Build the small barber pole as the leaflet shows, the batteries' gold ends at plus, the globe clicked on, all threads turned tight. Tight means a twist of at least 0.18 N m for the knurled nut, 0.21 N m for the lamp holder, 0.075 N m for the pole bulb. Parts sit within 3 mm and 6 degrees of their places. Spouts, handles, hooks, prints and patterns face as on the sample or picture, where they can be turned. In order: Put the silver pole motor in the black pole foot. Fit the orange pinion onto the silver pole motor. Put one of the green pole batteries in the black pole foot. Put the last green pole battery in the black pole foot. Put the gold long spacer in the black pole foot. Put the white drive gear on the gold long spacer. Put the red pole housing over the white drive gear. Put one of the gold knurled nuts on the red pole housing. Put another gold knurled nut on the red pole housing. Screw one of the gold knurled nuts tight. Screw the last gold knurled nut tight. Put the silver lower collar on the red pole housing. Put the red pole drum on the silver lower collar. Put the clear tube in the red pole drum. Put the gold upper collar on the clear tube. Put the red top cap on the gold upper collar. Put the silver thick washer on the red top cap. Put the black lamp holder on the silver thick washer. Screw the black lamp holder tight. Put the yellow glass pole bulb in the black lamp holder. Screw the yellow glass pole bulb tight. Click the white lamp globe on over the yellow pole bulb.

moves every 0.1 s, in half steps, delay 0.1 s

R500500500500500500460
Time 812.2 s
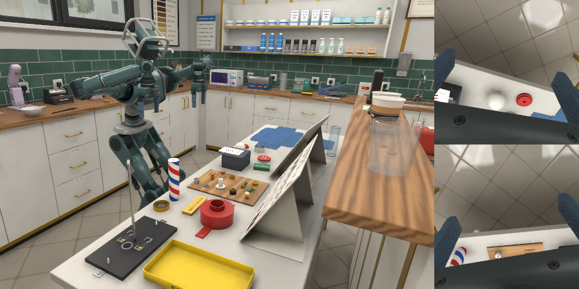C519 R424574575500600501536500593110e355543562 L479574646500600500536500593110e486519721

R503502497502504501460
R506506492500510503460
R510514485503520505460
R515520479504528508460
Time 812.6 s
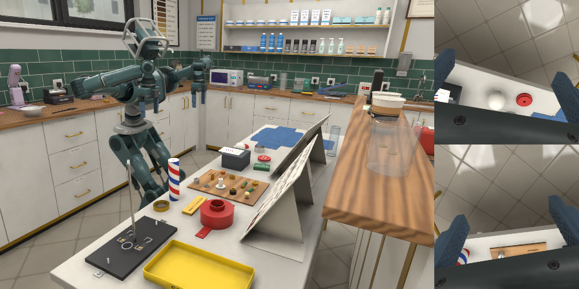C519 R425574574498600501541500591086e355542562 L479574646500600500536500593110e486519721

R519522474505534509460e524486496
R523524472505538509468e528492494
R523526472508538509500e528496494
R523524472509538508500e524490496
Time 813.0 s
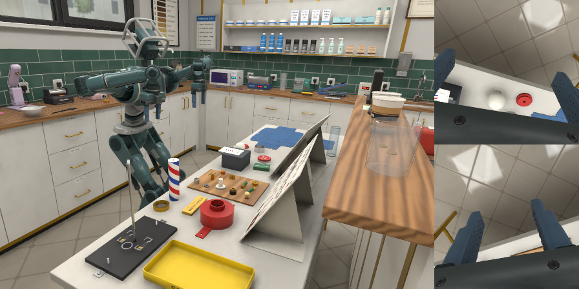C519 R429579568492599507563500578050e359540561 L479574646500600500536500593110e486519721

R524524473509538508500e524492496
R524524473508538506500e527496496
R524526473508538506500
R523524472511538506500
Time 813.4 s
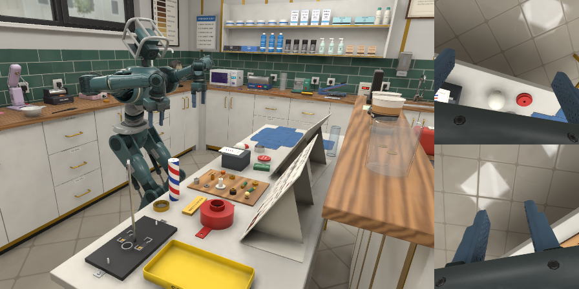C519 R434584563489598516582500558041e365538561 L479574646500600500536500593110e486519721

R524524473511538506500
R524524473512538504500
R526524475510538503500
R526524475510538503500
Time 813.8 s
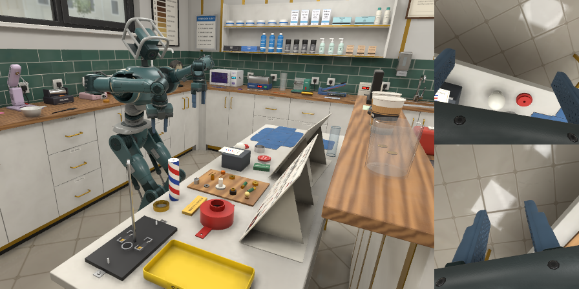C519 R440590556492596528596500529041e372537560 L479574646500600500536500593110e486519721

R527524473512538502500
R527524473513538500500
R527524473511538499500
R527524473511538499500
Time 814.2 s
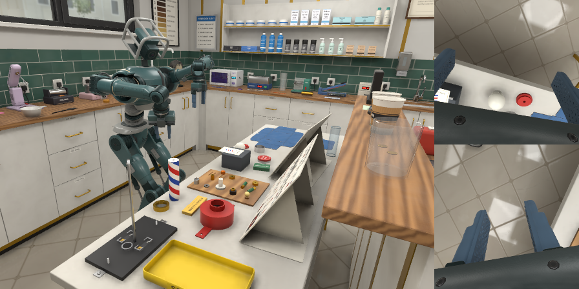C519 R445595552498593537600500505041e376538560 L479574646500600500536500593110e486519721

R528524472511538499500
R528524472511538499500
R528524472513538497500
R528524472511538496500
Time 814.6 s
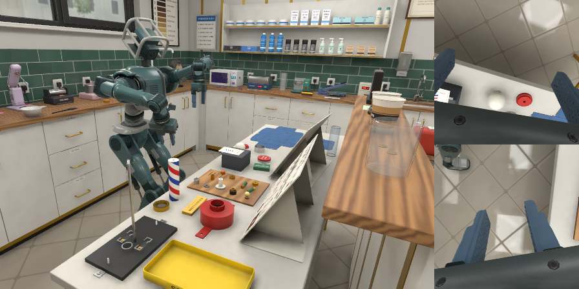C519 R451600546510590543597500477041e381540560 L479574646500600500536500593110e486519721

R530524470511538496500
R531524468511538493500
R530524470511538493500
R530524470511538493500
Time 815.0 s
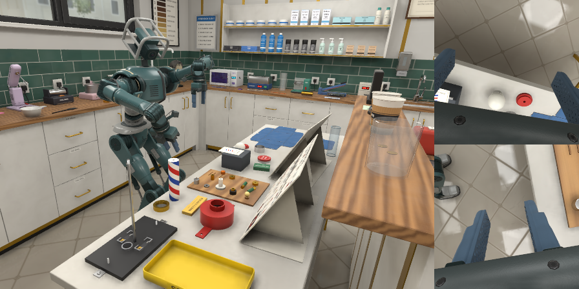C519 R457605539526585546587500451041e385543559 L479574646500600500536500593110e486519721

R531522468509538492500
R531524466509538492500
R529524467508538491500
R529524467508538491500
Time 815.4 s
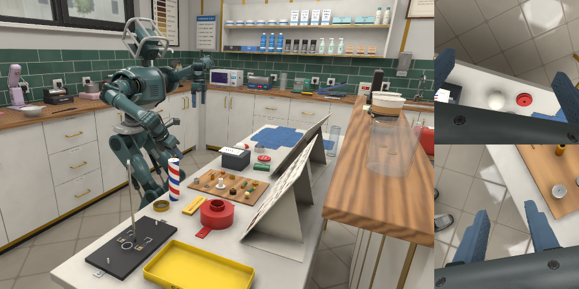C519 R463610532542580542571500429041e387547560 L479574646500600500536500593110e486519721

R529522464508538491500
R531522466506538489500
R531524466506538489500
R529526467504538488500
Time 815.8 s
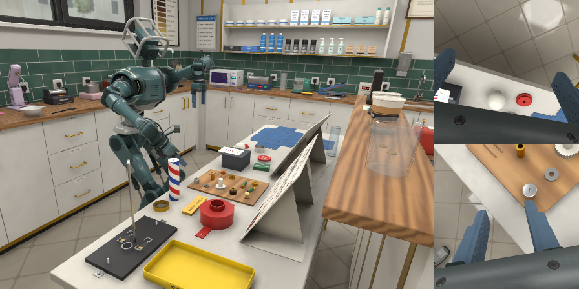C519 R470615525558575532548500413041e388551560 L479574646500600500536500593110e486519721

R530526476502528491500
R530530491502516494500
R526524500
R512512502500502500500
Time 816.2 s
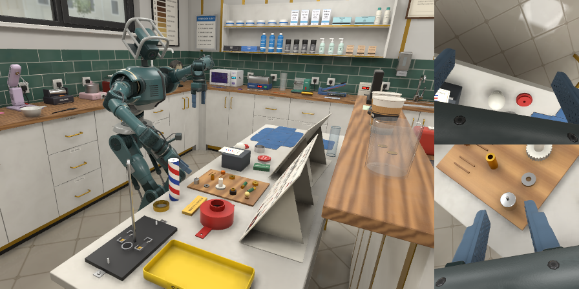C519 R476621522567571523533500405041e391557560 L479574646500600500536500593110e486519721

hold
hold
R500502500
R506512502
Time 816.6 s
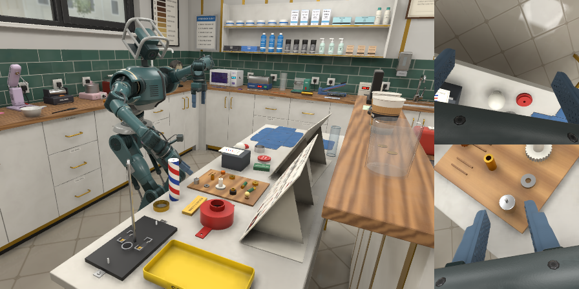C519 R477621522567571523532500405041e392556560 L479574646500600500536500593110e486519721

R512522504
R519530508
R525536510
R525534510
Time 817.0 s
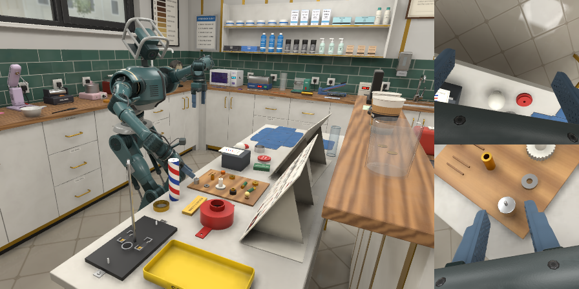C519 R480626523567571523532500405041e395559561 L479574646500600500536500593110e486519721

R524528509
R521520506
R516516505
R507508504
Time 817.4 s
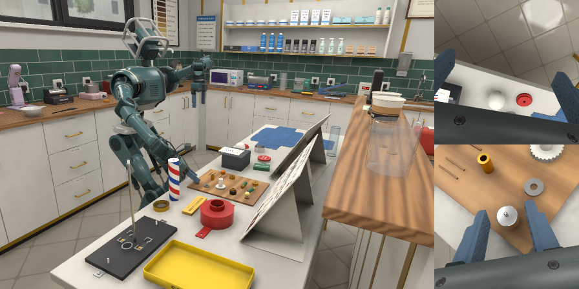C519 R484632525567571523532500405041e401564564 L479574646500600500536500593110e486519721

hold
R498500499
R498500499501500498460
R500500500
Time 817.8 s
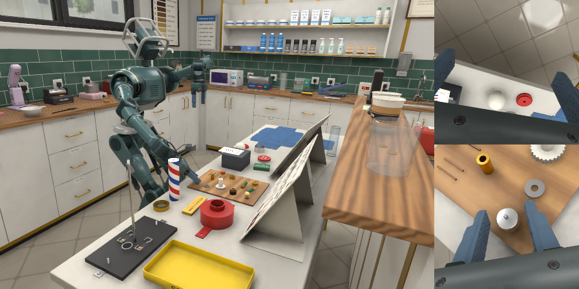C519 R485632525567571523532500405040e402565565 L479574646500600500536500593110e486519721

R500500500500500500500
hold
hold
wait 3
R500482500
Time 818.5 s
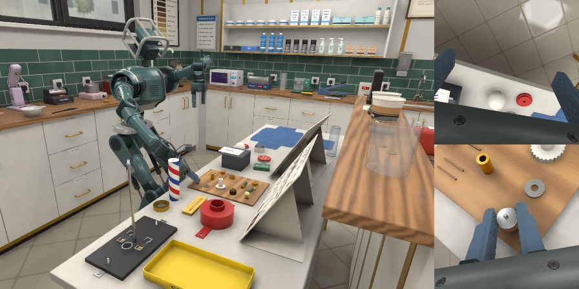C519 R485632525567571523532500405022e402565565 L479574646500600500536500593110e486519721

R497464503e480464486
R479454519500496500500
R460456540500492500500
R439466562500486500500
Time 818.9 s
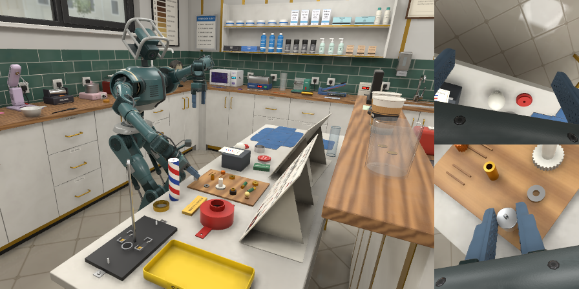C519 R483627526567571524533500406022e397559562 L479575646500600500536500593110e486519721

R427480577500484500500
R422488583502482501500
R420490585502482501500
R422490583502482501500
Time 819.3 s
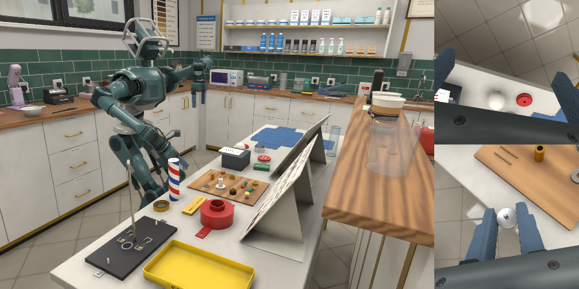C519 R469621541564571530542500409022e375551559 L479574646500600500536500593110e486519721

R422490583502482501500
R420490582500482500500
R420490582500482500500
R421490580502482501500
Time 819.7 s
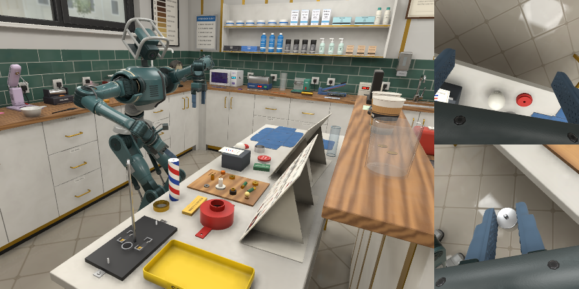C519 R453619558560571537553500415022e354552562 L479574646500600500536500593110e486519721

R429492574502482501500e428518534
R445494558502486501500
R461496541500490500500
R479498519
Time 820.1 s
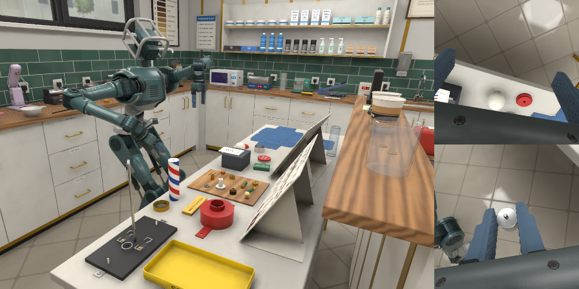C519 R438617573555571544562500422022e339555569 L479575646500600500536500593110e486519721

hold
R500500500502500501500
hold
R500500500
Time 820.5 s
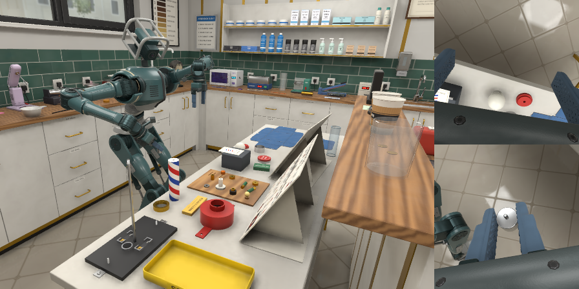C519 R436616576554571545564500423022e337556570 L479574646500600500536500593110e486519721

B503498499
B508494496
B514490493
B519486491
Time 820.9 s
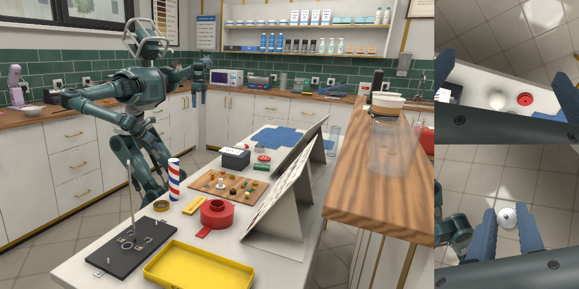C519 R436616573555571545563500422022e337556567 L480574644500600500536500593110e488519717

B525482489
B530478486
B535474484
B539471482
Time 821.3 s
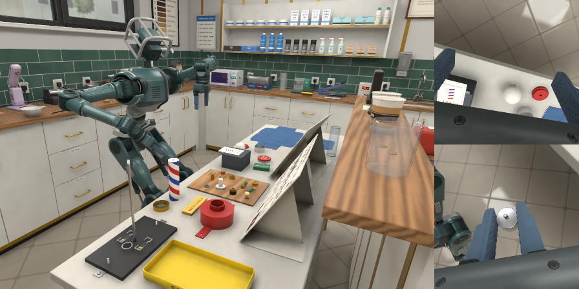C519 R439616562556571543561501421022e340556560 L484574631500600500539500592110e494519705

B543468480
B546465478
B549463477
B551461476
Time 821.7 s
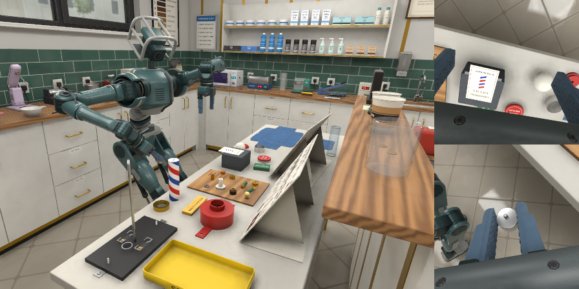C519 R442616541558571540556501417022e343556544 L492574607500600500544500590110e506519680

B553460475
B554460474
B554460474
B554460475
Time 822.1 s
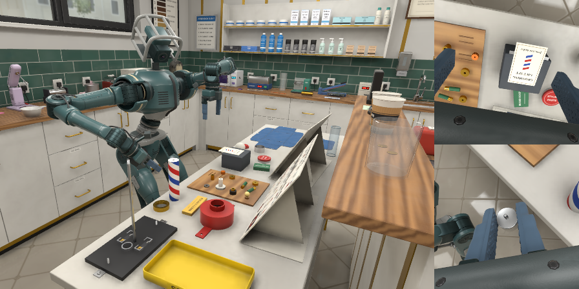C519 R445617510561571535549501413022e347556519 L501575571500600500551500586110e522519639

B554459475
B552461476
B550462476
B547464477
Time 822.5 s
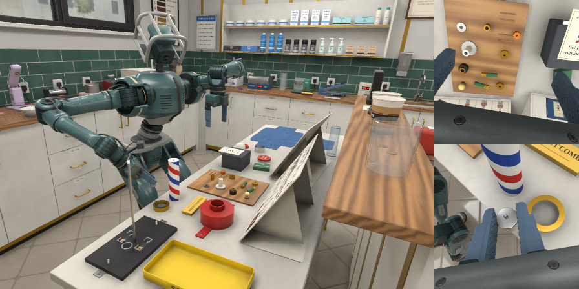C519 R446616482564571531543501410022e349556498 L506574539500600500558500582110e532519606

B544467479
B542469481
B537473483
B532476485
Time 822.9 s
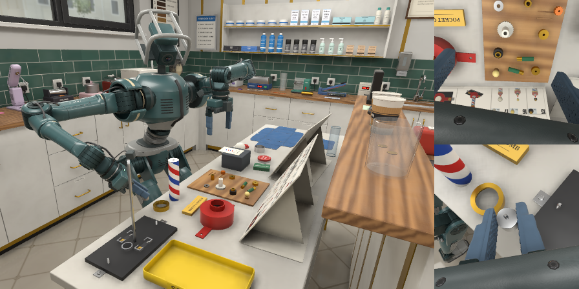C519 R445617459566571527537501407022e349556482 L508575513500600500562500578110e538519579

B527480487
B522484489
B517488492
B512492495
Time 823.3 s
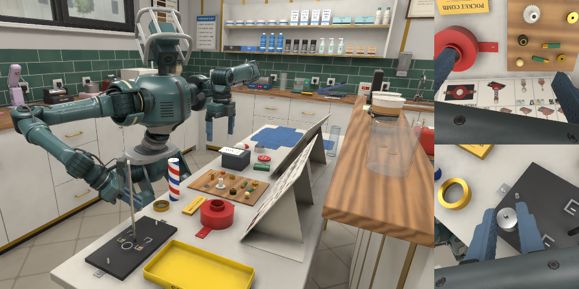C519 R444617446566571525534501406022e349556474 L508575498500600500565500576110e540519566

B505496498
hold
hold
hold
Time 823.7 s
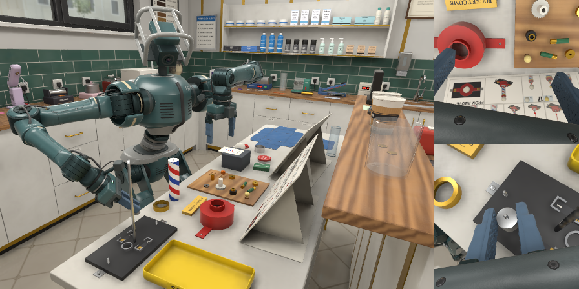C519 R443616443567571524533501406022e349556472 L508574494500600500566500575110e541519562

hold
hold
hold
R487500497
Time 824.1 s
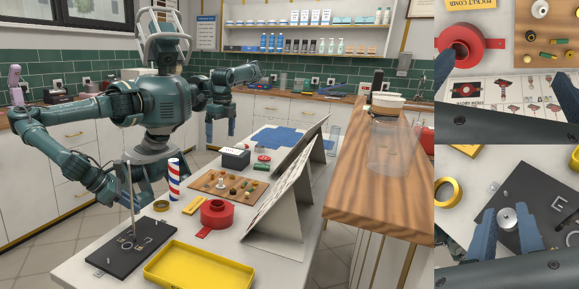C519 R444616443567571524533501406022e349556472 L509574494500600500566500575110e541519562

R471500492
R449500484
R436500474501502498500
R450506451
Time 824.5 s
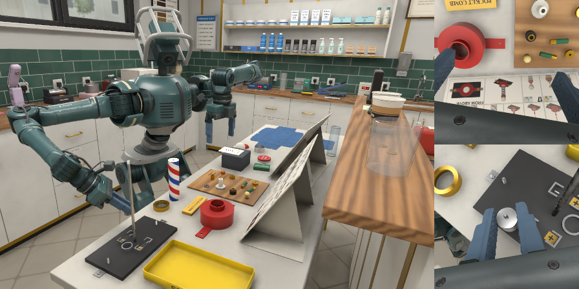C519 R436616440567571524533501406022e346556475 L509574494500600500566500575110e541519562

R477514430500502500500
R504524426
R516534436
R514536460498502499500
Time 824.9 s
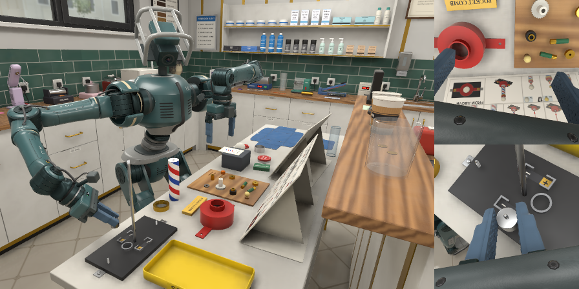C519 R432620427567570523532501405022e350556470 L509574494500600500566500575110e541519562

R507532482
R501520496
hold
hold
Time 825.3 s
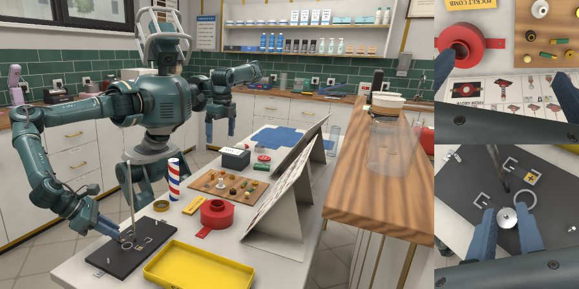C519 R433626423568570522531500405022e355554464 L509574494500600500566500575110e541519562

hold
R500500500
hold
R508500496
R523502491
R534504487
R537504486
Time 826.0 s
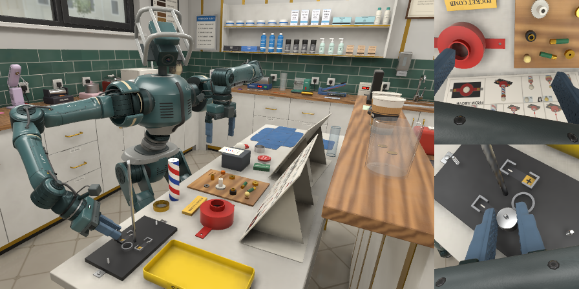C519 R435626422568570522531500405022e357554463 L508574494500600500566500575110e541519562

R530504488
R521508494
R511510496
R503510497
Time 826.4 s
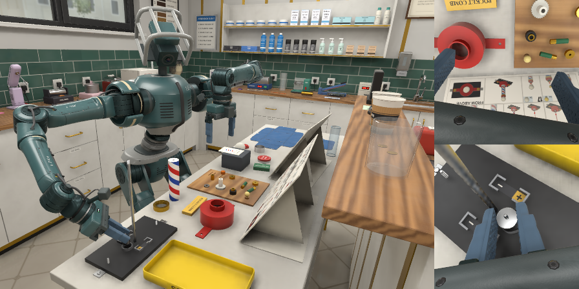C519 R442627420568570523531500405022e362553458 L509574494500600500566500575110e541519562

R500510500
R499510502
R500508500
hold
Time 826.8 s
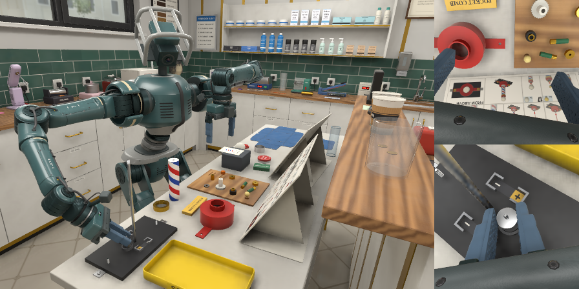C519 R442629420568570522531500405022e364553457 L509574494500600500566500575110e541519562

hold
hold
R500510500
R502518501
R502522501
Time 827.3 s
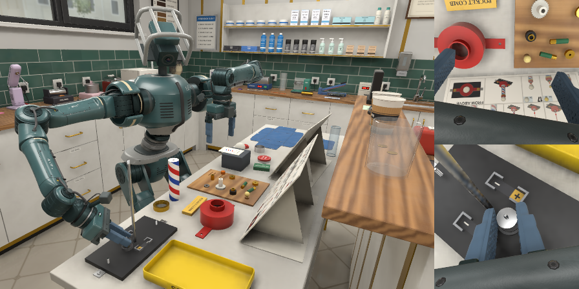C519 R442630420568570522531500405022e364553457 L509574494500600500566500575110e541519562

R503524503
hold
R502522501
hold
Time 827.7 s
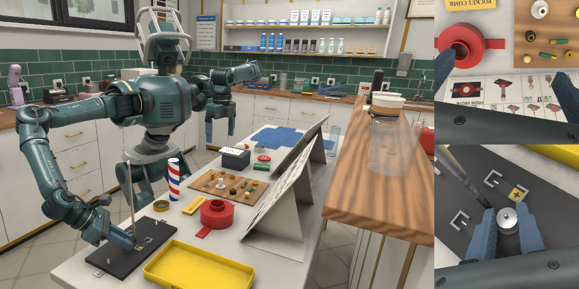C519 R442631420569569522531500405022e365553456 L508574494500600500566500575110e541519562

hold
R503522503500500503500
R504524501500500500500
hold
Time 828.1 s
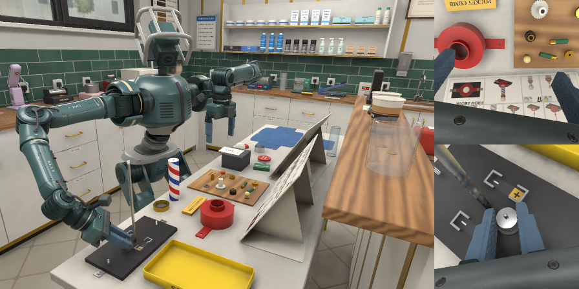C519 R442631420569568523531500405023e365553456 L508574494500600500566500575110e541519562

R503524503
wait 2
R502516501
R502510501
R500504500
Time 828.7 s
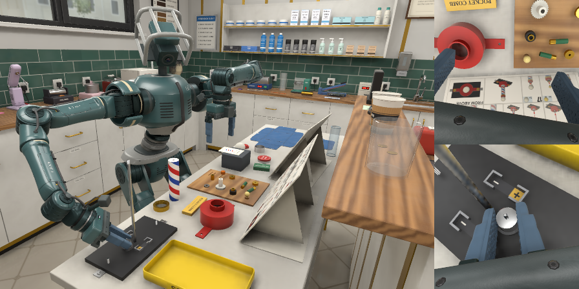C519 R442632420570568523531500405022e365553456 L509574494500600500566500575110e541519562

R500498500
hold
hold
hold
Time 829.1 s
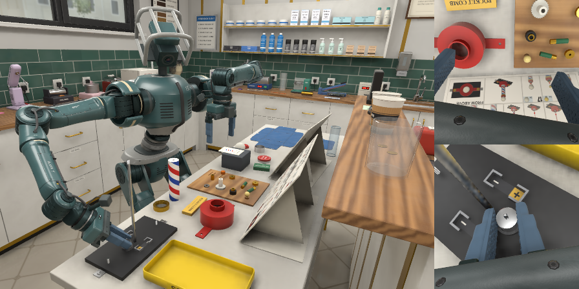C519 R442632420569569523531500405022e365553456 L509574494500600500566500575110e541519562

hold
R500498500500498500511
hold
hold
hold
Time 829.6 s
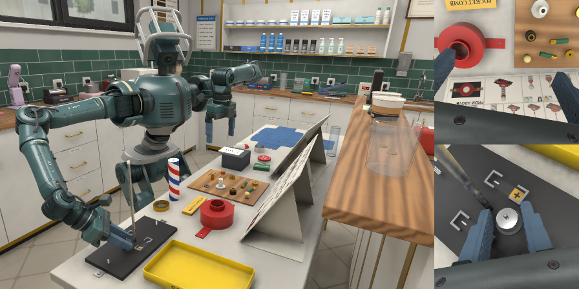C519 R442631420569569523532500405033e365553456 L509574494500600500566500575110e541519562

R491494498
R479480494
R470468502499500502500
R465460521499500504500
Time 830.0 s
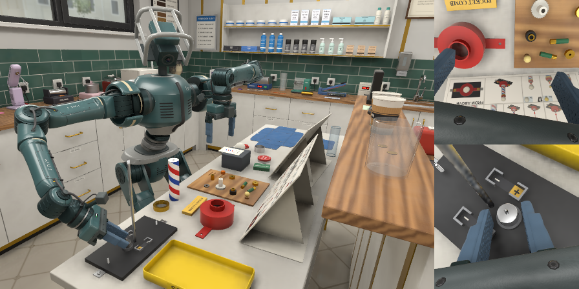C519 R440629419569569523532500405033e363553457 L509574494500600500566500575110e541519562

R471464551498500509500
R486476584497500510500e439500559
R498486607496500512500
R502488615496498515500
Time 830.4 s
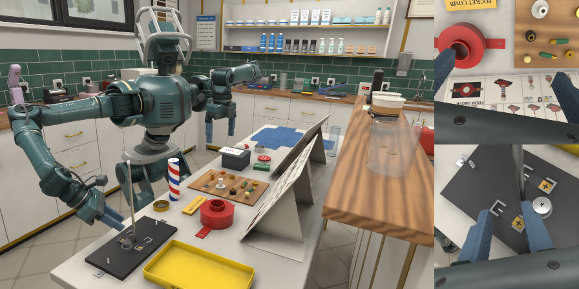C519 R435622432564574522532500405033e352554468 L509574494500600500566500575110e541519562

R508482610496498515500
R517472609496498515500
R531460598497496513500
R545446584497494513500
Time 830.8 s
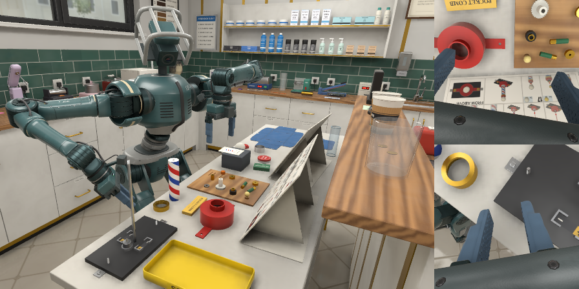C519 R439616457555581519533500406033e344551478 L509574494500600500566500575110e541519562

R560434562497492510500
R570426541498492509500
R577424526499492507500
R581426525499492507500
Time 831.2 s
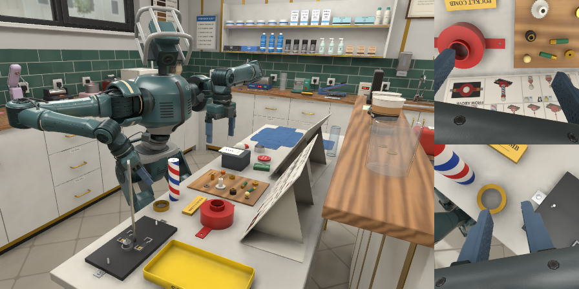C519 R450603467548585520538500408033e349550472 L509574494500600500566500575110e541519562

R581436533499492504500
R583452550499494502500
R579474567500494500500
R572500582
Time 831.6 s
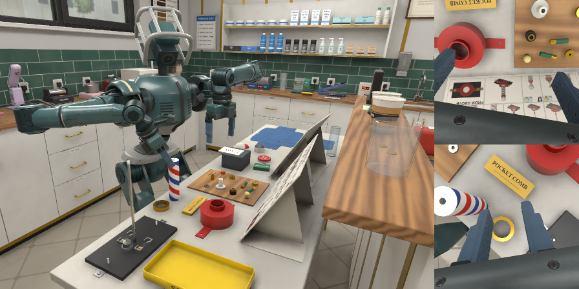C519 R467591475545587521543500410033e366550455 L509574494500600500566500575110e541519562

R562520592501498498500e597494458
R554534596503498497500e596496465
R550540597504498495500
R546542595
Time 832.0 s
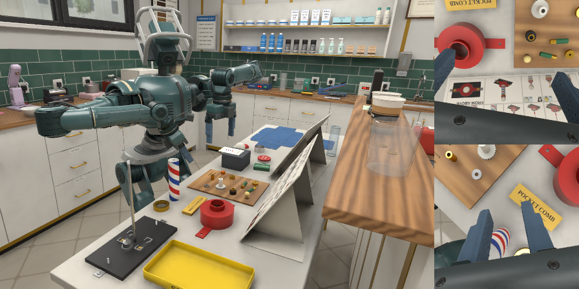C519 R480596494545586523545501411033e387548446 L509575494500600500566500575110e541519562

R545542596501498496500
R545542596502498494500
R545542596e630534508
R547544598503500497500e634540522
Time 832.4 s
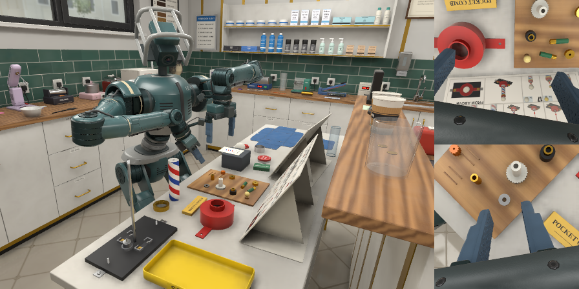C519 R490605515547585525546501411033e413553443 L509574494500600500566500575110e541519562

R548542596503500497500e629550538
R546542595504500495500e616552548
R546544595504498495500
R544542588
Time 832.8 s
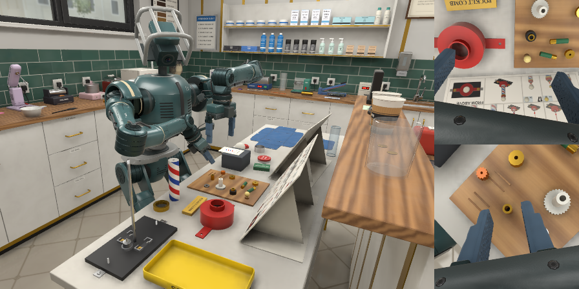C519 R499614535549583527547501412033e440563450 L509575494500600500566500575110e541519562

R540542571500500497500
R531538544500500497500
R519528521501500498500
R508512506
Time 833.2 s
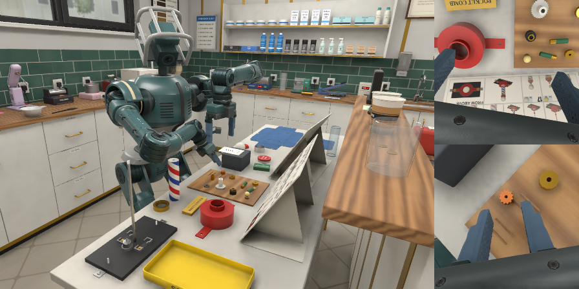C519 R507622548550582527547501412033e455573461 L509574494500600500566500575110e541519562

hold
hold
R509514505
R518530510
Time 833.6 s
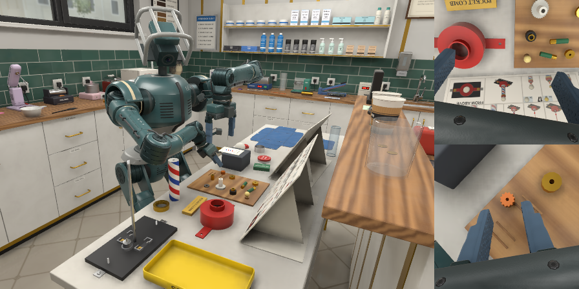C519 R507623548550582528547501412033e455574462 L509574494500600500566500575110e541519562

R524544512
R525546513e512522520
R521538512e512514517
R514526509
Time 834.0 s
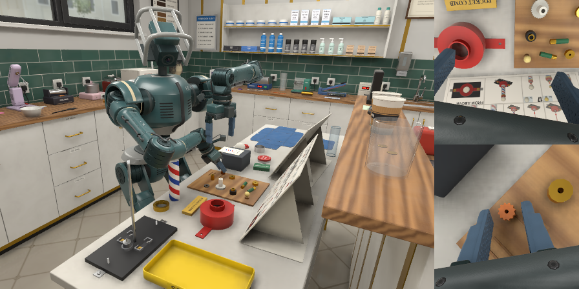C519 R512632551550582528547501412033e457578466 L509575494500600500566500575110e541519562

R507512504
hold
hold
R500500500500500500467
hold
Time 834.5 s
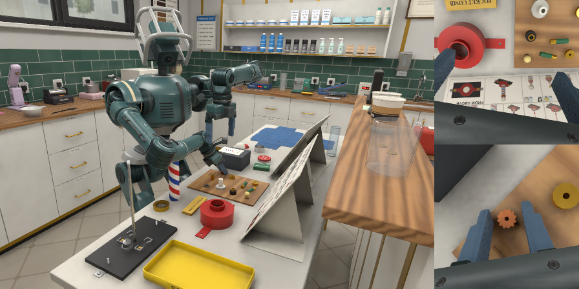C519 R514634552550582528547501412033e458580468 L509574494500600500566500575110e541519562

hold
hold
hold
hold
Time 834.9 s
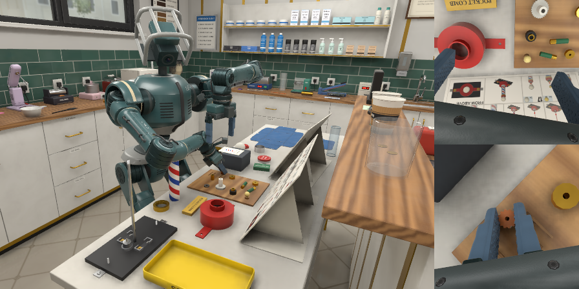C519 R514634552550582528547501412017e458580468 L509574494500600500566500575110e541519562

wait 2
R500482500
R497462495
R485446475
R471440450
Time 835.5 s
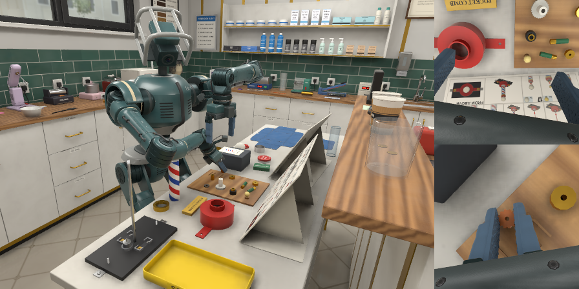C519 R514631551550582528547501412017e458578467 L509574494500600500566500575110e541519562

R460440429500502500500
R452446420e425446434
R449448414500502500500e411444438
R449448414500502500500e399446443
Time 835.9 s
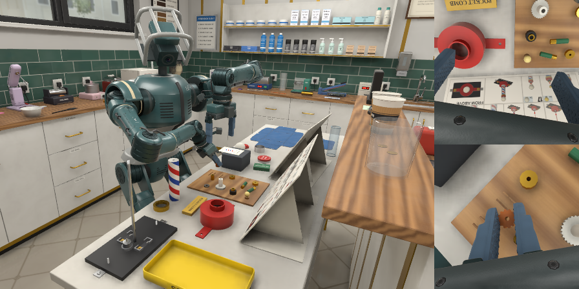C519 R506618538550582528547501412017e447568455 L509575494500600500566500575110e541519562

R450450415500502500500e391446453
R449450414499502502500e381444459
R449448414499504502500e373450471
R450448415e368458485
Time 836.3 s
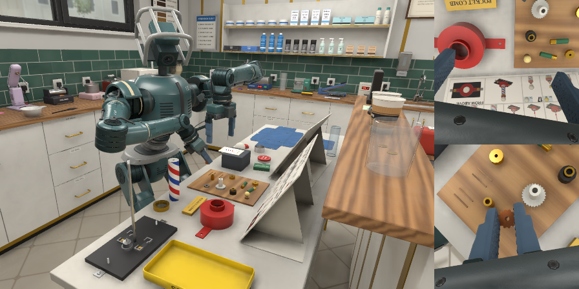C519 R495607520551582527545501411017e424557444 L509575494500600500566500575110e541520562

R450450413500502500500e364462499 Le500496500
R450450415
R450450415500502500500
R449448414
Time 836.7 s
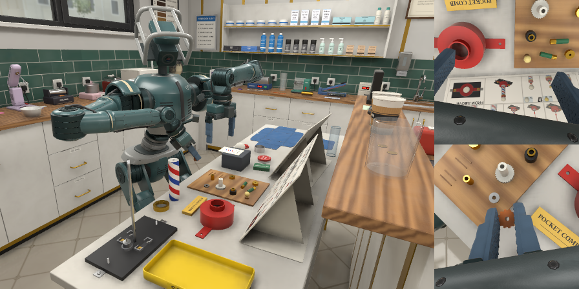C519 R485597502552582526544501410017e396549444 L509575494500600500566500575110e541519562

R450448413500502503500
R449448414500502503500
R449448414500502500500
R449448414500502500500
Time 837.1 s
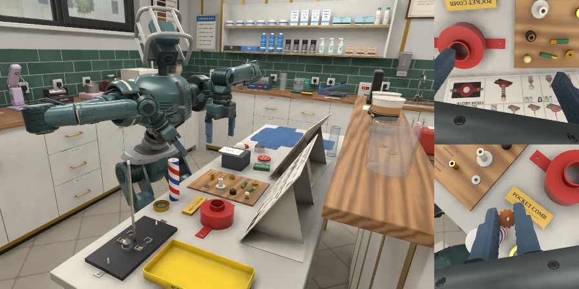C519 R474586484552582525542501409017e374548451 L509574494500600500566500575110e541519562

R449448414500502500500
R450450415499502502500
R452450414499502502500
R450448413500502500500
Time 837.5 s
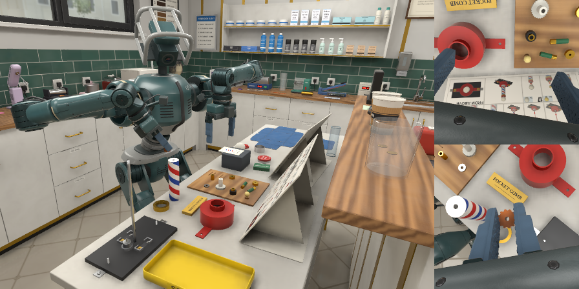C519 R462573464552582524540501409017e361549459 L509574494500600500566500575110e541519562

R450450415500504500500
R449448414
R452450414499502502500
R450450413
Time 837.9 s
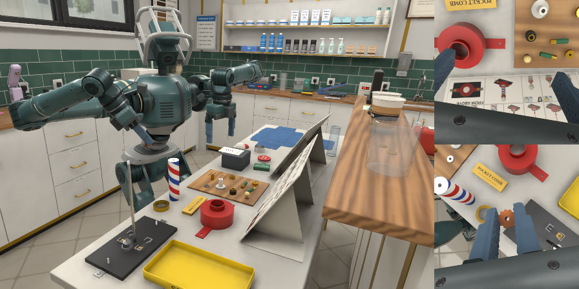C519 R453564448553582523539501408017e360548460 L509574494500600500566500575110e541519562

R450458413499502502500
R448468411499504502500
R453506418
R460546429500504500500
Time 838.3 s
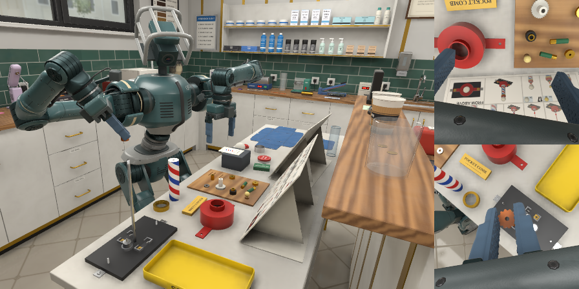C519 R442554429553582522538501407017e363547458 L509574494500600500566500575110e541519562

R474584453500506500500
R488604477
R498612493499504502500e475514521
R500612497e479514516
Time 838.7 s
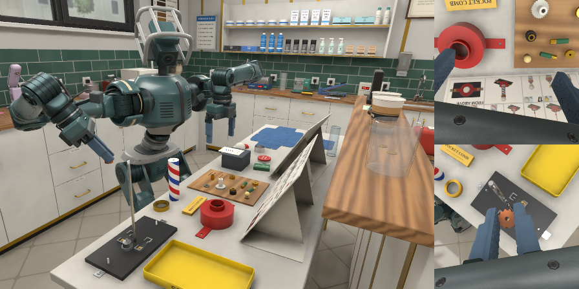C519 R436569419554582521535501406017e359549461 L508574494500600500566500575110e541519562

R500614500e484512513
R500612500500502500500e490506510 Le501500498
R500610500500504500500
R501608498
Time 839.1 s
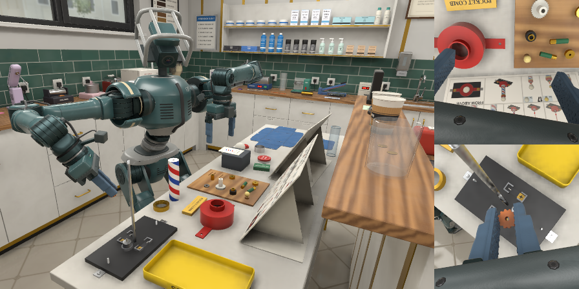C519 R436596419554582520533501406017e356551464 L509574494500600500566500575110e541520562

R500608500500502500500
R500598500500502500500
R500576500
R498554499
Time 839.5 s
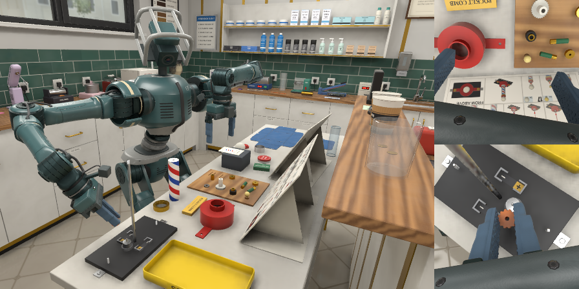C519 R436615419554582519532501405017e357552462 L509574494500600500566500575110e541520562

R500526500
R500508500
hold
hold
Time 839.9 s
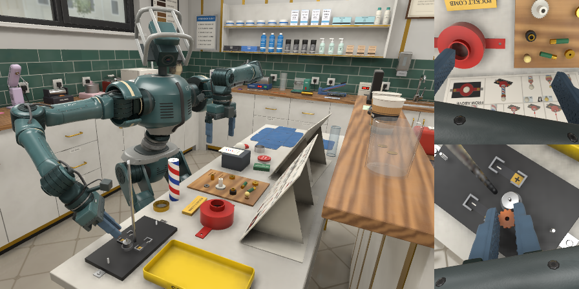C519 R436622419554582519531501405017e359552461 L509574494500600500566500575110e541520562

R512500502
R523502503
R527504504
R526504503
R519506502
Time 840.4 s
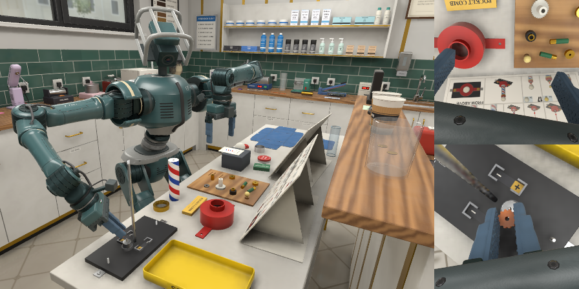C519 R440623419554582519531501405017e361552459 L509574494500600500566500575110e541520562

R512508502
R504510501
R502510501
R500510500
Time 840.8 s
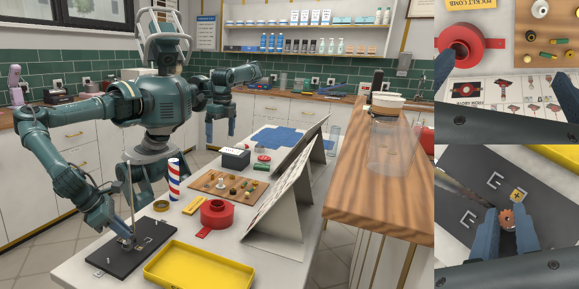C519 R442624420554582519532501405017e362553458 L509574494500600500566500575110e541520562

R500510500
hold
hold
hold
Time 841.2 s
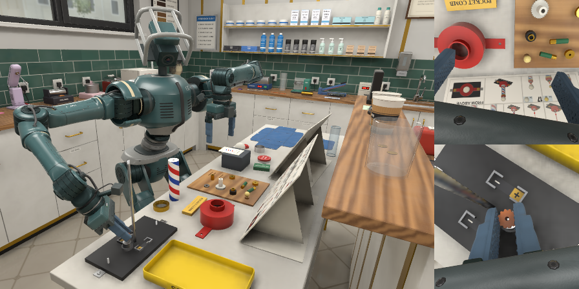C519 R442626420555582519531501405017e363553458 L509574494500600500566500575110e541520562

R500514500
R500522500
R502528501499500502500
R502534501
R502532501
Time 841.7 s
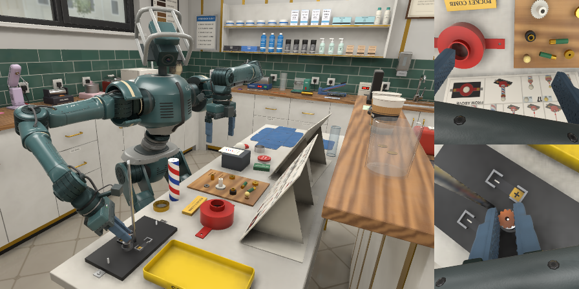C519 R442627420555581518531500405018e363553458 L508574494500600500566500575110e541520562

hold
hold
R500512500500500503510
R500502500
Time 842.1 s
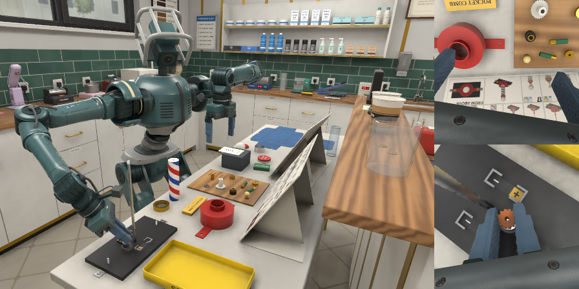C519 R442628420555582518531500405020e363553458 L509574494500600500566500575110e541520562

R501496498
R500488500
R499486502
R500482500
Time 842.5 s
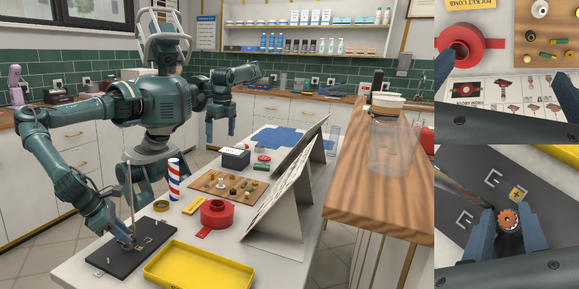C519 R442627420554582518531500405027e363553458 L509574494500600500566500575110e541520562

R500478500
R500480500
R500488500
hold
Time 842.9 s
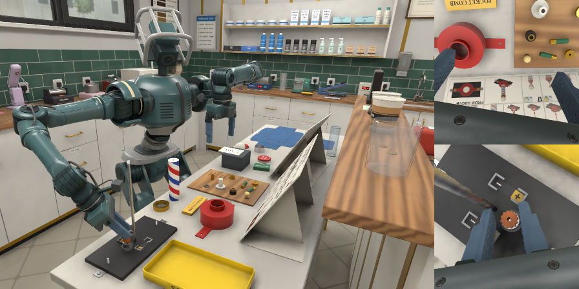C519 R442623420554582518531500405027e362553459 L509574494500600500566500575110e541520562

hold
R500500500500500500495
hold
R500500500500500500495
hold
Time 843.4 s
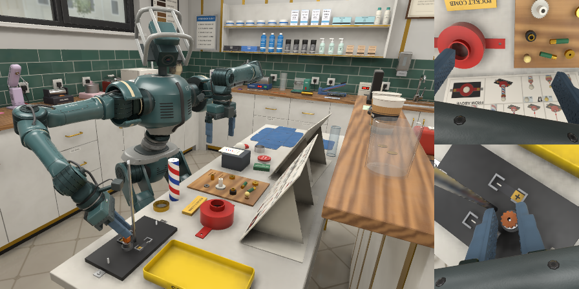C519 R442623420554582518531500405022e362553459 L509574494500600500566500575110e541520562

R500500500500500500495
hold
R500500500500500500496
hold
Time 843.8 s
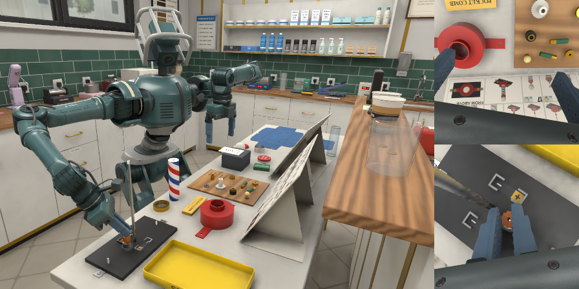C519 R442623420554582518531500405013e362553459 L509574494500600500566500575110e541520562

R500500500500500500497
hold
hold
hold
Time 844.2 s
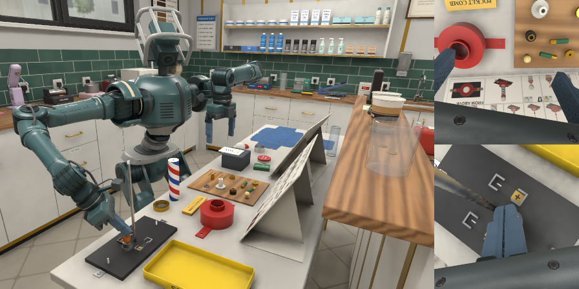C519 R442623420554582518531500405000e362553459 L509574494500600500566500575110e541520562

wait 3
R500506500
R501512498
R503516500
R502514501
R500518503
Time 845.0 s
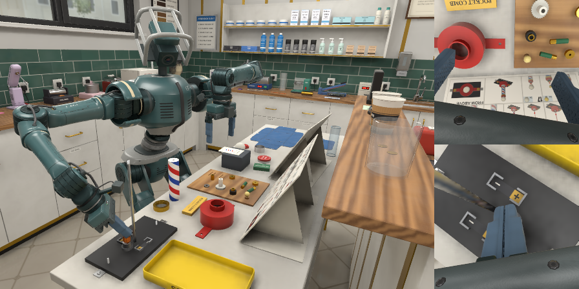C519 R443624420554582518531500405000e362553458 L509574494500600500566500575110e541520562

R500524503
R500528503
R500532503
R500524503
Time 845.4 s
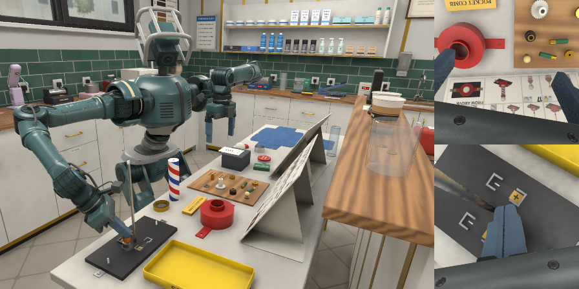C519 R443625420556581517531499405000e362553458 L508574495500600500566500575110e541520562

R497512503
R497498503
R497484503
R499474502
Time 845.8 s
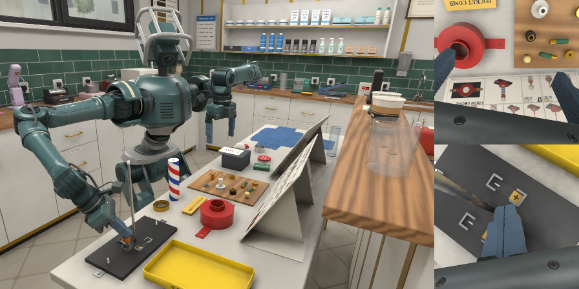C519 R443624420555582518531500405000e362553458 L509575494500600500566500575110e541520562

R498472499500500500527
R498484499
hold
hold
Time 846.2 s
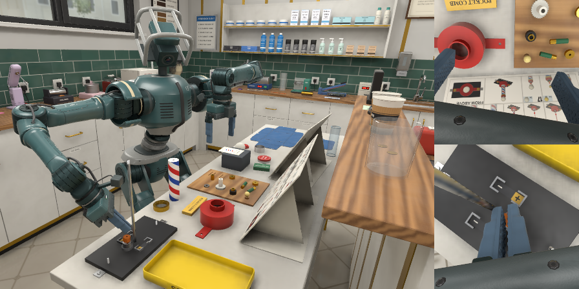C519 R442620420554582518531501405010e361552459 L509574494500600500566500575110e541520562

hold
hold
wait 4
R502510501500500500495
R502520501
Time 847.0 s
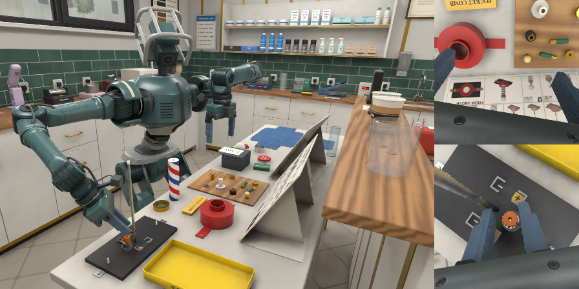C519 R442620420554582518531500405027e361552459 L509574494500600500566500575110e541520562

R500518500
R498508499500500500495
hold
R500500500500500500495
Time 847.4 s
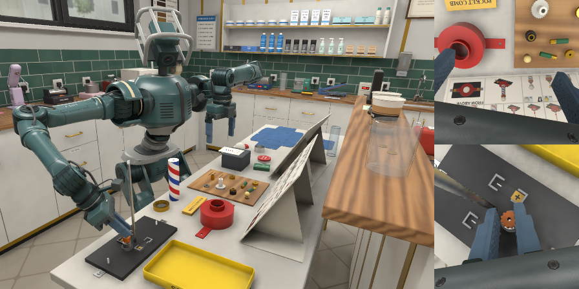C519 R442623420554582518531501405017e362553459 L509574494500600500566500575110e541520562

hold
R500500500500500500497
R503504500
R503510500500500500497
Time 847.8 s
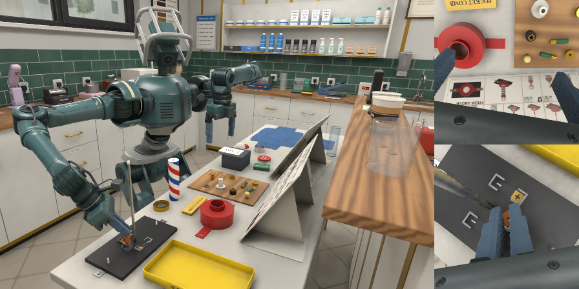C519 R442623420554582518531501405008e362553459 L509574494500600500566500575110e541520562

R502514501
R500514500
R500514500
R500520500
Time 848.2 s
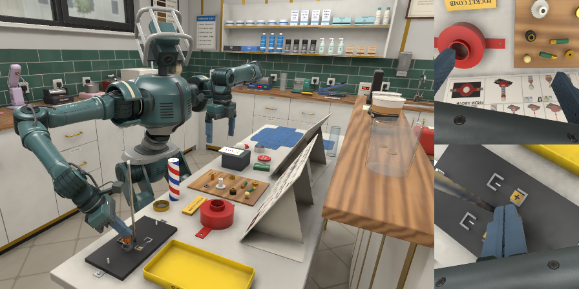C519 R443624420555582518531500405000e362553458 L509574494500600500566500575110e541520562

R502524501
R502530501
R502536501
R500538503
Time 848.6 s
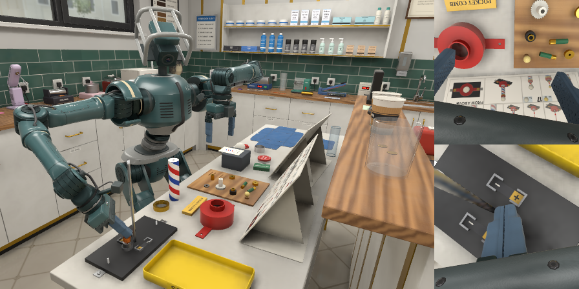C519 R443625420556581518531500405000e362553458 L508574495500600500566500575110e541520562

R500530503
R499516502
R499502502
R499486502
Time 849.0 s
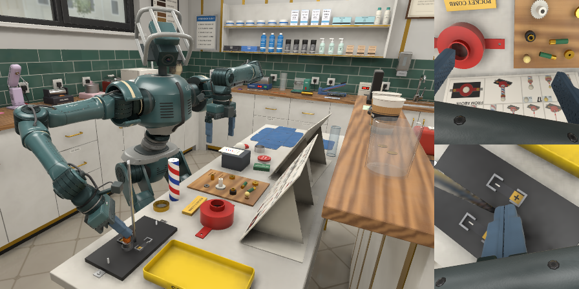C519 R443625420555581518531500405000e362553458 L509575494500600500566500575110e541520562

R499474502
R498470499499500502527
R498482499
R500494500500500500500
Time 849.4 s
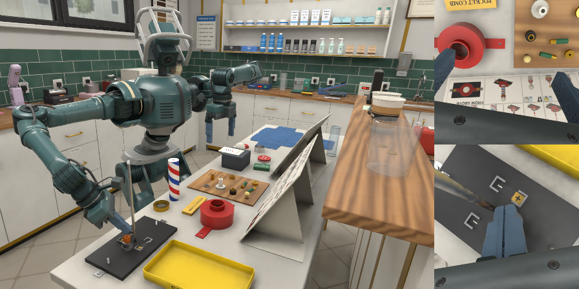C519 R443620420554582518531501405003e361552459 L509574494500600500566500575110e541520562

hold
hold
hold
hold
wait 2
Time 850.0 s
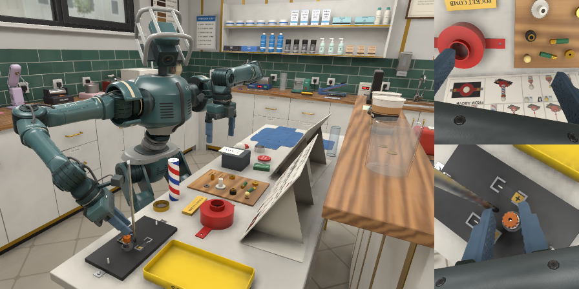C519 R442620420554582518531501405027e361552459 L509574494500600500566500575110e541520562

hold
R500514500500500500495
R498524499
R498520499500500500495
hold
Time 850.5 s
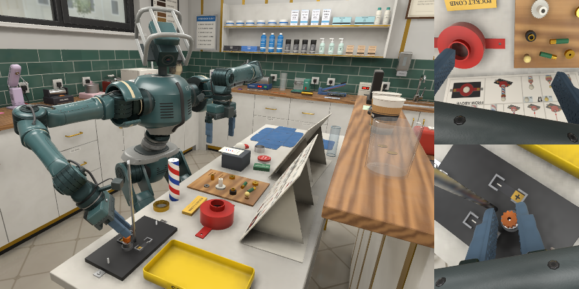C519 R442623420554582518531501405018e362553459 L509574494500600500566500575110e541520562

R500502500500500500495
hold
R500506500500500500497
R500510500
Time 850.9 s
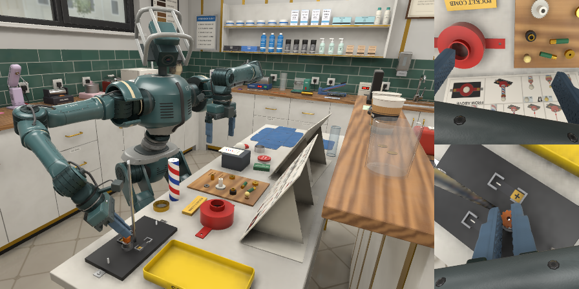C519 R442623420554582518531501405009e362553459 L509574494500600500566500575110e541520562

R500512500500500500497
R500514500
R498518499500500500497
R498524499
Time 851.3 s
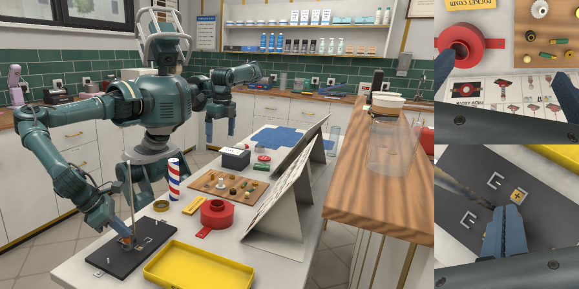C519 R442624420555582519531501405000e362553458 L508574494500600500566500575110e541520562

R500530497
R500534497
hold
R501530498
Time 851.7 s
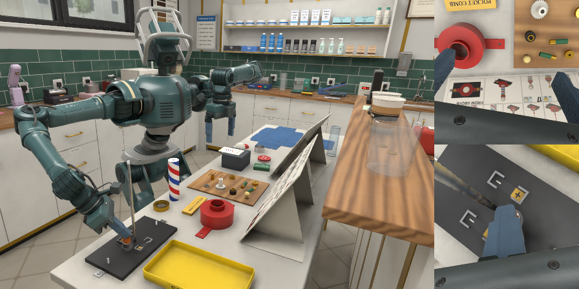C519 R442625420555581519531500405000e362553458 L508574495500600500566500575110e541520562

hold
hold
hold
R500528497
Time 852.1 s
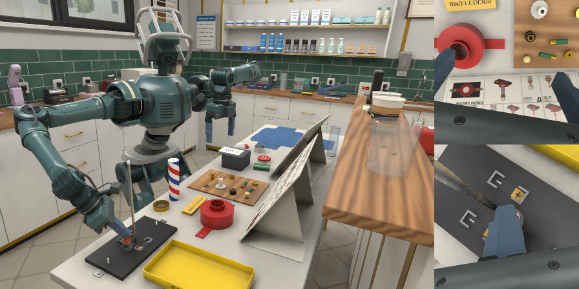C519 R442625420555581519531500405000e362553458 L508574495500600500566500575110e541520562

hold
hold
R498528496
hold
R497528495
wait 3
R494528495
hold
hold
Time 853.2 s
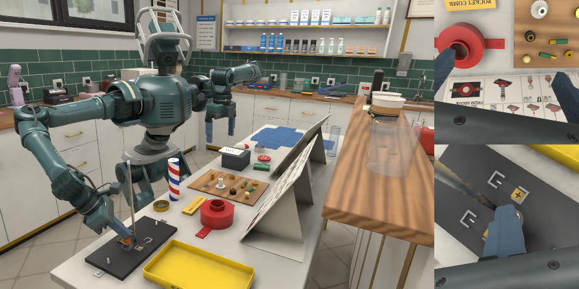C519 R442625420556581519532501405000e362553458 L509574495500600500566500575110e541520562

R497512495
R498496496
R500478497
R504464501499500502527
R503472503
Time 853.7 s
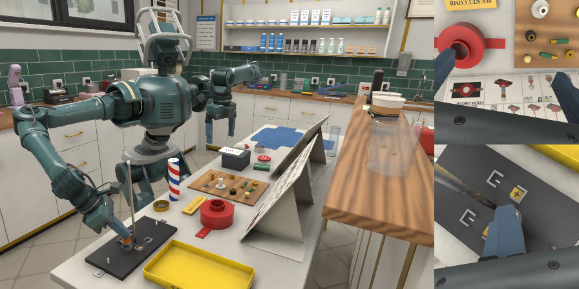C519 R442624419555582519531501405000e362553459 L509575494500600500566500575110e541520562

hold
hold
hold
hold
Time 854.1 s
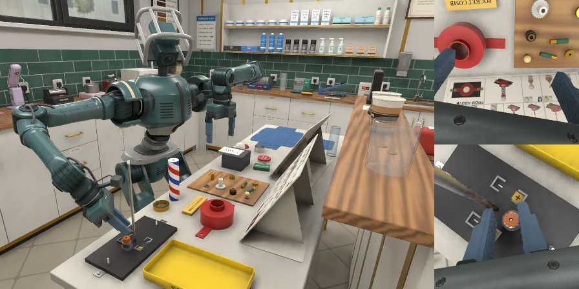C519 R442620420554582519532501405027e361552459 L509574494500600500566500575110e541520562

hold
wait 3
R494514498
R489526494
R493532496
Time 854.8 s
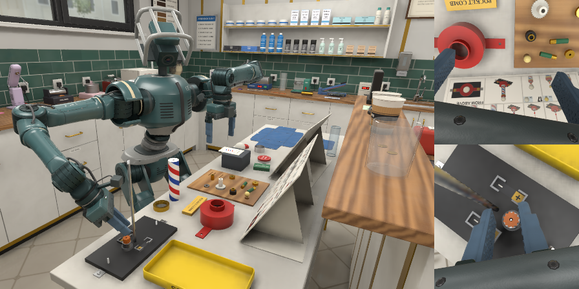C519 R442621420554582519532501405027e361552459 L509574494500600500566500575110e541520562

R500528500
R506524502
R509518502
hold
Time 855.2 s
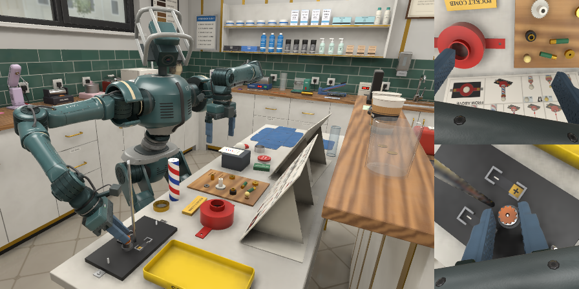C519 R441627419554582519532501405027e363553458 L509574494500600500566500575110e541520562

hold
R500500500
R500500500500500500473
hold
hold
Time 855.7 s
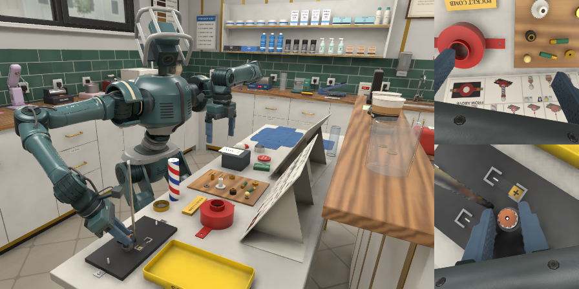C519 R442628419554582519532501405026e363553458 L509574494500600500566500575110e541520562

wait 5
R502504501
R502508501
R502514501
R502516501500500500500
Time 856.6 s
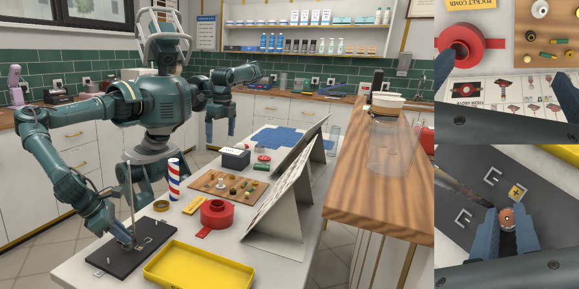C519 R442628420554582518531500405017e363553458 L508574494500600500566500575110e541520562

R502518501
hold
hold
R500508500
R500500500
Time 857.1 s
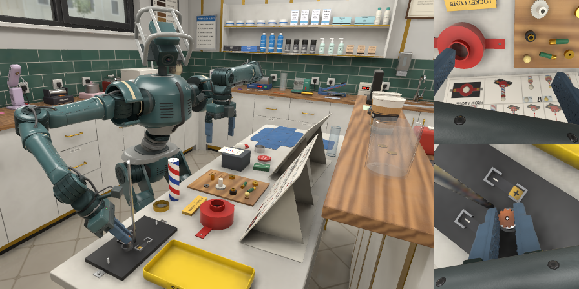C519 R442628420555582518531500405017e363554458 L509574494500600500566500575110e541520562

R500498500
hold
hold
hold
R500498500500500500510 L503500518
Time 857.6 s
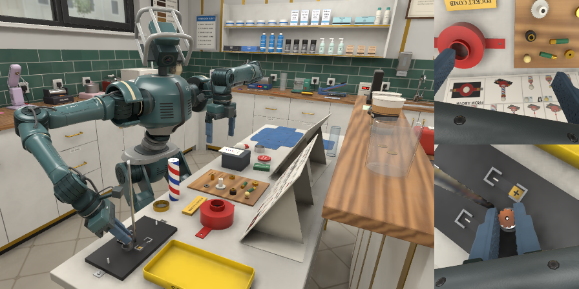C519 R442628420554582518531501405017e363553458 L509574494500600500566500575110e541520562

R498496499 L510498542
R490484497 L517496571
R482470493500500500504 L523496591
R487452484 L525496606
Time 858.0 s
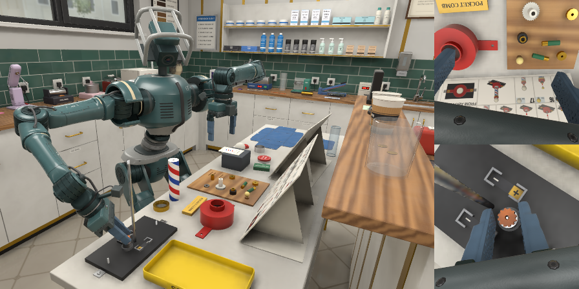C519 R441627419554582519531501405027e362553458 L510574502500600500566500575110e545519568

R502440476500498500500 L527496610e540496600
R535440467500494500500 L527496612e532498606
R566444461499490502500 L528496614e528506611
R582446456499490502500 L527498612e521512613
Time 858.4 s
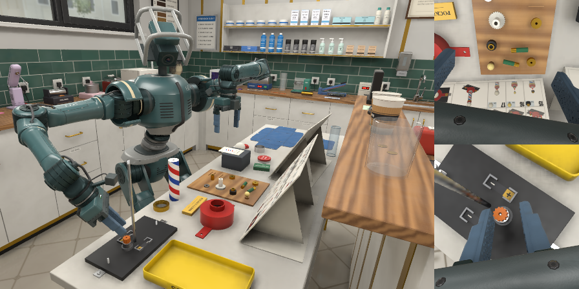C519 R442615414554582519533501406030e363553457 L515573524500600499566501575110e554518589

R585446456499490502500e586494452 L527496612
R586448462499490502500e594490455 L526496614
R588448468499490502500e593488465 L527496612
R594454483500488500500e595490469 L528496614
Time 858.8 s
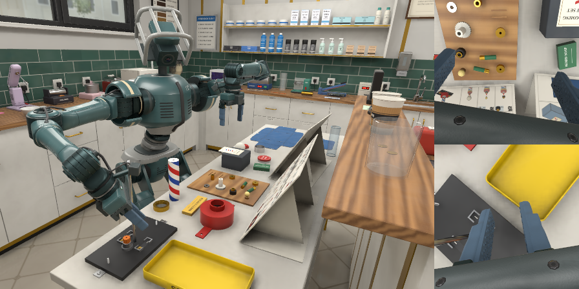C519 R460604406551583523540501409030e381552448 L521572548500600499566501575110e557522614

R598458500499486502500 L528494611
R598468523499486502500 L525496608
R594478540499486502500 L525496603
R587488558497486500500 L518496582
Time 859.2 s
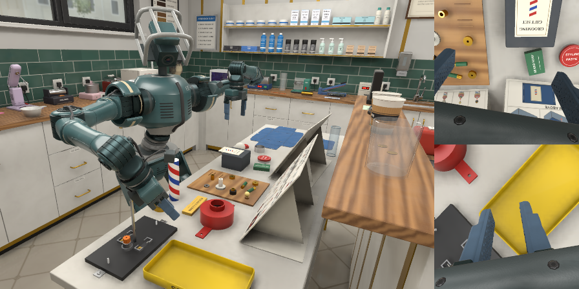C519 R480595405548583528549501413030e401550443 L526572571500600499566501575110e552532640

R582494570497486500500 L514496555
R579500575500486500500 L508498528
R577502576500486500500e546492501 L502500510501500498500
R579502577499486502500
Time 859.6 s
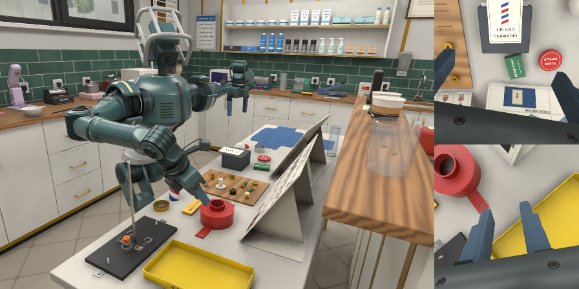C519 R498594419544584532558500419030e411549443 L529571584499600499566501575110e546541653

R579498577499486502500
R577498576500488500500
R577500576500486500500
R576500578499486502500
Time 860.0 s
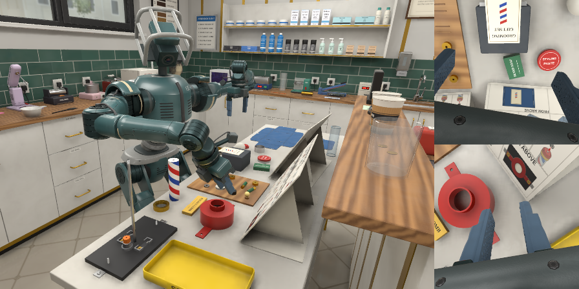C519 R514594435540584536566500425030e422548444 L529571584500600500566500575110e546540653

R579500577499486502500
R577500576500488500500
R576500578500486500500
R573502581497486500500
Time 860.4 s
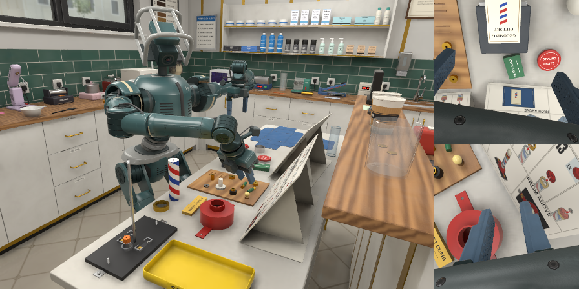C519 R530594451536585539573501432030e438548448 L529571584500600500566500575110e546540653

R568508584497486500500e574496540
R552516589499486502500e556500536
R538524596500486500500e541504529
R516536598500486500500e521514515
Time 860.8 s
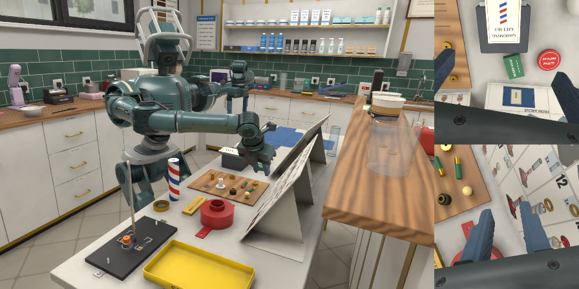C519 R544595469531586542580501440030e453548456 L529571584500600500566500575110e546540653

R496542597498486499500e503516503
R475548593497488500500e492516494
R463552589499490502500e489512491 L500500500
R459552585500490500500e491516492
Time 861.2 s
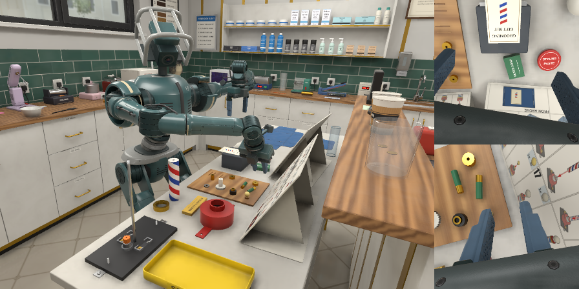C519 R544604490526586543585500448030e455551458 L529571584500600500566500575110e546540653

R459554585500490500500
R461554582500492500500
R466554576500492500500
R481546554
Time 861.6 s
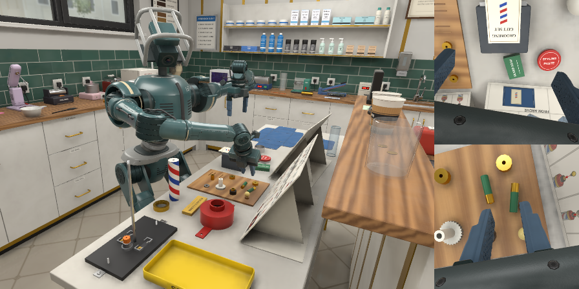C519 R536615508523586545589500454030e454554457 L529571584500600500566500575110e546541653

R493536533502496501500
R501520514
hold
hold
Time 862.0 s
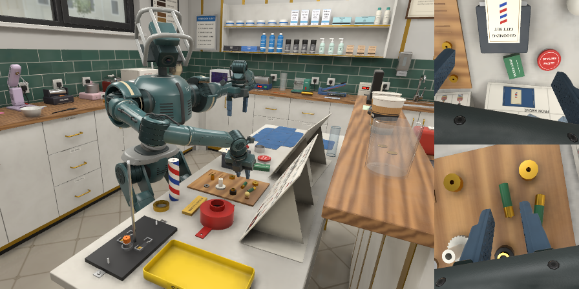C519 R533623516521586546590501457030e456558458 L529571584500600500566500575110e546541653

hold
R504514508
R507530516
R509544523
R511546524
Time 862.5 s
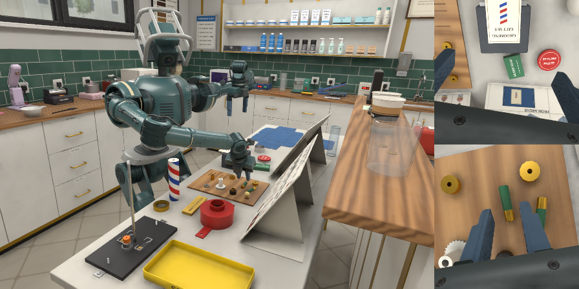C519 R534626518521586546590501457030e457560460 L529571584500600500566500575110e546541653

R508540522
R506528515
R503514505
hold
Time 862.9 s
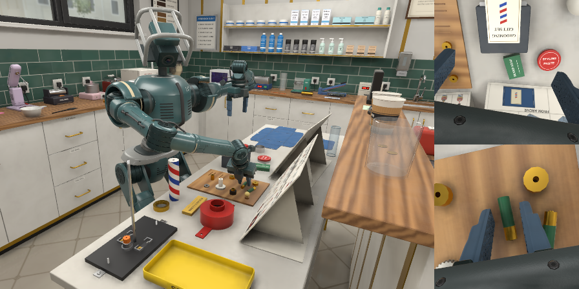C519 R536634522521586546590501457030e460564463 L529571584500600500566500575110e546541653

R500500500
R500500500498500499470
hold
R500498500500500500500
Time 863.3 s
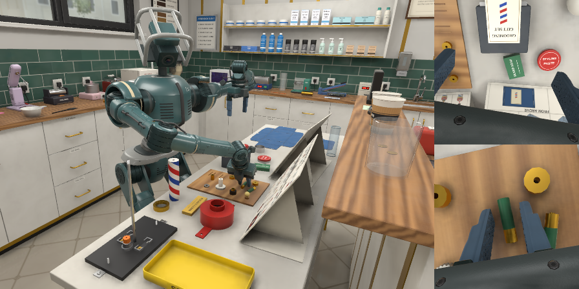C519 R536635522522586546590500457029e461565464 L529571584500600500566500575110e546541653

hold
hold
R500500500
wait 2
R500484500
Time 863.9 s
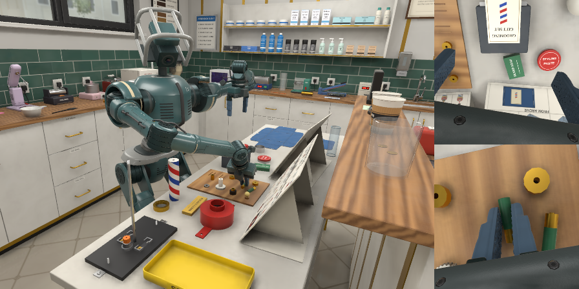C519 R536634522522586546590500457013e461564464 L529571584500600500566500575110e546541653

R497466495
R482452475
R467450452
R452456432e438468452
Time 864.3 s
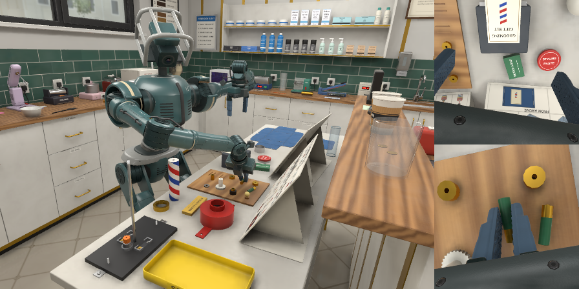C519 R533627519522586545590500456013e458561461 L529571584500600500566500575110e546541653

R445462419e427472451
R440466415e420474453
R442468416e424480461
R442468416e420482465
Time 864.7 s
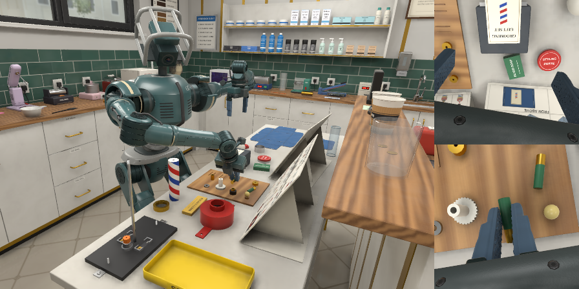C519 R522619502522586546590500456013e444555451 L529571584500600500566500575110e546540653

R440466415500502500500e422490472
R440468415e421490477
R440466415
R442468416
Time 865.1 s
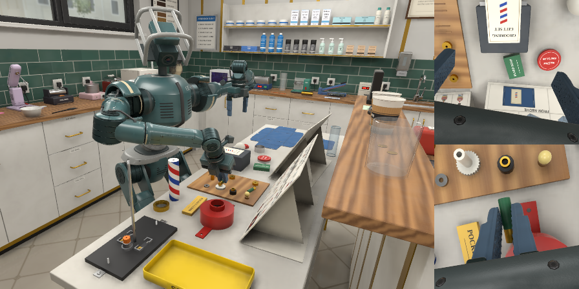C519 R510612484523586545589500455013e427552445 L529571584500600500566500575110e546540653

R442468416
R442468416
R442468416500502503500
R443468415
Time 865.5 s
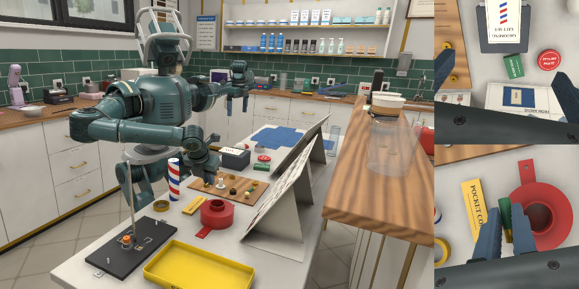C519 R497605467523586545589500455013e412550443 L529571584500600500566500575110e546540653

R443472415e451484504
R440478412500500500500
R440488412
R440506415500502500500
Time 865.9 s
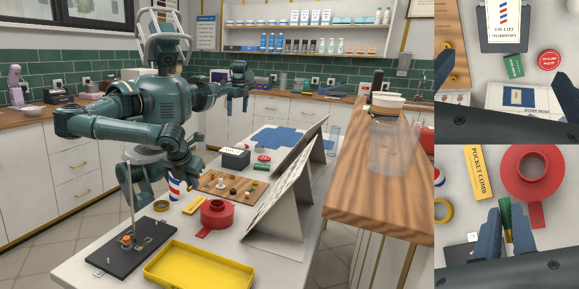C519 R485600448523586545589500454013e401548443 L529571584500600500566500575110e546540653

R440522415
R443538418
R447550423
R447560426
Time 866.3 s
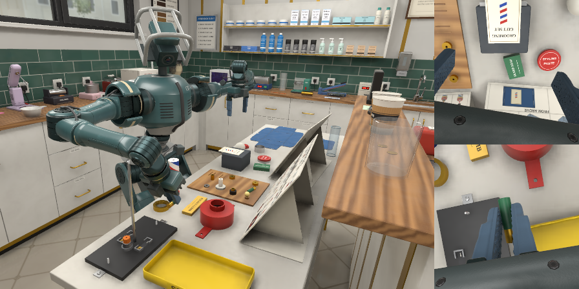C519 R473605431523586545589500454013e396550444 L529571584500600500566500575110e546540653

R452564430
R458568437
R465568448
R478558467
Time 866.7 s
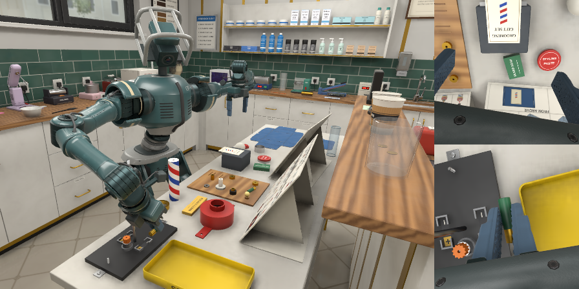C519 R463619417523586545589500454013e397555444 L529571584500600500566500575110e546540653

R490544484498502499500e510510500
R498524496
R500508500
hold
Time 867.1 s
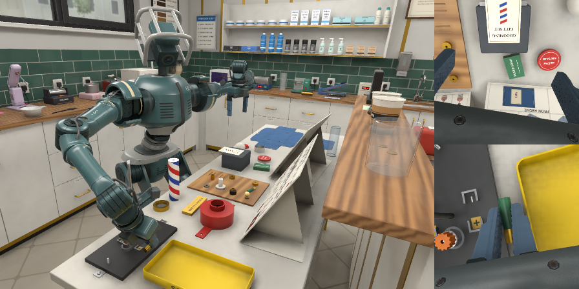C519 R461626413524586545588500453013e400558443 L529571584500600500566500575110e546540653

R500500500
R499500502
R494502508
R486504517
R476508529
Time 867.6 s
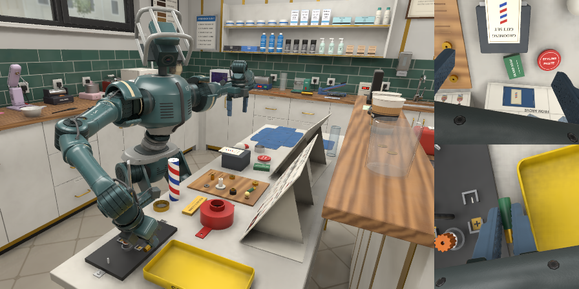C519 R460627414524586545588500453013e399558444 L529571584500600500566500575110e546540653

R471510538502498501500
R474510535
R480508525
R486508517
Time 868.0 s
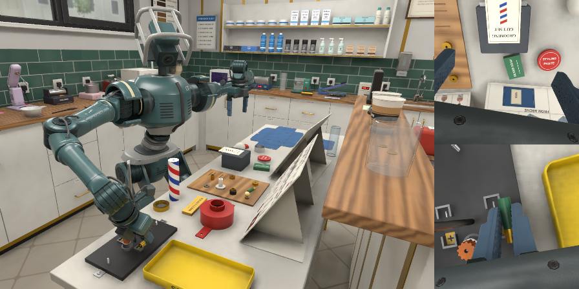C519 R455629421523586545589500454013e391558445 L529571584500600500566500575110e546540653

R490510512
R494512508
R497512503
R500510500
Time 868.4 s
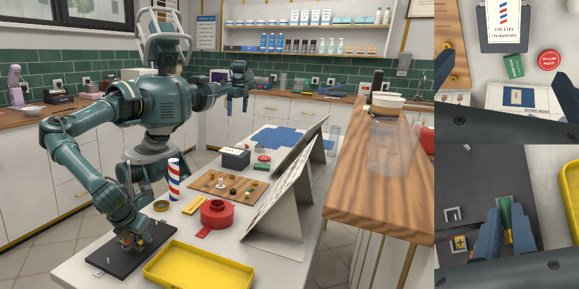C519 R453631424523586545589501454013e387558446 L529571584500600500566500575110e546540653

R501510498
hold
hold
hold
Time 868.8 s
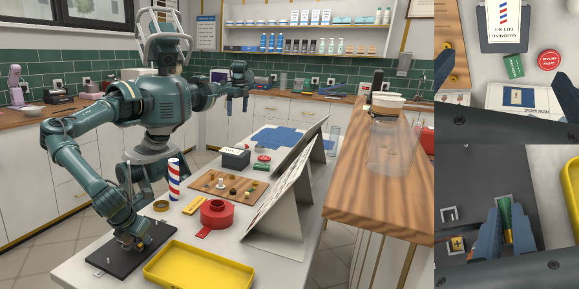C519 R453633424523586546589501454013e388559446 L529571584500600500566500575110e546540653

R500508500
R502514501
R500520503
R500524503
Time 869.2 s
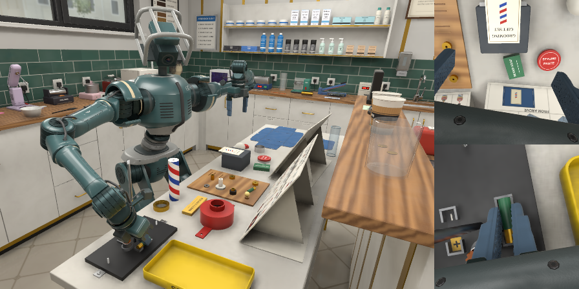C519 R453633424524586545589500454013e388559446 L529571584500600500566500575110e546540653

R502520501
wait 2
R502514501
R500508500
R500502500
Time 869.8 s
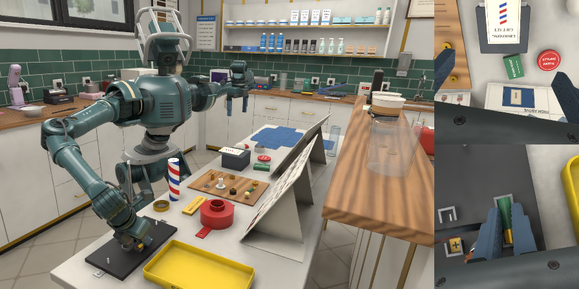C519 R453634424524586546589500454013e389560446 L529571584500600500566500575110e546540653

R501496498
hold
R501496498
hold
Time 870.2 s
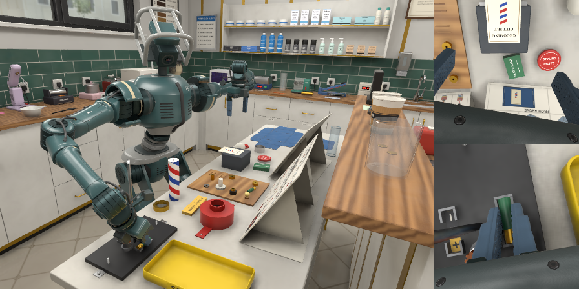C519 R453634424523586546589501454013e388559446 L529571584500600500566500575110e546540653

hold
R501496498498500499510
R501496498498500499507
hold
R497502500
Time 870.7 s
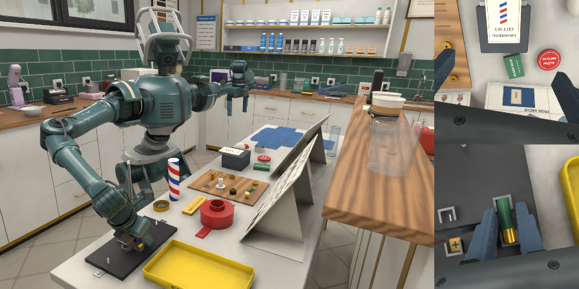C519 R453633424524586545589500454021e388559446 L529571584500600500566500575110e546540653

R495492496
R492476488
R500458482500500500511
R514442480
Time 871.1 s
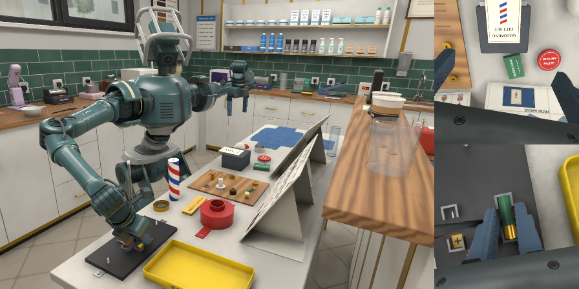C519 R452631423524586545589500454020e388558446 L529571584500600500566500575110e546540653

R540430486503502500500
R567428498503504500500
R587432507503504500500e553478489
R593434509503504500500e564476488
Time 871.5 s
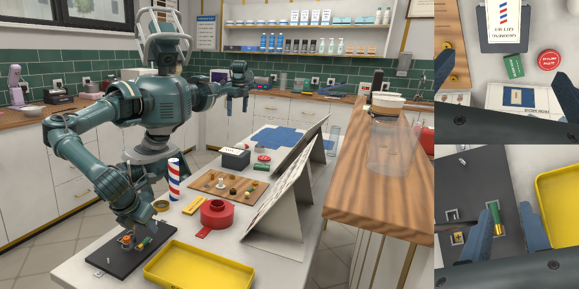C519 R460617420525585546588500452031e392556444 L529571584500600500566500575110e546540653

R595434516503506497500
R593442525503506497500
R594454540504506498500
R592472558504506498500
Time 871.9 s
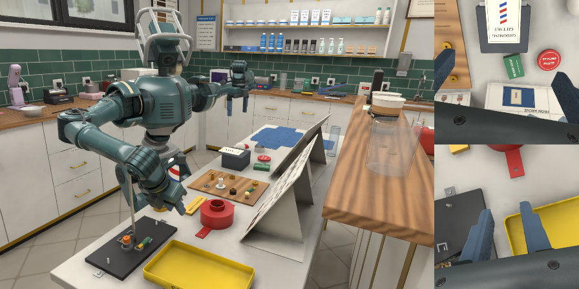C519 R480604423527584546586500449031e405551443 L529571584500600500566500575110e546541653

R584490574503508497500
R573504585503508497500
R565518592505508497500e516504500
R558526594505508497500e518502500
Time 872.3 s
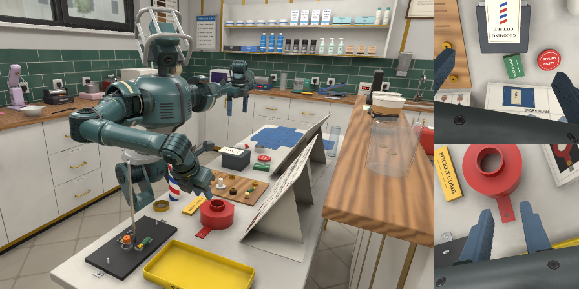C519 R497601438531583547583500445031e412551443 L529571584500600500566500575110e546541653

R554530596504508498500
R554528596503506497500
R554528596503506497500
R554528596504508495500
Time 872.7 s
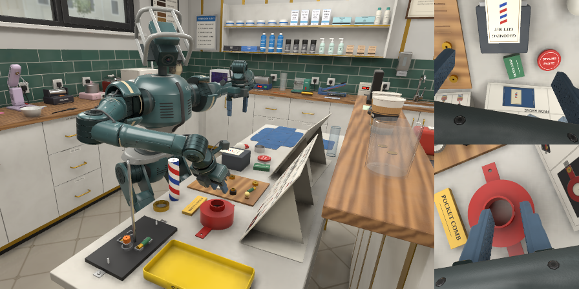C519 R509606458534581548580501440031e417552443 L529571584500600500566500575110e546540653

R555530597505508497500
R554530596504508498500
R555530597503506497500e558504514
R555530597503508497500
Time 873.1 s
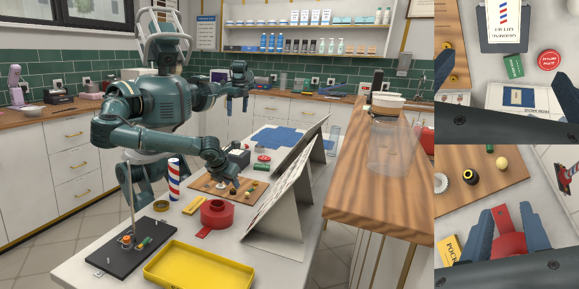C519 R521613478538579548577501436031e426555445 L529571584500600500566500575110e546540653

R555528594504508495500
R552530589503506497500
R544532572503504497500
R533530548
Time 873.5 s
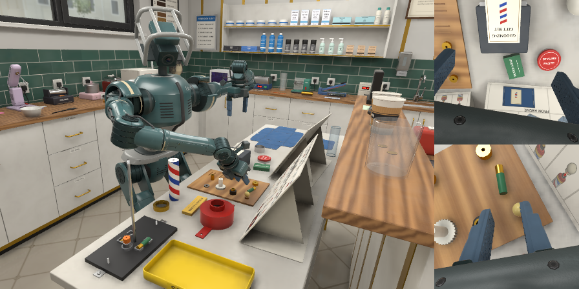C519 R532619498542577548574501432031e440557449 L529571584500600500566500575110e546540653

R518524525
R508510509
hold
hold
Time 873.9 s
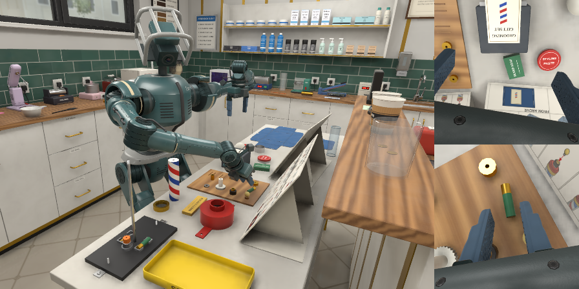C519 R537624505544576548573501432031e446559453 L529571584500600500566500575110e546540653

hold
R506514508
R515528517
R521540525
R525544526
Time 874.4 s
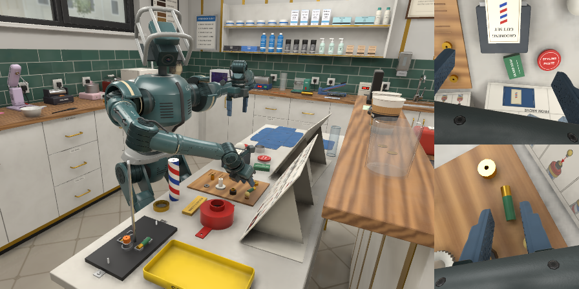C519 R538626507544576548573501432031e448561454 L529571584500600500566500575110e546540653

R521536522
R513524513
R506510505
hold
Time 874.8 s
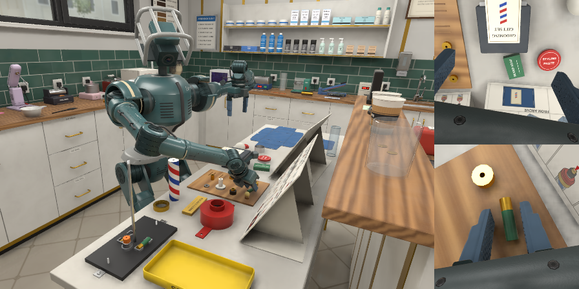C519 R542634511544576548573501432031e453566458 L529571584500600500566500575110e546540653

hold
R500500500500500500469
hold
hold
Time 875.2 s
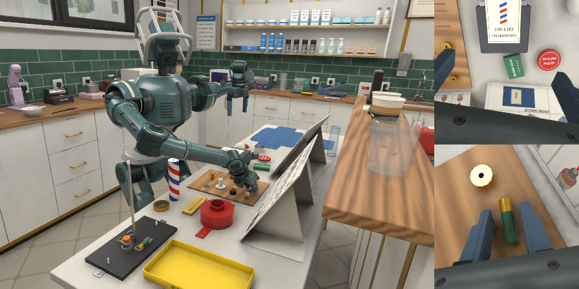C519 R543634512544576548573501432029e454566458 L529571584500600500566500575110e546540653

hold
hold
hold
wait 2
R500482500
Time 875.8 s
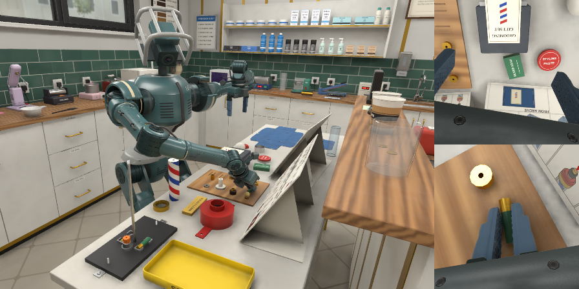C519 R543634512544576548573501432013e454566458 L529571584500600500566500575110e546540653

R497464497500502500500
R487456484500514500500e485448480
R474464471500526500500
R466472462500536500500
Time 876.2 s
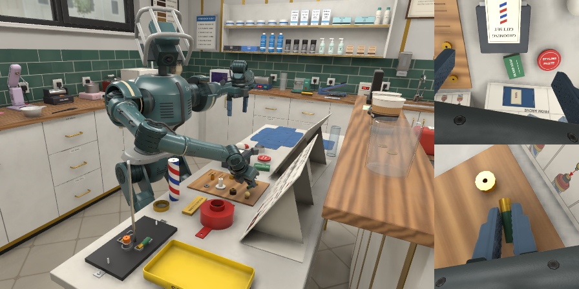C519 R542628510545576546570501429013e452561456 L529571584500600500566500575110e546540653

R462484461500538500500
R460488460502538501500
R459490461502540501500
R460488460502540501500
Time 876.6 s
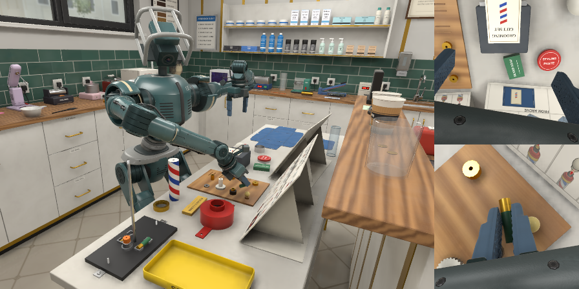C519 R534624502556576533550501413013e445547452 L529571584500600500566500575110e546540653

R462488458500540500500
R460488457500542500500
R460488457500542500500
R460488457500542500500
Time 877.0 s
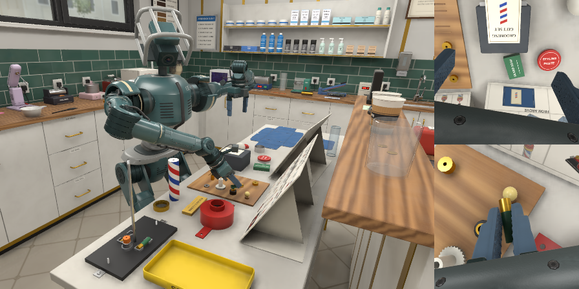C519 R525622494562577516523501403013e434550447 L529571584500600500566500575110e546540653

R459490459500540500500
R459490459500540500500e465506492
R457488457500540500500
R457488457500540500500
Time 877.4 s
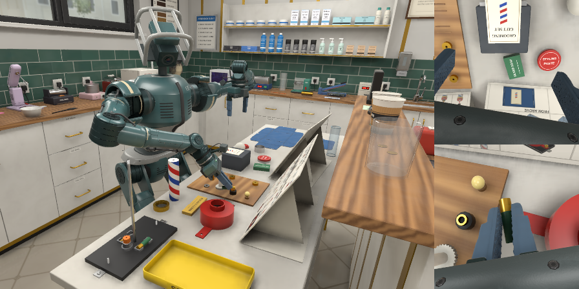C519 R517619485564577497493501400013e425553444 L529571584500600500566500575110e546541653

R456490459502540501500
R456490459499538502500
R456490459499538502500
R456492459500540500500e478498498
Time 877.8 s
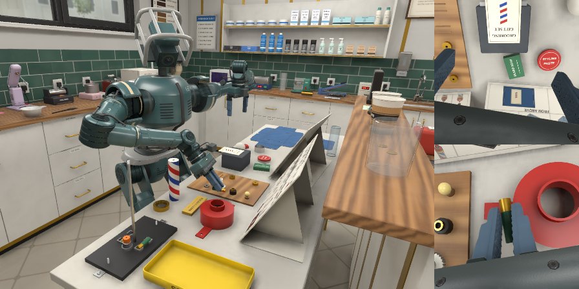C519 R507617476560577479465501406013e418555443 L529571584500600500566500575110e546541653

R455496460500540500500e483498499
R455498460500540500500e483502499
R455500460500540500500e483504499
R453500459500540500500
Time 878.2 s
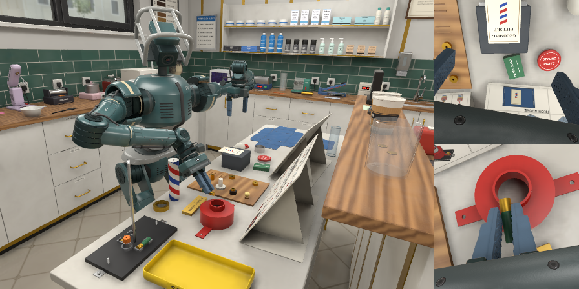C519 R498616468551577462440501420013e413555443 L529571584500600500566500575110e546541653

R452504461499540502500
R452508461500540503500
R454508462502540501500
R452506461500540500500
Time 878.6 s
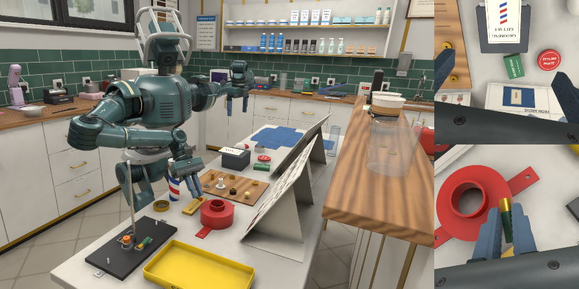C519 R487616458536578448417500444013e409557443 L529571584500600500566500575110e546540653

R451506462500540500500e484502500
R452508464499538502500e487500500
R452508464499538502500e489502501
R452508464500540500500e486504501
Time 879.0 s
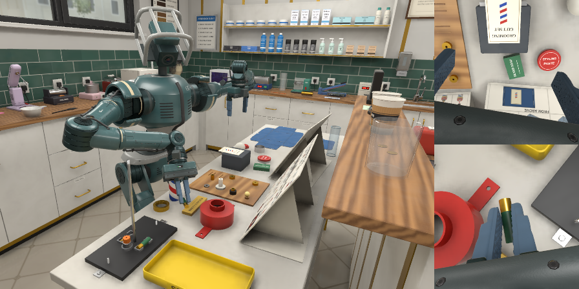C519 R478618451522577440406500466013e406557443 L529571584500600500566500575110e546540653

R452506464500540500500e483506502
R451506465500540500500e483502502
R451508465500538500500
R451508465500540500500
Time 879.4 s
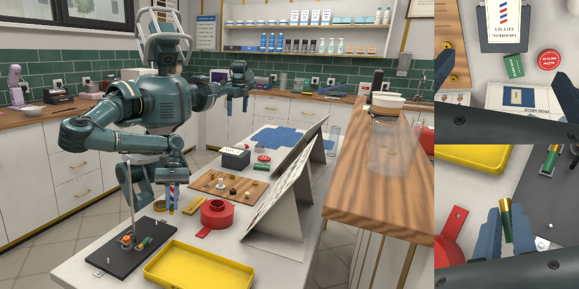C519 R468619444503577437400500495013e403558443 L529571584500600500566500575110e546540653

R451508465499540502500
R451506465499540502500
R451508468500540500500
R453514469500538500500
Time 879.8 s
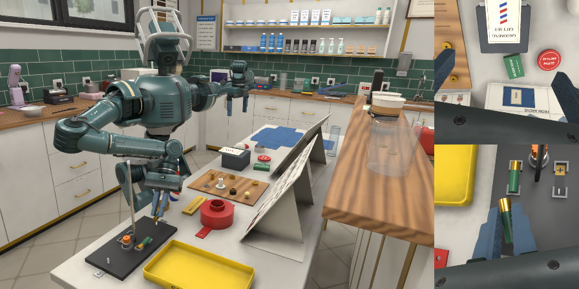C519 R458621436485577438403499523013e399559444 L529571584500600500566500575110e546540653

R459520471500534500500
R472530480500522500500
R486536491500510500500
R496526499
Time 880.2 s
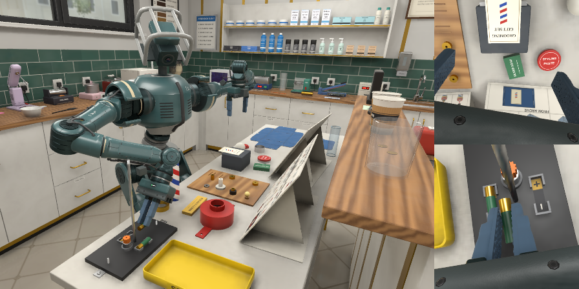C519 R449626430470577444411499546013e396561444 L529571584500600500566500575110e546540653

hold
R502500501500500500500
hold
R500500500
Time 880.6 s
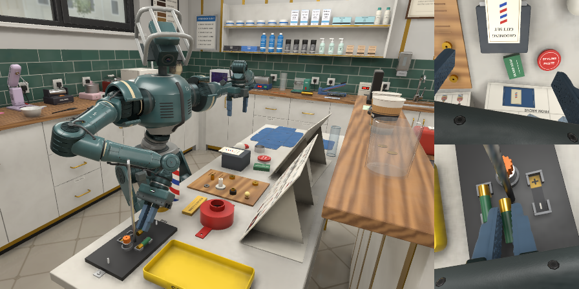C519 R448628430470577444412499547013e396561444 L529571584500600500566500575110e546540653

R490500497
R477500497
R463502495
R449502489
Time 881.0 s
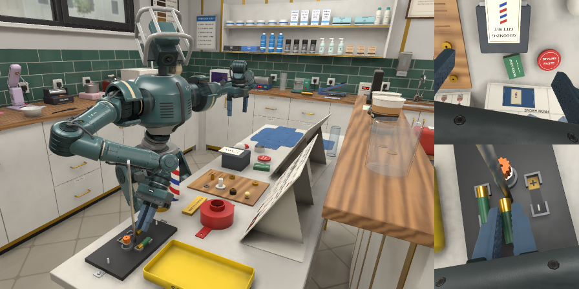C519 R447628431470577444411499546013e394561445 L529571584500600500566500575110e546540653

R447502483
R460506488
R465508487
R483512496
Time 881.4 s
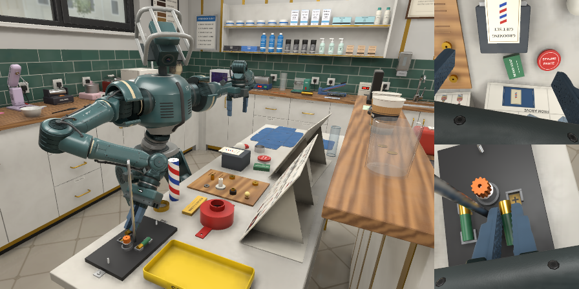C519 R438628429470577444412499547013e386560447 L529571584500600500566500575110e546540653

R493510499
R497510500
R500510500
R500510500
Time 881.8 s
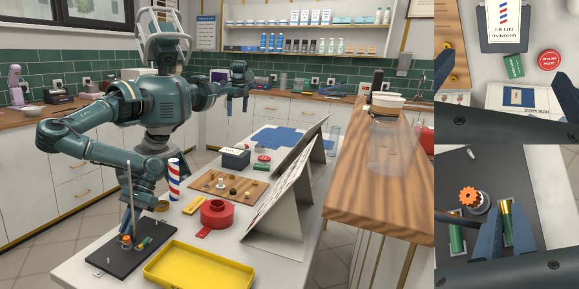C519 R436631429469577444412499547013e384560447 L529571584500600500566500575110e546540653

hold
hold
hold
R500508500e507498498
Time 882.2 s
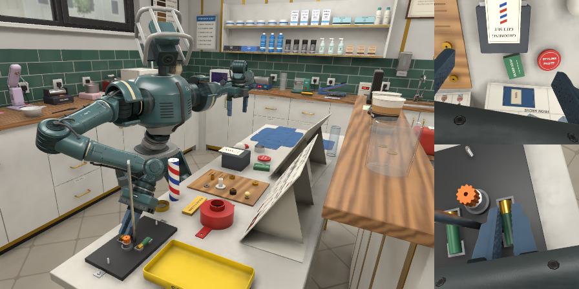C519 R436632429470577444412499547013e384560447 L529571584500600500566500575110e546540653

R498512499497500500500e508496496
R498516496e507502498
R498522496
hold
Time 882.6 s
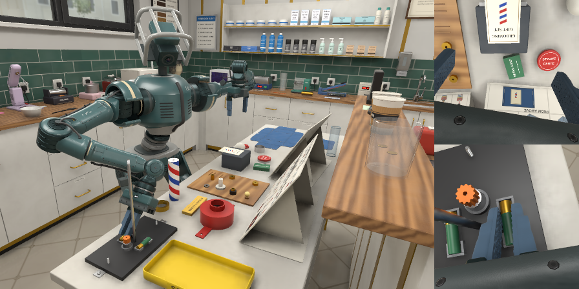C519 R436633428469576442412500547013e386560447 L529571584500600500566500575110e546540653

R497520497
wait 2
R498514499
R498508499
R500502500
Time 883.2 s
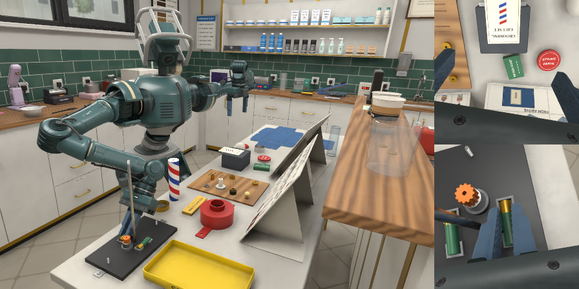C519 R436633428469575442412500547013e386560447 L529571584500600500566500575110e546540653

R502498501
R502496501
hold
hold
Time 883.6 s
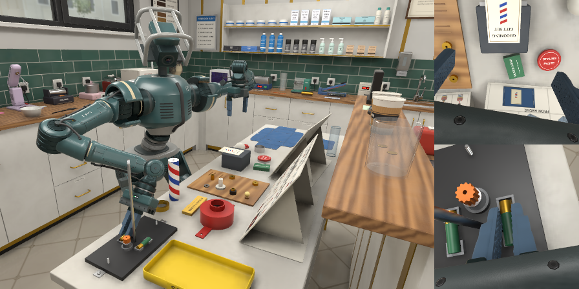C519 R436633429470576443412500547013e385560447 L529571584500600500566500575110e546541653

hold
R498504499
R498506499
R498510499
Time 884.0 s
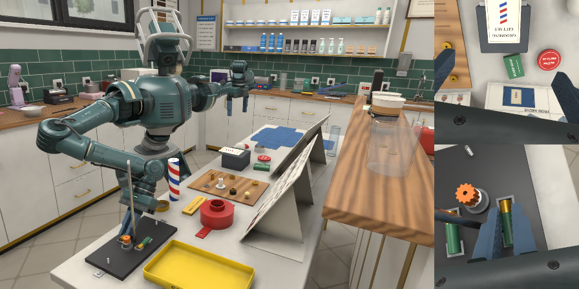C519 R436633428469576443412500547013e385560447 L529571584500600500566500575110e546540653

R500514500
R498518499
R498522499
R498524499
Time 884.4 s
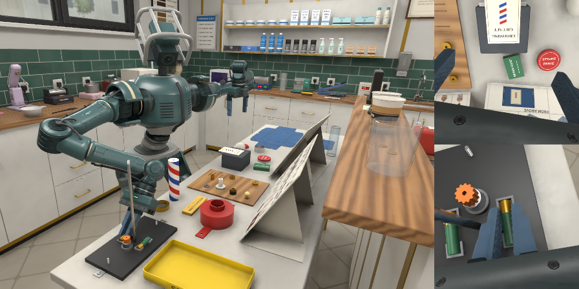C519 R436633428469575442412500547013e386561447 L529571584500600500566500575110e546540653

hold
hold
R498516499
R500510500
R500504500
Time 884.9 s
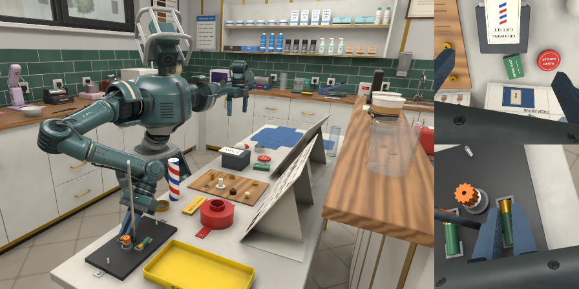C519 R436633428469575442412500547013e386561447 L529571584500600500566500575110e546541653

R502498501
R502498501503500500500
R500498500
hold
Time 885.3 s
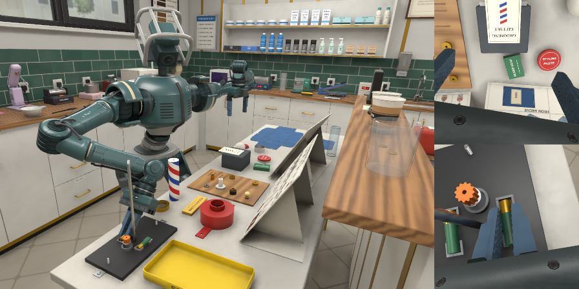C519 R436633429469576443412499547013e385561447 L529571584500600500566500575110e546541653

hold
R500502500
R500506500
R498510499
R498514499
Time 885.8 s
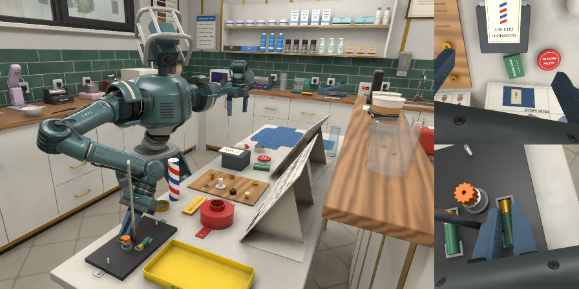C519 R436633429469576442412500547013e386561447 L529571584500600500566500575110e546540653

R498520496
R498526496
hold
hold
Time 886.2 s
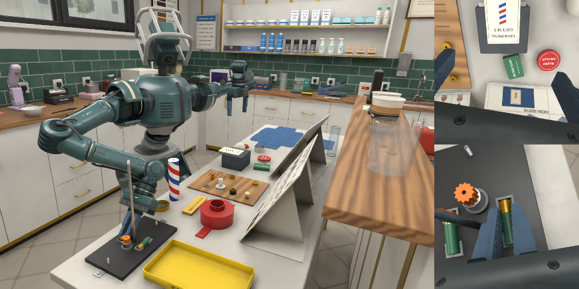C519 R436633429469575442412500547013e386561447 L529571585500600499566500575110e546540653

hold
R497512497
R500498497
R508486499502500501500
R522476502495500503500
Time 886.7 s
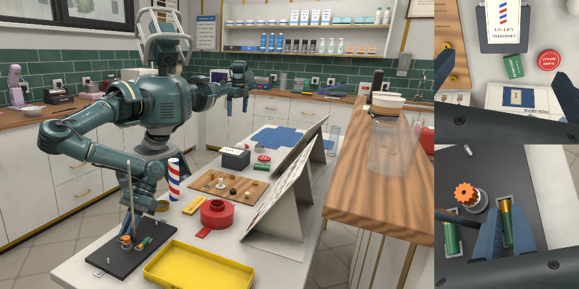C519 R436633428469576443412499547013e386561447 L529571584500600500566500575110e546541653

R539480506489500504500
R549488506486500507500
R551494508488500508500
R563492508490494502500e567506490
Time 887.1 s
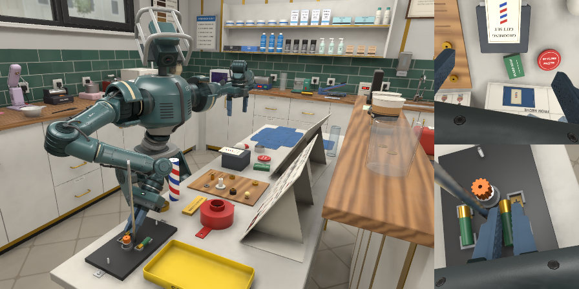C519 R440630429463570439413498550013e393562445 L529571584500600500566500575110e546540653

R565492509
R563492508498484490500
R506500499500500500500 B500500500
hold
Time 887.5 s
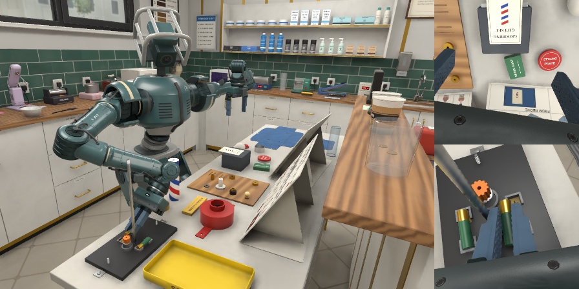C519 R440630429455565438417495555012e399564444 L528571584501600500566500575110e546540652

hold
hold
R510500500
R507500501501496498500
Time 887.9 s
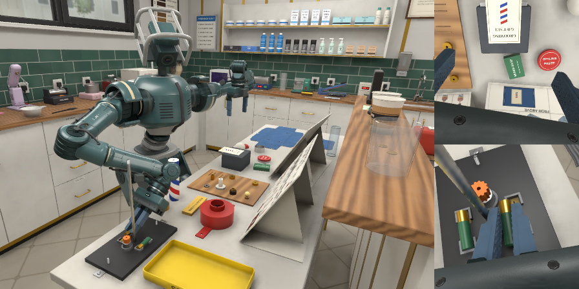C519 R440630429454564439417494556013e399564444 L529571584500600500566500575110e546541653

R496502499501490496500
R487504497501486493500
R480506496501486493500
R483506496501490493500
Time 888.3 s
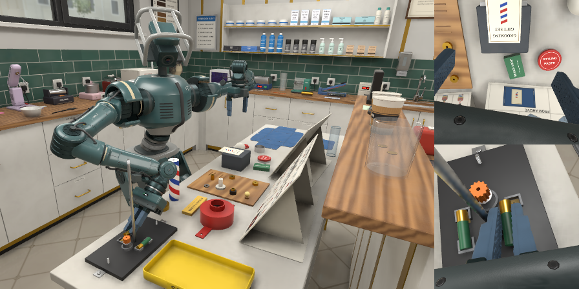C519 R439630429459566437414496551013e395563445 L529571584500600500566500575110e546541652

R490504497500494497500
hold
R500500500500500500500
hold
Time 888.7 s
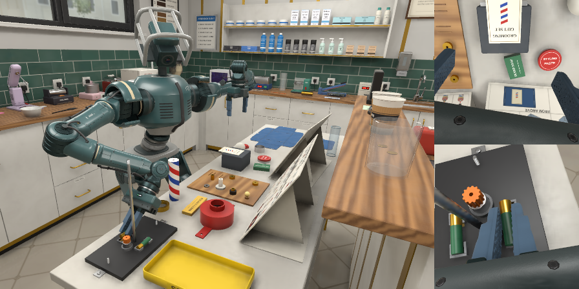C519 R436631428464567435412499547013e390562446 L529571584500600500566500575110e546541652

hold
R497502497497498500500
R494504498
R496506499
R500508500
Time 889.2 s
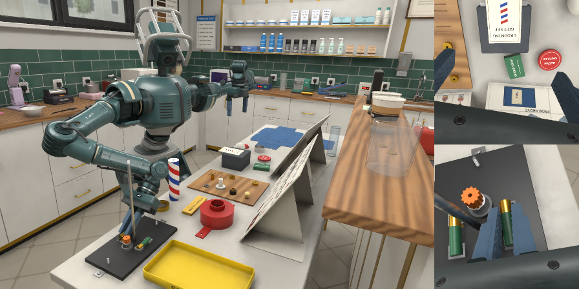C519 R435631428465566434411499546013e390562446 L529571584500600500566500575110e546541652

R500510500
R500508500
R500504500
hold
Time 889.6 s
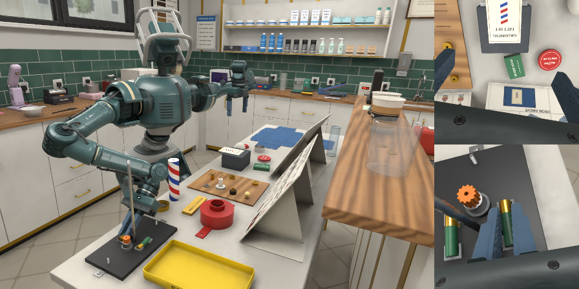C519 R435633428465566434411499546013e390563446 L529571584500600500566500575110e546541652

hold
R500506500
R500514500
R498516499
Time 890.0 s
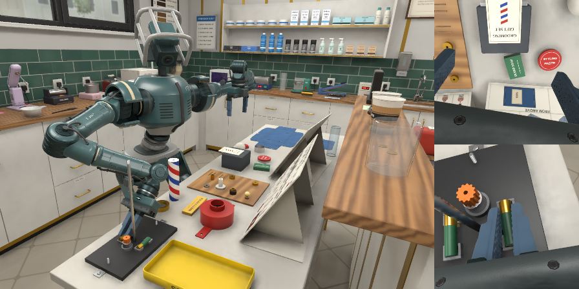C519 R435633428465566433411499546013e390563446 L529571584500600500566500575110e546541652

R498518499
R498518499
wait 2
R498508499
R500500500
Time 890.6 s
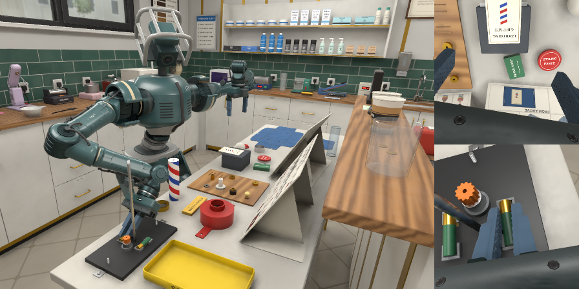C519 R435634428465565433411500546013e391564446 L529571584500600500566500575110e546541652

R500498500
hold
hold
R500498500500500500510
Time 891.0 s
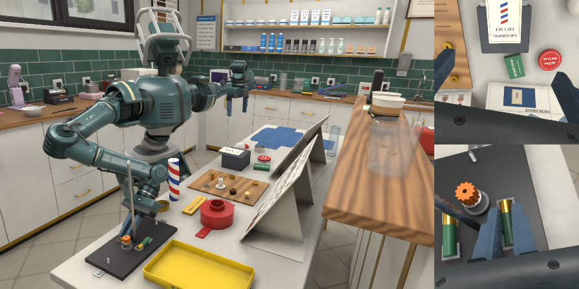C519 R435634428465566434411499546013e390564446 L529571584500600500566500575110e546541652

R500498500500500500507
hold
hold
R500500503
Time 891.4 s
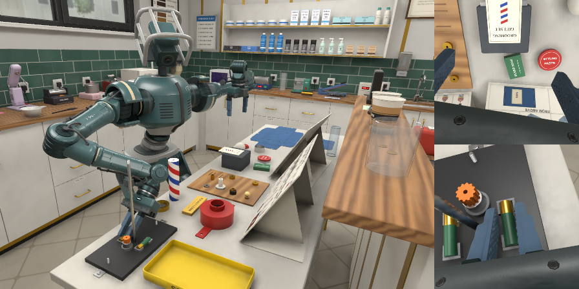C519 R435633428465566434411499546020e390563446 L529571584500600500566500575110e546540652

R505490512
R514478524
R529466534500496500500
R547464541500490500500e539494490
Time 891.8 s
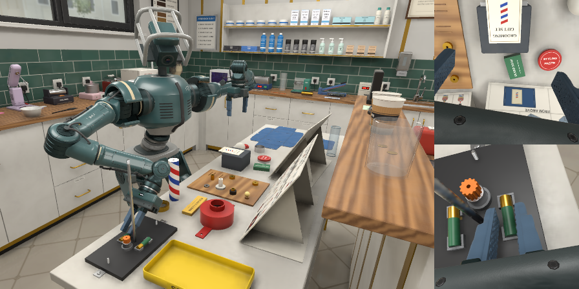C519 R437630431465566434411499546020e391563446 L529571584500600500566500575110e546541652

R574468540500482500500e564492488
R595474536500474500500e585480487
R607478533501468498500e597468492
R606480532501468498500e592468498
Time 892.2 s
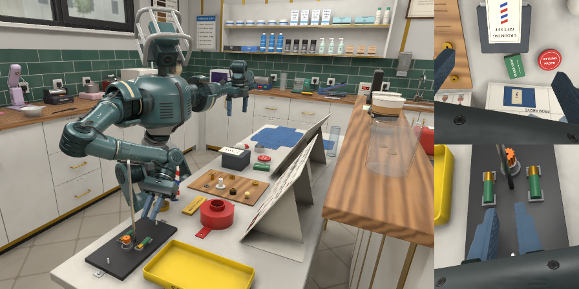C519 R454624439476566429405499532020e404561443 L529571584500600500566500575110e546540652

R605480536500468500500e590472504
R605482542503466500500e589470511
R599484553503464500500e578482515
R590488563501462498500e574490520
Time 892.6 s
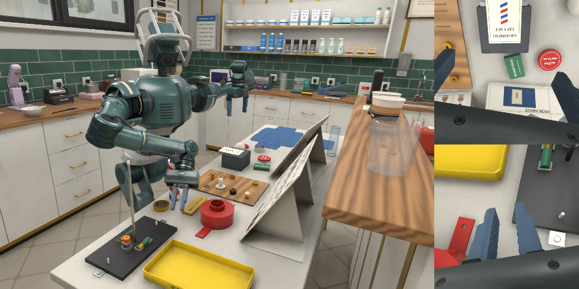C519 R476620447494567426400500508020e423555444 L529571584500600500566500575110e546541652

R579498577501462498500
R568502587503462500500e575490528
R554506598502464501500e579484533
R542510604500464500500e575500538
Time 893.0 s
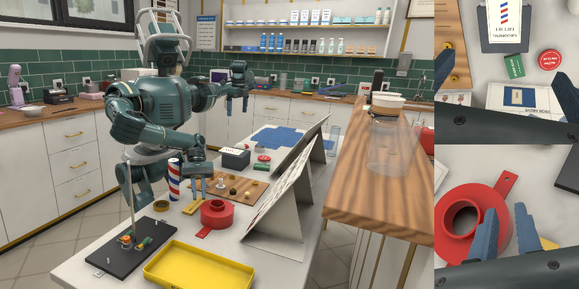C519 R492619464514568428402500481020e439553449 L529571584500600500566500575110e546541652

R530514605501466498500e565514538
R526518604503468500500e565514543
R525516603502470501500e572500554
R522514596502472501500e567494554
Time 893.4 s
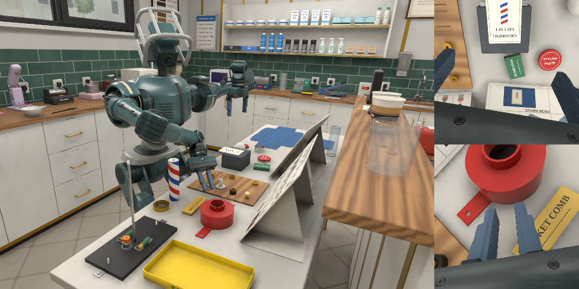C519 R499623489532569435411500455020e458554460 L529571584500600500566500575110e546541652

R519510575502476501500
R512510549502484501500
R507504526501492498500
hold
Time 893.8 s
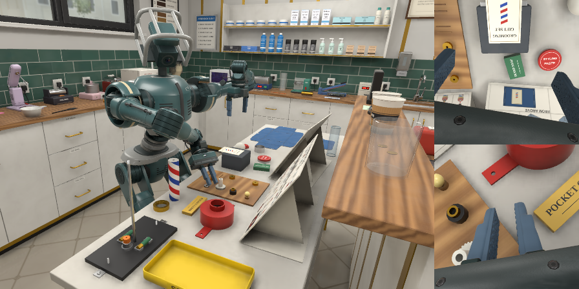C519 R501624501540569440417500445020e465554467 L529571584500600500566500575110e546541652

hold
hold
hold
hold
B493502494
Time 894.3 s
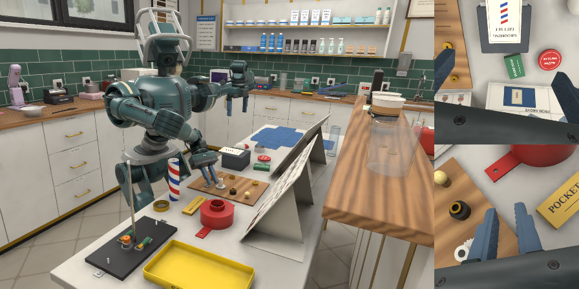C519 R502624501541569440417500444020e465555467 L529571584500600500566500575110e546541652

B480506484
B466511472
B454515463
B446517456
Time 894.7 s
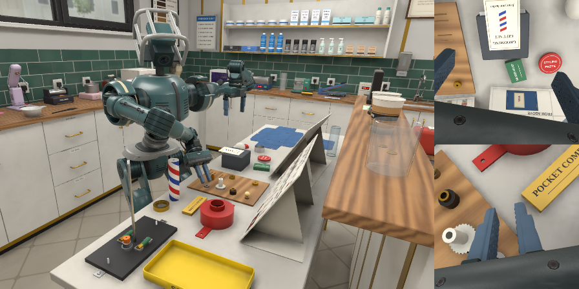C519 R492624506537569438414501449020e457554473 L524571587500600500570500571110e546541654

B442519453
B441519452
B445518455
B452515461
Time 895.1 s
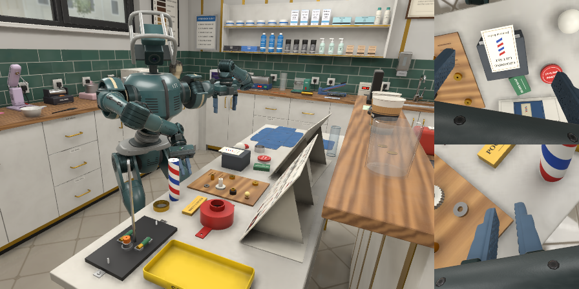C519 R468624524527569433407501463020e426554498 L512571599500600500580500560110e543541662

B464512470
B476508480
hold
hold
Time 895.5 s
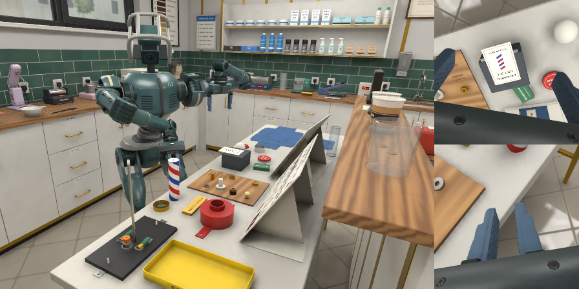C519 R459624532523569431405501469020e416554509 L508571605500600500584500555110e543541665

hold
hold
hold
hold
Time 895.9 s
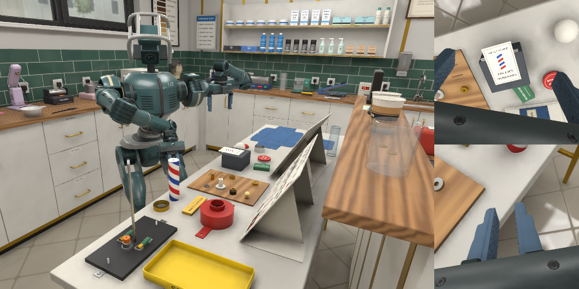C519 R460624531523569431405500468020e416554509 L508571604500600500584500555110e543541665

hold
R516498505500496500512
R534496512500490500500
R560492521502482501500
R580490529502476501500
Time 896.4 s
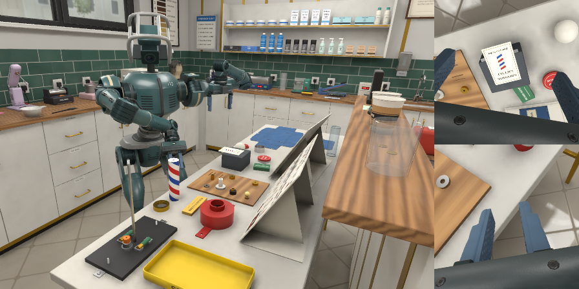C519 R463624533525569432406500465032e417554510 L508571604500600500584500555110e543541665

R594486533502472501500
R600488535503470503500e538484529
R600490533504472501500e536484529
R589494527503474500500
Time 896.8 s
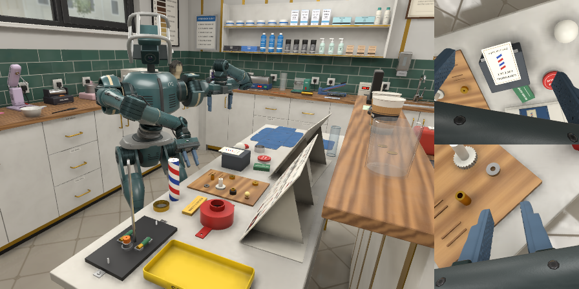C519 R482622539536571439414500449032e425552515 L508571604500600500584500555110e543541665

R564506511500482500500
R538516495500492500500
R518514491
hold
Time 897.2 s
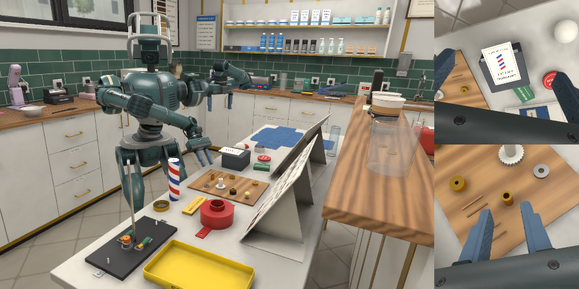C519 R496623542543571445421500438032e429552519 L508571604500600500584500555110e543541666

hold
hold
R506514489
R512528479
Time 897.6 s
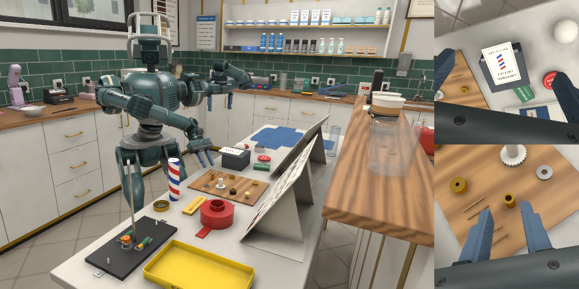C519 R497623541544571445422500438032e429552519 L508571604500600500584500555110e543541666

R517538473
R520540470500498500500
R517532476
R512522482
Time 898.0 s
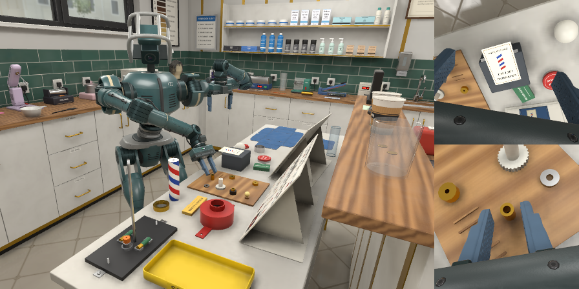C519 R500631535544571445422500438032e429556519 L508571604500600500584500555110e543541666

R506510492
R503504497
hold
R500500500500500500493
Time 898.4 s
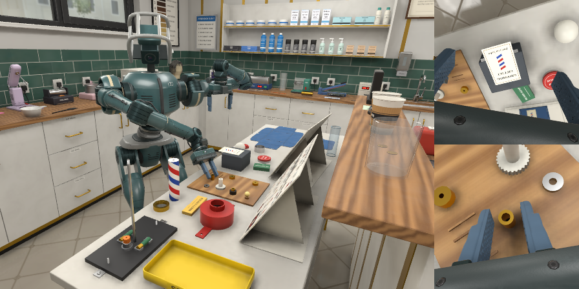C519 R502633534544571445422500437032e429558519 L508571604500600500584500555110e543541666

hold
R500500500500500500493
hold
R500500500500500500493
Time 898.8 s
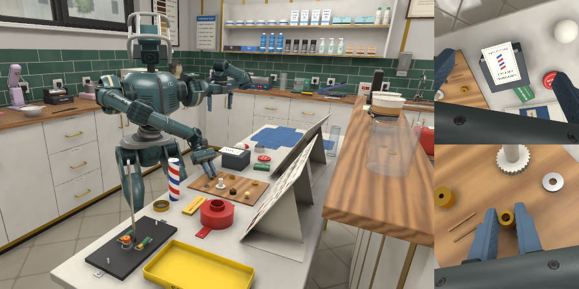C519 R502633534544571445422500437020e429558519 L508571604500600500584500555110e543541666

hold
R500500500500500500494
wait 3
R500482500
R498464496500502500500
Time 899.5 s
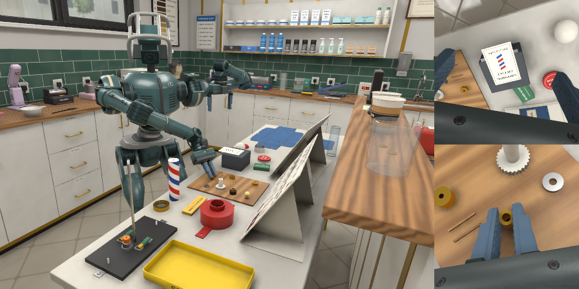C519 R502633534544571445422500437014e429558519 L508571604500600500584500555110e543541666

R488446477500508500500e485460483
R475438454500514500500e473454476
R465438432500518500500e460456467
R459442420500522500500e449458464
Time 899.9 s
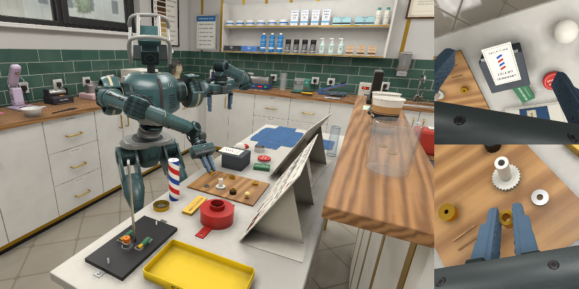C519 R499623529541571443419500441014e426551516 L508571604500600500584500555110e543541665

R456444415500524500500e451464468
R456446415500526500500e447466470
R456442412500526500500e451466475
R456446415500524500500e448468478
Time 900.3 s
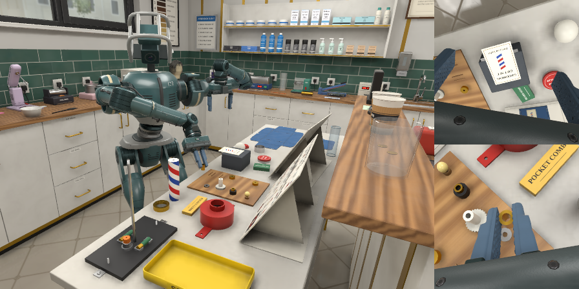C519 R490611512531571437410501456014e415543509 L508571604500600500584500555110e543540666

R456442415500524500500
R455446416500524500500
R456444415499526502500
R454444414499526502500
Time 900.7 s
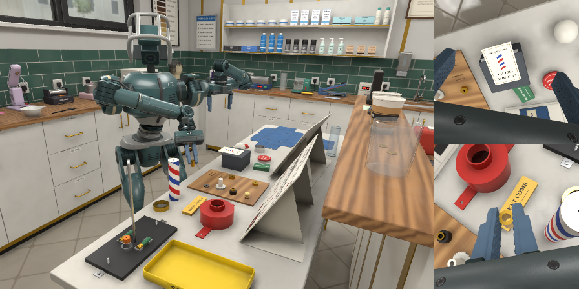C519 R481600494520572433404501472014e404537504 L508571604500600500584500555110e543541665

R455444416500524500500
R453442415500524500500
R455444416500524500500e470474499
R456444418500524500500
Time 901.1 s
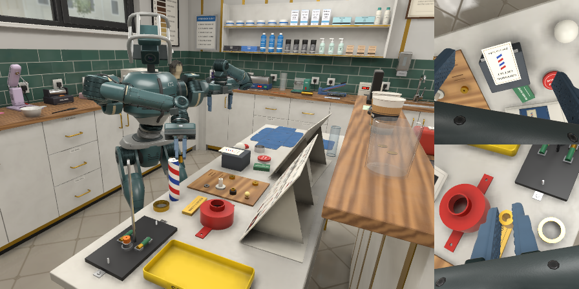C519 R470586474506572431400500492014e394531502 L508571604500600500584500555110e543541665

R456444418500524500500
R453446418499524502500
R455444416497524500500
R456444418498524499500
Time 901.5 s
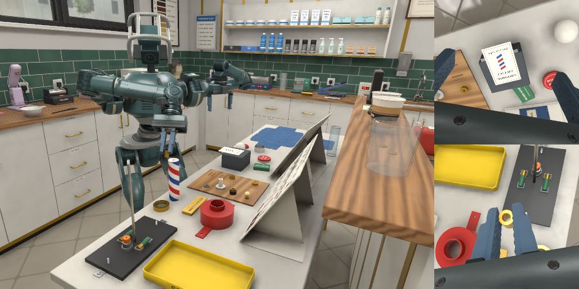C519 R462576458495572431400500508014e391528502 L508571604500600500584500555110e543541666

R456442418500526500500
R455444419499524502500
R456450421499524502500
R460464429498522499500
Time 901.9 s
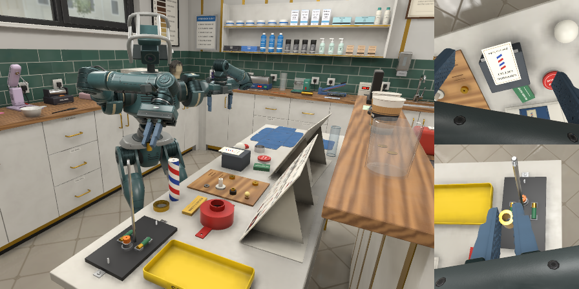C519 R453564441482572433403500525014e392526503 L508571604500600500584500555110e543541666

R475494451498514499500
R487518474499506502500
R496522492499502502500
R498510499
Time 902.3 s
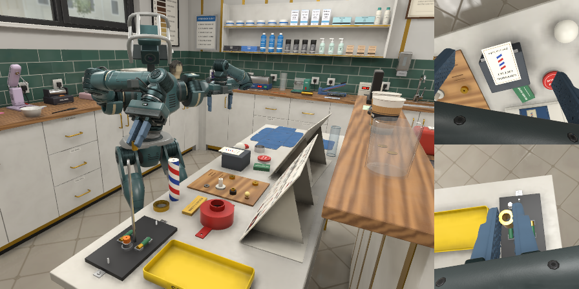C519 R447562430475571435407500536014e396528504 L508571604500600500584500555110e543541666

hold
hold
R496500489
R491502480
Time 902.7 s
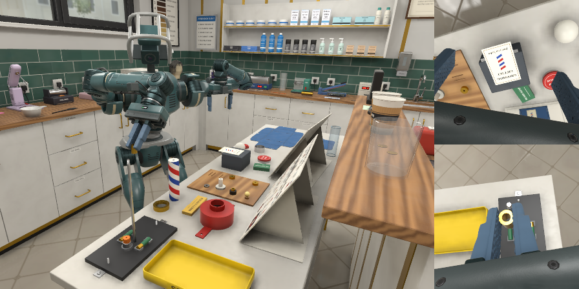C519 R447563430474571434407500536014e396528504 L508571604500600500584500555110e543541665

R489502476
R489502478
R493506484
R495510491
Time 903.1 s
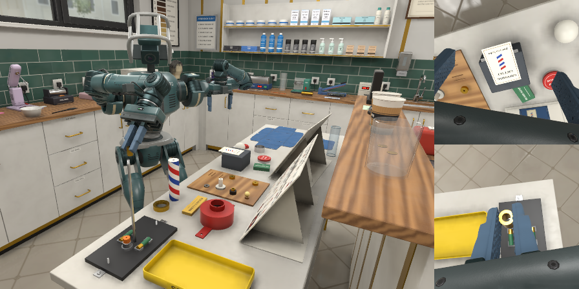C519 R445563425474571435407500536014e397530504 L508571604500600500584500555110e543541665

R498512496
R498512499
R500512500
R500514500
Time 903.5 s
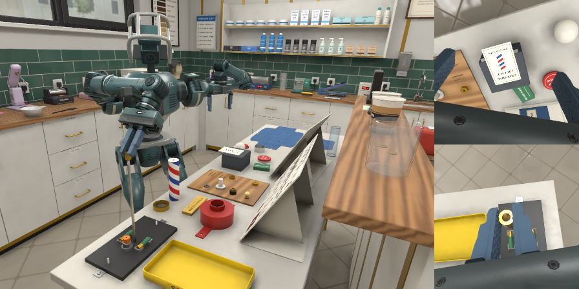C519 R444566424474571434407500536014e397531503 L508571604500600500584500555110e543541665

R500514500
R500514500
R500514500
R500512500
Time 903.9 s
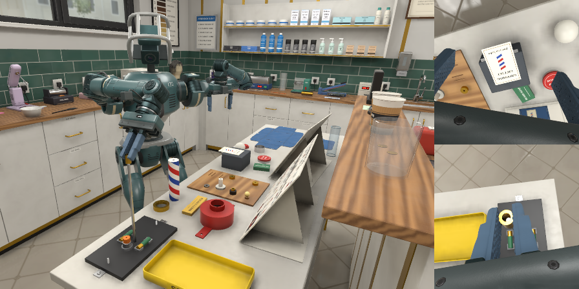C519 R444569424474571434407500536014e396532503 L508571604500600500584500555110e543541665

R500508500
hold
hold
hold
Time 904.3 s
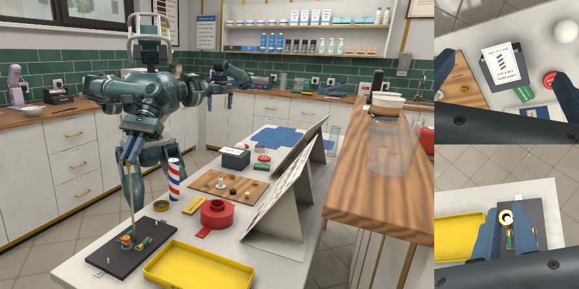C519 R444570424474571434407500536014e396533503 L508571604500600500584500555110e543541665

hold
hold
R503498500
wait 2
R501514498
R501532498
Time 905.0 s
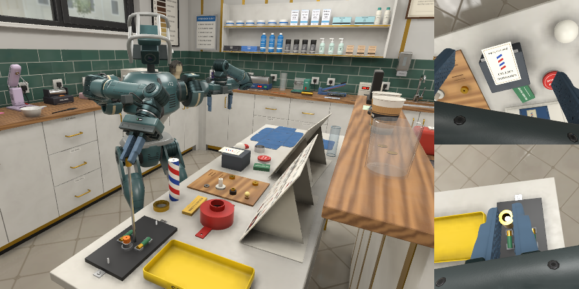C519 R444570424474571435407500536014e397533503 L508571604500600500584500555110e543541665

R501554498
R503566500
R503574500
R503574500
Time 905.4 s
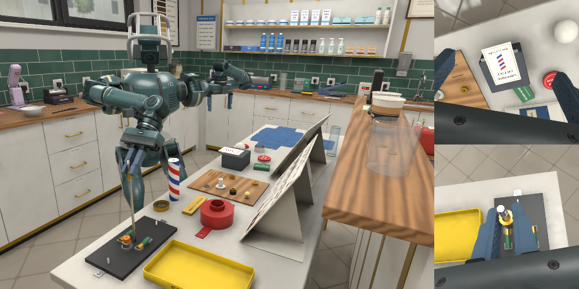C519 R444582424474571435407500536014e396537502 L508571604500600500584500555110e543541665

R501574498
R501574498
R503574500
R503574500
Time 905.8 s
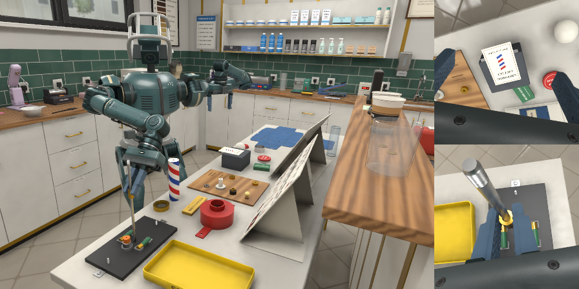C519 R444597424474571435407500536014e396544500 L508571604500600500584500555110e543541666

R503572500
R503572500e513530503
R503572500
R503572500
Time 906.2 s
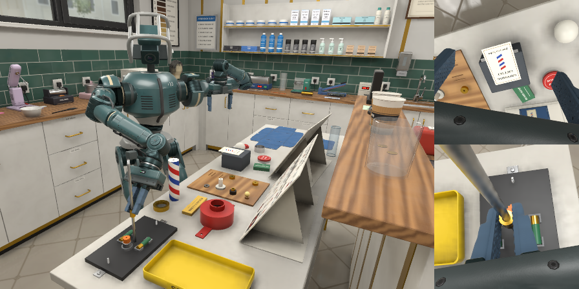C519 R444614424474571435407500536014e399553501 L508571604500600500584500555110e543541665

R503574500
R503568500
R503556500
R503544500
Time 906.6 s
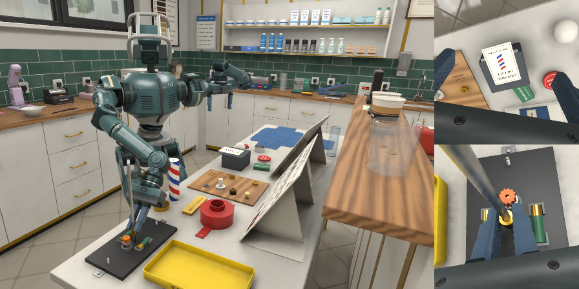C519 R444626424474571435407500537014e402560502 L508571604500600500584500555110e543541666

R503530500
R503524500
R501512498
hold
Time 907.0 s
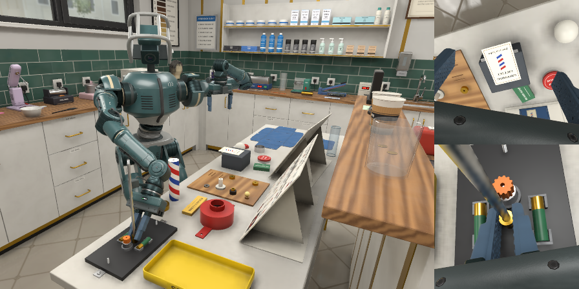C519 R444633424474571434407500537014e404565504 L508571604500600500584500555110e543541666

hold
R503502500500500500511
hold
hold
hold
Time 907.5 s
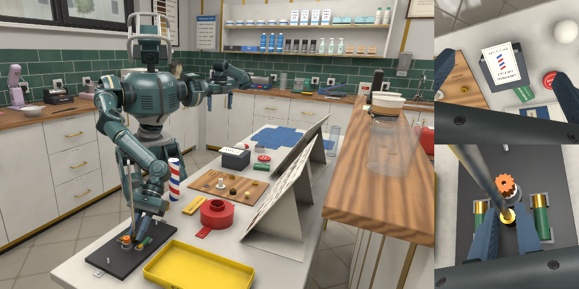C519 R444633424474571434407500536024e405565504 L508571604500600500584500555110e543541666

R501492506
R505480517
R516468531500496500509
R533460545500492500500
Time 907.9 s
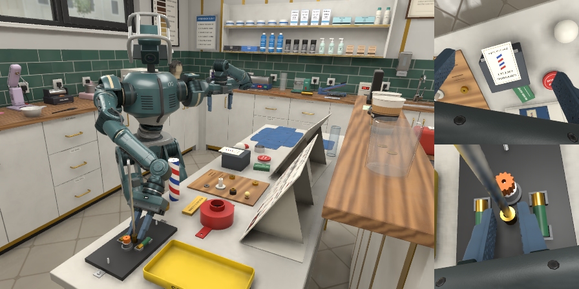C519 R445631426474571434407500536025e403563504 L508571604500600500584500555110e543541666

R554464557500486500500
R579476562500476500500
R592484565500468500500
R599486565500466500500
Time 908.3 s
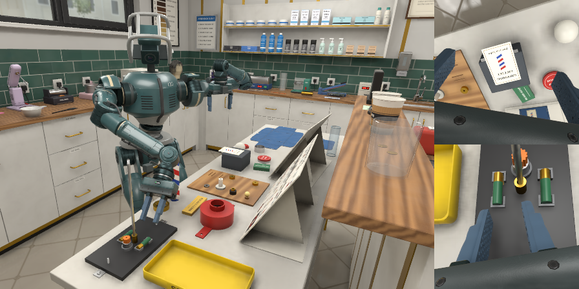C519 R455624437481571432403500526034e402557502 L508571604500600500584500555110e543541666

R599486565500466500500
R598486567500464500500e537484515
R591486569500464500500
R587486577501464498500
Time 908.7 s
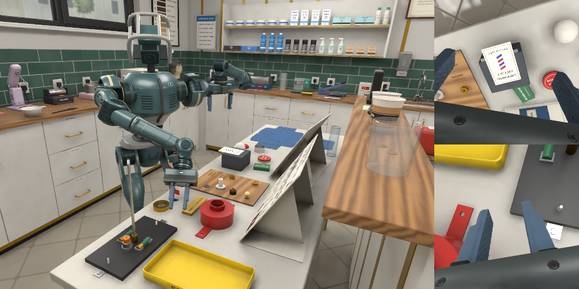C519 R476621451499571429400500501034e408554505 L508571604500600500584500555110e543541666

R577490586501464498500
R569490595500462500500
R553494603500462500500
R539496607500464500500
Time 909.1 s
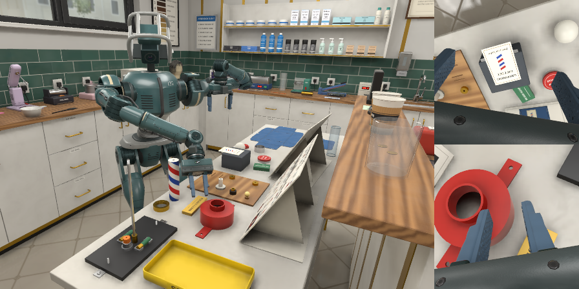C519 R492619469518571432403500475034e413551507 L508571604500600500584500555110e543540666

R527498612500464500500e502484501
R519500616500464500500e502484501
R513500614502466501500e503486503
R510500617502466501500e511488506
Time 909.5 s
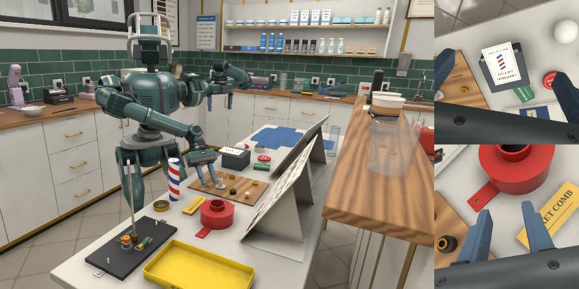C519 R499618492535571439413500450034e413548507 L508571604500600500584500555110e543541666

R508502613500466500500e514490509
R510502611500466500500
R513510585500474500500
R520518545500484500500
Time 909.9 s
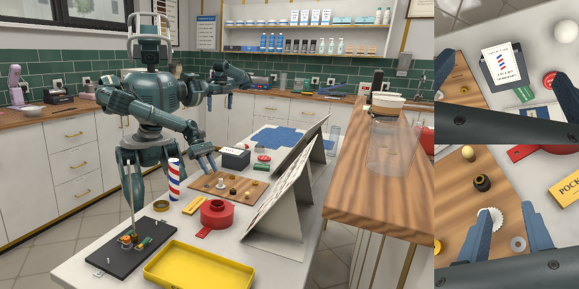C519 R500618516549571450428500430034e416546509 L508571604500600500584500555110e543541666

R518524512502492501500
R510512500
hold
R500500500
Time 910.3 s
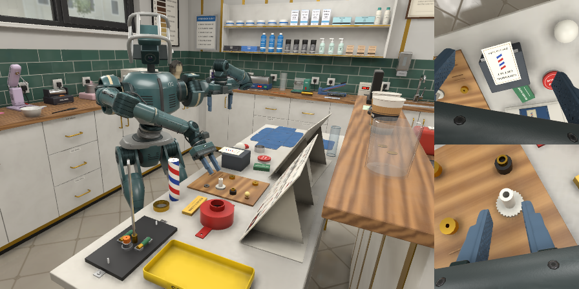C519 R504621522552572454434500425034e418549510 L508571604500600500584500555110e543541665

hold
R504506495
R508514491
R514522486
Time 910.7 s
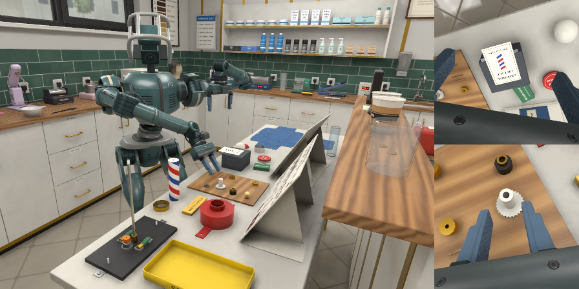C519 R504622521552572454434500425034e418549510 L508571604500600500584500555110e543541665

R519526480
R521528481
R521528481
R518524484
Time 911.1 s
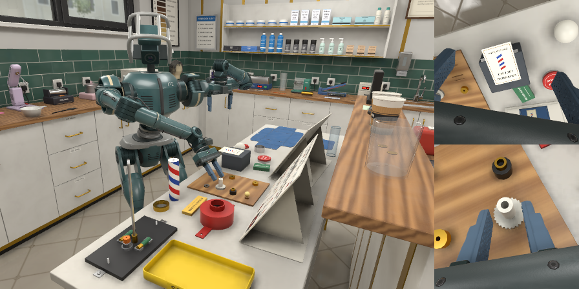C519 R508628518552572454434500425034e420553511 L508571604500600500584500555110e543541665

R514518489
R508512494
R503506497
hold
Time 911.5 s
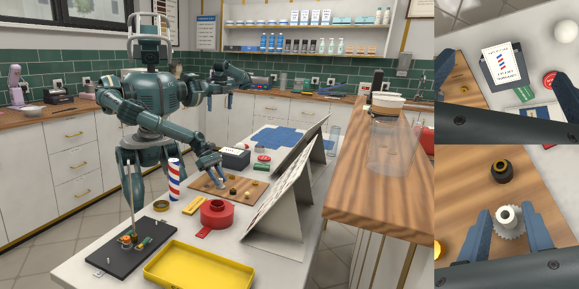C519 R511631515552572454434500425034e422557513 L508571604500600500584500555110e543541666

hold
R500498500498500499493
hold
hold
R500502500500500500493
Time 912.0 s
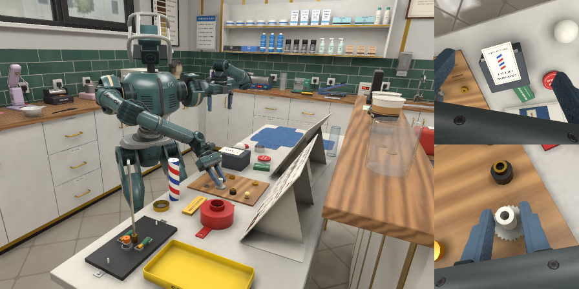C519 R511631515553571453434500425027e421557513 L508571604500600500584500555110e543541666

hold
R500500500500500500493
hold
R500500500501500498494
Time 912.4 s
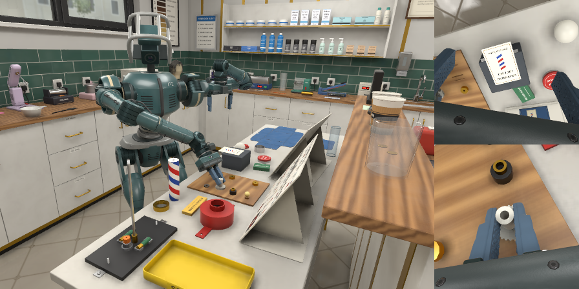C519 R511631515553571453434500425016e421557513 L508571604500600500584500555110e543541666

Re500490500
R500500500500500500494
hold
hold
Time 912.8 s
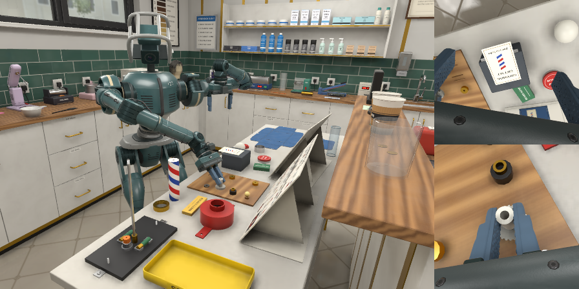C519 R511631515553571454434501425016e422556513 L508571604500600500584500555110e543541666

hold
R500482500
R498462496
R485444480500498500500
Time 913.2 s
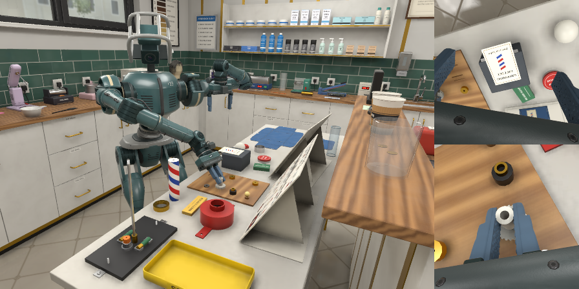C519 R511629515553571454434501425016e422555513 L508571604500600500584500555110e543541666

R470436460
R457434442500496500500
R451438434502496501500e425448465
R446440430500496500500e423448471
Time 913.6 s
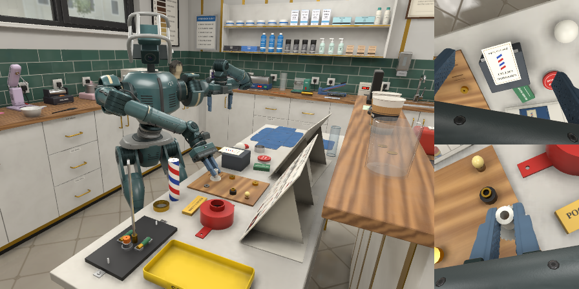C519 R503614504554571455436501423016e409544505 L508571604500600500584500555110e543541666

R446438427500496500500e419452475
R446438427500496500500e420458481
R446438427500496500500e422458488
R445440429500496500500e425462493
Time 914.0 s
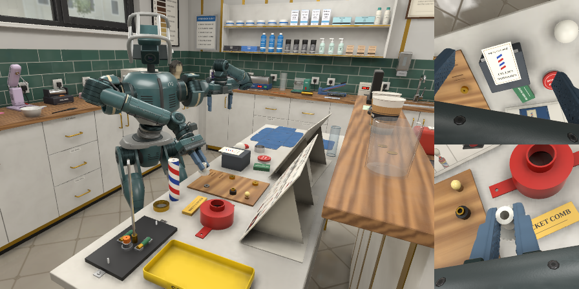C519 R492603491556571457438501422016e396536502 L508571604500600500584500555110e543541666

R446440430500496500500e427466497
R447440429500496500500e429470501
R446440427500496500500
R444438426499496502500
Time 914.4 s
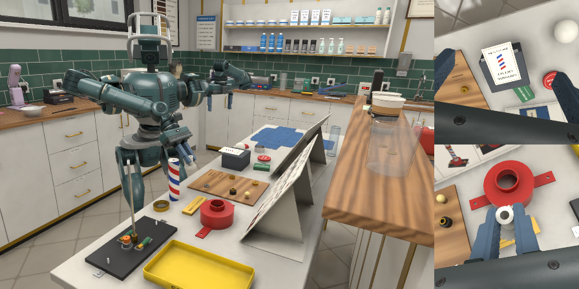C519 R480589474557571459441501420016e376528501 L508571604500600500584500555110e543541666

R446440427499496502500
R446438427500494500500
R446438427
R446440427500496500500
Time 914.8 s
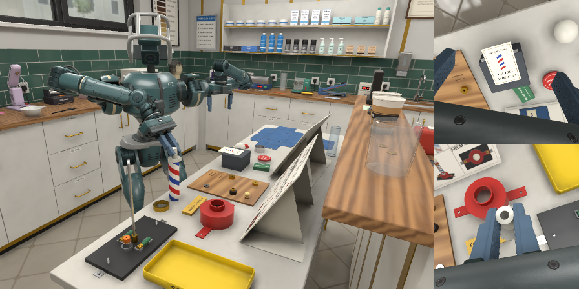C519 R470577461559571460443501418016e367526502 L508571604500600500584500555110e543541666

R447440429499496502500
R446440430499494502500
R446440430e485500503
R448446431498496499500e492502501
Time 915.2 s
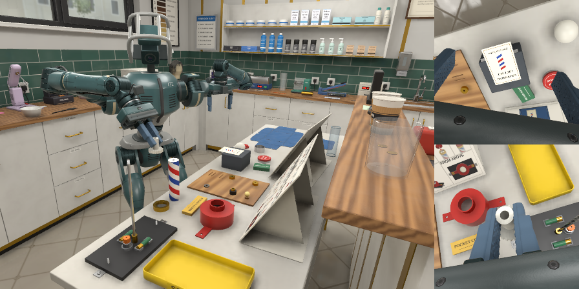C519 R458564445560571462446501416016e360528503 L508571604500600500584500555110e543541666

R452456435498496499500e498506499
R466490454e500510497
R485520477
R494522492
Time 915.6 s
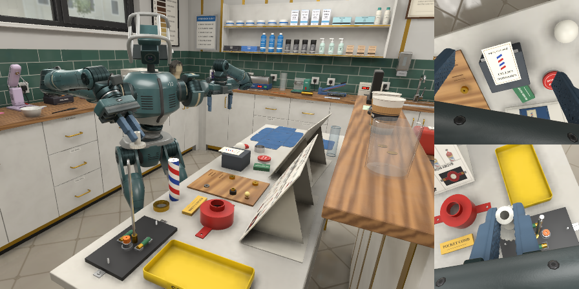C519 R450559434561570463447501415016e360529502 L508571604500600500584500555110e543541666

R498508499
hold
hold
R502500501500498500500
hold
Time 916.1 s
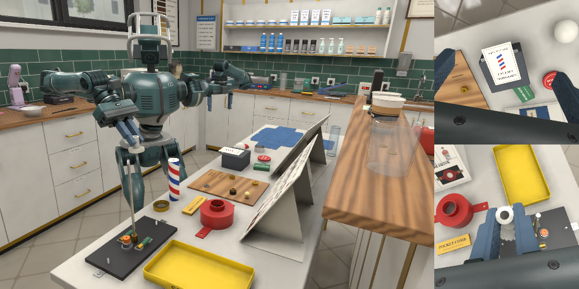C519 R450561433561570463447501415016e359530502 L508571604500600500584500555110e543541666

R496500492
R491502477
R488504467
R486504463
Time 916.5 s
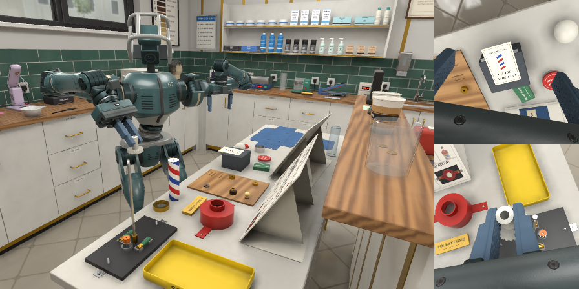C519 R449561431561570463448501415016e360531502 L508571604500600500584500555110e543541666

R487504469
R491506480
R496510489
R498512496
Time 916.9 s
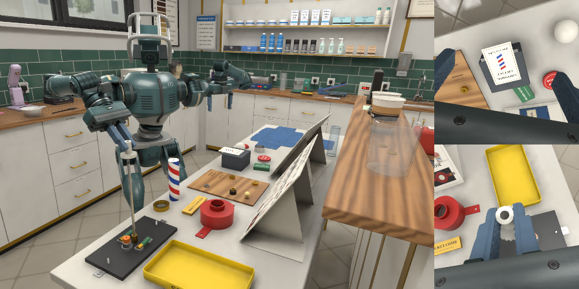C519 R446562425561570463448501415016e363533501 L508571604500600500584500555110e543541666

R500514500
R500514500
R500514500
R500514500
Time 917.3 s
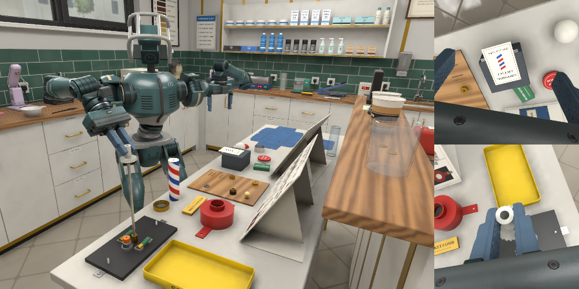C519 R446565425561570463448501415016e363534500 L508571604500600500584500555110e543541666

R500514500
R500512500
R500510500
hold
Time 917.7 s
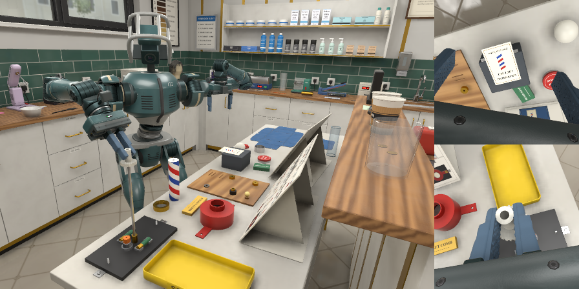C519 R446567425561570463448501415016e362535500 L508571604500600500584500555110e543541666

hold
R500504500
R499500502
hold
R500502503
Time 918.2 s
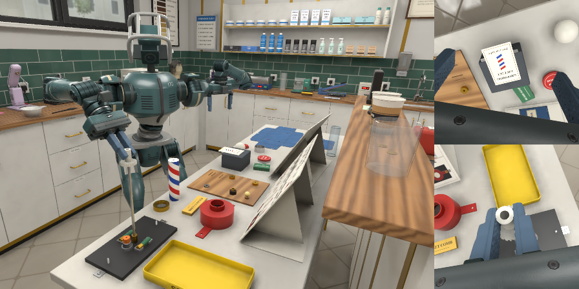C519 R446567425561570463448501415016e362535500 L508571604500600500584500555110e543541666

hold
R503502497
R501502498
R499502502
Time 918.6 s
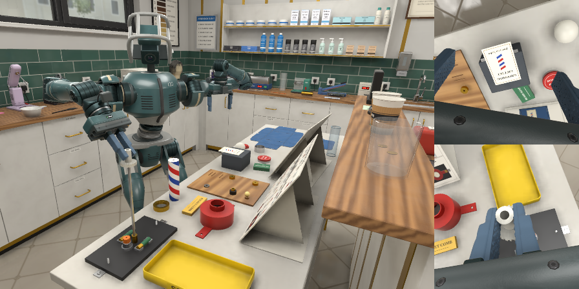C519 R446567425561570463448501415016e362535500 L508571604500600500584500555110e543541666

R499502502
R500502500
hold
hold
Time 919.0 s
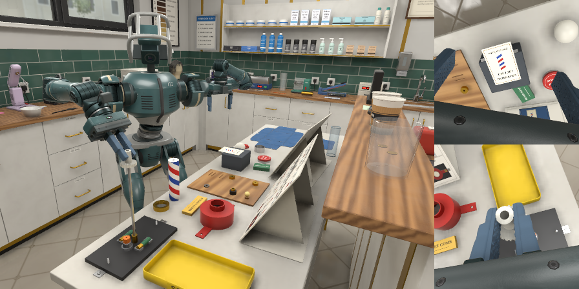C519 R446568425561570463448501415016e362535500 L508571604500600500584500555110e543541666

R500500500
hold
R500504500
R500516500
R500534500
R500552500
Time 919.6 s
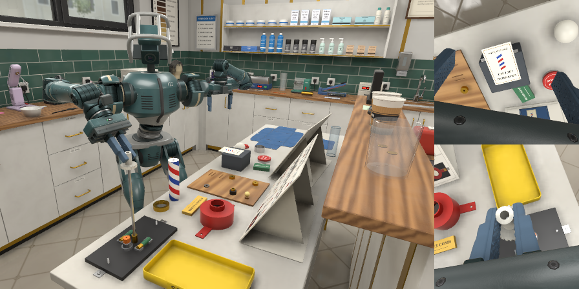C519 R446570425561570463448501415016e362536500 L508571604500600500584500555110e543541666

R500566500
R500572500
R500574500
R500574500
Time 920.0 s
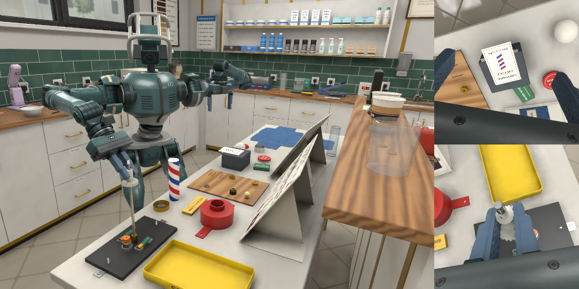C519 R446584425561570463448501415016e361541499 L508571604500600500584500555110e543541666

R500572500e507520495
R500572500e508520496
R500570500e504530498
R500574500
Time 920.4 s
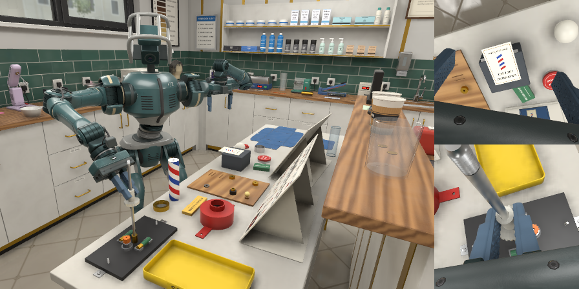C519 R446599425561570463448501415016e361546499 L508571604500600500584500555110e543541665

R501572498
R500574500
R500568500
R500558500
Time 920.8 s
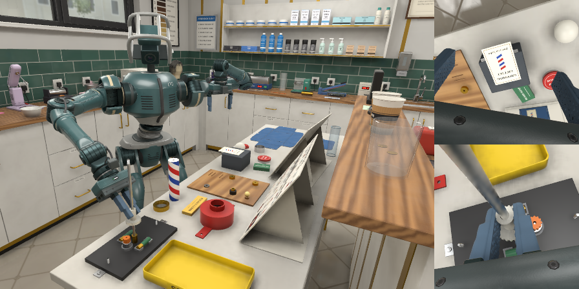C519 R446615425561570463448501415016e363554498 L508571604500600500584500555110e543541665

R500546500
R500532500
R500524500
R501512498
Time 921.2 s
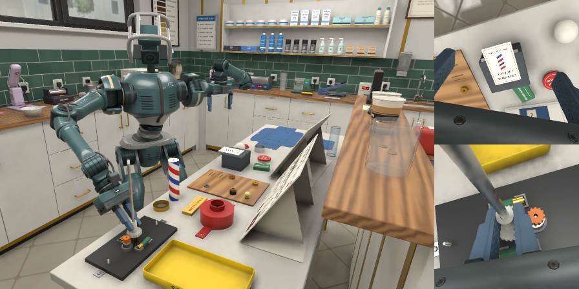C519 R446624425561570463448501415016e365561498 L508571604500600500584500555110e543541666

hold
R500502500
hold
R500502500500500500511
hold
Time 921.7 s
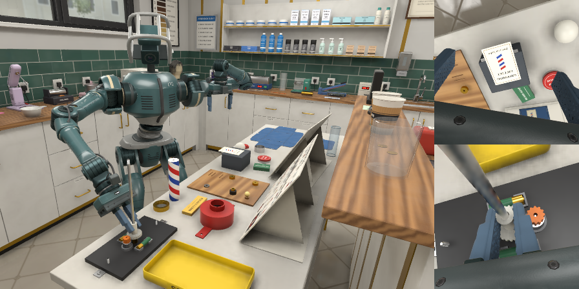C519 R446624425561570463448500415016e366561499 L508571604500600500584500555110e543541666

hold
hold
R499498502
R491488505
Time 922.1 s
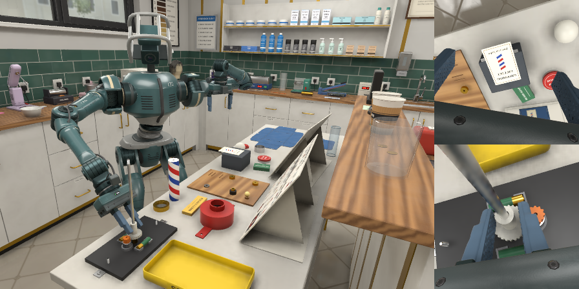C519 R446625425561570463448501415027e366561499 L508571604500600500584500555110e543541665

R480476512
R472462521
R474460535
R501470555502502501500
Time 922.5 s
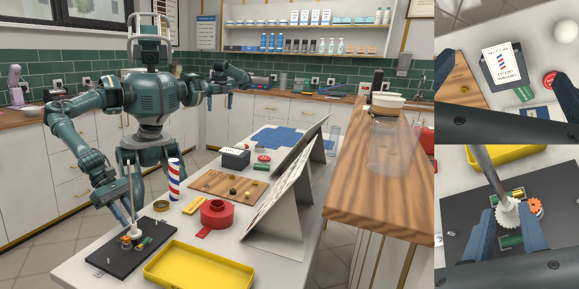C519 R442619428561570463448500415027e360557499 L508571604500600500584500555110e543541665

R532484575502504501500e492436504
R551492583502506501500e513450497
R549496576500506500500e513476497
R538498557
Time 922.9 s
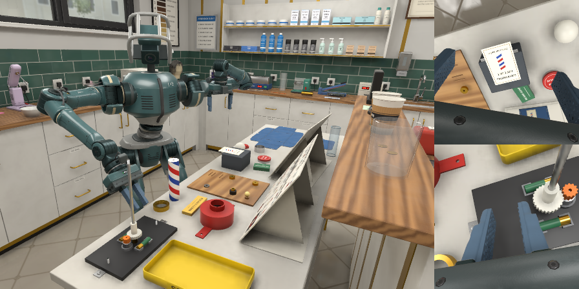C519 R448616444559571462445500416027e356546500 L508571604500600500584500555110e543541665

R526498537501504498500
R513500519
R505500507
hold
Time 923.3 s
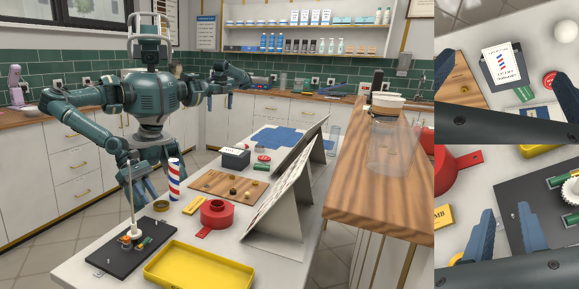C519 R453615451559571461444501417027e357546500 L508571604500600500584500555110e543541666

hold
B502499505
B507495518
B513489536
B519485552
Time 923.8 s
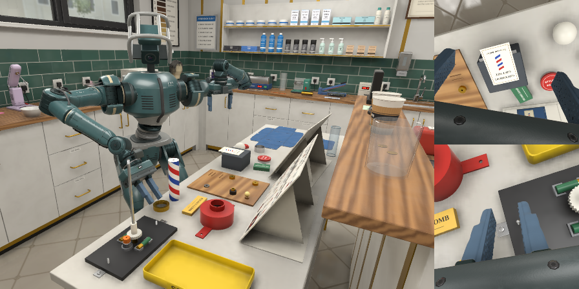C519 R458615450560570463446501416027e360546497 L508571605500600500582500557110e542541667

B522482561
B522483561
B519485554
B514489540
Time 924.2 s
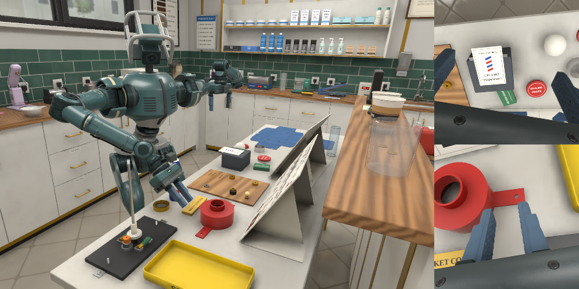C519 R485615448566571474462501408027e379546479 L508571609500600500571500571110e531541676

B507494520
hold
hold
hold
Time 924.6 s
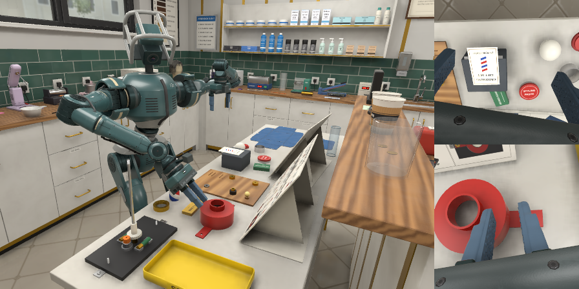C519 R494615448567571477467501406027e389546471 L508571611500600500567500574110e526541679

hold
hold
R502496517500502500540
R504490539500502500540
R507486568500504500536
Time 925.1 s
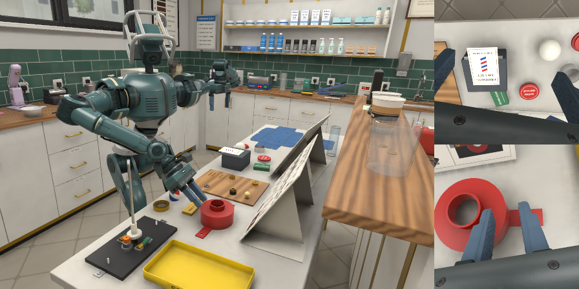C519 R494615450567571477466501406032e389546471 L508571611500600500567500574110e526541679

R511486579
R520500561500504500500
R526514532
R518516510
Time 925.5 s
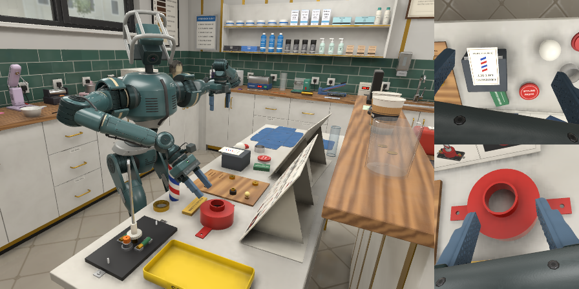C519 R496613463566571475464501407068e390547471 L508571611500600500567500574110e526541679

hold
hold
hold
hold
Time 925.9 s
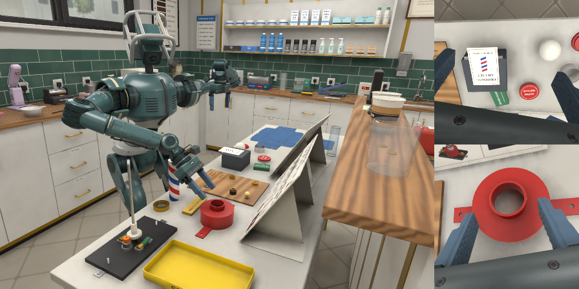C519 R499615464566571475463501407068e392549471 L508571611500600500567500574110e526541679

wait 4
R509514495e514498501
R523528491500500503500e532506503
R534536487e543516504
R534538487e543522507
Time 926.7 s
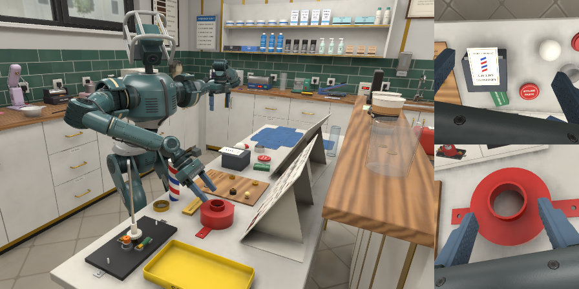C519 R501618463566571475463501407068e396549472 L508571611500600500567500574110e526541679

R527532489e532518505
R519522492e525514505
R509510495e509506502
Re504502501
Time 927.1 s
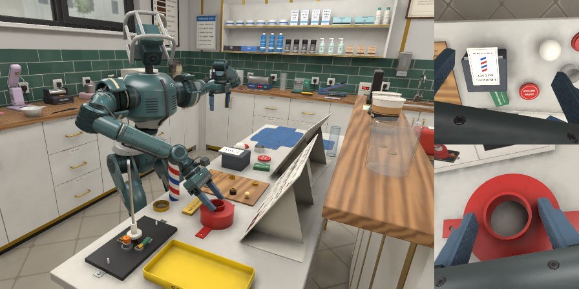C519 R507624461565572475463501407068e403553473 L508571611500600500567500574110e526541679

hold
R500500500500500500460
R500502500500500500460
R500500500500500500460
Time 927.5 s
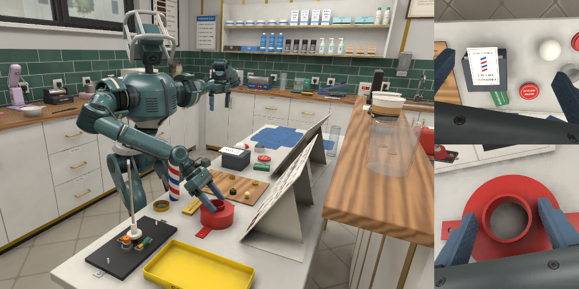C519 R507625461565572475464501407063e403553473 L508571611500600500567500574110e526541679

R500500500500500500460
R500500500500500500460
R500500500500500500490
R500500500500500500490
R500500500500500500490
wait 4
R500482500
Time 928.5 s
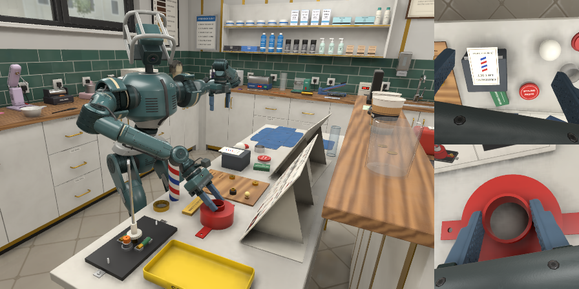C519 R507625461565572475463501407051e403553473 L508571611500600500567500574110e526541679

R497462497
R487436487
R473422476e467450496
R461414463e448448497
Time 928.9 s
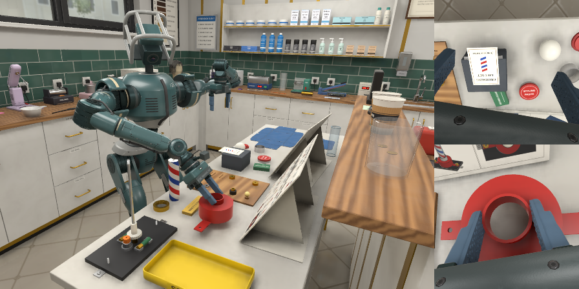C519 R505616459565572475463501407051e401549472 L508571611500600500567500574110e526541679

R453414456e442454499
R451414452e439460502
R451414452
R450416454500498500500
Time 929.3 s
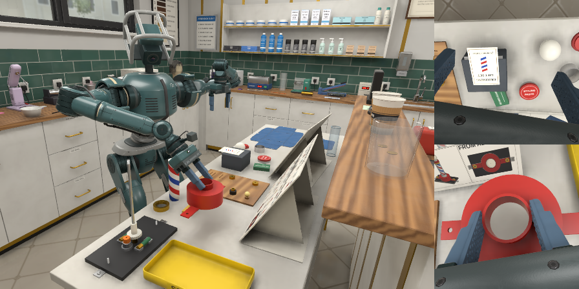C519 R496597450565571475463501407051e389539472 L508571611500600500567500574110e526541679

R447414451
R450414451
R451414452
R450412451
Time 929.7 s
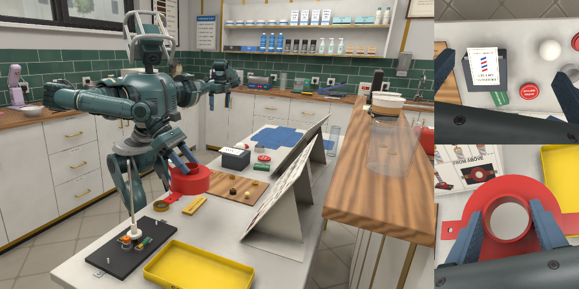C519 R485579440566571476464501407051e378536473 L508571611500600500567500574110e526541679

R448414453
R450416454e478482508
R447416454500498500500e482480509
R435424460
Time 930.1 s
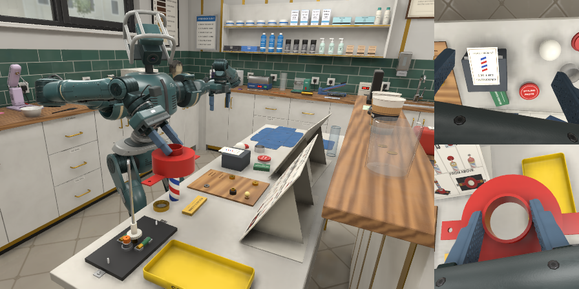C519 R474561430566571476465501406051e372533475 L508571611500600500567500574110e526541679

R422438469
R407460484
R402484497
R415514506
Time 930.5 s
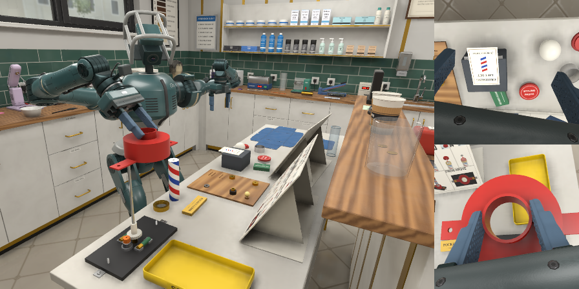C519 R457550424566571476465501406051e363533477 L508571611500600500567500574110e526541679

R439536505500498500500
R467556502
R492566501
R500576500
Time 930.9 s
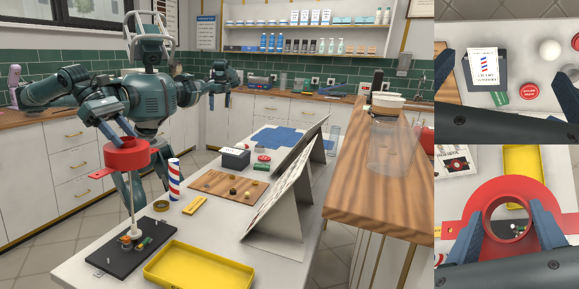C519 R446559425566571477466501406051e352540480 L508571611500600500567500574110e526541679

R500586500
R500592500
R500590500
R499592502e495508503
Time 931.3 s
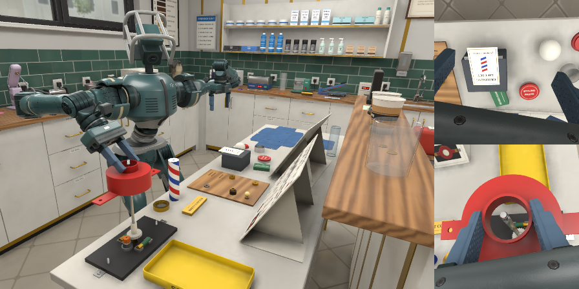C519 R446577425566571477466501406051e349545481 L508571611500600500567500574110e526541679

R499592502e497508500
R500590500
R500592500
R500588500
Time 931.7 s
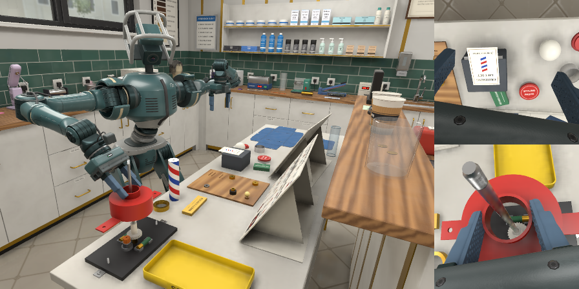C519 R446596425566571477466501406051e349547481 L508571611500600500567500574110e526541679

R499586502
R497568500
R498550499
R500526500
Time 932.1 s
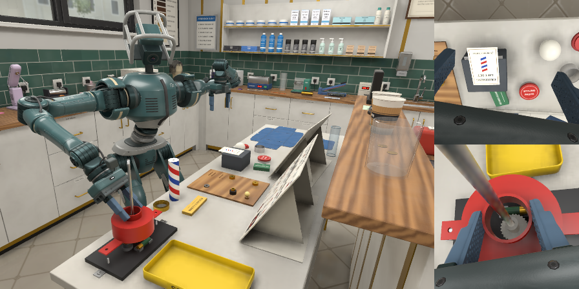C519 R446613425566571477466501406051e351550480 L508571611500600500567500574110e526541679

hold
hold
hold
hold
R500506500
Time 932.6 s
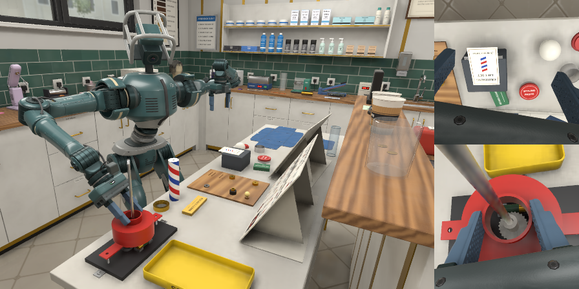C519 R446615425566571477466501406051e352550480 L508571611500600500567500574110e526541679

R500514500
R500516500
R500514500
R499514502
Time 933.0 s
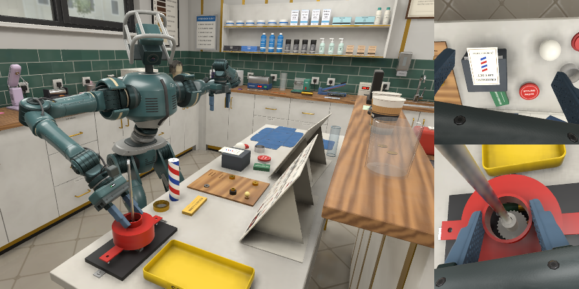C519 R446617425566571476466501406051e352551479 L508571611500600500567500574110e526541679

R499516502
R500518500
R500518500
R500510500
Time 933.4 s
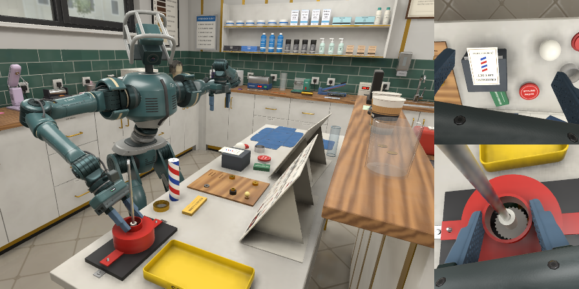C519 R446621426566571477466501406051e353552479 L508571611500600500567500574110e526541679

hold
R500502500
hold
R500502500500500500510
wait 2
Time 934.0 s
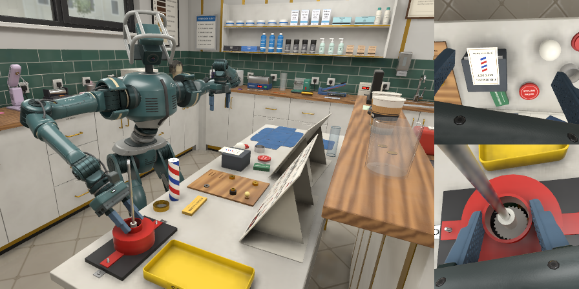C519 R446622426566571476466501406053e354552479 L508571611500600500567500574110e526541679

hold
R499498502
R489488504
R477474509
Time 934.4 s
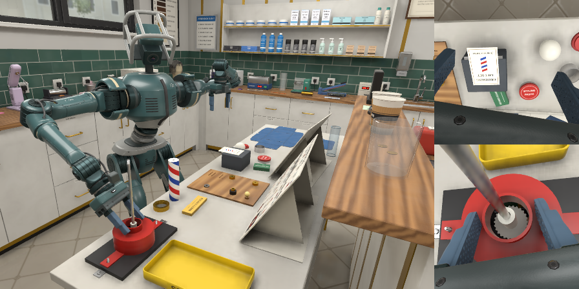C519 R445622426566571476466501406061e354552479 L508571611500600500567500574110e526541679

R468458517500502503500
R467448527500504503481
R486442548503508505500
R511442569505512509500
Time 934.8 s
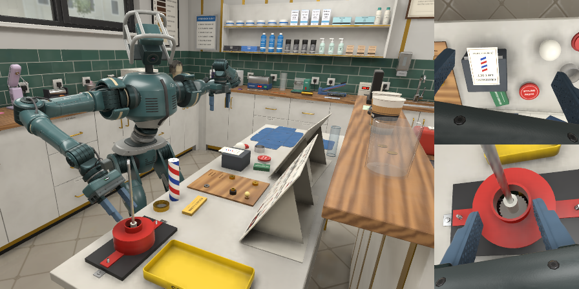C519 R439612430564572475464500407053e345551483 L508571611500600500567500574110e526541679

R528442580505514512500
R531442582505516512500
R534446582507518514500
R538454583507520514500e539474478
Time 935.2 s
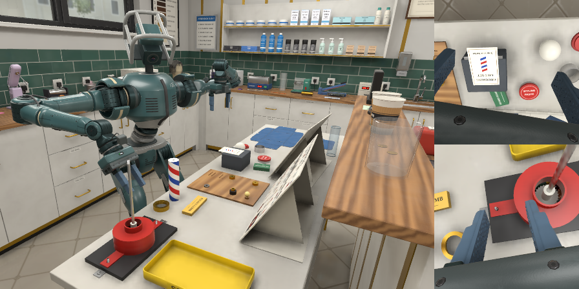C519 R444600447555578472454500411042e342550485 L508571611500600500567500574110e526541679

R547466585510520513500e558464467
R554476586510520513500e577456462
R561492586511520514500e597452460
R565504582511522514500e612454465
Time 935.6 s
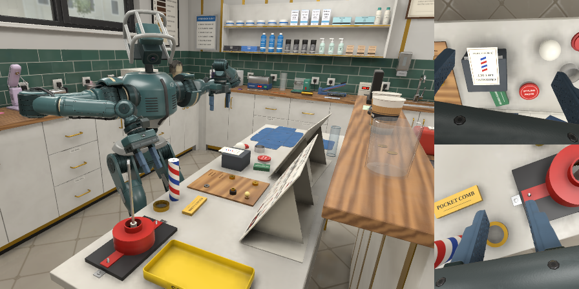C519 R455593465543585470442500419042e354544479 L508571611500600500567500574110e526540679

R569516577513522513500e625458473
R573524575513522513500e633466482
R573528572513520513500e630476493
R575528572512520510500e631486504
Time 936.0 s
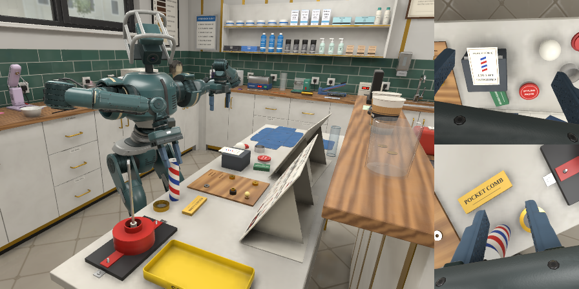C519 R469597481529591472430500429042e379535473 L508571611500600500567500574110e526540679

R575528572512520510500e628492514
R574530574512520510500e622502522
R574530574515520510500e615510530
R576530575515520510500
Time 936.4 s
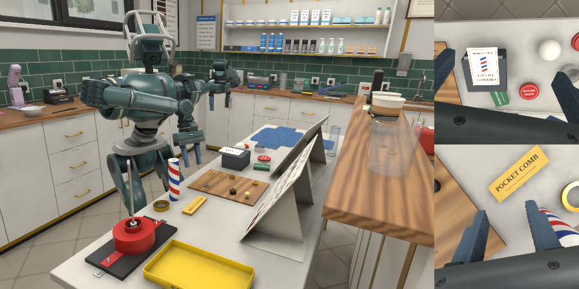C519 R484603496517596477420500440042e406533476 L508571611500600500567500574110e526541679

R575528572514520509500
R576528575515520507500
R574526574515520507500
R574528574515520507500
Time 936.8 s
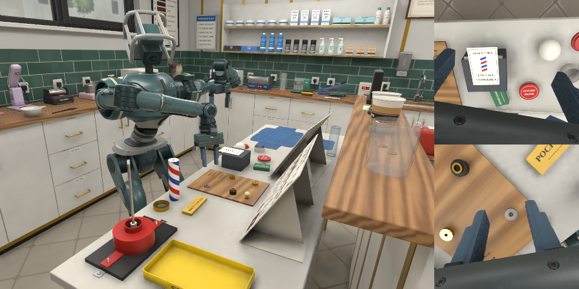C519 R500609512508599485412500453042e429537485 L508571611500600500567500574110e526541679

R575528572515520504500
R575528572515520504500
R572530569515518504500
R563534565513516503500
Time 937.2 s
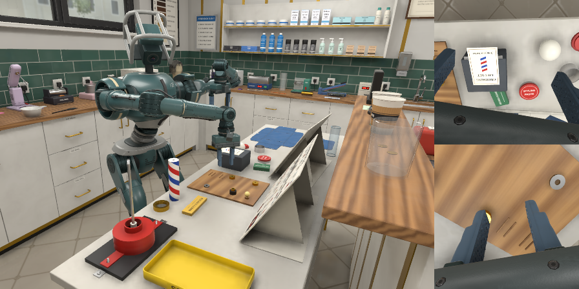C519 R516615527501600495406499466042e446545498 L508571611500600500567500574110e526541679

R541536544509512502500
R519534524
R505522507
hold
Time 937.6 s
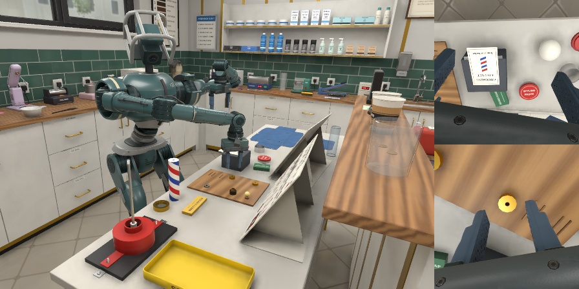C519 R523622535499600500404499473042e454552510 L508571611500600500567500574110e526541679

hold
hold
hold
R499516504
R498536509500498500500
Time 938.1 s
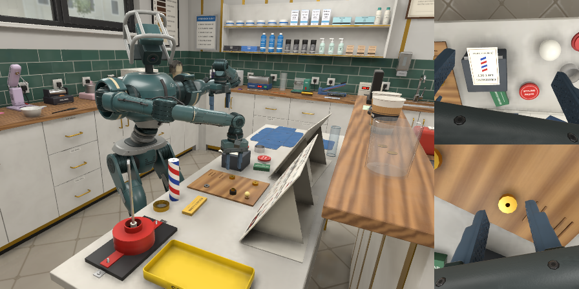C519 R523623535500600500404500473042e454553510 L508571611500600500567500574110e526541679

R497552513
R498554512501498498500
R499544507
R500530503
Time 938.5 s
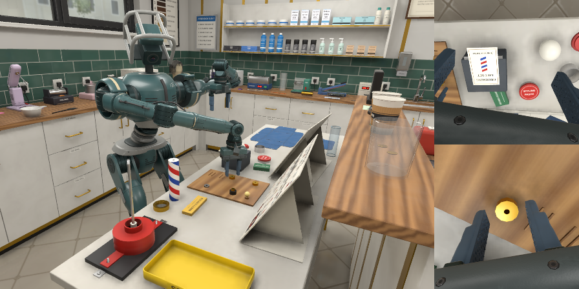C519 R523633538500600501404500471042e455558512 L508571611500600500567500574110e526541679

R502516501
hold
R500500500
R500498500500500500494
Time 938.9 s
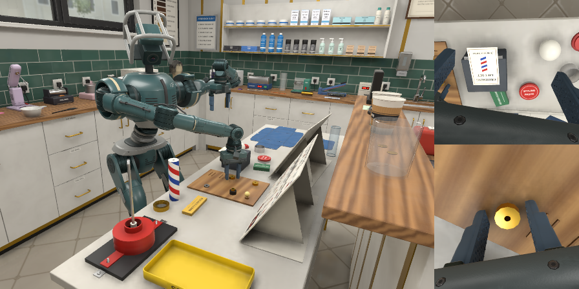C519 R523636538500600501404500471042e455560513 L508571611500600500567500574110e526541679

hold
R500500500500500500494
R500500500500500500494
R500500500500500500494
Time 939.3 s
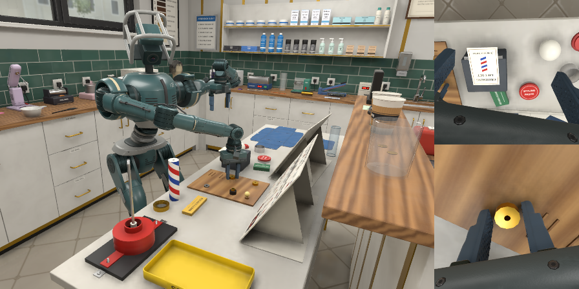C519 R523636538500600501404500471031e455560513 L508571611500600500567500574110e526541679

R500500500500500500494
R500500500500500500494
hold
R500500500500500500494
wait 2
R500482500
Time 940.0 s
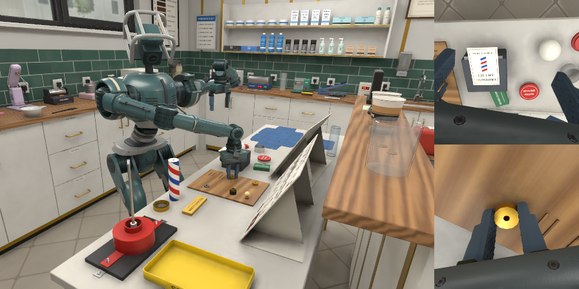C519 R523636538500600501404500471025e455560513 L508571611500600500567500574110e526541679

R500466500
R500458500
R498460499
R498474499
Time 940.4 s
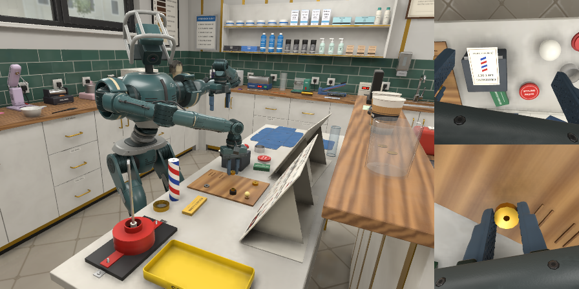C519 R523629538500600501404500471025e455557512 L508571611500600500567500574110e526541679

hold
hold
hold
B500499500
B501496500
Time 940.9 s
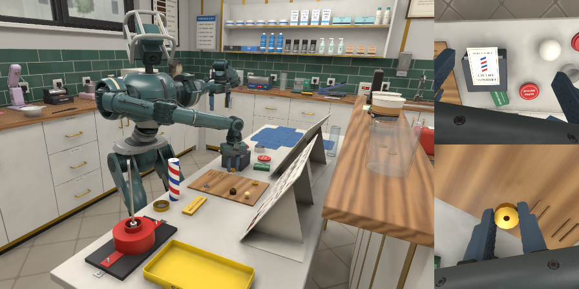C519 R523627538500600501404500471025e455555511 L508571611500600500567500574110e526541679

B502490500
B504484500
B506479499
B507475499
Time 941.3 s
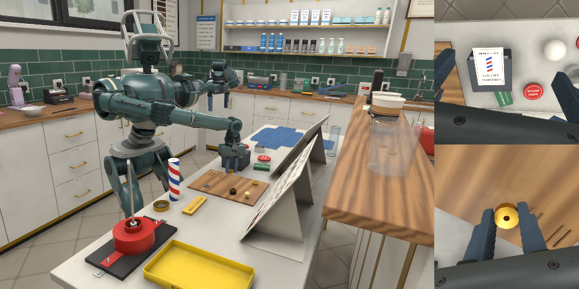C519 R520627534500600501404500471025e453555508 L506571607500600500567500574110e524541676

R501500498 B507472500
B508469500
B509466500
B510463499
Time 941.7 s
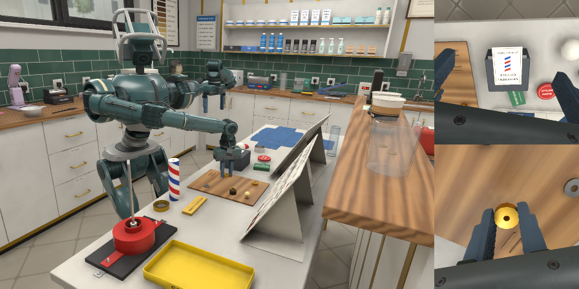C519 R514627521500600501404500471025e446555494 L499571594500600500567500574110e517541662

B510462500
B510462500
B510462500
B509464499
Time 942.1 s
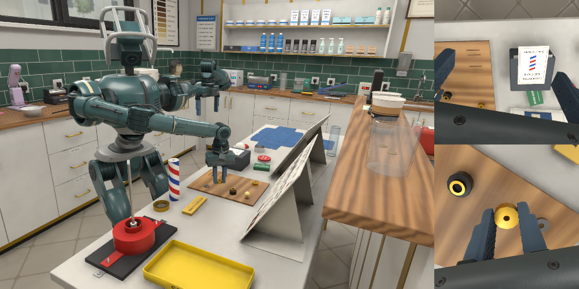C519 R507627508500600501404500471025e440555483 L492571581500600500567500574110e511541651

B509465499
B508467500
B508471500
B507474500
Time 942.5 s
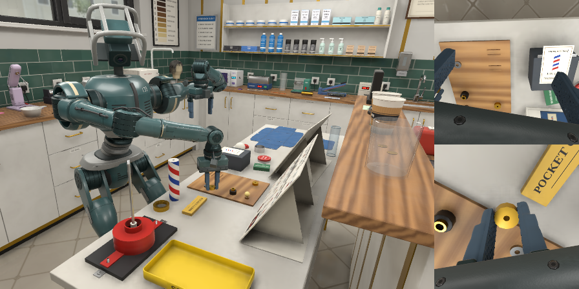C519 R500627494500600501404500471025e432555469 L485571567500600500567500574110e504541637

B505479499
B504484500
B503489500
B502494500
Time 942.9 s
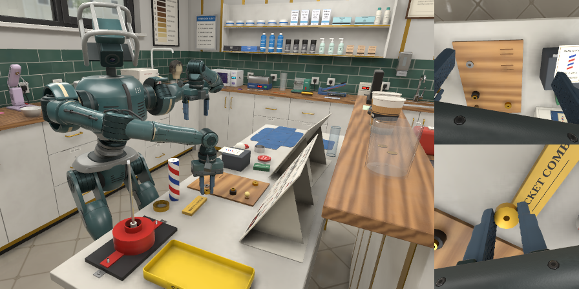C519 R496627487500600501404500472025e428555461 L481571560500600500567500574110e500541629

hold
hold
hold
hold
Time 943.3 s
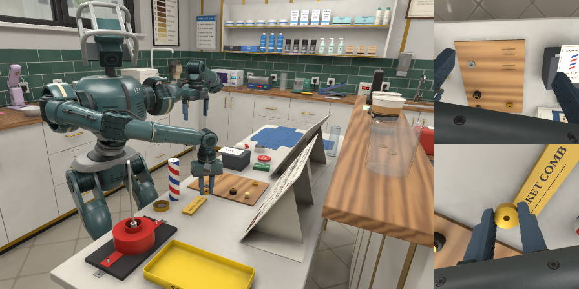C519 R495627486500600501404500472025e427555459 L481571559500600500567500574110e499541627

hold
L511508493500494500460
L525518485500486500460
L546532473500474500460
L559542466500466500460
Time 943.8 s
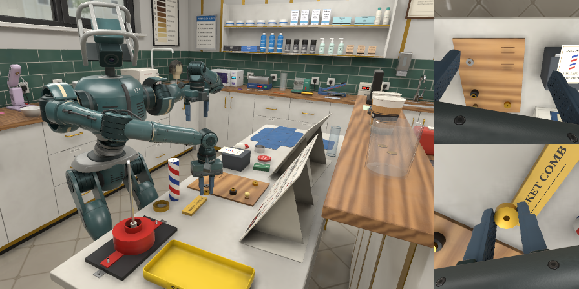C519 R495627486500600501404500472025e427555459 L483573557500600500564500577095e499541627

L567548462500462500460
L573552459498460499466
L574554457498460499500
L574552457498460499500
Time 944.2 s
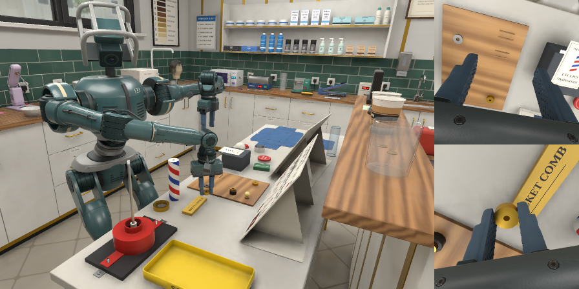C519 R495627486500600501404500472025e427555459 L497583550500600500541500591059e502542623

L573550459500460500500e518496468
L573550459500460500500
L572550456498458499500
L572552456498458499500
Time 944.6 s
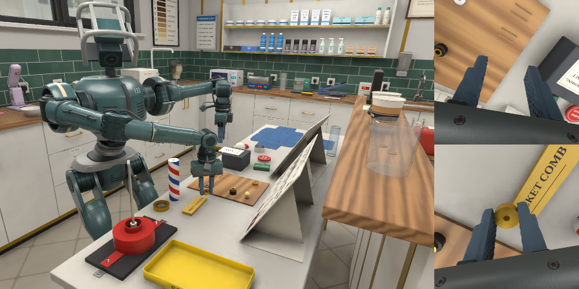C519 R495627486500600501404500472025e427555459 L512593541499600500513500599043e506542615

L572552456498460499500
L572552456498460499500
L572552456498460499500
L574552457498460499500
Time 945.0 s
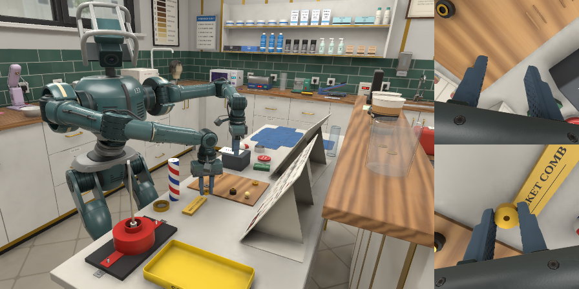C519 R495627486500600501404500472025e427555459 L527605532499600500484500599043e511544605

L571554460500460500500e514510439
L566554464500464500500
L546550475498476499500
L524542489498488499500
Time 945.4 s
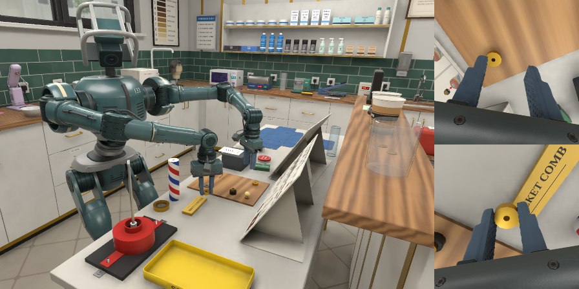C519 R495627486500600501404500472025e427555459 L542616525499600501457499590043e514547592

L511524496
L504508498
hold
hold
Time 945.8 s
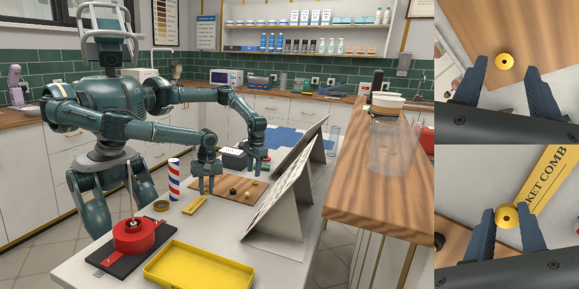C519 R495627486500600501404500472025e427555459 L545622523500600500453500588043e514549589

L506516502
L512536502
L515552504
L516554505
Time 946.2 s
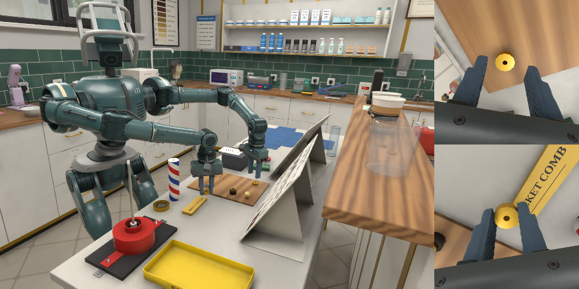C519 R495627486500600501404500472025e427555459 L546625524500600500453500588043e514551588

L510546503
L504532501
L500516500
hold
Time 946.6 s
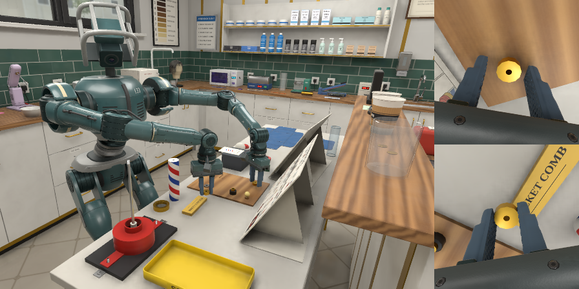C519 R495627486500600501404500472025e427555459 L548635524500600500453500588043e515555586

hold
L500500500500498500494
hold
L500500500500500500494
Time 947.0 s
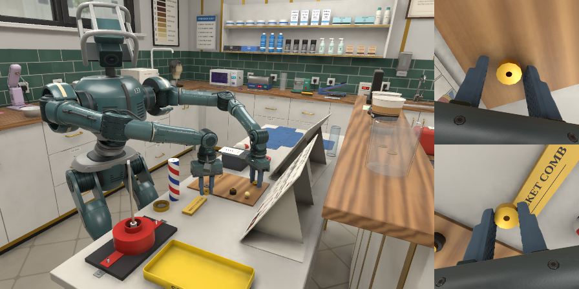C519 R495627486500600501404500472025e427555459 L549635524500600500452500588037e515555586

L500500500500500500494
L500500500500500500494
L500500500500500500494
L500500500500500500494
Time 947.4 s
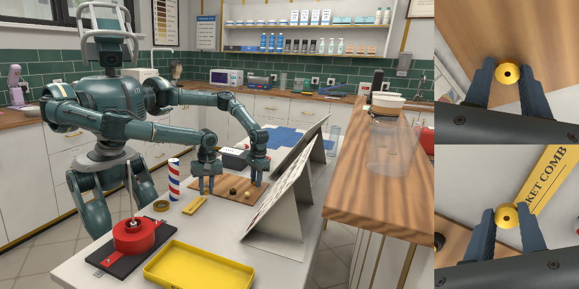C519 R495627486500600501404500472025e427555459 L549635524500600500452500588026e515555586

L500500500500500500494
hold
L500500500500500500494
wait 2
R494496485500496500500 L498482499
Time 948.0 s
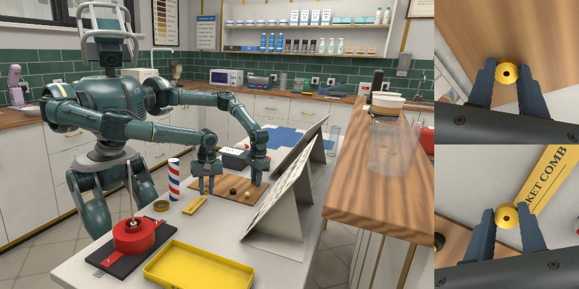C519 R495627486500600501404500472025e427555459 L549635524500600500452500588025e515555586

R487490466500492500500 L494464495500498500500
R478480438500488500500 L471456476498488499500
R469476421500484500500 L441464455500476500500e503478484
R465472407500482500500 L421476438500466500500e503482468
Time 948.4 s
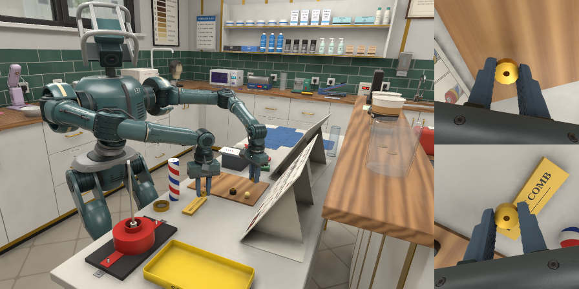C519 R492625477500600500406500465025e424554454 L544629521500600499447501585025e515553587

R463472403500480500500 L414486432500462500500
R464472401502478501500 L410492429500462500500
R463470400500478500500 L410492429500460500500
R464470401499480502500 L410492429499460502500e494492438
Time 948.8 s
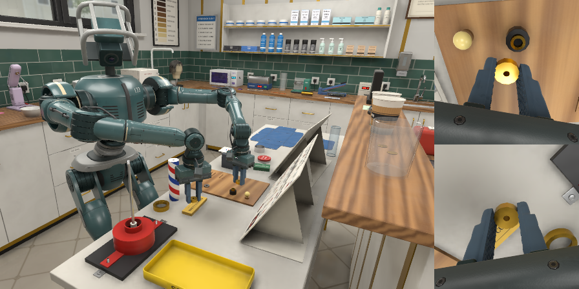C519 R484619456500600501413501451025e413550442 L526626507501600500426501568025e515550579

R463470403499480502500 L410492429499462502500e492492431
R464470401500480500500 L410492429500460500500e487494427
R463470400500480500500 L410490429500460500500e483494426
R459474402500480500500 L410492429499460502500e478496425
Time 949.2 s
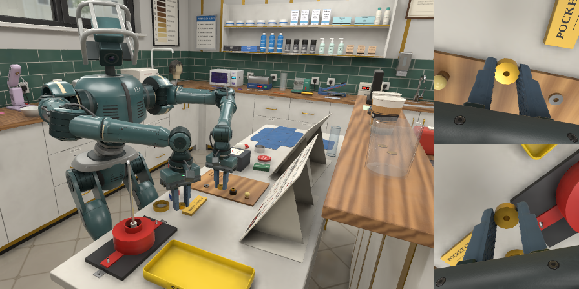C519 R477612435500600501421501439025e404547434 L508624491501600500410501544025e513549565

R455474404500478500500 L410490429499460502500
R441484411498478499500 L410490429499460502500
R427498422499478502500 L410492429500462500500
R414514440499480502500 L413492429500462500500
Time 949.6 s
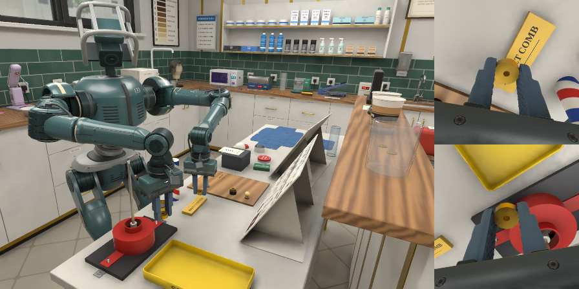C519 R466608416500600501431501428025e394546428 L489622476500600500401500517025e507548549

R408526458500480500500 L412492431500460500500
R402536474500482500500 L412492431499460502500
R401540481500486500500 L412492431499462502500
R409546488500488500500 L414498432500464500500
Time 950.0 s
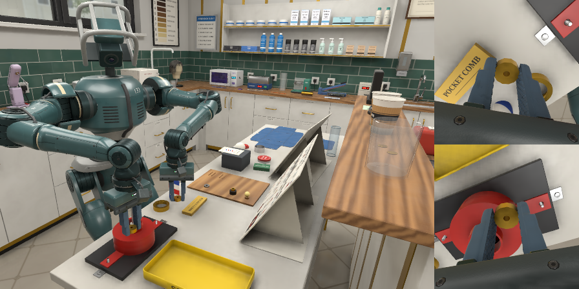C519 R446614408500600500442500419025e376547422 L471621461500600500401500488025e497549532

R422550491502488501500 L423506440498466499500
R450550495 L449522458498478499500
R477542497 L478532479498490499500
R496524499500498500500 L494526495499496502500
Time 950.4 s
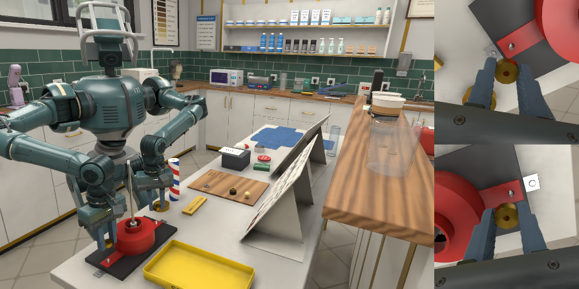C519 R432624406500600501447501415025e361551420 L457623450501600500405501469025e483552519

R500508500
L502500501
hold
hold
hold
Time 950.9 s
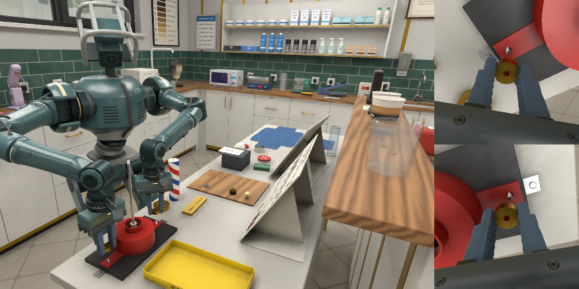C519 R432626406500600501448501415025e361553420 L457626450500600500405500468025e482554518

hold
R502498501
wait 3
R502510491 L502510491
R504520485 L504518485
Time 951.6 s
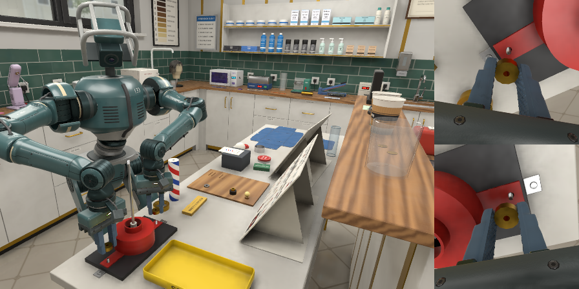C519 R432626406500600501448501415025e361552420 L457626450500600500405500468025e482554518

R502522488 L503520487
R499514494 L501514493
R501512498 L501512498
R501514498 L500514500
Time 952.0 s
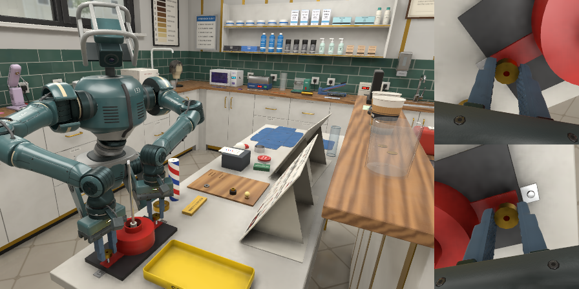C519 R433630404500600501448501415025e362554420 L457629448500600500405500468025e480556517

R500516500 L500516500501500498500
R500516500498500499500 L499516502
R500512500498500499504 L500512500
L500504500
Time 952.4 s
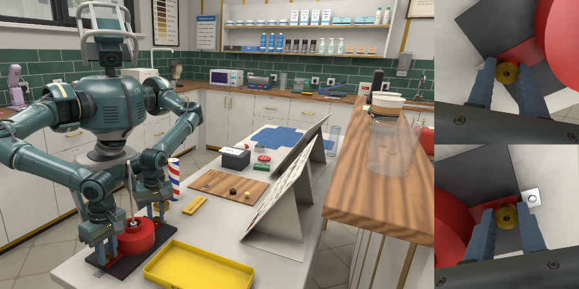C519 R433633404500600500448500415025e363556420 L458632448501600500405501468025e479558517

hold
hold
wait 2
R500504500500534500490e503494500 L500502500500532500490
R500504500500568500500 L500502500500564500500
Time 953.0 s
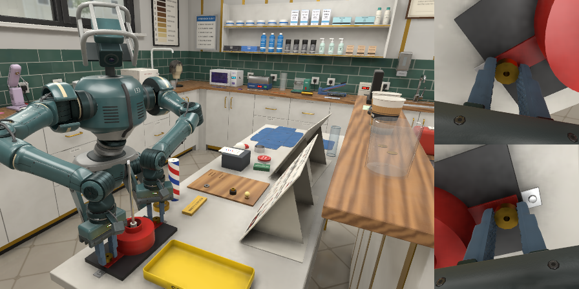C519 R433633404500600500446500416025e363556420 L458632448501600500405501470025e479558517

R500504500500590500500 L500502500500578500500
R500502500500602500500 L501502498500574500500
R500502500500610500500 L501502498500548500500
R500502500501608498500e500496500 L501502498500518500500
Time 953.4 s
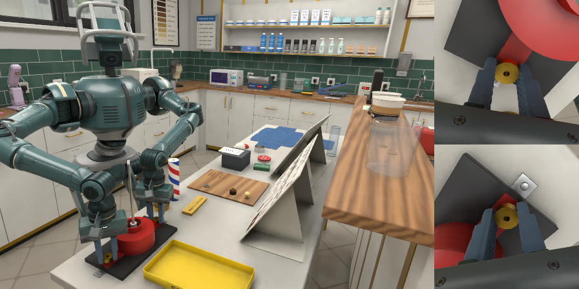C519 R433633404500600500405500468024e363555420 L457632448501600500402501522024e479558517

R502502501501606498500
R502502501500608500500
R502502501501608498500
R502502501501606498500
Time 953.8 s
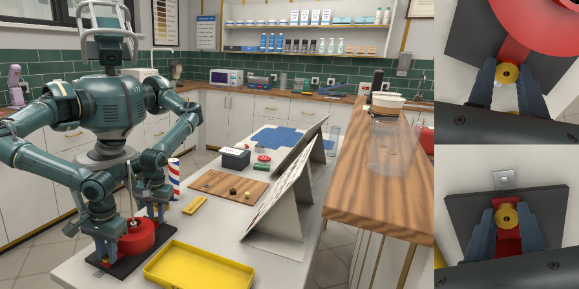C519 R432633404500600500410500543024e363555420 L457632448501600500403501525024e479558517

R502502501501598498500
R503502500501582498500e500496500
R503502500500548500500
R503502500500518500500
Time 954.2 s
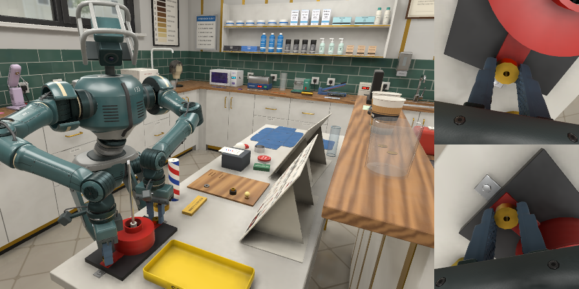C519 R432633404500600500454500589024e363555420 L457632448501600500403501525024e479558517

hold
hold
R503502500501466498510 L501502498500468500510
R503502500501432498509 L501502498500434500509
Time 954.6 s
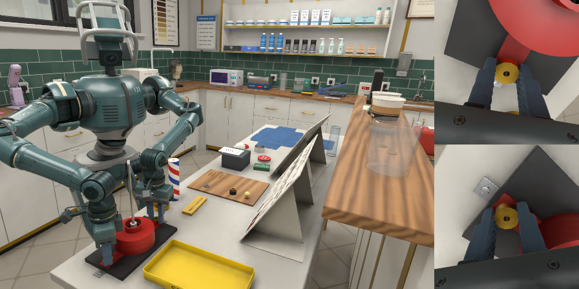C519 R432633404500600500456500590026e363554420 L457632448501600500403501524024e479558517

R500502500500408500500 L500502500500410500500
R498500499499398502500 L497500500500402500500
R498500499500394500500 L500500500500398500500
R500500500500394500500 L500500500500396500500
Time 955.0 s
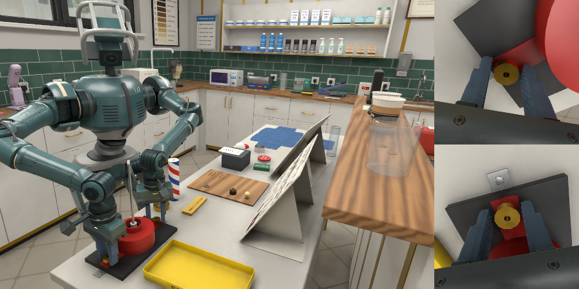C519 R433634404500600500410500543033e363555420 L457633448501600500408501460033e479558517

R500500500500392500500e497494500 L500500500500396500500
R500498500498392499500 L500500500500396500500
R500500500500392500500 L500500500498396499500
R500500500500392500500 L500500500498396499500e500486500
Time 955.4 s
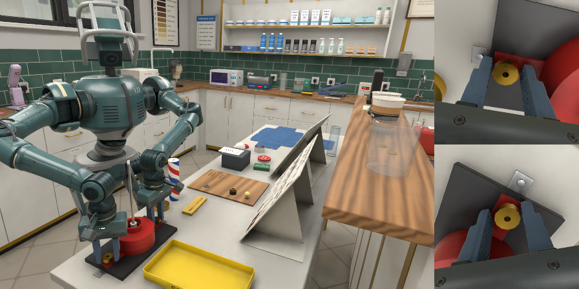C519 R433633404500600500406500467033e363555420 L458633448501600501461501408033e479558516

R500500500500394500500 L500500500500396500500
R500500500500394500500 L500498500500396500500
R500500500500402500500 L500500500500406500500
R500502500500414500500e500496500 L500500500499418502500
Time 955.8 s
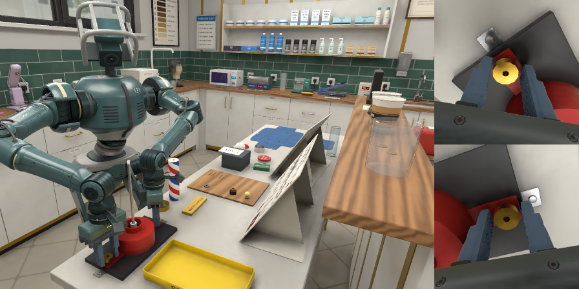C519 R433633404500600501454500411033e363556420 L457633448501600500533500406033e478556516

R500502500500434500500 L502502501499436502500
R500502500500460500467 L500504503500460500467
R500500500500512500500 L499504502500510500500
R500500500500560500500 L500502500500556500500
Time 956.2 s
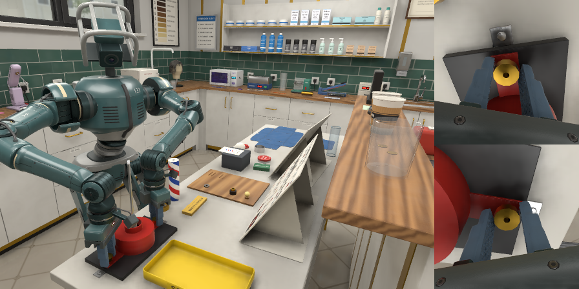C519 R433634404500600501492501400027e363555420 L458633448501600500566500425026e479556516

R500500500500592500500 L500502500500590500500
R500500500500606500500 L500500500501604498500
R500500500500612500500e500494500 L500500500501608498500
R500500500500614500500 L500500500500610500500
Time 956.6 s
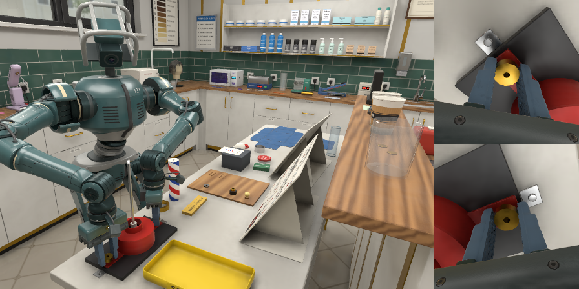C519 R433634404500600501432500427026e363556420 L457633448501600500506500400024e479557516

R500500500500612500500 L500500500500610500500
R500500500500614500500 L500500500501612498500
R502500501500614500500 L500500500501610498500
R502500501500614500500 L500500500501610498500
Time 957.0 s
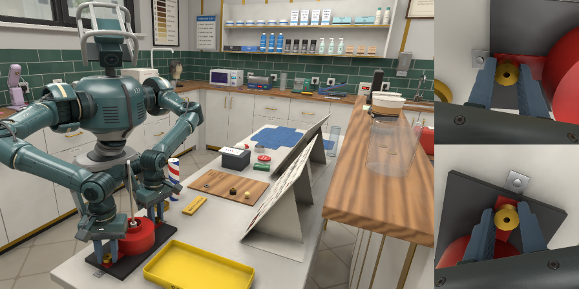C519 R432634404500600500400500500026e363555420 L457633448501600500433501425024e479558517

R502500501500614500500e503494500 L500500500501610498500
R502500501500612500500 L500500500501610498500
R502500501500602500500 L500500500501600498500
R502500501501586498500 L500500500501584498500
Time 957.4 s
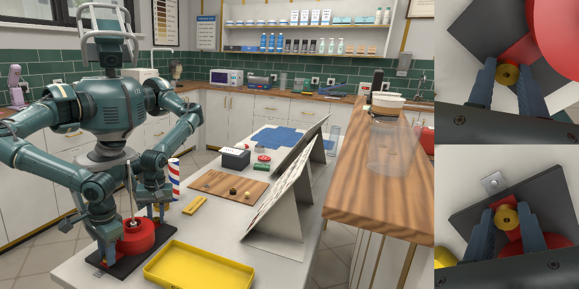C519 R432634404500600500431500572026e363555420 L457633448501600500400501495024e480559517

R502500501501552498500 L500500500501550498500
R502500501500520500500
hold
L500500500500500500500
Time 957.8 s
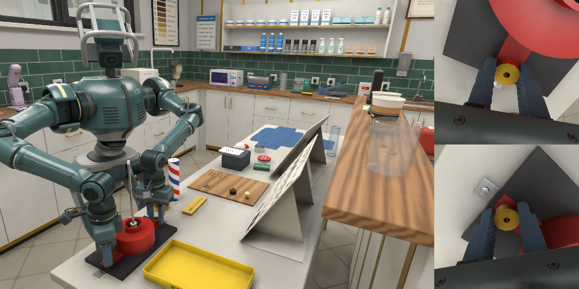C519 R432634404500600500457500590026e363555420 L457633448501600500403501525024e479559517

hold
R502500501500494500510 L500500500500494500510
R502500501500466500508 L500500500500468500509
R502500501500432500500 L500500500500436500500
R500500500500408500500 L500500500500410500500
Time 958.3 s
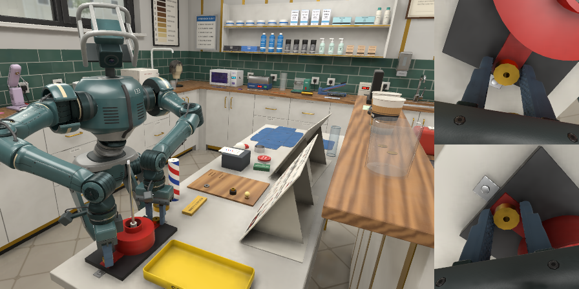C519 R433634404500600500444500583036e363555420 L457633448501600500400501510033e479559517

R498500499500394500500 L500500500500394500500
R498500499500390500500e500496500 L500500500498390499500
R500500500500388500500 L500500500498390499500
R501500498500386500500 L500500500500388500500
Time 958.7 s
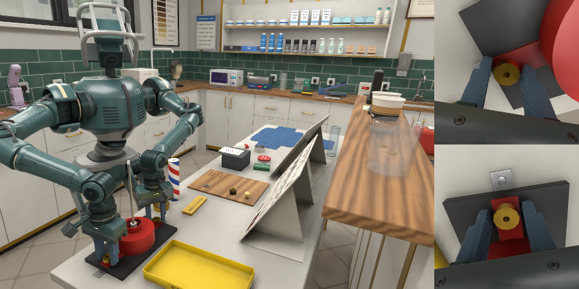C519 R432634404500600501405500531034e363555420 L457633448501600500415501448033e479558517

R500502500500388500500 L500502500500390500500
R500500500500388500500 L500500500500390500500
R500500500500390500500 L500500500500392500500
R500500500500400500500e500496500 L502500501500400500500
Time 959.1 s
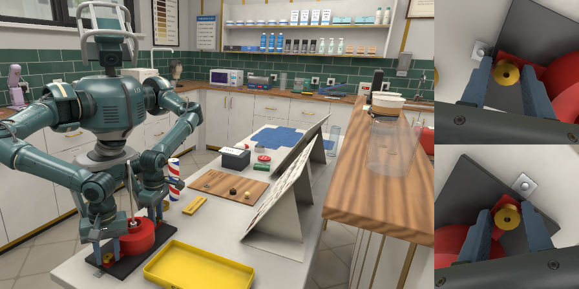C519 R433634404500600500417500444034e363556420 L457633448501600500488501401033e479558516

R500500500500420500466 L502500501500420500467
R500498500500484500500 L500500500500484500500
R500500500500546500500 L500500500500546500500
R500500500500588500500 L500500500500588500500
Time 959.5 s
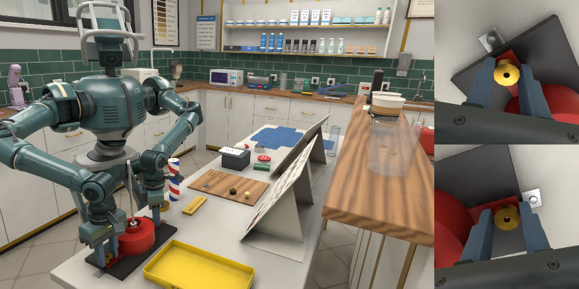C519 R433634404500600500445500416025e363555420 L457633448501600501527500404026e479557516

R500500500500606500500 L500500500500604500500
R500500500500612500500e500496500 L500500500500610500500
R500500500500612500500 L500500500500610500500
R502500501500612500500 L500500500500612500500
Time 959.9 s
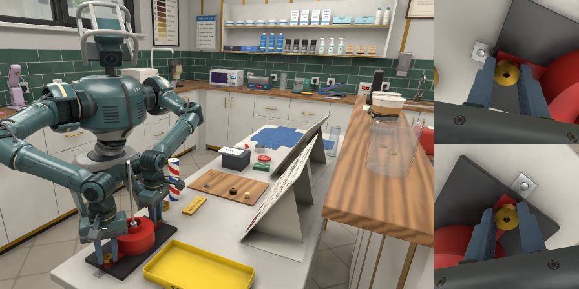C519 R433634404500600501404500472024e363555420 L457633448501600500459500409026e479558517

R502500501500612500500 L500500500501610498500
R502500501500612500500 L500500500501610498500
R502500501500610500500e503494500 L500500500501610498500
R502500501498600499500 L500500500500600500500
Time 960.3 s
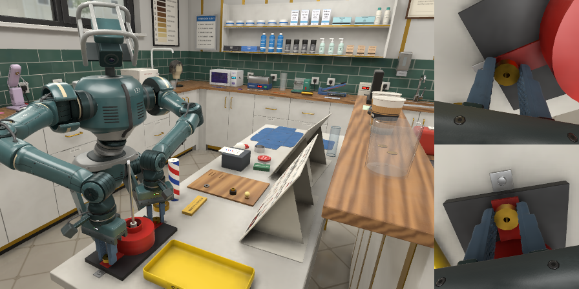C519 R432634404500600501413499550024e363556420 L457633448501600500406501466026e479559517

R502500501500578500510 L500498500500578500510
R502500501500518500509 L500498500501518498508
R500500500500454500500 L500500500500454500500
R498500499498412499500 L500500500500412500500
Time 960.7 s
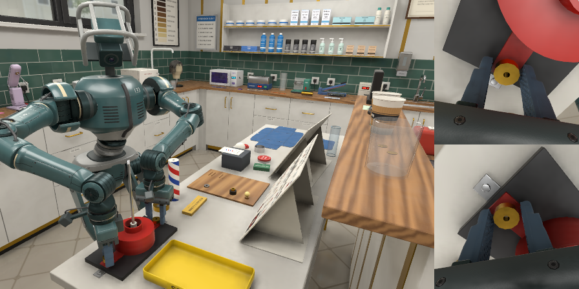C519 R433634404500600501447499585033e364555420 L458633448501600500401501515034e479559517

R498500499498396499500 L500500500500396500500
R500500500500390500500 L500500500500392500500
R500500500500388500500 L500500500500390500500
R500500500500388500500e503496500 L500500500500390500500e498490499
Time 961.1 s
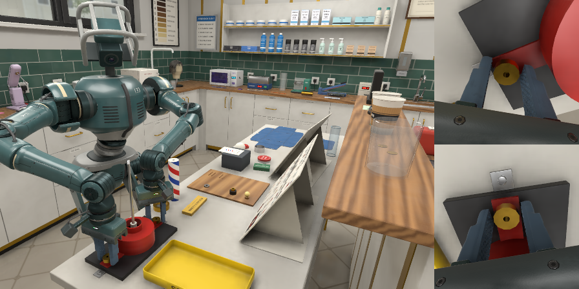C519 R432634404500600500405500531033e363555420 L457633448501600500415501448034e479559517

R500500500500388500500 L500500500500390500500
R500500500500388500500 L500500500498390499500
R500500500500390500500 L502500501498390499500
R500500500500400500500 L502500501500400500500
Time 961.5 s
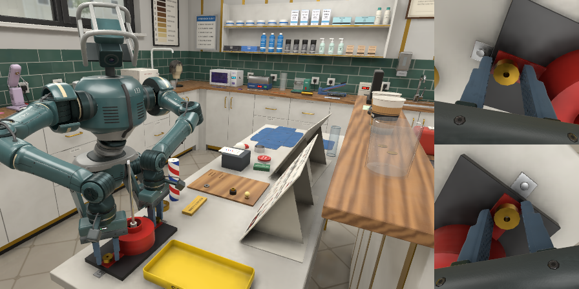C519 R433634404500600501412500452033e363555420 L457633448501600500478501403034e479557516

R501500498498422499467 L500500500499422502466
R500500500498482499500 L498500499500482500500
R500500500500546500500e503494500 L500500500500546500500
R500500500502588501500 L500500500500588500500
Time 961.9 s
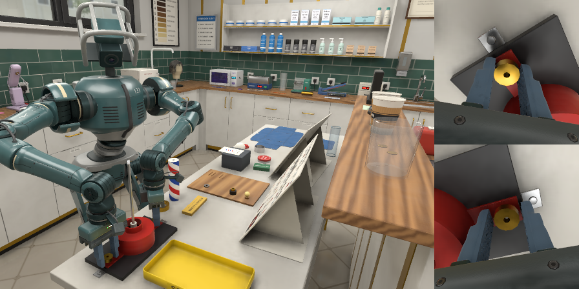C519 R433634404501600500445500416033e363556420 L458633448501600500527500404026e479557516

R500500500500606500500 L500500500500606500500
R500500500500612500500 L500500500501610498500
R500500500500614500500 L500500500501612498500
R500500500500612500500 L500500500502612501500
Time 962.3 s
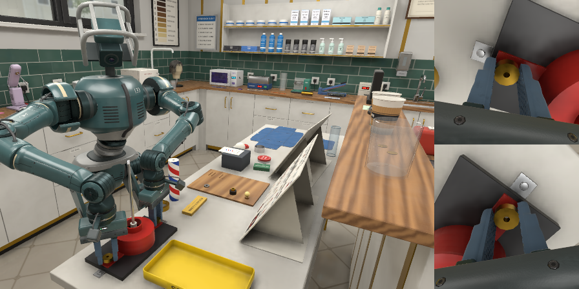C519 R432634404500600500404500472026e363555420 L458633448501600500459501409025e479557516

R500500500500612500500e500494500 L500500500502612501500
R500500500500612500500 L500500500500610500500
R500500500500610500500 L500500500500608500500
R500500500500600500500 L500500500500598500500
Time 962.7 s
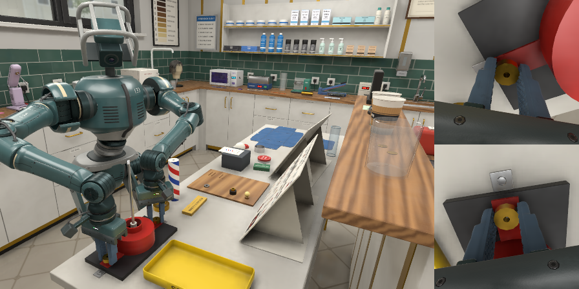C519 R432634404500600500413500550025e363555420 L457633448501600500406501466024e479558517

R500500500500586500500 L500500500500584500500
R500500500500554500500 L500500500500552500500
L500500500500520500500
hold
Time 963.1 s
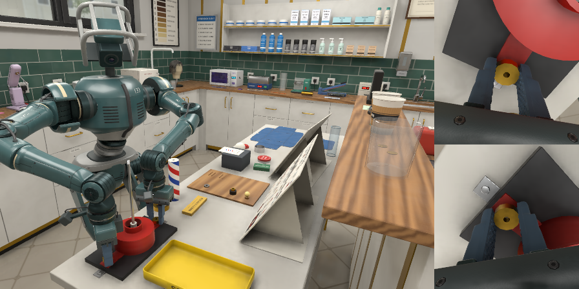C519 R432634404500600500456500590025e363555420 L457633448501600500403501523024e479559517

hold
R500500500500466500510 L500500500500468500510
R500500500500430500508e500492500 L500500500500432500509
R500500500500404500500 L500500500500406500500
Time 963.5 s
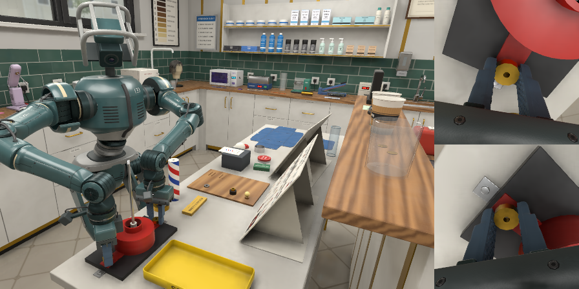C519 R432634404500600500450500587028e363555420 L457633448501600500402501517025e479559517

R502498501500396500500 L500500500500396500500
R500500500500390500500 L500500500500390500500
R500500500500390500500 L500500500500390500500
R500500500500388500500 L500500500500390500500
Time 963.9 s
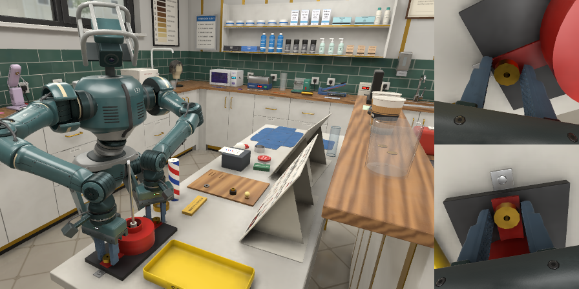C519 R433634404500600500405500531033e363555420 L457633448501600500415501447033e479558517

R500500500500386500500 L500500500498388499500
R500500500500388500500 L500498500498390499500
R500500500500388500500e500496500 L500498500500390500500
R500500500500400500500 L500500500500402500500
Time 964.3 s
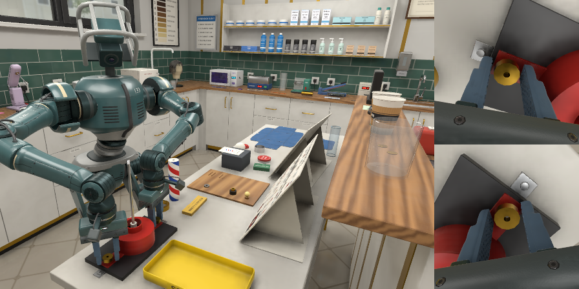C519 R433634404500600501412500452033e363556420 L457633448501600500479500402033e479558517

R500500500500422500467 L500500500500422500467
R500500500500484500500 L500500500500482500500
R500500500498546499500 L500500500500546500500
R500500500500588500500 L500500500500588500500
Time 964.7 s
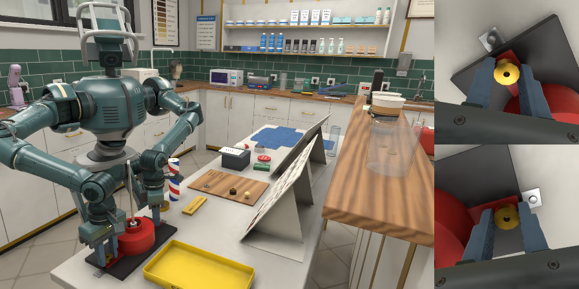C519 R432634404500600501445500416027e363555420 L457633448501600500527500404027e479557516

R500500500500606500500 L500500500502606501500
R500500500500612500500e503494500 L500500500502612501500
R500500500500612500500 L500500500501610498500
R500500500500612500500 L500500500501610498500
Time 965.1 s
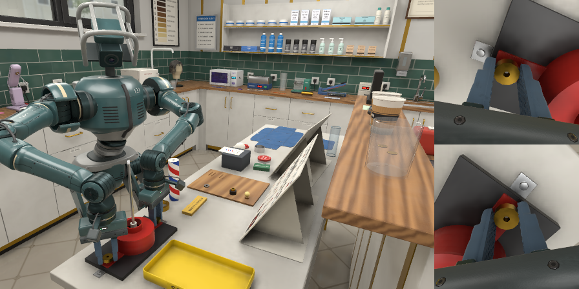C519 R432634404500600500404500472026e363555420 L457633448500600500458500409026e479558517

R500500500500612500500 L500500500500610500500
R500500500500612500500 L500500500500610500500
R500500500500610500500 L500500500501608498500
R500500500500600500500e503494500 L500500500501600498500
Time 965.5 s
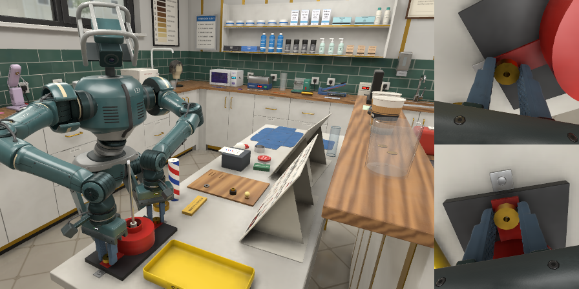C519 R432634404500600500413500550026e363555420 L457633448501600500406501466026e479559517

R500500500500578500510 L500500500500578500510
R500500500500518500507 L500500500500518500507
R500500500500454500500 L500500500500454500500
R500500500500412500500 L500500500500412500500
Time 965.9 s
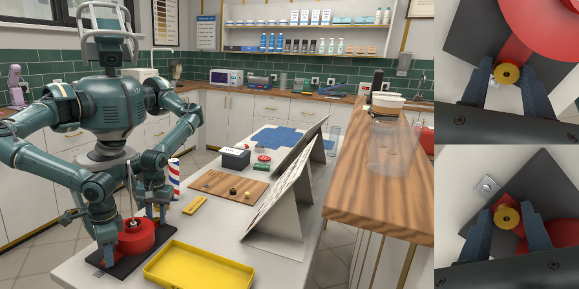C519 R433634404500600500447500585033e363555420 L457633448501600500401501514036e480559517

R500500500500396500500 L500500500500396500500
R500500500500388500500 L500500500500390500500e498492499
R500500500500388500500 L500500500500390500500
R500500500500388500500 L500500500500390500500
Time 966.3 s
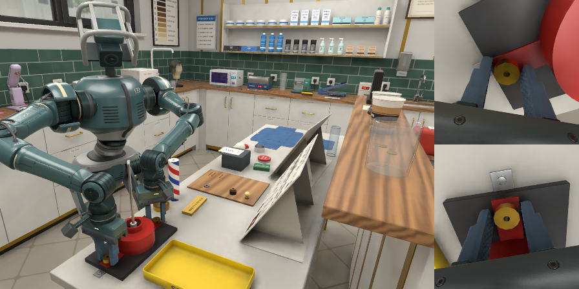C519 R433634404500600500405500531033e363555420 L457633448501600500415501448033e479558517

R500500500500388500500e500496500 L500500500500388500500
R500500500500388500500 L500500500500388500500
R500498500500390500500 L500500500500392500500
R500500500500400500500 L500500500500402500500
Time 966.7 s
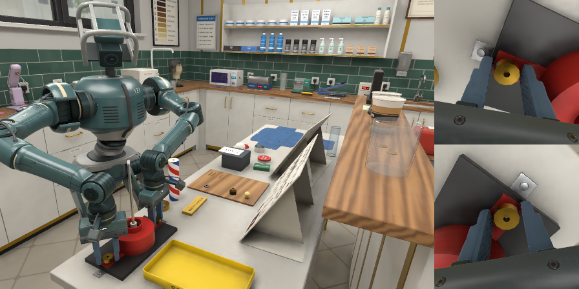C519 R433634404500600501412500452033e363555420 L457633448501600500479500402033e479558516

R500500500500420500467 L500500500500420500467
R500500500500480500500 L500500500500482500500
R500500500500546500500 L500500500500546500500
R500500500500590500500e503494500 L500500500500588500500
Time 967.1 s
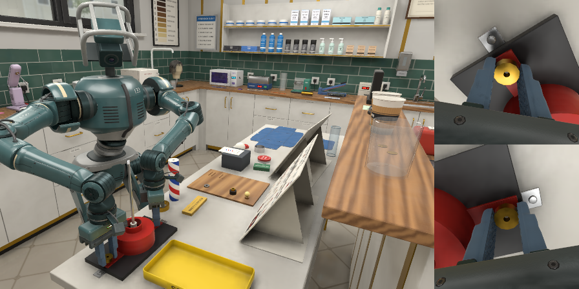C519 R433634404500600500446500416025e363556420 L457633448501600500527500404026e479557516

R500500500500606500500 L502500501500604500500
R500500500500610500500 L502500501500610500500
R500500500500612500500 L500500500501612498500
R500500500500612500500 L500500500501610498500
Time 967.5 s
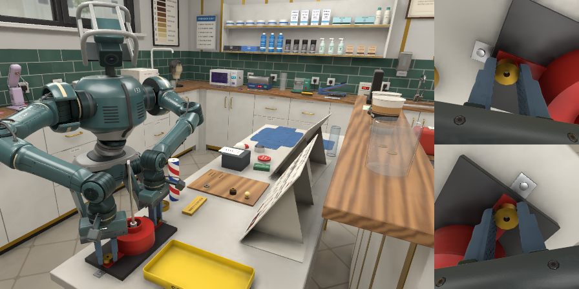C519 R432634404500600501404500472024e363555420 L457633448500600500459500409024e479558517

R500500500500614500500 L500500500500610500500
R502500501500614500500e503494500 L500500500500612500500
R502500501500610500500 L500500500501610498500
R502500501500600500500 L500500500501600498500
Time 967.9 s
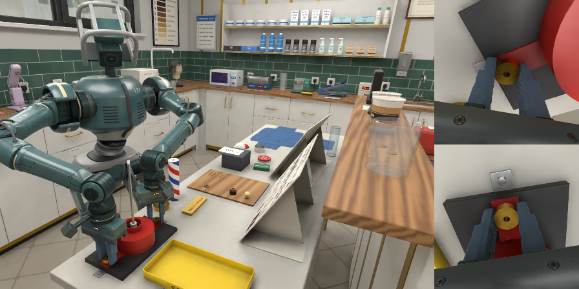C519 R432634404500600501413499550024e363555420 L457633448501600500406501466024e479559517

R500500500500586500500 L500500500500586500500
R502500501500552500500 L500500500500552500500
hold
hold
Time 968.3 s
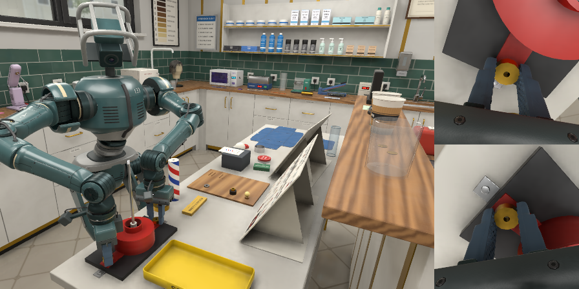C519 R432634404500600501456499590024e363555420 L457633448501600500403501524024e479559517

R502500501500500500500
hold
R502500501500494500510 L500500500500494500510
R502500501500466500509 L500500500500466500509
R500500500500432500500 L500500500500434500500
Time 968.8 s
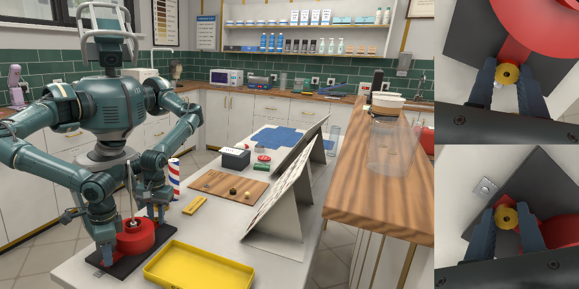C519 R432634404500600501456499590025e363555420 L457633448501600500403501523027e479559517

R498500499500408500500 L501500498500410500500
R498500499498396499500 L500500500500398500500
R500500500498390499500e497494500 L500500500500390500500
R500500500500388500500 L500500500498388499500
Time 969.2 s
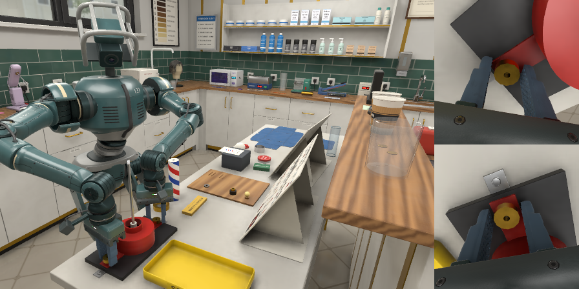C519 R433634404500600500413500550033e363556420 L458633448501600500406501466033e479559517

R501500498500388500500 L500500500498390499500
R500502500500388500500 L500500500500390500500
R500500500499388502500 L500498500500390500500
R500500500499388502500 L500500500500390500500
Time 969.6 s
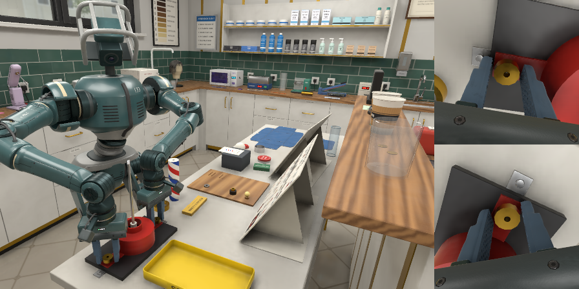C519 R433634404500600501404501472033e363555420 L458633448501600500459501409033e479558517

R500500500500398500500 L500500500500400500500
R500500500500420500467 L500500500500422500467
R500500500500482500500e497494500 L500500500500482500500
R502500501500548500500 L500500500500546500500e502496501
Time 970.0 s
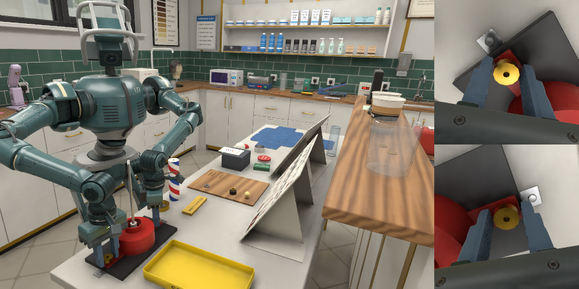C519 R433634404500600500449500414026e363555420 L458633448501600501530500405027e479558516

R500500500500590500500 L500500500500588500500
R500500500501604498500 L500500500500604500500
R500500500501610498500e497496500 L500500500500610500500
R500500500500614500500 L500500500500612500500
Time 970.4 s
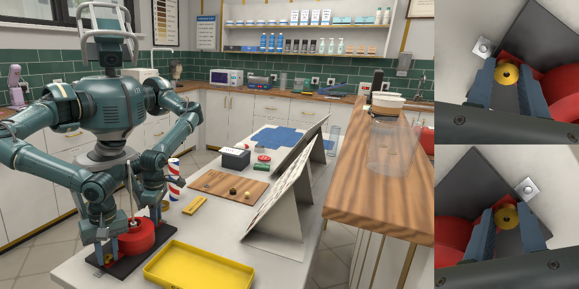C519 R433634404500600500412500452025e363556420 L458633448501600500478500402026e479558516

R500500500500614500500 L500500500502612501500
R500500500500612500500 L500500500500610500500
R500498500500612500500 L500500500500610500500
R500498500500610500500e500494500 L500500500501608498500
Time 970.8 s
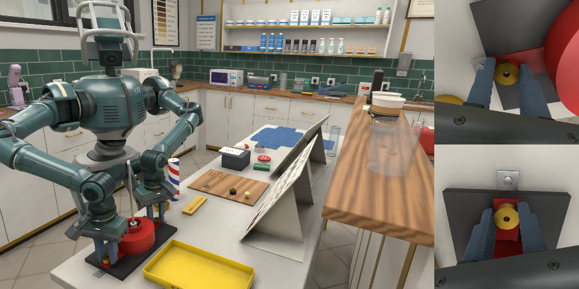C519 R432634404500600500405500532025e363555420 L457633448501600500415501448026e479558517

R500498500500602500500 L500500500501600498500
R502498501500578500510 L500500500500578500510
R502498501500518500508 L500500500500520500508
R500498500500454500500 L500500500500456500500
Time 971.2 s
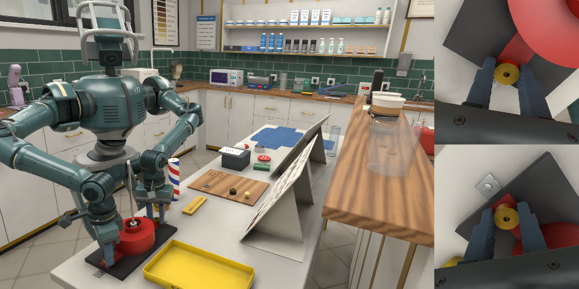C519 R432634404500600500448500585026e363555420 L457633448501600500401501515031e479558517

R498502499500412500500 L500500500500412500500
R498502499500394500500 L500500500500394500500
R500500500500390500500 L500500500500390500500
R500500500500390500500e500496500 L500500500500392500500
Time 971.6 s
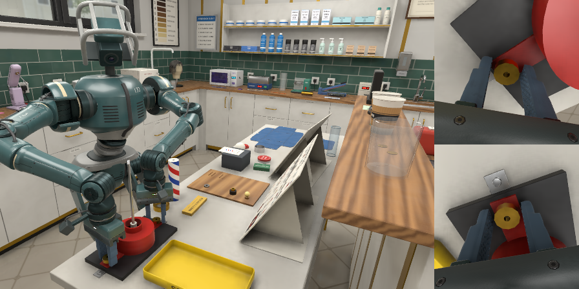C519 R433634404500600500413500549033e363555420 L458633448501600500406501465034e479558517

R500500500500388500500 L500500500500390500500
R502500501500388500500 L500500500500390500500
R500500500500388500500 L500500500500388500500
R500500500500388500500 L500500500500390500500
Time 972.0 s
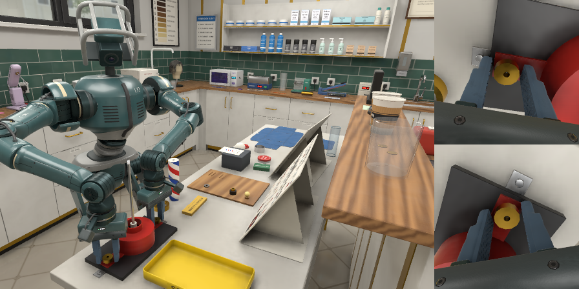C519 R433634404500600501404500471033e363555420 L458633448501600500459500409034e479558517

R500500500498400499500 L500500500500402500500
R500500500498422499467 L500500500500422500466
R500500500500482500500e500494500 L500498500500482500500
R500500500500546500500 L500498500500546500500
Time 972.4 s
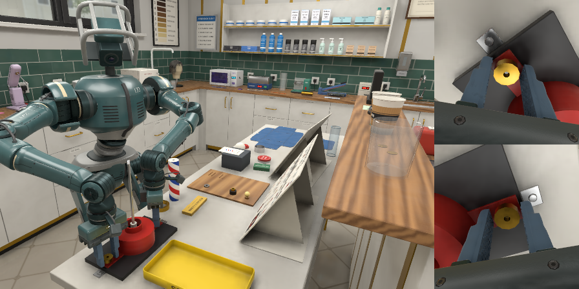C519 R433634404500600500446500416028e363556420 L457634448500600500528500404029e479558516

R500500500500588500500 L500498500500588500500
R500500500500606500500 L500498500500604500500
R500500500500612500500 L500498500500610500500
R500500500500614500500e500496500 L500498500501612498500
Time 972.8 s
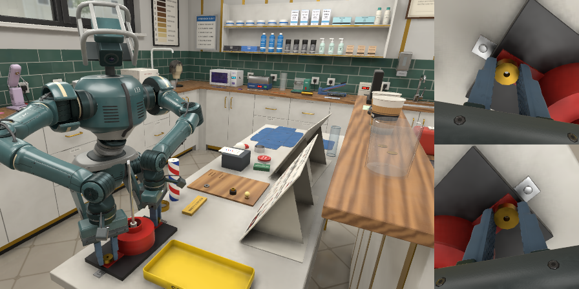C519 R432634404500600500412500453026e363555420 L457633448500600500478500402024e479558517

R500500500500612500500 L500498500501610498500
R500500500501612498500 L500498500500610500500
R500500500501610498500 L500498500500610500500
R500500500500610500500e503496500 L500498500501610498500
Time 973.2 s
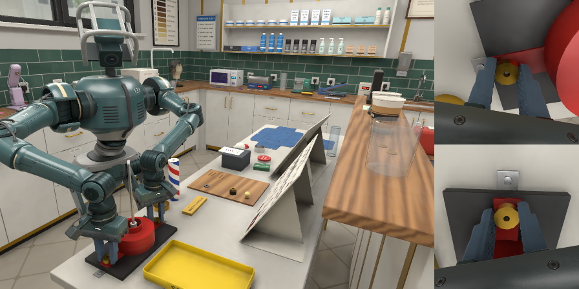C519 R432634404500600500405500531026e363555420 L457634448501600500415501448024e479559517

R500500500500602500500 L500498500501600498500
R500500500500584500500 L500498500500584500500
R500500500500552500500 L500498500500552500500
R500500500500520500500
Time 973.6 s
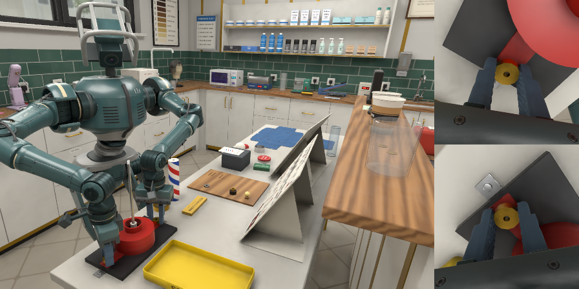C519 R432634404500600500449500586026e363555420 L457634448501600500401501517024e479559517

hold
L500498500500500500500
R500498500500494500510 L500498500500496500510
R500498500500466500508 L500498500500468500509
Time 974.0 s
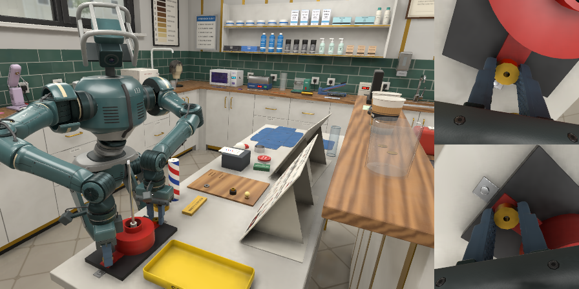C519 R432634404500600500457500590026e363555420 L457634448501600500403501525024e479559517

R500500500500434500500 L500498500500434500500e498488499
R500502500500408500500 L500500500500408500500
R500500500500394500500 L500500500500396500500
R500500500500390500500 L500502500500392500500
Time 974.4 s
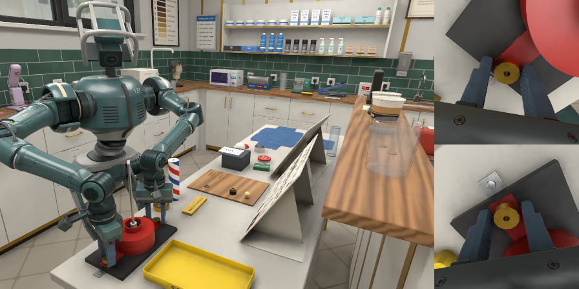C519 R433634404500600500424500565034e363555420 L457633448501600500401501484033e479558517

R500500500500388500500 L500500500498390499500
R500500500500388500500e500494500 L500500500498390499500
R500500500500388500500 L500500500500388500500
R502500501500388500500 L500500500500390500500
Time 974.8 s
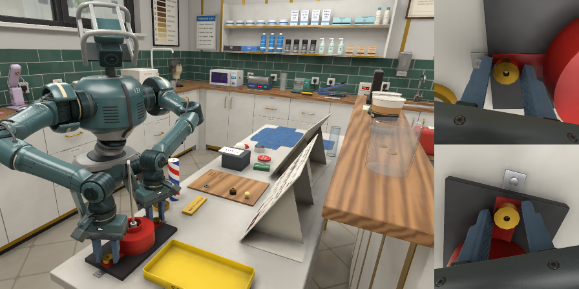C519 R432634404500600501402500481034e363555420 L457633448501600500450501413033e479557516

R500500500500390500500 L500500500500392500500
R500500500500398500500 L500500500500400500500
R500500500500420500466 L502500501499420502467
R500500500500482500500 L502500501500482500500
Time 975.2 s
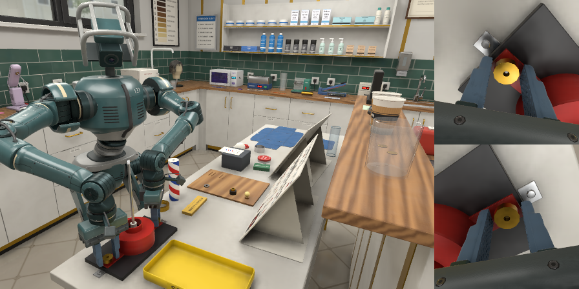C519 R433634404500600501435500424034e363556420 L457633448501600500515500401033e479557516

R500500500500548500500 L502500501500546500500
R500500500500590500500e500494500 L500500500500588500500
R500500500500604500500 L500500500500604500500
R500500500500610500500 L500500500500610500500
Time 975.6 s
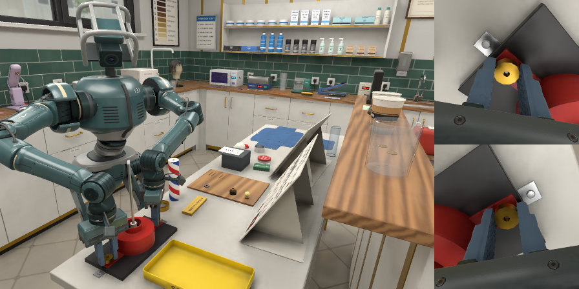C519 R433634404500600501423500437024e363555420 L457633448501600500497500400026e479557516

R500500500500612500500 L500500500501610498500
R500500500500612500500 L500500500501610498500
R502500501500612500500e503494500 L500500500501610498500
R502500501500612500500 L500500500501612498500
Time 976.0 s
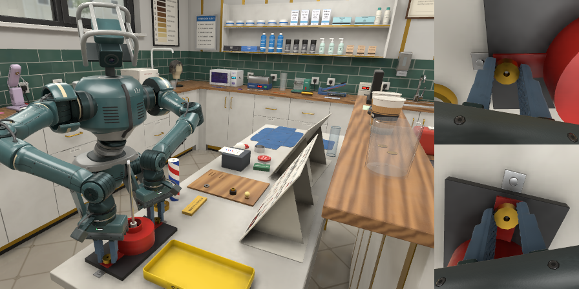C519 R432634404500600501401500511024e363556420 L457633448501600500427501432026e479558517

R502500501500610500500 L500500500501610498500
R502500501500600500500 L500500500501598498500
R502500501500580500510 L500500500500578500510
R502500501500518500509 L500500500500518500508
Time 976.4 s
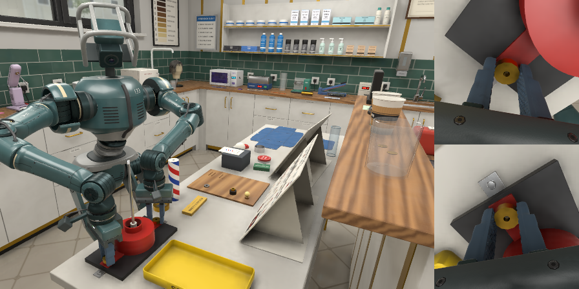C519 R432634404500600500437500578024e363555420 L457633448501600500400501502026e479559517

R500500500500454500500 L500500500500454500500
R498500499500412500500 L500500500500412500500
R498500499500394500500 L500500500500396500500
R500500500500390500500e503492500 L500500500500392500500
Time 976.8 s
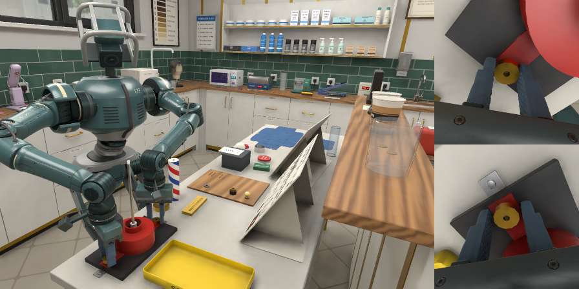C519 R432634404500600501424500565033e363555420 L457633448501600500401501484026e479559517

R500500500500388500500 L500500500500390500500
R503498500498388499500 L500500500500390500500
R500500500500386500500 L500502500500388500500
R500500500500388500500 L500500500498390499500
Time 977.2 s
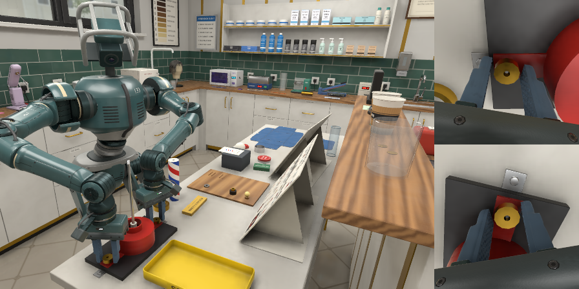C519 R433634404500600500400500491033e363555420 L457633448501600500442501418034e479558517

R500500500500390500500 L500500500498390499500
R500500500500400500500 L502498501500400500500
R500500500500422500467 L500500500500422500466
R500500500500482500500 L500500500500482500500
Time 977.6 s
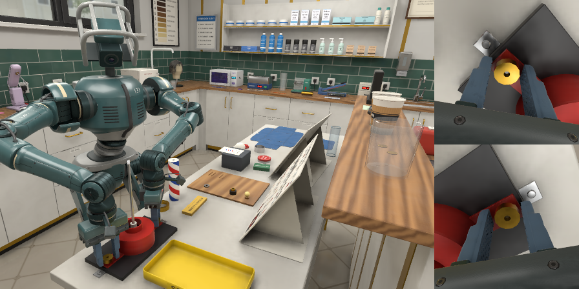C519 R433634404500600501436500424033e363556420 L457633448501600500515500401034e479558516

R500500500500546500500 L500500500500546500500
R500500500500588500500e500494500 L500500500502588501500
R500500500500606500500 L500500500502604501500
R500500500500612500500 L500500500500610500500
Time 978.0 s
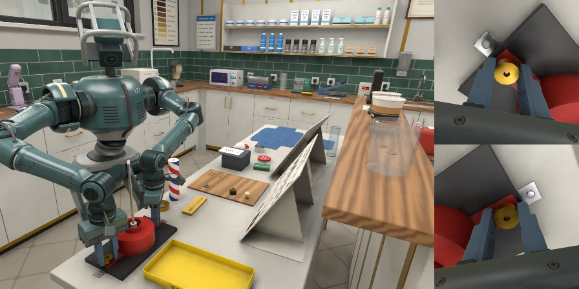C519 R433634404500600501417500444026e363555420 L457633448501600500487500401025e479558517

R500500500500612500500 L500500500500610500500
R502500501500612500500 L500498500500612500500
R502500501500612500500e503494500 L500498500500612500500
R502500501500612500500 L500498500500610500500
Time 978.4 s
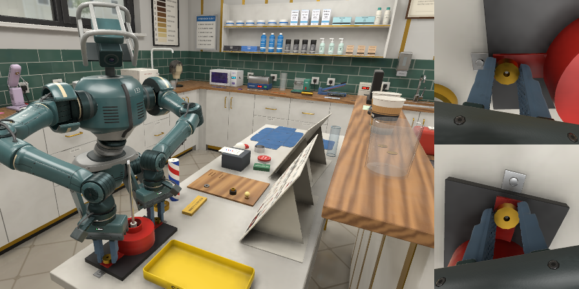C519 R432634404500600501402500522026e363555420 L457633448501600500420501440025e479559517

R502500501500610500500 L500498500501608498500
R502500501500600500500 L500498500501600498500
R502500501500584500500 L500498500500584500500
R502500501500552500500 L500498500500552500500
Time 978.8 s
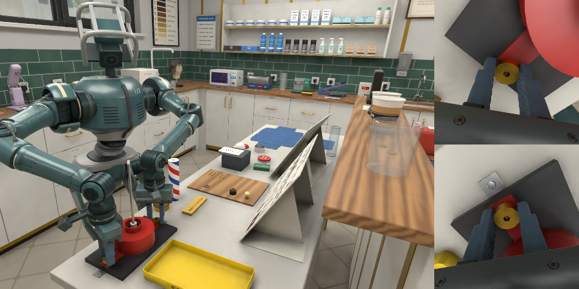C519 R432634404500600500437499578026e363555420 L457634448501600500400501502025e479559517

hold
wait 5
L500496500
hold
hold
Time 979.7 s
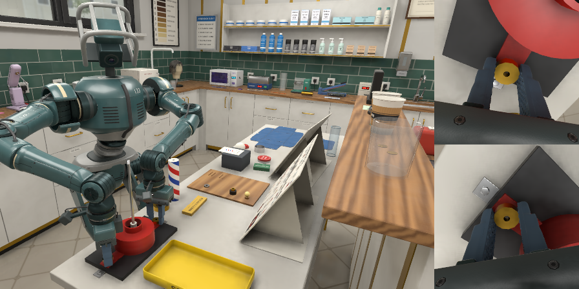C519 R432634404500600500457499590026e363555420 L457634448501600500403501525025e479559517

R502500501500466500510 L500496500500466500510
R502500501500430500507 L500496500500432500508
R502500501500404500500 L502498501500406500500e500492500
R501500498500394500500 L502502501500396500500
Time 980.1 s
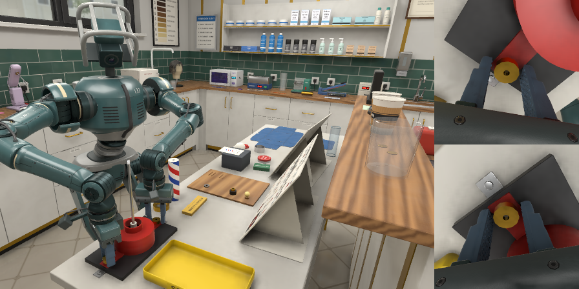C519 R433634404500600500431499573033e363555420 L457633448501600500400501494033e479559517

R501500498500388500500 L500502500500390500500
R500500500500388500500e500496500 L500502500498390499500
R498500499500388500500 L500500500498390499500
R500500500500388500500 L500500500500390500500
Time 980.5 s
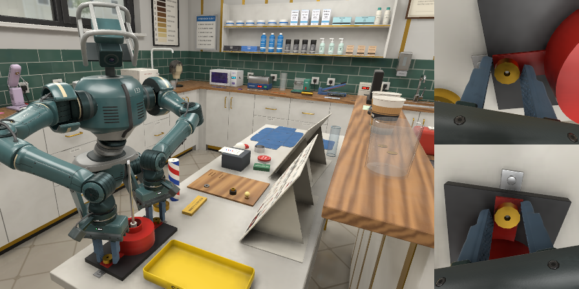C519 R433634404500600501400500501033e363555420 L458633448501600500434501425033e479558517

R500500500500388500500 L500500500499390502500
R500500500500390500500 L500500500500392500500
R500500500500398500500 L500500500500398500500
R500500500500422500467 L499500502500422500467
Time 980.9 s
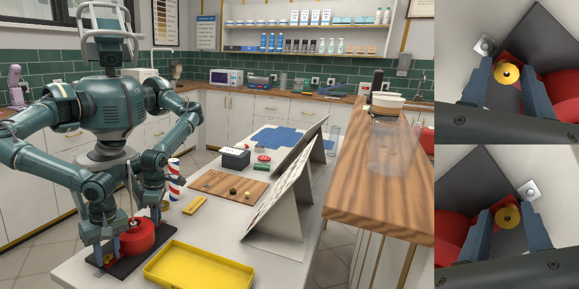C519 R433634404500600500430500429033e363556420 L458633448501600500507500400033e479558517

R498500499500484500500e497494500 L500500500500484500500
R499500502500546500500 L500500500500546500500
R499500502500588500500 L500500500500588500500
R499500502500606500500 L500500500500604500500
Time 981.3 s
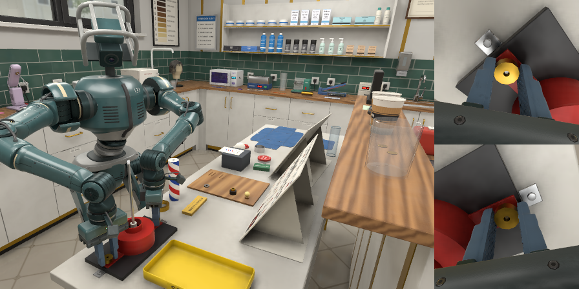C519 R433634404500600500423500436025e363555420 L458633448501600500497500400026e479558517

R500500500500612500500 L500500500500610500500
R500500500500614500500e500496500 L500500500501612498500
R500500500500612500500 L500500500501612498500
R500500500500612500500 L500500500501612498500
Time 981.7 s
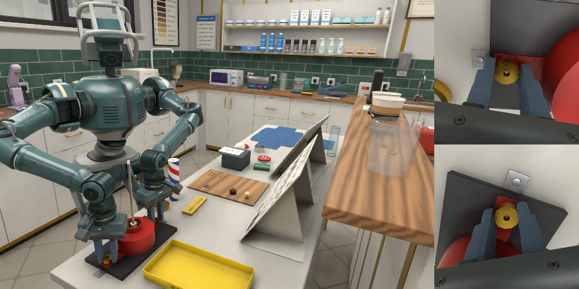C519 R432634404500600500400500502024e363555420 L458633448501600500434501425026e479558517

R500500500501612498500 L500500503503610500500
R500500500501612498500 L502498501503608500500
R500500500500602500500e503494500 L502498501501600498500
R500500500500580500510 L502498501500580500510
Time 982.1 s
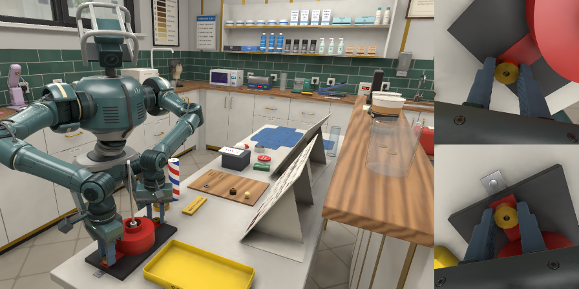C519 R432634404500600501431499573024e363556420 L457633448501600500400501494026e479559517

R500500500500518500509 L502498501500518500507
R500500500500454500500 L500500500500454500500
R500500500500412500500 L500500500501412498500
R500500500500394500500 L500500500500396500500
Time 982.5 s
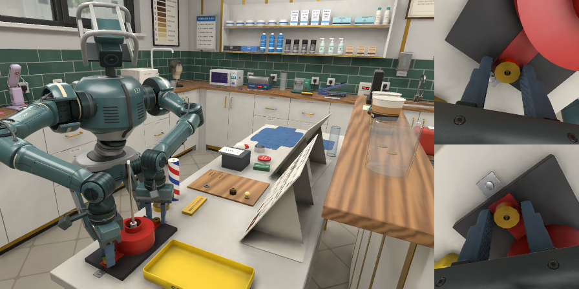C519 R433634404500600501431500572033e363555420 L458633448501600500400501494033e480559517

R500500500500390500500 L500500500500392500500
R500500500498388499500 L500500500500388500500e497488497
R500500500498388499500 L500500500500388500500
R500500500500386500500 L500500500498388499500
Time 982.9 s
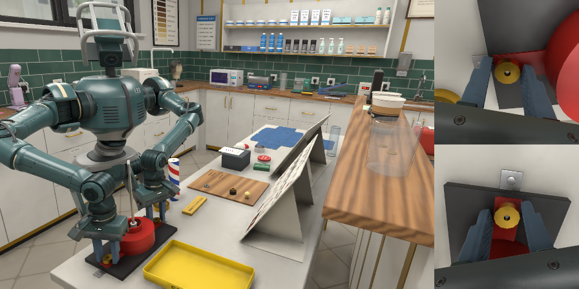C519 R433634404500600500400500501033e363555420 L458633448501600500434501425033e479558517

R500500500499388502500e503496500 L499502502500390500500
R502500501500390500500 L500500500500392500500
R502500501500400500500 L500500500500402500500
R500500500500420500467 L500500500500420500467
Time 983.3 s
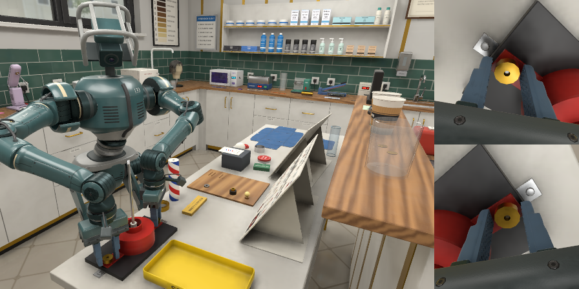C519 R433634404500600501429501430033e363555420 L458633448501600500506500400033e479557516

R500500500500480500500 L500500500500480500500
R498500499500546500500 L500500500500546500500
R500500500500590500500 L500500500500590500500
R500500500500606500500e500494500 L500500500500604500500
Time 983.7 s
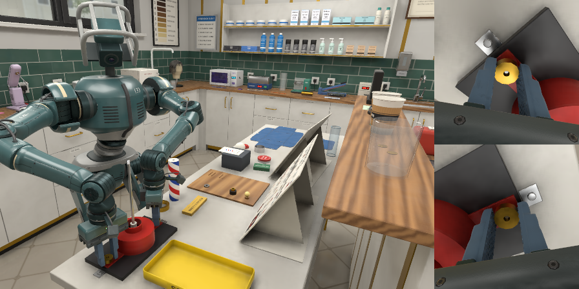C519 R433634404500600500429500429026e363556420 L458633448501600500506500400024e479557516

R500500500500610500500 L500500500500610500500
R500500500500612500500 L500498500500610500500
R502500501500614500500 L500498500501610498500
R502500501500612500500 L499498502501612498500
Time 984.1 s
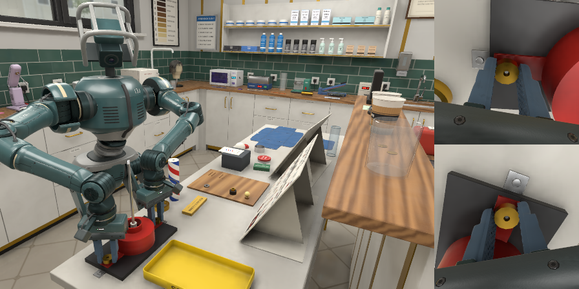C519 R432634404500600500400500502026e363555420 L458633448501600500434500425024e479558517

R502500501500612500500 L499498502501612498500
R502500501501610498500e500494500 L499498502501610498500
R502500501501600498500 L502498501501600498500
R502500501500586500500 L502498501501584498500
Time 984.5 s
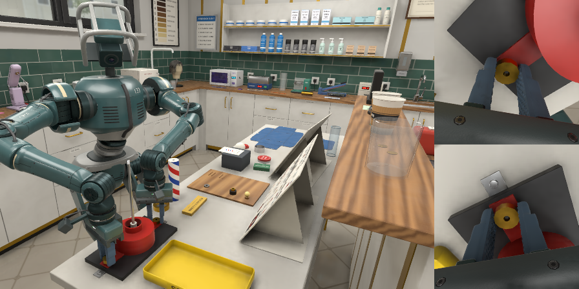C519 R432634404500600501431500572026e363555420 L457633448501600500400501494024e479558517

R502500501500554500500 L502498501501552498500
hold
hold
hold
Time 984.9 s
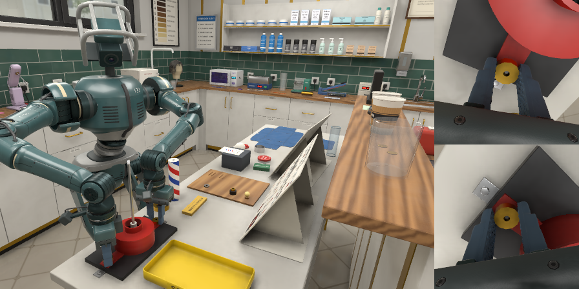C519 R432634404500600501457499590026e363555420 L457633448500600500403500525024e479559517

R502498501500466500510 L502498501501466498510
R502498501500430500507 L502498501501432498509
R502500501500404500500 L500498500500408500500
R500500500500394500500 L499500502500396500500
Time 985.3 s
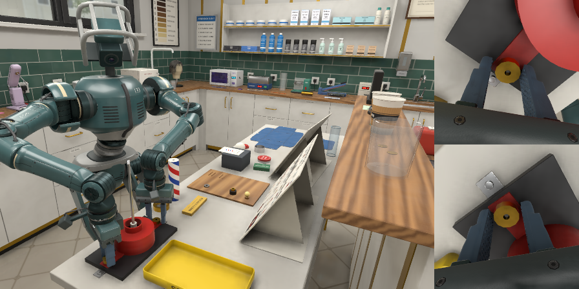C519 R433634404500600501425500566033e363555420 L458633448501600500401501485033e479558517

R500500497500388500500 L500502500500390500500
R498500499500388500500e497496500 L500500500500388500500
R500502500500386500500 L500500500498388499500
R502500501500388500500 L500500500498390499500
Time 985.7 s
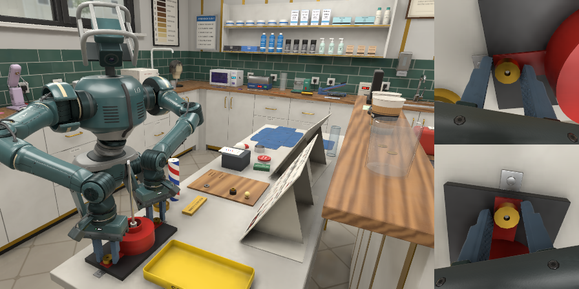C519 R432634404500600501400500501033e363555420 L458633448501600500435501424033e479558517

R500500500500388500500 L500500500500390500500
R500500500500390500500 L500500500500390500500
R500500500500400500500 L500500500500400500500
R500500500500420500467 L500500500499422502467
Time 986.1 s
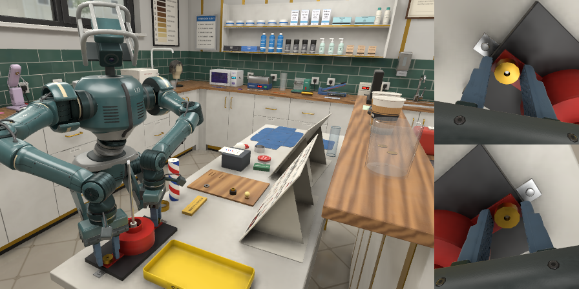C519 R433634404500600501429500429033e363556420 L458633448501600500507500400033e479557516

R500500500500482500500e497494500 L500500500500482500500
R500500500500546500500 L500500500500546500500
R500500500500590500500 L500500500500588500500
R500500500500606500500 L500500500500604500500
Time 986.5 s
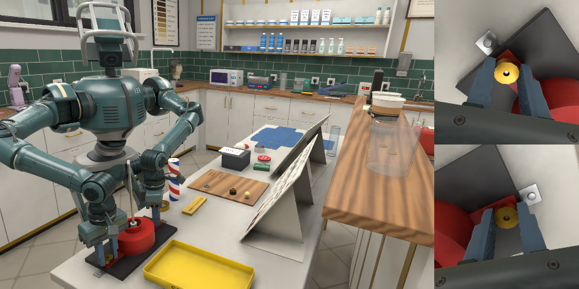C519 R433634404500600501429500430025e363555420 L458633448501600500506500400026e479558517

R500500500500610500500 L500500500501610498500
R500500500500612500500e503494500 L499500502501612498500
R500500500500614500500 L499500502501610498500
R502500501500614500500 L499500502503610500500
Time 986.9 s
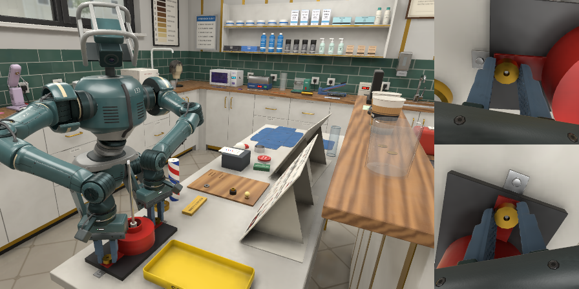C519 R432634404500600501400500500024e363555420 L458633448501600500434500425026e479558517

R502500501500616500500 L499500502503612500500
R500498500498614499500 L500500503501608498500
R500498500498606499500 L500500503500600500500
R500500500500588500500 L500500503501580498510
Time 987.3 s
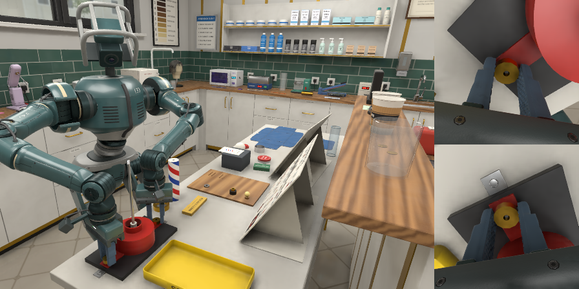C519 R432634404500600500431500573025e363555420 L457633448501600500400501494026e479559517

R502500501501552498500 L502498501501518498508
L502498501500454500500
R500500500500506500500 L500500500500412500500
L500500500500396500500
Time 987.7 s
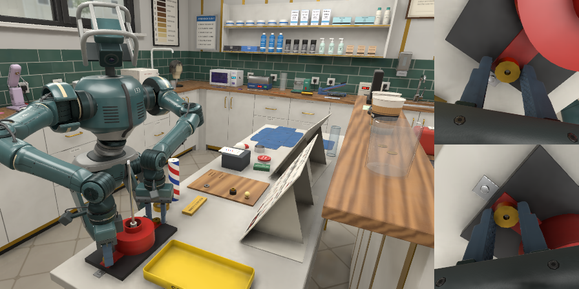C519 R433634404501600500456500590026e363556420 L458633448501600500400501494034e480559517

L500500500500390500500
L500500500500390500500
L500500500500388500500e498494499
Re500492500 L500500500500388500500
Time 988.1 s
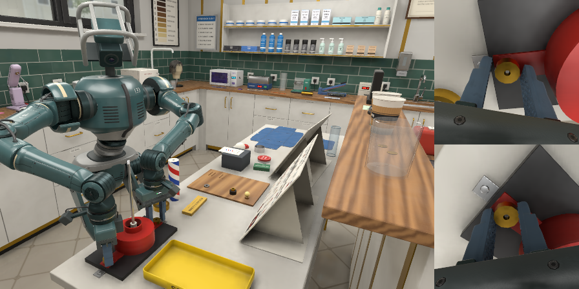C519 R433634404500600500456500590026e363556420 L458633448501600501434501425034e479559517

L500500500498390499500
L500500500498392499500
L500500500499402502500
L500500500499420502466
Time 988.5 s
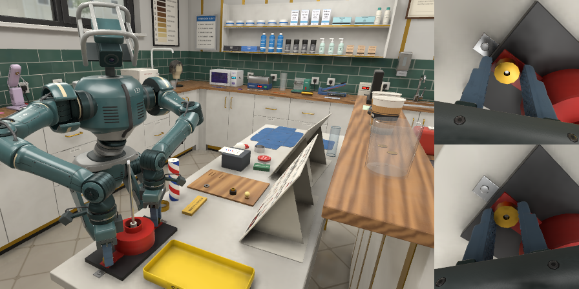C519 R433634404500600500457500590026e363555420 L458633448501600500515500401034e479557517

L500500500500482500500
L499500502501546498500
L500500500500588500500
L499500502502604501500
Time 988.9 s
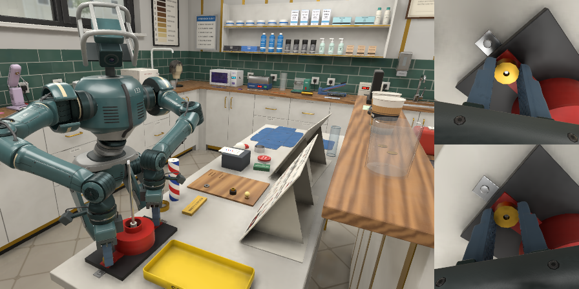C519 R433634404500600500457500590026e363555420 L458633448501600500497500400025e479557517

L499500502500610500500
L499500502501610498500
L499500502501610498500
L499500502501614498500
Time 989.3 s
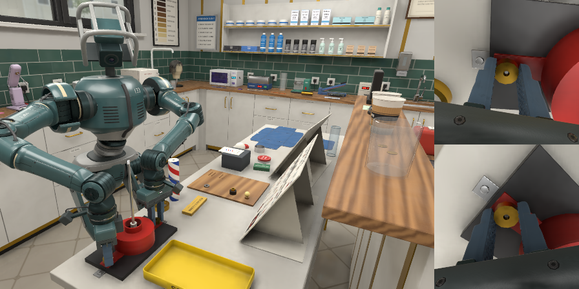C519 R433634404500600500457500590026e363555420 L458633448501600500434500425024e479558517

L500500503501614498500
L502500501501612498500
L502500501502602501500
L500500500502586501500
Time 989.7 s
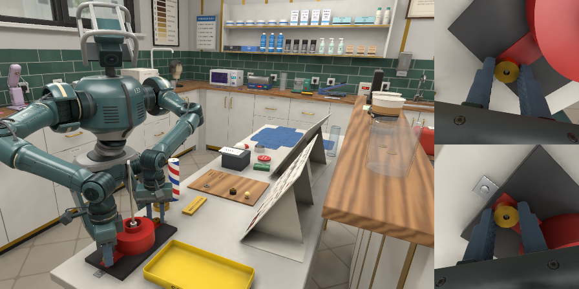C519 R433634404500600500457500590026e363555420 L457633448501600500400501493027e479559517

L500500500500552500500
hold
hold
hold
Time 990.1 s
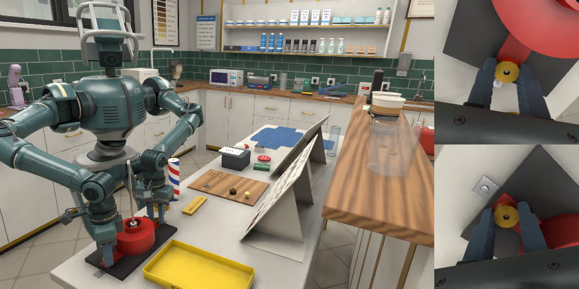C519 R433634404500600500457500590026e363555420 L457633448501600500403500523025e480559517

L500500500500504500500
R498500499500502500500 L500500500500506500500
R498500499500512500500 L500500500500516500500
R498500499500524500500 L500500500500526500500
R500500500500530500500 L500500500501530498500
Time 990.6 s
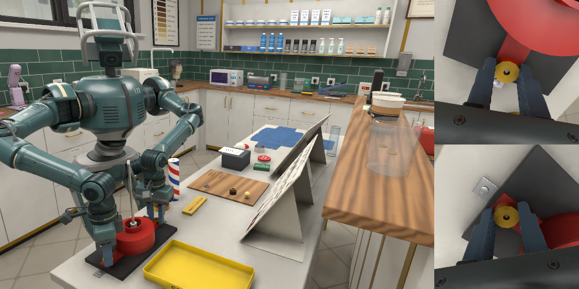C519 R433634404500600500461500592026e363555420 L457633448500600500404500529025e480559517

R500500500500530500500 L500500500501530498500
R502500501500520500500 L500500500500520500500
hold
hold
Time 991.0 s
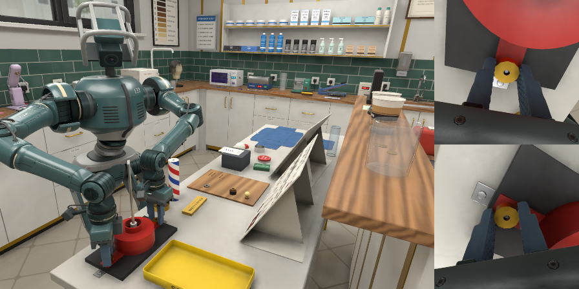C519 R433634404500600500477500597026e363555420 L457633448501600500410501544026e479559517

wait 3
L500502500
hold
hold
R500500500500500500510 L500502500500502500510
hold
hold
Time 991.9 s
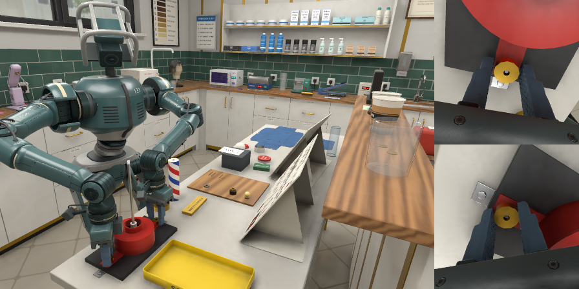C519 R433634404500600500477500597035e363555420 L457633448501600500410500544036e479559517

hold
R498490499 L502490501
R496472499 L503472503
R474458500 L518454512496494502540
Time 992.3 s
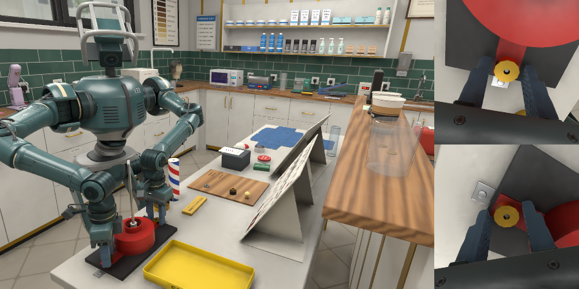C519 R432633404500600500477500597036e363555420 L458632448501600500411500545036e480559517

R439456499 L543442527492486504500
R410458499 L562438541488480505500
R398460499 L573438549485476506500
R395462499 L574446558485478506500e577462589
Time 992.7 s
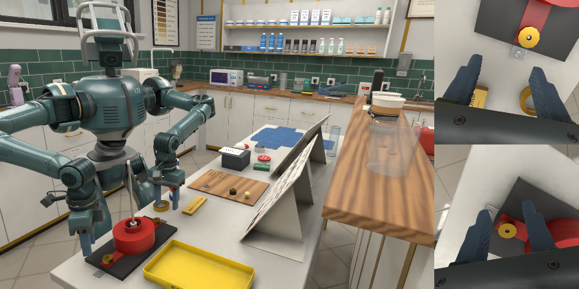C519 R416622404500600500477500597036e345550421 L469619456498600492405501533064e495550530

R393464498 L574454568486480504500e569466595
R393464498 L568468578489480504500e563478606
R395464499 L563480587490482502500e554486608
R410470499 L558490594490486502500e546494615
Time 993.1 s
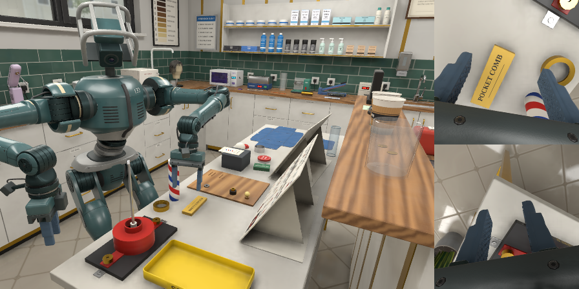C519 R396616403501600500477500597036e329549426 L482611470497598483402501520076e506545546

R433480500 L554496598493488502500e536496617
R462488500 L553498600493488502500
R483494499 L553500600493488502500
L552500597492488501500
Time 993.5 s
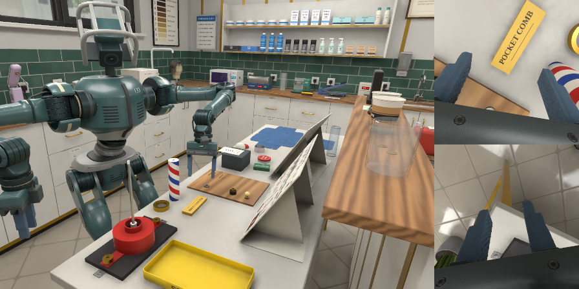C519 R384612403500600500477500597036e316550433 L493610490498597476401501511076e514544571

L554500598492488501500
L552500597492488501500
L553498600494488501500
L553498600494488501500
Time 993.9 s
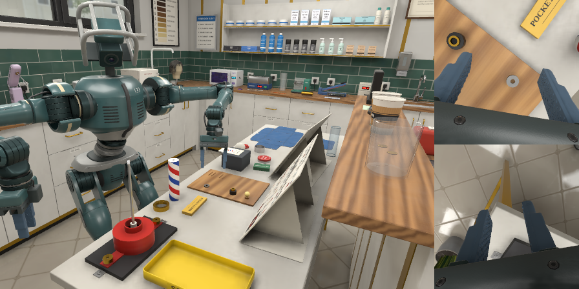C519 R384611403500600500477500597036e316550433 L504610511500595470400500502076e513547598

L553498600493488499500
L553500600492486501500
L552498597492488501500
L552498597493488499500
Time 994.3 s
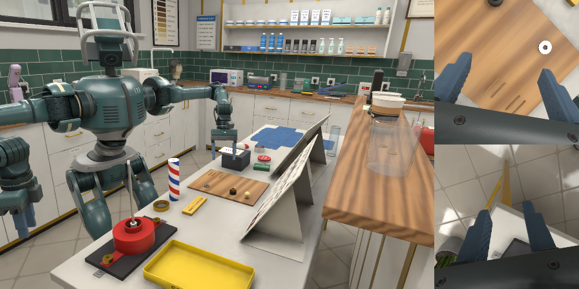C519 R384611403500600500477500597036e316550433 L515610532502593464400500493076e503550623

L554498598493488499500
L554500598493488499500e429514568
L555500600491488498500e429518558
L554498598491486498500
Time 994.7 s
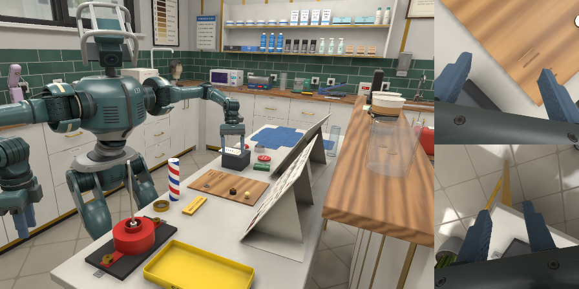C519 R384612403500600500477500597036e316551433 L525610553506591459401500484076e488552640

R500500500 L554498598491486498500
L553500600494488498500
L554498598494488498500e458516523
L554498598493488499500
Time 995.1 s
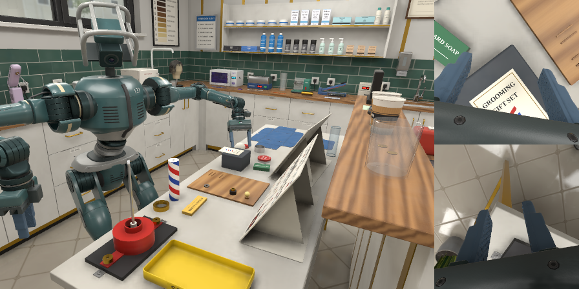C519 R384611403500600500477500597036e316551433 L536609574512588455403500475076e476555649

L555498600491488498500
L554498601493488496500
L553498600493488496500e485510506
L554500601493486496500e497514500
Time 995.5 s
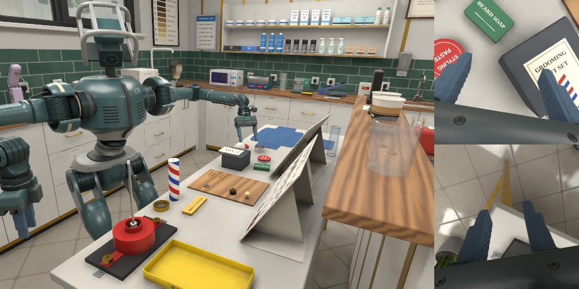C519 R384611403500600500477500597036e316550433 L549609598518585450406500466076e469558652

L554502601493486496500
L547506600493486496500
L540514603491484495500
L532528603489480494500e497520497
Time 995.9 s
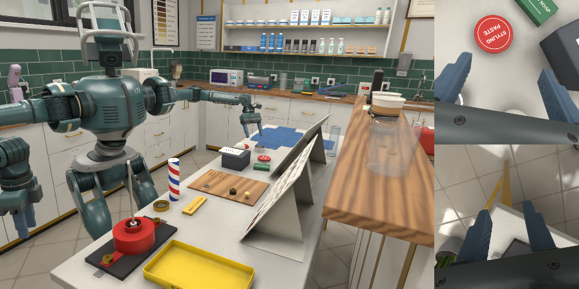C519 R384612403500600500477500597036e316550433 L558609617524581447409499458076e470559651

L520538602488476493500
L511548597486476491500
L507552593486476491500
L508550569489480491500
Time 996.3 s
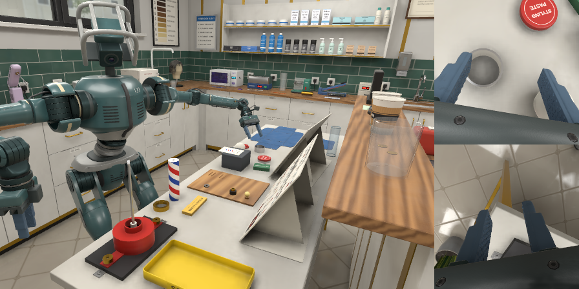C519 R384611403500600500477500597036e316550433 L561619640539573444419499442076e469565651

L513542531494488495500
L515530504
L508514496501498498500
L501504498
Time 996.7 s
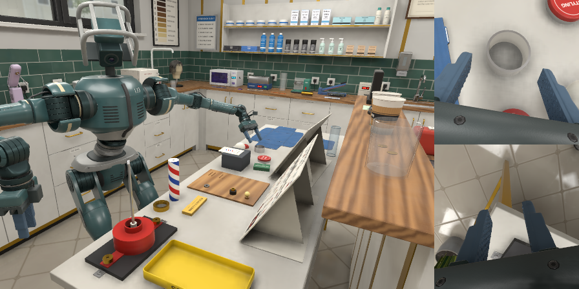C519 R384612403500600500477500597036e316550433 L564626644544571444422499438076e471568649

hold
hold
L505508491
L511518483
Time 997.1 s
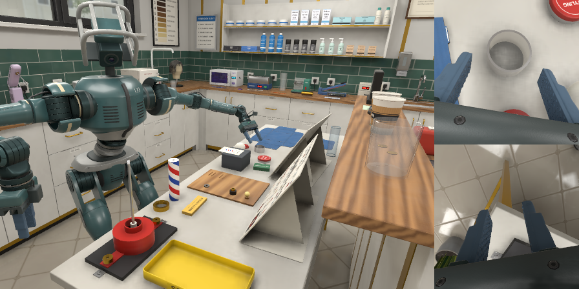C519 R384612403500600500477500597036e316550433 L563626644544571445422500437076e471568649

L516524477
L516528477
L516528477
L516526480
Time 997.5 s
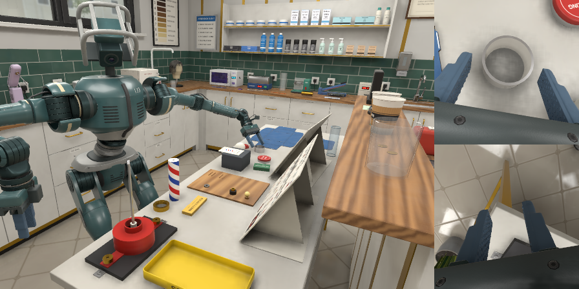C519 R384611403500600500477500597036e316550433 L566632639544571445422500437076e474570647

L514520483e513518487
L510516488e509518489
Le507510495
L501502498
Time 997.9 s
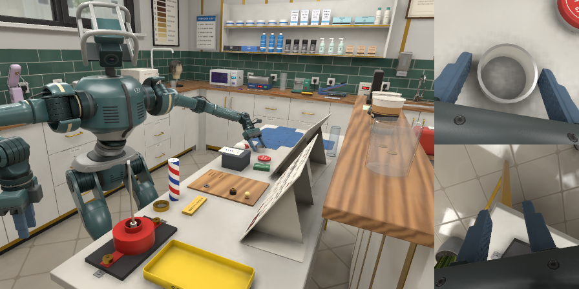C519 R384611403500600500477500597036e316550433 L569636635544571445422500438076e477573645

hold
L500500500500500500495
hold
hold
L500500500500500500495
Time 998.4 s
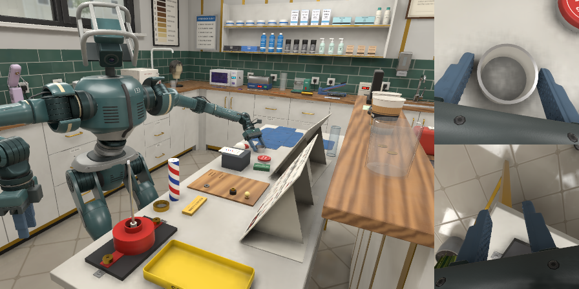C519 R384611403500600500477500597036e316550433 L569636635544571445422500438071e477573644

hold
L500500500500500500495
hold
L500500500500500500495
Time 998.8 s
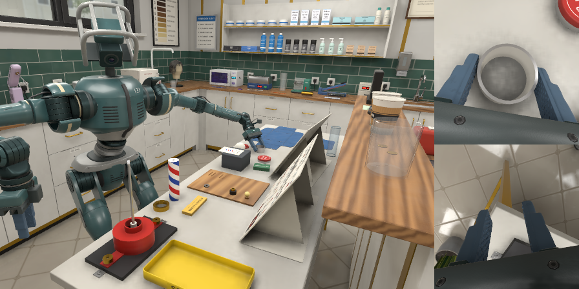C519 R384611403500600500477500597036e316550433 L569636635544571445422500438061e477573644

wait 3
L500500500500500500495
hold
hold
L498482499
L495464493
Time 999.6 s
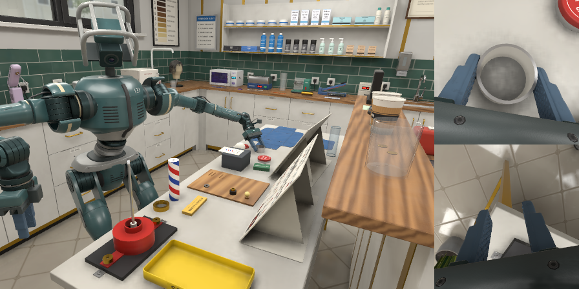C519 R384611403500600500477500597036e316550433 L569636635544571445422500438059e477573644

L483452470500506500500
L467448445500510500500
L455450425500514500500e450486529
L449456414499516502500e454494522
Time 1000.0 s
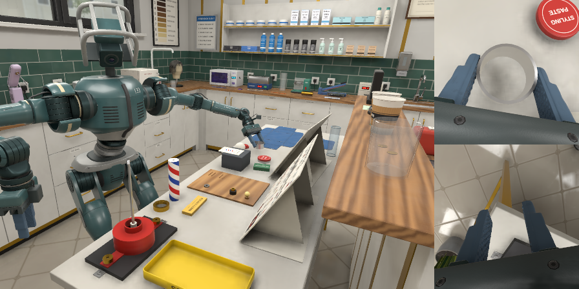C519 R384611403500600500477500597036e316550433 L566627630542571444420500440059e471569649

L445458406499518502500
L444460405500520500500
L442462406498520499500
L444462408497518500500e480490509
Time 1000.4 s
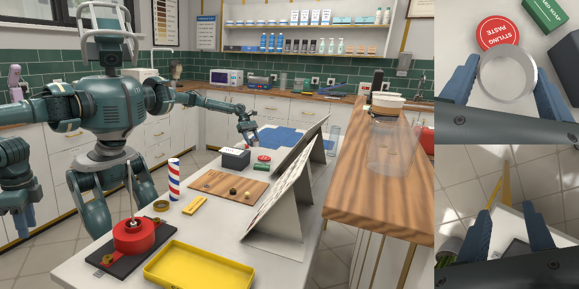C519 R384611403500600500477500597036e316550433 L555618611535572439413500450059e463566653

L447460407499518502500e488494505
L445460406500518500500e495492503
L445462409500518500500e502490501
L444462408499518502500e508490499
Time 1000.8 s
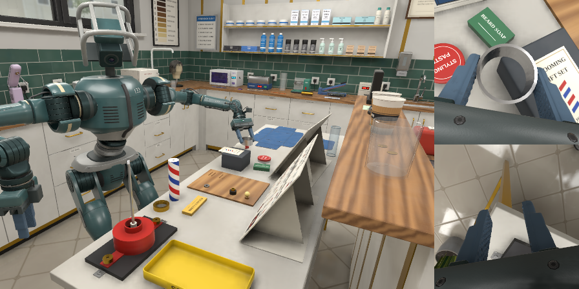C519 R384611403500600500477500597036e316550433 L544609591527571435408500462059e460564655

L447460407499518502500e515490497
L444460408500518500500e523486493
L445462409498518499500e528488492
L444462408498518499500e537486486
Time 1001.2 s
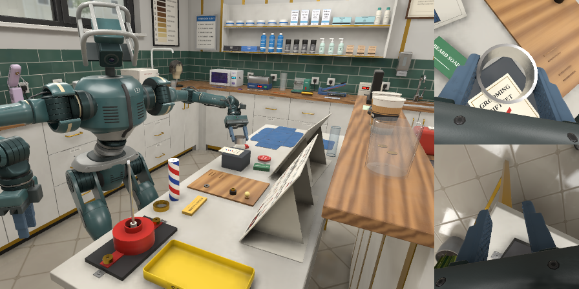C519 R384612403500600500477500597036e316551433 L531600570517571432403500475059e464561654

L445460409499518502500e541490485
L445460409500518500500
L445460409500518500500
L444462408500518500500
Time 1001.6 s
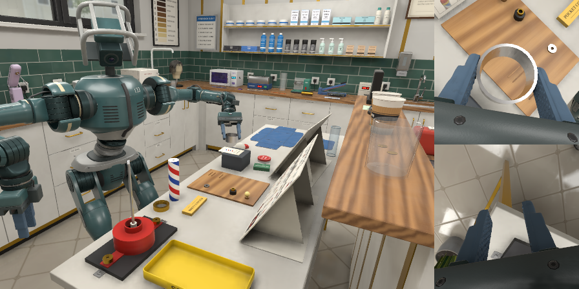C519 R384611403500600500477500597036e316550433 L521593553510571430401500486059e471559651

L444462408499518502500
L444462410499518502500
L444460410498518499500
L445460409498518499500
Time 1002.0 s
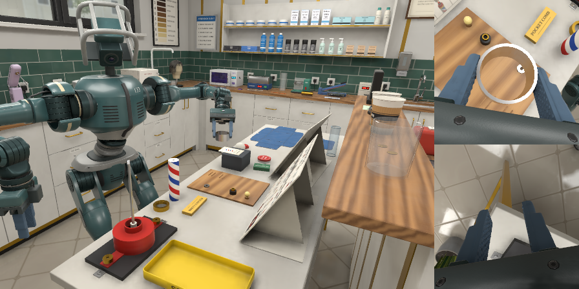C519 R384611403500600500477500597036e316550433 L508584531499571430400499501059e489552639

L447460410500516500500
L445460409500516500500
L444460410499518502500
L447464416499516502500e548462410
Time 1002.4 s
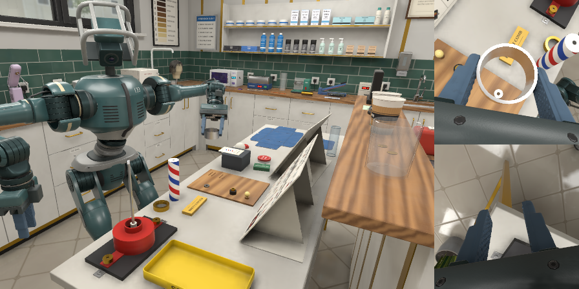C519 R384611403500600500477500597036e316550433 L498577514492571430401500511059e500546626

L468478448498510499500e526472443
L488490480498504499500
hold
hold
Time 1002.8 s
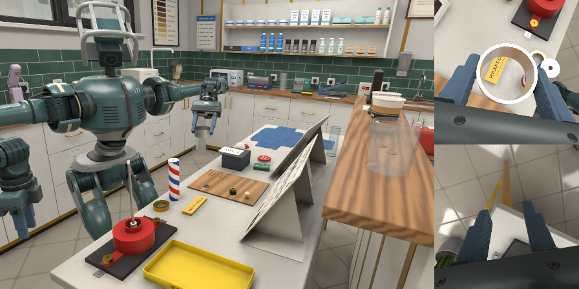C519 R384612403500600500477500597036e316550433 L491572502486571431402500519059e507541614

hold
hold
L479484465500506500500
L456470428500514500500
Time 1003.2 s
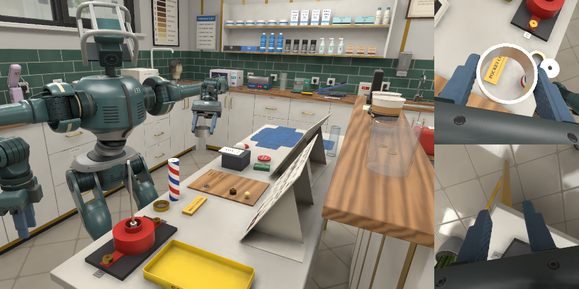C519 R384611403500600500477500597036e316550433 L490570500485571431402500521059e508540611

L444464408500518500500
L442468406500518500500e516458389
L444472408498518499500
L442476406498518499500
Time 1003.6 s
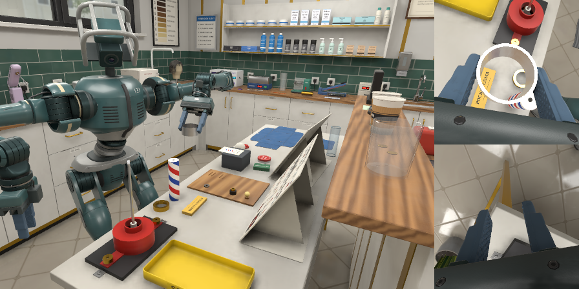C519 R384611403500600500477500597036e316550433 L479564482477571434405500532059e512534594

L442480406499518502500
L442486406499518502500
L442492406500518500500
L441496405498518499500e471496391
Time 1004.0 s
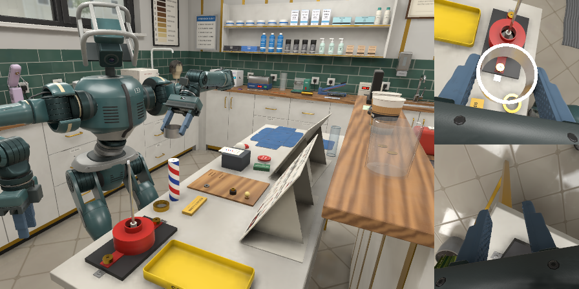C519 R384611403500600500477500597036e316550433 L467561462468571437411500545059e511530570

L444498405497518500500e464500396
L445500406499518502500
L444500405500518500500
L444502408498516499500
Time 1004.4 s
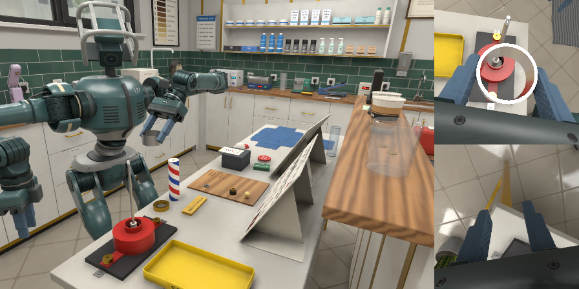C519 R384611403500600500477500597036e316550433 L455560442460571442418499557059e503530547

L447508413498516499500
L457522426500514500500
L474540453499508502500
L491556482
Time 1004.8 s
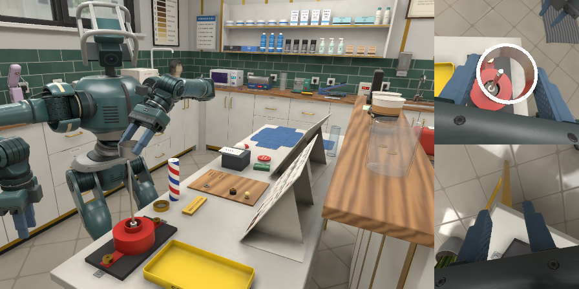C519 R384612403500600500477500597036e316550433 L445564425454571447424500566059e490535527

L501570498498500499500
L502582501
L503590500
L502592501
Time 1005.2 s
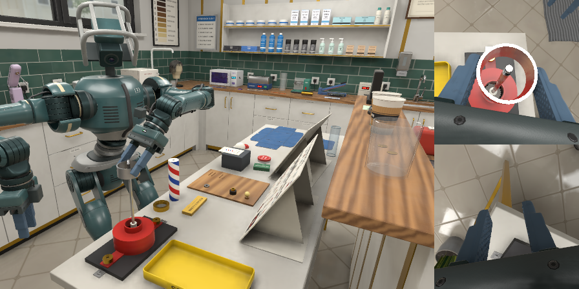C519 R384611403500600500477500597036e316550433 L444579424454571447425500566059e490542525

L502592501
L500590500
L500592500
L500588500
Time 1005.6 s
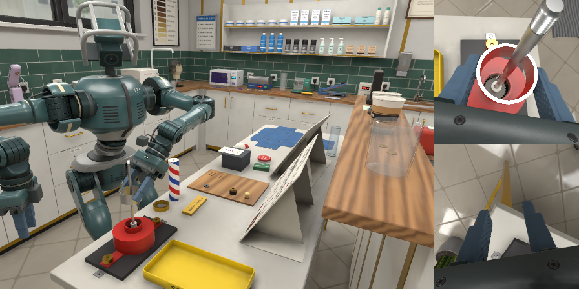C519 R384611403500600500477500597036e316550433 L444599424454571447425500566059e491553525

L500572500
L500552500
L500526500
hold
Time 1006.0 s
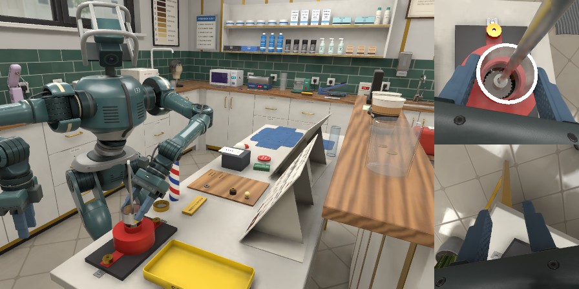C519 R384611403500600500477500597036e316550433 L444613424454571447425500566059e489562525

L500500500
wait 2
L500508500
L501516498
L501518498
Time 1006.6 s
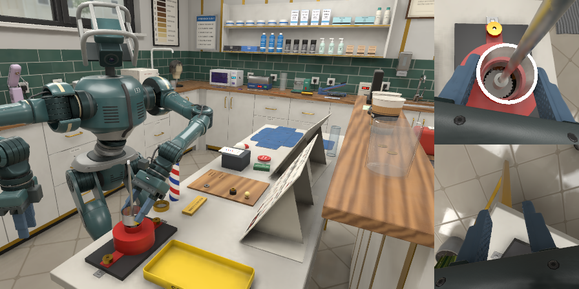C519 R384611403500600500477500597036e316550433 L444614424454571447425500566059e489563525

L500514500
L502516501
L502518501
L500520500
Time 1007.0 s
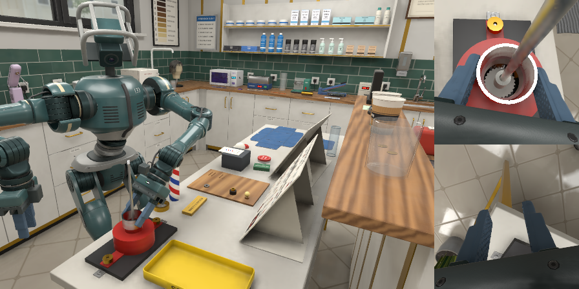C519 R384611403500600500477500597036e316550433 L445617424454571447425500566059e488565525

L500520500
L500512500
hold
hold
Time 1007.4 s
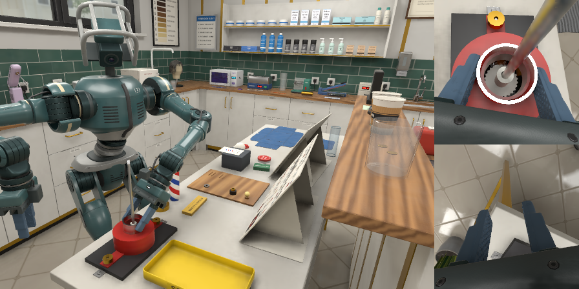C519 R384611403500600500477500597036e316550433 L445621424454571447425500566059e488567525

R513496513500494500520 L500504500500500500510
R526492529500488500500 L502502501
R545486550500482500500 L510488510
R558480565500476500500 L519472521
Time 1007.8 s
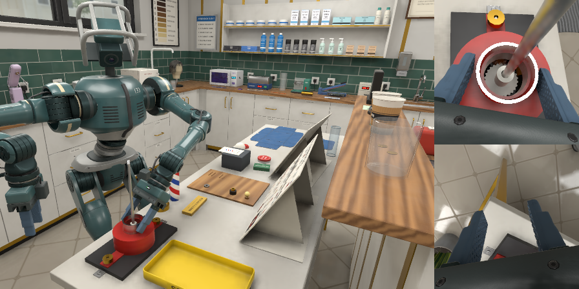C519 R388610407500600500471500596052e317550432 L445621425454571447425500566069e488567525

R567478576500472500500 L530460532e538468529
R573476581500470500500 L539458544e547466541
R573476581500470500500e565478471 L552468560e556474561
R573476581500470500500e572474471 L563484578e560484578
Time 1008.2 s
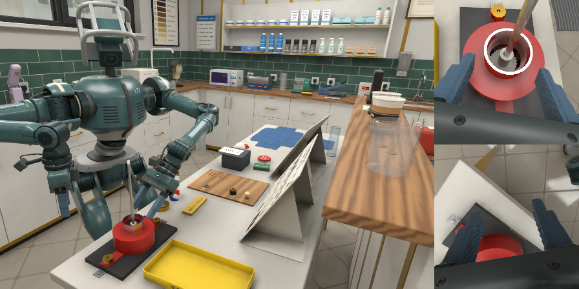C519 R402606423500600500452500588056e325548428 L451613432454571447425501566069e495562531

R572476579503470500500 L570494585
R572476582503470500500 L570496588
R572476582500470500500 L570498588
R572478582500470500500 L568498587
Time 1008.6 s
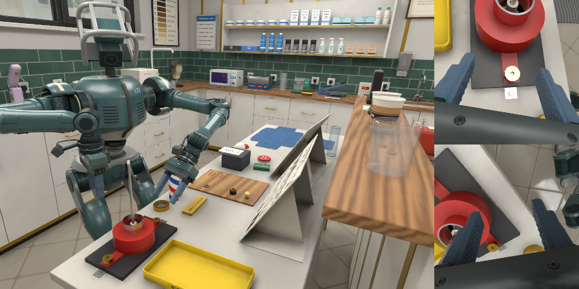C519 R417601440500600501435499576056e342543422 L466611450454571447425501566069e507559549

R573478581501470498500e603472497 L570498588
R573476581501470498500 L570498588
R572476579500472500500 L568498587
R573476581500470500500 L570498588
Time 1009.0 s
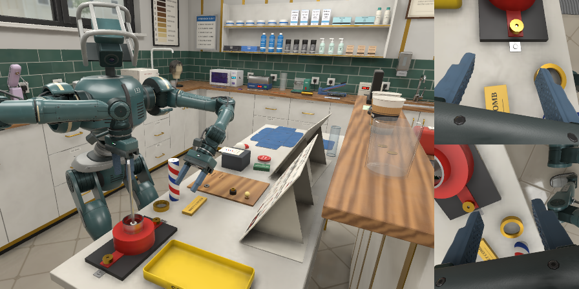C519 R432596457500600500420500560056e363538421 L480611469454571447425500566069e513560569

R573476581501470498500 L570498588
R572476579501470498500 L568498587e497494586
R572478579500470500500 L570496585e494492577
R572478579500470500500 L570496585e490492572
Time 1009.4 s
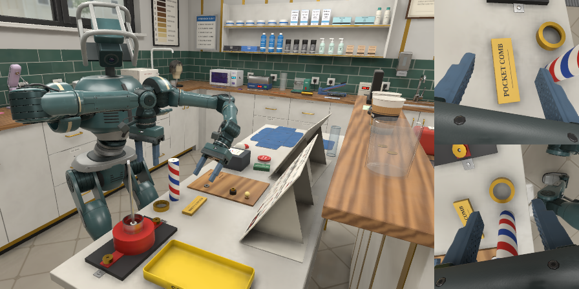C519 R449590476499600500408499538056e391533429 L496610490454571447425500566069e513559593

R569480577501472498500 L570498588
R563486572501474498500 L570498588
R544506551500482500500 L567498583
R524522530 L563498578
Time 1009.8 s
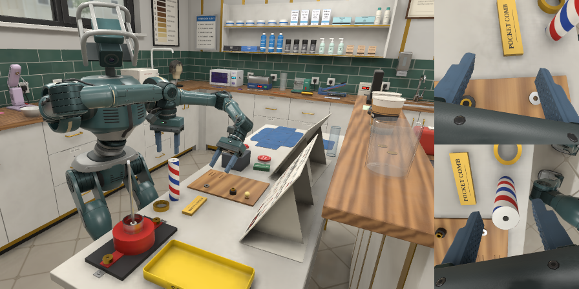C519 R462588491499600500402499521056e407532439 L511609509454571447425500566069e510559607

R507520511501498498500 L549498560
R500510503 L533498542
L516500521
hold
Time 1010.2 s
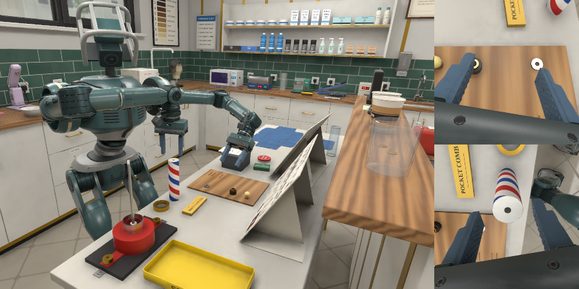C519 R463591492500600501402500520056e409533440 L518609518454571447425500566069e508558612

hold
hold
hold
R502510504
R504522511
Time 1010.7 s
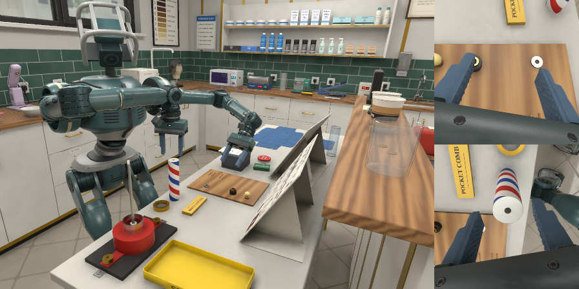C519 R463591492500600501402500520056e409533440 L518609518454571447425500566069e508558612

R504536514
R504542514
R502542507
R500538503
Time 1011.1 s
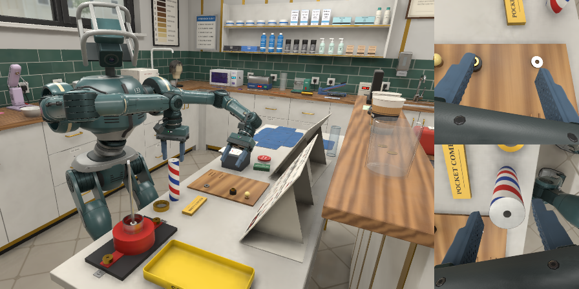C519 R464598495500600501402500520056e411536441 L518609518454571447425500566069e508558612

R500530500
R500522500
R500512500
hold
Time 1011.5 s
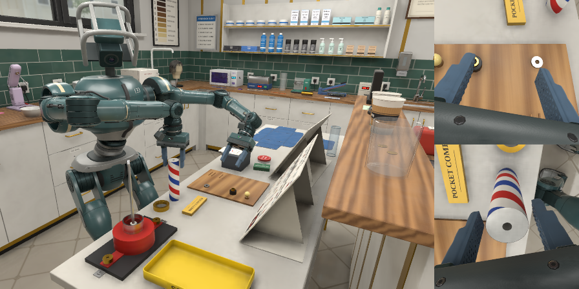C519 R464604495500600501402500520056e412540441 L518609518454571447425500566069e508558612

hold
R500498500500500500497
hold
R500500500
R500500500500500500497
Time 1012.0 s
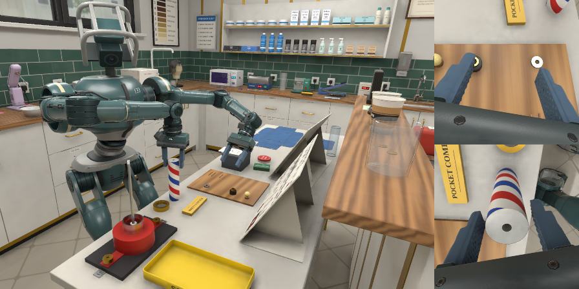C519 R464604495500600501402500520053e412540441 L518609518454571447425500566069e508558612

hold
R500500500500500500497
hold
R500500500500500500497
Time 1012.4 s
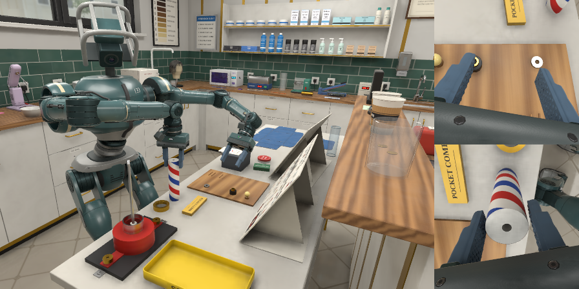C519 R464604495500600501402500520047e412540441 L518609518454571447425500566069e508558612

hold
R500500500500500500497
hold
R500500500500500500497
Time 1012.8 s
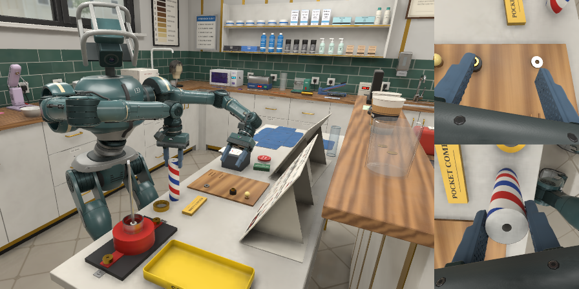C519 R464604495500600501402500520039e412540441 L518609518454571447425500566069e508558612

hold
R500500500500500500497
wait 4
R500482500
R500464497500498500500
R496450489500486500500
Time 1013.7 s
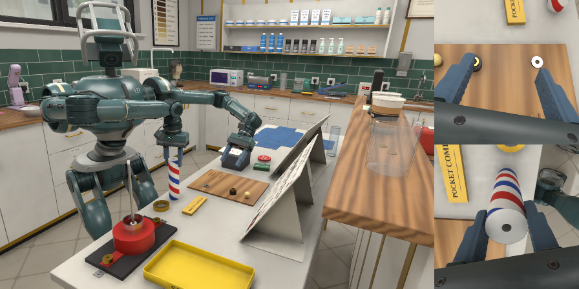C519 R464602495500600501402500520039e412539441 L518609518454571447425500566069e508558612

R492448481500474500500
R490454474500466500500
R487464471500462500500
R488468470500462500500
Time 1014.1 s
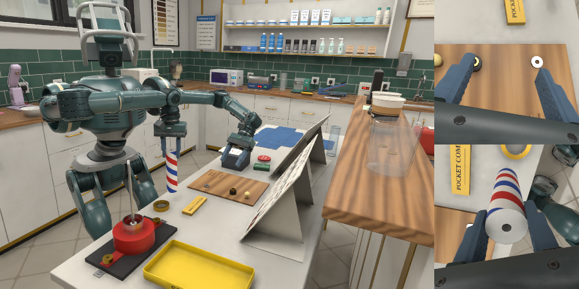C519 R462592490500600501400500500039e408535439 L518609518454571447425500566069e508558612

R488468470500462500500
R488466470500460500500
R488468470499460502500
R488468470500462500500
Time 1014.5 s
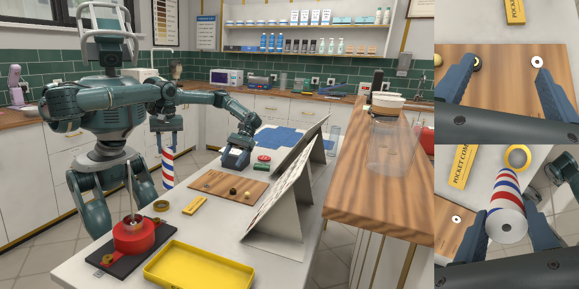C519 R460585484500600501404500472039e403533436 L518609518454571447425500566069e508558612

R488468470500462500500
R487468469500460500500
R488468470500460500500
R488468470500462500500
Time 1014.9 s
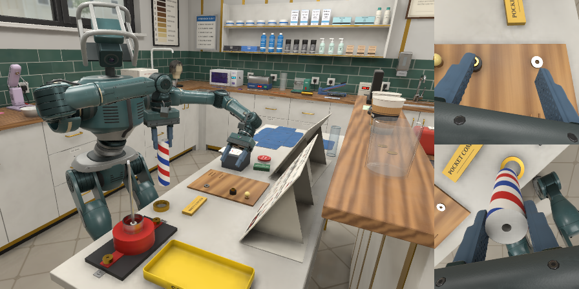C519 R457578478500600501416500446039e398532433 L518609518454571447425500566069e508558612

R488466470500462500500
R488468470500460500500
R488468470500460500500
R488468470500460500500e478482495
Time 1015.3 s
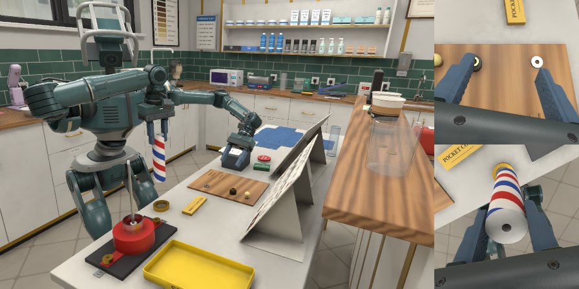C519 R455572471500600501435501424039e394531431 L518609518454571447425500566069e508558612

R488466470498460499500e473468498
R488466470498462499500e476474498
R488468470499462502500e477476499
R488468470500462500500e477476499
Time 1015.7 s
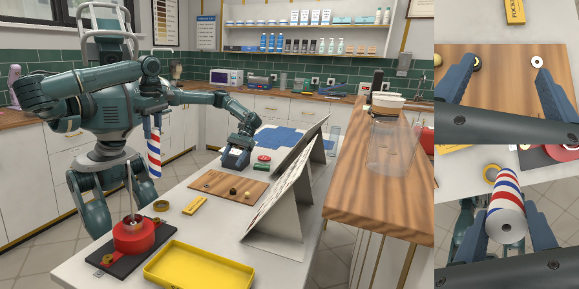C519 R452565465500600501458501409039e389527430 L518609518454571447425500566069e508558612

R488468470500460500500e477478499
R487468471500460500500e476474501
R488468470500460500500e476474504
R488466470500460500500e475472505
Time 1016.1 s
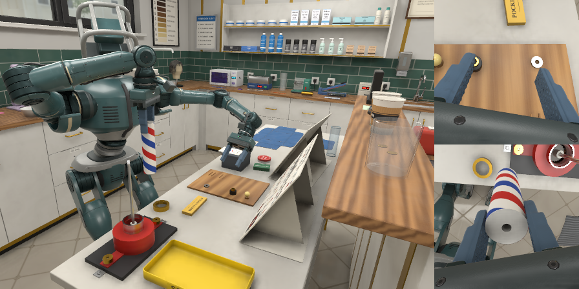C519 R450558459500600501486501401039e384522430 L518609518454571447425500566069e508558612

R488468470499462502500e478476505
R488468470500462500500e479472506
R488468470500460500500e479476506
R488468470500460500500e480474509
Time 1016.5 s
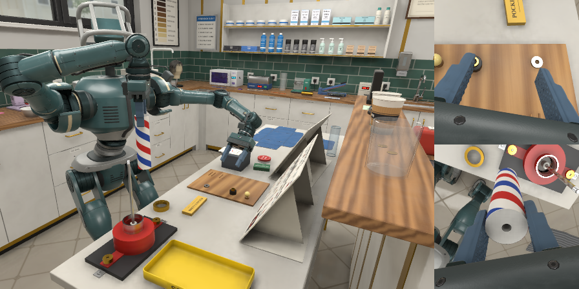C519 R447550451500600501518501402039e378515431 L518609518454571447425500566069e508558612

R488468470500462500500e482478509
R488466470500462500500e484476510
R488468470500460500500e485480509
R488466470500460500500e486478511
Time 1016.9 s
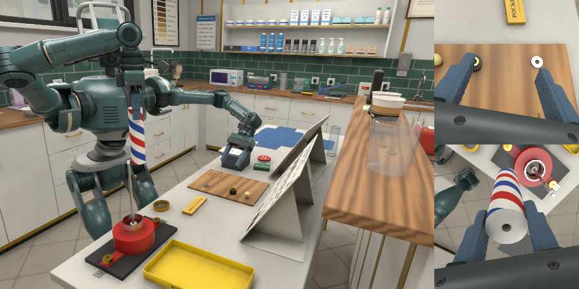C519 R445544446500600501541501409039e375511433 L518609518454571447425500566069e508558612

R488468470500460500500e487480510
R488468470497460500500e487478513
R488468470498460499500e487474515
R487466471500462500500e489476517
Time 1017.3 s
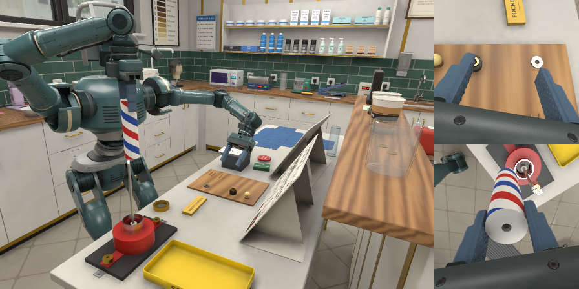C519 R443538439500600500566500425039e372507435 L518609518454571447425500566069e508558612

R488466470500460500500e493478515
R488468470499460502500e496478517
R488468470500460500500e496478517
R489474473500462500500e497486513
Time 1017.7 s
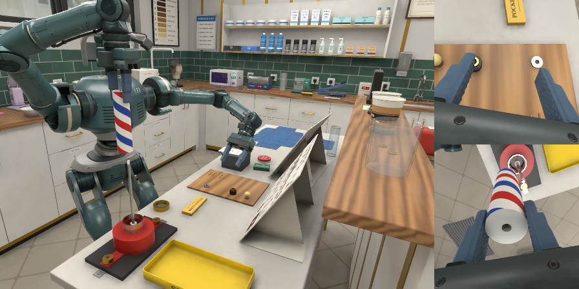C519 R440531433499600500584501446039e370502438 L518609518454571447425500566069e508558612

R489482473500464500500e496490507
R492508481500476500500e493496502
R498526490500488500500e488502496
R500524497
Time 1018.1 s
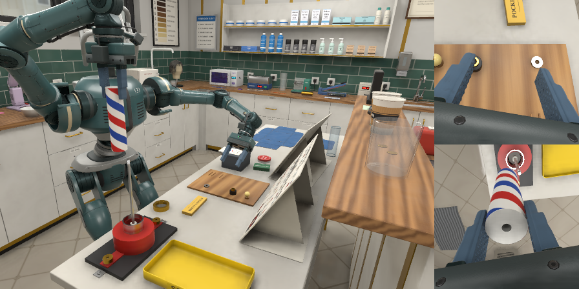C519 R438530428500600501594501465039e369500440 L518609518454571447425500566069e508558612

hold
hold
hold
R511500496
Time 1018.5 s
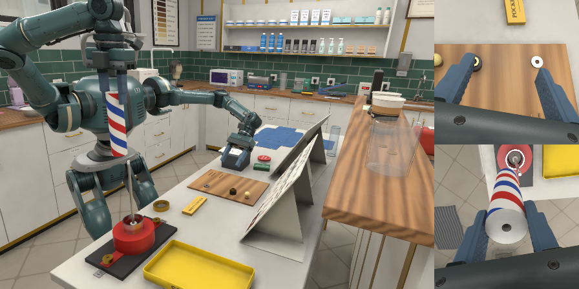C519 R438532428500600501594501466039e368500439 L518609518454571447425500566069e508558612

R520502491
R526504490
R526504490
R518506494
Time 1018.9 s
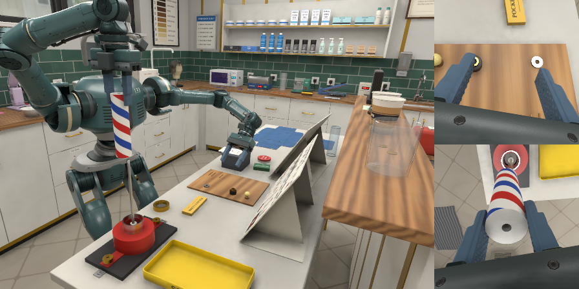C519 R442532426499600501594501466039e372501440 L518609518454571447425500566069e508558612

R511508496
R504510498
R501512498
R498514499
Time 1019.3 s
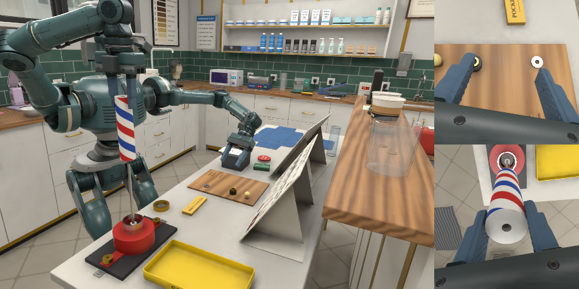C519 R445534426500600501594501466039e375502440 L518609518454571447425500566069e508558612

R498514499
R500514500
R502512501
R500512500
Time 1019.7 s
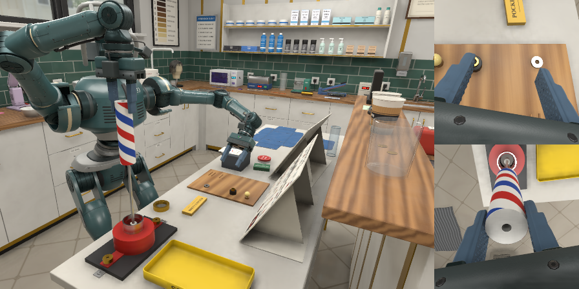C519 R445537425500600501594501466039e374503438 L518609518454571447425500566069e508558612

R500512500
R500508500
hold
hold
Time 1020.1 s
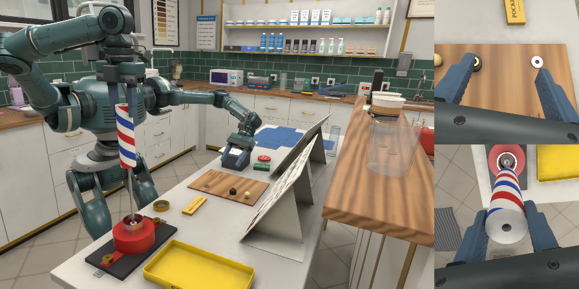C519 R445539425500600501594501466039e373503438 L518609518454571447425500566069e508558612

R500514500
R500532500
R498552499e488512490
R500562500
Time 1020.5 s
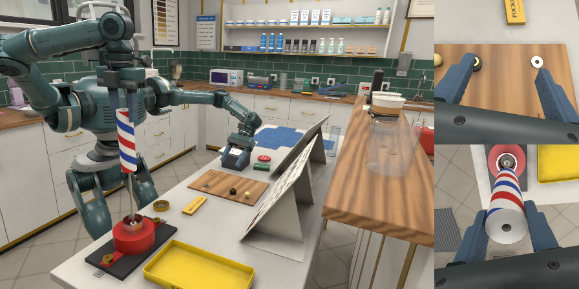C519 R445544425500600501594501466039e373505437 L518609518454571447425500566069e508558612

R500566500500498500500
R500568500
R500572500
R500570500
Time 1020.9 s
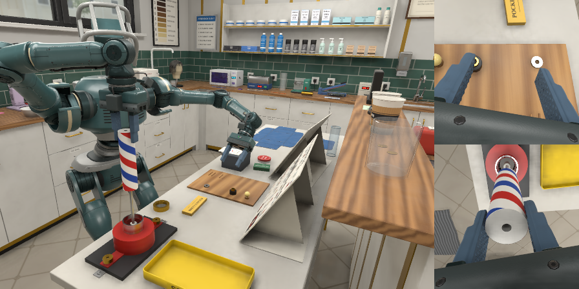C519 R444558426500600501594501467039e370509433 L518609518454571447425500566069e508558612

R500570500e497518487
R500568500
R500568500500498500500
R500568500
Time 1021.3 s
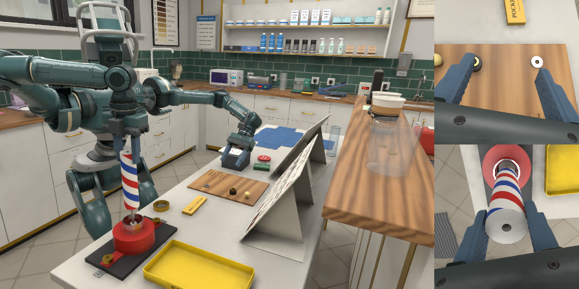C519 R444573426500600501594501467039e370513430 L518609518454571447425500566069e508558612

R500552500
R500540500
R500528500
R500522500
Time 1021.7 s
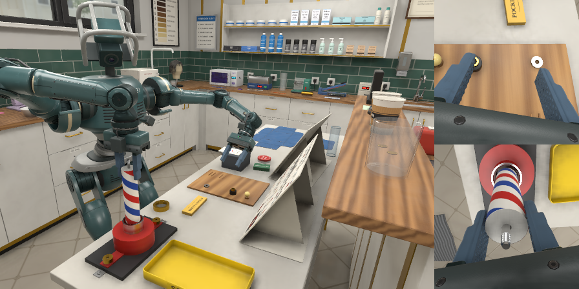C519 R444583426499600501595501468039e370518428 L518609518454571447425500566069e508558612

hold
hold
hold
R500504500500500500510 L505498504501494498500
R500502500 L510494510503488500500
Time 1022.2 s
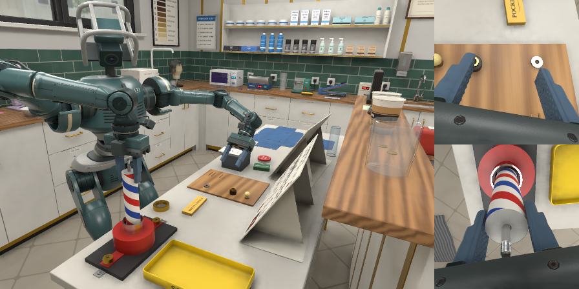C519 R444585426500600501595501468040e370519428 L518609518454571447425500566069e508558612

R500486500 L516490521505478497500
R500466500 L523488526507470495500
R500446500e496476512 L526486532507464495500
R500432500e497470516 L526486534508462496500
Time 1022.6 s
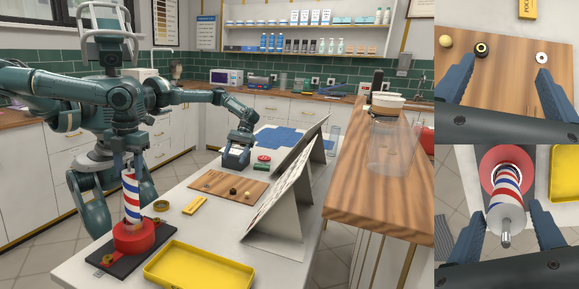C519 R444579426500600501595500468049e370516429 L523606524468575442413500548069e504555620

R499420502 L526484534508460496500
R500418500 L526484534508460496500
R500432500 L526484534510462498500
R502454501 L526484534510464498500
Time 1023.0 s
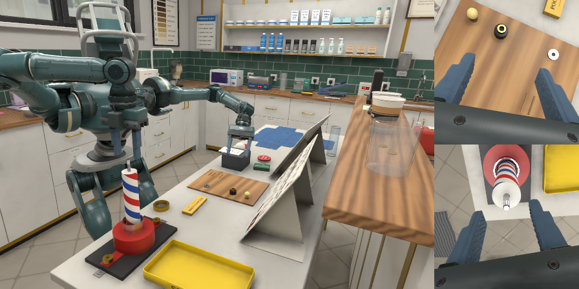C519 R444565426500600501595500468049e370512431 L528604530485579440403500525069e500554627

R500476500 L526484534510462498500
L526486534508462499500
L528484536510462500500
L526484537510462500500
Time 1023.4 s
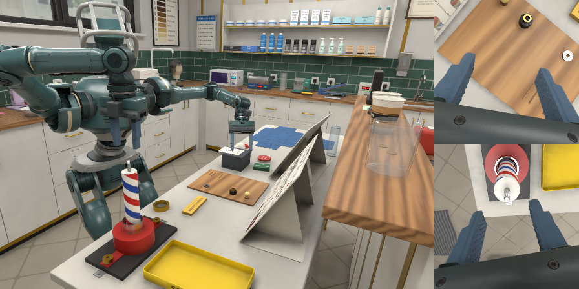C519 R444560426500600501595500468049e370510432 L533600538501583444400500498069e496552633

L524486537509462502500
L524486537509462502500
L525484539510462503500
L525484539510460503500
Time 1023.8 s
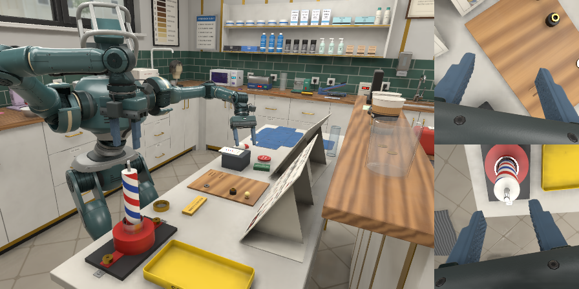C519 R444560426500600501595500468049e370510432 L538597545515586452404500470069e492551636

L524484537507460504500
L524484537507462504500
L522486539509462505500
L522486539508462506500
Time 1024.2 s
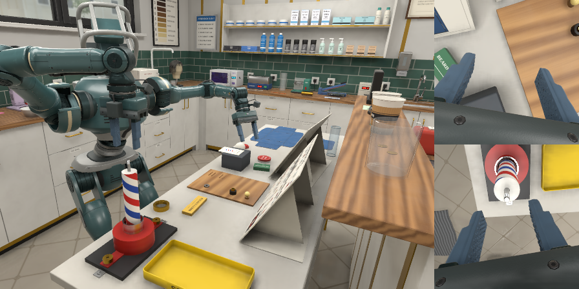C519 R444560426500600501595500468049e370510432 L543594554525589463417500445069e491551638

L521486538508464506500
L519486536506466505500
L514488527505474504500
L510492519505482504500
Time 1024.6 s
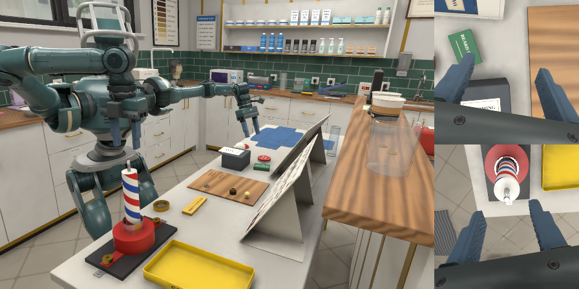C519 R444560426500600501595500468049e370510432 L547591561529592474433500425069e491550638

L505496509503490503500
hold
hold
hold
B500502500
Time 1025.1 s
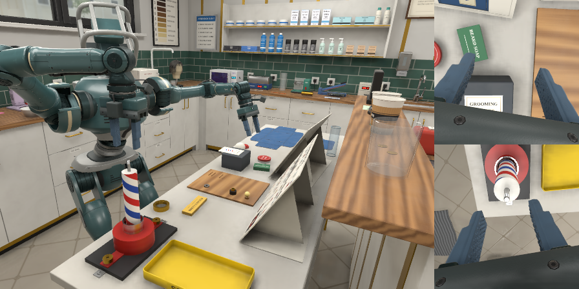C519 R444560426500600501595500468049e370510432 L548590563529593478438500421069e491550637

B499504499
B498506498
B498509498
B497512497
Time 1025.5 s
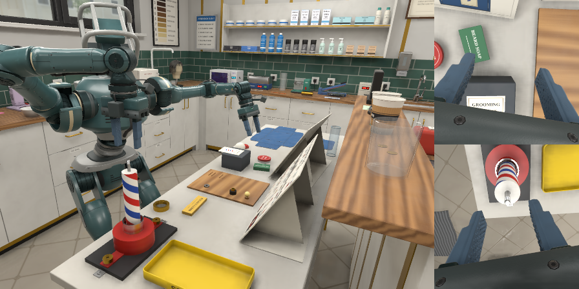C519 R445560427500600501595500468049e370510434 L549590564529593477438501422069e492550638

B497515496
B496517496
B496520495
B495522494
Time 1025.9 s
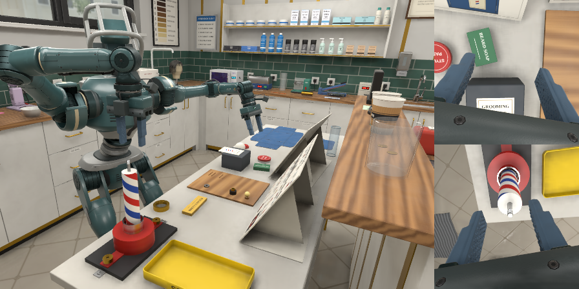C519 R447560432500600501594500467049e372510439 L553590568529593477437501422069e496550642

B494524494
B494526494
B493528493
B493530492
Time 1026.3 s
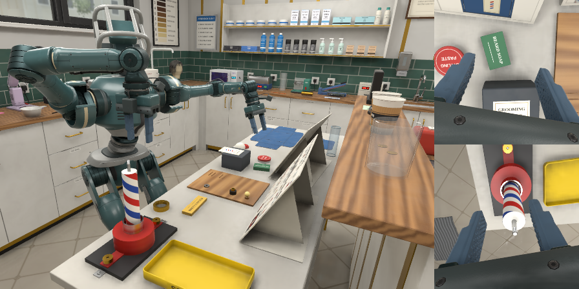C519 R450560440500600501594500465049e375510448 L558590575529593477436501423069e503550649

B493532492
B493534492
B492535491
B491536491
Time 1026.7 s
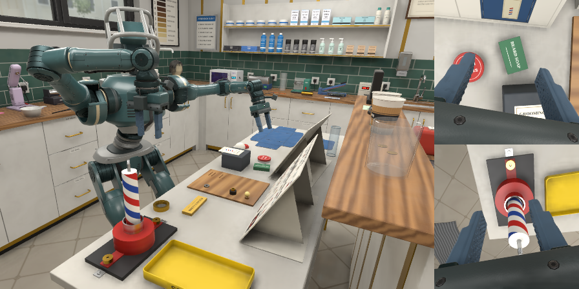C519 R455560451500600501593500463049e380510460 L566590583528593476434501425069e512550658

B491538490
B491539490
B491540490
B491540490
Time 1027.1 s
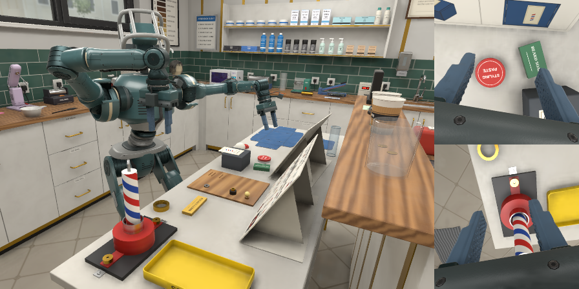C519 R461560465500600501592500460049e387510479 L576590593527593475431500427069e526550672

B491541490
B491541489
B491542489
B491542490
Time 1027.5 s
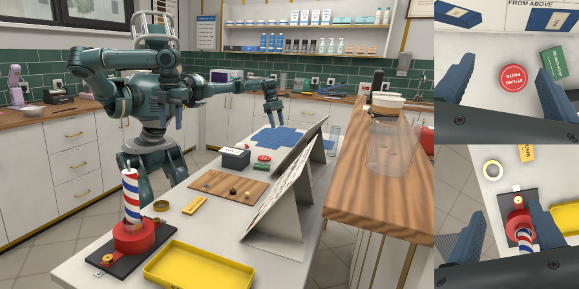C519 R466560477500600501590500457049e392510490 L585590601526593474429500429069e536550680

B490542490
B490541490
B491541489
B491540490
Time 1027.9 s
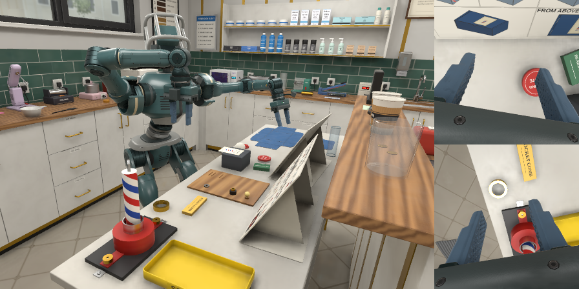C519 R473560490500600501589500455049e400510506 L596590611526593473427500431069e549550691

B491539490
B492537491
B492537491
B492535491
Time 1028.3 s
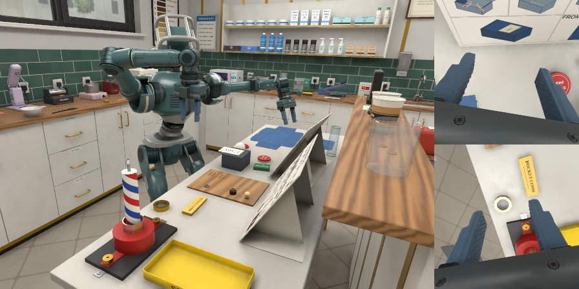C519 R480560502500600501588500452049e407510520 L606590619525593473425500433069e561550701

B492534491
B493532492
B493530492
B494528493
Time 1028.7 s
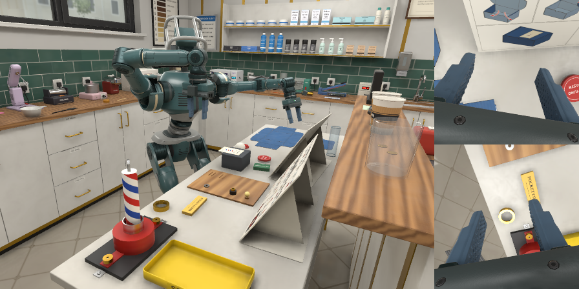C519 R486560512500600501586500450049e414510532 L615590626524593472424500435069e573550709

R500500500 B494526493
B494524494
B495522494
B496520495
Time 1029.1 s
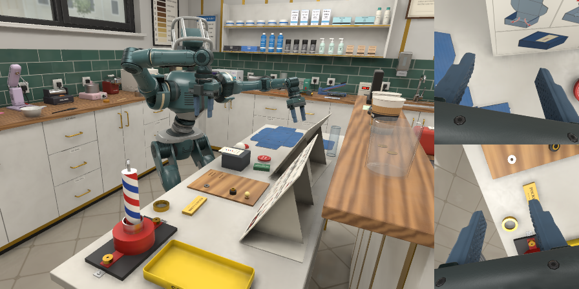C519 R491560520500600501585500448049e419510542 L622590632524593472423500437069e582550715

B496517496
B496514497
B497512497
B498509498
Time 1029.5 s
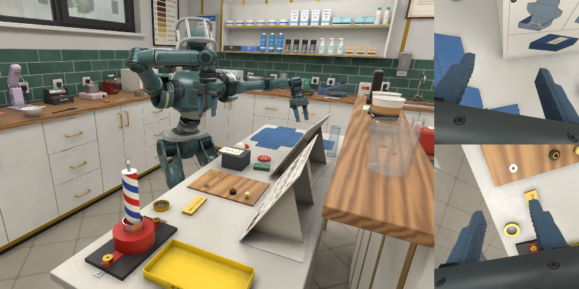C519 R494560525500600501585500447049e423510548 L626590635523593471422500438069e587550720

B499506498
B499503499
hold
hold
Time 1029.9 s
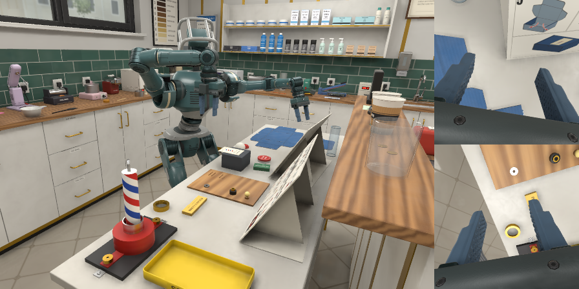C519 R495560526500600501585501447049e424510550 L628590636523593471422500438069e590550721

hold
L510498503502494501500
L522494511503486503500
L540490517505476504500
L553488523506468505500
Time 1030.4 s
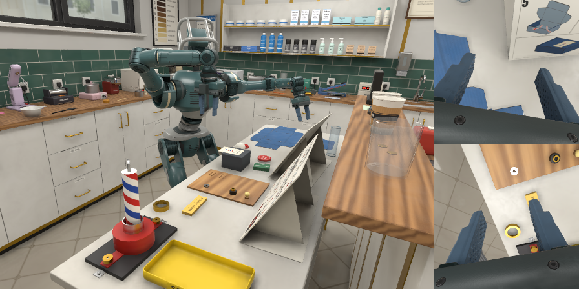C519 R495560526500600501585500447049e424510550 L630589637524593473424500434069e590550720

L562486525505462507500
L565486525505460507500
L563486521506460508500
L560488512506462508500
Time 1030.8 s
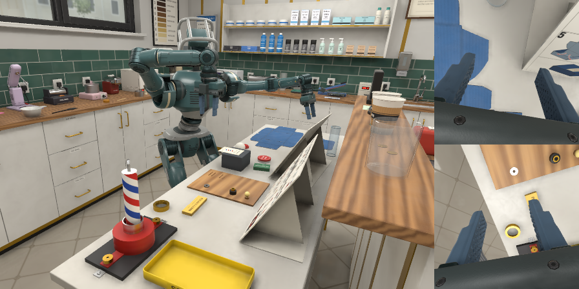C519 R495560526500600501585500447049e424510550 L642587642525595483444500417069e593550715

L560490503504462508500
L559494494504460508500
L558496486504460508500
L557496477502462507500
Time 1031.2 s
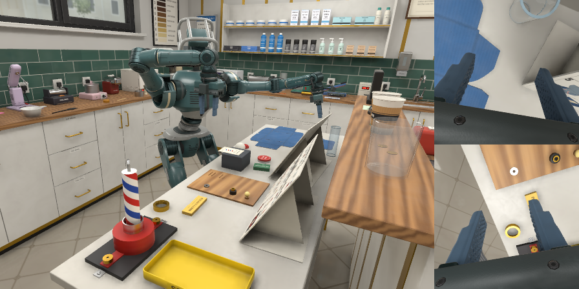C519 R495560526500600501585500447049e424510550 L655585643521597493469500405069e598551704

L555498470502462507500
L552500465501462508500
L545502467501466506500
L538502472501472506500
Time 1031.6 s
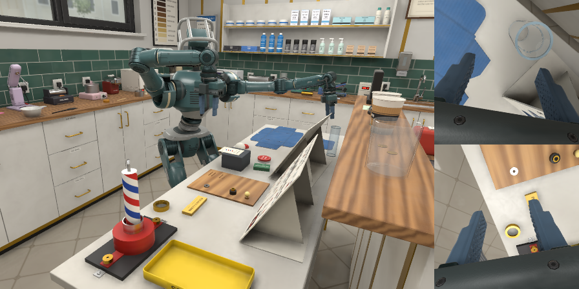C519 R495560526500600501585500447049e424510550 L667584637515599500500500400069e602548679

L532506477501476506500
L520520482500484503500
L512530489500490500500
L507522498
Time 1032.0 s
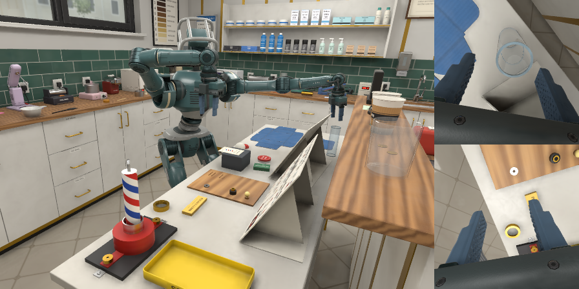C519 R495560526500600501585500447049e424510550 L672586633511599502514501401069e600545664

L503508500
hold
hold
L486500504
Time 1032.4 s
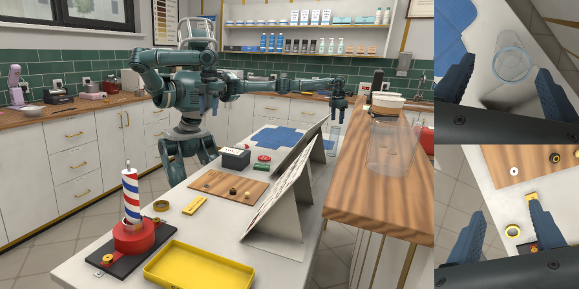C519 R495560526500600501585500447049e424510550 L673589632512599503516501401069e600546663

L470500509
L451500519
L437500521
L423500525
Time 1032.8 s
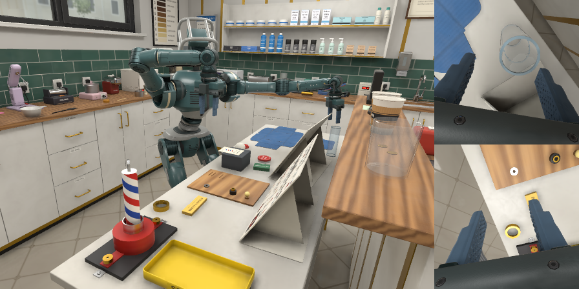C519 R495560526500600501585501447049e424510550 L668589634512599503516501401069e602549676

L410500527
L402500528
L400500524
L399500510
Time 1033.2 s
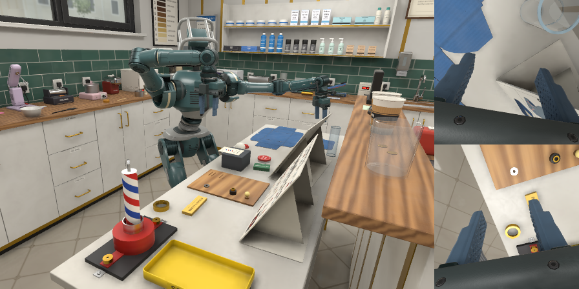C519 R495560526500600501585501447049e424510550 L650589639513599503516501401069e600552696

L399500495
L406500480
L413500468e503494497
L434500464e507496485
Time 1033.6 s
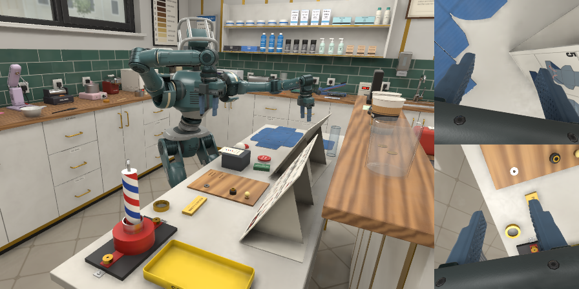C519 R495560526500600501585501447049e424510550 L629589639513599503516500401069e597552705

L453500466e508498481
L474500478500500500500
hold
hold
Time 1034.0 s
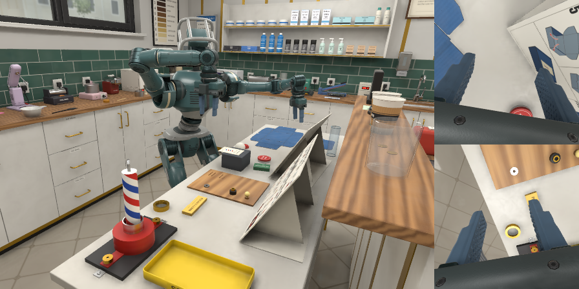C519 R495560526500600501585501447049e424510550 L619589632512599503516501401069e598552702

hold
hold
B499503499
B496510497
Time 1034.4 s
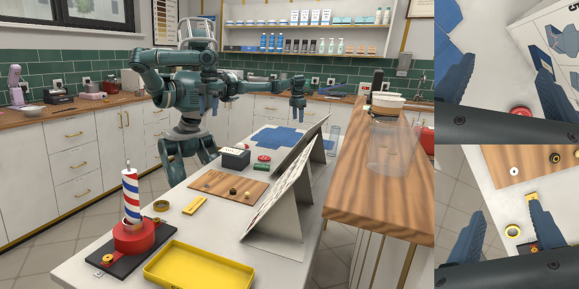C519 R495560526500600501585500447049e424510550 L618589632512599503516501401069e598552702

B493518495
B491524494
B491525494
B492520495
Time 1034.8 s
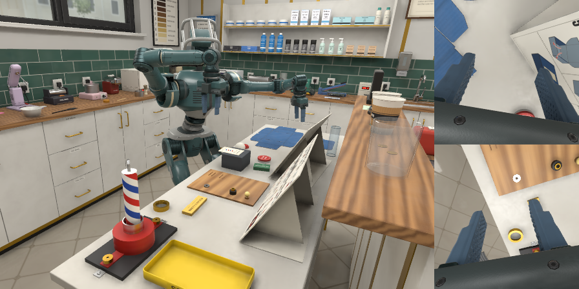C519 R498560533500600501584500446049e427510556 L623589637512599502515501401069e603552706

B495512497
hold
hold
L500500497
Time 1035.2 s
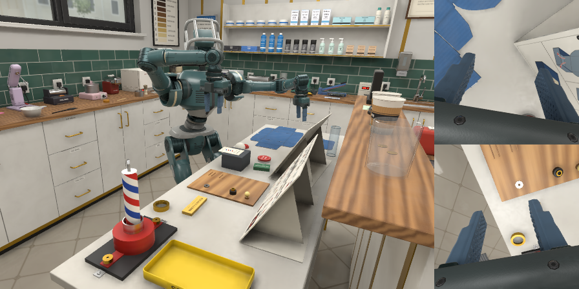C519 R500560537500600501583500445049e429510562 L626589640512599502514500401069e607552710

hold
hold
hold
L503500500
L515498504500498500500
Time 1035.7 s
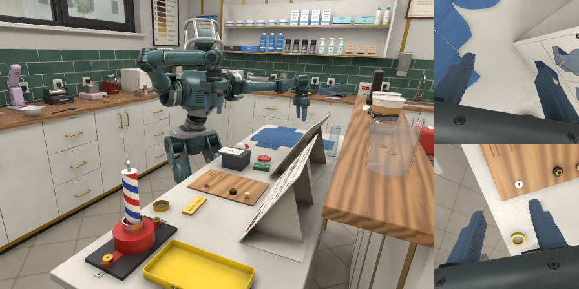C519 R500560536500600501583500445049e429510562 L626589639512599502514501401069e607552710

L529494508
L551490516500494500500
L573486521500492500500
L589486521500490500500
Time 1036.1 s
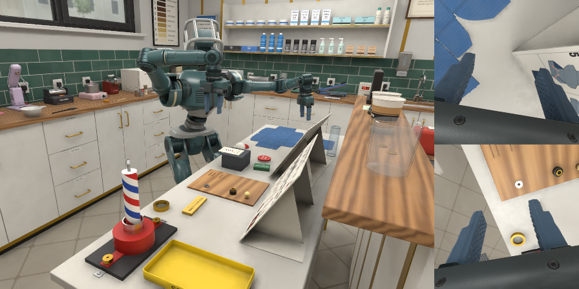C519 R500560536500600501583500445049e429510562 L633587642512599503517501401069e607552710

L592486513500490500500
L595488498500490500500
L596490480500490500500
L593494462501490498500
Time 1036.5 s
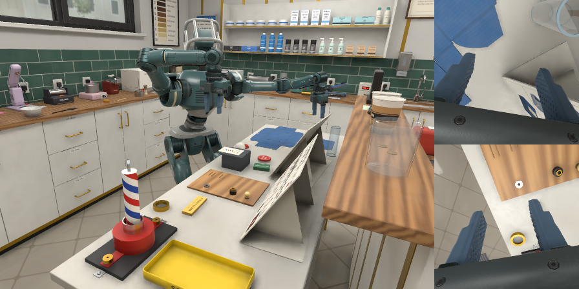C519 R500560537500600501583500445049e429510562 L653585643511599503524501403069e608551704

L585498450500490497500
L569502448500490497500
L559506453500492497500
L542514465501494498500
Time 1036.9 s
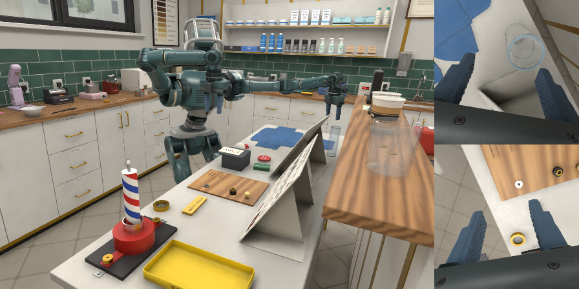C519 R500560536500600501583500445049e429510562 L669585634510599504531501405069e610549683

L523526478
L509524489
L504514498
hold
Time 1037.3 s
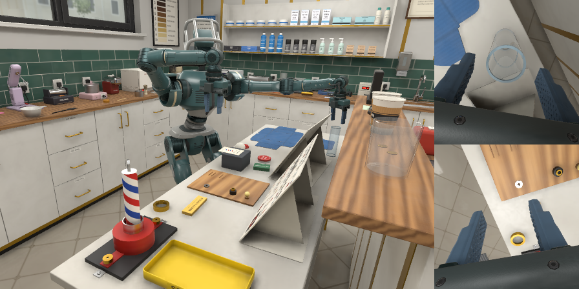C519 R500560536500600501583500445049e429510562 L674589631510599505533501406069e607547670

L500500497
hold
L497506497
L493516496498500499500
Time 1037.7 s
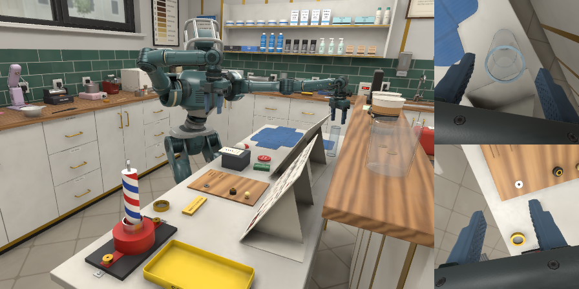C519 R500560536500600501583500445049e429510562 L674589630511599505533501406069e607547670

L491530495
L493540496
L494544498
L500540500
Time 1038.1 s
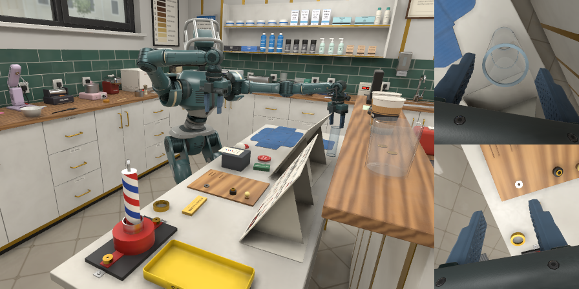C519 R500560536500600501583500445049e429510562 L672596629511599504533500406069e608551674

L503534500
L503528500
L502516501
L502506501
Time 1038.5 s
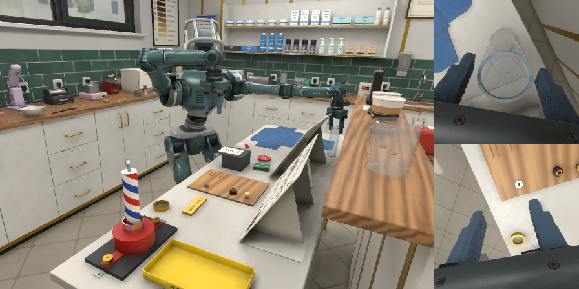C519 R500560536500600501583501445049e429510562 L672603630511599505533501406069e608555675

hold
hold
L500500500500500500497
hold
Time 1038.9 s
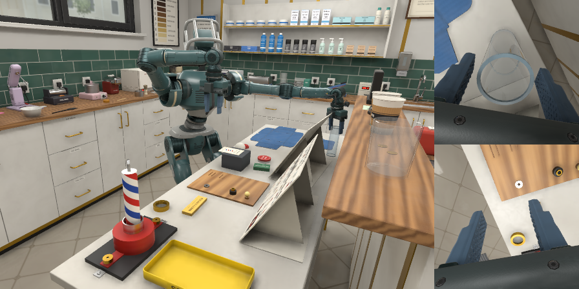C519 R500560536500600501583500445049e429510562 L672603629511599504533500406069e608555674

L500500500500500500497
L500500500500500500497
L500500500500500500497
L500500500500500500497
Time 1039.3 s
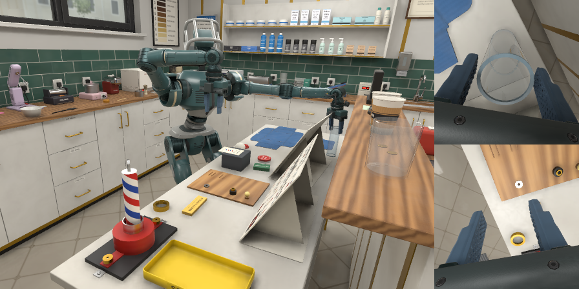C519 R500560536500600501583500445049e429510562 L672603629511599504533500406062e608555674

L500500500500500500497
L500500500500500500497
L500500500500500500497
L500500500500500500497
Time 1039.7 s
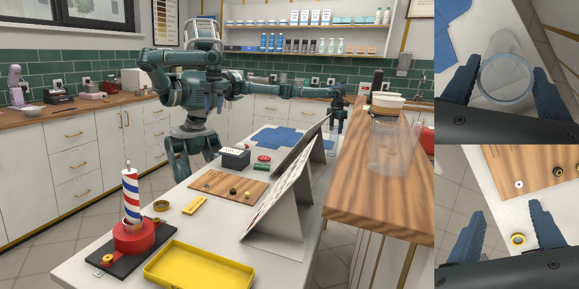C519 R500560536500600501583500445049e429510562 L672603629511599504533500406056e608555674

L500500500500500500497
L500500500500500500497
L500500500500500500497
hold
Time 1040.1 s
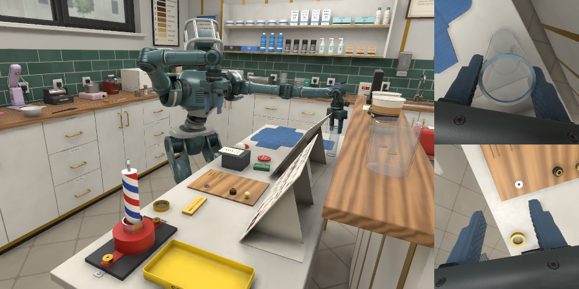C519 R500560536500600501583500445049e429510562 L672603629511599504533500406052e608555674

L500500500500500500497
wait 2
L500484500
L497466500
L484444507500504500500
L469434516500508500500
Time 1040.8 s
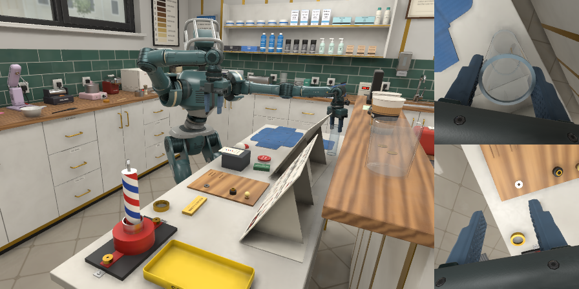C519 R500560536500600501583501445049e429510562 L672600629511599504533500406052e608553674

L447434527500512500500
L430440535500516500500
L420442541500520500500
L419444539500520500500
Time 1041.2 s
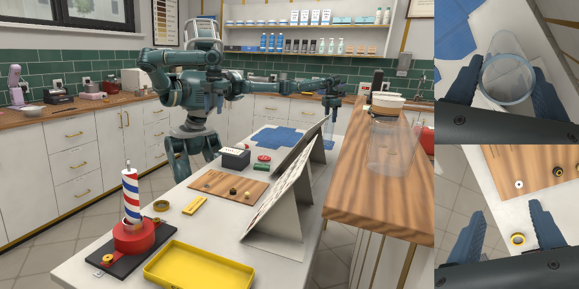C519 R500560536500600501583501445049e429510562 L662587634512599503525500403052e610551689

L415444534500520500500
L413446527500520503500
L407450512500524503500
L405458492500526503500e496484515
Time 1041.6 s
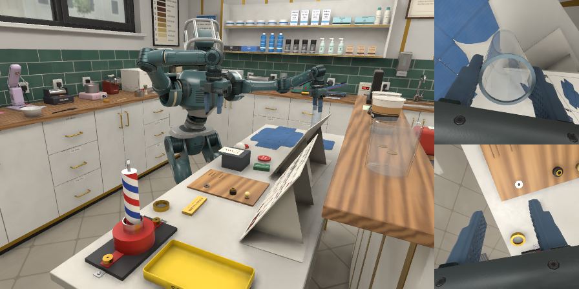C519 R500560536500600501583501445049e429510562 L645575641513599501510500401052e609550703

L406466470502526501500
L410476452500526500500
L415488436500526500500e505478463
L420496430500524503500e503462456
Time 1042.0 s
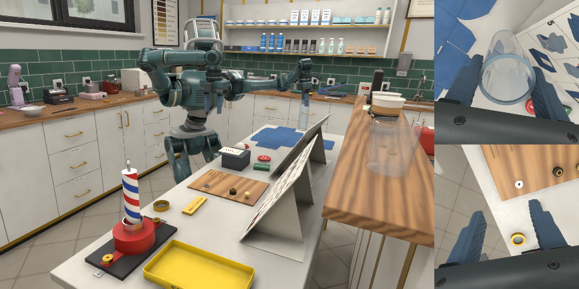C519 R500560537500600501583501445049e429510562 L625568636513599499492500400052e609547702

L426496426500522503500e501458449
L435498431500520500500e500472443
L449500445500516500500e498476455
L465500464500510500500e497478472
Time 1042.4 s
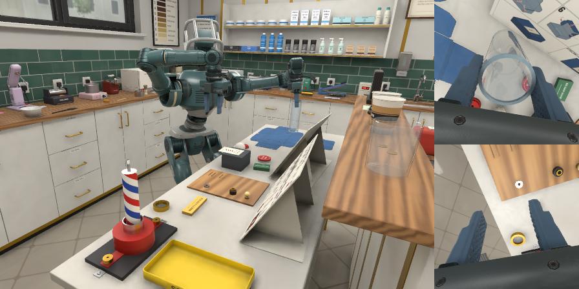C519 R500560536500600501583501445049e429510562 L610567621512599498476501403052e609540692

L483498483e497484487
L494500495499502502500
hold
hold
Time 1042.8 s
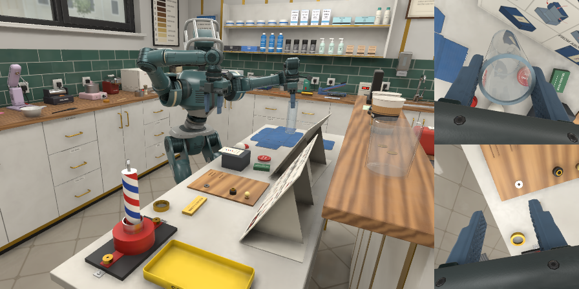C519 R500560536500600501583500445049e429510562 L605567616512599497471500404052e608537688

hold
B500499500
B501497501
B502495502
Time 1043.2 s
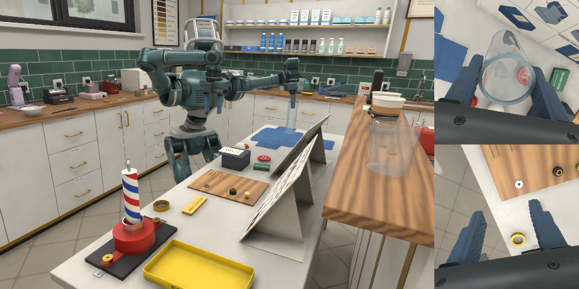C519 R499560536500600501584501445049e429510561 L605567616511599496471500404052e608537688

B502493503
B502491504
B503489504
B504488505
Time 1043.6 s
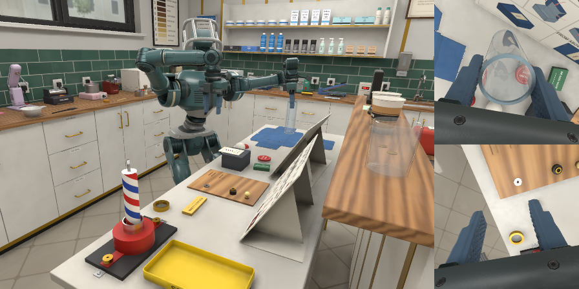C519 R499560534500600501584500446049e428510559 L604567615512599497472500404052e606537687

B505486506
B505484506
B506482507
B506480508
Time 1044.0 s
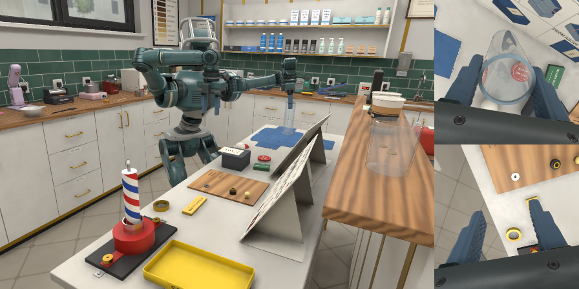C519 R497560529500600501585501447049e426510554 L600567612512599497473500404052e602537685

B507478509
B507476509
B508475510
B508474510
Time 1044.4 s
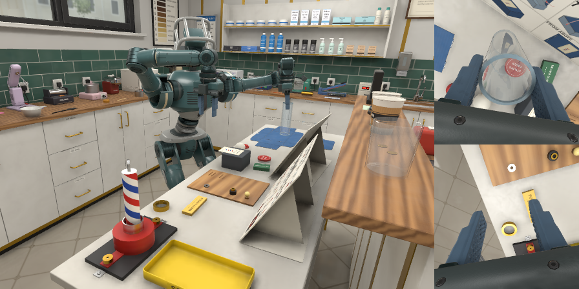C519 R494560522500600501586501449049e423510545 L595567608512599497476500403052e596537680

B509472511
B509470512
B510468513
B510467513
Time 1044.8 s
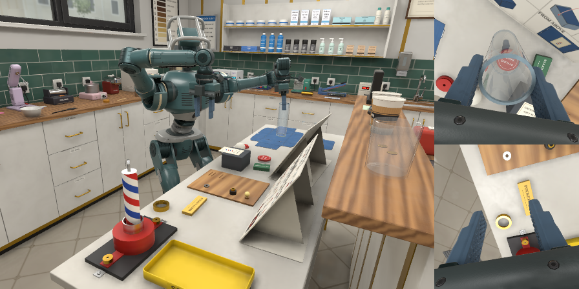C519 R491560513500600501588501452049e419510534 L589567602512599498479500402052e587537675

B510467513
B511466513
B511465514
B512463515
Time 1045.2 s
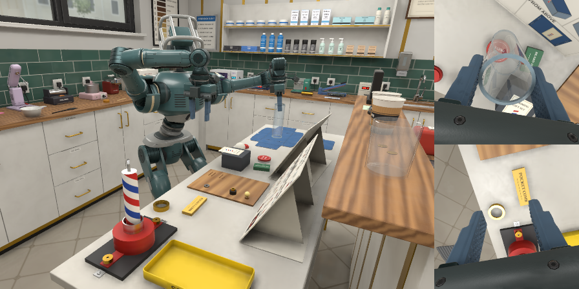C519 R487560503500600501590500456049e415510521 L582567595512599498483500401052e578537668

B512462515
B512462515
B512461515
B513460516
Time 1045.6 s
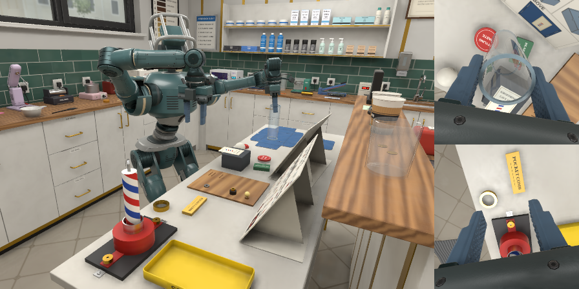C519 R484560490500600501592501460049e411510505 L575567587512599499487500401052e567537659

B513459516
B513459516
B513459517
B513459517
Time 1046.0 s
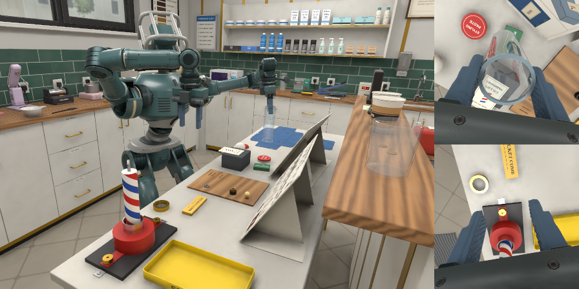C519 R481560477500600501593501464049e407510488 L567567577512599499492500400052e556537650

B513458517
B513457517
B513458516
B513458516
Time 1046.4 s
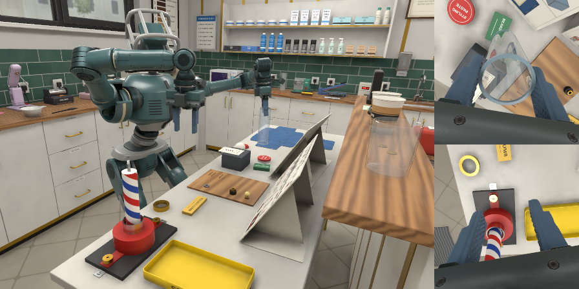C519 R479560463500600501595501469049e405510471 L560567568512599500497500400052e545537639

B514458517
B514458517
B513459516
B513459516
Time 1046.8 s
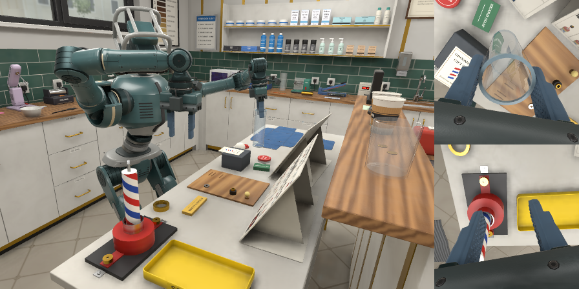C519 R477560449500600501596501474049e403510453 L553567557512599500502500400052e535537628

B513460516
B512461516
B512461515
B512462515
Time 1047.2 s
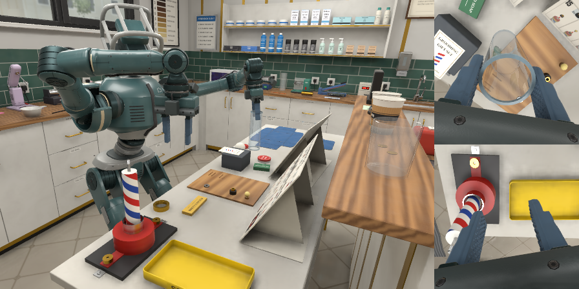C519 R476560435500600501598501478049e401510436 L547567548512599501507500400052e525537617

B512463515
L501500498 B511464515
B511465514
B511466513
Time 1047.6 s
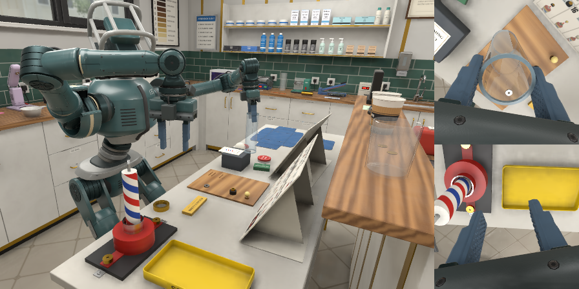C519 R476560423500600501598501482049e401510420 L542567538512599501511500401052e517537607

B510467513
B510469512
B509470512
B509471511
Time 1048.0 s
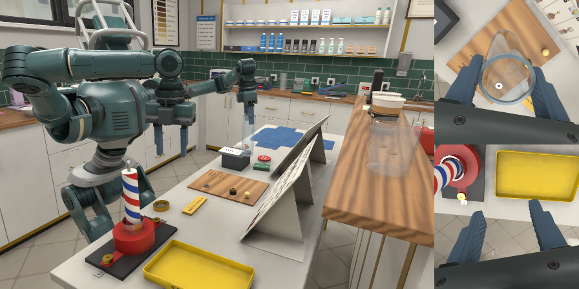C519 R476560412500600501599500486049e402510406 L537567529512599502515500401052e510537597

B508472511
B508475510
B507477510
B507478509
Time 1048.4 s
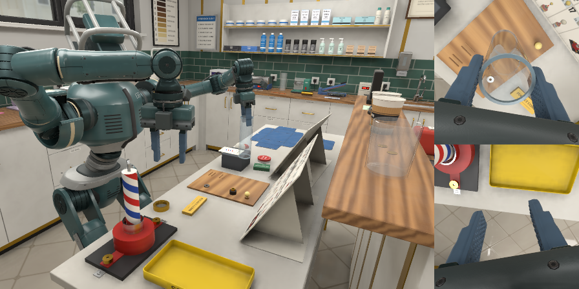C519 R476560403500600501599500489049e402510395 L534567522512599502518500402052e504537589

B507479508
B506481507
B505483507
B504485506
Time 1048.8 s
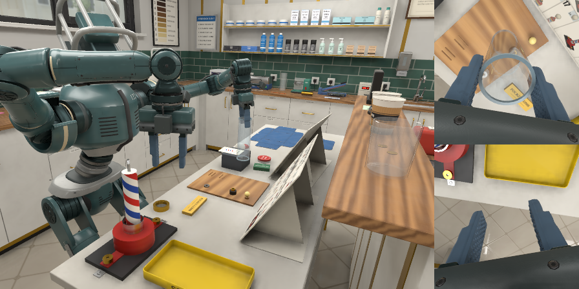C519 R477560396499600501600501491049e403510386 L532567517512599503520500402052e501537582

B504487505
B504488505
B503490504
B502492503
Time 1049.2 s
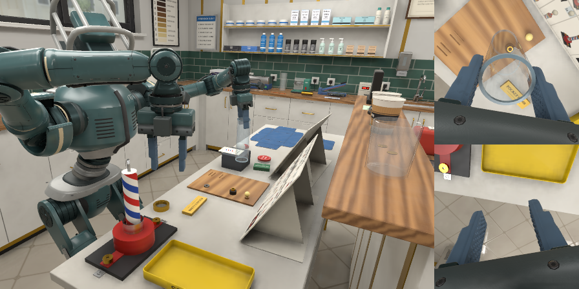C519 R477560392500600501600501493049e404510380 L530567513512599503522500402052e498537578

B502495502
B501497501
hold
hold
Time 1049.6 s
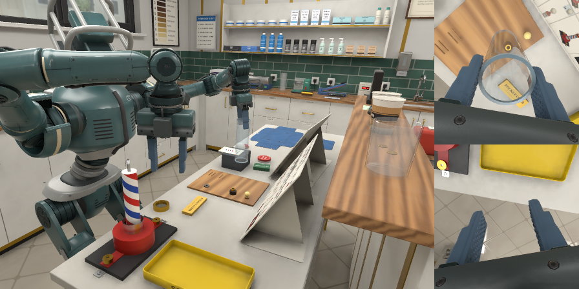C519 R478560390499600501600501493049e404510378 L530567512512599503522500402052e497537576

hold
hold
R489496488 L489492488500504500500
R476492473 L476484475500510500500
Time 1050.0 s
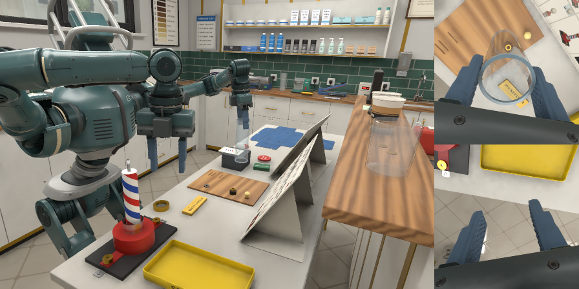C519 R477560390499600501600501493049e404510378 L530567512512599503522500402052e497537576

R458486453 L457472457500520500500e504470480
R445482437 L443464443500526500500e504458470
R436478427 L435458434500528500500e502446463
R433478424 L432458432500530500500e502448453
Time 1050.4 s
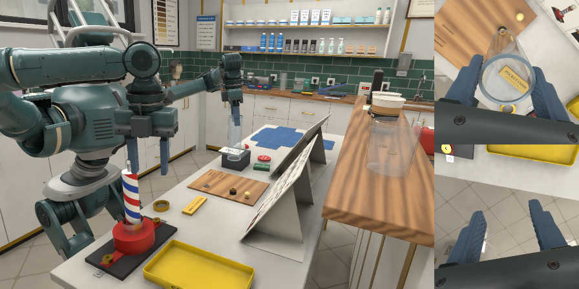C519 R468557380500600501600500493049e396511374 L520561502512599501507500400052e498532572

R436478424 L429456429500532500500e498440449
R440480431 L429458429500530500500e496444445
R453482446 L430456427500530500500
R468488463 L432458432500530500500
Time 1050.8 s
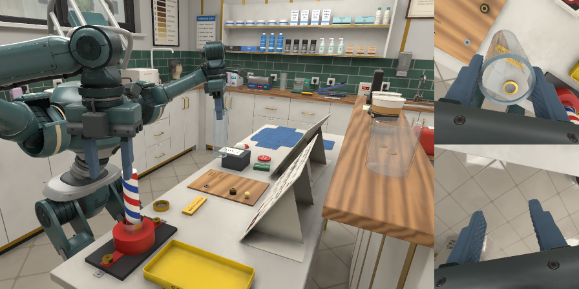C519 R455553365500600501600500494049e383514370 L506552487512599498485500401052e498520561

R484494482 L432458432499532502500
L430456430499532502500e481448435
R500500500 L429456429500530500500e474444434
L430456430500530500500e474454430
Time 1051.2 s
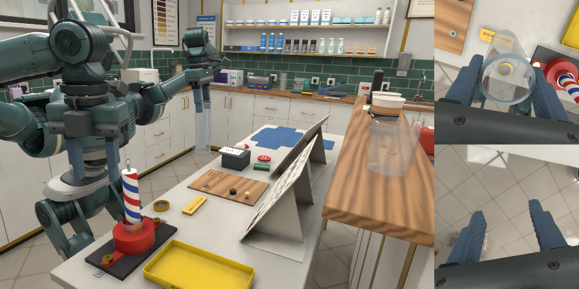C519 R452552361500600501600500494049e380516369 L491543472511599495463500407052e496511547

L433458430500530500500
L432458429500532500500
L429462429500532500500
L426464426499532502500
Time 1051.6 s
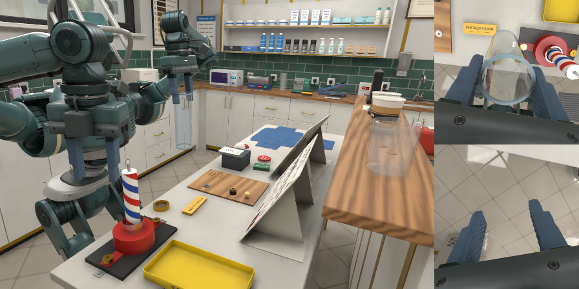C519 R452552361500600500600500494049e380515369 L477534457510599494443501418052e491503532

L427472428499532502500
L427480428500532500500
L424488425498532499500
L424496425498532499500
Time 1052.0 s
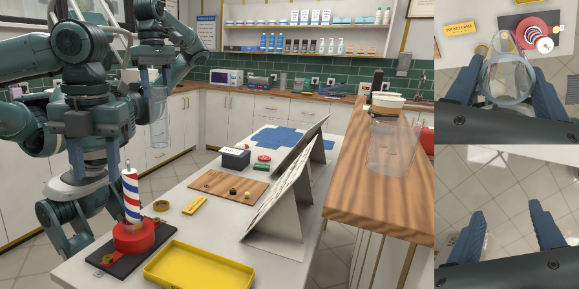C519 R452552361500600500600501494049e380515369 L461528442508599492425500434052e482499515

L430508430499530502500
L443518440499526502500
L464532462500516500500
L484540485500508500500
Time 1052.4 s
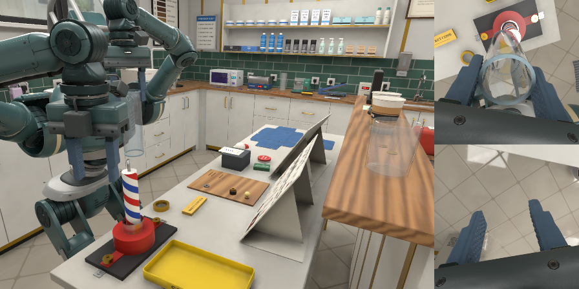C519 R452552361500600500600500494049e380515369 L448531428506599490413500450052e473500500

L497540497
L502534501
L502522501
hold
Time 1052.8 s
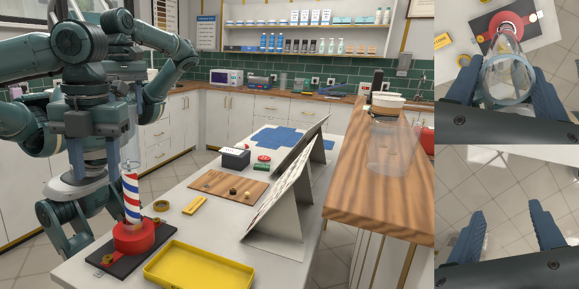C519 R452552361500600500600500494049e380515369 L447539427506599490412500452052e475503498

L500500500
hold
L498500499
L494506495
L490516490
L494526492
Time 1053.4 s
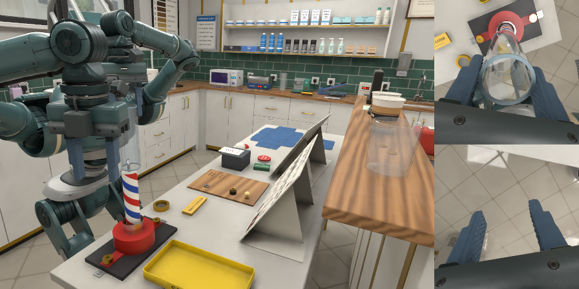C519 R452552361500600500600500494049e380515369 L447539426506599490413500452052e475503497

L497534497
L500550500497500500500
L500568500
L500582500500500500500
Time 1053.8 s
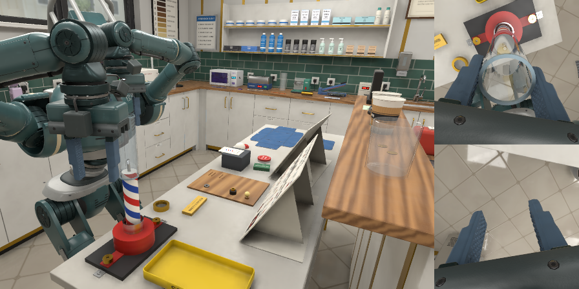C519 R452552361500600500600500494049e380515369 L446547425506599489413500452052e477506497

L500588500
L500590500
L500588500e514528493
L500572500
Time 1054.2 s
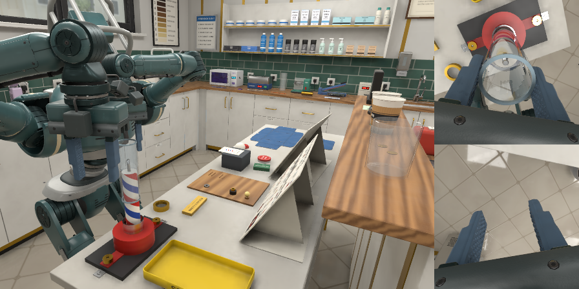C519 R452552361500600501600500494049e380515369 L446565425506599489413500451052e481512495

L500550500
L500526500
L500510500
L500500500
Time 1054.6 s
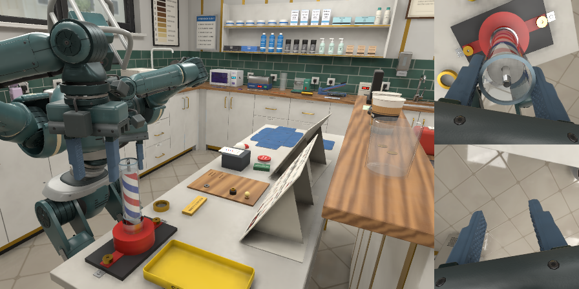C519 R452552361500600501600500494049e380516369 L446577425506599489413500452052e483516494

hold
hold
hold
L500506500
L499514502
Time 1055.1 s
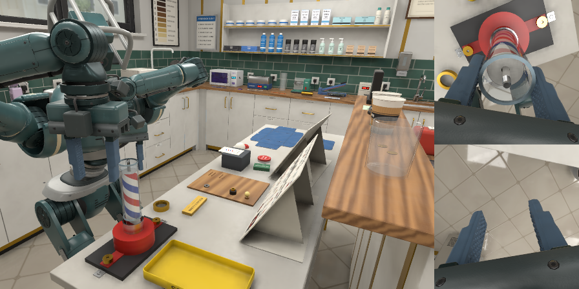C519 R452552361500600500600500494049e380516369 L446577425506599489413500452052e483516494

L499516502
L500512500
L500510500
L500508500
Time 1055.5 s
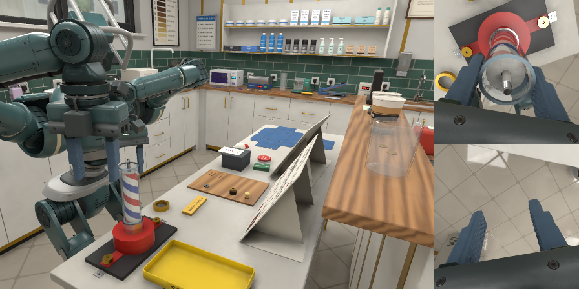C519 R452552361500600500600500494049e380516369 L446580425506599489413500451052e483517494

L500504500
hold
hold
L500510500
L500516500
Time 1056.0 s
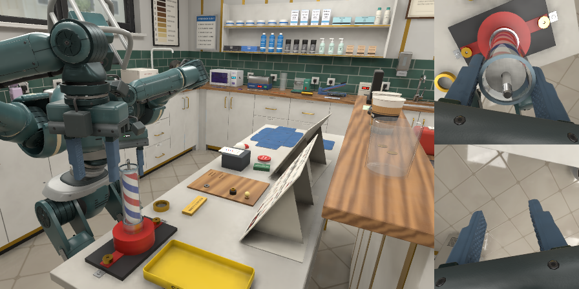C519 R452552361500600500600500494049e380516369 L446581425506599489413500451052e483518493

L500514500
hold
hold
L500502500500500500509
hold
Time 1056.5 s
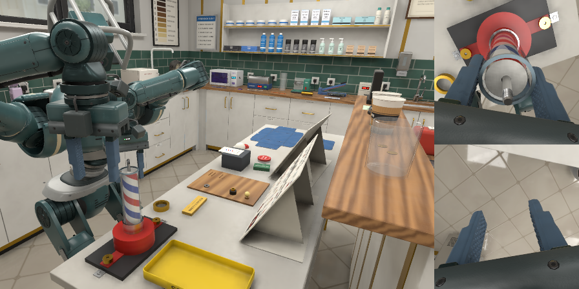C519 R452552361500600500600500494049e380516369 L446583425506599489413500452052e483519493

hold
hold
L499490502
L499474504
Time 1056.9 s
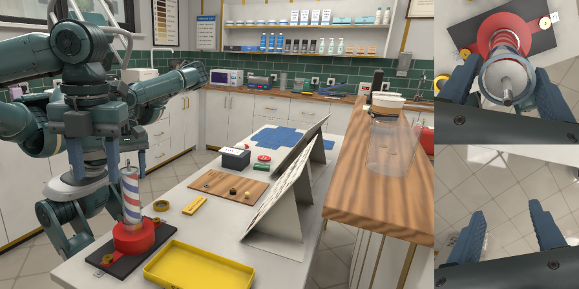C519 R452552361500600500600500494049e380516369 L446583425506599489413500452061e483519493

L493458512500502500515
L483448527502508501500
L468460552504516501500
L458488577504526501500
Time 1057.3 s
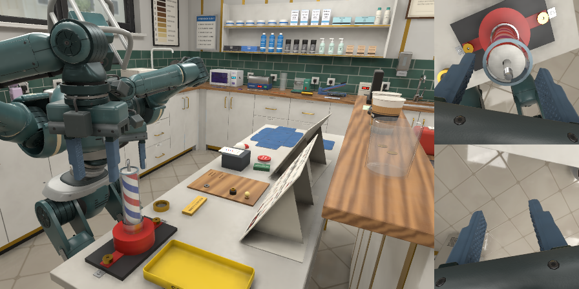C519 R452552361500600501600500494049e380516369 L444576428505599489411500454074e483515495

L469524586506532502500
L494556583506534502500
L519576572506532502500
L532586568506530502500
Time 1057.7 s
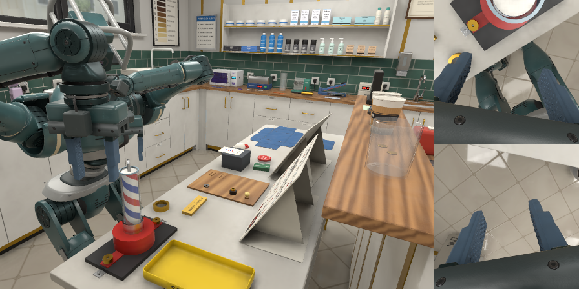C519 R452552361500600501600500494049e380516369 L438579444503600491404500473076e488516502

L536586563507528501500
L537586562506528499500
L537586562506528499500
L537586562506528499500e531542544
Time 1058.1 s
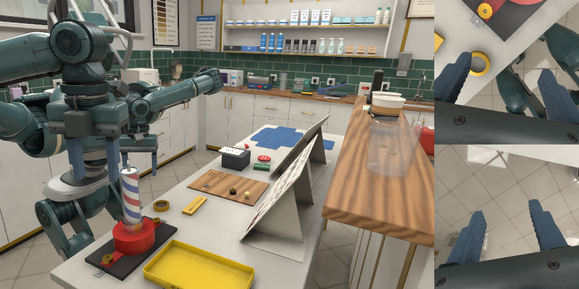C519 R452552361500600501600500494049e380516369 L445597458501600495400500494076e498526511

L536586560506528499500e525540542
L534582556506526499500
L526572544504518498500
L516556528501510498500
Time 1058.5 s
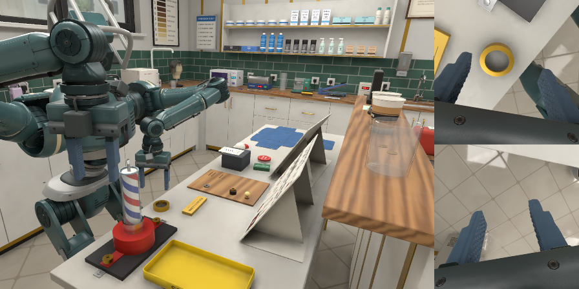C519 R452552361500600500600500494049e380516369 L453615471500600499401500515076e504535520

L506536515
hold
hold
hold
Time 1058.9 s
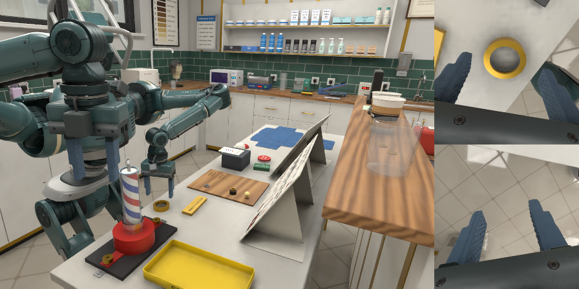C519 R452552361500600501600500494049e380516369 L455624475501600500402501519076e505540522

L501500498
L500504500
L502518504
L502534510
L503548513
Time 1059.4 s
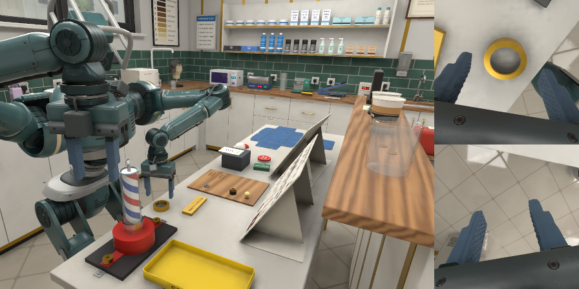C519 R452552361500600500600500494049e380515369 L455626475501600500402501519076e505543522

L503554513
L501546508
L499532504
L500516500
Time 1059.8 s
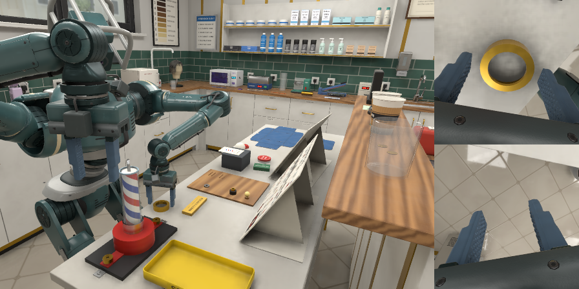C519 R452552361500600500600500494049e380516369 L455635478501600500402501519076e506548522

hold
hold
L500500500500500500495
hold
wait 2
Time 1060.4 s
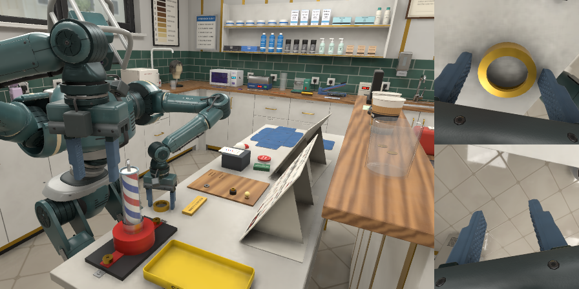C519 R452552361500600500600500494049e380515369 L455638478501600500402501519076e506550522

L500500500500500500495
hold
L500500500500500500495
hold
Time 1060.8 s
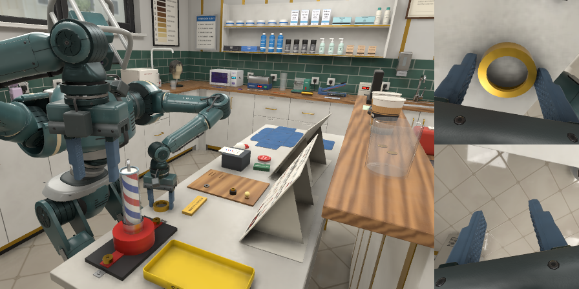C519 R452552361500600500600500494049e380516369 L455638478501600500402501519066e506550522

L500500500500500500495
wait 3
L500500500500500500495
hold
hold
L500482500e500478500
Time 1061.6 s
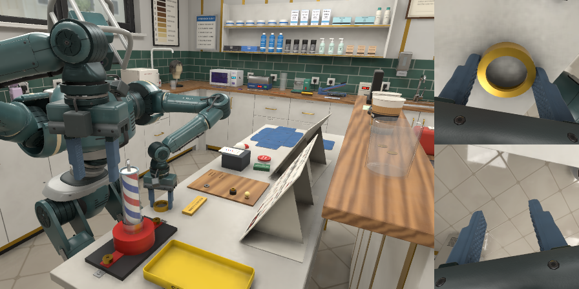C519 R452552361500600500600500494049e380516369 L455638478501600500402501519059e506550522

L500462497
L497438485500504500500
L493422474502506501500
L492410460502508501500
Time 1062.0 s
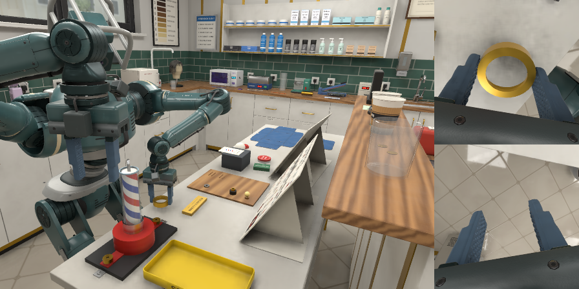C519 R452552361500600500600500494049e380516369 L455630476501600500402501520059e506544522

L491406451500510500500
L491404448500512500500
L489404447500510500500
L490406446500510500500
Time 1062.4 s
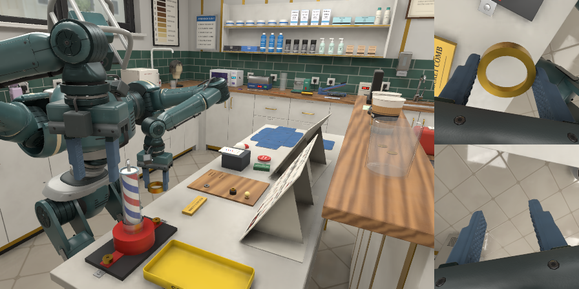C519 R452552361500600500600500494049e380516369 L453611467500600500404500527059e503533518

L490406446500510500500
L490406446500512500500e473454473
L491406448500510500500
L490406446498510499500
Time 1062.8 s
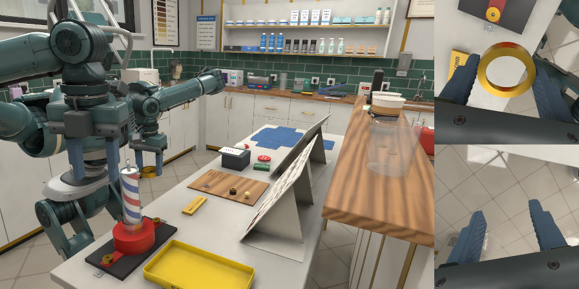C519 R452552361500600500600500494049e380515369 L451591456500600500406500534059e498524513

L490408446500510500500
L490408443500512500500
L488416439500514500500
L487446425498516499500
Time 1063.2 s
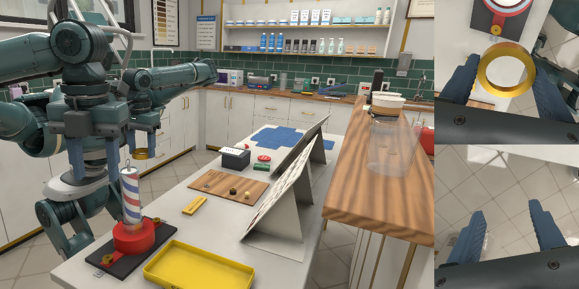C519 R452552361500600500600500494049e380515369 L449571444500600500409500541059e491516506

L484480415498516499500
L489516434498512499500
L494538467500506500500
L499544489
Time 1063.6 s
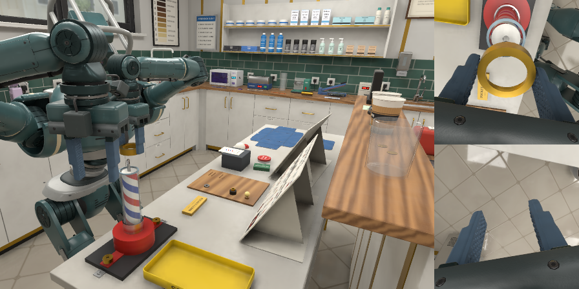C519 R452552361500600500600500494049e380515369 L446565429501600500414501551059e483516494

L501538496
L500524500
hold
hold
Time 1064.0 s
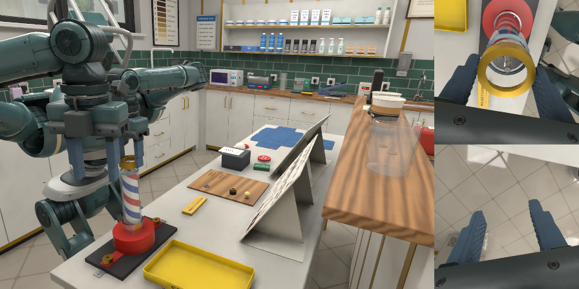C519 R452552361500600500600500494049e380515369 L446572427500600500414500551059e483519492

hold
L498502493
L496504486
L496508489
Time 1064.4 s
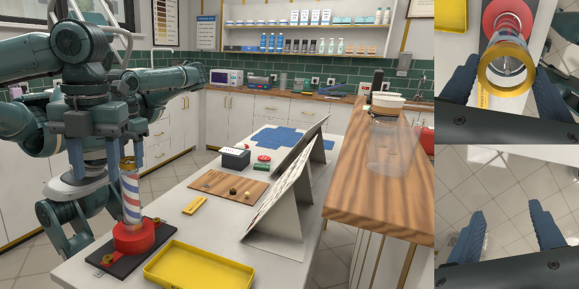C519 R452552361500600500600500494049e380515369 L446573426500600500414500551059e483520492

L499510494
L498510499
L500512500
L500512500
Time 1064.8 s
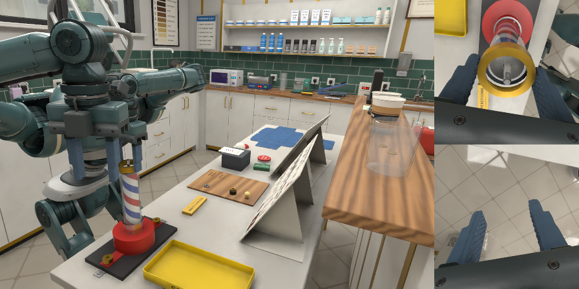C519 R452552361500600500600500494049e380515369 L446575425501600500414500551059e482521490

L500514500
L500514500
L500516500
hold
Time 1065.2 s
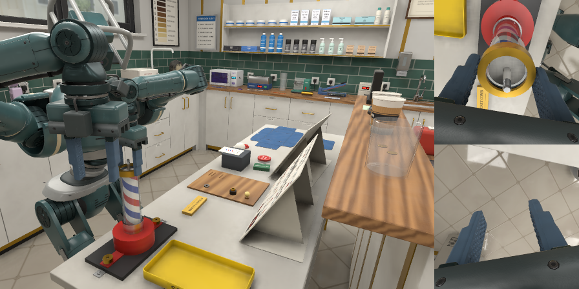C519 R452552361500600500600500494049e380515369 L446578425501600500414501551059e483522490

L499504502
hold
hold
L500502500500500500510
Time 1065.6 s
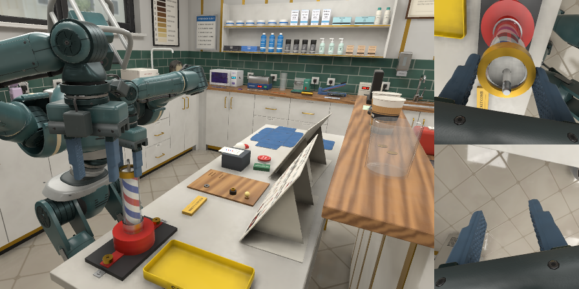C519 R452552361500600500600500494049e380515369 L446578425501600500414501551059e483522490

hold
hold
hold
L502498501
L500482503
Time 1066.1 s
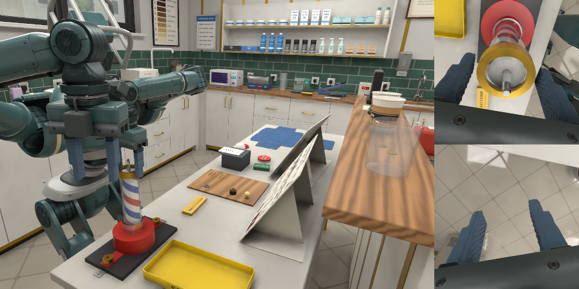C519 R452552361500600500600500494049e380515369 L446579425501600500414501551069e483522490

L502468510499498502507
L515468535496486502500
L529478565493474502500
L536490586492466504500e551478593
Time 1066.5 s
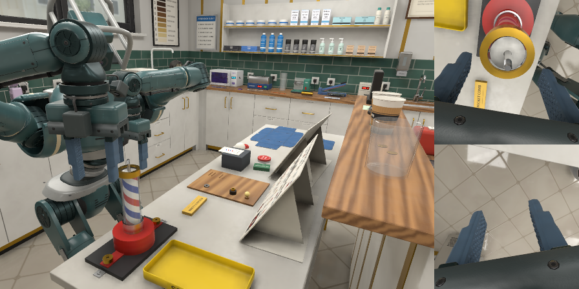C519 R452552361500600501600500494049e380515369 L449573433500600497410501543076e488519498

L538496593492464504500
L538498596492464504500
L541500598492464504500
L543500599490466502500
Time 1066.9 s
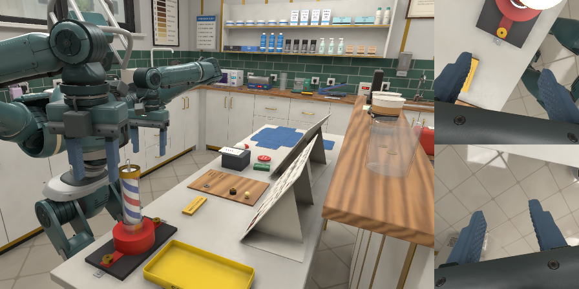C519 R452552361500600501600500494049e380516369 L455572450499600490402501521076e495517515

L543500599492468501500
L541500601494470501500
L543500599494472501500
L544500601494472501500e490522636
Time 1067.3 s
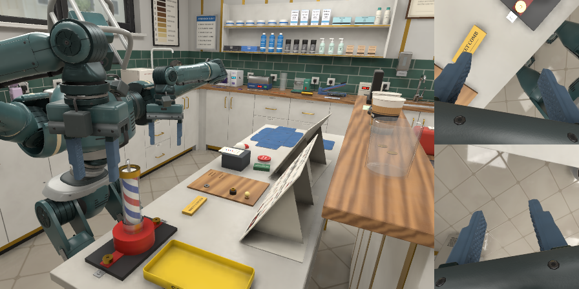C519 R452552361500600501600500494049e380516369 L464572471501599484400501498076e501519541

L544500601496474499500
L543498602496474499500
L546500602494476498500
L544500601494476498500
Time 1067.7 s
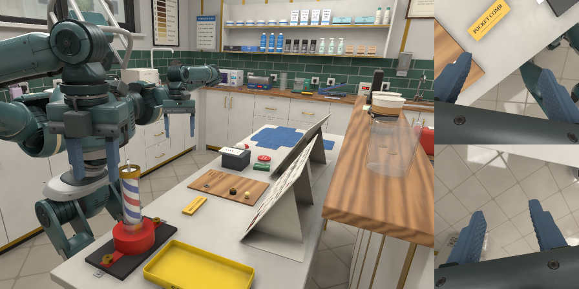C519 R452552361500600501600500494049e380515369 L473572493504598480402500479076e496525570

L544498601494474498500
L546498602495474496500
L546500602497476497500
L547500603497476497500
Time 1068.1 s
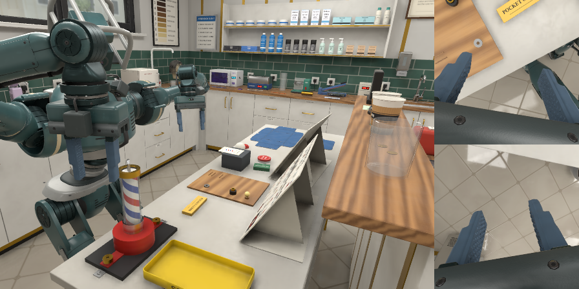C519 R452552361500600501600500494049e380515369 L482572514510597476408500461076e481540596

L547498603495474496500
L546498605495474496500e404566548
L542498597495476496500e421560531
L529500562497484497500
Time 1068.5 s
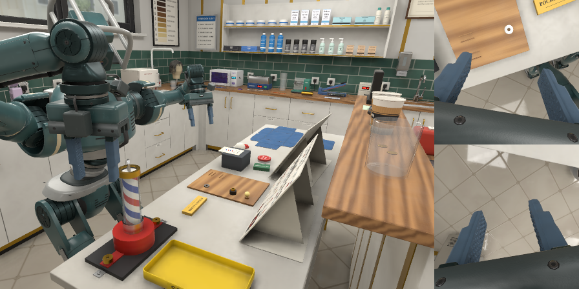C519 R452552361500600501600500494049e380515369 L490572536516595474417500445076e461554610

L511500524
hold
hold
hold
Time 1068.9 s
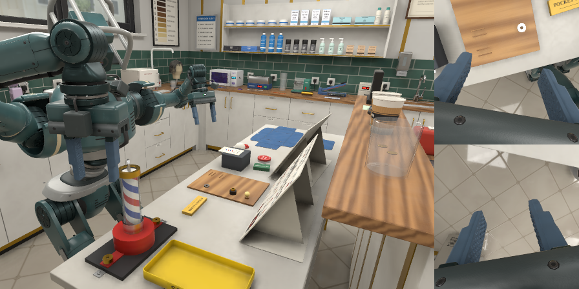C519 R452552361500600500600500494049e380516369 L493572541518595474419500441076e454559612

hold
L501500498
L503500497
hold
hold
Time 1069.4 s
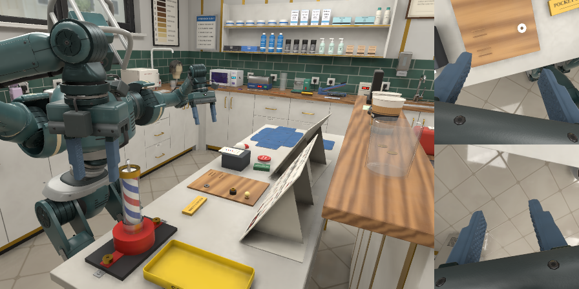C519 R452552361500600500600500494049e380516369 L493572541518595475419500441076e455559612

hold
L519498544498490499500
L537498584497480497500
L543500605495474496500
L545502604494474495500e429506511
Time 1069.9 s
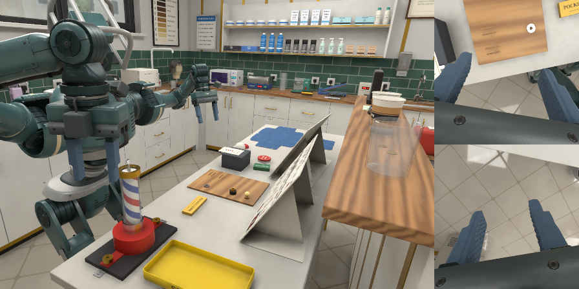C519 R452552361500600501600500494049e380516369 L497572549521594475423500436076e449562614

L545500604494474495500e429486511
L545498606497474495500
L545498604498474493500
L546500605498474493500
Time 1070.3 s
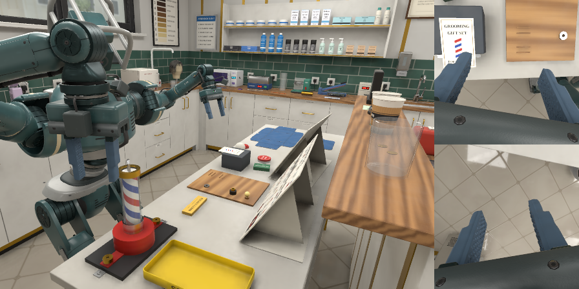C519 R452552361500600501600500494049e380515369 L506572571528593476437499423076e436562616

L546500605497474495500e490504500
L543500605497474495500e494502501
L545506604498474493500e500502500
L545512604498472493500e503502500
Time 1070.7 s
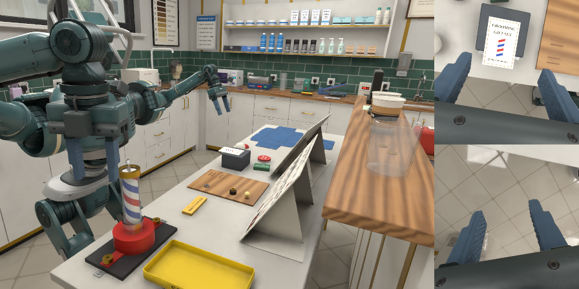C519 R452552361500600500600500494049e380516369 L515572593536591479452499412076e433562616

L545524599498472493500e503500500
L542538597499472492500e498506499
L540552590499474492500e498508499
L537566584499474492500e498510499
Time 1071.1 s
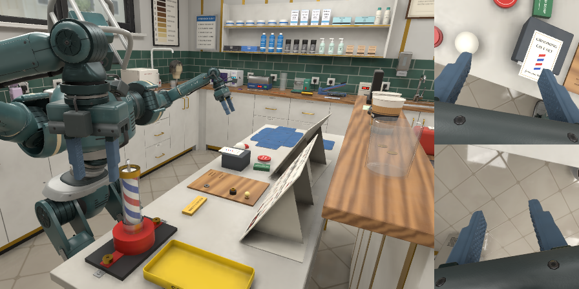C519 R452552361500600500600500494049e380515369 L523577614544589486470499405076e433563616

L535576575498474493500e497514497
L532584568499474492500e500516497
L529588562501476493500e503516497
L527588561501476493500e508516496
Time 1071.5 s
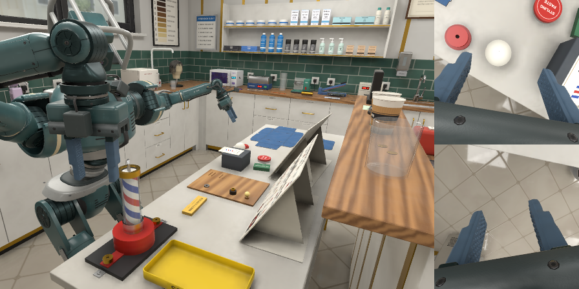C519 R452552361500600501600500494049e380516369 L530593631550586493488499401076e433565615

L527590561501476493500e518516497
L529588560501476493500e525518495
L528586557501478493500
L531580551499480494500
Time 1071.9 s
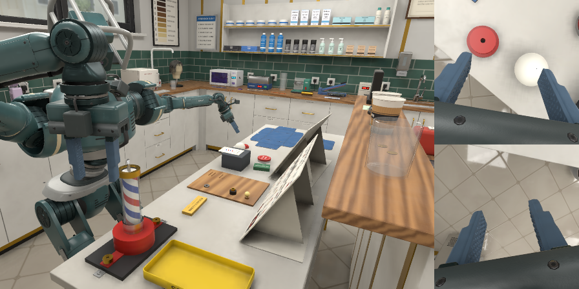C519 R452552361500600501600500494049e380516369 L535612644554584503505500400076e436569614

L529564534501488496500
L526542516501494498500
L516522503
hold
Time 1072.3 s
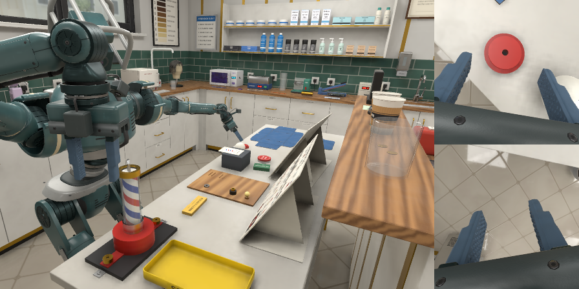C519 R452552361500600500600500494049e380515369 L540625652556583508515500401076e444570613

hold
hold
L504508501500506500500
L510516503498512499500
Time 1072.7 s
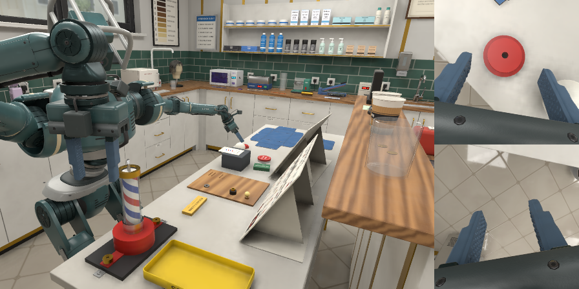C519 R452552361500600500600500494049e380516369 L541626652556583509515500401076e445570613

L516524503498516499500
L519528502501520498500
L520532501501518498500e544518481
L522532502500512500500e550520476
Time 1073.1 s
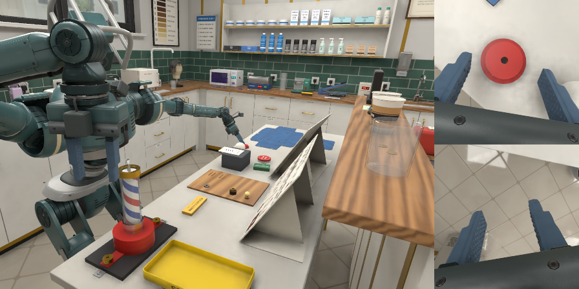C519 R452552361500600500600500494049e380516369 L544631652557582502504499400076e451571611

L517526504500506500500e546524475
L514520501e535530477
L507514498
L504506498
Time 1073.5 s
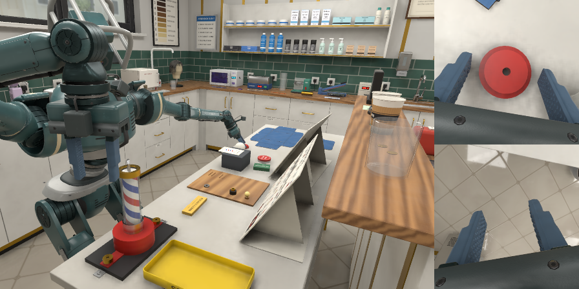C519 R452551361500600500600500494049e380515369 L548637652557582498498499400076e460577606

hold
L500500500500500500460
L500500500500500500460
L500500500500500500460
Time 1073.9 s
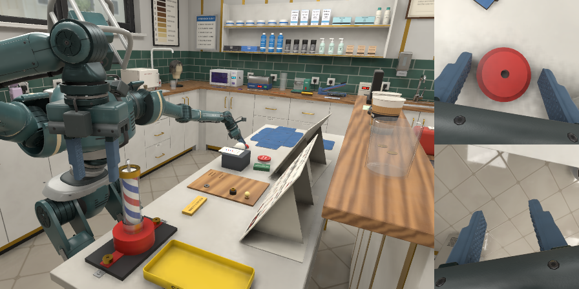C519 R452552361500600500600500494049e380515369 L548638652557582498498499400072e461578605

L500500500500500500460
L500500500500500500460
L500500500500500500490
L500500500500500500490
L500500500500500500490
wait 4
L500482500
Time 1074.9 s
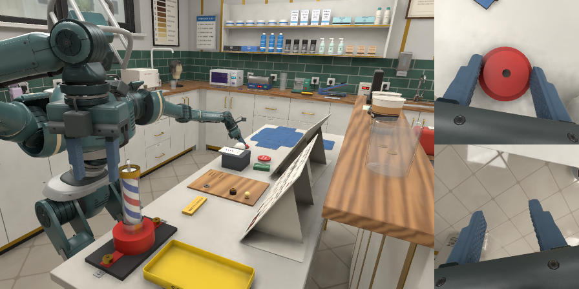C519 R452552361500600500600500494049e380515369 L548638652557582498498499400054e461577605

L498462496500502500500
L492436481500506500500e461490520
L484422463500510500500e444494524
L475414449500514500500e435496522
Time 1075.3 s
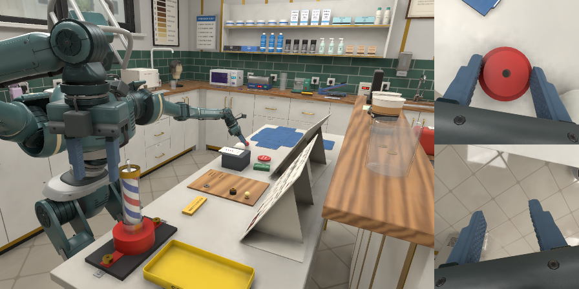C519 R452552361500600500600500494049e380515369 L548630650557582497496499400054e456576608

L471414438500518500500e442498517
L469412433500520500500e451500512
L469414433500522500500e462498508
L469412431497522500500e471498504
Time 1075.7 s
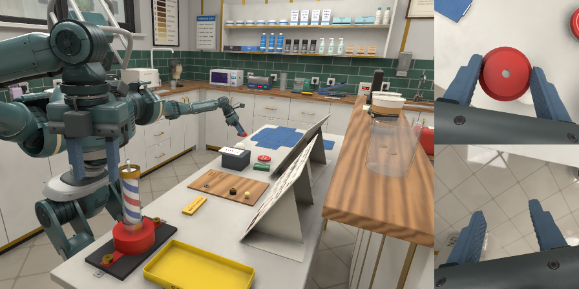C519 R452552361500600500600500494049e380516369 L541610637556582491483500401054e442575612

L469414431497520500500e479496504
L469416431499520502500e487496503
L469414431500522500500e495492503
L470414429498522499500e500490503
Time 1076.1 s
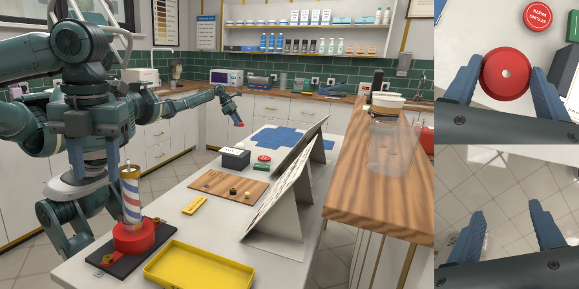C519 R452552361500600500600500494049e380515369 L535594625554582483471500404054e439574613

L470412429497520500500e509490502
L469416428499520502500
L467418427499522502500
L464426421497524500500
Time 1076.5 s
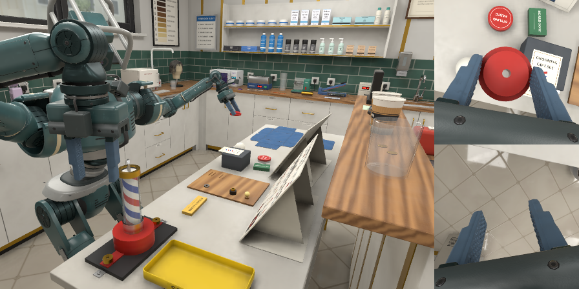C519 R452552361500600500600500494049e380516369 L529575610552582476457500409054e439572613

L462434414497528500500e506476505
L458450406498530499500e498474506
L456462399500530500500e492474506
L453474397499530502500
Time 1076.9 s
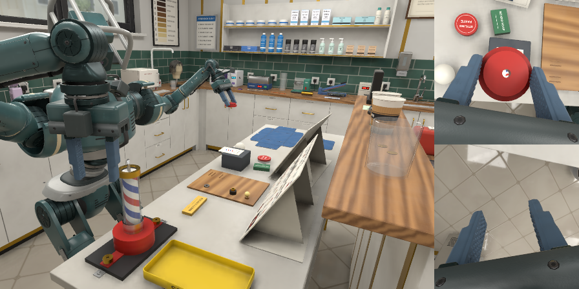C519 R452552361500600500600500494049e380515369 L521562593547582467441500419054e440567614

L451484393497532500500
L449494391497534500500
L450498394497532500500e515500497
L450498394497532500500e521500496
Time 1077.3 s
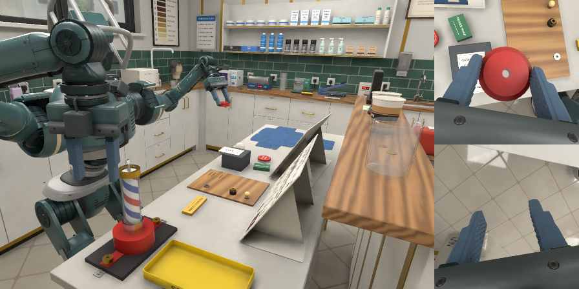C519 R452552361500600500600500494049e380515369 L511558571538582458425500434054e440565615

L453498402497530500500e524492496
L469500436499520502500e517492498
hold
hold
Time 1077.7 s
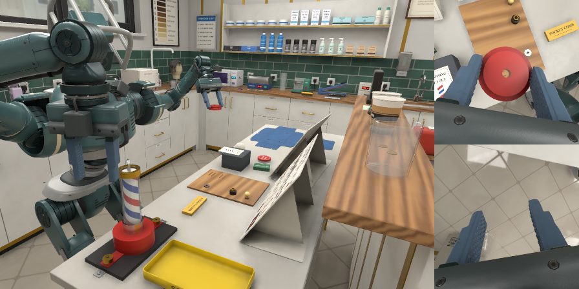C519 R452552361500600500600500494049e380515369 L502558552529582451414500449054e444564614

hold
hold
L480500458498512499500
L459500415498526499500
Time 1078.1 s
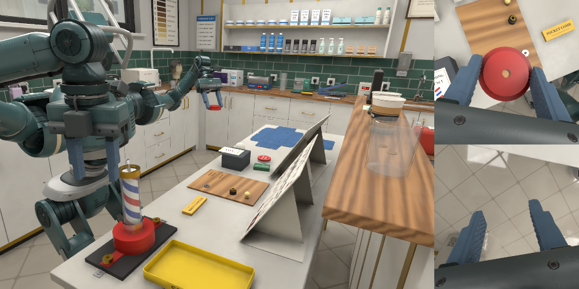C519 R452552361500600500600500494049e380515369 L502558552528582450414499450054e444564614

L448500393500532500500
L447498394500532500500
L448500396500532500500
L447500394500532500500
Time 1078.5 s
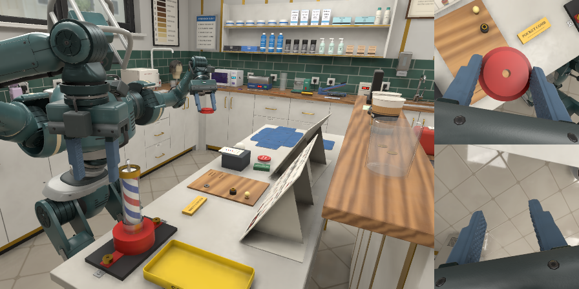C519 R452552361500600500600500494049e380515369 L493557532519582446405500468054e452558613

L447500394499532502500
L447498397499532502500
L447498397499532502500
L447500397497532500500e586442433
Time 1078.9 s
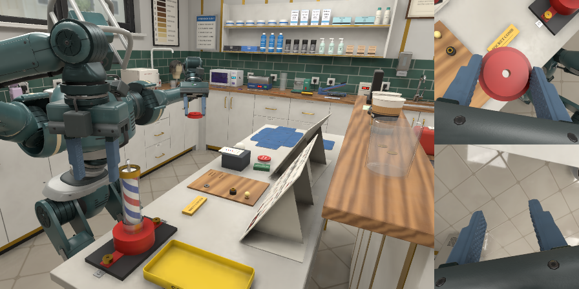C519 R452552361500600500600500494049e380515369 L482557511506582443401500490054e468548607

L448500396498530499500e582434422
L447498397498530499500
L449498399500532500500
L450498397499532502500
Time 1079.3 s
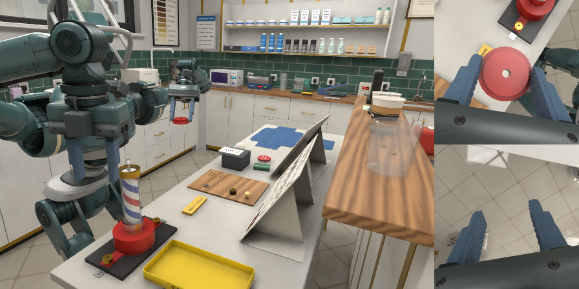C519 R452552361500600500600500494049e380516369 L470557486491582443401500515054e490532585

L450498397497530500500
L447498397497530500500e544458376
L447498397499532502500e533464374
L449500399498532499500
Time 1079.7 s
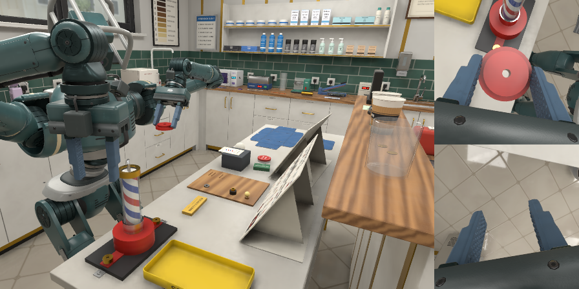C519 R452552361500600500600500494049e380515369 L460557468480582446406500534054e499526566

L451500398498530499500
L450500397498530499500
L452504404499530502500
L457514413499526502500
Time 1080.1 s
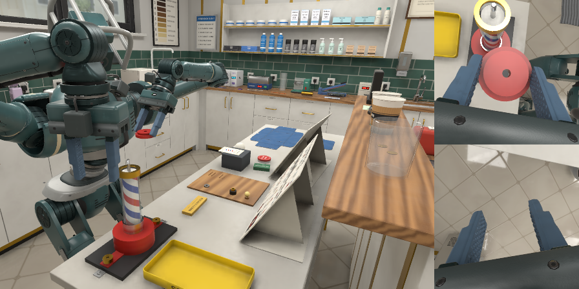C519 R452552361500600500600500494049e380516369 L448558444467582453418500557054e502522532

L472526443497516500500
L487534471498508499500
L499522492
L501508498
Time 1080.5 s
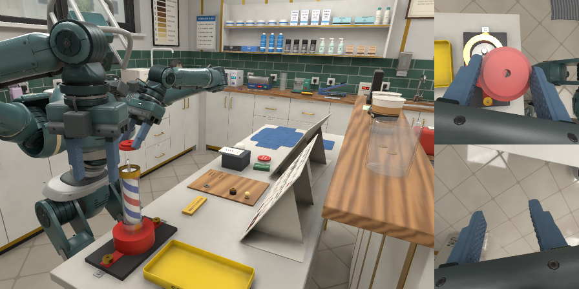C519 R452552361500600500600500494049e380516369 L443563434462582457424500565054e501525522

hold
hold
L503502484
L505504468
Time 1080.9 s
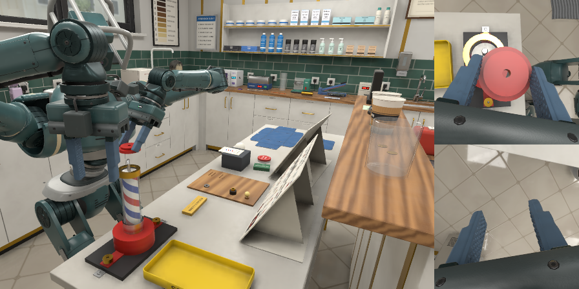C519 R452552361500600500600500494049e380516369 L443563434463582456424500565054e501525522

L506504461e491500470
L505504463e492498472
L504506473
L503508484
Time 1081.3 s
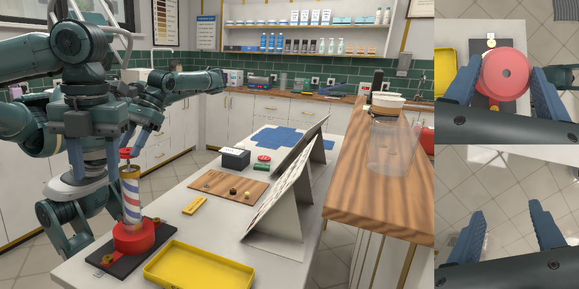C519 R452552361500600500600500494049e380516369 L444564426463582457424500565054e500526516

L501510493
L500512497
L500514500
L500514500
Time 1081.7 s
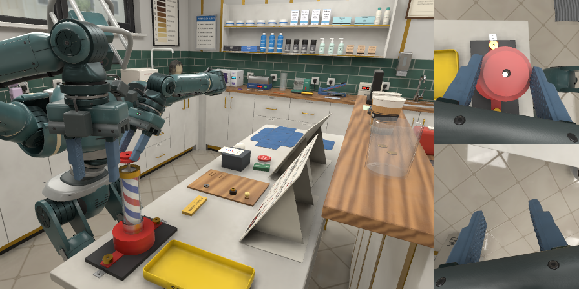C519 R452552361500600500600500494049e380515369 L445567424463582456424500565054e500527514

L500512500
L500512500
L500514500
L500512500
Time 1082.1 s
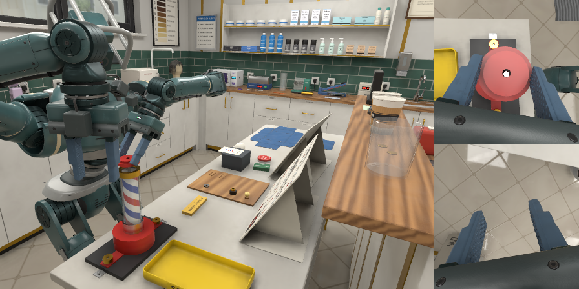C519 R452552361500600500600500494049e380515369 L445570424463582456424500565054e500528514

L502508501
hold
hold
L500504503
L500500503
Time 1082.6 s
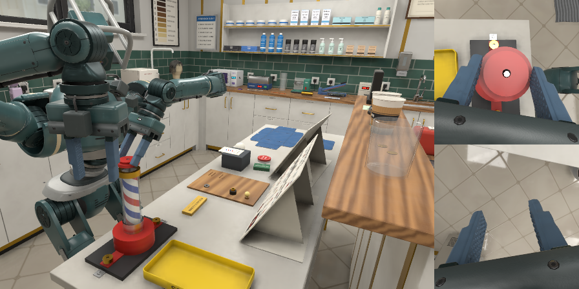C519 R452552361500600500600500494049e380515369 L445570424462581456424500565054e500528515

hold
L499498502
L500500500
L501502498
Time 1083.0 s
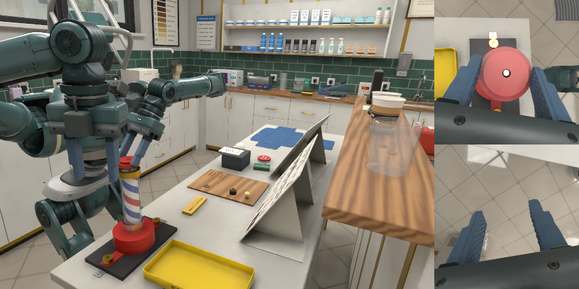C519 R452552361500600501600500494049e380515369 L445570425463582456424500565054e500528515

hold
L499502502
L499502502
L500504500
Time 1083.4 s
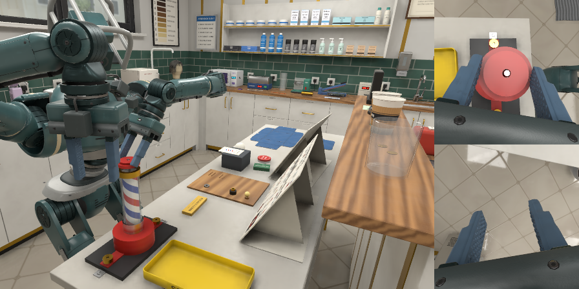C519 R452552361500600500600500494049e380515369 L445571425463582456424500565054e500528515

hold
hold
hold
L500510500
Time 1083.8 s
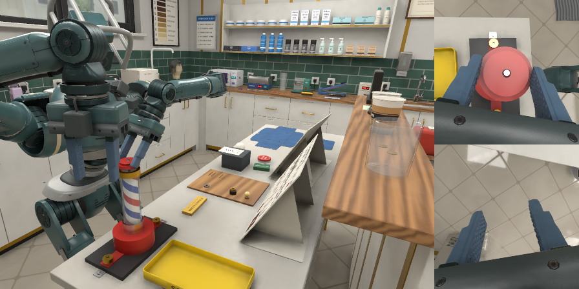C519 R452552361500600500600500494049e380515369 L445571425463582456424500565054e500529514

L500518500
L500514500
L500506500
hold
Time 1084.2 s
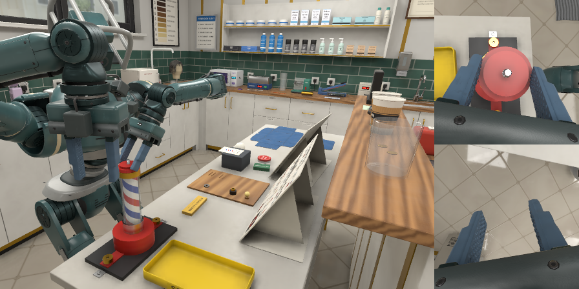C519 R452552361500600500600500494049e380515369 L445573425462582456424500565054e501530514

hold
L500502500500500500515
hold
L500500500
hold
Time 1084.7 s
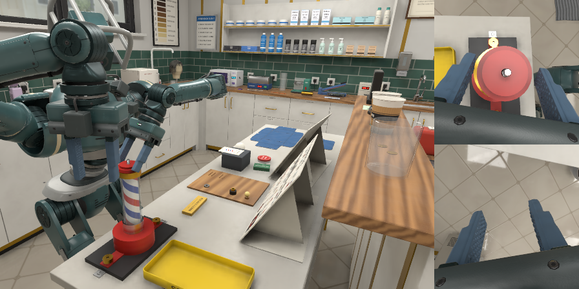C519 R452552361500600500600500494049e380515369 L445574425462582456424500565069e501530514

L505492504
L511478512
L519464524
L526456534501500498500
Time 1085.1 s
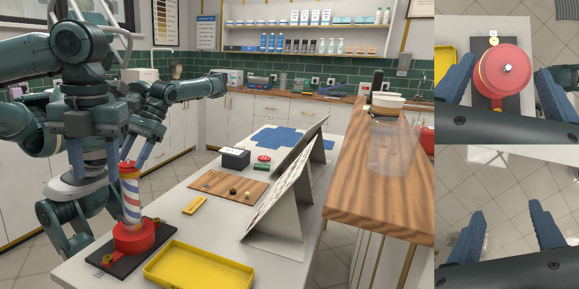C519 R452552361500600501600500494049e380515369 L446571426463582456424500565069e501529516

L535474552505498497471
L543512571509496492500
L548544583513496490500e511502571
L547556588514496489500
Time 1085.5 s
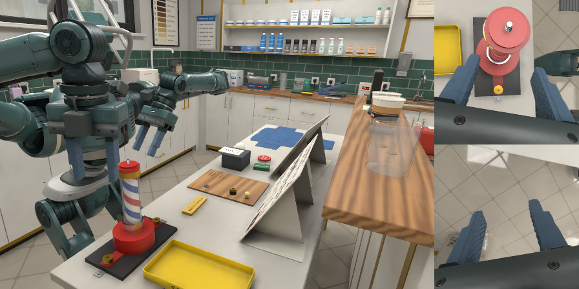C519 R452552361500600501600500494049e380516369 L455570441467586460423500564050e504528531

L546558589516496487500
L546558589516494487500
L547558588514494489500
L547556588516496490500
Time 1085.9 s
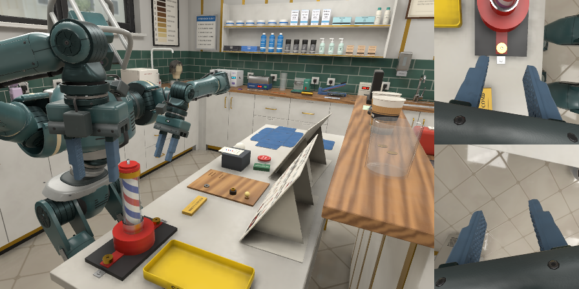C519 R452552361500600501600500494049e380516369 L464581457476591468421500561040e505530543

L547556588516496490500e491514571
L547556590516494487500
L546556589516494487500
L546556589517494488500
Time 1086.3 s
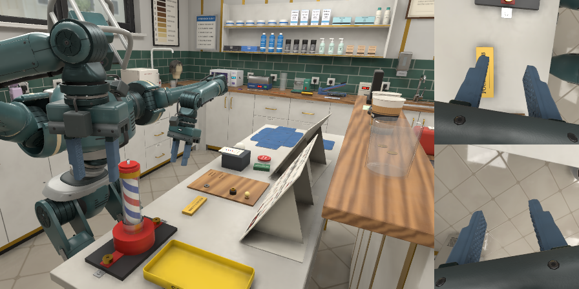C519 R452552361500600501600500494049e380516369 L473593476484596477418500558040e503534559

L549556589516496490500
L549556589516496490500
L547556590516494490500e470522566
L546554589517494488500
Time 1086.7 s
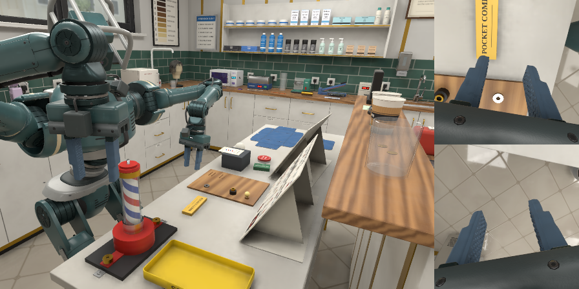C519 R452552361500600501600500494049e380516369 L483605495492599488417500555040e499540574

L544554585514496489500
L542556581515496491500
L532552565512496492500
L521546541
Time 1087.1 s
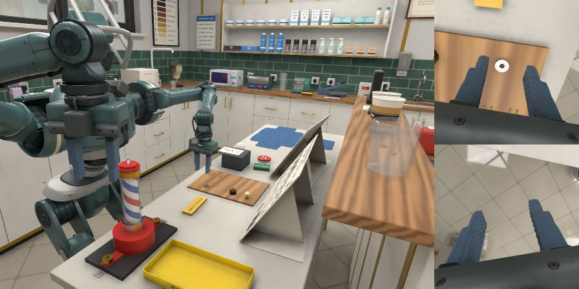C519 R452552361500600501600500494049e380515369 L492617513498600498415500552040e491546586

L509532518
hold
hold
L501500498
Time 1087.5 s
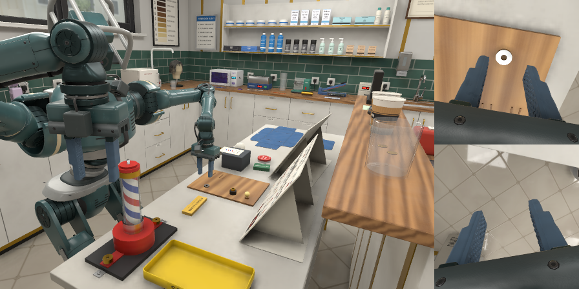C519 R452552361500600501600500494049e380515369 L494622517500600500414500552040e489548589

hold
L502508501
L503518503
L505532507
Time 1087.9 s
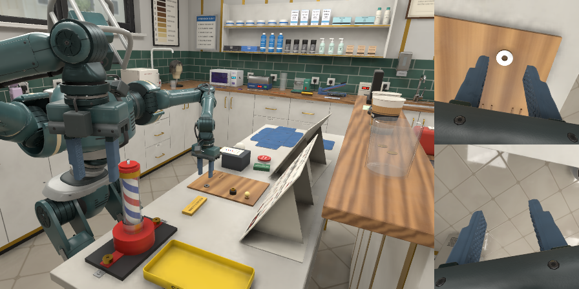C519 R452552361500600500600500494049e380515369 L494623517500600500414500552040e489548589

L506542508
L506546508
L506540505
L505530504e508504491
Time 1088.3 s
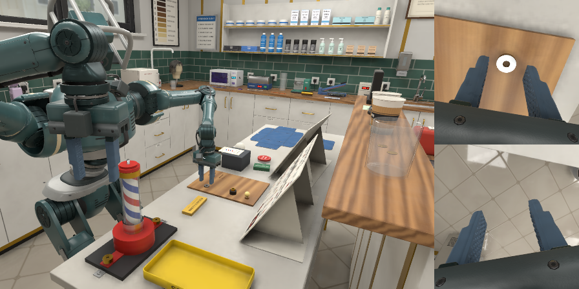C519 R452552361500600500600500494049e380515369 L495632519500600500414500552040e490551589

L503522503
L500514500
hold
hold
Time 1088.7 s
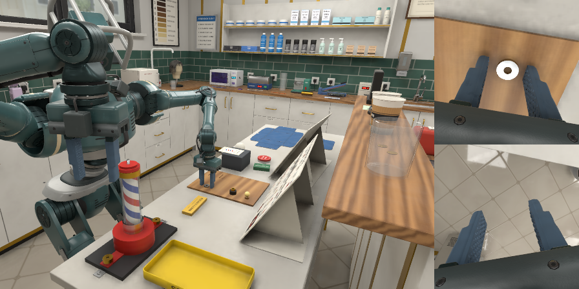C519 R452552361500600500600500494049e380516369 L496636519500600500414500552040e491552588

hold
L502500501502500501492
hold
hold
L500500500498500499492
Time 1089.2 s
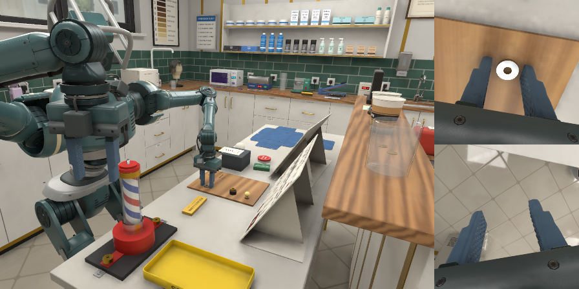C519 R452552361500600500600500494049e380515369 L496636519500600501414499552032e491552587

hold
L500500500500500500492
hold
hold
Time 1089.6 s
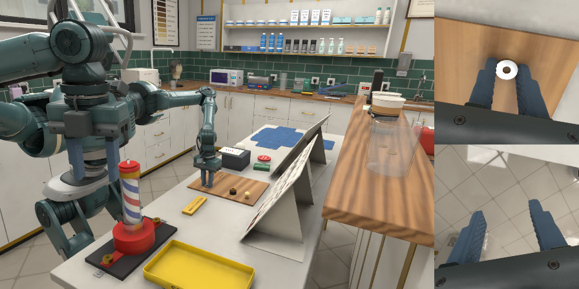C519 R452552361500600500600500494049e380515369 L496636519500600500414500552023e491552588

hold
L500500500500500500492
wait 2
L498482499
L497464495
L489446478500502500500
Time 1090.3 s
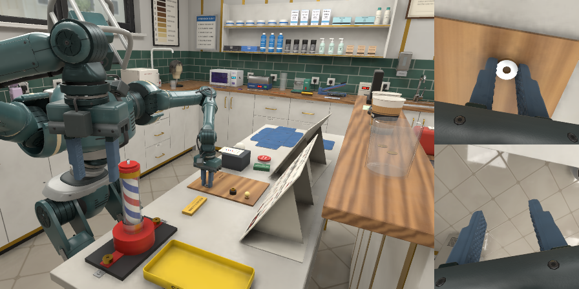C519 R452552361500600500600500494049e380515369 L496635519500600500414500552022e491551588

L477436458500504500500
L465434438500506500500
L459438427500508500500e544462427
L457440423500510500500e544460415
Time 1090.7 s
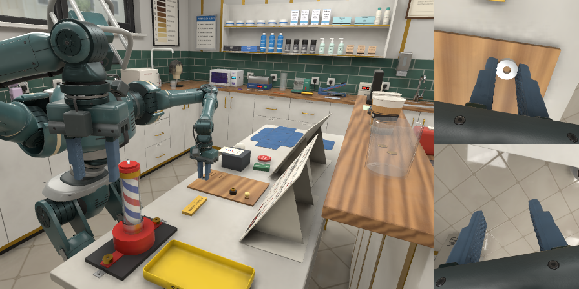C519 R452552361500600500600500494049e380515369 L492622511500600500416500554022e494548583

L455438422500510500500
L455440422500510500500
L456438421500508500500
L456438421499508502500
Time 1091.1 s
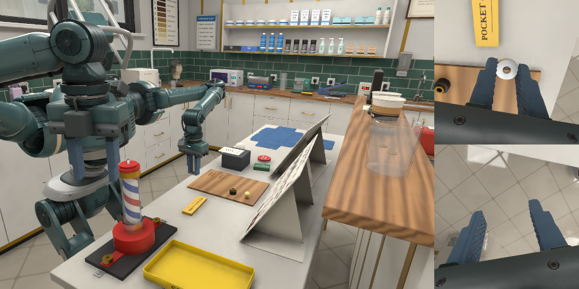C519 R452552361500600500600500494049e380515369 L482609494501600500420501560022e503540565

L456440421499508502500e509456410
L458440422499510502500e499454406
L457440423500510500500
L455440422500508500500
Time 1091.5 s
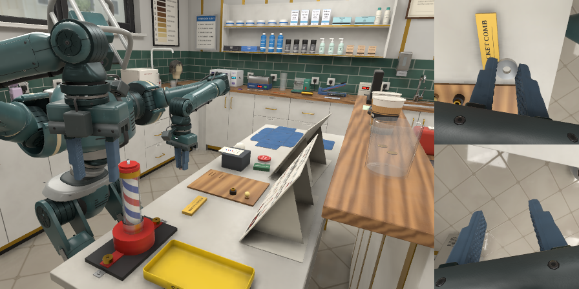C519 R452552361500600500600500494049e380516369 L473596478500600500424500565022e505530545

L456440421500508500500
L456438421499510502500
L456438421499510502500
L457440423500508500500
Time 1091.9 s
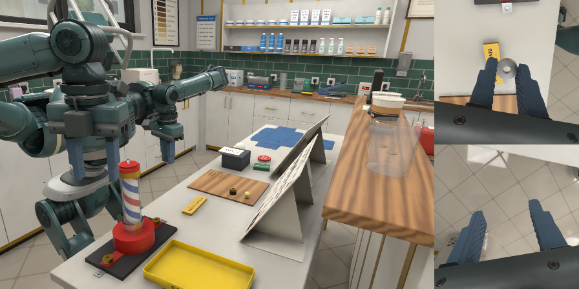C519 R452552361500600500600500494049e380516369 L464583461500600500428500569022e501523525

L457440423498508499500
L456438421498510499500e453468425
L458440422500510500500e447470429
L457446423500508500500
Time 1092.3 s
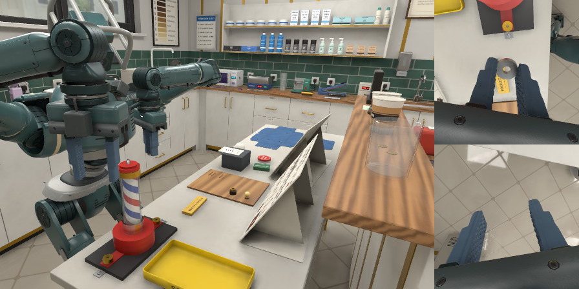C519 R452552361500600500600500494049e380515369 L455570444501600500433500574022e493517509

L459460430499508502500
L474490453
L488518477
L498522493
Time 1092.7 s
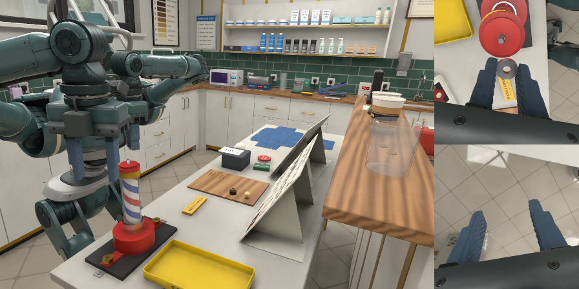C519 R452552361500600500600500494049e380516369 L447562430500600500437500578022e483514496

hold
hold
L500500500
L500500497
L496502486
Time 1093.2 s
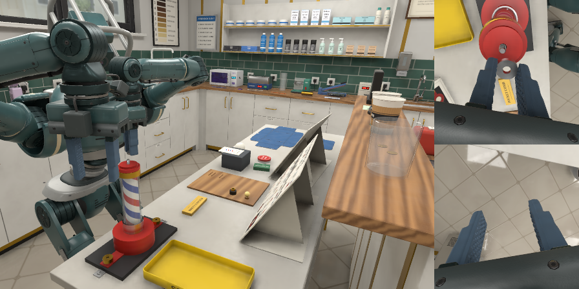C519 R452552361500600500600500494049e380516369 L447565429500600500437500578022e483515495

L492506478
L492508481
L496510489
L500512497
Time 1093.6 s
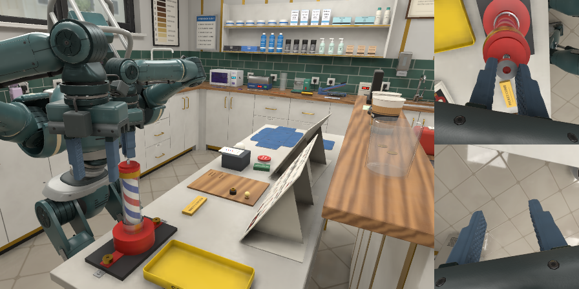C519 R452552361500600501600500494049e380516369 L446566426500600500437500578022e481516492

L500512500
L500512500
L500514500
L500516500
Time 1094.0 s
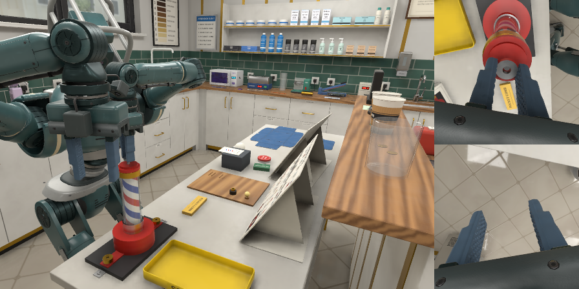C519 R452552361500600500600500494049e380516369 L446568426500600500437500578022e481517492

L500516500
L500510500
hold
hold
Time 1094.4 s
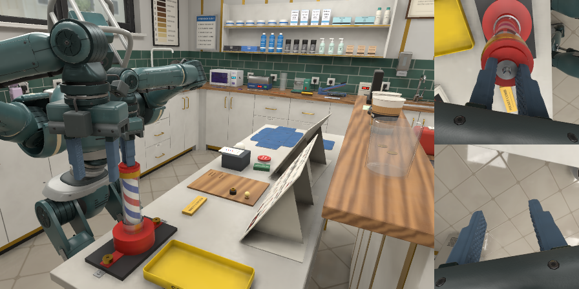C519 R452552361500600500600500494049e380516369 L446571426500600500437500578022e482518491

L500502500500502500511
hold
hold
hold
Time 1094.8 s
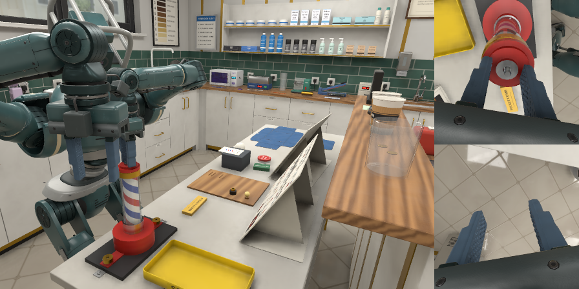C519 R452552361500600500600500494049e380516369 L446571426500600500437500578033e482518491

L502496504
L510484510
L527490527500500500511
L546514548500502500500
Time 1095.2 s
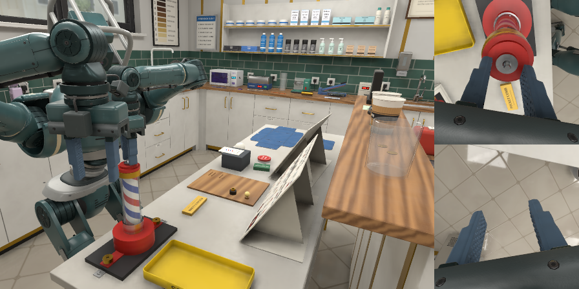C519 R452552361500600501600500494049e380516369 L447570427500600500437500578035e482518492

L562536563500504500500
L570544570500504500500
L571546571500504500500e552520579
L570546573501504498500
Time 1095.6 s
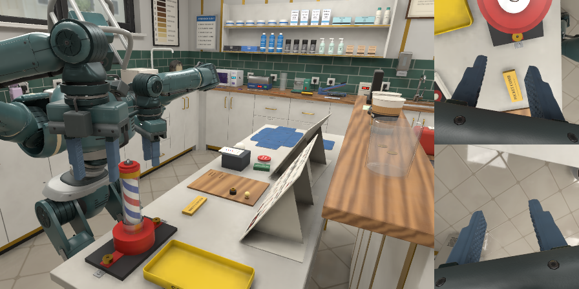C519 R452552361500600501600500494049e380516369 L460577440500600499439500580044e493521505

L570546573501504498500
L568546571500504500500
L570546570500504500500
L571546571500506500500
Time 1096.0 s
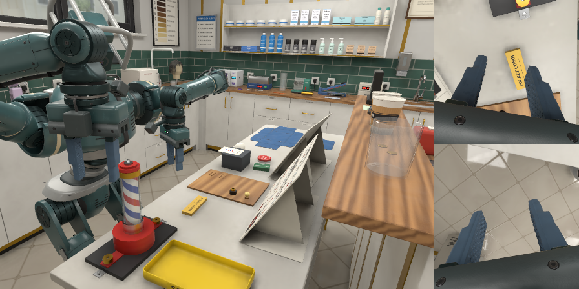C519 R452552361500600501600500494049e380515369 L474587456500600499442501581044e502526523

L570546573
L570546573503504500500e508526584
L570546573503504500500
L570544570501504498500
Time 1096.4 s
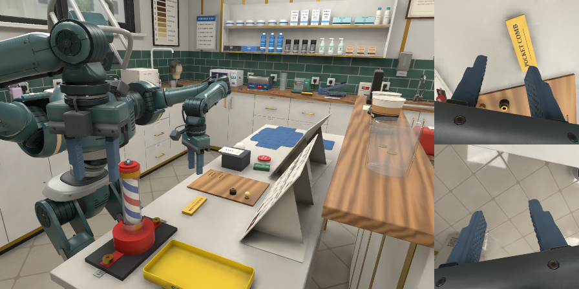C519 R452552361500600501600500494049e380516369 L491598473500600500445500584044e506535546

L570546573500504500500
L570546573500504500500
L571546571500504500500
L570546570501506498500
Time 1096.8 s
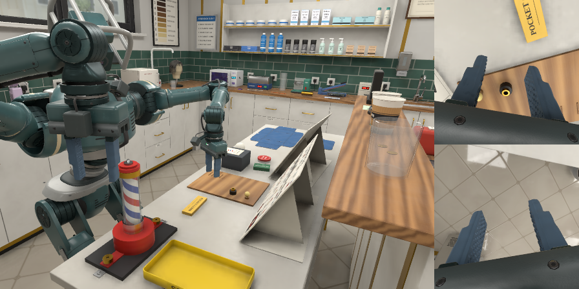C519 R452552361500600501600500494049e380516369 L504607487500600500447500585044e504540559

L568546568e483520553
L565548566501504498500e482514547
L552548553
L532542531500502500500
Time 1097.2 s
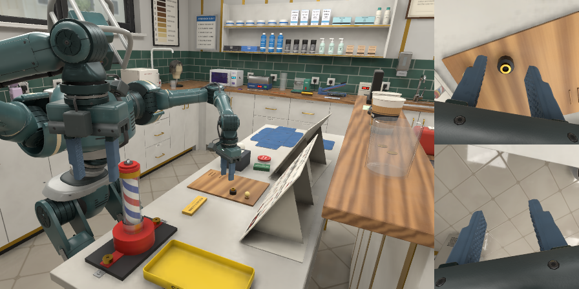C519 R452552361500600500600500494049e380515369 L517617501500600500450500587044e501545571

L514530511
L506514502
hold
hold
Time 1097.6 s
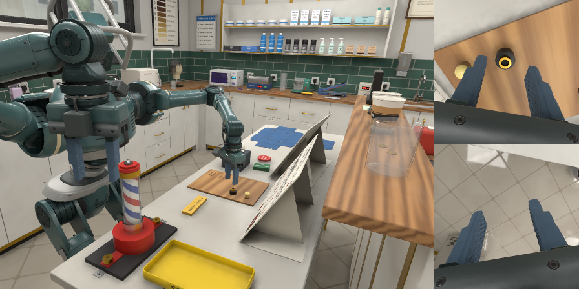C519 R452552361500600500600500494049e380516369 L520622504500600500451500587044e500548573

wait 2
L505518504
L511538506500502500500
L512552507500504500500
L511554506
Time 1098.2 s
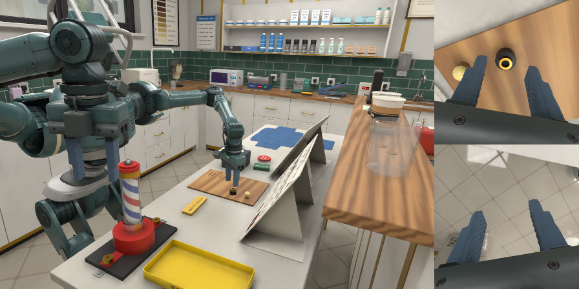C519 R452552361500600500600500494049e380516369 L521626504500600500451500587044e500549573

L505546504
L502532501
L500516500
hold
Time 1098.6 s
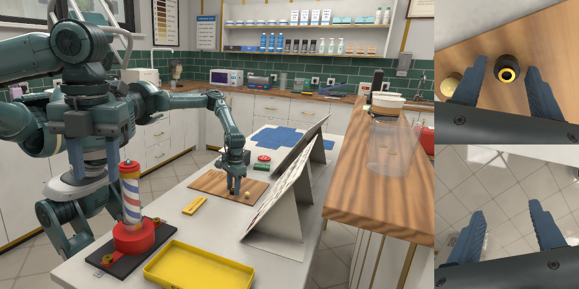C519 R452552361500600500600500494049e380516369 L523635505500600501452500588044e501553571

hold
L500500500500500500494
hold
hold
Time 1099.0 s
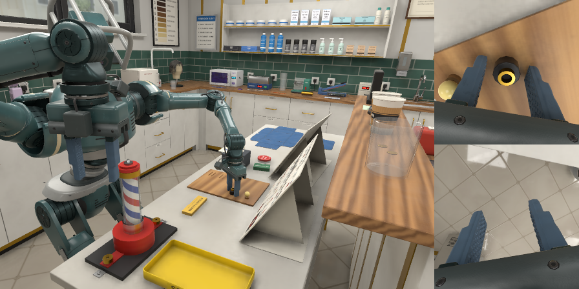C519 R452552361500600500600500494049e380516369 L523636505500600500452500588040e501553571

L500500500500500500494
hold
L500500500500500500494
hold
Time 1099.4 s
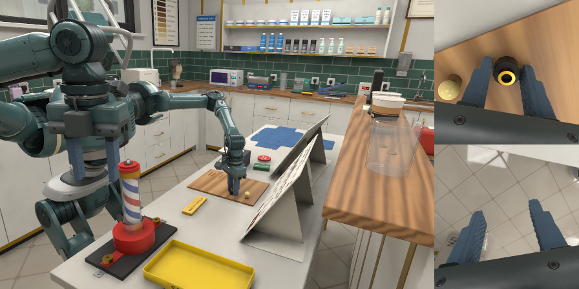C519 R452552361500600500600500494049e380516369 L523636505500600500452500588029e501553571

L500500500500500500494
hold
L500500500500500500494
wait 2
L500482500
L497462495
L481444479
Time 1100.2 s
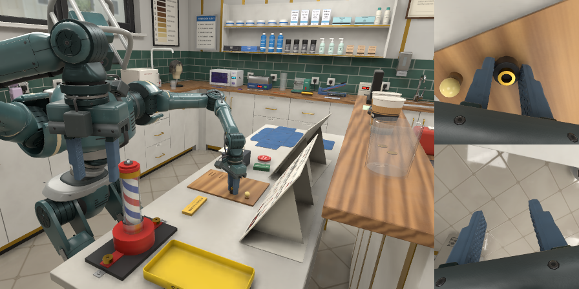C519 R452552361500600500600500494049e380516369 L523633505500600500452500588028e501553571

L464436462
L448432447e511466470
L438434437
L434438433
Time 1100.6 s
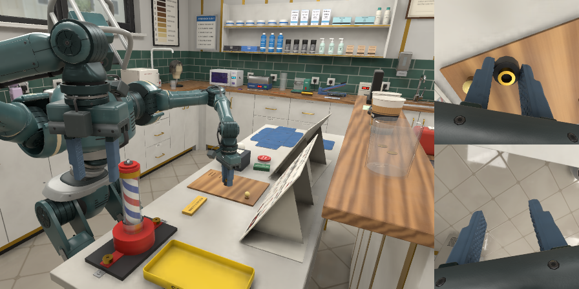C519 R452552361500600500600500494049e380516369 L515620497501600500452500588028e502548569

L434440433
L434440433
L434440433
L434440433
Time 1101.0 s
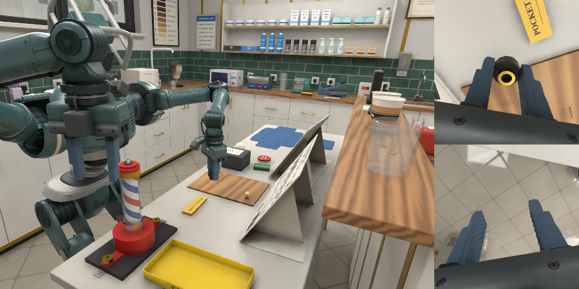C519 R452552361500600500600500494049e380516369 L501607482501600500452500588028e505542557

L434440433e502458424
L434438433
L435438431
L434440433
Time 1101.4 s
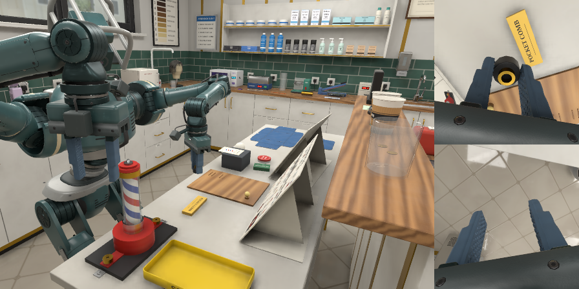C519 R452552361500600500600500494049e380515369 L487594468501600500452500588028e506533542

L434440433
L435440434
L435440434
L435438434
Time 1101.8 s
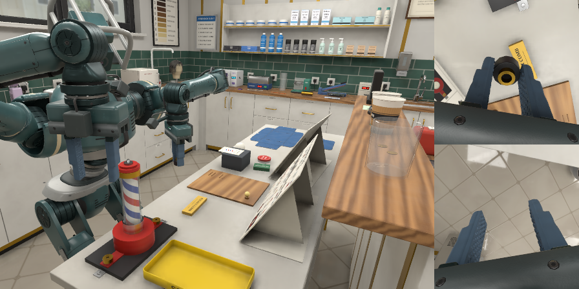C519 R452552361500600500600500494049e380516369 L473581454500600500452500588028e502526524

L434438433
L434440433e450460425
L434440433500498500500
L435446434
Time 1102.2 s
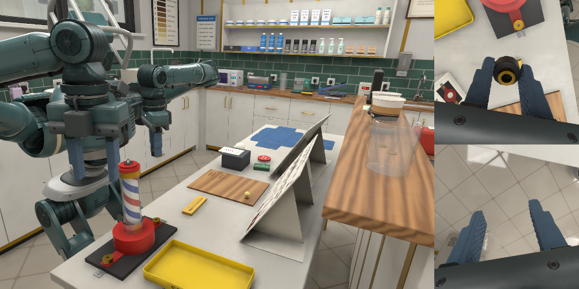C519 R452552361500600500600500494049e380515369 L458567437500600501452500588028e490516504

L441458439
L462488458
L481516479
L495522493
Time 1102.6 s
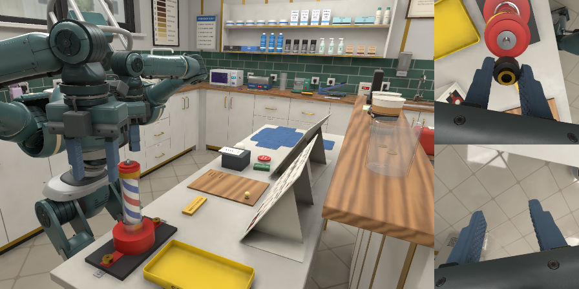C519 R452552361500600500600500494049e380515369 L449562428501600501451500587028e482514495

L498510499
hold
hold
L489502491
L480506484
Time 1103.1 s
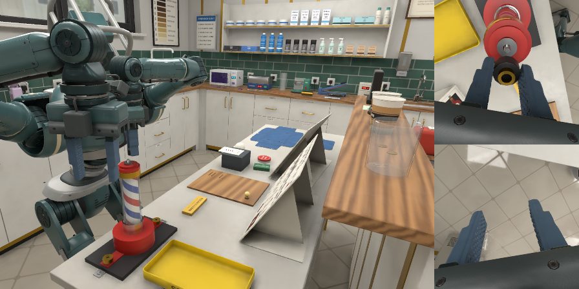C519 R452552361500600500600500494049e380515369 L448564428500600500451500587028e482515493

L483508486
L492510494
L498510499499500502500
L497512500
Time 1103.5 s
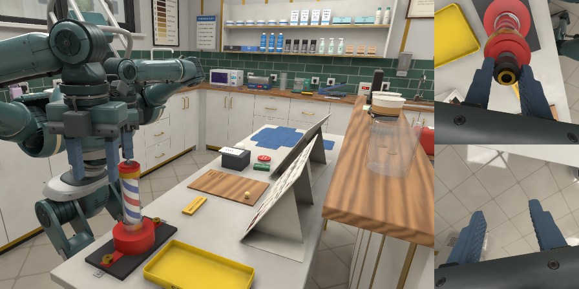C519 R452552361500600501600500494049e380515369 L446566425500600500451500587028e480516491

L500512500
L500510500
L500506500
hold
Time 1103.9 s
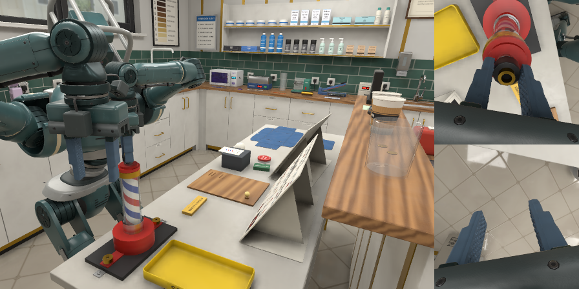C519 R452552361500600500600500494049e380515369 L445568426500600500452500587029e481517491

hold
L500502500500532500490
L500502500500564500500
L500502500500586500500
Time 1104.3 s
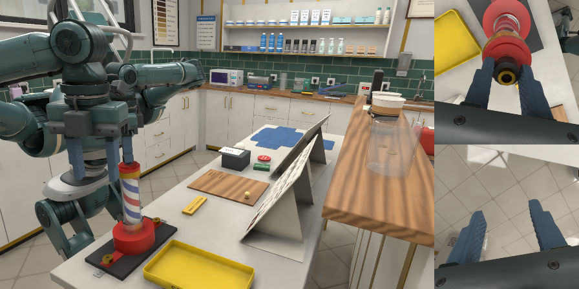C519 R452552361500600500600500494049e380515369 L445568426500600500465500594028e481517491

L498502499500598500500
L498502499500604500500
L498502499500606500500e504516495
L498500499500606500500
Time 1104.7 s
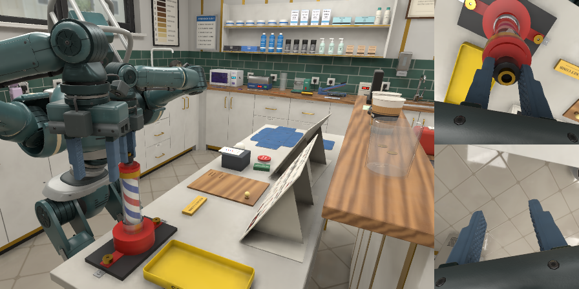C519 R452552361500600500600500494049e380515369 L445568426500600500533500594028e483522490

L498500499500604500500
L498500499500606500500
L498500499500602500500
L498500499500594500500e499494502
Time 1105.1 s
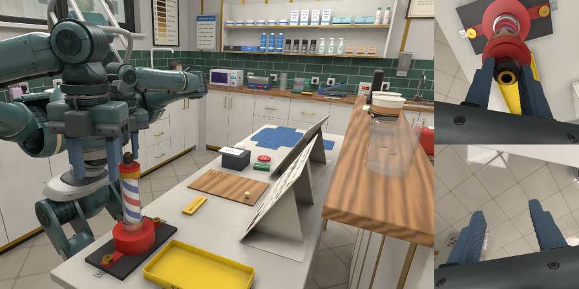C519 R452552361500600500600500494049e380516369 L446569426500600500588500547028e484526489

L498500499500580500500
L498500499500548500500
hold
hold
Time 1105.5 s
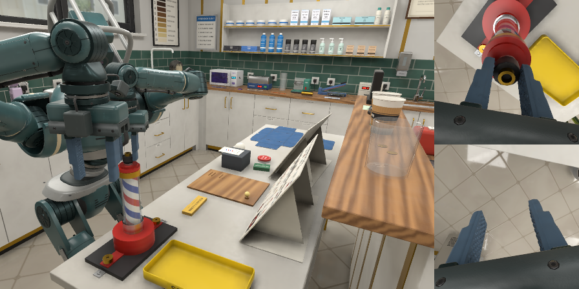C519 R452552361500600500600500494049e380515369 L446569426500600500600500502028e484526489

hold
L498500499500468500510
L498500499500432500507
L500500500500408500500e494474508
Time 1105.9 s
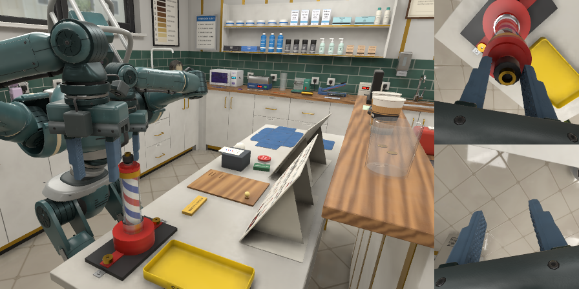C519 R452552361500600500600500494049e380515369 L445569426500600500599500517038e484526489

L502500501500396500500
L502500501500392500500
L500500500500390500500
L501500498500392500500
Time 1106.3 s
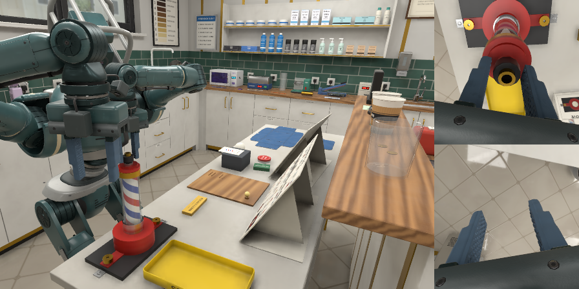C519 R452552361500600501600500494049e380516369 L445569426500600500561500579035e482521490

L500500500500390500500
L500500500498390499500
L500500500500392500500
L500500500499390502500e487470510
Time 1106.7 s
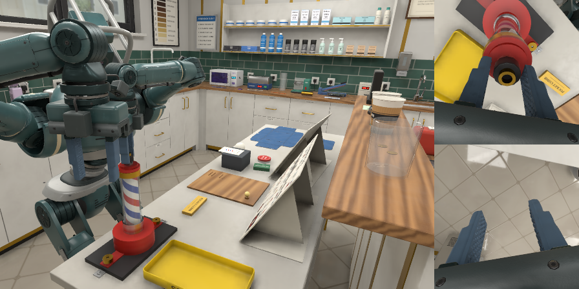C519 R452552361500600500600500494049e380516369 L445569425501600500487500599035e480516491

L500500500500390500500
L500500500500392500500
L500502500500392500500
L500502500500390500500
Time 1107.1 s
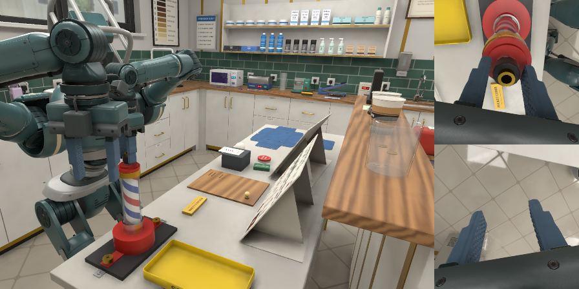C519 R452552361500600500600500494049e380516369 L445569425500600500420500560035e477510493

L500500500500390500500e475466508
L500500500498390499500
L500500500498390499500
L500500500500390500500
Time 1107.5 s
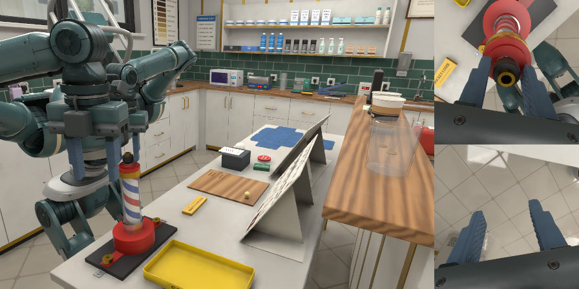C519 R452552361500600500600500494049e380515369 L445569425500600499401500485035e473504495

L502500501500392500500
L502500501500402500500
L500500500500414500500e466476503
L498500499500436500500
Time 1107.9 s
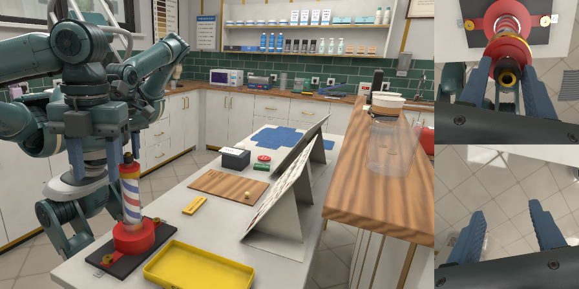C519 R452552361500600500600500494049e380515369 L445569426500600500437500423035e467498496

L500502500500460500465
L500502500500510500500
L500500500500558500500
L500500500500594500500
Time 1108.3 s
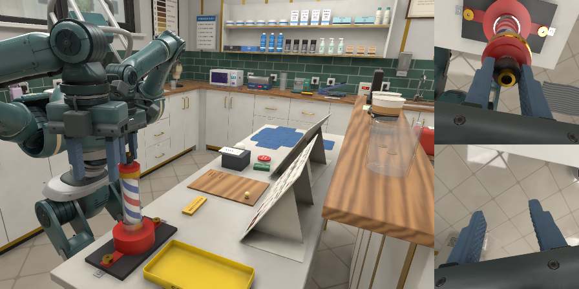C519 R452552361500600500600500494049e380516369 L445569426500600500447500415028e463496496

L500500500500608500500
L500500500500612500500
L498500499500614500500e529528493
L498498499500612500500
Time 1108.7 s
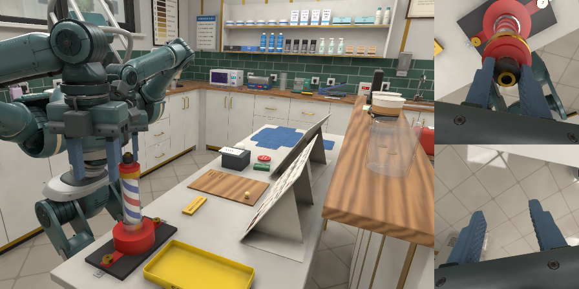C519 R452552361500600500600500494049e380516369 L445569426500600500403500475028e471502495

L498498499500614500500
L498498499500614500500
L498498499500614500500
L498498499500614500500e515526494
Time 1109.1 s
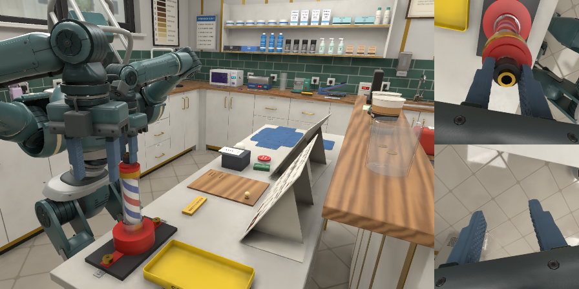C519 R452552361500600500600500494049e380515369 L446569426500600500416500554028e476508494

L498498499500612500500
L498498499500612500500
L498496499500614500500
L498496499500614500500
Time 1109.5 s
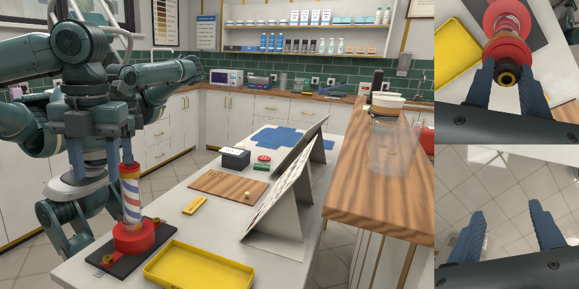C519 R452552361500600500600500494049e380516369 L446569426500600500482500598028e480515492

L498496499500612500500
L498496499500612500500e508518496
L498496499500614500500
L498496499500614500500
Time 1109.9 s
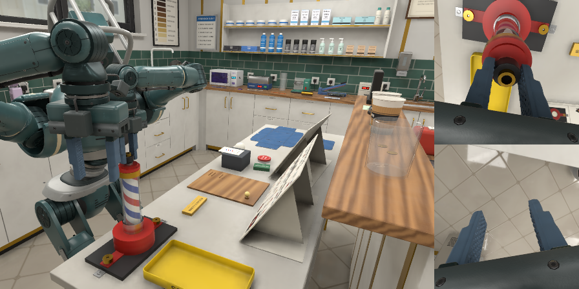C519 R452551361500600500600500494049e380516369 L446569426500600500559500581028e482520491

L498496499500612500500
L498496499498604499500
L498496499498586499500
L498496499500552500500
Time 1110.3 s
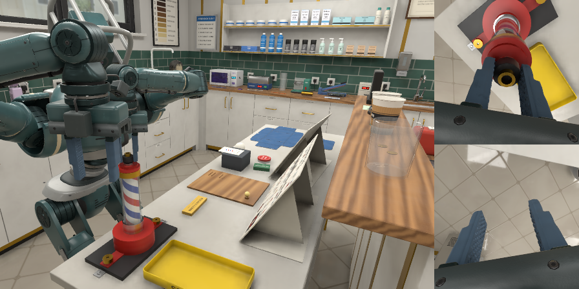C519 R452552361500600500600500494049e380515369 L446569426500600499599500511028e484526489

L498496499500520500500
hold
hold
L498496499500466500510
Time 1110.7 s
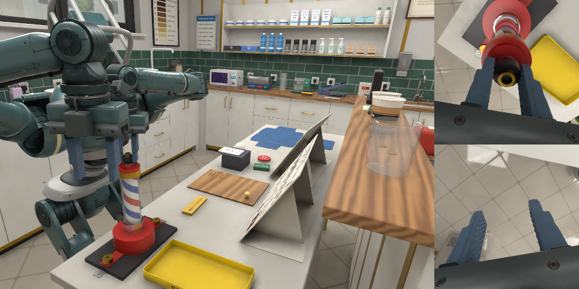C519 R452552361500600500600500494049e380515369 L446569426500600500600500501028e484527489

L498496499500430500507
L500496500500404500500e492472506
L500500500500392500500
L500502500500386500500
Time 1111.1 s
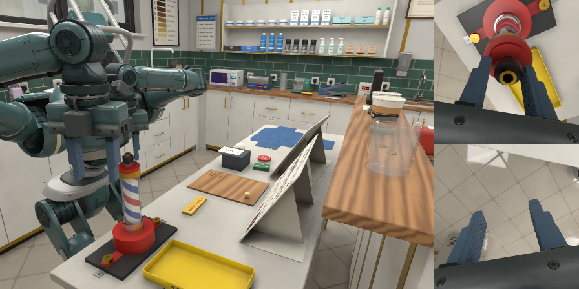C519 R452552361500600500600500494049e380516369 L445569425500600499586500550035e483524489

L500502500500386500500
L500500500500386500500
L502500501499386502500
L499500502499388502500
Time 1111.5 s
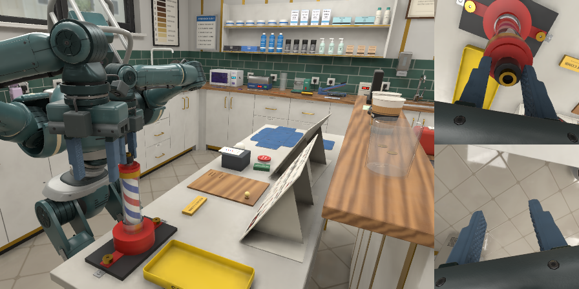C519 R452552361500600501600500494049e380516369 L445569425501600500521500598035e481519491

L499500502500386500500e487468510
L500500500500386500500
L500500500499388502500
L500500500499388502500
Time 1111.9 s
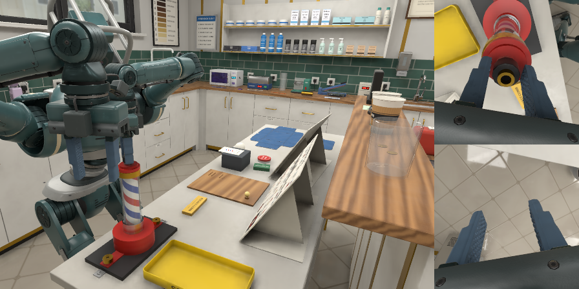C519 R452552361500600500600500494049e380515369 L445569425501600499443501582035e479513492

L502500501500388500500e478468508
L500500500500388500500
L500500500500386500500
L500500500500388500500
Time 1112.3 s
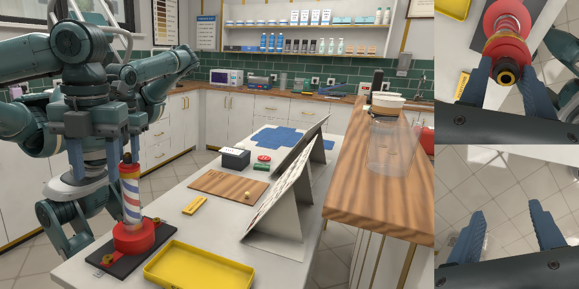C519 R452552361500600501600500494049e380516369 L445569426500600500400500504035e474505494

L500500500500388500500e469466506
L500500500500388500500
L500500500500388500500
L500500500500400500500
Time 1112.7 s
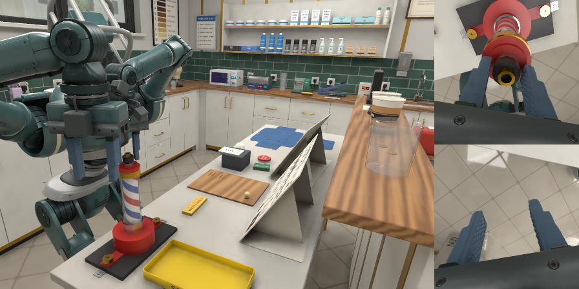C519 R452552361500600500600500494049e380515369 L445569426500600500428500430035e467499495

L500500500500422500465
L500500500500482500500
L500500500500546500500
L500500500500590500500e527522499
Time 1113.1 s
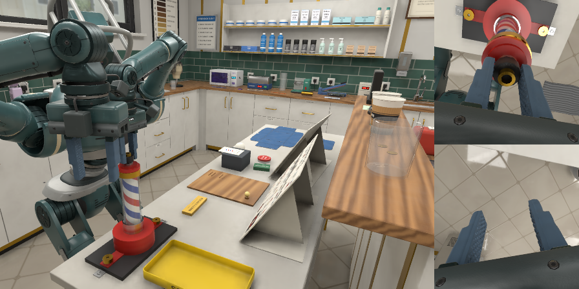C519 R452552361500600500600500494049e380515369 L445569426500600500447500415028e465497496

L500500500500606500500
L500500500500614500500
L498500499500614500500
L498498499500612500500e526528493
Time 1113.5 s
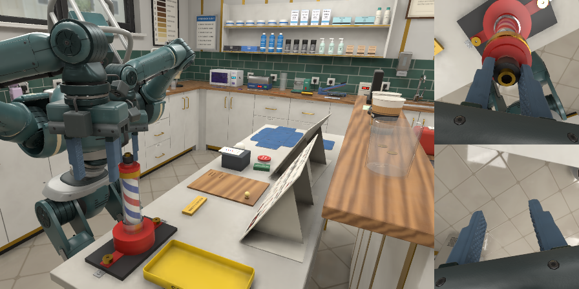C519 R452552361500600500600500494049e380516369 L445569426501600500401500486028e473504495

L498498499500612500500
L498498499500612500500
L498498499500614500500
L498498499500614500500
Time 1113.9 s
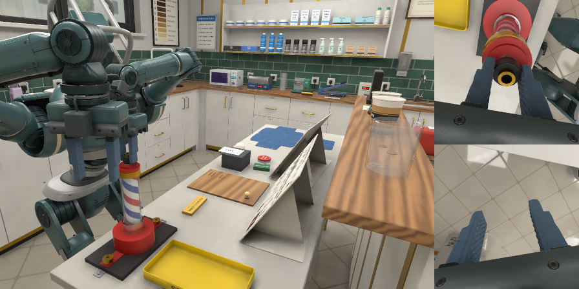C519 R452552361500600500600500494049e380515369 L446569426500600500415501553028e477509493

L498498499500614500500e514526493
L498498499500612500500
L498496499500614500500
L498496499500614500500
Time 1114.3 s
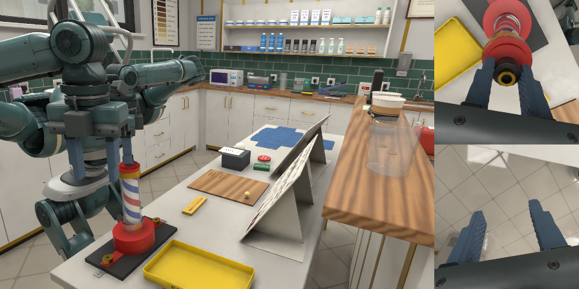C519 R452552361500600500600500494049e380516369 L446569426500600500482500598028e480515492

L498496499500612500500
L498496499500612500500e505520491
L498496499500612500500
L498496499500614500500
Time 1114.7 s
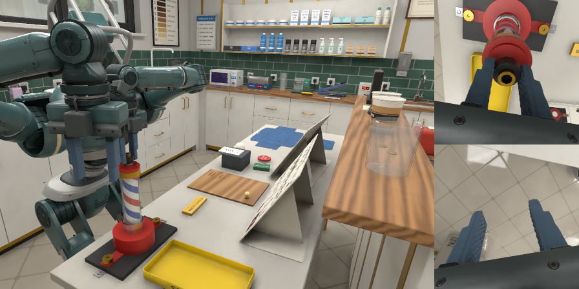C519 R452552361500600500600500494049e380516369 L446569426500600500559500581028e483521490

L498496499500612500500
L498496499498604499500
L498496499498586499500
L498496499500552500500
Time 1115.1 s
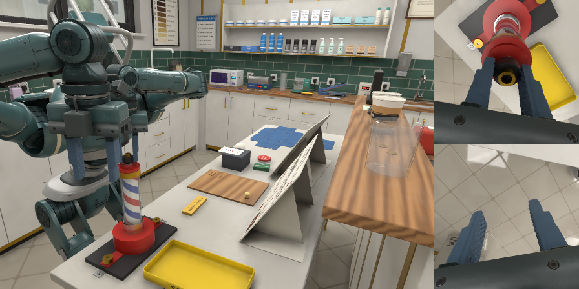C519 R452552361500600500600500494049e380516369 L446569426500600499599500517028e484526489

hold
hold
hold
L498496499500466500510
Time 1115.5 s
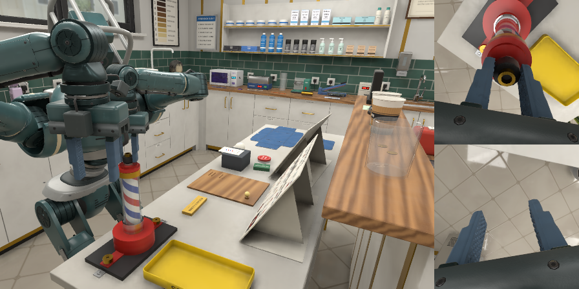C519 R452552361500600500600500494049e380516369 L446569426500600500600500502028e484527489

L498496499500430500507
L500496500500404500500e492472506
L500500500500392500500
L500500500500388500500
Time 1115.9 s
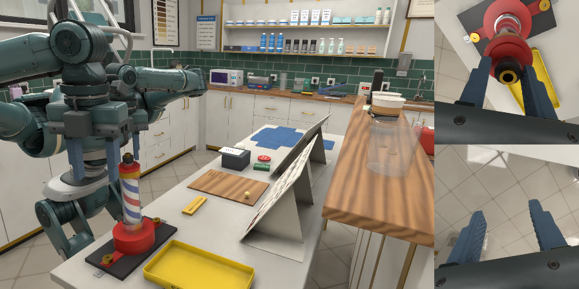C519 R452552361500600501600500494049e380516369 L445569425500600499586500551035e483524489

L499500502500388500500
L500502503500386500500
L502502501500388500500
L500500500499388502500e489470507
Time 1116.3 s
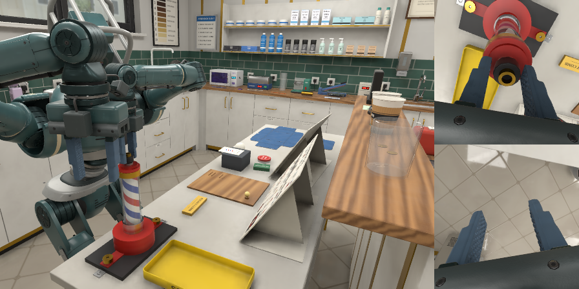C519 R452552361500600500600500494049e380516369 L445569426501600500521500598035e482519491

L500500500499388502500
L500500500499386502500
L500500500500388500500
L500500500502386501500
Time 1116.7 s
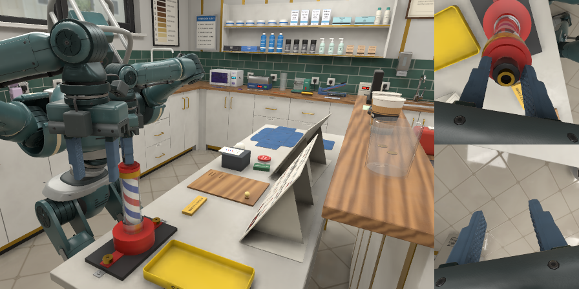C519 R452552361500600500600500494049e380515369 L445569426500600499443501582035e480513492

L500500500500388500500e478468508
L500500500500388500500
L500500500500386500500
L500500500500386500500
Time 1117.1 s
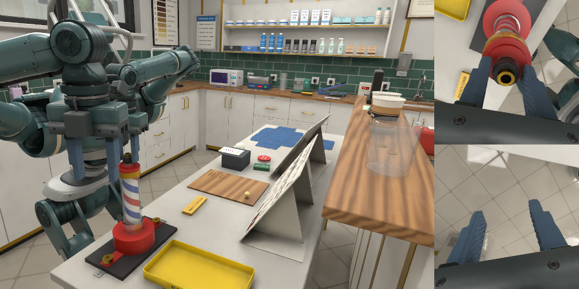C519 R452552361500600501600500494049e380516369 L445569426500600500401500515035e475507494

L500500500500386500500e470466509
L500500500500386500500
L502500501500388500500
L502500501500398500500
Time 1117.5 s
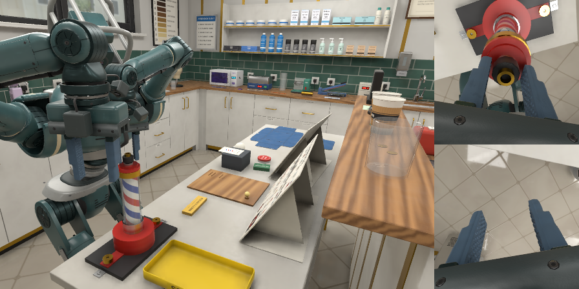C519 R452552361500600500600500494049e380516369 L445569425500600500421500438035e469501495

L500500500500420500465
L500500500500482500500
L500500500500548500500
L500500500500590500500
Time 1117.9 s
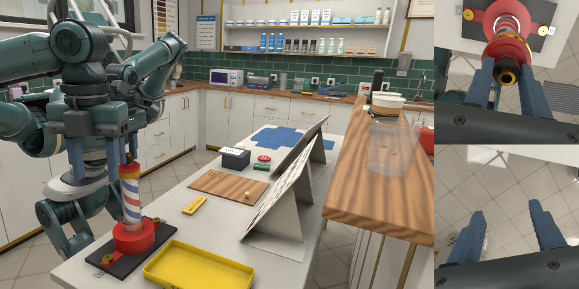C519 R452552361500600500600500494049e380516369 L445569426500600500447500415029e465497496

L500500500500608500500e529524496
L500500500500612500500
L498500499500614500500
L498498499500612500500
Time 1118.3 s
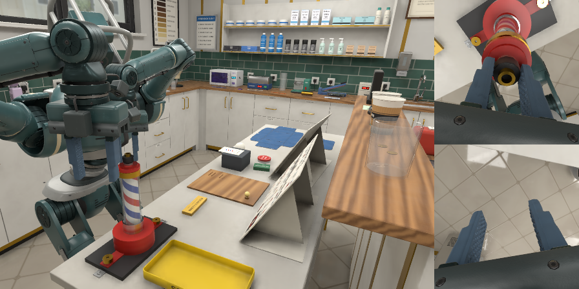C519 R452552361500600500600500494049e380515369 L445569426500600500403500475028e471502495

L498498499500612500500
L498498499500614500500
L498498499500614500500e518528494
L498498499500614500500
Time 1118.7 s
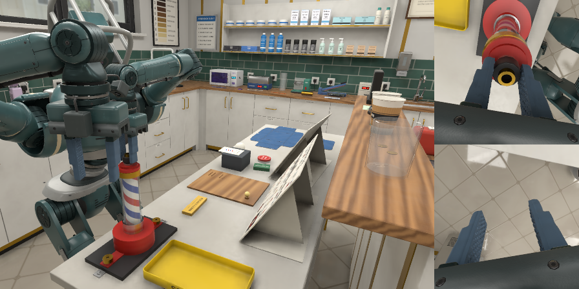C519 R452552361500600500600500494049e380515369 L446569426500600500416500554028e477510493

L498498499500614500500
L498498499500612500500
L498496499500614500500
L498496499500614500500e509522495
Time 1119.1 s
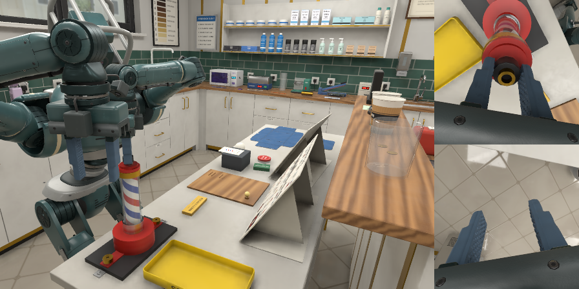C519 R452552361500600500600500494049e380516369 L446569426500600500482500598028e480516492

L498496499500614500500
L498496499500612500500
L498496499500612500500
L498496499500612500500
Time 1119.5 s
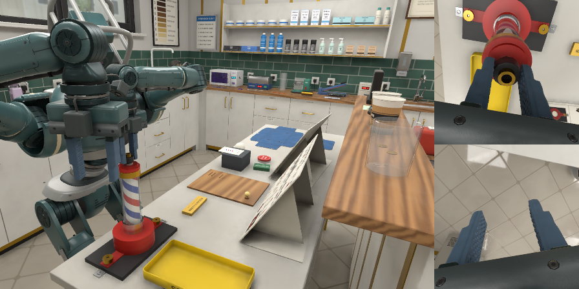C519 R452552361500600500600500494049e380515369 L446569426500600500559500581028e483521490

L498496499500614500500
L498496499500602500500e501512496
L498496499500586500500
L498494499500552500500
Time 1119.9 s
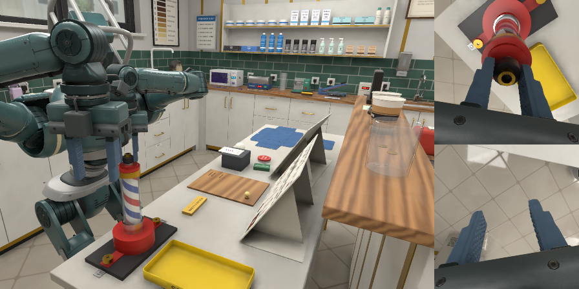C519 R452552361500600500600500494049e380516369 L446569426500600500598500518028e484526489

hold
hold
hold
L498494499500466500510
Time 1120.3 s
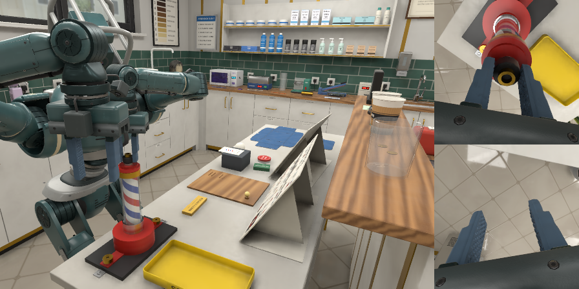C519 R452552361500600500600500494049e380516369 L446569426500600500600500502028e484527489

L498496499500430500507
L498496499500404500500
L500500500500394500500
L502500501500388500500
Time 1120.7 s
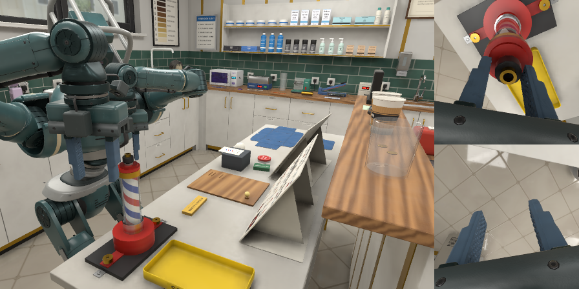C519 R452552361500600500600500494049e380516369 L445569425500600499581500559035e483523489

L499502502500386500500
L499502502500386500500e491472508
L500500500499386502500
L502500501499386502500
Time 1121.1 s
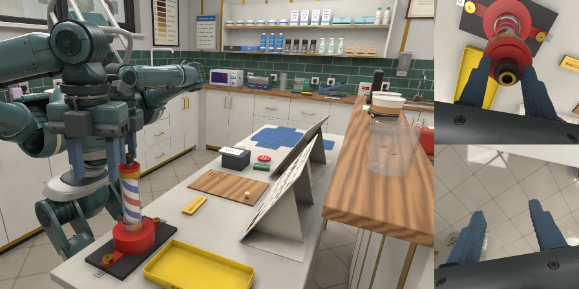C519 R452552361500600500600500494049e380516369 L445569426501600500522500598035e482520490

L500500500502388501500
L500500500502388501500e485470506
L500500500500388500500
L500500500500386500500
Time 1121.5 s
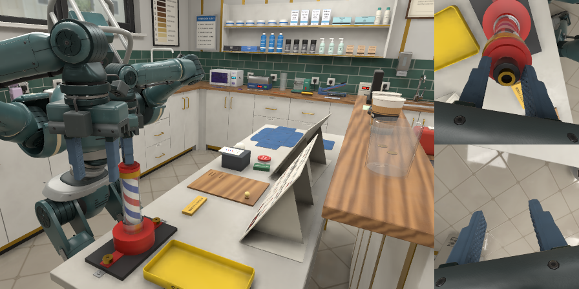C519 R452552361500600500600500494049e380515369 L445569426500600500436500576035e479512492

L500500500500386500500
L500500500500386500500
L500500500500388500500e477466509
L500500500498386499500
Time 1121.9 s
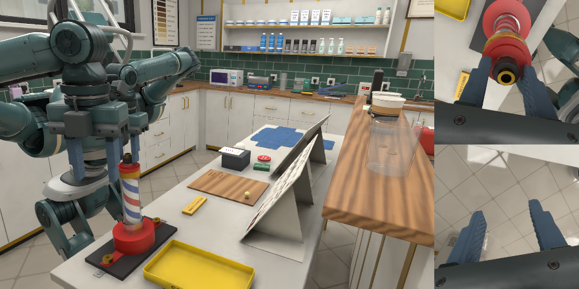C519 R452552361500600500600500494049e380516369 L445569425500600500401500514035e476508493

L500500500498388499500
L500502500500386500500
L500500500499388502500
L500500500500398500500
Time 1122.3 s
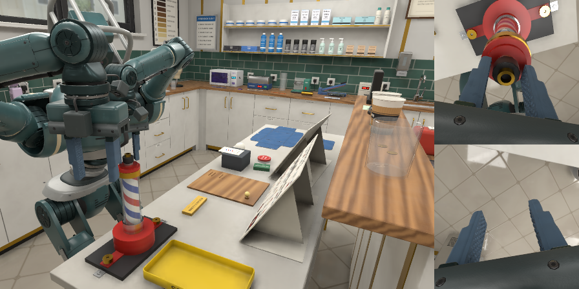C519 R452552361500600500600500494049e380515369 L445569425500600500421500438035e470501495

L500500500500420500465
L500500500500484500500e490492502
L500500500500548500500
L500500500500590500500
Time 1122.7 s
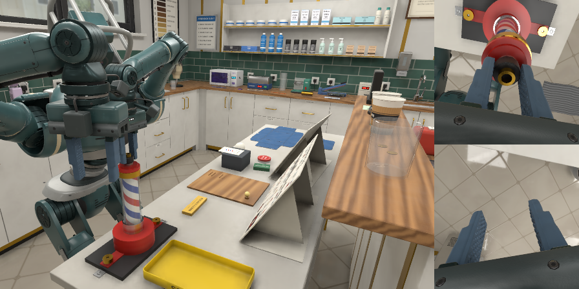C519 R452552361500600500600500494049e380515369 L445569426500600500447500415028e466497496

L500500500500608500500
L500498500500614500500
L498498499500612500500
L498498499500614500500
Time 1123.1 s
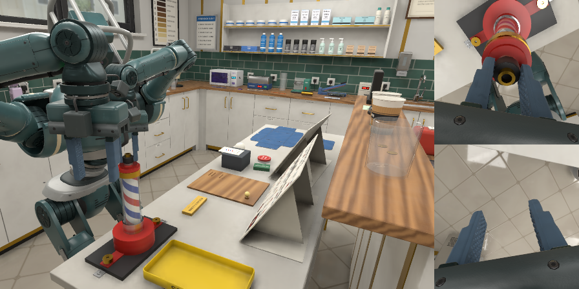C519 R452552361500600501600500494049e380515369 L445569426500600499403500475028e472503495

L498498499500614500500e521528494
L498498499500614500500
L498498499500612500500
L498498499500614500500
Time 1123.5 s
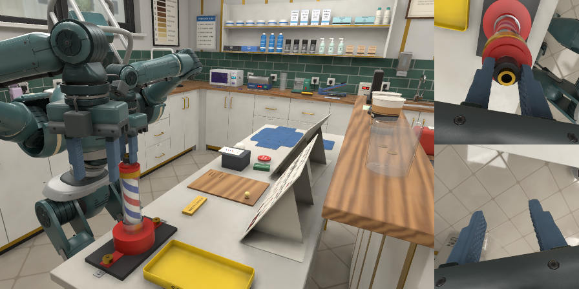C519 R452552361500600500600500494049e380516369 L446569426500600499416500554028e477510493

L498496499500614500500
L498496499500612500500e511522493
L498496499500614500500
L498496499500614500500
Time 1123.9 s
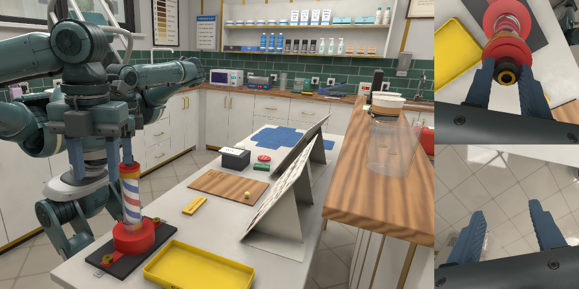C519 R452552361500600500600500494049e380515369 L446569426500600500481500598028e481516492

L498496499500614500500
L498496499500614500500
L498496499500612500500
L498496499498612499500
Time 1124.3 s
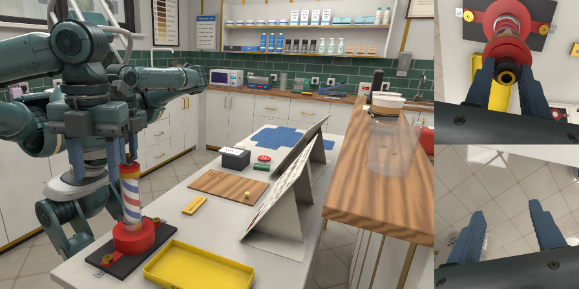C519 R452552361500600500600500494049e380515369 L446569426500600500559500581028e483522490

L498494499498612499500
L498494499500602500500e499510494
L498494499500586500500
L498494499498554499500
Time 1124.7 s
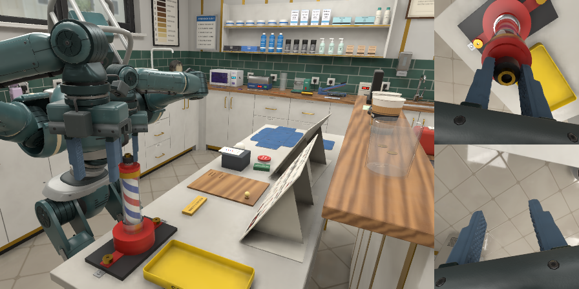C519 R452552361500600501600500494049e380515369 L446570426500600500598500518028e484526489

hold
hold
hold
L498494499500466500510
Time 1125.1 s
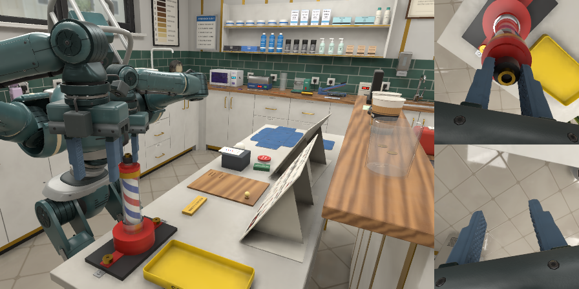C519 R452552361500600500600500494049e380515369 L446570426500600500600500502028e484527489

L498494499500430500507
L498496499500404500500
L500502500500392500500
L502502501500388500500
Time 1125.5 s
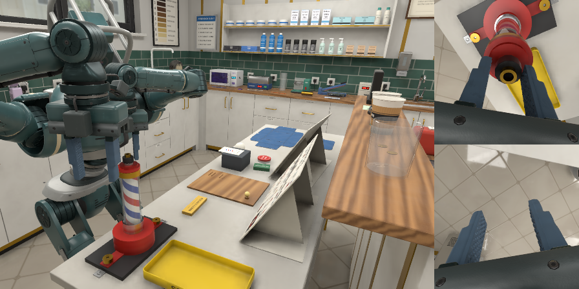C519 R452552361500600500600500494049e380515369 L445569425500600500586500551035e483525489

L502500501500388500500
L499500502500388500500e491472508
L500500500499386502500
L500500500499386502500
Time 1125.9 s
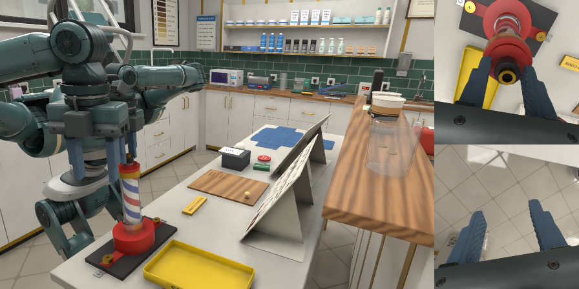C519 R452552361500600501600500494049e380516369 L445569426501600500522500598035e482520490

L500500500500386500500
L500500500502386501500e485470509
L500500500500386500500
L500500500500388500500
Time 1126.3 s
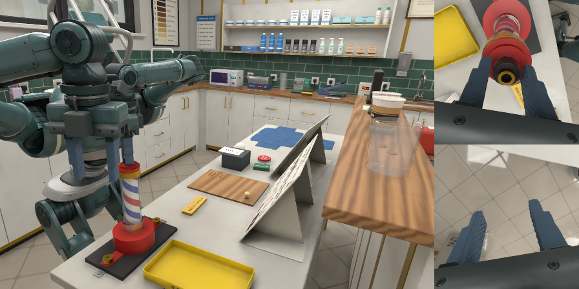C519 R452552361500600501600500494049e380516369 L445569425500600500444500583035e480514492

L500500500499386502500
L500500500499388502500
L502500501500386500500
L500500500500386500500e472464506
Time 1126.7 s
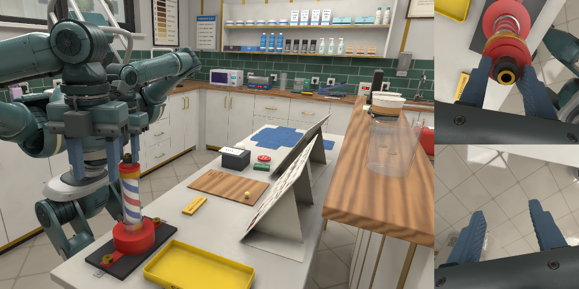C519 R452552361500600500600500494049e380516369 L445569425500600499401500515035e476509494

L500500500500388500500
L500500500500388500500
L500502500500390500500
L500500500500398500500
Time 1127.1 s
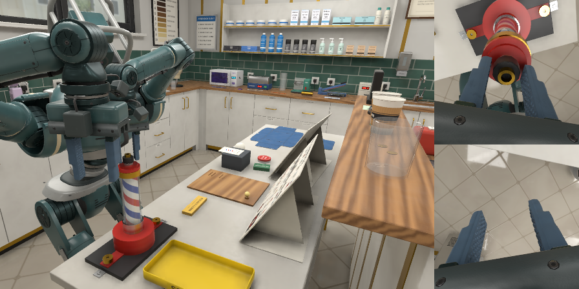C519 R452552361500600500600500494049e380515369 L445569425500600499428500431035e469500495

L500500500500420500465
L500500500500484500500
L500500500500548500500
L500500500500590500500e524520496
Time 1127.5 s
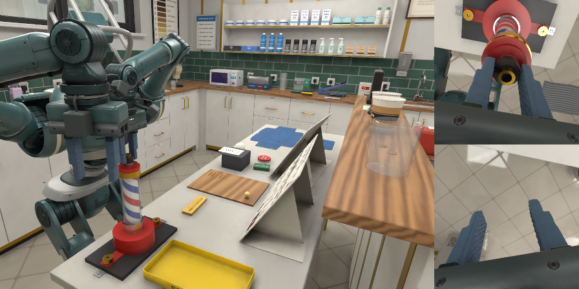C519 R452552361500600500600500494049e380515369 L445569426500600500447500415028e467498496

L500500500500606500500
L500498500500612500500
L498498499500614500500
L498498499500614500500
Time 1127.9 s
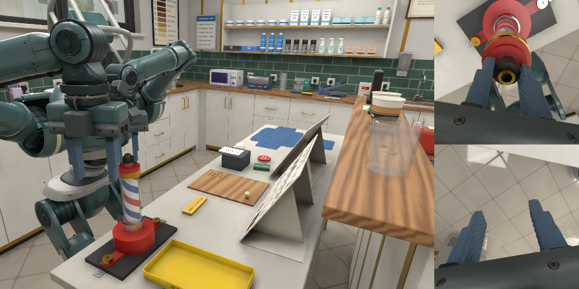C519 R452552361500600500600500494049e380515369 L445569426500600499401500486028e474505494

L498498499500612500500
L498498499500612500500e516526493
L498498499500614500500
L498498499500614500500
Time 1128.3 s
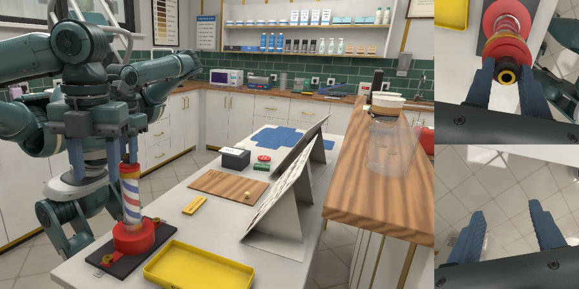C519 R452552361500600500600500494049e380515369 L446569426500600500416500554028e478510493

L498496499500612500500
L498496499500614500500
L498496499500612500500
L498496499500614500500
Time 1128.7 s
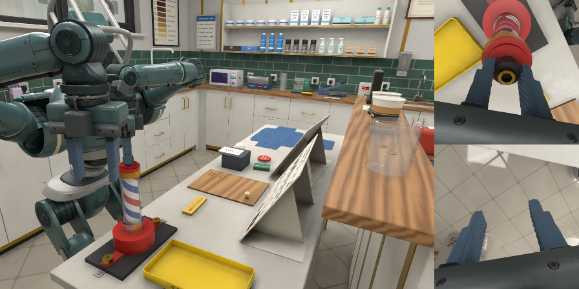C519 R452552361500600500600500494049e380515369 L446569426500600500482500598028e481517491

L498496499500614500500e507518495
L498496499500614500500
L498496499500612500500
L498496499500614500500
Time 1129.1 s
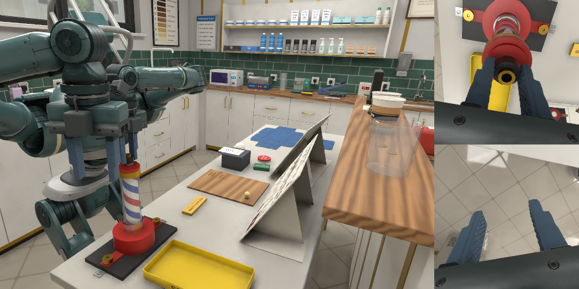C519 R452552361500600500600500494049e380515369 L446569426500600500567500575028e483523490

L498496499500614500500
L498494499498602499500
L498494499498584499500
L498494499500552500500
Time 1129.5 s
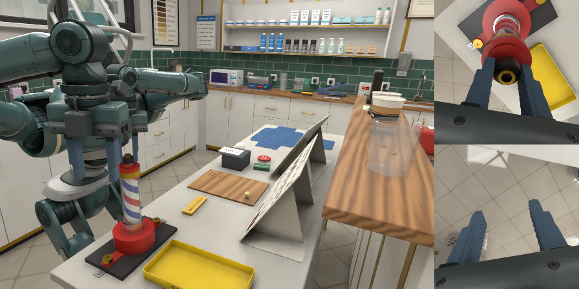C519 R452552361500600500600500494049e380515369 L446570426500600500598500517028e484527489

L498494499500520500500
hold
hold
L498494499500466500510
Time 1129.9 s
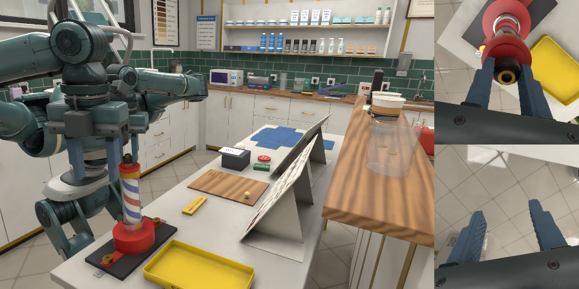C519 R452552361500600500600500494049e380515369 L446570426500600500600500502028e484528488

L498494499500430500508
L500498500500404500500e494474508
L500502500500392500500
L500500500500388500500
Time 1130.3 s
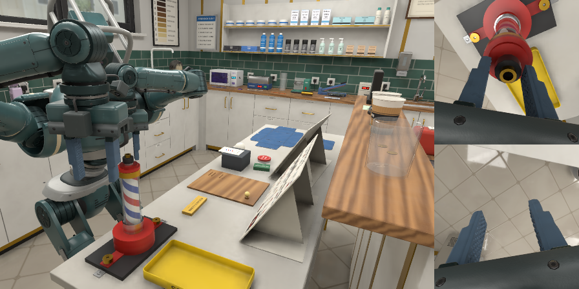C519 R452552361500600501600500493049e380516369 L445569425500600500586500551036e483525489

L499500502500386500500
L500502503500386500500
L500502500499386502500
L500500500499386502500
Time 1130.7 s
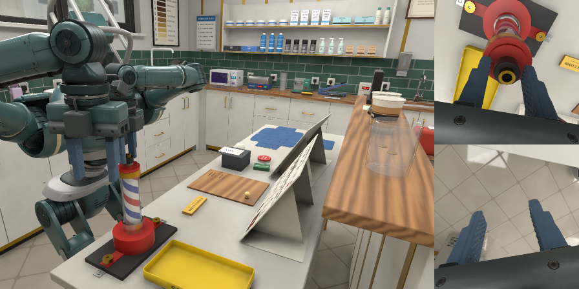C519 R452552361500600500600500494049e380516369 L445569426501600500522500598036e482520490

L500500500500386500500e488470508
L500500500500386500500
L500500500500388500500
L500500500499388502500
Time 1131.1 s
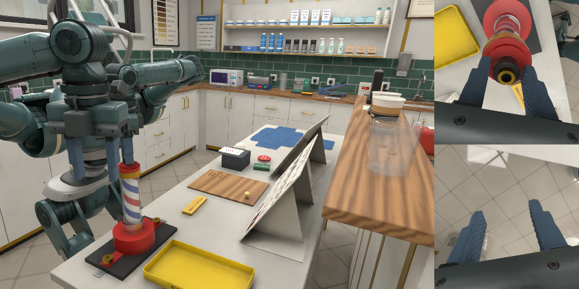C519 R452552361500600500600500494049e380516369 L445569425501600500443501582036e480515492

L500500500499386502500
L500500500500386500500e480466509
L500500500500386500500
L500500500500386500500
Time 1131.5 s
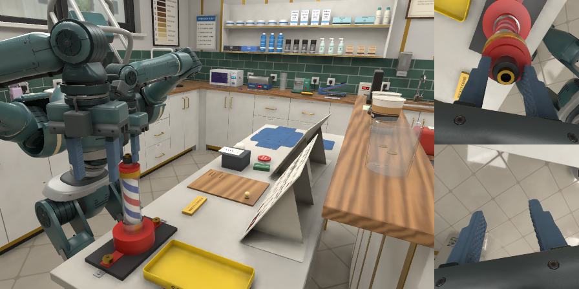C519 R452552361500600500600500494049e380516369 L445569425500600500401500515036e477509493

L500500500500386500500
L502500501500386500500
L500500500500388500500e468466507
L500500500500400500500
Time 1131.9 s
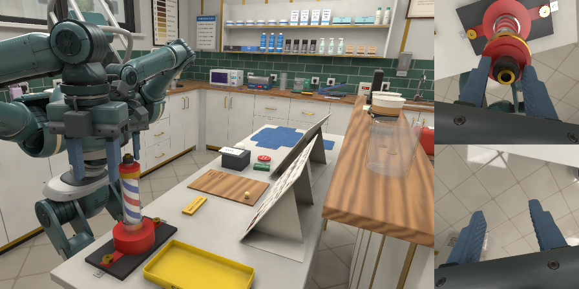C519 R452552361500600500600500494049e380515369 L445569426500600500428500430036e470501495

L500500500500420500465
L500500500500482500500
L500500500500548500500
L500500500500592500500
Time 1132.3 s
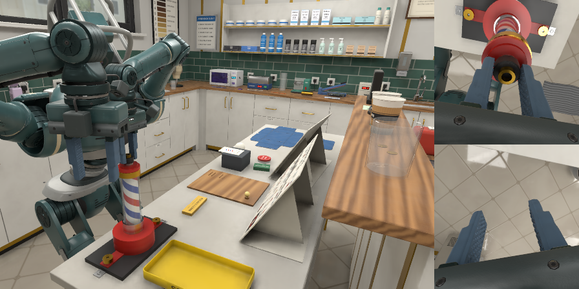C519 R452552361500600500600500494049e380515369 L445569426500600500447500415029e467498495

L500500500500608500500
L500498500500612500500
L498498499500612500500e523528493
L498498499500614500500
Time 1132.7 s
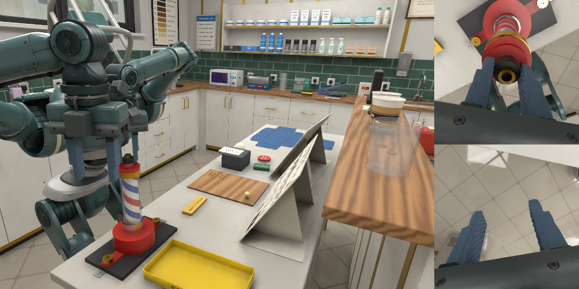C519 R452552361500600500600500494049e380515369 L445569426500600500403500475028e473504494

L498498499500612500500
L498498499500612500500
L498498499500614500500
L498498499500614500500e514526493
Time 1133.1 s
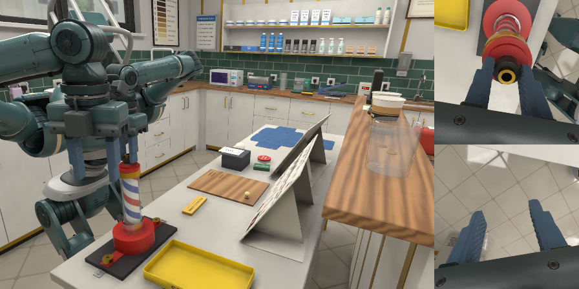C519 R452552361500600500600500494049e380515369 L446569426500600500415500553028e478511493

L498496499500614500500
L498496499500614500500
L498496499500614500500
L498496499500616500500
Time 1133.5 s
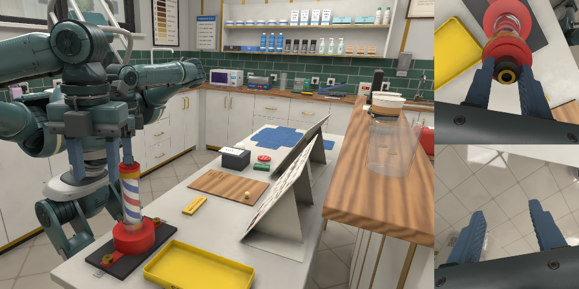C519 R452552361500600500600500494049e380515369 L446569426500600499481501598028e481517492

L498496499500614500500
L498496499500616500500
L500496500501616498500e502516494
L498498499500618500500
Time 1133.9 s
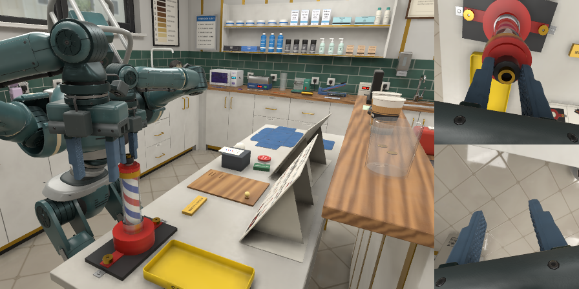C519 R452552361500600500600500494049e380515369 L446569426500600500558500582029e483523490

L498498499498616499500
L498500499500606500500
L497500500500588500500
L499500502500556500500
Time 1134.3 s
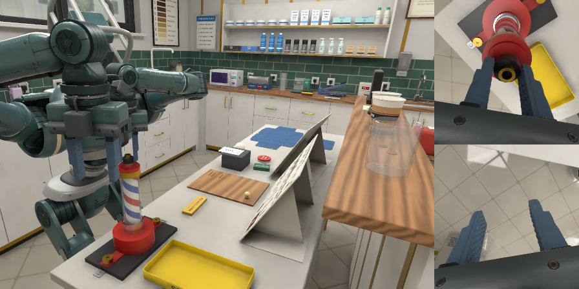C519 R452552361500600501600500494049e380516369 L446569425500600500598500519029e484526489

L499500502500524500500
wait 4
L497500500
hold
hold
L497500500500514500500
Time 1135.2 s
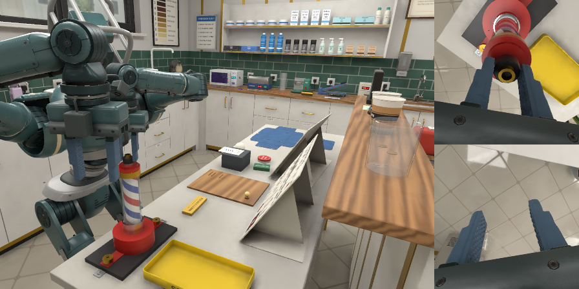C519 R452552361500600500600500494049e380516369 L446569426500600499600500503028e484528488

L497500500500524500500
L496500499500530500500
L496500499500530500500
L496500499500520500500
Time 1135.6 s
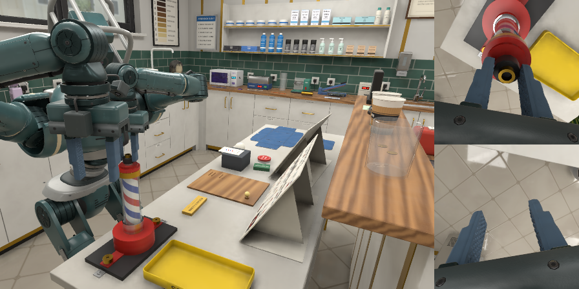C519 R452552361500600500600500494049e380516369 L446569426500600500600500490028e484528488

hold
hold
L496500499499504502510
hold
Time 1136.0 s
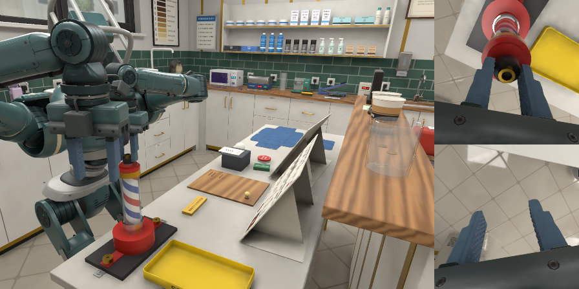C519 R452552361500600500600500494049e380516369 L446569426501600500598499482028e484528488

hold
L502502501
L502498501
L502484501
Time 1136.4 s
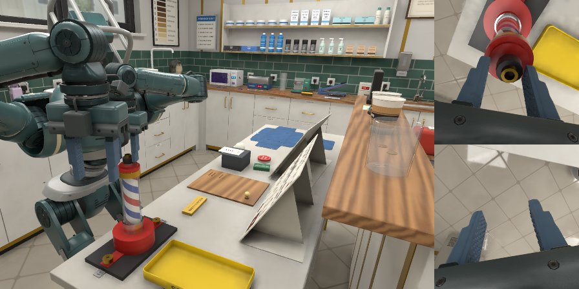C519 R452552361500600500600500494049e380516369 L445569426500600499598500481038e484529488

L503468503500498500500
L522464518500488500500
L543468535500476500500
L562480551500468500500
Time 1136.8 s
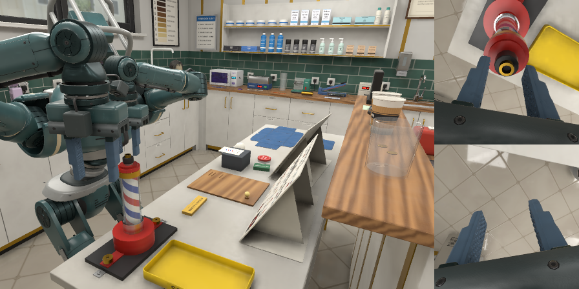C519 R452552361500600501600500494049e380516369 L447564427500600499599500484038e485526490

L570494557503464500500e543480571
L573508559503462500500e541476583
L574516558500462500500e539490581
L576526559500464500500
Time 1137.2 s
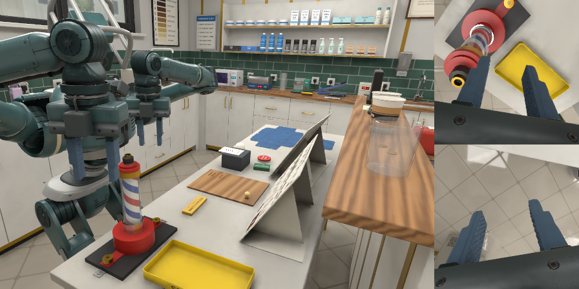C519 R452552361500600501600500494049e380515369 L460562438500600500600500509038e493523504

L573534559500464500500
L573544559500462500500
L573552559502462501500
L571556558502464501500
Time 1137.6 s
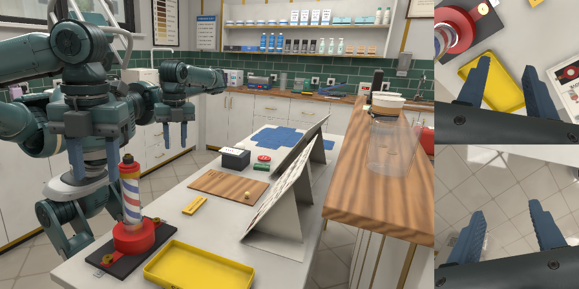C519 R452552361500600501600500494049e380516369 L476569451500600499593500536038e501527520

L572558557501464498500
L571558555501464498500e513526573
L570556557500464500500
L570556557500464500500
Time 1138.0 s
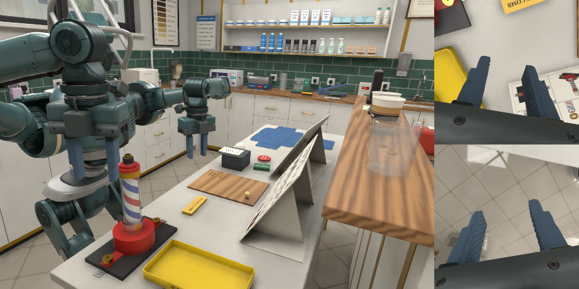C519 R452552361500600501600500494049e380516369 L491581463500600500581500559038e506534536

L570556557500464500500
L570558557500464500500
L571556555500464500500
L572558557501464498500
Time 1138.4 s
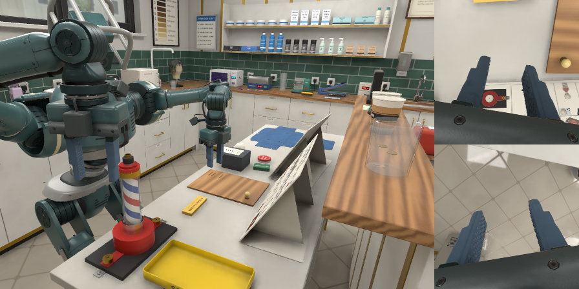C519 R452552361500600501600500494049e380516369 L505593476500600500562500578038e506541550

L571556555501464498500
L571558558500464500500
L570556557500464500500
L565558553500466500500
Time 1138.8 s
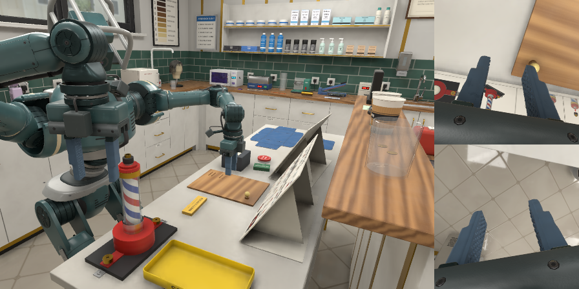C519 R452552361500600501600500494049e380516369 L520605488500600500540500592038e505547561

L557556544500470500500
L541550529501482498500
L524540512501492498500
L509522502
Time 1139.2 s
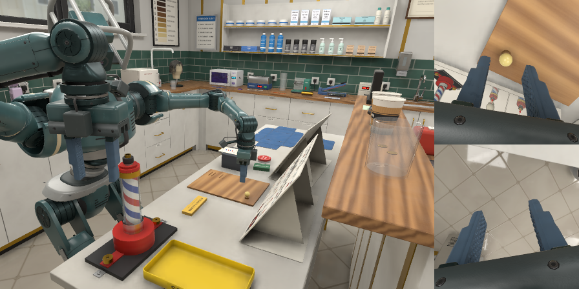C519 R452552361500600500600500494049e380516369 L532617497500600500520500598038e503552565

hold
hold
L505518497
L512536495
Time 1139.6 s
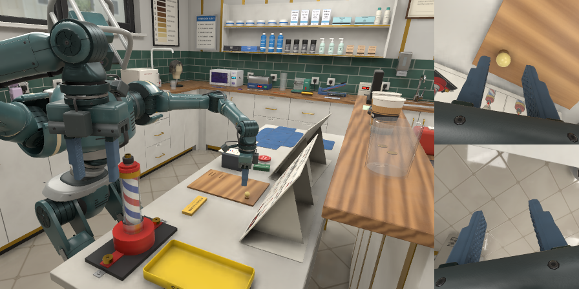C519 R452552361500600500600500494049e380516369 L533620498500600501519499598038e503553565

L515552494
L514552496
L507544498
L501532498
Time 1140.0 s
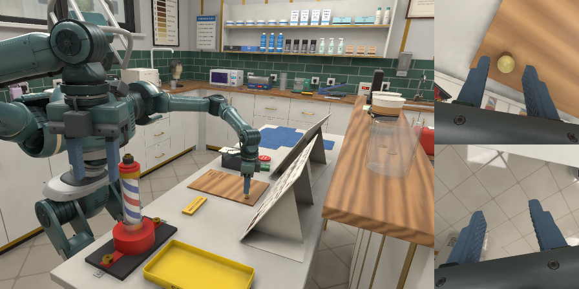C519 R452552361500600500600500494049e380516369 L536629497500600501519499598038e504557562

L500518500
hold
hold
L500498500500500500497
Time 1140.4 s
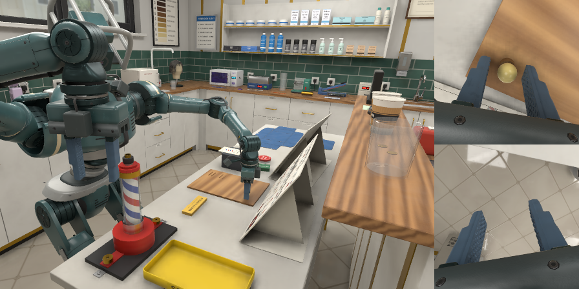C519 R452552361500600500600500494049e380516369 L536634497500600501519499598038e504559561

hold
L500500500500500500497
L500500500500500500497
hold
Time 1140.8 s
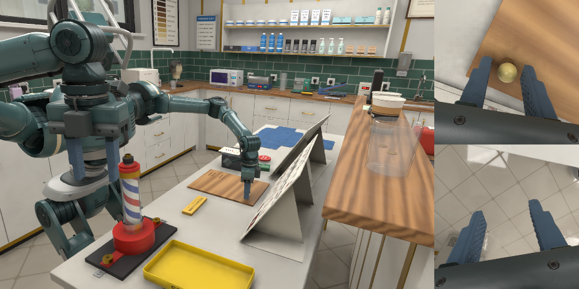C519 R452552361500600500600500494049e380516369 L536634497500600501519499598032e504559561

L500500500500500500497
hold
L500500500500500500497
hold
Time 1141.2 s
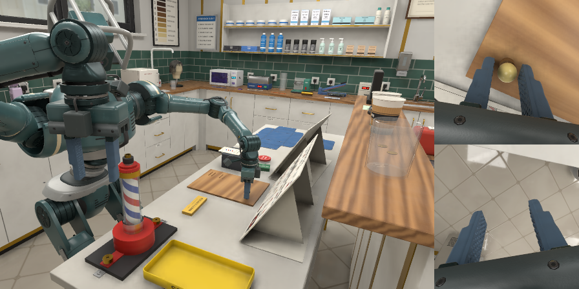C519 R452552361500600500600500494049e380516369 L536634497500600501519499598026e504559561

L500500500500500500497
hold
L500500500500500500497
hold
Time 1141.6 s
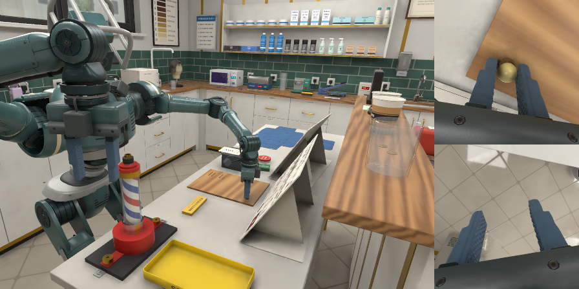C519 R452552361500600500600500494049e380516369 L536634497500600501519499598021e504559561

L500500500500500500497
hold
L500500500500500500497
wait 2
L500482500
L498462499500498500500
L488442490498492499500
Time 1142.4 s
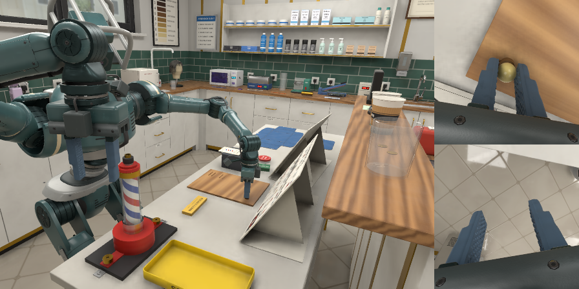C519 R452552361500600500600500494049e380516369 L536633497500600501519499598020e504559561

L471434479500486500500
L451434462500476500500
L434440448500468500500
L426442442500464500500e510472469
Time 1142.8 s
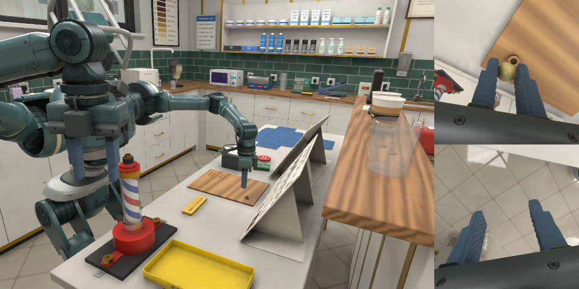C519 R452552361500600500600500494049e380516369 L530620492500600501509499600020e504554561

L424442441499462502500e509470461
L426442442499462502500
L425444444500462500500
L425442444500464500500
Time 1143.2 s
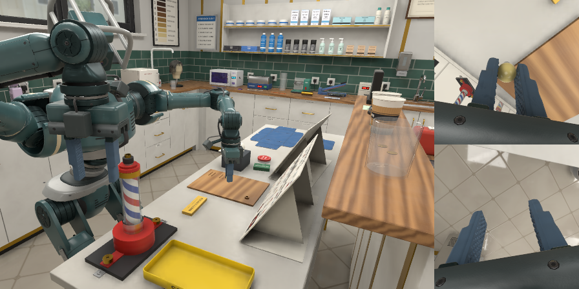C519 R452552361499600501600501493049e380516369 L515607480500600500482500598020e506548554

L425442444500464503500
L426442442499462502500
L426442442500462500500
L423442442500462500500e491456428
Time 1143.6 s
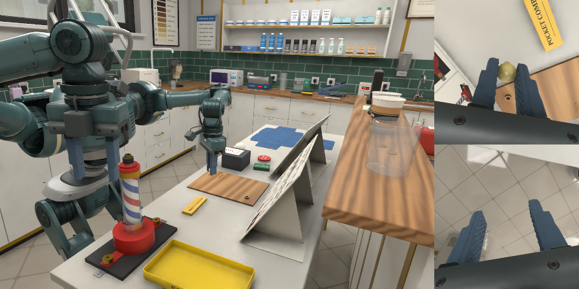C519 R452552361500600500600500494049e380515369 L499595468500600500457500590020e507542542

L423442442499462502500
L426442442499462502500
L426442442500462500500
L425442444500462500500
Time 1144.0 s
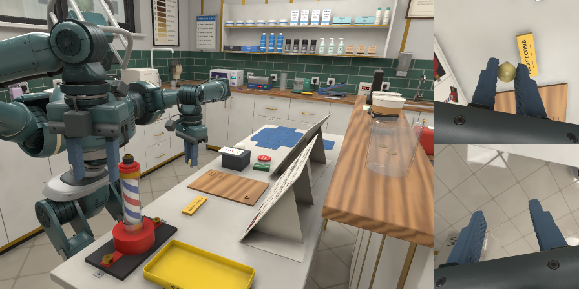C519 R452552361500600500600500494049e380515369 L483582455500600500434500575020e505533526

L423442442500462500500
L423442442499462502500
L426442442499464502500
L426442442500462500500
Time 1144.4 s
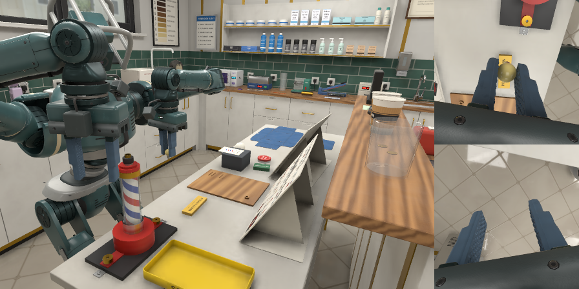C519 R452552361500600500600500494049e380515369 L467570443500600500416500554020e497524511

L423442442500462500500
L426448445498464499500
L432462450498468499500
L454492465499478502500
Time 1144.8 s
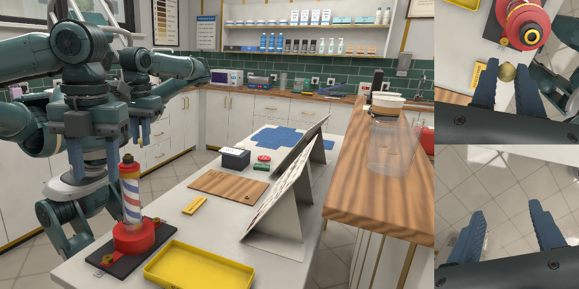C519 R452552361500600500600500494049e380515369 L452558431500600500405500530020e484515497

L477518481499488502500
L495522493
hold
hold
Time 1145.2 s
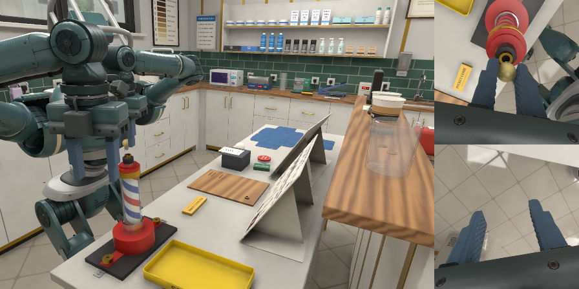C519 R452552361500600500600500494049e380515369 L445559426500600500402500519020e479514491

hold
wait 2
L502500501
hold
hold
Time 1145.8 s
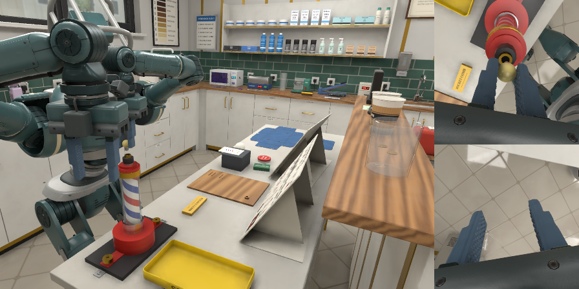C519 R452552361500600500600500494049e380515369 L445559426500600500402500519020e479514491

hold
L501508498
L503514497
L503518500
L500514500
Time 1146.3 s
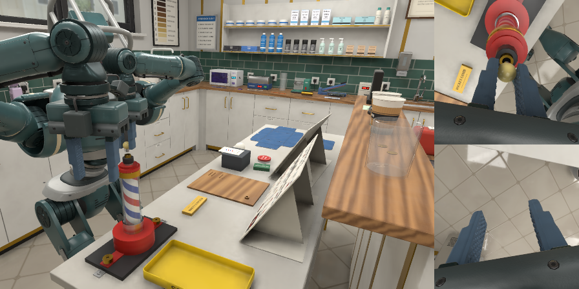C519 R452552361500600500600500494049e380515369 L446560425500600500402500519020e480515491

L500508500
hold
hold
L501502498500532500495
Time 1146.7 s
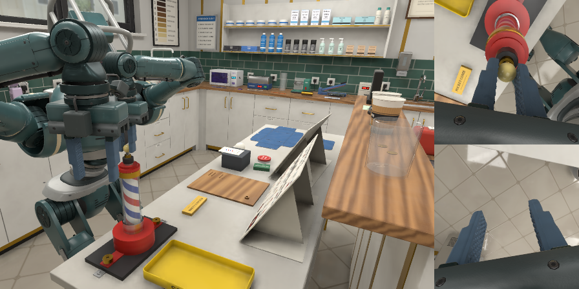C519 R452552361500600500600500494049e380515369 L446562426500600500402500519020e480516491

L501502498500566500500
L501502498500590500500e505514497
L501502498500602500500
L501502498500608500500
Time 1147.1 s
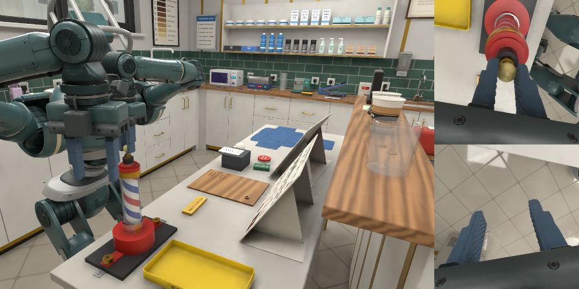C519 R452552361500600500600500494049e380516369 L445562426500600500417500556020e481518490

L501502498500608500500
L501502498500610500500e500500500
L501500498500608500500
L501500498500610500500e499496502
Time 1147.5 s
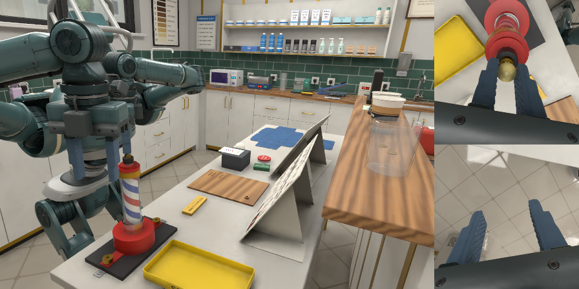C519 R452552361500600500600500494049e380516369 L445562426500600500489500599020e482521490

L503500497500610500500e499496502
L503500497498610499500
L503500497498610499500e500498500
L503500497501610498500
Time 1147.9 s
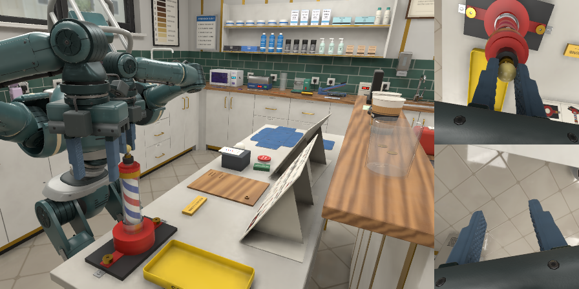C519 R452551361500600500600500494049e380516369 L445562426500600500555500584020e482521490

L503500497501606498500e500506497
L503500497498596499500
L503500497498582499500
L503500497500550500500
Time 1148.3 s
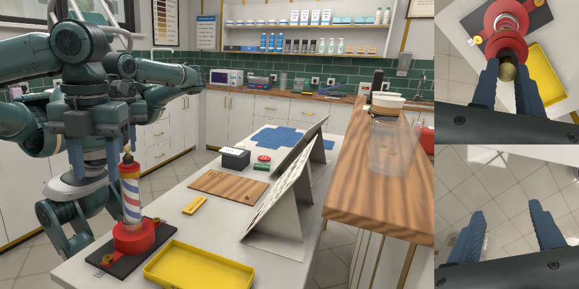C519 R452552361500600500600500494049e380516369 L445563426500600500599500517020e482523489

L503500497500520500500
hold
hold
L503500497498466499510e492468509
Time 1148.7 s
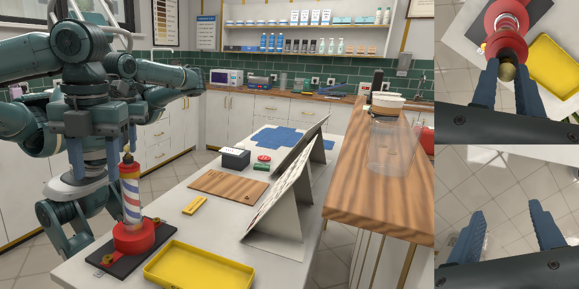C519 R452552361500600500600500494049e380516369 L446563426500600500600500501020e482524489

L503500497498430499508
L501500498500406500500
L500500500500396500500e490472510
L500500500500390500500
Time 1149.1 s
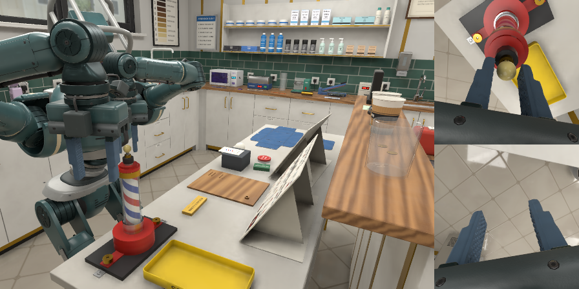C519 R452552361500600500600500494049e380515369 L446563425500600500591500541028e481518490

L500500500500390500500
L500500500500390500500
L500500500500388500500
L500500500498388499500
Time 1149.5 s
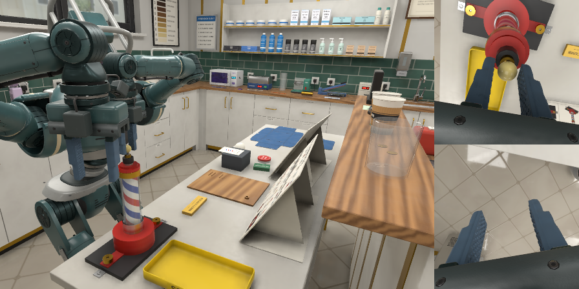C519 R452552361500600501600500494049e380516369 L446563425500600500534500594028e479513492

L500500500498390499500
L500500500500388500500
L500500500499390502500
L500500500500390500500
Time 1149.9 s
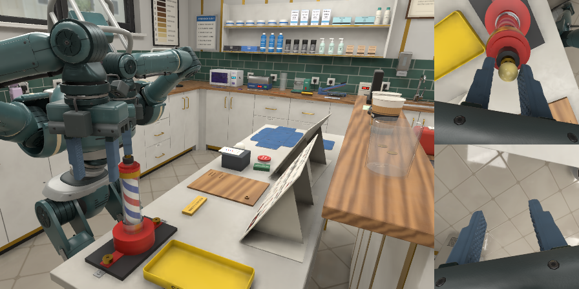C519 R452552361500600500600500494049e380515369 L446563425500600500455500589028e476508494

L500500500500390500500
L500500500500390500500
L500500500498390499500e471466510
L500500500498388499500
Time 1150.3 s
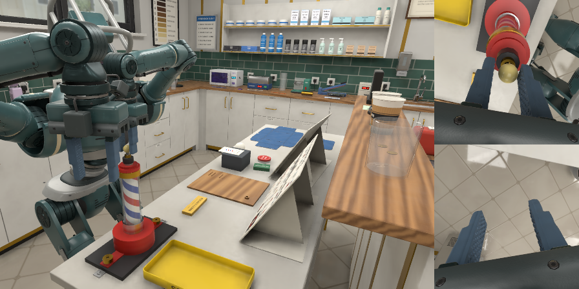C519 R452552361500600500600500494049e380515369 L446562425500600500405500531028e472502495

L499500502500390500500
L502502501500388500500
L502502501500392500500e459472506
L500500500500400500500
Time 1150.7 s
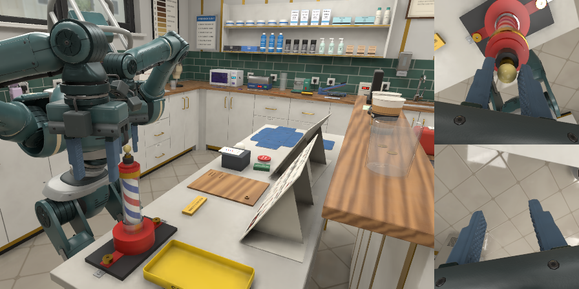C519 R452552361500600500600500494049e380515369 L446562425500600500412500453028e465496497

L500500500500412500500
L500502500500434500500
L499504502500460500495
L497502500500510500500
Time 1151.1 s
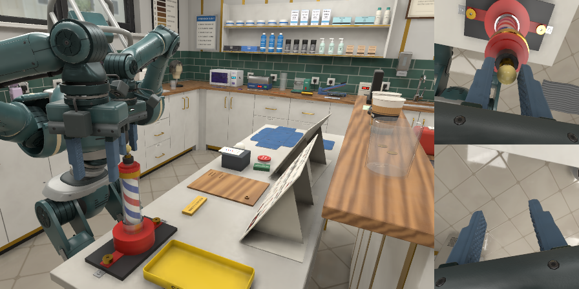C519 R452552361500600501600500494049e380516369 L446563425500600500456500410028e458492498

L498500499500560500500
L500500500500594500495
L500500500500608500500
L500500500500614500495e535524495
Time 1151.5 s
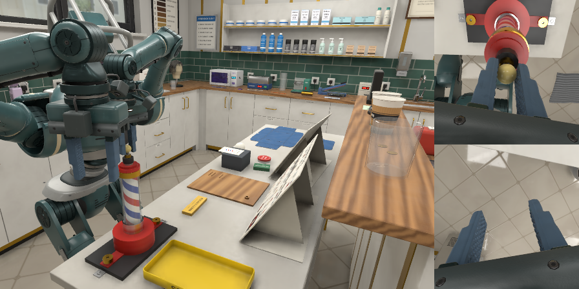C519 R452552361500600500600500494049e380516369 L445563425500600500430500428020e462494497

L500498500500614500500
L500498500500614500500
L500498500500614500500
L500498500500614500500
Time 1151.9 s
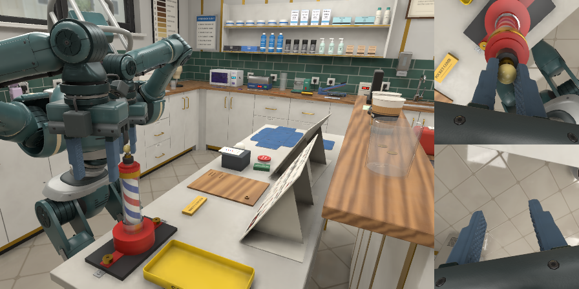C519 R452552361500600500600500494049e380515369 L445563426500600500401500513020e471502495

L500498500500614500500e523528493
L500498500500614500500
L498496499500614500500
L498496499500614500500
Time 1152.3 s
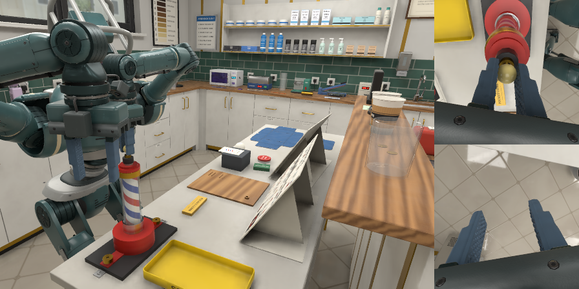C519 R452552361500600501600500494049e380516369 L445563426501600499434501575020e475506494

L498496499500616500500e515526491
L498496499500614500500
L498496499500614500500
L498496499500614500500
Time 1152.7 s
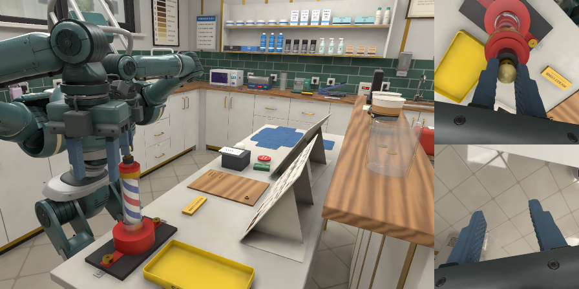C519 R452552361500600500600500494049e380516369 L445563426501600499511500599020e479513492

L498496499500614500500
L498494499500616500500e506520492
L498494499500614500500
L498494499500604500500
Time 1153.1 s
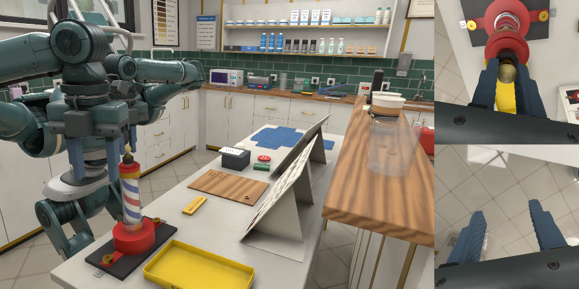C519 R452552361500600500600500494049e380516369 L446564426500600499580500559020e481519491

L500494497500586500500
L500494497500552500500
L500494497498520499500
hold
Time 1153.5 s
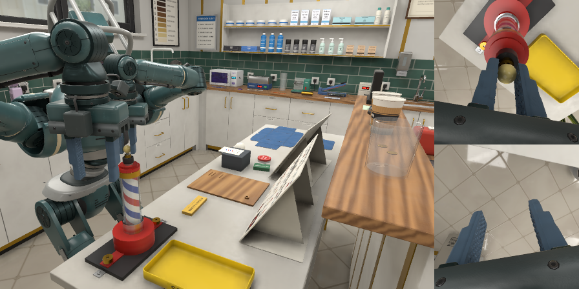C519 R452552361500600500600500494049e380516369 L446564426500600500600500503020e482523489

hold
L498494499500464500510
L498494499500428500508
L500496500500402500500e491472508
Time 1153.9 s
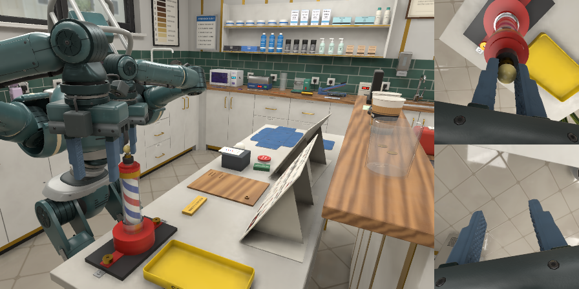C519 R452552361500600500600500494049e380516369 L446563426500600499600500510022e482522489

L500502500500392500500
L500502500500388500500
L500502500499386502500
L500500500499384502500
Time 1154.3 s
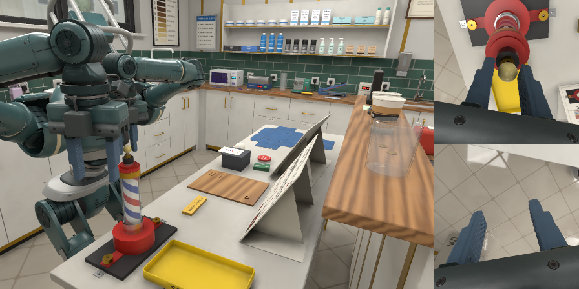C519 R452552361500600500600500494049e380516369 L445563425500600500567500575028e480517491

L500500500500384500500e487470510
L500500500500386500500
L499500502500384500500
L499500502499384502500e481468510
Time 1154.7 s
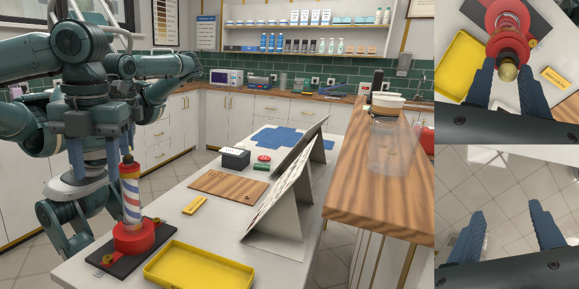C519 R452552361500600500600500494049e380515369 L446563425501600499490501599028e478511493

L500500500499386502500
L500500500500386500500
L500500500500386500500
L500500500500384500500e472468508
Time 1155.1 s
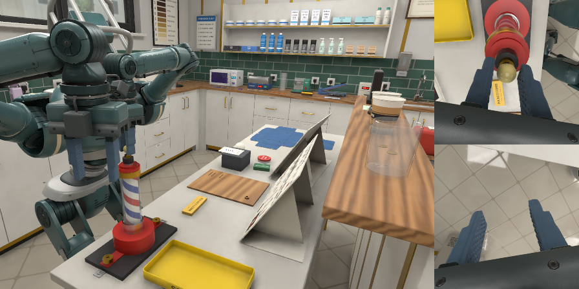C519 R452552361500600501600500494049e380516369 L445563425500600500420501559028e474505495

L500500500500386500500
L500500500500386500500
L500500500499386502500e465468508
L502500501500384500500
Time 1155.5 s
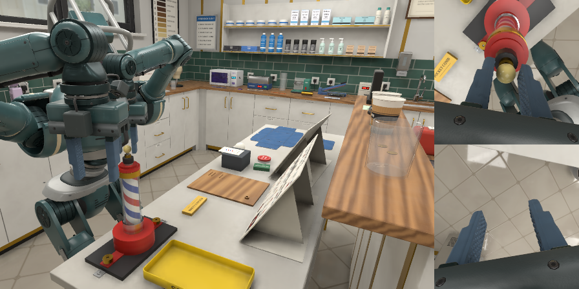C519 R452552361500600500600500494049e380515369 L445563425500600500402500481028e468499496

L502500501500388500500
L500502500500396500500
L500500500500418500495
L500500500500482500500
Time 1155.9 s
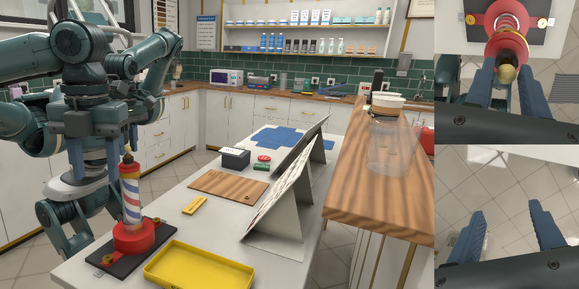C519 R452552361500600500600500494049e380515369 L446563425500600500446500416028e460493497

L500500500500548500500
L500500500500592500495
L500498500500610500500e534524497
L500498500500614500495
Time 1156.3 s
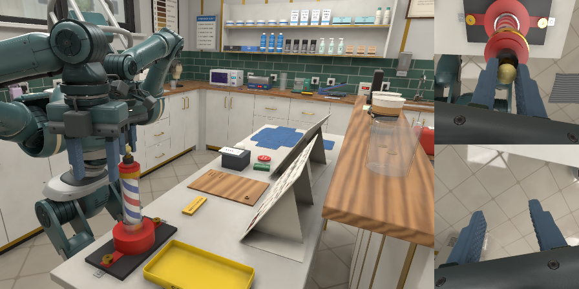C519 R452552361500600500600500494049e380515369 L445563425500600500431500428020e463494497

L500498500500616500500
L500498500500614500500
L500498500500614500500
L500498500500616500500e526526493
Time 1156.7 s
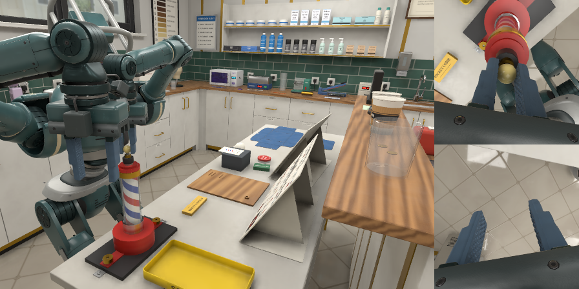C519 R452552361500600501600500494049e380516369 L445563425500600500400500502020e470501496

L500496500500614500500
L500496500500612500500
L500496500500614500500
L500496500500614500500
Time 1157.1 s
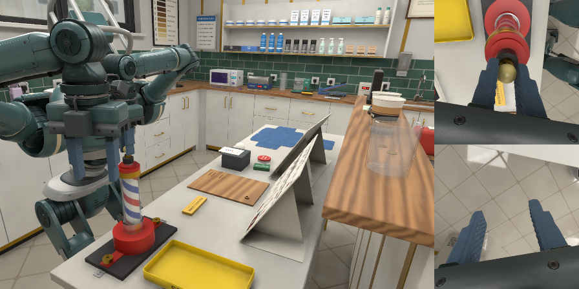C519 R452552361500600500600500494049e380515369 L445563426501600500434501575020e476507494

L500496500500614500500e514524493
L500496500500614500500
L500494500500614500500
L501494498500614500500
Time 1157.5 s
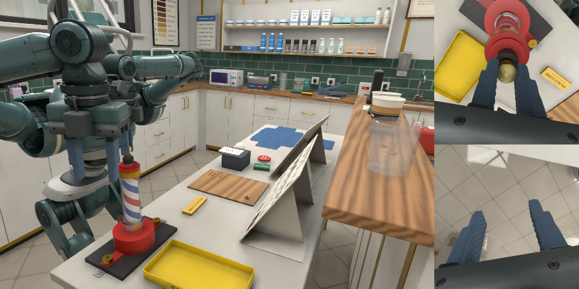C519 R452552361500600501600500494049e380516369 L445564426500600499511501599020e479513492

L500494497500614500500
L500494497500614500500
L500494497500612500500e504516493
L500494497498604499500
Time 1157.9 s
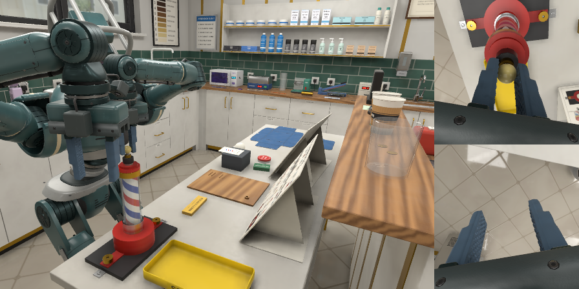C519 R452552361500600500600500494049e380515369 L445564426500600500580500560020e482519490

L500494497498588499500
L500494497500554500500
L500494497500520500500
hold
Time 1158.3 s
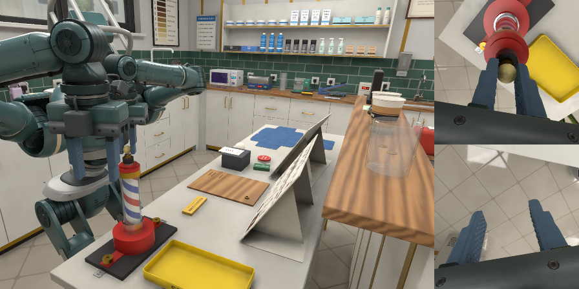C519 R452552361500600500600500494049e380515369 L446564426500600500600500503020e482523489

hold
L500494497498466499510
L500494497498428499508
L498496499500402500500
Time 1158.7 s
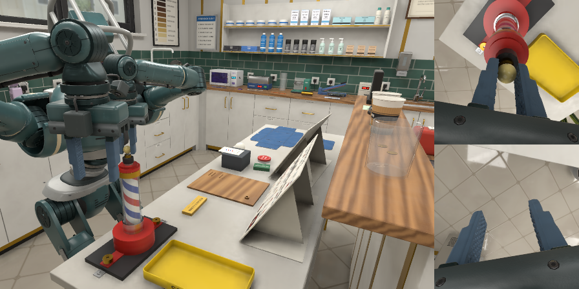C519 R452552361500600500600500494049e380515369 L446563426500600500600500510022e482522489

L499502502499392502500
L499502502499386502500e491472511
L499502502500386500500
L500500500502384501500
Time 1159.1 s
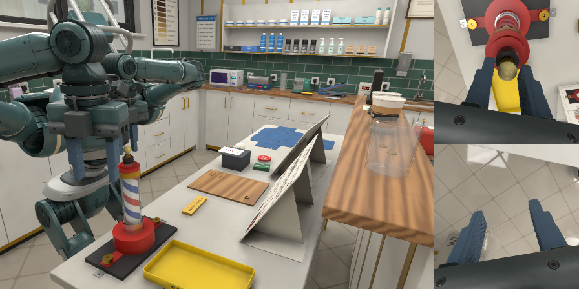C519 R452552361500600501600500494049e380516369 L446563425500600499566500575028e481517491

L500500500499386502500
L500500500499386502500
L499500502500386500500e484468510
L500500500500386500500
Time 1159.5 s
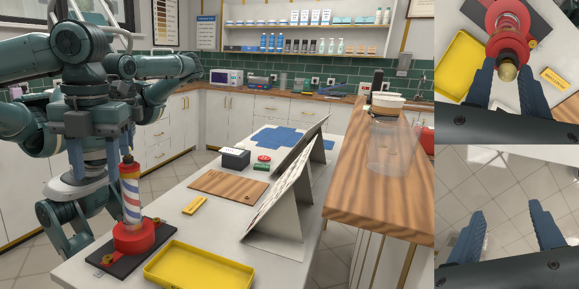C519 R452552361500600500600500494049e380515369 L445563425500600499479501598028e478510493

L500500500500386500500
L500500500499386502500e478470511
L500500500499384502500
L500500500500384500500
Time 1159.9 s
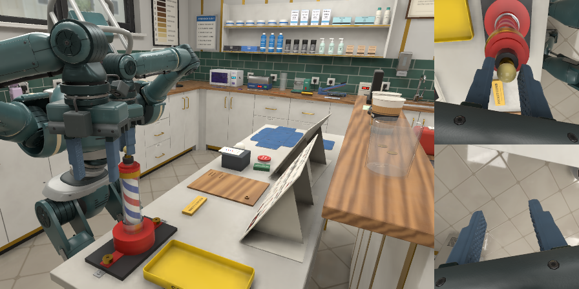C519 R452552361500600500600500494049e380516369 L445563425500600499420500559028e474505495

L500500500500386500500
L500500500500386500500e468466507
L502500501500386500500
L502500501500386500500
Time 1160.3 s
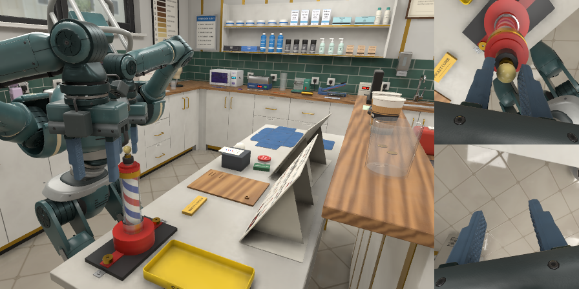C519 R452552361500600500600500494049e380515369 L445563425500600499402500480028e469499496

L500502500500386500500
L500500500500398500500
L500500500500418500495e463480504
L500500500500482500500
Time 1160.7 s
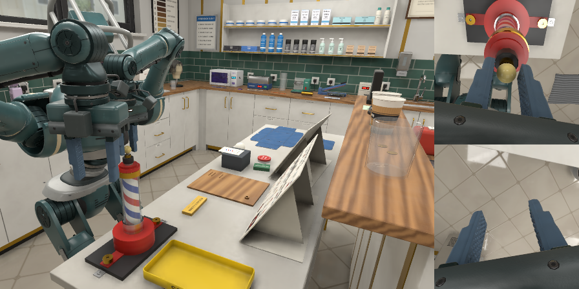C519 R452552361500600500600500494049e380515369 L445563425500600499446500416028e461493497

L500500500500548500495
L500500500500592500495
L501500498500610500500
L501498498500614500495
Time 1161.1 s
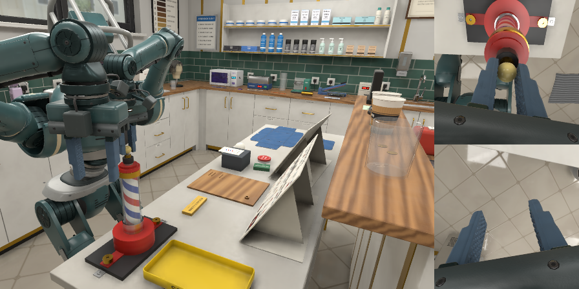C519 R452552361500600500600500494049e380516369 L445563426500600500431500428020e463495497

L501498498500614500500e533528494
L501498498500614500500
L500498497500614500500
L500498497500614500500
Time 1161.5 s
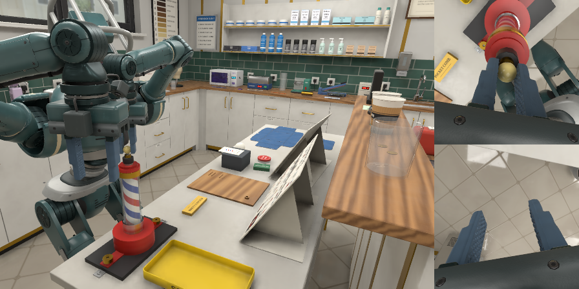C519 R452552361500600500600500494049e380516369 L445563426500600500400500502020e470501496

L500498497499614502500e523526493
L498496499499614502500
L498496499500614500500
L498496499500616500500
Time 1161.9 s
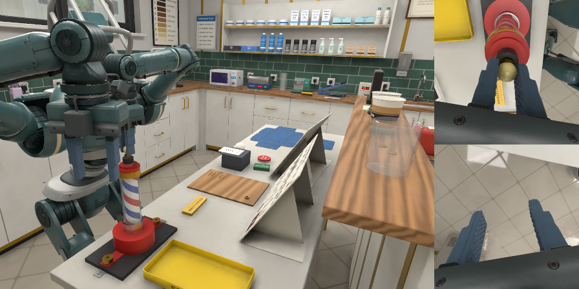C519 R452552361500600500600500494049e380515369 L446563426500600500442501581020e477509494

L498496499500614500500
L498496499500616500500
L498496499500616500500e509524492
L498496499500614500500
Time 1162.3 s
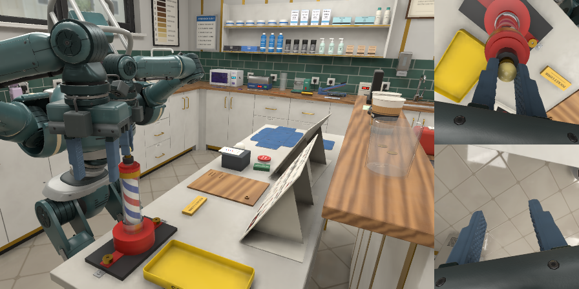C519 R452552361500600500600500494049e380515369 L446563426501600500511500599020e480514492

L498494499500614500500
L498494499500616500500
L498494499500614500500
L498494499500604500500
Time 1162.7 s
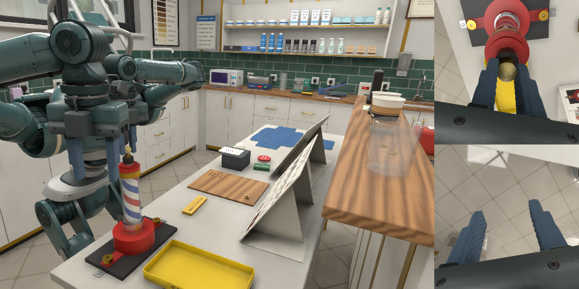C519 R452552361500600501600500494049e380516369 L446564426500600499580500559020e482520490

L498494499500586500500e501508496
L498494499500552500500
hold
hold
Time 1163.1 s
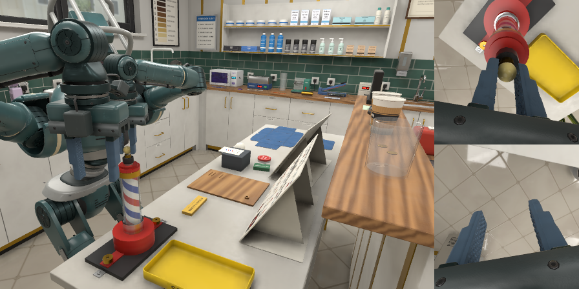C519 R452552361500600500600500494049e380516369 L446564426500600500600500503020e482523489

hold
L500494500500466500510
L500494500500428500508
L500498500500404500500
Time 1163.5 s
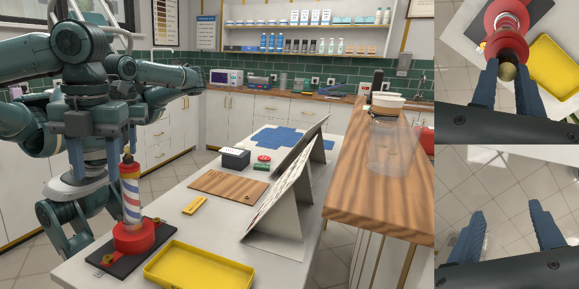C519 R452552361500600500600500494049e380516369 L446563425500600499599500510024e482522489

L500502500500392500500
L499502502500388500500
L499500502500386500500
L500500500499386502500e490470510
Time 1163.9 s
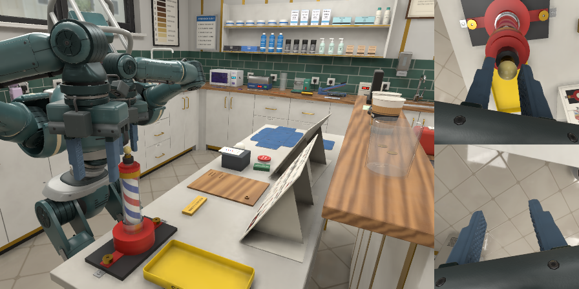C519 R452552361500600500600500494049e380516369 L446563425500600500566500575028e481518491

L500500500499384502500
L500500500500384500500
L500500500502386501500
L500500500499386502500e482470509
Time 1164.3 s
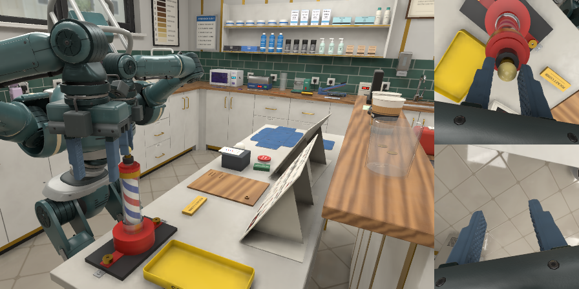C519 R452552361500600500600500494049e380515369 L445563425500600499489501599028e478512493

L502500501500384500500
L502500501500386500500
L500500500500386500500
L500502500500384500500e472466508
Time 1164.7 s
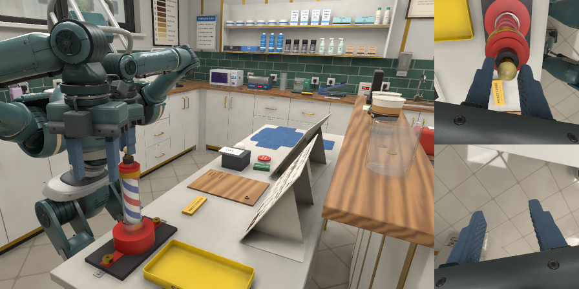C519 R452552361500600501600500494049e380516369 L446563425500600500420500560028e475506494

L500502500500386500500
L500500500500386500500
L500500500500386500500
L500500500498386499500
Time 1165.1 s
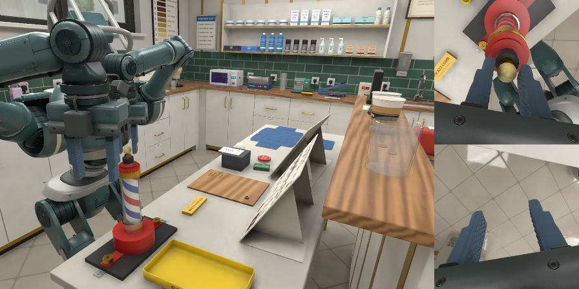C519 R452552361500600500600500494049e380515369 L445563425500600500402500480028e469499496

L500500500498386499500e460468508
L500500500500396500500
L500500500500420500495
L500500500500482500500
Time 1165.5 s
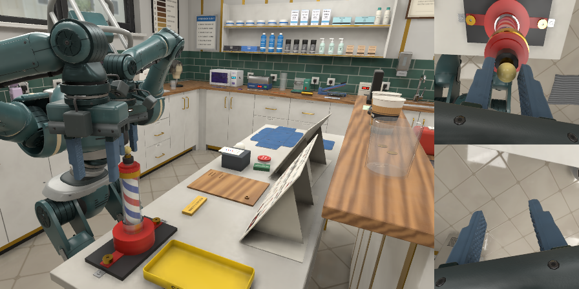C519 R452552361500600500600500494049e380515369 L445563425500600500452500412028e460493497

L500500500500548500495
L500500500500592500500
L500500500500610500495e535526495
L500500500500614500500
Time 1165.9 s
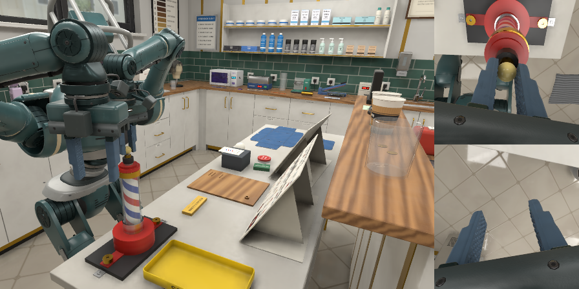C519 R452552361500600500600500494049e380515369 L445563426500600500431500428020e464495497

L500498500500616500500
L500498500500614500500
L500498500500614500500e528528492
L498498499500614500500
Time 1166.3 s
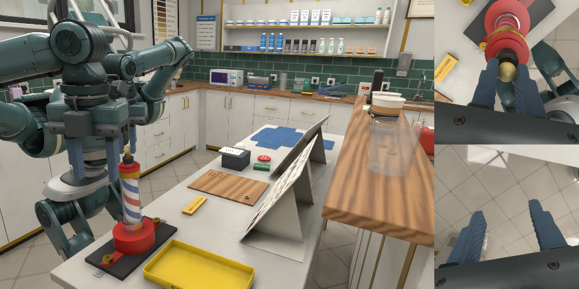C519 R452552361500600501600500494049e380516369 L445563426501600499401501513020e473503495

L498498499500614500500
L498496499502614501500
L498496499500614500500e518528491
L498496499500614500500
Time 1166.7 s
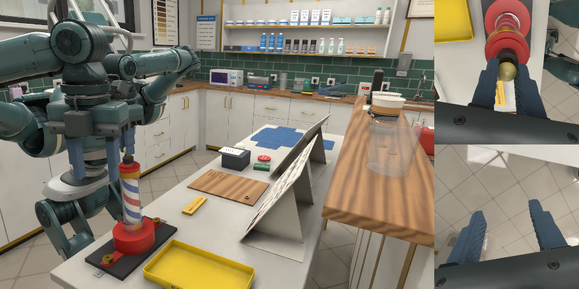C519 R452552361500600500600500494049e380516369 L446563426500600500434500575020e476508494

L498496499500616500500
L498496499500616500500
L498496499500614500500e511522493
L498496499500614500500
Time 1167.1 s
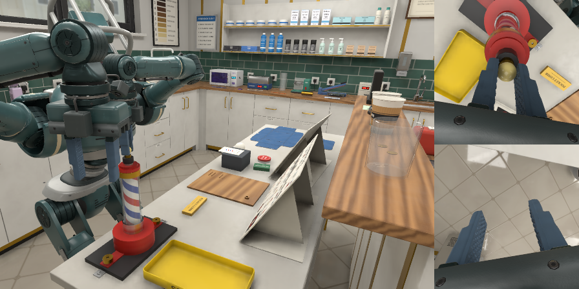C519 R452552361500600500600500494049e380516369 L446563426501600500510500599020e480514492

L498494499500614500500
L498494499500616500500
L498494499500614500500
L498494499500606500500
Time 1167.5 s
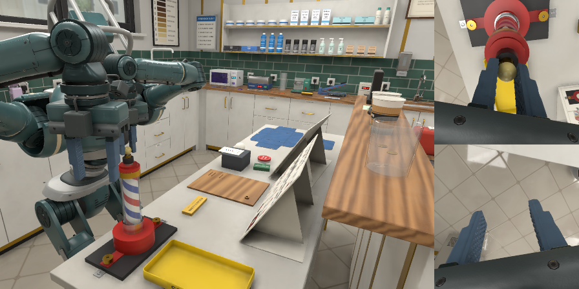C519 R452552361500600500600500494049e380515369 L446564426500600500580500560020e482520490

L498496499500588500500
L498496499500554500500
L500496500500520500500
hold
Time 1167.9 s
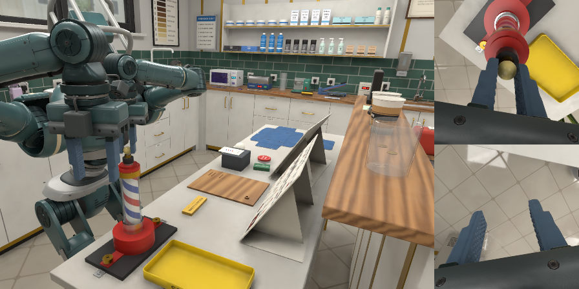C519 R452552361500600500600500494049e380515369 L446563425500600500600500504020e483524489

hold
L499498502500466500510e496484505
L499498502500430500508
L500500500500404500500
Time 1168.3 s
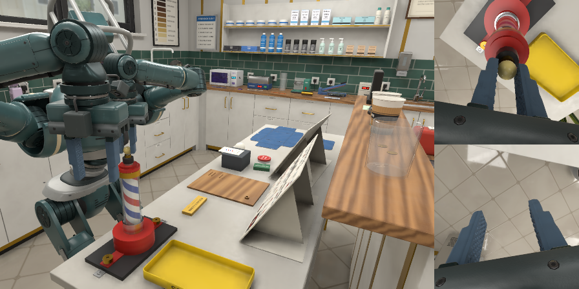C519 R452552361500600501600500494049e380515369 L446563425500600500599500511025e482523489

L500502500500392500500
L500500500500388500500
L500500500500386500500
L500500500499384502500e490470510
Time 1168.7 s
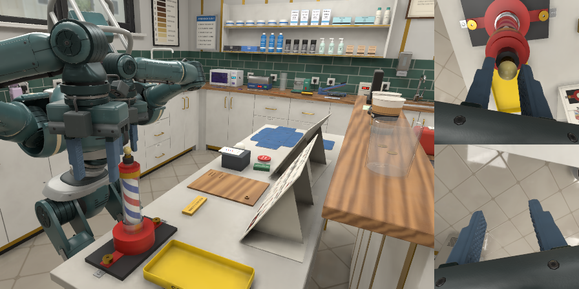C519 R452552361500600500600500494049e380515369 L445563425500600500566500575028e481518491

L500500500499386502500
L500500500500386500500
L500500500500384500500
L500500500500386500500
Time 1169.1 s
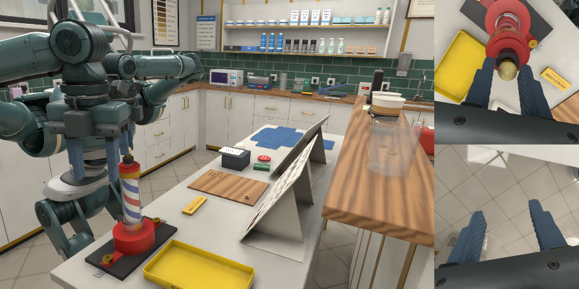C519 R452552361500600500600500494049e380515369 L445563425500600499489501599028e479512492

L502500501499384502500e480466512
L500500500499384502500
L500500500500384500500
L500500500500386500500
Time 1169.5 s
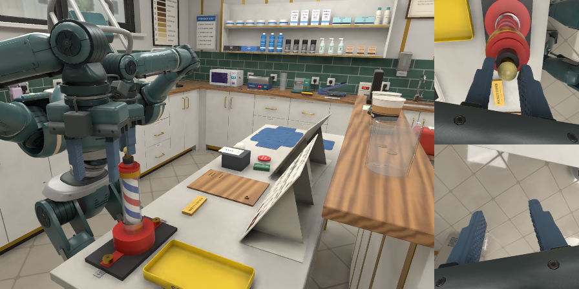C519 R452552361500600501600500494049e380516369 L446563425500600499419501559028e475506495

L500500500500386500500
L499500502500386500500
L500502500500384500500e465466508
L500502500500386500500
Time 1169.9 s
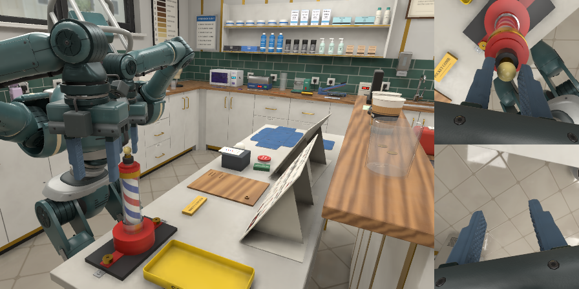C519 R452552361500600500600500494049e380516369 L445563425500600500402500481028e470500496

L500500500500388500500
L500500500500396500500
L500500500498418499495
L500500500500482500500
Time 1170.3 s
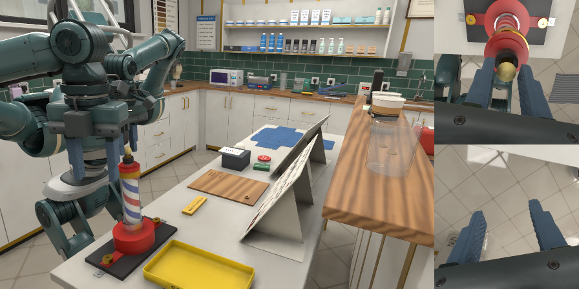C519 R452552361500600500600500494049e380515369 L445563425500600500445500416028e462494497

L500498500500548500495
L501498498500592500495
L501500498500608500500e534524497
L500500500500614500500
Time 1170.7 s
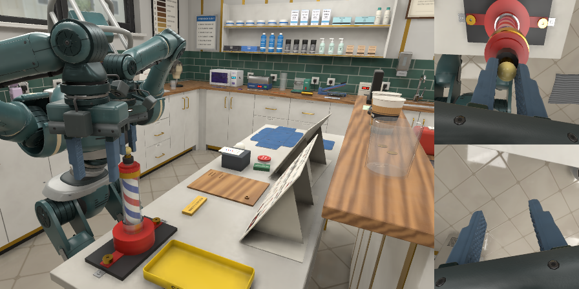C519 R452552361500600500600500494049e380515369 L445563425500600500431500428021e465496497

L500500500500616500495
L500500500500616500500
L500500500500616500500
L500500500500614500500e523528493
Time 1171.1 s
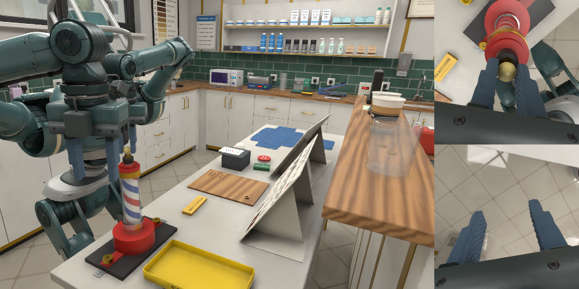C519 R452552361500600500600500494049e380515369 L445563425500600500400500502021e472502495

L500500500500616500500
L500500500500618500500
L500498500500616500500
L500498500500616500500
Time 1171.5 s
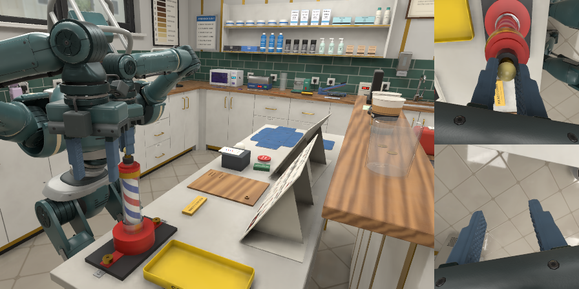C519 R452552361500600500600500494049e380515369 L445563425500600499434501575021e477508494

L500500500500614500500e512524492
L501500498501614498500
L501500498501616498500
L501500498500616500500
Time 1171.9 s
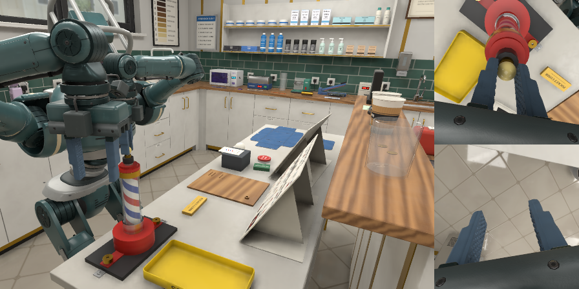C519 R452552361500600500600500494049e380515369 L445563426500600500521500598021e480516491

L498500499500614500500
L498500499500616500500
L497500500501614498500
L498500499500606500500e502514494
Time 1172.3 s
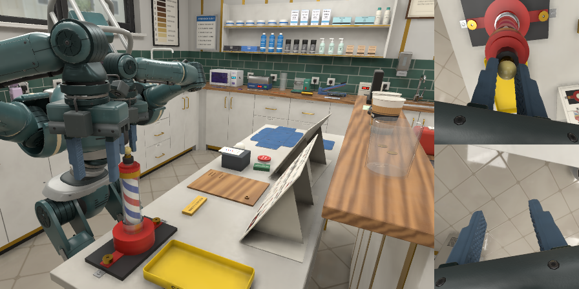C519 R452552361500600500600500494049e380515369 L446563426500600500580500560021e482520490

L498500499500588500500
L498500499500554500500
hold
L500500500500504500500
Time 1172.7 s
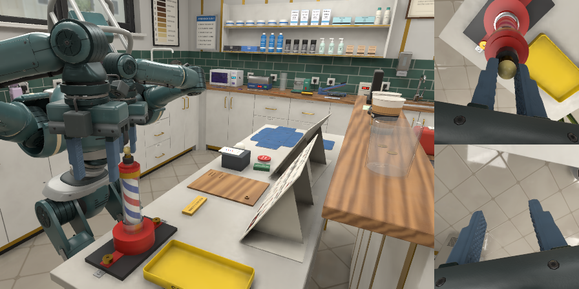C519 R452552361500600500600500494049e380516369 L446563425500600500600500504020e482523489

hold
L500500500500502500505
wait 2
L500500500500500500511
hold
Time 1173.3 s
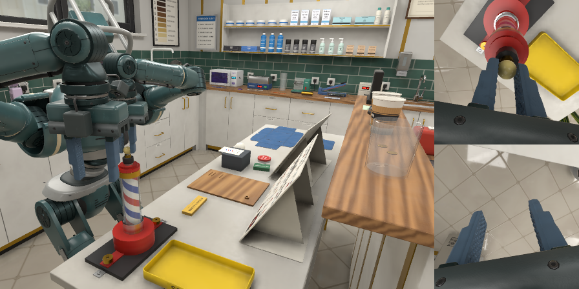C519 R452552361500600500600500494049e380515369 L446563425500600500600500502020e482523489

hold
hold
L500496500
L499482502
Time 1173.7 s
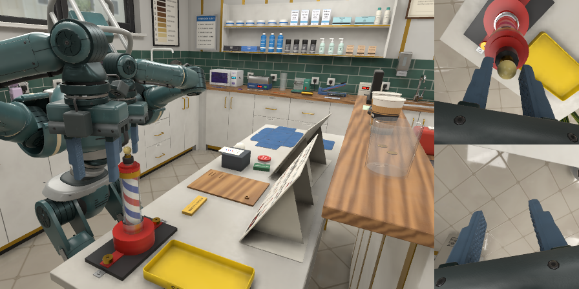C519 R452552361500600500600500494049e380515369 L446563425500600500600500502031e482523489

L502468507500498500540e496476512
L516474537500486500540e518474538
L534492569500472500540
L545512591500464500500
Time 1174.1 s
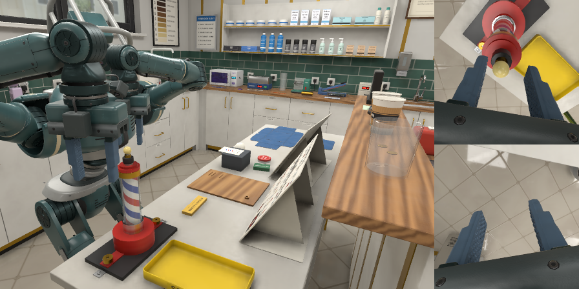C519 R452552361500600501600500494049e380516369 L447558430500600500600500509048e483519492

L547524598500462500500
L547528600500460500500
L547528600500460500500e547508603
L549530602502458501500
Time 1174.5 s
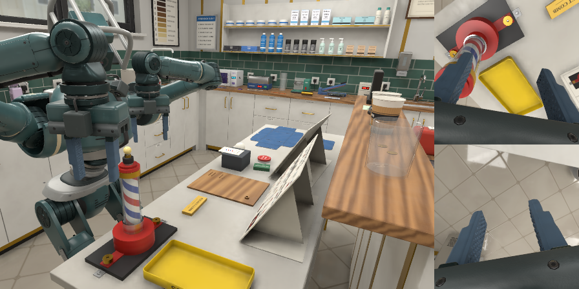C519 R452552361500600501600500494049e380516369 L458564453501600499592500539074e498521516

L547530603502460501500
L549530602502460501500
L549528602502460501500e515524618
L547528600503460500500e504520622
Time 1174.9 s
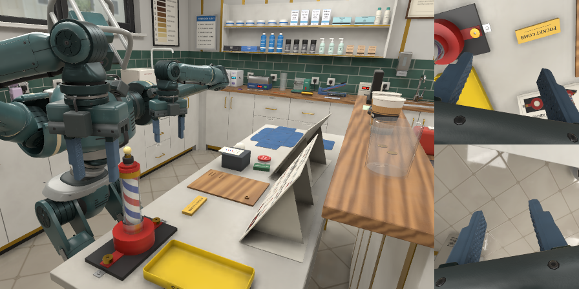C519 R452552361500600501600500494049e380516369 L467569472500600499579501561074e503524534

L547528600501460498500
L548528599500460500500
L547530600502460501500
L547530600503460500500
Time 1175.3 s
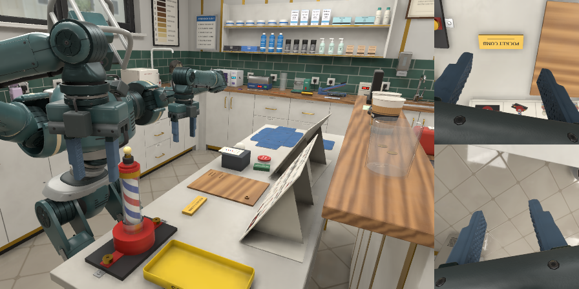C519 R452552361500600501600500494049e380516369 L477575494500600499558501582074e502530561

L547528600501460498500
L547528600500460500500
L549528602500460500500
L549528602501460498500
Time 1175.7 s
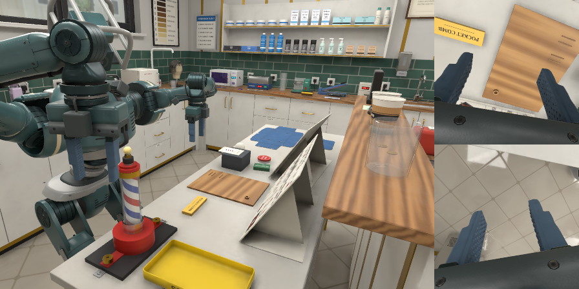C519 R452552361500600501600500494049e380516369 L486581515500600499531501595074e491541586

L547528600503460500500
L547528600502460501500
L549530602500460500500
L549530602501460498500
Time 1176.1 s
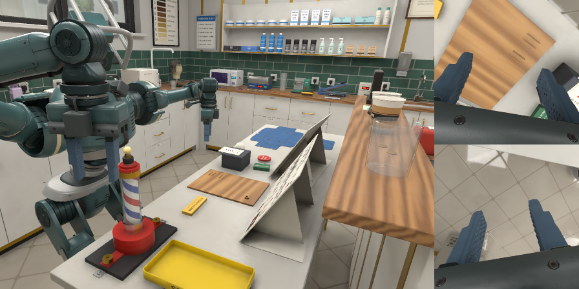C519 R452552361500600501600500494049e380516369 L496587536499600499503501600074e474549603

L548528599501460498500e431522534
Re500504500 L548528599501460498500e441522524
L548528599500460500500
L550526600500460500500
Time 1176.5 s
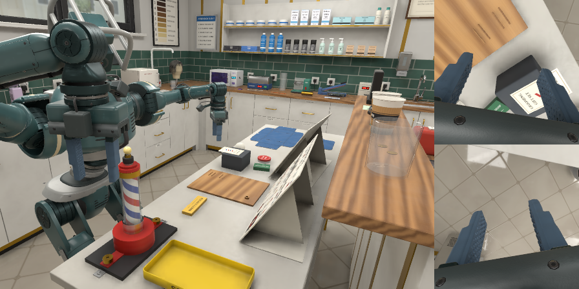C519 R452552361500600501600500494049e380516369 L506594558500600500474500596074e458554611

L547528600501462498500
L549530602501460498500e474506507
L550530600501460498500e487508503
L550528597500460500500
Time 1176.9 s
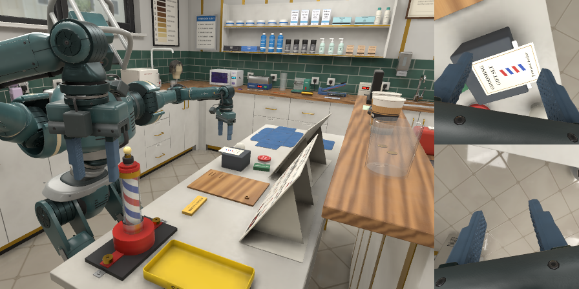C519 R452552361500600500600500494049e380516369 L515600579499600500447500585074e450555614

L550528600500460500500
L548528599501460498500
L548528599501460498500
L550528597501460498500
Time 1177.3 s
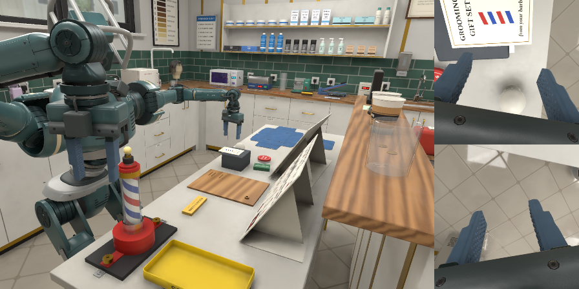C519 R452552361500600500600500494049e380516369 L525606601499600499425500566074e451554614

L551528596501462498500
L551532593501462498500
L544534582500468500500
L533538558501478498500
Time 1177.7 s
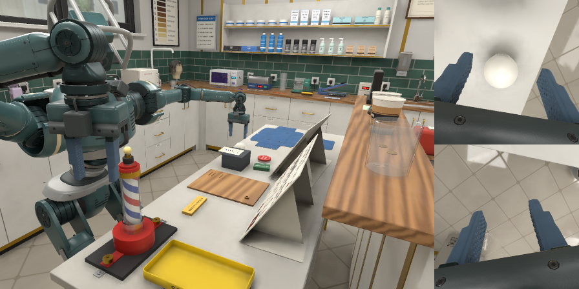C519 R452552361500600500600500494049e380516369 L534613621499600500409499542074e459553611

L520538529501490498500
L509524508
L504508501
hold
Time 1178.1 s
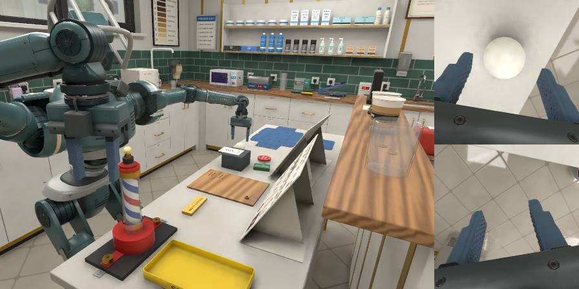C519 R452552361500600500600500494049e380516369 L537619627500600500407500536074e466552608

hold
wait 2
L501500496
hold
hold
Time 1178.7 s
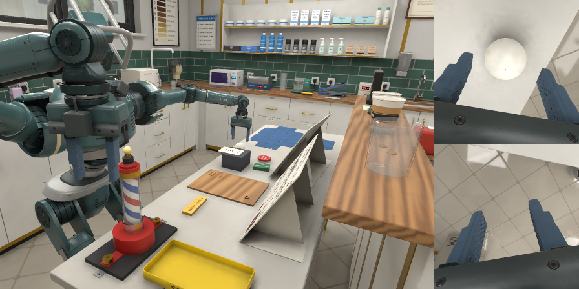C519 R452552361500600500600500494049e380516369 L537619627500600500407500536074e466552608

hold
L502512507
L503526513
L504540514
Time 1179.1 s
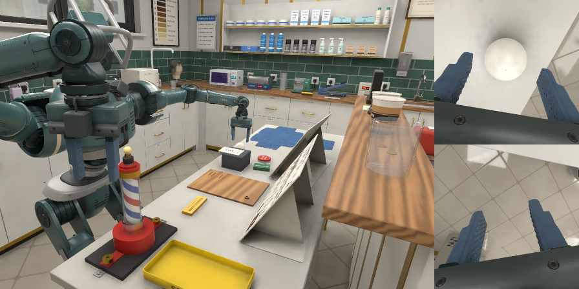C519 R452552361500600500600500494049e380516369 L538620628500600500407500536074e466552608

L504546511
L502546507
L500542503
L500534500
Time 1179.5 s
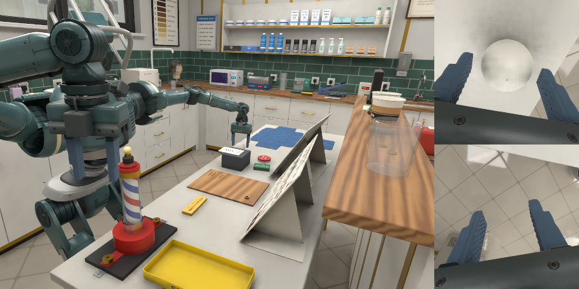C519 R452552361500600500600500494049e380516369 L538629630500600500407500536074e470553605

L500524500
L500512500
L500504500
hold
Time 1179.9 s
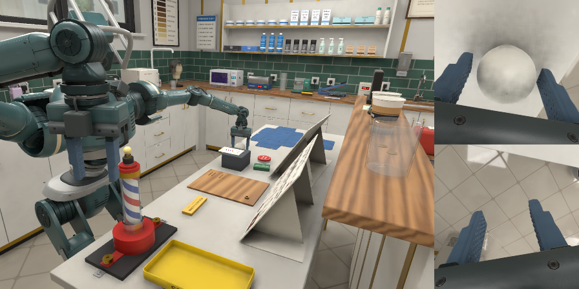C519 R452552361500600500600500494049e380516369 L538634630500600500407500536074e472554604

L500500500500500500460
L500500500500500500460
L500500500500500500460
L500500500500498500460
L500500500500498500490
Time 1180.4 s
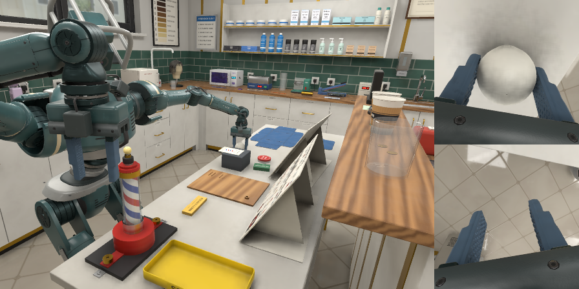C519 R452552361500600500600500494049e380516369 L538634630500600500407500536056e472554604

L500500500500500500490
L500500500500502500490
hold
hold
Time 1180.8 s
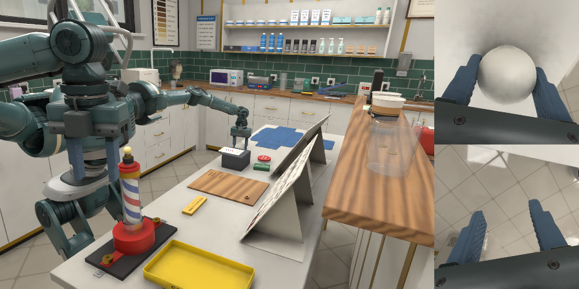C519 R452552361500600500600500494049e380516369 L538634630500600500407500536056e472554604

hold
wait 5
L500482500
L497462495
L486448473
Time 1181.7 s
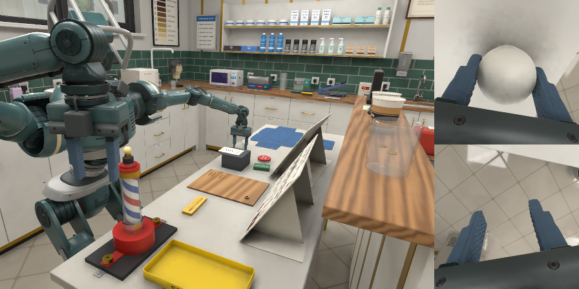C519 R452552361500600500600500494049e380516369 L538631630500600500407500536056e472554604

L475440449e442498530
L467440429e435508529
L462444417e439510525
L458448412e451506519
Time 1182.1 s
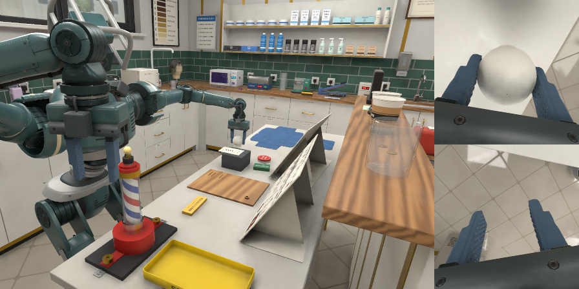C519 R452552361500600501600500494049e380516369 L533620618500600501407500536056e461553610

L457448411e460502514
L455448409e472504508
L457448408e479504506
L457448408e490504502
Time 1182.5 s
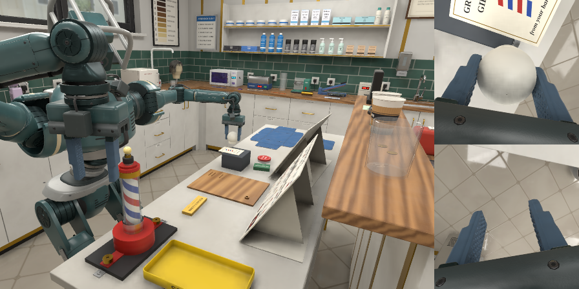C519 R452552361500600500600500494049e380516369 L524608599500600501407500536056e452554614

L457450408
L458450409
L458450409
L457448408
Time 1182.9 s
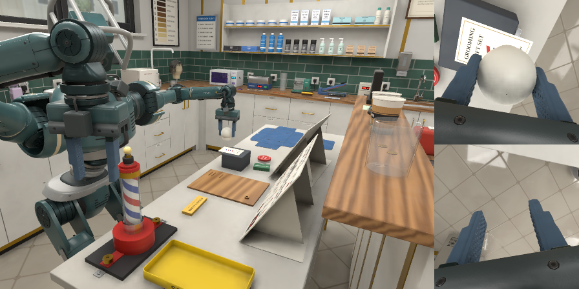C519 R452552361500600500600500494049e380516369 L516598580500600501407500536056e450555614

L458448409
L458448409
L458450409
L458450409499500502500
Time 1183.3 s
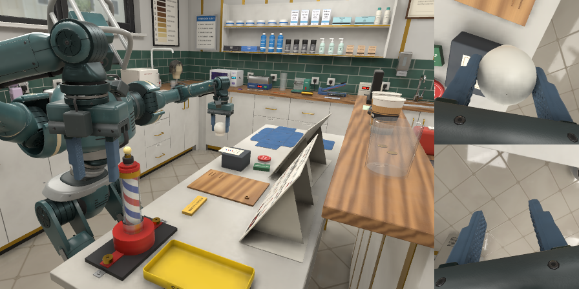C519 R452552361500600500600500494049e380516369 L507586562500600500407500536056e455553612

L458448406
L458448409
L458450409
L458450409e576464446
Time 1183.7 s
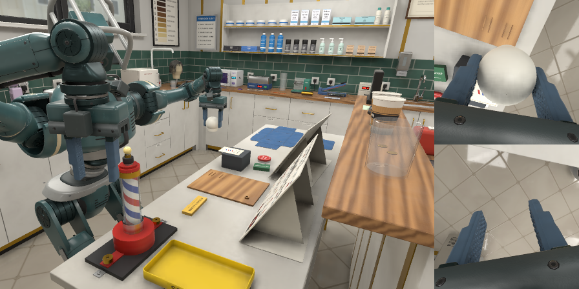C519 R452552361500600500600500494049e380516369 L499575542500600500407500536056e468550607

L458448409e573452439
L458446409
L458448409
L458448409
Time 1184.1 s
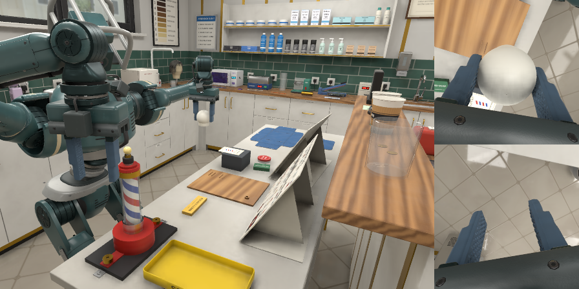C519 R452552361500600500600500494049e380516369 L490564523500600500407500536056e484540594

L457448411
L458448412e535434410
L458448409e517420413
L458450409e507422413
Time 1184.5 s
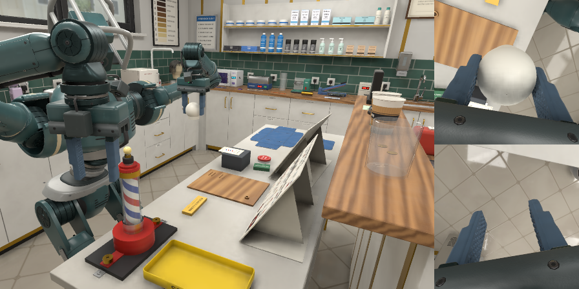C519 R452552361500600500600500494049e380516369 L481553504500600500407500536056e495528575

L458452409e503432407
L457458408e499444403
L456466405e493450401
L455474404
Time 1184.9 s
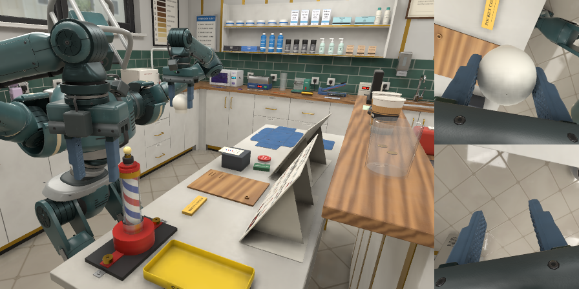C519 R452552361500600500600500494049e380516369 L472544485500600500407500536056e496513555

L455482401
L453494400
L454502398
L453510400
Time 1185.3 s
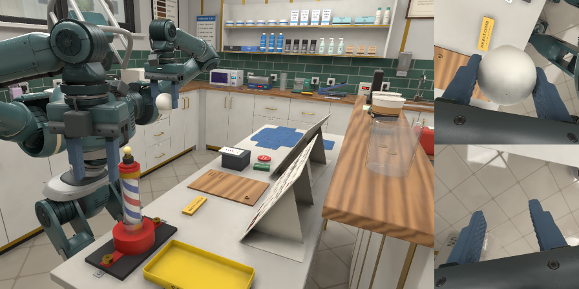C519 R452552361500600500600500494049e380516369 L463541464500600500407500536056e492505533

L453514400e461488406
L453516400
L456516402
L459522407
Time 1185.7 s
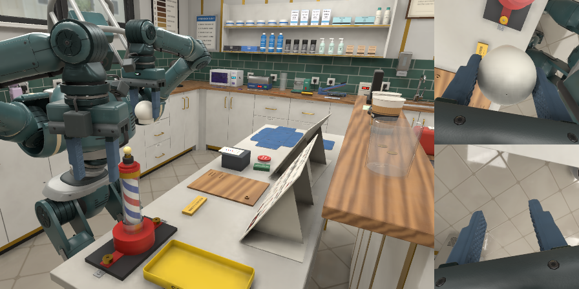C519 R452552361500600500600500494049e380516369 L453543442500600500407500536056e484502512

L463528418
L476536444
L489538476
L499524494
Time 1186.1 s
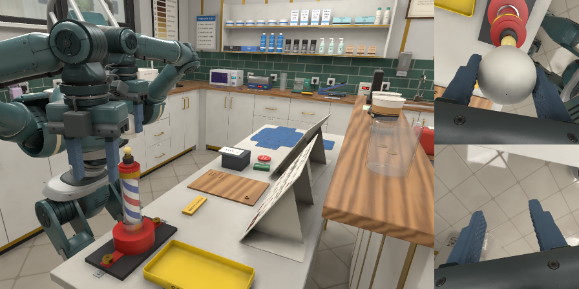C519 R452552361500600500600500494049e380516369 L446550428500600500407500536056e476505496

hold
L500500500
hold
hold
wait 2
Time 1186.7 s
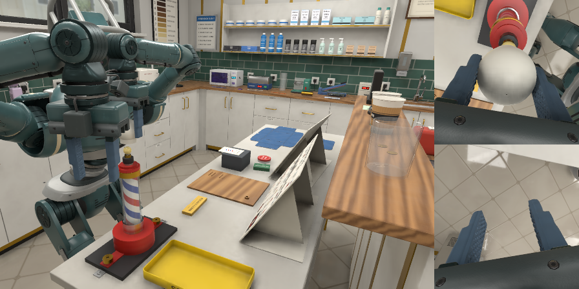C519 R452552361500600500600500494049e380516369 L446552427500600500407500536056e476507495

L500498503
hold
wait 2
L498504493
L496506486
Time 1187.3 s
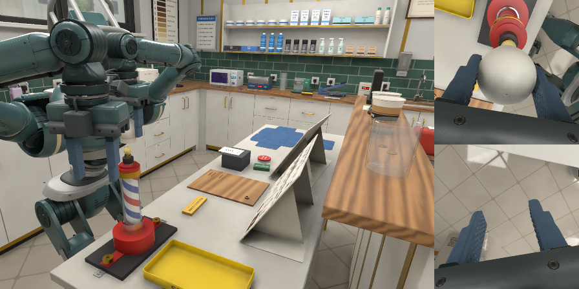C519 R452552361500600500600500494049e380516369 L446552428500600500407500536056e477506496

L495508488
L498510493
L500512500
L500514500
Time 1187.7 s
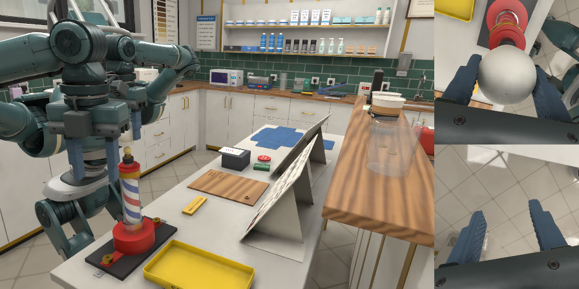C519 R452552361500600500600500494049e380516369 L446553426500600500407500536056e476507494

L500516500
L500522500
L500530500
L500534500
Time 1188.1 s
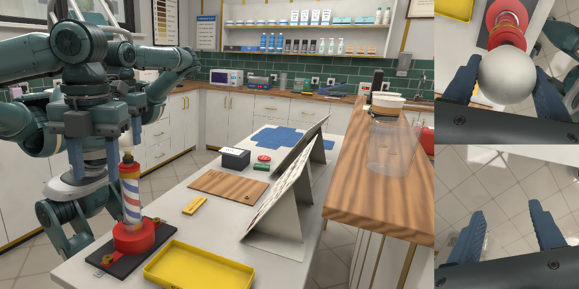C519 R452552361500600500600500494049e380516369 L446557426500600500407500536056e477509493

L500534500
L500530500
L500526500
L500522500
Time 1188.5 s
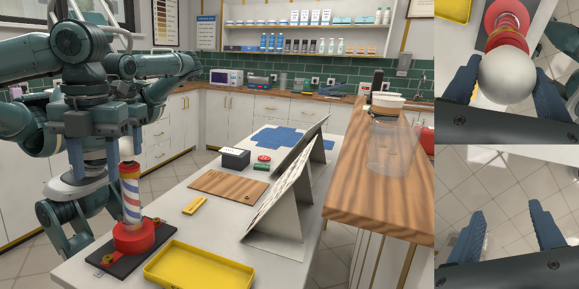C519 R452552361500600500600500494049e380516369 L446564426500600500407500536056e478511493

L500520500
L500518500
L501520498
L501526498
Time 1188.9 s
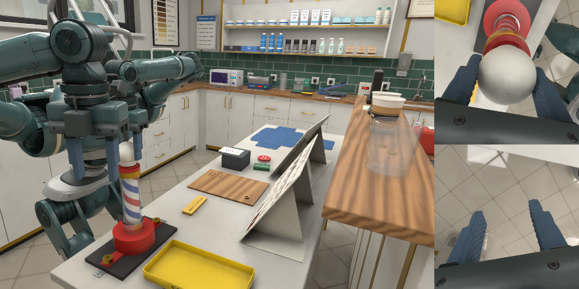C519 R452551361500600500600500494049e380516369 L445567426500600499407500536056e479513493

hold
hold
L503524500
hold
hold
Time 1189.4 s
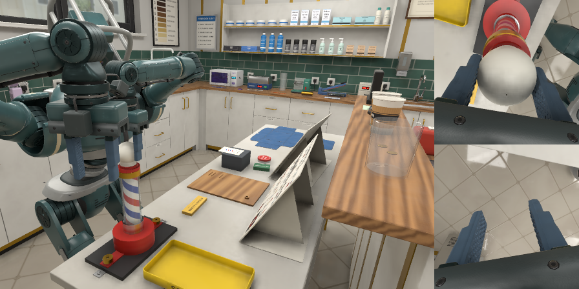C519 R452552361500600500600500494049e380516369 L445567426500600499407500536056e479513493

L501518498
L501510498
L500504500
L500498500
L500496500
hold
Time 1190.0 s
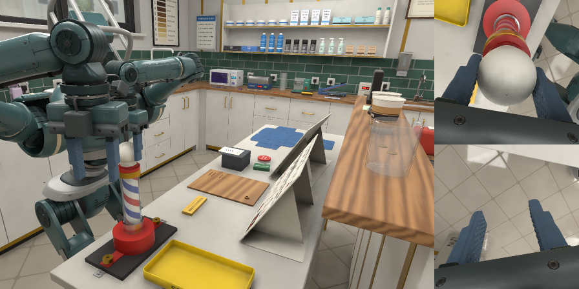C519 R452552361500600501600500494049e380516369 L445567426500600499407500536056e479513493

hold
L500496500501500498511
hold
hold
hold
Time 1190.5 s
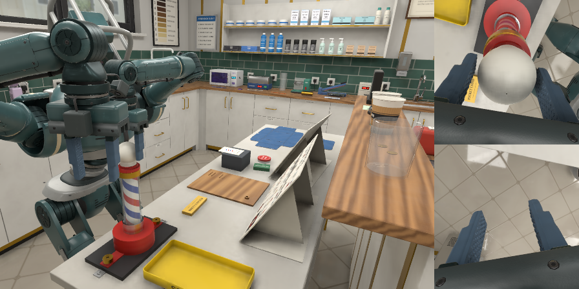C519 R452551361500600500600500494049e380516369 L445567426500600500407501536067e479512493

L500494500
L500480500
L500460500
L500446500e485474509
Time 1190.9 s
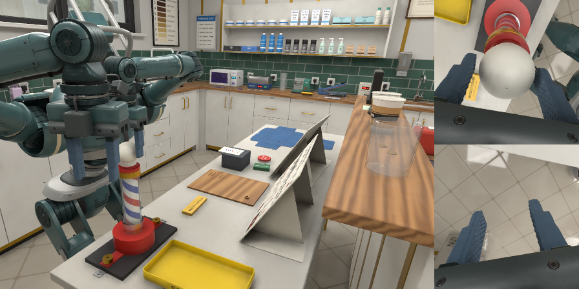C519 R452552361500600500600500494049e380516369 L445564426501600500407500536067e478512493

L503440515500500500521
L510446542
L518458566
L523468583
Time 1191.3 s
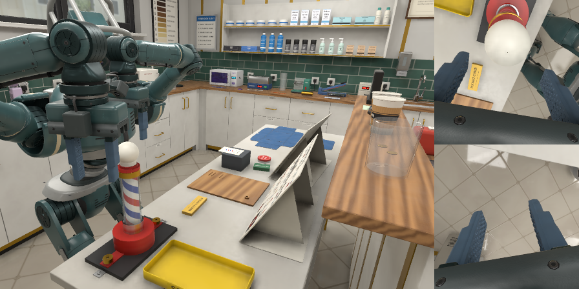C519 R452552361500600501600500494049e380516369 L447552431500600500407500536086e478506497

L520474589
L522478587
L519482575
L513488554
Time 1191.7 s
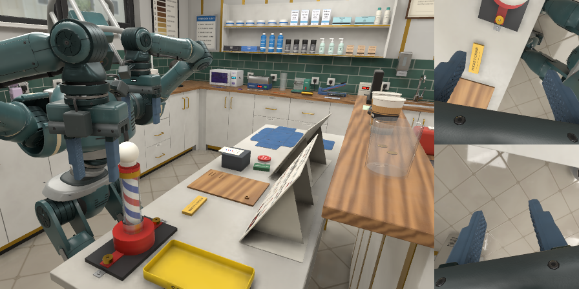C519 R452552361500600501600500494049e380516369 L452546451500600499407501536088e487503516

L506492531
hold
hold
hold
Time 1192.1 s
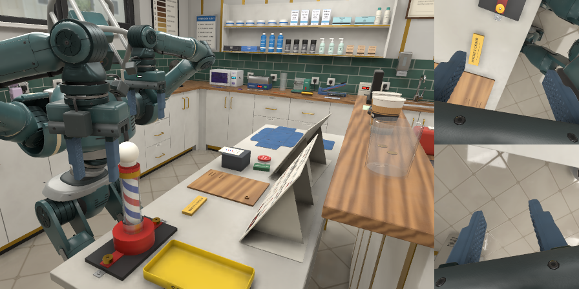C519 R452552361500600501600500494049e380516369 L452545455500600500407500536088e488503519

hold
hold
hold
hold
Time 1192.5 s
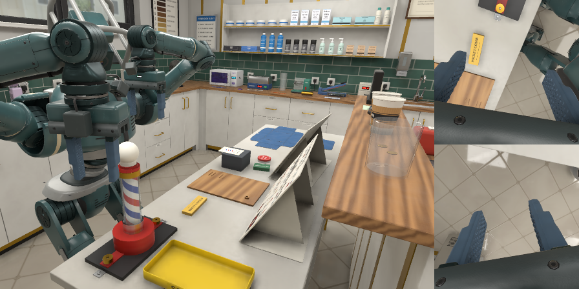C519 R452552361500600500600500494049e380516369 L452545455500600500407500536088e488503519

hold
hold
hold
hold
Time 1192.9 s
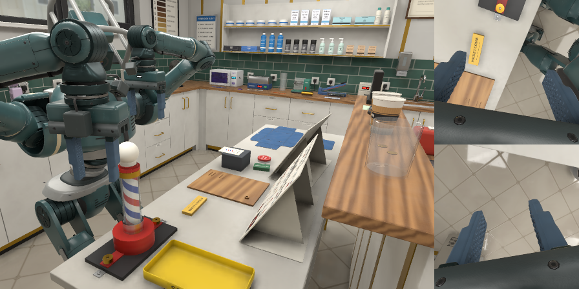C519 R452552361500600500600500494049e380516369 L452545455500600500407500536088e488503519

done
